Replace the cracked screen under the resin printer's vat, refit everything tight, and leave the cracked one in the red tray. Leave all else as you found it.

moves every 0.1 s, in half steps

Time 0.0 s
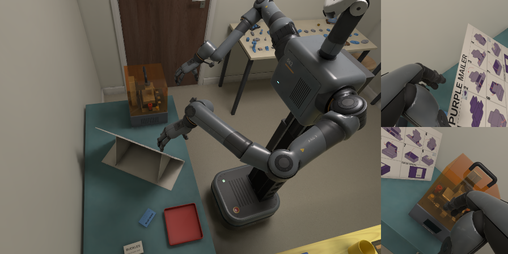C551 R518730527500600501404500472096t517487622i529606624m506607625r482607621e611634565 L499712408499600500596501528096t517513622i529394623m506393625r482393621e584657348

hold
L507492493500504500500
L519478480500508500500
L533460465500514500500
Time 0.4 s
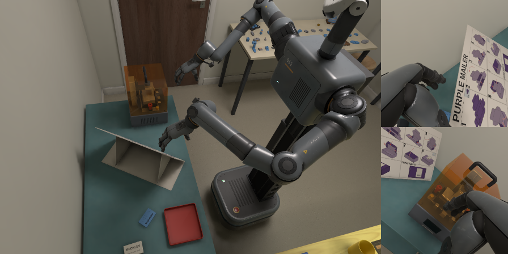C551 R518730527500600500404500472096t517487622i529606624m506607625r482607621e611634565 L502709405499600500597501524096t517513622i529394623m506393625r482393621e585656345

L545446451500518500500
L554438443500522500500
L558432439501524499500
L557434440501524499500
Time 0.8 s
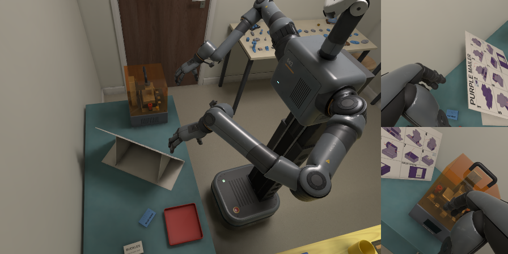C551 R518730527500600500404500472096t517487622i529606624m506607625r482607621e611634565 L513695393499600500600501508096t517513622i529394623m506393625r482393621e597649329

L551438446499524499500e566466445
L540448455499520499500e556472460
L531462466501514499500e545480472
L519476480501508499500
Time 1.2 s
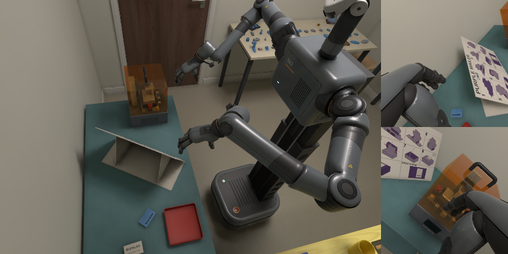C551 R518730527500600500404500472096t517487622i529606624m506607625r482607621e611634565 L522685384499600500600501494096t517513622i529394623m506393625r482393621e609643320

hold
hold
hold
hold
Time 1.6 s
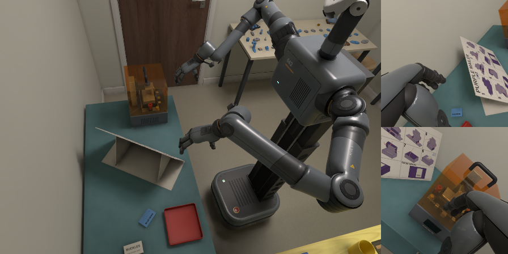C551 R518730527500600500404500472096t517487622i529606624m506607625r482607621e611634565 L522685384499600500600501494096t517513622i529394623m506393625r482393621e611642319

B500500499
B498500493
B494500483
B490500470
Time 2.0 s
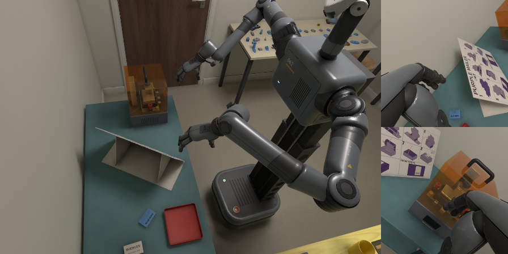C551 R522730531500600501403500475096t517487622i529606623m506607625r482607621e615634566 L521685387499600500600501491096t517513622i529394623m506393625r482393621e609642320

R505500506 B487501459
L504496507 B484501449
B481501442
B478501436
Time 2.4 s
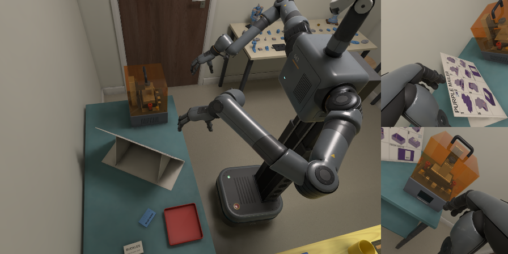C551 R546730552500600501400500491096t517487622i529606623m506607625r482607621e640634571 L522685411499600500597501475096t517513622i529394623m506393625r482393621e598642329

R501498499 L501500499500502500500 B476502429
B475502424
B474502423
R503498500 B474502424
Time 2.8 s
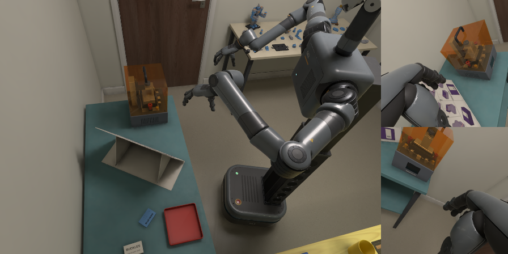C551 R585730574500600501401500514096t517487622i529606623m506607625r482607621e679634571 L529685442500600500588501453096t517513622i529394623m506393625r482393621e584642345

B475502424
B476502426
B477502431
B479502438
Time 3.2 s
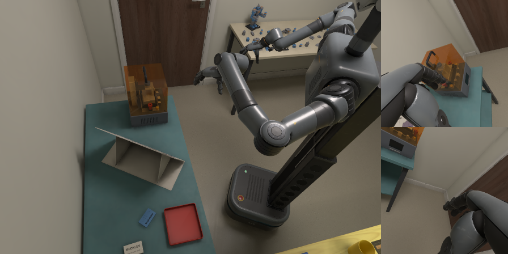C551 R626730587500600501406500535096t517487622i529606623m506607625r482607621e718634562 L542685471500600500575501434096t517513622i529394623m506393625r482393621e574642364

B481501445
R497500500 B484501454
B487501463
R496500498 B491501473
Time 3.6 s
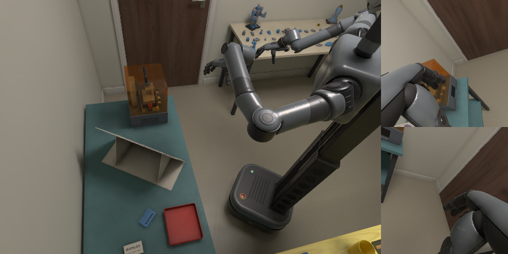C551 R652730590500600501412500548096t517487622i529606623m506607625r482607621e742634552 L553684486499600500566501425096t517513622i529394623m506393625r482393621e570642377

L496502498 B495501484
R494500500 L494502497500498500500 B500500493
R494500500 B507500492
B518500483
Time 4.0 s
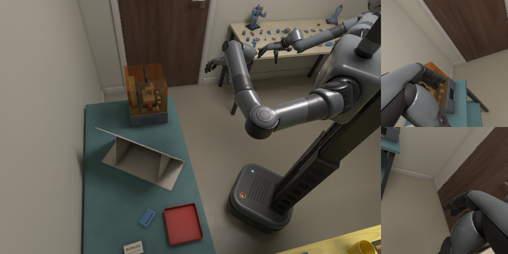C551 R654730590500600501413499550096t517487622i529606623m506607625r482607621e746635550 L553684489499600501565501424096t517513622i529394623m506393625r482393621e569642380

B529500470
R497504506 L494504508 B539499459
B548498450
B555497444
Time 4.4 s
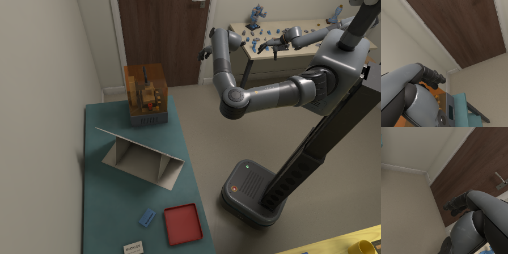C551 R657730603500600501420500560096t517487622i529606623m506607625r482607621e743634551 L544684514499600501555501417096t517513622i529394623m506393625r482393621e549642401

B560497441
L500500503 B563496439
R501500501 L501500501500502500500 B565496438
B565496438
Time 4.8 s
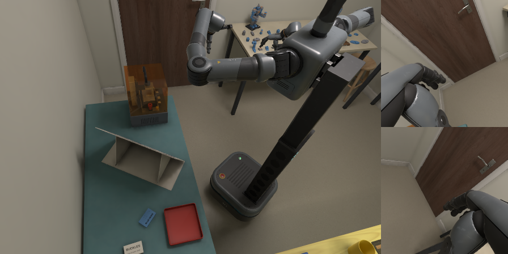C551 R664730621500600501432500573096t517487622i529606623m506607625r482607621e740634554 L537685554500600501538501407096t517513622i529394623m506393625r482393621e522642441

B562496442
B557496446
B551497453
B543497462
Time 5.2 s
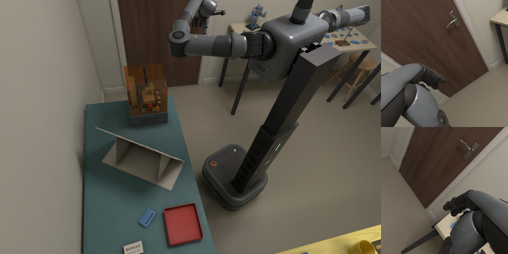C551 R673730636500600500445500583096t517487622i529606623m506607625r482607621e737634557 L537685591500600500523500403096t517513622i529394623m506393625r482393621e503642482

B534498471
L502496493 B524498480
R500498494 L500496492 B512499492
R499496496 B504499501
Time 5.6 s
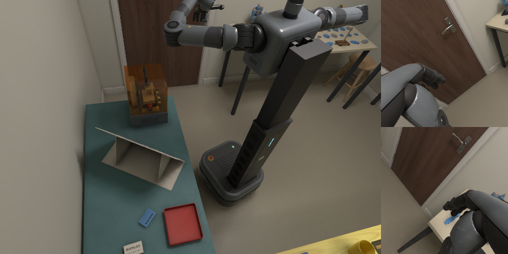C551 R676731641500600500449500586096t517487622i529606623m506607625r482607621e736634559 L538685603500600500517500402096t517513622i529394623m506393625r482393621e497642501

B501499509
B501499516
L499500499500498500500 B503499525
R496502504 B505499534
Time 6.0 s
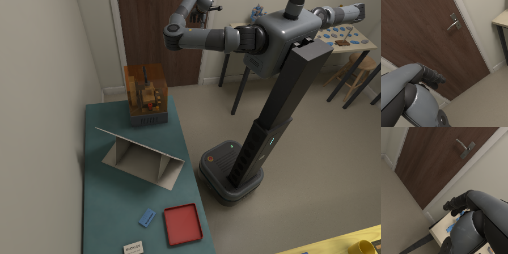C551 R668730643500600501445499583096t517487622i529606623m506607625r482607621e732634565 L532684597500600501524501403096t517513622i529394623m506393625r482393621e497642495

B506499543
L494502500 B506499551
L496500496 B507499557
R499498496 B508499564
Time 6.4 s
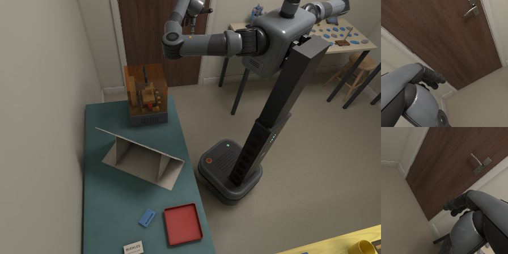C551 R642730651500600501432500574096t517487622i529606623m506607625r482607621e720634582 L515685584500600500538501408096t517513622i529394623m506393625r482393621e497642479

B509499570
B510500576
B511500580
R497500500 L497500500 B511500583
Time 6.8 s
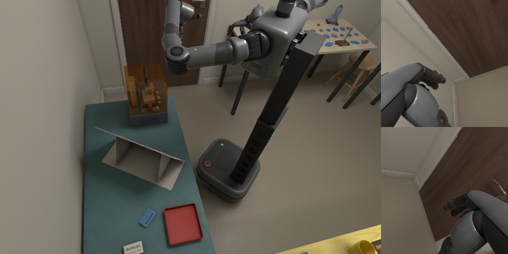C551 R605730654500600500418500557096t517487622i529606623m506607625r482607621e697635603 L496685561499600500558501418096t517513622i529394623m506393625r482393621e501642455

B511500585
B511500587
B511500587
B511500586
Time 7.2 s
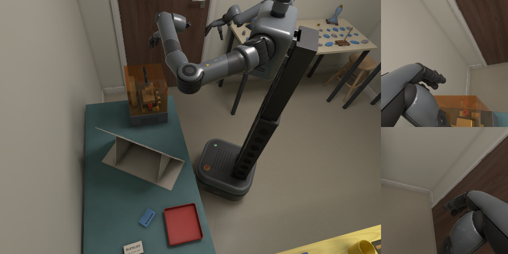C551 R564730647500600501406500535096t517487622i529606623m506607625r482607621e665635620 L481684530499600500576501435096t517513622i529394623m506393625r482393621e512642429

B511500584
B511500581
L501500499 B511500577
B510500572
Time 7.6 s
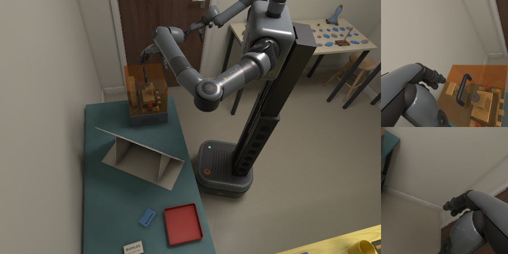C551 R529730632500600501401500513096t517487622i529606623m506607625r482607621e633635629 L474685500499600500589501454096t517513622i529394623m506393625r482393621e528642407

B509500567
B508499560
B507499552
R503500503 B506499544
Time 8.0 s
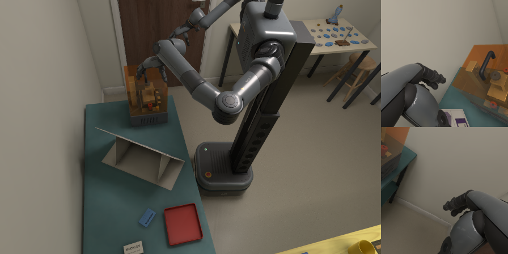C551 R505730616500600501400500496096t517487622i529606623m506607625r482607621e607635631 L474685477499600500595501469096t517513622i529394623m506393625r482393621e543642394

R503500503 L500500503 B506499536
L500500503 B505499527
L500500503 B503499518
R501500501 B501499509
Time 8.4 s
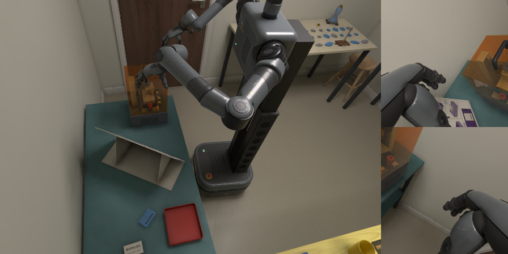C551 R496730608500600501401500489096t517487622i529606623m506607625r482607621e594635630 L475685467499600500597501477096t517513622i529394623m506393625r482393621e551642388

R504500502 L503498503
hold
hold
hold
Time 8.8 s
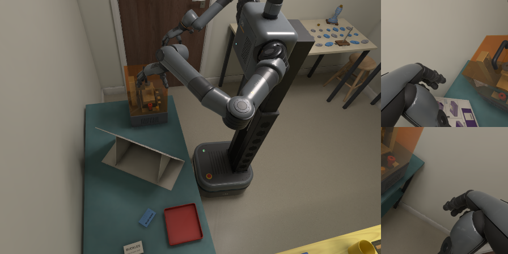C551 R496730609500600501401500489096t517487622i529606623m506607625r482607621e594635630 L475684467499600500597501477096t517513622i529394623m506393625r482393621e551642388

hold
hold
hold
hold
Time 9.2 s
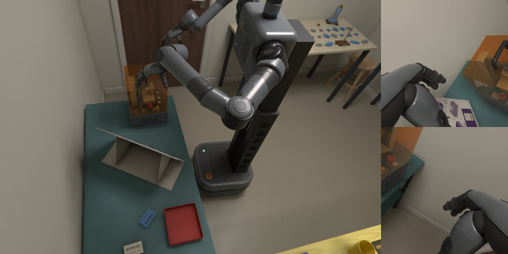C551 R496730609500600501401500489096t517487622i529606623m506607625r482607621e594635630 L475685467499600500597501476096t517513622i529394623m506393625r482393621e551642388

B500500500
R497498497
R489494491
R481490485500502503500
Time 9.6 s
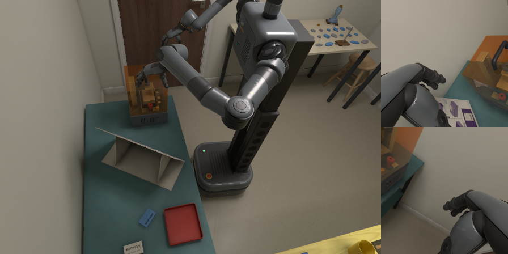C551 R495729608500600501401500489096t517487622i529606623m506607625r482607621e594635630 L475685468499600500597501476096t517513622i529394623m506393625r482393621e551642389

R471484477500502506500
R466478469498502507500e492526500
R459474461497502508500e487536498
R451468452497502508500e482540498
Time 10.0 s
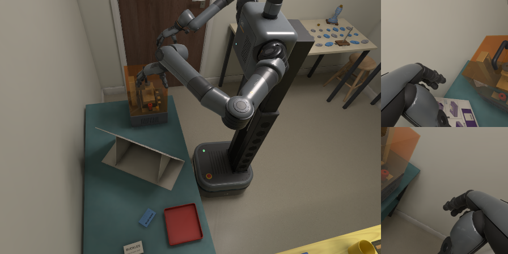C551 R486724600494600499401494491096t517487622i529606623m506607625r482607621e592640630 L475684468499600500597501476096t517513622i529394623m506393625r482393621e551642388

R446460444497500508500e473538497
R444452435495500510500e466538496
R443446428497500511500e462540494
R444438421497498511500e454540491
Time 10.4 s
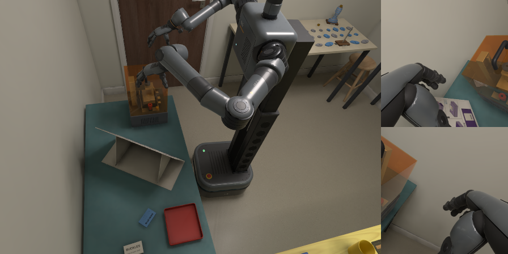C551 R473714585487599496401487491096t517487622i529606623m506607625r482607621e584649629 L475685468499600500597501476096t517513622i529394623m506393625r482393621e551642389

R447432415497496511500e448538488
R450426413496496514500
R455422409496496514500
R463418409498494513500
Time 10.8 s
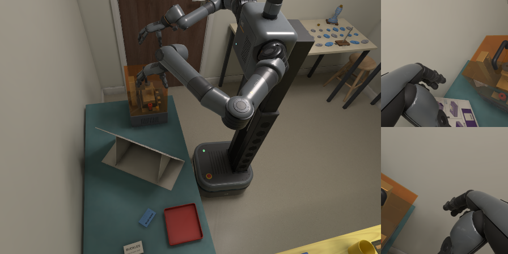C551 R462697565478597494403477489096t517487622i529606623m506607625r482607621e572657626 L475685467499600500597501476096t517513622i529394623m506393625r482393621e551642388

R469416412498494513500
R477418415498494513500
R484424423499494511500e440502479
R491428430501494510500e444496480
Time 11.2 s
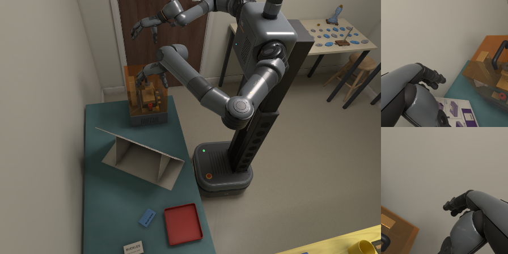C551 R457680547470595492406469484096t517487622i529606623m506607625r482607621e558659621 L475685467499600500597501476096t517513622i529394623m506393625r482393621e551642389

R496436439501494510500e453496481
R500446449501494510500e463498483
R502456460501496507500e469496487
R503468473501498504500e478496490
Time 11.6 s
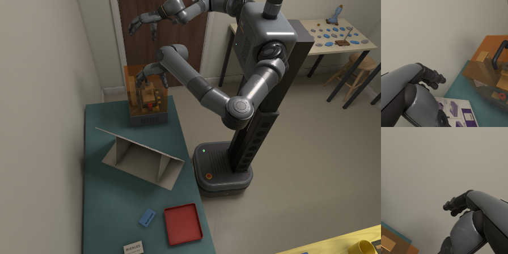C551 R457668537464593492409464481096t517487622i529606623m506607625r482607621e548658617 L475685467499600500597501476096t517513622i529394623m506393625r482393621e551642389

R502480485500498503500e487496495
R502492493
hold
hold
hold
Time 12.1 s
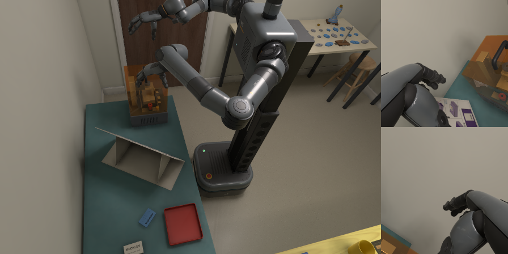C551 R457667535464593492409463480096t517487622i529606623m506607625r482607621e547658616 L475685468499600500597501476096t517513622i529394623m506393625r482393621e551642389

R500502500 L500502500
R500512500e500512500 L500512500e500510500
R500528500e500528500 L500528500e500526500
R500542500e500542500 L500542500e500542500
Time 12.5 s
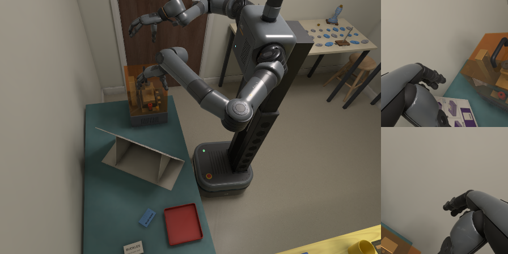C551 R457671535464593492409463480096t517487622i529606623m506607625r482607621e547661616 L475689467499600500597501476096t517513622i529394623m506393625r482393621e551645389

R497550500e503548500 L500550500e500548500
R497550500e503548500 L500550500e500546500
R500546500e503544500 L500546500e500542500
R503542500e501540501 L500540500e500540500
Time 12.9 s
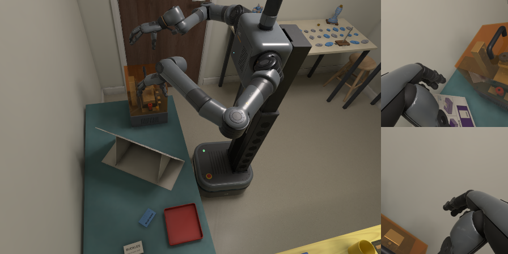C551 R457682535464593492409463480096t517487622i529606623m506607625r482607621e547671616 L475700467499600500597501476096t517513622i529394623m506393625r482393621e551655388

R503540500e500540500 L501538501e500542500
R500534500e499538501 L500534500e500538500
R500522500e497530500 L500522500e500530500
R500506500
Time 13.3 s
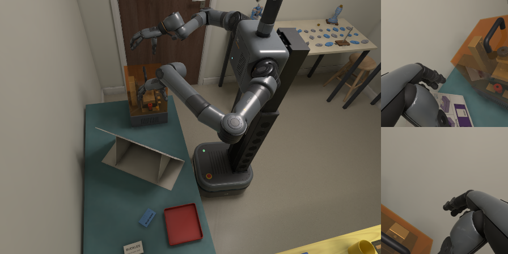C551 R457688535464593492409463480096t517487622i529606623m506607625r482607621e547679616 L475706467499600500597501476096t517513622i529394623m506393625r482393621e551663388

hold
hold
hold
hold
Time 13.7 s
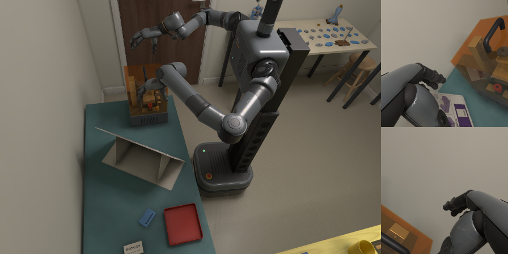C551 R457688535464593492409463480096t517487622i529606623m506607625r482607621e547679616 L475706467499600500597501476096t517513622i529394623m506393625r482393621e551663389

hold
Lr501507501
Lr503532498
Lr505561475
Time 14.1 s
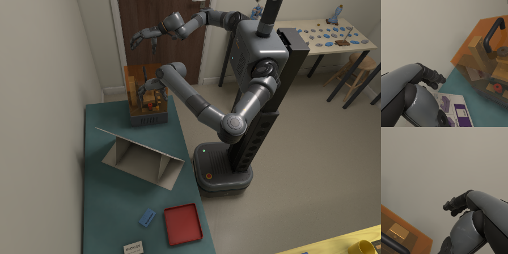C551 R457688535464593492409463480096t517487622i529606623m506607625r482607621e547679616 L475706467499600500597501476096t517513622i529394623m506393625r484413621e551663389

Lr504558450
Lr502534453
hold
Lr500501491
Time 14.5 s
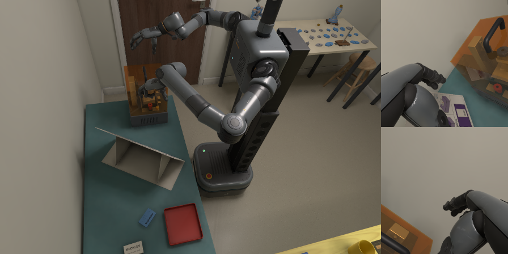C551 R457688535464593492409463480096t517487622i529606623m506607625r482607621e547679616 L475706467499600500597501476096t517513622i529394623m506393625r487461572e551663389

Lr500500495
Lr500499496
Rr501494501 Lr500499497
Rr503467498
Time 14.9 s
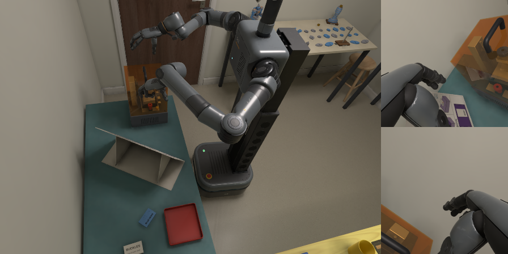C551 R457688535464593492409463480096t517487622i529606623m506607625r482603622e547679616 L475706467499600500597501476096t517513622i529394623m506393625r487460567e551663389

Rr505439475
Rr504444454
Rr502468450
Rr500491471
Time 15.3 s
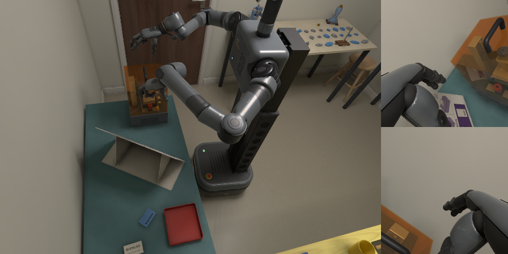C551 R457688535464593492409463480096t517487622i529606623m506607625r487541575e547679616 L475706467499600500597501476096t517513622i529394623m506393625r487460567e551663389

hold
Rr500500495
R503506494t500505501i500496501m500495500r500500496
R511518479t500510502i499490501m500489500
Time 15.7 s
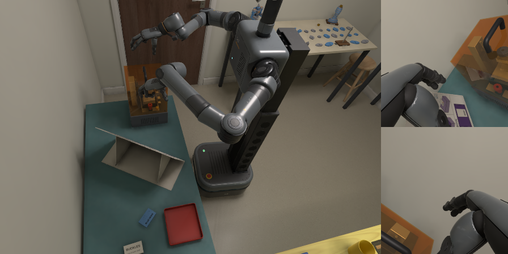C551 R458689534464593492409463480096t517489622i529603624m506604625r487540567e547679616 L475706468499600500597501476096t517513622i529394623m506393625r487460567e551663389

R517530463t500513502i499489501m500488500
R522540450t500512501i499488500m500488500
R522540447i499489500m500488500
R519534458i499488500m500488500
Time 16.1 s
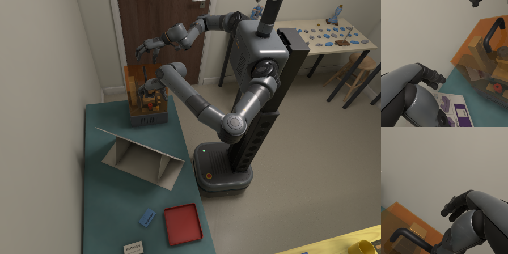C551 R462697524464593492409463480069t517503626i527588625m506589625r487540567e544686611 L475706467499600500597501476096t517513622i529394623m506393625r487460567e551663389

R514522474i499488500m500488500
R506510489t500502498i499490500m500489500
Rt500508499i500495500m500495500
Rt500510500i500497500m500496500
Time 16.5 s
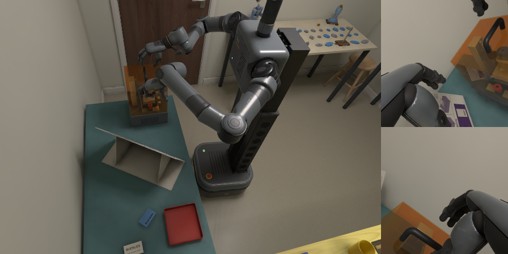C551 R463699522464593492409463480053t517508624i526577625m506578625r487540567e543689609 L475706468499600500597501476096t517513622i529394623m506393625r487460567e551663389

Rt500511500
Rt500504500i500496499m500496499
Rt501518497i499489498m500490497r500500498
Rt500502500i500499500m500501500r500501500
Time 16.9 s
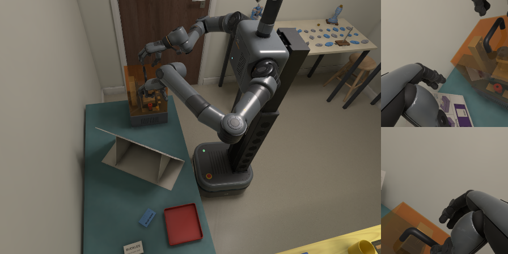C551 R463699522464593492409463480033t517521623i526570624m506571623r487540566e543689609 L475706467499600500597501476096t517513622i529394623m506393625r487460567e551663389

R499508499500500503500t500511499i500497500m500497500r500500499
R496524496t499495501i501506501m500505502r500500501
R492536494m500503501
R488540492
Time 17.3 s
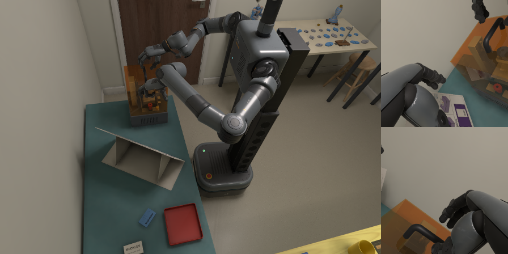C551 R462705521463592492410462480039t517519623i526575625m506575625r487540566e544691608 L475706467499600500597501476096t517513622i529394623m506393625r487460567e551663389

R486540494
R489534494e500510494
R493524498e499504499
R497512500
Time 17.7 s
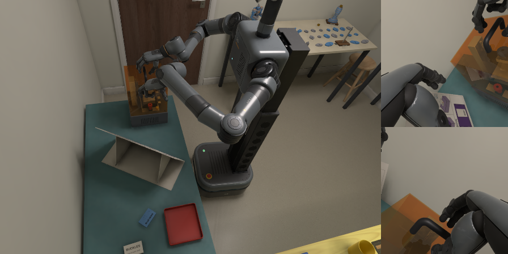C551 R460711520463592492410462480041t517518624i526576625m506576625r487540567e544694606 L475706467499600500597501476096t517513622i529394623m506393625r487460567e551664389

hold
hold
Rt500506500i500495500m500495500
hold
Rm500494500
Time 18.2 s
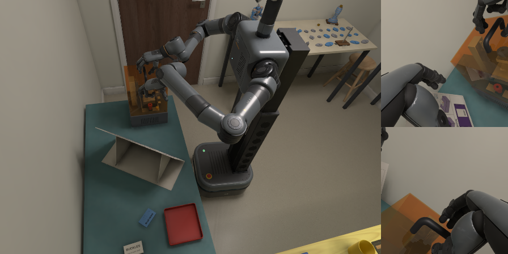C551 R460712520463592492410462480034t517522624i526572625m506572625r487540567e544694606 L475706467499600500597501476096t517513622i529394623m506393625r487460567e551664389

Rt500504500i500495500m500494500
Rt500504500i500495500m500495500
Rt500504500m500494500
Rt500504500i500495500m500494500
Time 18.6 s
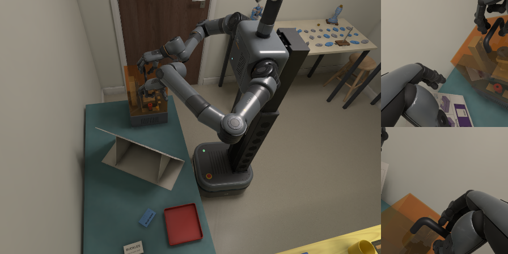C551 R460712520463592492410462480023t517527624i525567625m506566625r487540567e544694606 L475706467499600500597501476096t517513622i529394623m506393625r487460567e551664389

Rt500504500i500495500m500494500
Rt500504500i500495500m500494500
Rt500505500i500495500m500499500
R500500500t500505500i500495500m500500499
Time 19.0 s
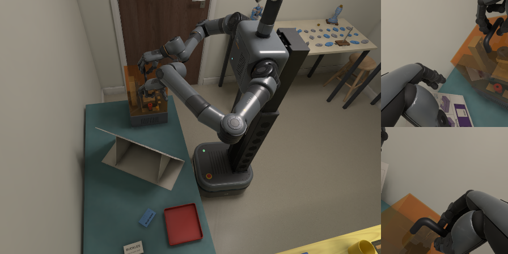C551 R459711520462592492410462480014t517531624i525562625m506561626r487540567e544694606 L475706467499600500597501476096t517513622i529394623m506393625r487460567e551664389

Rt500505500i500500499
Rt500503500i500501500
Rt501508497i500494498m500494498r500500499
Rt502517494i499488497m500489496r500500497
Rt503524489i499484494m500486494
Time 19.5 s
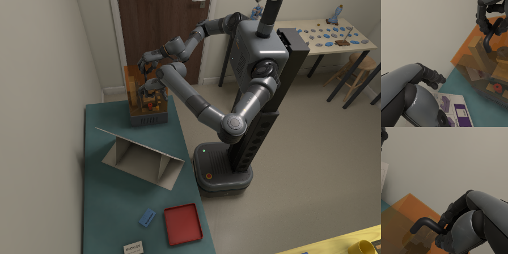C551 R459712520463592492410462480009t517535623i525560625m506560624r487540565e544694606 L475706467499600500597501476096t517513622i529394623m506393625r487460567e551664389

R500498500t503524490r500500497
R501494501i499486495r500500497
R501488501r500500497
R501482499r500500497
R501476499
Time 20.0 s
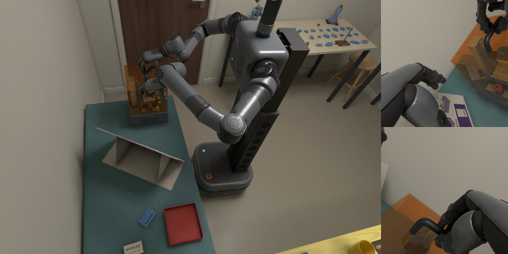C551 R459710520463593492410462480008t516535623i525559625m506559624r487540561e544693606 L475706468499600500597501476096t517513622i529394623m506393625r487460567e551664389

R501474499m500489495r500501497
R503474500
hold
Rt504525490r500501498
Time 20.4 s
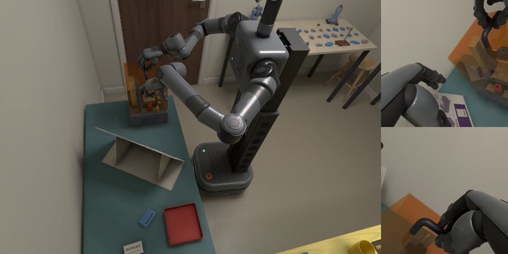C551 R459706520463592492410462480008t516535623i525559625m506559624r487541558e543692606 L475706467499600500597501476096t517513622i529394623m506393625r487460567e551664389

hold
hold
R501470499
R503442500
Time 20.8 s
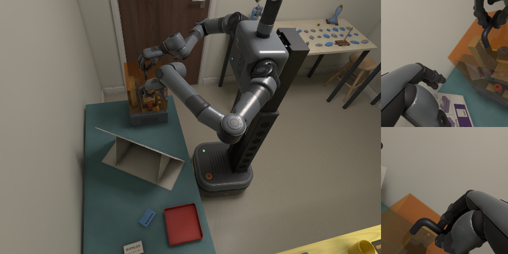C551 R459705520463592492410462480008t517534623i525559625m506559624r487542556e542692606 L475706468499600500597501476096t517513622i529394623m506393625r487460567e551664389

R503412500
R503394500e465456497
R503380497e458448492
R503376500e457448488
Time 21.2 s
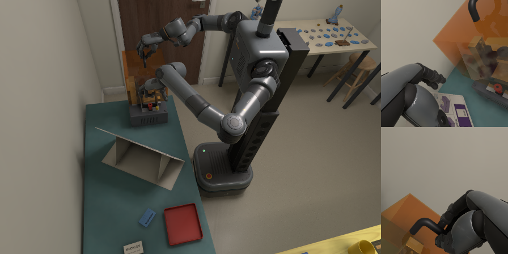C551 R459683520463592492410462480008t517535623i525559625m506559624r487542556e535683605 L475706468499600500597501476096t517513622i529394623m506393625r487460567e551664389

R503374500e455446484
R496382498e456446478
R459414491e456456467
R420450483
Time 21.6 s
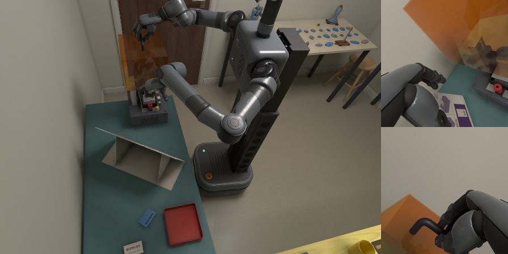C551 R456660519463593492410462480008t517535623i525559625m506559624r487542556e525672600 L475706468499600500597501476096t517513622i529394623m506393625r487460567e551664389

R393478478
R382492477
R379498477
R382498474
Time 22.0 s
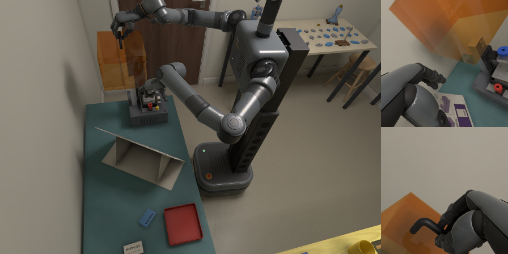C551 R431657514464593492409463480008t517534623i525559625m506559624r487542556e516668588 L474706467499600500597501476096t517513622i529394623m506393625r487460567e551664389

R385500475
R386508476e472474428
R396534478e478482431
R412564483e487500441
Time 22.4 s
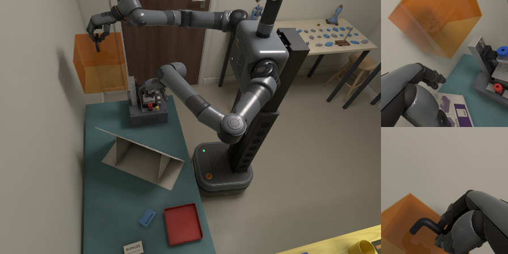C551 R406661509464593492409463480008t517534623i525559625m506559624r487542556e510662572 L475706467499600500597501476096t517513622i529394623m506393625r487460567e551664389

R441594489e497524464
R472610496498502504500
R493620501
R501622501
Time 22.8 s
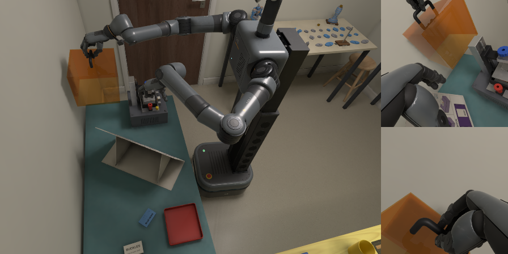C551 R398684507463593492410462481008t517534623i525559625m506559624r487542556e510670567 L474706467499600500597501476096t517513622i529394623m506393625r487460567e551664389

R503620500
R501618499
R501618499
R504616499e515540484
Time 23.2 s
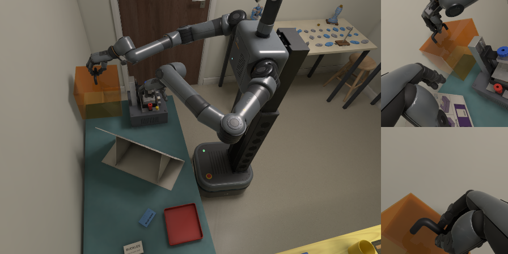C551 R397711507463592492410462481008t517534623i525559625m506559624r487542556e514682564 L474706467499600500597501476096t517513622i529394623m506393625r487460567e551664389

R504606502e511534479
R504592502e511530474
R504572499
R501552499
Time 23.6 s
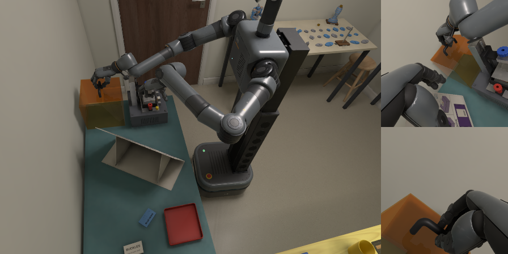C551 R398733507462592492410462481008t517534623i525559625m506559624r487542556e517689559 L475706468499600500597501476096t517513622i529394623m506393625r487460567e551664389

R501536499
R503522500
R504508502
hold
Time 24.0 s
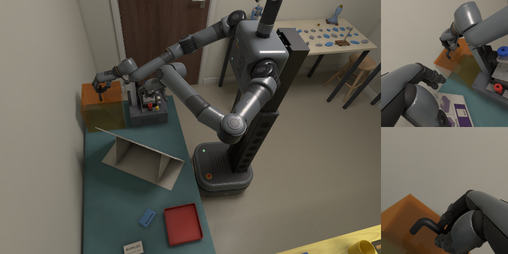C551 R398739507462592492410461480008t517535623i525559625m506559624r487542556e518690555 L475706467499600500597501476096t517513622i529394623m506393625r487460567e551664389

R501502501
hold
hold
R500498500
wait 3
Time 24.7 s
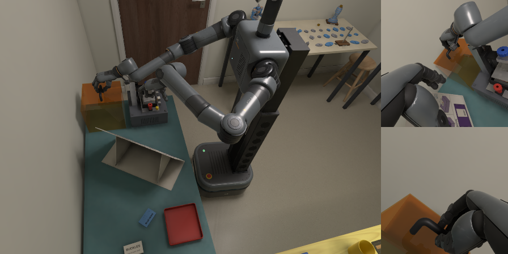C551 R398738507462592492410461480008t517535623i525559625m506559624r487542556e518690555 L475706467499600500597501476096t517513622i529394623m506393625r487460567e551664389

R501496501
hold
hold
R501496499
R503496500
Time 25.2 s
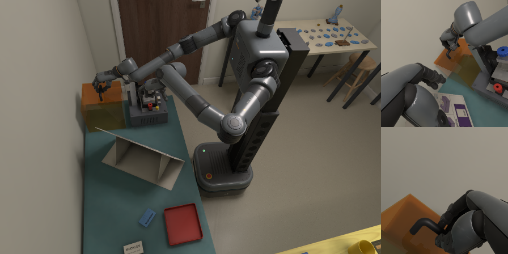C551 R398738507462592492410462481008t517535623i525559625m506559624r487542556e518690556 L475706467499600500597501476096t517513622i529394623m506393625r487460567e551664389

hold
hold
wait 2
R500498500t501514495i499493497m500494497
Rt500501500i500499500m500499500
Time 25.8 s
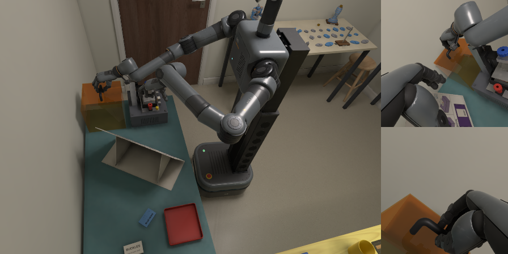C551 R398738507462592492410461481009t517534623i525559625m506559624r487542556e518690556 L475706467499600500597501476096t517513622i529394623m506393625r487460567e551664389

Rt500499500i500501500m500501500
Rt500499500i500502500m500502500
Rt500499500i500502500m500502500
Rt500498500i500503500m500503500
Rt500495500i500504500m500504500r500499503
Rr500498506
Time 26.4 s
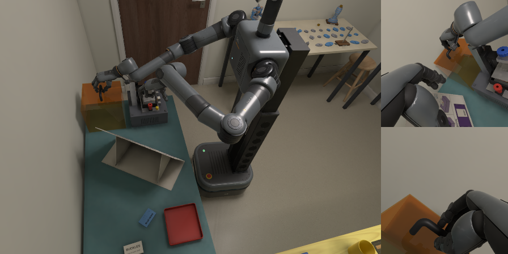C551 R398738507462592492410461481017t516530624i525563625m506563625r487542557e518690556 L475706467499600500597501476096t517513622i529394623m506393625r487460567e551664389

Rt500498500r500498506
Rr500499506
R504492502t500497500i500504500m500504500r500500505
R514472504t500491500i501509500m500510500
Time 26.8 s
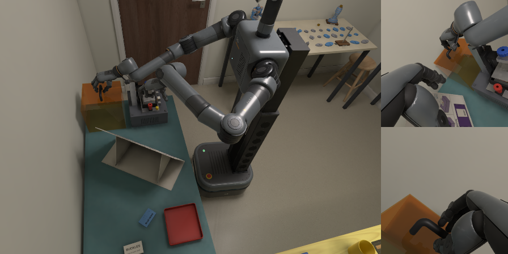C551 R398738507462592492410461480022t516528624i525566625m506566625r487540565e518691557 L475706467499600500597501476096t517513622i529394623m506393625r487460567e551664389

R525454513500500497500t500490500i501510500m500510500
R537444529
R543458553502500493500
R544496584503500489500
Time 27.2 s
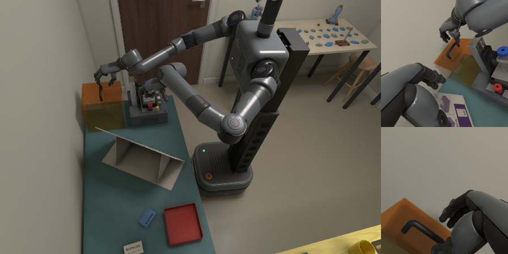C551 R405728514465593492409464481041t516518624i526576625m506576625r487540566e520691572 L475706467499600500597501476096t517513622i529394623m506393625r487460567e551664389

R546528604504500486500e534500594
R547540611502502485500
R551542607504502483500
R560542602504500483500
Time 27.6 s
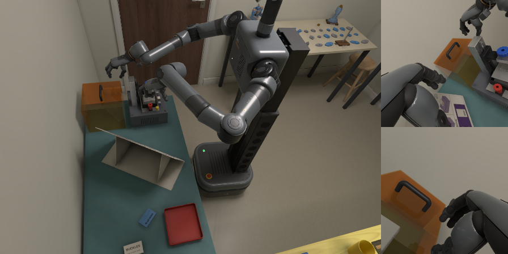C551 R416735537475597495405474481042t516518624i526576625m506576625r487540566e529692591 L475706468499600500597501476096t517513622i529394623m506393625r487460567e551664389

R572540591504500483500
R585540579504500483500
R596542567504500483500e562480571
R604540555504502483500
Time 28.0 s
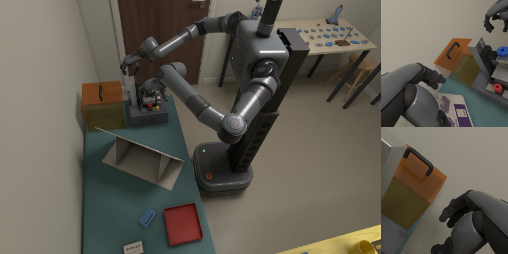C551 R435744555486599498403486480042t516518624i526576625m506576625r487540566e542689608 L475706468499600500597501476096t517513622i529394623m506393625r487460567e551664389

R607538546502502485500
R604538540502500485500
R592534536502500485500
R570526526501500489500
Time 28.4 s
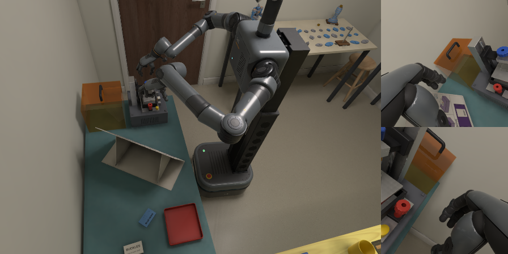C551 R457752564497600499402497481042t516518624i526576625m506576625r487540566e556684619 L475706468499600500597501476096t517513622i529394623m506393625r487460567e551664389

R545516516502500493500
R520508507
hold
hold
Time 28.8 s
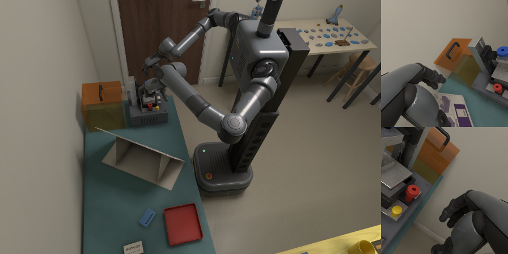C551 R463754566500600500402500481042t516518624i526576625m506576625r487540566e560683621 L475706467499600500597501476096t517513622i529394623m506393625r487460567e551664389

hold
L501500501
L502500511506500500500
L506502530516498497500e497506503
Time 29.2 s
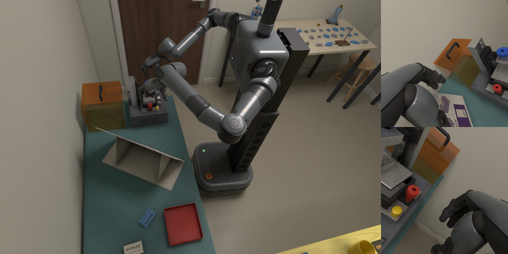C551 R463754566500600500402500481042t516518624i526576625m506576625r487540566e559683621 L475706468499600502597501477096t517513622i529394623m506393625r487460567e551664389

L509504551527496494500e493508507
L514502571539496492500e493510507
L520496590550494487500e489516512
L526490606562490482500e489520512
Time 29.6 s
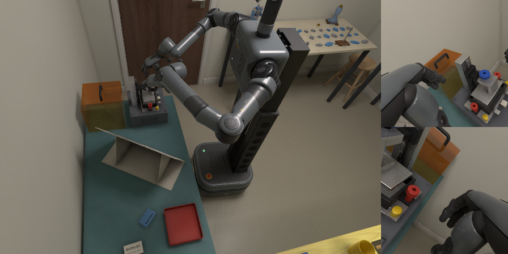C551 R463754566500600500402500481042t516518624i526576625m506576625r487540566e559683621 L478706485506595529598500480096t517513622i529394623m506393625r487460567e549666391

L530480616572486475500e488520514
L534466621580482466500e486526518
L532450619587478456500e486530521
L529438612593476448500e486532523
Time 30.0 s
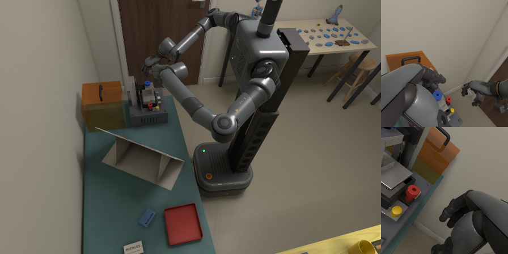C551 R463754566500600500402500481042t516518624i526576625m506576625r487540566e559683621 L486698512519560578598484489096t517513622i529394623m506393625r487460567e545672395

L521426597598474438500e486532526
L509422578600472428500e486534529
L494426556600470420500e487536531
L480436534599470416500e489536532
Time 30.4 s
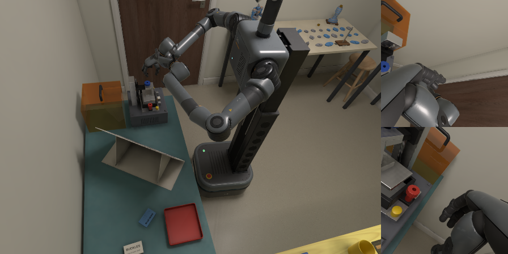C551 R463754566500600500402500481042t516518624i526576625m506576625r487540566e559683621 L488679531510482598581445481096t517513622i529394623m506393625r487460567e542678401

L467452517596470413500e490536533
L456474499595470411500e490534533
L451500485591470412500e491532535
L453522478585470418500e493530534
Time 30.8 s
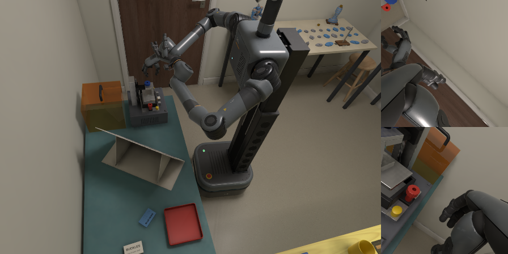C551 R463754566500600500402500481042t516518624i526576625m506576625r487540566e559683621 L477670530460431561544427447096t517513622i529394623m506393625r487460567e540686408

L458542471579470423500e494528532
L465558470573468428500e496526531
L476568471565468435500e496522531
L486572472558470445500e499520528
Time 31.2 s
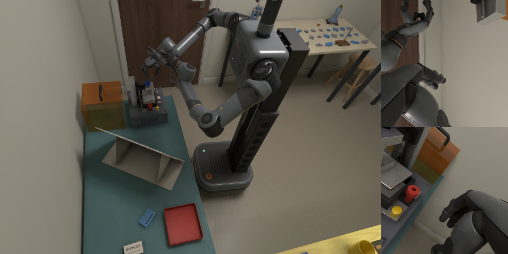C551 R463754566500600500402500481042t516518624i526576625m506576625r487540566e559683621 L468682522417446510524448418096t517513622i529394623m506393625r487460567e539691415

L494568476549472453500e499518525
L501560480540474461500e498514521
L505552485531478469500e498512518
L505540487524484478500e499508514
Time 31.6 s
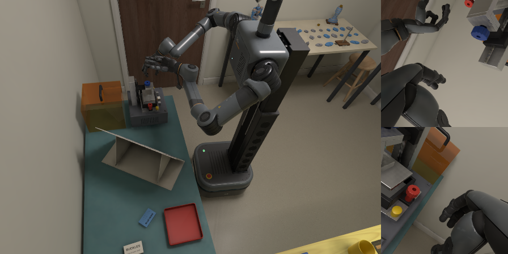C551 R463754566500600500402500481042t516518624i526576625m506576625r487540566e559683621 L467697517405475480528468410096t517513622i529394623m506393625r487460567e538694420

L505526490516488485500e500506508
L504512496e500504506
L501504499503498497500e500502503
hold
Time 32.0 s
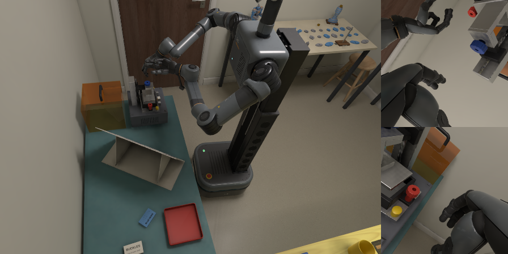C551 R463754566500600500402500481042t516518624i526576625m506576625r487540566e559683621 L467701515405483473531473409096t517513622i529394623m506393625r487460567e538695421

hold
hold
L501500501e517522504
Le539550510
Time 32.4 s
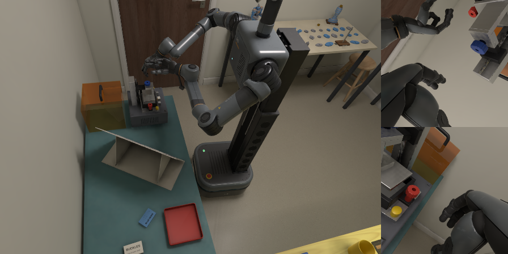C551 R463754566500600500402500481042t516518624i526576625m506576625r487540566e559683621 L467701515405484472531473409096t517513622i529394623m506393625r487460567e540697422

Le553566517
L501498499e558568523
Le561564528
Le562558536
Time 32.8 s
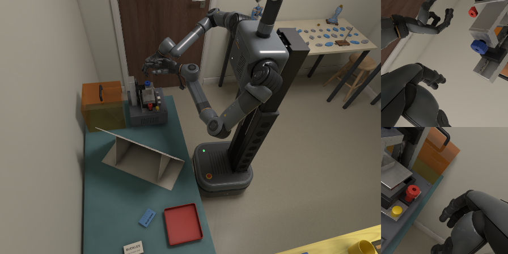C551 R463754566500600500402500481042t516518624i526576625m506576625r487540566e559683621 L467701515405484472531473409096t517513622i529394623m506393625r487460567e552711426

Le565554541
Le566548546
Le561540547
Le540524532
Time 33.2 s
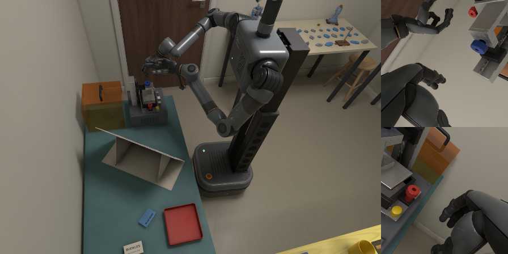C551 R463754566500600500402500481042t516518624i526576625m506576625r487540566e559683621 L467701515405484472531473409096t517513622i529394623m506393625r487460567e566722436

R500500500
hold
hold
hold
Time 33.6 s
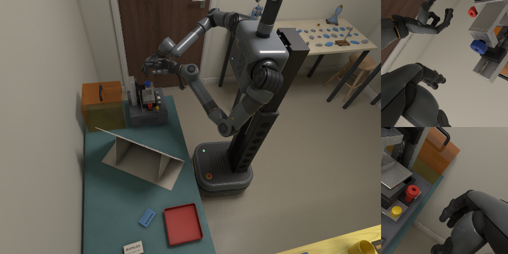C551 R463754566500600500402500481042t516518624i526576625m506576625r487540566e559683621 L467701515405484472531473409096t517513622i529394623m506393625r487460567e568723438

L500502500504504486500t500496501i500503501m500504500e477488483
L499506501509508468500t500491502i499509501m500509500e461480478
L493510501514510453500t500489501i499511501m500512500
L491512502517514441500t500488501i499512500m500512500
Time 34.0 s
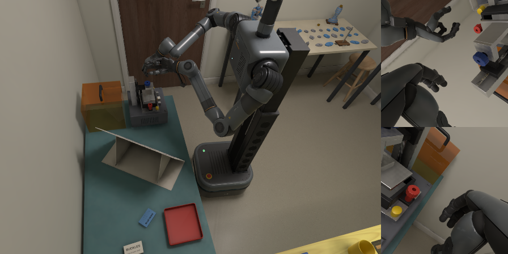C551 R463754566500600500402500481042t516518624i526576625m506576625r487540566e559683621 L466704515403511478518473405083t517503624i528404625m506403625r487460567e562720435

L491512505519516437500t500488500i499511500m500512500
L493514507519516434500t500488500i499512500m500512500
L491516505517516433500t500488500i499512500m500512500
L490516507513516434500t500495500i500502500m500502500
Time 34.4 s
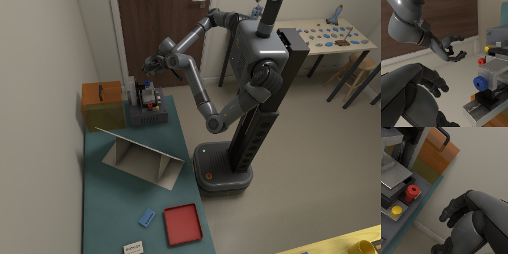C551 R463754566500600500402500481042t516518624i526576625m506576625r487540566e559683621 L465709517419558493495482402055t517489624i527419625m506417625r487460567e551713434

L487516506505518434500t501480498i499509499m500509498r500500498
L487518506498522435500t500498500i500503500m500504500r500500499e430434518
L488518508495524435500t500499500i500502500m500502500e424418518
L487518506492524434500i500499500m500500501r500500501e424406523
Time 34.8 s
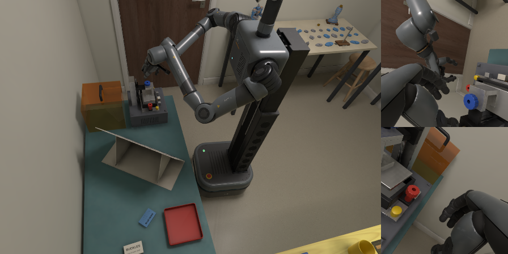C551 R463754566500600500402500481042t516518624i526576625m506576625r487540566e559683621 L463714518455589501472487405046t517484624i526422625m506421624r487460566e537699438

L487516506493522439500e430402536
L488516508494520443500e441398551
L490514507495516450500e457406563
L490510504496512463500e472422574
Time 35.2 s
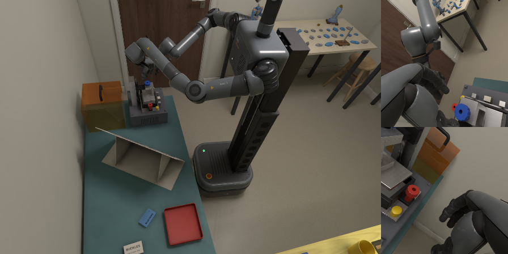C551 R463754566500600500402500481042t516518624i526576625m506576625r487540566e559683621 L461717520494600500455497411047t517485624i526422624m506422625r487460567e524678449

L494506503498506477500
hold
hold
hold
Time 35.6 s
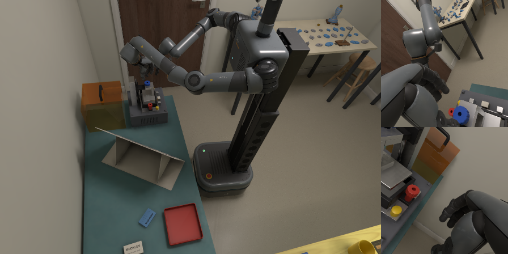C551 R463754566500600500402500481042t516518624i526576625m506576625r487540566e559683621 L461718520500600499453500412047t517485624i526422624m506422625r487460567e522671456

hold
hold
L501520499499500501500
L502538496500500503500
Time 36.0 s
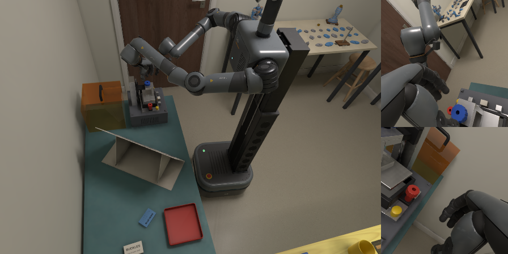C551 R463754566500600500402500481042t516518624i526576625m506576625r487540566e559683621 L462721520500600499453499411047t517485624i526422624m506422625r487460567e523672456

L502546496
L502544496
L501542499
L501534501t500497500i500502500m500503500
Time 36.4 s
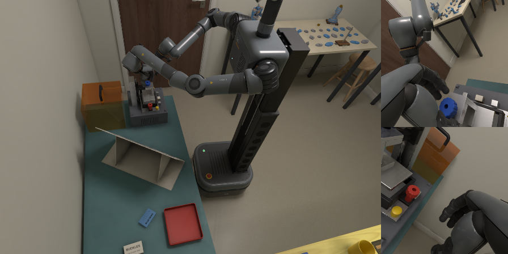C551 R463754566500600500402500481042t516518624i526576625m506576625r487540566e559683621 L462730519499600499453499412047t517485624i526422624m506422625r487460567e524676457

L501518501t500494500i500504500m500505500
Li500504500m500505500
Lt500495500i500505500m500505500
L500500497t500496500i500504500m500505500
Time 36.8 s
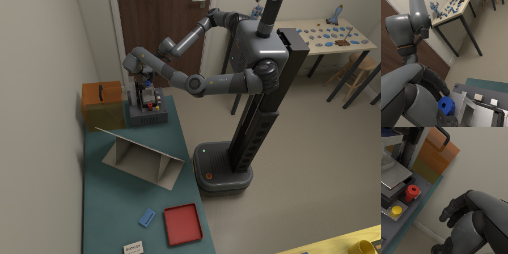C551 R463754566500600500402500481042t516518624i526576625m506576625r487540566e559683621 L462732519499600499453499412035t517479624i526427624m506428625r487460567e524677457

Lt500496500i500504500m500505500
Lt500496500i500504500m500501500
Lt500496500i500504500
Lt500496500i500504500m500499500
Lt500499500i500499500m500501500
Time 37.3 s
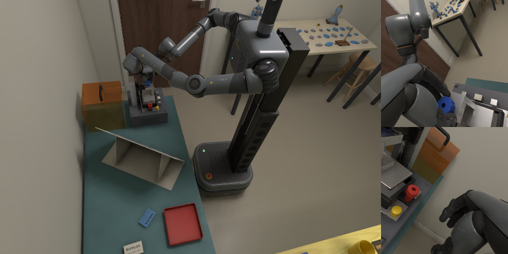C551 R463754566500600500402500481042t516518624i526576625m506576625r487540566e559683621 L462732519499600499453499412029t517475624i526431625m506429625r487460567e524677457

Lt501486496i500506498m500509497r500500499
Lt502472490i499514496m500516494r500500497
L500500500500498500500t504464484i498519494m500520492
L500498500500484500500r500500497
L501498501500468500500t505465485i499518494r500500497
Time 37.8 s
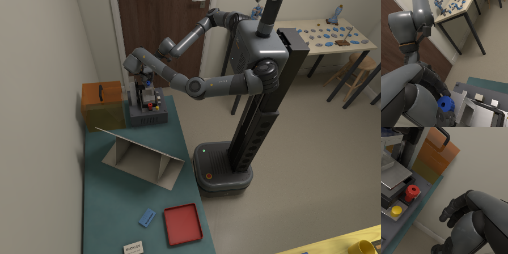C551 R463754566500600500402500481042t516518624i526576625m506576625r487540566e559683621 L462732519499600499461499408024t517472623i525432624m506430624r487460563e525679455

L501498501500462500500t504468487i499517495m500518493r500500497
L500498500500462500500t503475491i499513497m500515495r500500497
L500500500500460500500t503476491m500514495r500500497
L500500500500460500500
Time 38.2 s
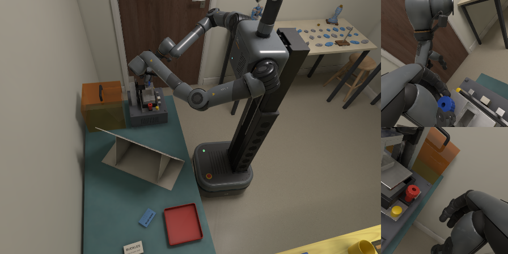C551 R463754566500600500402500481042t516518624i526576625m506576625r487540566e559683621 L462732519499600499490499401025t517472623i525432624m506430624r487460559e528686445

L500500500500462500500r500499497
L500500500500462500500
L499500499500460500500e513518472
L499500499500460500500r500499499
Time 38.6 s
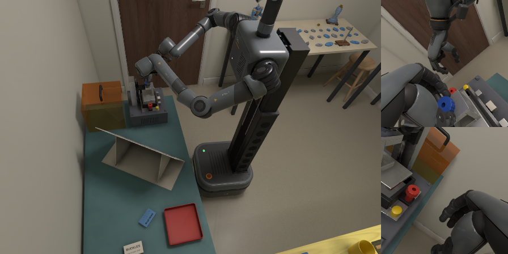C551 R463754566500600500402500481042t516518624i526576625m506576625r487540566e559683621 L462732520500600499520499402025t517472623i525432624m506430624r487459557e531692439

L499500499500462500500t503473491i499514496m500515495r500498499
L499500499500462500500t504470489i499516495m500517494
L499500499500460500500t504471489m500516494
L499500499500462500500t503475491i499513496m500514495
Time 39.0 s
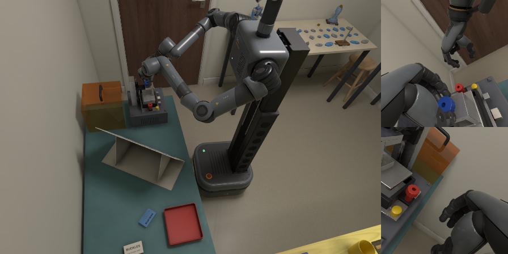C551 R463754566500600500402500481042t516518624i526576625m506576625r487540566e560683621 L462732520500600499547500412024t518472623i525432624m506431624r486457556e534696436

L499500499500478500500
Lt503472489i499515495m500515494
Lt503468487i499517495m500517493
L499500499499500499500t504465485i498519494m500519492
hold
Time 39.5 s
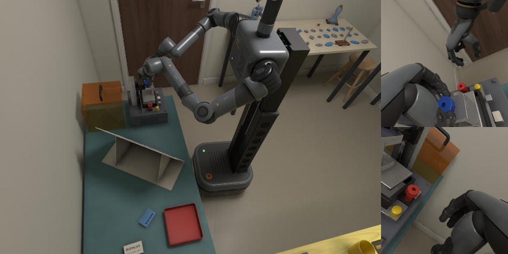C551 R463754566500600500402500481042t516518624i526576625m506576625r487540566e559683621 L462732520500600499553499415024t518472623i525432624m506431624r486457556e535697436

Lt503473490i499514496m500514495
Lt501490498i500505499m500505499
L497498497500500500500t500501500i500499500m500499500
Lt500501500i500499500m500499500
Lt500501500i500498500m500498500
L500500497t500502500i500498500m500498500
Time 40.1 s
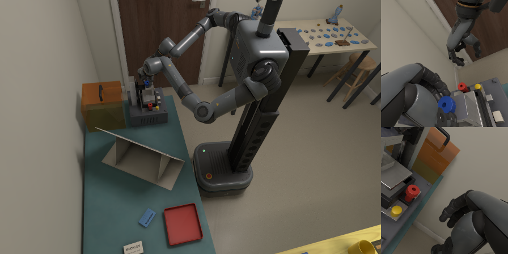C551 R463754566500600500402500481042t516518624i526576625m506576625r487540566e559683621 L462732520500600499553499415029t518475624i526429625m506429625r486457556e535697436

Lt500504500i500496500m500496500
hold
Lt500502500m500499500
Lt499502500m500501500r500501503
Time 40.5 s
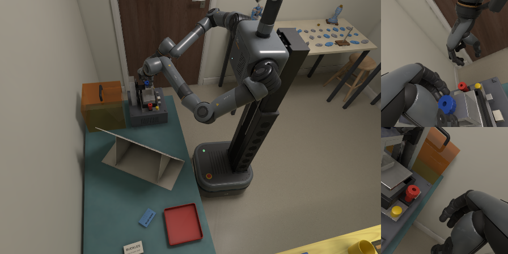C551 R463754566500600500402500481042t516518624i526576625m506576625r487540566e559683621 L462732519500600499553499415036t518478624i526426625m506425625r486457556e535697436

L501500501500504500500i500501500r500501505
L498500504500524500500r500501505
L498500507500546500500r500501505
L497498508500556500500r500501505
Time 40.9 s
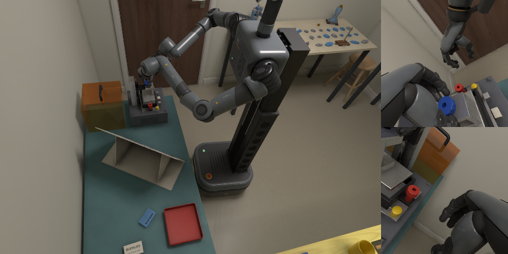C551 R463754566500600500402500481042t516518624i526576625m506576625r487540566e559683621 L462732520500600499537499407036t517479624i526427625m506427625r487458562e533694437

L499498511500552500500r500501504
L515498519501532501500r500501503
L528498528501512501500
L522500542
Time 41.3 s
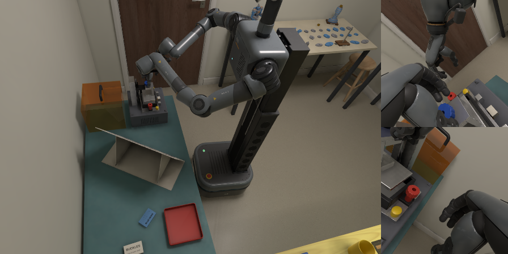C551 R463754566500600500402500481042t516518624i526576625m506576625r487540566e559683621 L464732524499600499512499401041t516485624i526427625m506427625r487460566e530691440

L502500550t500494500
L477498543t499491499
L456500529t497489499
L448500502t494491499
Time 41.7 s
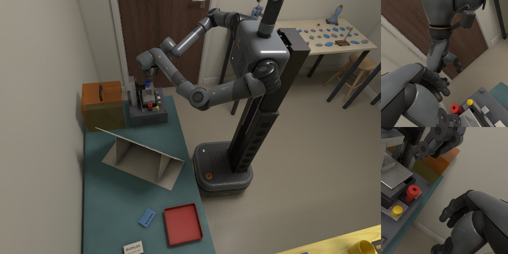C551 R464754566500600500402500481042t516518624i526576625m506576625r487540566e560683621 L462731532499600499512499401034t521478624i526427625m506427625r487460566e528688450

L455500474t493497499
L478500455t496501500
L501500448t497503500
R503496497 L525500456t500506501
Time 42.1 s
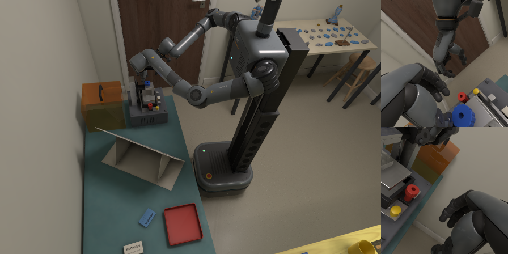C551 R463754566500600500402500481042t516518624i526576625m506576625r487540566e560683621 L456731525499600499512500401029t513472622i526427625m506427625r487460566e527686448

R501498499 L541500474t502508501
L548500502t505507501
L544498528t506503501
R503500503 L525500545t506500500
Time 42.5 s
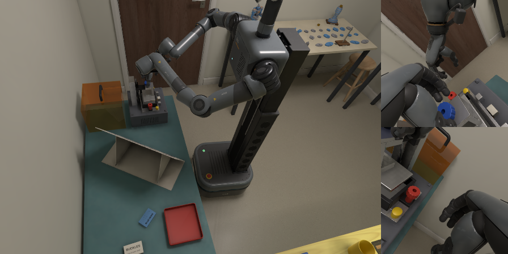C551 R463754565500600500402500481042t516518624i526576625m506576625r487540566e559683621 L464731523499600499512499401041t514485624i526427625m506427625r487460566e531691441

L503500554t505496500
R500500506 L479500546t502492500
L460500531t499489499
L450500502t495490499
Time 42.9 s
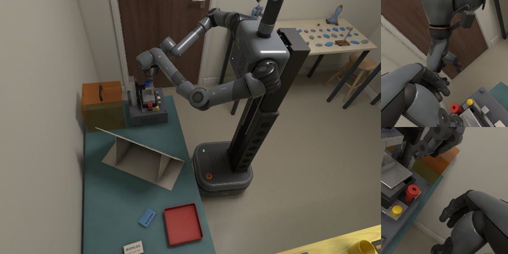C551 R464753566500600500402500481042t516518624i526576625m506576625r487540566e560683621 L462731532500600499512499401038t525481624i526427625m506427625r487460566e528688450

R497502497 L452500474t494495499
R497502494 L474502453t493500500
R499500493 L498502445t494505501
R500496494500500500500 L524502452t496510502
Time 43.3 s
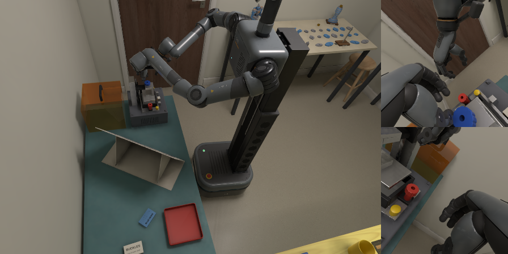C551 R463754566500600500402500481042t516518624i526576625m506576625r487540566e560683621 L456731526499600499512499401025t515468621i526427625m506427625r487460566e527686448

R502496496 L541502468t499513502
L551502497t504512502e516524464
R504498502 L545500526t506506501e508512488
R503500506 L523498546t505502500
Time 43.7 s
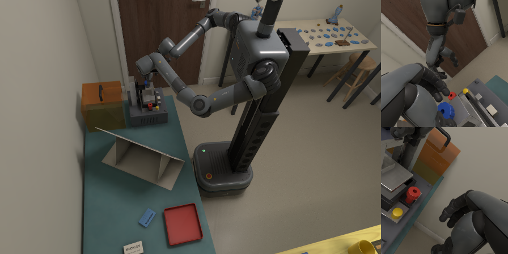C551 R463754565500600500402500481042t516518624i526576625m506576625r487540566e559683621 L464731523499600499512499401041t514485624i526427625m506427625r487460566e530691440

L500500551t504499500
R498502504 L477500543t502495500
L458500528500500500500t499491500
L449500500t495490499
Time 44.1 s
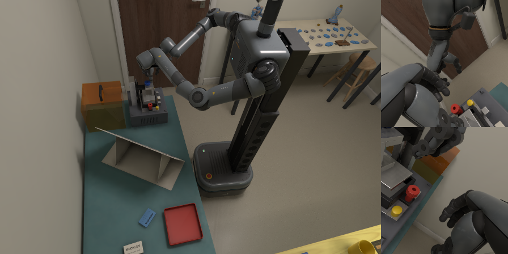C551 R464754566500600500402500481042t516518624i526576625m506576625r487540566e560683621 L462731533500600499513499401040t525483624i526427625m506427625r487460566e528687449

R496502498 L452502471t494494499
L471502450t492499499
R499500493 L494504440t493505500
L521504446t494510502
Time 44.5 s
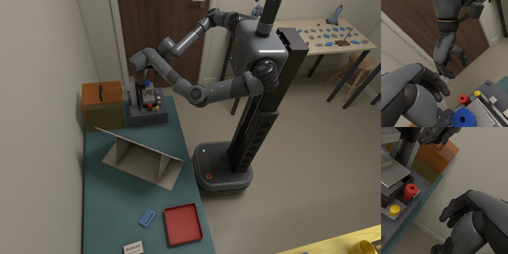C551 R463754567500600500402500481042t516518624i526576625m506576625r487540566e560683621 L456731526499600499512499401025t515468621i526427625m506427625r487460566e527686448

R503496494 L541502465t499514503
L550502495t504513502
L544502525t506507501
R503500506 L522502545t505503500
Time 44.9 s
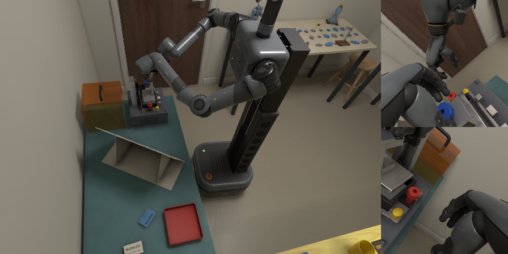C551 R463754565500600500402500481042t516518624i526576625m506576625r487540566e559683621 L464731523499600499513499401042t514485624i526427625m506427625r487460566e531691441

L499502552t504499500
R498502504 L475500541t502494500
L459500526t499490500
R499502501 L450500499t495489500
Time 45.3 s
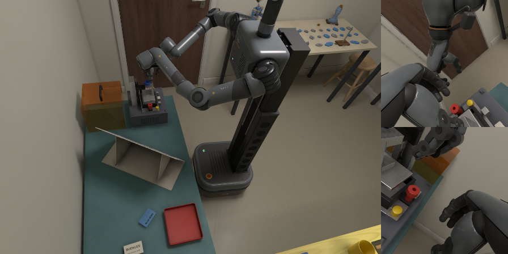C551 R464754566500600500402500481042t516518624i526576625m506576625r487540566e560683621 L462731533500600499513499401041t525484624i526427625m506427625r487460566e528688450

L450500472t494493500
R496502496 L468502450t492499500
L494504440t493504500
R500496492 L521504446t495509501
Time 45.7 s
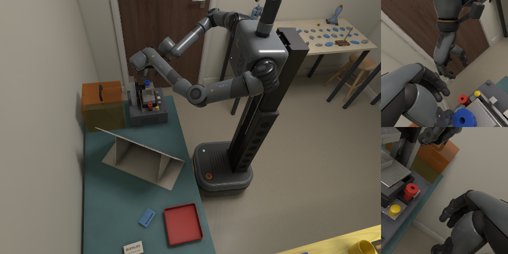C551 R463754567500600500402500481042t516518624i526576625m506576625r487540566e560683621 L456731527499600499512499401025t514468622i526427625m506427625r487460566e527686448

R502496493 L539502459t499513501
L534502480t504512501
R504498502 Lt507507501
R503500506 L501500504t504501501
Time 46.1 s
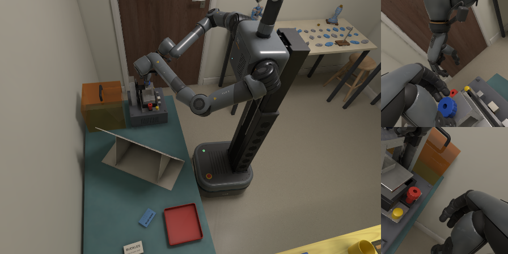C551 R463754565500600500402500481042t516518624i526576625m506576625r487540566e559683621 L461731521499600499512499401039t514482623i526427625m506427625r487460566e530690441

Lt503498500
R500502503 L499500501
Lt501496500
R500498497 L511498503t500496500
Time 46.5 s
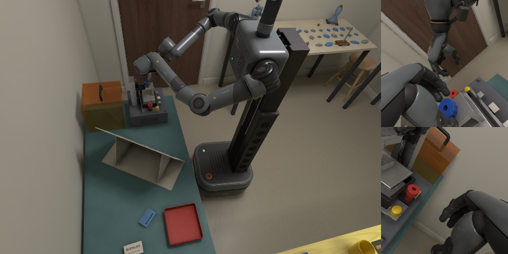C551 R463754566500600500402500481042t516518624i526576625m506576625r487540566e560683621 L461731521499600499512499401039t517482624i526427625m506427625r487460566e530690441

L527498518t500496500
L528498534
L512498546t501494499
L491498546
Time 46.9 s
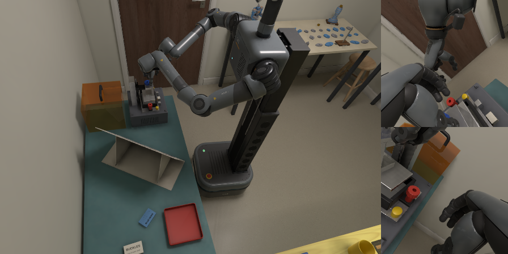C551 R463754566500600500402500481042t516518624i526576625m506576625r487540566e559683621 L466731527500600499513499401041t518484624i526427625m506427625r487460566e530691443

L467500535501500501500t499492499
L454502512t497495499
L454500485t497499500
L468500462t497502500
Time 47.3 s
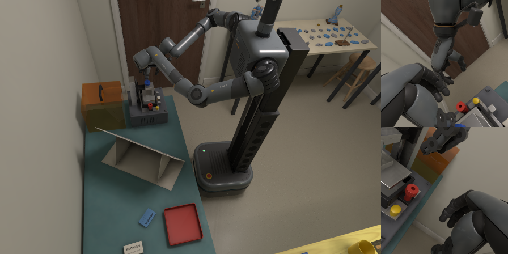C551 R463754567500600500402500481042t516518624i526576625m506576625r487540566e560683621 L458730532499600499512500401029t517472622i526427625m506427625r487460566e527686451

L488502448t498505501
R502498496 L511502447t500508501e507514451
L534502461t502510502
L539502481t504507501
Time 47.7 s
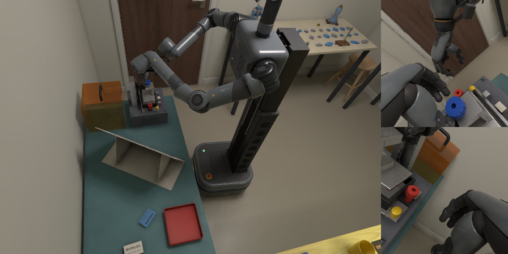C551 R463754565500600500402500481042t516518624i526576625m506576625r487540566e559683621 L459731522499600500512500401036t514480623i526427625m506427625r487460566e529689442

R503498503 L521500497t504503501
R501500504 Lt502500500
Lt501498500
hold
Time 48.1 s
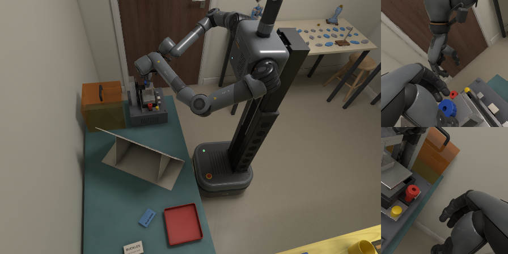C551 R463754566500600500402500481042t516518624i526576625m506576625r487540566e559683621 L462731522499600500513500401039t517482624i526427625m506427625r487460566e530690440

hold
Lt499498500
L500498497
hold
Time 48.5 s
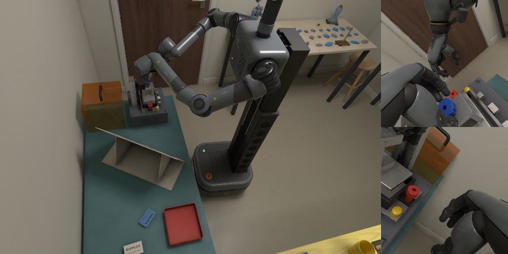C551 R463754566500600500402500481042t516518624i526576625m506576625r487540566e560683621 L462730521499600500512500401037t517480624i526427625m506427625r487460566e530690440

hold
hold
hold
hold
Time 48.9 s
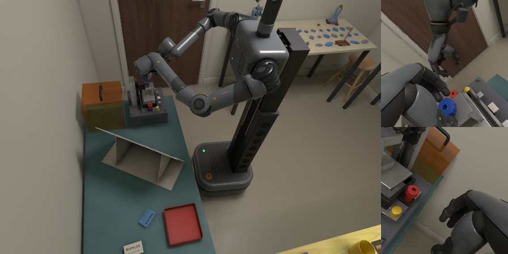C551 R463754566500600500402500481042t516518624i526576625m506576625r487540566e560683621 L462730521499600500512500401037t516480624i526427625m506427625r487460566e530690440

L501500499500534500500
L502500496497568500500
L500498494497580500500
L502500496500574500500t500496500i500503500m500503500
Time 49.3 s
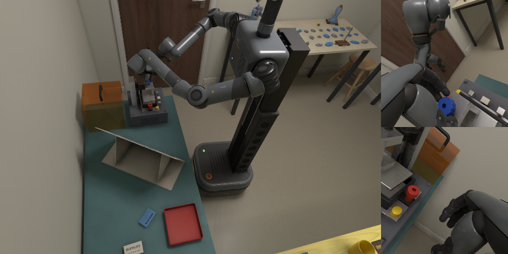C551 R463754566500600500402500481042t516518624i526576625m506576625r487540566e560683621 L462731520499600499473498404036t516480624i526427625m506427625r487460566e525682449

L503498497500546500500t500494500i500505500m500506500
L503498497
L502498496500502500500t500494500i500505500m500506500
L500500497500496500500t501496499i500501500m500502499
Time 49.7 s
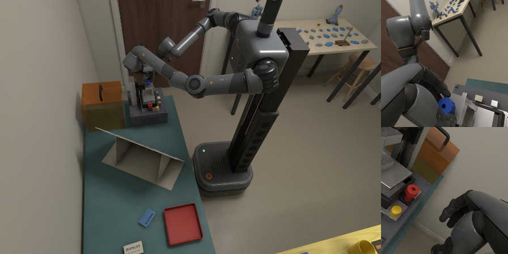C551 R463754566500600500402500481042t516518624i526576625m506576625r487540566e560683621 L462730520499600499453499412028t516476624i525432625m506431625r487460566e524677456

L500502500500466500500t502488497i500504499m500506498r500500499
L500502500500432500500t502481494i499507498m500510496r500500497
L501500499500416500500t502479494i499509498m500511496
L503500500500410500500t502479494i499510498m500512496r500500497
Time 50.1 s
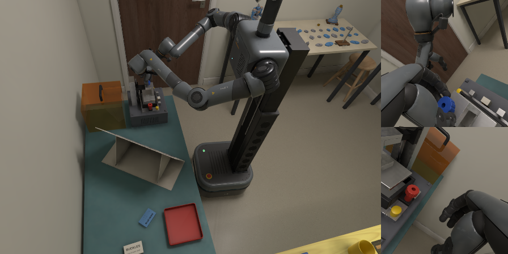C551 R463754566500600500402500481042t516518624i526576625m506576625r487540566e560683621 L462731520499600498494498400025t517473623i525432624m506431625r487460564e528686443

L501500501500408500500i499510497m500513495r500500497
L500500503500410500500i499511497
L501496501501440501500t501480494r500500497
L500492500501476501500
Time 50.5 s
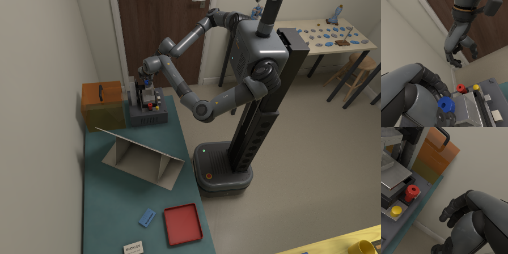C551 R463754566500600500402500481042t516518624i526576625m506576625r487540566e560683621 L462730520500600499551499414025t517473624i525433624m506431625r487460561e534695435

L500494500t501481495i499509498m500511496r500499497
Lt501486496i500507498m500509497
Lr500499498
Lt502486496r500499498
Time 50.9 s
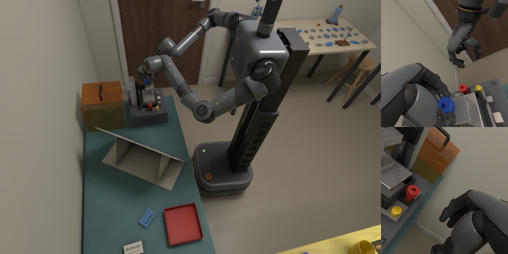C551 R463754566500600500402500481042t516518624i526576625m506576625r487540566e559683621 L462729520500600499553499415025t516474624i525433624m506431625r487459558e534695435

Li500506499r500499499
hold
L500490497
L502470496
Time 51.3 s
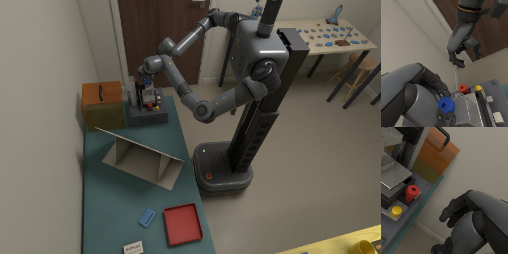C551 R463754566500600500402500481042t516518624i526576625m506576625r487540566e560683621 L462729520500600499553499415025t517474623i525432625m506431625r487458557e534695435

L505456479500498500500
L513456443500494500500
L520466409500488500500t501484496i499507498m500510497r500499500
L525478391501486499500t501482495i499508497m500511496
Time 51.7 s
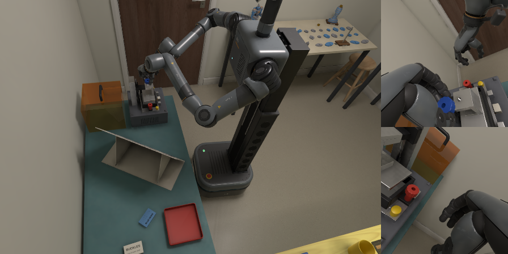C551 R463754566500600500402500481042t516518624i526576625m506576625r487540566e560683621 L464721512500600499556499417025t517474623i525432625m506431625r487458557e536695426

L525498388501484499500t502480494i499509497m500512496
L523532398499482499500t502479494
L520566412499482499500i499509498
L516590429499484499500t502481495i499508498m500511496
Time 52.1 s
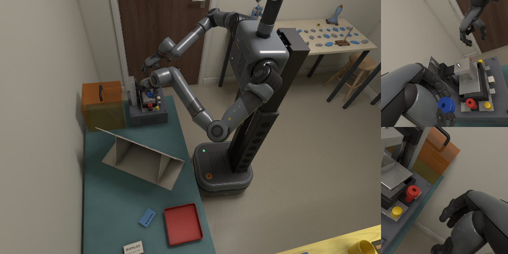C551 R463754566500600500402500481042t516518624i526576625m506576625r487540566e559683621 L469726487500600499567500426025t516474623i525433624m506431625r486457557e550700411

L513604443500486500500t502486497i500506499m500509497
L511610447500486500500
L511610450500484500500
L512610451500484500500t501485496
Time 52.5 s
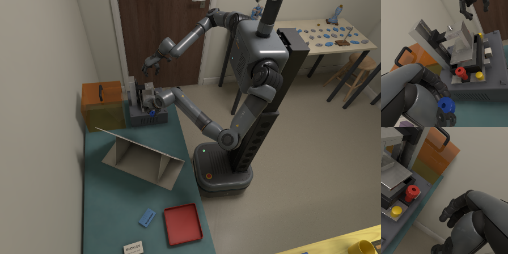C551 R463754566500600500402500481042t516518624i526576625m506576625r487540566e560683621 L472749475500600500575499434025t517474624i525433624m506431625r486457557e562707407

L511610452500486500500t501484496
L511608452500486500500t501485496
L511606455500486500500t501484496i500507498
L510600464500490500500t501482495i499508498m500510496
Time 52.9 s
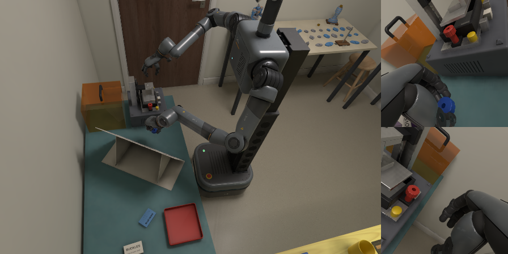C551 R463754566500600500402500481042t516518624i526576625m506576625r487540566e560683621 L474773464501600500582499443025t517474624i525433624m506431625r486457557e571712408

L507586475500492500500t502480494i499509498m500511496
L502566487t502479494m500512496
L500550497
L500536500t502481495m500511496
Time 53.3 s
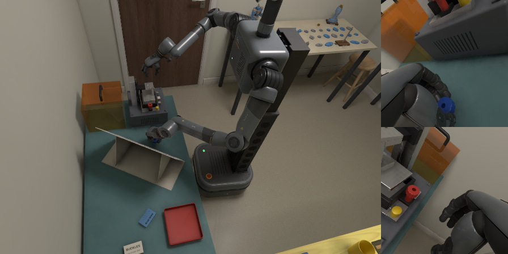C551 R463754566500600500402500481042t516518624i526576625m506576625r487540566e560683621 L475789461501600500584499446025t516474624i525433625m506431625r486457557e572715412

L501522501t502486496i500506498m500509497
L501510499
Lt502483496i500507498m500510497
L501504499500500500500t502481495i499508498
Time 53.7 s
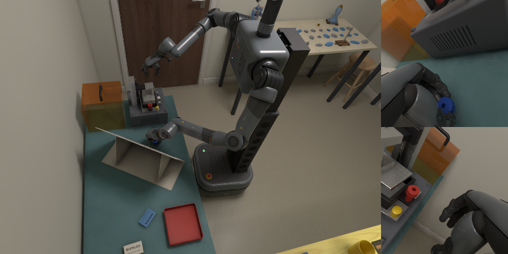C551 R463754566500600500402500481042t516518624i526576625m506576625r487540566e560683621 L475792461500600500584500445025t516474623i525433624m506432625r486457557e572716413

Lt502479494i499509498m500511496
L499500499
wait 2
L500502500
hold
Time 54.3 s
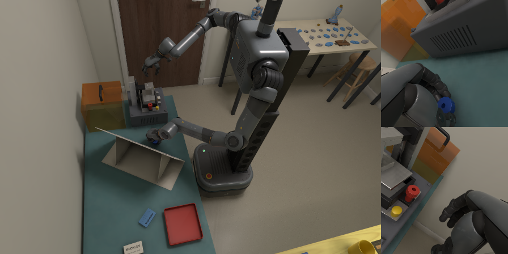C551 R463754566500600500402500481042t516518624i526576625m506576625r487540566e560683621 L475792461500600500584500445025t516474623i525433624m506432624r486457557e572716413

L500500500
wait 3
Lt501487497i500505499m500507498
Lt500498500i500501500m500501500
Lt500501500i500499500m500499500
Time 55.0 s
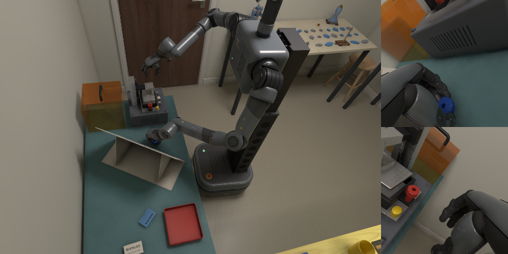C551 R463754566500600500402500481042t516518624i526576625m506576625r487540566e560683621 L475791461501600500584500445026t516475624i525433624m506431625r486457557e572716413

Lt500501500i500498500m500499500
Lt500502500i500498500m500498500
Lt500502500i500497500m500497500
Lt500504500i500496500m500496500
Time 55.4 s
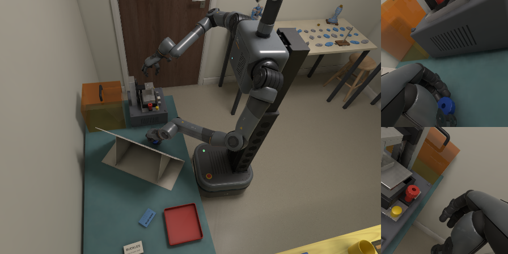C551 R463754566500600500402500481042t516518624i526576625m506576625r487540566e560683621 L475792461501600500584500445031t516477624i526430624m506429625r486457557e572716413

Li500497500r500501501
Lm500499500r500501505
Lt501501500i500499500
L500492500t501503500i500496500m500497500r500501505
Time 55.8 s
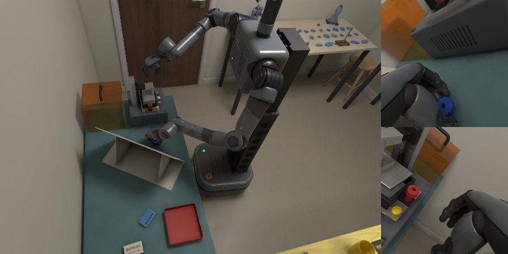C551 R463754566500600500402500481042t516518624i526576625m506576625r487540566e560683621 L475792461501600500584500445037t516480624i526428625m506426625r487458560e572716413

L501474499t501505500i501494500m500495500r500501505
L501452501500502500500t500503500i500496500m500497500
L499428511500506500500t500507500i501493500m500493500r500501503
L496410522500512500500t500508500i501492500m500492500r500501502
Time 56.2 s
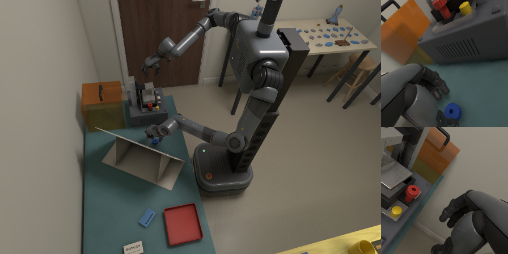C551 R463754566500600500402500481042t516518624i526576625m506576625r487540566e560683621 L475782462500600500583500444046t517485624i526422625m506422625r487459565e572714409

L491400535500518500500
L489396545500524500500
L491396549500526500500
L492396548499526499500
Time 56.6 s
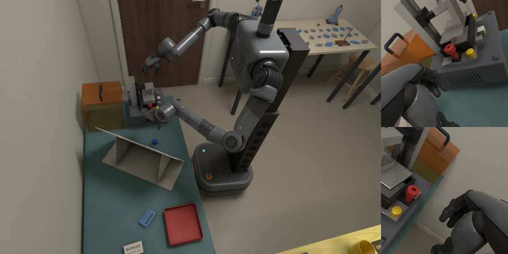C551 R463754566500600500402500481042t516518624i526576625m506576625r487540566e560683621 L473759471500600500572500431060t517491624i527415625m506415625r487460567e565708405

L492396548499526499500
L491396546500524500500
L489396548500524500500
L489400553500526500500
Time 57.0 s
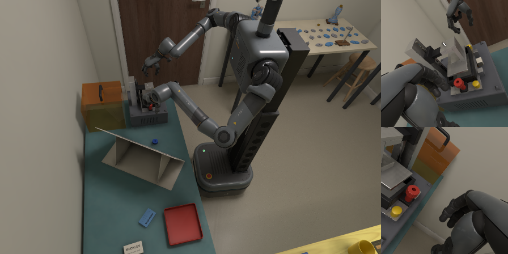C551 R463754566500600500402500481042t516518624i526576625m506576625r487540566e560683621 L471736481500600499558499419060t517491624i527415625m506415625r487460567e553700406

L487410566500528500500
L483430583500530500500
L481458598500532500500
L479486605500530500500
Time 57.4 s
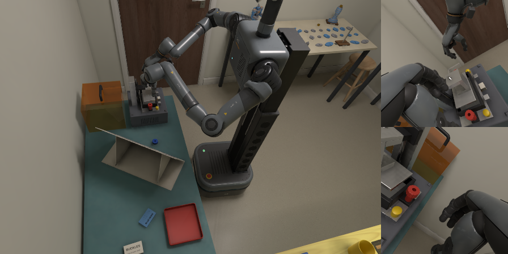C551 R463754566500600500402500481042t516518624i526576625m506576625r487540566e559683621 L468721499499600499538499408060t517492624i527415625m506415625r487460567e539692417

L481510601500526500500
L484520587501520501500
L488520565501514501500
L491514541501508501500
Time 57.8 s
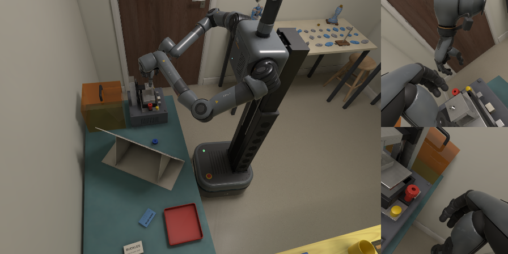C551 R463754566500600500402500481042t516518624i526576625m506576625r487540566e560683621 L464724518499600498522499403060t517492624i527415625m506415625r487460567e531689433

L496506517501504501500
hold
hold
L499518499
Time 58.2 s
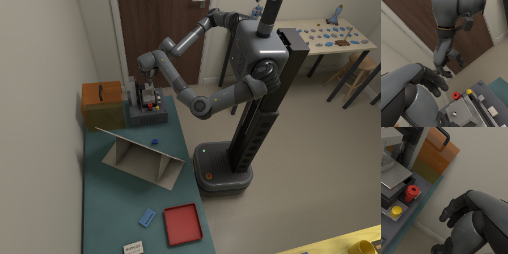C551 R463754566500600500402500481042t516518624i526576625m506576625r487540566e560683621 L464725520499600499520499402060t517492624i527415625m506415625r487460567e530689435

L497534500
L497542500501498501500
L499542499
L501538499
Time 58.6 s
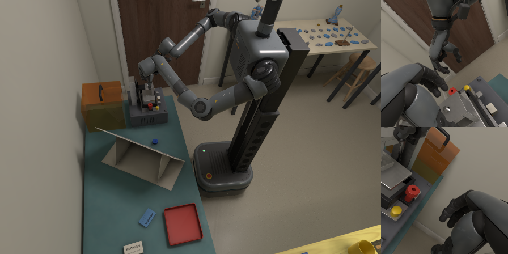C551 R463754566500600500402500481042t516518624i526576625m506576625r487540566e559683621 L463733520498600500521500402060t517492624i527415625m506415625r487460567e532692436

L500530500
L500518500
hold
hold
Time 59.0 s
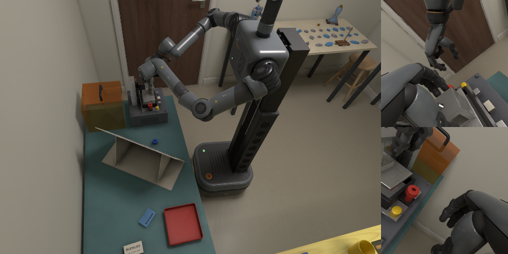C551 R463754566500600500402500481042t516518624i526576625m506576625r487540566e559683621 L463737520498600500521500402060t517492624i527415625m506415625r487460567e532693436

Lt500496500i500503500m500503500
Lt500490500i499509500m500509500
Lt500487500i499512500m500512500
Lt500489500i499512500m500512500
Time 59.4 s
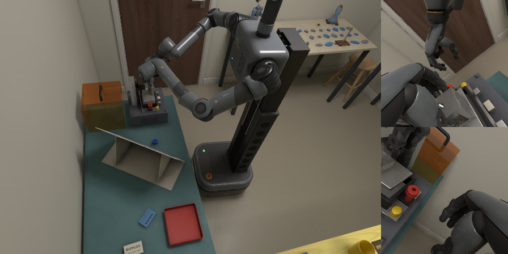C551 R463754566500600500402500481042t516518624i526576625m506576625r487540566e560683621 L463737520498600500521500402042t517482624i526423625m506423625r487460567e532693436

Lt500492499i500504500m500504499r500500499
Lt502478494i499510498m500510496r500500497
Lt504461486i499517496m500517493
Lt504459484i498520495m500519493r500500497
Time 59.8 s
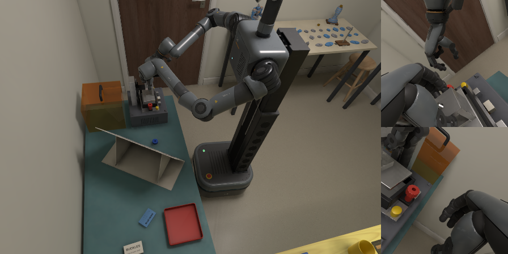C551 R463754566500600500402500481042t516518624i526576625m506576625r487540566e560683621 L463738520498600500521500402038t517479623i526424625m506424624r487460564e532693436

L500498500t505457482i498525493m500524491r500500497
L500496500r500500497
L500490500t505459484i498524494m500524492r500500497
L500482500t505463486i498522494m500521493r500500497
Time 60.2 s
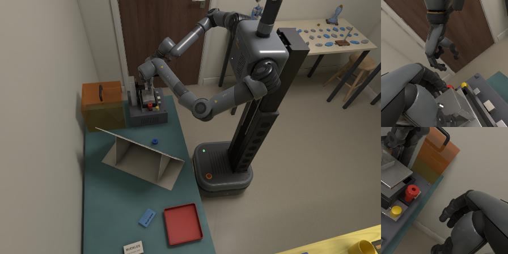C551 R463754566500600500402500481042t516518624i526576625m506576625r487540566e560683621 L463737520498600499521500402037t516479623i526425625m506425625r487460560e532693436

L500476500t504469490i499518496m500518495
L501474499t504475493i499514497m500514496r500499497
L501474499t503480495i499512498m500512497
Lt503484496i499510498m500510497
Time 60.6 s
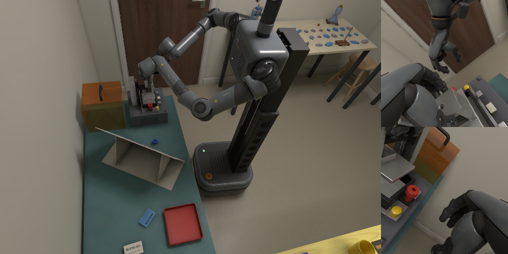C551 R463754566500600500402500481042t516518624i526576625m506576625r487540566e560683621 L463732520498600500521500402038t517480624i526425625m506425625r487459557e532692436

Lt502485497i499509499r500499499
Lt502479495i499512498m500512497r500498499
L501496501t503469491i499517496m500516495
L507496502t504462487i498520495m500519494
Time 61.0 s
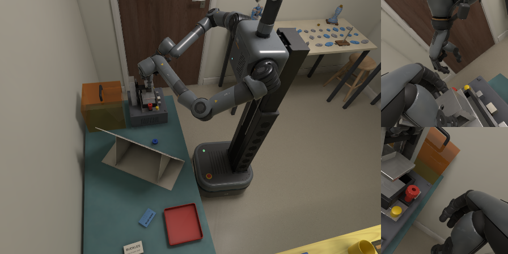C551 R463754566500600500402500481042t516518624i526576625m506576625r487540566e559683621 L463732520498600500521500402038t517480624i526426625m506426625r486457556e532692436

L527496506m500518494
L549498509
L576494515t504464487i499519495
L595494519t503466489i499517496m500517495
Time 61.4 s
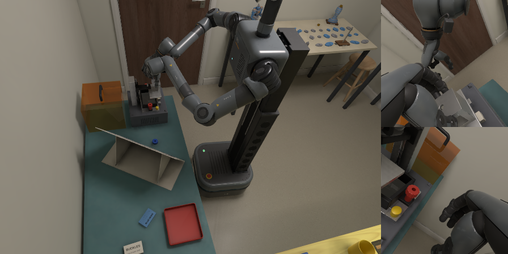C551 R463754566500600500402500481042t516518624i526576625m506576625r487540566e560683621 L476732523498600500521500402037t517480624i526426625m506426625r486457556e535695432

L608496515500502497500t503469490i499516496m500515495
L609498501500504497500t503471492i499515497m500515496
L591498458500506500500t503474493i499514497m500514496
L567498413500508500500t503475494i499513498m500513497
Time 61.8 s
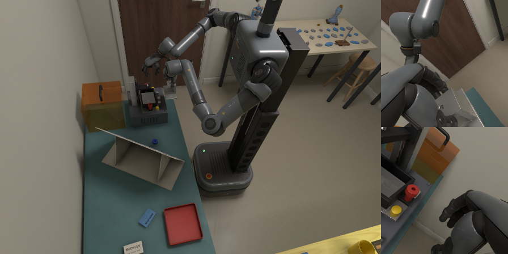C551 R463754566500600500402500481042t516518624i526576625m506576625r487540566e560683621 L497731518498600500518500402038t516480624i526426625m506425625r486457556e544702422

L549500388499508499500t503477494i499512497m500512496
L541498379500506497500t503478495i499512498
L537498380500506497500t503479495i499511498m500511497
L537498383499506499500t502475493i499513497m500512496
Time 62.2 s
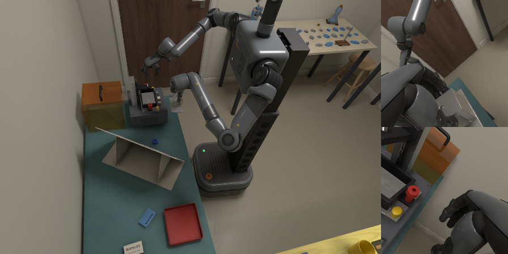C551 R463754566500600500402500481042t516518624i526576625m506576625r487540566e559683621 L505732495499600500514501401038t517481624i526426625m506426625r486457556e559700401

L535498381t502472492i499514497m500513496
L534498380499504499500t503470491i499516496m500515495
L534500380500506500500t503467490i499517496m500516495
L534500380500506500500
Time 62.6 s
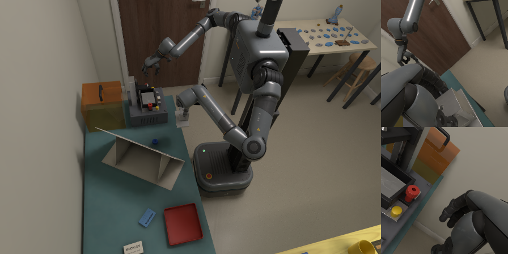C551 R463754566500600500402500481042t516518624i526576625m506576625r487540566e560683621 L514732466498600501510501401038t517480624i526426625m506426625r486457556e579690385

L535498381499506499500
L536498379499506499500t504469491i499516496m500515495
L534498380500506500500t504471492i499515497
L534498380t504472492i499514497m500514496
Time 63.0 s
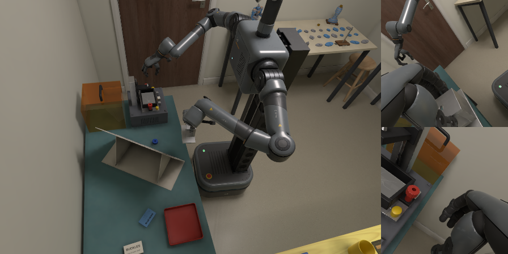C551 R463754566500600500402500481042t516518624i526576625m506576625r487540566e560683621 L522732441498600501506501400038t517480624i526426625m506426625r486457556e597674376

L534498380499504499500m500513496
L533496378499506499500t503473493
L533496378499506499500
L533502378500506500500
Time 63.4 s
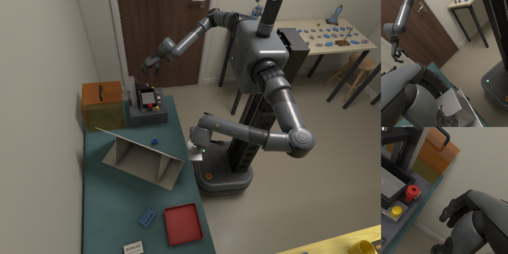C551 R463754566500600500402500481042t516518624i526576625m506576625r487540566e560683621 L530732415499600500502500400038t517480624i526426625m506426625r486457556e611664376

L524516381500506500500
L514536387500506500500i499513497e504508502
L495566408499506499500e475526499
L475592434497506500500e455552501
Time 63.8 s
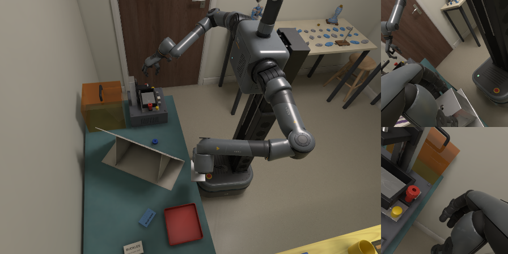C551 R463754566500600500402500481042t516518624i526576625m506576625r487540566e559683621 L532743394500600501497501400038t517480624i526426625m506426625r486457556e612668377

L461606460499504501500
L456608478499504501500
L462600488499504501500
L472590493
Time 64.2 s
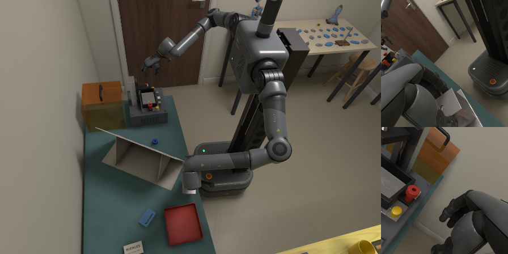C551 R463754566500600500402500481042t516518624i526576625m506576625r487540566e560683621 L523767389500600501494501400038t517480624i526426625m506426625r486457556e600685380

L485570495
L494552500499500501500
L500536500
L501524501
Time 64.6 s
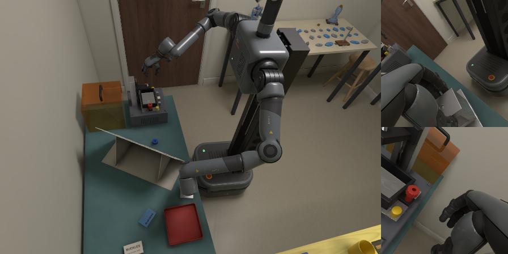C551 R463754566500600500402500481042t516518624i526576625m506576625r487540566e560683621 L522778389500600501494501400038t517480624i526426625m506426625r486457556e594692384

L500512500
hold
Lt503471492i499515497m500514496
Lt503470492
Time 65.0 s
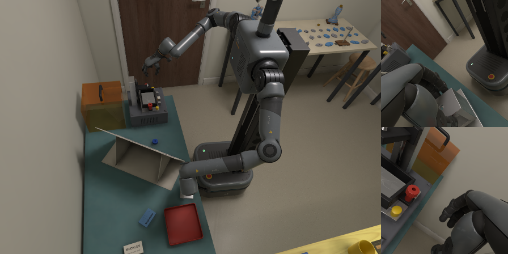C551 R463754566500600500402500481042t516518624i526576625m506576625r487540566e560683621 L522778389499600500494500400038t517480624i526426625m506426625r486457556e594693384

L499500499t503470491
hold
L500500500
hold
L500498500
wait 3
Lt502472492
L500500500t501486498i500507499m500507499
Lt501500500i500499500m500500501
Lt500501500m500499500
Lt500501500i500498500m500498500
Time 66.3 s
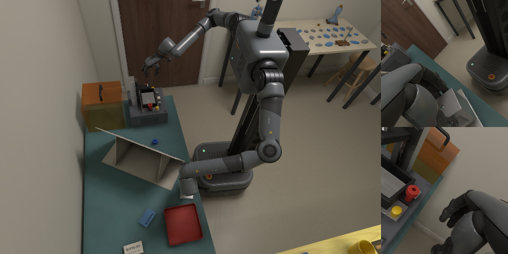C551 R463754566500600500402500481042t516518624i526576625m506576625r487540566e559683621 L522778389499600500494500400042t517482624i526424625m506424626r486457556e594693384

Lt500501500i500498500m500498499
Lt500503500i500497500m500497500
Lt500504500i500496500m500496500
Li500498500m500498500r500500501
Lt500501500i500501500r500501505
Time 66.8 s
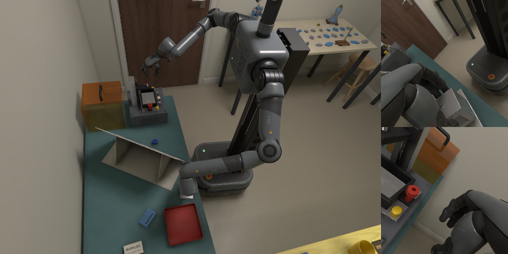C551 R463754566500600500402500481042t516518624i526576625m506576625r487540566e559683621 L522778389499600500494500400049t517486624i527420625m506420625r486457556e594693384

Rt501501500i500499500 Li500501500r500503506
R498494489497508500500i500498500m500499500 L500488500t500505500i501495500m500495500r500502507
R493486474493520501500 L503466500t500506500r500501505
R488476454489532502500t500501500i500499500 L510440502500496500500r500500504
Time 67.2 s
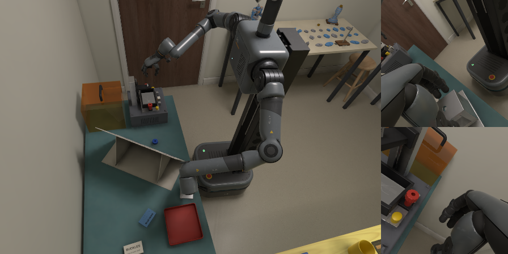C551 R462753563500600497401499488040t517519624i526574625m506575625r487540566e559685620 L522775389499600500494500400056t517489624i527417625m506417625r487460564e595691383

R485466436486542502500m500499500 L521418508501490499500t500499500i500500499m500501500r500500503
R482462427484548501500 L532404517500480497500t500494500i499506500m500506500
R482462427483548502500 L543398523502470496500t500495500i500505500
R486468437486542502500 L536404546503464494500t500496499i500505500m500506499
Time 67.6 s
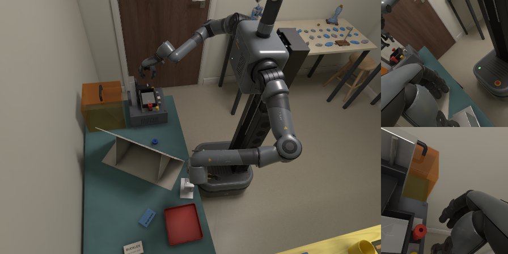C551 R459745548496599486402499522039t517519624i526574625m506574624r487540566e554697610 L528755392500600500509500400050t517487624i527420625m506420625r487460567e609677378

R490476453491532502500 L516416572503460494500t500496500i500505500m500505499
R493486474496518501500 L490440593503458494500t500496500e530452497
R495496491497506500500 L467466606504460496500t500496500i500503500e499476496
L451486609506462497500t500496500i500502500m500502500e475492493
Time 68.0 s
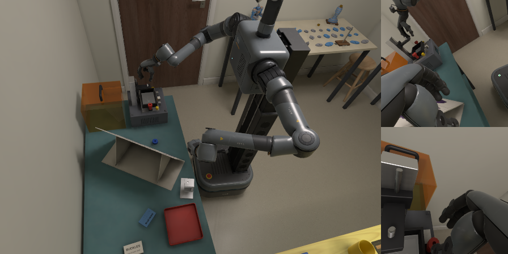C551 R457741541492598482407500537039t517519624i526574625m506574624r487540566e550702603 L528741411504600502538501408041t517483624i526425625m506425624r487460567e616667377

L444496608506464497500t501484497i499508499m500508498r500500498e459502491
L444500605506466497500t500497500i500502500m500502500r500501500e449522495
L444502605504466499500t500502500i500499500m500498500e448548502
L444500608504466499500m500496501r500500501e448576512
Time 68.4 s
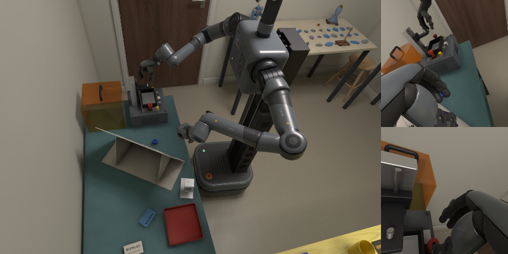C551 R457742541493598482407500537039t517519624i526574625m506574624r487540566e550702603 L516741434506600506561502421031t517476623i526428624m506428624r487460566e605671376

L444498611504466499500e448600526
L444500611503466500500
L442500612503466500500
L441500610503466500500
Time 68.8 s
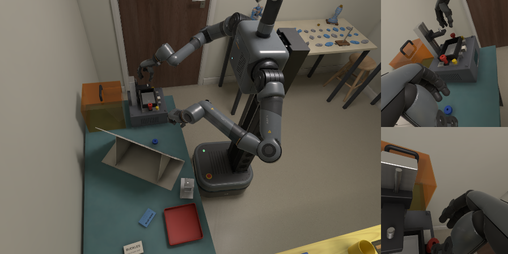C551 R457741541493598482407500537039t517519624i526574625m506574624r487540566e550702603 L504741458505599510579502439038t517480623i526426624m506426624r487460567e592694385

L442500609501468499500
L444502611503468497500
L444502611504466499500
L439500609503464500500
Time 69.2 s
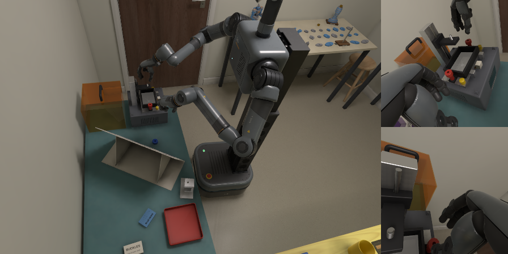C551 R457742541493598482407500537039t517519624i526574625m506574624r487540566e550702603 L492741482504599514592502461038t517480623i526426624m506426624r487460567e576711403

L435500604501464499500
L425502584503462497500
L412502555501462499500
L418500523503468500500
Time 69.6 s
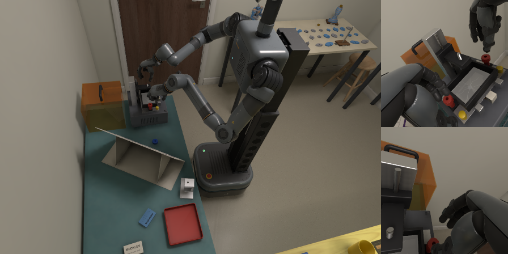C551 R457742541493598482407500537039t517519624i526574625m506574624r487540566e550702603 L475741500502598517599500489038t517480623i526426624m506426624r487460567e560716425

L438500500501478501500
L464502490501488501500
L486500494
hold
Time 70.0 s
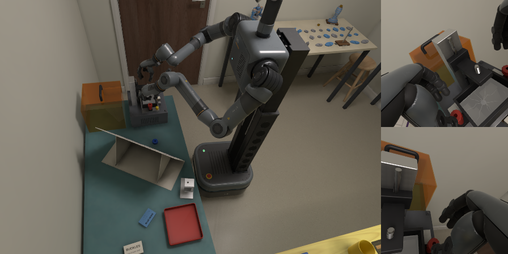C551 R457742541493598482407500537039t517519624i526574625m506574624r487540566e550702603 L466741499500598519600500499038t517480623i526426624m506426624r487460567e556715430

hold
hold
hold
hold
L500502500
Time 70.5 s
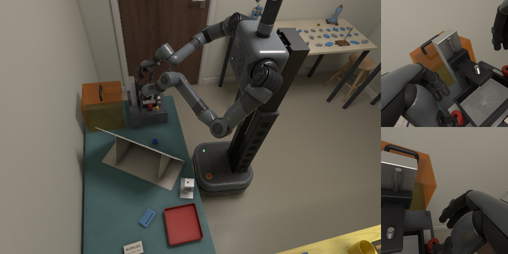C551 R457742541493598482407500537039t517519624i526574625m506574624r487540566e550702603 L466741499499598519600501499038t517480623i526426624m506426624r487460567e556715430

hold
hold
R500502500 L500502500
R501520499e500500500 L500518500499498499500
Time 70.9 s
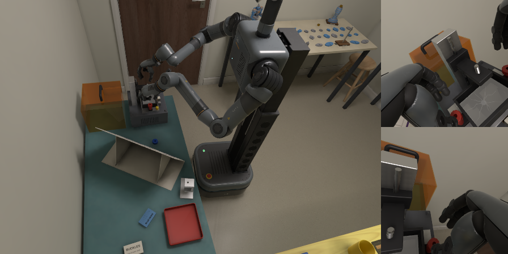C551 R457742541492598482407500537039t517519624i526574625m506574624r487540566e550702603 L466741499499598519600501500038t517480623i526426624m506426624r487460567e556715430

R503538500 L501536501
R501544501 L501546501
R500546500 L501546501
R501542499 L500540500500498500500
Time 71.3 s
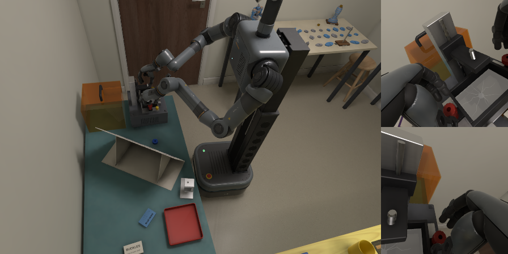C551 R457752541493598482407500537039t517519624i526574625m506574624r487540566e551704602 L466751500500598518600500500038t517480623i526426624m506426624r487460567e558717431

R501534499t500503500i500497500m500497500 L500534500t500497500i500502500m500502500
R500518500t500505500i499495500m500495500 L500520500t500495500i500504500m500504500
R500506500t500505500i499495500m500495500 Li500504500m500504500
Rt500505500i499495500m500495500 L500500500t500496500i500504500m500504500
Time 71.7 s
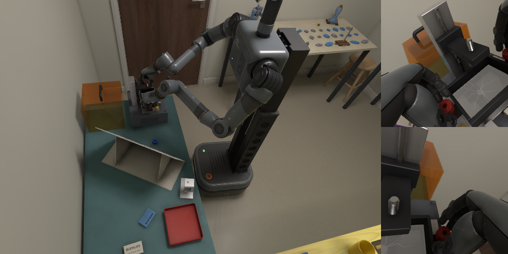C551 R457756541493598482407500537030t517523624i526569625m506569625r487540566e552705601 L466755500500598518600500501030t517476623i526430624m506430624r487460567e559718432

Rt500505500i499494500m500495500 Lt500497500i500504500m500504500
Rt500505500i499494500m500495500 Lt500497500i500504500m500504500
Rt500505500i499494500m500495500 Lt500497500i500504500m500504500
Rt500505500i500499500m500500499 Lt500497500i500504500m500504500
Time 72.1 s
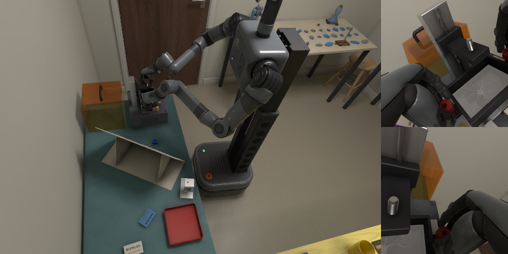C551 R457756541493598482407500537020t517528624i525564625m506565625r487540566e552705601 L466755500500598518600500501022t517473623i525434624m506434624r487460567e559718432

Rt500507498i500496499m500497499 Lt499497500i500504500m500504500
Rt502521493i499489496m500490496r500500498 Lt499501500i500505500m500499500
Rt504532486i499482493m500483493r500500497 Lt500494499i500503499m500503499
Rt503525490i499485495m500487495 Lt502479494i499509497m500510496r500500497
Rt503525490i499485495m500486494r500500497 Lt503473490i499512495m500513494
Rr500500497 Lm500512495r500500497
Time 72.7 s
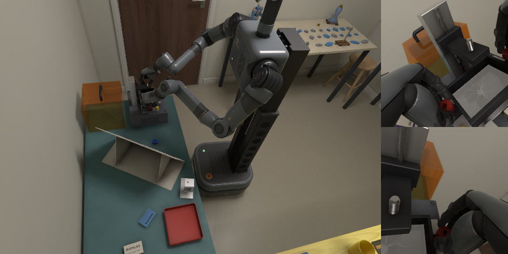C551 R457756541493598482407500537017t517531623i525563625m506565624r487540563e552705601 L466755500500598518600500501017t517470623i525437624m506436624r487460565e559718432

R500498500500498500500 L500500500500498500500t503475491i499514496m500513495r500500497
R500498500501484499500r500500497 L500498500500482500500t503475491i499514496r500500497
R500498500500466500500 L501498499500466500500t504474490m500514495r500500497e503506524
R501498501499458499500t502527489r500501497 L503500500500460500500t504473489i499514495m500514494r500500497e497504524
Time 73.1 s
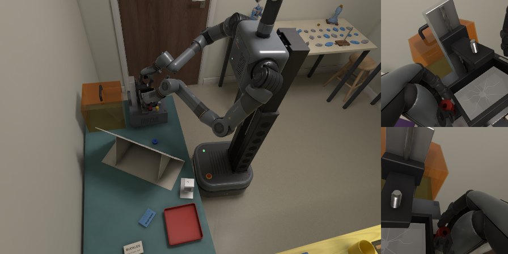C551 R457756541495598482403500525016t517530623i525562624m506564624r487540560e552703604 L466755500498598518599500514016t517470623i525437625m506437624r487460561e560718435

R501498501499458499500 L503500500500458500500t504472489e487494515
R500498500500458500500t503531487i499483494m500484493r500501498 L503500500500458500500t504470488i499516494m500515493r500499497e474486507
R500498500500458500500t504534485i499482493m500483492r500501499 L503500500500458500500t504469487i499517494m500516493e469482507
R500498500500458500500t504536484i498481493m500482492r500501499 L503500500500458497500t504468486e471484516
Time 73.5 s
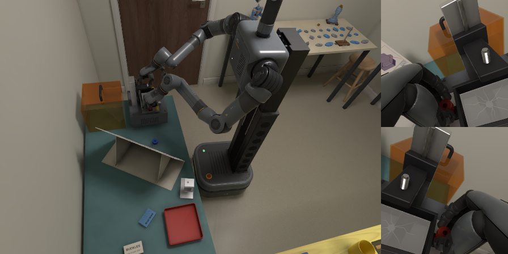C551 R457756541501598481400500493016t517530623i525562624m506564624r487541557e550695609 L466755500491598516590501544016t517470623i525437625m506437624r487459558e555716437

R500498500500458500500r500501499 L503500500500458497500t505466485i499518493m500517492r500499499
R500498500500458500500t504536483 L503500500500458500500
R500500500499460499500 L503500500500462500500t505465484i498519493m500518492r500499499
R500498500499474499500 L503500500500476500500
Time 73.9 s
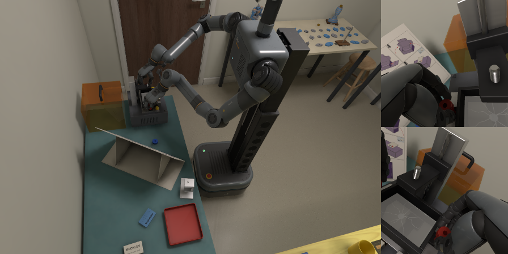C551 R457756541507598483407500463016t517530623i525561625m506564624r486542556e546687612 L466755500487598513572500570016t517469623i525437625m506437624r487458557e553715445

hold
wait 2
Rt502519494i499491497m500491497 Lt502481494i499510497m500509496
Rt501500500i500499500m500499500 Lt500501500i500501500m500501500
Rt500499500i500501500m500501500 Li500499500m500499500
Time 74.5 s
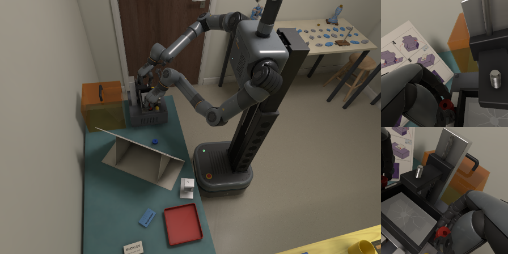C551 R457755541508598483409500459017t517529624i525562625m506564624r486542556e545686612 L466755500486598513569501573017t517470623i525436625m506436625r486458556e553715447

Rt500499500i500501500m500502500 Lt500501500i500499500m500499500
Rt500499499i500502499m500502499 Lt500501500i500498500m500498500
Rt500499500i500502500m500503500 Lt500502500i500498500m500498500
Rt500496500i501506500m500505500r500499504 Lt500505500i500496500m500495500r500501504
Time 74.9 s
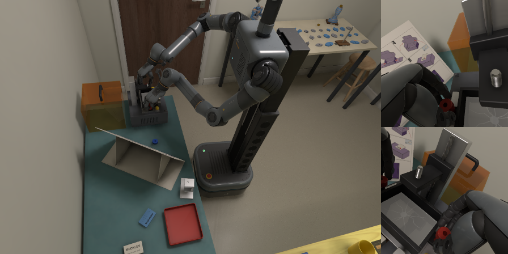C551 R457755541508598483409500459022t517527623i525565625m506567624r486542556e545686612 L466755500486598513569500572022t517472623i525433625m506434625r486458556e553715446

R500500500r500498506 Lt500504500i500496499r500502506
Rt500498500m500501500r500497507 Lt500502500m500498500r500502508
Ri500501500r500499506 Li500499500
R499500496510490508500r500500504 L497500500496518498500i500501500m500501500r500500504
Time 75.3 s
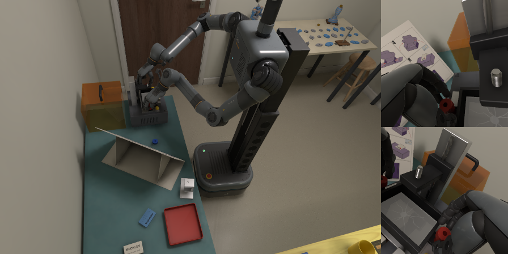C551 R457755541508598483409500459029t517524624i526570625m506570624r487540564e545686612 L466755500486598513569500572029t517476623i526430624m506430625r487460564e553715446

R495500491527472518500r500501503 L496500501489554497500i500501500e491490451
R485498492530470518500 L494498500485578495500r500500502
R472498501517484509500r500500501 L493498498485586495500
R463498501t499503500 L494498503485586495500e482472435
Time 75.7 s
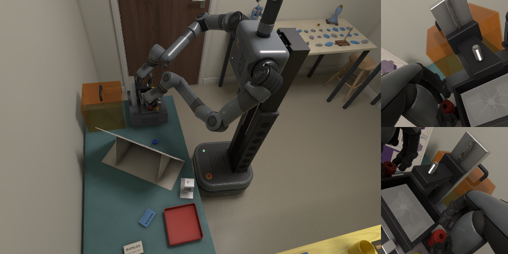C551 R454755541500600500417500444035t518518624i526569625m506569624r487541566e542685610 L465755500495600507595503530028t517476623i526431624m506431625r487460566e551712435

R459498491t499508499 L494498505485586495500
R467498476499500501500t500511499e473502476 L493500504487566495500
R482498459t502514499 L494500500494532497500
R505498455t505513499 L496500504
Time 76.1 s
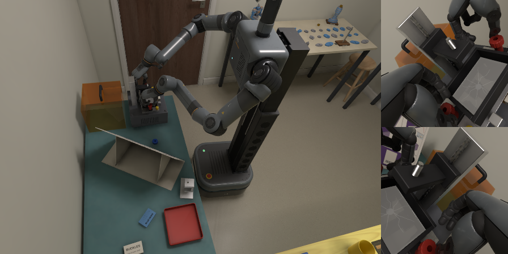C551 R447755538499600500417499444030t512522624i526569625m506569624r487540567e537686605 L464755501500600499599500484030t517478624i526431624m506431625r487460567e547707426

R527498465 L491498517
R537500488t504502500 L480498523t499496500
R536500513t501497500 L466500522t500494500
R529502523t499494501 L459498508t500491499
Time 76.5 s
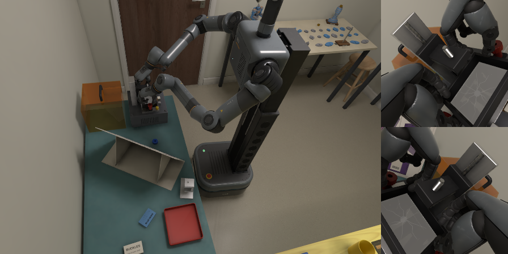C551 R454755534499600499417499444021t519531623i526569625m506569624r487540567e540687607 L461754505500600499599500483036t517483625i526431624m506431625r487460567e544706431

R510502534t498492501 L461500481t499488499
R491502535t496491501 L476500465501500501500t497490498
R470502533t494492501 L492500456t493493498
R458500516t493497500 L516502464t493500499
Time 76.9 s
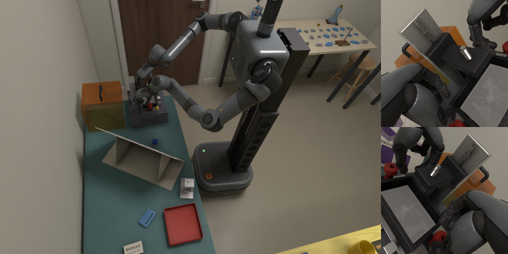C551 R454755540499600500417499444035t519518624i526569625m506569624r487540567e542685610 L457754500499600500599501483019t519467622i526431624m506431625r487460567e543704429

R458498492t494503499 L531504477t495505501
R470498473t497507499 L538504498t497509502e517508480
R486496461t501510499 L537504517t499512503e509506495
R508496461t505511499 L525504531t502514503
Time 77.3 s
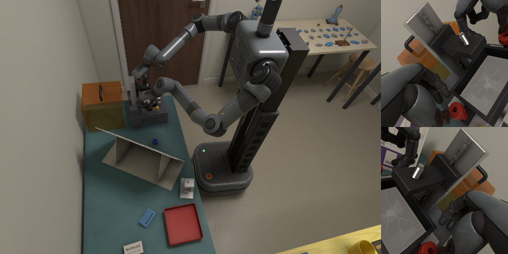C551 R447755537499600500417499444033t509519623i526569625m506569624r487540567e537686605 L462754497499600499599501484021t510469622i526431624m506431625r487460567e547706425

R527498470t507508500 L508500544t506511502
R539500492t507504500 L488498540t509505501
R538502512t504500500 L470498530t509499500
R530504524t503496501 L461498508t507494500
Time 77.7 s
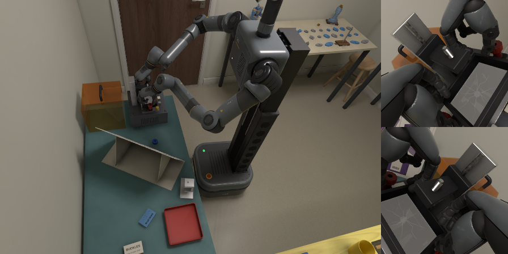C551 R454754534499600499417499444020t518533622i526569625m506569624r487540567e540687607 L461754505500600499599500483038t517485624i526431624m506431625r487460567e544706431

R512504537t501492502 L463498483t503491499
R493502536t498491502 L476498468t500490499
R472502531t495491501 L494500457t497491499
R458502516t493494501 L511502458t493493499
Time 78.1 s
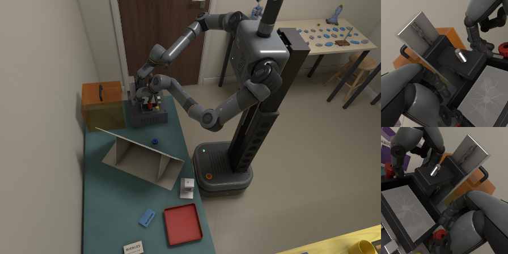C551 R454755541499600500417499445032t522521624i526569625m506569624r487540567e542685610 L457754502499600500599501483024t528472623i526431624m506431625r487460567e543705430

R455500489t493501500 L527502465t490501501
R469496466 L539504481499500499500t491509502
R487494455t498507499 L541508503t488516504
R511494458t503509499e488506487 L531506523t488525506e501504507
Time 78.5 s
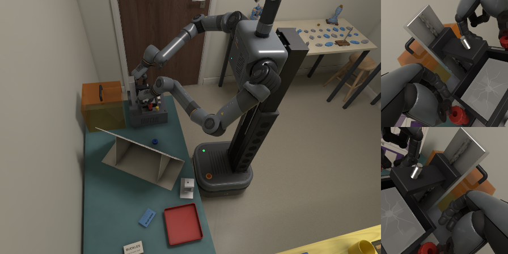C551 R447755537499600500417500444034t511519624i526569625m506569624r487540567e537686605 L461754498499600499599501484004t520452617i526431624m506431625r487460567e547706426

R531494472t505507499 L519504536t490533507
R543496494t505503500 L504504537t493539508
R545498511t504500500 L489504529t495542507
R536500524t502495501 L478508506t498541504
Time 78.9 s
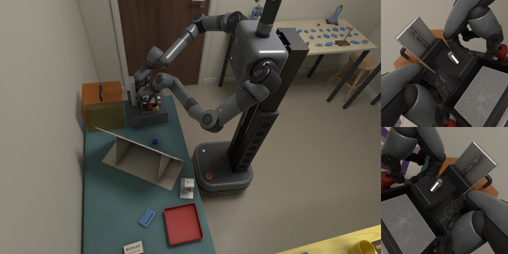C551 R453755534499600499417499444020t518532622i526569625m506569624r487540567e539686607 L459753505499600499599501484018t513465621i525432624m506431625r487460567e543705431

R517502539t500492502 L478510482t500537502
R500502535t498491502 L489512470t499534500
R495502524t496492501 L503514459
Rt494495500 L525516459
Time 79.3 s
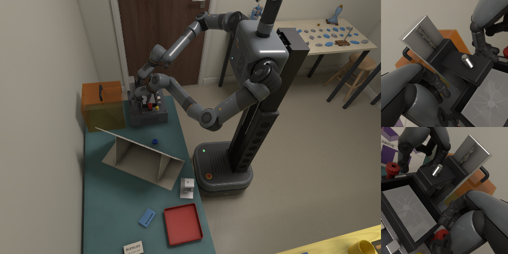C551 R456755540499600499417499444030t520522624i526569625m506569624r487540567e543684611 L455752501499600500599501483029t520477624i526431624m506431625r487460567e542704430

R499496499t495499500 L544516465
R502496493t497500500 L553516481t491531500
R503496492t498502499 L555520504t492536500
R503496497t499504499 L539514522t500520499
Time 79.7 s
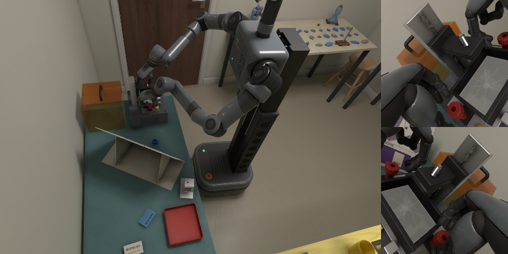C551 R455755539499600500417499444034t514519624i526569625m506569624r487540567e542685610 L464754498500600499599500484051t512498624i526431624m506431625r487460567e547707425

R500498506t501505499 L509500519t504485501
Rt501505500 Lt505475501e494494500
Rt502505500 Lt504477500
Lt502487499
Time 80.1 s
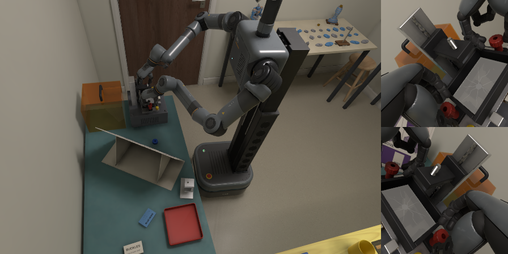C551 R455755540499600500417499444031t516521624i526569625m506569624r487540567e542684611 L464754500500600499599500484034t516481624i526431624m506431625r487460567e547707426

R500500497t501506499
R499498499t501500499i500505500m500505500 L500496500t500503500i500495500m500495500
R499490499 L499490501t500504500
R499480499t502499499 L499480499
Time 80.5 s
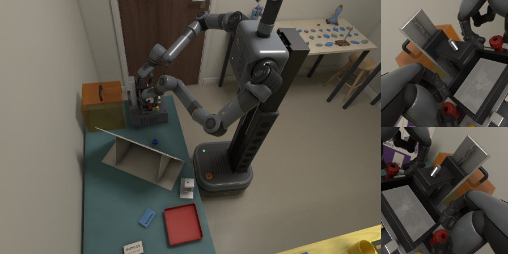C551 R456754540499600500417499444035t516521623i526573625m506573624r487540567e542684611 L465753500500600499599500484035t516479624i526427625m506427625r487460567e547706426

R500472497 L500472497
R500468497t501500500 L501470499
R500470500t500498501 L500470500
R501476501 L500474500
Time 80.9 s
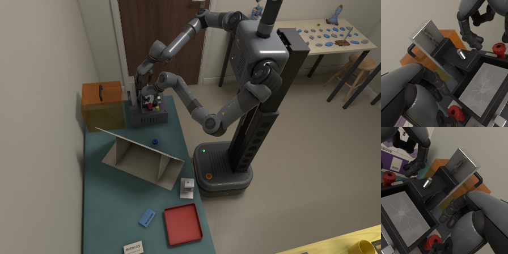C551 R455747540499600500417499444037t517520623i526574625m506574624r487540567e542681612 L465747500500600499599500484038t516481624i526426625m506426625r487460567e546705425

R501484501 L500482500
R500488500 L500488500
hold
hold
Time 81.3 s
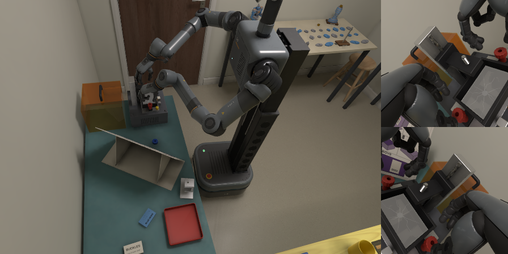C551 R455745540499600500417499444039t517519624i526574625m506574624r487540567e542680613 L465744500500600499599500484038t516481624i526426625m506426625r487460567e545704425

hold
R505500506501498499500 L506500500500502500500
R509504510 L510504499
R508516506 L507520499
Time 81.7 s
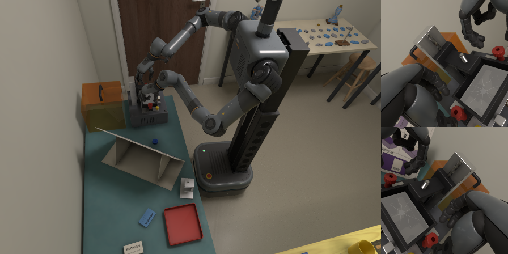C551 R457746541499600500417500444039t517519624i526574625m506574624r487540567e543679614 L466745500500600499599500483038t516481624i526426625m506426625r487460567e546705424

R504532502 L503534500
R501536501 L500536500
R500532500 L500532500
R500526500 L500526500
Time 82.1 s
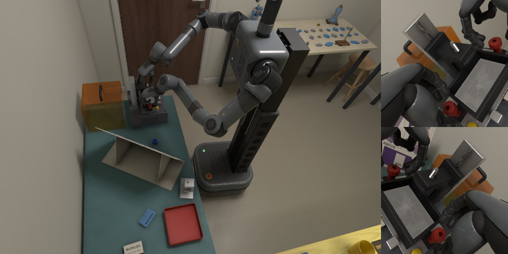C551 R457753541500600500417500443039t517519624i526574625m506574624r487540567e543682613 L466752500500600499599500483038t516481624i526426625m506426625r487460567e547707425

R500520500t500503500i500497500m500498500 L500520500t500496500i500502500m500503500
R494510497500500500500t500505500i500495500m500496500 L496510501t500495500i500504500m500505500
R489504494m500496500 L490504501i500504500
R479500500t500504499m500499500 Lt501495499i500502500m500502499
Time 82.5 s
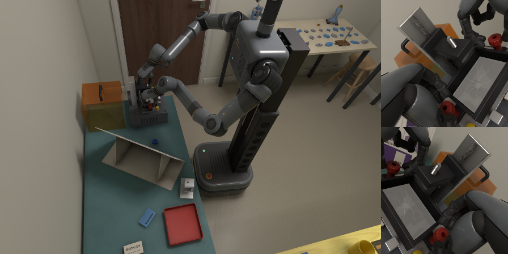C551 R455755541500600500418500443031t517522624i526569625m506571624r487540567e542684611 L465755500500600499599500483031t516477624i526430625m506430625r487460567e547707426

R467500508t501514496i499493498m500494498r500500498 Lt501485497i499507499m500507498r500500498
R462498500t501526493i499489497m500490497r500500497 Lt503475493i499511497m500511496r500500497
R464498481t502531491i499488496m500489496r500500497 Lt502476493
R476496462t504525493i499493498r500500497 Lt501503501i500496501m500495502r500500502
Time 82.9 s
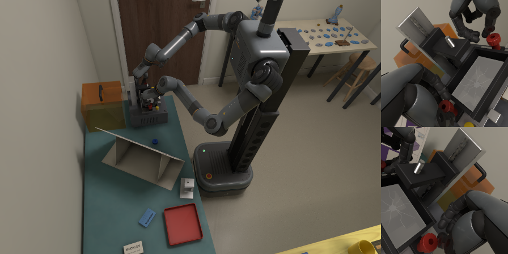C551 R449755539500600500418500443000t518544618i525558621m506561621r487540564e538685607 L466755500500600499599500483018t516472623i525438622m506437622r487460564e548707426

R494500457t501485504i501510503m500507503r500500503 L491498502i501492502m500493502
R513502469i501511503 L487498515t501505501i501491503m500492503
R529502484 L483500529i500497501m500497501e479490524
R535500506 L473500527
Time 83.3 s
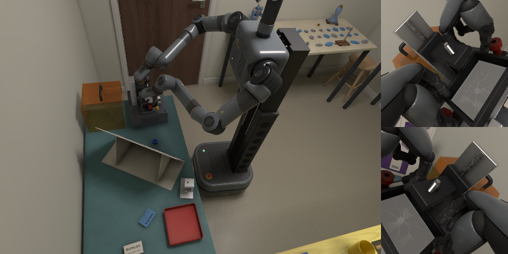C551 R452754533500600500417500444022t518530623i525568624m506569624r487540567e537687605 L462755504500600499599500483036t517483624i526429625m506430625r487460567e545706429

R534500520e521486527 L464500514t501494499i500502499m500501499
R524502532t497492501 L464498493t500491499
R507502540t496491501 L469498474500500500500t498490499
R497504530t495493501 L481500461t495491498
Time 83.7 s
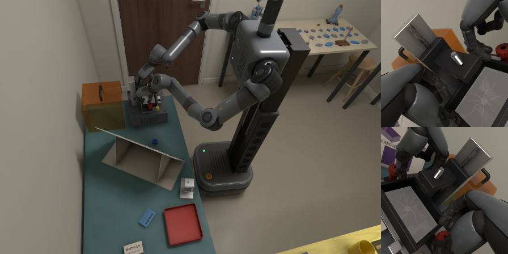C551 R456754540499600500417500444029t518523624i526569624m506569624r487540567e542684610 L456754503500600500599500483026t523474624i526431624m506431624r487460567e542704432

R494502511t495496500 L501502453t493494498
Rt499501500 L524502464t493500499
R502496493t501503500 L541504476t494505501
L544504501t495511502
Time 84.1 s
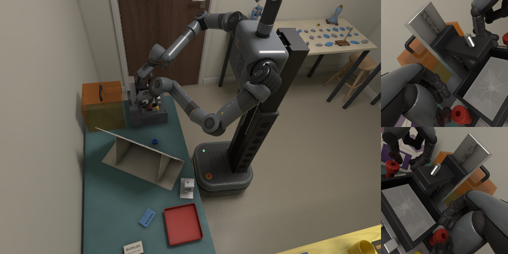C551 R455755540500600501417500443032t515521624i526569624m506569624r487540567e542683611 L461754496500600499599500483017t514465621i526431624m506431624r487460567e545705426

Rt502504499 L538504525t498514503
R498500504t502505499 L523502528t501513503
Rt502505499 Lt505508502
R498500504 Lt505504501
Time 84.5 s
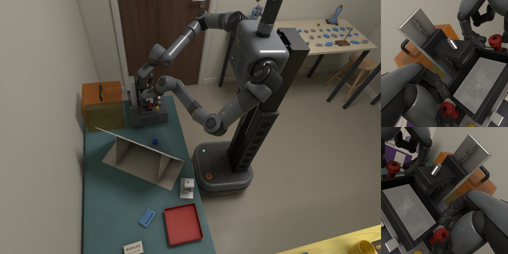C551 R456755540500600500418500443029t518523624i526569624m506569624r487540567e542684611 L464754500500600499599500483032t514480624i526431624m506431624r487460567e547707426

Rt501505499 Lt503498500
R500498497500506500500 L502500496504496499500t502496499
R500498500493536498500t499504500 L506500495521480500500
R503498503485568498500t499504500 L509500492537466499500t501497500
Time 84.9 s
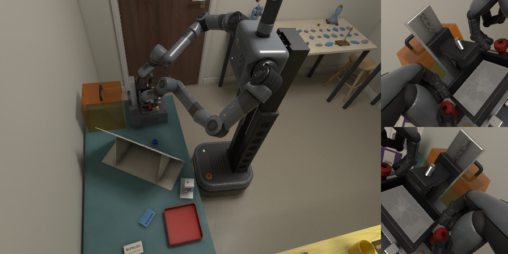C551 R456755541501600497409499460028t517524624i526569624m506569624r487540567e544686611 L465754500500599510600501493029t517477623i526431624m506431624r487460567e549709426

R506498503483584499500 L507500493528474499500
R506498500483586499500
R504500502482588501500
R504500504483582499500t500504500i500498500m500498500e516554461 L499502499t500497500i500502500m500502500
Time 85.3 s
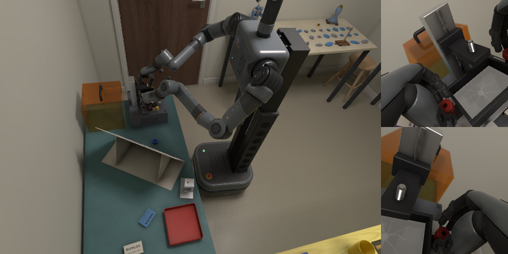C551 R457754541495599484403499523026t517527624i526569624m506569624r487540567e551700605 L466754500499598519600501501028t517476624i526431624m506431624r487460567e554712425

R503500503490550498500t500501500i500496500m500495500 L500500500500500500500t500495500i500504500m500504500
Rt500499500
R500500500501504501500i500496500m500495500 Lt500498500i500504500m500504500
R500500500500494500500i500496500m500496500 L500500500500492500500t500501499i500504500m500504500
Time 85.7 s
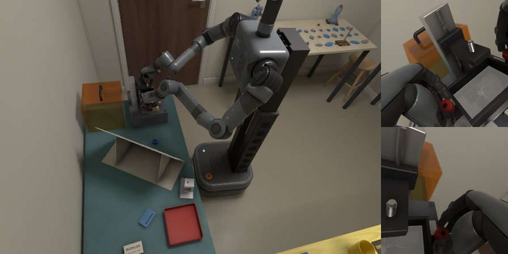C551 R457754541493598483407499536022t517526624i525565625m506564625r487540567e551704602 L466754499499598519600501502021t517473624i525435624m506435624r487460567e554712425

R500502500500456500500t500502500i500501500m500499500 L500502500500456500500i500504500m500504500e501514534
R499502499500416500500t501510498i500497499m500497498r500500498 L501502501499418499500t501491498i500502499m500502499r500500499
R501500499499404499500t502517496i500494498m500493497r500500497 L503500503499406499500t501482496i500504499m500504498r500500497e486510580
R500500500499408499500t502520494i499491497m500491496 L501500504499408499500t502477494i500506498m500506497e475496579
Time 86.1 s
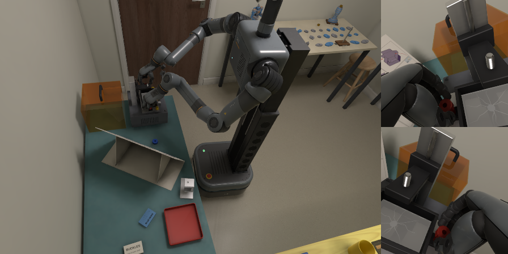C551 R457755541504598482402500479018t517530623i525565624m506564624r487540565e550693610 L466754500490598516583500555018t516471623i525436625m506436624r487460565e553715436

R497498500497434500500t500508498i500496499m500495499r500499500 L499500501499432501500t501491498i500504499m500504499r500500499
R499498499497472500500t499497500i500501500m500500501r500500502 Lt501504500i500501500m500501500r500500502
R499498499500494500500t499496500i500502500m500501500 L500500497500492500500t501505500i500501500m500501500
Rt499496500i500503500m500502500 Lt500505500i500499500m500499500
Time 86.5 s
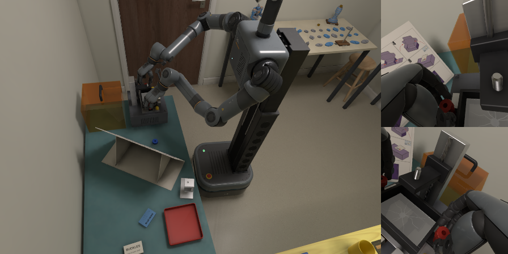C551 R457754541507598482409500459022t517526623i525565624m506565625r487540566e545685613 L466754500486598513569500573022t517474623i525436625m506436624r487460566e551714445

R501500499m500502499
Rt500499500m500502500
Lt501500500i500497500m500497500
Rm500502500 Lt500499500m500497500
hold
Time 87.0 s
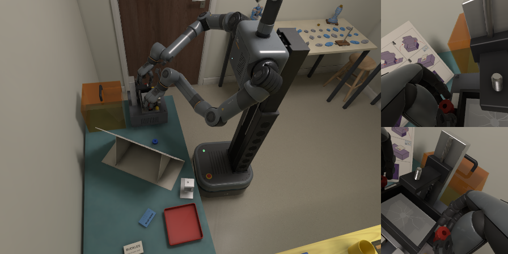C551 R457754541508598482409500459026t517525623i525567624m506567624r487540566e545685612 L466754500486598513569500573026t517475623i525432625m506433624r487460567e551714445

R500500500500502500500i500501500 L500500500500502500500
R500500500500524500500 L500500500500526500500
R503500500500560500500 L499500499500560500500e505496431
R504498499500584500500 L502500496500584500500
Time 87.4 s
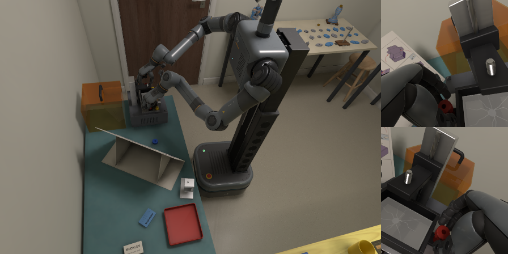C551 R457755541503598481401501487027t517525623i525568624m506568624r487540566e549691611 L465754500491598516587500549026t517475623i525432625m506432624r487460567e552714438

R503496497501592501500 L502498496501592501500
R501498499501578501500t500505500i500496500m500495500 L500498497501578501500t500495500i500505500m500505500e498474426
R500500500501550501500 L499498499501548501500
R499500501501524501500 L499500501500524500500i499505500
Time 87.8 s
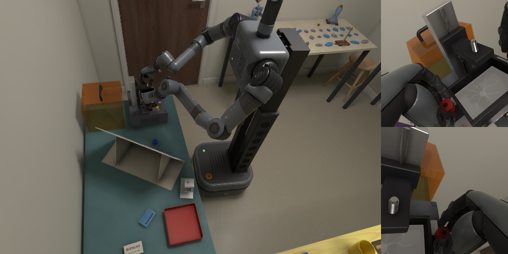C551 R457754541493598482406500535021t516528624i525565624m506565625r487540566e552703603 L466754499498598519600501503020t516472623i525435625m506436624r487460567e552710423

R500500503500508500500t500499500m500501500 L500500503500510500500t501498500i500502500m500500499
R501502501500478500500t501507498i500498499m500497498e498480518 L501500501500480500500t501491498i500504499m500502499r500500498
R499502499500434500500t502516495i500495498m500493497r500500497 L501502501501434499500t502484495i499507497m500506497r500500497
R497500500500408500500t502521493i499491497m500490496 L500500503501406499500t502481494i499509497m500508497e503528587
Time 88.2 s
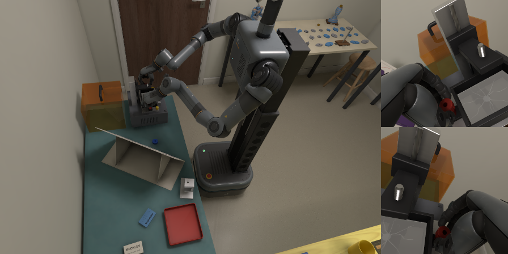C551 R457755541499598481400500506018t517530623i525564624m506565624r487540565e551699607 L466754499494598518595500532018t516470623i525435625m506437624r487460564e552712428

R499500501499406499500t502519494r500500497 L501500504499404499500t502482494i499510497r500500497
R497500500499418499500t501513497i500494499m500493498 L500500503497418500500t502488497i499507498m500505498
R497498500499452501500t500503500i500498500m500498500r500500501 L500500500499452501500t501497499i500502499m500502499r500500501
Rt500499500i500501500m500501500r500500502 L499500499499482501500t500501500i500499500m500499500
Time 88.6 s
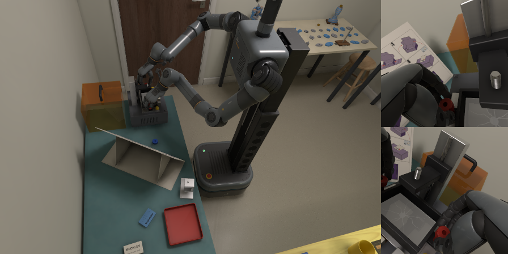C551 R457754541507598482409499459019t518529623i525564624m506564624r487540564e546685613 L466754500486598513569500572018t516471623i525435625m506437623r487460563e552714444

Rt499499500i500502500m500502500 Lt500502500i500499500m500498500
L500500500500500500500t500502500i500498500m500498500
Lt500501500
Lm500499500
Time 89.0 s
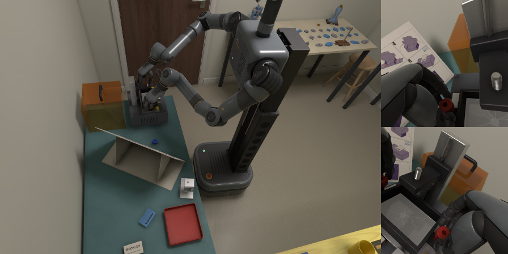C551 R457754541507598482409499459022t517528623i525566624m506566624r487540565e546685613 L466754500486598513569501572023t516473623i525433625m506435623r487460564e551714445

Rt500501499i500499500
R500500500501510499500 L500500500500510500500i500499500
R501502499501542499500 L499500499500542500500m500499500r500500501e502498449
R503500500500572500500 L499500499500574500500t500501500m500498501
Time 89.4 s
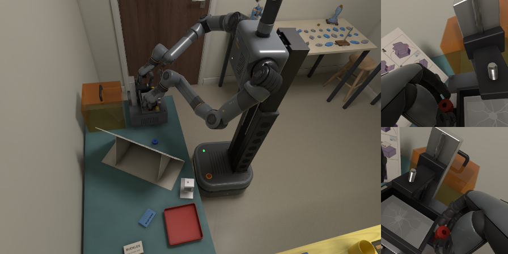C551 R457755541504598481402500479022t517528623i525565624m506566624r487540565e547688612 L465754500489598515583501556024t516473623i525432625m506434624r487460565e552714441

R503498500500590500500 L500498497500590500500r500500501
R501498499501590501500r500500502 L502498496501590501500t501498501i500503500m500501501r500500502e501474412
R501498499501564501500t501509498i500496499m500496499r500500499 L500498497501564501500t501496500i500505500m500504500
R501500501501534501500t501516496i499492498m500492497r500500497 L500498500503534500500m500505500
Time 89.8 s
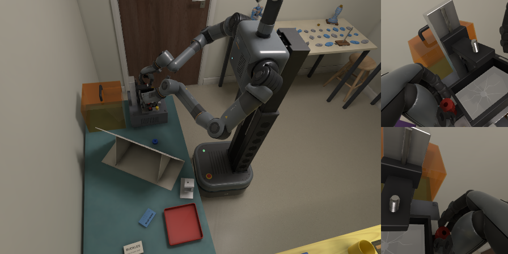C551 R457754541494598482406500533020t517529622i525565624m506566624r487540565e551702604 L466754499498598518600501505021t517472624i525434625m506435624r487460567e552710424

R500502503501516501500r500500497 L500500503501514499500t500501500i500501500m500505500
R500500503500498500500t501511497i500495499m500494498r500500497 L500500503500498500500t501494499i500503499m500501499r500500499
R500500503500456500500t501513497i500494499m500493498r500500497e497466532 L501500501500458500500t501487497i500506498m500503498r500500497
R499502501500416500500t501515495i499493498m500492497 L501500501500418500500t502483496i499507498m500503498
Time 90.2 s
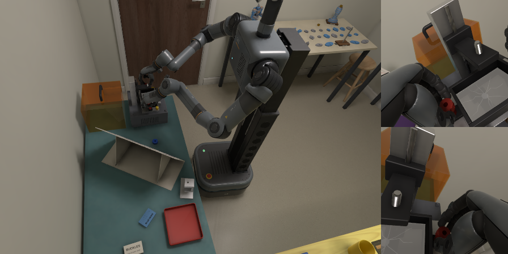C551 R457754541497598482401500515018t517530623i525564624m506565624r487541561e551701605 L466754499495598518597500523018t517471623i525435625m506437624r487460565e552711426

R499502501499404499500t502518495i499492498m500491497r500500497 L500500506499404499500m500505498r500500497e497524592
R497502503499406499500r500501497 L498500504499406499500t502484495i499509497m500506497r500500497
R496500501500432500500t501517495 L499498501499432501500t503482494i499510497m500507497r500500497
R497494500499470501500r500501498 L497494500499470501500t505481494m500508497r500500497
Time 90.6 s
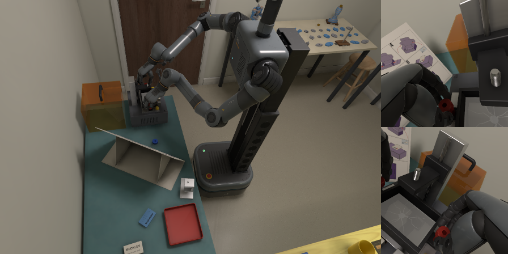C551 R457754541507598483408500460017t518530623i525564624m506565624r487541558e546685613 L466754500486598513570500571017t512470623i525437624m506436624r487460562e552715444

L499492499500492500500t507481494r500500497
R500494500t500514496i500494498m500492497r500501499 L499492499t509481494i499508498
R500496500500500500500t501510497i500496498m500494497 Lm500509496r500499497
Rr500501499
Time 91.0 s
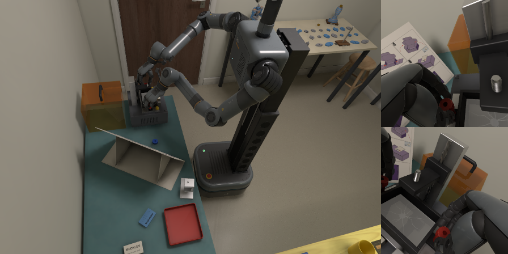C551 R457753541507598482409500459018t517530623i525564624m506565624r486542557e545684613 L466753500486598513569500572017t518470623i525435625m506437623r487459558e551714445

Rt501511497m500494498 Lt504485495i499508497m500506497
Lt501488497m500504499r500499499
R500494500 L500496500i499508497
R499474499 L500476500r500499499
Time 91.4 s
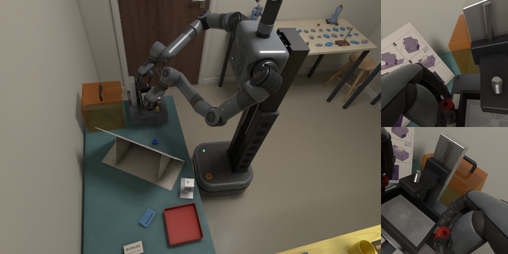C551 R457753541508598482409500459018t517530623i525564624m506566624r486543556e545684613 L466753500486598513569500572017t518470623i525435624m506437624r487458557e551714445

R492452497 L493454498500506500500t501487496
R469438490500498500500 L476442495500526500500e476478468
R444442483501496499500 L458442489500548500500e466466445
R416478473501494499500 L438462486501560499500t501486496e467462443
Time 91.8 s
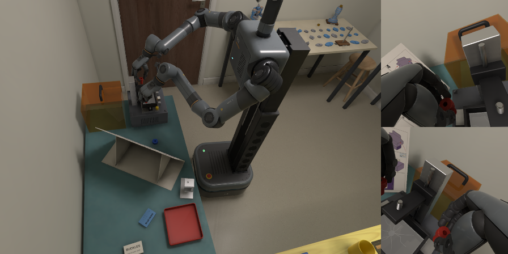C551 R448740539508598483410500457018t517530623i525564624m506566624r486543556e540680611 L459740499490598515585500553017t517470623i525435624m506437624r486457556e546710439

R407522469501494501500 L427490485501564499500e473464452
R429560478501494501500t501512496m500492497 L428520487503568500500t502485496i499509498m500506498e478468461
R462578491t501514496i500495499m500491496 L441544489503564500500t502483494i499510497m500507497
R487572498t501515495i500494499m500490496 L464560493501552501500t502482494i499511497
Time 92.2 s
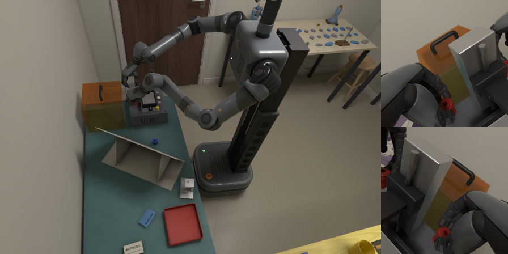C551 R435753534509598484411500454017t517531623i525563623m506566624r486543556e529685598 L445746496500598519600499508017t517469623i525435624m506437624r486457556e541703431

R499556501t501516495 L480568496503536503500
R503540503t500513496i500496499m500491497 L492562497501518501500
R503528500t500510497i500497499m500492497 L499552499
R501514499 L500540500t502485496i499509498m500506498
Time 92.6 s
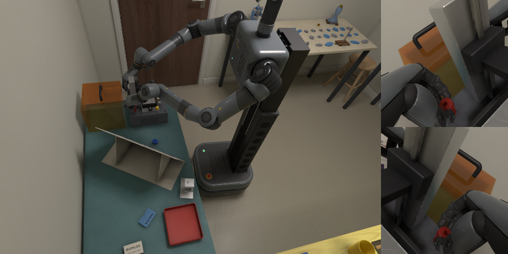C551 R435760534508598483411499454017t517531623i525563624m506565624r486543556e529689594 L444758496502598519600499495017t517469623i525435624m506437624r486457556e541703432

Rt500511497 L500528500t501489497i499508498m500504498
Rt501514496i500496499m500492497 L500514500
R500510503t501516495i500495499m500491497
Rt501517495 Lt502486496i499509497m500505498
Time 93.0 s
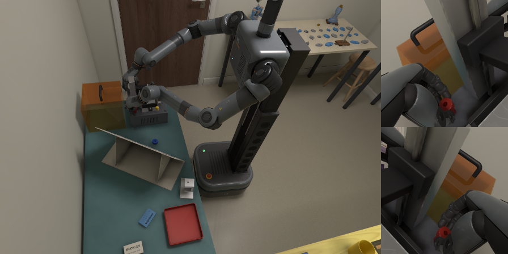C551 R435760534508598483411499454016t517531623i525562624m506565624r486543556e529689594 L444760496501598519600500496017t517470623i525435625m506437623r486457556e541704433

L499506499501500499500t502484495m500506498
Rm500490496 Lt502481494i499510497m500507498
hold
R497502500500500500500
Lt502482494
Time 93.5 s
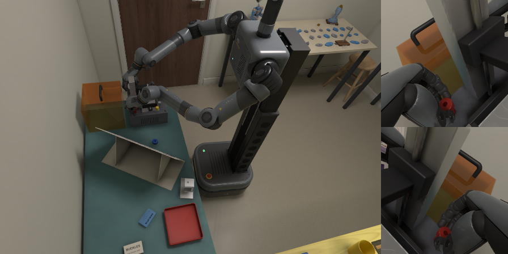C551 R435760534508598483411499454016t517531623i525562624m506565624r486543556e529689594 L444760496501598520600500495017t517470623i525435624m506437624r486457556e542704433

hold
L500506500
hold
R497502500
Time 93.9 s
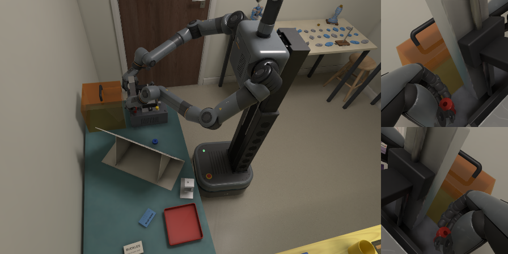C551 R435760534507598483411499454016t517531623i525562624m506565624r486543556e529689594 L444760496501598520600500496017t517470623i525435624m506437624r486457556e542704433

hold
hold
R500502500
Rt500512497i500496499m500493498 Lt501487496i499507498m500505498
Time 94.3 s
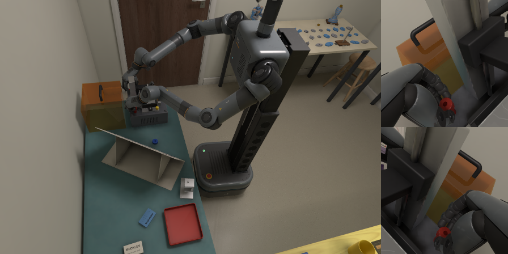C551 R435760534508598484411499454016t517531623i525562624m506565624r486543556e529689594 L444760496501598520600500496017t517470623i525435624m506437624r486457556e542704433

Rt500503499i500499499m500498499 Lt500496499i500502499m500501499
Rt500499500i500501500m500501500 Lt500501500i500499500m500499500
Rt500499500i500502500m500501500 Lt500501500i500498500m500498500
Rt500499500i500502500m500502500 Lt500501500i500498500m500498500
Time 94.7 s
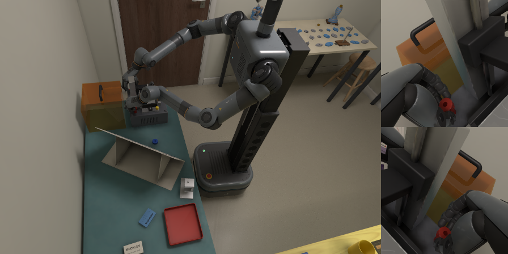C551 R435760534508598483411499454020t517529623i525564624m506567624r486543556e529689594 L444761496501598520600500496020t517472623i525434624m506436624r486457556e542704433

Rt500498500i500503500m500502500 Lt500502500i500497500m500497500
Rt500496500i500504500m500504500 Lt500504500i500496500m500496500
Li500497500
Ri500503500m500502500r500499502 Lm500497501r500501504
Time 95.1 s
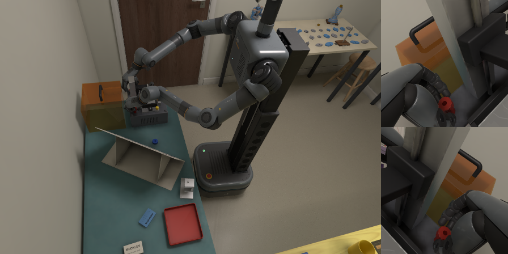C551 R435760534508598483411499454026t517526623i525568624m506570624r486543556e529689594 L444761496502598520600499496027t517475623i526430624m506432624r486457556e542704433

Lr500501505
R499494501t500497500i500503500m500503500r500499503 L499494499t500504500i500497500m500496500r500500506
R498478507t500495500i500504500m500505500r500499505 L499476496t500505500i500496500m500495500r500501506
R504460513i500504501m500506501r500498506 L505458490t500504500i500497500m500496500r500501505
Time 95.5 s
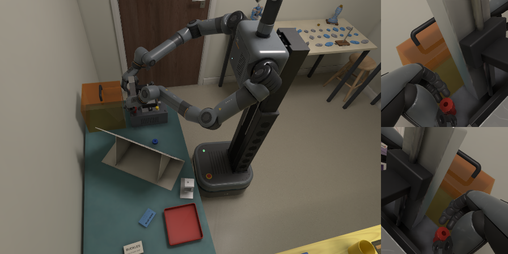C551 R435758535508598483411499454032t517523623i526571624m506572624r487541559e529688595 L444759495502598520600499496034t517478623i526428624m506428624r487458563e541704432

R524442521506506500500t500496501i500503501r500499506 L526450484506496500500t500507500i501493500m500493500
R551434527510510502500m500502500r500500504 L553454484513490499500t500512500i501489500m500489500r500501502
R578434532511514503500m500499500r500500503 L579470498518482499500t500516500i501484500m500484500
R596442534513518505500m500498500 L587488521524478500500t500518500i502483500m500482500
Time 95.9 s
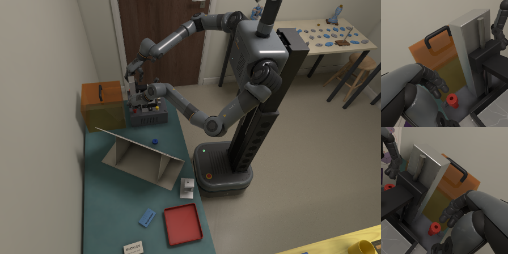C551 R444745541505599489408500461039t517519624i526574625m506576625r487540566e537683608 L454750493500596528600499503056t517489623i527416625m506417624r487460566e550708423

R596448534515520505500m500498500 L564500553527476500500t500519500i502482500m500482500e553544511
R586456533514518504500 L535502574527476500500t500517499i501487500m500484500
R564470526510514502500 L512504567521482500500
R543480518506508500500 L503504545514490501500i500496499
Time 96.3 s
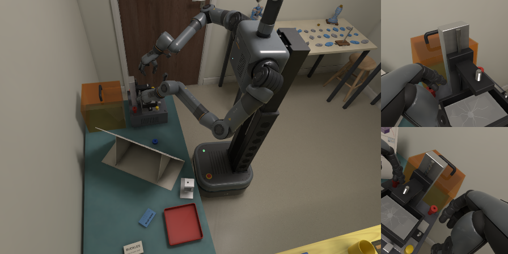C551 R463735548500600498404499473039t517519624i526574625m506574625r487540567e550676619 L463750507493589545598497520096t516510623i529397625m506396625r487460567e558716429

R522490507504504499500 L500502521
L501500504
hold
hold
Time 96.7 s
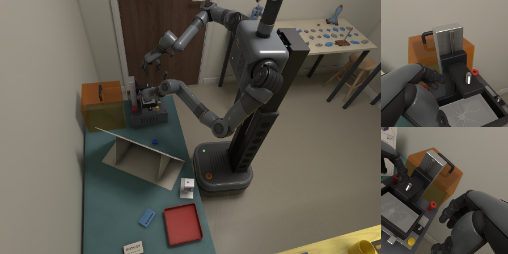C551 R465734549500600500403500475039t517519624i526574625m506574625r487540567e552674621 L463750510492588547598497521096t516512622i529395624m506395624r487460567e559717431

hold
hold
hold
R500500500
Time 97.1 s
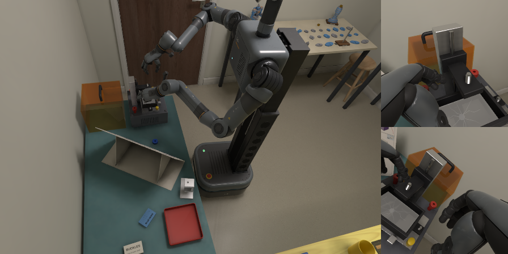C551 R465734549500600500403500475039t517519624i526574625m506574625r487540567e552674621 L463750510492588547598497521096t516512622i529395624m506395624r487460567e559717431

hold
hold
L500504503
L500516508
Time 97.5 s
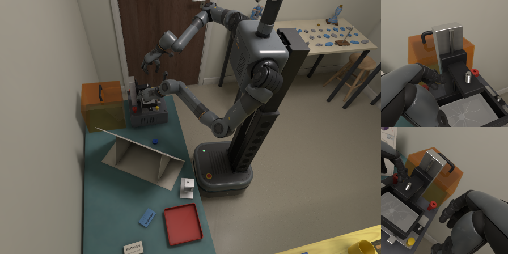C551 R465734549500600500403500475039t517519624i526574625m506574625r487540567e552674621 L463750510492588547598497521096t516512622i529395624m506395624r487460567e559717432

L498528515500498500500
L498534518
L496536520
L498532518e494498514
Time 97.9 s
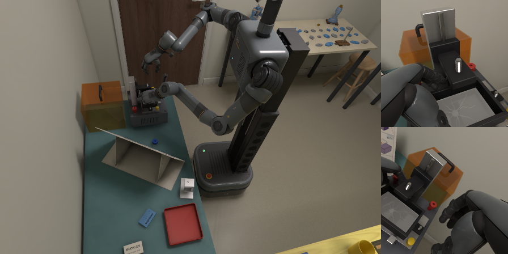C551 R465734549500600500403500475039t517519624i526574625m506574625r487540567e552674621 L463758514492588547598497522096t516512622i529395624m506395624r487460567e559718436

L499526514e487494504
L500514508
hold
Lt500496501i500504501m500506500
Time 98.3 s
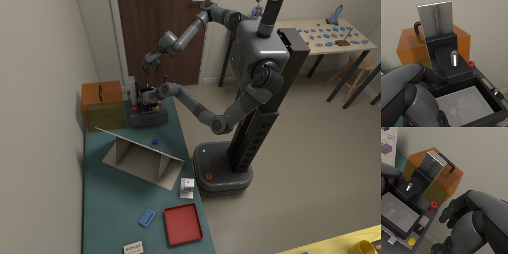C551 R466734548500600500403500475039t517519624i526574625m506574625r487540567e552674620 L462760515491588547597498523096t516512622i529395623m506395624r487460567e557717436

Lt500491501m500511500
Lt500491501m500505500
R500500503 L501506507t500498500m500505500
Lt500490502i499509502m500505500
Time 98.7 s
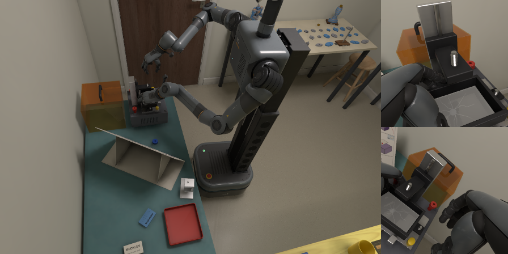C551 R466734549500600500403500475039t517519624i526574625m506574625r487540567e552674621 L462760515490588546597499523092t517507623i529395623m506402624r487460567e557717436

Lt501469503i499519504m500515500r500499498
R497502500 Lt502450498i498529504m500523498r500500497
Lt503445495i498532504m500526498
L501504507t503446494i498532503m500527497r500500497
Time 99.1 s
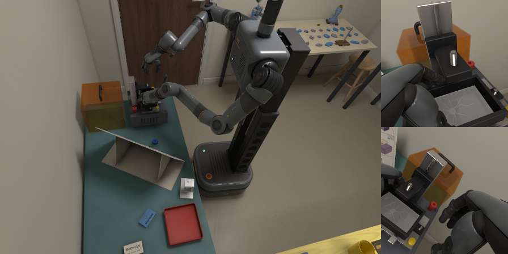C551 R466734549500600500403500475039t517519624i526574625m506574625r487540567e552674621 L463760515491588547597498523084t516502624i528402625m506402624r487460564e558718436

L498500504i498524502m500529497r500500497
L497492506i498524502r500500497
R499500501 L497480506i498524502r500500497
L497468506501504499500
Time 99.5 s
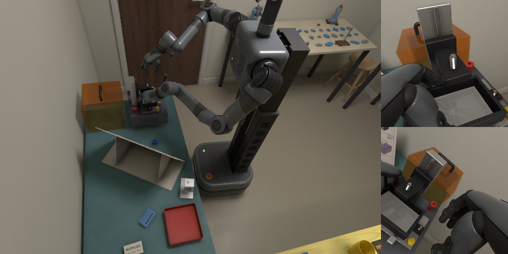C551 R465734549500600500403500475039t517519624i526574625m506574625r487540567e552674621 L463758515492588547597497523084t515502624i528402625m506401624r487460560e557717436

L498462504t505448494i498524502r500499497
L498466504
hold
Li498524502r500499498
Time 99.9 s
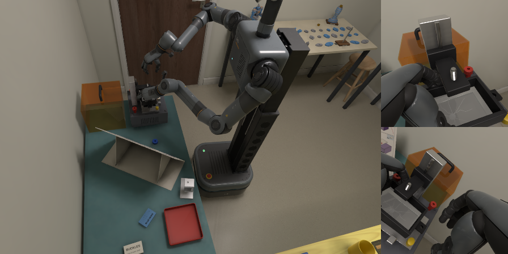C551 R465734549500600500403500475039t517519624i526574625m506574625r487540567e552674621 L462754515493588547597496522084t515502624i528402625m506401624r487459558e556716436

hold
hold
L504488502504498504500
L506484500510496508500
L504488499
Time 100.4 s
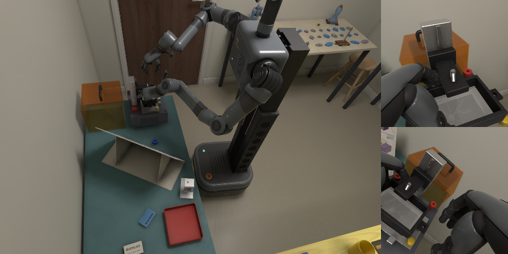C551 R465734549500600500403500475039t517519624i526574625m506574625r487540567e552674621 L463752516490586549597498523084t515502624i528402625m506401625r487458556e558717435

hold
hold
hold
L524498503500498500500
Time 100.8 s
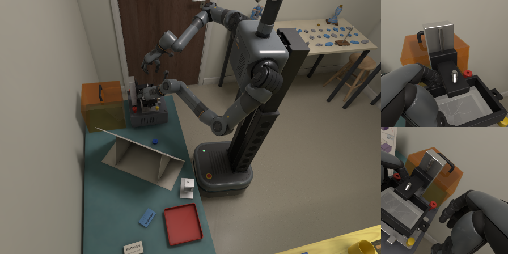C551 R465734549500600500403500475039t517519624i526574625m506574625r487540567e552674621 L463752516489586550597499523084t515502624i528402625m506401625r487458556e558718435

L553498508497498500500e527512489
L582498512e542518484
L601498513499500499500e559524484
L616504511499500499500t506449494i499523502m499531497r500499500e572524484
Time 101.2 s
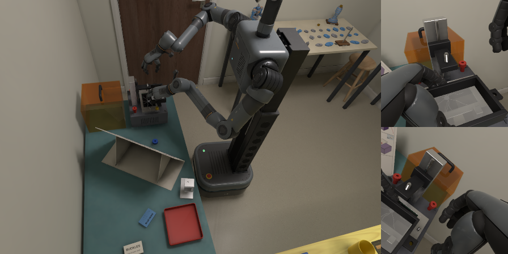C551 R465734549500600500403500475039t517519624i526574625m506574625r487540567e552674621 L479752518489587548597499525084t515502624i528402625m506401625r487458556e568722432

L621508512e577522481
L624510512e579518483
L624510512e579512483
L624510512e580508484
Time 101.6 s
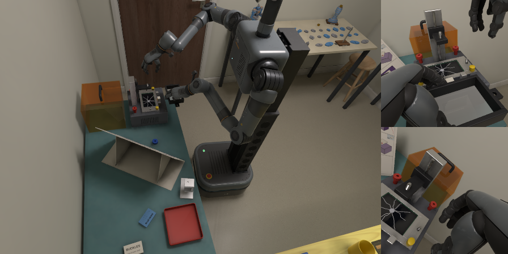C551 R465734549500600500403500475039t517519624i526574625m506574625r487540567e552674621 L506754520488587548597499525084t516502624i528402625m506401625r486457556e585726428

L624512512e580504484
L626512510e577498484
L619514503e573490477
L592524470e563478454
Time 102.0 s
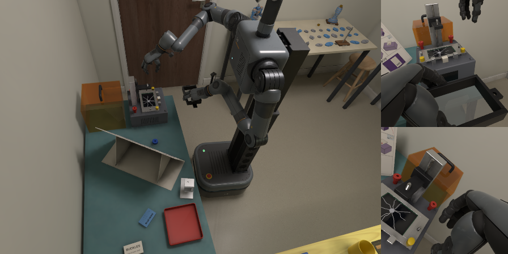C551 R465734549500600500403500475039t517519624i526574625m506574625r487540567e552674621 L532757521488587548597499525084t517502624i528402625m506401625r486457556e602725424

L557534438501500499500e549466432
L501538415e519462423
L454538404e489460426
L430536402e476460432
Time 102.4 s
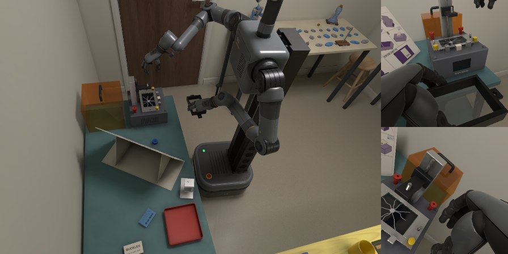C551 R466734549500600500403500475039t517519624i526574625m506574625r487540567e552674621 L535765505489587549597499525084t517502624i528402625m506401625r486457556e607717408

L425534403e473462441
L430532405e474462448
L430530405i499522502e475464455
L430532402e475466463
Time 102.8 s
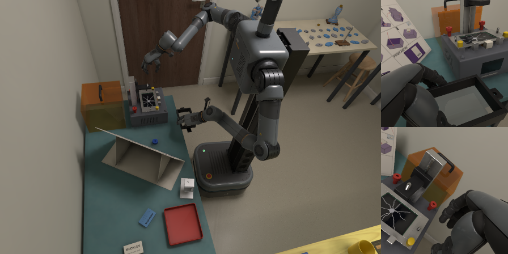C551 R465734549500600500403500475039t517519624i526574625m506574625r487540567e552674621 L519772484489587549597498525084t517502624i528402625m506401625r486457556e601709397

L431534406e476472471
L439540418e478484485
L452548435e485498498
L475550463
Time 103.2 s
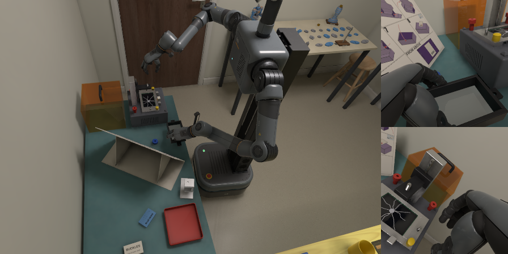C551 R465734549500600500403500475039t517519624i526574625m506574625r487540567e552674621 L505782466489587549597498525084t517502624i528401625m506401625r486457556e596705393

L492546488i499522502m499531497
L503536500i499522502m499531497
L504526502i499522502m499531497
L501514501i499522502m499531497
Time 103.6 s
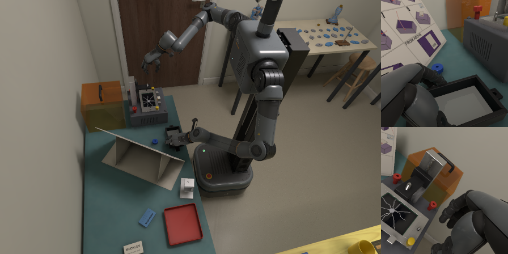C551 R465734549500600500403500475039t517519624i526574625m506574625r487540567e552674621 L504790464489587549597499525084t517502624i528401625m506401625r486457556e597710397

Li499522502m499531497
Lt503449494i499522502m499531497
Li499522502m499531497
L499500499500500500500i499522502m499531497
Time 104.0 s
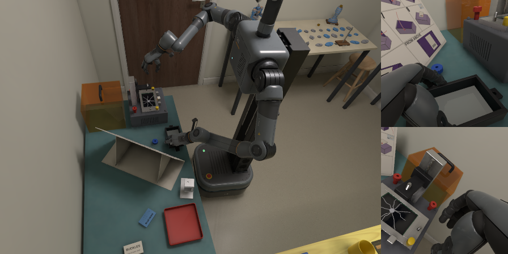C551 R465734549500600500403500475039t517519624i526574625m506574625r487540567e552674621 L504790465488587548597499525084t517502624i528401625m506401625r486457556e597710398

Li499522502m499531497
Li499522502m499531497
Li500522502m499531497
L500498500i500522502m499531497
Li500522502m499531497
Li500522502m499531497
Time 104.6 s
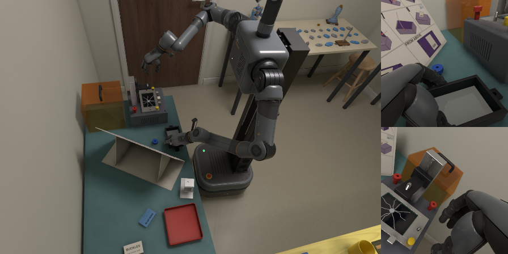C551 R465734549500600500403500475039t517519624i526574625m506574625r487540567e552674621 L504790464489587548597499525084t516502624i528401625m506401625r486457556e597710397

Li500522502m499531497
Lt503451495i500521502m499530497
L500500500t501476501i500510502m499515500
Lt501500500i500500501m500500501
Lt500501500i500499500m500499500
Lt500501500i500499500m500499500
Lt500501501i500499500m500498500
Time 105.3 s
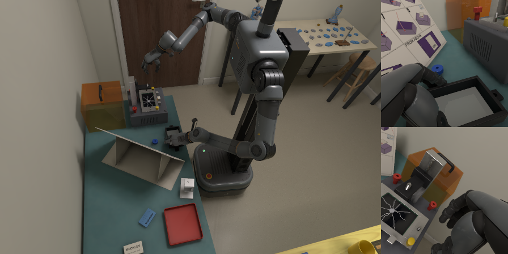C551 R465734549500600500403500475039t517519624i526574625m506574625r487540567e552674621 L504790464488587548597499525089t516506624i528400625m506400625r486457556e597710398

Lt500501500i500497499m500497500
Lt501506499i501495499m500494500r500502504
Lt501506498i501494498r500503506
Lt501507498r500502507
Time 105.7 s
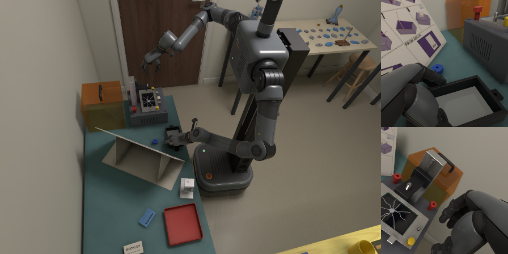C551 R465734549500600500403500475039t517519624i526574625m506574625r487540567e552674621 L504790464488587548597499525096t517510623i529395624m506394625r487459559e597710398

Lt500503499i500498500
Lr500500504
Rt500501500i500499500m500499500 Lr500500504
R500506497500490500500t500502500 L503490492r500500505
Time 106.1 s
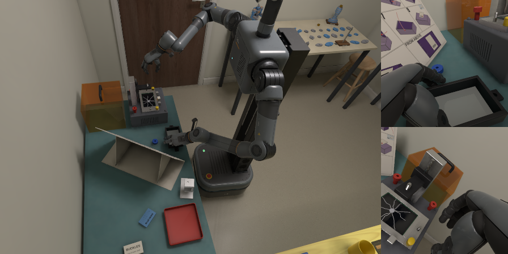C551 R465734549500600500403500475038t517519624i526574625m506574625r487540567e552674621 L504790464488587548597499525096t517513622i529394623m506393625r487460565e597710398

R502518493500472500500t500508499i500496499m500497499r500500499 L508474482501500499500r500499505
R502530490500454500500t500503500i500497500m500497500r500500501 L504450480499504499500r500500501
R504536486500438500500t500505499i500497499m500497499r500500499 L496426487494512500500r500500499
R502542485499430501500t501511498i500494499m500494499r500500498 L477416516486526499500r500500498
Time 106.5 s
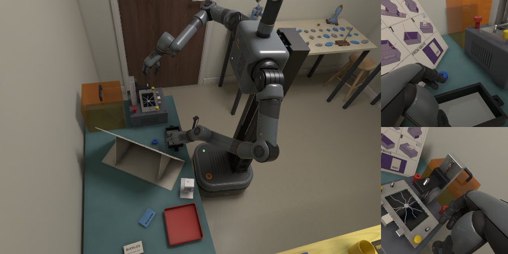C551 R466740547500600501416501445030t517524624i526570624m506571624r487540567e550672620 L504779461491588547598499521096t517513622i529394623m506393625r487460568e595701390

R499544484499430501500t500502500i500499500m500499500r500501500 L456418553476540500500t500499501i500502501
R499540487500440500500t500497501i500501501r500500501 L442422576470548500500t500494502i499511502m500506500
R500530492500452500500m500502501 L441426583470550500500t500489502i498517502m500511500e355440513
R502516493500470500500 L440430589470552503500t500489501m500511499
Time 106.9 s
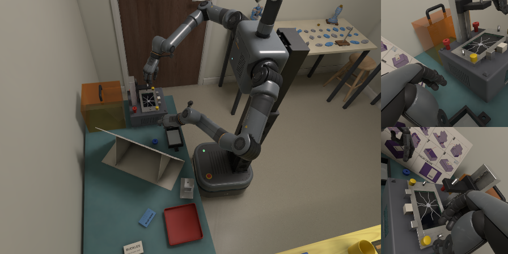C551 R466748544500600500449500414028t517525624i526569625m506570624r487540567e544671617 L494763475503595530599501488090t517508623i528404625m506399625r487460567e568689388

R504504496500488500500 L440438592470552508500t500488500i499510499m500511499
L442446593473550511500t500490500i499509500m500512500
L442456591475548512500t500489500i499510500m500512501
L449468578480540510500t500487500i499512500m500512500e419462568
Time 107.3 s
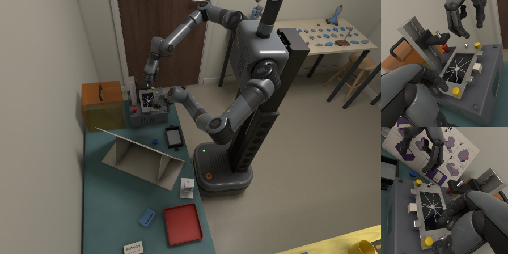C551 R466749543499600500454500411030t517524624i526570625m506570625r487540567e543672617 L481751494503600507587501451062t517494624i527417625m506413625r487460567e542680401

L462478556485528508500t500489500i499511500m500512500e444468554
L477486531493516507500t500490500i500505500m500512500e469478531
R501500499 Lt500491500i499505500m500505500e489494512
L501498501500502500500t500497500m500505500
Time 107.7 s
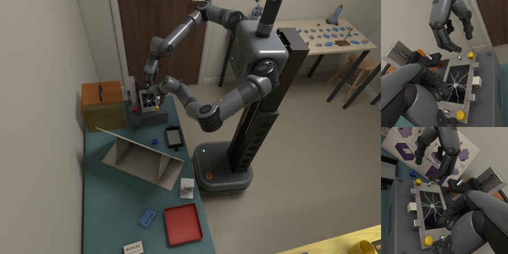C551 R466749543500600500453500412030t517524624i526570625m506570625r487540567e543672617 L475748502499600499579500439038t517481624i526427625m506427625r487460567e534675409

L501500499t500497500m500503500
Lt500500499i500502500m500501500
Lt500490498i500506499m500505499r500500498
Lt500497499i500502499m500502499r500500499e510522496
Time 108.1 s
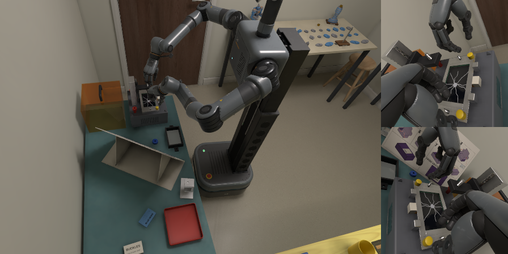C551 R466749543500600500453500411030t517524624i526570625m506570625r487540567e543672617 L475748502500600499579500439031t517478623i526431625m506429625r487460567e534675409

Lt500490498i500505498m500506498r500500498e524552497
Lt500503501i500497500m500499500r500500501e533568500
L500498500m500498501e535572506
Le538574512
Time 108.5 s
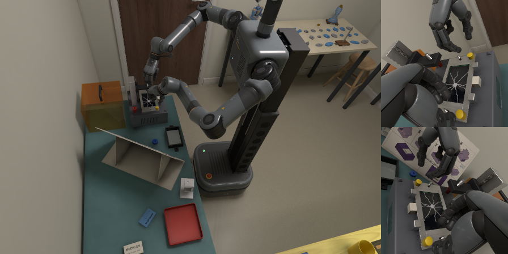C551 R466749543500600500453500411030t517524624i526570625m506570625r487540567e543672617 L476748502500600499579500439027t517475623i525432624m506431624r487460566e540688410

Le540572520
Le543570526
L500500500500500503500e542568532
Le537556532
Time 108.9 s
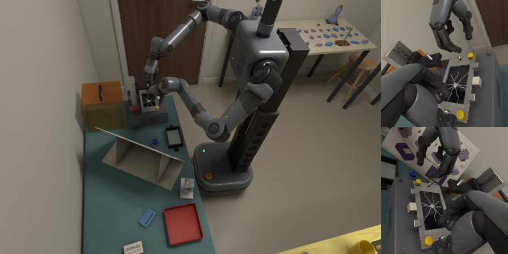C551 R466749543500600500453500412030t517524624i526570625m506570625r487540567e543672617 L475748502500600500579500439030t517477624i526430624m506430625r487460567e549703415

L500500500
hold
hold
R500502500 L500504500
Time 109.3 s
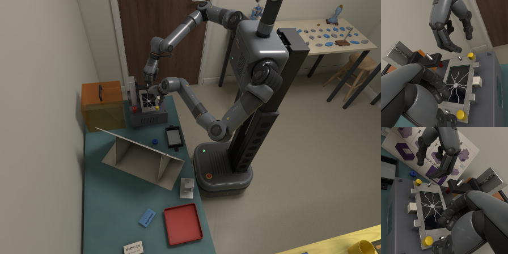C551 R466749543500600500453500412030t517524624i526570625m506570625r487540567e543672617 L475748502499600499579500439030t517477624i526430624m506430625r487460567e552706417

R500518500 L501520499
R503538500 L503538497500500497500
R503546500 L501546499
R500546503 L500548500
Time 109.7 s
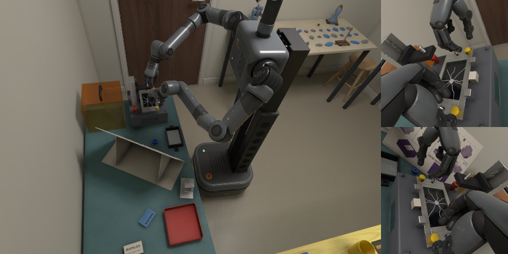C551 R467756543500600500453500412030t517524624i526570625m506570625r487540567e543675615 L476755502500600499579499439030t517477624i526430624m506430625r487460567e553708418

R500542500 L501544499
R500534500 L501536499
R501518499 L501520499
hold
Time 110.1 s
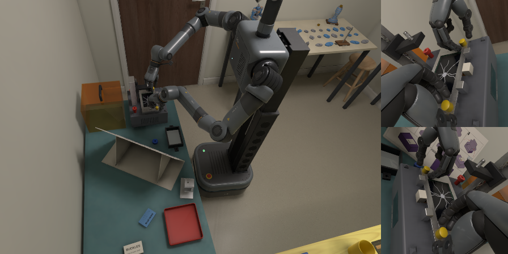C551 R466763543500600500453500411029t517524624i526570625m506570625r487540567e543679614 L476763501500600499579499439030t517477624i526430624m506430624r487460567e554710419

hold
R500500500t500505500i500497500m500497500 Lt500497500i500501500m500503500
Rt500507500i499494500m500495500 Lt500494500i500504500m500505500
Rm500495500
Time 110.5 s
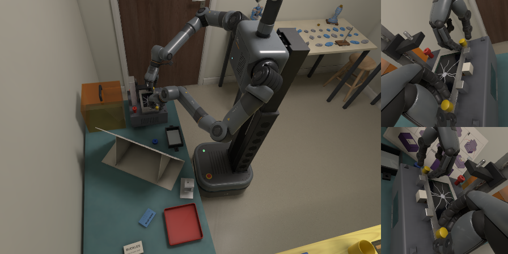C551 R467763543500600500453500411021t517529624i525566625m506567625r487540567e543679614 L476763501500600499579499439024t517473624i525432624m506433624r487460567e555710419

Rt500506500i499494500m500495500 Lt500495500m500505500
Rt500505500i499494500m500495500 Lt500496500i500504500m500505500
Rt500505500i499494500m500495500 Lt500496500m500505500
Rt500500499i499493499m500495500 Lt500496500i500504500m500505500
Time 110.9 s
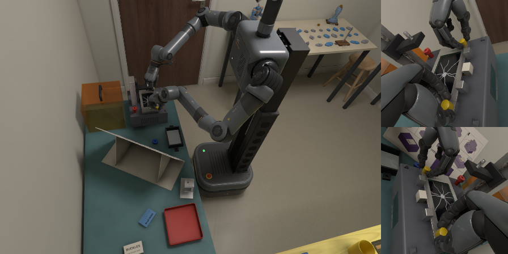C551 R467763543499600500453500412012t517532624i525561626m506561625r487540567e543679614 L476763501500600499579499439014t517468624i525436624m506439625r487460567e555710419

Rt500500499i500499499m500495500 Lt500496500i500504500m500505500
Rt500507498i500495498m500498499 Lt500496500i500504500m500501500
Rt501518495i499491497m500495497r500500498 Lt500495499i500501500m500502499
Rt503526491i499486496m500492495r500500497 Lt501485495i500505498m500506497r500500497
Rt503521493i499488496m500493496 Lt503477490i499510496m500511494
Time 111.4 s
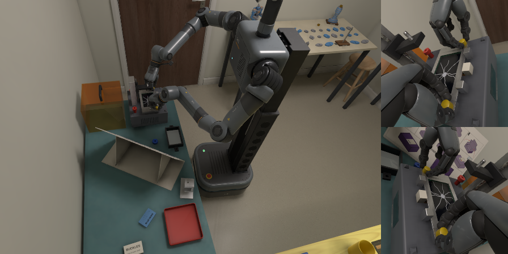C551 R467763544500600500453500412009t516534624i525560625m506559624r487540565e543679614 L476763501500600499579499439009t517465623i525438624m506441624r487459565e555710419

Rr500500497 Lt503476490i499512496m500512494r500500497
Rr500500497 L499500501t503476490i499513496m500513494r500500497
Rm500493497 Lm500512495r500500497
Rr500500497 Lr500500497
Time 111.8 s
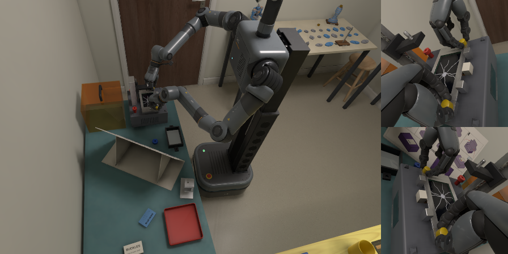C551 R467763543500600500453500412009t516534624i525560625m506559624r487540561e543679614 L476763501500600500579500439008t516465623i525439624m506442624r487459562e555710419

Lr500500497
hold
Rr500501497 Lt504476490r500499497
hold
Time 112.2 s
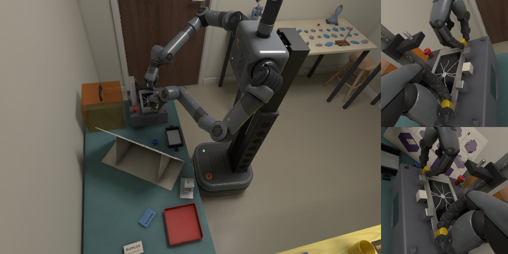C551 R467763543500600500453500411009t516534624i525560625m506559624r487541558e543679614 L476763501500600500579500439008t517465623i525439624m506442624r487459558e555710419

R499500499
Lr500499499
Rr500502499
Rt504521493i499488496
Rt504522492i499487496m500492497
L499496501
Rt504524491i499487495m500492496 L499490501
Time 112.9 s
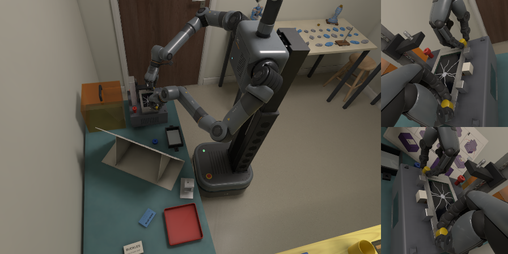C551 R467763543500600500453500411009t516534624i525559625m506559624r486543556e543679614 L476763501501600499579499439008t517465623i525438624m506442624r487458557e554710419

Rt505526489i499486494m500491495 L497488503
Rt505527489i499485494m500490495
R499500499500500500500
hold
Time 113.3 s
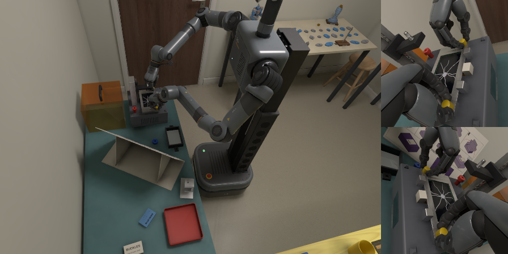C551 R467763543500600500454500411008t516534624i525559625m506558624r486543556e543679614 L476762501501600499579499439008t517465623i525439624m506442624r487458557e554710419

hold
L500484503t506467484i499517493m500516491
L501480501t506465482i499518492
R500500500 Lt506465482i498520492m500519490r500499499
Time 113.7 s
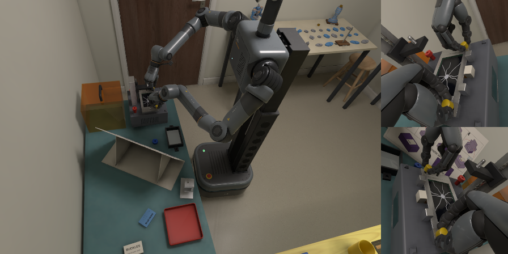C551 R467763543500600500454500411008t516534624i525559625m506558624r486543556e543679613 L476760502500600500579500439006t517463623i525437625m506442624r487458557e554709419

Lm500518490
Rt505525490i499487495m500492496 Lt505469485i498521492m500517491
Rt504520493i499489496m500494497 Lt504475490i499517494m500513494
Rt504523492i499488496m500493497 Lt503476490m500512494
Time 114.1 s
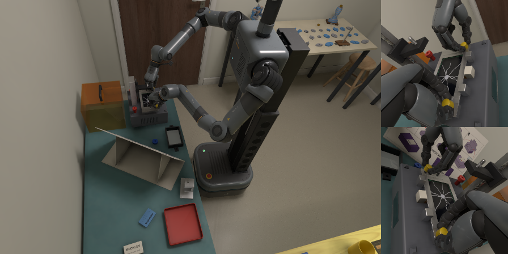C551 R467763543500600500454500411009t517534624i525559625m506558624r486543556e543679613 L476760502500600499579499439006t518463623i525437625m506443624r486457556e554709419

Rt505525490i499486495m500492496
Rt505528489i499485495m500490496 L499496499t502480492i499514495m500509495
Rt505525490i499486495m500492496 L499488499t502483494i499512496m500508496
Rt504520493i499489496m500494497 L500486500t501485495i499511497m500507497
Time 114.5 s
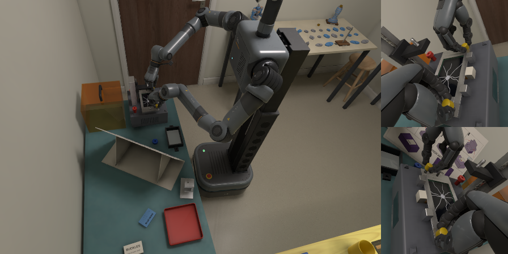C551 R467763543500600500454500411008t517534624i525559625m506558624r486543556e543679613 L476758501500600499579499439007t518464623i525437625m506443624r486457556e554709419

Rt504522491i499487495m500493496 Lt501487495m500506497
Rt504525490i499486495m500492496 Lt500488496m500505498
Rt504526490m500491496 Li499510497
Rt505527489i499485495 Lt500489497m500504498
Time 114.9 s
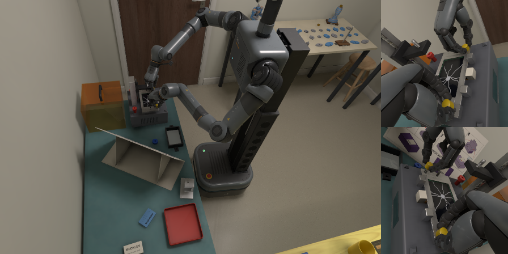C551 R467763543500600500454500411008t517534624i525559625m506558624r486543556e543679613 L476758502500600499579499439008t518465623i525437625m506443625r486457556e554709418

R499498499t505528488i499485494m500490495 Li499509497
R497496497
R497492497 Lt501489497
R497488497
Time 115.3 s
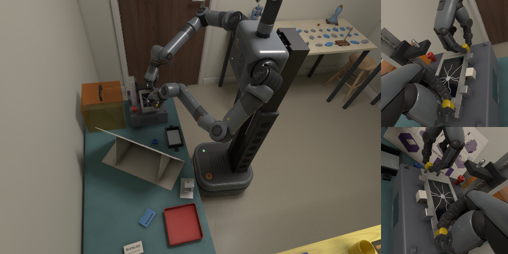C551 R467763543500600500454500411008t517535624i525560625m506559624r486543556e543679614 L476758502500600499579499439008t517465624i525438625m506443625r486457556e554709418

R497488497
hold
R499488496
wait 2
R499484499t506536482i498479491m500485492
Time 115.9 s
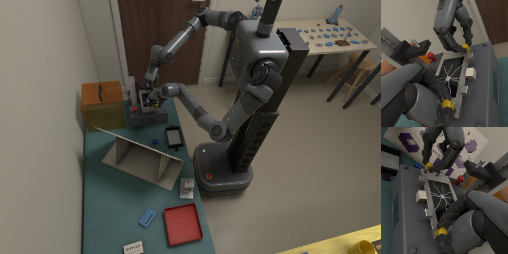C551 R467762544500600500454500411008t517535624i525560625m506559624r486543556e543679614 L476758502500600499579499439008t517465624i525438625m506443625r486457556e554709418

R499480499t506538480i498477490m500484491
Li499508498
R503500503t506535482i498478490m500486492 Lm500503499
Rt504528488i498482493m500489495
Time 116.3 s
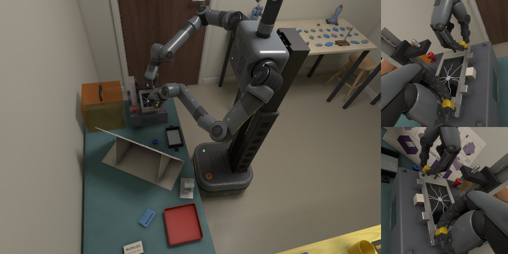C551 R466760543500600500454500411007t517536623i525560625m506558624r486543556e543678614 L476758501500600499579499439008t517465624i525437625m506443625r486457556e554709418

Rt504527489
hold
hold
R503500500
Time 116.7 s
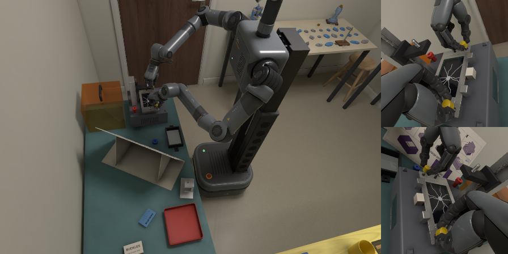C551 R466760543500600500454500411008t517535624i525560625m506558624r486543556e543678614 L476758501500600499579499439008t517465624i525437625m506443625r486457556e554709418

R503500500
hold
hold
R501492499t504523491i499485495m500492496
R501484499t503520493i499487495m500493497 Lt500490497i499509497m500504498
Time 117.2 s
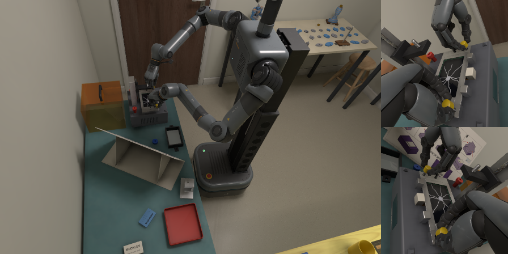C551 R467759544500600500453500411008t517535624i525560625m506558624r486543556e543677615 L476758502500600499579499439008t517465624i525437625m506443625r486457556e554709418

Rt503518494i499488496m500494497
R500496500t502516495m500495498
Rt502515495i499489496m500496498
Rt502514495
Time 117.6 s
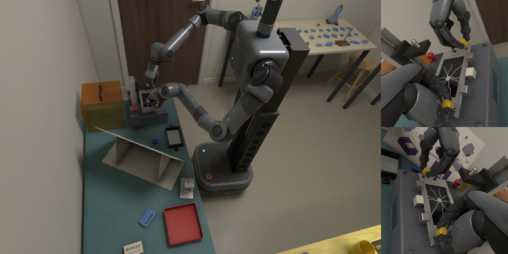C551 R467758543500600500454500411009t517534624i525560625m506558624r486543556e543677615 L476758502500600499579499439008t517465624i525438625m506443625r486457556e554709418

Rt502514496i499490497m500497499
Rt502513496
hold
R499498499
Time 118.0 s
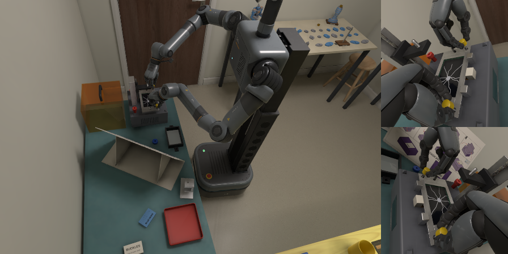C551 R467758543500600500454500411009t517534624i525560626m506559624r486543556e543677615 L476758502500600499579499439008t517465624i525438625m506443625r486457556e554709418

hold
hold
R500500500t501512496
hold
R500496500 L500496500
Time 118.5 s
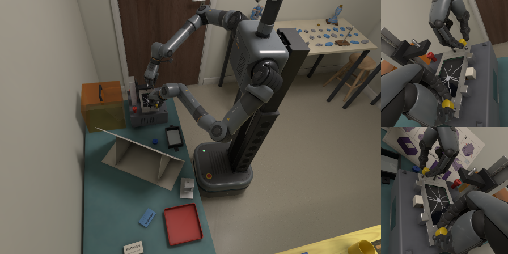C551 R467758543500600500454500411009t517534624i525560626m506559624r486543556e543677615 L476758501500600499579499439008t517465624i525438625m506443625r486457556e554709418

R500490500i499491497 L500490500
R500490500 L500488500
R501494499
L500498500
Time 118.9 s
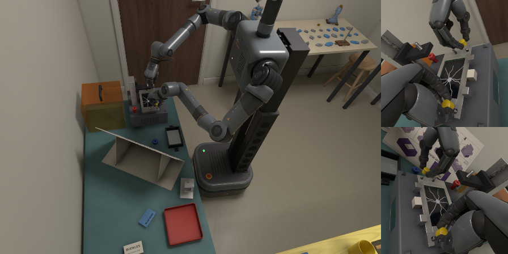C551 R467756543500600500453500411009t517534624i525560626m506559624r486543556e543676615 L476756502500600499579499439008t517465624i525438625m506443625r486457556e553709418

hold
hold
L505486487
R500500500 L507474469500502500500t501491497i499508497m500503498
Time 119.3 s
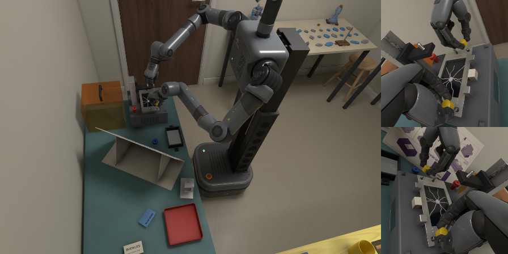C551 R467756543500600500453500411009t517534624i525560626m506559624r486543556e543676615 L476754500500600499579499439008t517465624i525438625m506443625r486457556e554708417

L503482438
L497500411t501492498i499507498
L495536408503500500500
L494570422m500502499
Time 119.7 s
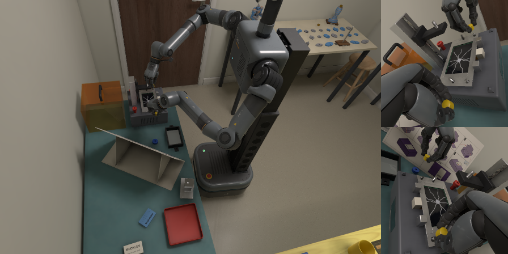C551 R467756543500600500454500411009t517534624i525560626m506559624r486543556e543676615 L476758482500600501579500438009t517466624i525438625m506443624r486457556e559705407

L495596447
L497608467t501490497m500503499
L499606482t501489496i499508497
L499594487t501488496m500504498
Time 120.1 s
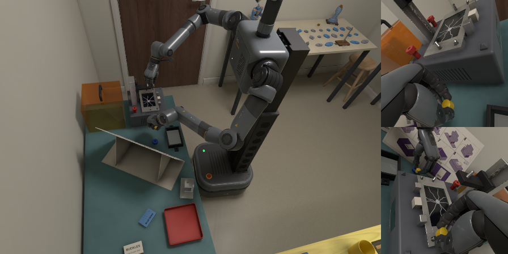C551 R467756543500600500454500411009t517534624i525560626m506559624r486543556e543676615 L475781475501600501579500438009t517465623i525438625m506442625r486457556e564709408

L500576492t501489497i499509497
L500556497
L501540501
L501528501t501493498i500507498m500502499
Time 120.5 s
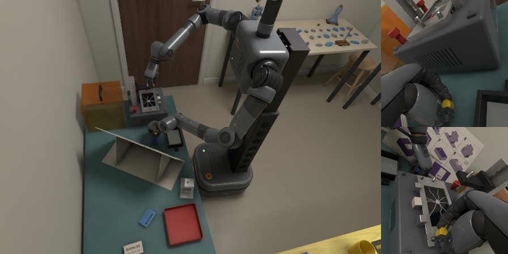C551 R467756543500600500453500411009t517534624i525560626m506559624r486543556e543676615 L475792475500600501578500438009t517465624i525438625m506443624r486457556e564712413

hold
L501506499t501492498
Lt501490497m500503499
Lt501489497i499508498
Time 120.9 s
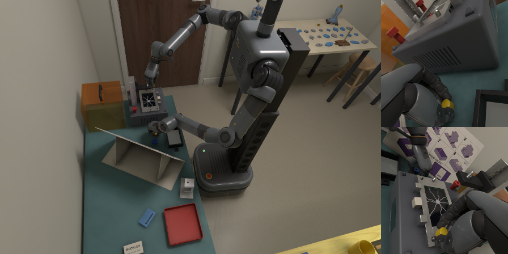C551 R467756543500600500454500411009t517534624i525560626m506559624r486543556e543676615 L475793475500600501578500438009t517465624i525438625m506443624r486457556e563713414

L499500499m500504499
hold
Li499509497
Rt503512497i499490497 L500502500
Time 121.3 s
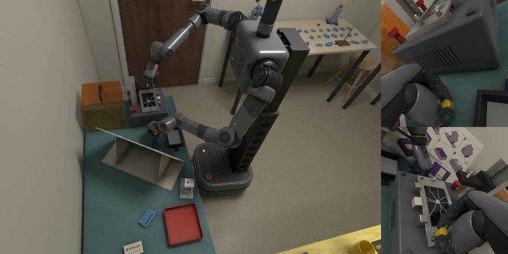C551 R467756543500600500454500411009t517534624i525560626m506559624r486543556e543676615 L475792475500600500579500438008t517465624i525438625m506443625r486457556e563713414

hold
L500500500
hold
hold
hold
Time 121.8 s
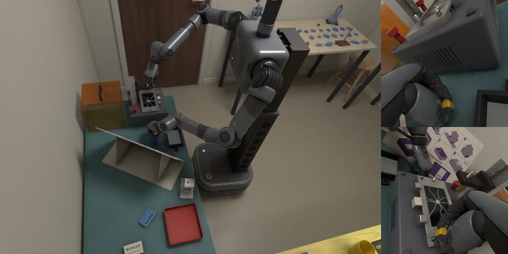C551 R467756543500600500454500411009t518533624i525560626m506558624r486543556e543676615 L475792475500600500579500438008t517465624i525438625m506443625r486457556e563713414

Lt501492498i500506498m500503499
Rt501511497i499491497m500498499 Lt500497499i500502499m500501499
Lt500501500i500499500m500499500
Rt501510497m500499499 Lt500501500i500499500
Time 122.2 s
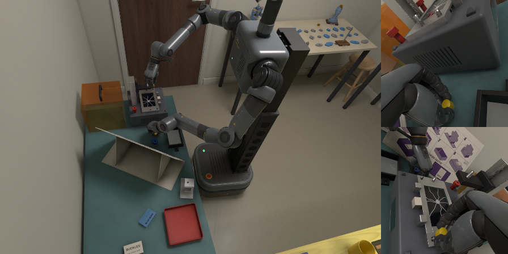C551 R467756543500600500454500411009t517533624i525560626m506559624r486543556e543676615 L475792475500600500579500438010t517466624i525437625m506442625r486457556e563713414

Lt500502500i500498500m500498500
Ri499492497 Lt500503500i500498500m500497500
Lt500505500i500496500m500493500r500501502
Lt500505500m500493500r500502505
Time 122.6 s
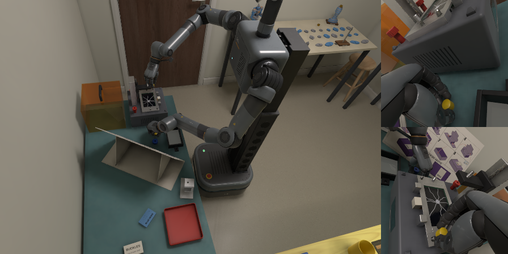C551 R467756543500600500453500411010t517533624i525560625m506559624r486543556e543676615 L475792475500600500579500438016t517469624i525434625m506439625r486457556e563713414

Lt500505500i500499500m500496500r500503506
Li500502500r500502507
R503498500 L500496500t500505500i500500499m500498500r500501505
R516486499 L501482499t500507500i500497500m500495500r500500504
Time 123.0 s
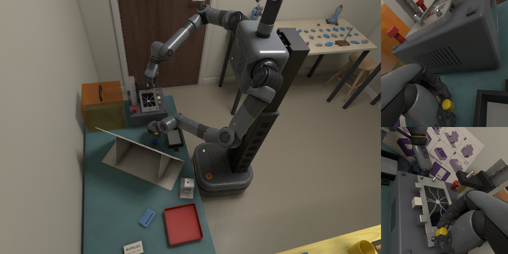C551 R467756543500600500454500411010t517533624i525560625m506559624r486543556e543676615 L475792475500600500579500438023t517474624i525434625m506434625r487460564e563712414

R537476499500504500500t501511497i499491497m500498499 L501462499t500504500
R568482495500512500500 L502438496500496500500t500501500
R596494486500518500500t502512497m500497499 L503416494500492500500r500500501
R605498467500520500500t502513496i499490497 L502402487500486500500
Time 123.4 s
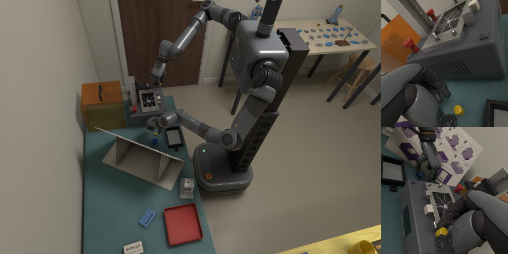C551 R480753542500600500447500415010t517534624i525560625m506559624r486543556e552672621 L475779474500600501581500441031t517477624i526430625m506430625r487460566e565710409

R598498444499522499500 L501394486500480500500
R564498415499526499500 L498390483500476500500
R528500394500526500500 L498392483499476499500
R501500383500524500500 L498394483499478499500
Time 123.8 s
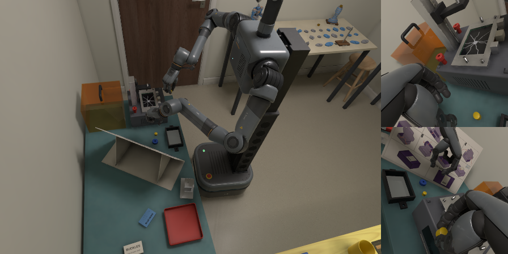C551 R495752525500600500432500427009t517534624i525560625m506559624r486543556e557687618 L475755471500600500589501455030t517477624i526430625m506430625r487460567e567707403

R487500382500522500500 L495392483500478500500
R485500382501522501500 L498390483500476500500e481476485
R485500382500522503500 L499390484499476499500
R486500383499520501500 L499398484499478499500
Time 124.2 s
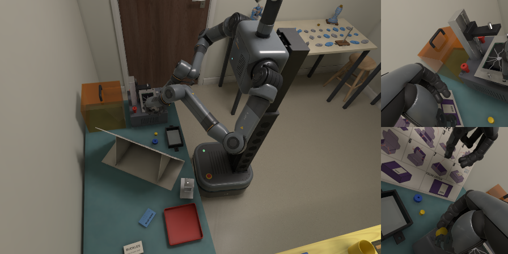C551 R492753498500600500421500439009t517534624i525560626m506559624r486543556e548707597 L475731467499600500596501472030t517477624i526430625m506430625r487460567e564702400

R482504384500520500500 L499408487500482500500
R468518391500524500500e463528382 L499426490500486500500
R452536403499526501500e470514387 L499448493499488499500
R434558436499526501500e480508407 L499472496
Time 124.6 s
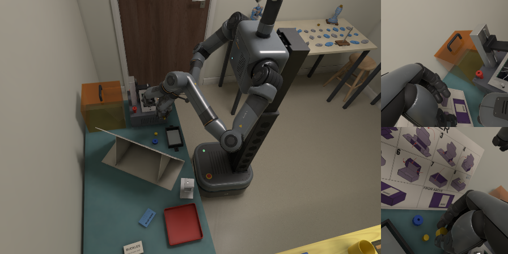C551 R485757475501600500411501454009t517534624i525560626m506559624r486543556e540713571 L475715464499600500599501484030t517477624i526430625m506430625r487460567e559699400

R421574469499526501500e487502426
R415582493499524501500
R415584507499520501500 L500498503
R426584513499518501500
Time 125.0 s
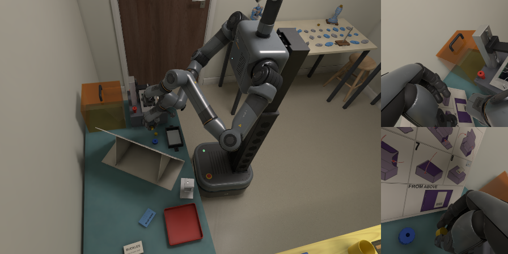C551 R468773471501600500404501471009t517534624i525560626m506559624r486543556e537713555 L475714464500600500599500484030t517477624i526430625m506430625r487460567e559698400

R439580513499516501500 L500500500
R461574508499510501500
R484562506
R495546507
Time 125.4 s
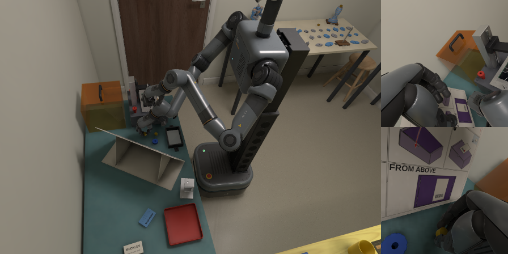C551 R459789472501600500402501478009t517534624i525560626m506559624r486543556e537711544 L474714464500600500599500484030t517477624i526430625m506430625r487460567e559698400

R500530506
R498516504
hold
hold
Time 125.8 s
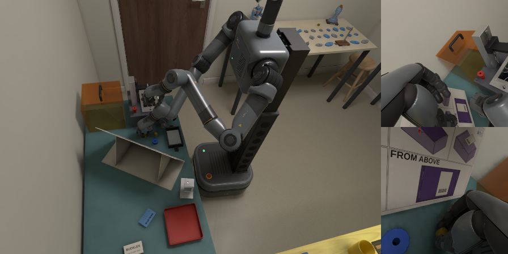C551 R459793472500600500402500478009t517534624i525560625m506559624r486543556e538711542 L475714464499600500599501484030t517477624i526430625m506430625r487460567e559698400

hold
Rt501506498i500495498m500499499
Rt501500500i500500501m500499500
Rt500499500i500501500m500501500
Rt500499500i500502500m500502500
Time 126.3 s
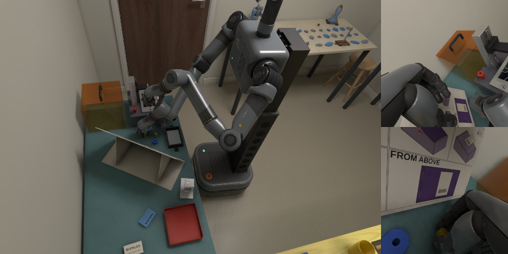C551 R459793472500600500402500478012t516531624i525560626m506559624r486543556e538711542 L475714464499600500599500484030t517477624i526430625m506430625r487460567e559698400

R500504503t500499500i500503500m500503500
Rt500498500i500504500m500504500
Rt500496499i501506499m500506500r500498504
Rm500504500r500497506
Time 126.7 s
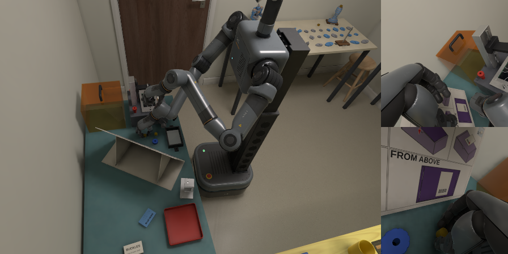C551 R459793472500600500402500478016t516531624i525563625m506564624r486543557e538711542 L475714464500600500599500484030t517477624i526430625m506430625r487460567e559698400

Rm500501500r500498507
Rr500499506
R501490501t501492501i501507500m500504501r500500504
R501468501t501491501i501508500r500500503
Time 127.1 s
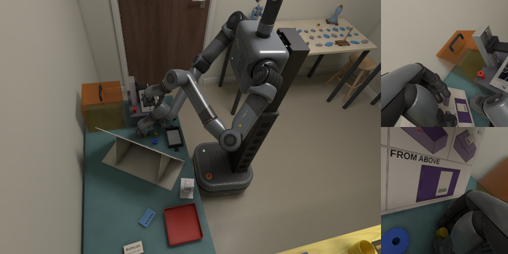C551 R459792472500600500402500478024t517527623i525568624m506566624r487540565e538711542 L475714464500600500599500484030t517477624i526430625m506430625r487460567e559698400

R499454501t500495500i500504500e489498532
R499452501t499500500i500499500m500502500
R500464500t500502500
R501484499
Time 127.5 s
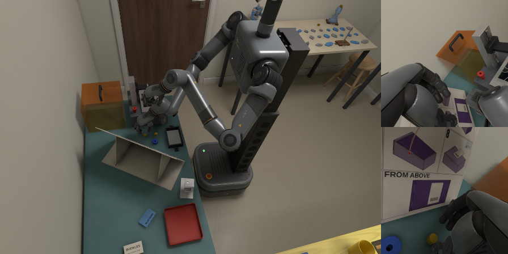C551 R459783472500600499402500478032t517522624i526571624m506570625r487540566e536711548 L475714464500600500599500484030t517477624i526430625m506430625r487460567e559698400

R500496500t500501500
hold
hold
Lt500501500i500498500m500501500
Lt500508501i501489502m500509494
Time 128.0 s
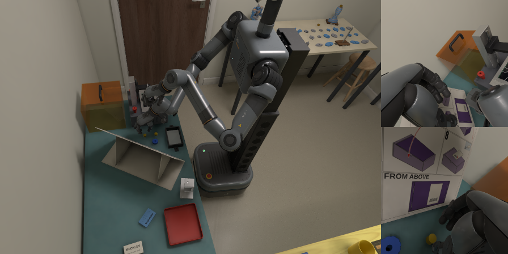C551 R459782473500600500402500478031t517523624i526571624m506570625r487540566e536711548 L475714464500600500599500484031t517477624i526429625m506430625r487460567e559698400

Lt499521502i502477502m500522478
Lt500530499i503470499m500523464
Lt500528497i502476497m500517460
Lm500507474
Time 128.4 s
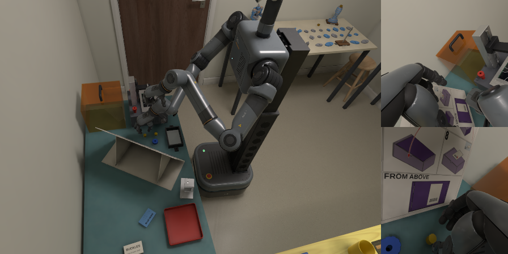C551 R459782472500600500402500478031t517523624i526571624m506570625r487540566e536711548 L475714464500600500599500484064t517508623i529397625m506456584r487460567e559698400

Lm500501487
Lm500500495
Lm500499497
Rt500499500i500501501 Lm500500498
Rt500492501i501510502m500491494
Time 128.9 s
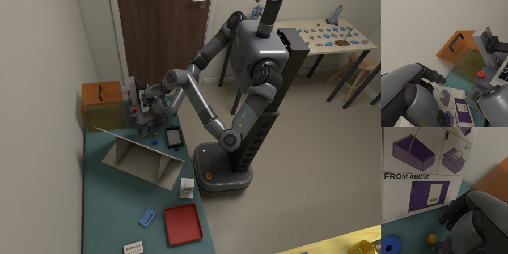C551 R459782472500600500402500478031t517523624i526572625m506570625r487540566e536711548 L475714464500600500599500484071t517513622i529395624m506456575r487460567e559698400

Rt500479501i502522502m500478478
Rt500469499i503530499m500477464
Rt500472497i502525497m500484460
Rt500482497m500493474
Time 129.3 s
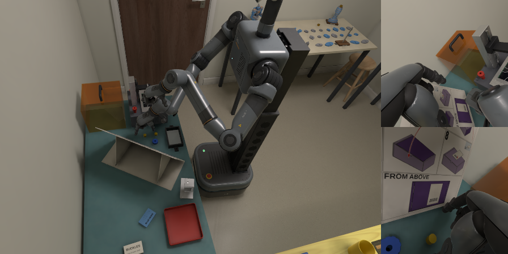C551 R459782472500600500402500478065t517492623i529603625m506545584r487540566e536711548 L475714464500600500599500484070t517513622i529395624m506456575r487460567e559698400

Rm500499487
Rm500500495
Rm500500497
Rm500500498
R510492502t500505501i499490501
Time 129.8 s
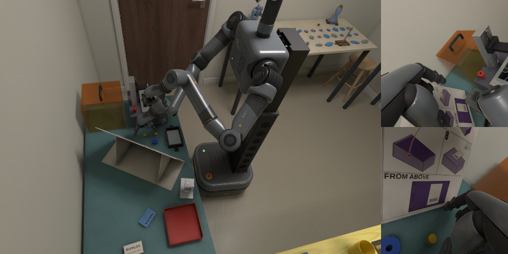C551 R459783472500600500402500478071t516487622i529605624m506544575r487540566e536711548 L475714464500600500599500484070t517513622i529395624m506456575r487460567e559698400

R527478506497502500500t500511502i498485502
R546460512493504501500i498485501
R564444517491504502500t500512501i499488500
R577432519491504502500t500511500i499490500e535522568
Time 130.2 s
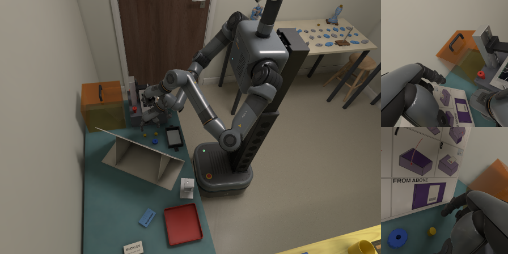C551 R468774474499600495402498480051t517499624i527588625m506544575r487540566e541715558 L474714464500600500599500484070t517513622i529395624m506456575r487460567e559698400

R584426521490506501500t500510500i499489500e538518566
R583430532489506499500t500510500i499489500e545516567
R581438551489506499500t500510500i499489500e554514575
R573450572487506501500t500509500i499494500e561508585 L502508509503496500500t500495501i499505501
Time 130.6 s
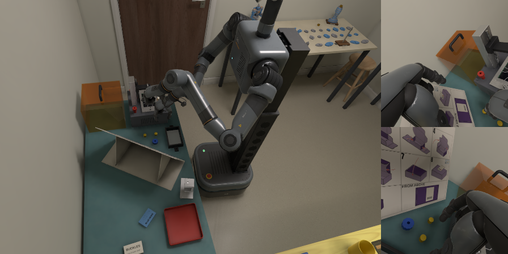C551 R486759482497599487401495485032t517511624i526575625m506544575r487540566e551719574 L475714464500600500599500484070t517513622i529395624m506456575r487460567e559698400

R561464588487506501500t500508500i499494500e568496595 L506522527507490502500t500489502i499511501
R546480601487506501500t500508500i499496500e573482601 L509542549511484506500i499511501
R531492612489506502500t500505500i500498500e576468604 L511560563515478508500t500488501i499512500
R513498615490504501500t500503499i499494499m500500499e569456600 L513570574518474508500t500489500i499511500
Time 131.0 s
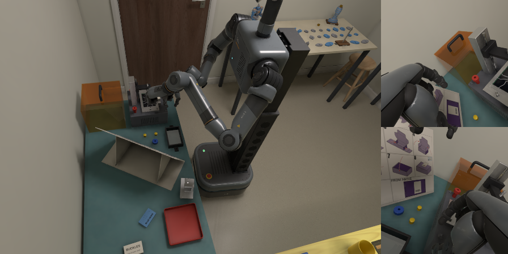C551 R496754503495597477401492490020t517520624i526569625m506544575r487540566e567716596 L476722474496600508600505496053t517501624i528408625m506456575r487460567e561705405

R495502613489504502500i500499500m500499500e559444589 L516576580519470509500t500490500i499511500
R472502606489506502500t500502499i500498499m500499500e543442574 L516578583519470509500t500490500i499511500
R450502600489506502500t501506500i500496499m500500499r500500499e521446556 L516578583519470509500t500490500i499511500
R432502586489506502500t500500501i500501500m500501500r500500501e502456538 L515576579519470509500t500491500i499512500
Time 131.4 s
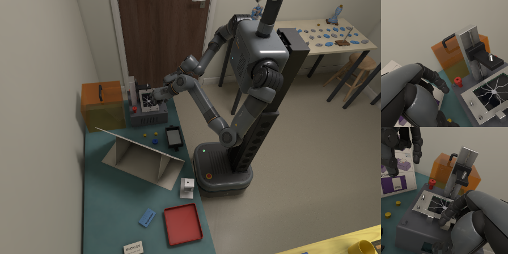C551 R491754526492595469401490495015t517523623i525566624m506543575r487540566e576704613 L479739492486597520598510520033t517489624i526422625m506456575r487460567e567717419

R426502573490504504500t500502500i500497500r500500499e487466525 L515572576518472511500t500492500i499506500
R432500556491504502500i500503501m500500501r500500501 L514562563517478509500t500493500i499506500
R448500541494504503500t500501500 L510546547514484506500t500492500
R469500525i500503500 L507528529508488503500t500499499i499507499
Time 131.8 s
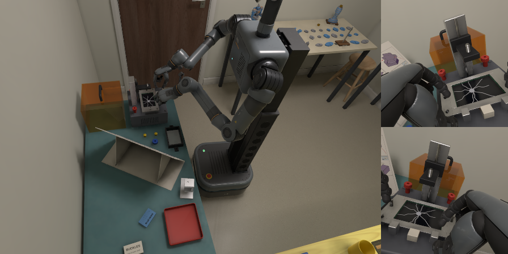C551 R476754539489592463401488499014t517525623i525567625m506544575r487540567e573698616 L482752506476593529592512537020t517480624i526430625m506456575r487460567e572723431

R487498509 L504512513t500499500i500501500
R497500500500500500500 L501502501t500498500
Li500498500
R501500499
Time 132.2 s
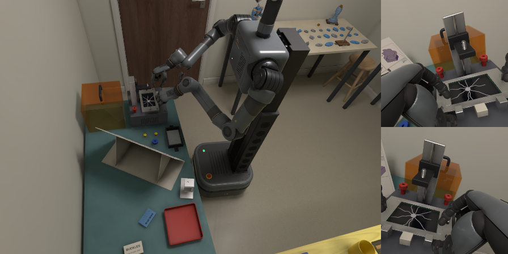C551 R475754540489592462401488499015t517525624i525568625m506544575r487540567e572697617 L482754508475592529591512540016t517477624i525432625m506456575r487460567e573724433

hold
hold
R503500500
hold
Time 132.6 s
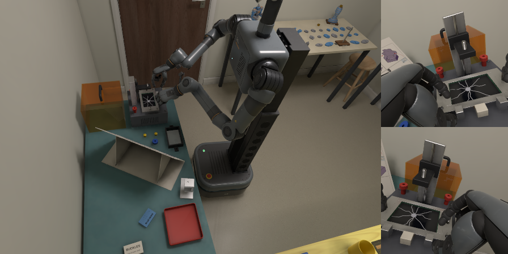C551 R475754540489592462401488499015t517525624i525568625m506544575r487540567e573697617 L482754508475592529591512540016t517476624i525432625m506456575r487460567e573724433

hold
hold
R499514493 L496514504
R498528486500502500500 L492528510
R497536484 L489534512
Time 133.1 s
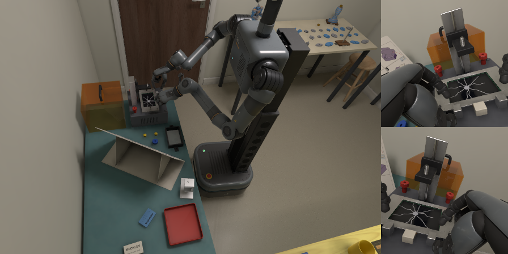C551 R475757539489592463401488499015t517525624i525568625m506544575r487540567e573700615 L481757509475592529591512540016t517476624i525432625m506456575r487460567e572724434

R497536484 L489532512e490498509
R497532484 L491530511500498500500e491498508
R498526489 L494524508
R499514496 L498514504
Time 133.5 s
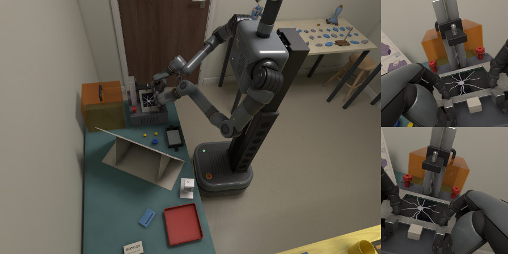C551 R474764536489592463401488500015t517525624i525568625m506544575r487540567e572705610 L479763511474592529591512541016t517476624i525432625m506456575r487460567e571724437

hold
R500500500 L500502500
Rt500503500i500498500 Lt500496500i500502500
Rt500505500i500496500 Lt500494500i500504500
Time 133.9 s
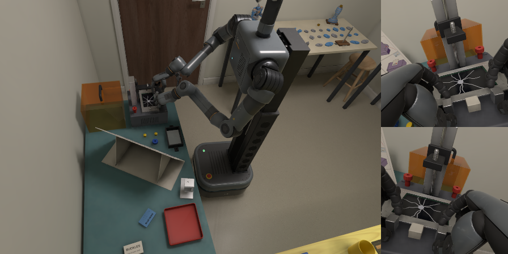C551 R474765536489592463401488500014t517525624i525568625m506544575r487540567e573706610 L479764512474592529591513541015t517476624i525432625m506456575r487460567e571724437

Rt500505500
Rt500505500i500495500 Lt500494500i500505500
Rt500504500i500495500 Lt500495500i500506500
Rt500504500i500495500 Lt500495500
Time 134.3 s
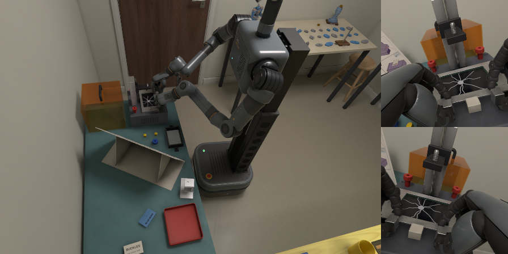C551 R474764536489592463401488500006t517531624i525564625m506544575r487540567e572706610 L479764512474592529590513541007t517469624i525435625m506456575r487460567e571724437

Rt500504500i500494500 Li499507500
Rt499500500i500494500 Lt500500499i499508499
Rt500501499i500497499 Li499508499
R500504500t501510497i499489496m500500498r500500498 Lt500498499
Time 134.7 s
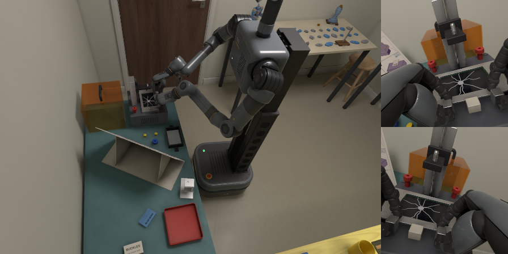C551 R474764536488592463401487500004t517532624i525561626m506544575r487540567e572706610 L479763512474592529590513541004t517469624i525439626m506456575r487460567e571724437

Rt502519493i498482492m500500497r500500497 Lt501488497i499511496m500500499r500500499
Rt503524491i498477490 Lt502479494i498519492m500500497r500500497
Ri498478490m500500497r500500497 L501504499t503473490i498525488
R500498500m500500497r500500497 L500500500m500500497r500500497
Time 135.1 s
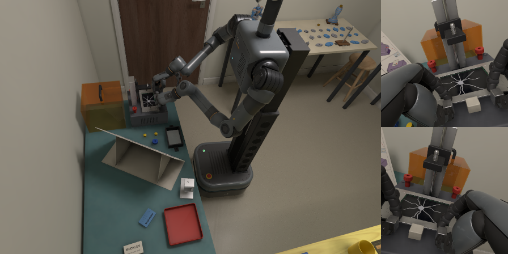C551 R474764536488592462401488500001t516534623i525560625m506544571r487540563e573706610 L479763512474592529590513541001t516466623i525440625m506456572r487460564e571724437

R500494500m500500497 L500496500t504476491m500500497r500500497
R500484500m500500497r500500497 L500486500m500500497r500500497
R500474500 L501476499m500500497r500500497
R501468501m500500497r500500497 L501470499
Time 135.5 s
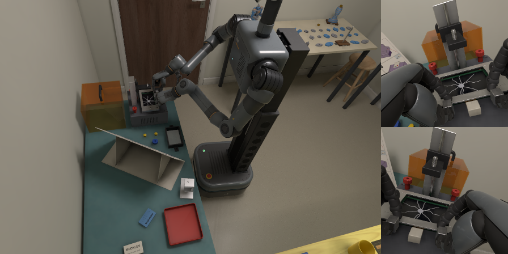C551 R474761536489592463401488500001t516534623i525560625m506544568r487541560e572705611 L479760512474592529590512541001t516466623i525440625m506456569r487460561e571724437

R500466500 L501468499m500500497r500500497
R500466500m500500497r500501498 L501466499
R501472501 L500470500
R501482501 L500482500m500500497r500499498
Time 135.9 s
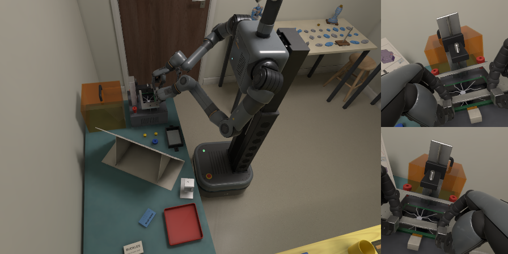C551 R474755536489592463401488500001t516534623i525560625m506544565r487541558e571702613 L479754512475592529590512541001t516466624i525441625m506456566r487460558e570724437

Rm500501498r500501499
hold
Lm500499499r500498499
R506498500 L506498500
R527498506 L528496504500502503500e510502491
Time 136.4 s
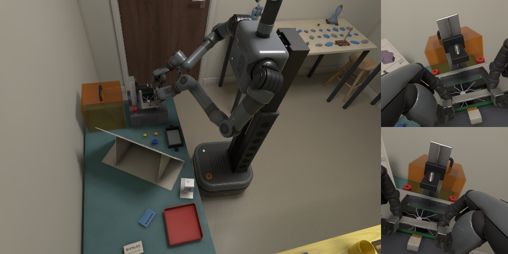C551 R474754536489592463401488500002t516534623i525560625m506545563r487542557e571701613 L479754512475592529590512541001t516466624i525441625m506455563r486457556e570724437

R549492509499500501500e540486518 L549492507498502504500e523506487
R559472500498500504500e543480520 L560472497e529506484
R559456484e536484516 L560454483499500501500e532506476
R556464452 L556462452499500501500e543502453
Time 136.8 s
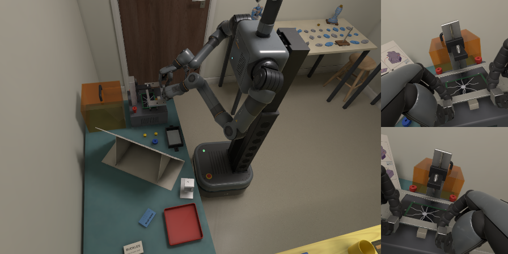C551 R486749535487592462401486500002t516534623i525560625m506545563r487542557e580698617 L491748511473592528590514540001t516466624i525441625m506455563r486457556e576725433

R552480423500498500500 L553480422e557496429
R550492409 L551494405e566486418
R553496406 L553498403e571476414
R554498408 L553500406e572466416
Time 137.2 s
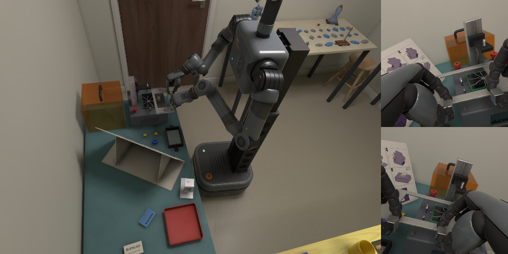C551 R497747517487592462401486500002t516534623i525560625m506545563r487542557e582709608 L502746493473592528590514540001t516466624i525441625m506455563r486457556e590722417

R554498411 L553500406e576456417
R552504412 L551504408e579444420
R550512412 L551512408499498501500e577432424
R546530417 L547530412
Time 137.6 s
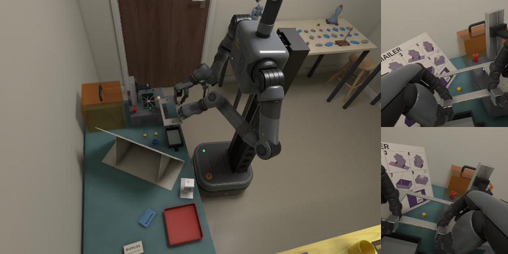C551 R509748497487592462401486500002t516534623i525560625m506545563r487542557e582719594 L514747473472592528590515541001t516466624i525441625m506455563r486457556e607711399

R540552428 L541554423
R529578455e513516467 L527580449
R514596479e508506485 L513596475
R503600497e508504490 L503600492
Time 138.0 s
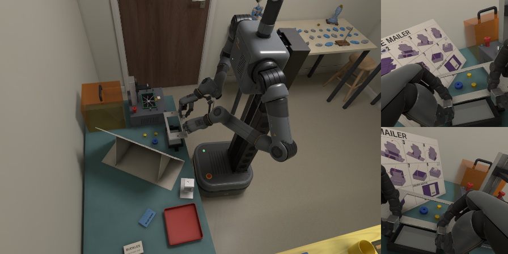C551 R515763485487592462401486499002t516534623i525560625m506545563r487542557e585724585 L520762461472592528590515541001t516466624i525441625m506455563r486457556e616703395

R500596503e506504492 L500596497
R500584503 L499586496
R500572503 L499572496e492522521
R500554503 L499554499
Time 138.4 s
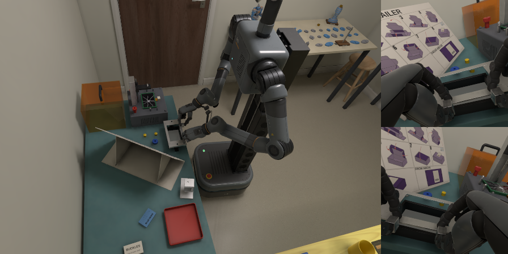C551 R515781485488591462401486499002t516534623i525560625m506545563r487542557e586725583 L520780461472592528590515541001t516466624i525441625m506455563r486457556e616709400

R498538504 L499536499
R498520504 L499520499
hold
Rt504522492i498477490r500501499
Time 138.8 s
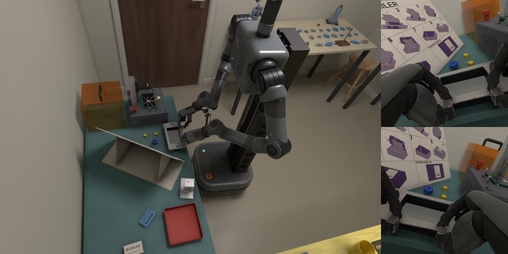C551 R515786485487591461401486499002t516534623i525560625m506545563r487542557e586725581 L520785461472592528590515541001t516466624i525441625m506455563r486457556e616710402

hold
L500500500
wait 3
Rt504519493i498481491 Lt503479493i498521491
Rt501508498i499492497 Lt501491498i499509497
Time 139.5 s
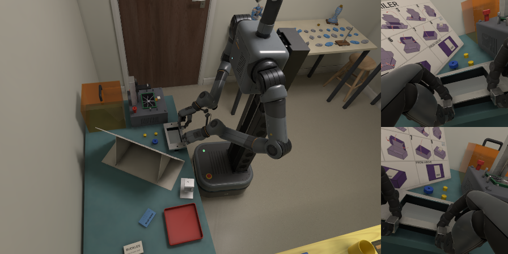C551 R515786485487591461401486499002t517534623i525559625m506545563r486543556e586725581 L520785461472592528590515541002t516466624i525440625m506455563r486457556e616710402

Rt500499500i500501500 Lt500501500i500499500
Rt500499500i500501500 Lt500501500i500499500
Rt500498500i500501500 Lt500502500i500499500
Rt500498500i500501500 Lt500502500i500499500
Rt500495500i500504500m500500501r500500501 Lt500504499i500496499m500500501
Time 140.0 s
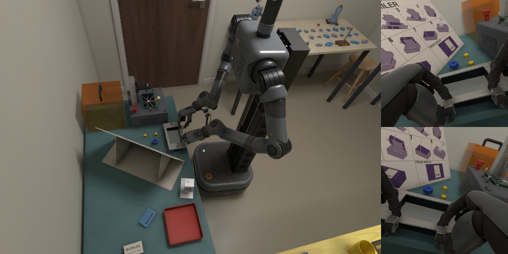C551 R515786485487591462401486499006t516531623i525562625m506545563r486543556e586725582 L520785461472592528590515541006t516469624i525438626m506455563r486457556e616710402

Rt500495500i500506500m500499505r500499505 Lt500505500i500495499m500501505r500501505
Rm500500506 Li500496499m500502507
Ri500505500m500500506r500499505 Li500499500m500501508r500501505
R500500500t500498500i500504500m500500506r500499505 Lt501500500m500500506r500501505
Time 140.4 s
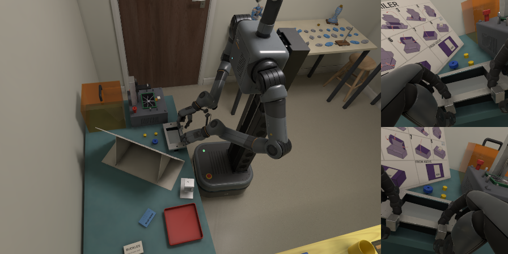C551 R515786486487592462401486499013t516527623i525567625m506545569r487542561e586725582 L520785461472592528590515541011t516473624i525433625m506457570r487458561e616710402

R501482507t500498500i500504499m500500505r500499505 Lt501500500m500499504r500501505
R505460517i500502500m500499504r500499504 L500498500t501501500i500499500r500501504
R501440531501502499500i500499500 L506482495t500503500i500498500m500500502r500501503
R491428546503506497500r500499501e501482543 L511462488m500500501
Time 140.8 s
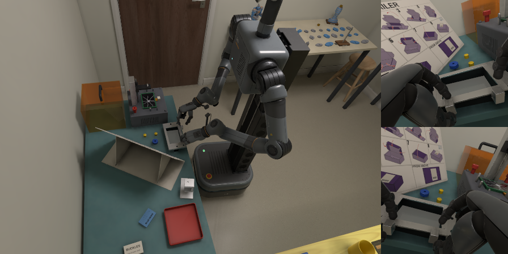C551 R515779490488592462401487500015t516525623i526571625m506544574r487541566e588723586 L520784461472592528590515541013t517474624i525433625m506456574r487460566e616710401

R472428561507510496500i500498500e489480542 L503442500499498499500
R450434573512514495500e483482535 L489428524497496497500t500500499
R440438579513518494500e477484529 L468430554496496498500t500499500
R439438582513520494500e473484527 L447440581493494498500
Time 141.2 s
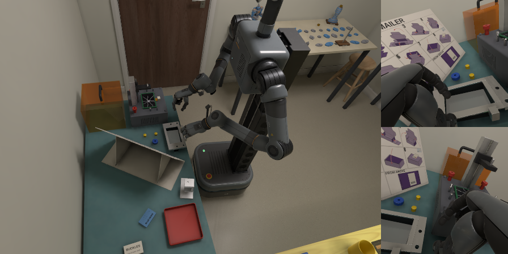C551 R506764505488595470401490509015t516525623i525569625m506544574r487540566e585719594 L518770466472593526589515543015t517475623i525432625m506456575r487460567e614710401

R438438583513520494500e471484524 L437448595492492497500
R438440583514518495500e466486520 L436452599493494495500
R436444585514518495500e465486518 L434458600494494497500
R436448585513520494500e464484517 L433464599493494498500
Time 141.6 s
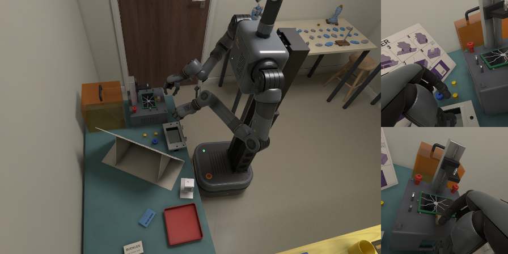C551 R493751524489598481403493522015t516525623i525569625m506544574r487540566e578716600 L504759487473594519587515547014t517475624i525432625m506456575r487460567e597724420

R435452586512518492500 L433472602493494498500
R433458590513518491500 L431478603493494498500
R432464592513518491500 L434484600494494497500e413494606
R432466592512518492500 L437488595494494497500e419482598
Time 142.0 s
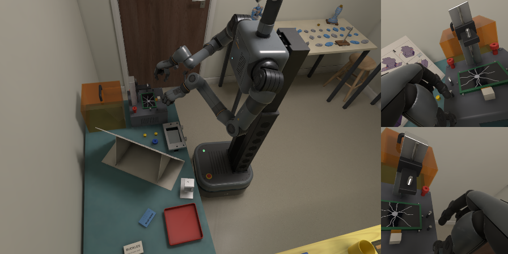C551 R479741544494599491406497535015t516525623i525569625m506544574r487540566e569712602 L489754509475596513585516550014t517475624i525432625m506456575r487460567e577726444

R435468589512518492500 L451492577496494498500e430476574
R438470583512516492500 L465494554497496500500e441474545
R450474567509514495500 L480496529e464482519
R464480546506510495500
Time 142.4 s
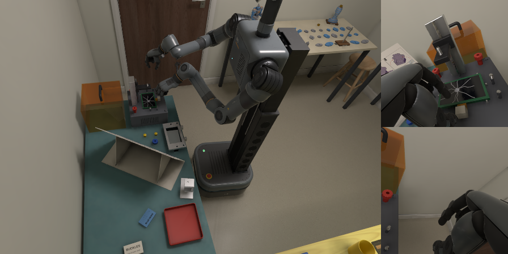C551 R465735563499600498411500546015t516525623i525569625m506544574r487540566e561707604 L481753522475596509584517552014t517475624i525432625m506456575r487460567e565721456

R482490525
R495496510503502500500 L501500499500500500500
hold
hold
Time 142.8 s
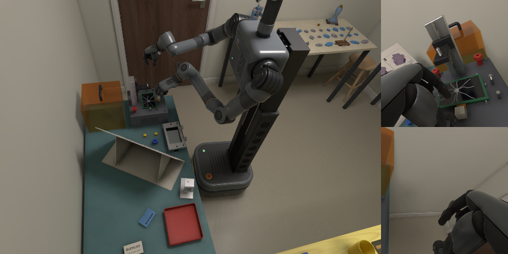C551 R463734566500600500412500548015t516525623i525569625m506544574r487540566e559706604 L481753522475596509584517552014t517475624i525432625m506456575r487460567e564721456

hold
hold
R500500497
R499500499
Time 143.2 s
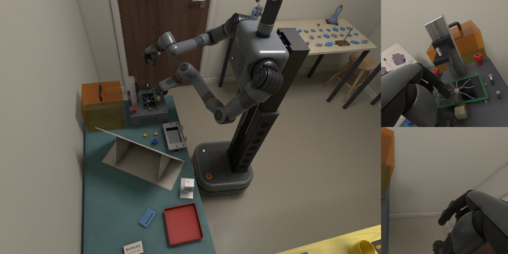C551 R463734566500600500412500548015t516525623i525569625m506544574r487540566e559706604 L481753522475596509584517552014t517475624i525432625m506456575r487460567e564721456

hold
hold
L496516501e489496494
L491532502e475490490
L489540502500500497500e472486490
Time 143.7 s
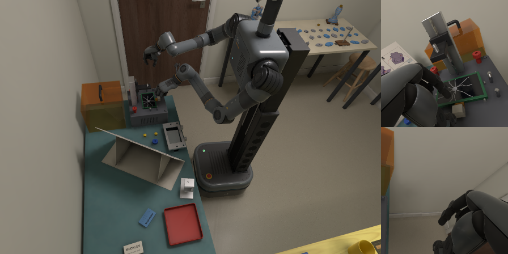C551 R463734566500600500412500548015t516525623i525569625m506544574r487540566e558706604 L480756522475596509584517552014t517475624i525432625m506456575r487460567e562720455

L490540504e475486496
L490536504e484492501
L493528504e493496504
L497516503
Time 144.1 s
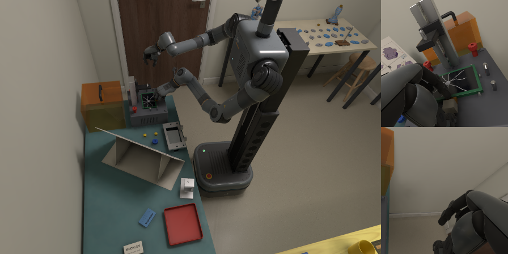C551 R463734566500600500412500548015t516525623i525569625m506544574r487540566e558706604 L478764523476597509584516552014t517475624i525432625m506456575r487460567e558718455

hold
L501504499500498500500
L499504499t500498500i500503500
Lt500496500i499506500
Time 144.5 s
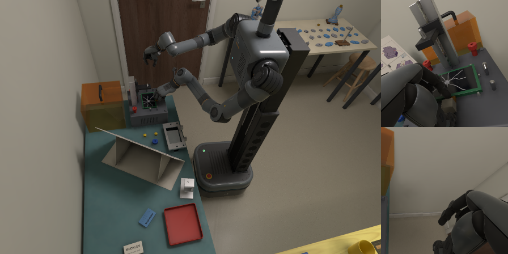C551 R463734566500600500412500548015t516525623i525569625m506544574r487540566e558706604 L478764523476597509583516553013t517474624i525433625m506456575r487460567e558718455

Lt500495500
Lt500495500i499506500
R499500499 Lt500496500i499506500
Lt500496500i500501500
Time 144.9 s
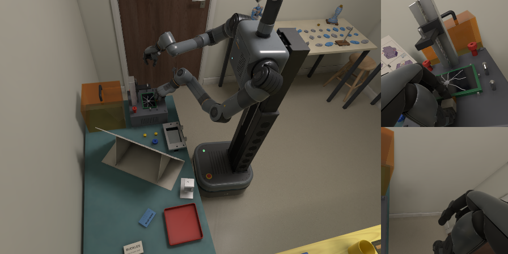C551 R463734566500600500412500548015t516525623i525569625m506544574r487540566e558706604 L478765523476597509583516553005t517469624i525438626m506456575r487460567e558718455

Lt500499500i500504499
Lt501493498i499510497m500500499r500500499
Lt501487496i498517494m500500497r500500497
Lt502482494i498520492
Lt502483494m500500497r500500497
L503500500t502482494i498520492m500500497r500500497
L503498500m500500497r500500497
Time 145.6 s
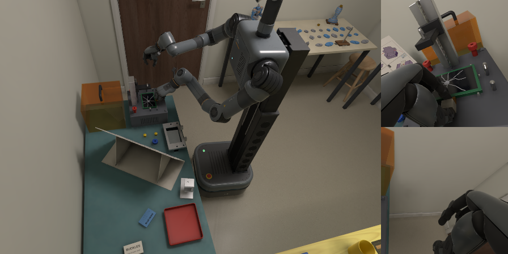C551 R463734566500600500412500548015t516525623i525569625m506544574r487540566e558706604 L478765523476597509583516553002t516467623i525440625m506456571r487460563e558718455

L501492499m500500497r500500497
L501484499t503482494m500500497r500500497
L503482500
L503482500m500500497r500499497
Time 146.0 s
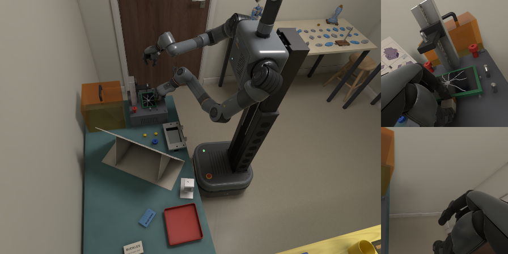C551 R463734566500600500412500548015t516525623i525569625m506544574r487540566e558706604 L478762523476597509583516553002t515467623i525440625m506456567r487460559e558718455

Lt504488496i499515494m500500497
Lt504493498i499510496
L499498501t504492498i499511496m500499498r500499499
Lt504489497i499513496
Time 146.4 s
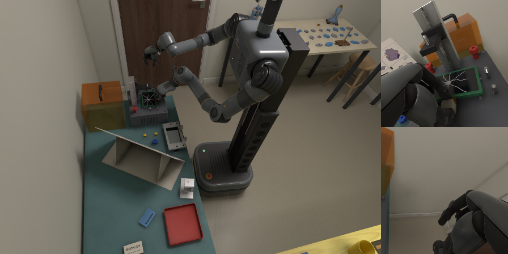C551 R463734566500600500412500548015t516525623i525569625m506544574r487540566e558706604 L478761523476597509583516553003t516468623i525440625m506456564r487459557e558718455

Lt503486496i499514495r500498499
L501498499t503485496i498516494
R505488506500494500500 L507488499t503482494i498519492
R513468520500482500500 L520470501t504481494i498520492
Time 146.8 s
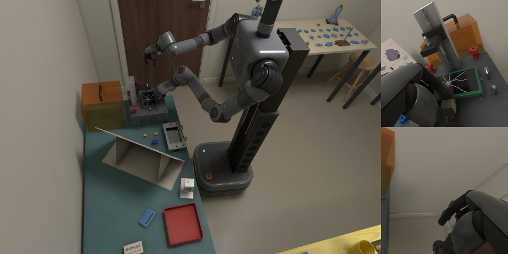C551 R463733566500600500412500547015t516525623i525569625m506544574r487540566e559706605 L478760523476597509583516553003t516467623i525440625m506455564r486457556e558718454

R524444538500468500500 L543456499501510501500
R534424553500458500500 L570450491500524503500t505482494e526518439
R541408560500450500500 L588446493500536503500e526514428
R542402562500446500500 L592444509500544500500e521508437
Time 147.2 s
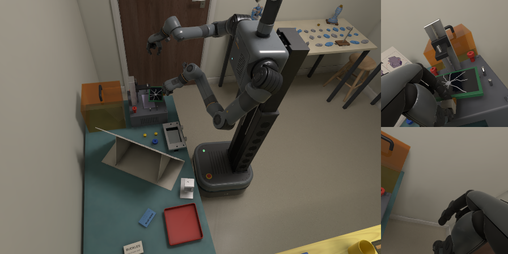C551 R470718577500600500402500519015t516525623i525569625m506544574r487540566e569697616 L492750522477596513591517539002t515467623i525440626m506455564r486457556e563721444

R538404563500446500500 L576448536500548500500e507500464
R535408563501448499500 L553452565501550501500e485492492
R528422555501456499500 L530460572501542501500
R522442542499466499500 L517472560500530500500
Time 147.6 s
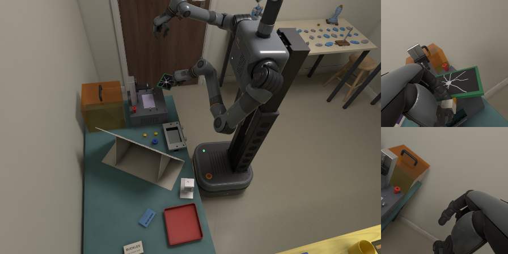C551 R478698590499600501402499481015t516525623i525569625m506544574r487540566e578688623 L505739534482596521598517506003t515467623i525441626m506455564r486457556e562720440

R513462526499478499500 L508484536500518500500
R507484510 L504492513
hold
R500500497
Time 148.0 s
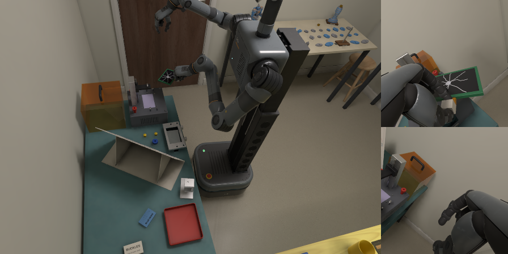C551 R480693594499600500404499471015t516525623i525569625m506544574r487540566e578688623 L506737538484596522599517498003t515467623i525441626m506455564r486457556e560720442

L500500500
B500500502
B498500506
B497500514
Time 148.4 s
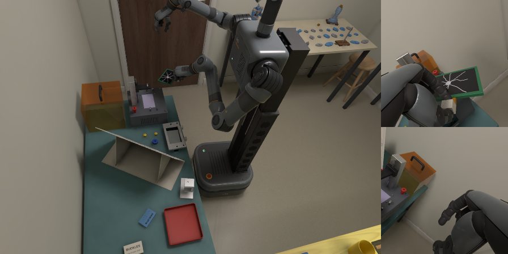C551 R479693593500600500404500471015t516525623i525569625m506544574r487540566e578688623 L506737538484596522599517499002t515467623i525441626m506455564r486457556e561720442

B495500523
L500498497 B493500531
Lt506482494i498520491 B491500537
R500498497 B490500543
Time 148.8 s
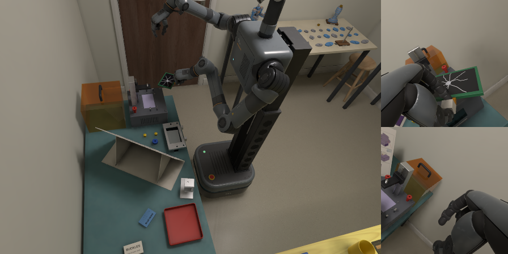C551 R475693582500600500407500463015t516525623i525569625m506544574r487540566e571688620 L506737529482596520598517507003t516467623i525441626m506455564r486457556e569720439

L501498499 B489499549
B488499555
L500500497 B486499560
B485499564
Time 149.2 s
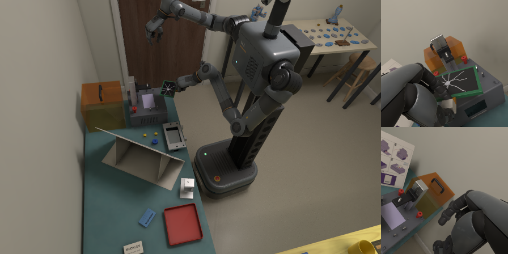C551 R469693560500600500415500448015t516525623i525569625m506544574r487540566e557688614 L508737513479596517596517523003t516467623i525441625m506455564r486457556e585720434

R501500499 B484499569
L503498500 B483499573
B482499577
B481498580
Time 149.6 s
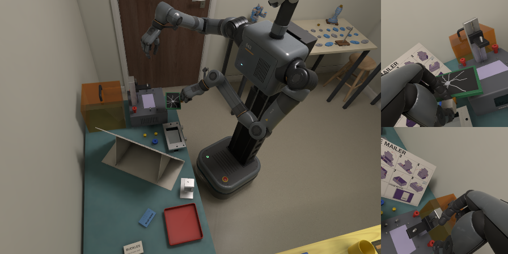C551 R467693530500600500428500431015t516525623i525569625m506544574r487540566e542687601 L516737493476596512589517543003t516467623i525441625m506455564r486457556e609720432

B481498583
B481498583
B481498583
R500500500500498500500 B480498582
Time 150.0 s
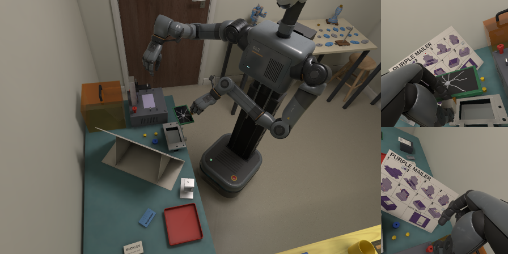C551 R474693495500600500448500415015t516525623i525569625m506544574r487540566e528687583 L531737472473596506575517564003t516467623i525441625m506455564r486457556e635720436

B481498582
R501498501 B481498580
B482498578
B482498575
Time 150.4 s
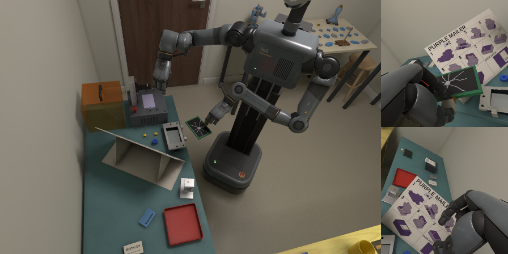C551 R489693464500600500471500404015t516525623i525569625m506544574r487540566e519687563 L549737455473596499557517581003t516467623i525441625m506455564r486457556e659720447

B483498573
B484499569
B485499564
B486499559
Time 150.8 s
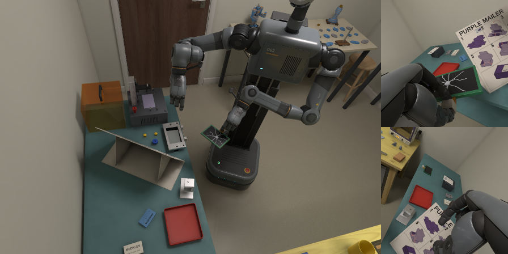C551 R507693441500600500492500400015t516525623i525569625m506544574r487540566e515687544 L568737446474596493538517591003t516467623i525441625m506455564r486457556e677720461

R499500501 B487499555
B489499549
B490499543
R499500501 B491499537
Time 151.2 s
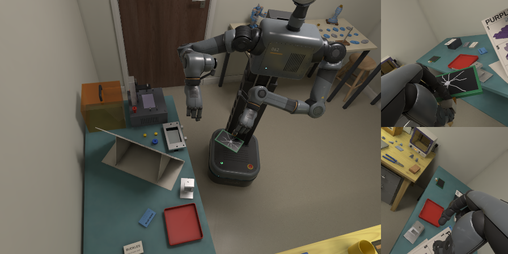C551 R523693427500600500508500400015t516525623i525569625m506544574r487540566e516687530 L583737441475596489524517596003t516467623i525441625m506455564r486457556e688720473

R499500501500502500500 B493499530
L499500501 B495499522
B497499515
R499500501 L497498500 B499499509
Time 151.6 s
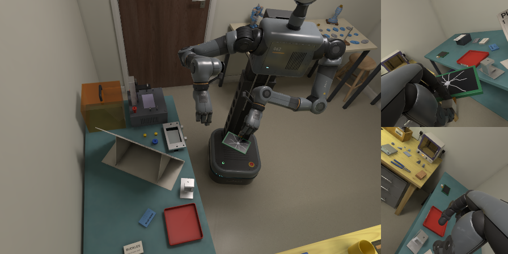C551 R531693422500600500514500401015t516525623i525569625m506544574r487540566e516687524 L590737440476596487517517597003t516467623i525441625m506455564r486457556e693720479

B502499503
B508499498
B517499495
L500502497 B526499494
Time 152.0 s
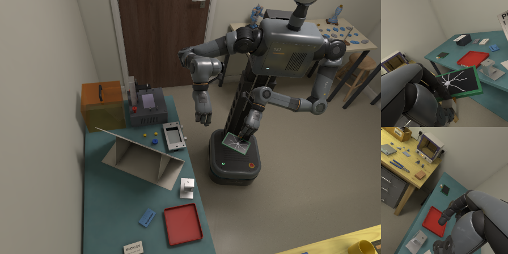C551 R529692421500600499513499401015t516525623i525569625m506544574r487540566e516687522 L588737438476596487518517597003t516467623i525441625m506455564r486457556e691720475

B535499494
B543500493
B550500490
R500502497 B555499486
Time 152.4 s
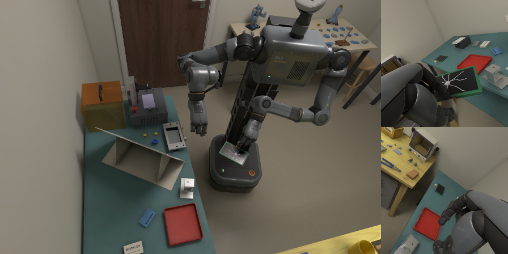C551 R524693406500600500509500400015t516525623i525569625m506544574r487540566e515688508 L583737421475596488521517596003t516467623i525441625m506455564r486457556e688720455

B560499482
B564499482
B567499482
B568499480
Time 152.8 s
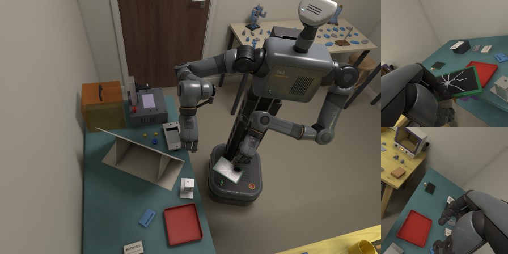C551 R514693386500600500503500400015t516525623i525569625m506544574r487540566e511688489 L574737397475596490527517595003t516467623i525441625m506455564r486457556e681720424

B569499480
B568499480
B566499479
B562499480
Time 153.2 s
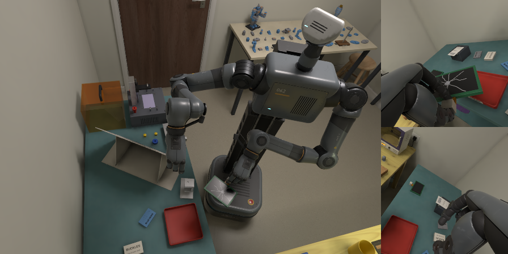C551 R502693364500600500496500400015t516525623i525569625m506544574r487540566e506688467 L563737371474596492534517593003t516467623i525441625m506455564r486457556e671720392

B558500482
B552500484
B546500484
B539500485
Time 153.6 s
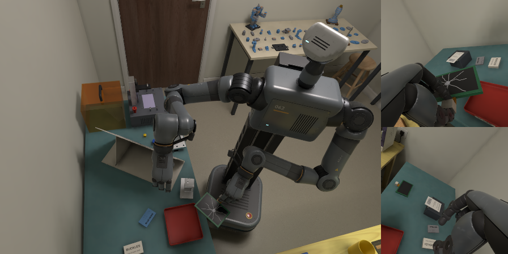C551 R492693348500600500491500400015t516525623i525569625m506544574r487540566e501688451 L553738352474596493538517591003t516467623i525441625m506455564r486457556e662720367

B531500489
B522500492
B513500495
B505500498
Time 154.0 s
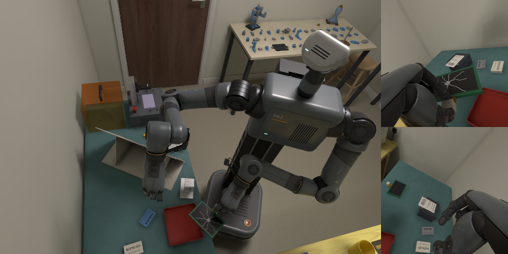C551 R486693341500600500489500401015t516525623i525569625m506544574r487540566e498688444 L548738343474596494541517590003t516467623i525441625m506455564r486457556e658720356

hold
hold
hold
hold
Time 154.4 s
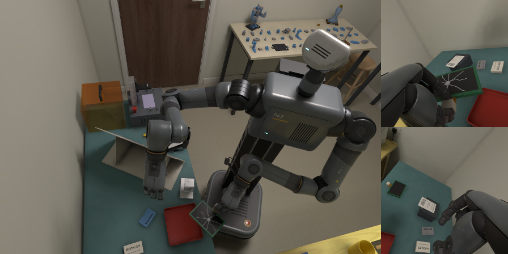C551 R487693342500600500489500401015t516525623i525569625m506544574r487540566e499688444 L548737344474596494540517590003t516467623i525441625m506455564r486457556e657720356

hold
hold
hold
R501500501 L501500501
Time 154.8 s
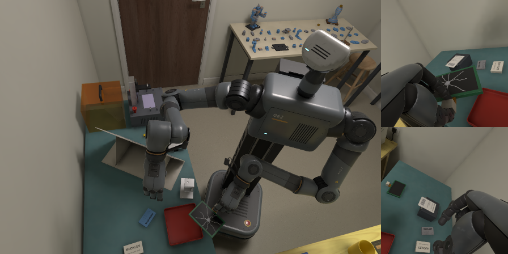C551 R487693341500600500489500401015t516525623i525569625m506544574r487540566e499688444 L548737344474596494541517590003t516467623i525441625m506455564r486457556e657720356

R500508500e500508500 L500508500e500508500
R500520500e500520500 L500520500e500520500
R500534500e500534500 L500532500e500534500
R500544500e501542501 L500542500e501542501
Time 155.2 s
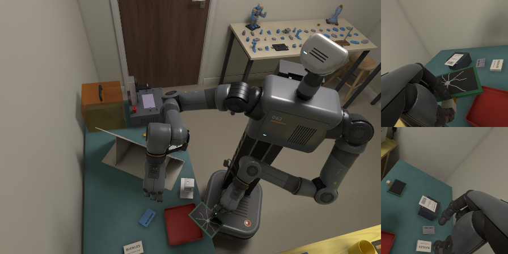C551 R487698342500600500489500401015t516525623i525569625m506544574r487540566e499692444 L548742344474596494541517590003t516467623i525441625m506455564r486457556e657724356

R500552500e503546503 L500552500e503544503
R500546500e501544501 L500548500e503542500
R501540501e500542500 L503540500e501540499
R503538500e500540500 L501536501e500540500
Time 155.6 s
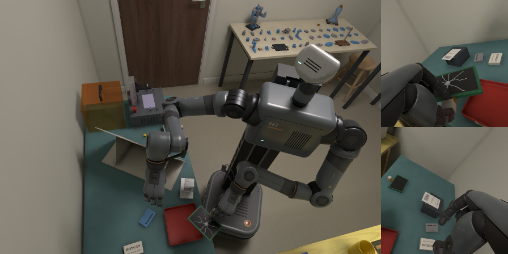C551 R486708342500600500489500401015t516525623i525569625m506544574r487540566e499702444 L548752344474596494541517590003t516467623i525441625m506455564r486457556e658733356

R501540499e500540500 L500538500e500540500
R500538500e500538500 L500538500e500540500
R500538500e500538500 L500538500e500540500
R500538500e500540500 L500540500e500540500
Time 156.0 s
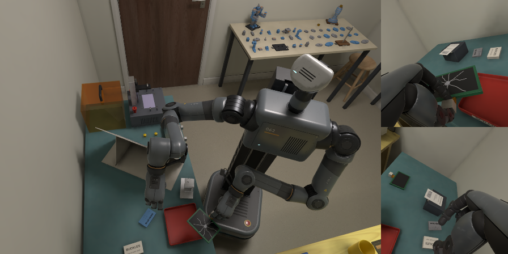C551 R487717341500600500489500401015t516525623i525569625m506544574r487540566e499710444 L548761344474596494541517590003t516467623i525441625m506455564r486457556e658742356

R500538500e500540500 L500538500e500540500
R500538500e500540500 L501538501e500540500
R501538501e500540500 L501536501e500540500
R501532501e497538497 L501530499e499540499
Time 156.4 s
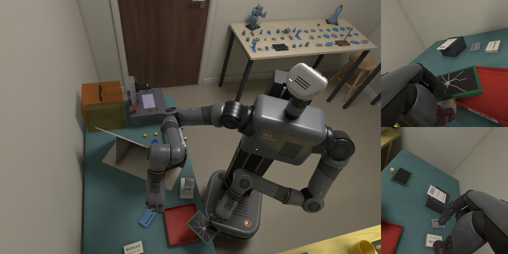C551 R487726342500600500489500401015t516525623i525569625m506544574r487540566e499719444 L548770344474596494541517590003t516467623i525441625m506455564r486457556e658751356

R500520500e496528496 L501518499e497530497
L500506500
hold
hold
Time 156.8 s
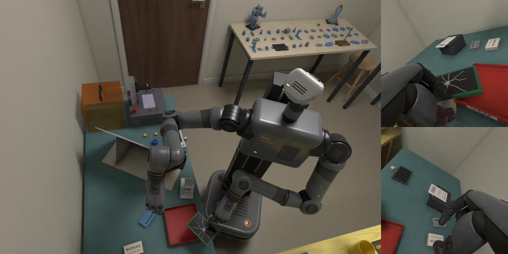C551 R486728341500600500489500401015t516525623i525569625m506544574r487540566e498723444 L548772344474596494541517590003t516467623i525441625m506455564r486457556e657755356

hold
hold
L487502501500512500500
L473504500501526501500
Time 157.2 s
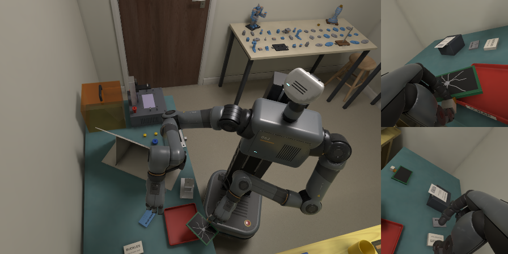C551 R486728342500600500489500401015t516525623i525569625m506544574r487540566e499723444 L547773344473596495544517588003t517467623i525441625m506455564r486457556e657754355

L459506499500540503500
L449508500500550503500
L446508500501554501500
L448506502501552501500e484464452
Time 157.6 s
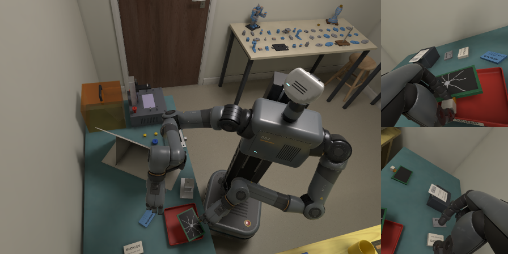C551 R487728341500600500489500401015t516525623i525569625m506544574r487540566e499723444 L536774344473596505571517568003t517467623i525441625m506455564r486457556e656750348

L457504501501540504500e483468461
L470502500501528504500
L486500499500516503500
hold
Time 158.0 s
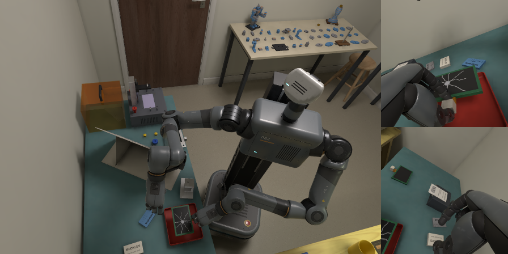C551 R486728341500600500489500401015t516525623i525569625m506544574r487540566e499723444 L529775345474596511585517550003t517467623i525441625m506455564r486457556e653744342

L500500500
hold
L500502500
L493516498
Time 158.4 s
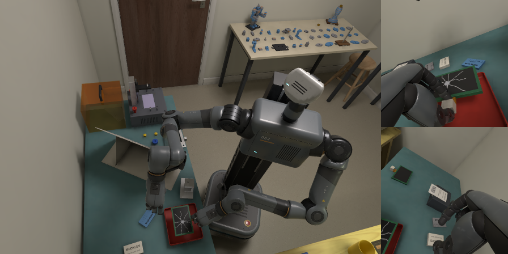C551 R486728341500600500489500401015t516525623i525569625m506544574r487540566e499723444 L529776345473596511585518550003t517467623i525441625m506455564r486457556e653744342

L485532498501500499500
L482544498
L483550499
L492546500500500500500
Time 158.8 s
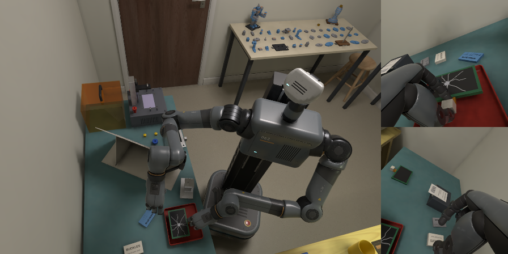C551 R486728341500600500489500401015t516525623i525569625m506544574r487540566e499723444 L525786344475596512585516550003t517467623i525441625m506455564r486457556e649746345

L497536500
L501528499
L501520501
hold
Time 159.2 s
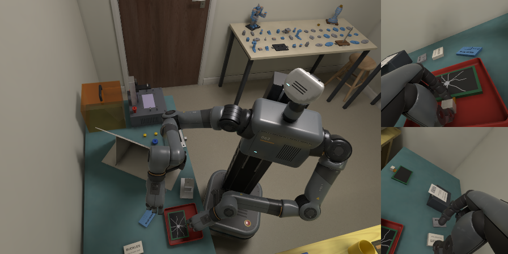C551 R487728341500600500489500401015t516525623i525569625m506544574r487540566e499723444 L525791344474596512585517550003t517467623i525441625m506455564r486457556e649747347

L500504500
R500500500
hold
L500500500
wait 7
Lt506482494i499519492
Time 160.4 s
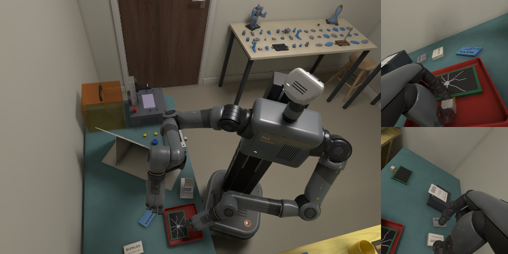C551 R487728342500600500489500401015t516525623i525569625m506544574r487540566e499723444 L525791344474596512585516550003t517467623i525441625m506455564r486457556e649747347

Lt503492498i499509497
Lt499500500i500499500
Lt500501500
Lt500502500i500499500
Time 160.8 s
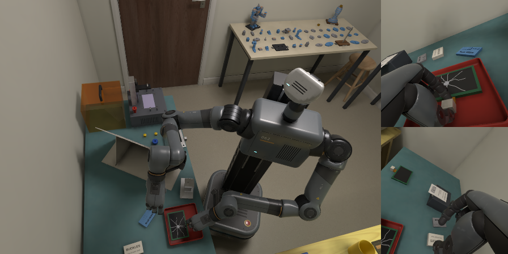C551 R487728342500600500489500401015t516525623i525569625m506544574r487540566e499723444 L525791344474596512585516550005t516468623i525438626m506455564r486457556e649747347

Lt500503500i500499500
Lt500504500i500498500
Lt500506500i500495499m500501505r500502504
Lt500507500i500496499m500502507r500501505
Lt500507500i500498499m500502507r500501505
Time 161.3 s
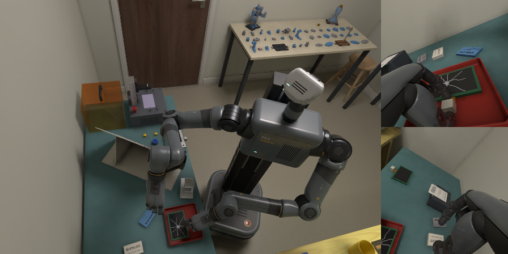C551 R487728342500600500489500401015t516525623i525569625m506544574r487540566e499723444 L525791344474596512585516550011t517473623i525434625m506457569r487458560e649747347

Lm500500506r500501506
L500486500m500499505r500501505
L501464499t500506501i500498500r500501504
L508446482t500501501
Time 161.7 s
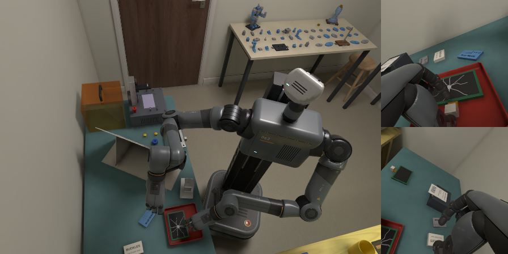C551 R486728342500600500489500401015t516525623i525569625m506544574r487540566e499723444 L525786344474596512585516550017t517478623i525433625m506456574r487459566e649747346

L518438454t500498500
L528442426499498499500r500500501
L536452403
L541460390e536458451
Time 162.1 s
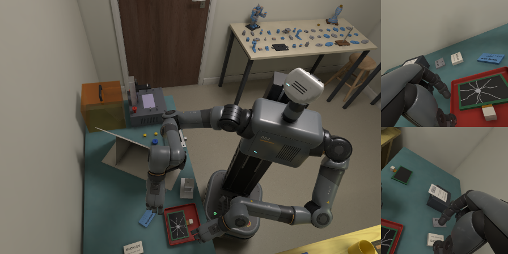C551 R487728342500600500489500401015t516525623i525569625m506544574r487540566e499723444 L532774326475596511584516551015t517476623i525432625m506456575r487460567e654741338

L542462386500498500500e535454452
L542470386e532456460
L544482385499498499500e529458466
L542496383499496499500
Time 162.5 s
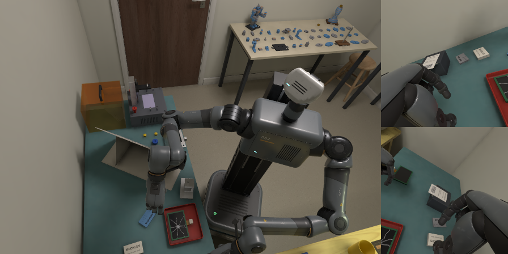C551 R487728342500600500489500401015t516525623i525569625m506544574r487540566e499723444 L541769301475596510584516552015t517476623i525432625m506456575r487459567e662731328

L542508383
L542522386
L544532387499498499500
L541536390499496499500
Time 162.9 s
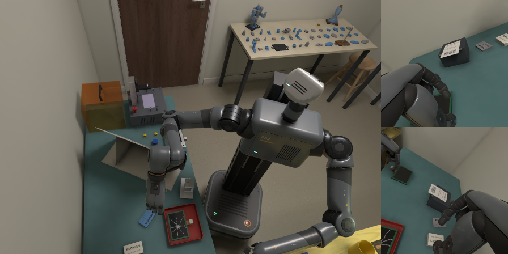C551 R487728341500600500489500401015t516525623i525569625m506544574r487540566e499723444 L551774275476597510583515554015t517476623i525432625m506456575r487459567e663725324

L539534394
L533530414
L524522435
L515512462499498499500
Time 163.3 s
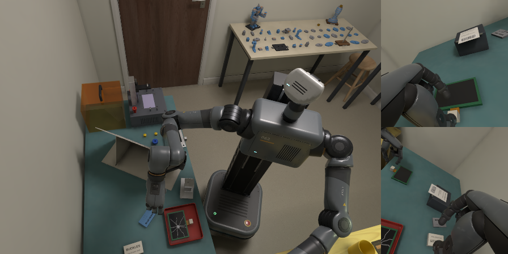C551 R487728341500600500489500401015t516525623i525569625m506544574r487540566e499723444 L557780258476596510583515554015t517476623i525432625m506456575r487459567e656721323

L506506486
hold
L500498500
hold
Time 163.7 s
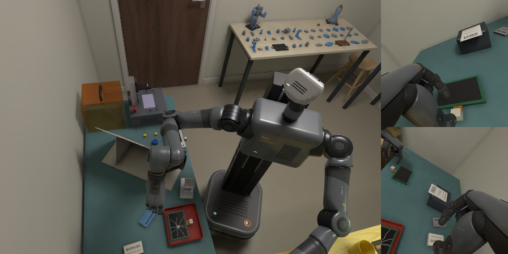C551 R487728342500600500489500401015t516525623i525569625m506544574r487540566e499723444 L557780257476597509582515555015t517476623i525432625m506456575r487459567e655720323

hold
L499516499499502501500
L497532497497504500500
L496540496
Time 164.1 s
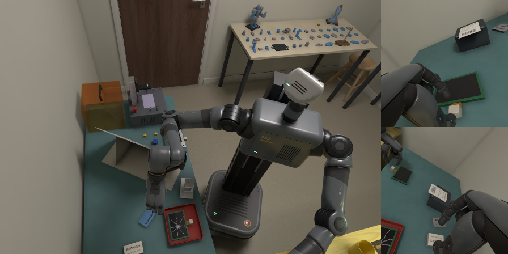C551 R487728342500600500489500401015t516525623i525569625m506544574r487540566e499723444 L557785257477597509583515553015t517476623i525432625m506456575r487459567e653721324

L494538497497502500500
L494536500
L494530503
L496516501
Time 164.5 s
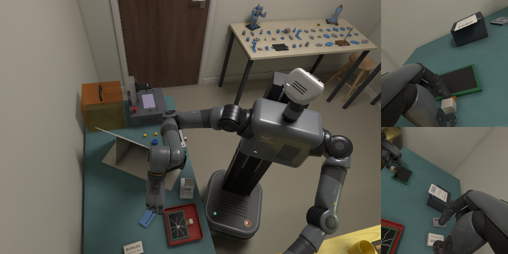C551 R487728342500600500489500401015t516525623i525569625m506544574r487540566e499723444 L555792257476597508584516552015t517475623i525432625m506456575r487459567e646723326

hold
Lt500496500i500504500
hold
Li500504500
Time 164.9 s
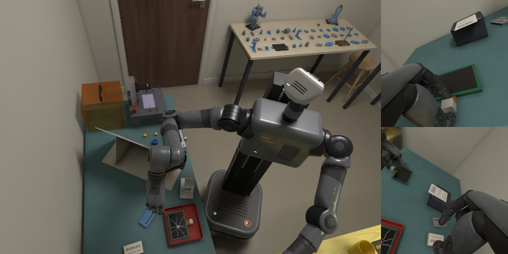C551 R487728342500600500489500401015t516525623i525569625m506544574r487540566e499723444 L555792257477597508584516552010t517472623i525435625m506456575r487459567e645723327

Lt500497500i500504500
Lt500497500i500504500
Li500505500
Lt500497500i500505500
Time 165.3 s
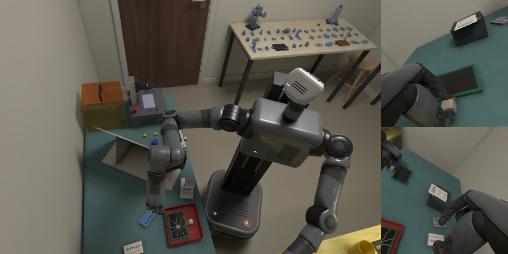C551 R487728342500600500489500401015t516525623i525569625m506544574r487540566e499723444 L555792257477597508584516552006t517470623i525439625m506456575r487459567e645723327

Lt500501500i500501500
Lt500494499i499506498m500500499r500500499
Lt501488496i499512495m500500497r500500497
Lt502482495i499517493
Lm500500497r500500497
L501498499t502486496i499514495m500500497r500500497
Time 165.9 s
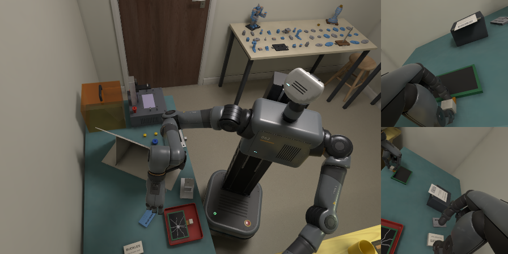C551 R487728342500600500489500401015t516525623i525569625m506544574r487540566e499723444 L555792257477597508584516552003t516468623i525441624m506456572r487459564e645723327

L501494499t503485495i499516494m500500497r500500497
L500488500t502490497i499511496m500500497r500500497
L499480501t502494499i499507498m500500497r500500497
L500480500t503494499m500500497
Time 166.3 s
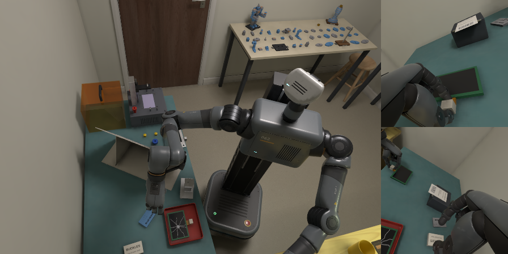C551 R486728341500600500489500401015t516525623i525569625m506544574r487540566e499723444 L555790257477597508584516553003t516468623i525440625m506456568r487459560e647722326

L500488500m500500497r500499497
Lt503492498i499510496m500500497
L500498500t502490497i499512495
Lt502488496i499514494m500499498r500499499
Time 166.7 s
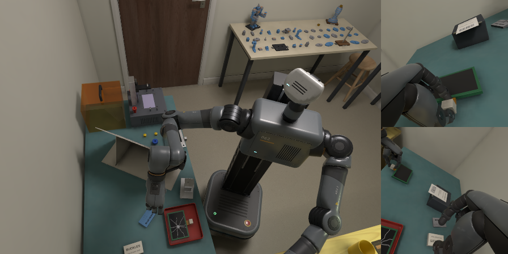C551 R486728341500600500489500401015t516525623i525569625m506544574r487540566e499723444 L555788256477597508584516552004t517468623i525440625m506456564r487458557e648722326

Lt502486496i499515494
Lt503485495i499517493r500499499
L501498501t503484495
hold
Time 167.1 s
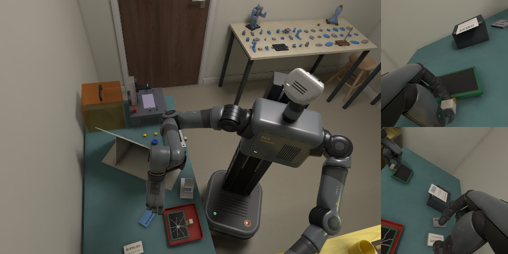C551 R487728341500600500489500401015t516525623i525569625m506544574r487540566e499723444 L555788257477597508584516552003t516468623i525441625m506455563r486457556e648722325

hold
L500498500
hold
L500494500
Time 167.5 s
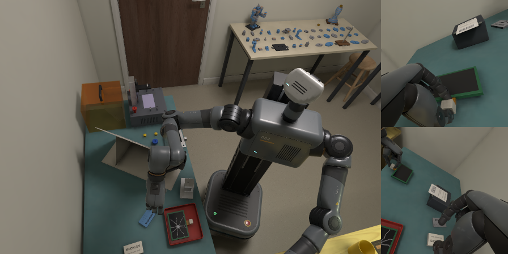C551 R487728341500600500489500401015t516525623i525569625m506544574r487540566e499723444 L555788257477597508584516552003t516468623i525441625m506455563r486457556e648722325

L501476507e525492488
L502454517500496500500
L508448544501488501500
L511452571501482501500
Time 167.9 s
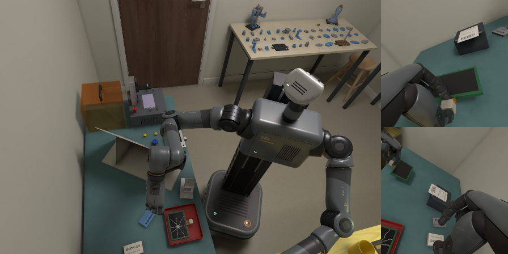C551 R486728341500600500489500401015t516525623i525569625m506544574r487540566e499723444 L557779263476597507580516558003t516468623i525441625m506455563r486457556e659721323

L511450593501478501500
L509442605503474503500
L510440612503472503500t505484495
L510438612501472501500
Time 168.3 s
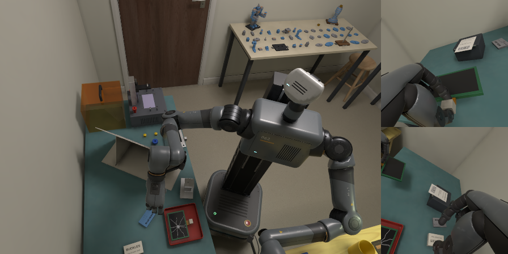C551 R487728341500600500489500401015t516525623i525569625m506544574r487540566e499723444 L559767286474597502567516572003t516468623i525441625m506455563r486457556e674729327

L512436611501472501500
L513438612501472501500
L512440611501472501500
L509442608503472500500
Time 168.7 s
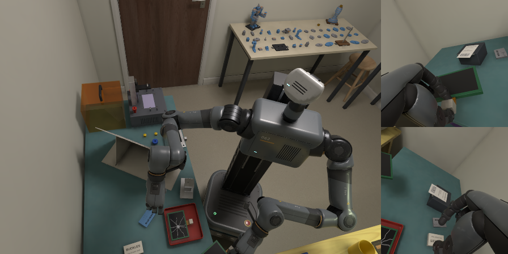C551 R487728341500600500489500401015t516525623i525569625m506544574r487540566e499723444 L562753309472596496549518585003t516468623i525441625m506455563r486457556e676736333

L508450592501476499500
L506462573501482499500e466508504
L503476545501490499500
L501490518501496499500
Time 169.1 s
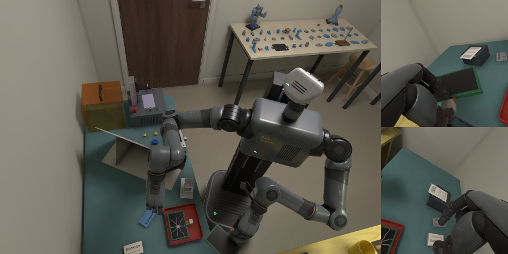C551 R486728342500600500489500401015t516525623i525569625m506544574r487540566e499723444 L563746323473596493539517590003t516468623i525441625m506455563r486457556e670739335

hold
hold
hold
hold
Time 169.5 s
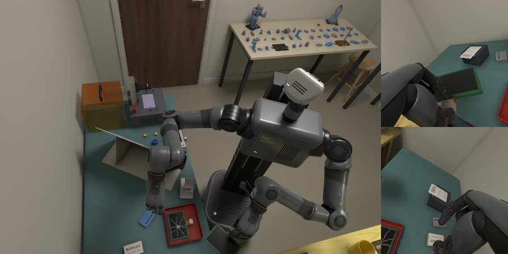C551 R487728341500600500489500401015t516525623i525569625m506544574r487540566e499723444 L563746323473596494539517591003t516468623i525441625m506455563r486457556e669739335

L501498501
R500492500e500494500 L501492501e500494500
R500480500e500480500 L500480500e500480500
R501466501e500466500 L500466500e500466500
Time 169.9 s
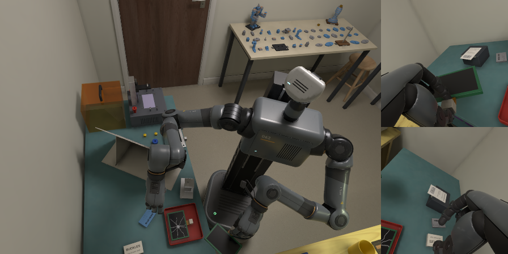C551 R486725341500600500489500401015t516525623i525569625m506544574r487540566e498721444 L563743323473596494539516591003t516468623i525441625m506455563r486457556e669737335

R501456501e500458500 L501456501e500458500
R501448501e497454497 L501448501e497456497
R500448500e497456497 L500448500e496458498
R500456500e499458499 L500456500e497460500
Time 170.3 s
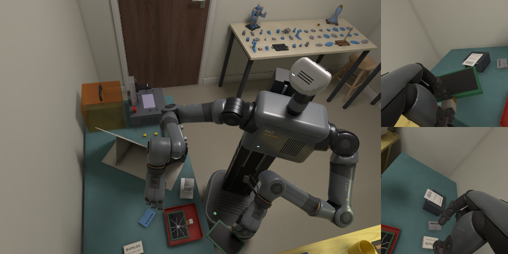C551 R487714342500600500489500401015t516525623i525569625m506544574r487540566e498711443 L563732323473596494539517591003t516468623i525441625m506455563r486457556e668728334

R500462500e500460500 L500460500e500460500
R500462500e500460500 L501460499e500460500
R501462499e501462501 L501462499e503460500
R503460500e500462500 L500462500e501460501
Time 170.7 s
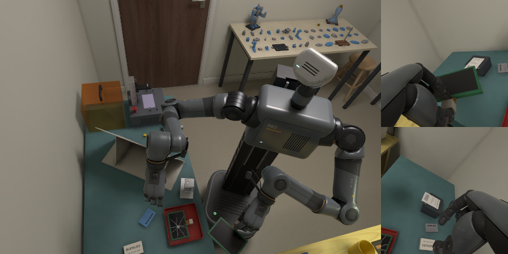C551 R487705341500600500489500401015t516525623i525569625m506544574r487540566e498702443 L563724323473596494539516591003t516468623i525441625m506455563r486457556e669719334

R501458501e500460500 L500458500e500460500
R500460500e500460500 L501458501e500460500
R500462500e500460500 L501460501e500460500
R500462500e501462501 L500462500e501460501
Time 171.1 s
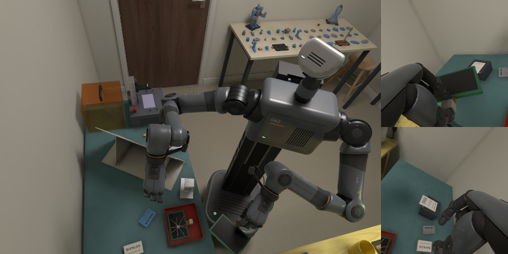C551 R487697341500600500489500401015t516525623i525569625m506544574r487540566e498693443 L563715323473596494539516591003t516468623i525441625m506455563r486457556e668710334

R500468500e503462503 L500468500e504460502
R501480501e504472504 L501478501e506470503
hold
R500498500 L500498500
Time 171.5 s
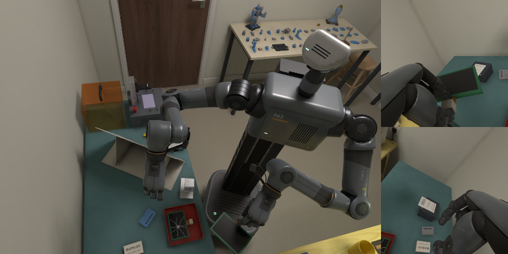C551 R487693342500600500489500401015t516525623i525569625m506544574r487540566e499688444 L563711323473596494539516591003t516468623i525441625m506455563r486457556e669704335

hold
hold
hold
B499500500
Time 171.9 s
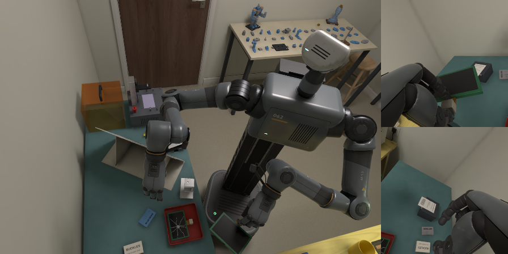C551 R487693341500600500489500401015t516525623i525569625m506544574r487540566e499688444 L563711323473596494539516591003t516468623i525441625m506455563r486457556e669704335

B494500502
B485500506
B475500511
B467499515
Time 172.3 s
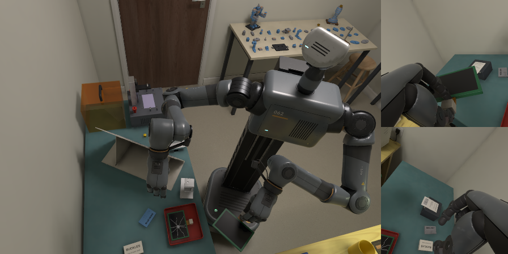C551 R490694345500600500491500400015t516525623i525569625m506544574r487540566e500688448 L567711329474596494537516591003t516468623i525441625m506455563r486457556e672704341

B459499518
B451499519
B445499521
L501498504t505484495i498518493 B440499524
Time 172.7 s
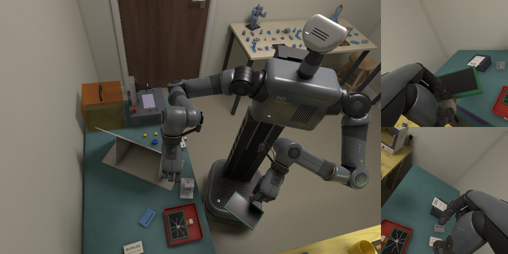C551 R502693359500600500497500400015t516525623i525569625m506544574r487540566e504688460 L580711347474596492531516594003t516468623i525441625m506455563r486457556e682704365

R501498504 B436498526
B433498527
B432498527
B432498525
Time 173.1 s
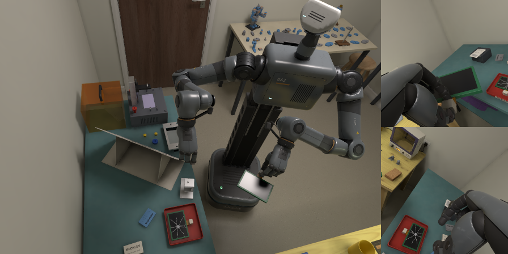C551 R515693379500600500506500400015t516525623i525569625m506544574r487540566e509688479 L594711373475596490523516596004t517468623i525441625m506455563r486457556e695704398

B433498526
B436499525
B439499523
L500500497 B444499522
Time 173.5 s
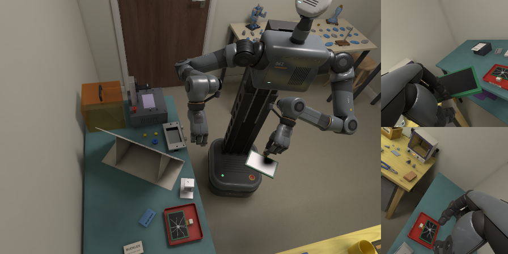C551 R526693398500600500513500401015t516525623i525569625m506544574r487540566e512688498 L605711399475596488516517597004t517468623i525441625m506455563r486457556e704704432

B451499521
B458499517
B466499514
B474499510
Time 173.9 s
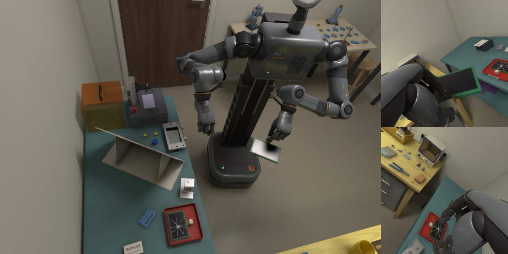C551 R532693410500600500518500402015t516525623i525569625m506544574r487540566e514688510 L611711415476596486511517598004t517468623i525441625m506455563r486457556e709704455

R499502496 B483500505
R499502496 L499500496 B492500501
B499500498
B502500492
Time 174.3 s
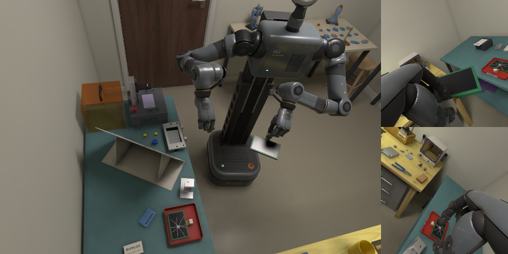C551 R532693413500600500518500402015t516525623i525569625m506544574r487540566e514688514 L611711418476596486511517598004t517468623i525441625m506455563r486457556e709704460

B504500485
B505500477
R498498504 L498498504 B506500469
B507499462
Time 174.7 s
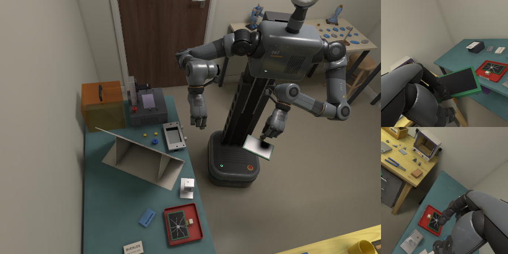C551 R523693419500600500510500401015t516525623i525569625m506544574r487540566e513688520 L602711417475596488519516597004t517468623i525441625m506455563r486457556e704704453

B509499456
L497500500 B510499451
R499500499 B511499446
R499500501 B513499441
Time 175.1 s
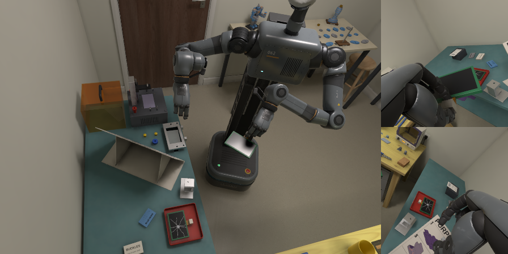C551 R506693433500600500495500400015t516525623i525569625m506544574r487540566e512688534 L584711419474596493534516593004t517468623i525441625m506455563r486457556e691704439

B514499436
B514499431
R499500501 B514499427
R500500503 B515499425
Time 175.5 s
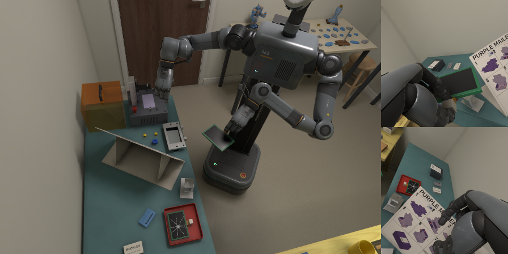C551 R487693457500600500473500404015t516525623i525569625m506544574r487540566e515688553 L560711427473596498553516583004t517468623i525441625m506455563r486457556e670704423

B516499422
B517498420
B517498418
L499500501 B517498418
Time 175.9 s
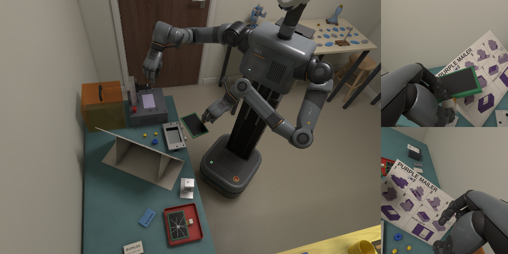C551 R473693489500600500450500413015t516525623i525569625m506544574r487540566e523688575 L536711441473596505572516568004t517468623i525441625m506455563r486457556e641704411

B516498419
B516498419
B516498420
B516498421
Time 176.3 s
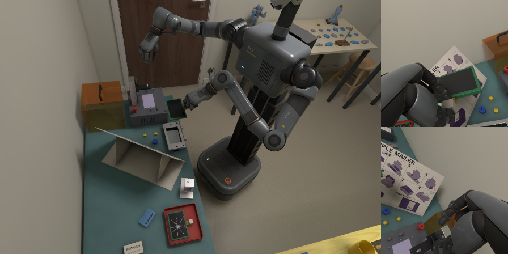C551 R467693524500600500430500429015t516525623i525569625m506544574r487540566e537688594 L516711462475596512586516547004t517468623i525441625m506455563r486457556e610704406

B516498424
B515498427
B514498432
L501498499t503484495 B513498435
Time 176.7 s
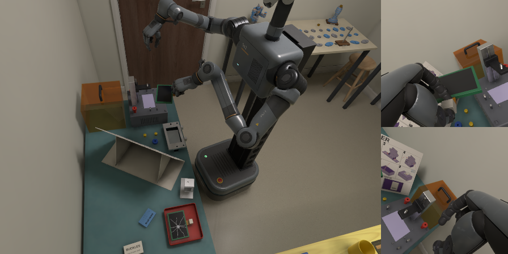C551 R468693554500600500416500446015t516525623i525569625m506544574r487540566e553688608 L502711483479596517595516527004t517468623i525441625m506455563r486457556e581704408

B512498440
R501498499 B511499444
B510499450
B509499455
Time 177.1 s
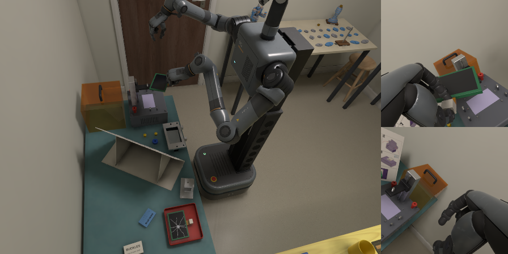C551 R474693577500600500408500460015t516525623i525569625m506544574r487540566e567688616 L496711501482596520598516511004t517468623i525441625m506455563r486457556e560704414

B507499461
L501498499 B506499468
R501498499 L503498497 B505499474
R500498497 B503499481
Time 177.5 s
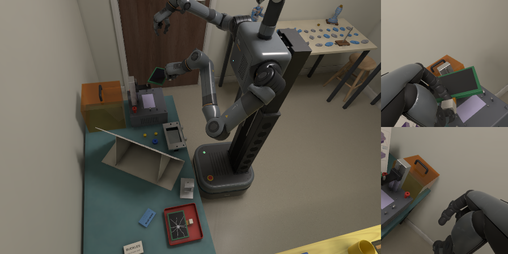C551 R479693588500600500405500469015t516525623i525569625m506544574r487540566e576688619 L493711511484596522599516502004t517468623i525441625m506455563r486457556e549704419

B501499488
R500500497 L500498497
hold
hold
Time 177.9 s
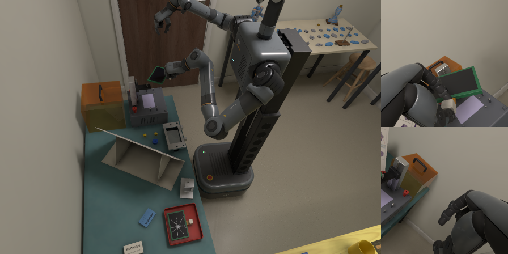C551 R479693590500600500405500470015t516525623i525569625m506544574r487540566e578688620 L493711512484596522599516501004t517468623i525441625m506455563r486457556e547704420

hold
hold
L514516506500496500500 B500500500
L528536513500490500500
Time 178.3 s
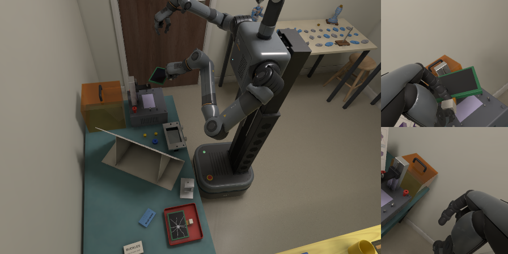C551 R479693590500600500405500470015t516525623i525569625m506544574r487540566e578688620 L495714513484596522599516503004t517468623i525441625m506455563r486457556e548705420

L541556522501484501500
L551568527501482501500
L558578531501480501500e527534532
L559584533500476500500e528532540
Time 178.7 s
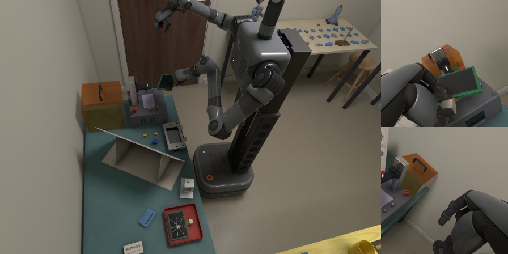C551 R480693590500600500405500470015t516525623i525569625m506544574r487540566e578688620 L506729519479596520597517518004t517468623i525441625m506455563r486457556e553712426

L552588534500474500500e533534548
L537590534501470501500e533532554
L491578529501466501500e518522562
L444558521501464501500e501506567
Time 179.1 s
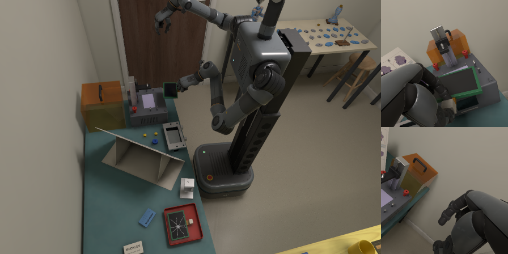C551 R480693590500600500405500470015t516525623i525569625m506544574r487540566e578688620 L509747525474595515590518540004t517468623i525441625m506455563r486457556e559718438

L416534511501470501500e486494556
L412512501500478500500e478486541
L428500498500486500500e479486530
L450498499501490501500e485488519
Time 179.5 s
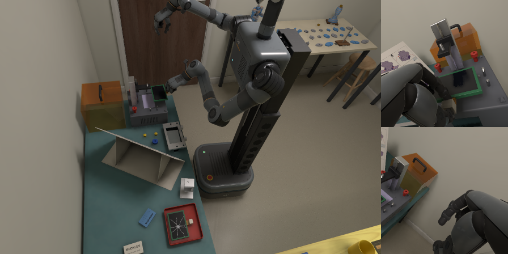C551 R479693590500600500405500470015t516525623i525569625m506544574r487540566e578688620 L492750526472596511582518554004t517468623i525441625m506455563r486457556e556716449

L476498497
L493498498
hold
hold
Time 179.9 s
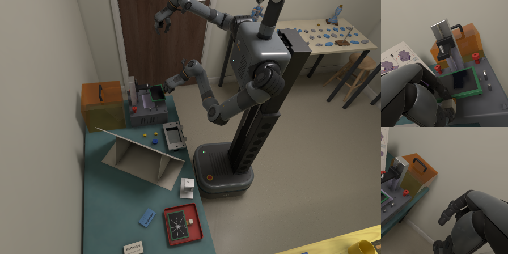C551 R479693590500600500405500470015t516525623i525569625m506544574r487540566e578688620 L490750526472595511581518555004t517468623i525441625m506455563r486457556e555716450

L483504494499502501500
L467512490499504501500
L455522487500506500500
L451530485500506497500
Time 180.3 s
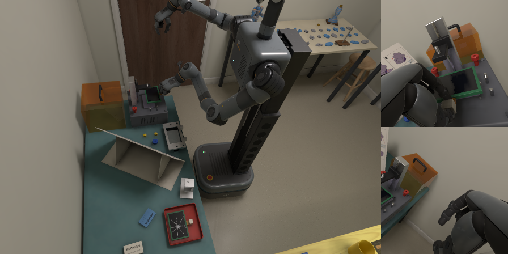C551 R479693590500600500405500470015t516525623i525569625m506544574r487540566e578688620 L482754524472596511583518552004t517468623i525441625m506455563r486457556e553714449

L460530488500504492500
L473526494502502487500
L487514498
L499504499501500499500
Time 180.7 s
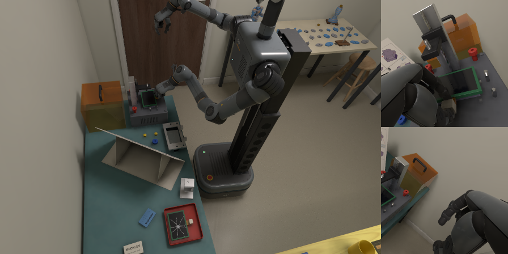C551 R479693590500600500405500470015t516525623i525569625m506544574r487540566e578688620 L477759523479597512585512551004t517468623i525441625m506455563r486457556e551713450

hold
L501498499
L500498500500500500500
L499502499502500496500
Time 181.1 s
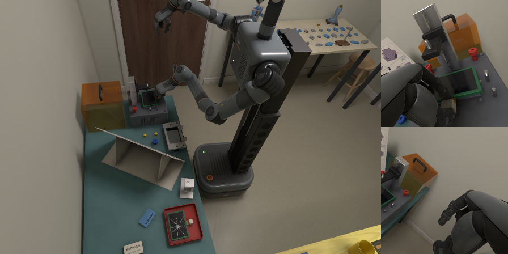C551 R479693590500600500405500470015t516525623i525569625m506544574r487540566e578688620 L478759523480597512585511551004t517468623i525441625m506455563r486457556e552713449

L499506499502500493500e494496500
L501508499500500494500e494496500
L501508499
L499508499
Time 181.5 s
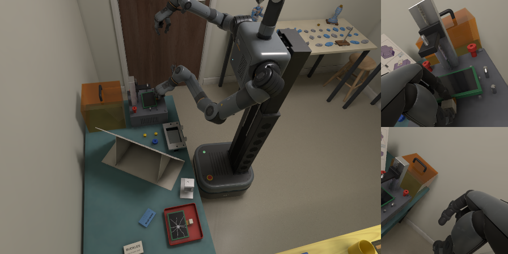C551 R479693590500600500405500470015t516525623i525569625m506544574r487540566e578688620 L478761523483598513585508552004t517468623i525441625m506455563r486457556e551713449

L496504498
L493500498
L493500498
L497506500498500507500
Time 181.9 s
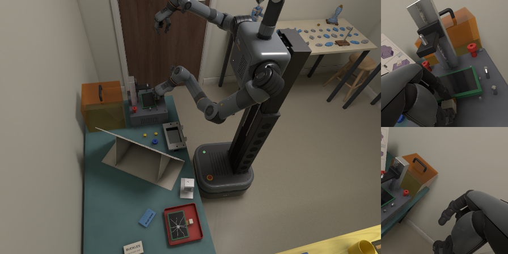C551 R479693590500600500405500470015t516525623i525569625m506544574r487540566e578688620 L476762522482598513585509551004t517469623i525442625m506455563r486457556e551713450

L503512500498500513500
L504514499498500515500
L506514500496500517500
L506510500
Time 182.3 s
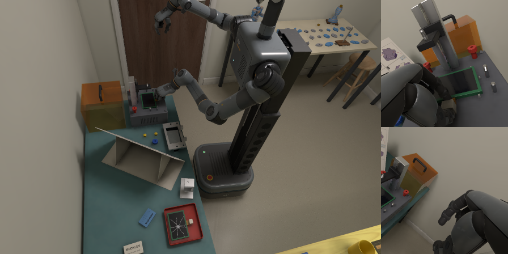C551 R479693590500600500405500470015t516525623i525569625m506544574r487540566e578688620 L477765522472595510584519551004t517468623i525441625m506455563r486457556e552714450

L503506500
hold
hold
L500500500
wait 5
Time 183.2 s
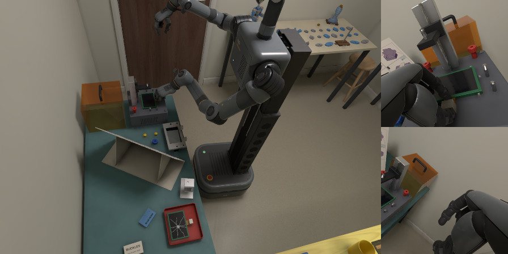C551 R479693590500600500405500470015t516525623i525569625m506544574r487540566e578688620 L477765522472595511584519551004t517468623i525440625m506455563r486457556e552714450

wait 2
Lt502489497i499512495
Lt501497499i500504499
Lt500501500i500499500
Lt500502500i500499500
Lt500502500i500499500
Lt500503500i500499499
Lt500507500i500494499m500501502r500501502
Lt501508501i501493500m500501506r500501505
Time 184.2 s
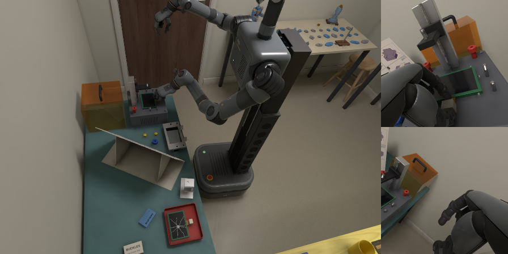C551 R479693590500600500405500470015t516525623i525569625m506544574r487540566e578688620 L477765522472595511584519551010t517472623i525436624m506455564r487458557e552714450

Lt500509501m500502507r500500506
Li500498500m500501507r500501505
R500504494 L501496499t500507501m500500506r500501505
R500516479497502500500 L509478498t499507501r500501504
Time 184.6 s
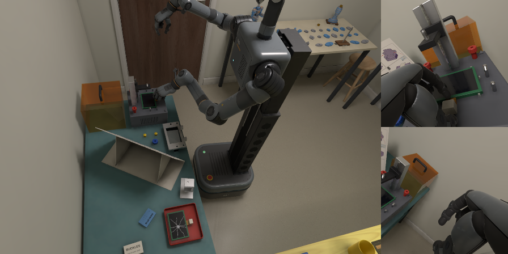C551 R479694589500600500404500470015t516525623i525569625m506544574r487540566e578688620 L478764522472595511584519551018t517479624i525432625m506457573r487459564e552714449

R502532458494504500500 L517460490t500503500r500501503
R503546435493504501500 L533450468501502501500t500497500m500500501
R504558418493506501500 L548456443503504500500t500495500r500500501
R506564408491506502500 L561482418506504500500r500500501e537514398
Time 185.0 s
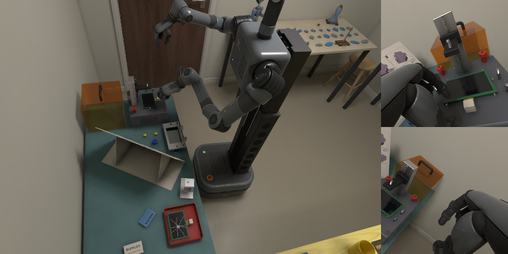C551 R480705574500600495403498474015t516525623i525569625m506544574r487540566e579692618 L486754514471595513585519550016t517477624i525432625m506456574r487460566e555716439

R506568405490506501500 L567504401507504499500e552508382
R505568407490508501500 L569518394507506499500e567500377
R503568408489508502500 L569524397506506500500e574488382
R506570408489506502500 L569532397506506500500e578476386
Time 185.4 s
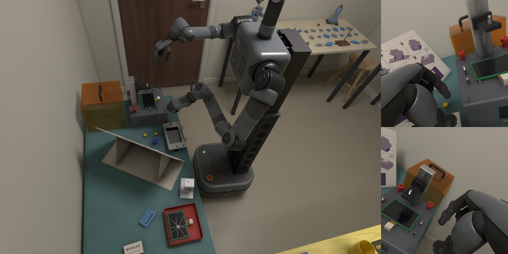C551 R481720553498599487402496480015t516525623i525569625m506544574r487540566e578699613 L501758491472594519587516547015t517476624i525432625m506457574r487460567e569716413

R509568411490506501500 L567538401507506499500e579464393
R514570411490508501500 L566548403507508499500e577452403
R523572412489508502500 L564552404507506499500e575444416
R532570417489506502500 L561550410507506499500e567442431
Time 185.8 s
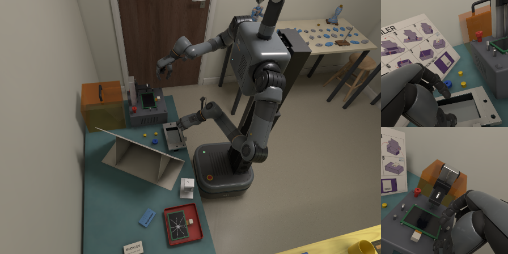C551 R484736533497598480401493485015t516525623i525569625m506544574r487540566e578710604 L515768470474593526589513543015t517476624i525432625m506457574r487460567e586706392

R541570420490506501500 L555548421506506500500e555444445
R550572425490506501500 L543538437506504500500
R553570428490508504500 L529526458
R557570429490508504500 L514514479
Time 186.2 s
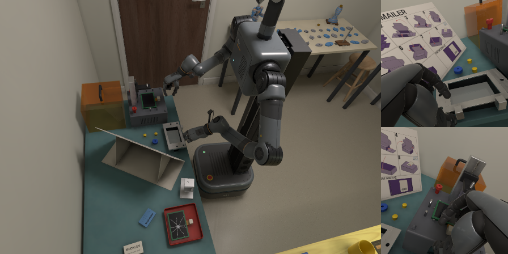C551 R495751515494596473401491491015t516525623i525569625m506544574r487540566e588719592 L523776458474592530590512541015t517476624i525432625m506457574r487460567e595697383

R559570428490506504500 L505504493
R557570429491506502500 L499500499
R556570430490506501500 L499500501500502500500
R556566433490506501500
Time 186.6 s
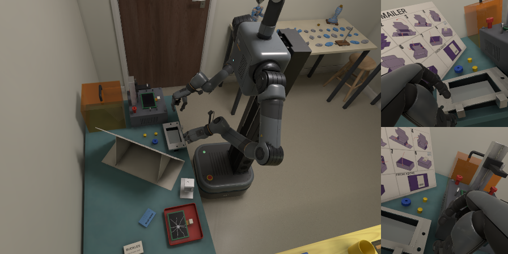C551 R508767499491594466401489496015t516525623i525569625m506544574r487540566e601723579 L523776458474592530591512541015t517476624i525432625m506457574r487460567e596696383

R551560440491506502500
R541548452494504503500
R529534466496502501500 L500500500
R512516484497502500500
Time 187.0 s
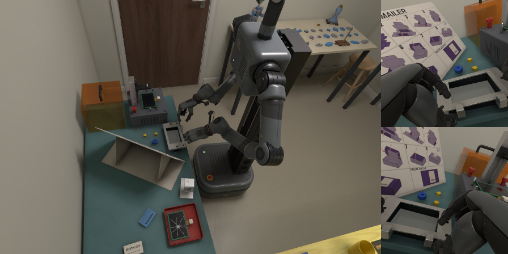C551 R516776489489592463401488499015t516525623i525569625m506544574r487540566e610724569 L523776458474592530591512540015t517476624i525432625m506457574r487460567e596696383

R503504497
hold
hold
R499500501
hold
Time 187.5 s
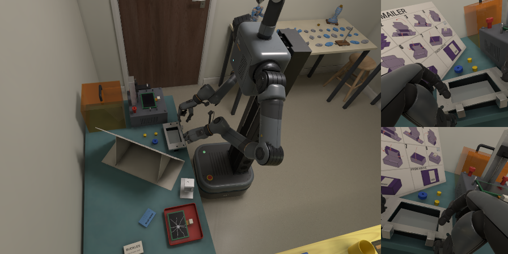C551 R516776489489592463401488500015t516525623i525569625m506544574r487540566e611724568 L523776458474592530591512540015t517476624i525432625m506457574r487460567e596696383

R499500501
hold
R499500501
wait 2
R500502500 L499502501
R497514494500498500500 L494512505500498500500
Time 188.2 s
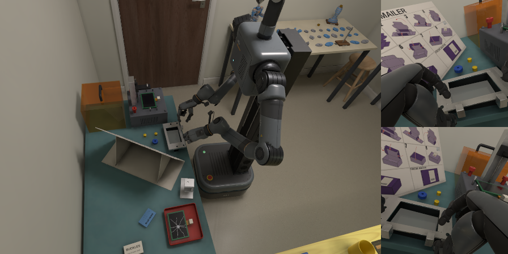C551 R516777489489592463401488500015t516525623i525569625m506544574r487540566e611724568 L523776458474592530591512541015t517476624i525432625m506457574r487460567e596696383

R495526488500496500500e483506499 L488524511500496500500
R495532486500496500500 L485530513
R495534486500496500500 L487532515499498499500
R495530486e483508491 L489530512
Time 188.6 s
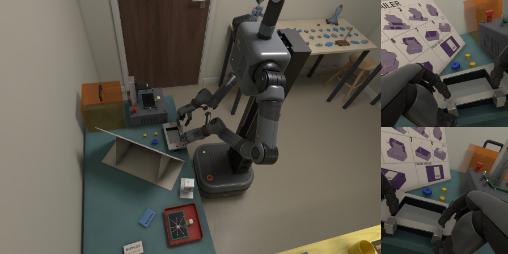C551 R514784486490592463401488497015t516525623i525569625m506544574r487540566e607725567 L520783461474592529590512543015t517476624i525432625m506457574r487460567e594702387

R498526489e482506498 L494524508
R500516494 L497514506
hold
R500500500
Rt501502500i500498500 Lt500497500i500501501
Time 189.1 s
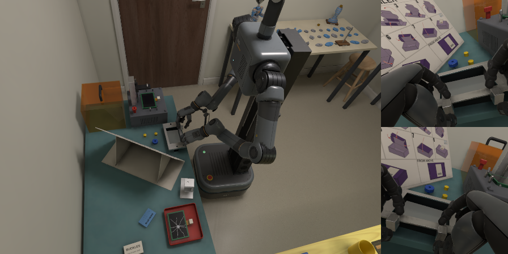C551 R514786485490592462401488497015t516525623i525569625m506544574r487540566e605726566 L519786462474592529590512543015t517476624i525432625m506457574r487460567e593704389

Rt501504500i500496500 Lt500495500i500504501
Lt500495500i500505500
Rt500503500i500501500 Lt500495500i499507500
Rt499503500 Lt500495500i499507500
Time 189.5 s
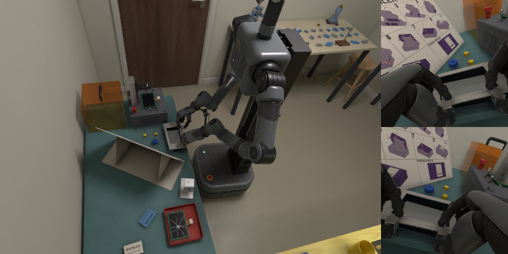C551 R514786485490592462401488497010t517529623i525567625m506544574r487540566e605726566 L519786462474592529590512543008t517471624i525436626m506457574r487460567e593704389

Lt500496498i499506498
Rt500503500 Lt501487496i499514495m500500498r500500498
Rt500499500i500499500 Lt502479492i498522490m500500497r500500497
Rt501508498i499491498m500500499r500500499 Lt502476492i498524490
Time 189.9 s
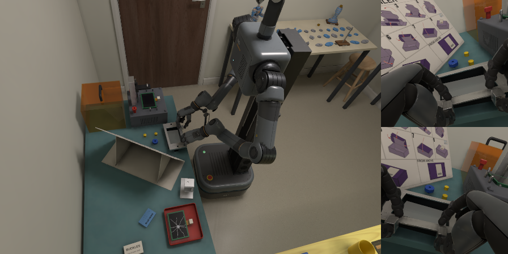C551 R514786485490592462401488497010t516530623i525568625m506544574r487540566e605726566 L519786462474592529590512543007t517470623i525437626m506456572r487460565e593704389

Rt502516495i499483495m500500497r500500497 Li498525489m500500497r500500497
Rt502522492i498479492 Lm500500497r500500497
Rm500500497r500500497 Lt503477492m500500497
Rt503522492i498479492m500500497r500500497 Lm500500497r500500497
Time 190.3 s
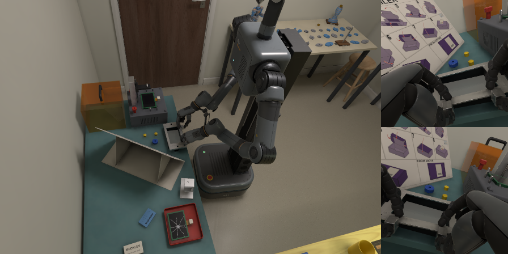C551 R514786485490592462401488497006t516532623i525566625m506544571r487540563e605726566 L519785462474592529590512543007t516470623i525437626m506456569r487460562e593704389

R499496501t503521493m500500497r500500497 L500496500
R499492501i498478492m500500497r500500497 L500492500m500500497r500500497
R500484500m500500497r500500497 L499484499
R500478500 L500478497m500500497r500499498e496488490
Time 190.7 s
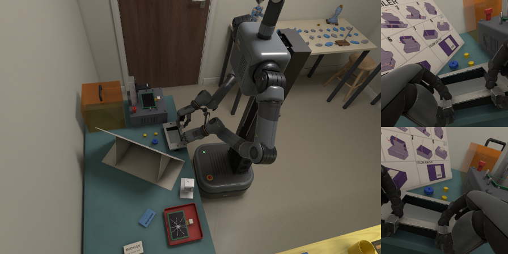C551 R514784485490592462401488497005t516533623i525567625m506544567r487540559e605726567 L519783462474592529590512543006t517469623i525436626m506456566r487460558e593704389

R501476501t503519493i498477491m500500497r500501498 L501476499e495486488
R501478501 L500478500
R499486501 L500486500m500499499r500499499
Rm500501498r500501499
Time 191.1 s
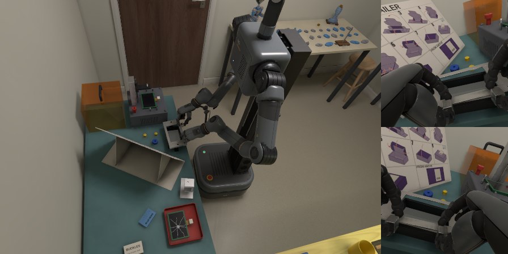C551 R514780485490592462401488497005t516533623i525567625m506544565r487541558e605726568 L519780462474592529590512543006t517469623i525436626m506456564r487458557e593702387

hold
hold
R503480503498500504500 L503480500498500507500
R506460503498500510500 L506460500498500513500
R504436502498500510500 L506434500
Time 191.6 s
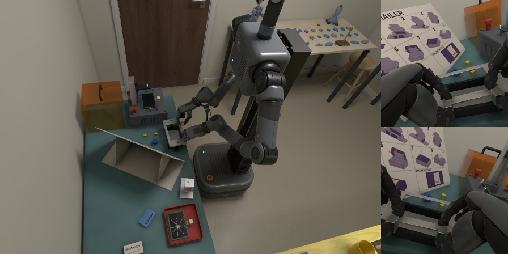C551 R514776485487591462401485497006t517533623i525567625m506545563r487542557e607725568 L519775462470591528589516543007t517469623i525436626m506455564r487458557e594701386

R500416503 L501416501498502504500e498466474
R492408515500502500500t502518493r500501499 L489410512t502479493i498521491r500499499e485472481
R481418533 L479418530500502500500e476494497
R468440556500502500500 L468440554500504500500t503478492e462524521
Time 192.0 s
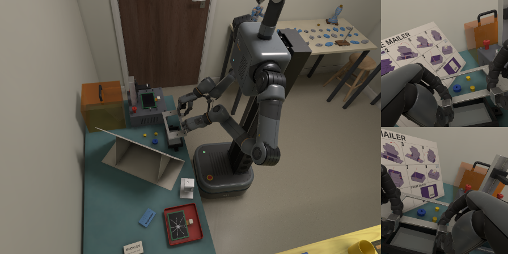C551 R513758489485591462401483498001t517536622i525562624m506545563r486543556e607724572 L518757465469591528589517542002t516467623i525440625m506455564r486457556e592697383

R460462574 L460464574t503479492e448548544
R455480584 L455482584500502500500e440556559
R452492587500502500500 L452494587500502500500e439554569
R452498587 L451498585e440546574
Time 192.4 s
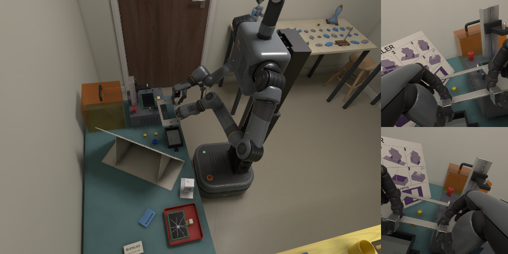C551 R503753506485591462401484500001t516536622i525562624m506545563r486543556e603721583 L508752483470591528590517540002t517466623i525440625m506455564r486457556e579708396

R453498586 L452498584500502500500e441538575
R453498586 L453498586e442530576
R453498586501502501500 L453500586501504501500e444522578
R451500583 L449500584e448514577
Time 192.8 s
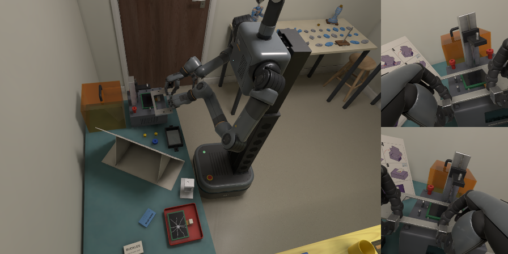C551 R493753525485591462401484500001t516536622i525562624m506545563r486543556e598716596 L498752501471591529590517539002t517466623i525440625m506455564r486457556e567715413

R448502574 L445500577e451508574
R441502548499502501500 L440502549e459498556
R435504521 L434504522e466490534
R441504500501500501500 L439504501
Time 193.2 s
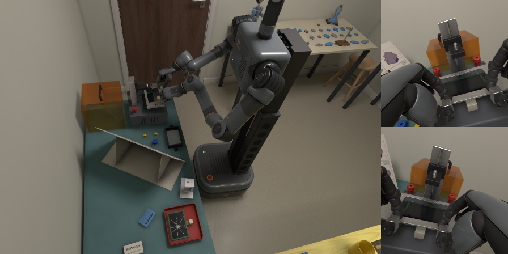C551 R480754536484591461401483502001t516536622i525562624m506545563r486543556e589712601 L485753513471591529591517539002t517466623i525440625m506455564r486457556e557715425

R455504492 L452502492
R478502493 L475500493
R496498498
L503498500499502501500
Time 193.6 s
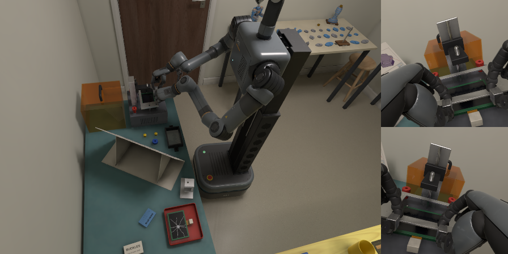C551 R474755535484591462401484501001t516536622i525562624m506545563r486543556e583714600 L478753512471591529591517539002t516466623i525440625m506455564r486457556e555713426

hold
hold
hold
hold
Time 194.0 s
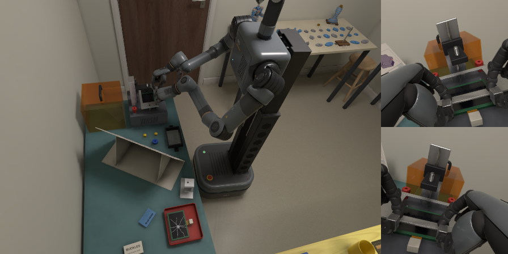C551 R474755535484591462401483502001t516536622i525562624m506545563r486543556e583714600 L478753512471591529591517538002t516466623i525440625m506455564r486457556e555713426

hold
R503498500
hold
hold
hold
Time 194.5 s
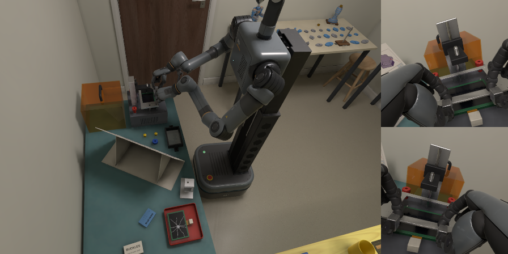C551 R474755535484591462401483502001t516536622i525562624m506545563r486543556e584714600 L478753512471591529591517538002t516466623i525440625m506455564r486457556e555713426

R501502499500498503500 L501502501500500503500
R501506499498498504500 L504506502498498504500
R503510500497498506500t504518493 L506508503497498506500
R503510500497496508500 L504508502498500507500
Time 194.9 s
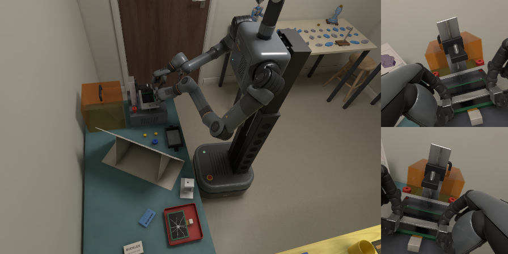C551 R474756535482590461402481501001t516536622i525562624m506545563r486543556e585714599 L478755512468591527590520539002t516466623i525440625m506455564r486457556e556714427

R503510500498496507500 L504510502498500507500
R503510500498498504500 L504510502
R501510499 L504510502
R501510499e500500500 L501512501500500500500
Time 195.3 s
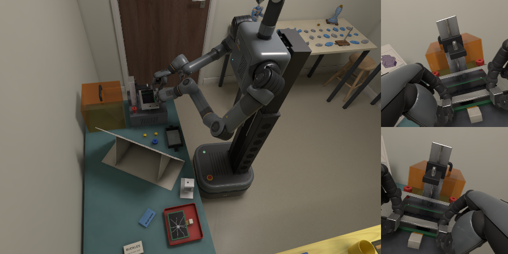C551 R474758535480589460402478500001t517536622i525562624m506545563r486543556e587715598 L479757512465590526589523539002t516466623i525440625m506455564r486457556e557715427

R501510499e499500501 L501512501
R501510499e499502499 L501510501
R501510499 L503510500
R501510499 L503510500
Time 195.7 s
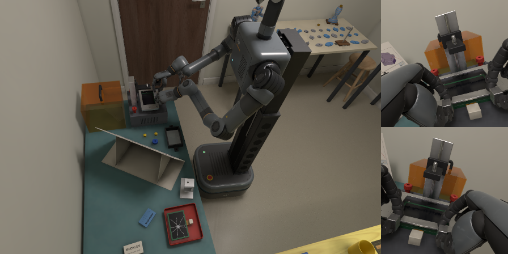C551 R474761535480589460402478500001t517536622i525562624m506545563r486543556e587715598 L479759512465590526589523540002t516466623i525440625m506455564r486457556e557715428

R501510499 L501510501
R501512499 L501512501
R501512499 L503512500t504479492i498521491
R501510499 L503510500
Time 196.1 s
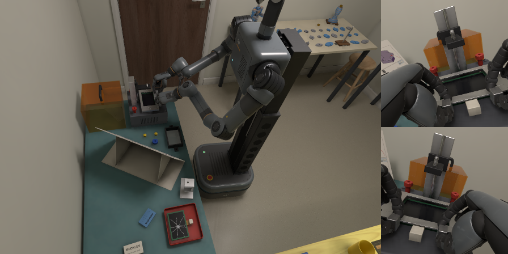C551 R474763535480589460402478500001t517536622i525562624m506545563r486543556e587716597 L479762512465590526589523540002t516466623i525440625m506455564r486457556e558716428

R501510499 L503510500
R501510499 L503510500e496498501
R501508499 L503508500e496496501
hold
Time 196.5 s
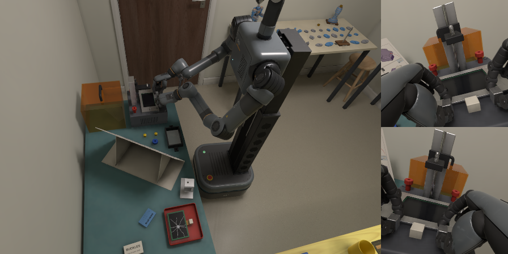C551 R474765535480589460403478500001t517536622i525562624m506545563r486543556e587716596 L479764512464590526589523540002t516466623i525440625m506455564r486457556e557716428

R500498500 L500498500
hold
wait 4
Rt502512496i499487495 L501500501500500500500t503486495i499514495
Rt501503499i500497499 Lt501497499i500503499
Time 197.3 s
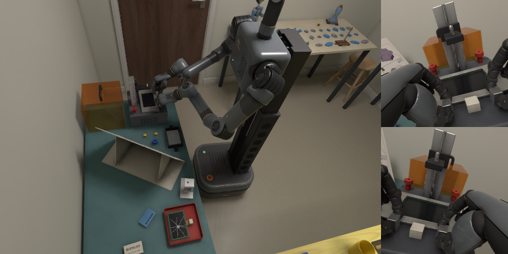C551 R474765535480589460402478500001t517536622i525563624m506545563r486543556e587716596 L479764512465590526589523540002t516466623i525439625m506455564r486457556e557715428

Rt500499500i500501500 Lt500501500i500499500
Rt500499500i500501500 Lt500501500i500499500
R501500499t500498500i500501500 Lt500502500i500499500
Rt500498500i500502500 Lt500503500i500498500
Rt500497500i500503500 Lt500506500i500495499m500501503r500501503
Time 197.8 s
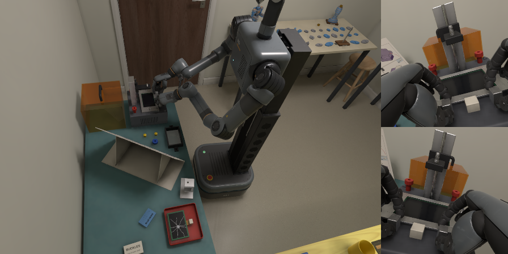C551 R474765535480589460403478500005t516533622i525565624m506545563r486543556e587716596 L479764512465590527589523540006t516468623i525436625m506455564r486457556e557715429

Lm500500506r500501505
Rt500495500m500499504r500499503 Li500497500m500500506r500501505
Rt501494501m500500506r500498506 Lt501502501m500500506r500501505
R500496503m500500506r500498507 L503496497t501502501m500500505r500501505
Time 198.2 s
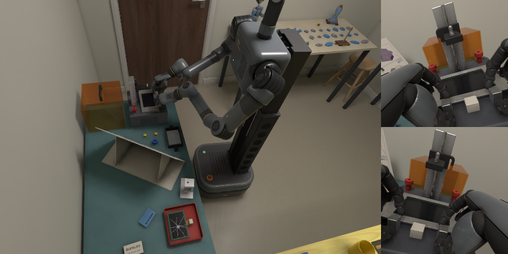C551 R474765535480589460403478500011t516529622i525568624m506544567r487542559e587716596 L479764512465590527589523540013t516474623i525432625m506456570r487458561e557715429

R504484507t500496501m500500506r500498506 L507484493m500500505r500501505
R509468513i500500501m500500505r500499505 L512468489m500500503
R512456519m500500504r500500503 L518456487t500501500
R510452520m500500503 L519454488
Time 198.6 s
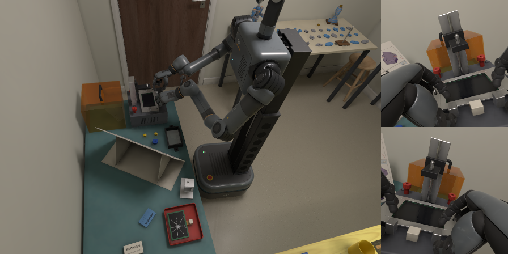C551 R476759538480589460403478500015t517525623i525568625m506544573r487540566e588713600 L482758510465590527589523540014t517475624i525432625m506456575r487459566e559715425

R509460516 L515460489
R505474512 L509472492
R501486507 L504488496
L501498499
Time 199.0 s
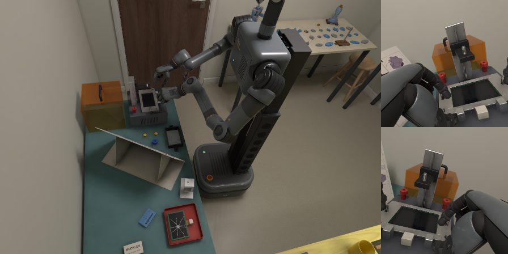C551 R477753541479589460403477500015t517525623i525568625m506544575r487540566e589710604 L484751508465590527589523540015t517476624i525432625m506456575r487459566e560715423

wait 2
Li500499500
Lt500505501i501492502m500500507
Lt500518502i502479502m500496525
Lt500530500i503472500m500465545
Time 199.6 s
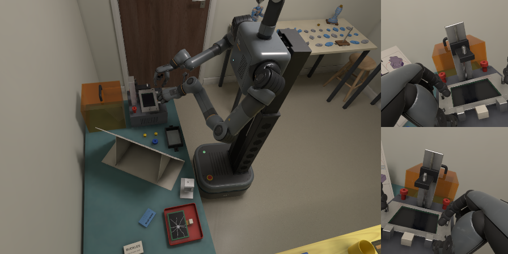C551 R477753541480589460403478500015t517525623i525568625m506544575r487540566e589710604 L484752508465590527589523540024t517481625i526424627m506457583r487459566e560715423

Lt500531497i503473497m500441541
Lt500522496i502480496m500443524
Li501489497m500468504
Lm500487500
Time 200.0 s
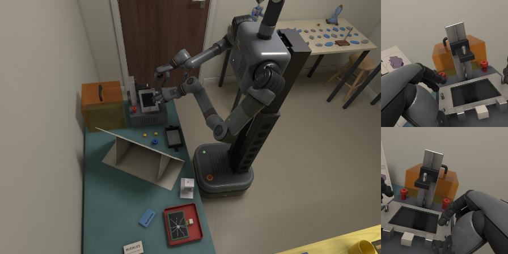C551 R477753541480589460403478500015t517525623i525568625m506544575r487540566e589710604 L484752508465590527589523540096t517512622i529395624m506398625r487459566e560715423

Lm500495500
hold
Ri500501500
Rt500497501i500505501m500500503
Rt500486502i502517502m500504520
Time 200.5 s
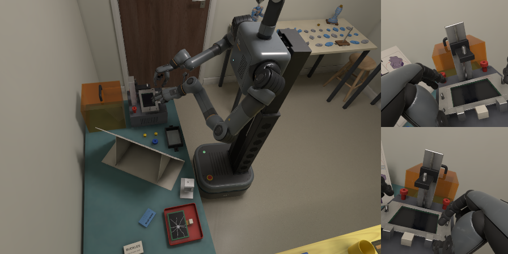C551 R477753541480589460403478500016t516524624i525569626m506544575r487540566e589710604 L484752508465590527589523540096t516513622i529394623m506393625r487459566e560715423

Rt500473501i503529500m500522540
Rt500468498i503530498m500547545
Rt501475497i502521497m500552530
Ri501511497m500541510
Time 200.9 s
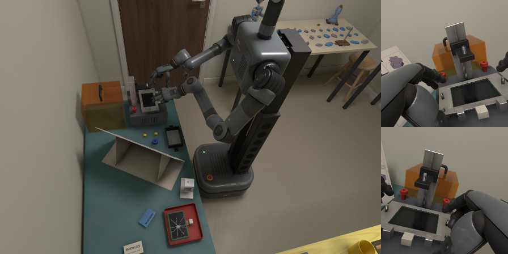C551 R477753541480589460403478500083t517493624i529602625m506583624r487540566e589710604 L484752508465590527589523540096t516513622i529394623m506393625r487459566e560715423

Rt500494498m500524500
hold
hold
hold
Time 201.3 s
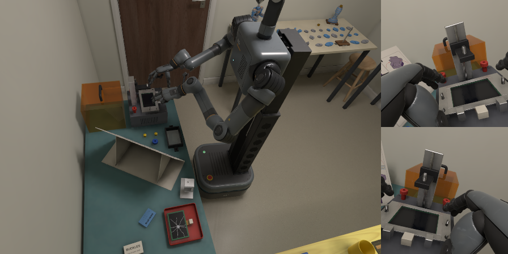C551 R477753541480589460403478500096t517487622i529603624m506607624r487540566e589710604 L484752508465590527589523540096t516513622i529394623m506393625r487459566e560715423

hold
R518500484503500500500t500512502i500497500m500494500 L497484481496506498500e490486477
R538500468506498497500t500518502i499491500m500489500 L492466459492512494500
R556498449507498496500t500517501i499490500m500487500 L488450436486518488500
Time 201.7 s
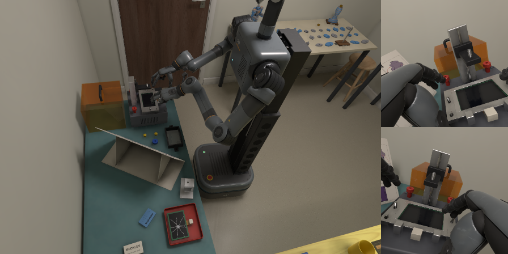C551 R483753536481591462402479498082t517500624i528596626m506599624r487540566e592711603 L483747502469592524592522533096t517513622i529394623m506393625r487459566e558712418

R568496433509496495500t500513500i499492499m500487500 L485438421484524485500
R569500418513496494500t500512500i499492499m500488500 L484430411481528485500e489432416
R560500408513496494500t500515500i499489499m500488500 L483428410481528485500e489420416
R539500397513496494500t500515500i499489500m500488500 L480428410481528485500e494416425
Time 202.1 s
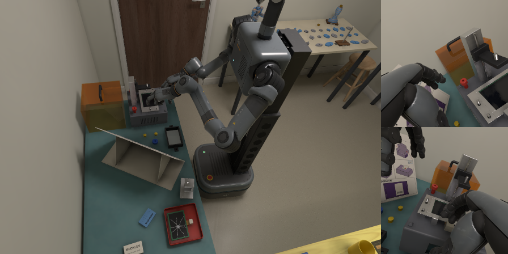C551 R497753518486594470402483494052t517516623i527584624m506584624r487540566e597717594 L480732483484598516598514511096t517513622i529394623m506393625r487459566e556698400

R518498389513494494500i499488500m500488500 L482428411480528483500e499414433
R497500387513494494500t500502500i499488500m500488500 L483432416481526485500e503414443
R479502387513494494500t500501500i500495500m500495500 L485438421482524486500
R461510392513494494500t500501500i500495500m500495500 L487450439486520488500
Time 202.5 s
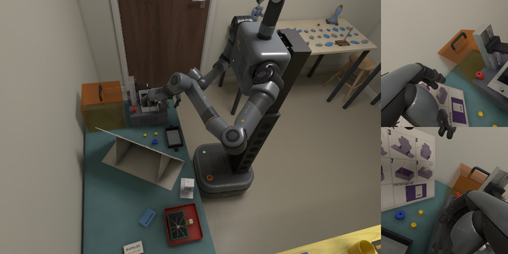C551 R495753493491597479401489488035t517522623i526573625m506573624r487540566e583726577 L477718464497600504599504491096t517513622i529394623m506393625r487459566e557680387

R448520401513494494500i500499500m500499500e406510415 L491464457489514491500
R435534416513494494500t501509498i500495499m500495499r500500498e406496426 L495482477
R424548434513494496500t500501500i500499500m500499500r500500501e396480445
R416560455513494496500t500508498i500495499m500496499r500500499e387464470
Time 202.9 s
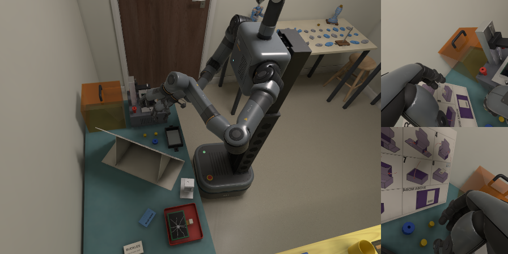C551 R480762476496599490402495483027t517526623i526570624m506569624r487540566e561725560 L476714460500600500599500486096t517513622i529394623m506393625r487459566e557675385

R412566474512494495500t499496501i500501501m500501501r500500501e398458474
R413566484510494496500e412456472
R421560488509496498500r500500501e432460461 L500500500
R437546493506498497500e457470458
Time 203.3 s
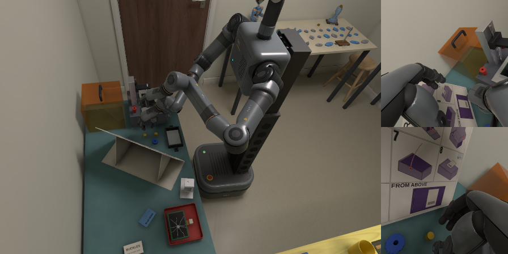C551 R463775472500600499402499479030t516524623i526570625m506570625r487540566e541716552 L476714460500600500599500486096t517513622i529394623m506393625r487459566e557675385

R458534492503498500500e476480465
R479520498501498501500e490490480
hold
hold
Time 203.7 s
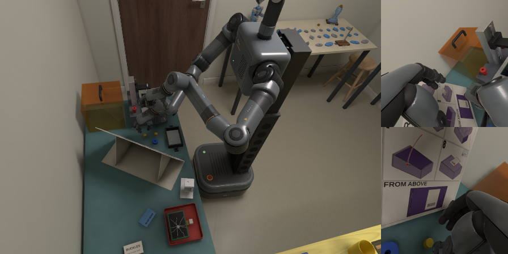C551 R459779471500600500402500478030t516523624i526570625m506570625r487540567e538713547 L476714460500600500599500486096t517513622i529394623m506393625r487459566e557675385

R500500503
hold
hold
hold
L500502500
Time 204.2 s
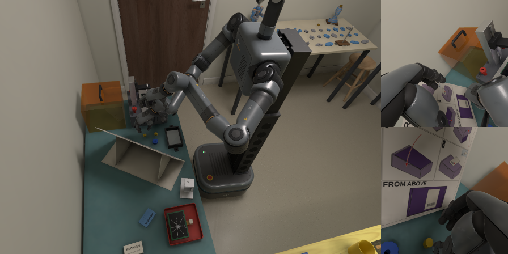C551 R458779472499600500402499478030t516523624i526570625m506570625r487540567e538713547 L476714460500600500599500486096t517513622i529394623m506393625r487459566e557675385

hold
hold
hold
R501520501
R503538503500500497500
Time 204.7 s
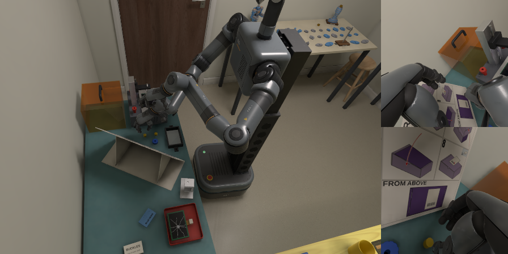C551 R459780472500600500402500478030t516523624i526570625m506570625r487540567e538713547 L476715460500600500599500486096t517513622i529394623m506393625r487459566e557675385

R503546503
R500544503
R500542500
R501534499
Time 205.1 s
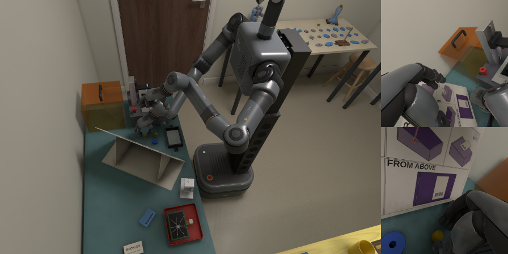C551 R459790472501600500402501478030t516523624i526570625m506570625r487540567e539713542 L476715460500600500599500486096t517513622i529394623m506393625r487459566e557675385

R500518500
hold
hold
R501500501t500504500i500496500m500497500
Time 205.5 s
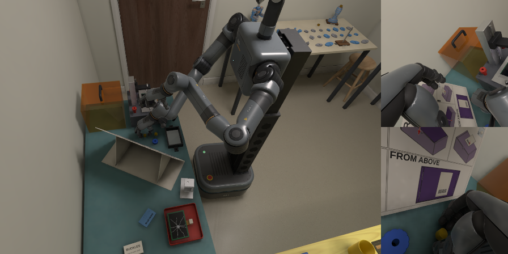C551 R459792472501600500402501478030t516523624i526570625m506570625r487540567e540713541 L476715460500600500599500486096t517513622i529394623m506393625r487459566e557675385

Rt500506500i499494500m500494500
R500500500i499493500
Rt500505500i499493500m500494500
Rt500504500i499493500m500494500
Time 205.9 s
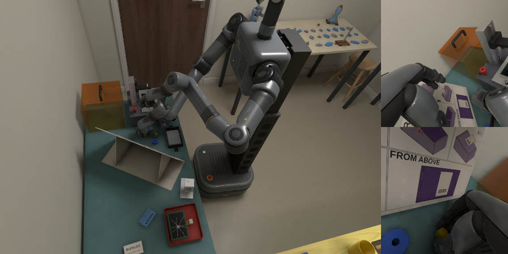C551 R459793472501600500402501478016t516530624i525562625m506563625r487540567e540713541 L476715460500600500599500486096t517513622i529394623m506393625r487459566e557675385

Rt500504500i499493500m500494500
Rt500504500i499493499m500494499
Rt501500500i500498499m500494500
Rt502510497i499494498m500496498r500500499
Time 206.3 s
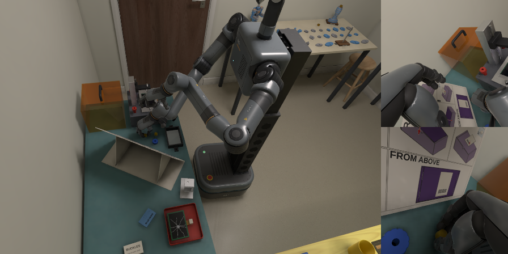C551 R459792472501600500402501478012t516529624i524558625m506557625r487540567e540713541 L476715460500600500599500486096t517513622i529394623m506393625r487459566e557675385

Rt503521493i499490496m500493496r500500497
Rt502525491i499488496m500492495
R500496500t501519493i499490496m500493496r500500497
R500490500t502518494i499489496r500500497
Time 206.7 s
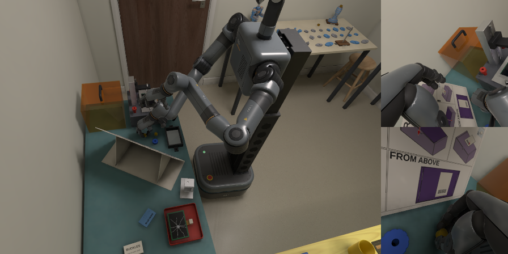C551 R459792472501600500402501478009t516533623i524558625m506558624r487540563e540713541 L476715460500600500599500486096t517513622i529394623m506393625r487459566e557675385

R500482500r500500497
R501480501r500500497
R501486501
Rr500501497
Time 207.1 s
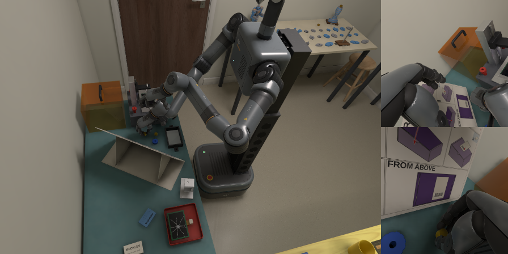C551 R459789472501600500402501478009t516533623i524558625m506558624r487540560e540714543 L476715460500600500599500486096t517513622i529394623m506393625r487459566e557675385

R500500500
hold
Rt503517494r500501498
hold
R510488499
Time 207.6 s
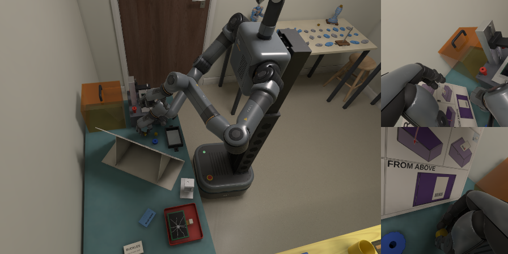C551 R459789472501600500402501478009t516533623i524558625m506558624r487542557e540714543 L476715460500600500599500486096t517513622i529394623m506393625r487459566e557675385

R524470497500494500500
R544448495500488500500e509512551
R563426495500484500500t502519494r500501500e511512563
R574412495500480500500t503521492i499487495m500491495
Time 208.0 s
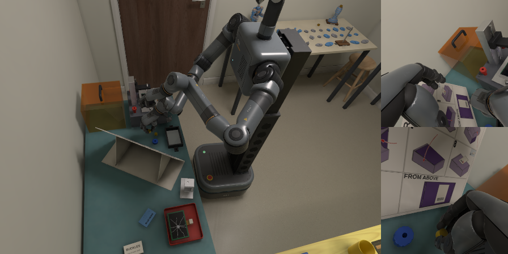C551 R468778471500600500404500471009t516533623i524558625m506558624r486542556e542716553 L476715460500600500599500486096t517513622i529394623m506393625r487459566e557675385

R580406495500478500500t503523491i499486494m500490495
R579410509501478499500t503525491m500489495 L500514503500504500500t500495502i499511502m500506500
R575416535501474499500 L500538508500510500500t500489502i498516502m500511500
R562434568501472499500e518488597 L499568517500516500500t500489502i499515501m500511500
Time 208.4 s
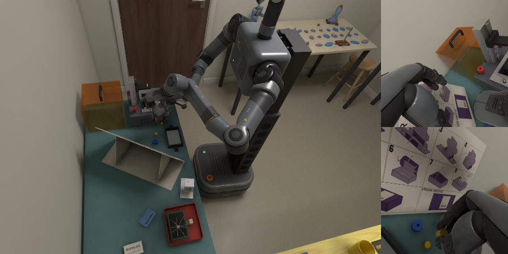C551 R484758474500600500411500454008t515533623i524558625m506558624r486543556e546718567 L476718461500600500598500483092t517510623i528403625m506398625r487459566e558676385

R546460599501474499500e526476615 L497594524500522500500t500488501i499511500m500512500
R530482616501476499500e534466621 L497612530500526500500i499510500m500512500
R520494623500476497500 L497620530500528500500i499511500m500512500
R514498622500478497500 L496622528501528501500t500496499i499511500m500512500
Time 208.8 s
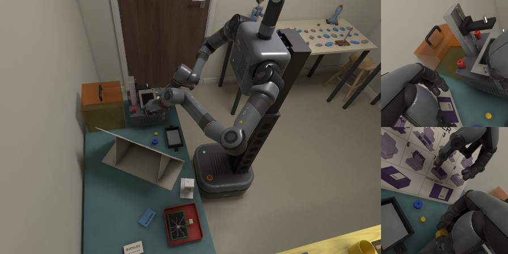C551 R492753498500600500421500439008t515533623i524558625m506558624r486543556e554711593 L475742467501600500593499464065t517497624i527417625m506413625r487459566e558686390

R514500622501478499500 L497622527501528501500t500493499i499511500m500512500
R510502624500478500500 L499618528501528501500t500491500i499505500m500512500e488538535
R503502622500478500500 L497612527500528503500t500491500i499506500m500505500e483532537
R479502614501476499500t505524490m500488494 L497598524500524503500t500489500m500505500
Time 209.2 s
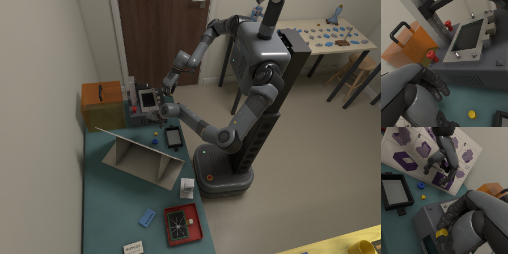C551 R494753525500600500432500426008t515533623i524558625m506558624r486543556e563692614 L475768473500600500584500445046t517489624i526427625m506426625r487459566e555694397

R444502599501474499500 L498576518501518501500t500490500m500503500
R413500574501474499500 L497548508500510500500t500500499m500502500
R396498543500478500500 L497520503500504500500t500495499i500504499m500505499r500500499
R407498520499482499500 Lt500498500i500500499m500501500r500500501
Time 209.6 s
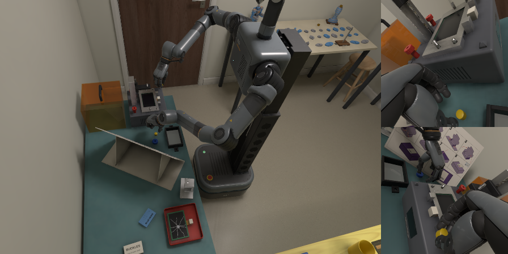C551 R477753542499600501447500415008t516534623i524558625m506558624r486543556e554678617 L474779476500600500578500438036t517482623i526430625m506429625r487459566e553698402

R430498509500486500500 Lt500495500i500499500
R460498504500492500500 Lt500497500i500501500m500501500r500500501
R484500501 Lt501489498i500505499m500505498r500500498
Lt500498500i500499500m500499500r500501500
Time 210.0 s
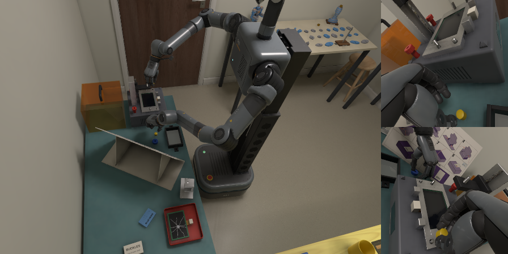C551 R467753543500600500453500412008t516534623i524558625m506558624r486543556e547680613 L474779475500600500578500438027t517476623i525432624m506432624r487459567e553698402

hold
Li500496501r500500501
Lm500499500e507508502
Lt500501500e521526508
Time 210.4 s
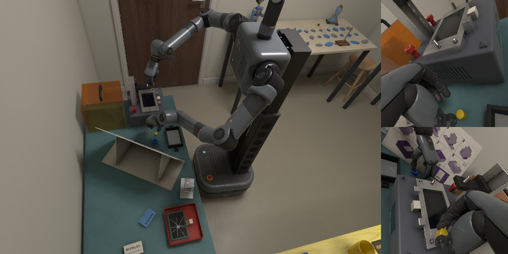C551 R467753543500600500453500412008t516534623i524558625m506558624r486543556e547680613 L474779475500600500578500438030t517476623i526429625m506430625r487460567e554698402

Le532540514
Le534546520
Le536546524
Le535544530
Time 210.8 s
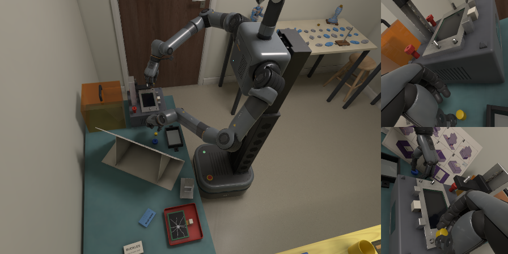C551 R467753543500600500453500412008t516534623i524558625m506558624r486543556e547680613 L474779476500600500578500438030t517476623i526429625m506430624r487460567e561708406

Le528534525
L500500500
hold
hold
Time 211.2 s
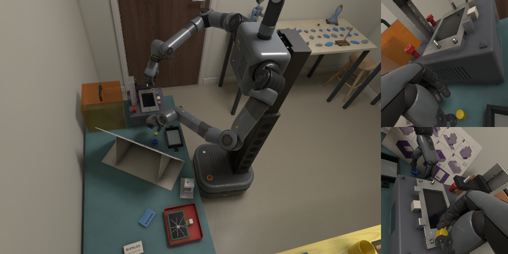C551 R467753543500600500453500412008t516534623i524558625m506558624r486543556e547680613 L474779475500600500578500438030t517476623i526429625m506430624r487460567e564712410

hold
L501518499
L503536500
L503544500
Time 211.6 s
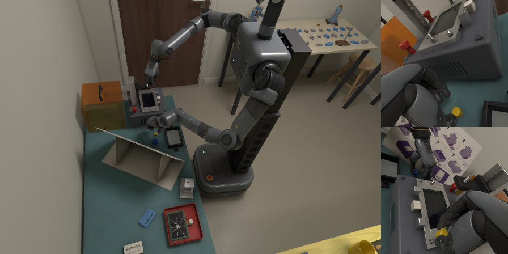C551 R467753543500600500453500412008t516534623i524558625m506558624r486543556e547680613 L475784475500600500578500438030t517476623i526429625m506430624r487460567e565713411

L500544500
L501540499
L500532500
L500518500
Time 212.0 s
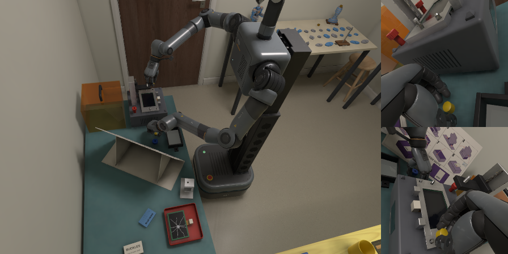C551 R467753543500600500453500412008t516534623i524558625m506558624r486543556e547680613 L475792475500600500578500438030t517476623i526429625m506430624r487460567e564715414

L500506500
hold
Lt500498500i500503500m500502500
Lt500495500i499506500m500504500
Lm500504500
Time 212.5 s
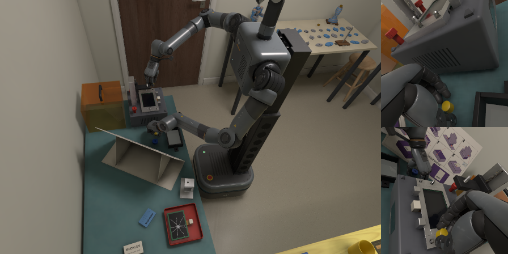C551 R467753543500600500453500412008t516534623i524558625m506558624r486543556e547680613 L475792475500600500578500438026t517475623i525432625m506432624r487460567e564715415

Lt500496500i499506500m500504500
Lt500497500i499506500m500504500
Lt500497500i499506500m500504500
Lt500496500i499506499m500505500
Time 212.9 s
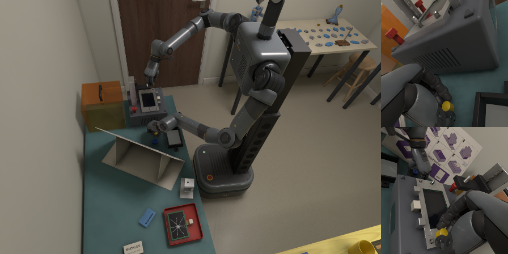C551 R467753543500600500453500412008t516534623i524558625m506558624r486543556e547680613 L475792475500600500578500438016t517470623i525439625m506437624r487460567e564715415

Lt500499500i499506499m500505500
Lt500501500i500501499m500505500
Lm500505500
Rt505523491i499485495 Lm500505500
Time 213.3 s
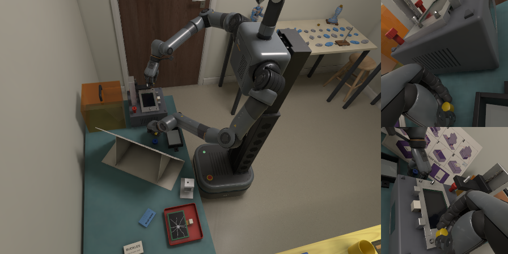C551 R467753543500600500453500412008t516534623i524558625m506558624r486543556e547680613 L475792475500600500578500438013t517471624i525441624m506442625r487460567e564715415

Lm500505500
Lt501490497i500503499m500503498r500500499
Lt501483495i499506498m500504496r500500497
hold
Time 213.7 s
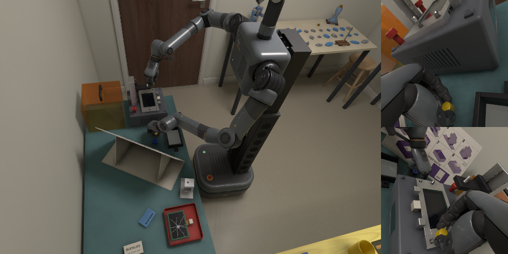C551 R467753543500600500453500412008t517533623i524558625m506558624r486543556e547680613 L475792475500600500578500438010t517469623i525441624m506444624r487460566e564715415

L500496500t501483495i499508497m500507496r500500497
L500490500i499509497r500500497
L501482499t502484495r500500497
L501480499r500500497
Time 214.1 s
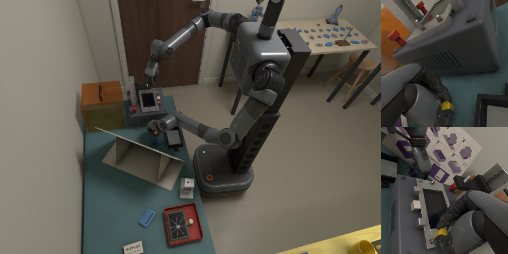C551 R467753543500600500453500412008t517533623i524558626m506558624r486543556e547680613 L475790475500600500578500438009t516468623i525441624m506443624r487460562e565714414

L501488499
L500496500r500500497
hold
hold
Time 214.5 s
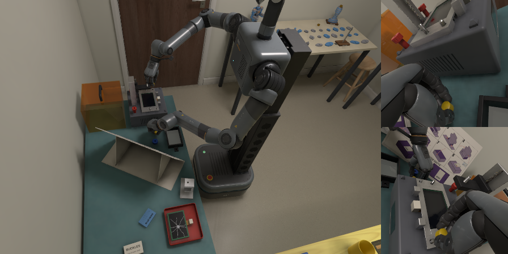C551 R467753543500600500453500412008t518533623i524558626m506558624r486543556e547680613 L475789475500600500578500438009t516468623i525441624m506443624r487459559e565714413

Lr500499498
Rt502523491i499484493
L501498501
Lr500498499
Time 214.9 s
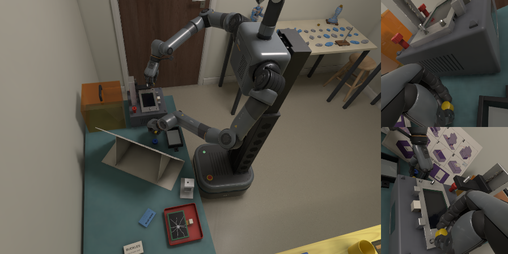C551 R467753543500600500453500412008t517533623i524558625m506558624r486543556e547680613 L475788475500600500578500438009t516468623i525441624m506443624r487459557e565714413

hold
hold
R500512500 L500478503
R500522500 L501450507
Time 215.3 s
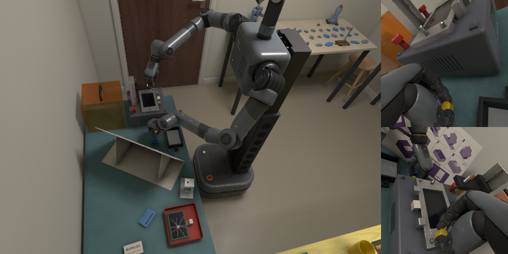C551 R467754543500600500453500412008t517533623i524558625m506558624r486543556e547681613 L475787476500600500578500438009t516468623i525441624m506443624r486457556e565714413

R500526500 L499424511
R500522500 L499406514
R500514500 L500394521t503483495i499510497m500508497
L501392531t503480494i499511496m500510496
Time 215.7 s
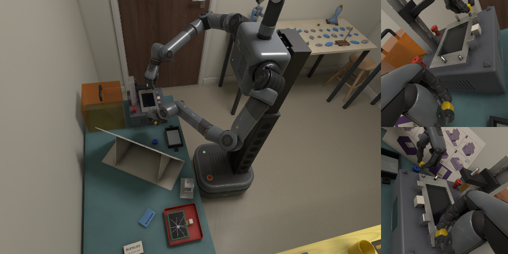C551 R467759543500600500453500412008t517533623i524558625m506558624r486543556e547683612 L475767479500600500579500438009t516468623i525441624m506444624r486457556e564711408

L502412555501500499500t504478492i499512495m500511495
L500436578t503480493m500510495
R501500501 L501472591t503482494i499510496m500508496
L500502586500498500500t502484495i499509497m500507496
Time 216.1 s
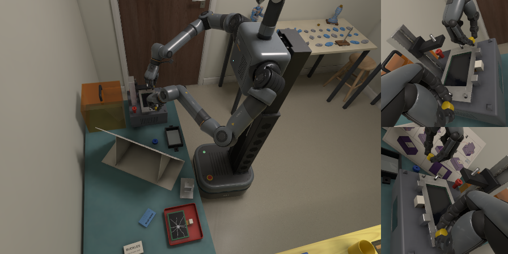C551 R467759543500600500453500412008t517533623i524558625m506558624r486543556e547683612 L475753494500600501579500438009t517468623i525442624m506444624r486457556e557710415

L500526554
L500534521501500501500
L501526504
hold
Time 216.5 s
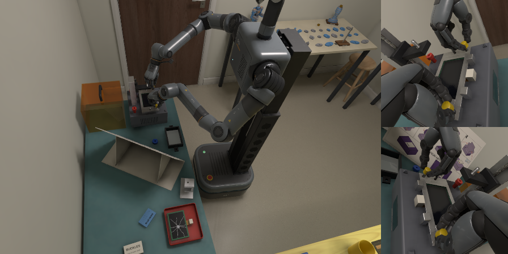C551 R467759543500600500453500412008t517533623i524558625m506558624r486543556e547683612 L475758502500600501579501439009t517468623i525441624m506444624r486457556e556713421

hold
Lt502485495i499510496
hold
R497502500 L500502497
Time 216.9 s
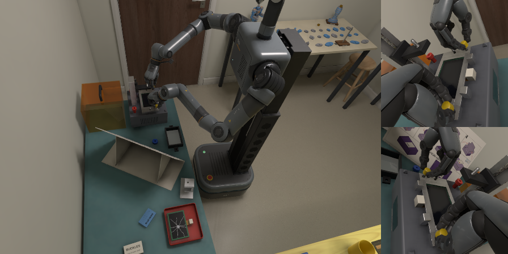C551 R467759543500600500453500412008t517533623i524558625m506558624r486543556e547683612 L475759502500600501579501439009t517468623i525441624m506444624r486457556e556713421

R496504501 L502504496
R496508501 L502506496
R497508503 L501508499
R499506501 L500508500
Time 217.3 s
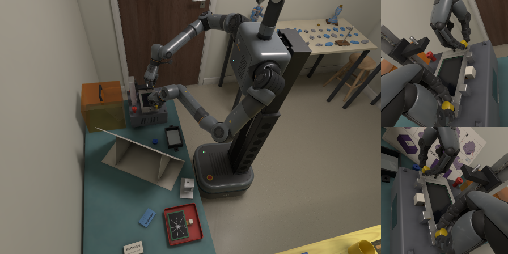C551 R466760543500600500453500412008t517533623i524558625m506558624r486543556e547684611 L475760501500600501579501439009t517468623i525442624m506444624r486457556e557713421

R500504500 L499504501
R501504499 L500502500
R503504497 L501504499
R503504500 L503504500
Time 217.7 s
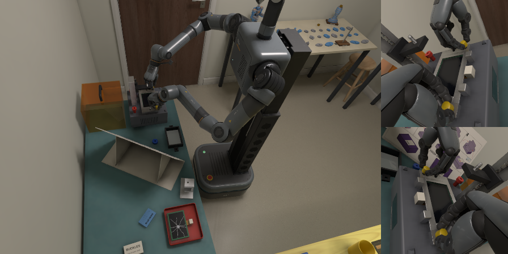C551 R466761543500600500453500412008t517533623i524558625m506558624r486543556e547684611 L475761502499600501579501439009t517468623i525442624m506444624r486457556e557713421

R501504501 L503504500
R501504501t501516495i499488496m500493497 L501504501t502481494i499511496m500508497
R500504503 Lt502479493i499512496m500509496
R500504503 Lt503477491i499513495m500510495
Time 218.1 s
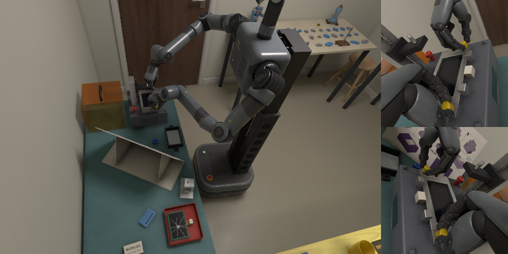C551 R466762543500600500453500412009t516533623i524558625m506558624r486543556e547685611 L475761502499600501579501439009t516468623i525442624m506444624r486457556e557713421

R500504500t502517494i499488495m500492496 L501504499
R500504500t503520493i499487495m500491496
R500504500t503523491i499486494m500490495 Lt503478492
Rt503524491i499485494
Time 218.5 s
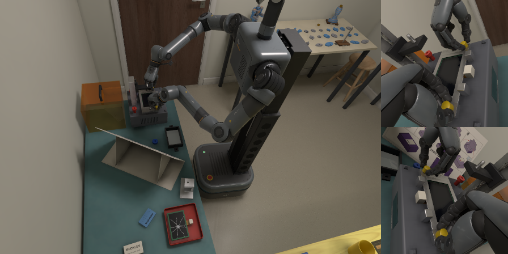C551 R466762543500600500453500412008t516533623i524557625m506558624r486543556e547685611 L475761502499600501579501439008t516467623i525441624m506444624r486457556e557713421

hold
hold
R500500500
hold
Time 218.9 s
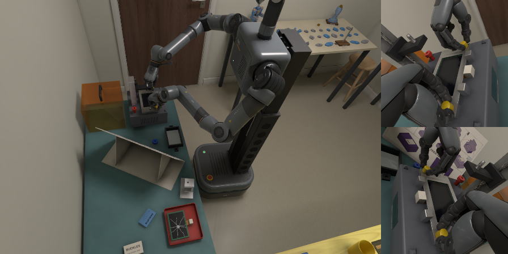C551 R466762543500600500453500412008t515533623i524557625m506558624r486543556e547685611 L475761502499600501579501439008t516467623i525441624m506444624r486457556e557713421

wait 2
R500500500
hold
Rt505524491m500489495
hold
Rt504517494i499490496m500492497 Lt502485495i499510496m500508496
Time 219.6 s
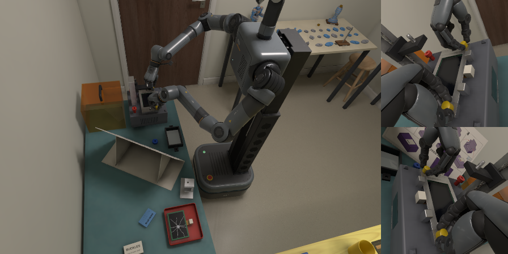C551 R466762543500600500453500412008t515533623i524557625m506558624r486543556e547685611 L475761502499600501579501439008t516467623i525441624m506444624r486457556e557713421

Rt501505499i500497499m500498499 Lt501495499i500503499m500502499
Rt499499500i500501500m500501500 Lt500501500i500499500m500499500
Rt499499500i500501500m500502500 Lt500501500i500499500m500499500
Rt499498500i500501500m500502500 Lt500502500i500498500m500498500
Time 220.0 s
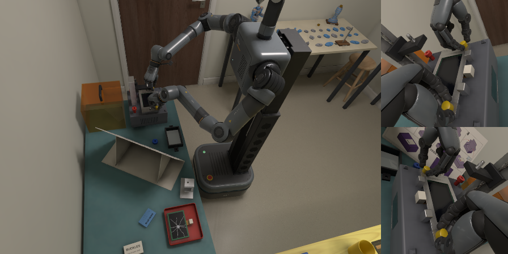C551 R466762543500600500453500412012t515531623i525559625m506559624r486543556e547685611 L475761502500600501579501439012t516469623i525439625m506442625r486457556e557713421

Rt500498500i500502500m500502500 Lt500502500i500498500m500498500
Rt500494500i501508500m500507500r500499502 Lt500506500i501494500m500491500r500501502
Rt501491500i501513499m500512500r500498506 Lt500507500i501490500m500487500r500502506
Rt501494500i501510499m500509500r500497507 Li501492500m500489500r500503506
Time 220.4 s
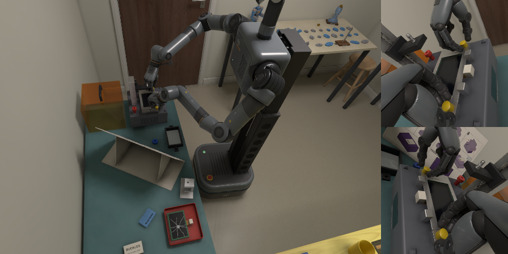C551 R466762543500600500453500412024t515526623i525566625m506566624r487542559e547685611 L475762501500600501579501439024t516474623i525434624m506434625r487458558e557713421

Rt501498500i500504499m500504500r500498507 Li500496500m500495500r500502507
Rt501500500 Lr500501505
Ri500499500r500500503 Lm500501500r500500504
R500496500t501500500 L500496500
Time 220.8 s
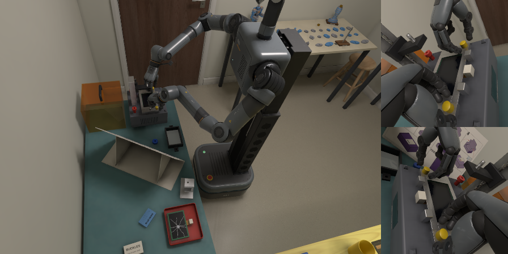C551 R466762543500600500453500412031t516523623i526570624m506570624r487540565e547685610 L475762502500600501579501439031t516477623i526429625m506429625r487460566e557713421

R500482500500498500500 L500480500497500500500
R501472507 L502468496
R503476527 L514478479497500500500
R505486541 L523494466
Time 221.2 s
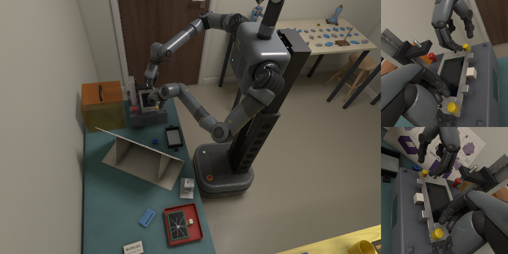C551 R466758546500600500454500411031t517523623i526570624m506570624r487540566e548682613 L476757500500600499579500439031t516477623i526430624m506430625r487460566e557712419

R504496529 L517506477
R502504509 L506512492
R497508500 L499514499
R497510500 L497514500
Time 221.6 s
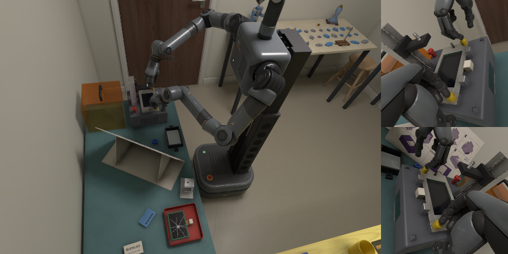C551 R467758549500600500454500411031t517523623i526570624m506570624r487540566e549681614 L478759497499600500579500439030t516477623i526430624m506430625r487460566e560713417

R500510500 L500518497
R501512499 L502524496i500498501
R500518500 L502530496
R500524500i500501501 L502538496i500497501
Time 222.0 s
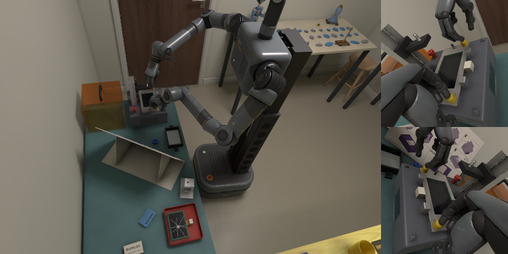C551 R467759549499600500454499411030t517523623i526569624m506570624r487540566e549682613 L478759497498600501579502439029t516477623i525432624m506430625r487460566e560713417

R500530503 L502542496i500496502
R501536504i500503502 L502544496i500495502
R501542507i500505502 L503546494
R501544507i501506502 L503542494i501493503
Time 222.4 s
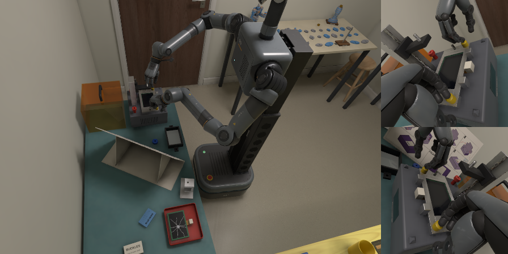C551 R466760548497600498454497411028t517523623i525565623m506570624r487540566e549683612 L478759497496600502579505439029t516477623i525433623m506430625r487460566e561714417

Ri501508502 L502530496
R502540509i501510503 L500516497i501493502
R504528510 L499502499
R504514510i501512504 L496490501
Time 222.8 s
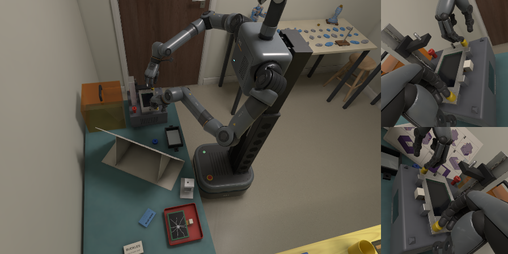C551 R466760548498600498454497411028t517523623i525565623m506570624r487540566e549683613 L479759496498600501579502439032t516477623i526428625m506430625r487460566e561713416

R502498509i501512503 L494488503i500497501
R503488506i501512503 Li500502500
R501488499 Li500504499
Ri500497499 Li500504499
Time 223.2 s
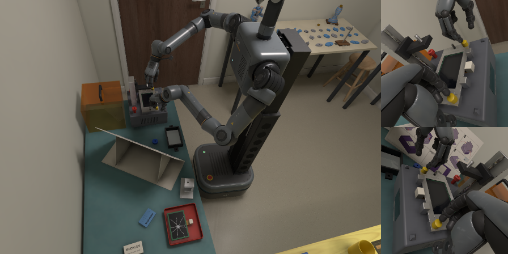C551 R467758549500600500454500411035t517523623i526578627m506570624r487540566e549681614 L478757497500600499579500439032t516477623i526427626m506430625r487460566e559713416

Ri499493498 Li500503499
Ri499493498
Ri500496499
hold
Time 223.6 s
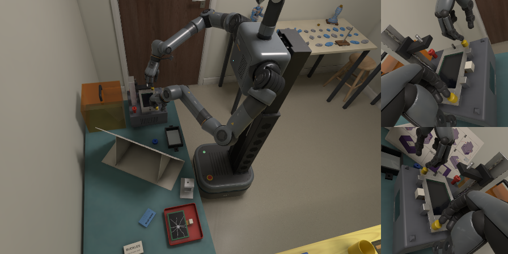C551 R467757549500600500454500411031t517523623i526571625m506570624r487540566e549681614 L478757497500600499579500439031t516477623i526430625m506430625r487460566e559713416

hold
R500500500
hold
hold
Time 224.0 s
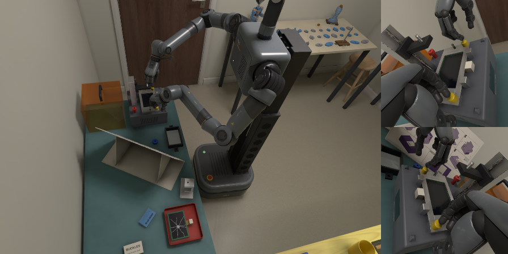C551 R467757549500600500454500411031t517523623i526570625m506570624r487540566e549681614 L478757496500600499579500439031t516477623i526430625m506430625r487460566e559713416

R499480499 L504478496t501504500i500496500m500496500
R499458499500504500500 L511458485501496499500t501510500i501490500m500490500
R499448496500524500500 L531464451510478493500t500515500i501485500m500485500
R500448492500546500500 L552486420520458487500t500517500i502483500m500483500
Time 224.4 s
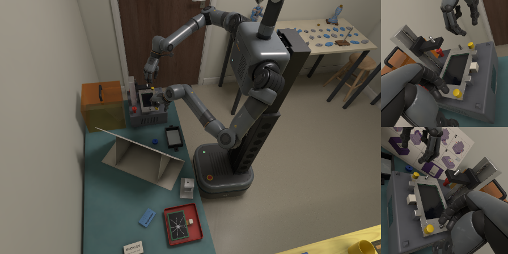C551 R466749549500600500443500418031t517523623i526570625m506570624r487540566e550677616 L483751490503600505585500448053t517488623i527418625m506418625r487460566e563713412

R501450486500558500500 L561516407525450486500t500518500i502482500m500482500
R499452484500564500500 L561544407527450489500t500518500i502482500m500482500
R496454487500566500500 L555570415532446490500t500516499i501488500m500485500
R495458488500562500500 L550584425533444492500i501493499
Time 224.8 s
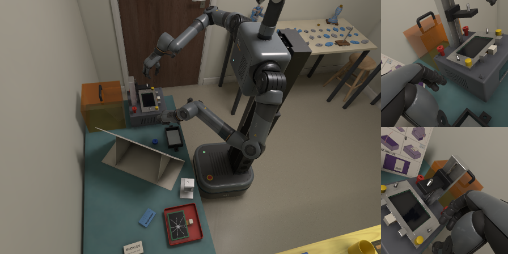C551 R466738546500600500412501453031t517523623i526570625m506570624r487540566e554678617 L495761471504596529599500486096t517509623i529398625m506397625r487460566e590718405

R495468491500550500500 L546590434530446494500i500497499
R497476494499536501500 L541588441527452497500
R500488497500520500500 L533574453520462498500
L523552469513474499500
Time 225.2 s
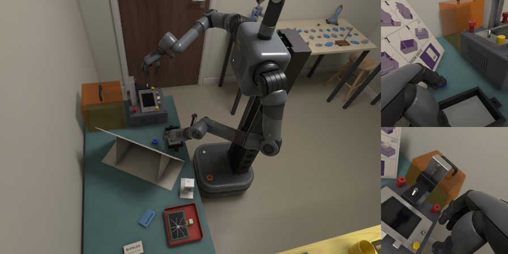C551 R466734545500600500403500474031t517523623i526570625m506570624r487540566e554682616 L503778460494588546598497518096t517512622i529397625m506395625r487460566e613721412

R497500500 L511526485507486499500
L502508496
hold
L500500500
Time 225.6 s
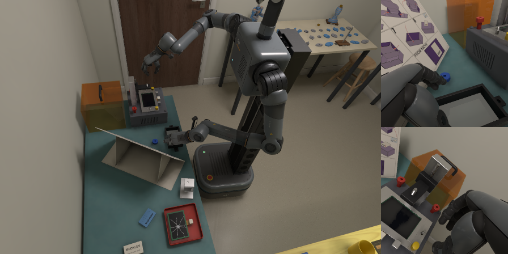C551 R465734545501600500403501474031t517523623i526570625m506570624r487540566e553682616 L504780459493587548598496521096t517512622i529397625m506395625r487460566e616721414

hold
hold
hold
R503500500
hold
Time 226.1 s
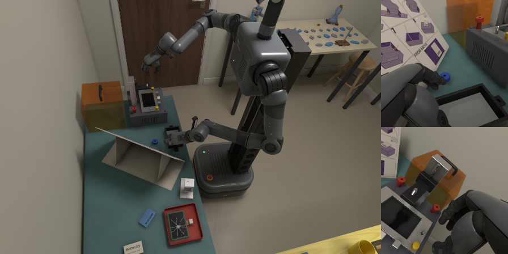C551 R466734545500600500403501474031t517523623i526570625m506570624r487540566e554682616 L504780459493587548598496521096t517512622i529397625m506395625r487460566e616721414

hold
R500500500
hold
L498508504
L495522513500502500500
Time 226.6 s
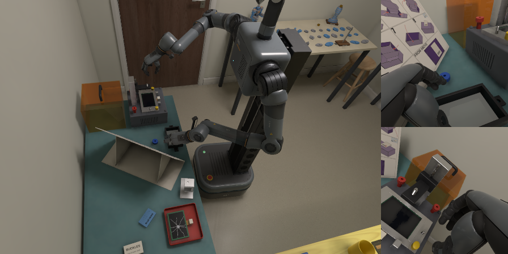C551 R466734545500600500403501474031t517523623i526570625m506570624r487540566e554682616 L504781459493587548598496521096t517512622i529397625m506395625r487460566e616721415

L495532518500504500500
L496536520
L496534520500502500500
L498530518
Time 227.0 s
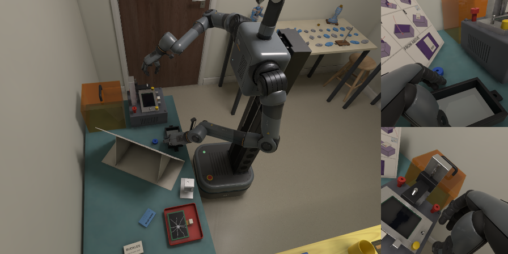C551 R466734545500600500403501474031t517523623i526570625m506570624r487540566e554682616 L503788463494587548598496519096t517512622i529397625m506395625r487460566e613723418

L499522511
hold
L501506501500500500500
Lt500496501i500504500m500505500
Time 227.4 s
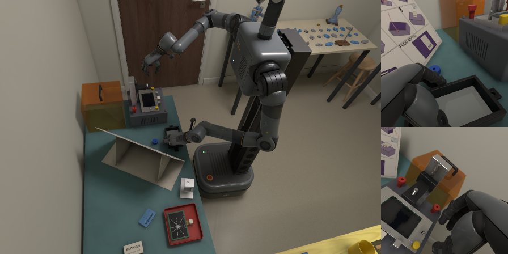C551 R466734545500600500403500474031t517523623i526570625m506570624r487540566e554682616 L502790465493588547598497519096t517512622i529397625m506395625r487460566e612724420

Lt500491501i499509500m500510500
L503506500t500491501i500503500m500510500
Lt500498501i500497499m500504500
Lt500490502i500501501m500503500
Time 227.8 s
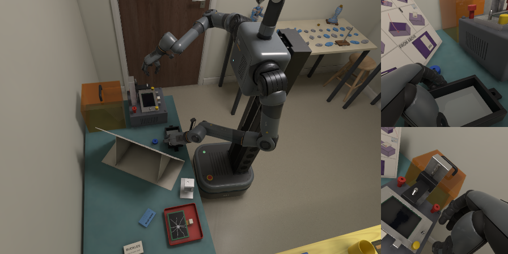C551 R466734545500600500403500474031t517523623i526570625m506570624r487540566e554682616 L502790465493588547598498519089t517507623i528401625m506402625r487460566e613724421

Lt501469502i499513502m500513500r500500498
Lt502450497i498524502m500523498r500500497
Lt503445494i498525502m500527497
L500504500t503447494i498525502m500528497r500500497
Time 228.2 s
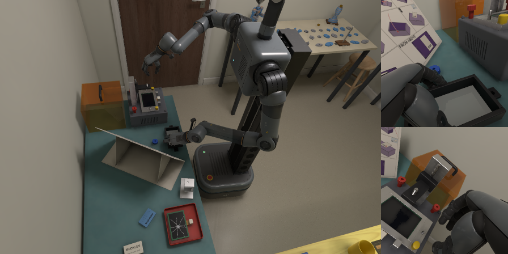C551 R466734545500600500403500474031t517523623i526570625m506570624r487540566e554682616 L503790465493588547598498519084t516502624i528402625m506402625r487460564e613724421

L500500500i498526502r500500497e496498490
L501492499t503449494i498526502r500500497
L501482499i498526502r500500497
L500480500
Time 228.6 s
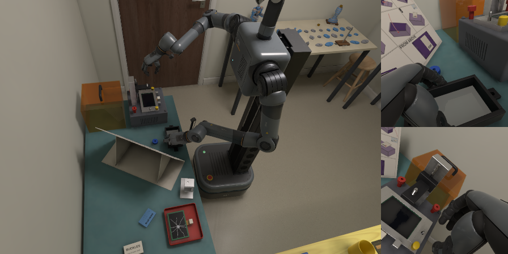C551 R465734545501600500403501474031t517523623i526570625m506570624r487540566e554682616 L503789465494588548598497519084t515502624i528401625m506401625r487460561e613724419

L500488500t505449494r500499497
L500492500
hold
L500498500t506449494r500499498
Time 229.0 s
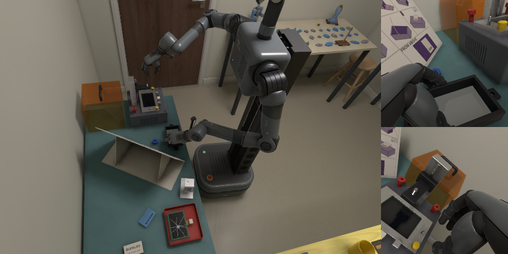C551 R466734545500600500403501474031t517523623i526570625m506570624r487540566e554682616 L503787465494588548598497519084t515502624i528401625m506401625r487459558e613724418

L506486503
L514464506
L524438511
L535414517
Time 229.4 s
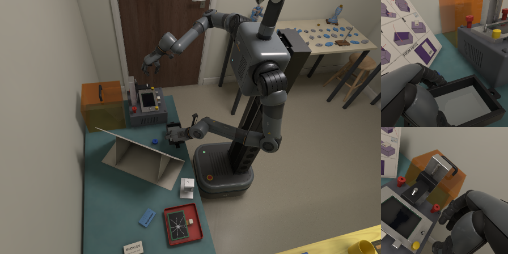C551 R465734545501600500403501474031t517523623i526570625m506570624r487540566e554682616 L505780466494588548598497519084t516502624i528401625m506401625r487458556e617723418

L537398529500498500500
L532394541
L514406563
L490430587e467524547
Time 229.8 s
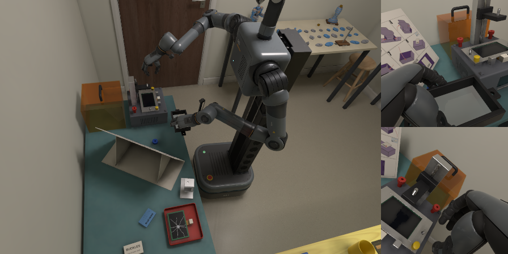C551 R466734545500600500403500474031t517523623i526570625m506570624r487540566e554682616 L512758475493588547598497520084t516502624i528401625m506401625r487458556e622722421

L468456605501500501500e440532562
L455480611501498501500e429532570
L449494614e412524555
L448496612e387512521
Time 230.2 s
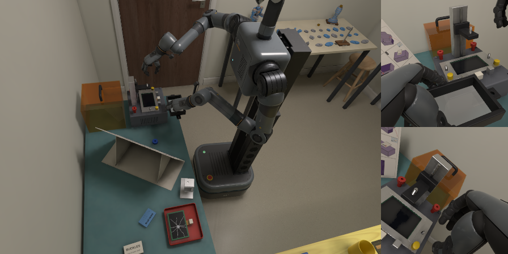C551 R466734545501600500403501474031t517523623i526570625m506570624r487540566e554682616 L503753499492588548598497521084t516502624i528401625m506401625r487458556e607729435

L442498606e365498501
L436500599t506450494i498527502r500499500e353484499
L420500570e354470494
L403500524503498500500e368456479
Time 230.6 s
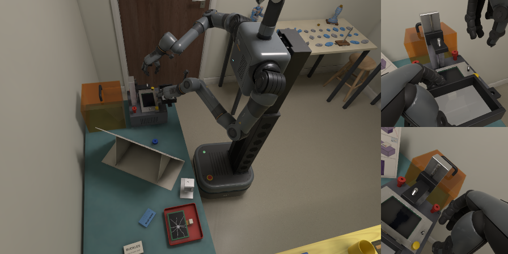C551 R466734545500600500403500474031t517523623i526570625m506570624r487540566e554682616 L489753520492588547598498521084t517502624i528401625m506402625r486457556e576726435

L396500486e395452476
L401498471e425460489
L416498470e450472502
L436500480e466480507
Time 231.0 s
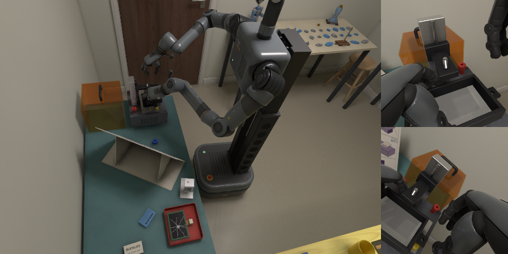C551 R465734545500600500403501474031t517523623i526570625m506570624r487540566e554682616 L470753517492587548598497522084t517502624i528401625m506402625r486457556e558717433

L460500488e478488506
L482498492e490496501
hold
L500496497
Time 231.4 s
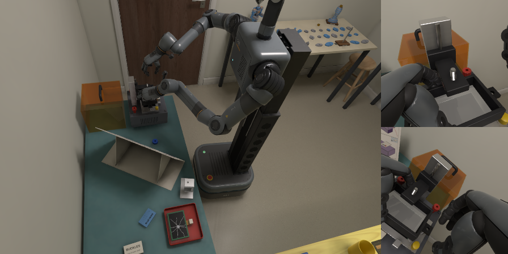C551 R465734545501600500403501474031t517523623i526570625m506570624r487540566e554682616 L462753516492587548598497522084t517502624i528401625m506402625r486457556e555716434

hold
hold
L500500500499500501500
L501500499
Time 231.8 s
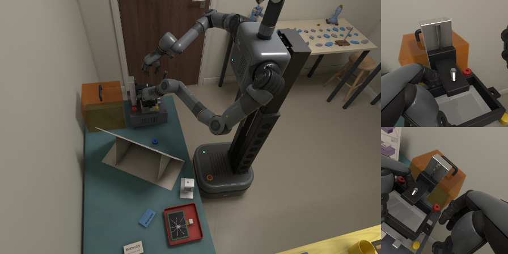C551 R466734545501600500403501474031t517523623i526570625m506570624r487540566e554682616 L462753515491587548598498522084t517502624i528401625m506402625r486457556e555716434

L501502499497502500500
L501502499497502500500
L501502499t503450494m500529497
L501504501
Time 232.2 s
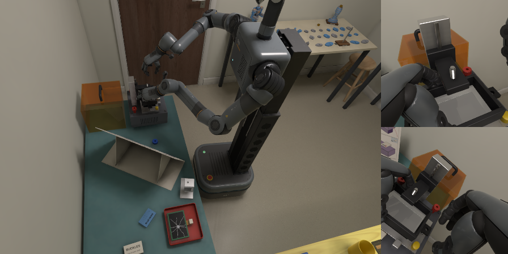C551 R466734545501600500403501474031t517523623i526570625m506570624r487540566e554682616 L462754515491588546598498521084t517502624i528401625m506402625r486457556e555716434

L501504501
L501502499
L501502499
L501504499
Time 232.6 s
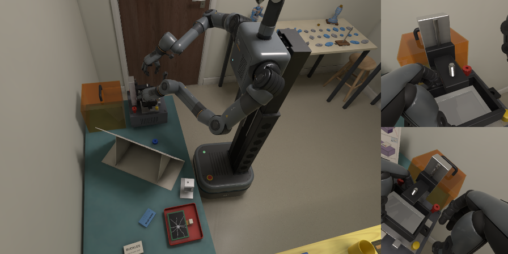C551 R466734545501600500403501474031t517523623i526570625m506570624r487540566e554682616 L462755515491588546598498521084t516502624i528401625m506402625r486457556e555716434

hold
L499502499
L499502499
L499502499
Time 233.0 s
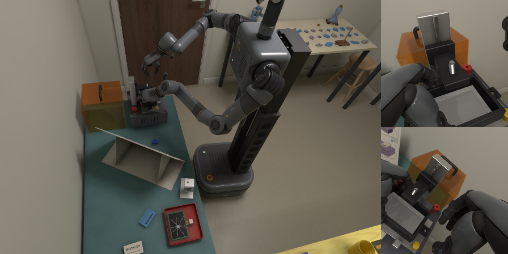C551 R466734545501600500403501474031t517523623i526570625m506570624r487540566e554682616 L462756515491588546598498521084t516502624i528401625m506402625r486457556e556716434

L501502499
L501502499
L503504497501502501500
L503504497
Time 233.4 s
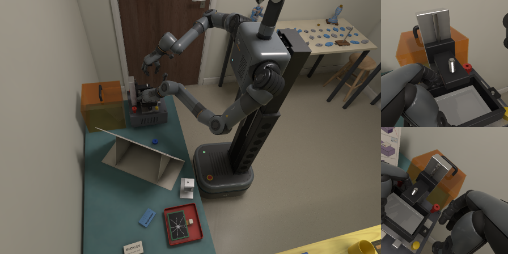C551 R466734545501600500403501474031t517523623i526570625m506570624r487540566e554682616 L462757515491588547598499521084t516502624i528401625m506402625r486457556e556716434

L503502500500500500500
L503502500500498500500
L501502501500498500500
L500504500
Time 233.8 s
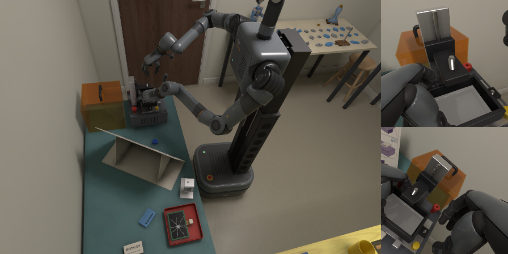C551 R466734545500600500403501474031t517523623i526570625m506570624r487540566e554682616 L462758515491588547598499521084t516502624i528401625m506402625r486457556e556716435

hold
hold
hold
L500500497
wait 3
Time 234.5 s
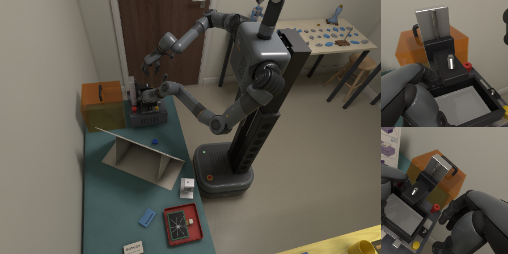C551 R466734545500600500403500474031t517523623i526570625m506570624r487540566e554682616 L462758516491588546598499521084t517502624i528401625m506402625r486457556e556716435

L499502499500498500500
L497502497
L497498497501502501500
L499496496
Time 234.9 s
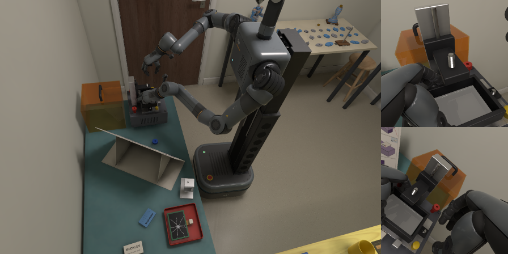C551 R466734545501600500403501474031t517523623i526570625m506570624r487540566e554682616 L462759515491588546598499521084t516502624i528402625m506402625r486457556e556716435

L502498496500502500500
L503500497500502500500
L504502499500500500500
L504502499500498500500t504451495
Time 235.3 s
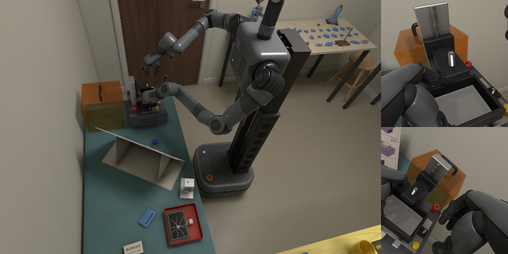C551 R465734545501600500403501474031t517523623i526570625m506570624r487540566e554682616 L462760515492588546598498521084t517502624i528401625m506402625r486457556e556716435

L504500502500496500500
L503500503
L500502503500500500500
L499502501500504500500
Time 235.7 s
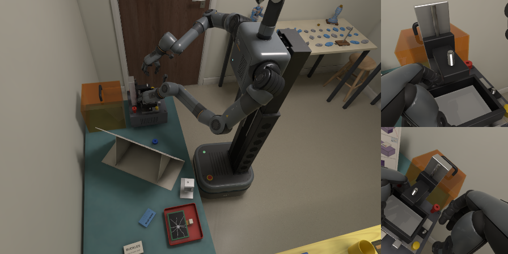C551 R466734545500600500403501474031t517523623i526570625m506570624r487540566e554682616 L462760515491588546598499522084t516502624i528402625m506402625r486457556e556717436

L497502500
L496500498
L499502496
L500502494500498500500
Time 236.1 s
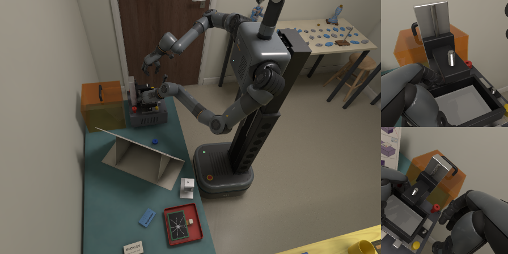C551 R466734545500600500403500474031t517523623i526570625m506570624r487540566e554682616 L462760515491588546598499520084t517502624i528401625m506402625r486457556e556716435

L502502496500496500500
L504502496
L504502499500500500500
L503502500500502500500
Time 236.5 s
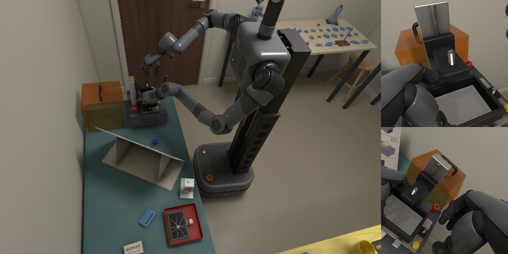C551 R466734545501600500403501474031t517523623i526570625m506570624r487540566e554682616 L462760515491588546598499521084t517502624i528401625m506402625r486457556e557717435

L504502502501502499500
L501502501
L500502503500500500500
hold
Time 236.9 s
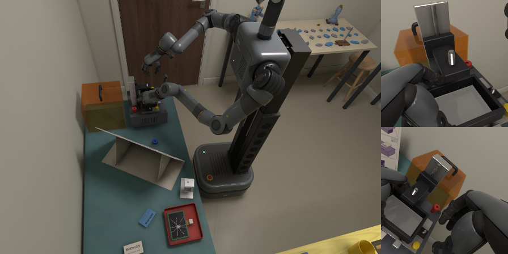C551 R466734545500600500403500474031t517523623i526570625m506570624r487540566e554682616 L462760515491588547598499521084t517502624i528401625m506402625r486457556e557717435

L500500500
hold
L500500497500498500500
hold
hold
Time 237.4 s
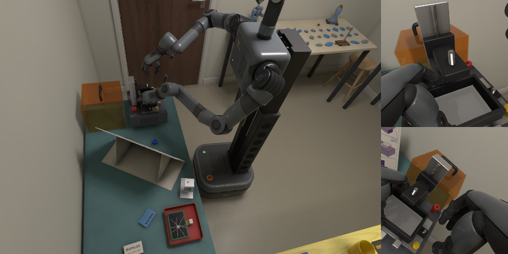C551 R466734545501600500403501474031t517523623i526570625m506570624r487540566e554682616 L462760515491588546598499521084t517502624i528401625m506402625r486457556e557717435

hold
L500502500t501475501i499514502m500515500
Lt499500500i500501500m500501500
Lt500501500i500499500m500499500
Lt500501500i500499500m500498500
Lt500501500i500498500m500498500
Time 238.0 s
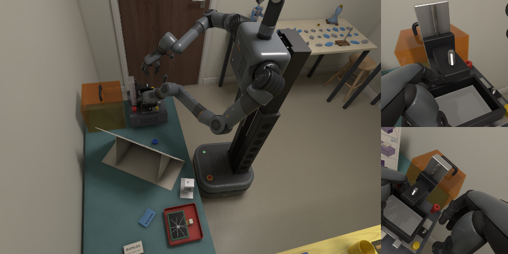C551 R466734545500600500403501474031t517523623i526570625m506570624r487540566e554682616 L462760515491588546598499521089t517505624i529399625m506400625r486457556e557717435

Lt500501500m500498500
Lt500507499i500496499m500494500r500501504
Lt500507498i501494498
Li501493498r500504506
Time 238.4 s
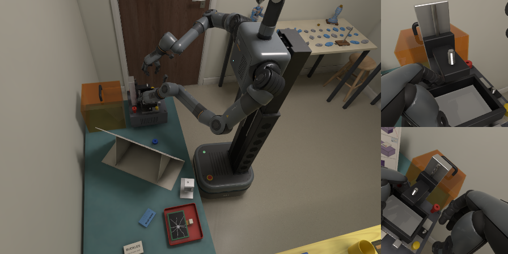C551 R466734545500600500403500474031t517523623i526570625m506570624r487540566e554682616 L462760515491588546598499521096t517510623i529398625m506394625r487458559e557717435

Li501492497r500500506
Lt500501500i501492497r500501509
Li501492497r500499508
Li501491497r500500507
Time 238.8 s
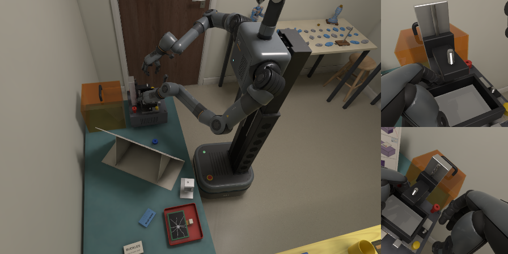C551 R466734545500600500403500474031t517523623i526570625m506570624r487540566e554682616 L463760515491588546598499521096t517513622i529397625m506393625r487460567e557717435

Li501491496
R487506495500498500500t500496500i500504500m500504500 L496490493i501490496
R465514488500494500500 L498472483
R440524479500488500500 L499450466499502501500i501490496r500500498
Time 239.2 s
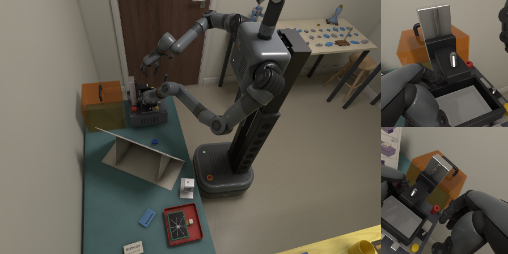C551 R463735544500600500404500472036t517521623i526573625m506573624r487540566e551683614 L463757514491588546598499521096t517513622i529391622m506393625r487460571e557717434

R421532472500484500500 L501440448494504500500i500499500r500500496
R409536469500482500500 L489448429482510498500i500502501
R407538466499482501500 L470470414466518496500i500503501e459452448
R416534470500484503500 L447488432455524495500t500495502i499509503m500505500r500500499
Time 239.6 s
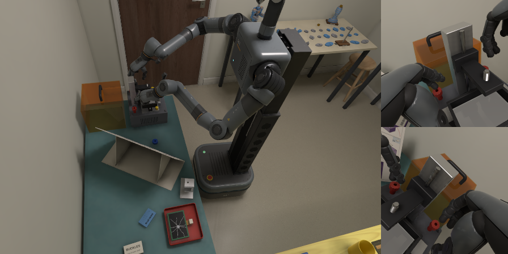C551 R444743537501600500409501460038t517519623i526574625m506574624r487540566e538688602 L461748499496594534599500514096t517513622i529391622m506393625r487460568e553711423

R437526479500488503500 L423496475449526498500t500489502i499513503m500511500
R462516491 L422494509455524498500i498516502m500511500
R486506499500498500500 L437494520467516500500t500489500i499513500m500511500
R500500503 L462496518483508502500t500490500i499510500m500512500
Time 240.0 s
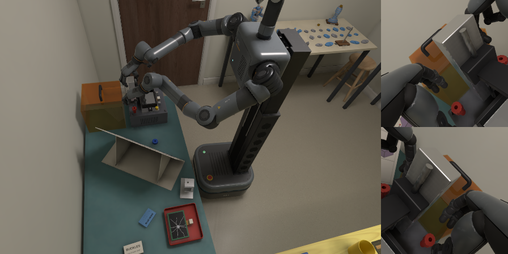C551 R435747534501600500411501454039t517519623i526574625m506574624r487540566e531689594 L445747496501600502600499497078t517501624i528409625m506405625r487459567e537698433

R503496500 L487496506493504501500t500490500i499509500m500512500
Lt500488500i499511500m500512500
Lt500488500i499510500m500512500
Lt500490500i500505500m500505500
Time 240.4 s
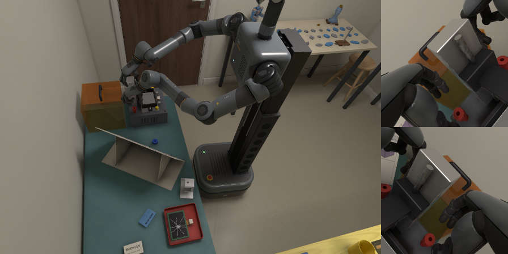C551 R435746534501600500411501454039t517519623i526574625m506574624r487540566e532689594 L443747496500600499600499495051t517488624i526421625m506420625r487459567e536697435

Lt500497500i500505500m500505500
Lt500498500m500503500
R499500501 Lt500497500
Lt500491499i500506499m500505499r500500499
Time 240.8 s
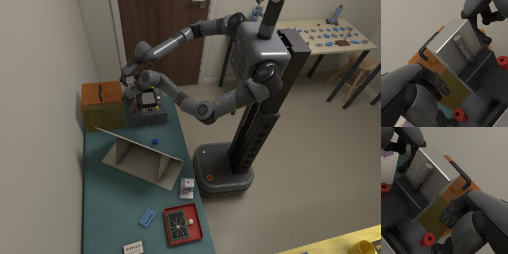C551 R435747535501600500411501454039t517519623i526574625m506574624r487540566e531689594 L443747497500600499600500496041t517483624i526425625m506425625r487459567e536697435

R500500500 Lt500499500i500501500m500501500
Lt499500500i500499500
Lt500502500
R501502499 L500504500t500501500m500499500r500500501
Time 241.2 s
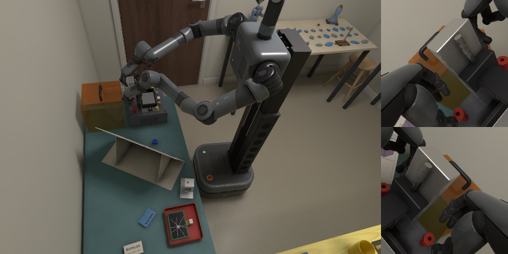C551 R435747535501600500411501454039t517519623i526574625m506574624r487540566e531689594 L443747497500600499600500496038t517480624i526426625m506426625r487459566e536697435

R500518497499500501500 L500520500501500501500
R500536494 L499536499
R500546494 L499544499
R499546496 L499544499
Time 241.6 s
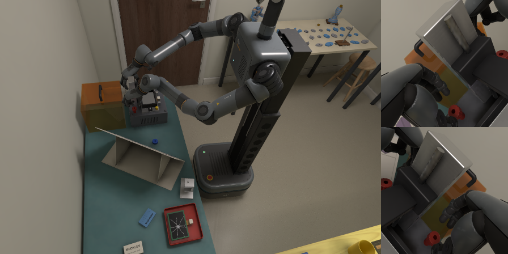C551 R435753534500600500411500454039t517519623i526574625m506574624r487540566e532692592 L443753496500600500600500496038t517481624i526426625m506426625r487459567e537698437

R499540499 L500540500
R500532497 L500534500
R500518500 L500520500
R500506500
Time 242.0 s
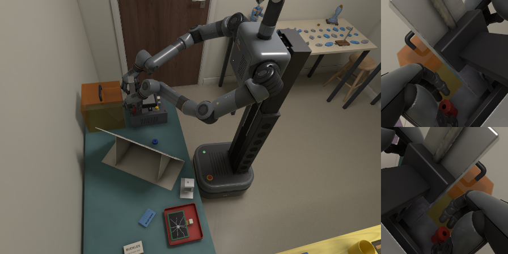C551 R434760533500600500411500454038t517519623i526574625m506574624r487540566e532695590 L443761497500600500600500496038t517481624i526426625m506426625r487459567e538700439

hold
Rt500503500i500497500m500498500 Lt500497500i500504500m500503500
Rt500506500i500495500m500495500 Lt500495500i499506500m500505500
Lt500495500m500505500
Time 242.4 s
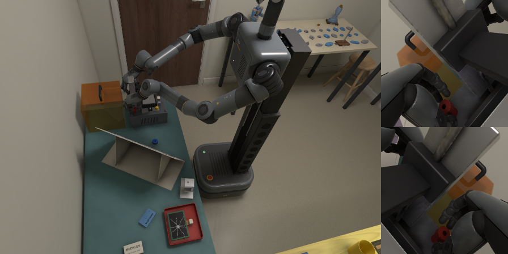C551 R434760533500600500411500454032t517523623i526571625m506571624r487540566e532695590 L443760497500600500600500496031t517477624i526430625m506429625r487459567e538700439

Rt500504500i500495500m500495500 Lt500495500i499506500m500505500
Rt500504500i500495500m500495500 Lt500496500i499506500m500505500
Ri500495500m500495500 Lt500496500i499506500m500505500
Rt500504500i500495500m500495500 Lt500496500i499506500m500505500
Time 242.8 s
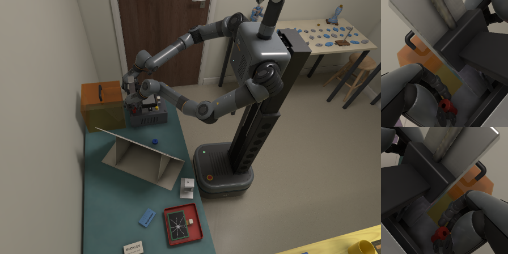C551 R434760533500600500411500454022t517527624i525565625m506565625r487540566e532695590 L443760497500600500600500496021t517473624i525436625m506435625r487459567e538700439

Rt500504500i500495500m500495500 Lt500496500i499507500m500505500
Rt500499500i500495500m500501500 Lt500501500i500501500m500505500
Rt500504499i500498499m500498499 Lt501493498i500504498m500502498r500500499
Rt501511497i500496498m500496498r500500498 Lt501485496i499507497m500504497r500500497
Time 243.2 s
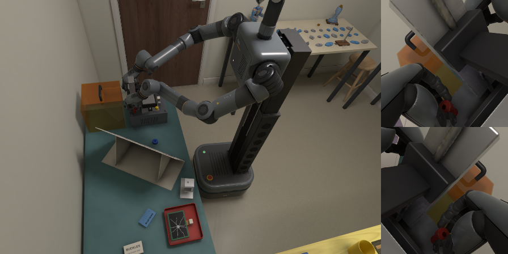C551 R434760533500600500411500454020t516526624i525562625m506564624r487540566e532695590 L443760496500600500600500496019t517474624i525438625m506438625r487459567e538700439

Rt502515496i500496498m500493498r500500497 Lt502481495i499508497m500505497
Rt501511497m500495498 Lt501486496i499507498m500505498r500500497
R500496500t501512497i500494499m500494498r500500497 L503494500r500500497
R500490500r500500497 L503490500t502486496r500500497
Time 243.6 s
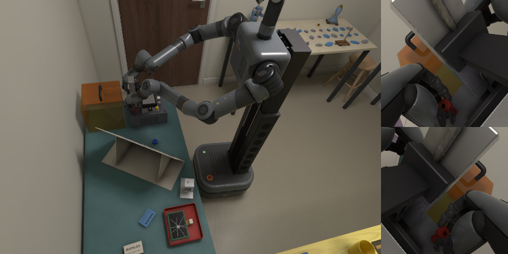C551 R434760534500600500411500454018t517529623i525563625m506564624r487540563e532694590 L443760497500600500600500495017t517472623i525438625m506437624r487459563e538700439

R501482499 L500484500i499508497m500506498r500500497
R501480499r500500497e497488511 L500480500e493492490
R500486500 L500484500r500500497
Rt502513497i500494498r500501497
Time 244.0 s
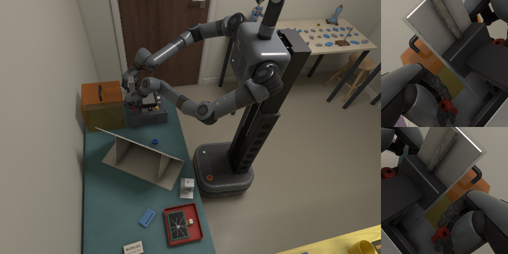C551 R434756533500600500411500454018t517529623i525563625m506564624r487540559e532693591 L443757496500600500600500496017t517472623i525438625m506437624r487459559e537699437

Rm500493497 Lt502485496r500499497
Rt502514496r500501498 Li499509498
Ri499493498r500501499
Lt502484496m500507498r500499499
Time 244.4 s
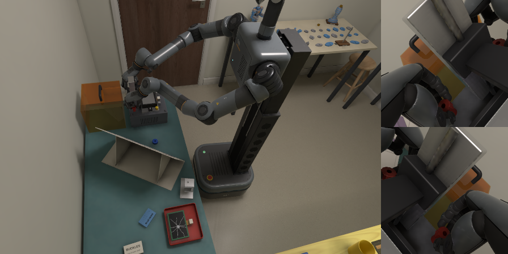C551 R434757533500600500411500454018t517529623i525563625m506564624r487542557e532693591 L443757496500600500600500496017t517472623i525438625m506437624r487458557e537699437

hold
R501500499r500501499 Lm500507497r500499499
Lt502483495i499510496
Rt501515496
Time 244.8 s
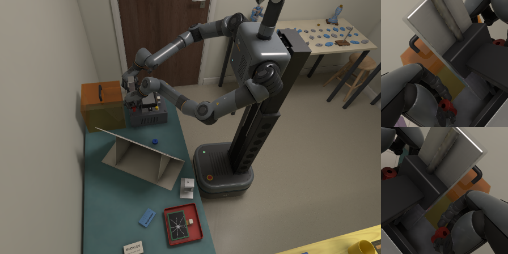C551 R434757533500600500411500454018t517529623i525563625m506564624r486543556e532693591 L443757496500600500600500496017t517471623i525438625m506437624r486457556e537699437

Ri499492497m500492497
hold
R504496510500498500500t502516495 L506488500500496500500i499510497m500507497
R509490527500494500500 L515468502500488500500
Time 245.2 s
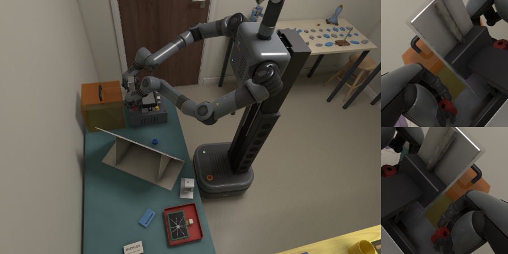C551 R435756535500600500412500453018t516529623i525562624m506564624r486543556e532692592 L443755496500600500600500498017t517471623i525438625m506437624r486457556e537699437

R518482546499490501500 L535452506500476500500t503482495m500508497
R530474562499484501500 L562442511499466501500
R547468557500478500500 L581454515499462501500
R568462530500476500500 L591484517500464500500e528530501
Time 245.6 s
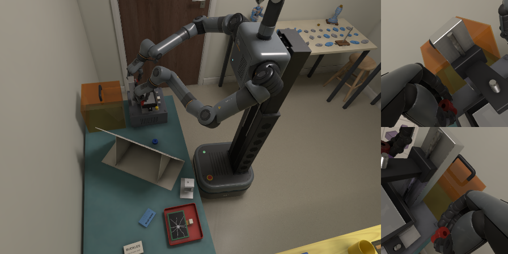C551 R443750546499600499419499442017t516529623i525562624m506564624r486543556e538686603 L457745499498600500597502523017t517471623i525438625m506437624r486457556e541703435

R577468498500478500500 L576514512500474500500e525528504
R571482468499480499500 L541534506499488499500
R551502461499486499500 L513534502
R525522477 L500520500
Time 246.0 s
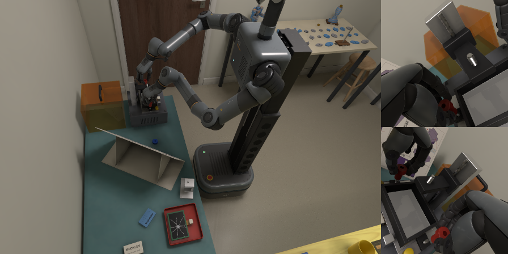C551 R456748541499600499426498432017t517529623i525562624m506564624r486543556e545682610 L465751500499600500595501531017t517471623i525438625m506437624r486457556e545707435

R510526491
R503512497
hold
hold
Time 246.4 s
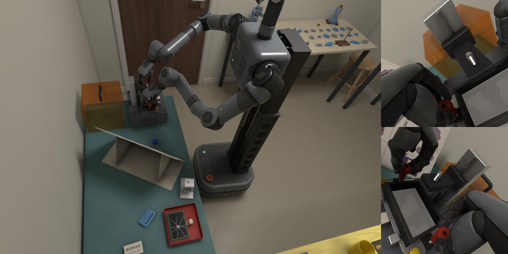C551 R457751541499600499426498432017t517529623i525562624m506564624r486543556e545684610 L465751500499600499595501531017t517471623i525438625m506437624r486457556e545708435

hold
R500502500
R499504501 L501502499
R500506500 L501506499
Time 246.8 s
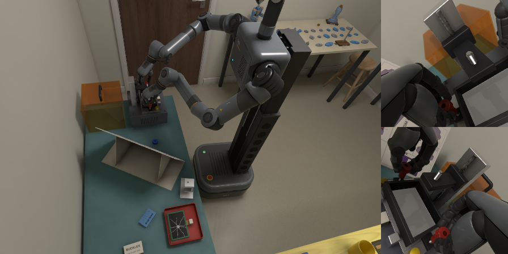C551 R457751541499600499426499432017t517529623i525562624m506564624r486543556e545684610 L465751500499600499595501531017t517471623i525438625m506437624r486457556e545708435

R500508500 L501508499
R500508500 L500506500
R499506499 L500506500
L500504500
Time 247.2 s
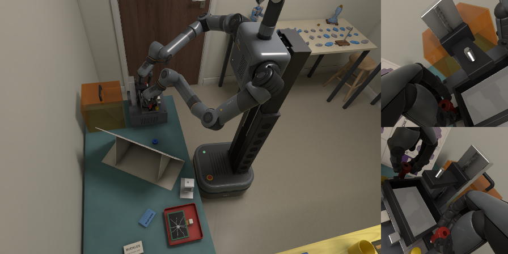C551 R456753540499600499426499432017t517529623i525562624m506564624r486543556e545685609 L465753500499600499595501531017t517471623i525438625m506437624r486457556e545708436

R501502499 L501504499
R504504499
R503504500 L503504500
R501502501 L501504501
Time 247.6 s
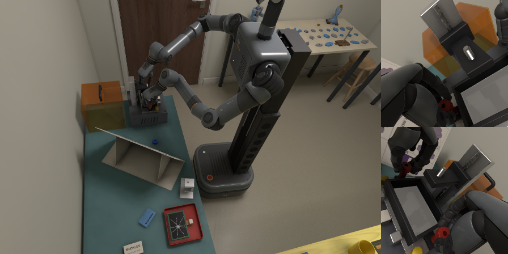C551 R457753540499600499426499432017t517529623i525562624m506564624r486543556e545685609 L466753500499600499595501531017t517471623i525438625m506437624r486457556e546708435

R500504503 L500504503
R499504501
R499504499 L501504499t501482494
hold
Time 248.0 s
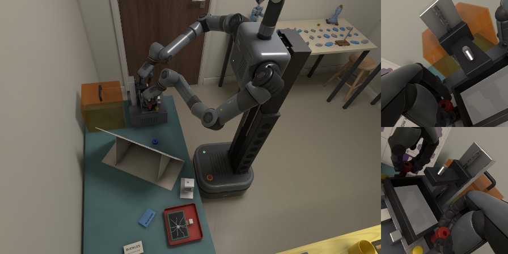C551 R457754541499600499426499432017t517529623i525562624m506564624r486543556e545686609 L465753500499600499595501531017t517471623i525438625m506437624r486457556e546708436

R500502500 L501502499
R500502500
hold
hold
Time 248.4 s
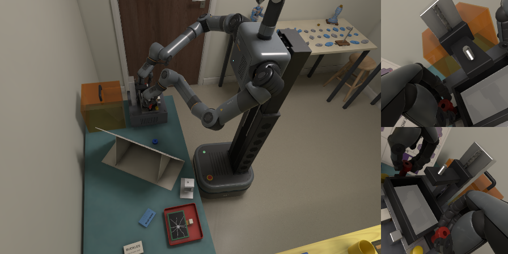C551 R457754541499600499426498432017t517529623i525562624m506564624r486543556e545686609 L465753500499600499595501531017t516471623i525438625m506437624r486457556e546708436

R500502500500526500500 L501506499500526500500
R500502500500554500500 L503508500500554500500
R500502500500564500500 L504504499500564500500
R500502500500566500500 L504500499501564499500e499478442
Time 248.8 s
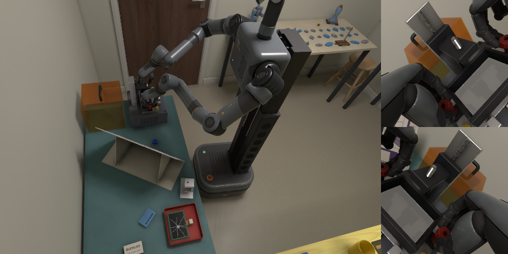C551 R457755540499600499407499464017t516529623i525563624m506564624r486543556e549693607 L466754500499600499600501494017t516471623i525438625m506437624r486457556e546707428

R500502500500566500500 L503500500501564499500
R499502501500562500500 L503498500503562500500
R501496501501538501500 L503492500501540501500
R501492501503514500500 L503488500500514500500
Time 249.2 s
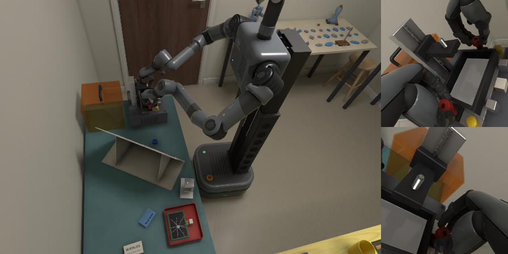C551 R457754540499600500400499498017t516529623i525563624m506564624r486543556e551702601 L466754500498600500591502460017t516471623i525438625m506437625r486457556e545702419

Rt503516495m500491496 L501490501
hold
R501492501 L503496500
Lt503483495
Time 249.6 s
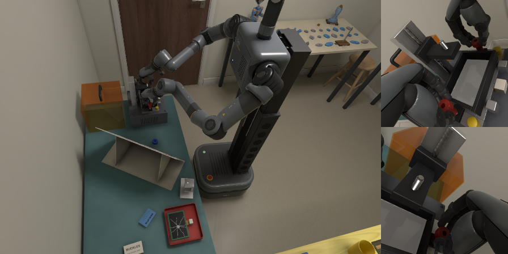C551 R457754540499600500400499499017t517529623i525563624m506564624r486543556e551702601 L466753500499600500591501460017t516471623i525438625m506437624r486457556e545701418

L501498499
hold
L503498500
L503496500
hold
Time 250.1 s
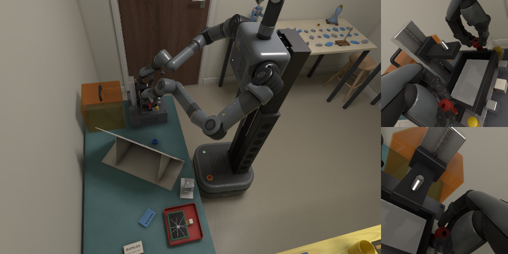C551 R457754541499600500400499499017t517529623i525563624m506564624r486543556e551702601 L466753500499600500592501460017t517471623i525438625m506437624r486457556e545701418

L503498500
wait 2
R501498501 L503502500
R501500501t501512497i500493498m500493497 L503506500t502487497i499508498m500506498
R501500501t500504499i500498499m500498499 Lt501495499i500503499m500502499
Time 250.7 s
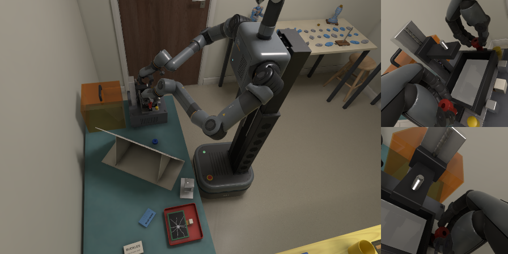C551 R456754541499600500400499499018t517529623i525563624m506563624r486543556e551702601 L466753500499600500591501460017t517471623i525438625m506437624r486457556e545701418

Rt500499500i500501500m500501500 Lt500501500i500499500m500499500
Rt500499500i500501500m500501500 Lt500501500i500498500m500498500
Rt500498500i500502500m500502500 Lt500501500i500498500m500498500
Ri500502500m500502500 Lt500502500i500498500m500497500
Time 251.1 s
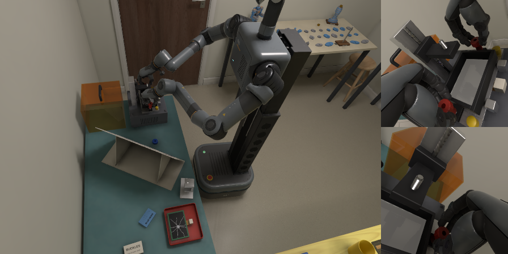C551 R456754541499600500400499499022t517527623i525565624m506565624r486543556e551702601 L466753500499600500591501460021t517473624i525436625m506435624r486457556e545702418

Lt500503500i500497500m500497500
L500500500
Ri500501500m500501500r500499502 Lt500500499i500496500r500501503
Ri500501500r500499505 Lt500499500i500498500r500501505
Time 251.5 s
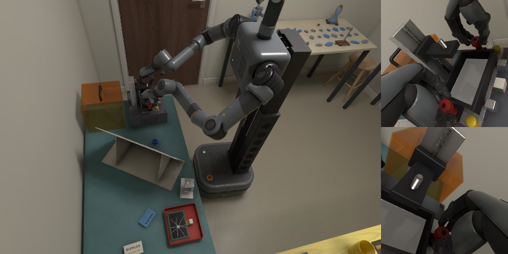C551 R457754541499600500400499499024t517526623i525566624m506567624r486543557e551702601 L466754500499600500591501460027t517476623i525433625m506432625r486458557e545702418

R501500499500494500500i500501500m500501500r500497506 L500500500500494500500r500501504
R501502499500460500500i500501500r500498506 L500502500500460500500
R501502499500424500500r500499505 L499504501500424500500e506532554
R501502501499410499500r500500504 L498504504500410500500r500501502
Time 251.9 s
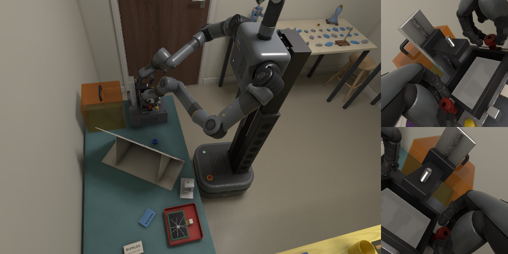C551 R457755540499600500405499470025t517526623i525568624m506568624r487540564e550697605 L466754500499600501599501488026t517475624i525432625m506432625r487458560e546706424

R500502503497412500500t500501500i500499500m500498500r500500503 L497502503500412500500t500499500i500503499r500501506
R499498501497442500500t500504500i500496500m500495500 L497502500497440500500t500495500i499507499
R499496499499476501500 L500502497497476500500
Rt499499500i500496500m500495500 Lt500496500
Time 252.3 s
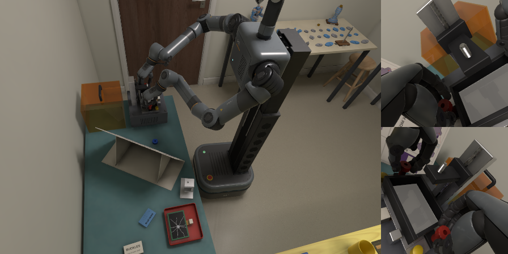C551 R456755541499600499426498432021t517527624i525565625m506564625r487540567e545686609 L465754500499600500595501531021t517472624i525436624m506432624r487460566e546709436

Ri500495500m500499500 Lt500499500i500501500
L501500499t500493498i500504499m500504499r500500499
Rt500504500i500499500m500498499 Lt501486496i499508498m500507498r500500497
Rt501511498i500497499m500494498r500501498 Lt501483494i499510497m500508497
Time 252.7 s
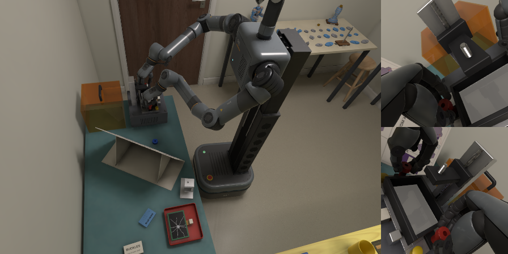C551 R456755541499600499426498432021t517526624i525563625m506564625r487540567e545686609 L466754500499600500595501531018t517470623i525436625m506434624r487459565e546709436

R503500500500502500500t502515496i500496498m500493497r500500497 Lt501484495r500500497
R501500499500522500500i500495498 L503500497500522500500t501484495i499510497m500508497r500500497
R501500499501548499500t501513497i499493498m500492497r500500497 L503498497500548500500e501488450
R501498499500562500500t501514497r500500497 L503498497500560500500r500500497
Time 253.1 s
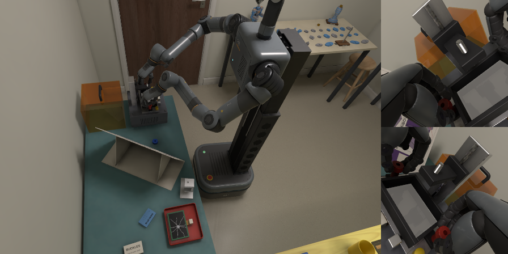C551 R457755541499600499416499446018t517528623i525563624m506563625r487540564e547690608 L466754500499600499599501514017t517469623i525437625m506434624r487459561e546708431

R501498499500564500500t501515496i499492498m500490497r500500497 L503498497501564501500r500500497
R500498500500564500500t502517495i499491497m500490496r500500497 L503498497501566501500
R500498500501564501500t502518495m500489496r500500497 L503498497500564500500r500499498
R500494500501544501500 L503492497501544499500e489472464
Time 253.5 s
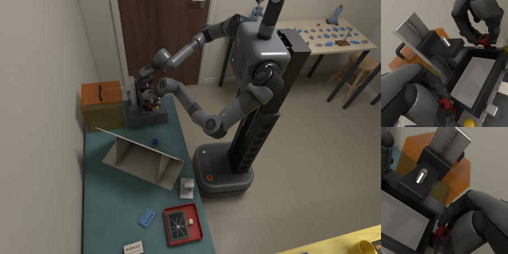C551 R456755541499600499400499491018t517529623i525562625m506563625r487540560e551701602 L466755500499600500594501467017t517469623i525437625m506434624r487459558e546703420

R501490501r500501498 L501484499
R501488501 L501484499r500499499
hold
Rr500501499
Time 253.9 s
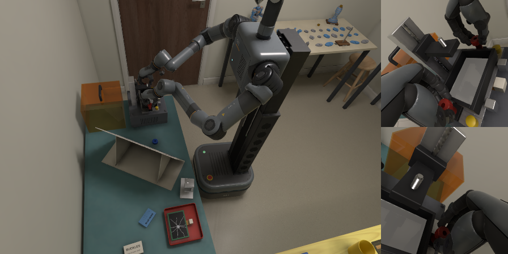C551 R456755541499600499400499499018t517528624i525562624m506562625r487541558e551702601 L466754500500600500592500460017t517469623i525436625m506434624r487458557e545701418

hold
L503486500500502503500
R503492500 L503488500
R503494500t502516496i499493498m500491497r500501499 L500490500t500487496i499509497m500507497
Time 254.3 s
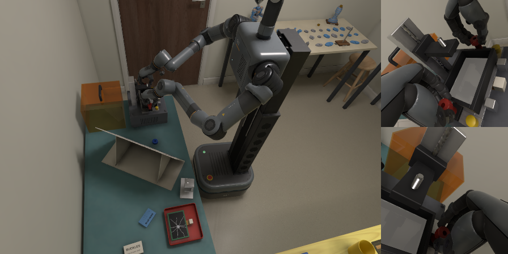C551 R456755541499600499400499499018t517528624i525562624m506562625r487542557e551702601 L466754500499600500591501459017t517468623i525436625m506434624r487458557e545701418

Rt501507498i500497499m500496498 Lt500495499i500504499m500503499
Rt500499500i500501500m500501500r500499500 L501490499t500501500i500499500m500499500
Ri500501500r500499501 Lt500501500i500499500m500499500
R503496500t500498500i500501500m500502500 Lt500501500i500498500m500498500
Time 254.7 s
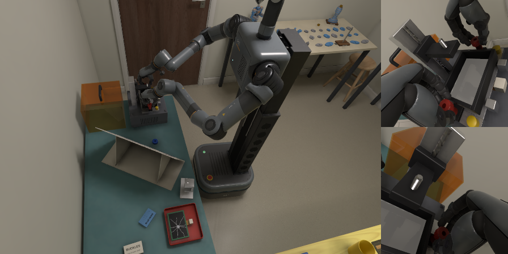C551 R456754541498600500400498498021t517526624i525564625m506564625r487542557e551702601 L466753500499600500591501459021t517471623i525434625m506432625r487458557e545701418

Rt500498500i500502500m500502500 Lt500502500i500498500m500498500
Rt500496500i500504500m500505500 L501500501t500503500i500497500m500497500
Rt500498500i500505500m500505500r500499504
Ri500503500m500503499r500499505 Lt500502500i500498500m500499500r500501501
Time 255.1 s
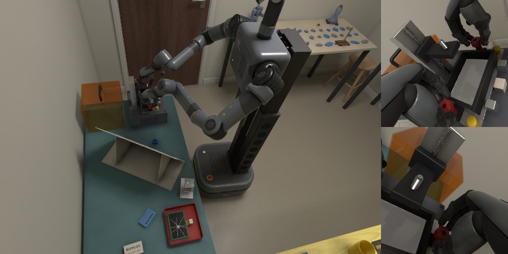C551 R457754541498600500400498498029t517524624i525569625m506569625r487541559e551702601 L466753500499600500591501459026t517473623i525431625m506429625r487458557e545701418

Rt500501500r500499505 Lt500502500m500502500r500501505
Rr500499506 L500500500500498500500m500502500
R499500499501474499500 L494502500499478499500r500501506
R494502497501442499500e486454532 L487504498499452499500t500501500r500501505
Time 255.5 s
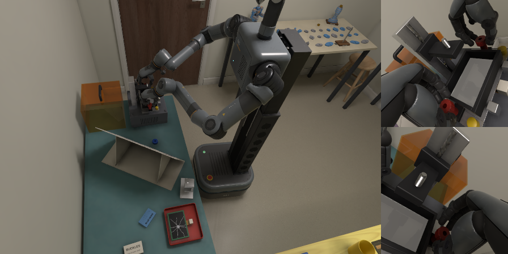C551 R456754540499600500401499484028t517524624i526569625m506569625r487540566e551701602 L465754500499600500596500471027t517475623i526431625m506431625r487459563e545702420

R493502498500426497500 L481504491499460499500r500501504
R494502500499424499500 L477502480499484499500
R496500498499448499500 L467500481500496500500
R496498498500480500500 L459502491t499496500
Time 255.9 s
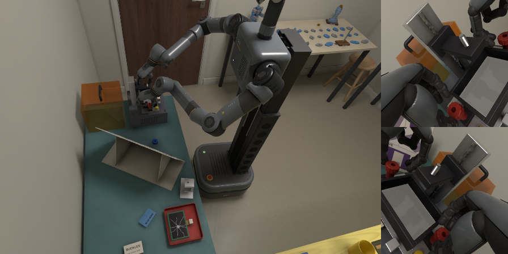C551 R456755540500600500417500444029t517523624i526569625m506569625r487540566e546689607 L460754497500600499599500484035t516483624i526431625m506431625r487460566e544703424

L463502512t500492499
R499500499 L474500534t502490499
R501502489t500503499 L496498544t505489499
R500502473t500504499 L518498543
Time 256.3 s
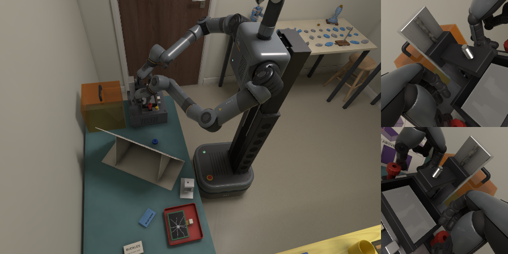C551 R455755538500600500418500443033t516519624i526569625m506569625r487540566e545689607 L456754502500600499599500484022t513469622i526431625m506431625r487460566e541702429

R490498466t501506499 L537500532t508498501e506506503
R476498468t501509499 L544504504t505504501
R463498483t501511498 L534502480t502506501
R456500502500500500500t499512498 L517502465t500506501
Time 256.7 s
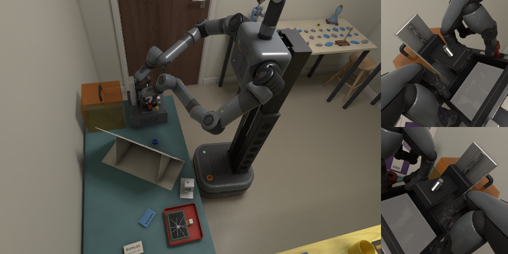C551 R451755533500600500417500444029t521524624i525569625m506569625r487540566e541692602 L464754502499600500599501483024t521472623i526431625m506431625r487460566e544704427

R465500524t496510498 L499504463t497505501
R484502542t495504499 L480502469t495504500
R509504540t496500500 L467500484t495500500
R527502530t497496501 L459498497t496497499
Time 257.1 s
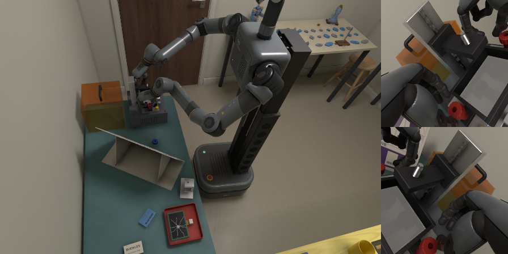C551 R449754540500600500418500443016t515536621i526569625m506569625r487540566e541689604 L460754497500600499599500484035t516483624i526431625m506431625r487460566e544703424

R538504512t499492502 L465498515t498494499
R541506495t501488503 L476498533t501491499
R534506475t504487503 L498498542t504491499
R522502459t507490503 L519496542t507493500
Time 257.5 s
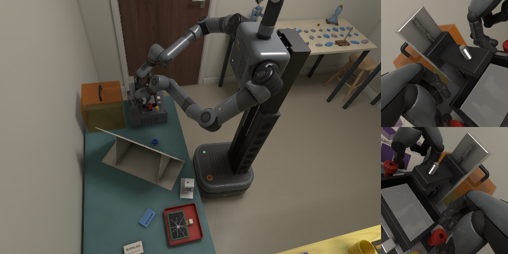C551 R455755539500600500417500444032t511520623i526569625m506569625r487540566e545689607 L456754502500600499599500483022t512469622i526431625m506431625r487460566e541702429

R498500456t509497501 L537496526t508500501
R476498462t508502501 L541502501t505505501e512510481
R464498478t506507500 L532504482t502508501
R458498498t502511499 L519502467t500507501
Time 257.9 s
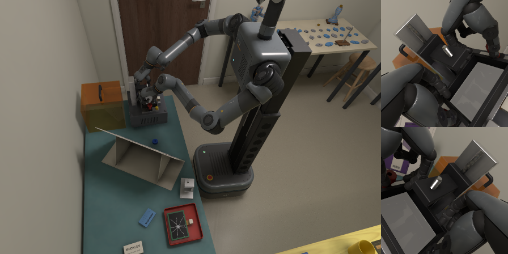C551 R451755534501600500417500444037t523516625i526569625m506569625r487540566e541692602 L464754503500600500599500483025t521472623i526431625m506431625r487460566e543704427

R466500520t498513498 L500502462t498506501
R483500537t496511498 L480502466t497505501
R503500545t494506499 L467502484t497502500
R526504541t493499500 L462500505t497500500
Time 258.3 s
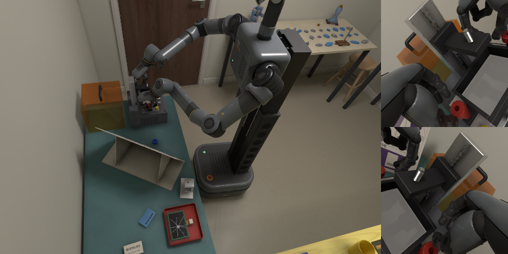C551 R448754539500600500418500443015t523538621i526569625m506569625r487540566e541690603 L459755496500600500599500484033t517481624i526431625m506431625r487460566e544703423

R540506523t491492502 L469498525t498498500
R544508504t492484504 L480496537t500494500
R538506485t494475506e511500506 L501496543t504493500
R530504470t498469507 L525496542t506495500
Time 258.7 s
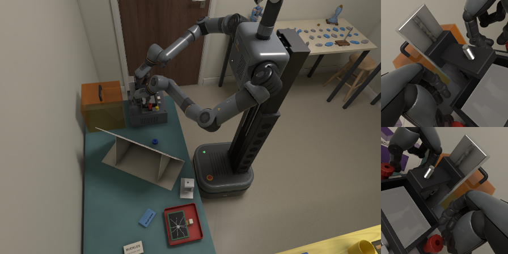C551 R452754539499600500418499443008t511545618i526569625m506569625r487540566e545689607 L455755502501600499599499483025t513472623i526431625m506431625r487460566e541702430

R514506465t502465507 L542496529t507499500
R497506470t504463506 L551498505
R482510489t503465504 L541500482t502507501
R471512507t502469502 L523502466t499508501e515504460
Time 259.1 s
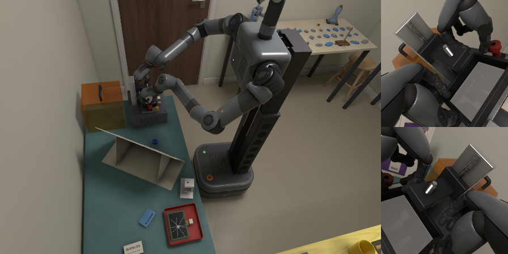C551 R450754534500600499418499443028t519524623i525568625m506569625r487540566e541691602 L464754503500600500599500483025t521473623i526431625m506431625r487460566e544704428

R476512524t499473501 L510502472t498507501
R491512541t496479500 L504502486t497504500
R510512550t493483500 L500500503t497501500
R532512550 Lt498499500
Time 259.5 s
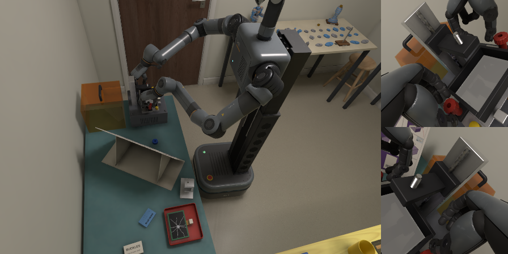C551 R447753537499600499417499444026t522527623i526569625m506569625r487540566e540690603 L464755499500600500599500484030t518478624i526431625m506431625r487460566e545704423

R548514535t490479500 L505498512t499498500
R554514515t491472501 Lt500497500
R548512500t497470501 L507496505
R517500492t502495500 Lt500496500
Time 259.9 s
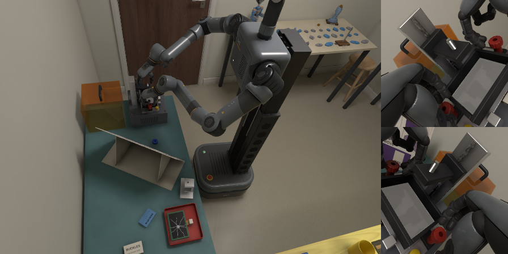C551 R456755542500600500417500444049t512504624i526569625m506569625r487540566e546689608 L465754501500600500599500483028t517476624i526431625m506431625r487460566e545704424

R500500492t504515500 L497500494t500499500
R493502490t504519500 L495504491r500500501
R495500494500498500500t503516499
R501500499
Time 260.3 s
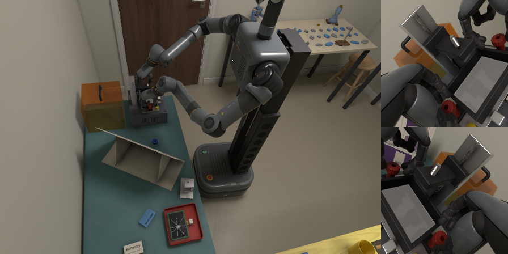C551 R455755540500600500418500443035t515518624i526569625m506569625r487540566e546690607 L464754500500600500599500483029t517476624i526431625m506431625r487460567e545704424

R503498500t502505499i500504500m500504500 Lt500500499i500499500m500499500
R499492499t502502499i501505500m500505500 L500494500t500505500i500495500m500495500
R497484497 L499486499t500505500
R499476499 L500478500m500496500
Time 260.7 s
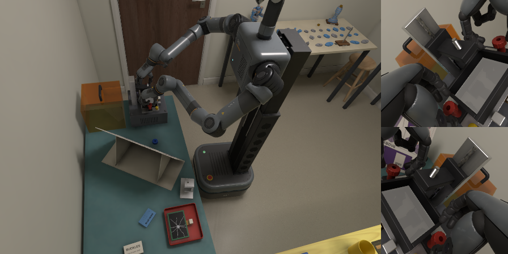C551 R455753540500600500418500443040t517517623i526574625m506574625r487540566e546689608 L464752500500600500599500483037t517480624i526427625m506427625r487460567e545704423

R500470500 L500470503
R501468501500502500500t501504500 L501468501
R501472501t500500501 L500470500
R500476500 L500478500
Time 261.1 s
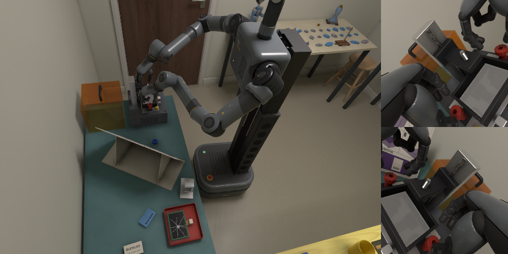C551 R455747540500600500417500444037t517520624i526574625m506574625r487540566e546686609 L465746500500600500599500484038t517481624i526426625m506426625r487460567e544702423

R500482500 L500484500
L500490500
hold
R500498500
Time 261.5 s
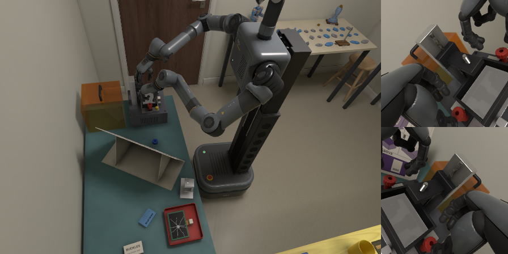C551 R455745540500600500417500444038t517519624i526574625m506574625r487540566e546685610 L465744500500600500599500484038t517481624i526426625m506426625r487460567e543702423

hold
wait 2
L500502500
L499502499
hold
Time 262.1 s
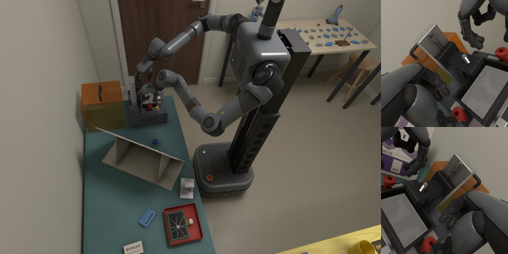C551 R455745540500600500417500444038t517519624i526574625m506574625r487540566e546685610 L464745500500600500599500483038t517481624i526426625m506426625r487460567e543702423

hold
L500500500
hold
R504500502 L503500500
R511500506500502500500 L507500502499504501500
R515506508500504500500 L508506500499506501500
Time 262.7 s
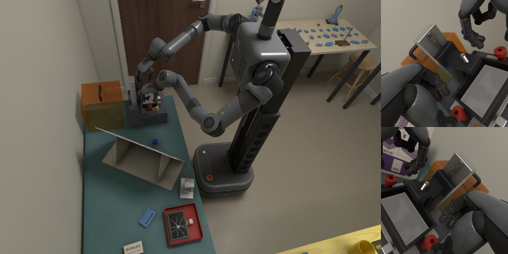C551 R457745541500600500417500444038t517519624i526574625m506574625r487540566e546685610 L465745500499600499598500482038t517481624i526426625m506426625r487460567e543702422

R510522505 L506522500
R504534502 L503534500
R500536500 L500534500
R499530499e497508494 L499530501
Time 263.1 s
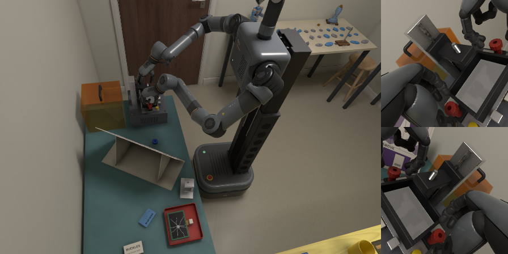C551 R458752541500600500417500445038t517519624i526574625m506574625r487540566e548688610 L466751500499600499598500481038t517481624i526426625m506426625r487460567e545704423

R500524500 L500524500
R500516500t500505500i500495500m500496500 L500518500t500495500i500505500m500505500
R496508496t500505499i500498500m500498500 L493508501t500495499i500504499m500502499r500500499
R492502488t500502500m500499500 L490502501t500498500i500503500m500501500r500500499e491492505
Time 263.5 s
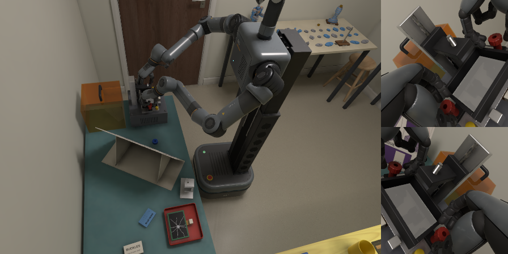C551 R457755541500600500416500445032t517523624i526571625m506572625r487540566e547689609 L465755500499600499598500481031t517477623i526430625m506429624r487460567e545705424

R493500474t500502500i500499500m500499500 L493498501t500498500i500502500m500501500
R490500466t500509498i500495499m500496499r500501499 L497500500t501492498i500505499m500504499r500500499
R480500466t501518496i499491498m500493498r500500497 L500500500t501484496i499508498m500508498r500500497
R467500479t502523494i499491498m500492497 Lt502481496i499508498m500508498
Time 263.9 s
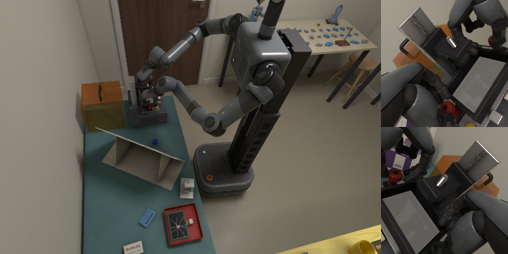C551 R455755534500600500417500445021t518528623i525565624m506567623r487540564e544692605 L465755500499600499598500481022t517474623i525436623m506434623r487460564e545704424

R458498498m500494498r500500497 Lt501484497r500500497
R465502515t499491502i500505501m500503502r500500503 L489500497t500503501i501494502m500496502r500500503
R482502530 L478498485t500504501i501492502
R498500537 L467500479
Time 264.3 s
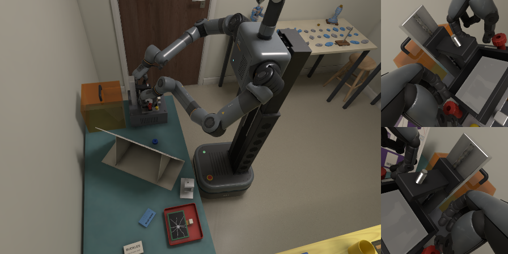C551 R448755538500600499417500445019t518532622i525567624m506568624r487540566e541691602 L462754498500600499598500481032t517480624i525431625m506432625r487460566e545704424

R518502532t499491502 L460502488i500498500
R534506520t498490502m500501500 L460500507t500494500
R544508506t500486503 L472496528t501492499
R545508497500502497500t502482503 L491496541t503491499
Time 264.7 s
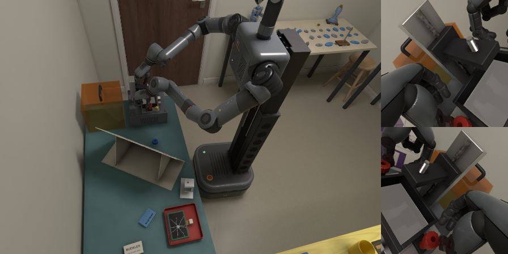C551 R452755542499600500416500445020t511532622i525568624m506569625r487540567e545689607 L455755500500600499598500481028t513476624i526431625m506431625r487460567e541701428

R536506492t503481503 L514496542t504495499
Rt506488501 L531498528t504499500
R505498493t503499500 L539500505t503502501
Rt502505500 L539502492t501505501
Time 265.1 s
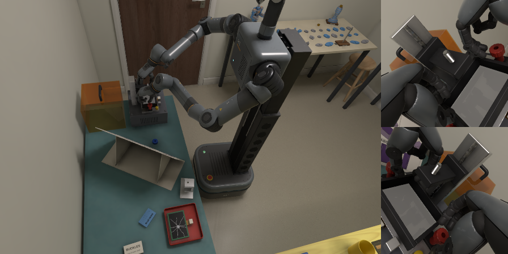C551 R456755541500600500416500446035t517517624i525569624m506569625r487540567e547690608 L461754505499600500598501481020t520468622i526431625m506431625r487460567e542703430

Rt501507500 L528504474t499508501e516504464
Rt500506500 L517502468t497509501
R502498496 L508502474t495509501
hold
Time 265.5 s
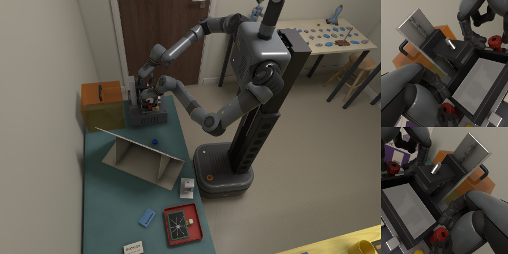C551 R457755541500600500416500446029t517523624i525569624m506569625r487540567e547690608 L464755501499600499598501481030t518478624i526431625m506431625r487460567e545704424

R499500496500498500500 Lt495502500
Lt499499500
R498500504t500503499 L500500503t500497500
Lt501496500
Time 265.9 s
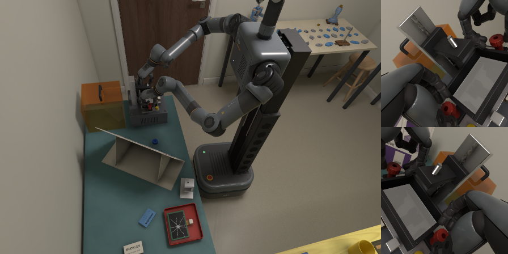C551 R456755541500600500417500445030t517523624i525569624m506569625r487540567e547689608 L464755500499600499598500481031t516478624i526431625m506431625r487460567e545704424

R499500493t500504499
R497500479501502501500 Lt501496500
R492498470500502503500 Lt501496499
R479498468t502507499
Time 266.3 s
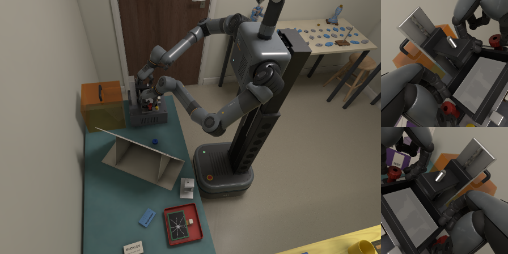C551 R456755537500600500416500446034t517518624i525569624m506569625r487540567e546691606 L464755500499600499598501481029t516477624i526431625m506431625r487460567e545704424

R466500477t501510499 Lt501496499
R458500495t499512498
R458500519t497511498
R468502540t495506499
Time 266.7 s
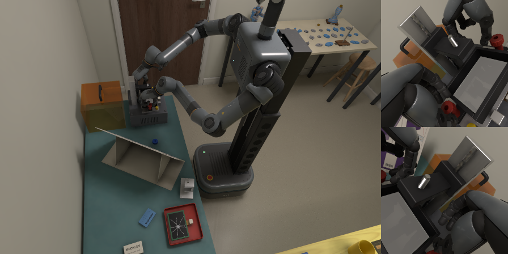C551 R448755537499600500416499446023t518529622i525568624m506569625r487540567e541692602 L464755500499600499598500481029t518477624i526431625m506431625r487460567e545704424

R491502546t497502500
R522500542t499496501 Lt500495500
R543500523t500494501 L500500500
R543500494 L499500499t500494499
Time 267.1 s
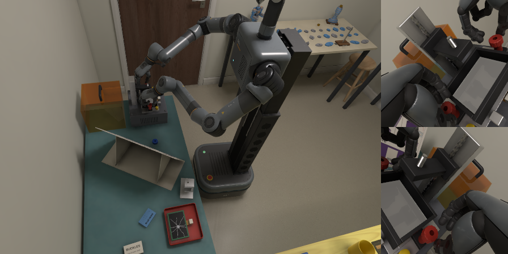C551 R453755544499600500416499446026t516527623i525569624m506569625r487540567e545689607 L464755500499600499598500481029t517476624i526431625m506431625r487460567e545704424

R531500477
R515502484t501499500 Lt501495499
R503502492
Rt502501500
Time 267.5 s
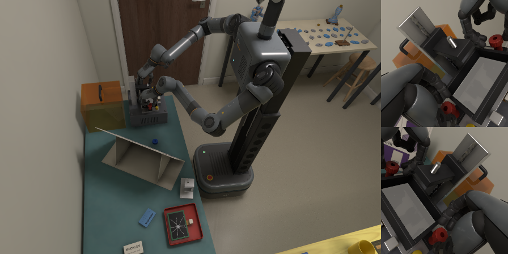C551 R456755541499600500416499446030t515523624i525569624m506569625r487540567e548690608 L464755500499600499598500481029t517476624i526431625m506431625r487460567e545704424

hold
R500500500493508495500t503502500 L499500499503486500500t501494499
R504502504477524486500t502503500e510500508 L500502497510454502500
R505502506468532483500 L501502499515426505500
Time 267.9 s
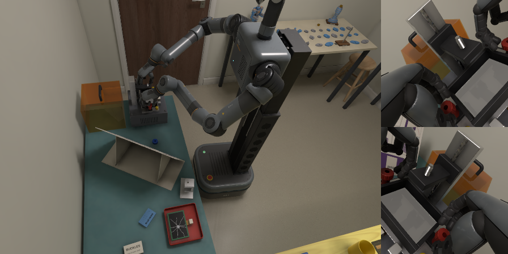C551 R457755541505599488410499456028t518524624i525569624m506569625r487540567e548690608 L464755500498600504600502504028t516476624i526431625m506431625r487460567e546706426

R504500507481520488500 L503500500517414506500
R501502504493506495500t499500500 L503502500517412506500e514524563
L501502499515414505500
L503502497513428505500t501499500i500505500m500505500
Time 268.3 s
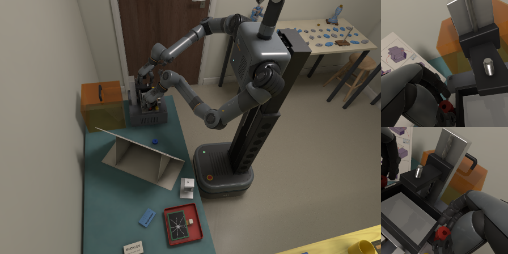C551 R457756541507598482408500461027t517525624i525569624m506569625r487540567e550691609 L465755500489599513578501562026t517473623i526431625m506431625r487460567e550712439

L503502497506460503500t500501500
L500500497501488501500t500502500i499505500m500506500
Lt500498499i500502499m500502499
L500500500500510500500t501484496i499507498m500507497r500500498
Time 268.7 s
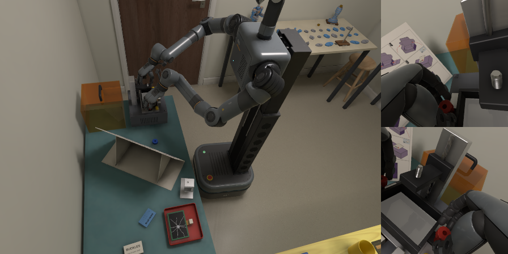C551 R457756541507598482408500461027t517525624i525569624m506569625r487540567e550691609 L465755500486598513572501570021t517474623i525436624m506436625r487460567e550713444

L500500500500536500500t502478494i499509497m500509496r500500497
L500498497500560500500t502484496i500506498m500507497e505496431
L500498497501570501500t502482495i499507498m500509496r500500497
L497498497501572501500t501489497i500504499m500505498r500500499
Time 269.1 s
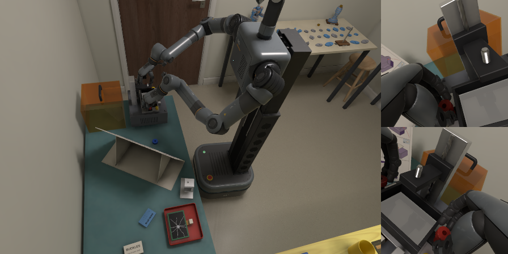C551 R457755541507598482408500461027t517525624i525569624m506569625r487540567e550691609 L465755500493598518595501532017t518471623i525438624m506437624r487460563e551712432

L499498499500572500500t500498500i500501500m500501500r500500501
L499498499500560500500t499501500i500499500m500499500e491474446
L499498499501532501500t499502500i500499500m500498500
L500498497500494500500i500499500
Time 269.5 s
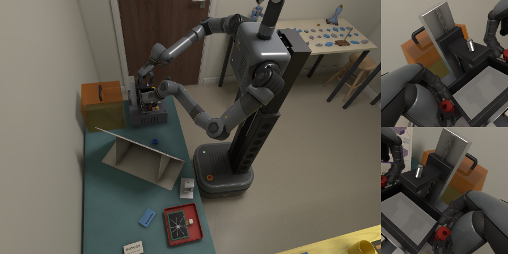C551 R457756541507598482408500461027t517525624i525569624m506569625r487540567e550691609 L465755500499598519600501500022t517474623i525436624m506435624r487460564e550708422

L501500499501450499500
L501502501501418499500e505528571
L501500504500406500500
L501500504497416500500i500499500m500504500r500500502
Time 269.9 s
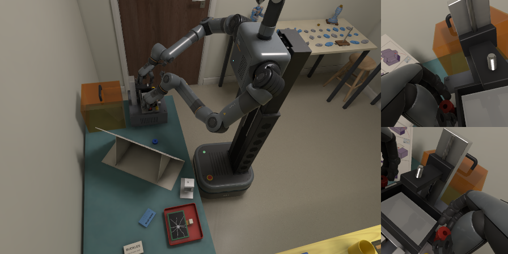C551 R458755541507598482408500461027t517525624i525569624m506569625r487540567e550691609 L465755500489598516583500555023t517474623i525436624m506435624r487460565e551713435

L500500503497446500500t501490498i500504499m500504499r500500501
L500500500499472501500t502478493i499510497m500509496r500500499
L501500499500488500500t503471490i499514496m500513494r500500497
L500500497500508500500t502478493i499509497m500510495
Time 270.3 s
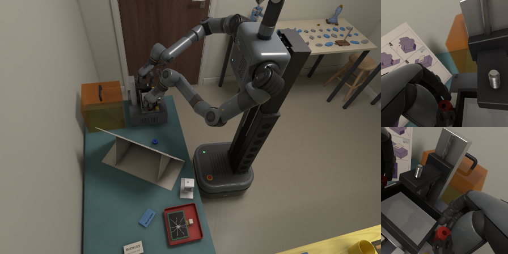C551 R457756541507598482408500461027t517525624i525569624m506569625r487540567e550691609 L465755500486598513572501570016t517470623i525439624m506436624r487460564e551713444

L500498497500538500500t503476492i499510497m500512495r500500497e501496453
L499498496500560500500t503473489i499511496m500513494r500500497
L499498496500570500500t504469487i499513495m500515493
L499498496500572500500t502481494i499508498m500509497r500500499
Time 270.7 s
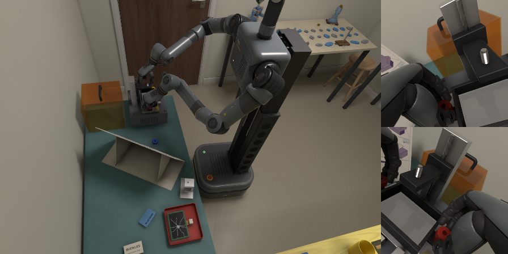C551 R457756541507598482408500461027t517525624i525569624m506569625r487540567e550691609 L465755501493598518595501533016t517470623i525439624m506436624r487460561e551712432

L499498496501572501500t500497500i500501500m500502500r500500501e495476429
L499498496501560501500t499501500i500499500m500499500r500500502
L499498496500532500500t499502500i500498500m500498500
L500500497500496500500t499501499m500497499
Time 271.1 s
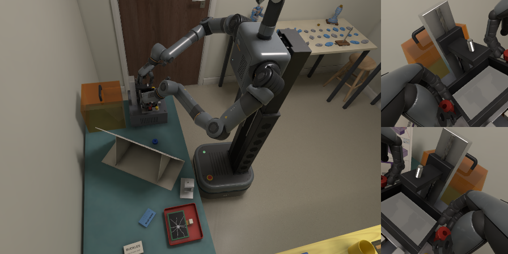C551 R457756541507598482408500461027t517525624i525569624m506569625r487540567e550691609 L465755500499598519600501501021t518474623i525437624m506435624r487460562e550708422

L501500499500452500500i500499500m500498500
L501500501500420500500m500499500
L500500503500406500500i500500499e498520591
Rt500504500i500497500m500496500 L500500503499416499500t500501501i500499501m500503501r500500504
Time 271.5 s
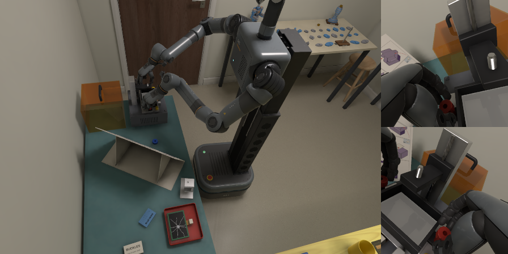C551 R458755541507598482408500461027t517525624i525568624m506569625r487540567e550691609 L465755500489598516583500556023t516474623i525436624m506433624r487460562e552713435

Rt500505500m500495500 L500500503497446500500i500498501m500504501
R500500500500502500500t500505500i500497500m500495500 L501500501499474501500i500498501
Rt500499500i500497500m500495500 L501500499500490500500t501496499i500502499m500501499
R500498497500510500500i500497501m500499500 L501500499500508500500t502482495i499509497m500507496r500500499
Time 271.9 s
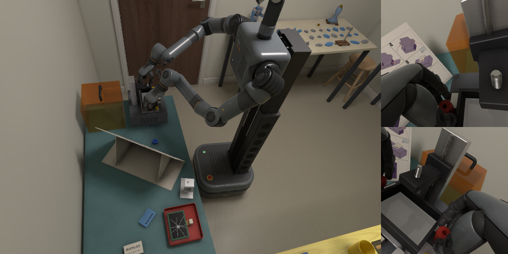C551 R457755541507598482407500463021t517527624i525565624m506564625r487540567e550691609 L465755500486598513572501570022t517474623i525435624m506436625r487460566e551713444

R501500499500536500500i500497501 L500500500500536500500t503471490i499515495m500513494r500500497
R504500499500560500500t500505499i500500499m500497499 L499498499500560500500t503473490m500513494e503496432
R504498499501570501500t501517496i500495498m500492497r500500498 L500498497500570500500t503471489i499512496m500514494r500500497
R503500500501572501500t501518495i500494497m500490496 L499498496501572501500t501482495i499507498m500509497r500500499
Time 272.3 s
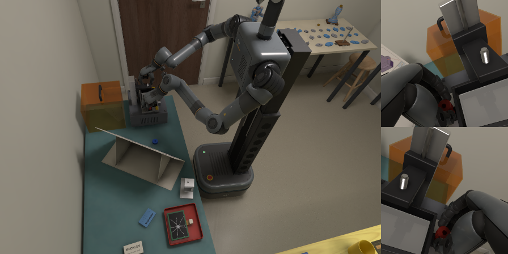C551 R458756541499598481400500506018t517529623i525564624m506565625r487540566e555701605 L465755500493598517595501532016t518470623i525439624m506437624r487460563e551713432

R503500500500572500500t501510497i500497499m500495497 L499498496501572501500t500497500i500501500m500502500r500500501
R501498501500560500500t500500499i500502500m500500499r500500501 L499498496500560500500t500501500i500499500m500499500r500500502e493474444
R501498501503530500500t500496500i500504500m500503499 L500498497500532500500t499502500i500499500m500498500
R500498500503492500500t500495501i500504501m500503500 L500498497500494500500
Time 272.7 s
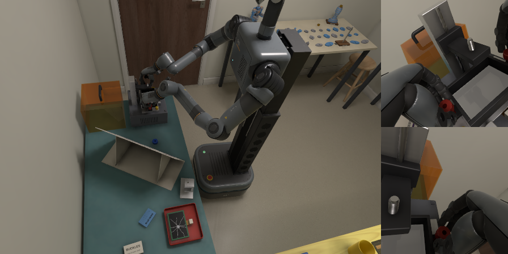C551 R458756541493598483407500538023t517527623i525566624m506567624r487540566e557709596 L465755500499598519600501500021t518474623i525436624m506435624r487460564e550709422

R500500500500448500500r500500501 L500500500500450500500
R500500500499418499500i500501500m500501500e489436559 L501500501500420500500t499499499e505526571
R499500501499406499500t500501500 L501500504500406500500i500501499
R496500501497416500500t500506500i499494500m500495500 L500500503500416500500t500500501i500498500m500504500r500500502
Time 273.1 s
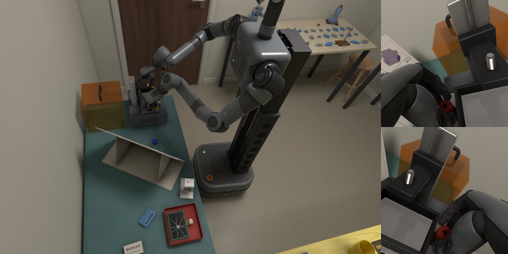C551 R458756541504598482402501480027t517525624i525568624m506568624r487540567e554698606 L465755500489598516583500555022t517474623i525436624m506434624r487460565e552713435

R497498500497446500500t500507500i500495500 L501500501499446499500t501491499i500502500m500504499r500500501
R499496499499472501500i500495500m500495500 L501500499497474500500t502478494i499509498m500510496r500500499
Rt500504499m500499500 L501500499499490501500t504467487i499516495m500515493r500500497
R501498499t501518494i499492497m500494497r500500498 Lm500515493
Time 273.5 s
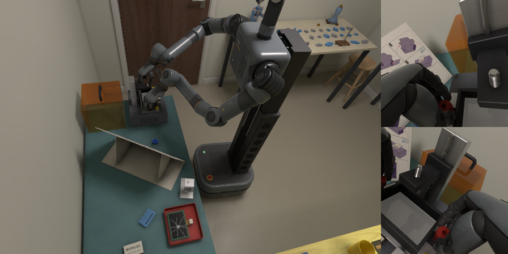C551 R457756542507598482407500462020t517528624i525564625m506565625r487540567e550691609 L465755500486598513571501570016t517470623i525438624m506436624r487460564e551713444

Rt503529488i499486495m500488494r500500497 Lt504468487i499515495m500516493r500500497
Rt504531487i499484494m500486493 Lr500500497
Rt504532486i499483494m500485493r500500497 L500498497
Rt504532486r500500497 Lr500500497
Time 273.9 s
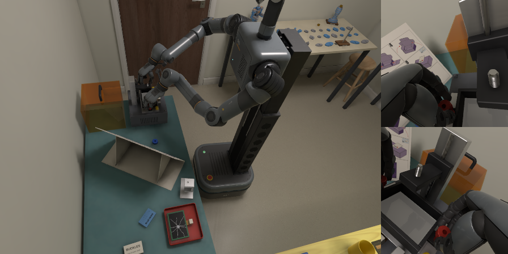C551 R458756542507598482407500462016t517531623i525563624m506564624r487540563e550691609 L465755500486598513571501570016t517470623i525439624m506436624r487460560e551713445

hold
Ri499484494r500500497
R500498497501522499500t504530487m500486494 L500498497500522500500t503469487i499513495r500499498e499498469
R500498497501550499500t504528489i499485495m500487495r500500497 L500498497500552500500
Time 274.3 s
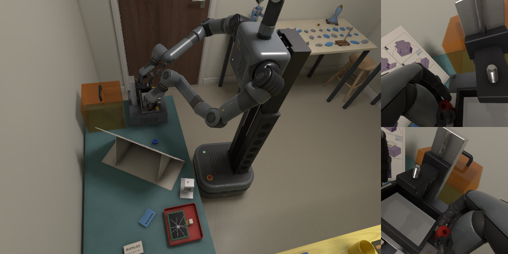C551 R458756541506598482404501473016t516531623i525563624m506564624r487540560e551693609 L465755500487598514579501561016t517470623i525439624m506436624r487459558e551713442

R501498499500566500500t504527489i499486495m500488495r500501497 L500498494501568499500
R501496499500572503500t503523492i499488497m500489496r500501498 L500498494503572500500t503474490i499511496m500513494r500499499
R501496499501574501500t501510497i500495498m500495498r500500501 L499498496501572501500t501489497i500505499m500506498e499480428
R501496499500570500500t500499500i500500499m500500499 L499498496501570501500t499500500i500499500m500499500r500500501
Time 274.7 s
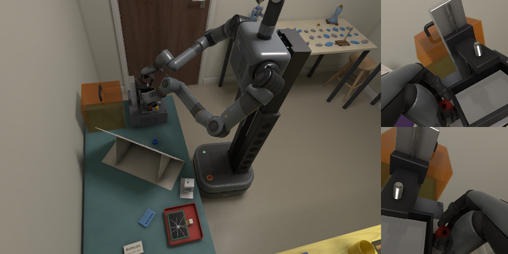C551 R458756541495598482403500526018t515530623i525564625m506565625r487541558e556705601 L465755500497598519599501513017t519471623i525438624m506436624r487458557e552711427

R500498500500546500500i500501500m500501500 L499498496500546500500t499501500r500501501
R500498500501514501500t501499500i500502500m500501500 Lt498501500i500499500m500498500
R500498500500470500500t501499500i500502501m500502500e497476527 L501498499500472500500t498501500i500499500m500497500
R500500500501430499500t501498500i500503500m500503500 L501500499500432500500t498502499i500498500m500497500
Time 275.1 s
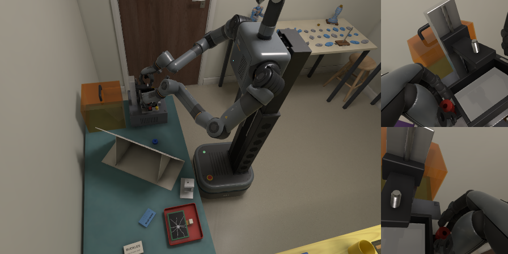C551 R458755541496598482403500523023t516527624i525566625m506567624r487540559e556707599 L465755500496598519599501516022t517474624i525436625m506434624r487459558e551710424

R500502500500410500500i500502500 L501500501500412500500m500499500e503524581
R500502500499406499500t501503500i500497500m500498500r500500507 L501500504500408500500t499499500i500501500r500501507
R499498501499430499500t501506500i500495500m500495500 L500500503499430501500t500500501i500504500m500504500r500501509
R496498501497460500500r500500506 L499500501497460500500t500501500
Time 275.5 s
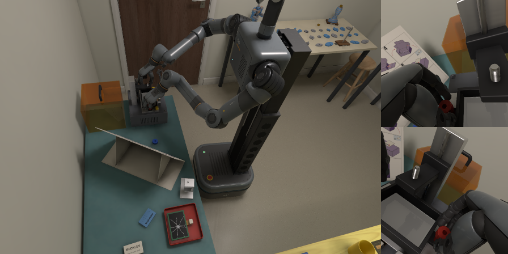C551 R457756541507598482406500466020t517528624i525564625m506565625r487540565e551693608 L465755500486598514574501567022t516474624i525437625m506435624r487460565e552714441

R499498499499482501500t501500500i500499500m500495500 L500500500499482499500t500501500m500504500
Rt501512496i500495498m500497498 L501500499500496500500t501495499m500501500
R501500499500520500500t502524491i499489496m500492496r500500497 L503500500500524500500t502482496i499507498m500506498r500499498
R503500500500550500500t502526491i499488496m500491495 L501500501500552500500t503470490i499513495m500511495r500500497e503500438
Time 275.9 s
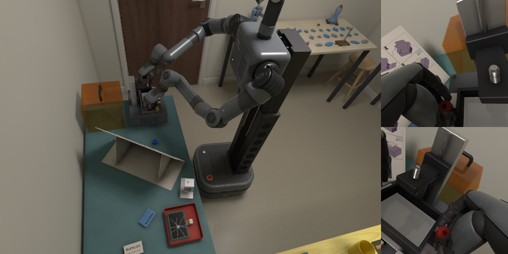C551 R458756541505598482404500472017t516530623i525563624m506564624r487540565e551692609 L465755500488598514579501561018t517471623i525438625m506436624r487460566e552714442

R503498500500568500500t503528490i499487496m500489496 L500498497501566501500t503467487i499517493m500515493
R500498500500572500500t503523492i499489496m500490496r500500498 L499498496501570501500t502473490i499515495m500513494r500500498
R501498501500572500500t502510497i500495498m500495498r500500499 L499498496500572500500t500489497i500506498m500505498r500499500
R501498501501570501500t501499500i500501500m500499500r500500501e504544453 L499498496500570500500t499501500i500499500m500499500r500500502e492472434
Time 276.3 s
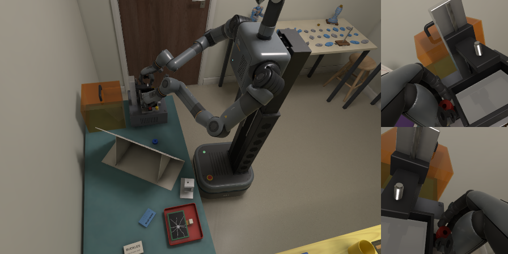C551 R458756541496598481403501526018t514530623i525563624m506566624r487540563e556705601 L465755500497598518599501513017t519471623i525438624m506437624r487459564e552712427

R501498501501546501500t502498500i500501500m500501500 L500498497501546501500t499502500i500498500m500498501r500500502
R501498501500514500500t502498500i500502500m500501500 Lt498502500i500498500m500497501
R501500501501470499500t502499500i500502500m500502499 L500498500500472500500t498501500i500499500m500497500
R499500501501430499500 L501500501500430497500i500499500
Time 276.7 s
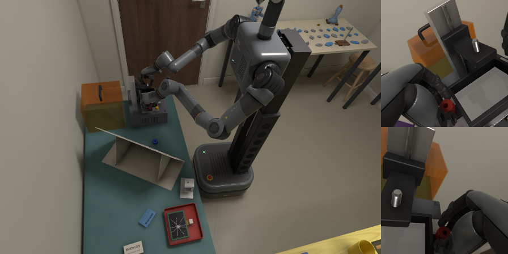C551 R458756541496598482403500523023t516527623i525565624m506567624r487540564e556707599 L465755500496598519599501516023t518474624i525435625m506434624r487460565e551710424

R499500501499410499500i500501500 L501500504499410499500e502524585
R497500500497406500500t501501500i500499500m500499500r500500503 L500500506499406501500t499499500i500502500m500501500r500500501
R497498500499428501500t501504500i500496500m500496501 L499498501499430501500i500505500m500504501
R497496500499460501500r500500502 L500500500500460500500
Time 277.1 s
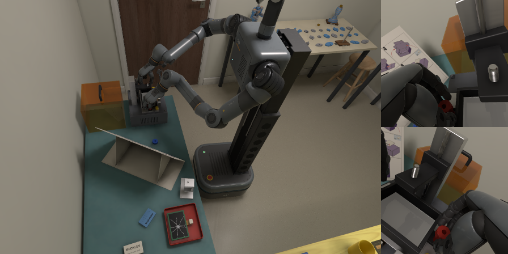C551 R457756542506598483406500466021t517528624i525565625m506566625r487540567e551693609 L465755500487598514575501567021t517474624i525437625m506435625r487460566e552714442

R500496497499482501500t500499500i500501500m500496500 L501500499500482500500i499505500m500499500r500500501
Rm500495500 Lt501495499i500502499m500502499
R501500499499522499500t501511497i500494498m500495498r500500499 L501500499500522500500t502482495i499508497m500508496r500500498
R503500500499552499500t502522494i499488497m500490496r500500497 L501500499500552500500t503470489i499514494m500514494r500500497e503498441
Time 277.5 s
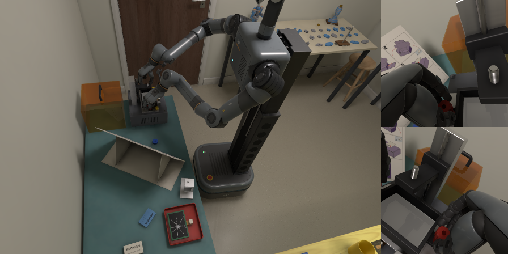C551 R457756542506598481404501473019t516528623i525564624m506563625r487540566e551692609 L465755500488598515579501561017t518471623i525439624m506436624r487460566e552714442

R506498497500566500500t503530490i499485496m500488494 L502498496500566500500t503470489i499515494m500514494
R503498497501572501500t505531488i499484495m500485493r500500497e521556467 L500498497500570500500t502469487i499517493m500515493r500500497
R503498500501572501500t507532486i499483493m500482491r500500497 L500496497501572501500m500514494r500500497
R501498501501570501500t509532486i499484494r500500497 L500496497501570501500t499469487e493474433
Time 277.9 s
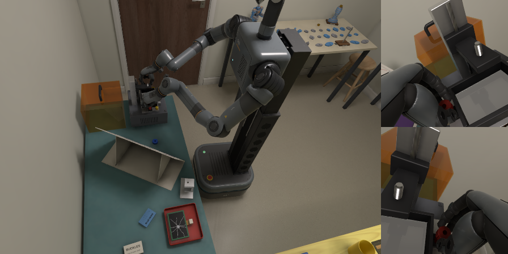C551 R458756541495598481403500525016t512531623i525562624m506564625r487540562e556704602 L465755500497598519599501514015t521470623i525439624m506438623r487459562e552712428

R501498501500548500500r500500497 L500496497501548501500r500500497
Rr500500497 L500496497500520500500
R503498503500504500500 L500496497500506500500
Rt512532487r500501497 Lt497469486r500499497
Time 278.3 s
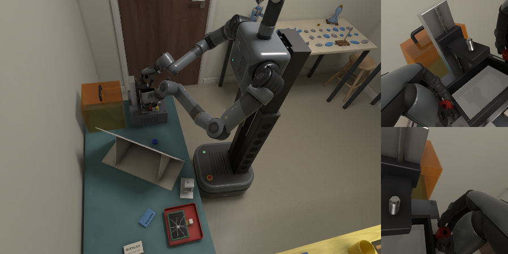C551 R458756541492598482408500539016t512531622i525562624m506564625r487540559e556708597 L465755500500598519600501499015t521470623i525439624m506438623r487459559e551709422

R503498500500500500500
hold
Ri499484494r500501499 Lt496470487r500499499
hold
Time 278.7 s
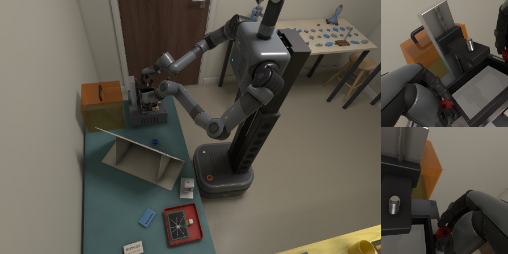C551 R458756541492598482408500539016t514531623i525562624m506564625r487542557e556708597 L465755500500598519600501499015t521470623i525439624m506438623r487458557e551709422

hold
hold
Lt495470486r500499500
Rt511532486i499483493r500501500
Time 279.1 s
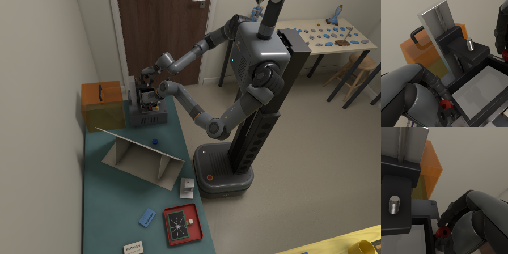C551 R458756541492598482408500539016t514531623i525562624m506564625r487542557e556708597 L465755500500598519600501499015t520470623i525439624m506438624r486457557e551709422

hold
Rt506518494i499491497m500490496 Lt497482494i499509497m500508497
R501498499t500502500i500499500m500499500r500499500 Lt500498500i500501500m500501500r500501500
Rt499499500i500501500m500501500 Lt501501500i500499500m500499500
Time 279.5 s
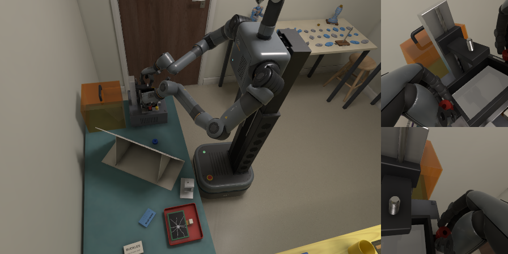C551 R458756541492598482408500539019t514529623i525563625m506565625r486542557e556708597 L465755500500598519600501499017t520472623i525438625m506437624r486457557e551709422

Rt499499500i500502500m500501500 Lt500501500i500499500m500499500
Rt500499500i500502500m500502500 Lt499501500i500498500m500498500
Rt500498500i500502500 Lt499502500i500498500m500498500
Rt500497499i500503499m500503499 Lt499503500i500497500m500496500
Lt500503499
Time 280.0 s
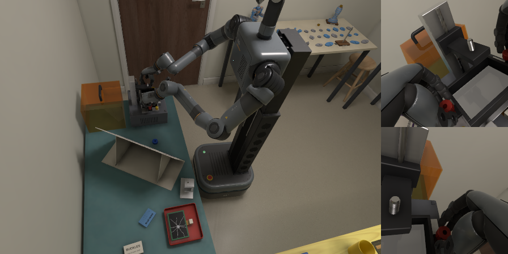C551 R458756541493598482408500539025t514526623i525567624m506569625r487542557e556708597 L465755500500598519600501498024t520475623i525435625m506433624r487458557e551709422

Rt501498500i500501500m500501500r500500501 Lt500502500i500497500m500499500r500500501
Rt502499501i500501501m500499500r500499505 Lt498500500r500501505
R500500500500480500500r500498506 L500490497t498504501i501493500m500495501r500502506
R499500501501438499500t502500501r500498506 L502468493t497505500i501493500m500494500r500502507
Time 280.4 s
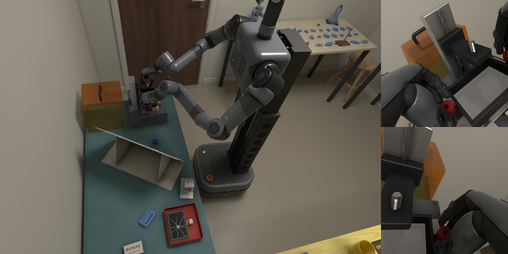C551 R458756541495598482404500527027t516525623i525568625m506569625r487540562e556707598 L465753499500598519600501498031t519477624i526430625m506430625r487459562e551708422

R497500503501408499500r500500505 L504452483m500494500r500501505
R499500501500402500500 L506450465m500497500r500500504
R499498501497416500500t501504500i500496500m500497500r500501503e461418538 L508456449
R497496500497452500500t501506500i499494500m500495500r500500502 L510468448499500499500
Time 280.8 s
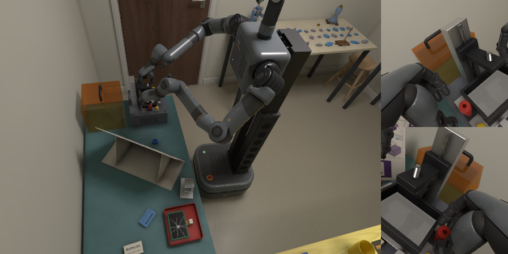C551 R457756542507598483407501464024t517526624i525566625m506567625r487541566e550692609 L467743491499598519600501498038t517481623i526426625m506426625r487460566e552706415

R499496499i499494500m500495500 L508480458
Rt500501500i499494500m500495500 L507492478
R501500501500506500500t500503499i500498499m500499499 L503498494
R503500500500530500500t502518495i499491497m500492497r500500498
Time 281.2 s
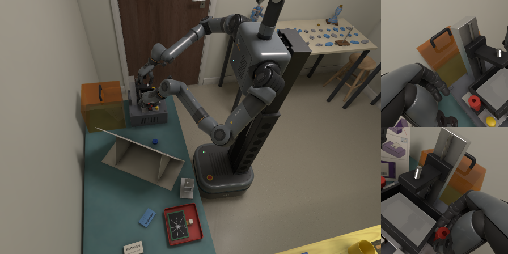C551 R457756541507598482406501466020t516527624i525563625m506565625r487540567e549690609 L467741487500598519600501498038t517481623i526426625m506426625r487460566e554705411

R503500500500556500500t504533487i499485494m500486493r500500497
R503498500501570501500t506540482i498480492m500481491
R501498501501572501500t507538482m500480490r500500497
R500498503501572501500i498480492m500479490r500500497
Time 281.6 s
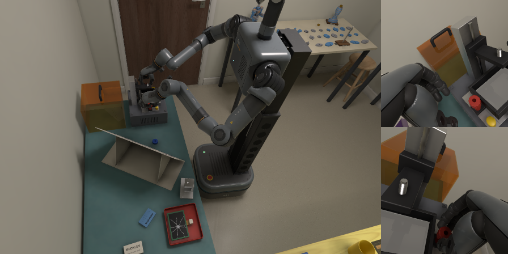C551 R458756541497598481401500516015t510531623i525561624m506565625r487540563e555702603 L468741487500598519600500499038t517481623i526426625m506426625r487460566e554705411

R501498504501566501500t512537483
R503498506500540500500t514537482r500500497
R501498507500514500500
R502498509 L501498504
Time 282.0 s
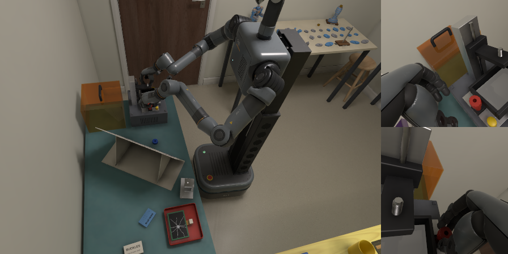C551 R458756540493598482408500539015t509532622i525560624m506566625r487540560e556709597 L467741487500598519600500499038t517481623i526426625m506426625r487460566e554705411

Rt516537482m500478489r500501497
hold
Rt517537482 Le515524519
Le532550544
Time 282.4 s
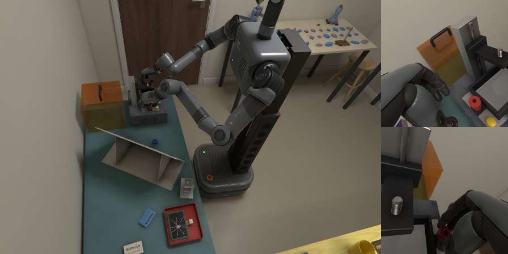C551 R458756541493598483408500539015t512531623i525561625m506565625r487541557e556709597 L467741487500598519600500498038t517481623i526426625m506426625r487460566e555707412

R503498506r500501499 L501498501499500501500e540558559
Le538552566
Le538546571
Le536540575
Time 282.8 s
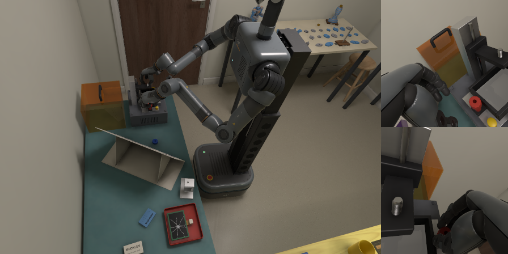C551 R457756540493598483408500539013t521533623i525560624m506565625r486542556e556709597 L467741487500598519600500498038t517481623i526426625m506426625r487460566e563719426

Rt506535483m500478489r500501500 Le533532578
Le532524579
Rt504534484 Le521514556
Rt500530486m500477489e498492507
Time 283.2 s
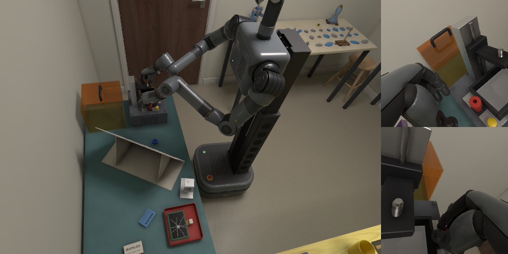C551 R457756540492598483408500539007t527538622i525558624m506564624r486543556e556709597 L467742487500598519600500498038t517481623i526426625m506426625r487460566e569724442

Rt496527486 L504498502
hold
Rt495527486 L504498502
R503498503500500500500
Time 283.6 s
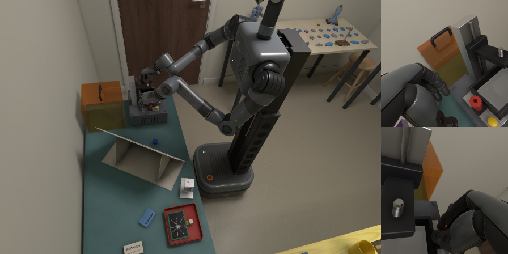C551 R457756540492598483408500540007t525538622i524558624m506564624r486543556e555708597 L467742487500598518600500498038t517481623i526426625m506426625r487460566e570724442

hold
Rt495528486i499485493m500478488
hold
Rt495524488i499487494m500481490
Rt497511496i500495498m500491497
Rt501500500i500501500m500500501
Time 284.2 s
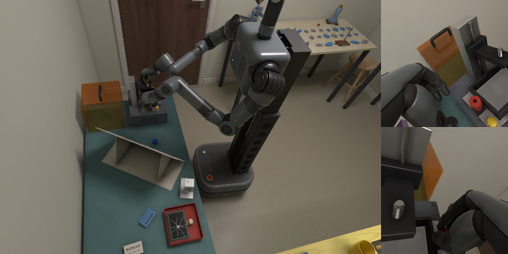C551 R457756540492598483408499540009t525536622i524558624m506564625r486543556e555708597 L467742487500598518600500498038t517481623i526426625m506426625r487460566e569724442

Rt500499500i500501500m500501500
R506498503t500499500i500501500m500502500 L503498500
Rt499498499i500501499m500502499
Rt498495500i500503500m500503500
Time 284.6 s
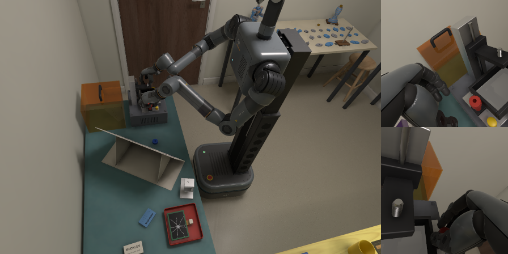C551 R457756540492598483408500540013t526535622i525561624m506567625r486543556e555708597 L467741487500598518600501498038t517481623i526426625m506426625r487460566e570724442

R501500501t494491501i501506500m500504499r500498504
Rt491490501i501507500r500499505
Rt491492501i501506500m500500499r500499505 L500500500
R501498499t496496500m500499500r500499506 L500500500t500502500i500498500m500498500
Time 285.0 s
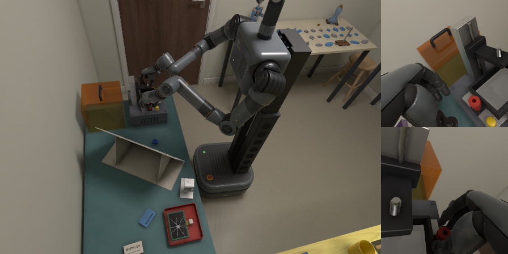C551 R458756541492598483408500540029t517524623i526569624m506570624r487542562e555708597 L468741487500598518600501498038t517481623i526426625m506426625r487460566e570724442

R503484503t499494501i501506501m500504501 L518500505500506500500t500507500i501493500m500493500e508502485
R504466510501498499500r500499504 L540498512499514501500t500511500i501489500m500489500e516504461
R508450520504490499500t500497500 L568498500499526501500e532504434
R510442529504480499500t500499500m500501500 L589498476496538501500e552504420
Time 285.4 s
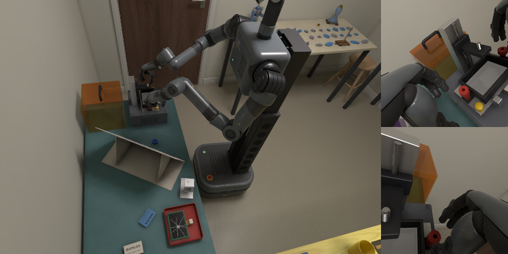C551 R458748544493599484406499535038t517520624i526574625m506574625r487540566e555705600 L478741487501599517599501484059t517491623i527415625m506416625r487460566e573724434

R512446540510466499500 L589500443496542501500i500499500
R513454550516452497500 L579500417496542501500
R513462553519446497500 L567500401497540503500
R512464552517448498500 L559500395497538503500
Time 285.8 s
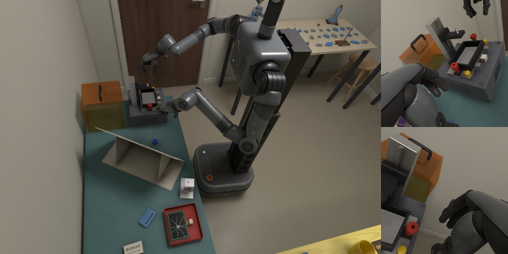C551 R461738555499600495400499500038t517519624i526574625m506574625r487540566e558692612 L495742469503599513589503455061t517492623i527415625m506415625r487460566e589723415

R509472543511458498500 L558498394497538500500
R507480531509470498500 L559498392497538500500e563458429
R505488517504482499500 L558498391497536503500
L556498392497536503500
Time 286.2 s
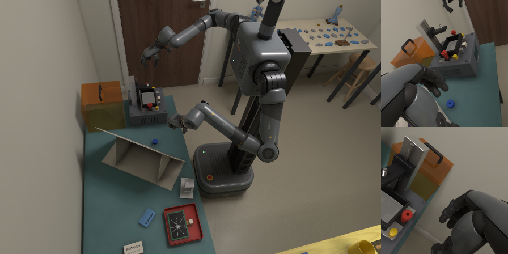C551 R463734561500600500402500480038t517519624i526574625m506574625r487540566e561681619 L508741445505599509573503432061t517492623i527415625m506415625r487460566e603714399

L559498392497536503500
L559500392496536501500e553456466
L558500391496536501500e544462477
L558500391497536503500
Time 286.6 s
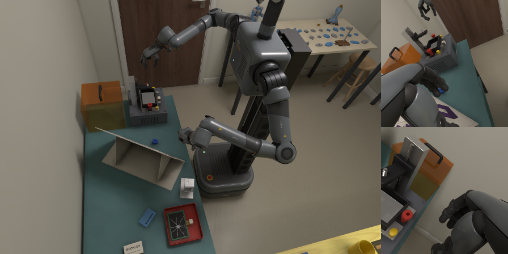C551 R463734561501600499402500480038t517519624i526574625m506574625r487540566e561681619 L520741422505600505552502415061t517492623i527415625m506415625r487460566e615704391

L555504391497538503500
L549512391494540503500
L532534395494544503500
L509560403497546503500e460482474
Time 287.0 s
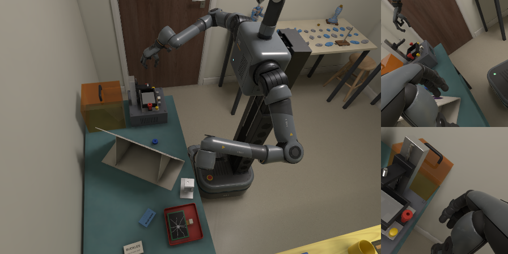C551 R463734561500600499402500480038t517519624i526574625m506574625r487540566e561681619 L529747400503600501523501403061t517492623i527415625m506415625r487460566e618697387

L484578423498544504500
R497500500 L466584447498538504500
L465572470497528503500
L472552485497518503500
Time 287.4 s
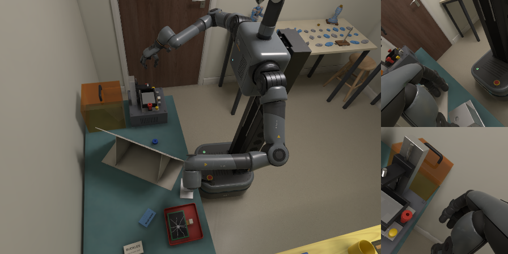C551 R462734561501600500402501480038t517519624i526574625m506574625r487540566e561681619 L523763389501600501497501400061t517492623i527415625m506415625r487460566e603699385

L486528494499510501500
hold
L501500499
hold
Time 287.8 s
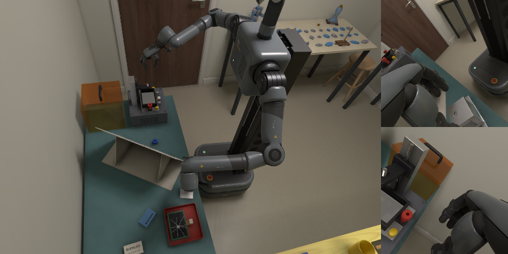C551 R463734561501600500402500480038t517519624i526574625m506574625r487540566e561681619 L522766388500600500494500400061t517492623i527415625m506415625r487460566e599700385

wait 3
R500500500
hold
hold
L500518500
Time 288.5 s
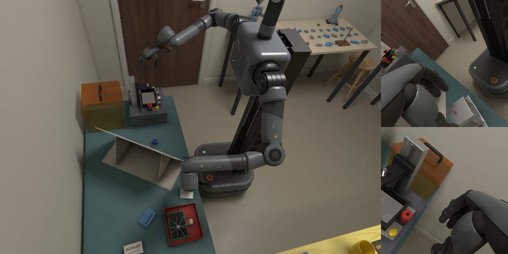C551 R463734561501600500402500480038t517519624i526574625m506574625r487540566e561681619 L522766388500600500495500400061t517492623i527415625m506415625r487460566e599700385

L503534500
L503540500499500501500
L500540500
R500500500 L500538500
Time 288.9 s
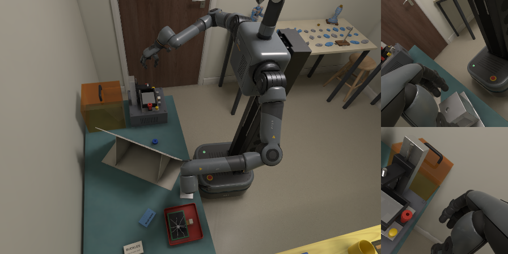C551 R463734561501600500402500480038t517519624i526574625m506574625r487540566e561681619 L522774388500600500495500400061t517492623i527415625m506415625r487460566e598702387

L500530500
L501518501
hold
hold
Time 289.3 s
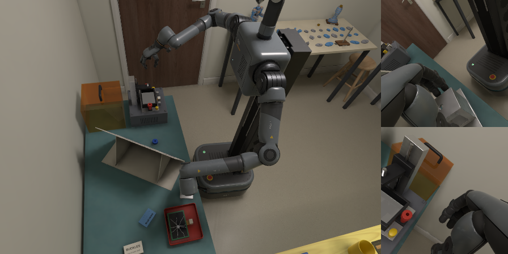C551 R463734561501600500402501480038t517519624i526574625m506574625r487540566e561681619 L522778389500600500494500400061t517492623i527415625m506415625r487460566e597704388

Lt500495500i500502500m500503500
Lt500490500i499508500m500508500
Lt500487500i499511500m500512500
Lt500489500i499512500m500512500
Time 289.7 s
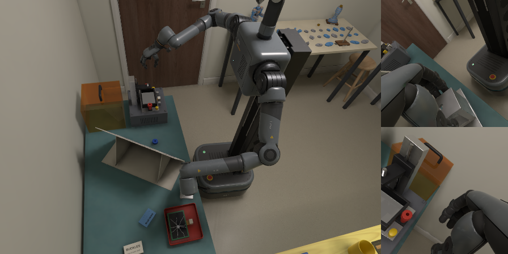C551 R463734561501600499402500480038t517519624i526574625m506574625r487540566e561681619 L522778389500600499495499400042t517482623i526423625m506423625r487460566e597704388

Lt501490499i500504499m500504499r500500499
Lt502476495i499510498m500510497r500500497
Lt504460486i499517495m500517493
Lt505458483i498521494m500520492r500500497
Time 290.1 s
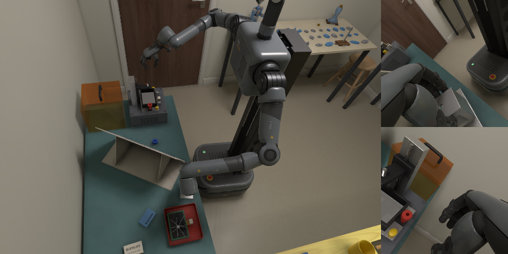C551 R463734561501600500402500480038t517519624i526574625m506574625r487540566e561681619 L522778389500600499495499400038t517479623i526425624m506425624r487460564e597704388

L500498500t505457482i498524494m500523492r500500497
L500494500
L500490500t505458483r500500497
L500482500t505462485i498522494m500521492r500500497
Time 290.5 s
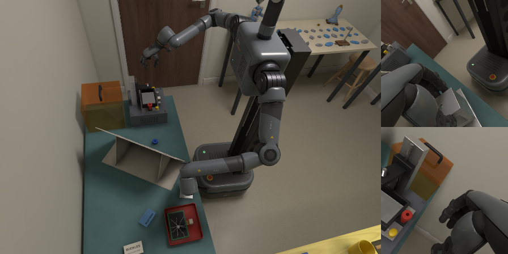C551 R462734561501600500402501480038t517519624i526574625m506574625r487540566e561681619 L522777389500600499494499400037t516479623i526425625m506425625r487460561e597703388

L500478500t504468489i499518496m500518494
L500484500t504474493i499514497m500514496r500499497
L501490501t503479495i499511498m500512497
Lt503482496i499510498m500510497
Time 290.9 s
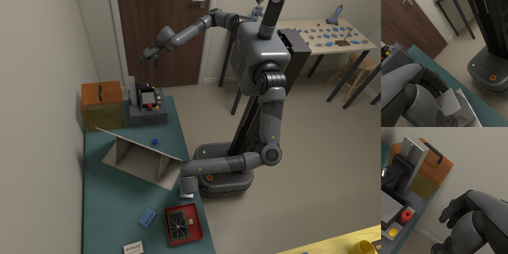C551 R463734561501600500402501480038t517519624i526574625m506574625r487540566e561681619 L522774389500600499495499400038t516480624i526425625m506425625r487459557e598703388

Lt502484497i499509499m500509498r500499499
L501494499t503480495i499511498m500511497r500498499
L507474502t503470491i499516497m500515495
L517448506t504465488i499518495m500517494
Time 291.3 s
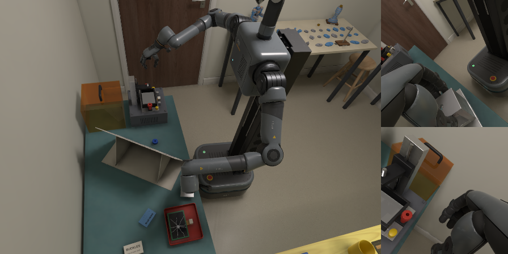C551 R462734561501600500402501480038t517519624i526574625m506574625r487540566e561681619 L523771389500600499495499400038t517480623i526425625m506425624r486457556e599702387

L526420508501498501500t504462487i498519495m500519494
L535402509501496501500
L538390515501496499500
L536388522501496499500t505465488i499517496m500517494
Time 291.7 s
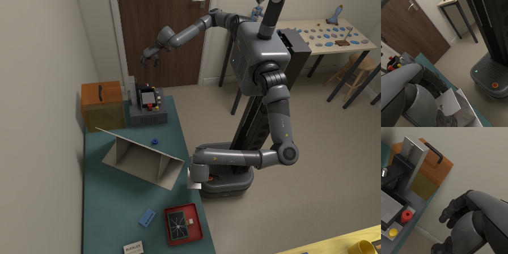C551 R463734561501600500402501480038t517519624i526574625m506574625r487540566e561681619 L530749391499600500497500400038t516480624i526426625m506425625r486457556e611695383

L526394541501494499500t504468490i499516497m500515495
L514408566501494499500t504471491i499514497m500514495
L496436590501496499500t503473492m500513496
L481464607500496500500t503474493i499513497
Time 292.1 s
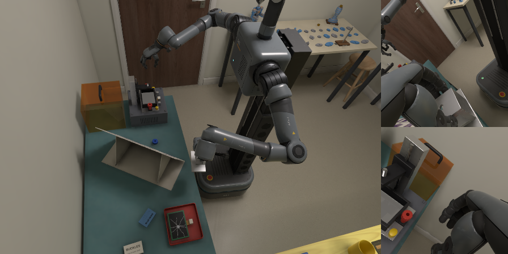C551 R463734561501600500402500480038t517519624i526574625m506574625r487540566e561681619 L532733407499600499501499400038t517480624i526425625m506425625r486457556e617691382

L469484615500494500500t503475493m500512496
L465494616501494499500
L465498616i499512498
L465498616501496501500t503473493i499513497m500513496
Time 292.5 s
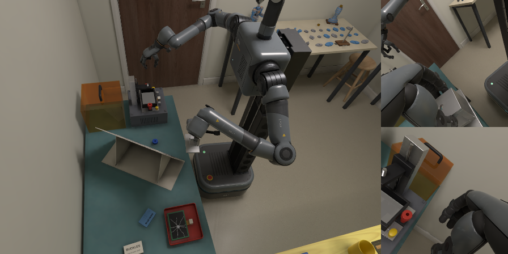C551 R462734561501600500402501480038t517519624i526574625m506574625r487540566e561681619 L525731432500600499504499400038t517480623i526425625m506425625r486457556e608694382

L465496616501494501500t503471492i499515497m500514496
L466496617
L465498619501496501500
L463498617501494501500
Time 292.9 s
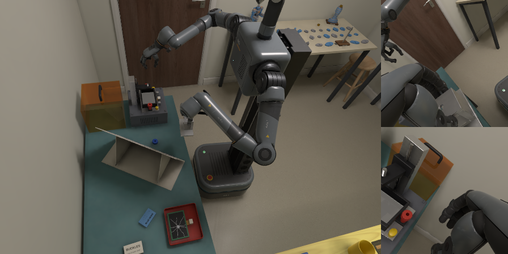C551 R463734561501600500402501480038t517519624i526574625m506574625r487540566e561681619 L517731458500600499508499400038t517480624i526425625m506425625r486457556e591700386

L463498617e417538548
L463498617501496501500e416538560
L463496617501496501500
L465496619501496501500
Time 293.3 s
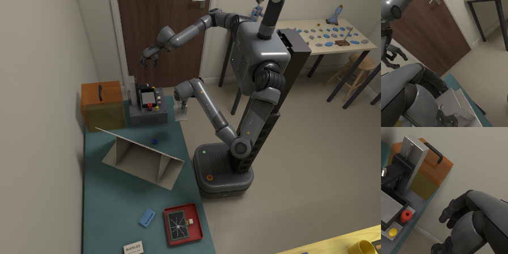C551 R462734561501600500402501480038t517519624i526574625m506574625r487540566e561681619 L510731483500600499511499401038t517480624i526425625m506425625r486457556e573707398

L465498619500496503500
L463498617500496503500
L463498617501496501500
L460498617501494501500
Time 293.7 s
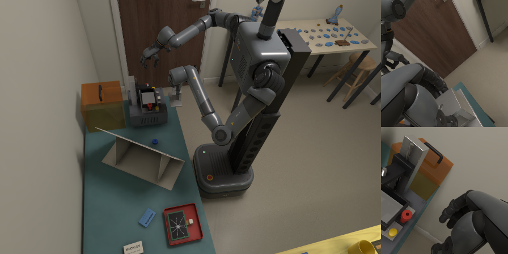C551 R462734561501600500402501480038t517519624i526574625m506574625r487540566e561681619 L502731509501600499515499401038t517480624i526425625m506425625r486457556e556709415

L452498611e440494595
L439498599500496503500
L418498558500494503500
L400498512
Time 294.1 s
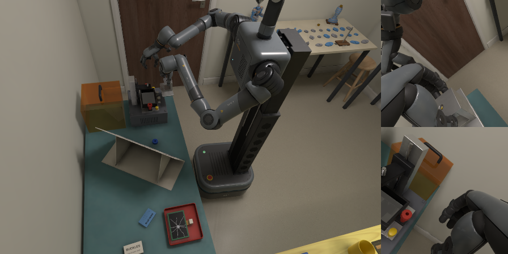C551 R463734562501600499402500480038t517519624i526574625m506574625r487540566e561681619 L487731525500600498518498402038t517480624i526425625m506425625r486457556e544705433

L397498485e455452516
L405498478501498501500e456446508
R500498497 L423496481e468456510
R501498501 L447496489e480472513
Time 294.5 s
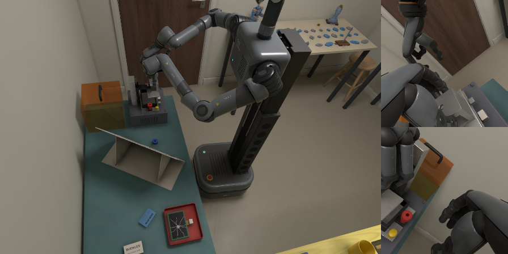C551 R462734561501600500402501480038t517519624i526574625m506574625r487540566e561681619 L469731522500600499519499402038t517480624i526425625m506425625r486457556e535695436

L473496497
R503500500
hold
L500498497501500501500
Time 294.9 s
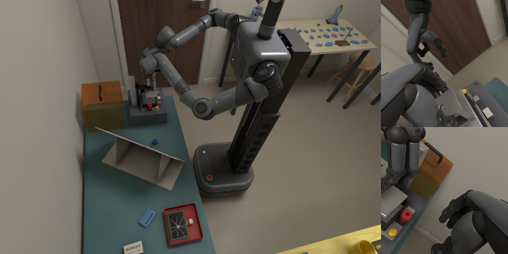C551 R462734561501600499402501480038t517519624i526574625m506574625r487540566e561682619 L466730522500600499519499402038t517480624i526425625m506425625r486457556e533693438

hold
L499498499
L490500498500502503500
L482502495t502472492i499514497
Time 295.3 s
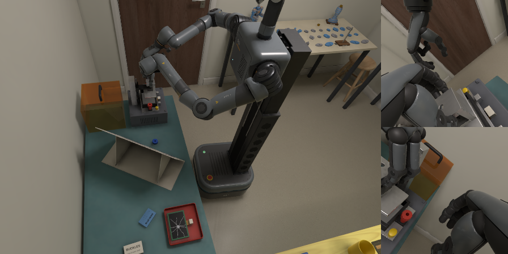C551 R462734561501600499402501480038t517519624i526574625m506574625r487540566e561682619 L465731521499600499518500402038t517480624i526425625m506425625r486457556e533693438

L486502494500502503500
L494502497
L500504500
L503504500
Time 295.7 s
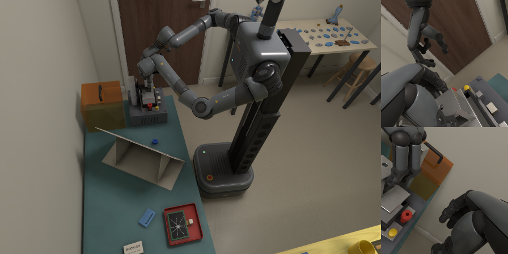C551 R462734561501600499402501480038t517519624i526574625m506574625r487540566e561682619 L463732521498600499518500402038t516480623i526425625m506425625r486457556e533693439

L503502500
L500502500
L500502500
L501502499
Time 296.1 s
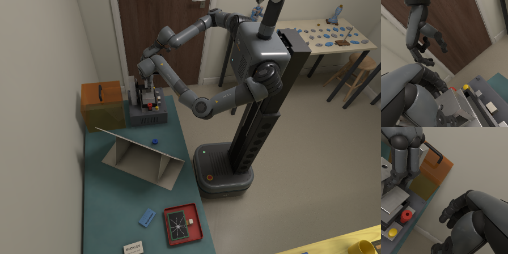C551 R462734561501600499402501480038t517519624i526574625m506574625r487540566e561682619 L463733521498600499518500402038t516480623i526425625m506425625r486457556e533693439

L501504499
L500504500
L500504500
L500502500500498500500
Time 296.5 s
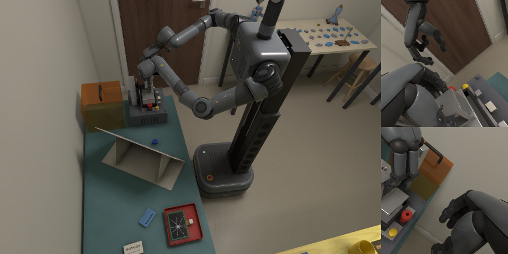C551 R462734561501600499402501480038t517519624i526574625m506574625r487540566e561682619 L463735521498600499518500402038t516480623i526425625m506425625r486457556e533694439

L500502500
L501502499500502500500
L503504497
L503504497500502500500
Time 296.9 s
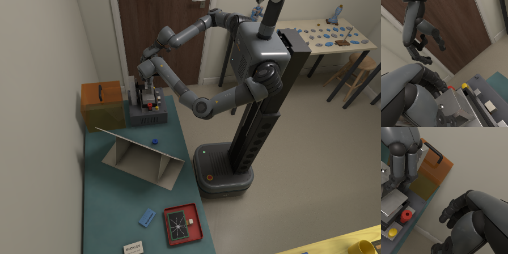C551 R462734561501600499402501480038t517519624i526574625m506574625r487540566e561682619 L463736521498600499517500401038t516480623i526425625m506425625r486457556e533694439

L501504499
L501502499500498500500
L503502500
L501502501500498500500
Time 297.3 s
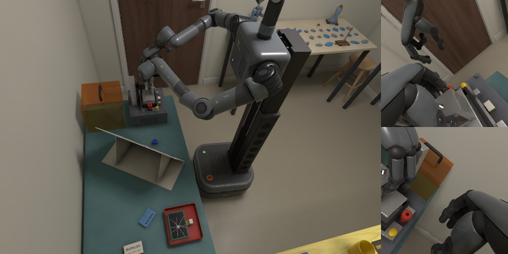C551 R462734561501600499402501480038t517519624i526574625m506574625r487540566e561682619 L463737521498600499518500402038t516480623i526425625m506425625r486457556e534694439

L499504501500500500500
L499502501
L500504500
L500504497t504472492
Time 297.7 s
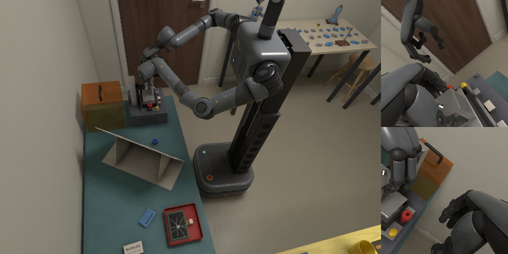C551 R463734561501600500402500480038t517519624i526574625m506574625r487540566e561681619 L463738521498600499518500402038t516480623i526425625m506425625r486457556e534694440

hold
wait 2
L500498500
hold
hold
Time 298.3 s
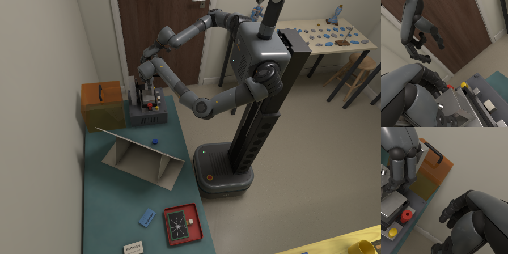C551 R462734561501600499402501480038t517519624i526574625m506574625r487540566e561682619 L463738521498600499518500402038t517480623i526425625m506425625r486457556e534694440

hold
hold
L500498500
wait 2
L500500500t502479495i499510498m500510497
Lt501494499i500503499m500503499
Lt500501500i500499500m500499500
Lt500501500i500499500m500499500
Lt500502500i500498500m500498500
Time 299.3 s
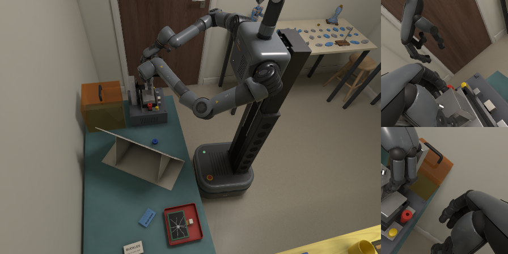C551 R463734561501600500402500480038t517519624i526574625m506574625r487540566e561681619 L463737521498600499518500402043t517483624i526423625m506423625r486457556e534694440

Lt500502500i500498500m500498500
Lt500503500i500496500m500496500
Lt500503500i500498500m500498500
L501494499t500505500i500498500m500498500r500501503
L501476499t500508500i501494500m500494500r500501505e492488491
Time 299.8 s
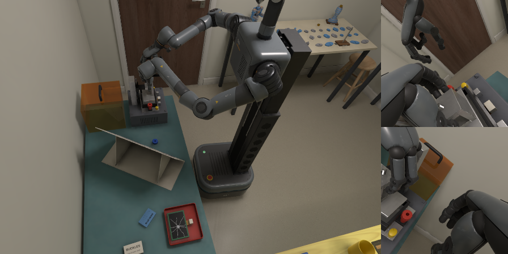C551 R462734561501600499402501480038t517519624i526574625m506574625r487540566e561682619 L463736521498600499518500402050t517487624i527420625m506420625r486457558e534694439

L503454492r500501505e490480480
L507438466500492500500t500504500i500496500r500501505
L513434437501484499500t500494500i500505500m500505500r500502506
L519446407501478499500t500494500i500505500m500505500
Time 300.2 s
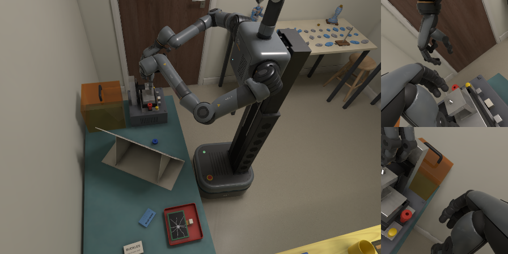C551 R462734561501600499402501480038t517519624i526574625m506574625r487540566e561681619 L465723511498600500526500403055t517489624i527418625m506417625r487459565e534692430

R501498499503500500500 L520464388499472499500i500505500m500505500
L520500382500466497500t500495500m500503499
R500500500500500500500 L519538391501464499500t501483498i499508499m500508498r500500498
R500500500 L516574410500466497500t500497500i500503500m500503500r500500501
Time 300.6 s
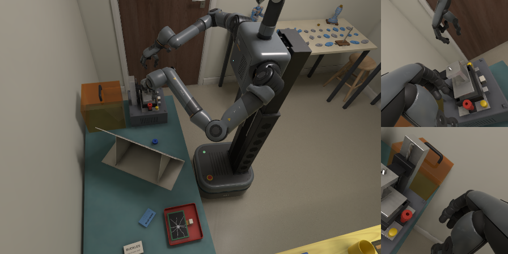C551 R463734561501600500402501480038t517519624i526574625m506574625r487540566e560681619 L469726487498600500549501413037t517478623i526424624m506424624r487460565e546698412

L512598430500468497500t500503500i500499500m500499500r500500501
L511612441500470500500i500497501
L510614445500472500500i500498500m500498500
L508612447500472500500
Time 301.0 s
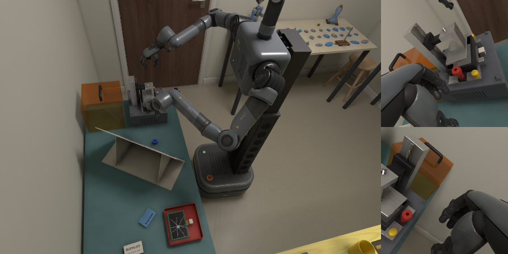C551 R463734561501600500402501480038t517519624i526574625m506574625r487540566e560681619 L471750474499600500568501426046t517484624i526422625m506422624r487460567e560707406

L510612445500472500500
R500500500 L510610448500472500500
L509600454500474500500
L507580464500480500500
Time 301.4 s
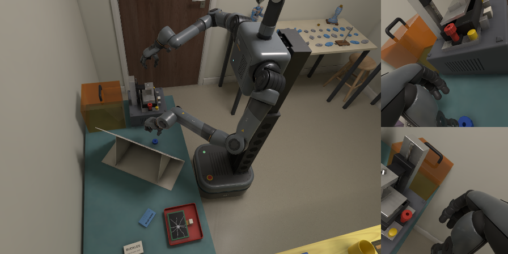C551 R463734561501600500402501480038t517519624i526574625m506574625r487540566e560681619 L473773463500600501581501441046t517485624i526422625m506422624r487460567e571714408

L504556475500486500500
L502528487
L502508496499498501500
hold
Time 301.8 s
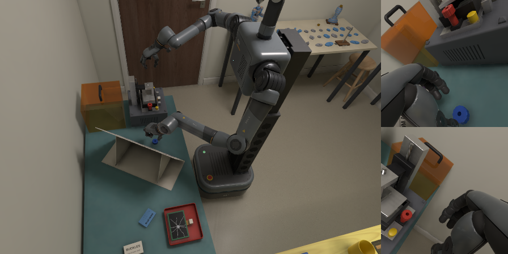C551 R462734561501600500402501480038t517519624i526574625m506574625r487540566e560681619 L474779460499600500584501445046t517485624i526422625m506422624r487460567e574716409

hold
L503516500
L506534500
L506542500499500499500
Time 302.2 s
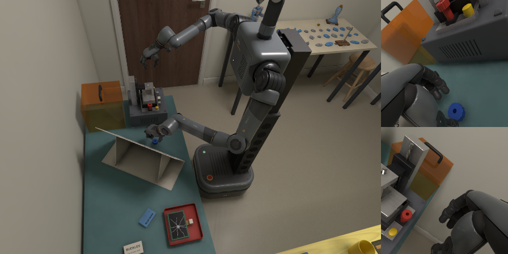C551 R463734561501600500402501480038t517519624i526574625m506574625r487540566e560681619 L475783460500600500584500445046t517485624i526422625m506422624r487460567e574717410

L503540500
L501538501
L501532501
L500518500
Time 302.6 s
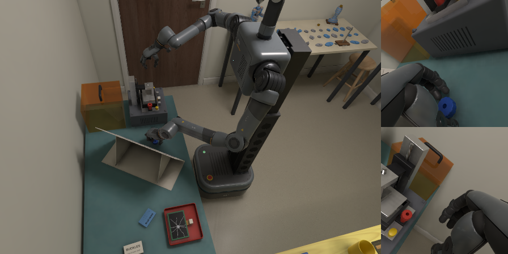C551 R463734561501600500402501480038t517519624i526574625m506574625r487540566e560681619 L475791461500600500583500445046t517485624i526422625m506422624r487460567e573718413

hold
hold
Lt500496500i500503500m500502500
Lt500494500i500505500m500505500
hold
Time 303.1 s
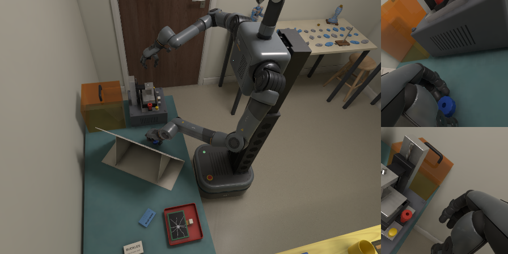C551 R463734561501600500402501480038t517519624i526574625m506574625r487540566e560681619 L475791460500600500583500445039t517481624i526425625m506425624r487460567e573718413

Lt500496500i500505500m500504500
Lt500496500i500505500m500504500
Li500505500m500504500
Lt500496500i500505500m500504500
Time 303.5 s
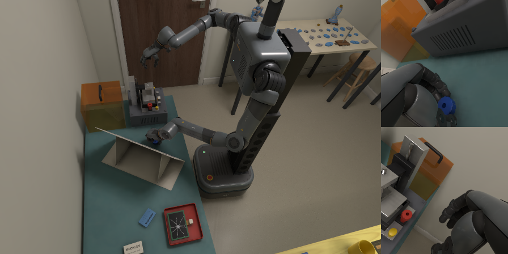C551 R463734561501600500402501480038t517519624i526574625m506574625r487540566e560681619 L475791460500600500584500445029t517477624i526431625m506430624r487460567e573718413

Lt500496500i500505500m500504500
Lt500501500i500501500m500504500
Lt500499500i500501500m500500501
Lt501491498i500504499m500502499r500500499
Lt501484496i499507498m500505498r500500497
Lt501486497
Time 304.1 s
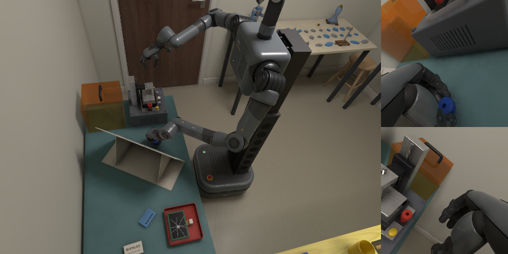C551 R463734561501600500402501480038t517519624i526574625m506574625r487540566e560681619 L475791460500600500584500445026t517475623i525432625m506432625r487460566e573718413

L500496500t501487497i499507498m500506498r500500497
L500490500i499508498r500500497
L500482500t502486497m500507498r500500497
L501480501r500500497
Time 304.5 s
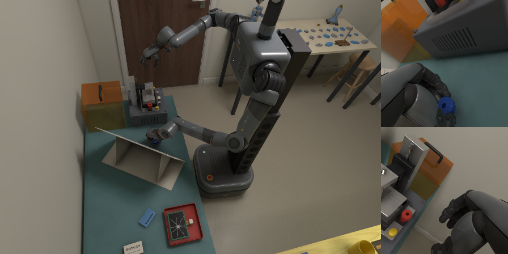C551 R462734561501600500402501480038t517519624i526574625m506574625r487540566e560681619 L475789460500600500584500445026t516475623i525433624m506432624r487460562e573718412

L501486501r500500497
hold
Lr500499497
hold
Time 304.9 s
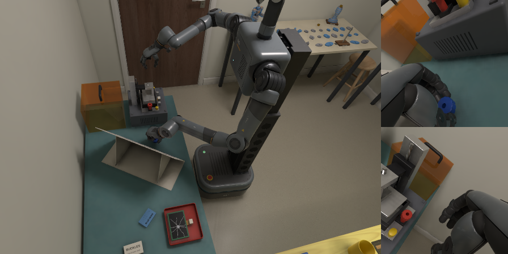C551 R463734561501600500402501480038t517519624i526574625m506574625r487540566e560681619 L475787461500600500584500445026t517475623i525433624m506432624r487460559e574717412

L499496501
L498478510500506500500r500499499
L496456522500514500500
L493430536500520500500
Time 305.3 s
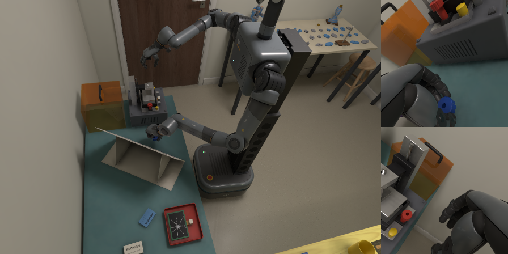C551 R463734561501600500402501480038t517519624i526574625m506574625r487540566e560681619 L474783463500600500581500441026t517475623i525433624m506432624r487458557e572716411

L489412545500526500500
L489402550500530500500t501484496r500499500
L488396552500530500500t502483496i499509498m500508497
L489394553500530500500t502482495i499510498
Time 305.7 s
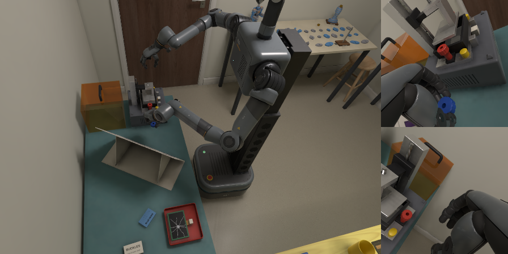C551 R463734561501600500402501480038t517519624i526574625m506574625r487540566e560681619 L472762474499600499567500425025t517474623i525433625m506432624r486457557e563710408

L489396553500530500500
L489400556500532500500
L486400562500532500500
L484410571500532500500
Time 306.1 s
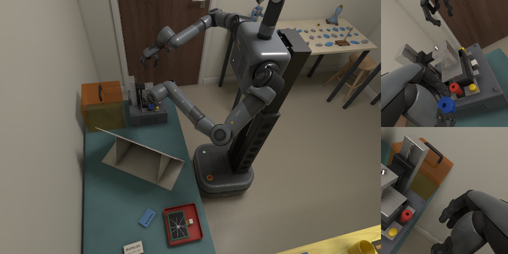C551 R463734561501600500402501480038t517519624i526574625m506574625r487540566e560681619 L469740486498600499547500412025t517474623i525433625m506432624r486457557e550701410

L482422581500534500500
L481438593500532500500
L478452601500530500500
L480468600500530500500
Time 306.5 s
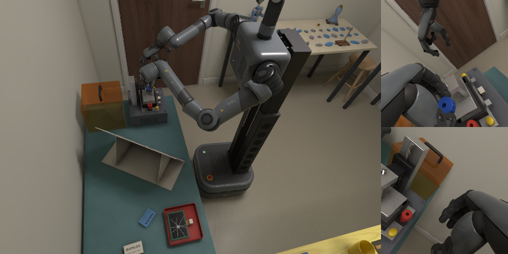C551 R463734561501600500402501480038t517519624i526574625m506574625r487540566e560681619 L465726506499600499524499403025t517474623i525433625m506432624r486457557e535692425

L481484590501528501500
L487510560501516501500
L493526528
L498522507
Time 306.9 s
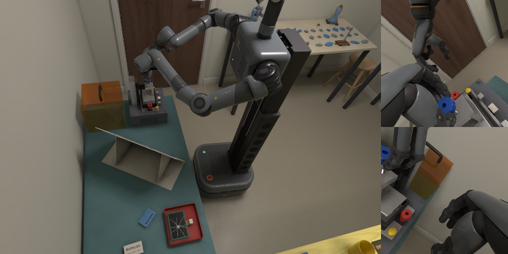C551 R462734562501600500402501480038t517519624i526574625m506574625r487540566e561681619 L462726520498600499510499401025t517474623i525433625m506432624r486457557e530687438

L501508499501500501500
hold
hold
hold
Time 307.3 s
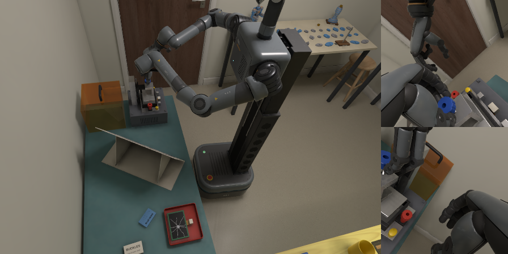C551 R463734561501600500402501480038t517519624i526574625m506574625r487540566e560681619 L462727520498600500510500401025t517474623i525433625m506432624r486457557e530688438

L497502500
L496504498
L499506499
L500508500
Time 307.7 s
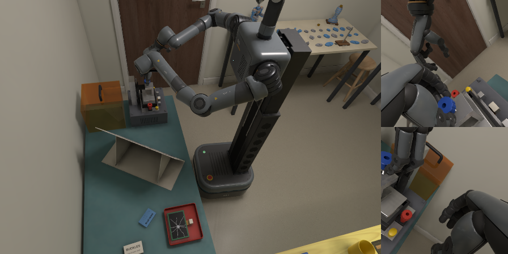C551 R462734561501600500402501480038t517519624i526574625m506574625r487540566e560681619 L462728520498600500510500401025t517474623i525433625m506432624r486457557e530688439

L500508500
L499504499
L500504497
hold
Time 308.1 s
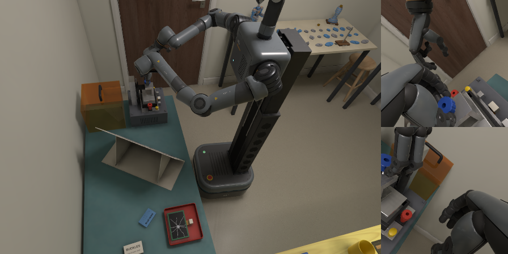C551 R463734561501600500402501480038t517519624i526574625m506574625r487540566e560681619 L462729520498600500510500401025t517474623i525433625m506432624r486457557e530688439

L501504499
hold
L500500500
L499500501
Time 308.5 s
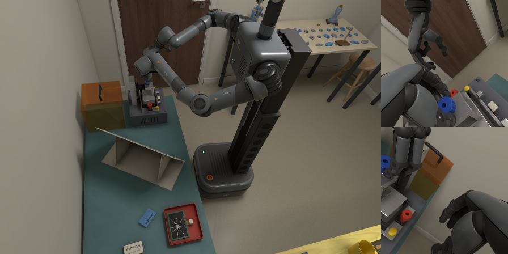C551 R463734561501600500402501480038t517519624i526574625m506574625r487540566e561681619 L462730520498600500510500401025t517474623i525433625m506432624r486457557e530689439

L500502500
L501504499
L500504497
L499502499
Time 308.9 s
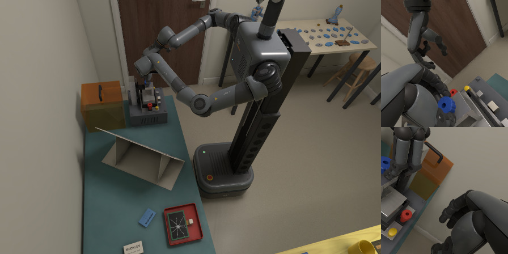C551 R462734561501600500402501480038t517519624i526574625m506574625r487540566e560681619 L462731520498600500510500401025t517474623i525433625m506432624r486457557e530689439

hold
hold
hold
L500502497500524500500
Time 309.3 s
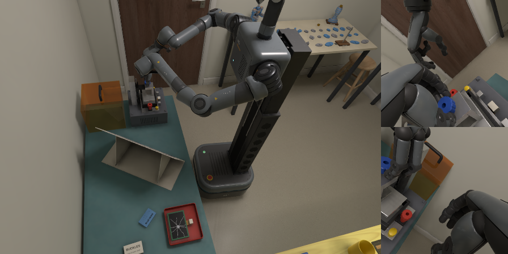C551 R463734561501600500402501480038t517519624i526574625m506574625r487540566e560681619 L462731520498600500508500400025t517474623i525433625m506432624r486457557e530689439

L500504497500548500500
L500504497500558500500
L500502497500554500500
L500498497500534500500
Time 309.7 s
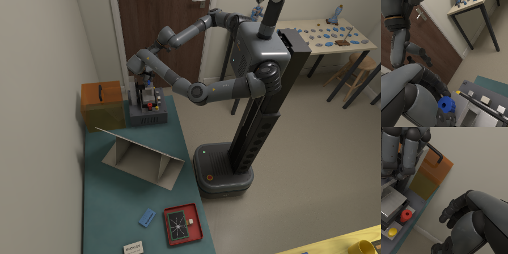C551 R463734561501600500402501480038t517519624i526574625m506574625r487540566e560681619 L462731520498600501470501405025t517474623i525432625m506432624r486457557e527681449

L500492497
hold
hold
L501494499499500501500
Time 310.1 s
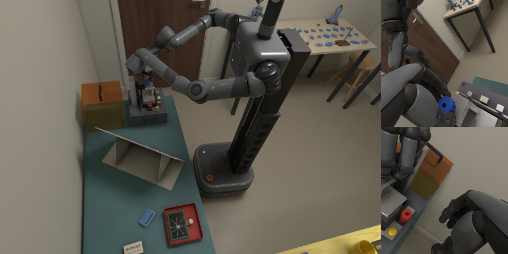C551 R462734561501600500402501480038t517519624i526574625m506574625r487540566e560681619 L462730520498600501468501405025t517474623i525432625m506432625r486457557e526679450

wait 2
L501496499
L501500499t501488497i499508497m500507497
Lt500496499i500503499m500502499
Lt500501500i500499500m500499500
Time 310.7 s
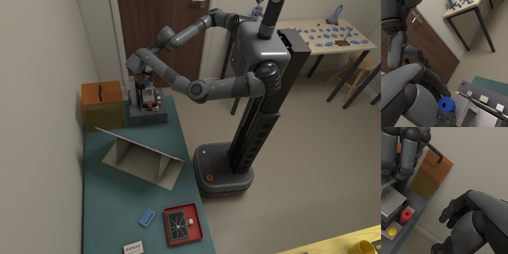C551 R462734561501600500402501480038t517519624i526574625m506574625r487540566e560681619 L462731520498600501468500405027t517475623i525431625m506431624r486457557e526679451

Lt500501500i500499500m500499500
Lt500502500i500498500m500498500
Lt500502500i500498500m500498500
Lt500504500i500496500m500496500
L501500499m500496500
Lm500498500
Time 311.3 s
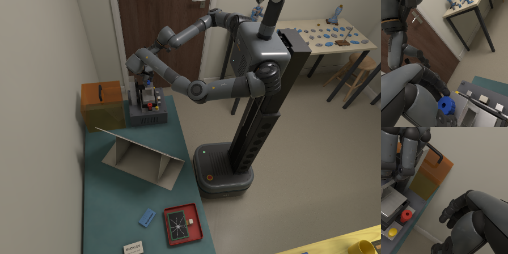C551 R463734561501600500402501480038t517519624i526574625m506574625r487540566e560681619 L462730520498600501468500405035t517479623i526427625m506426625r486457557e526679450

Lr500501504
L500500500500498500500m500501500r500503506
L500500503499478499500r500502507
L498500507500454497500r500501505
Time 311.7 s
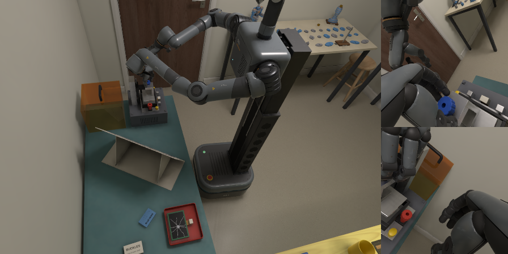C551 R462734561501600500402501480038t517519624i526574625m506574625r487540566e560681619 L462731520498600500474499403037t517480623i526426625m506426625r487460562e527681448

L498502507500444497500r500500504
L495502507500448497500
L481500515500468500500i500501500
L468500524500488500500
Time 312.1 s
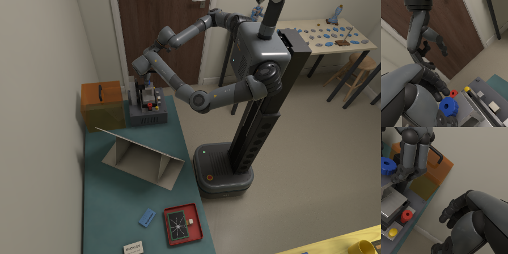C551 R463734561501600500402501480038t517519624i526574625m506574625r487540566e560681619 L460731522500600500509500400038t517481624i526426625m506426625r487460566e529686443

L474500537
L489500548t500496500
L513500547t501493500
L536498537t503492500
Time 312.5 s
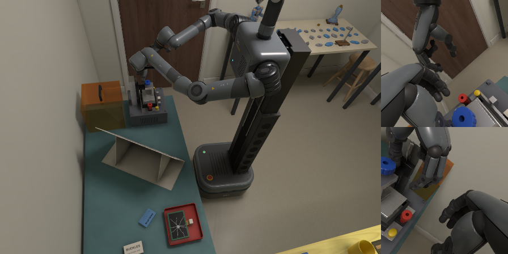C551 R462734561501600500402501480038t517519624i526574625m506574625r487540566e560681619 L456731529500600499510499401041t511484623i526427625m506426625r487460566e528682452

L552500515t507492500
L553498490t510496500
L537500461t508502501e510526442
L514502447t505505501
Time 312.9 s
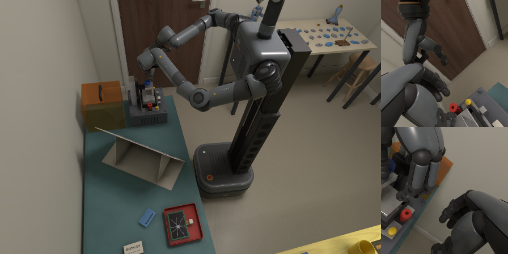C551 R463734562501600500402500481038t517519624i526574625m506574625r487540566e561681619 L466730529499600499510500400030t519474623i526427625m506426625r487460566e530688444

R496500496 L484504450t502506501
L463502466t500505501
L455502492t497504500
R501502504 L459500518t496502500
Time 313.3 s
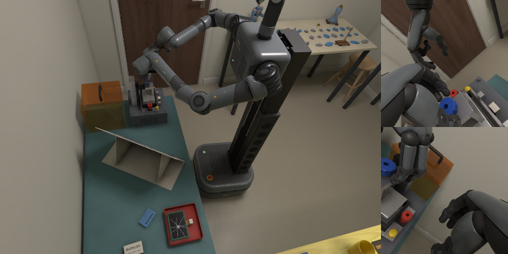C551 R462734561501600500402501480038t517519624i526574625m506574625r487540566e560682618 L460731522500600500510500401038t522482624i526427625m506426625r487460566e529686443

L474498537t496499499
L492498548t496496499
L516500548t498492499
L535498541t501489500
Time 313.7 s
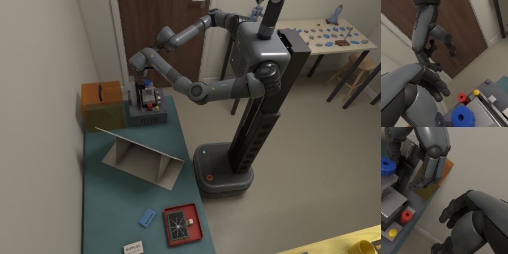C551 R462734561501600500402501480038t517519624i526574625m506574625r487540566e560682619 L456731529500600499510499401044t510488623i526427625m506426625r487460566e528682452

R504498502 L550498519t507488500
L557498494500500500500t511492501
L541502462t511500501
L515504446t507505501
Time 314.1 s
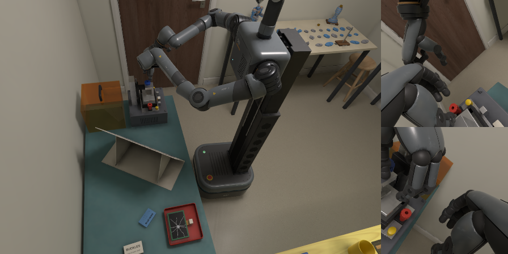C551 R463734562501600500402501481038t517519624i526574625m506574625r487540566e561682619 L466731530499600499509499400029t518472623i526427625m506426625r487460566e530688445

R496500493 L486504448t503506501
L464504463t500506501
L454502491t497506500
L455500516t495504500
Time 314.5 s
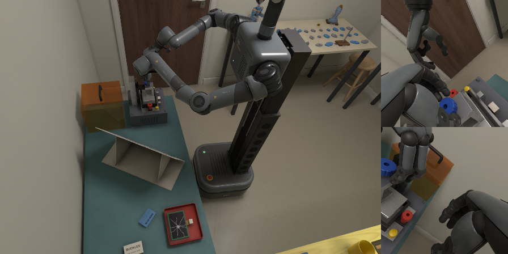C551 R462734561501600500402501480038t517519624i526574625m506574625r487540566e560682618 L460731521500600500510500401037t522481624i526427625m506426625r487460566e529687443

R501500504 L474498540t495501500
L493498549t495497500
L516500548t497493499
L535500539t501490499
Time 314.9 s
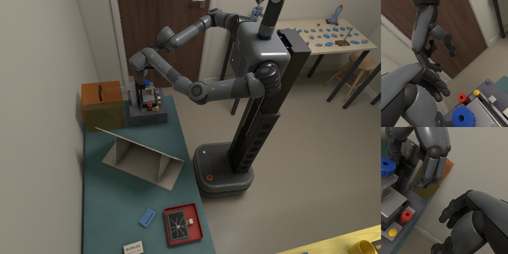C551 R462734561501600500402501480038t517519624i526574625m506574625r487540566e560682619 L456731529500600499510499400044t510487624i526427625m506426625r487460566e528682452

L549500518t506489499
L557498494t511492500e512532448
L541500462t510500501e511526438
L518504446t508505502
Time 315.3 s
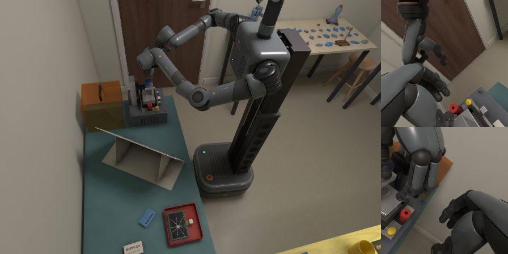C551 R463734562501600500402501481038t517519624i526574625m506574625r487540566e561681619 L466731530499600499509499400028t517471622i526427625m506426625r487460566e529688444

R499500493 L486504448t504507502
R493502495 L462504461t501508502
L452504489t498507501
R498502504 L455502516t495505500
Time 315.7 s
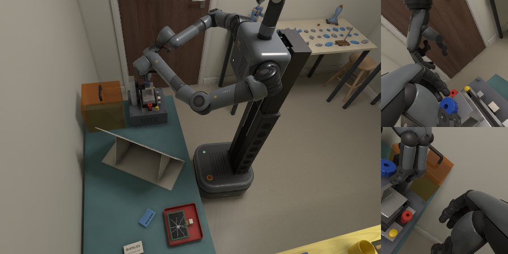C551 R462734561501600500402501480038t517519624i526574625m506574625r487540566e560682618 L460731521500600500510500401037t522481624i526427625m506426625r487460566e529686443

R503500506 L474498540t495501500
L495498548t496498500
L518498546t498494500
L538500539t501491499
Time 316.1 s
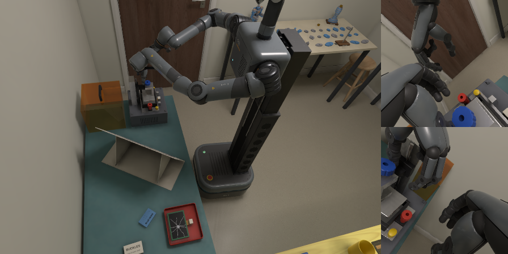C551 R462734561501600500402501480038t517519624i526574625m506574625r487540566e560681619 L456731529500600499510499400045t511488624i526427625m506426625r487460566e527682452

L550500519t506489500
L556500493t511492500
L541500462t511500501
L517502444t508504501
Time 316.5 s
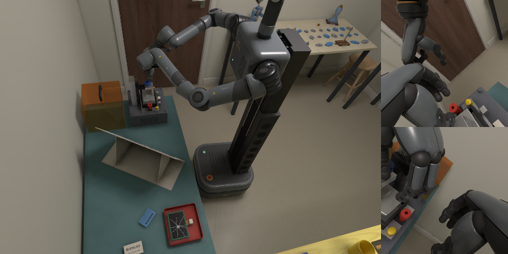C551 R463734562501600500402501481038t517519624i526574625m506574625r487540566e561681619 L465731530499600499509499400029t518472623i526427625m506426625r487460566e530688445

R499500493 L487504447t504506501
R493504495 L468504462t501507501
L474502480t498506501
Lt496504500
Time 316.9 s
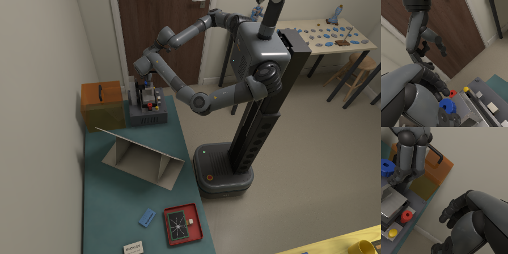C551 R462734561501600500402501480038t517519624i526574625m506574625r487540566e560682618 L461732521500600500510500400036t522479624i526427625m506426625r487460566e530688441

R503498503 L500498503t495501500
L503498500
L499500501t497499500
L481500509t498498500
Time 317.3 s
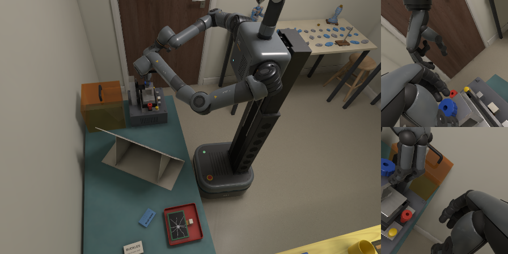C551 R463734561501600500402501480038t517519624i526574625m506574625r487540566e560682619 L461731521500600500510500400038t517481624i526427625m506426625r487460566e530688441

L468498521
L475498538
L492498548t500495499
L516498548t501493499
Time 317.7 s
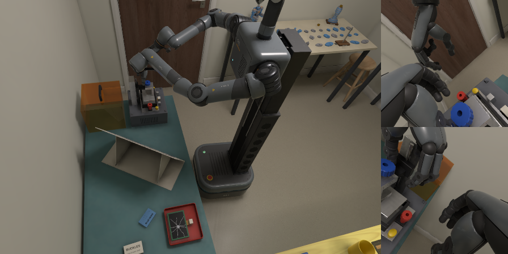C551 R462734561501600500402501480038t517519624i526574625m506574625r487540566e560682619 L456731527500600499510499400042t513485624i526427625m506426625r487460566e527682451

L538498539t504491499
L549500512t506494500
L553500487t510497501e513532445
L534502461t506502501
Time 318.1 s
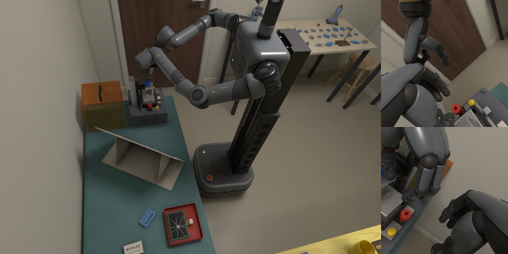C551 R462734562501600500402501480038t517519624i526574625m506574625r487540566e560682619 L464731532499600499509499400031t517474623i526427625m506426625r487460566e529687447

L512502451t503503501
R497502497 L485502454t500504500
L469502466t498504500
L475502482t496505500
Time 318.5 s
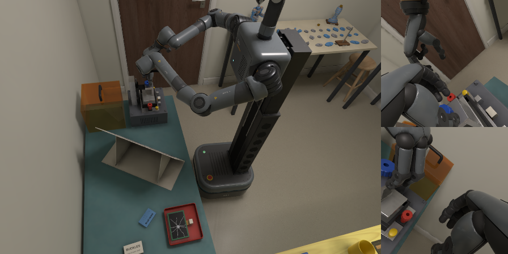C551 R463734561501600500402501480038t517519624i526574625m506574625r487540566e560682619 L463731522500600500510500400035t522478624i526427625m506426625r487460566e530688440

R500500503 Lt495503500
Lt496501500
L501498501
Lt499499500
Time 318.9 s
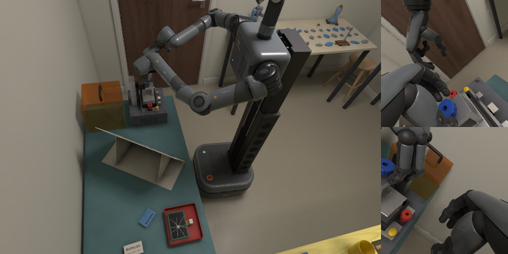C551 R462734561501600500402501480038t517519624i526574625m506574625r487540566e560682619 L462731522500600500510500400038t516481624i526427625m506426625r487460566e530688441

hold
L488500505t501498500
L470500514
R500500500 L466500528
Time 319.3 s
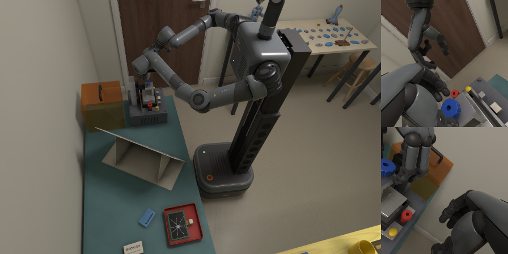C551 R463734561501600500402501480038t517519624i526574625m506574625r487540566e560682619 L459731522500600499510499400040t517483624i526427625m506426625r487460566e528685444

L478500544t500495500
L502500550t500493499
L526498544501500501500t502491499
L548498529t505490499
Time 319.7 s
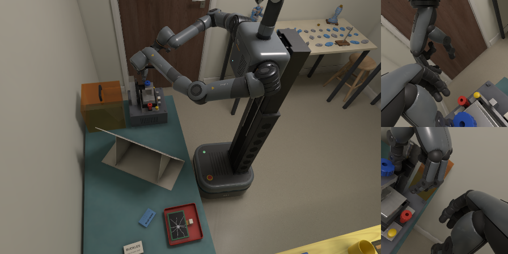C551 R462735561501600500402501480038t517519624i526574625m506574625r487540566e560682619 L457731531499600500509500400038t511481623i526427625m506426625r487460566e528683452

L562498506t508494500
L554500476t506500501
L528500448t502503501
L496502445t499504501
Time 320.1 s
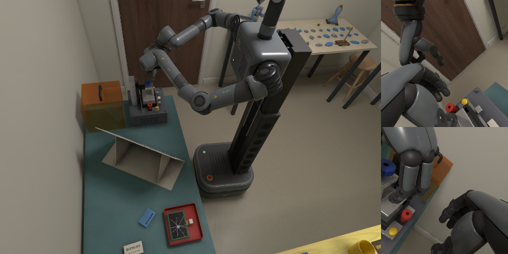C551 R463734561500600500402500480038t517519624i526574625m506574625r487540566e561682619 L468731527499600500510500400033t519476623i526427625m506426625r487460566e531690441

L464502460t498503500
L460500480
L480500496
hold
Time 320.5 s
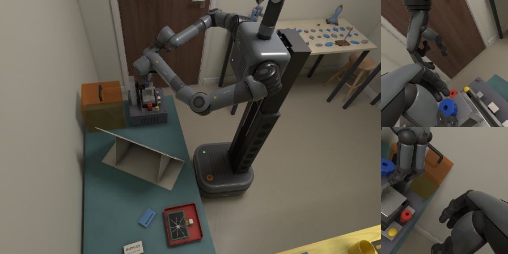C551 R462734561501600500402501480038t517519624i526574625m506574625r487540566e560682619 L461732522500600500510500400037t517481624i526427625m506426625r487460566e530688441

hold
hold
L500500497500476500500
L502500496500452500500
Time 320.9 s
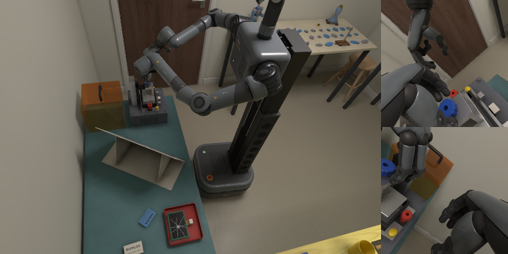C551 R462734561501600500402501480038t517519624i526574625m506574625r487540566e560682619 L461731521499600500517500401038t517481624i526427625m506426625r487460566e531689439

L505500493500444500500t500498500
L505498493500446500500i500504500m500503500e518522475
L502500496500468500500i499506500m500505500
Lm500505500
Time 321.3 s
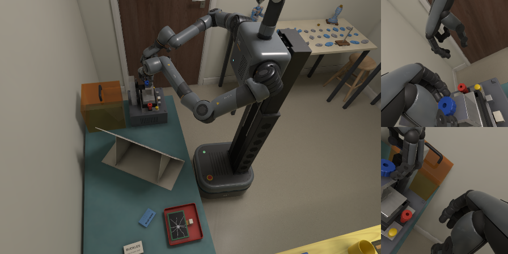C551 R463734561501600500402501480038t517519624i526574625m506574625r487540566e560681619 L462731520499600500550500413033t517479624i526430625m506428625r487460566e534694434

Li500502500m500501500
L500500500500504500500t500493499i500504499m500502499
L502500496500526500500t501483497i499508498m500506498r500500497
L502500496500554500500t502475493i499512496m500511496
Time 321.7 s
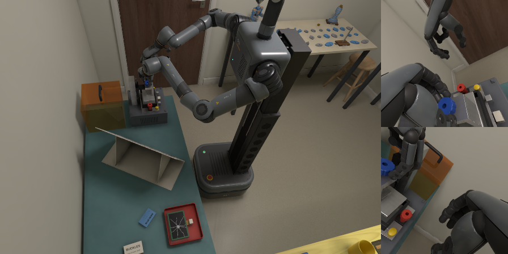C551 R462734561501600500402501480038t517519624i526574625m506574625r487540566e560682619 L462731520499600500543500410027t517475623i525432625m506430624r487460566e533693435

L500498497500568500500t502479494i499512496r500500497
L500498497500570500500t502478493i499514496m500512496r500500497
L500498497500570500500m500512495r500500497
L500498497500568500500t502484495i499511497m500509497r500500498
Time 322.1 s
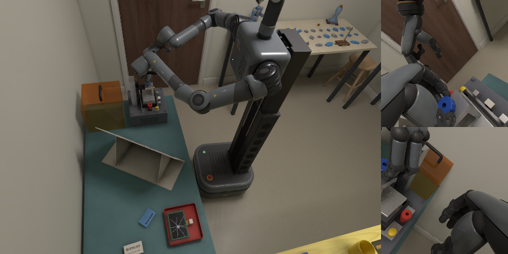C551 R462734561501600500402501480038t517519624i526574625m506574625r487540566e560682619 L462732520499600500493500400025t517473623i525432625m506431624r487460561e528684442

L500498497500560500500t501494499i500503499m500503499r500500501
L500498497499552501500t500501500i500499500m500499500r500500502
L500498497499542501500t500501500i500498500m500498500
L503498497500524500500t500502500i500498500m500498500
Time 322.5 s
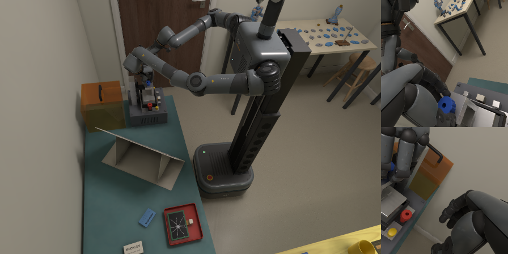C551 R462734561501600500402501480038t517519624i526574625m506574625r487540566e560682619 L462731520499600500454500411029t517475623i526430625m506429624r487460563e525673459

L501500499500502500500e499490499
L499500499500476500500e494520440
L500500497500458500500
L503500497500450500500
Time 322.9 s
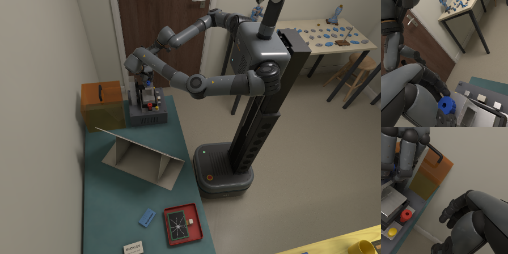C551 R462734561501600500402501480038t517519624i526574625m506574625r487540566e560682619 L462731520499600500467499406031t517476623i526429625m506428624r487460563e525676450

L501500499500438500500t500501500r500500501
L501500501500424500500m500501500e525550426
L500500503501418499500
L500500503503420500500t500499500m500501500r500500503
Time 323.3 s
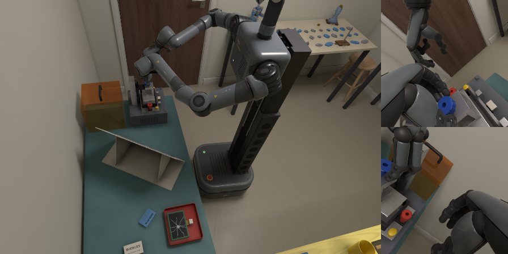C551 R462734561501600500402501480038t517519624i526574625m506574625r487540566e560681619 L462731520499600499520499402032t517477623i526428625m506428625r487460564e529685435

L501500501503440500500t500496500m500499500r500500503
L501500501500462500500m500499500
L500500503500480500500
L500500503500496500500t500499500i500501500m500501500
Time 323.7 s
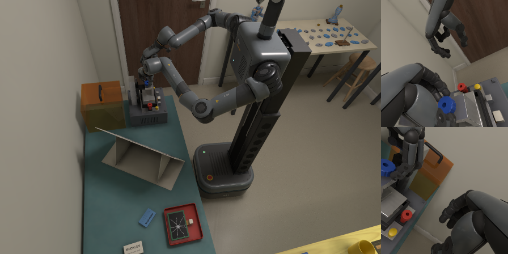C551 R462734561501600500402501480038t517519624i526574625m506574625r487540566e560682619 L462731520499600499550500414030t517475623i526429625m506427625r487460566e532689431

L500500500500524500500t501492498i500505499m500505499r500500498
L500500497500552500500t502486497i499508499m500508498r500500497
L499500499500566500500
L499500499500570500500t501485496i499508498m500507498r500500497
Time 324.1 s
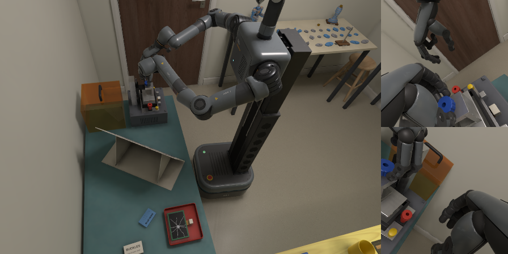C551 R462734561501600500402501480038t517519624i526574625m506574625r487540566e560682619 L462731520499600499521500402026t518473623i526430625m506429624r487460564e529685434

L499500499500570500500t500483494i499509497m500508497r500500497
L499500499500568500500t500485496i499508498m500507498r500500498
L499498499500560500500t500495499i500503500m500503499r500500501
L499498499500552500500t500501500i500499500m500499500r500500502
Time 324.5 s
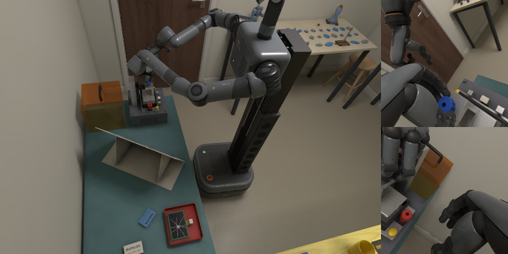C551 R462734561501600500402501480038t517519624i526574625m506574625r487540566e560682619 L462731520499600500471500404026t518473623i526430625m506429624r487460562e525677448

L500498500499546501500t500502500i500499500m500499500
L503500500497528500500t500502500i500498500m500498500
L503500500499504499500
L500498497500478500500
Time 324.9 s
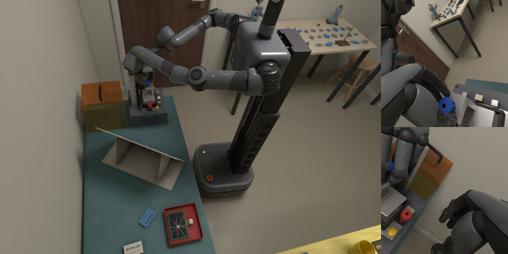C551 R462734562501600500402501480038t517519624i526574625m506574625r487540566e560682619 L462731520499600500452500412032t518476623i526428625m506428624r487459563e525671460

L500500497500460500500m500501500
L502500496500450500500t499499500
L501500501500438500500t499501500r500500501
L503500503500426500500t499502500r500500502e518536419
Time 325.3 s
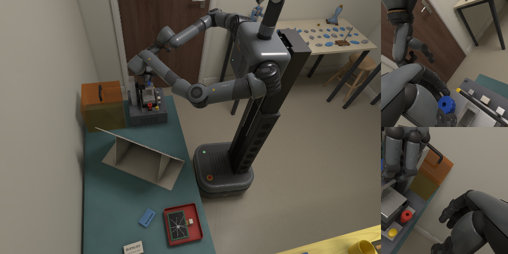C551 R462734561501600500402501480038t517519624i526574625m506574625r487540566e560682619 L462731520499600499488499401032t518476623i526427625m506427625r487459563e526681443

L501500501501420499500
L501500501503420500500t499500500i500502500m500502500r500500503
L501500501503438500500t500496500i499505500m500505500r500500502
L503500503501460499500m500501500
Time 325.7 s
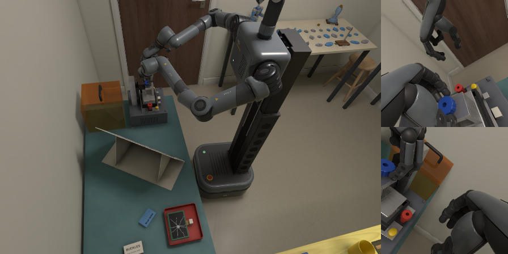C551 R462734561501600500402501480038t517519624i526574625m506574625r487540566e560681619 L462731520499600500542500409031t517476623i526429625m506429625r487460567e530686431

L500500503500480500500i500501500m500499500
Lt500499500i500502499m500502499
Lt501488497i499507498m500508498r500500498
Lt502479494i499512497m500512496r500500497
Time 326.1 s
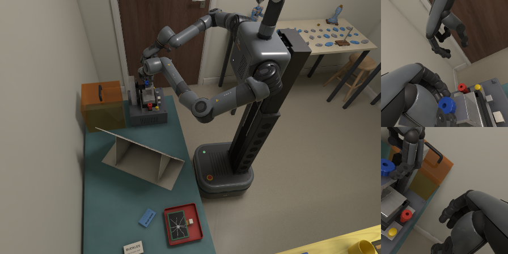C551 R462734561501600500402501480038t517519624i526574625m506574625r487540566e560681619 L462731520499600500550500413027t517474623i526431624m506430624r487460567e531688430

Lt502482495i499510498m500509497
L500500500500498500500t502482495i499510498m500509497r500500497
L499500499500500500500t502481495r500500497
L500500497500522500500m500509497
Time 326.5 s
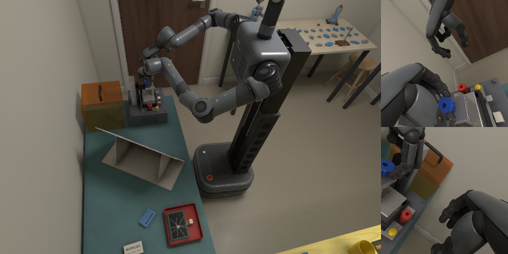C551 R463734561501600500402501480038t517519624i526574625m506574625r487540566e560681619 L462731520499600500550500413025t516473623i525432625m506431624r487459563e531688431

L500500497500550500500t503480494m500510497r500500497
L500500497499564499500t502479494i499512497
L500500497497568500500t502477492i499513496m500512496r500500497
L500500497499570501500t502475492i499514496m500513496r500499497
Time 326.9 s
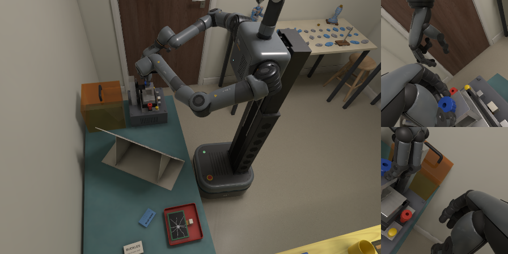C551 R462734561501600500402501480038t517519624i526574625m506574625r487540566e560681619 L462731520499600499509499400025t518473623i525432625m506431624r487459559e527682436

L500500497500570500500t502479493i499512496m500511496
L500500497500562500500t500491498i500505499m500505499r500500501
L500500497500554500500t500501500i500499500m500499500
L500500497500548500500t499501500i500499500
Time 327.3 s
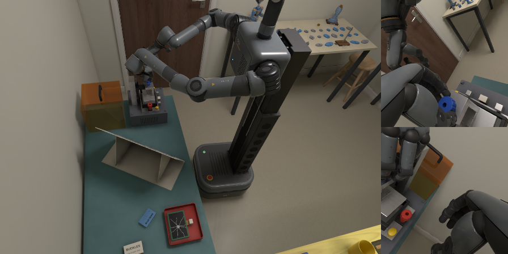C551 R462734561501600500402501480038t517519624i526574625m506574625r487540566e560681619 L462731520499600500463500407026t519473623i526430625m506431625r487459559e525674452

L503500497500530500500t499502500i500499500m500498500
L503500497499506501500t499502500i500499500m500498500
L500500497499480501500t499502500i500498500m500498500
L500500497500460500500
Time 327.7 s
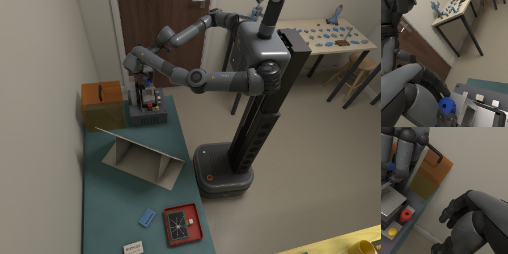C551 R463734562501600500402501480038t517519624i526574625m506574625r487540566e560681619 L462731520499600500457499410031t518476623i526429625m506428625r487459559e525672456

L500500497500452500500t499502500m500501500r500500501
L500500500500440500500e510532416
L503500503501428499500t500501500
L503500503501420499500m500501499
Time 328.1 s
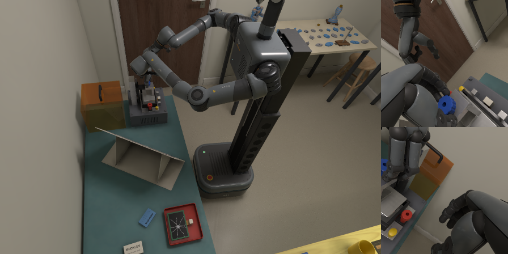C551 R462734561501600500402501480038t517519624i526574625m506574625r487540566e560682619 L462731520499600499501499400033t517478623i526427625m506428625r487459560e527680438

L501500501501418499500t499499500i500502500r500501505
L501500501503434500500t499496500i499505500m500501500r500501507
L503500503501458501500i499505500m500500501
L500500503500478500500t500496500i500501500
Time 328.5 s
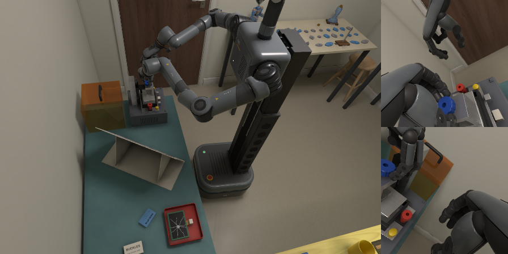C551 R463734561501600500402501480038t517519624i526574625m506574625r487540566e560682619 L462731520499600500547500412030t517475623i526430625m506428625r487460566e530685429

Lt500499500i500502500m500501500
L499500499500518500500t501488497i499507498m500506498r500499498
L499500496500548500500t502478494i499512497m500511496r500500497
L499500496500564500500t503474491i499515496m500513495
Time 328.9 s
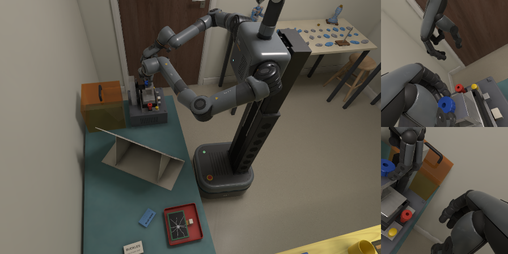C551 R463734561501600500402501480038t517519624i526574625m506574625r487540566e560682619 L462731520499600499535500406026t518473623i526431625m506430624r487460565e529683431

L499500499500568500500i499515496r500500497
L499498499500570500500t500476492i499517496m500512496r500500497
L501498499500570500500t498479493i499515496m500511497
L501498499500564500500t498490498i499507499m500505499r500501500
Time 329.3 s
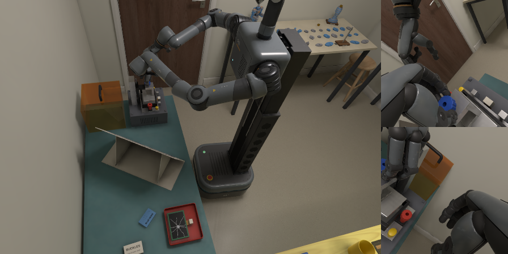C551 R462734561501600500402501480038t517519624i526574625m506574625r487540566e560682619 L461732520499600500485500401024t521471623i526430625m506431624r487460562e525678442

L501498499499556501500t499500500i500500499m500499500r500500502
L503498497499550501500t499501500i500499500m500498500
L507498496500534500500t498502500i500499500m500497500
L504500499500512500500t498502500i500499500m500498500
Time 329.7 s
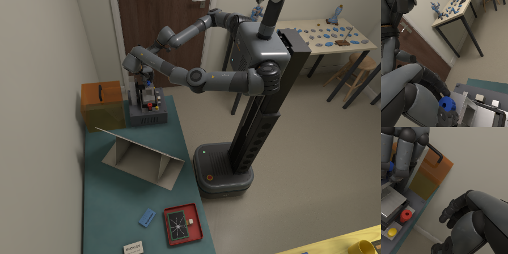C551 R462734561501600500402501480038t517519624i526574625m506574625r487540566e560682619 L462731520499600500452500412028t521474624i526429625m506429625r487460564e525670460

L499500499499484501500
L499500499499462501500
L500500497500452500500t499500499i500499500m500501499
L501500499500442500500t498501500m500501500r500500501e507530418
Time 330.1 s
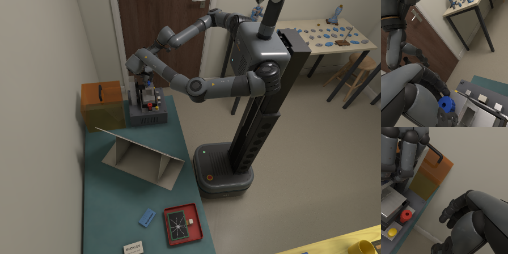C551 R462734561501600500402501480038t517519624i526574625m506574625r487540566e560682619 L462731520499600499473499404031t520475623i526428625m506427625r487460564e525676447

L501500501500428500500t498502500
L503500503501420499500r500500501
L503500503501418499500t498501500i500502500r500500502
L501500501503432500500t498496500i499506500m500505500
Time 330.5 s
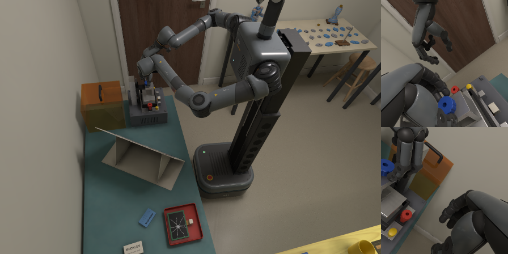C551 R462734561501600500402501480038t517519624i526574625m506574625r487540566e560682619 L462731520499600499530499405032t518477623i526427625m506428625r487460565e528681431

L501500501503456500500t499496500m500501500
L501500501500476500500i499507500
Lt501500500i500503499m500502499
L499500499500514500500t502489497i499507498m500507498r500500499
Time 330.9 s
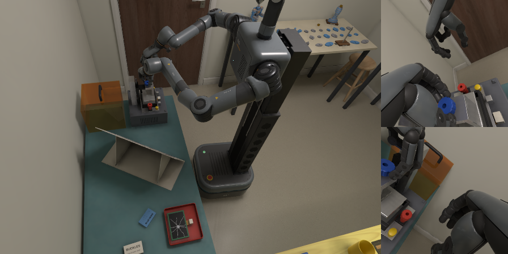C551 R462734561501600500402501480038t517519624i526574625m506574625r487540566e560682619 L462731520499600499550500414028t516475624i525432625m506429625r487460566e529683429

L499502496500544500500t503481495i499510497m500511497r500500497
L499500496500564500500t502479494i499511497m500510497
L500500497500570500500t501479493i499513496m500510496r500500497
L501500499500570500500t498477492i499516495m500511496r500500497
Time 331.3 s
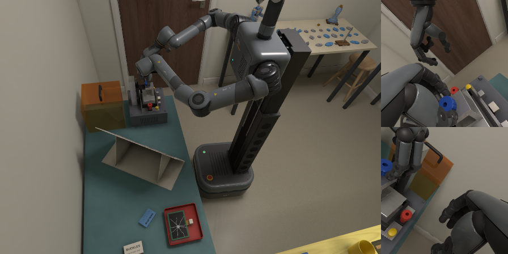C551 R462734561501600500402501480038t517519624i526574625m506574625r487540566e560682619 L461731520499600500512500401024t522472623i526430625m506432624r487460563e527679434

L503498497500570500500t495477492i499517495m500511496
L502498496500566500500r500500497
L497498497500558500500t493478492m500512496r500500497
L497498497499552501500
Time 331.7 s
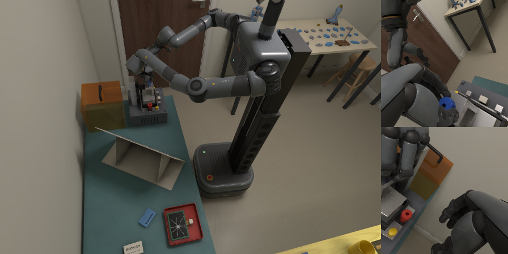C551 R463734561501600500402501480038t517519624i526574625m506574625r487540566e560682619 L462732520499600500465500406022t524471623i525433624m506431624r487460560e524674451

L500498497499536501500t491478492i499514496r500499498
hold
Lt489478492i499513496m500513495r500499498
hold
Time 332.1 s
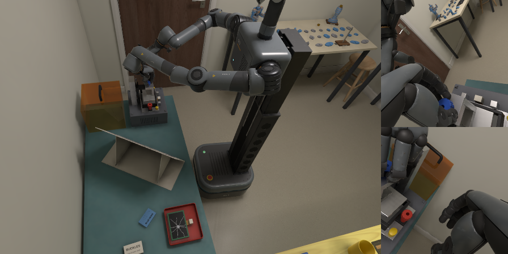C551 R463734561500600500402500480038t517519624i526574625m506574625r487540566e560682619 L463731519499600500452500412020t522470623i525435624m506431625r487459558e525670460

L497502500500500500500t491479492i500510497r500499499
hold
hold
Lt491479492i500508498m500515495r500499500
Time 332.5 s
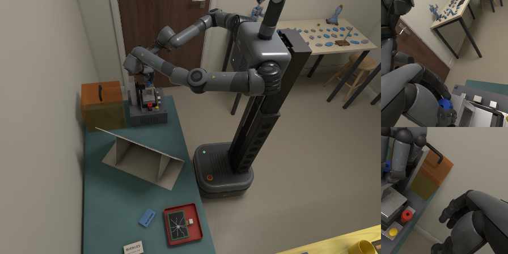C551 R463734561500600500402501480038t517519624i526574625m506574625r487540566e560682619 L463732519500600501452500412020t520470623i525437624m506430625r486457557e525670459

hold
Lt495490497i500504499m500508498
Lt501500500i500500499m500501500r500501500
Lt500501500i500499500m500499500
Lt499501500i500498500m500498500
Lt498502500i500498500m500498500
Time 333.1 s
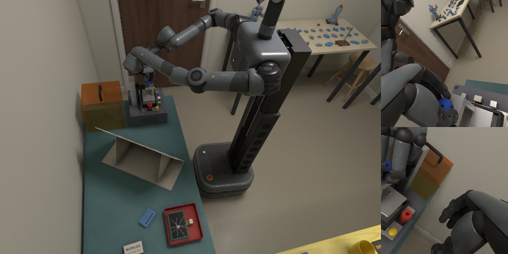C551 R463734561501600500402501480038t517519624i526574625m506574625r487540566e560682619 L463732519499600501451500413024t523471623i525434624m506428625r487458557e524670459

Lt498503500i500497500m500497500
Lt498504500i500496500m500497500
Lt498504500
L499500501m500501500
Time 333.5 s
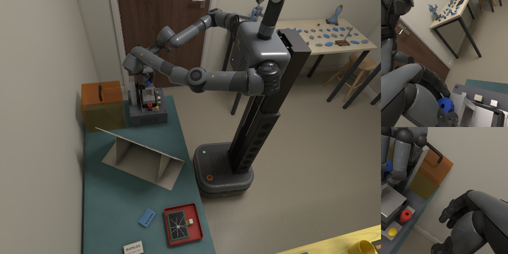C551 R462734561501600500402501480038t517519624i526574625m506574625r487540566e560682619 L462732520499600500451500413031t520476623i526430624m506425625r487458557e524670459

Li500499500r500500502
R490498495t500498500i500502500m500502500 L500486500t498507501i501494501m500497500r500501505
R467496487498500504500 L499460499t498508501i501492501m500495500r500501505
R447496480498500507500 L499450487500492500500r500501506
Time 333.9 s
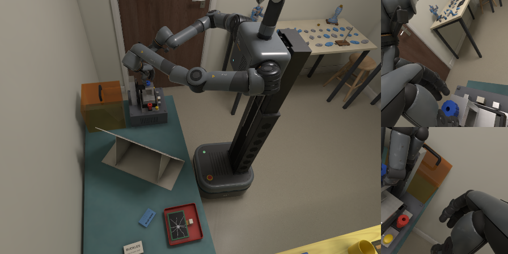C551 R459734560499600499402499480041t517518624i526575625m506576625r487540566e558683617 L462728520499600500451500413040t519481624i526425625m506423625r487459561e524669458

R435496478498500510500 L503460470500478500500t498504500r500501505
R429494475499500511500 L508474458500466500500r500500504
R418490469498500513500 L514482444501454499500
R404490463496498514500 L520490430500440497500r500500501e531526364
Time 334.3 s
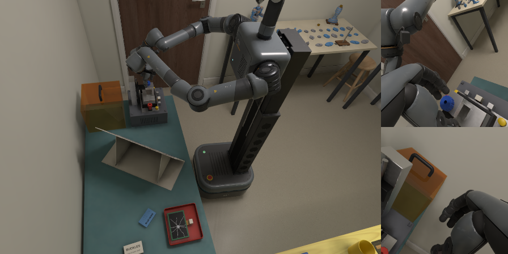C551 R440732554491600498402491480042t517518624i526576625m506576625r487540566e548689609 L464721509499600500481499402046t517485624i526422625m506421625r487459566e525674435

R399490457498500515500 L522496423500432497500r500500501
R402490446496500517500 L524502422501430499500
R411490429496500517500 L524506422501430499500
R422490417498500518500 L522510423501430499500
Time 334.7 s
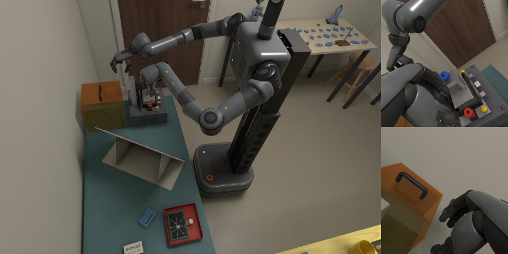C551 R419730540480598495404480480042t517518624i526576625m506576625r487540566e533692593 L468722491499600500534500406047t517485624i526422625m506421625r487460567e536678408

R435490408498500518500 L521516427501430499500
R445490401496500517500 L519520432501430499500
R452490400496500517500e464500416 L519522432500430500500
R457492404496500514500e470496416 L518526430499430499500
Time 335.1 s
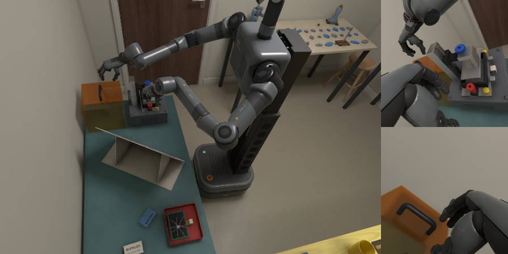C551 R407728519469595494407469480042t517518624i526576625m506576625r487540566e523693575 L472726476499600500577501436047t517485624i526422625m506421625r487460567e550682394

R464494422497500511500e478494428 L516530431499430499500
R474496442498500510500 L516530431500432500500
R487498468498500507500 L513526443500442500500
R498500489 L512520457500454500500
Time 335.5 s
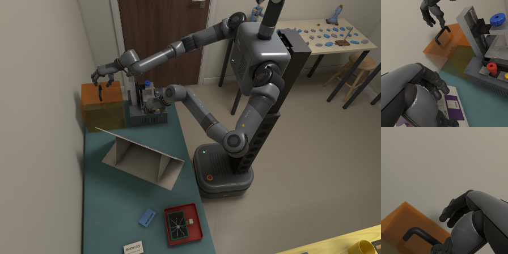C551 R402727508464593492409463480042t517517624i526576625m506576625r487540566e519692562 L476732462499600500598501478047t517485624i526422625m506421625r487460567e561688389

R500500500 L505512476500472500500
hold
L500502500
hold
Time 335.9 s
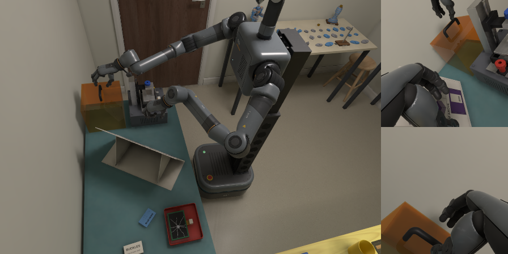C551 R402727508464593492409463480042t517517624i526576625m506576625r487540566e519692562 L476733460499600500599501486047t517485624i526422625m506421625r487460567e563690389

hold
L500498500
hold
R501498501 L500498500
hold
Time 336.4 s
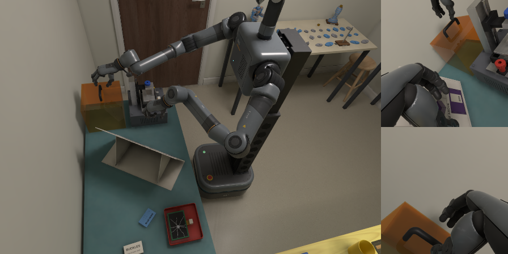C551 R402727508464593492409463480042t517517624i526576625m506576625r487540566e519692562 L476733460499600500599501486047t517485624i526422625m506421625r487460567e563690389

hold
R494516500
R489532497
R485538495500502503500
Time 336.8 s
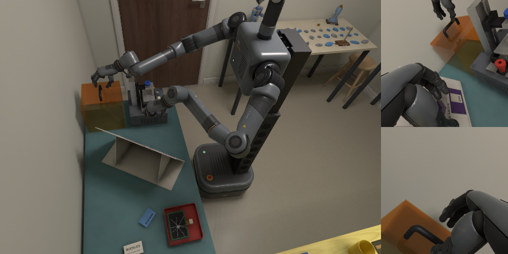C551 R401731508464593492409463480042t517517624i526576625m506576625r487540566e519692560 L476733460499600500599501486047t517485624i526422625m506421625r487460567e563690389

R485538495
R487534498
R490526498
R494516500
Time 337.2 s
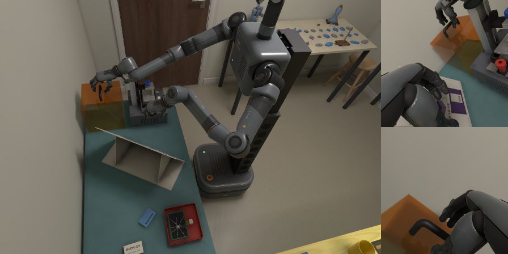C551 R398738507463593492409462481042t517517624i526576625m506576625r487540566e519692553 L476733460499600500599501486047t517485624i526422625m506421625r487460567e563690389

hold
hold
Rt500504500i500496500m500497500
Rt500506500i499494500m500494500
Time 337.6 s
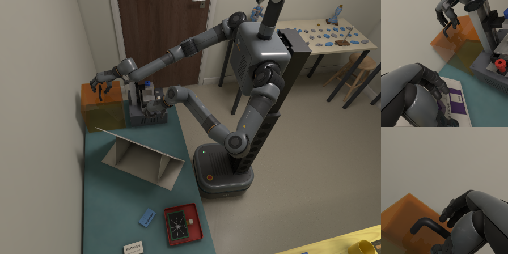C551 R398739507463593492409462481039t517519624i526574625m506575625r487540566e519692552 L476733460499600500599501486047t517485624i526422625m506421625r487460567e563690389

Rt500506500i499494500
Rt500505500i499494500m500494500
Rt500505500i499494500m500494500
Rt500505500i499494500m500494500
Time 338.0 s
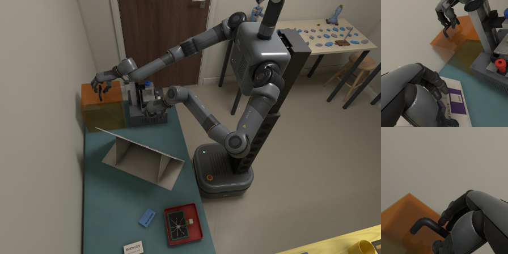C551 R398739507463593492409462481025t517526624i525567625m506567625r487540566e519692552 L476733460499600500599501486047t517485624i526422625m506421625r487460567e563690389

Rt500505500i499493500m500494500
Rt500505500i499493500m500494500
Rt500505500i499493500m500494500
Rt500505500i500498500m500494500
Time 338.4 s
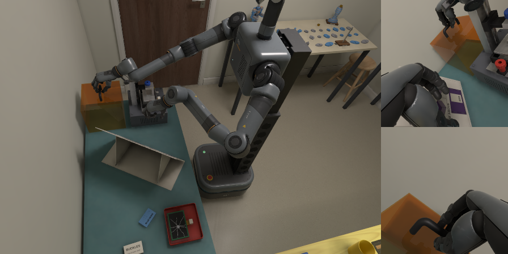C551 R397739507463592492409462481013t517531624i525560626m506561625r487540566e519692552 L476733460499600500599501486047t517485624i526422625m506421625r487460567e563690389

Rt500505500i500499499m500499499
Rt500501499i500496499m500498499
Rt501510496i499491497m500494497r500500499
Rt502519493i499486496m500489495r500500497
Rt503526490i499484494m500486494
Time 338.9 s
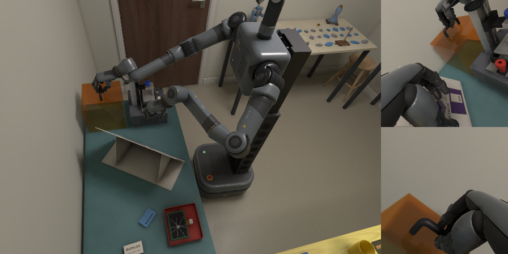C551 R397739507463593492409462481009t517533623i524558625m506559624r487541565e519692552 L476733460499600500599501486047t517485624i526422625m506421625r487460567e563690389

R501494499m500488494r500500497
R501488499r500500497
R500480500
R500474500m500489495r500500497
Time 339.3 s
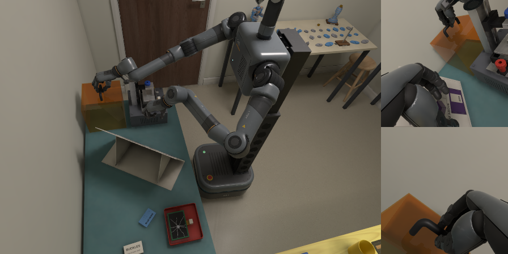C551 R397738507463593492409462481008t516533623i524557625m506558624r487541561e519692553 L476733460499600500599501486047t517485624i526422625m506421625r487460567e563690389

R503478497
R504484499r500501497
hold
hold
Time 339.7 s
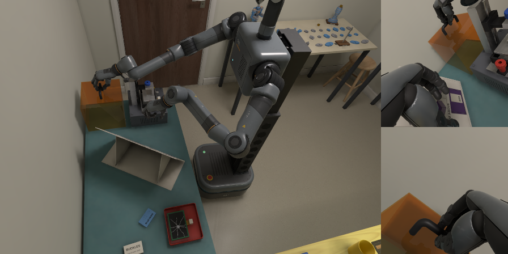C551 R398735507463593492409462481008t516533623i524557625m506558624r487541558e518692554 L476733460499600500599501486047t517485624i526422625m506421625r487460567e563690389

R500468500r500501498
R500436500
R501404499
R504386499e483464532
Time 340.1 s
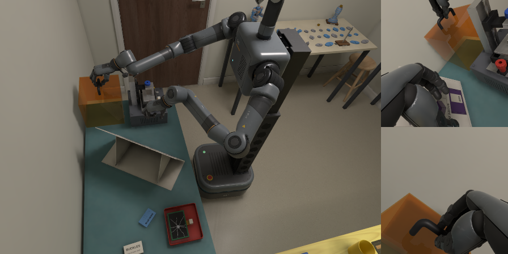C551 R397724507463593492409462481008t516533624i524557625m506557624r486542557e517689557 L476733460499600500599501486047t517485624i526422625m506421625r487460567e563690389

R504372499
R503372500
R503372500500500497500
R503370500
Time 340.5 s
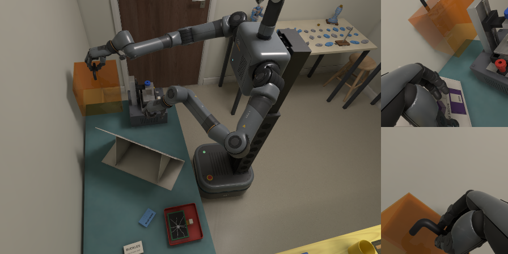C551 R397697507464593492409463481008t516533624i524557625m506558624r486542556e513679562 L476733460499600500599501486047t517485624i526422625m506421625r487460567e563690389

R503370500
R507370502e485440498
R525376504e489448512
R549386509e496464528
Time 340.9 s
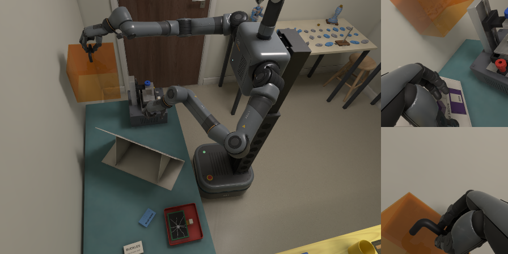C551 R399670507464593492409463481008t516533624i524557625m506558624r486542556e510667562 L476733460499600500599501486047t517485624i526422625m506421625r487460567e563690389

R580416517e507494550
R605446524t504527489i499487495r500501500e519518569
R620476528
R625492530
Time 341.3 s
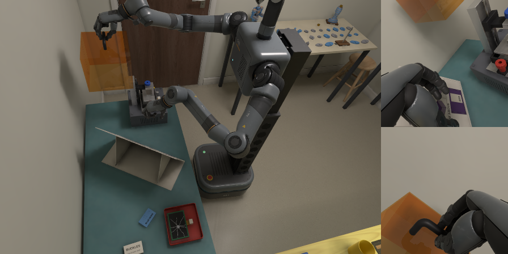C551 R420657512463593492409462481008t516533623i524557625m506558624r486543556e513670576 L476733460499600500599501486047t517485624i526422625m506421625r487460567e563690389

R625500527500502497500
R625500524
R625500524
R616508524
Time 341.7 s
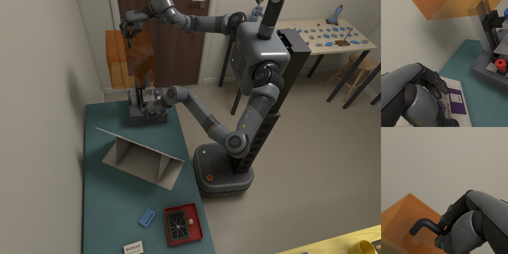C551 R447657517463593492409462482008t516533623i524557625m506558624r486543556e522678588 L476733460499600500599501486047t517485624i526422625m506421625r487460567e563690389

R584540518e542532543
R548572511
R518590505
R503598500
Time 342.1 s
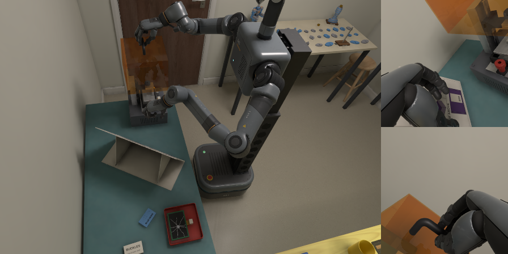C551 R459670520464593492409463482008t517533623i524557625m506558625r486543556e531687596 L476733460499600500599501486047t517485624i526422625m506421625r487460567e563690389

R500598497
R503594497
R504592502
R504590502 L503498500
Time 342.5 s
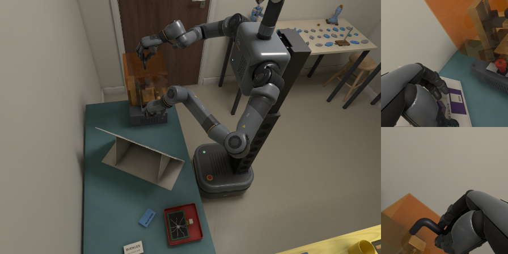C551 R459692520464593493409463482008t517533623i524557625m506558625r486543556e541696599 L476733460499600500599501486047t517485624i526422625m506421625r487460567e563690389

R503576500e532522509
R501556499e522512507
R501528499
hold
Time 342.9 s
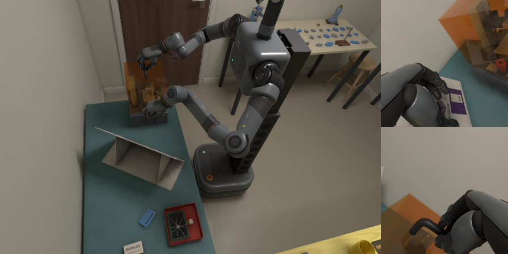C551 R459706520464593492409463482008t517533623i524557625m506558625r486543556e547700600 L476733460499600500599501486047t517485624i526422625m506421625r487460567e563690389

hold
hold
R501496501
hold
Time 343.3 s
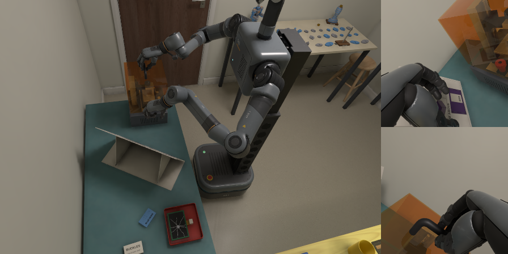C551 R459706520464593492409463482008t517533623i524557625m506558625r486543556e547700600 L476733460499600500599501486047t517485624i526422625m506421625r487460567e563690389

R503498500
R504500499501502499500
R504504499
R501504499
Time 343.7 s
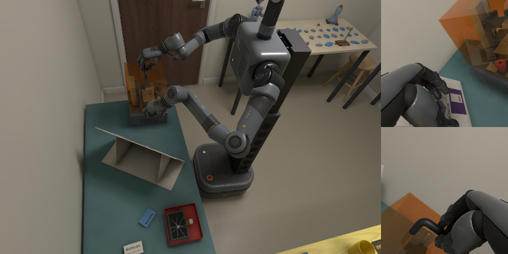C551 R459707520465593493408464483008t517533623i524557625m506558625r486543556e547700599 L476733460499600500599501486047t517485624i526422625m506421625r487460567e563690389

R501504499
R503504500
R503504500
R503504500
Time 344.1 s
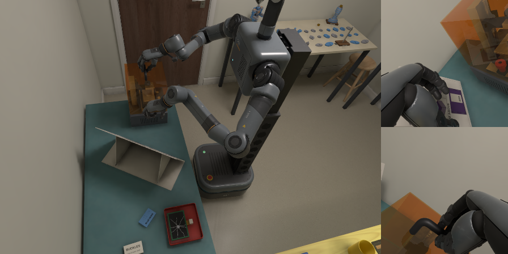C551 R459709520465593493408464483008t517533623i524557625m506558625r486543556e547701599 L476733460499600500599501486047t517485624i526422625m506421625r487460567e563690389

R503502500
R501502499
R501502499
R503504500
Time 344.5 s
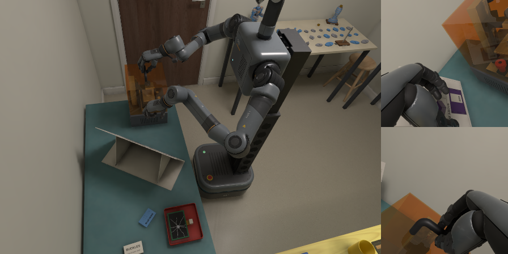C551 R459710520465593493408464483008t517533623i524557625m506558625r486543556e548701599 L476733460499600500599501486047t517485624i526422625m506421625r487460567e563690389

R503504500
R503504500
R503504500
R503506500
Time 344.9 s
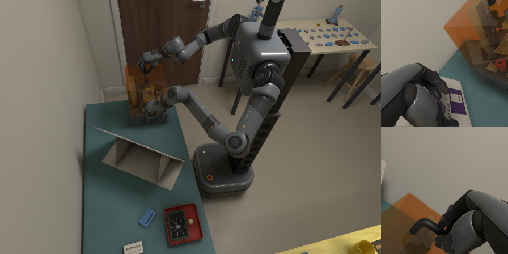C551 R459712520465593493408464483008t517533623i524557625m506558625r486543556e548702599 L476733460499600500599501486047t517485624i526422625m506421625r487460567e563690389

R501508501
hold
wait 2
R500498500500500500500
hold
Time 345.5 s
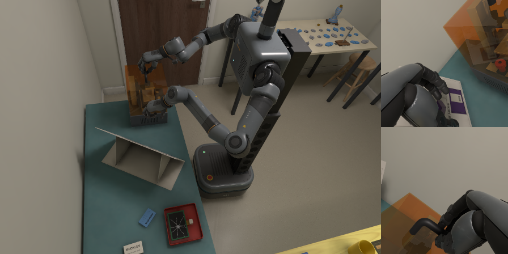C551 R459712520464593493409463483007t517534623i524557625m506558625r486543556e549702599 L476733460499600500599501486047t517485624i526422625m506421625r487460567e563690389

Rt505525490
hold
R500496500
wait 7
R503500500t503521492i499488496m500491496 Lt500502500i500498500m500499500
Rt501508498i500496499m500497499 Lt500508500i501492500m500493500
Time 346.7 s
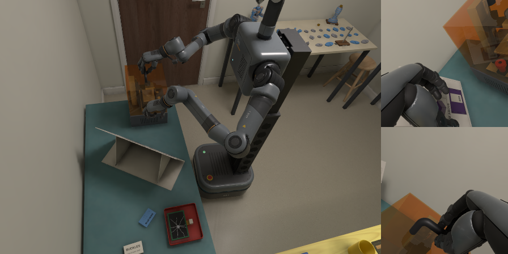C551 R459712520464593493409463483008t517534623i524558625m506558625r486543556e549702599 L476733460499600500599501486048t517486624i526421625m506421625r487460567e563690389

Rt500499500i500501500m500501500 Lt500513500i501487500m500487500
Rt500499500 Lt500517500i502484500m500483500
R500500500t500498500i500501500m500501500 Lt500518500i502483500m500482500
Rt500498500i500502500m500502500 Lt500516498i501487499m500484499
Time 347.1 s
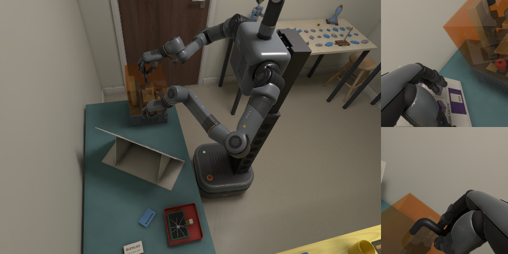C551 R459712520464593493409463483012t517531624i525560626m506560625r486543556e549702599 L476733460499600500599501486089t517506624i528400625m506401625r487460567e563690389

Rt500495500i501506500m500505500r500499501 Lt500510498i501491498m500489499
Ri501507499m500506499r500499505 Li500496498
Rt500498500i500505499r500497506
Rm500502500r500498507
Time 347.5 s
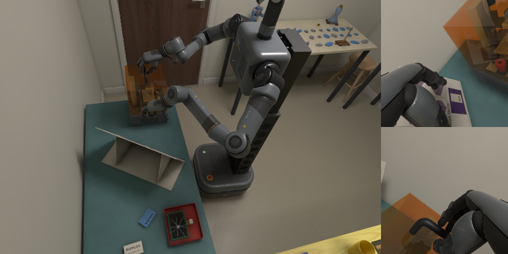C551 R459712520464593493409463483022t517527624i525566625m506566624r487541561e549702599 L476733460499600500599501486096t517513622i529399625m506393624r487460567e563690389

R501498501t500499500i500502500m500502500r500499505
R507490502t500493500i501507500m500507500r500500504
R514476501501500499500t500490500i501509500m500510500
R520456504
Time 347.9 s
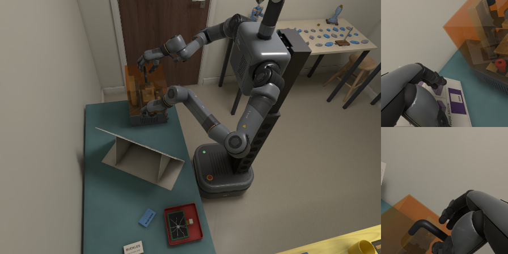C551 R461708520465593494408464483036t517520624i526573625m506573624r487540566e548701600 L476733460499600500599501486096t517513622i529398625m506393624r487460567e563690389

R524438508t500499500i500501500m500501500
R517430525t500497500i500503500m500503500
R506426543t500492500i501508500m500508500
R499432552t500486500i501514500m500514500
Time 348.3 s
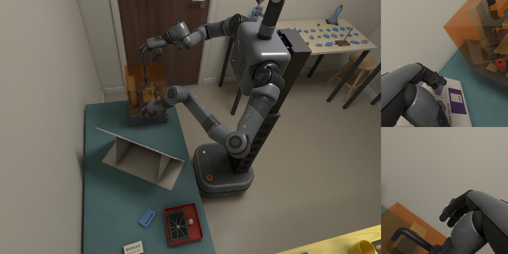C551 R464693527464593493408464483048t517515624i526579625m506580625r487540566e547697603 L476733460499600500599501486096t517513622i529398625m506393624r487460567e563690389

R496442555t500482500i502517500m500517500
R496456544t500481500i502518500m500518500e509472524
R496470531t500482498i502517499m500518500
R498484515t500487498i501512499m500514500
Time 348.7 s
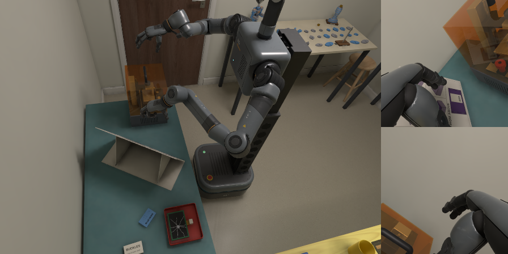C551 R463684536465593493408464483093t517493623i529602624m506602625r487540566e549691608 L476733460499600500599501486096t517513622i529398625m506393624r487460567e563690389

R498494504i501507499
hold
hold
hold
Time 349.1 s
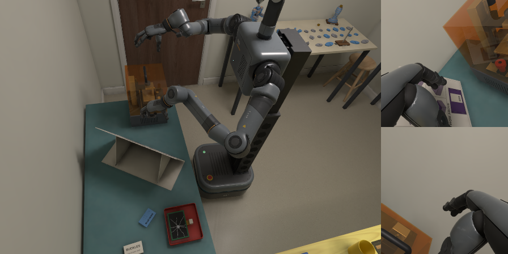C551 R463684536465593494408464483096t517487622i529605624m506607625r487540566e549691609 L476733460499600500599501486096t517513622i529398625m506393624r487460567e563690389

hold
hold
hold
hold
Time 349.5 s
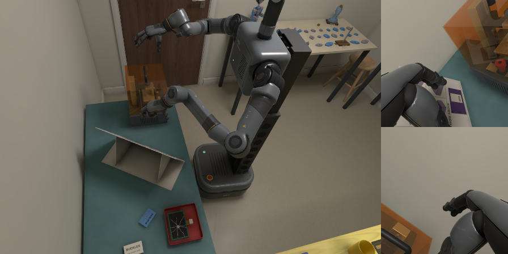C551 R463684536465593494408464483096t517487622i529605624m506607625r487540566e549691609 L476733460499600500599501486096t517513622i529398625m506393624r487460567e563690389

hold
hold
hold
hold
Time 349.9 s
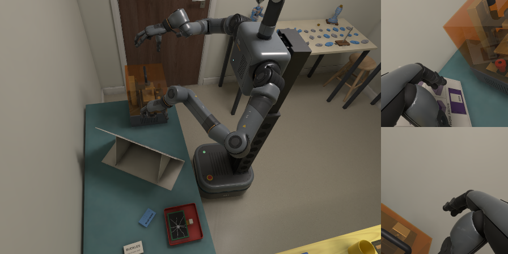C551 R463684536465593494408464483096t517487622i529605624m506607625r487540566e549691609 L476733460499600500599501486096t517513622i529398625m506393624r487460567e563690389

done
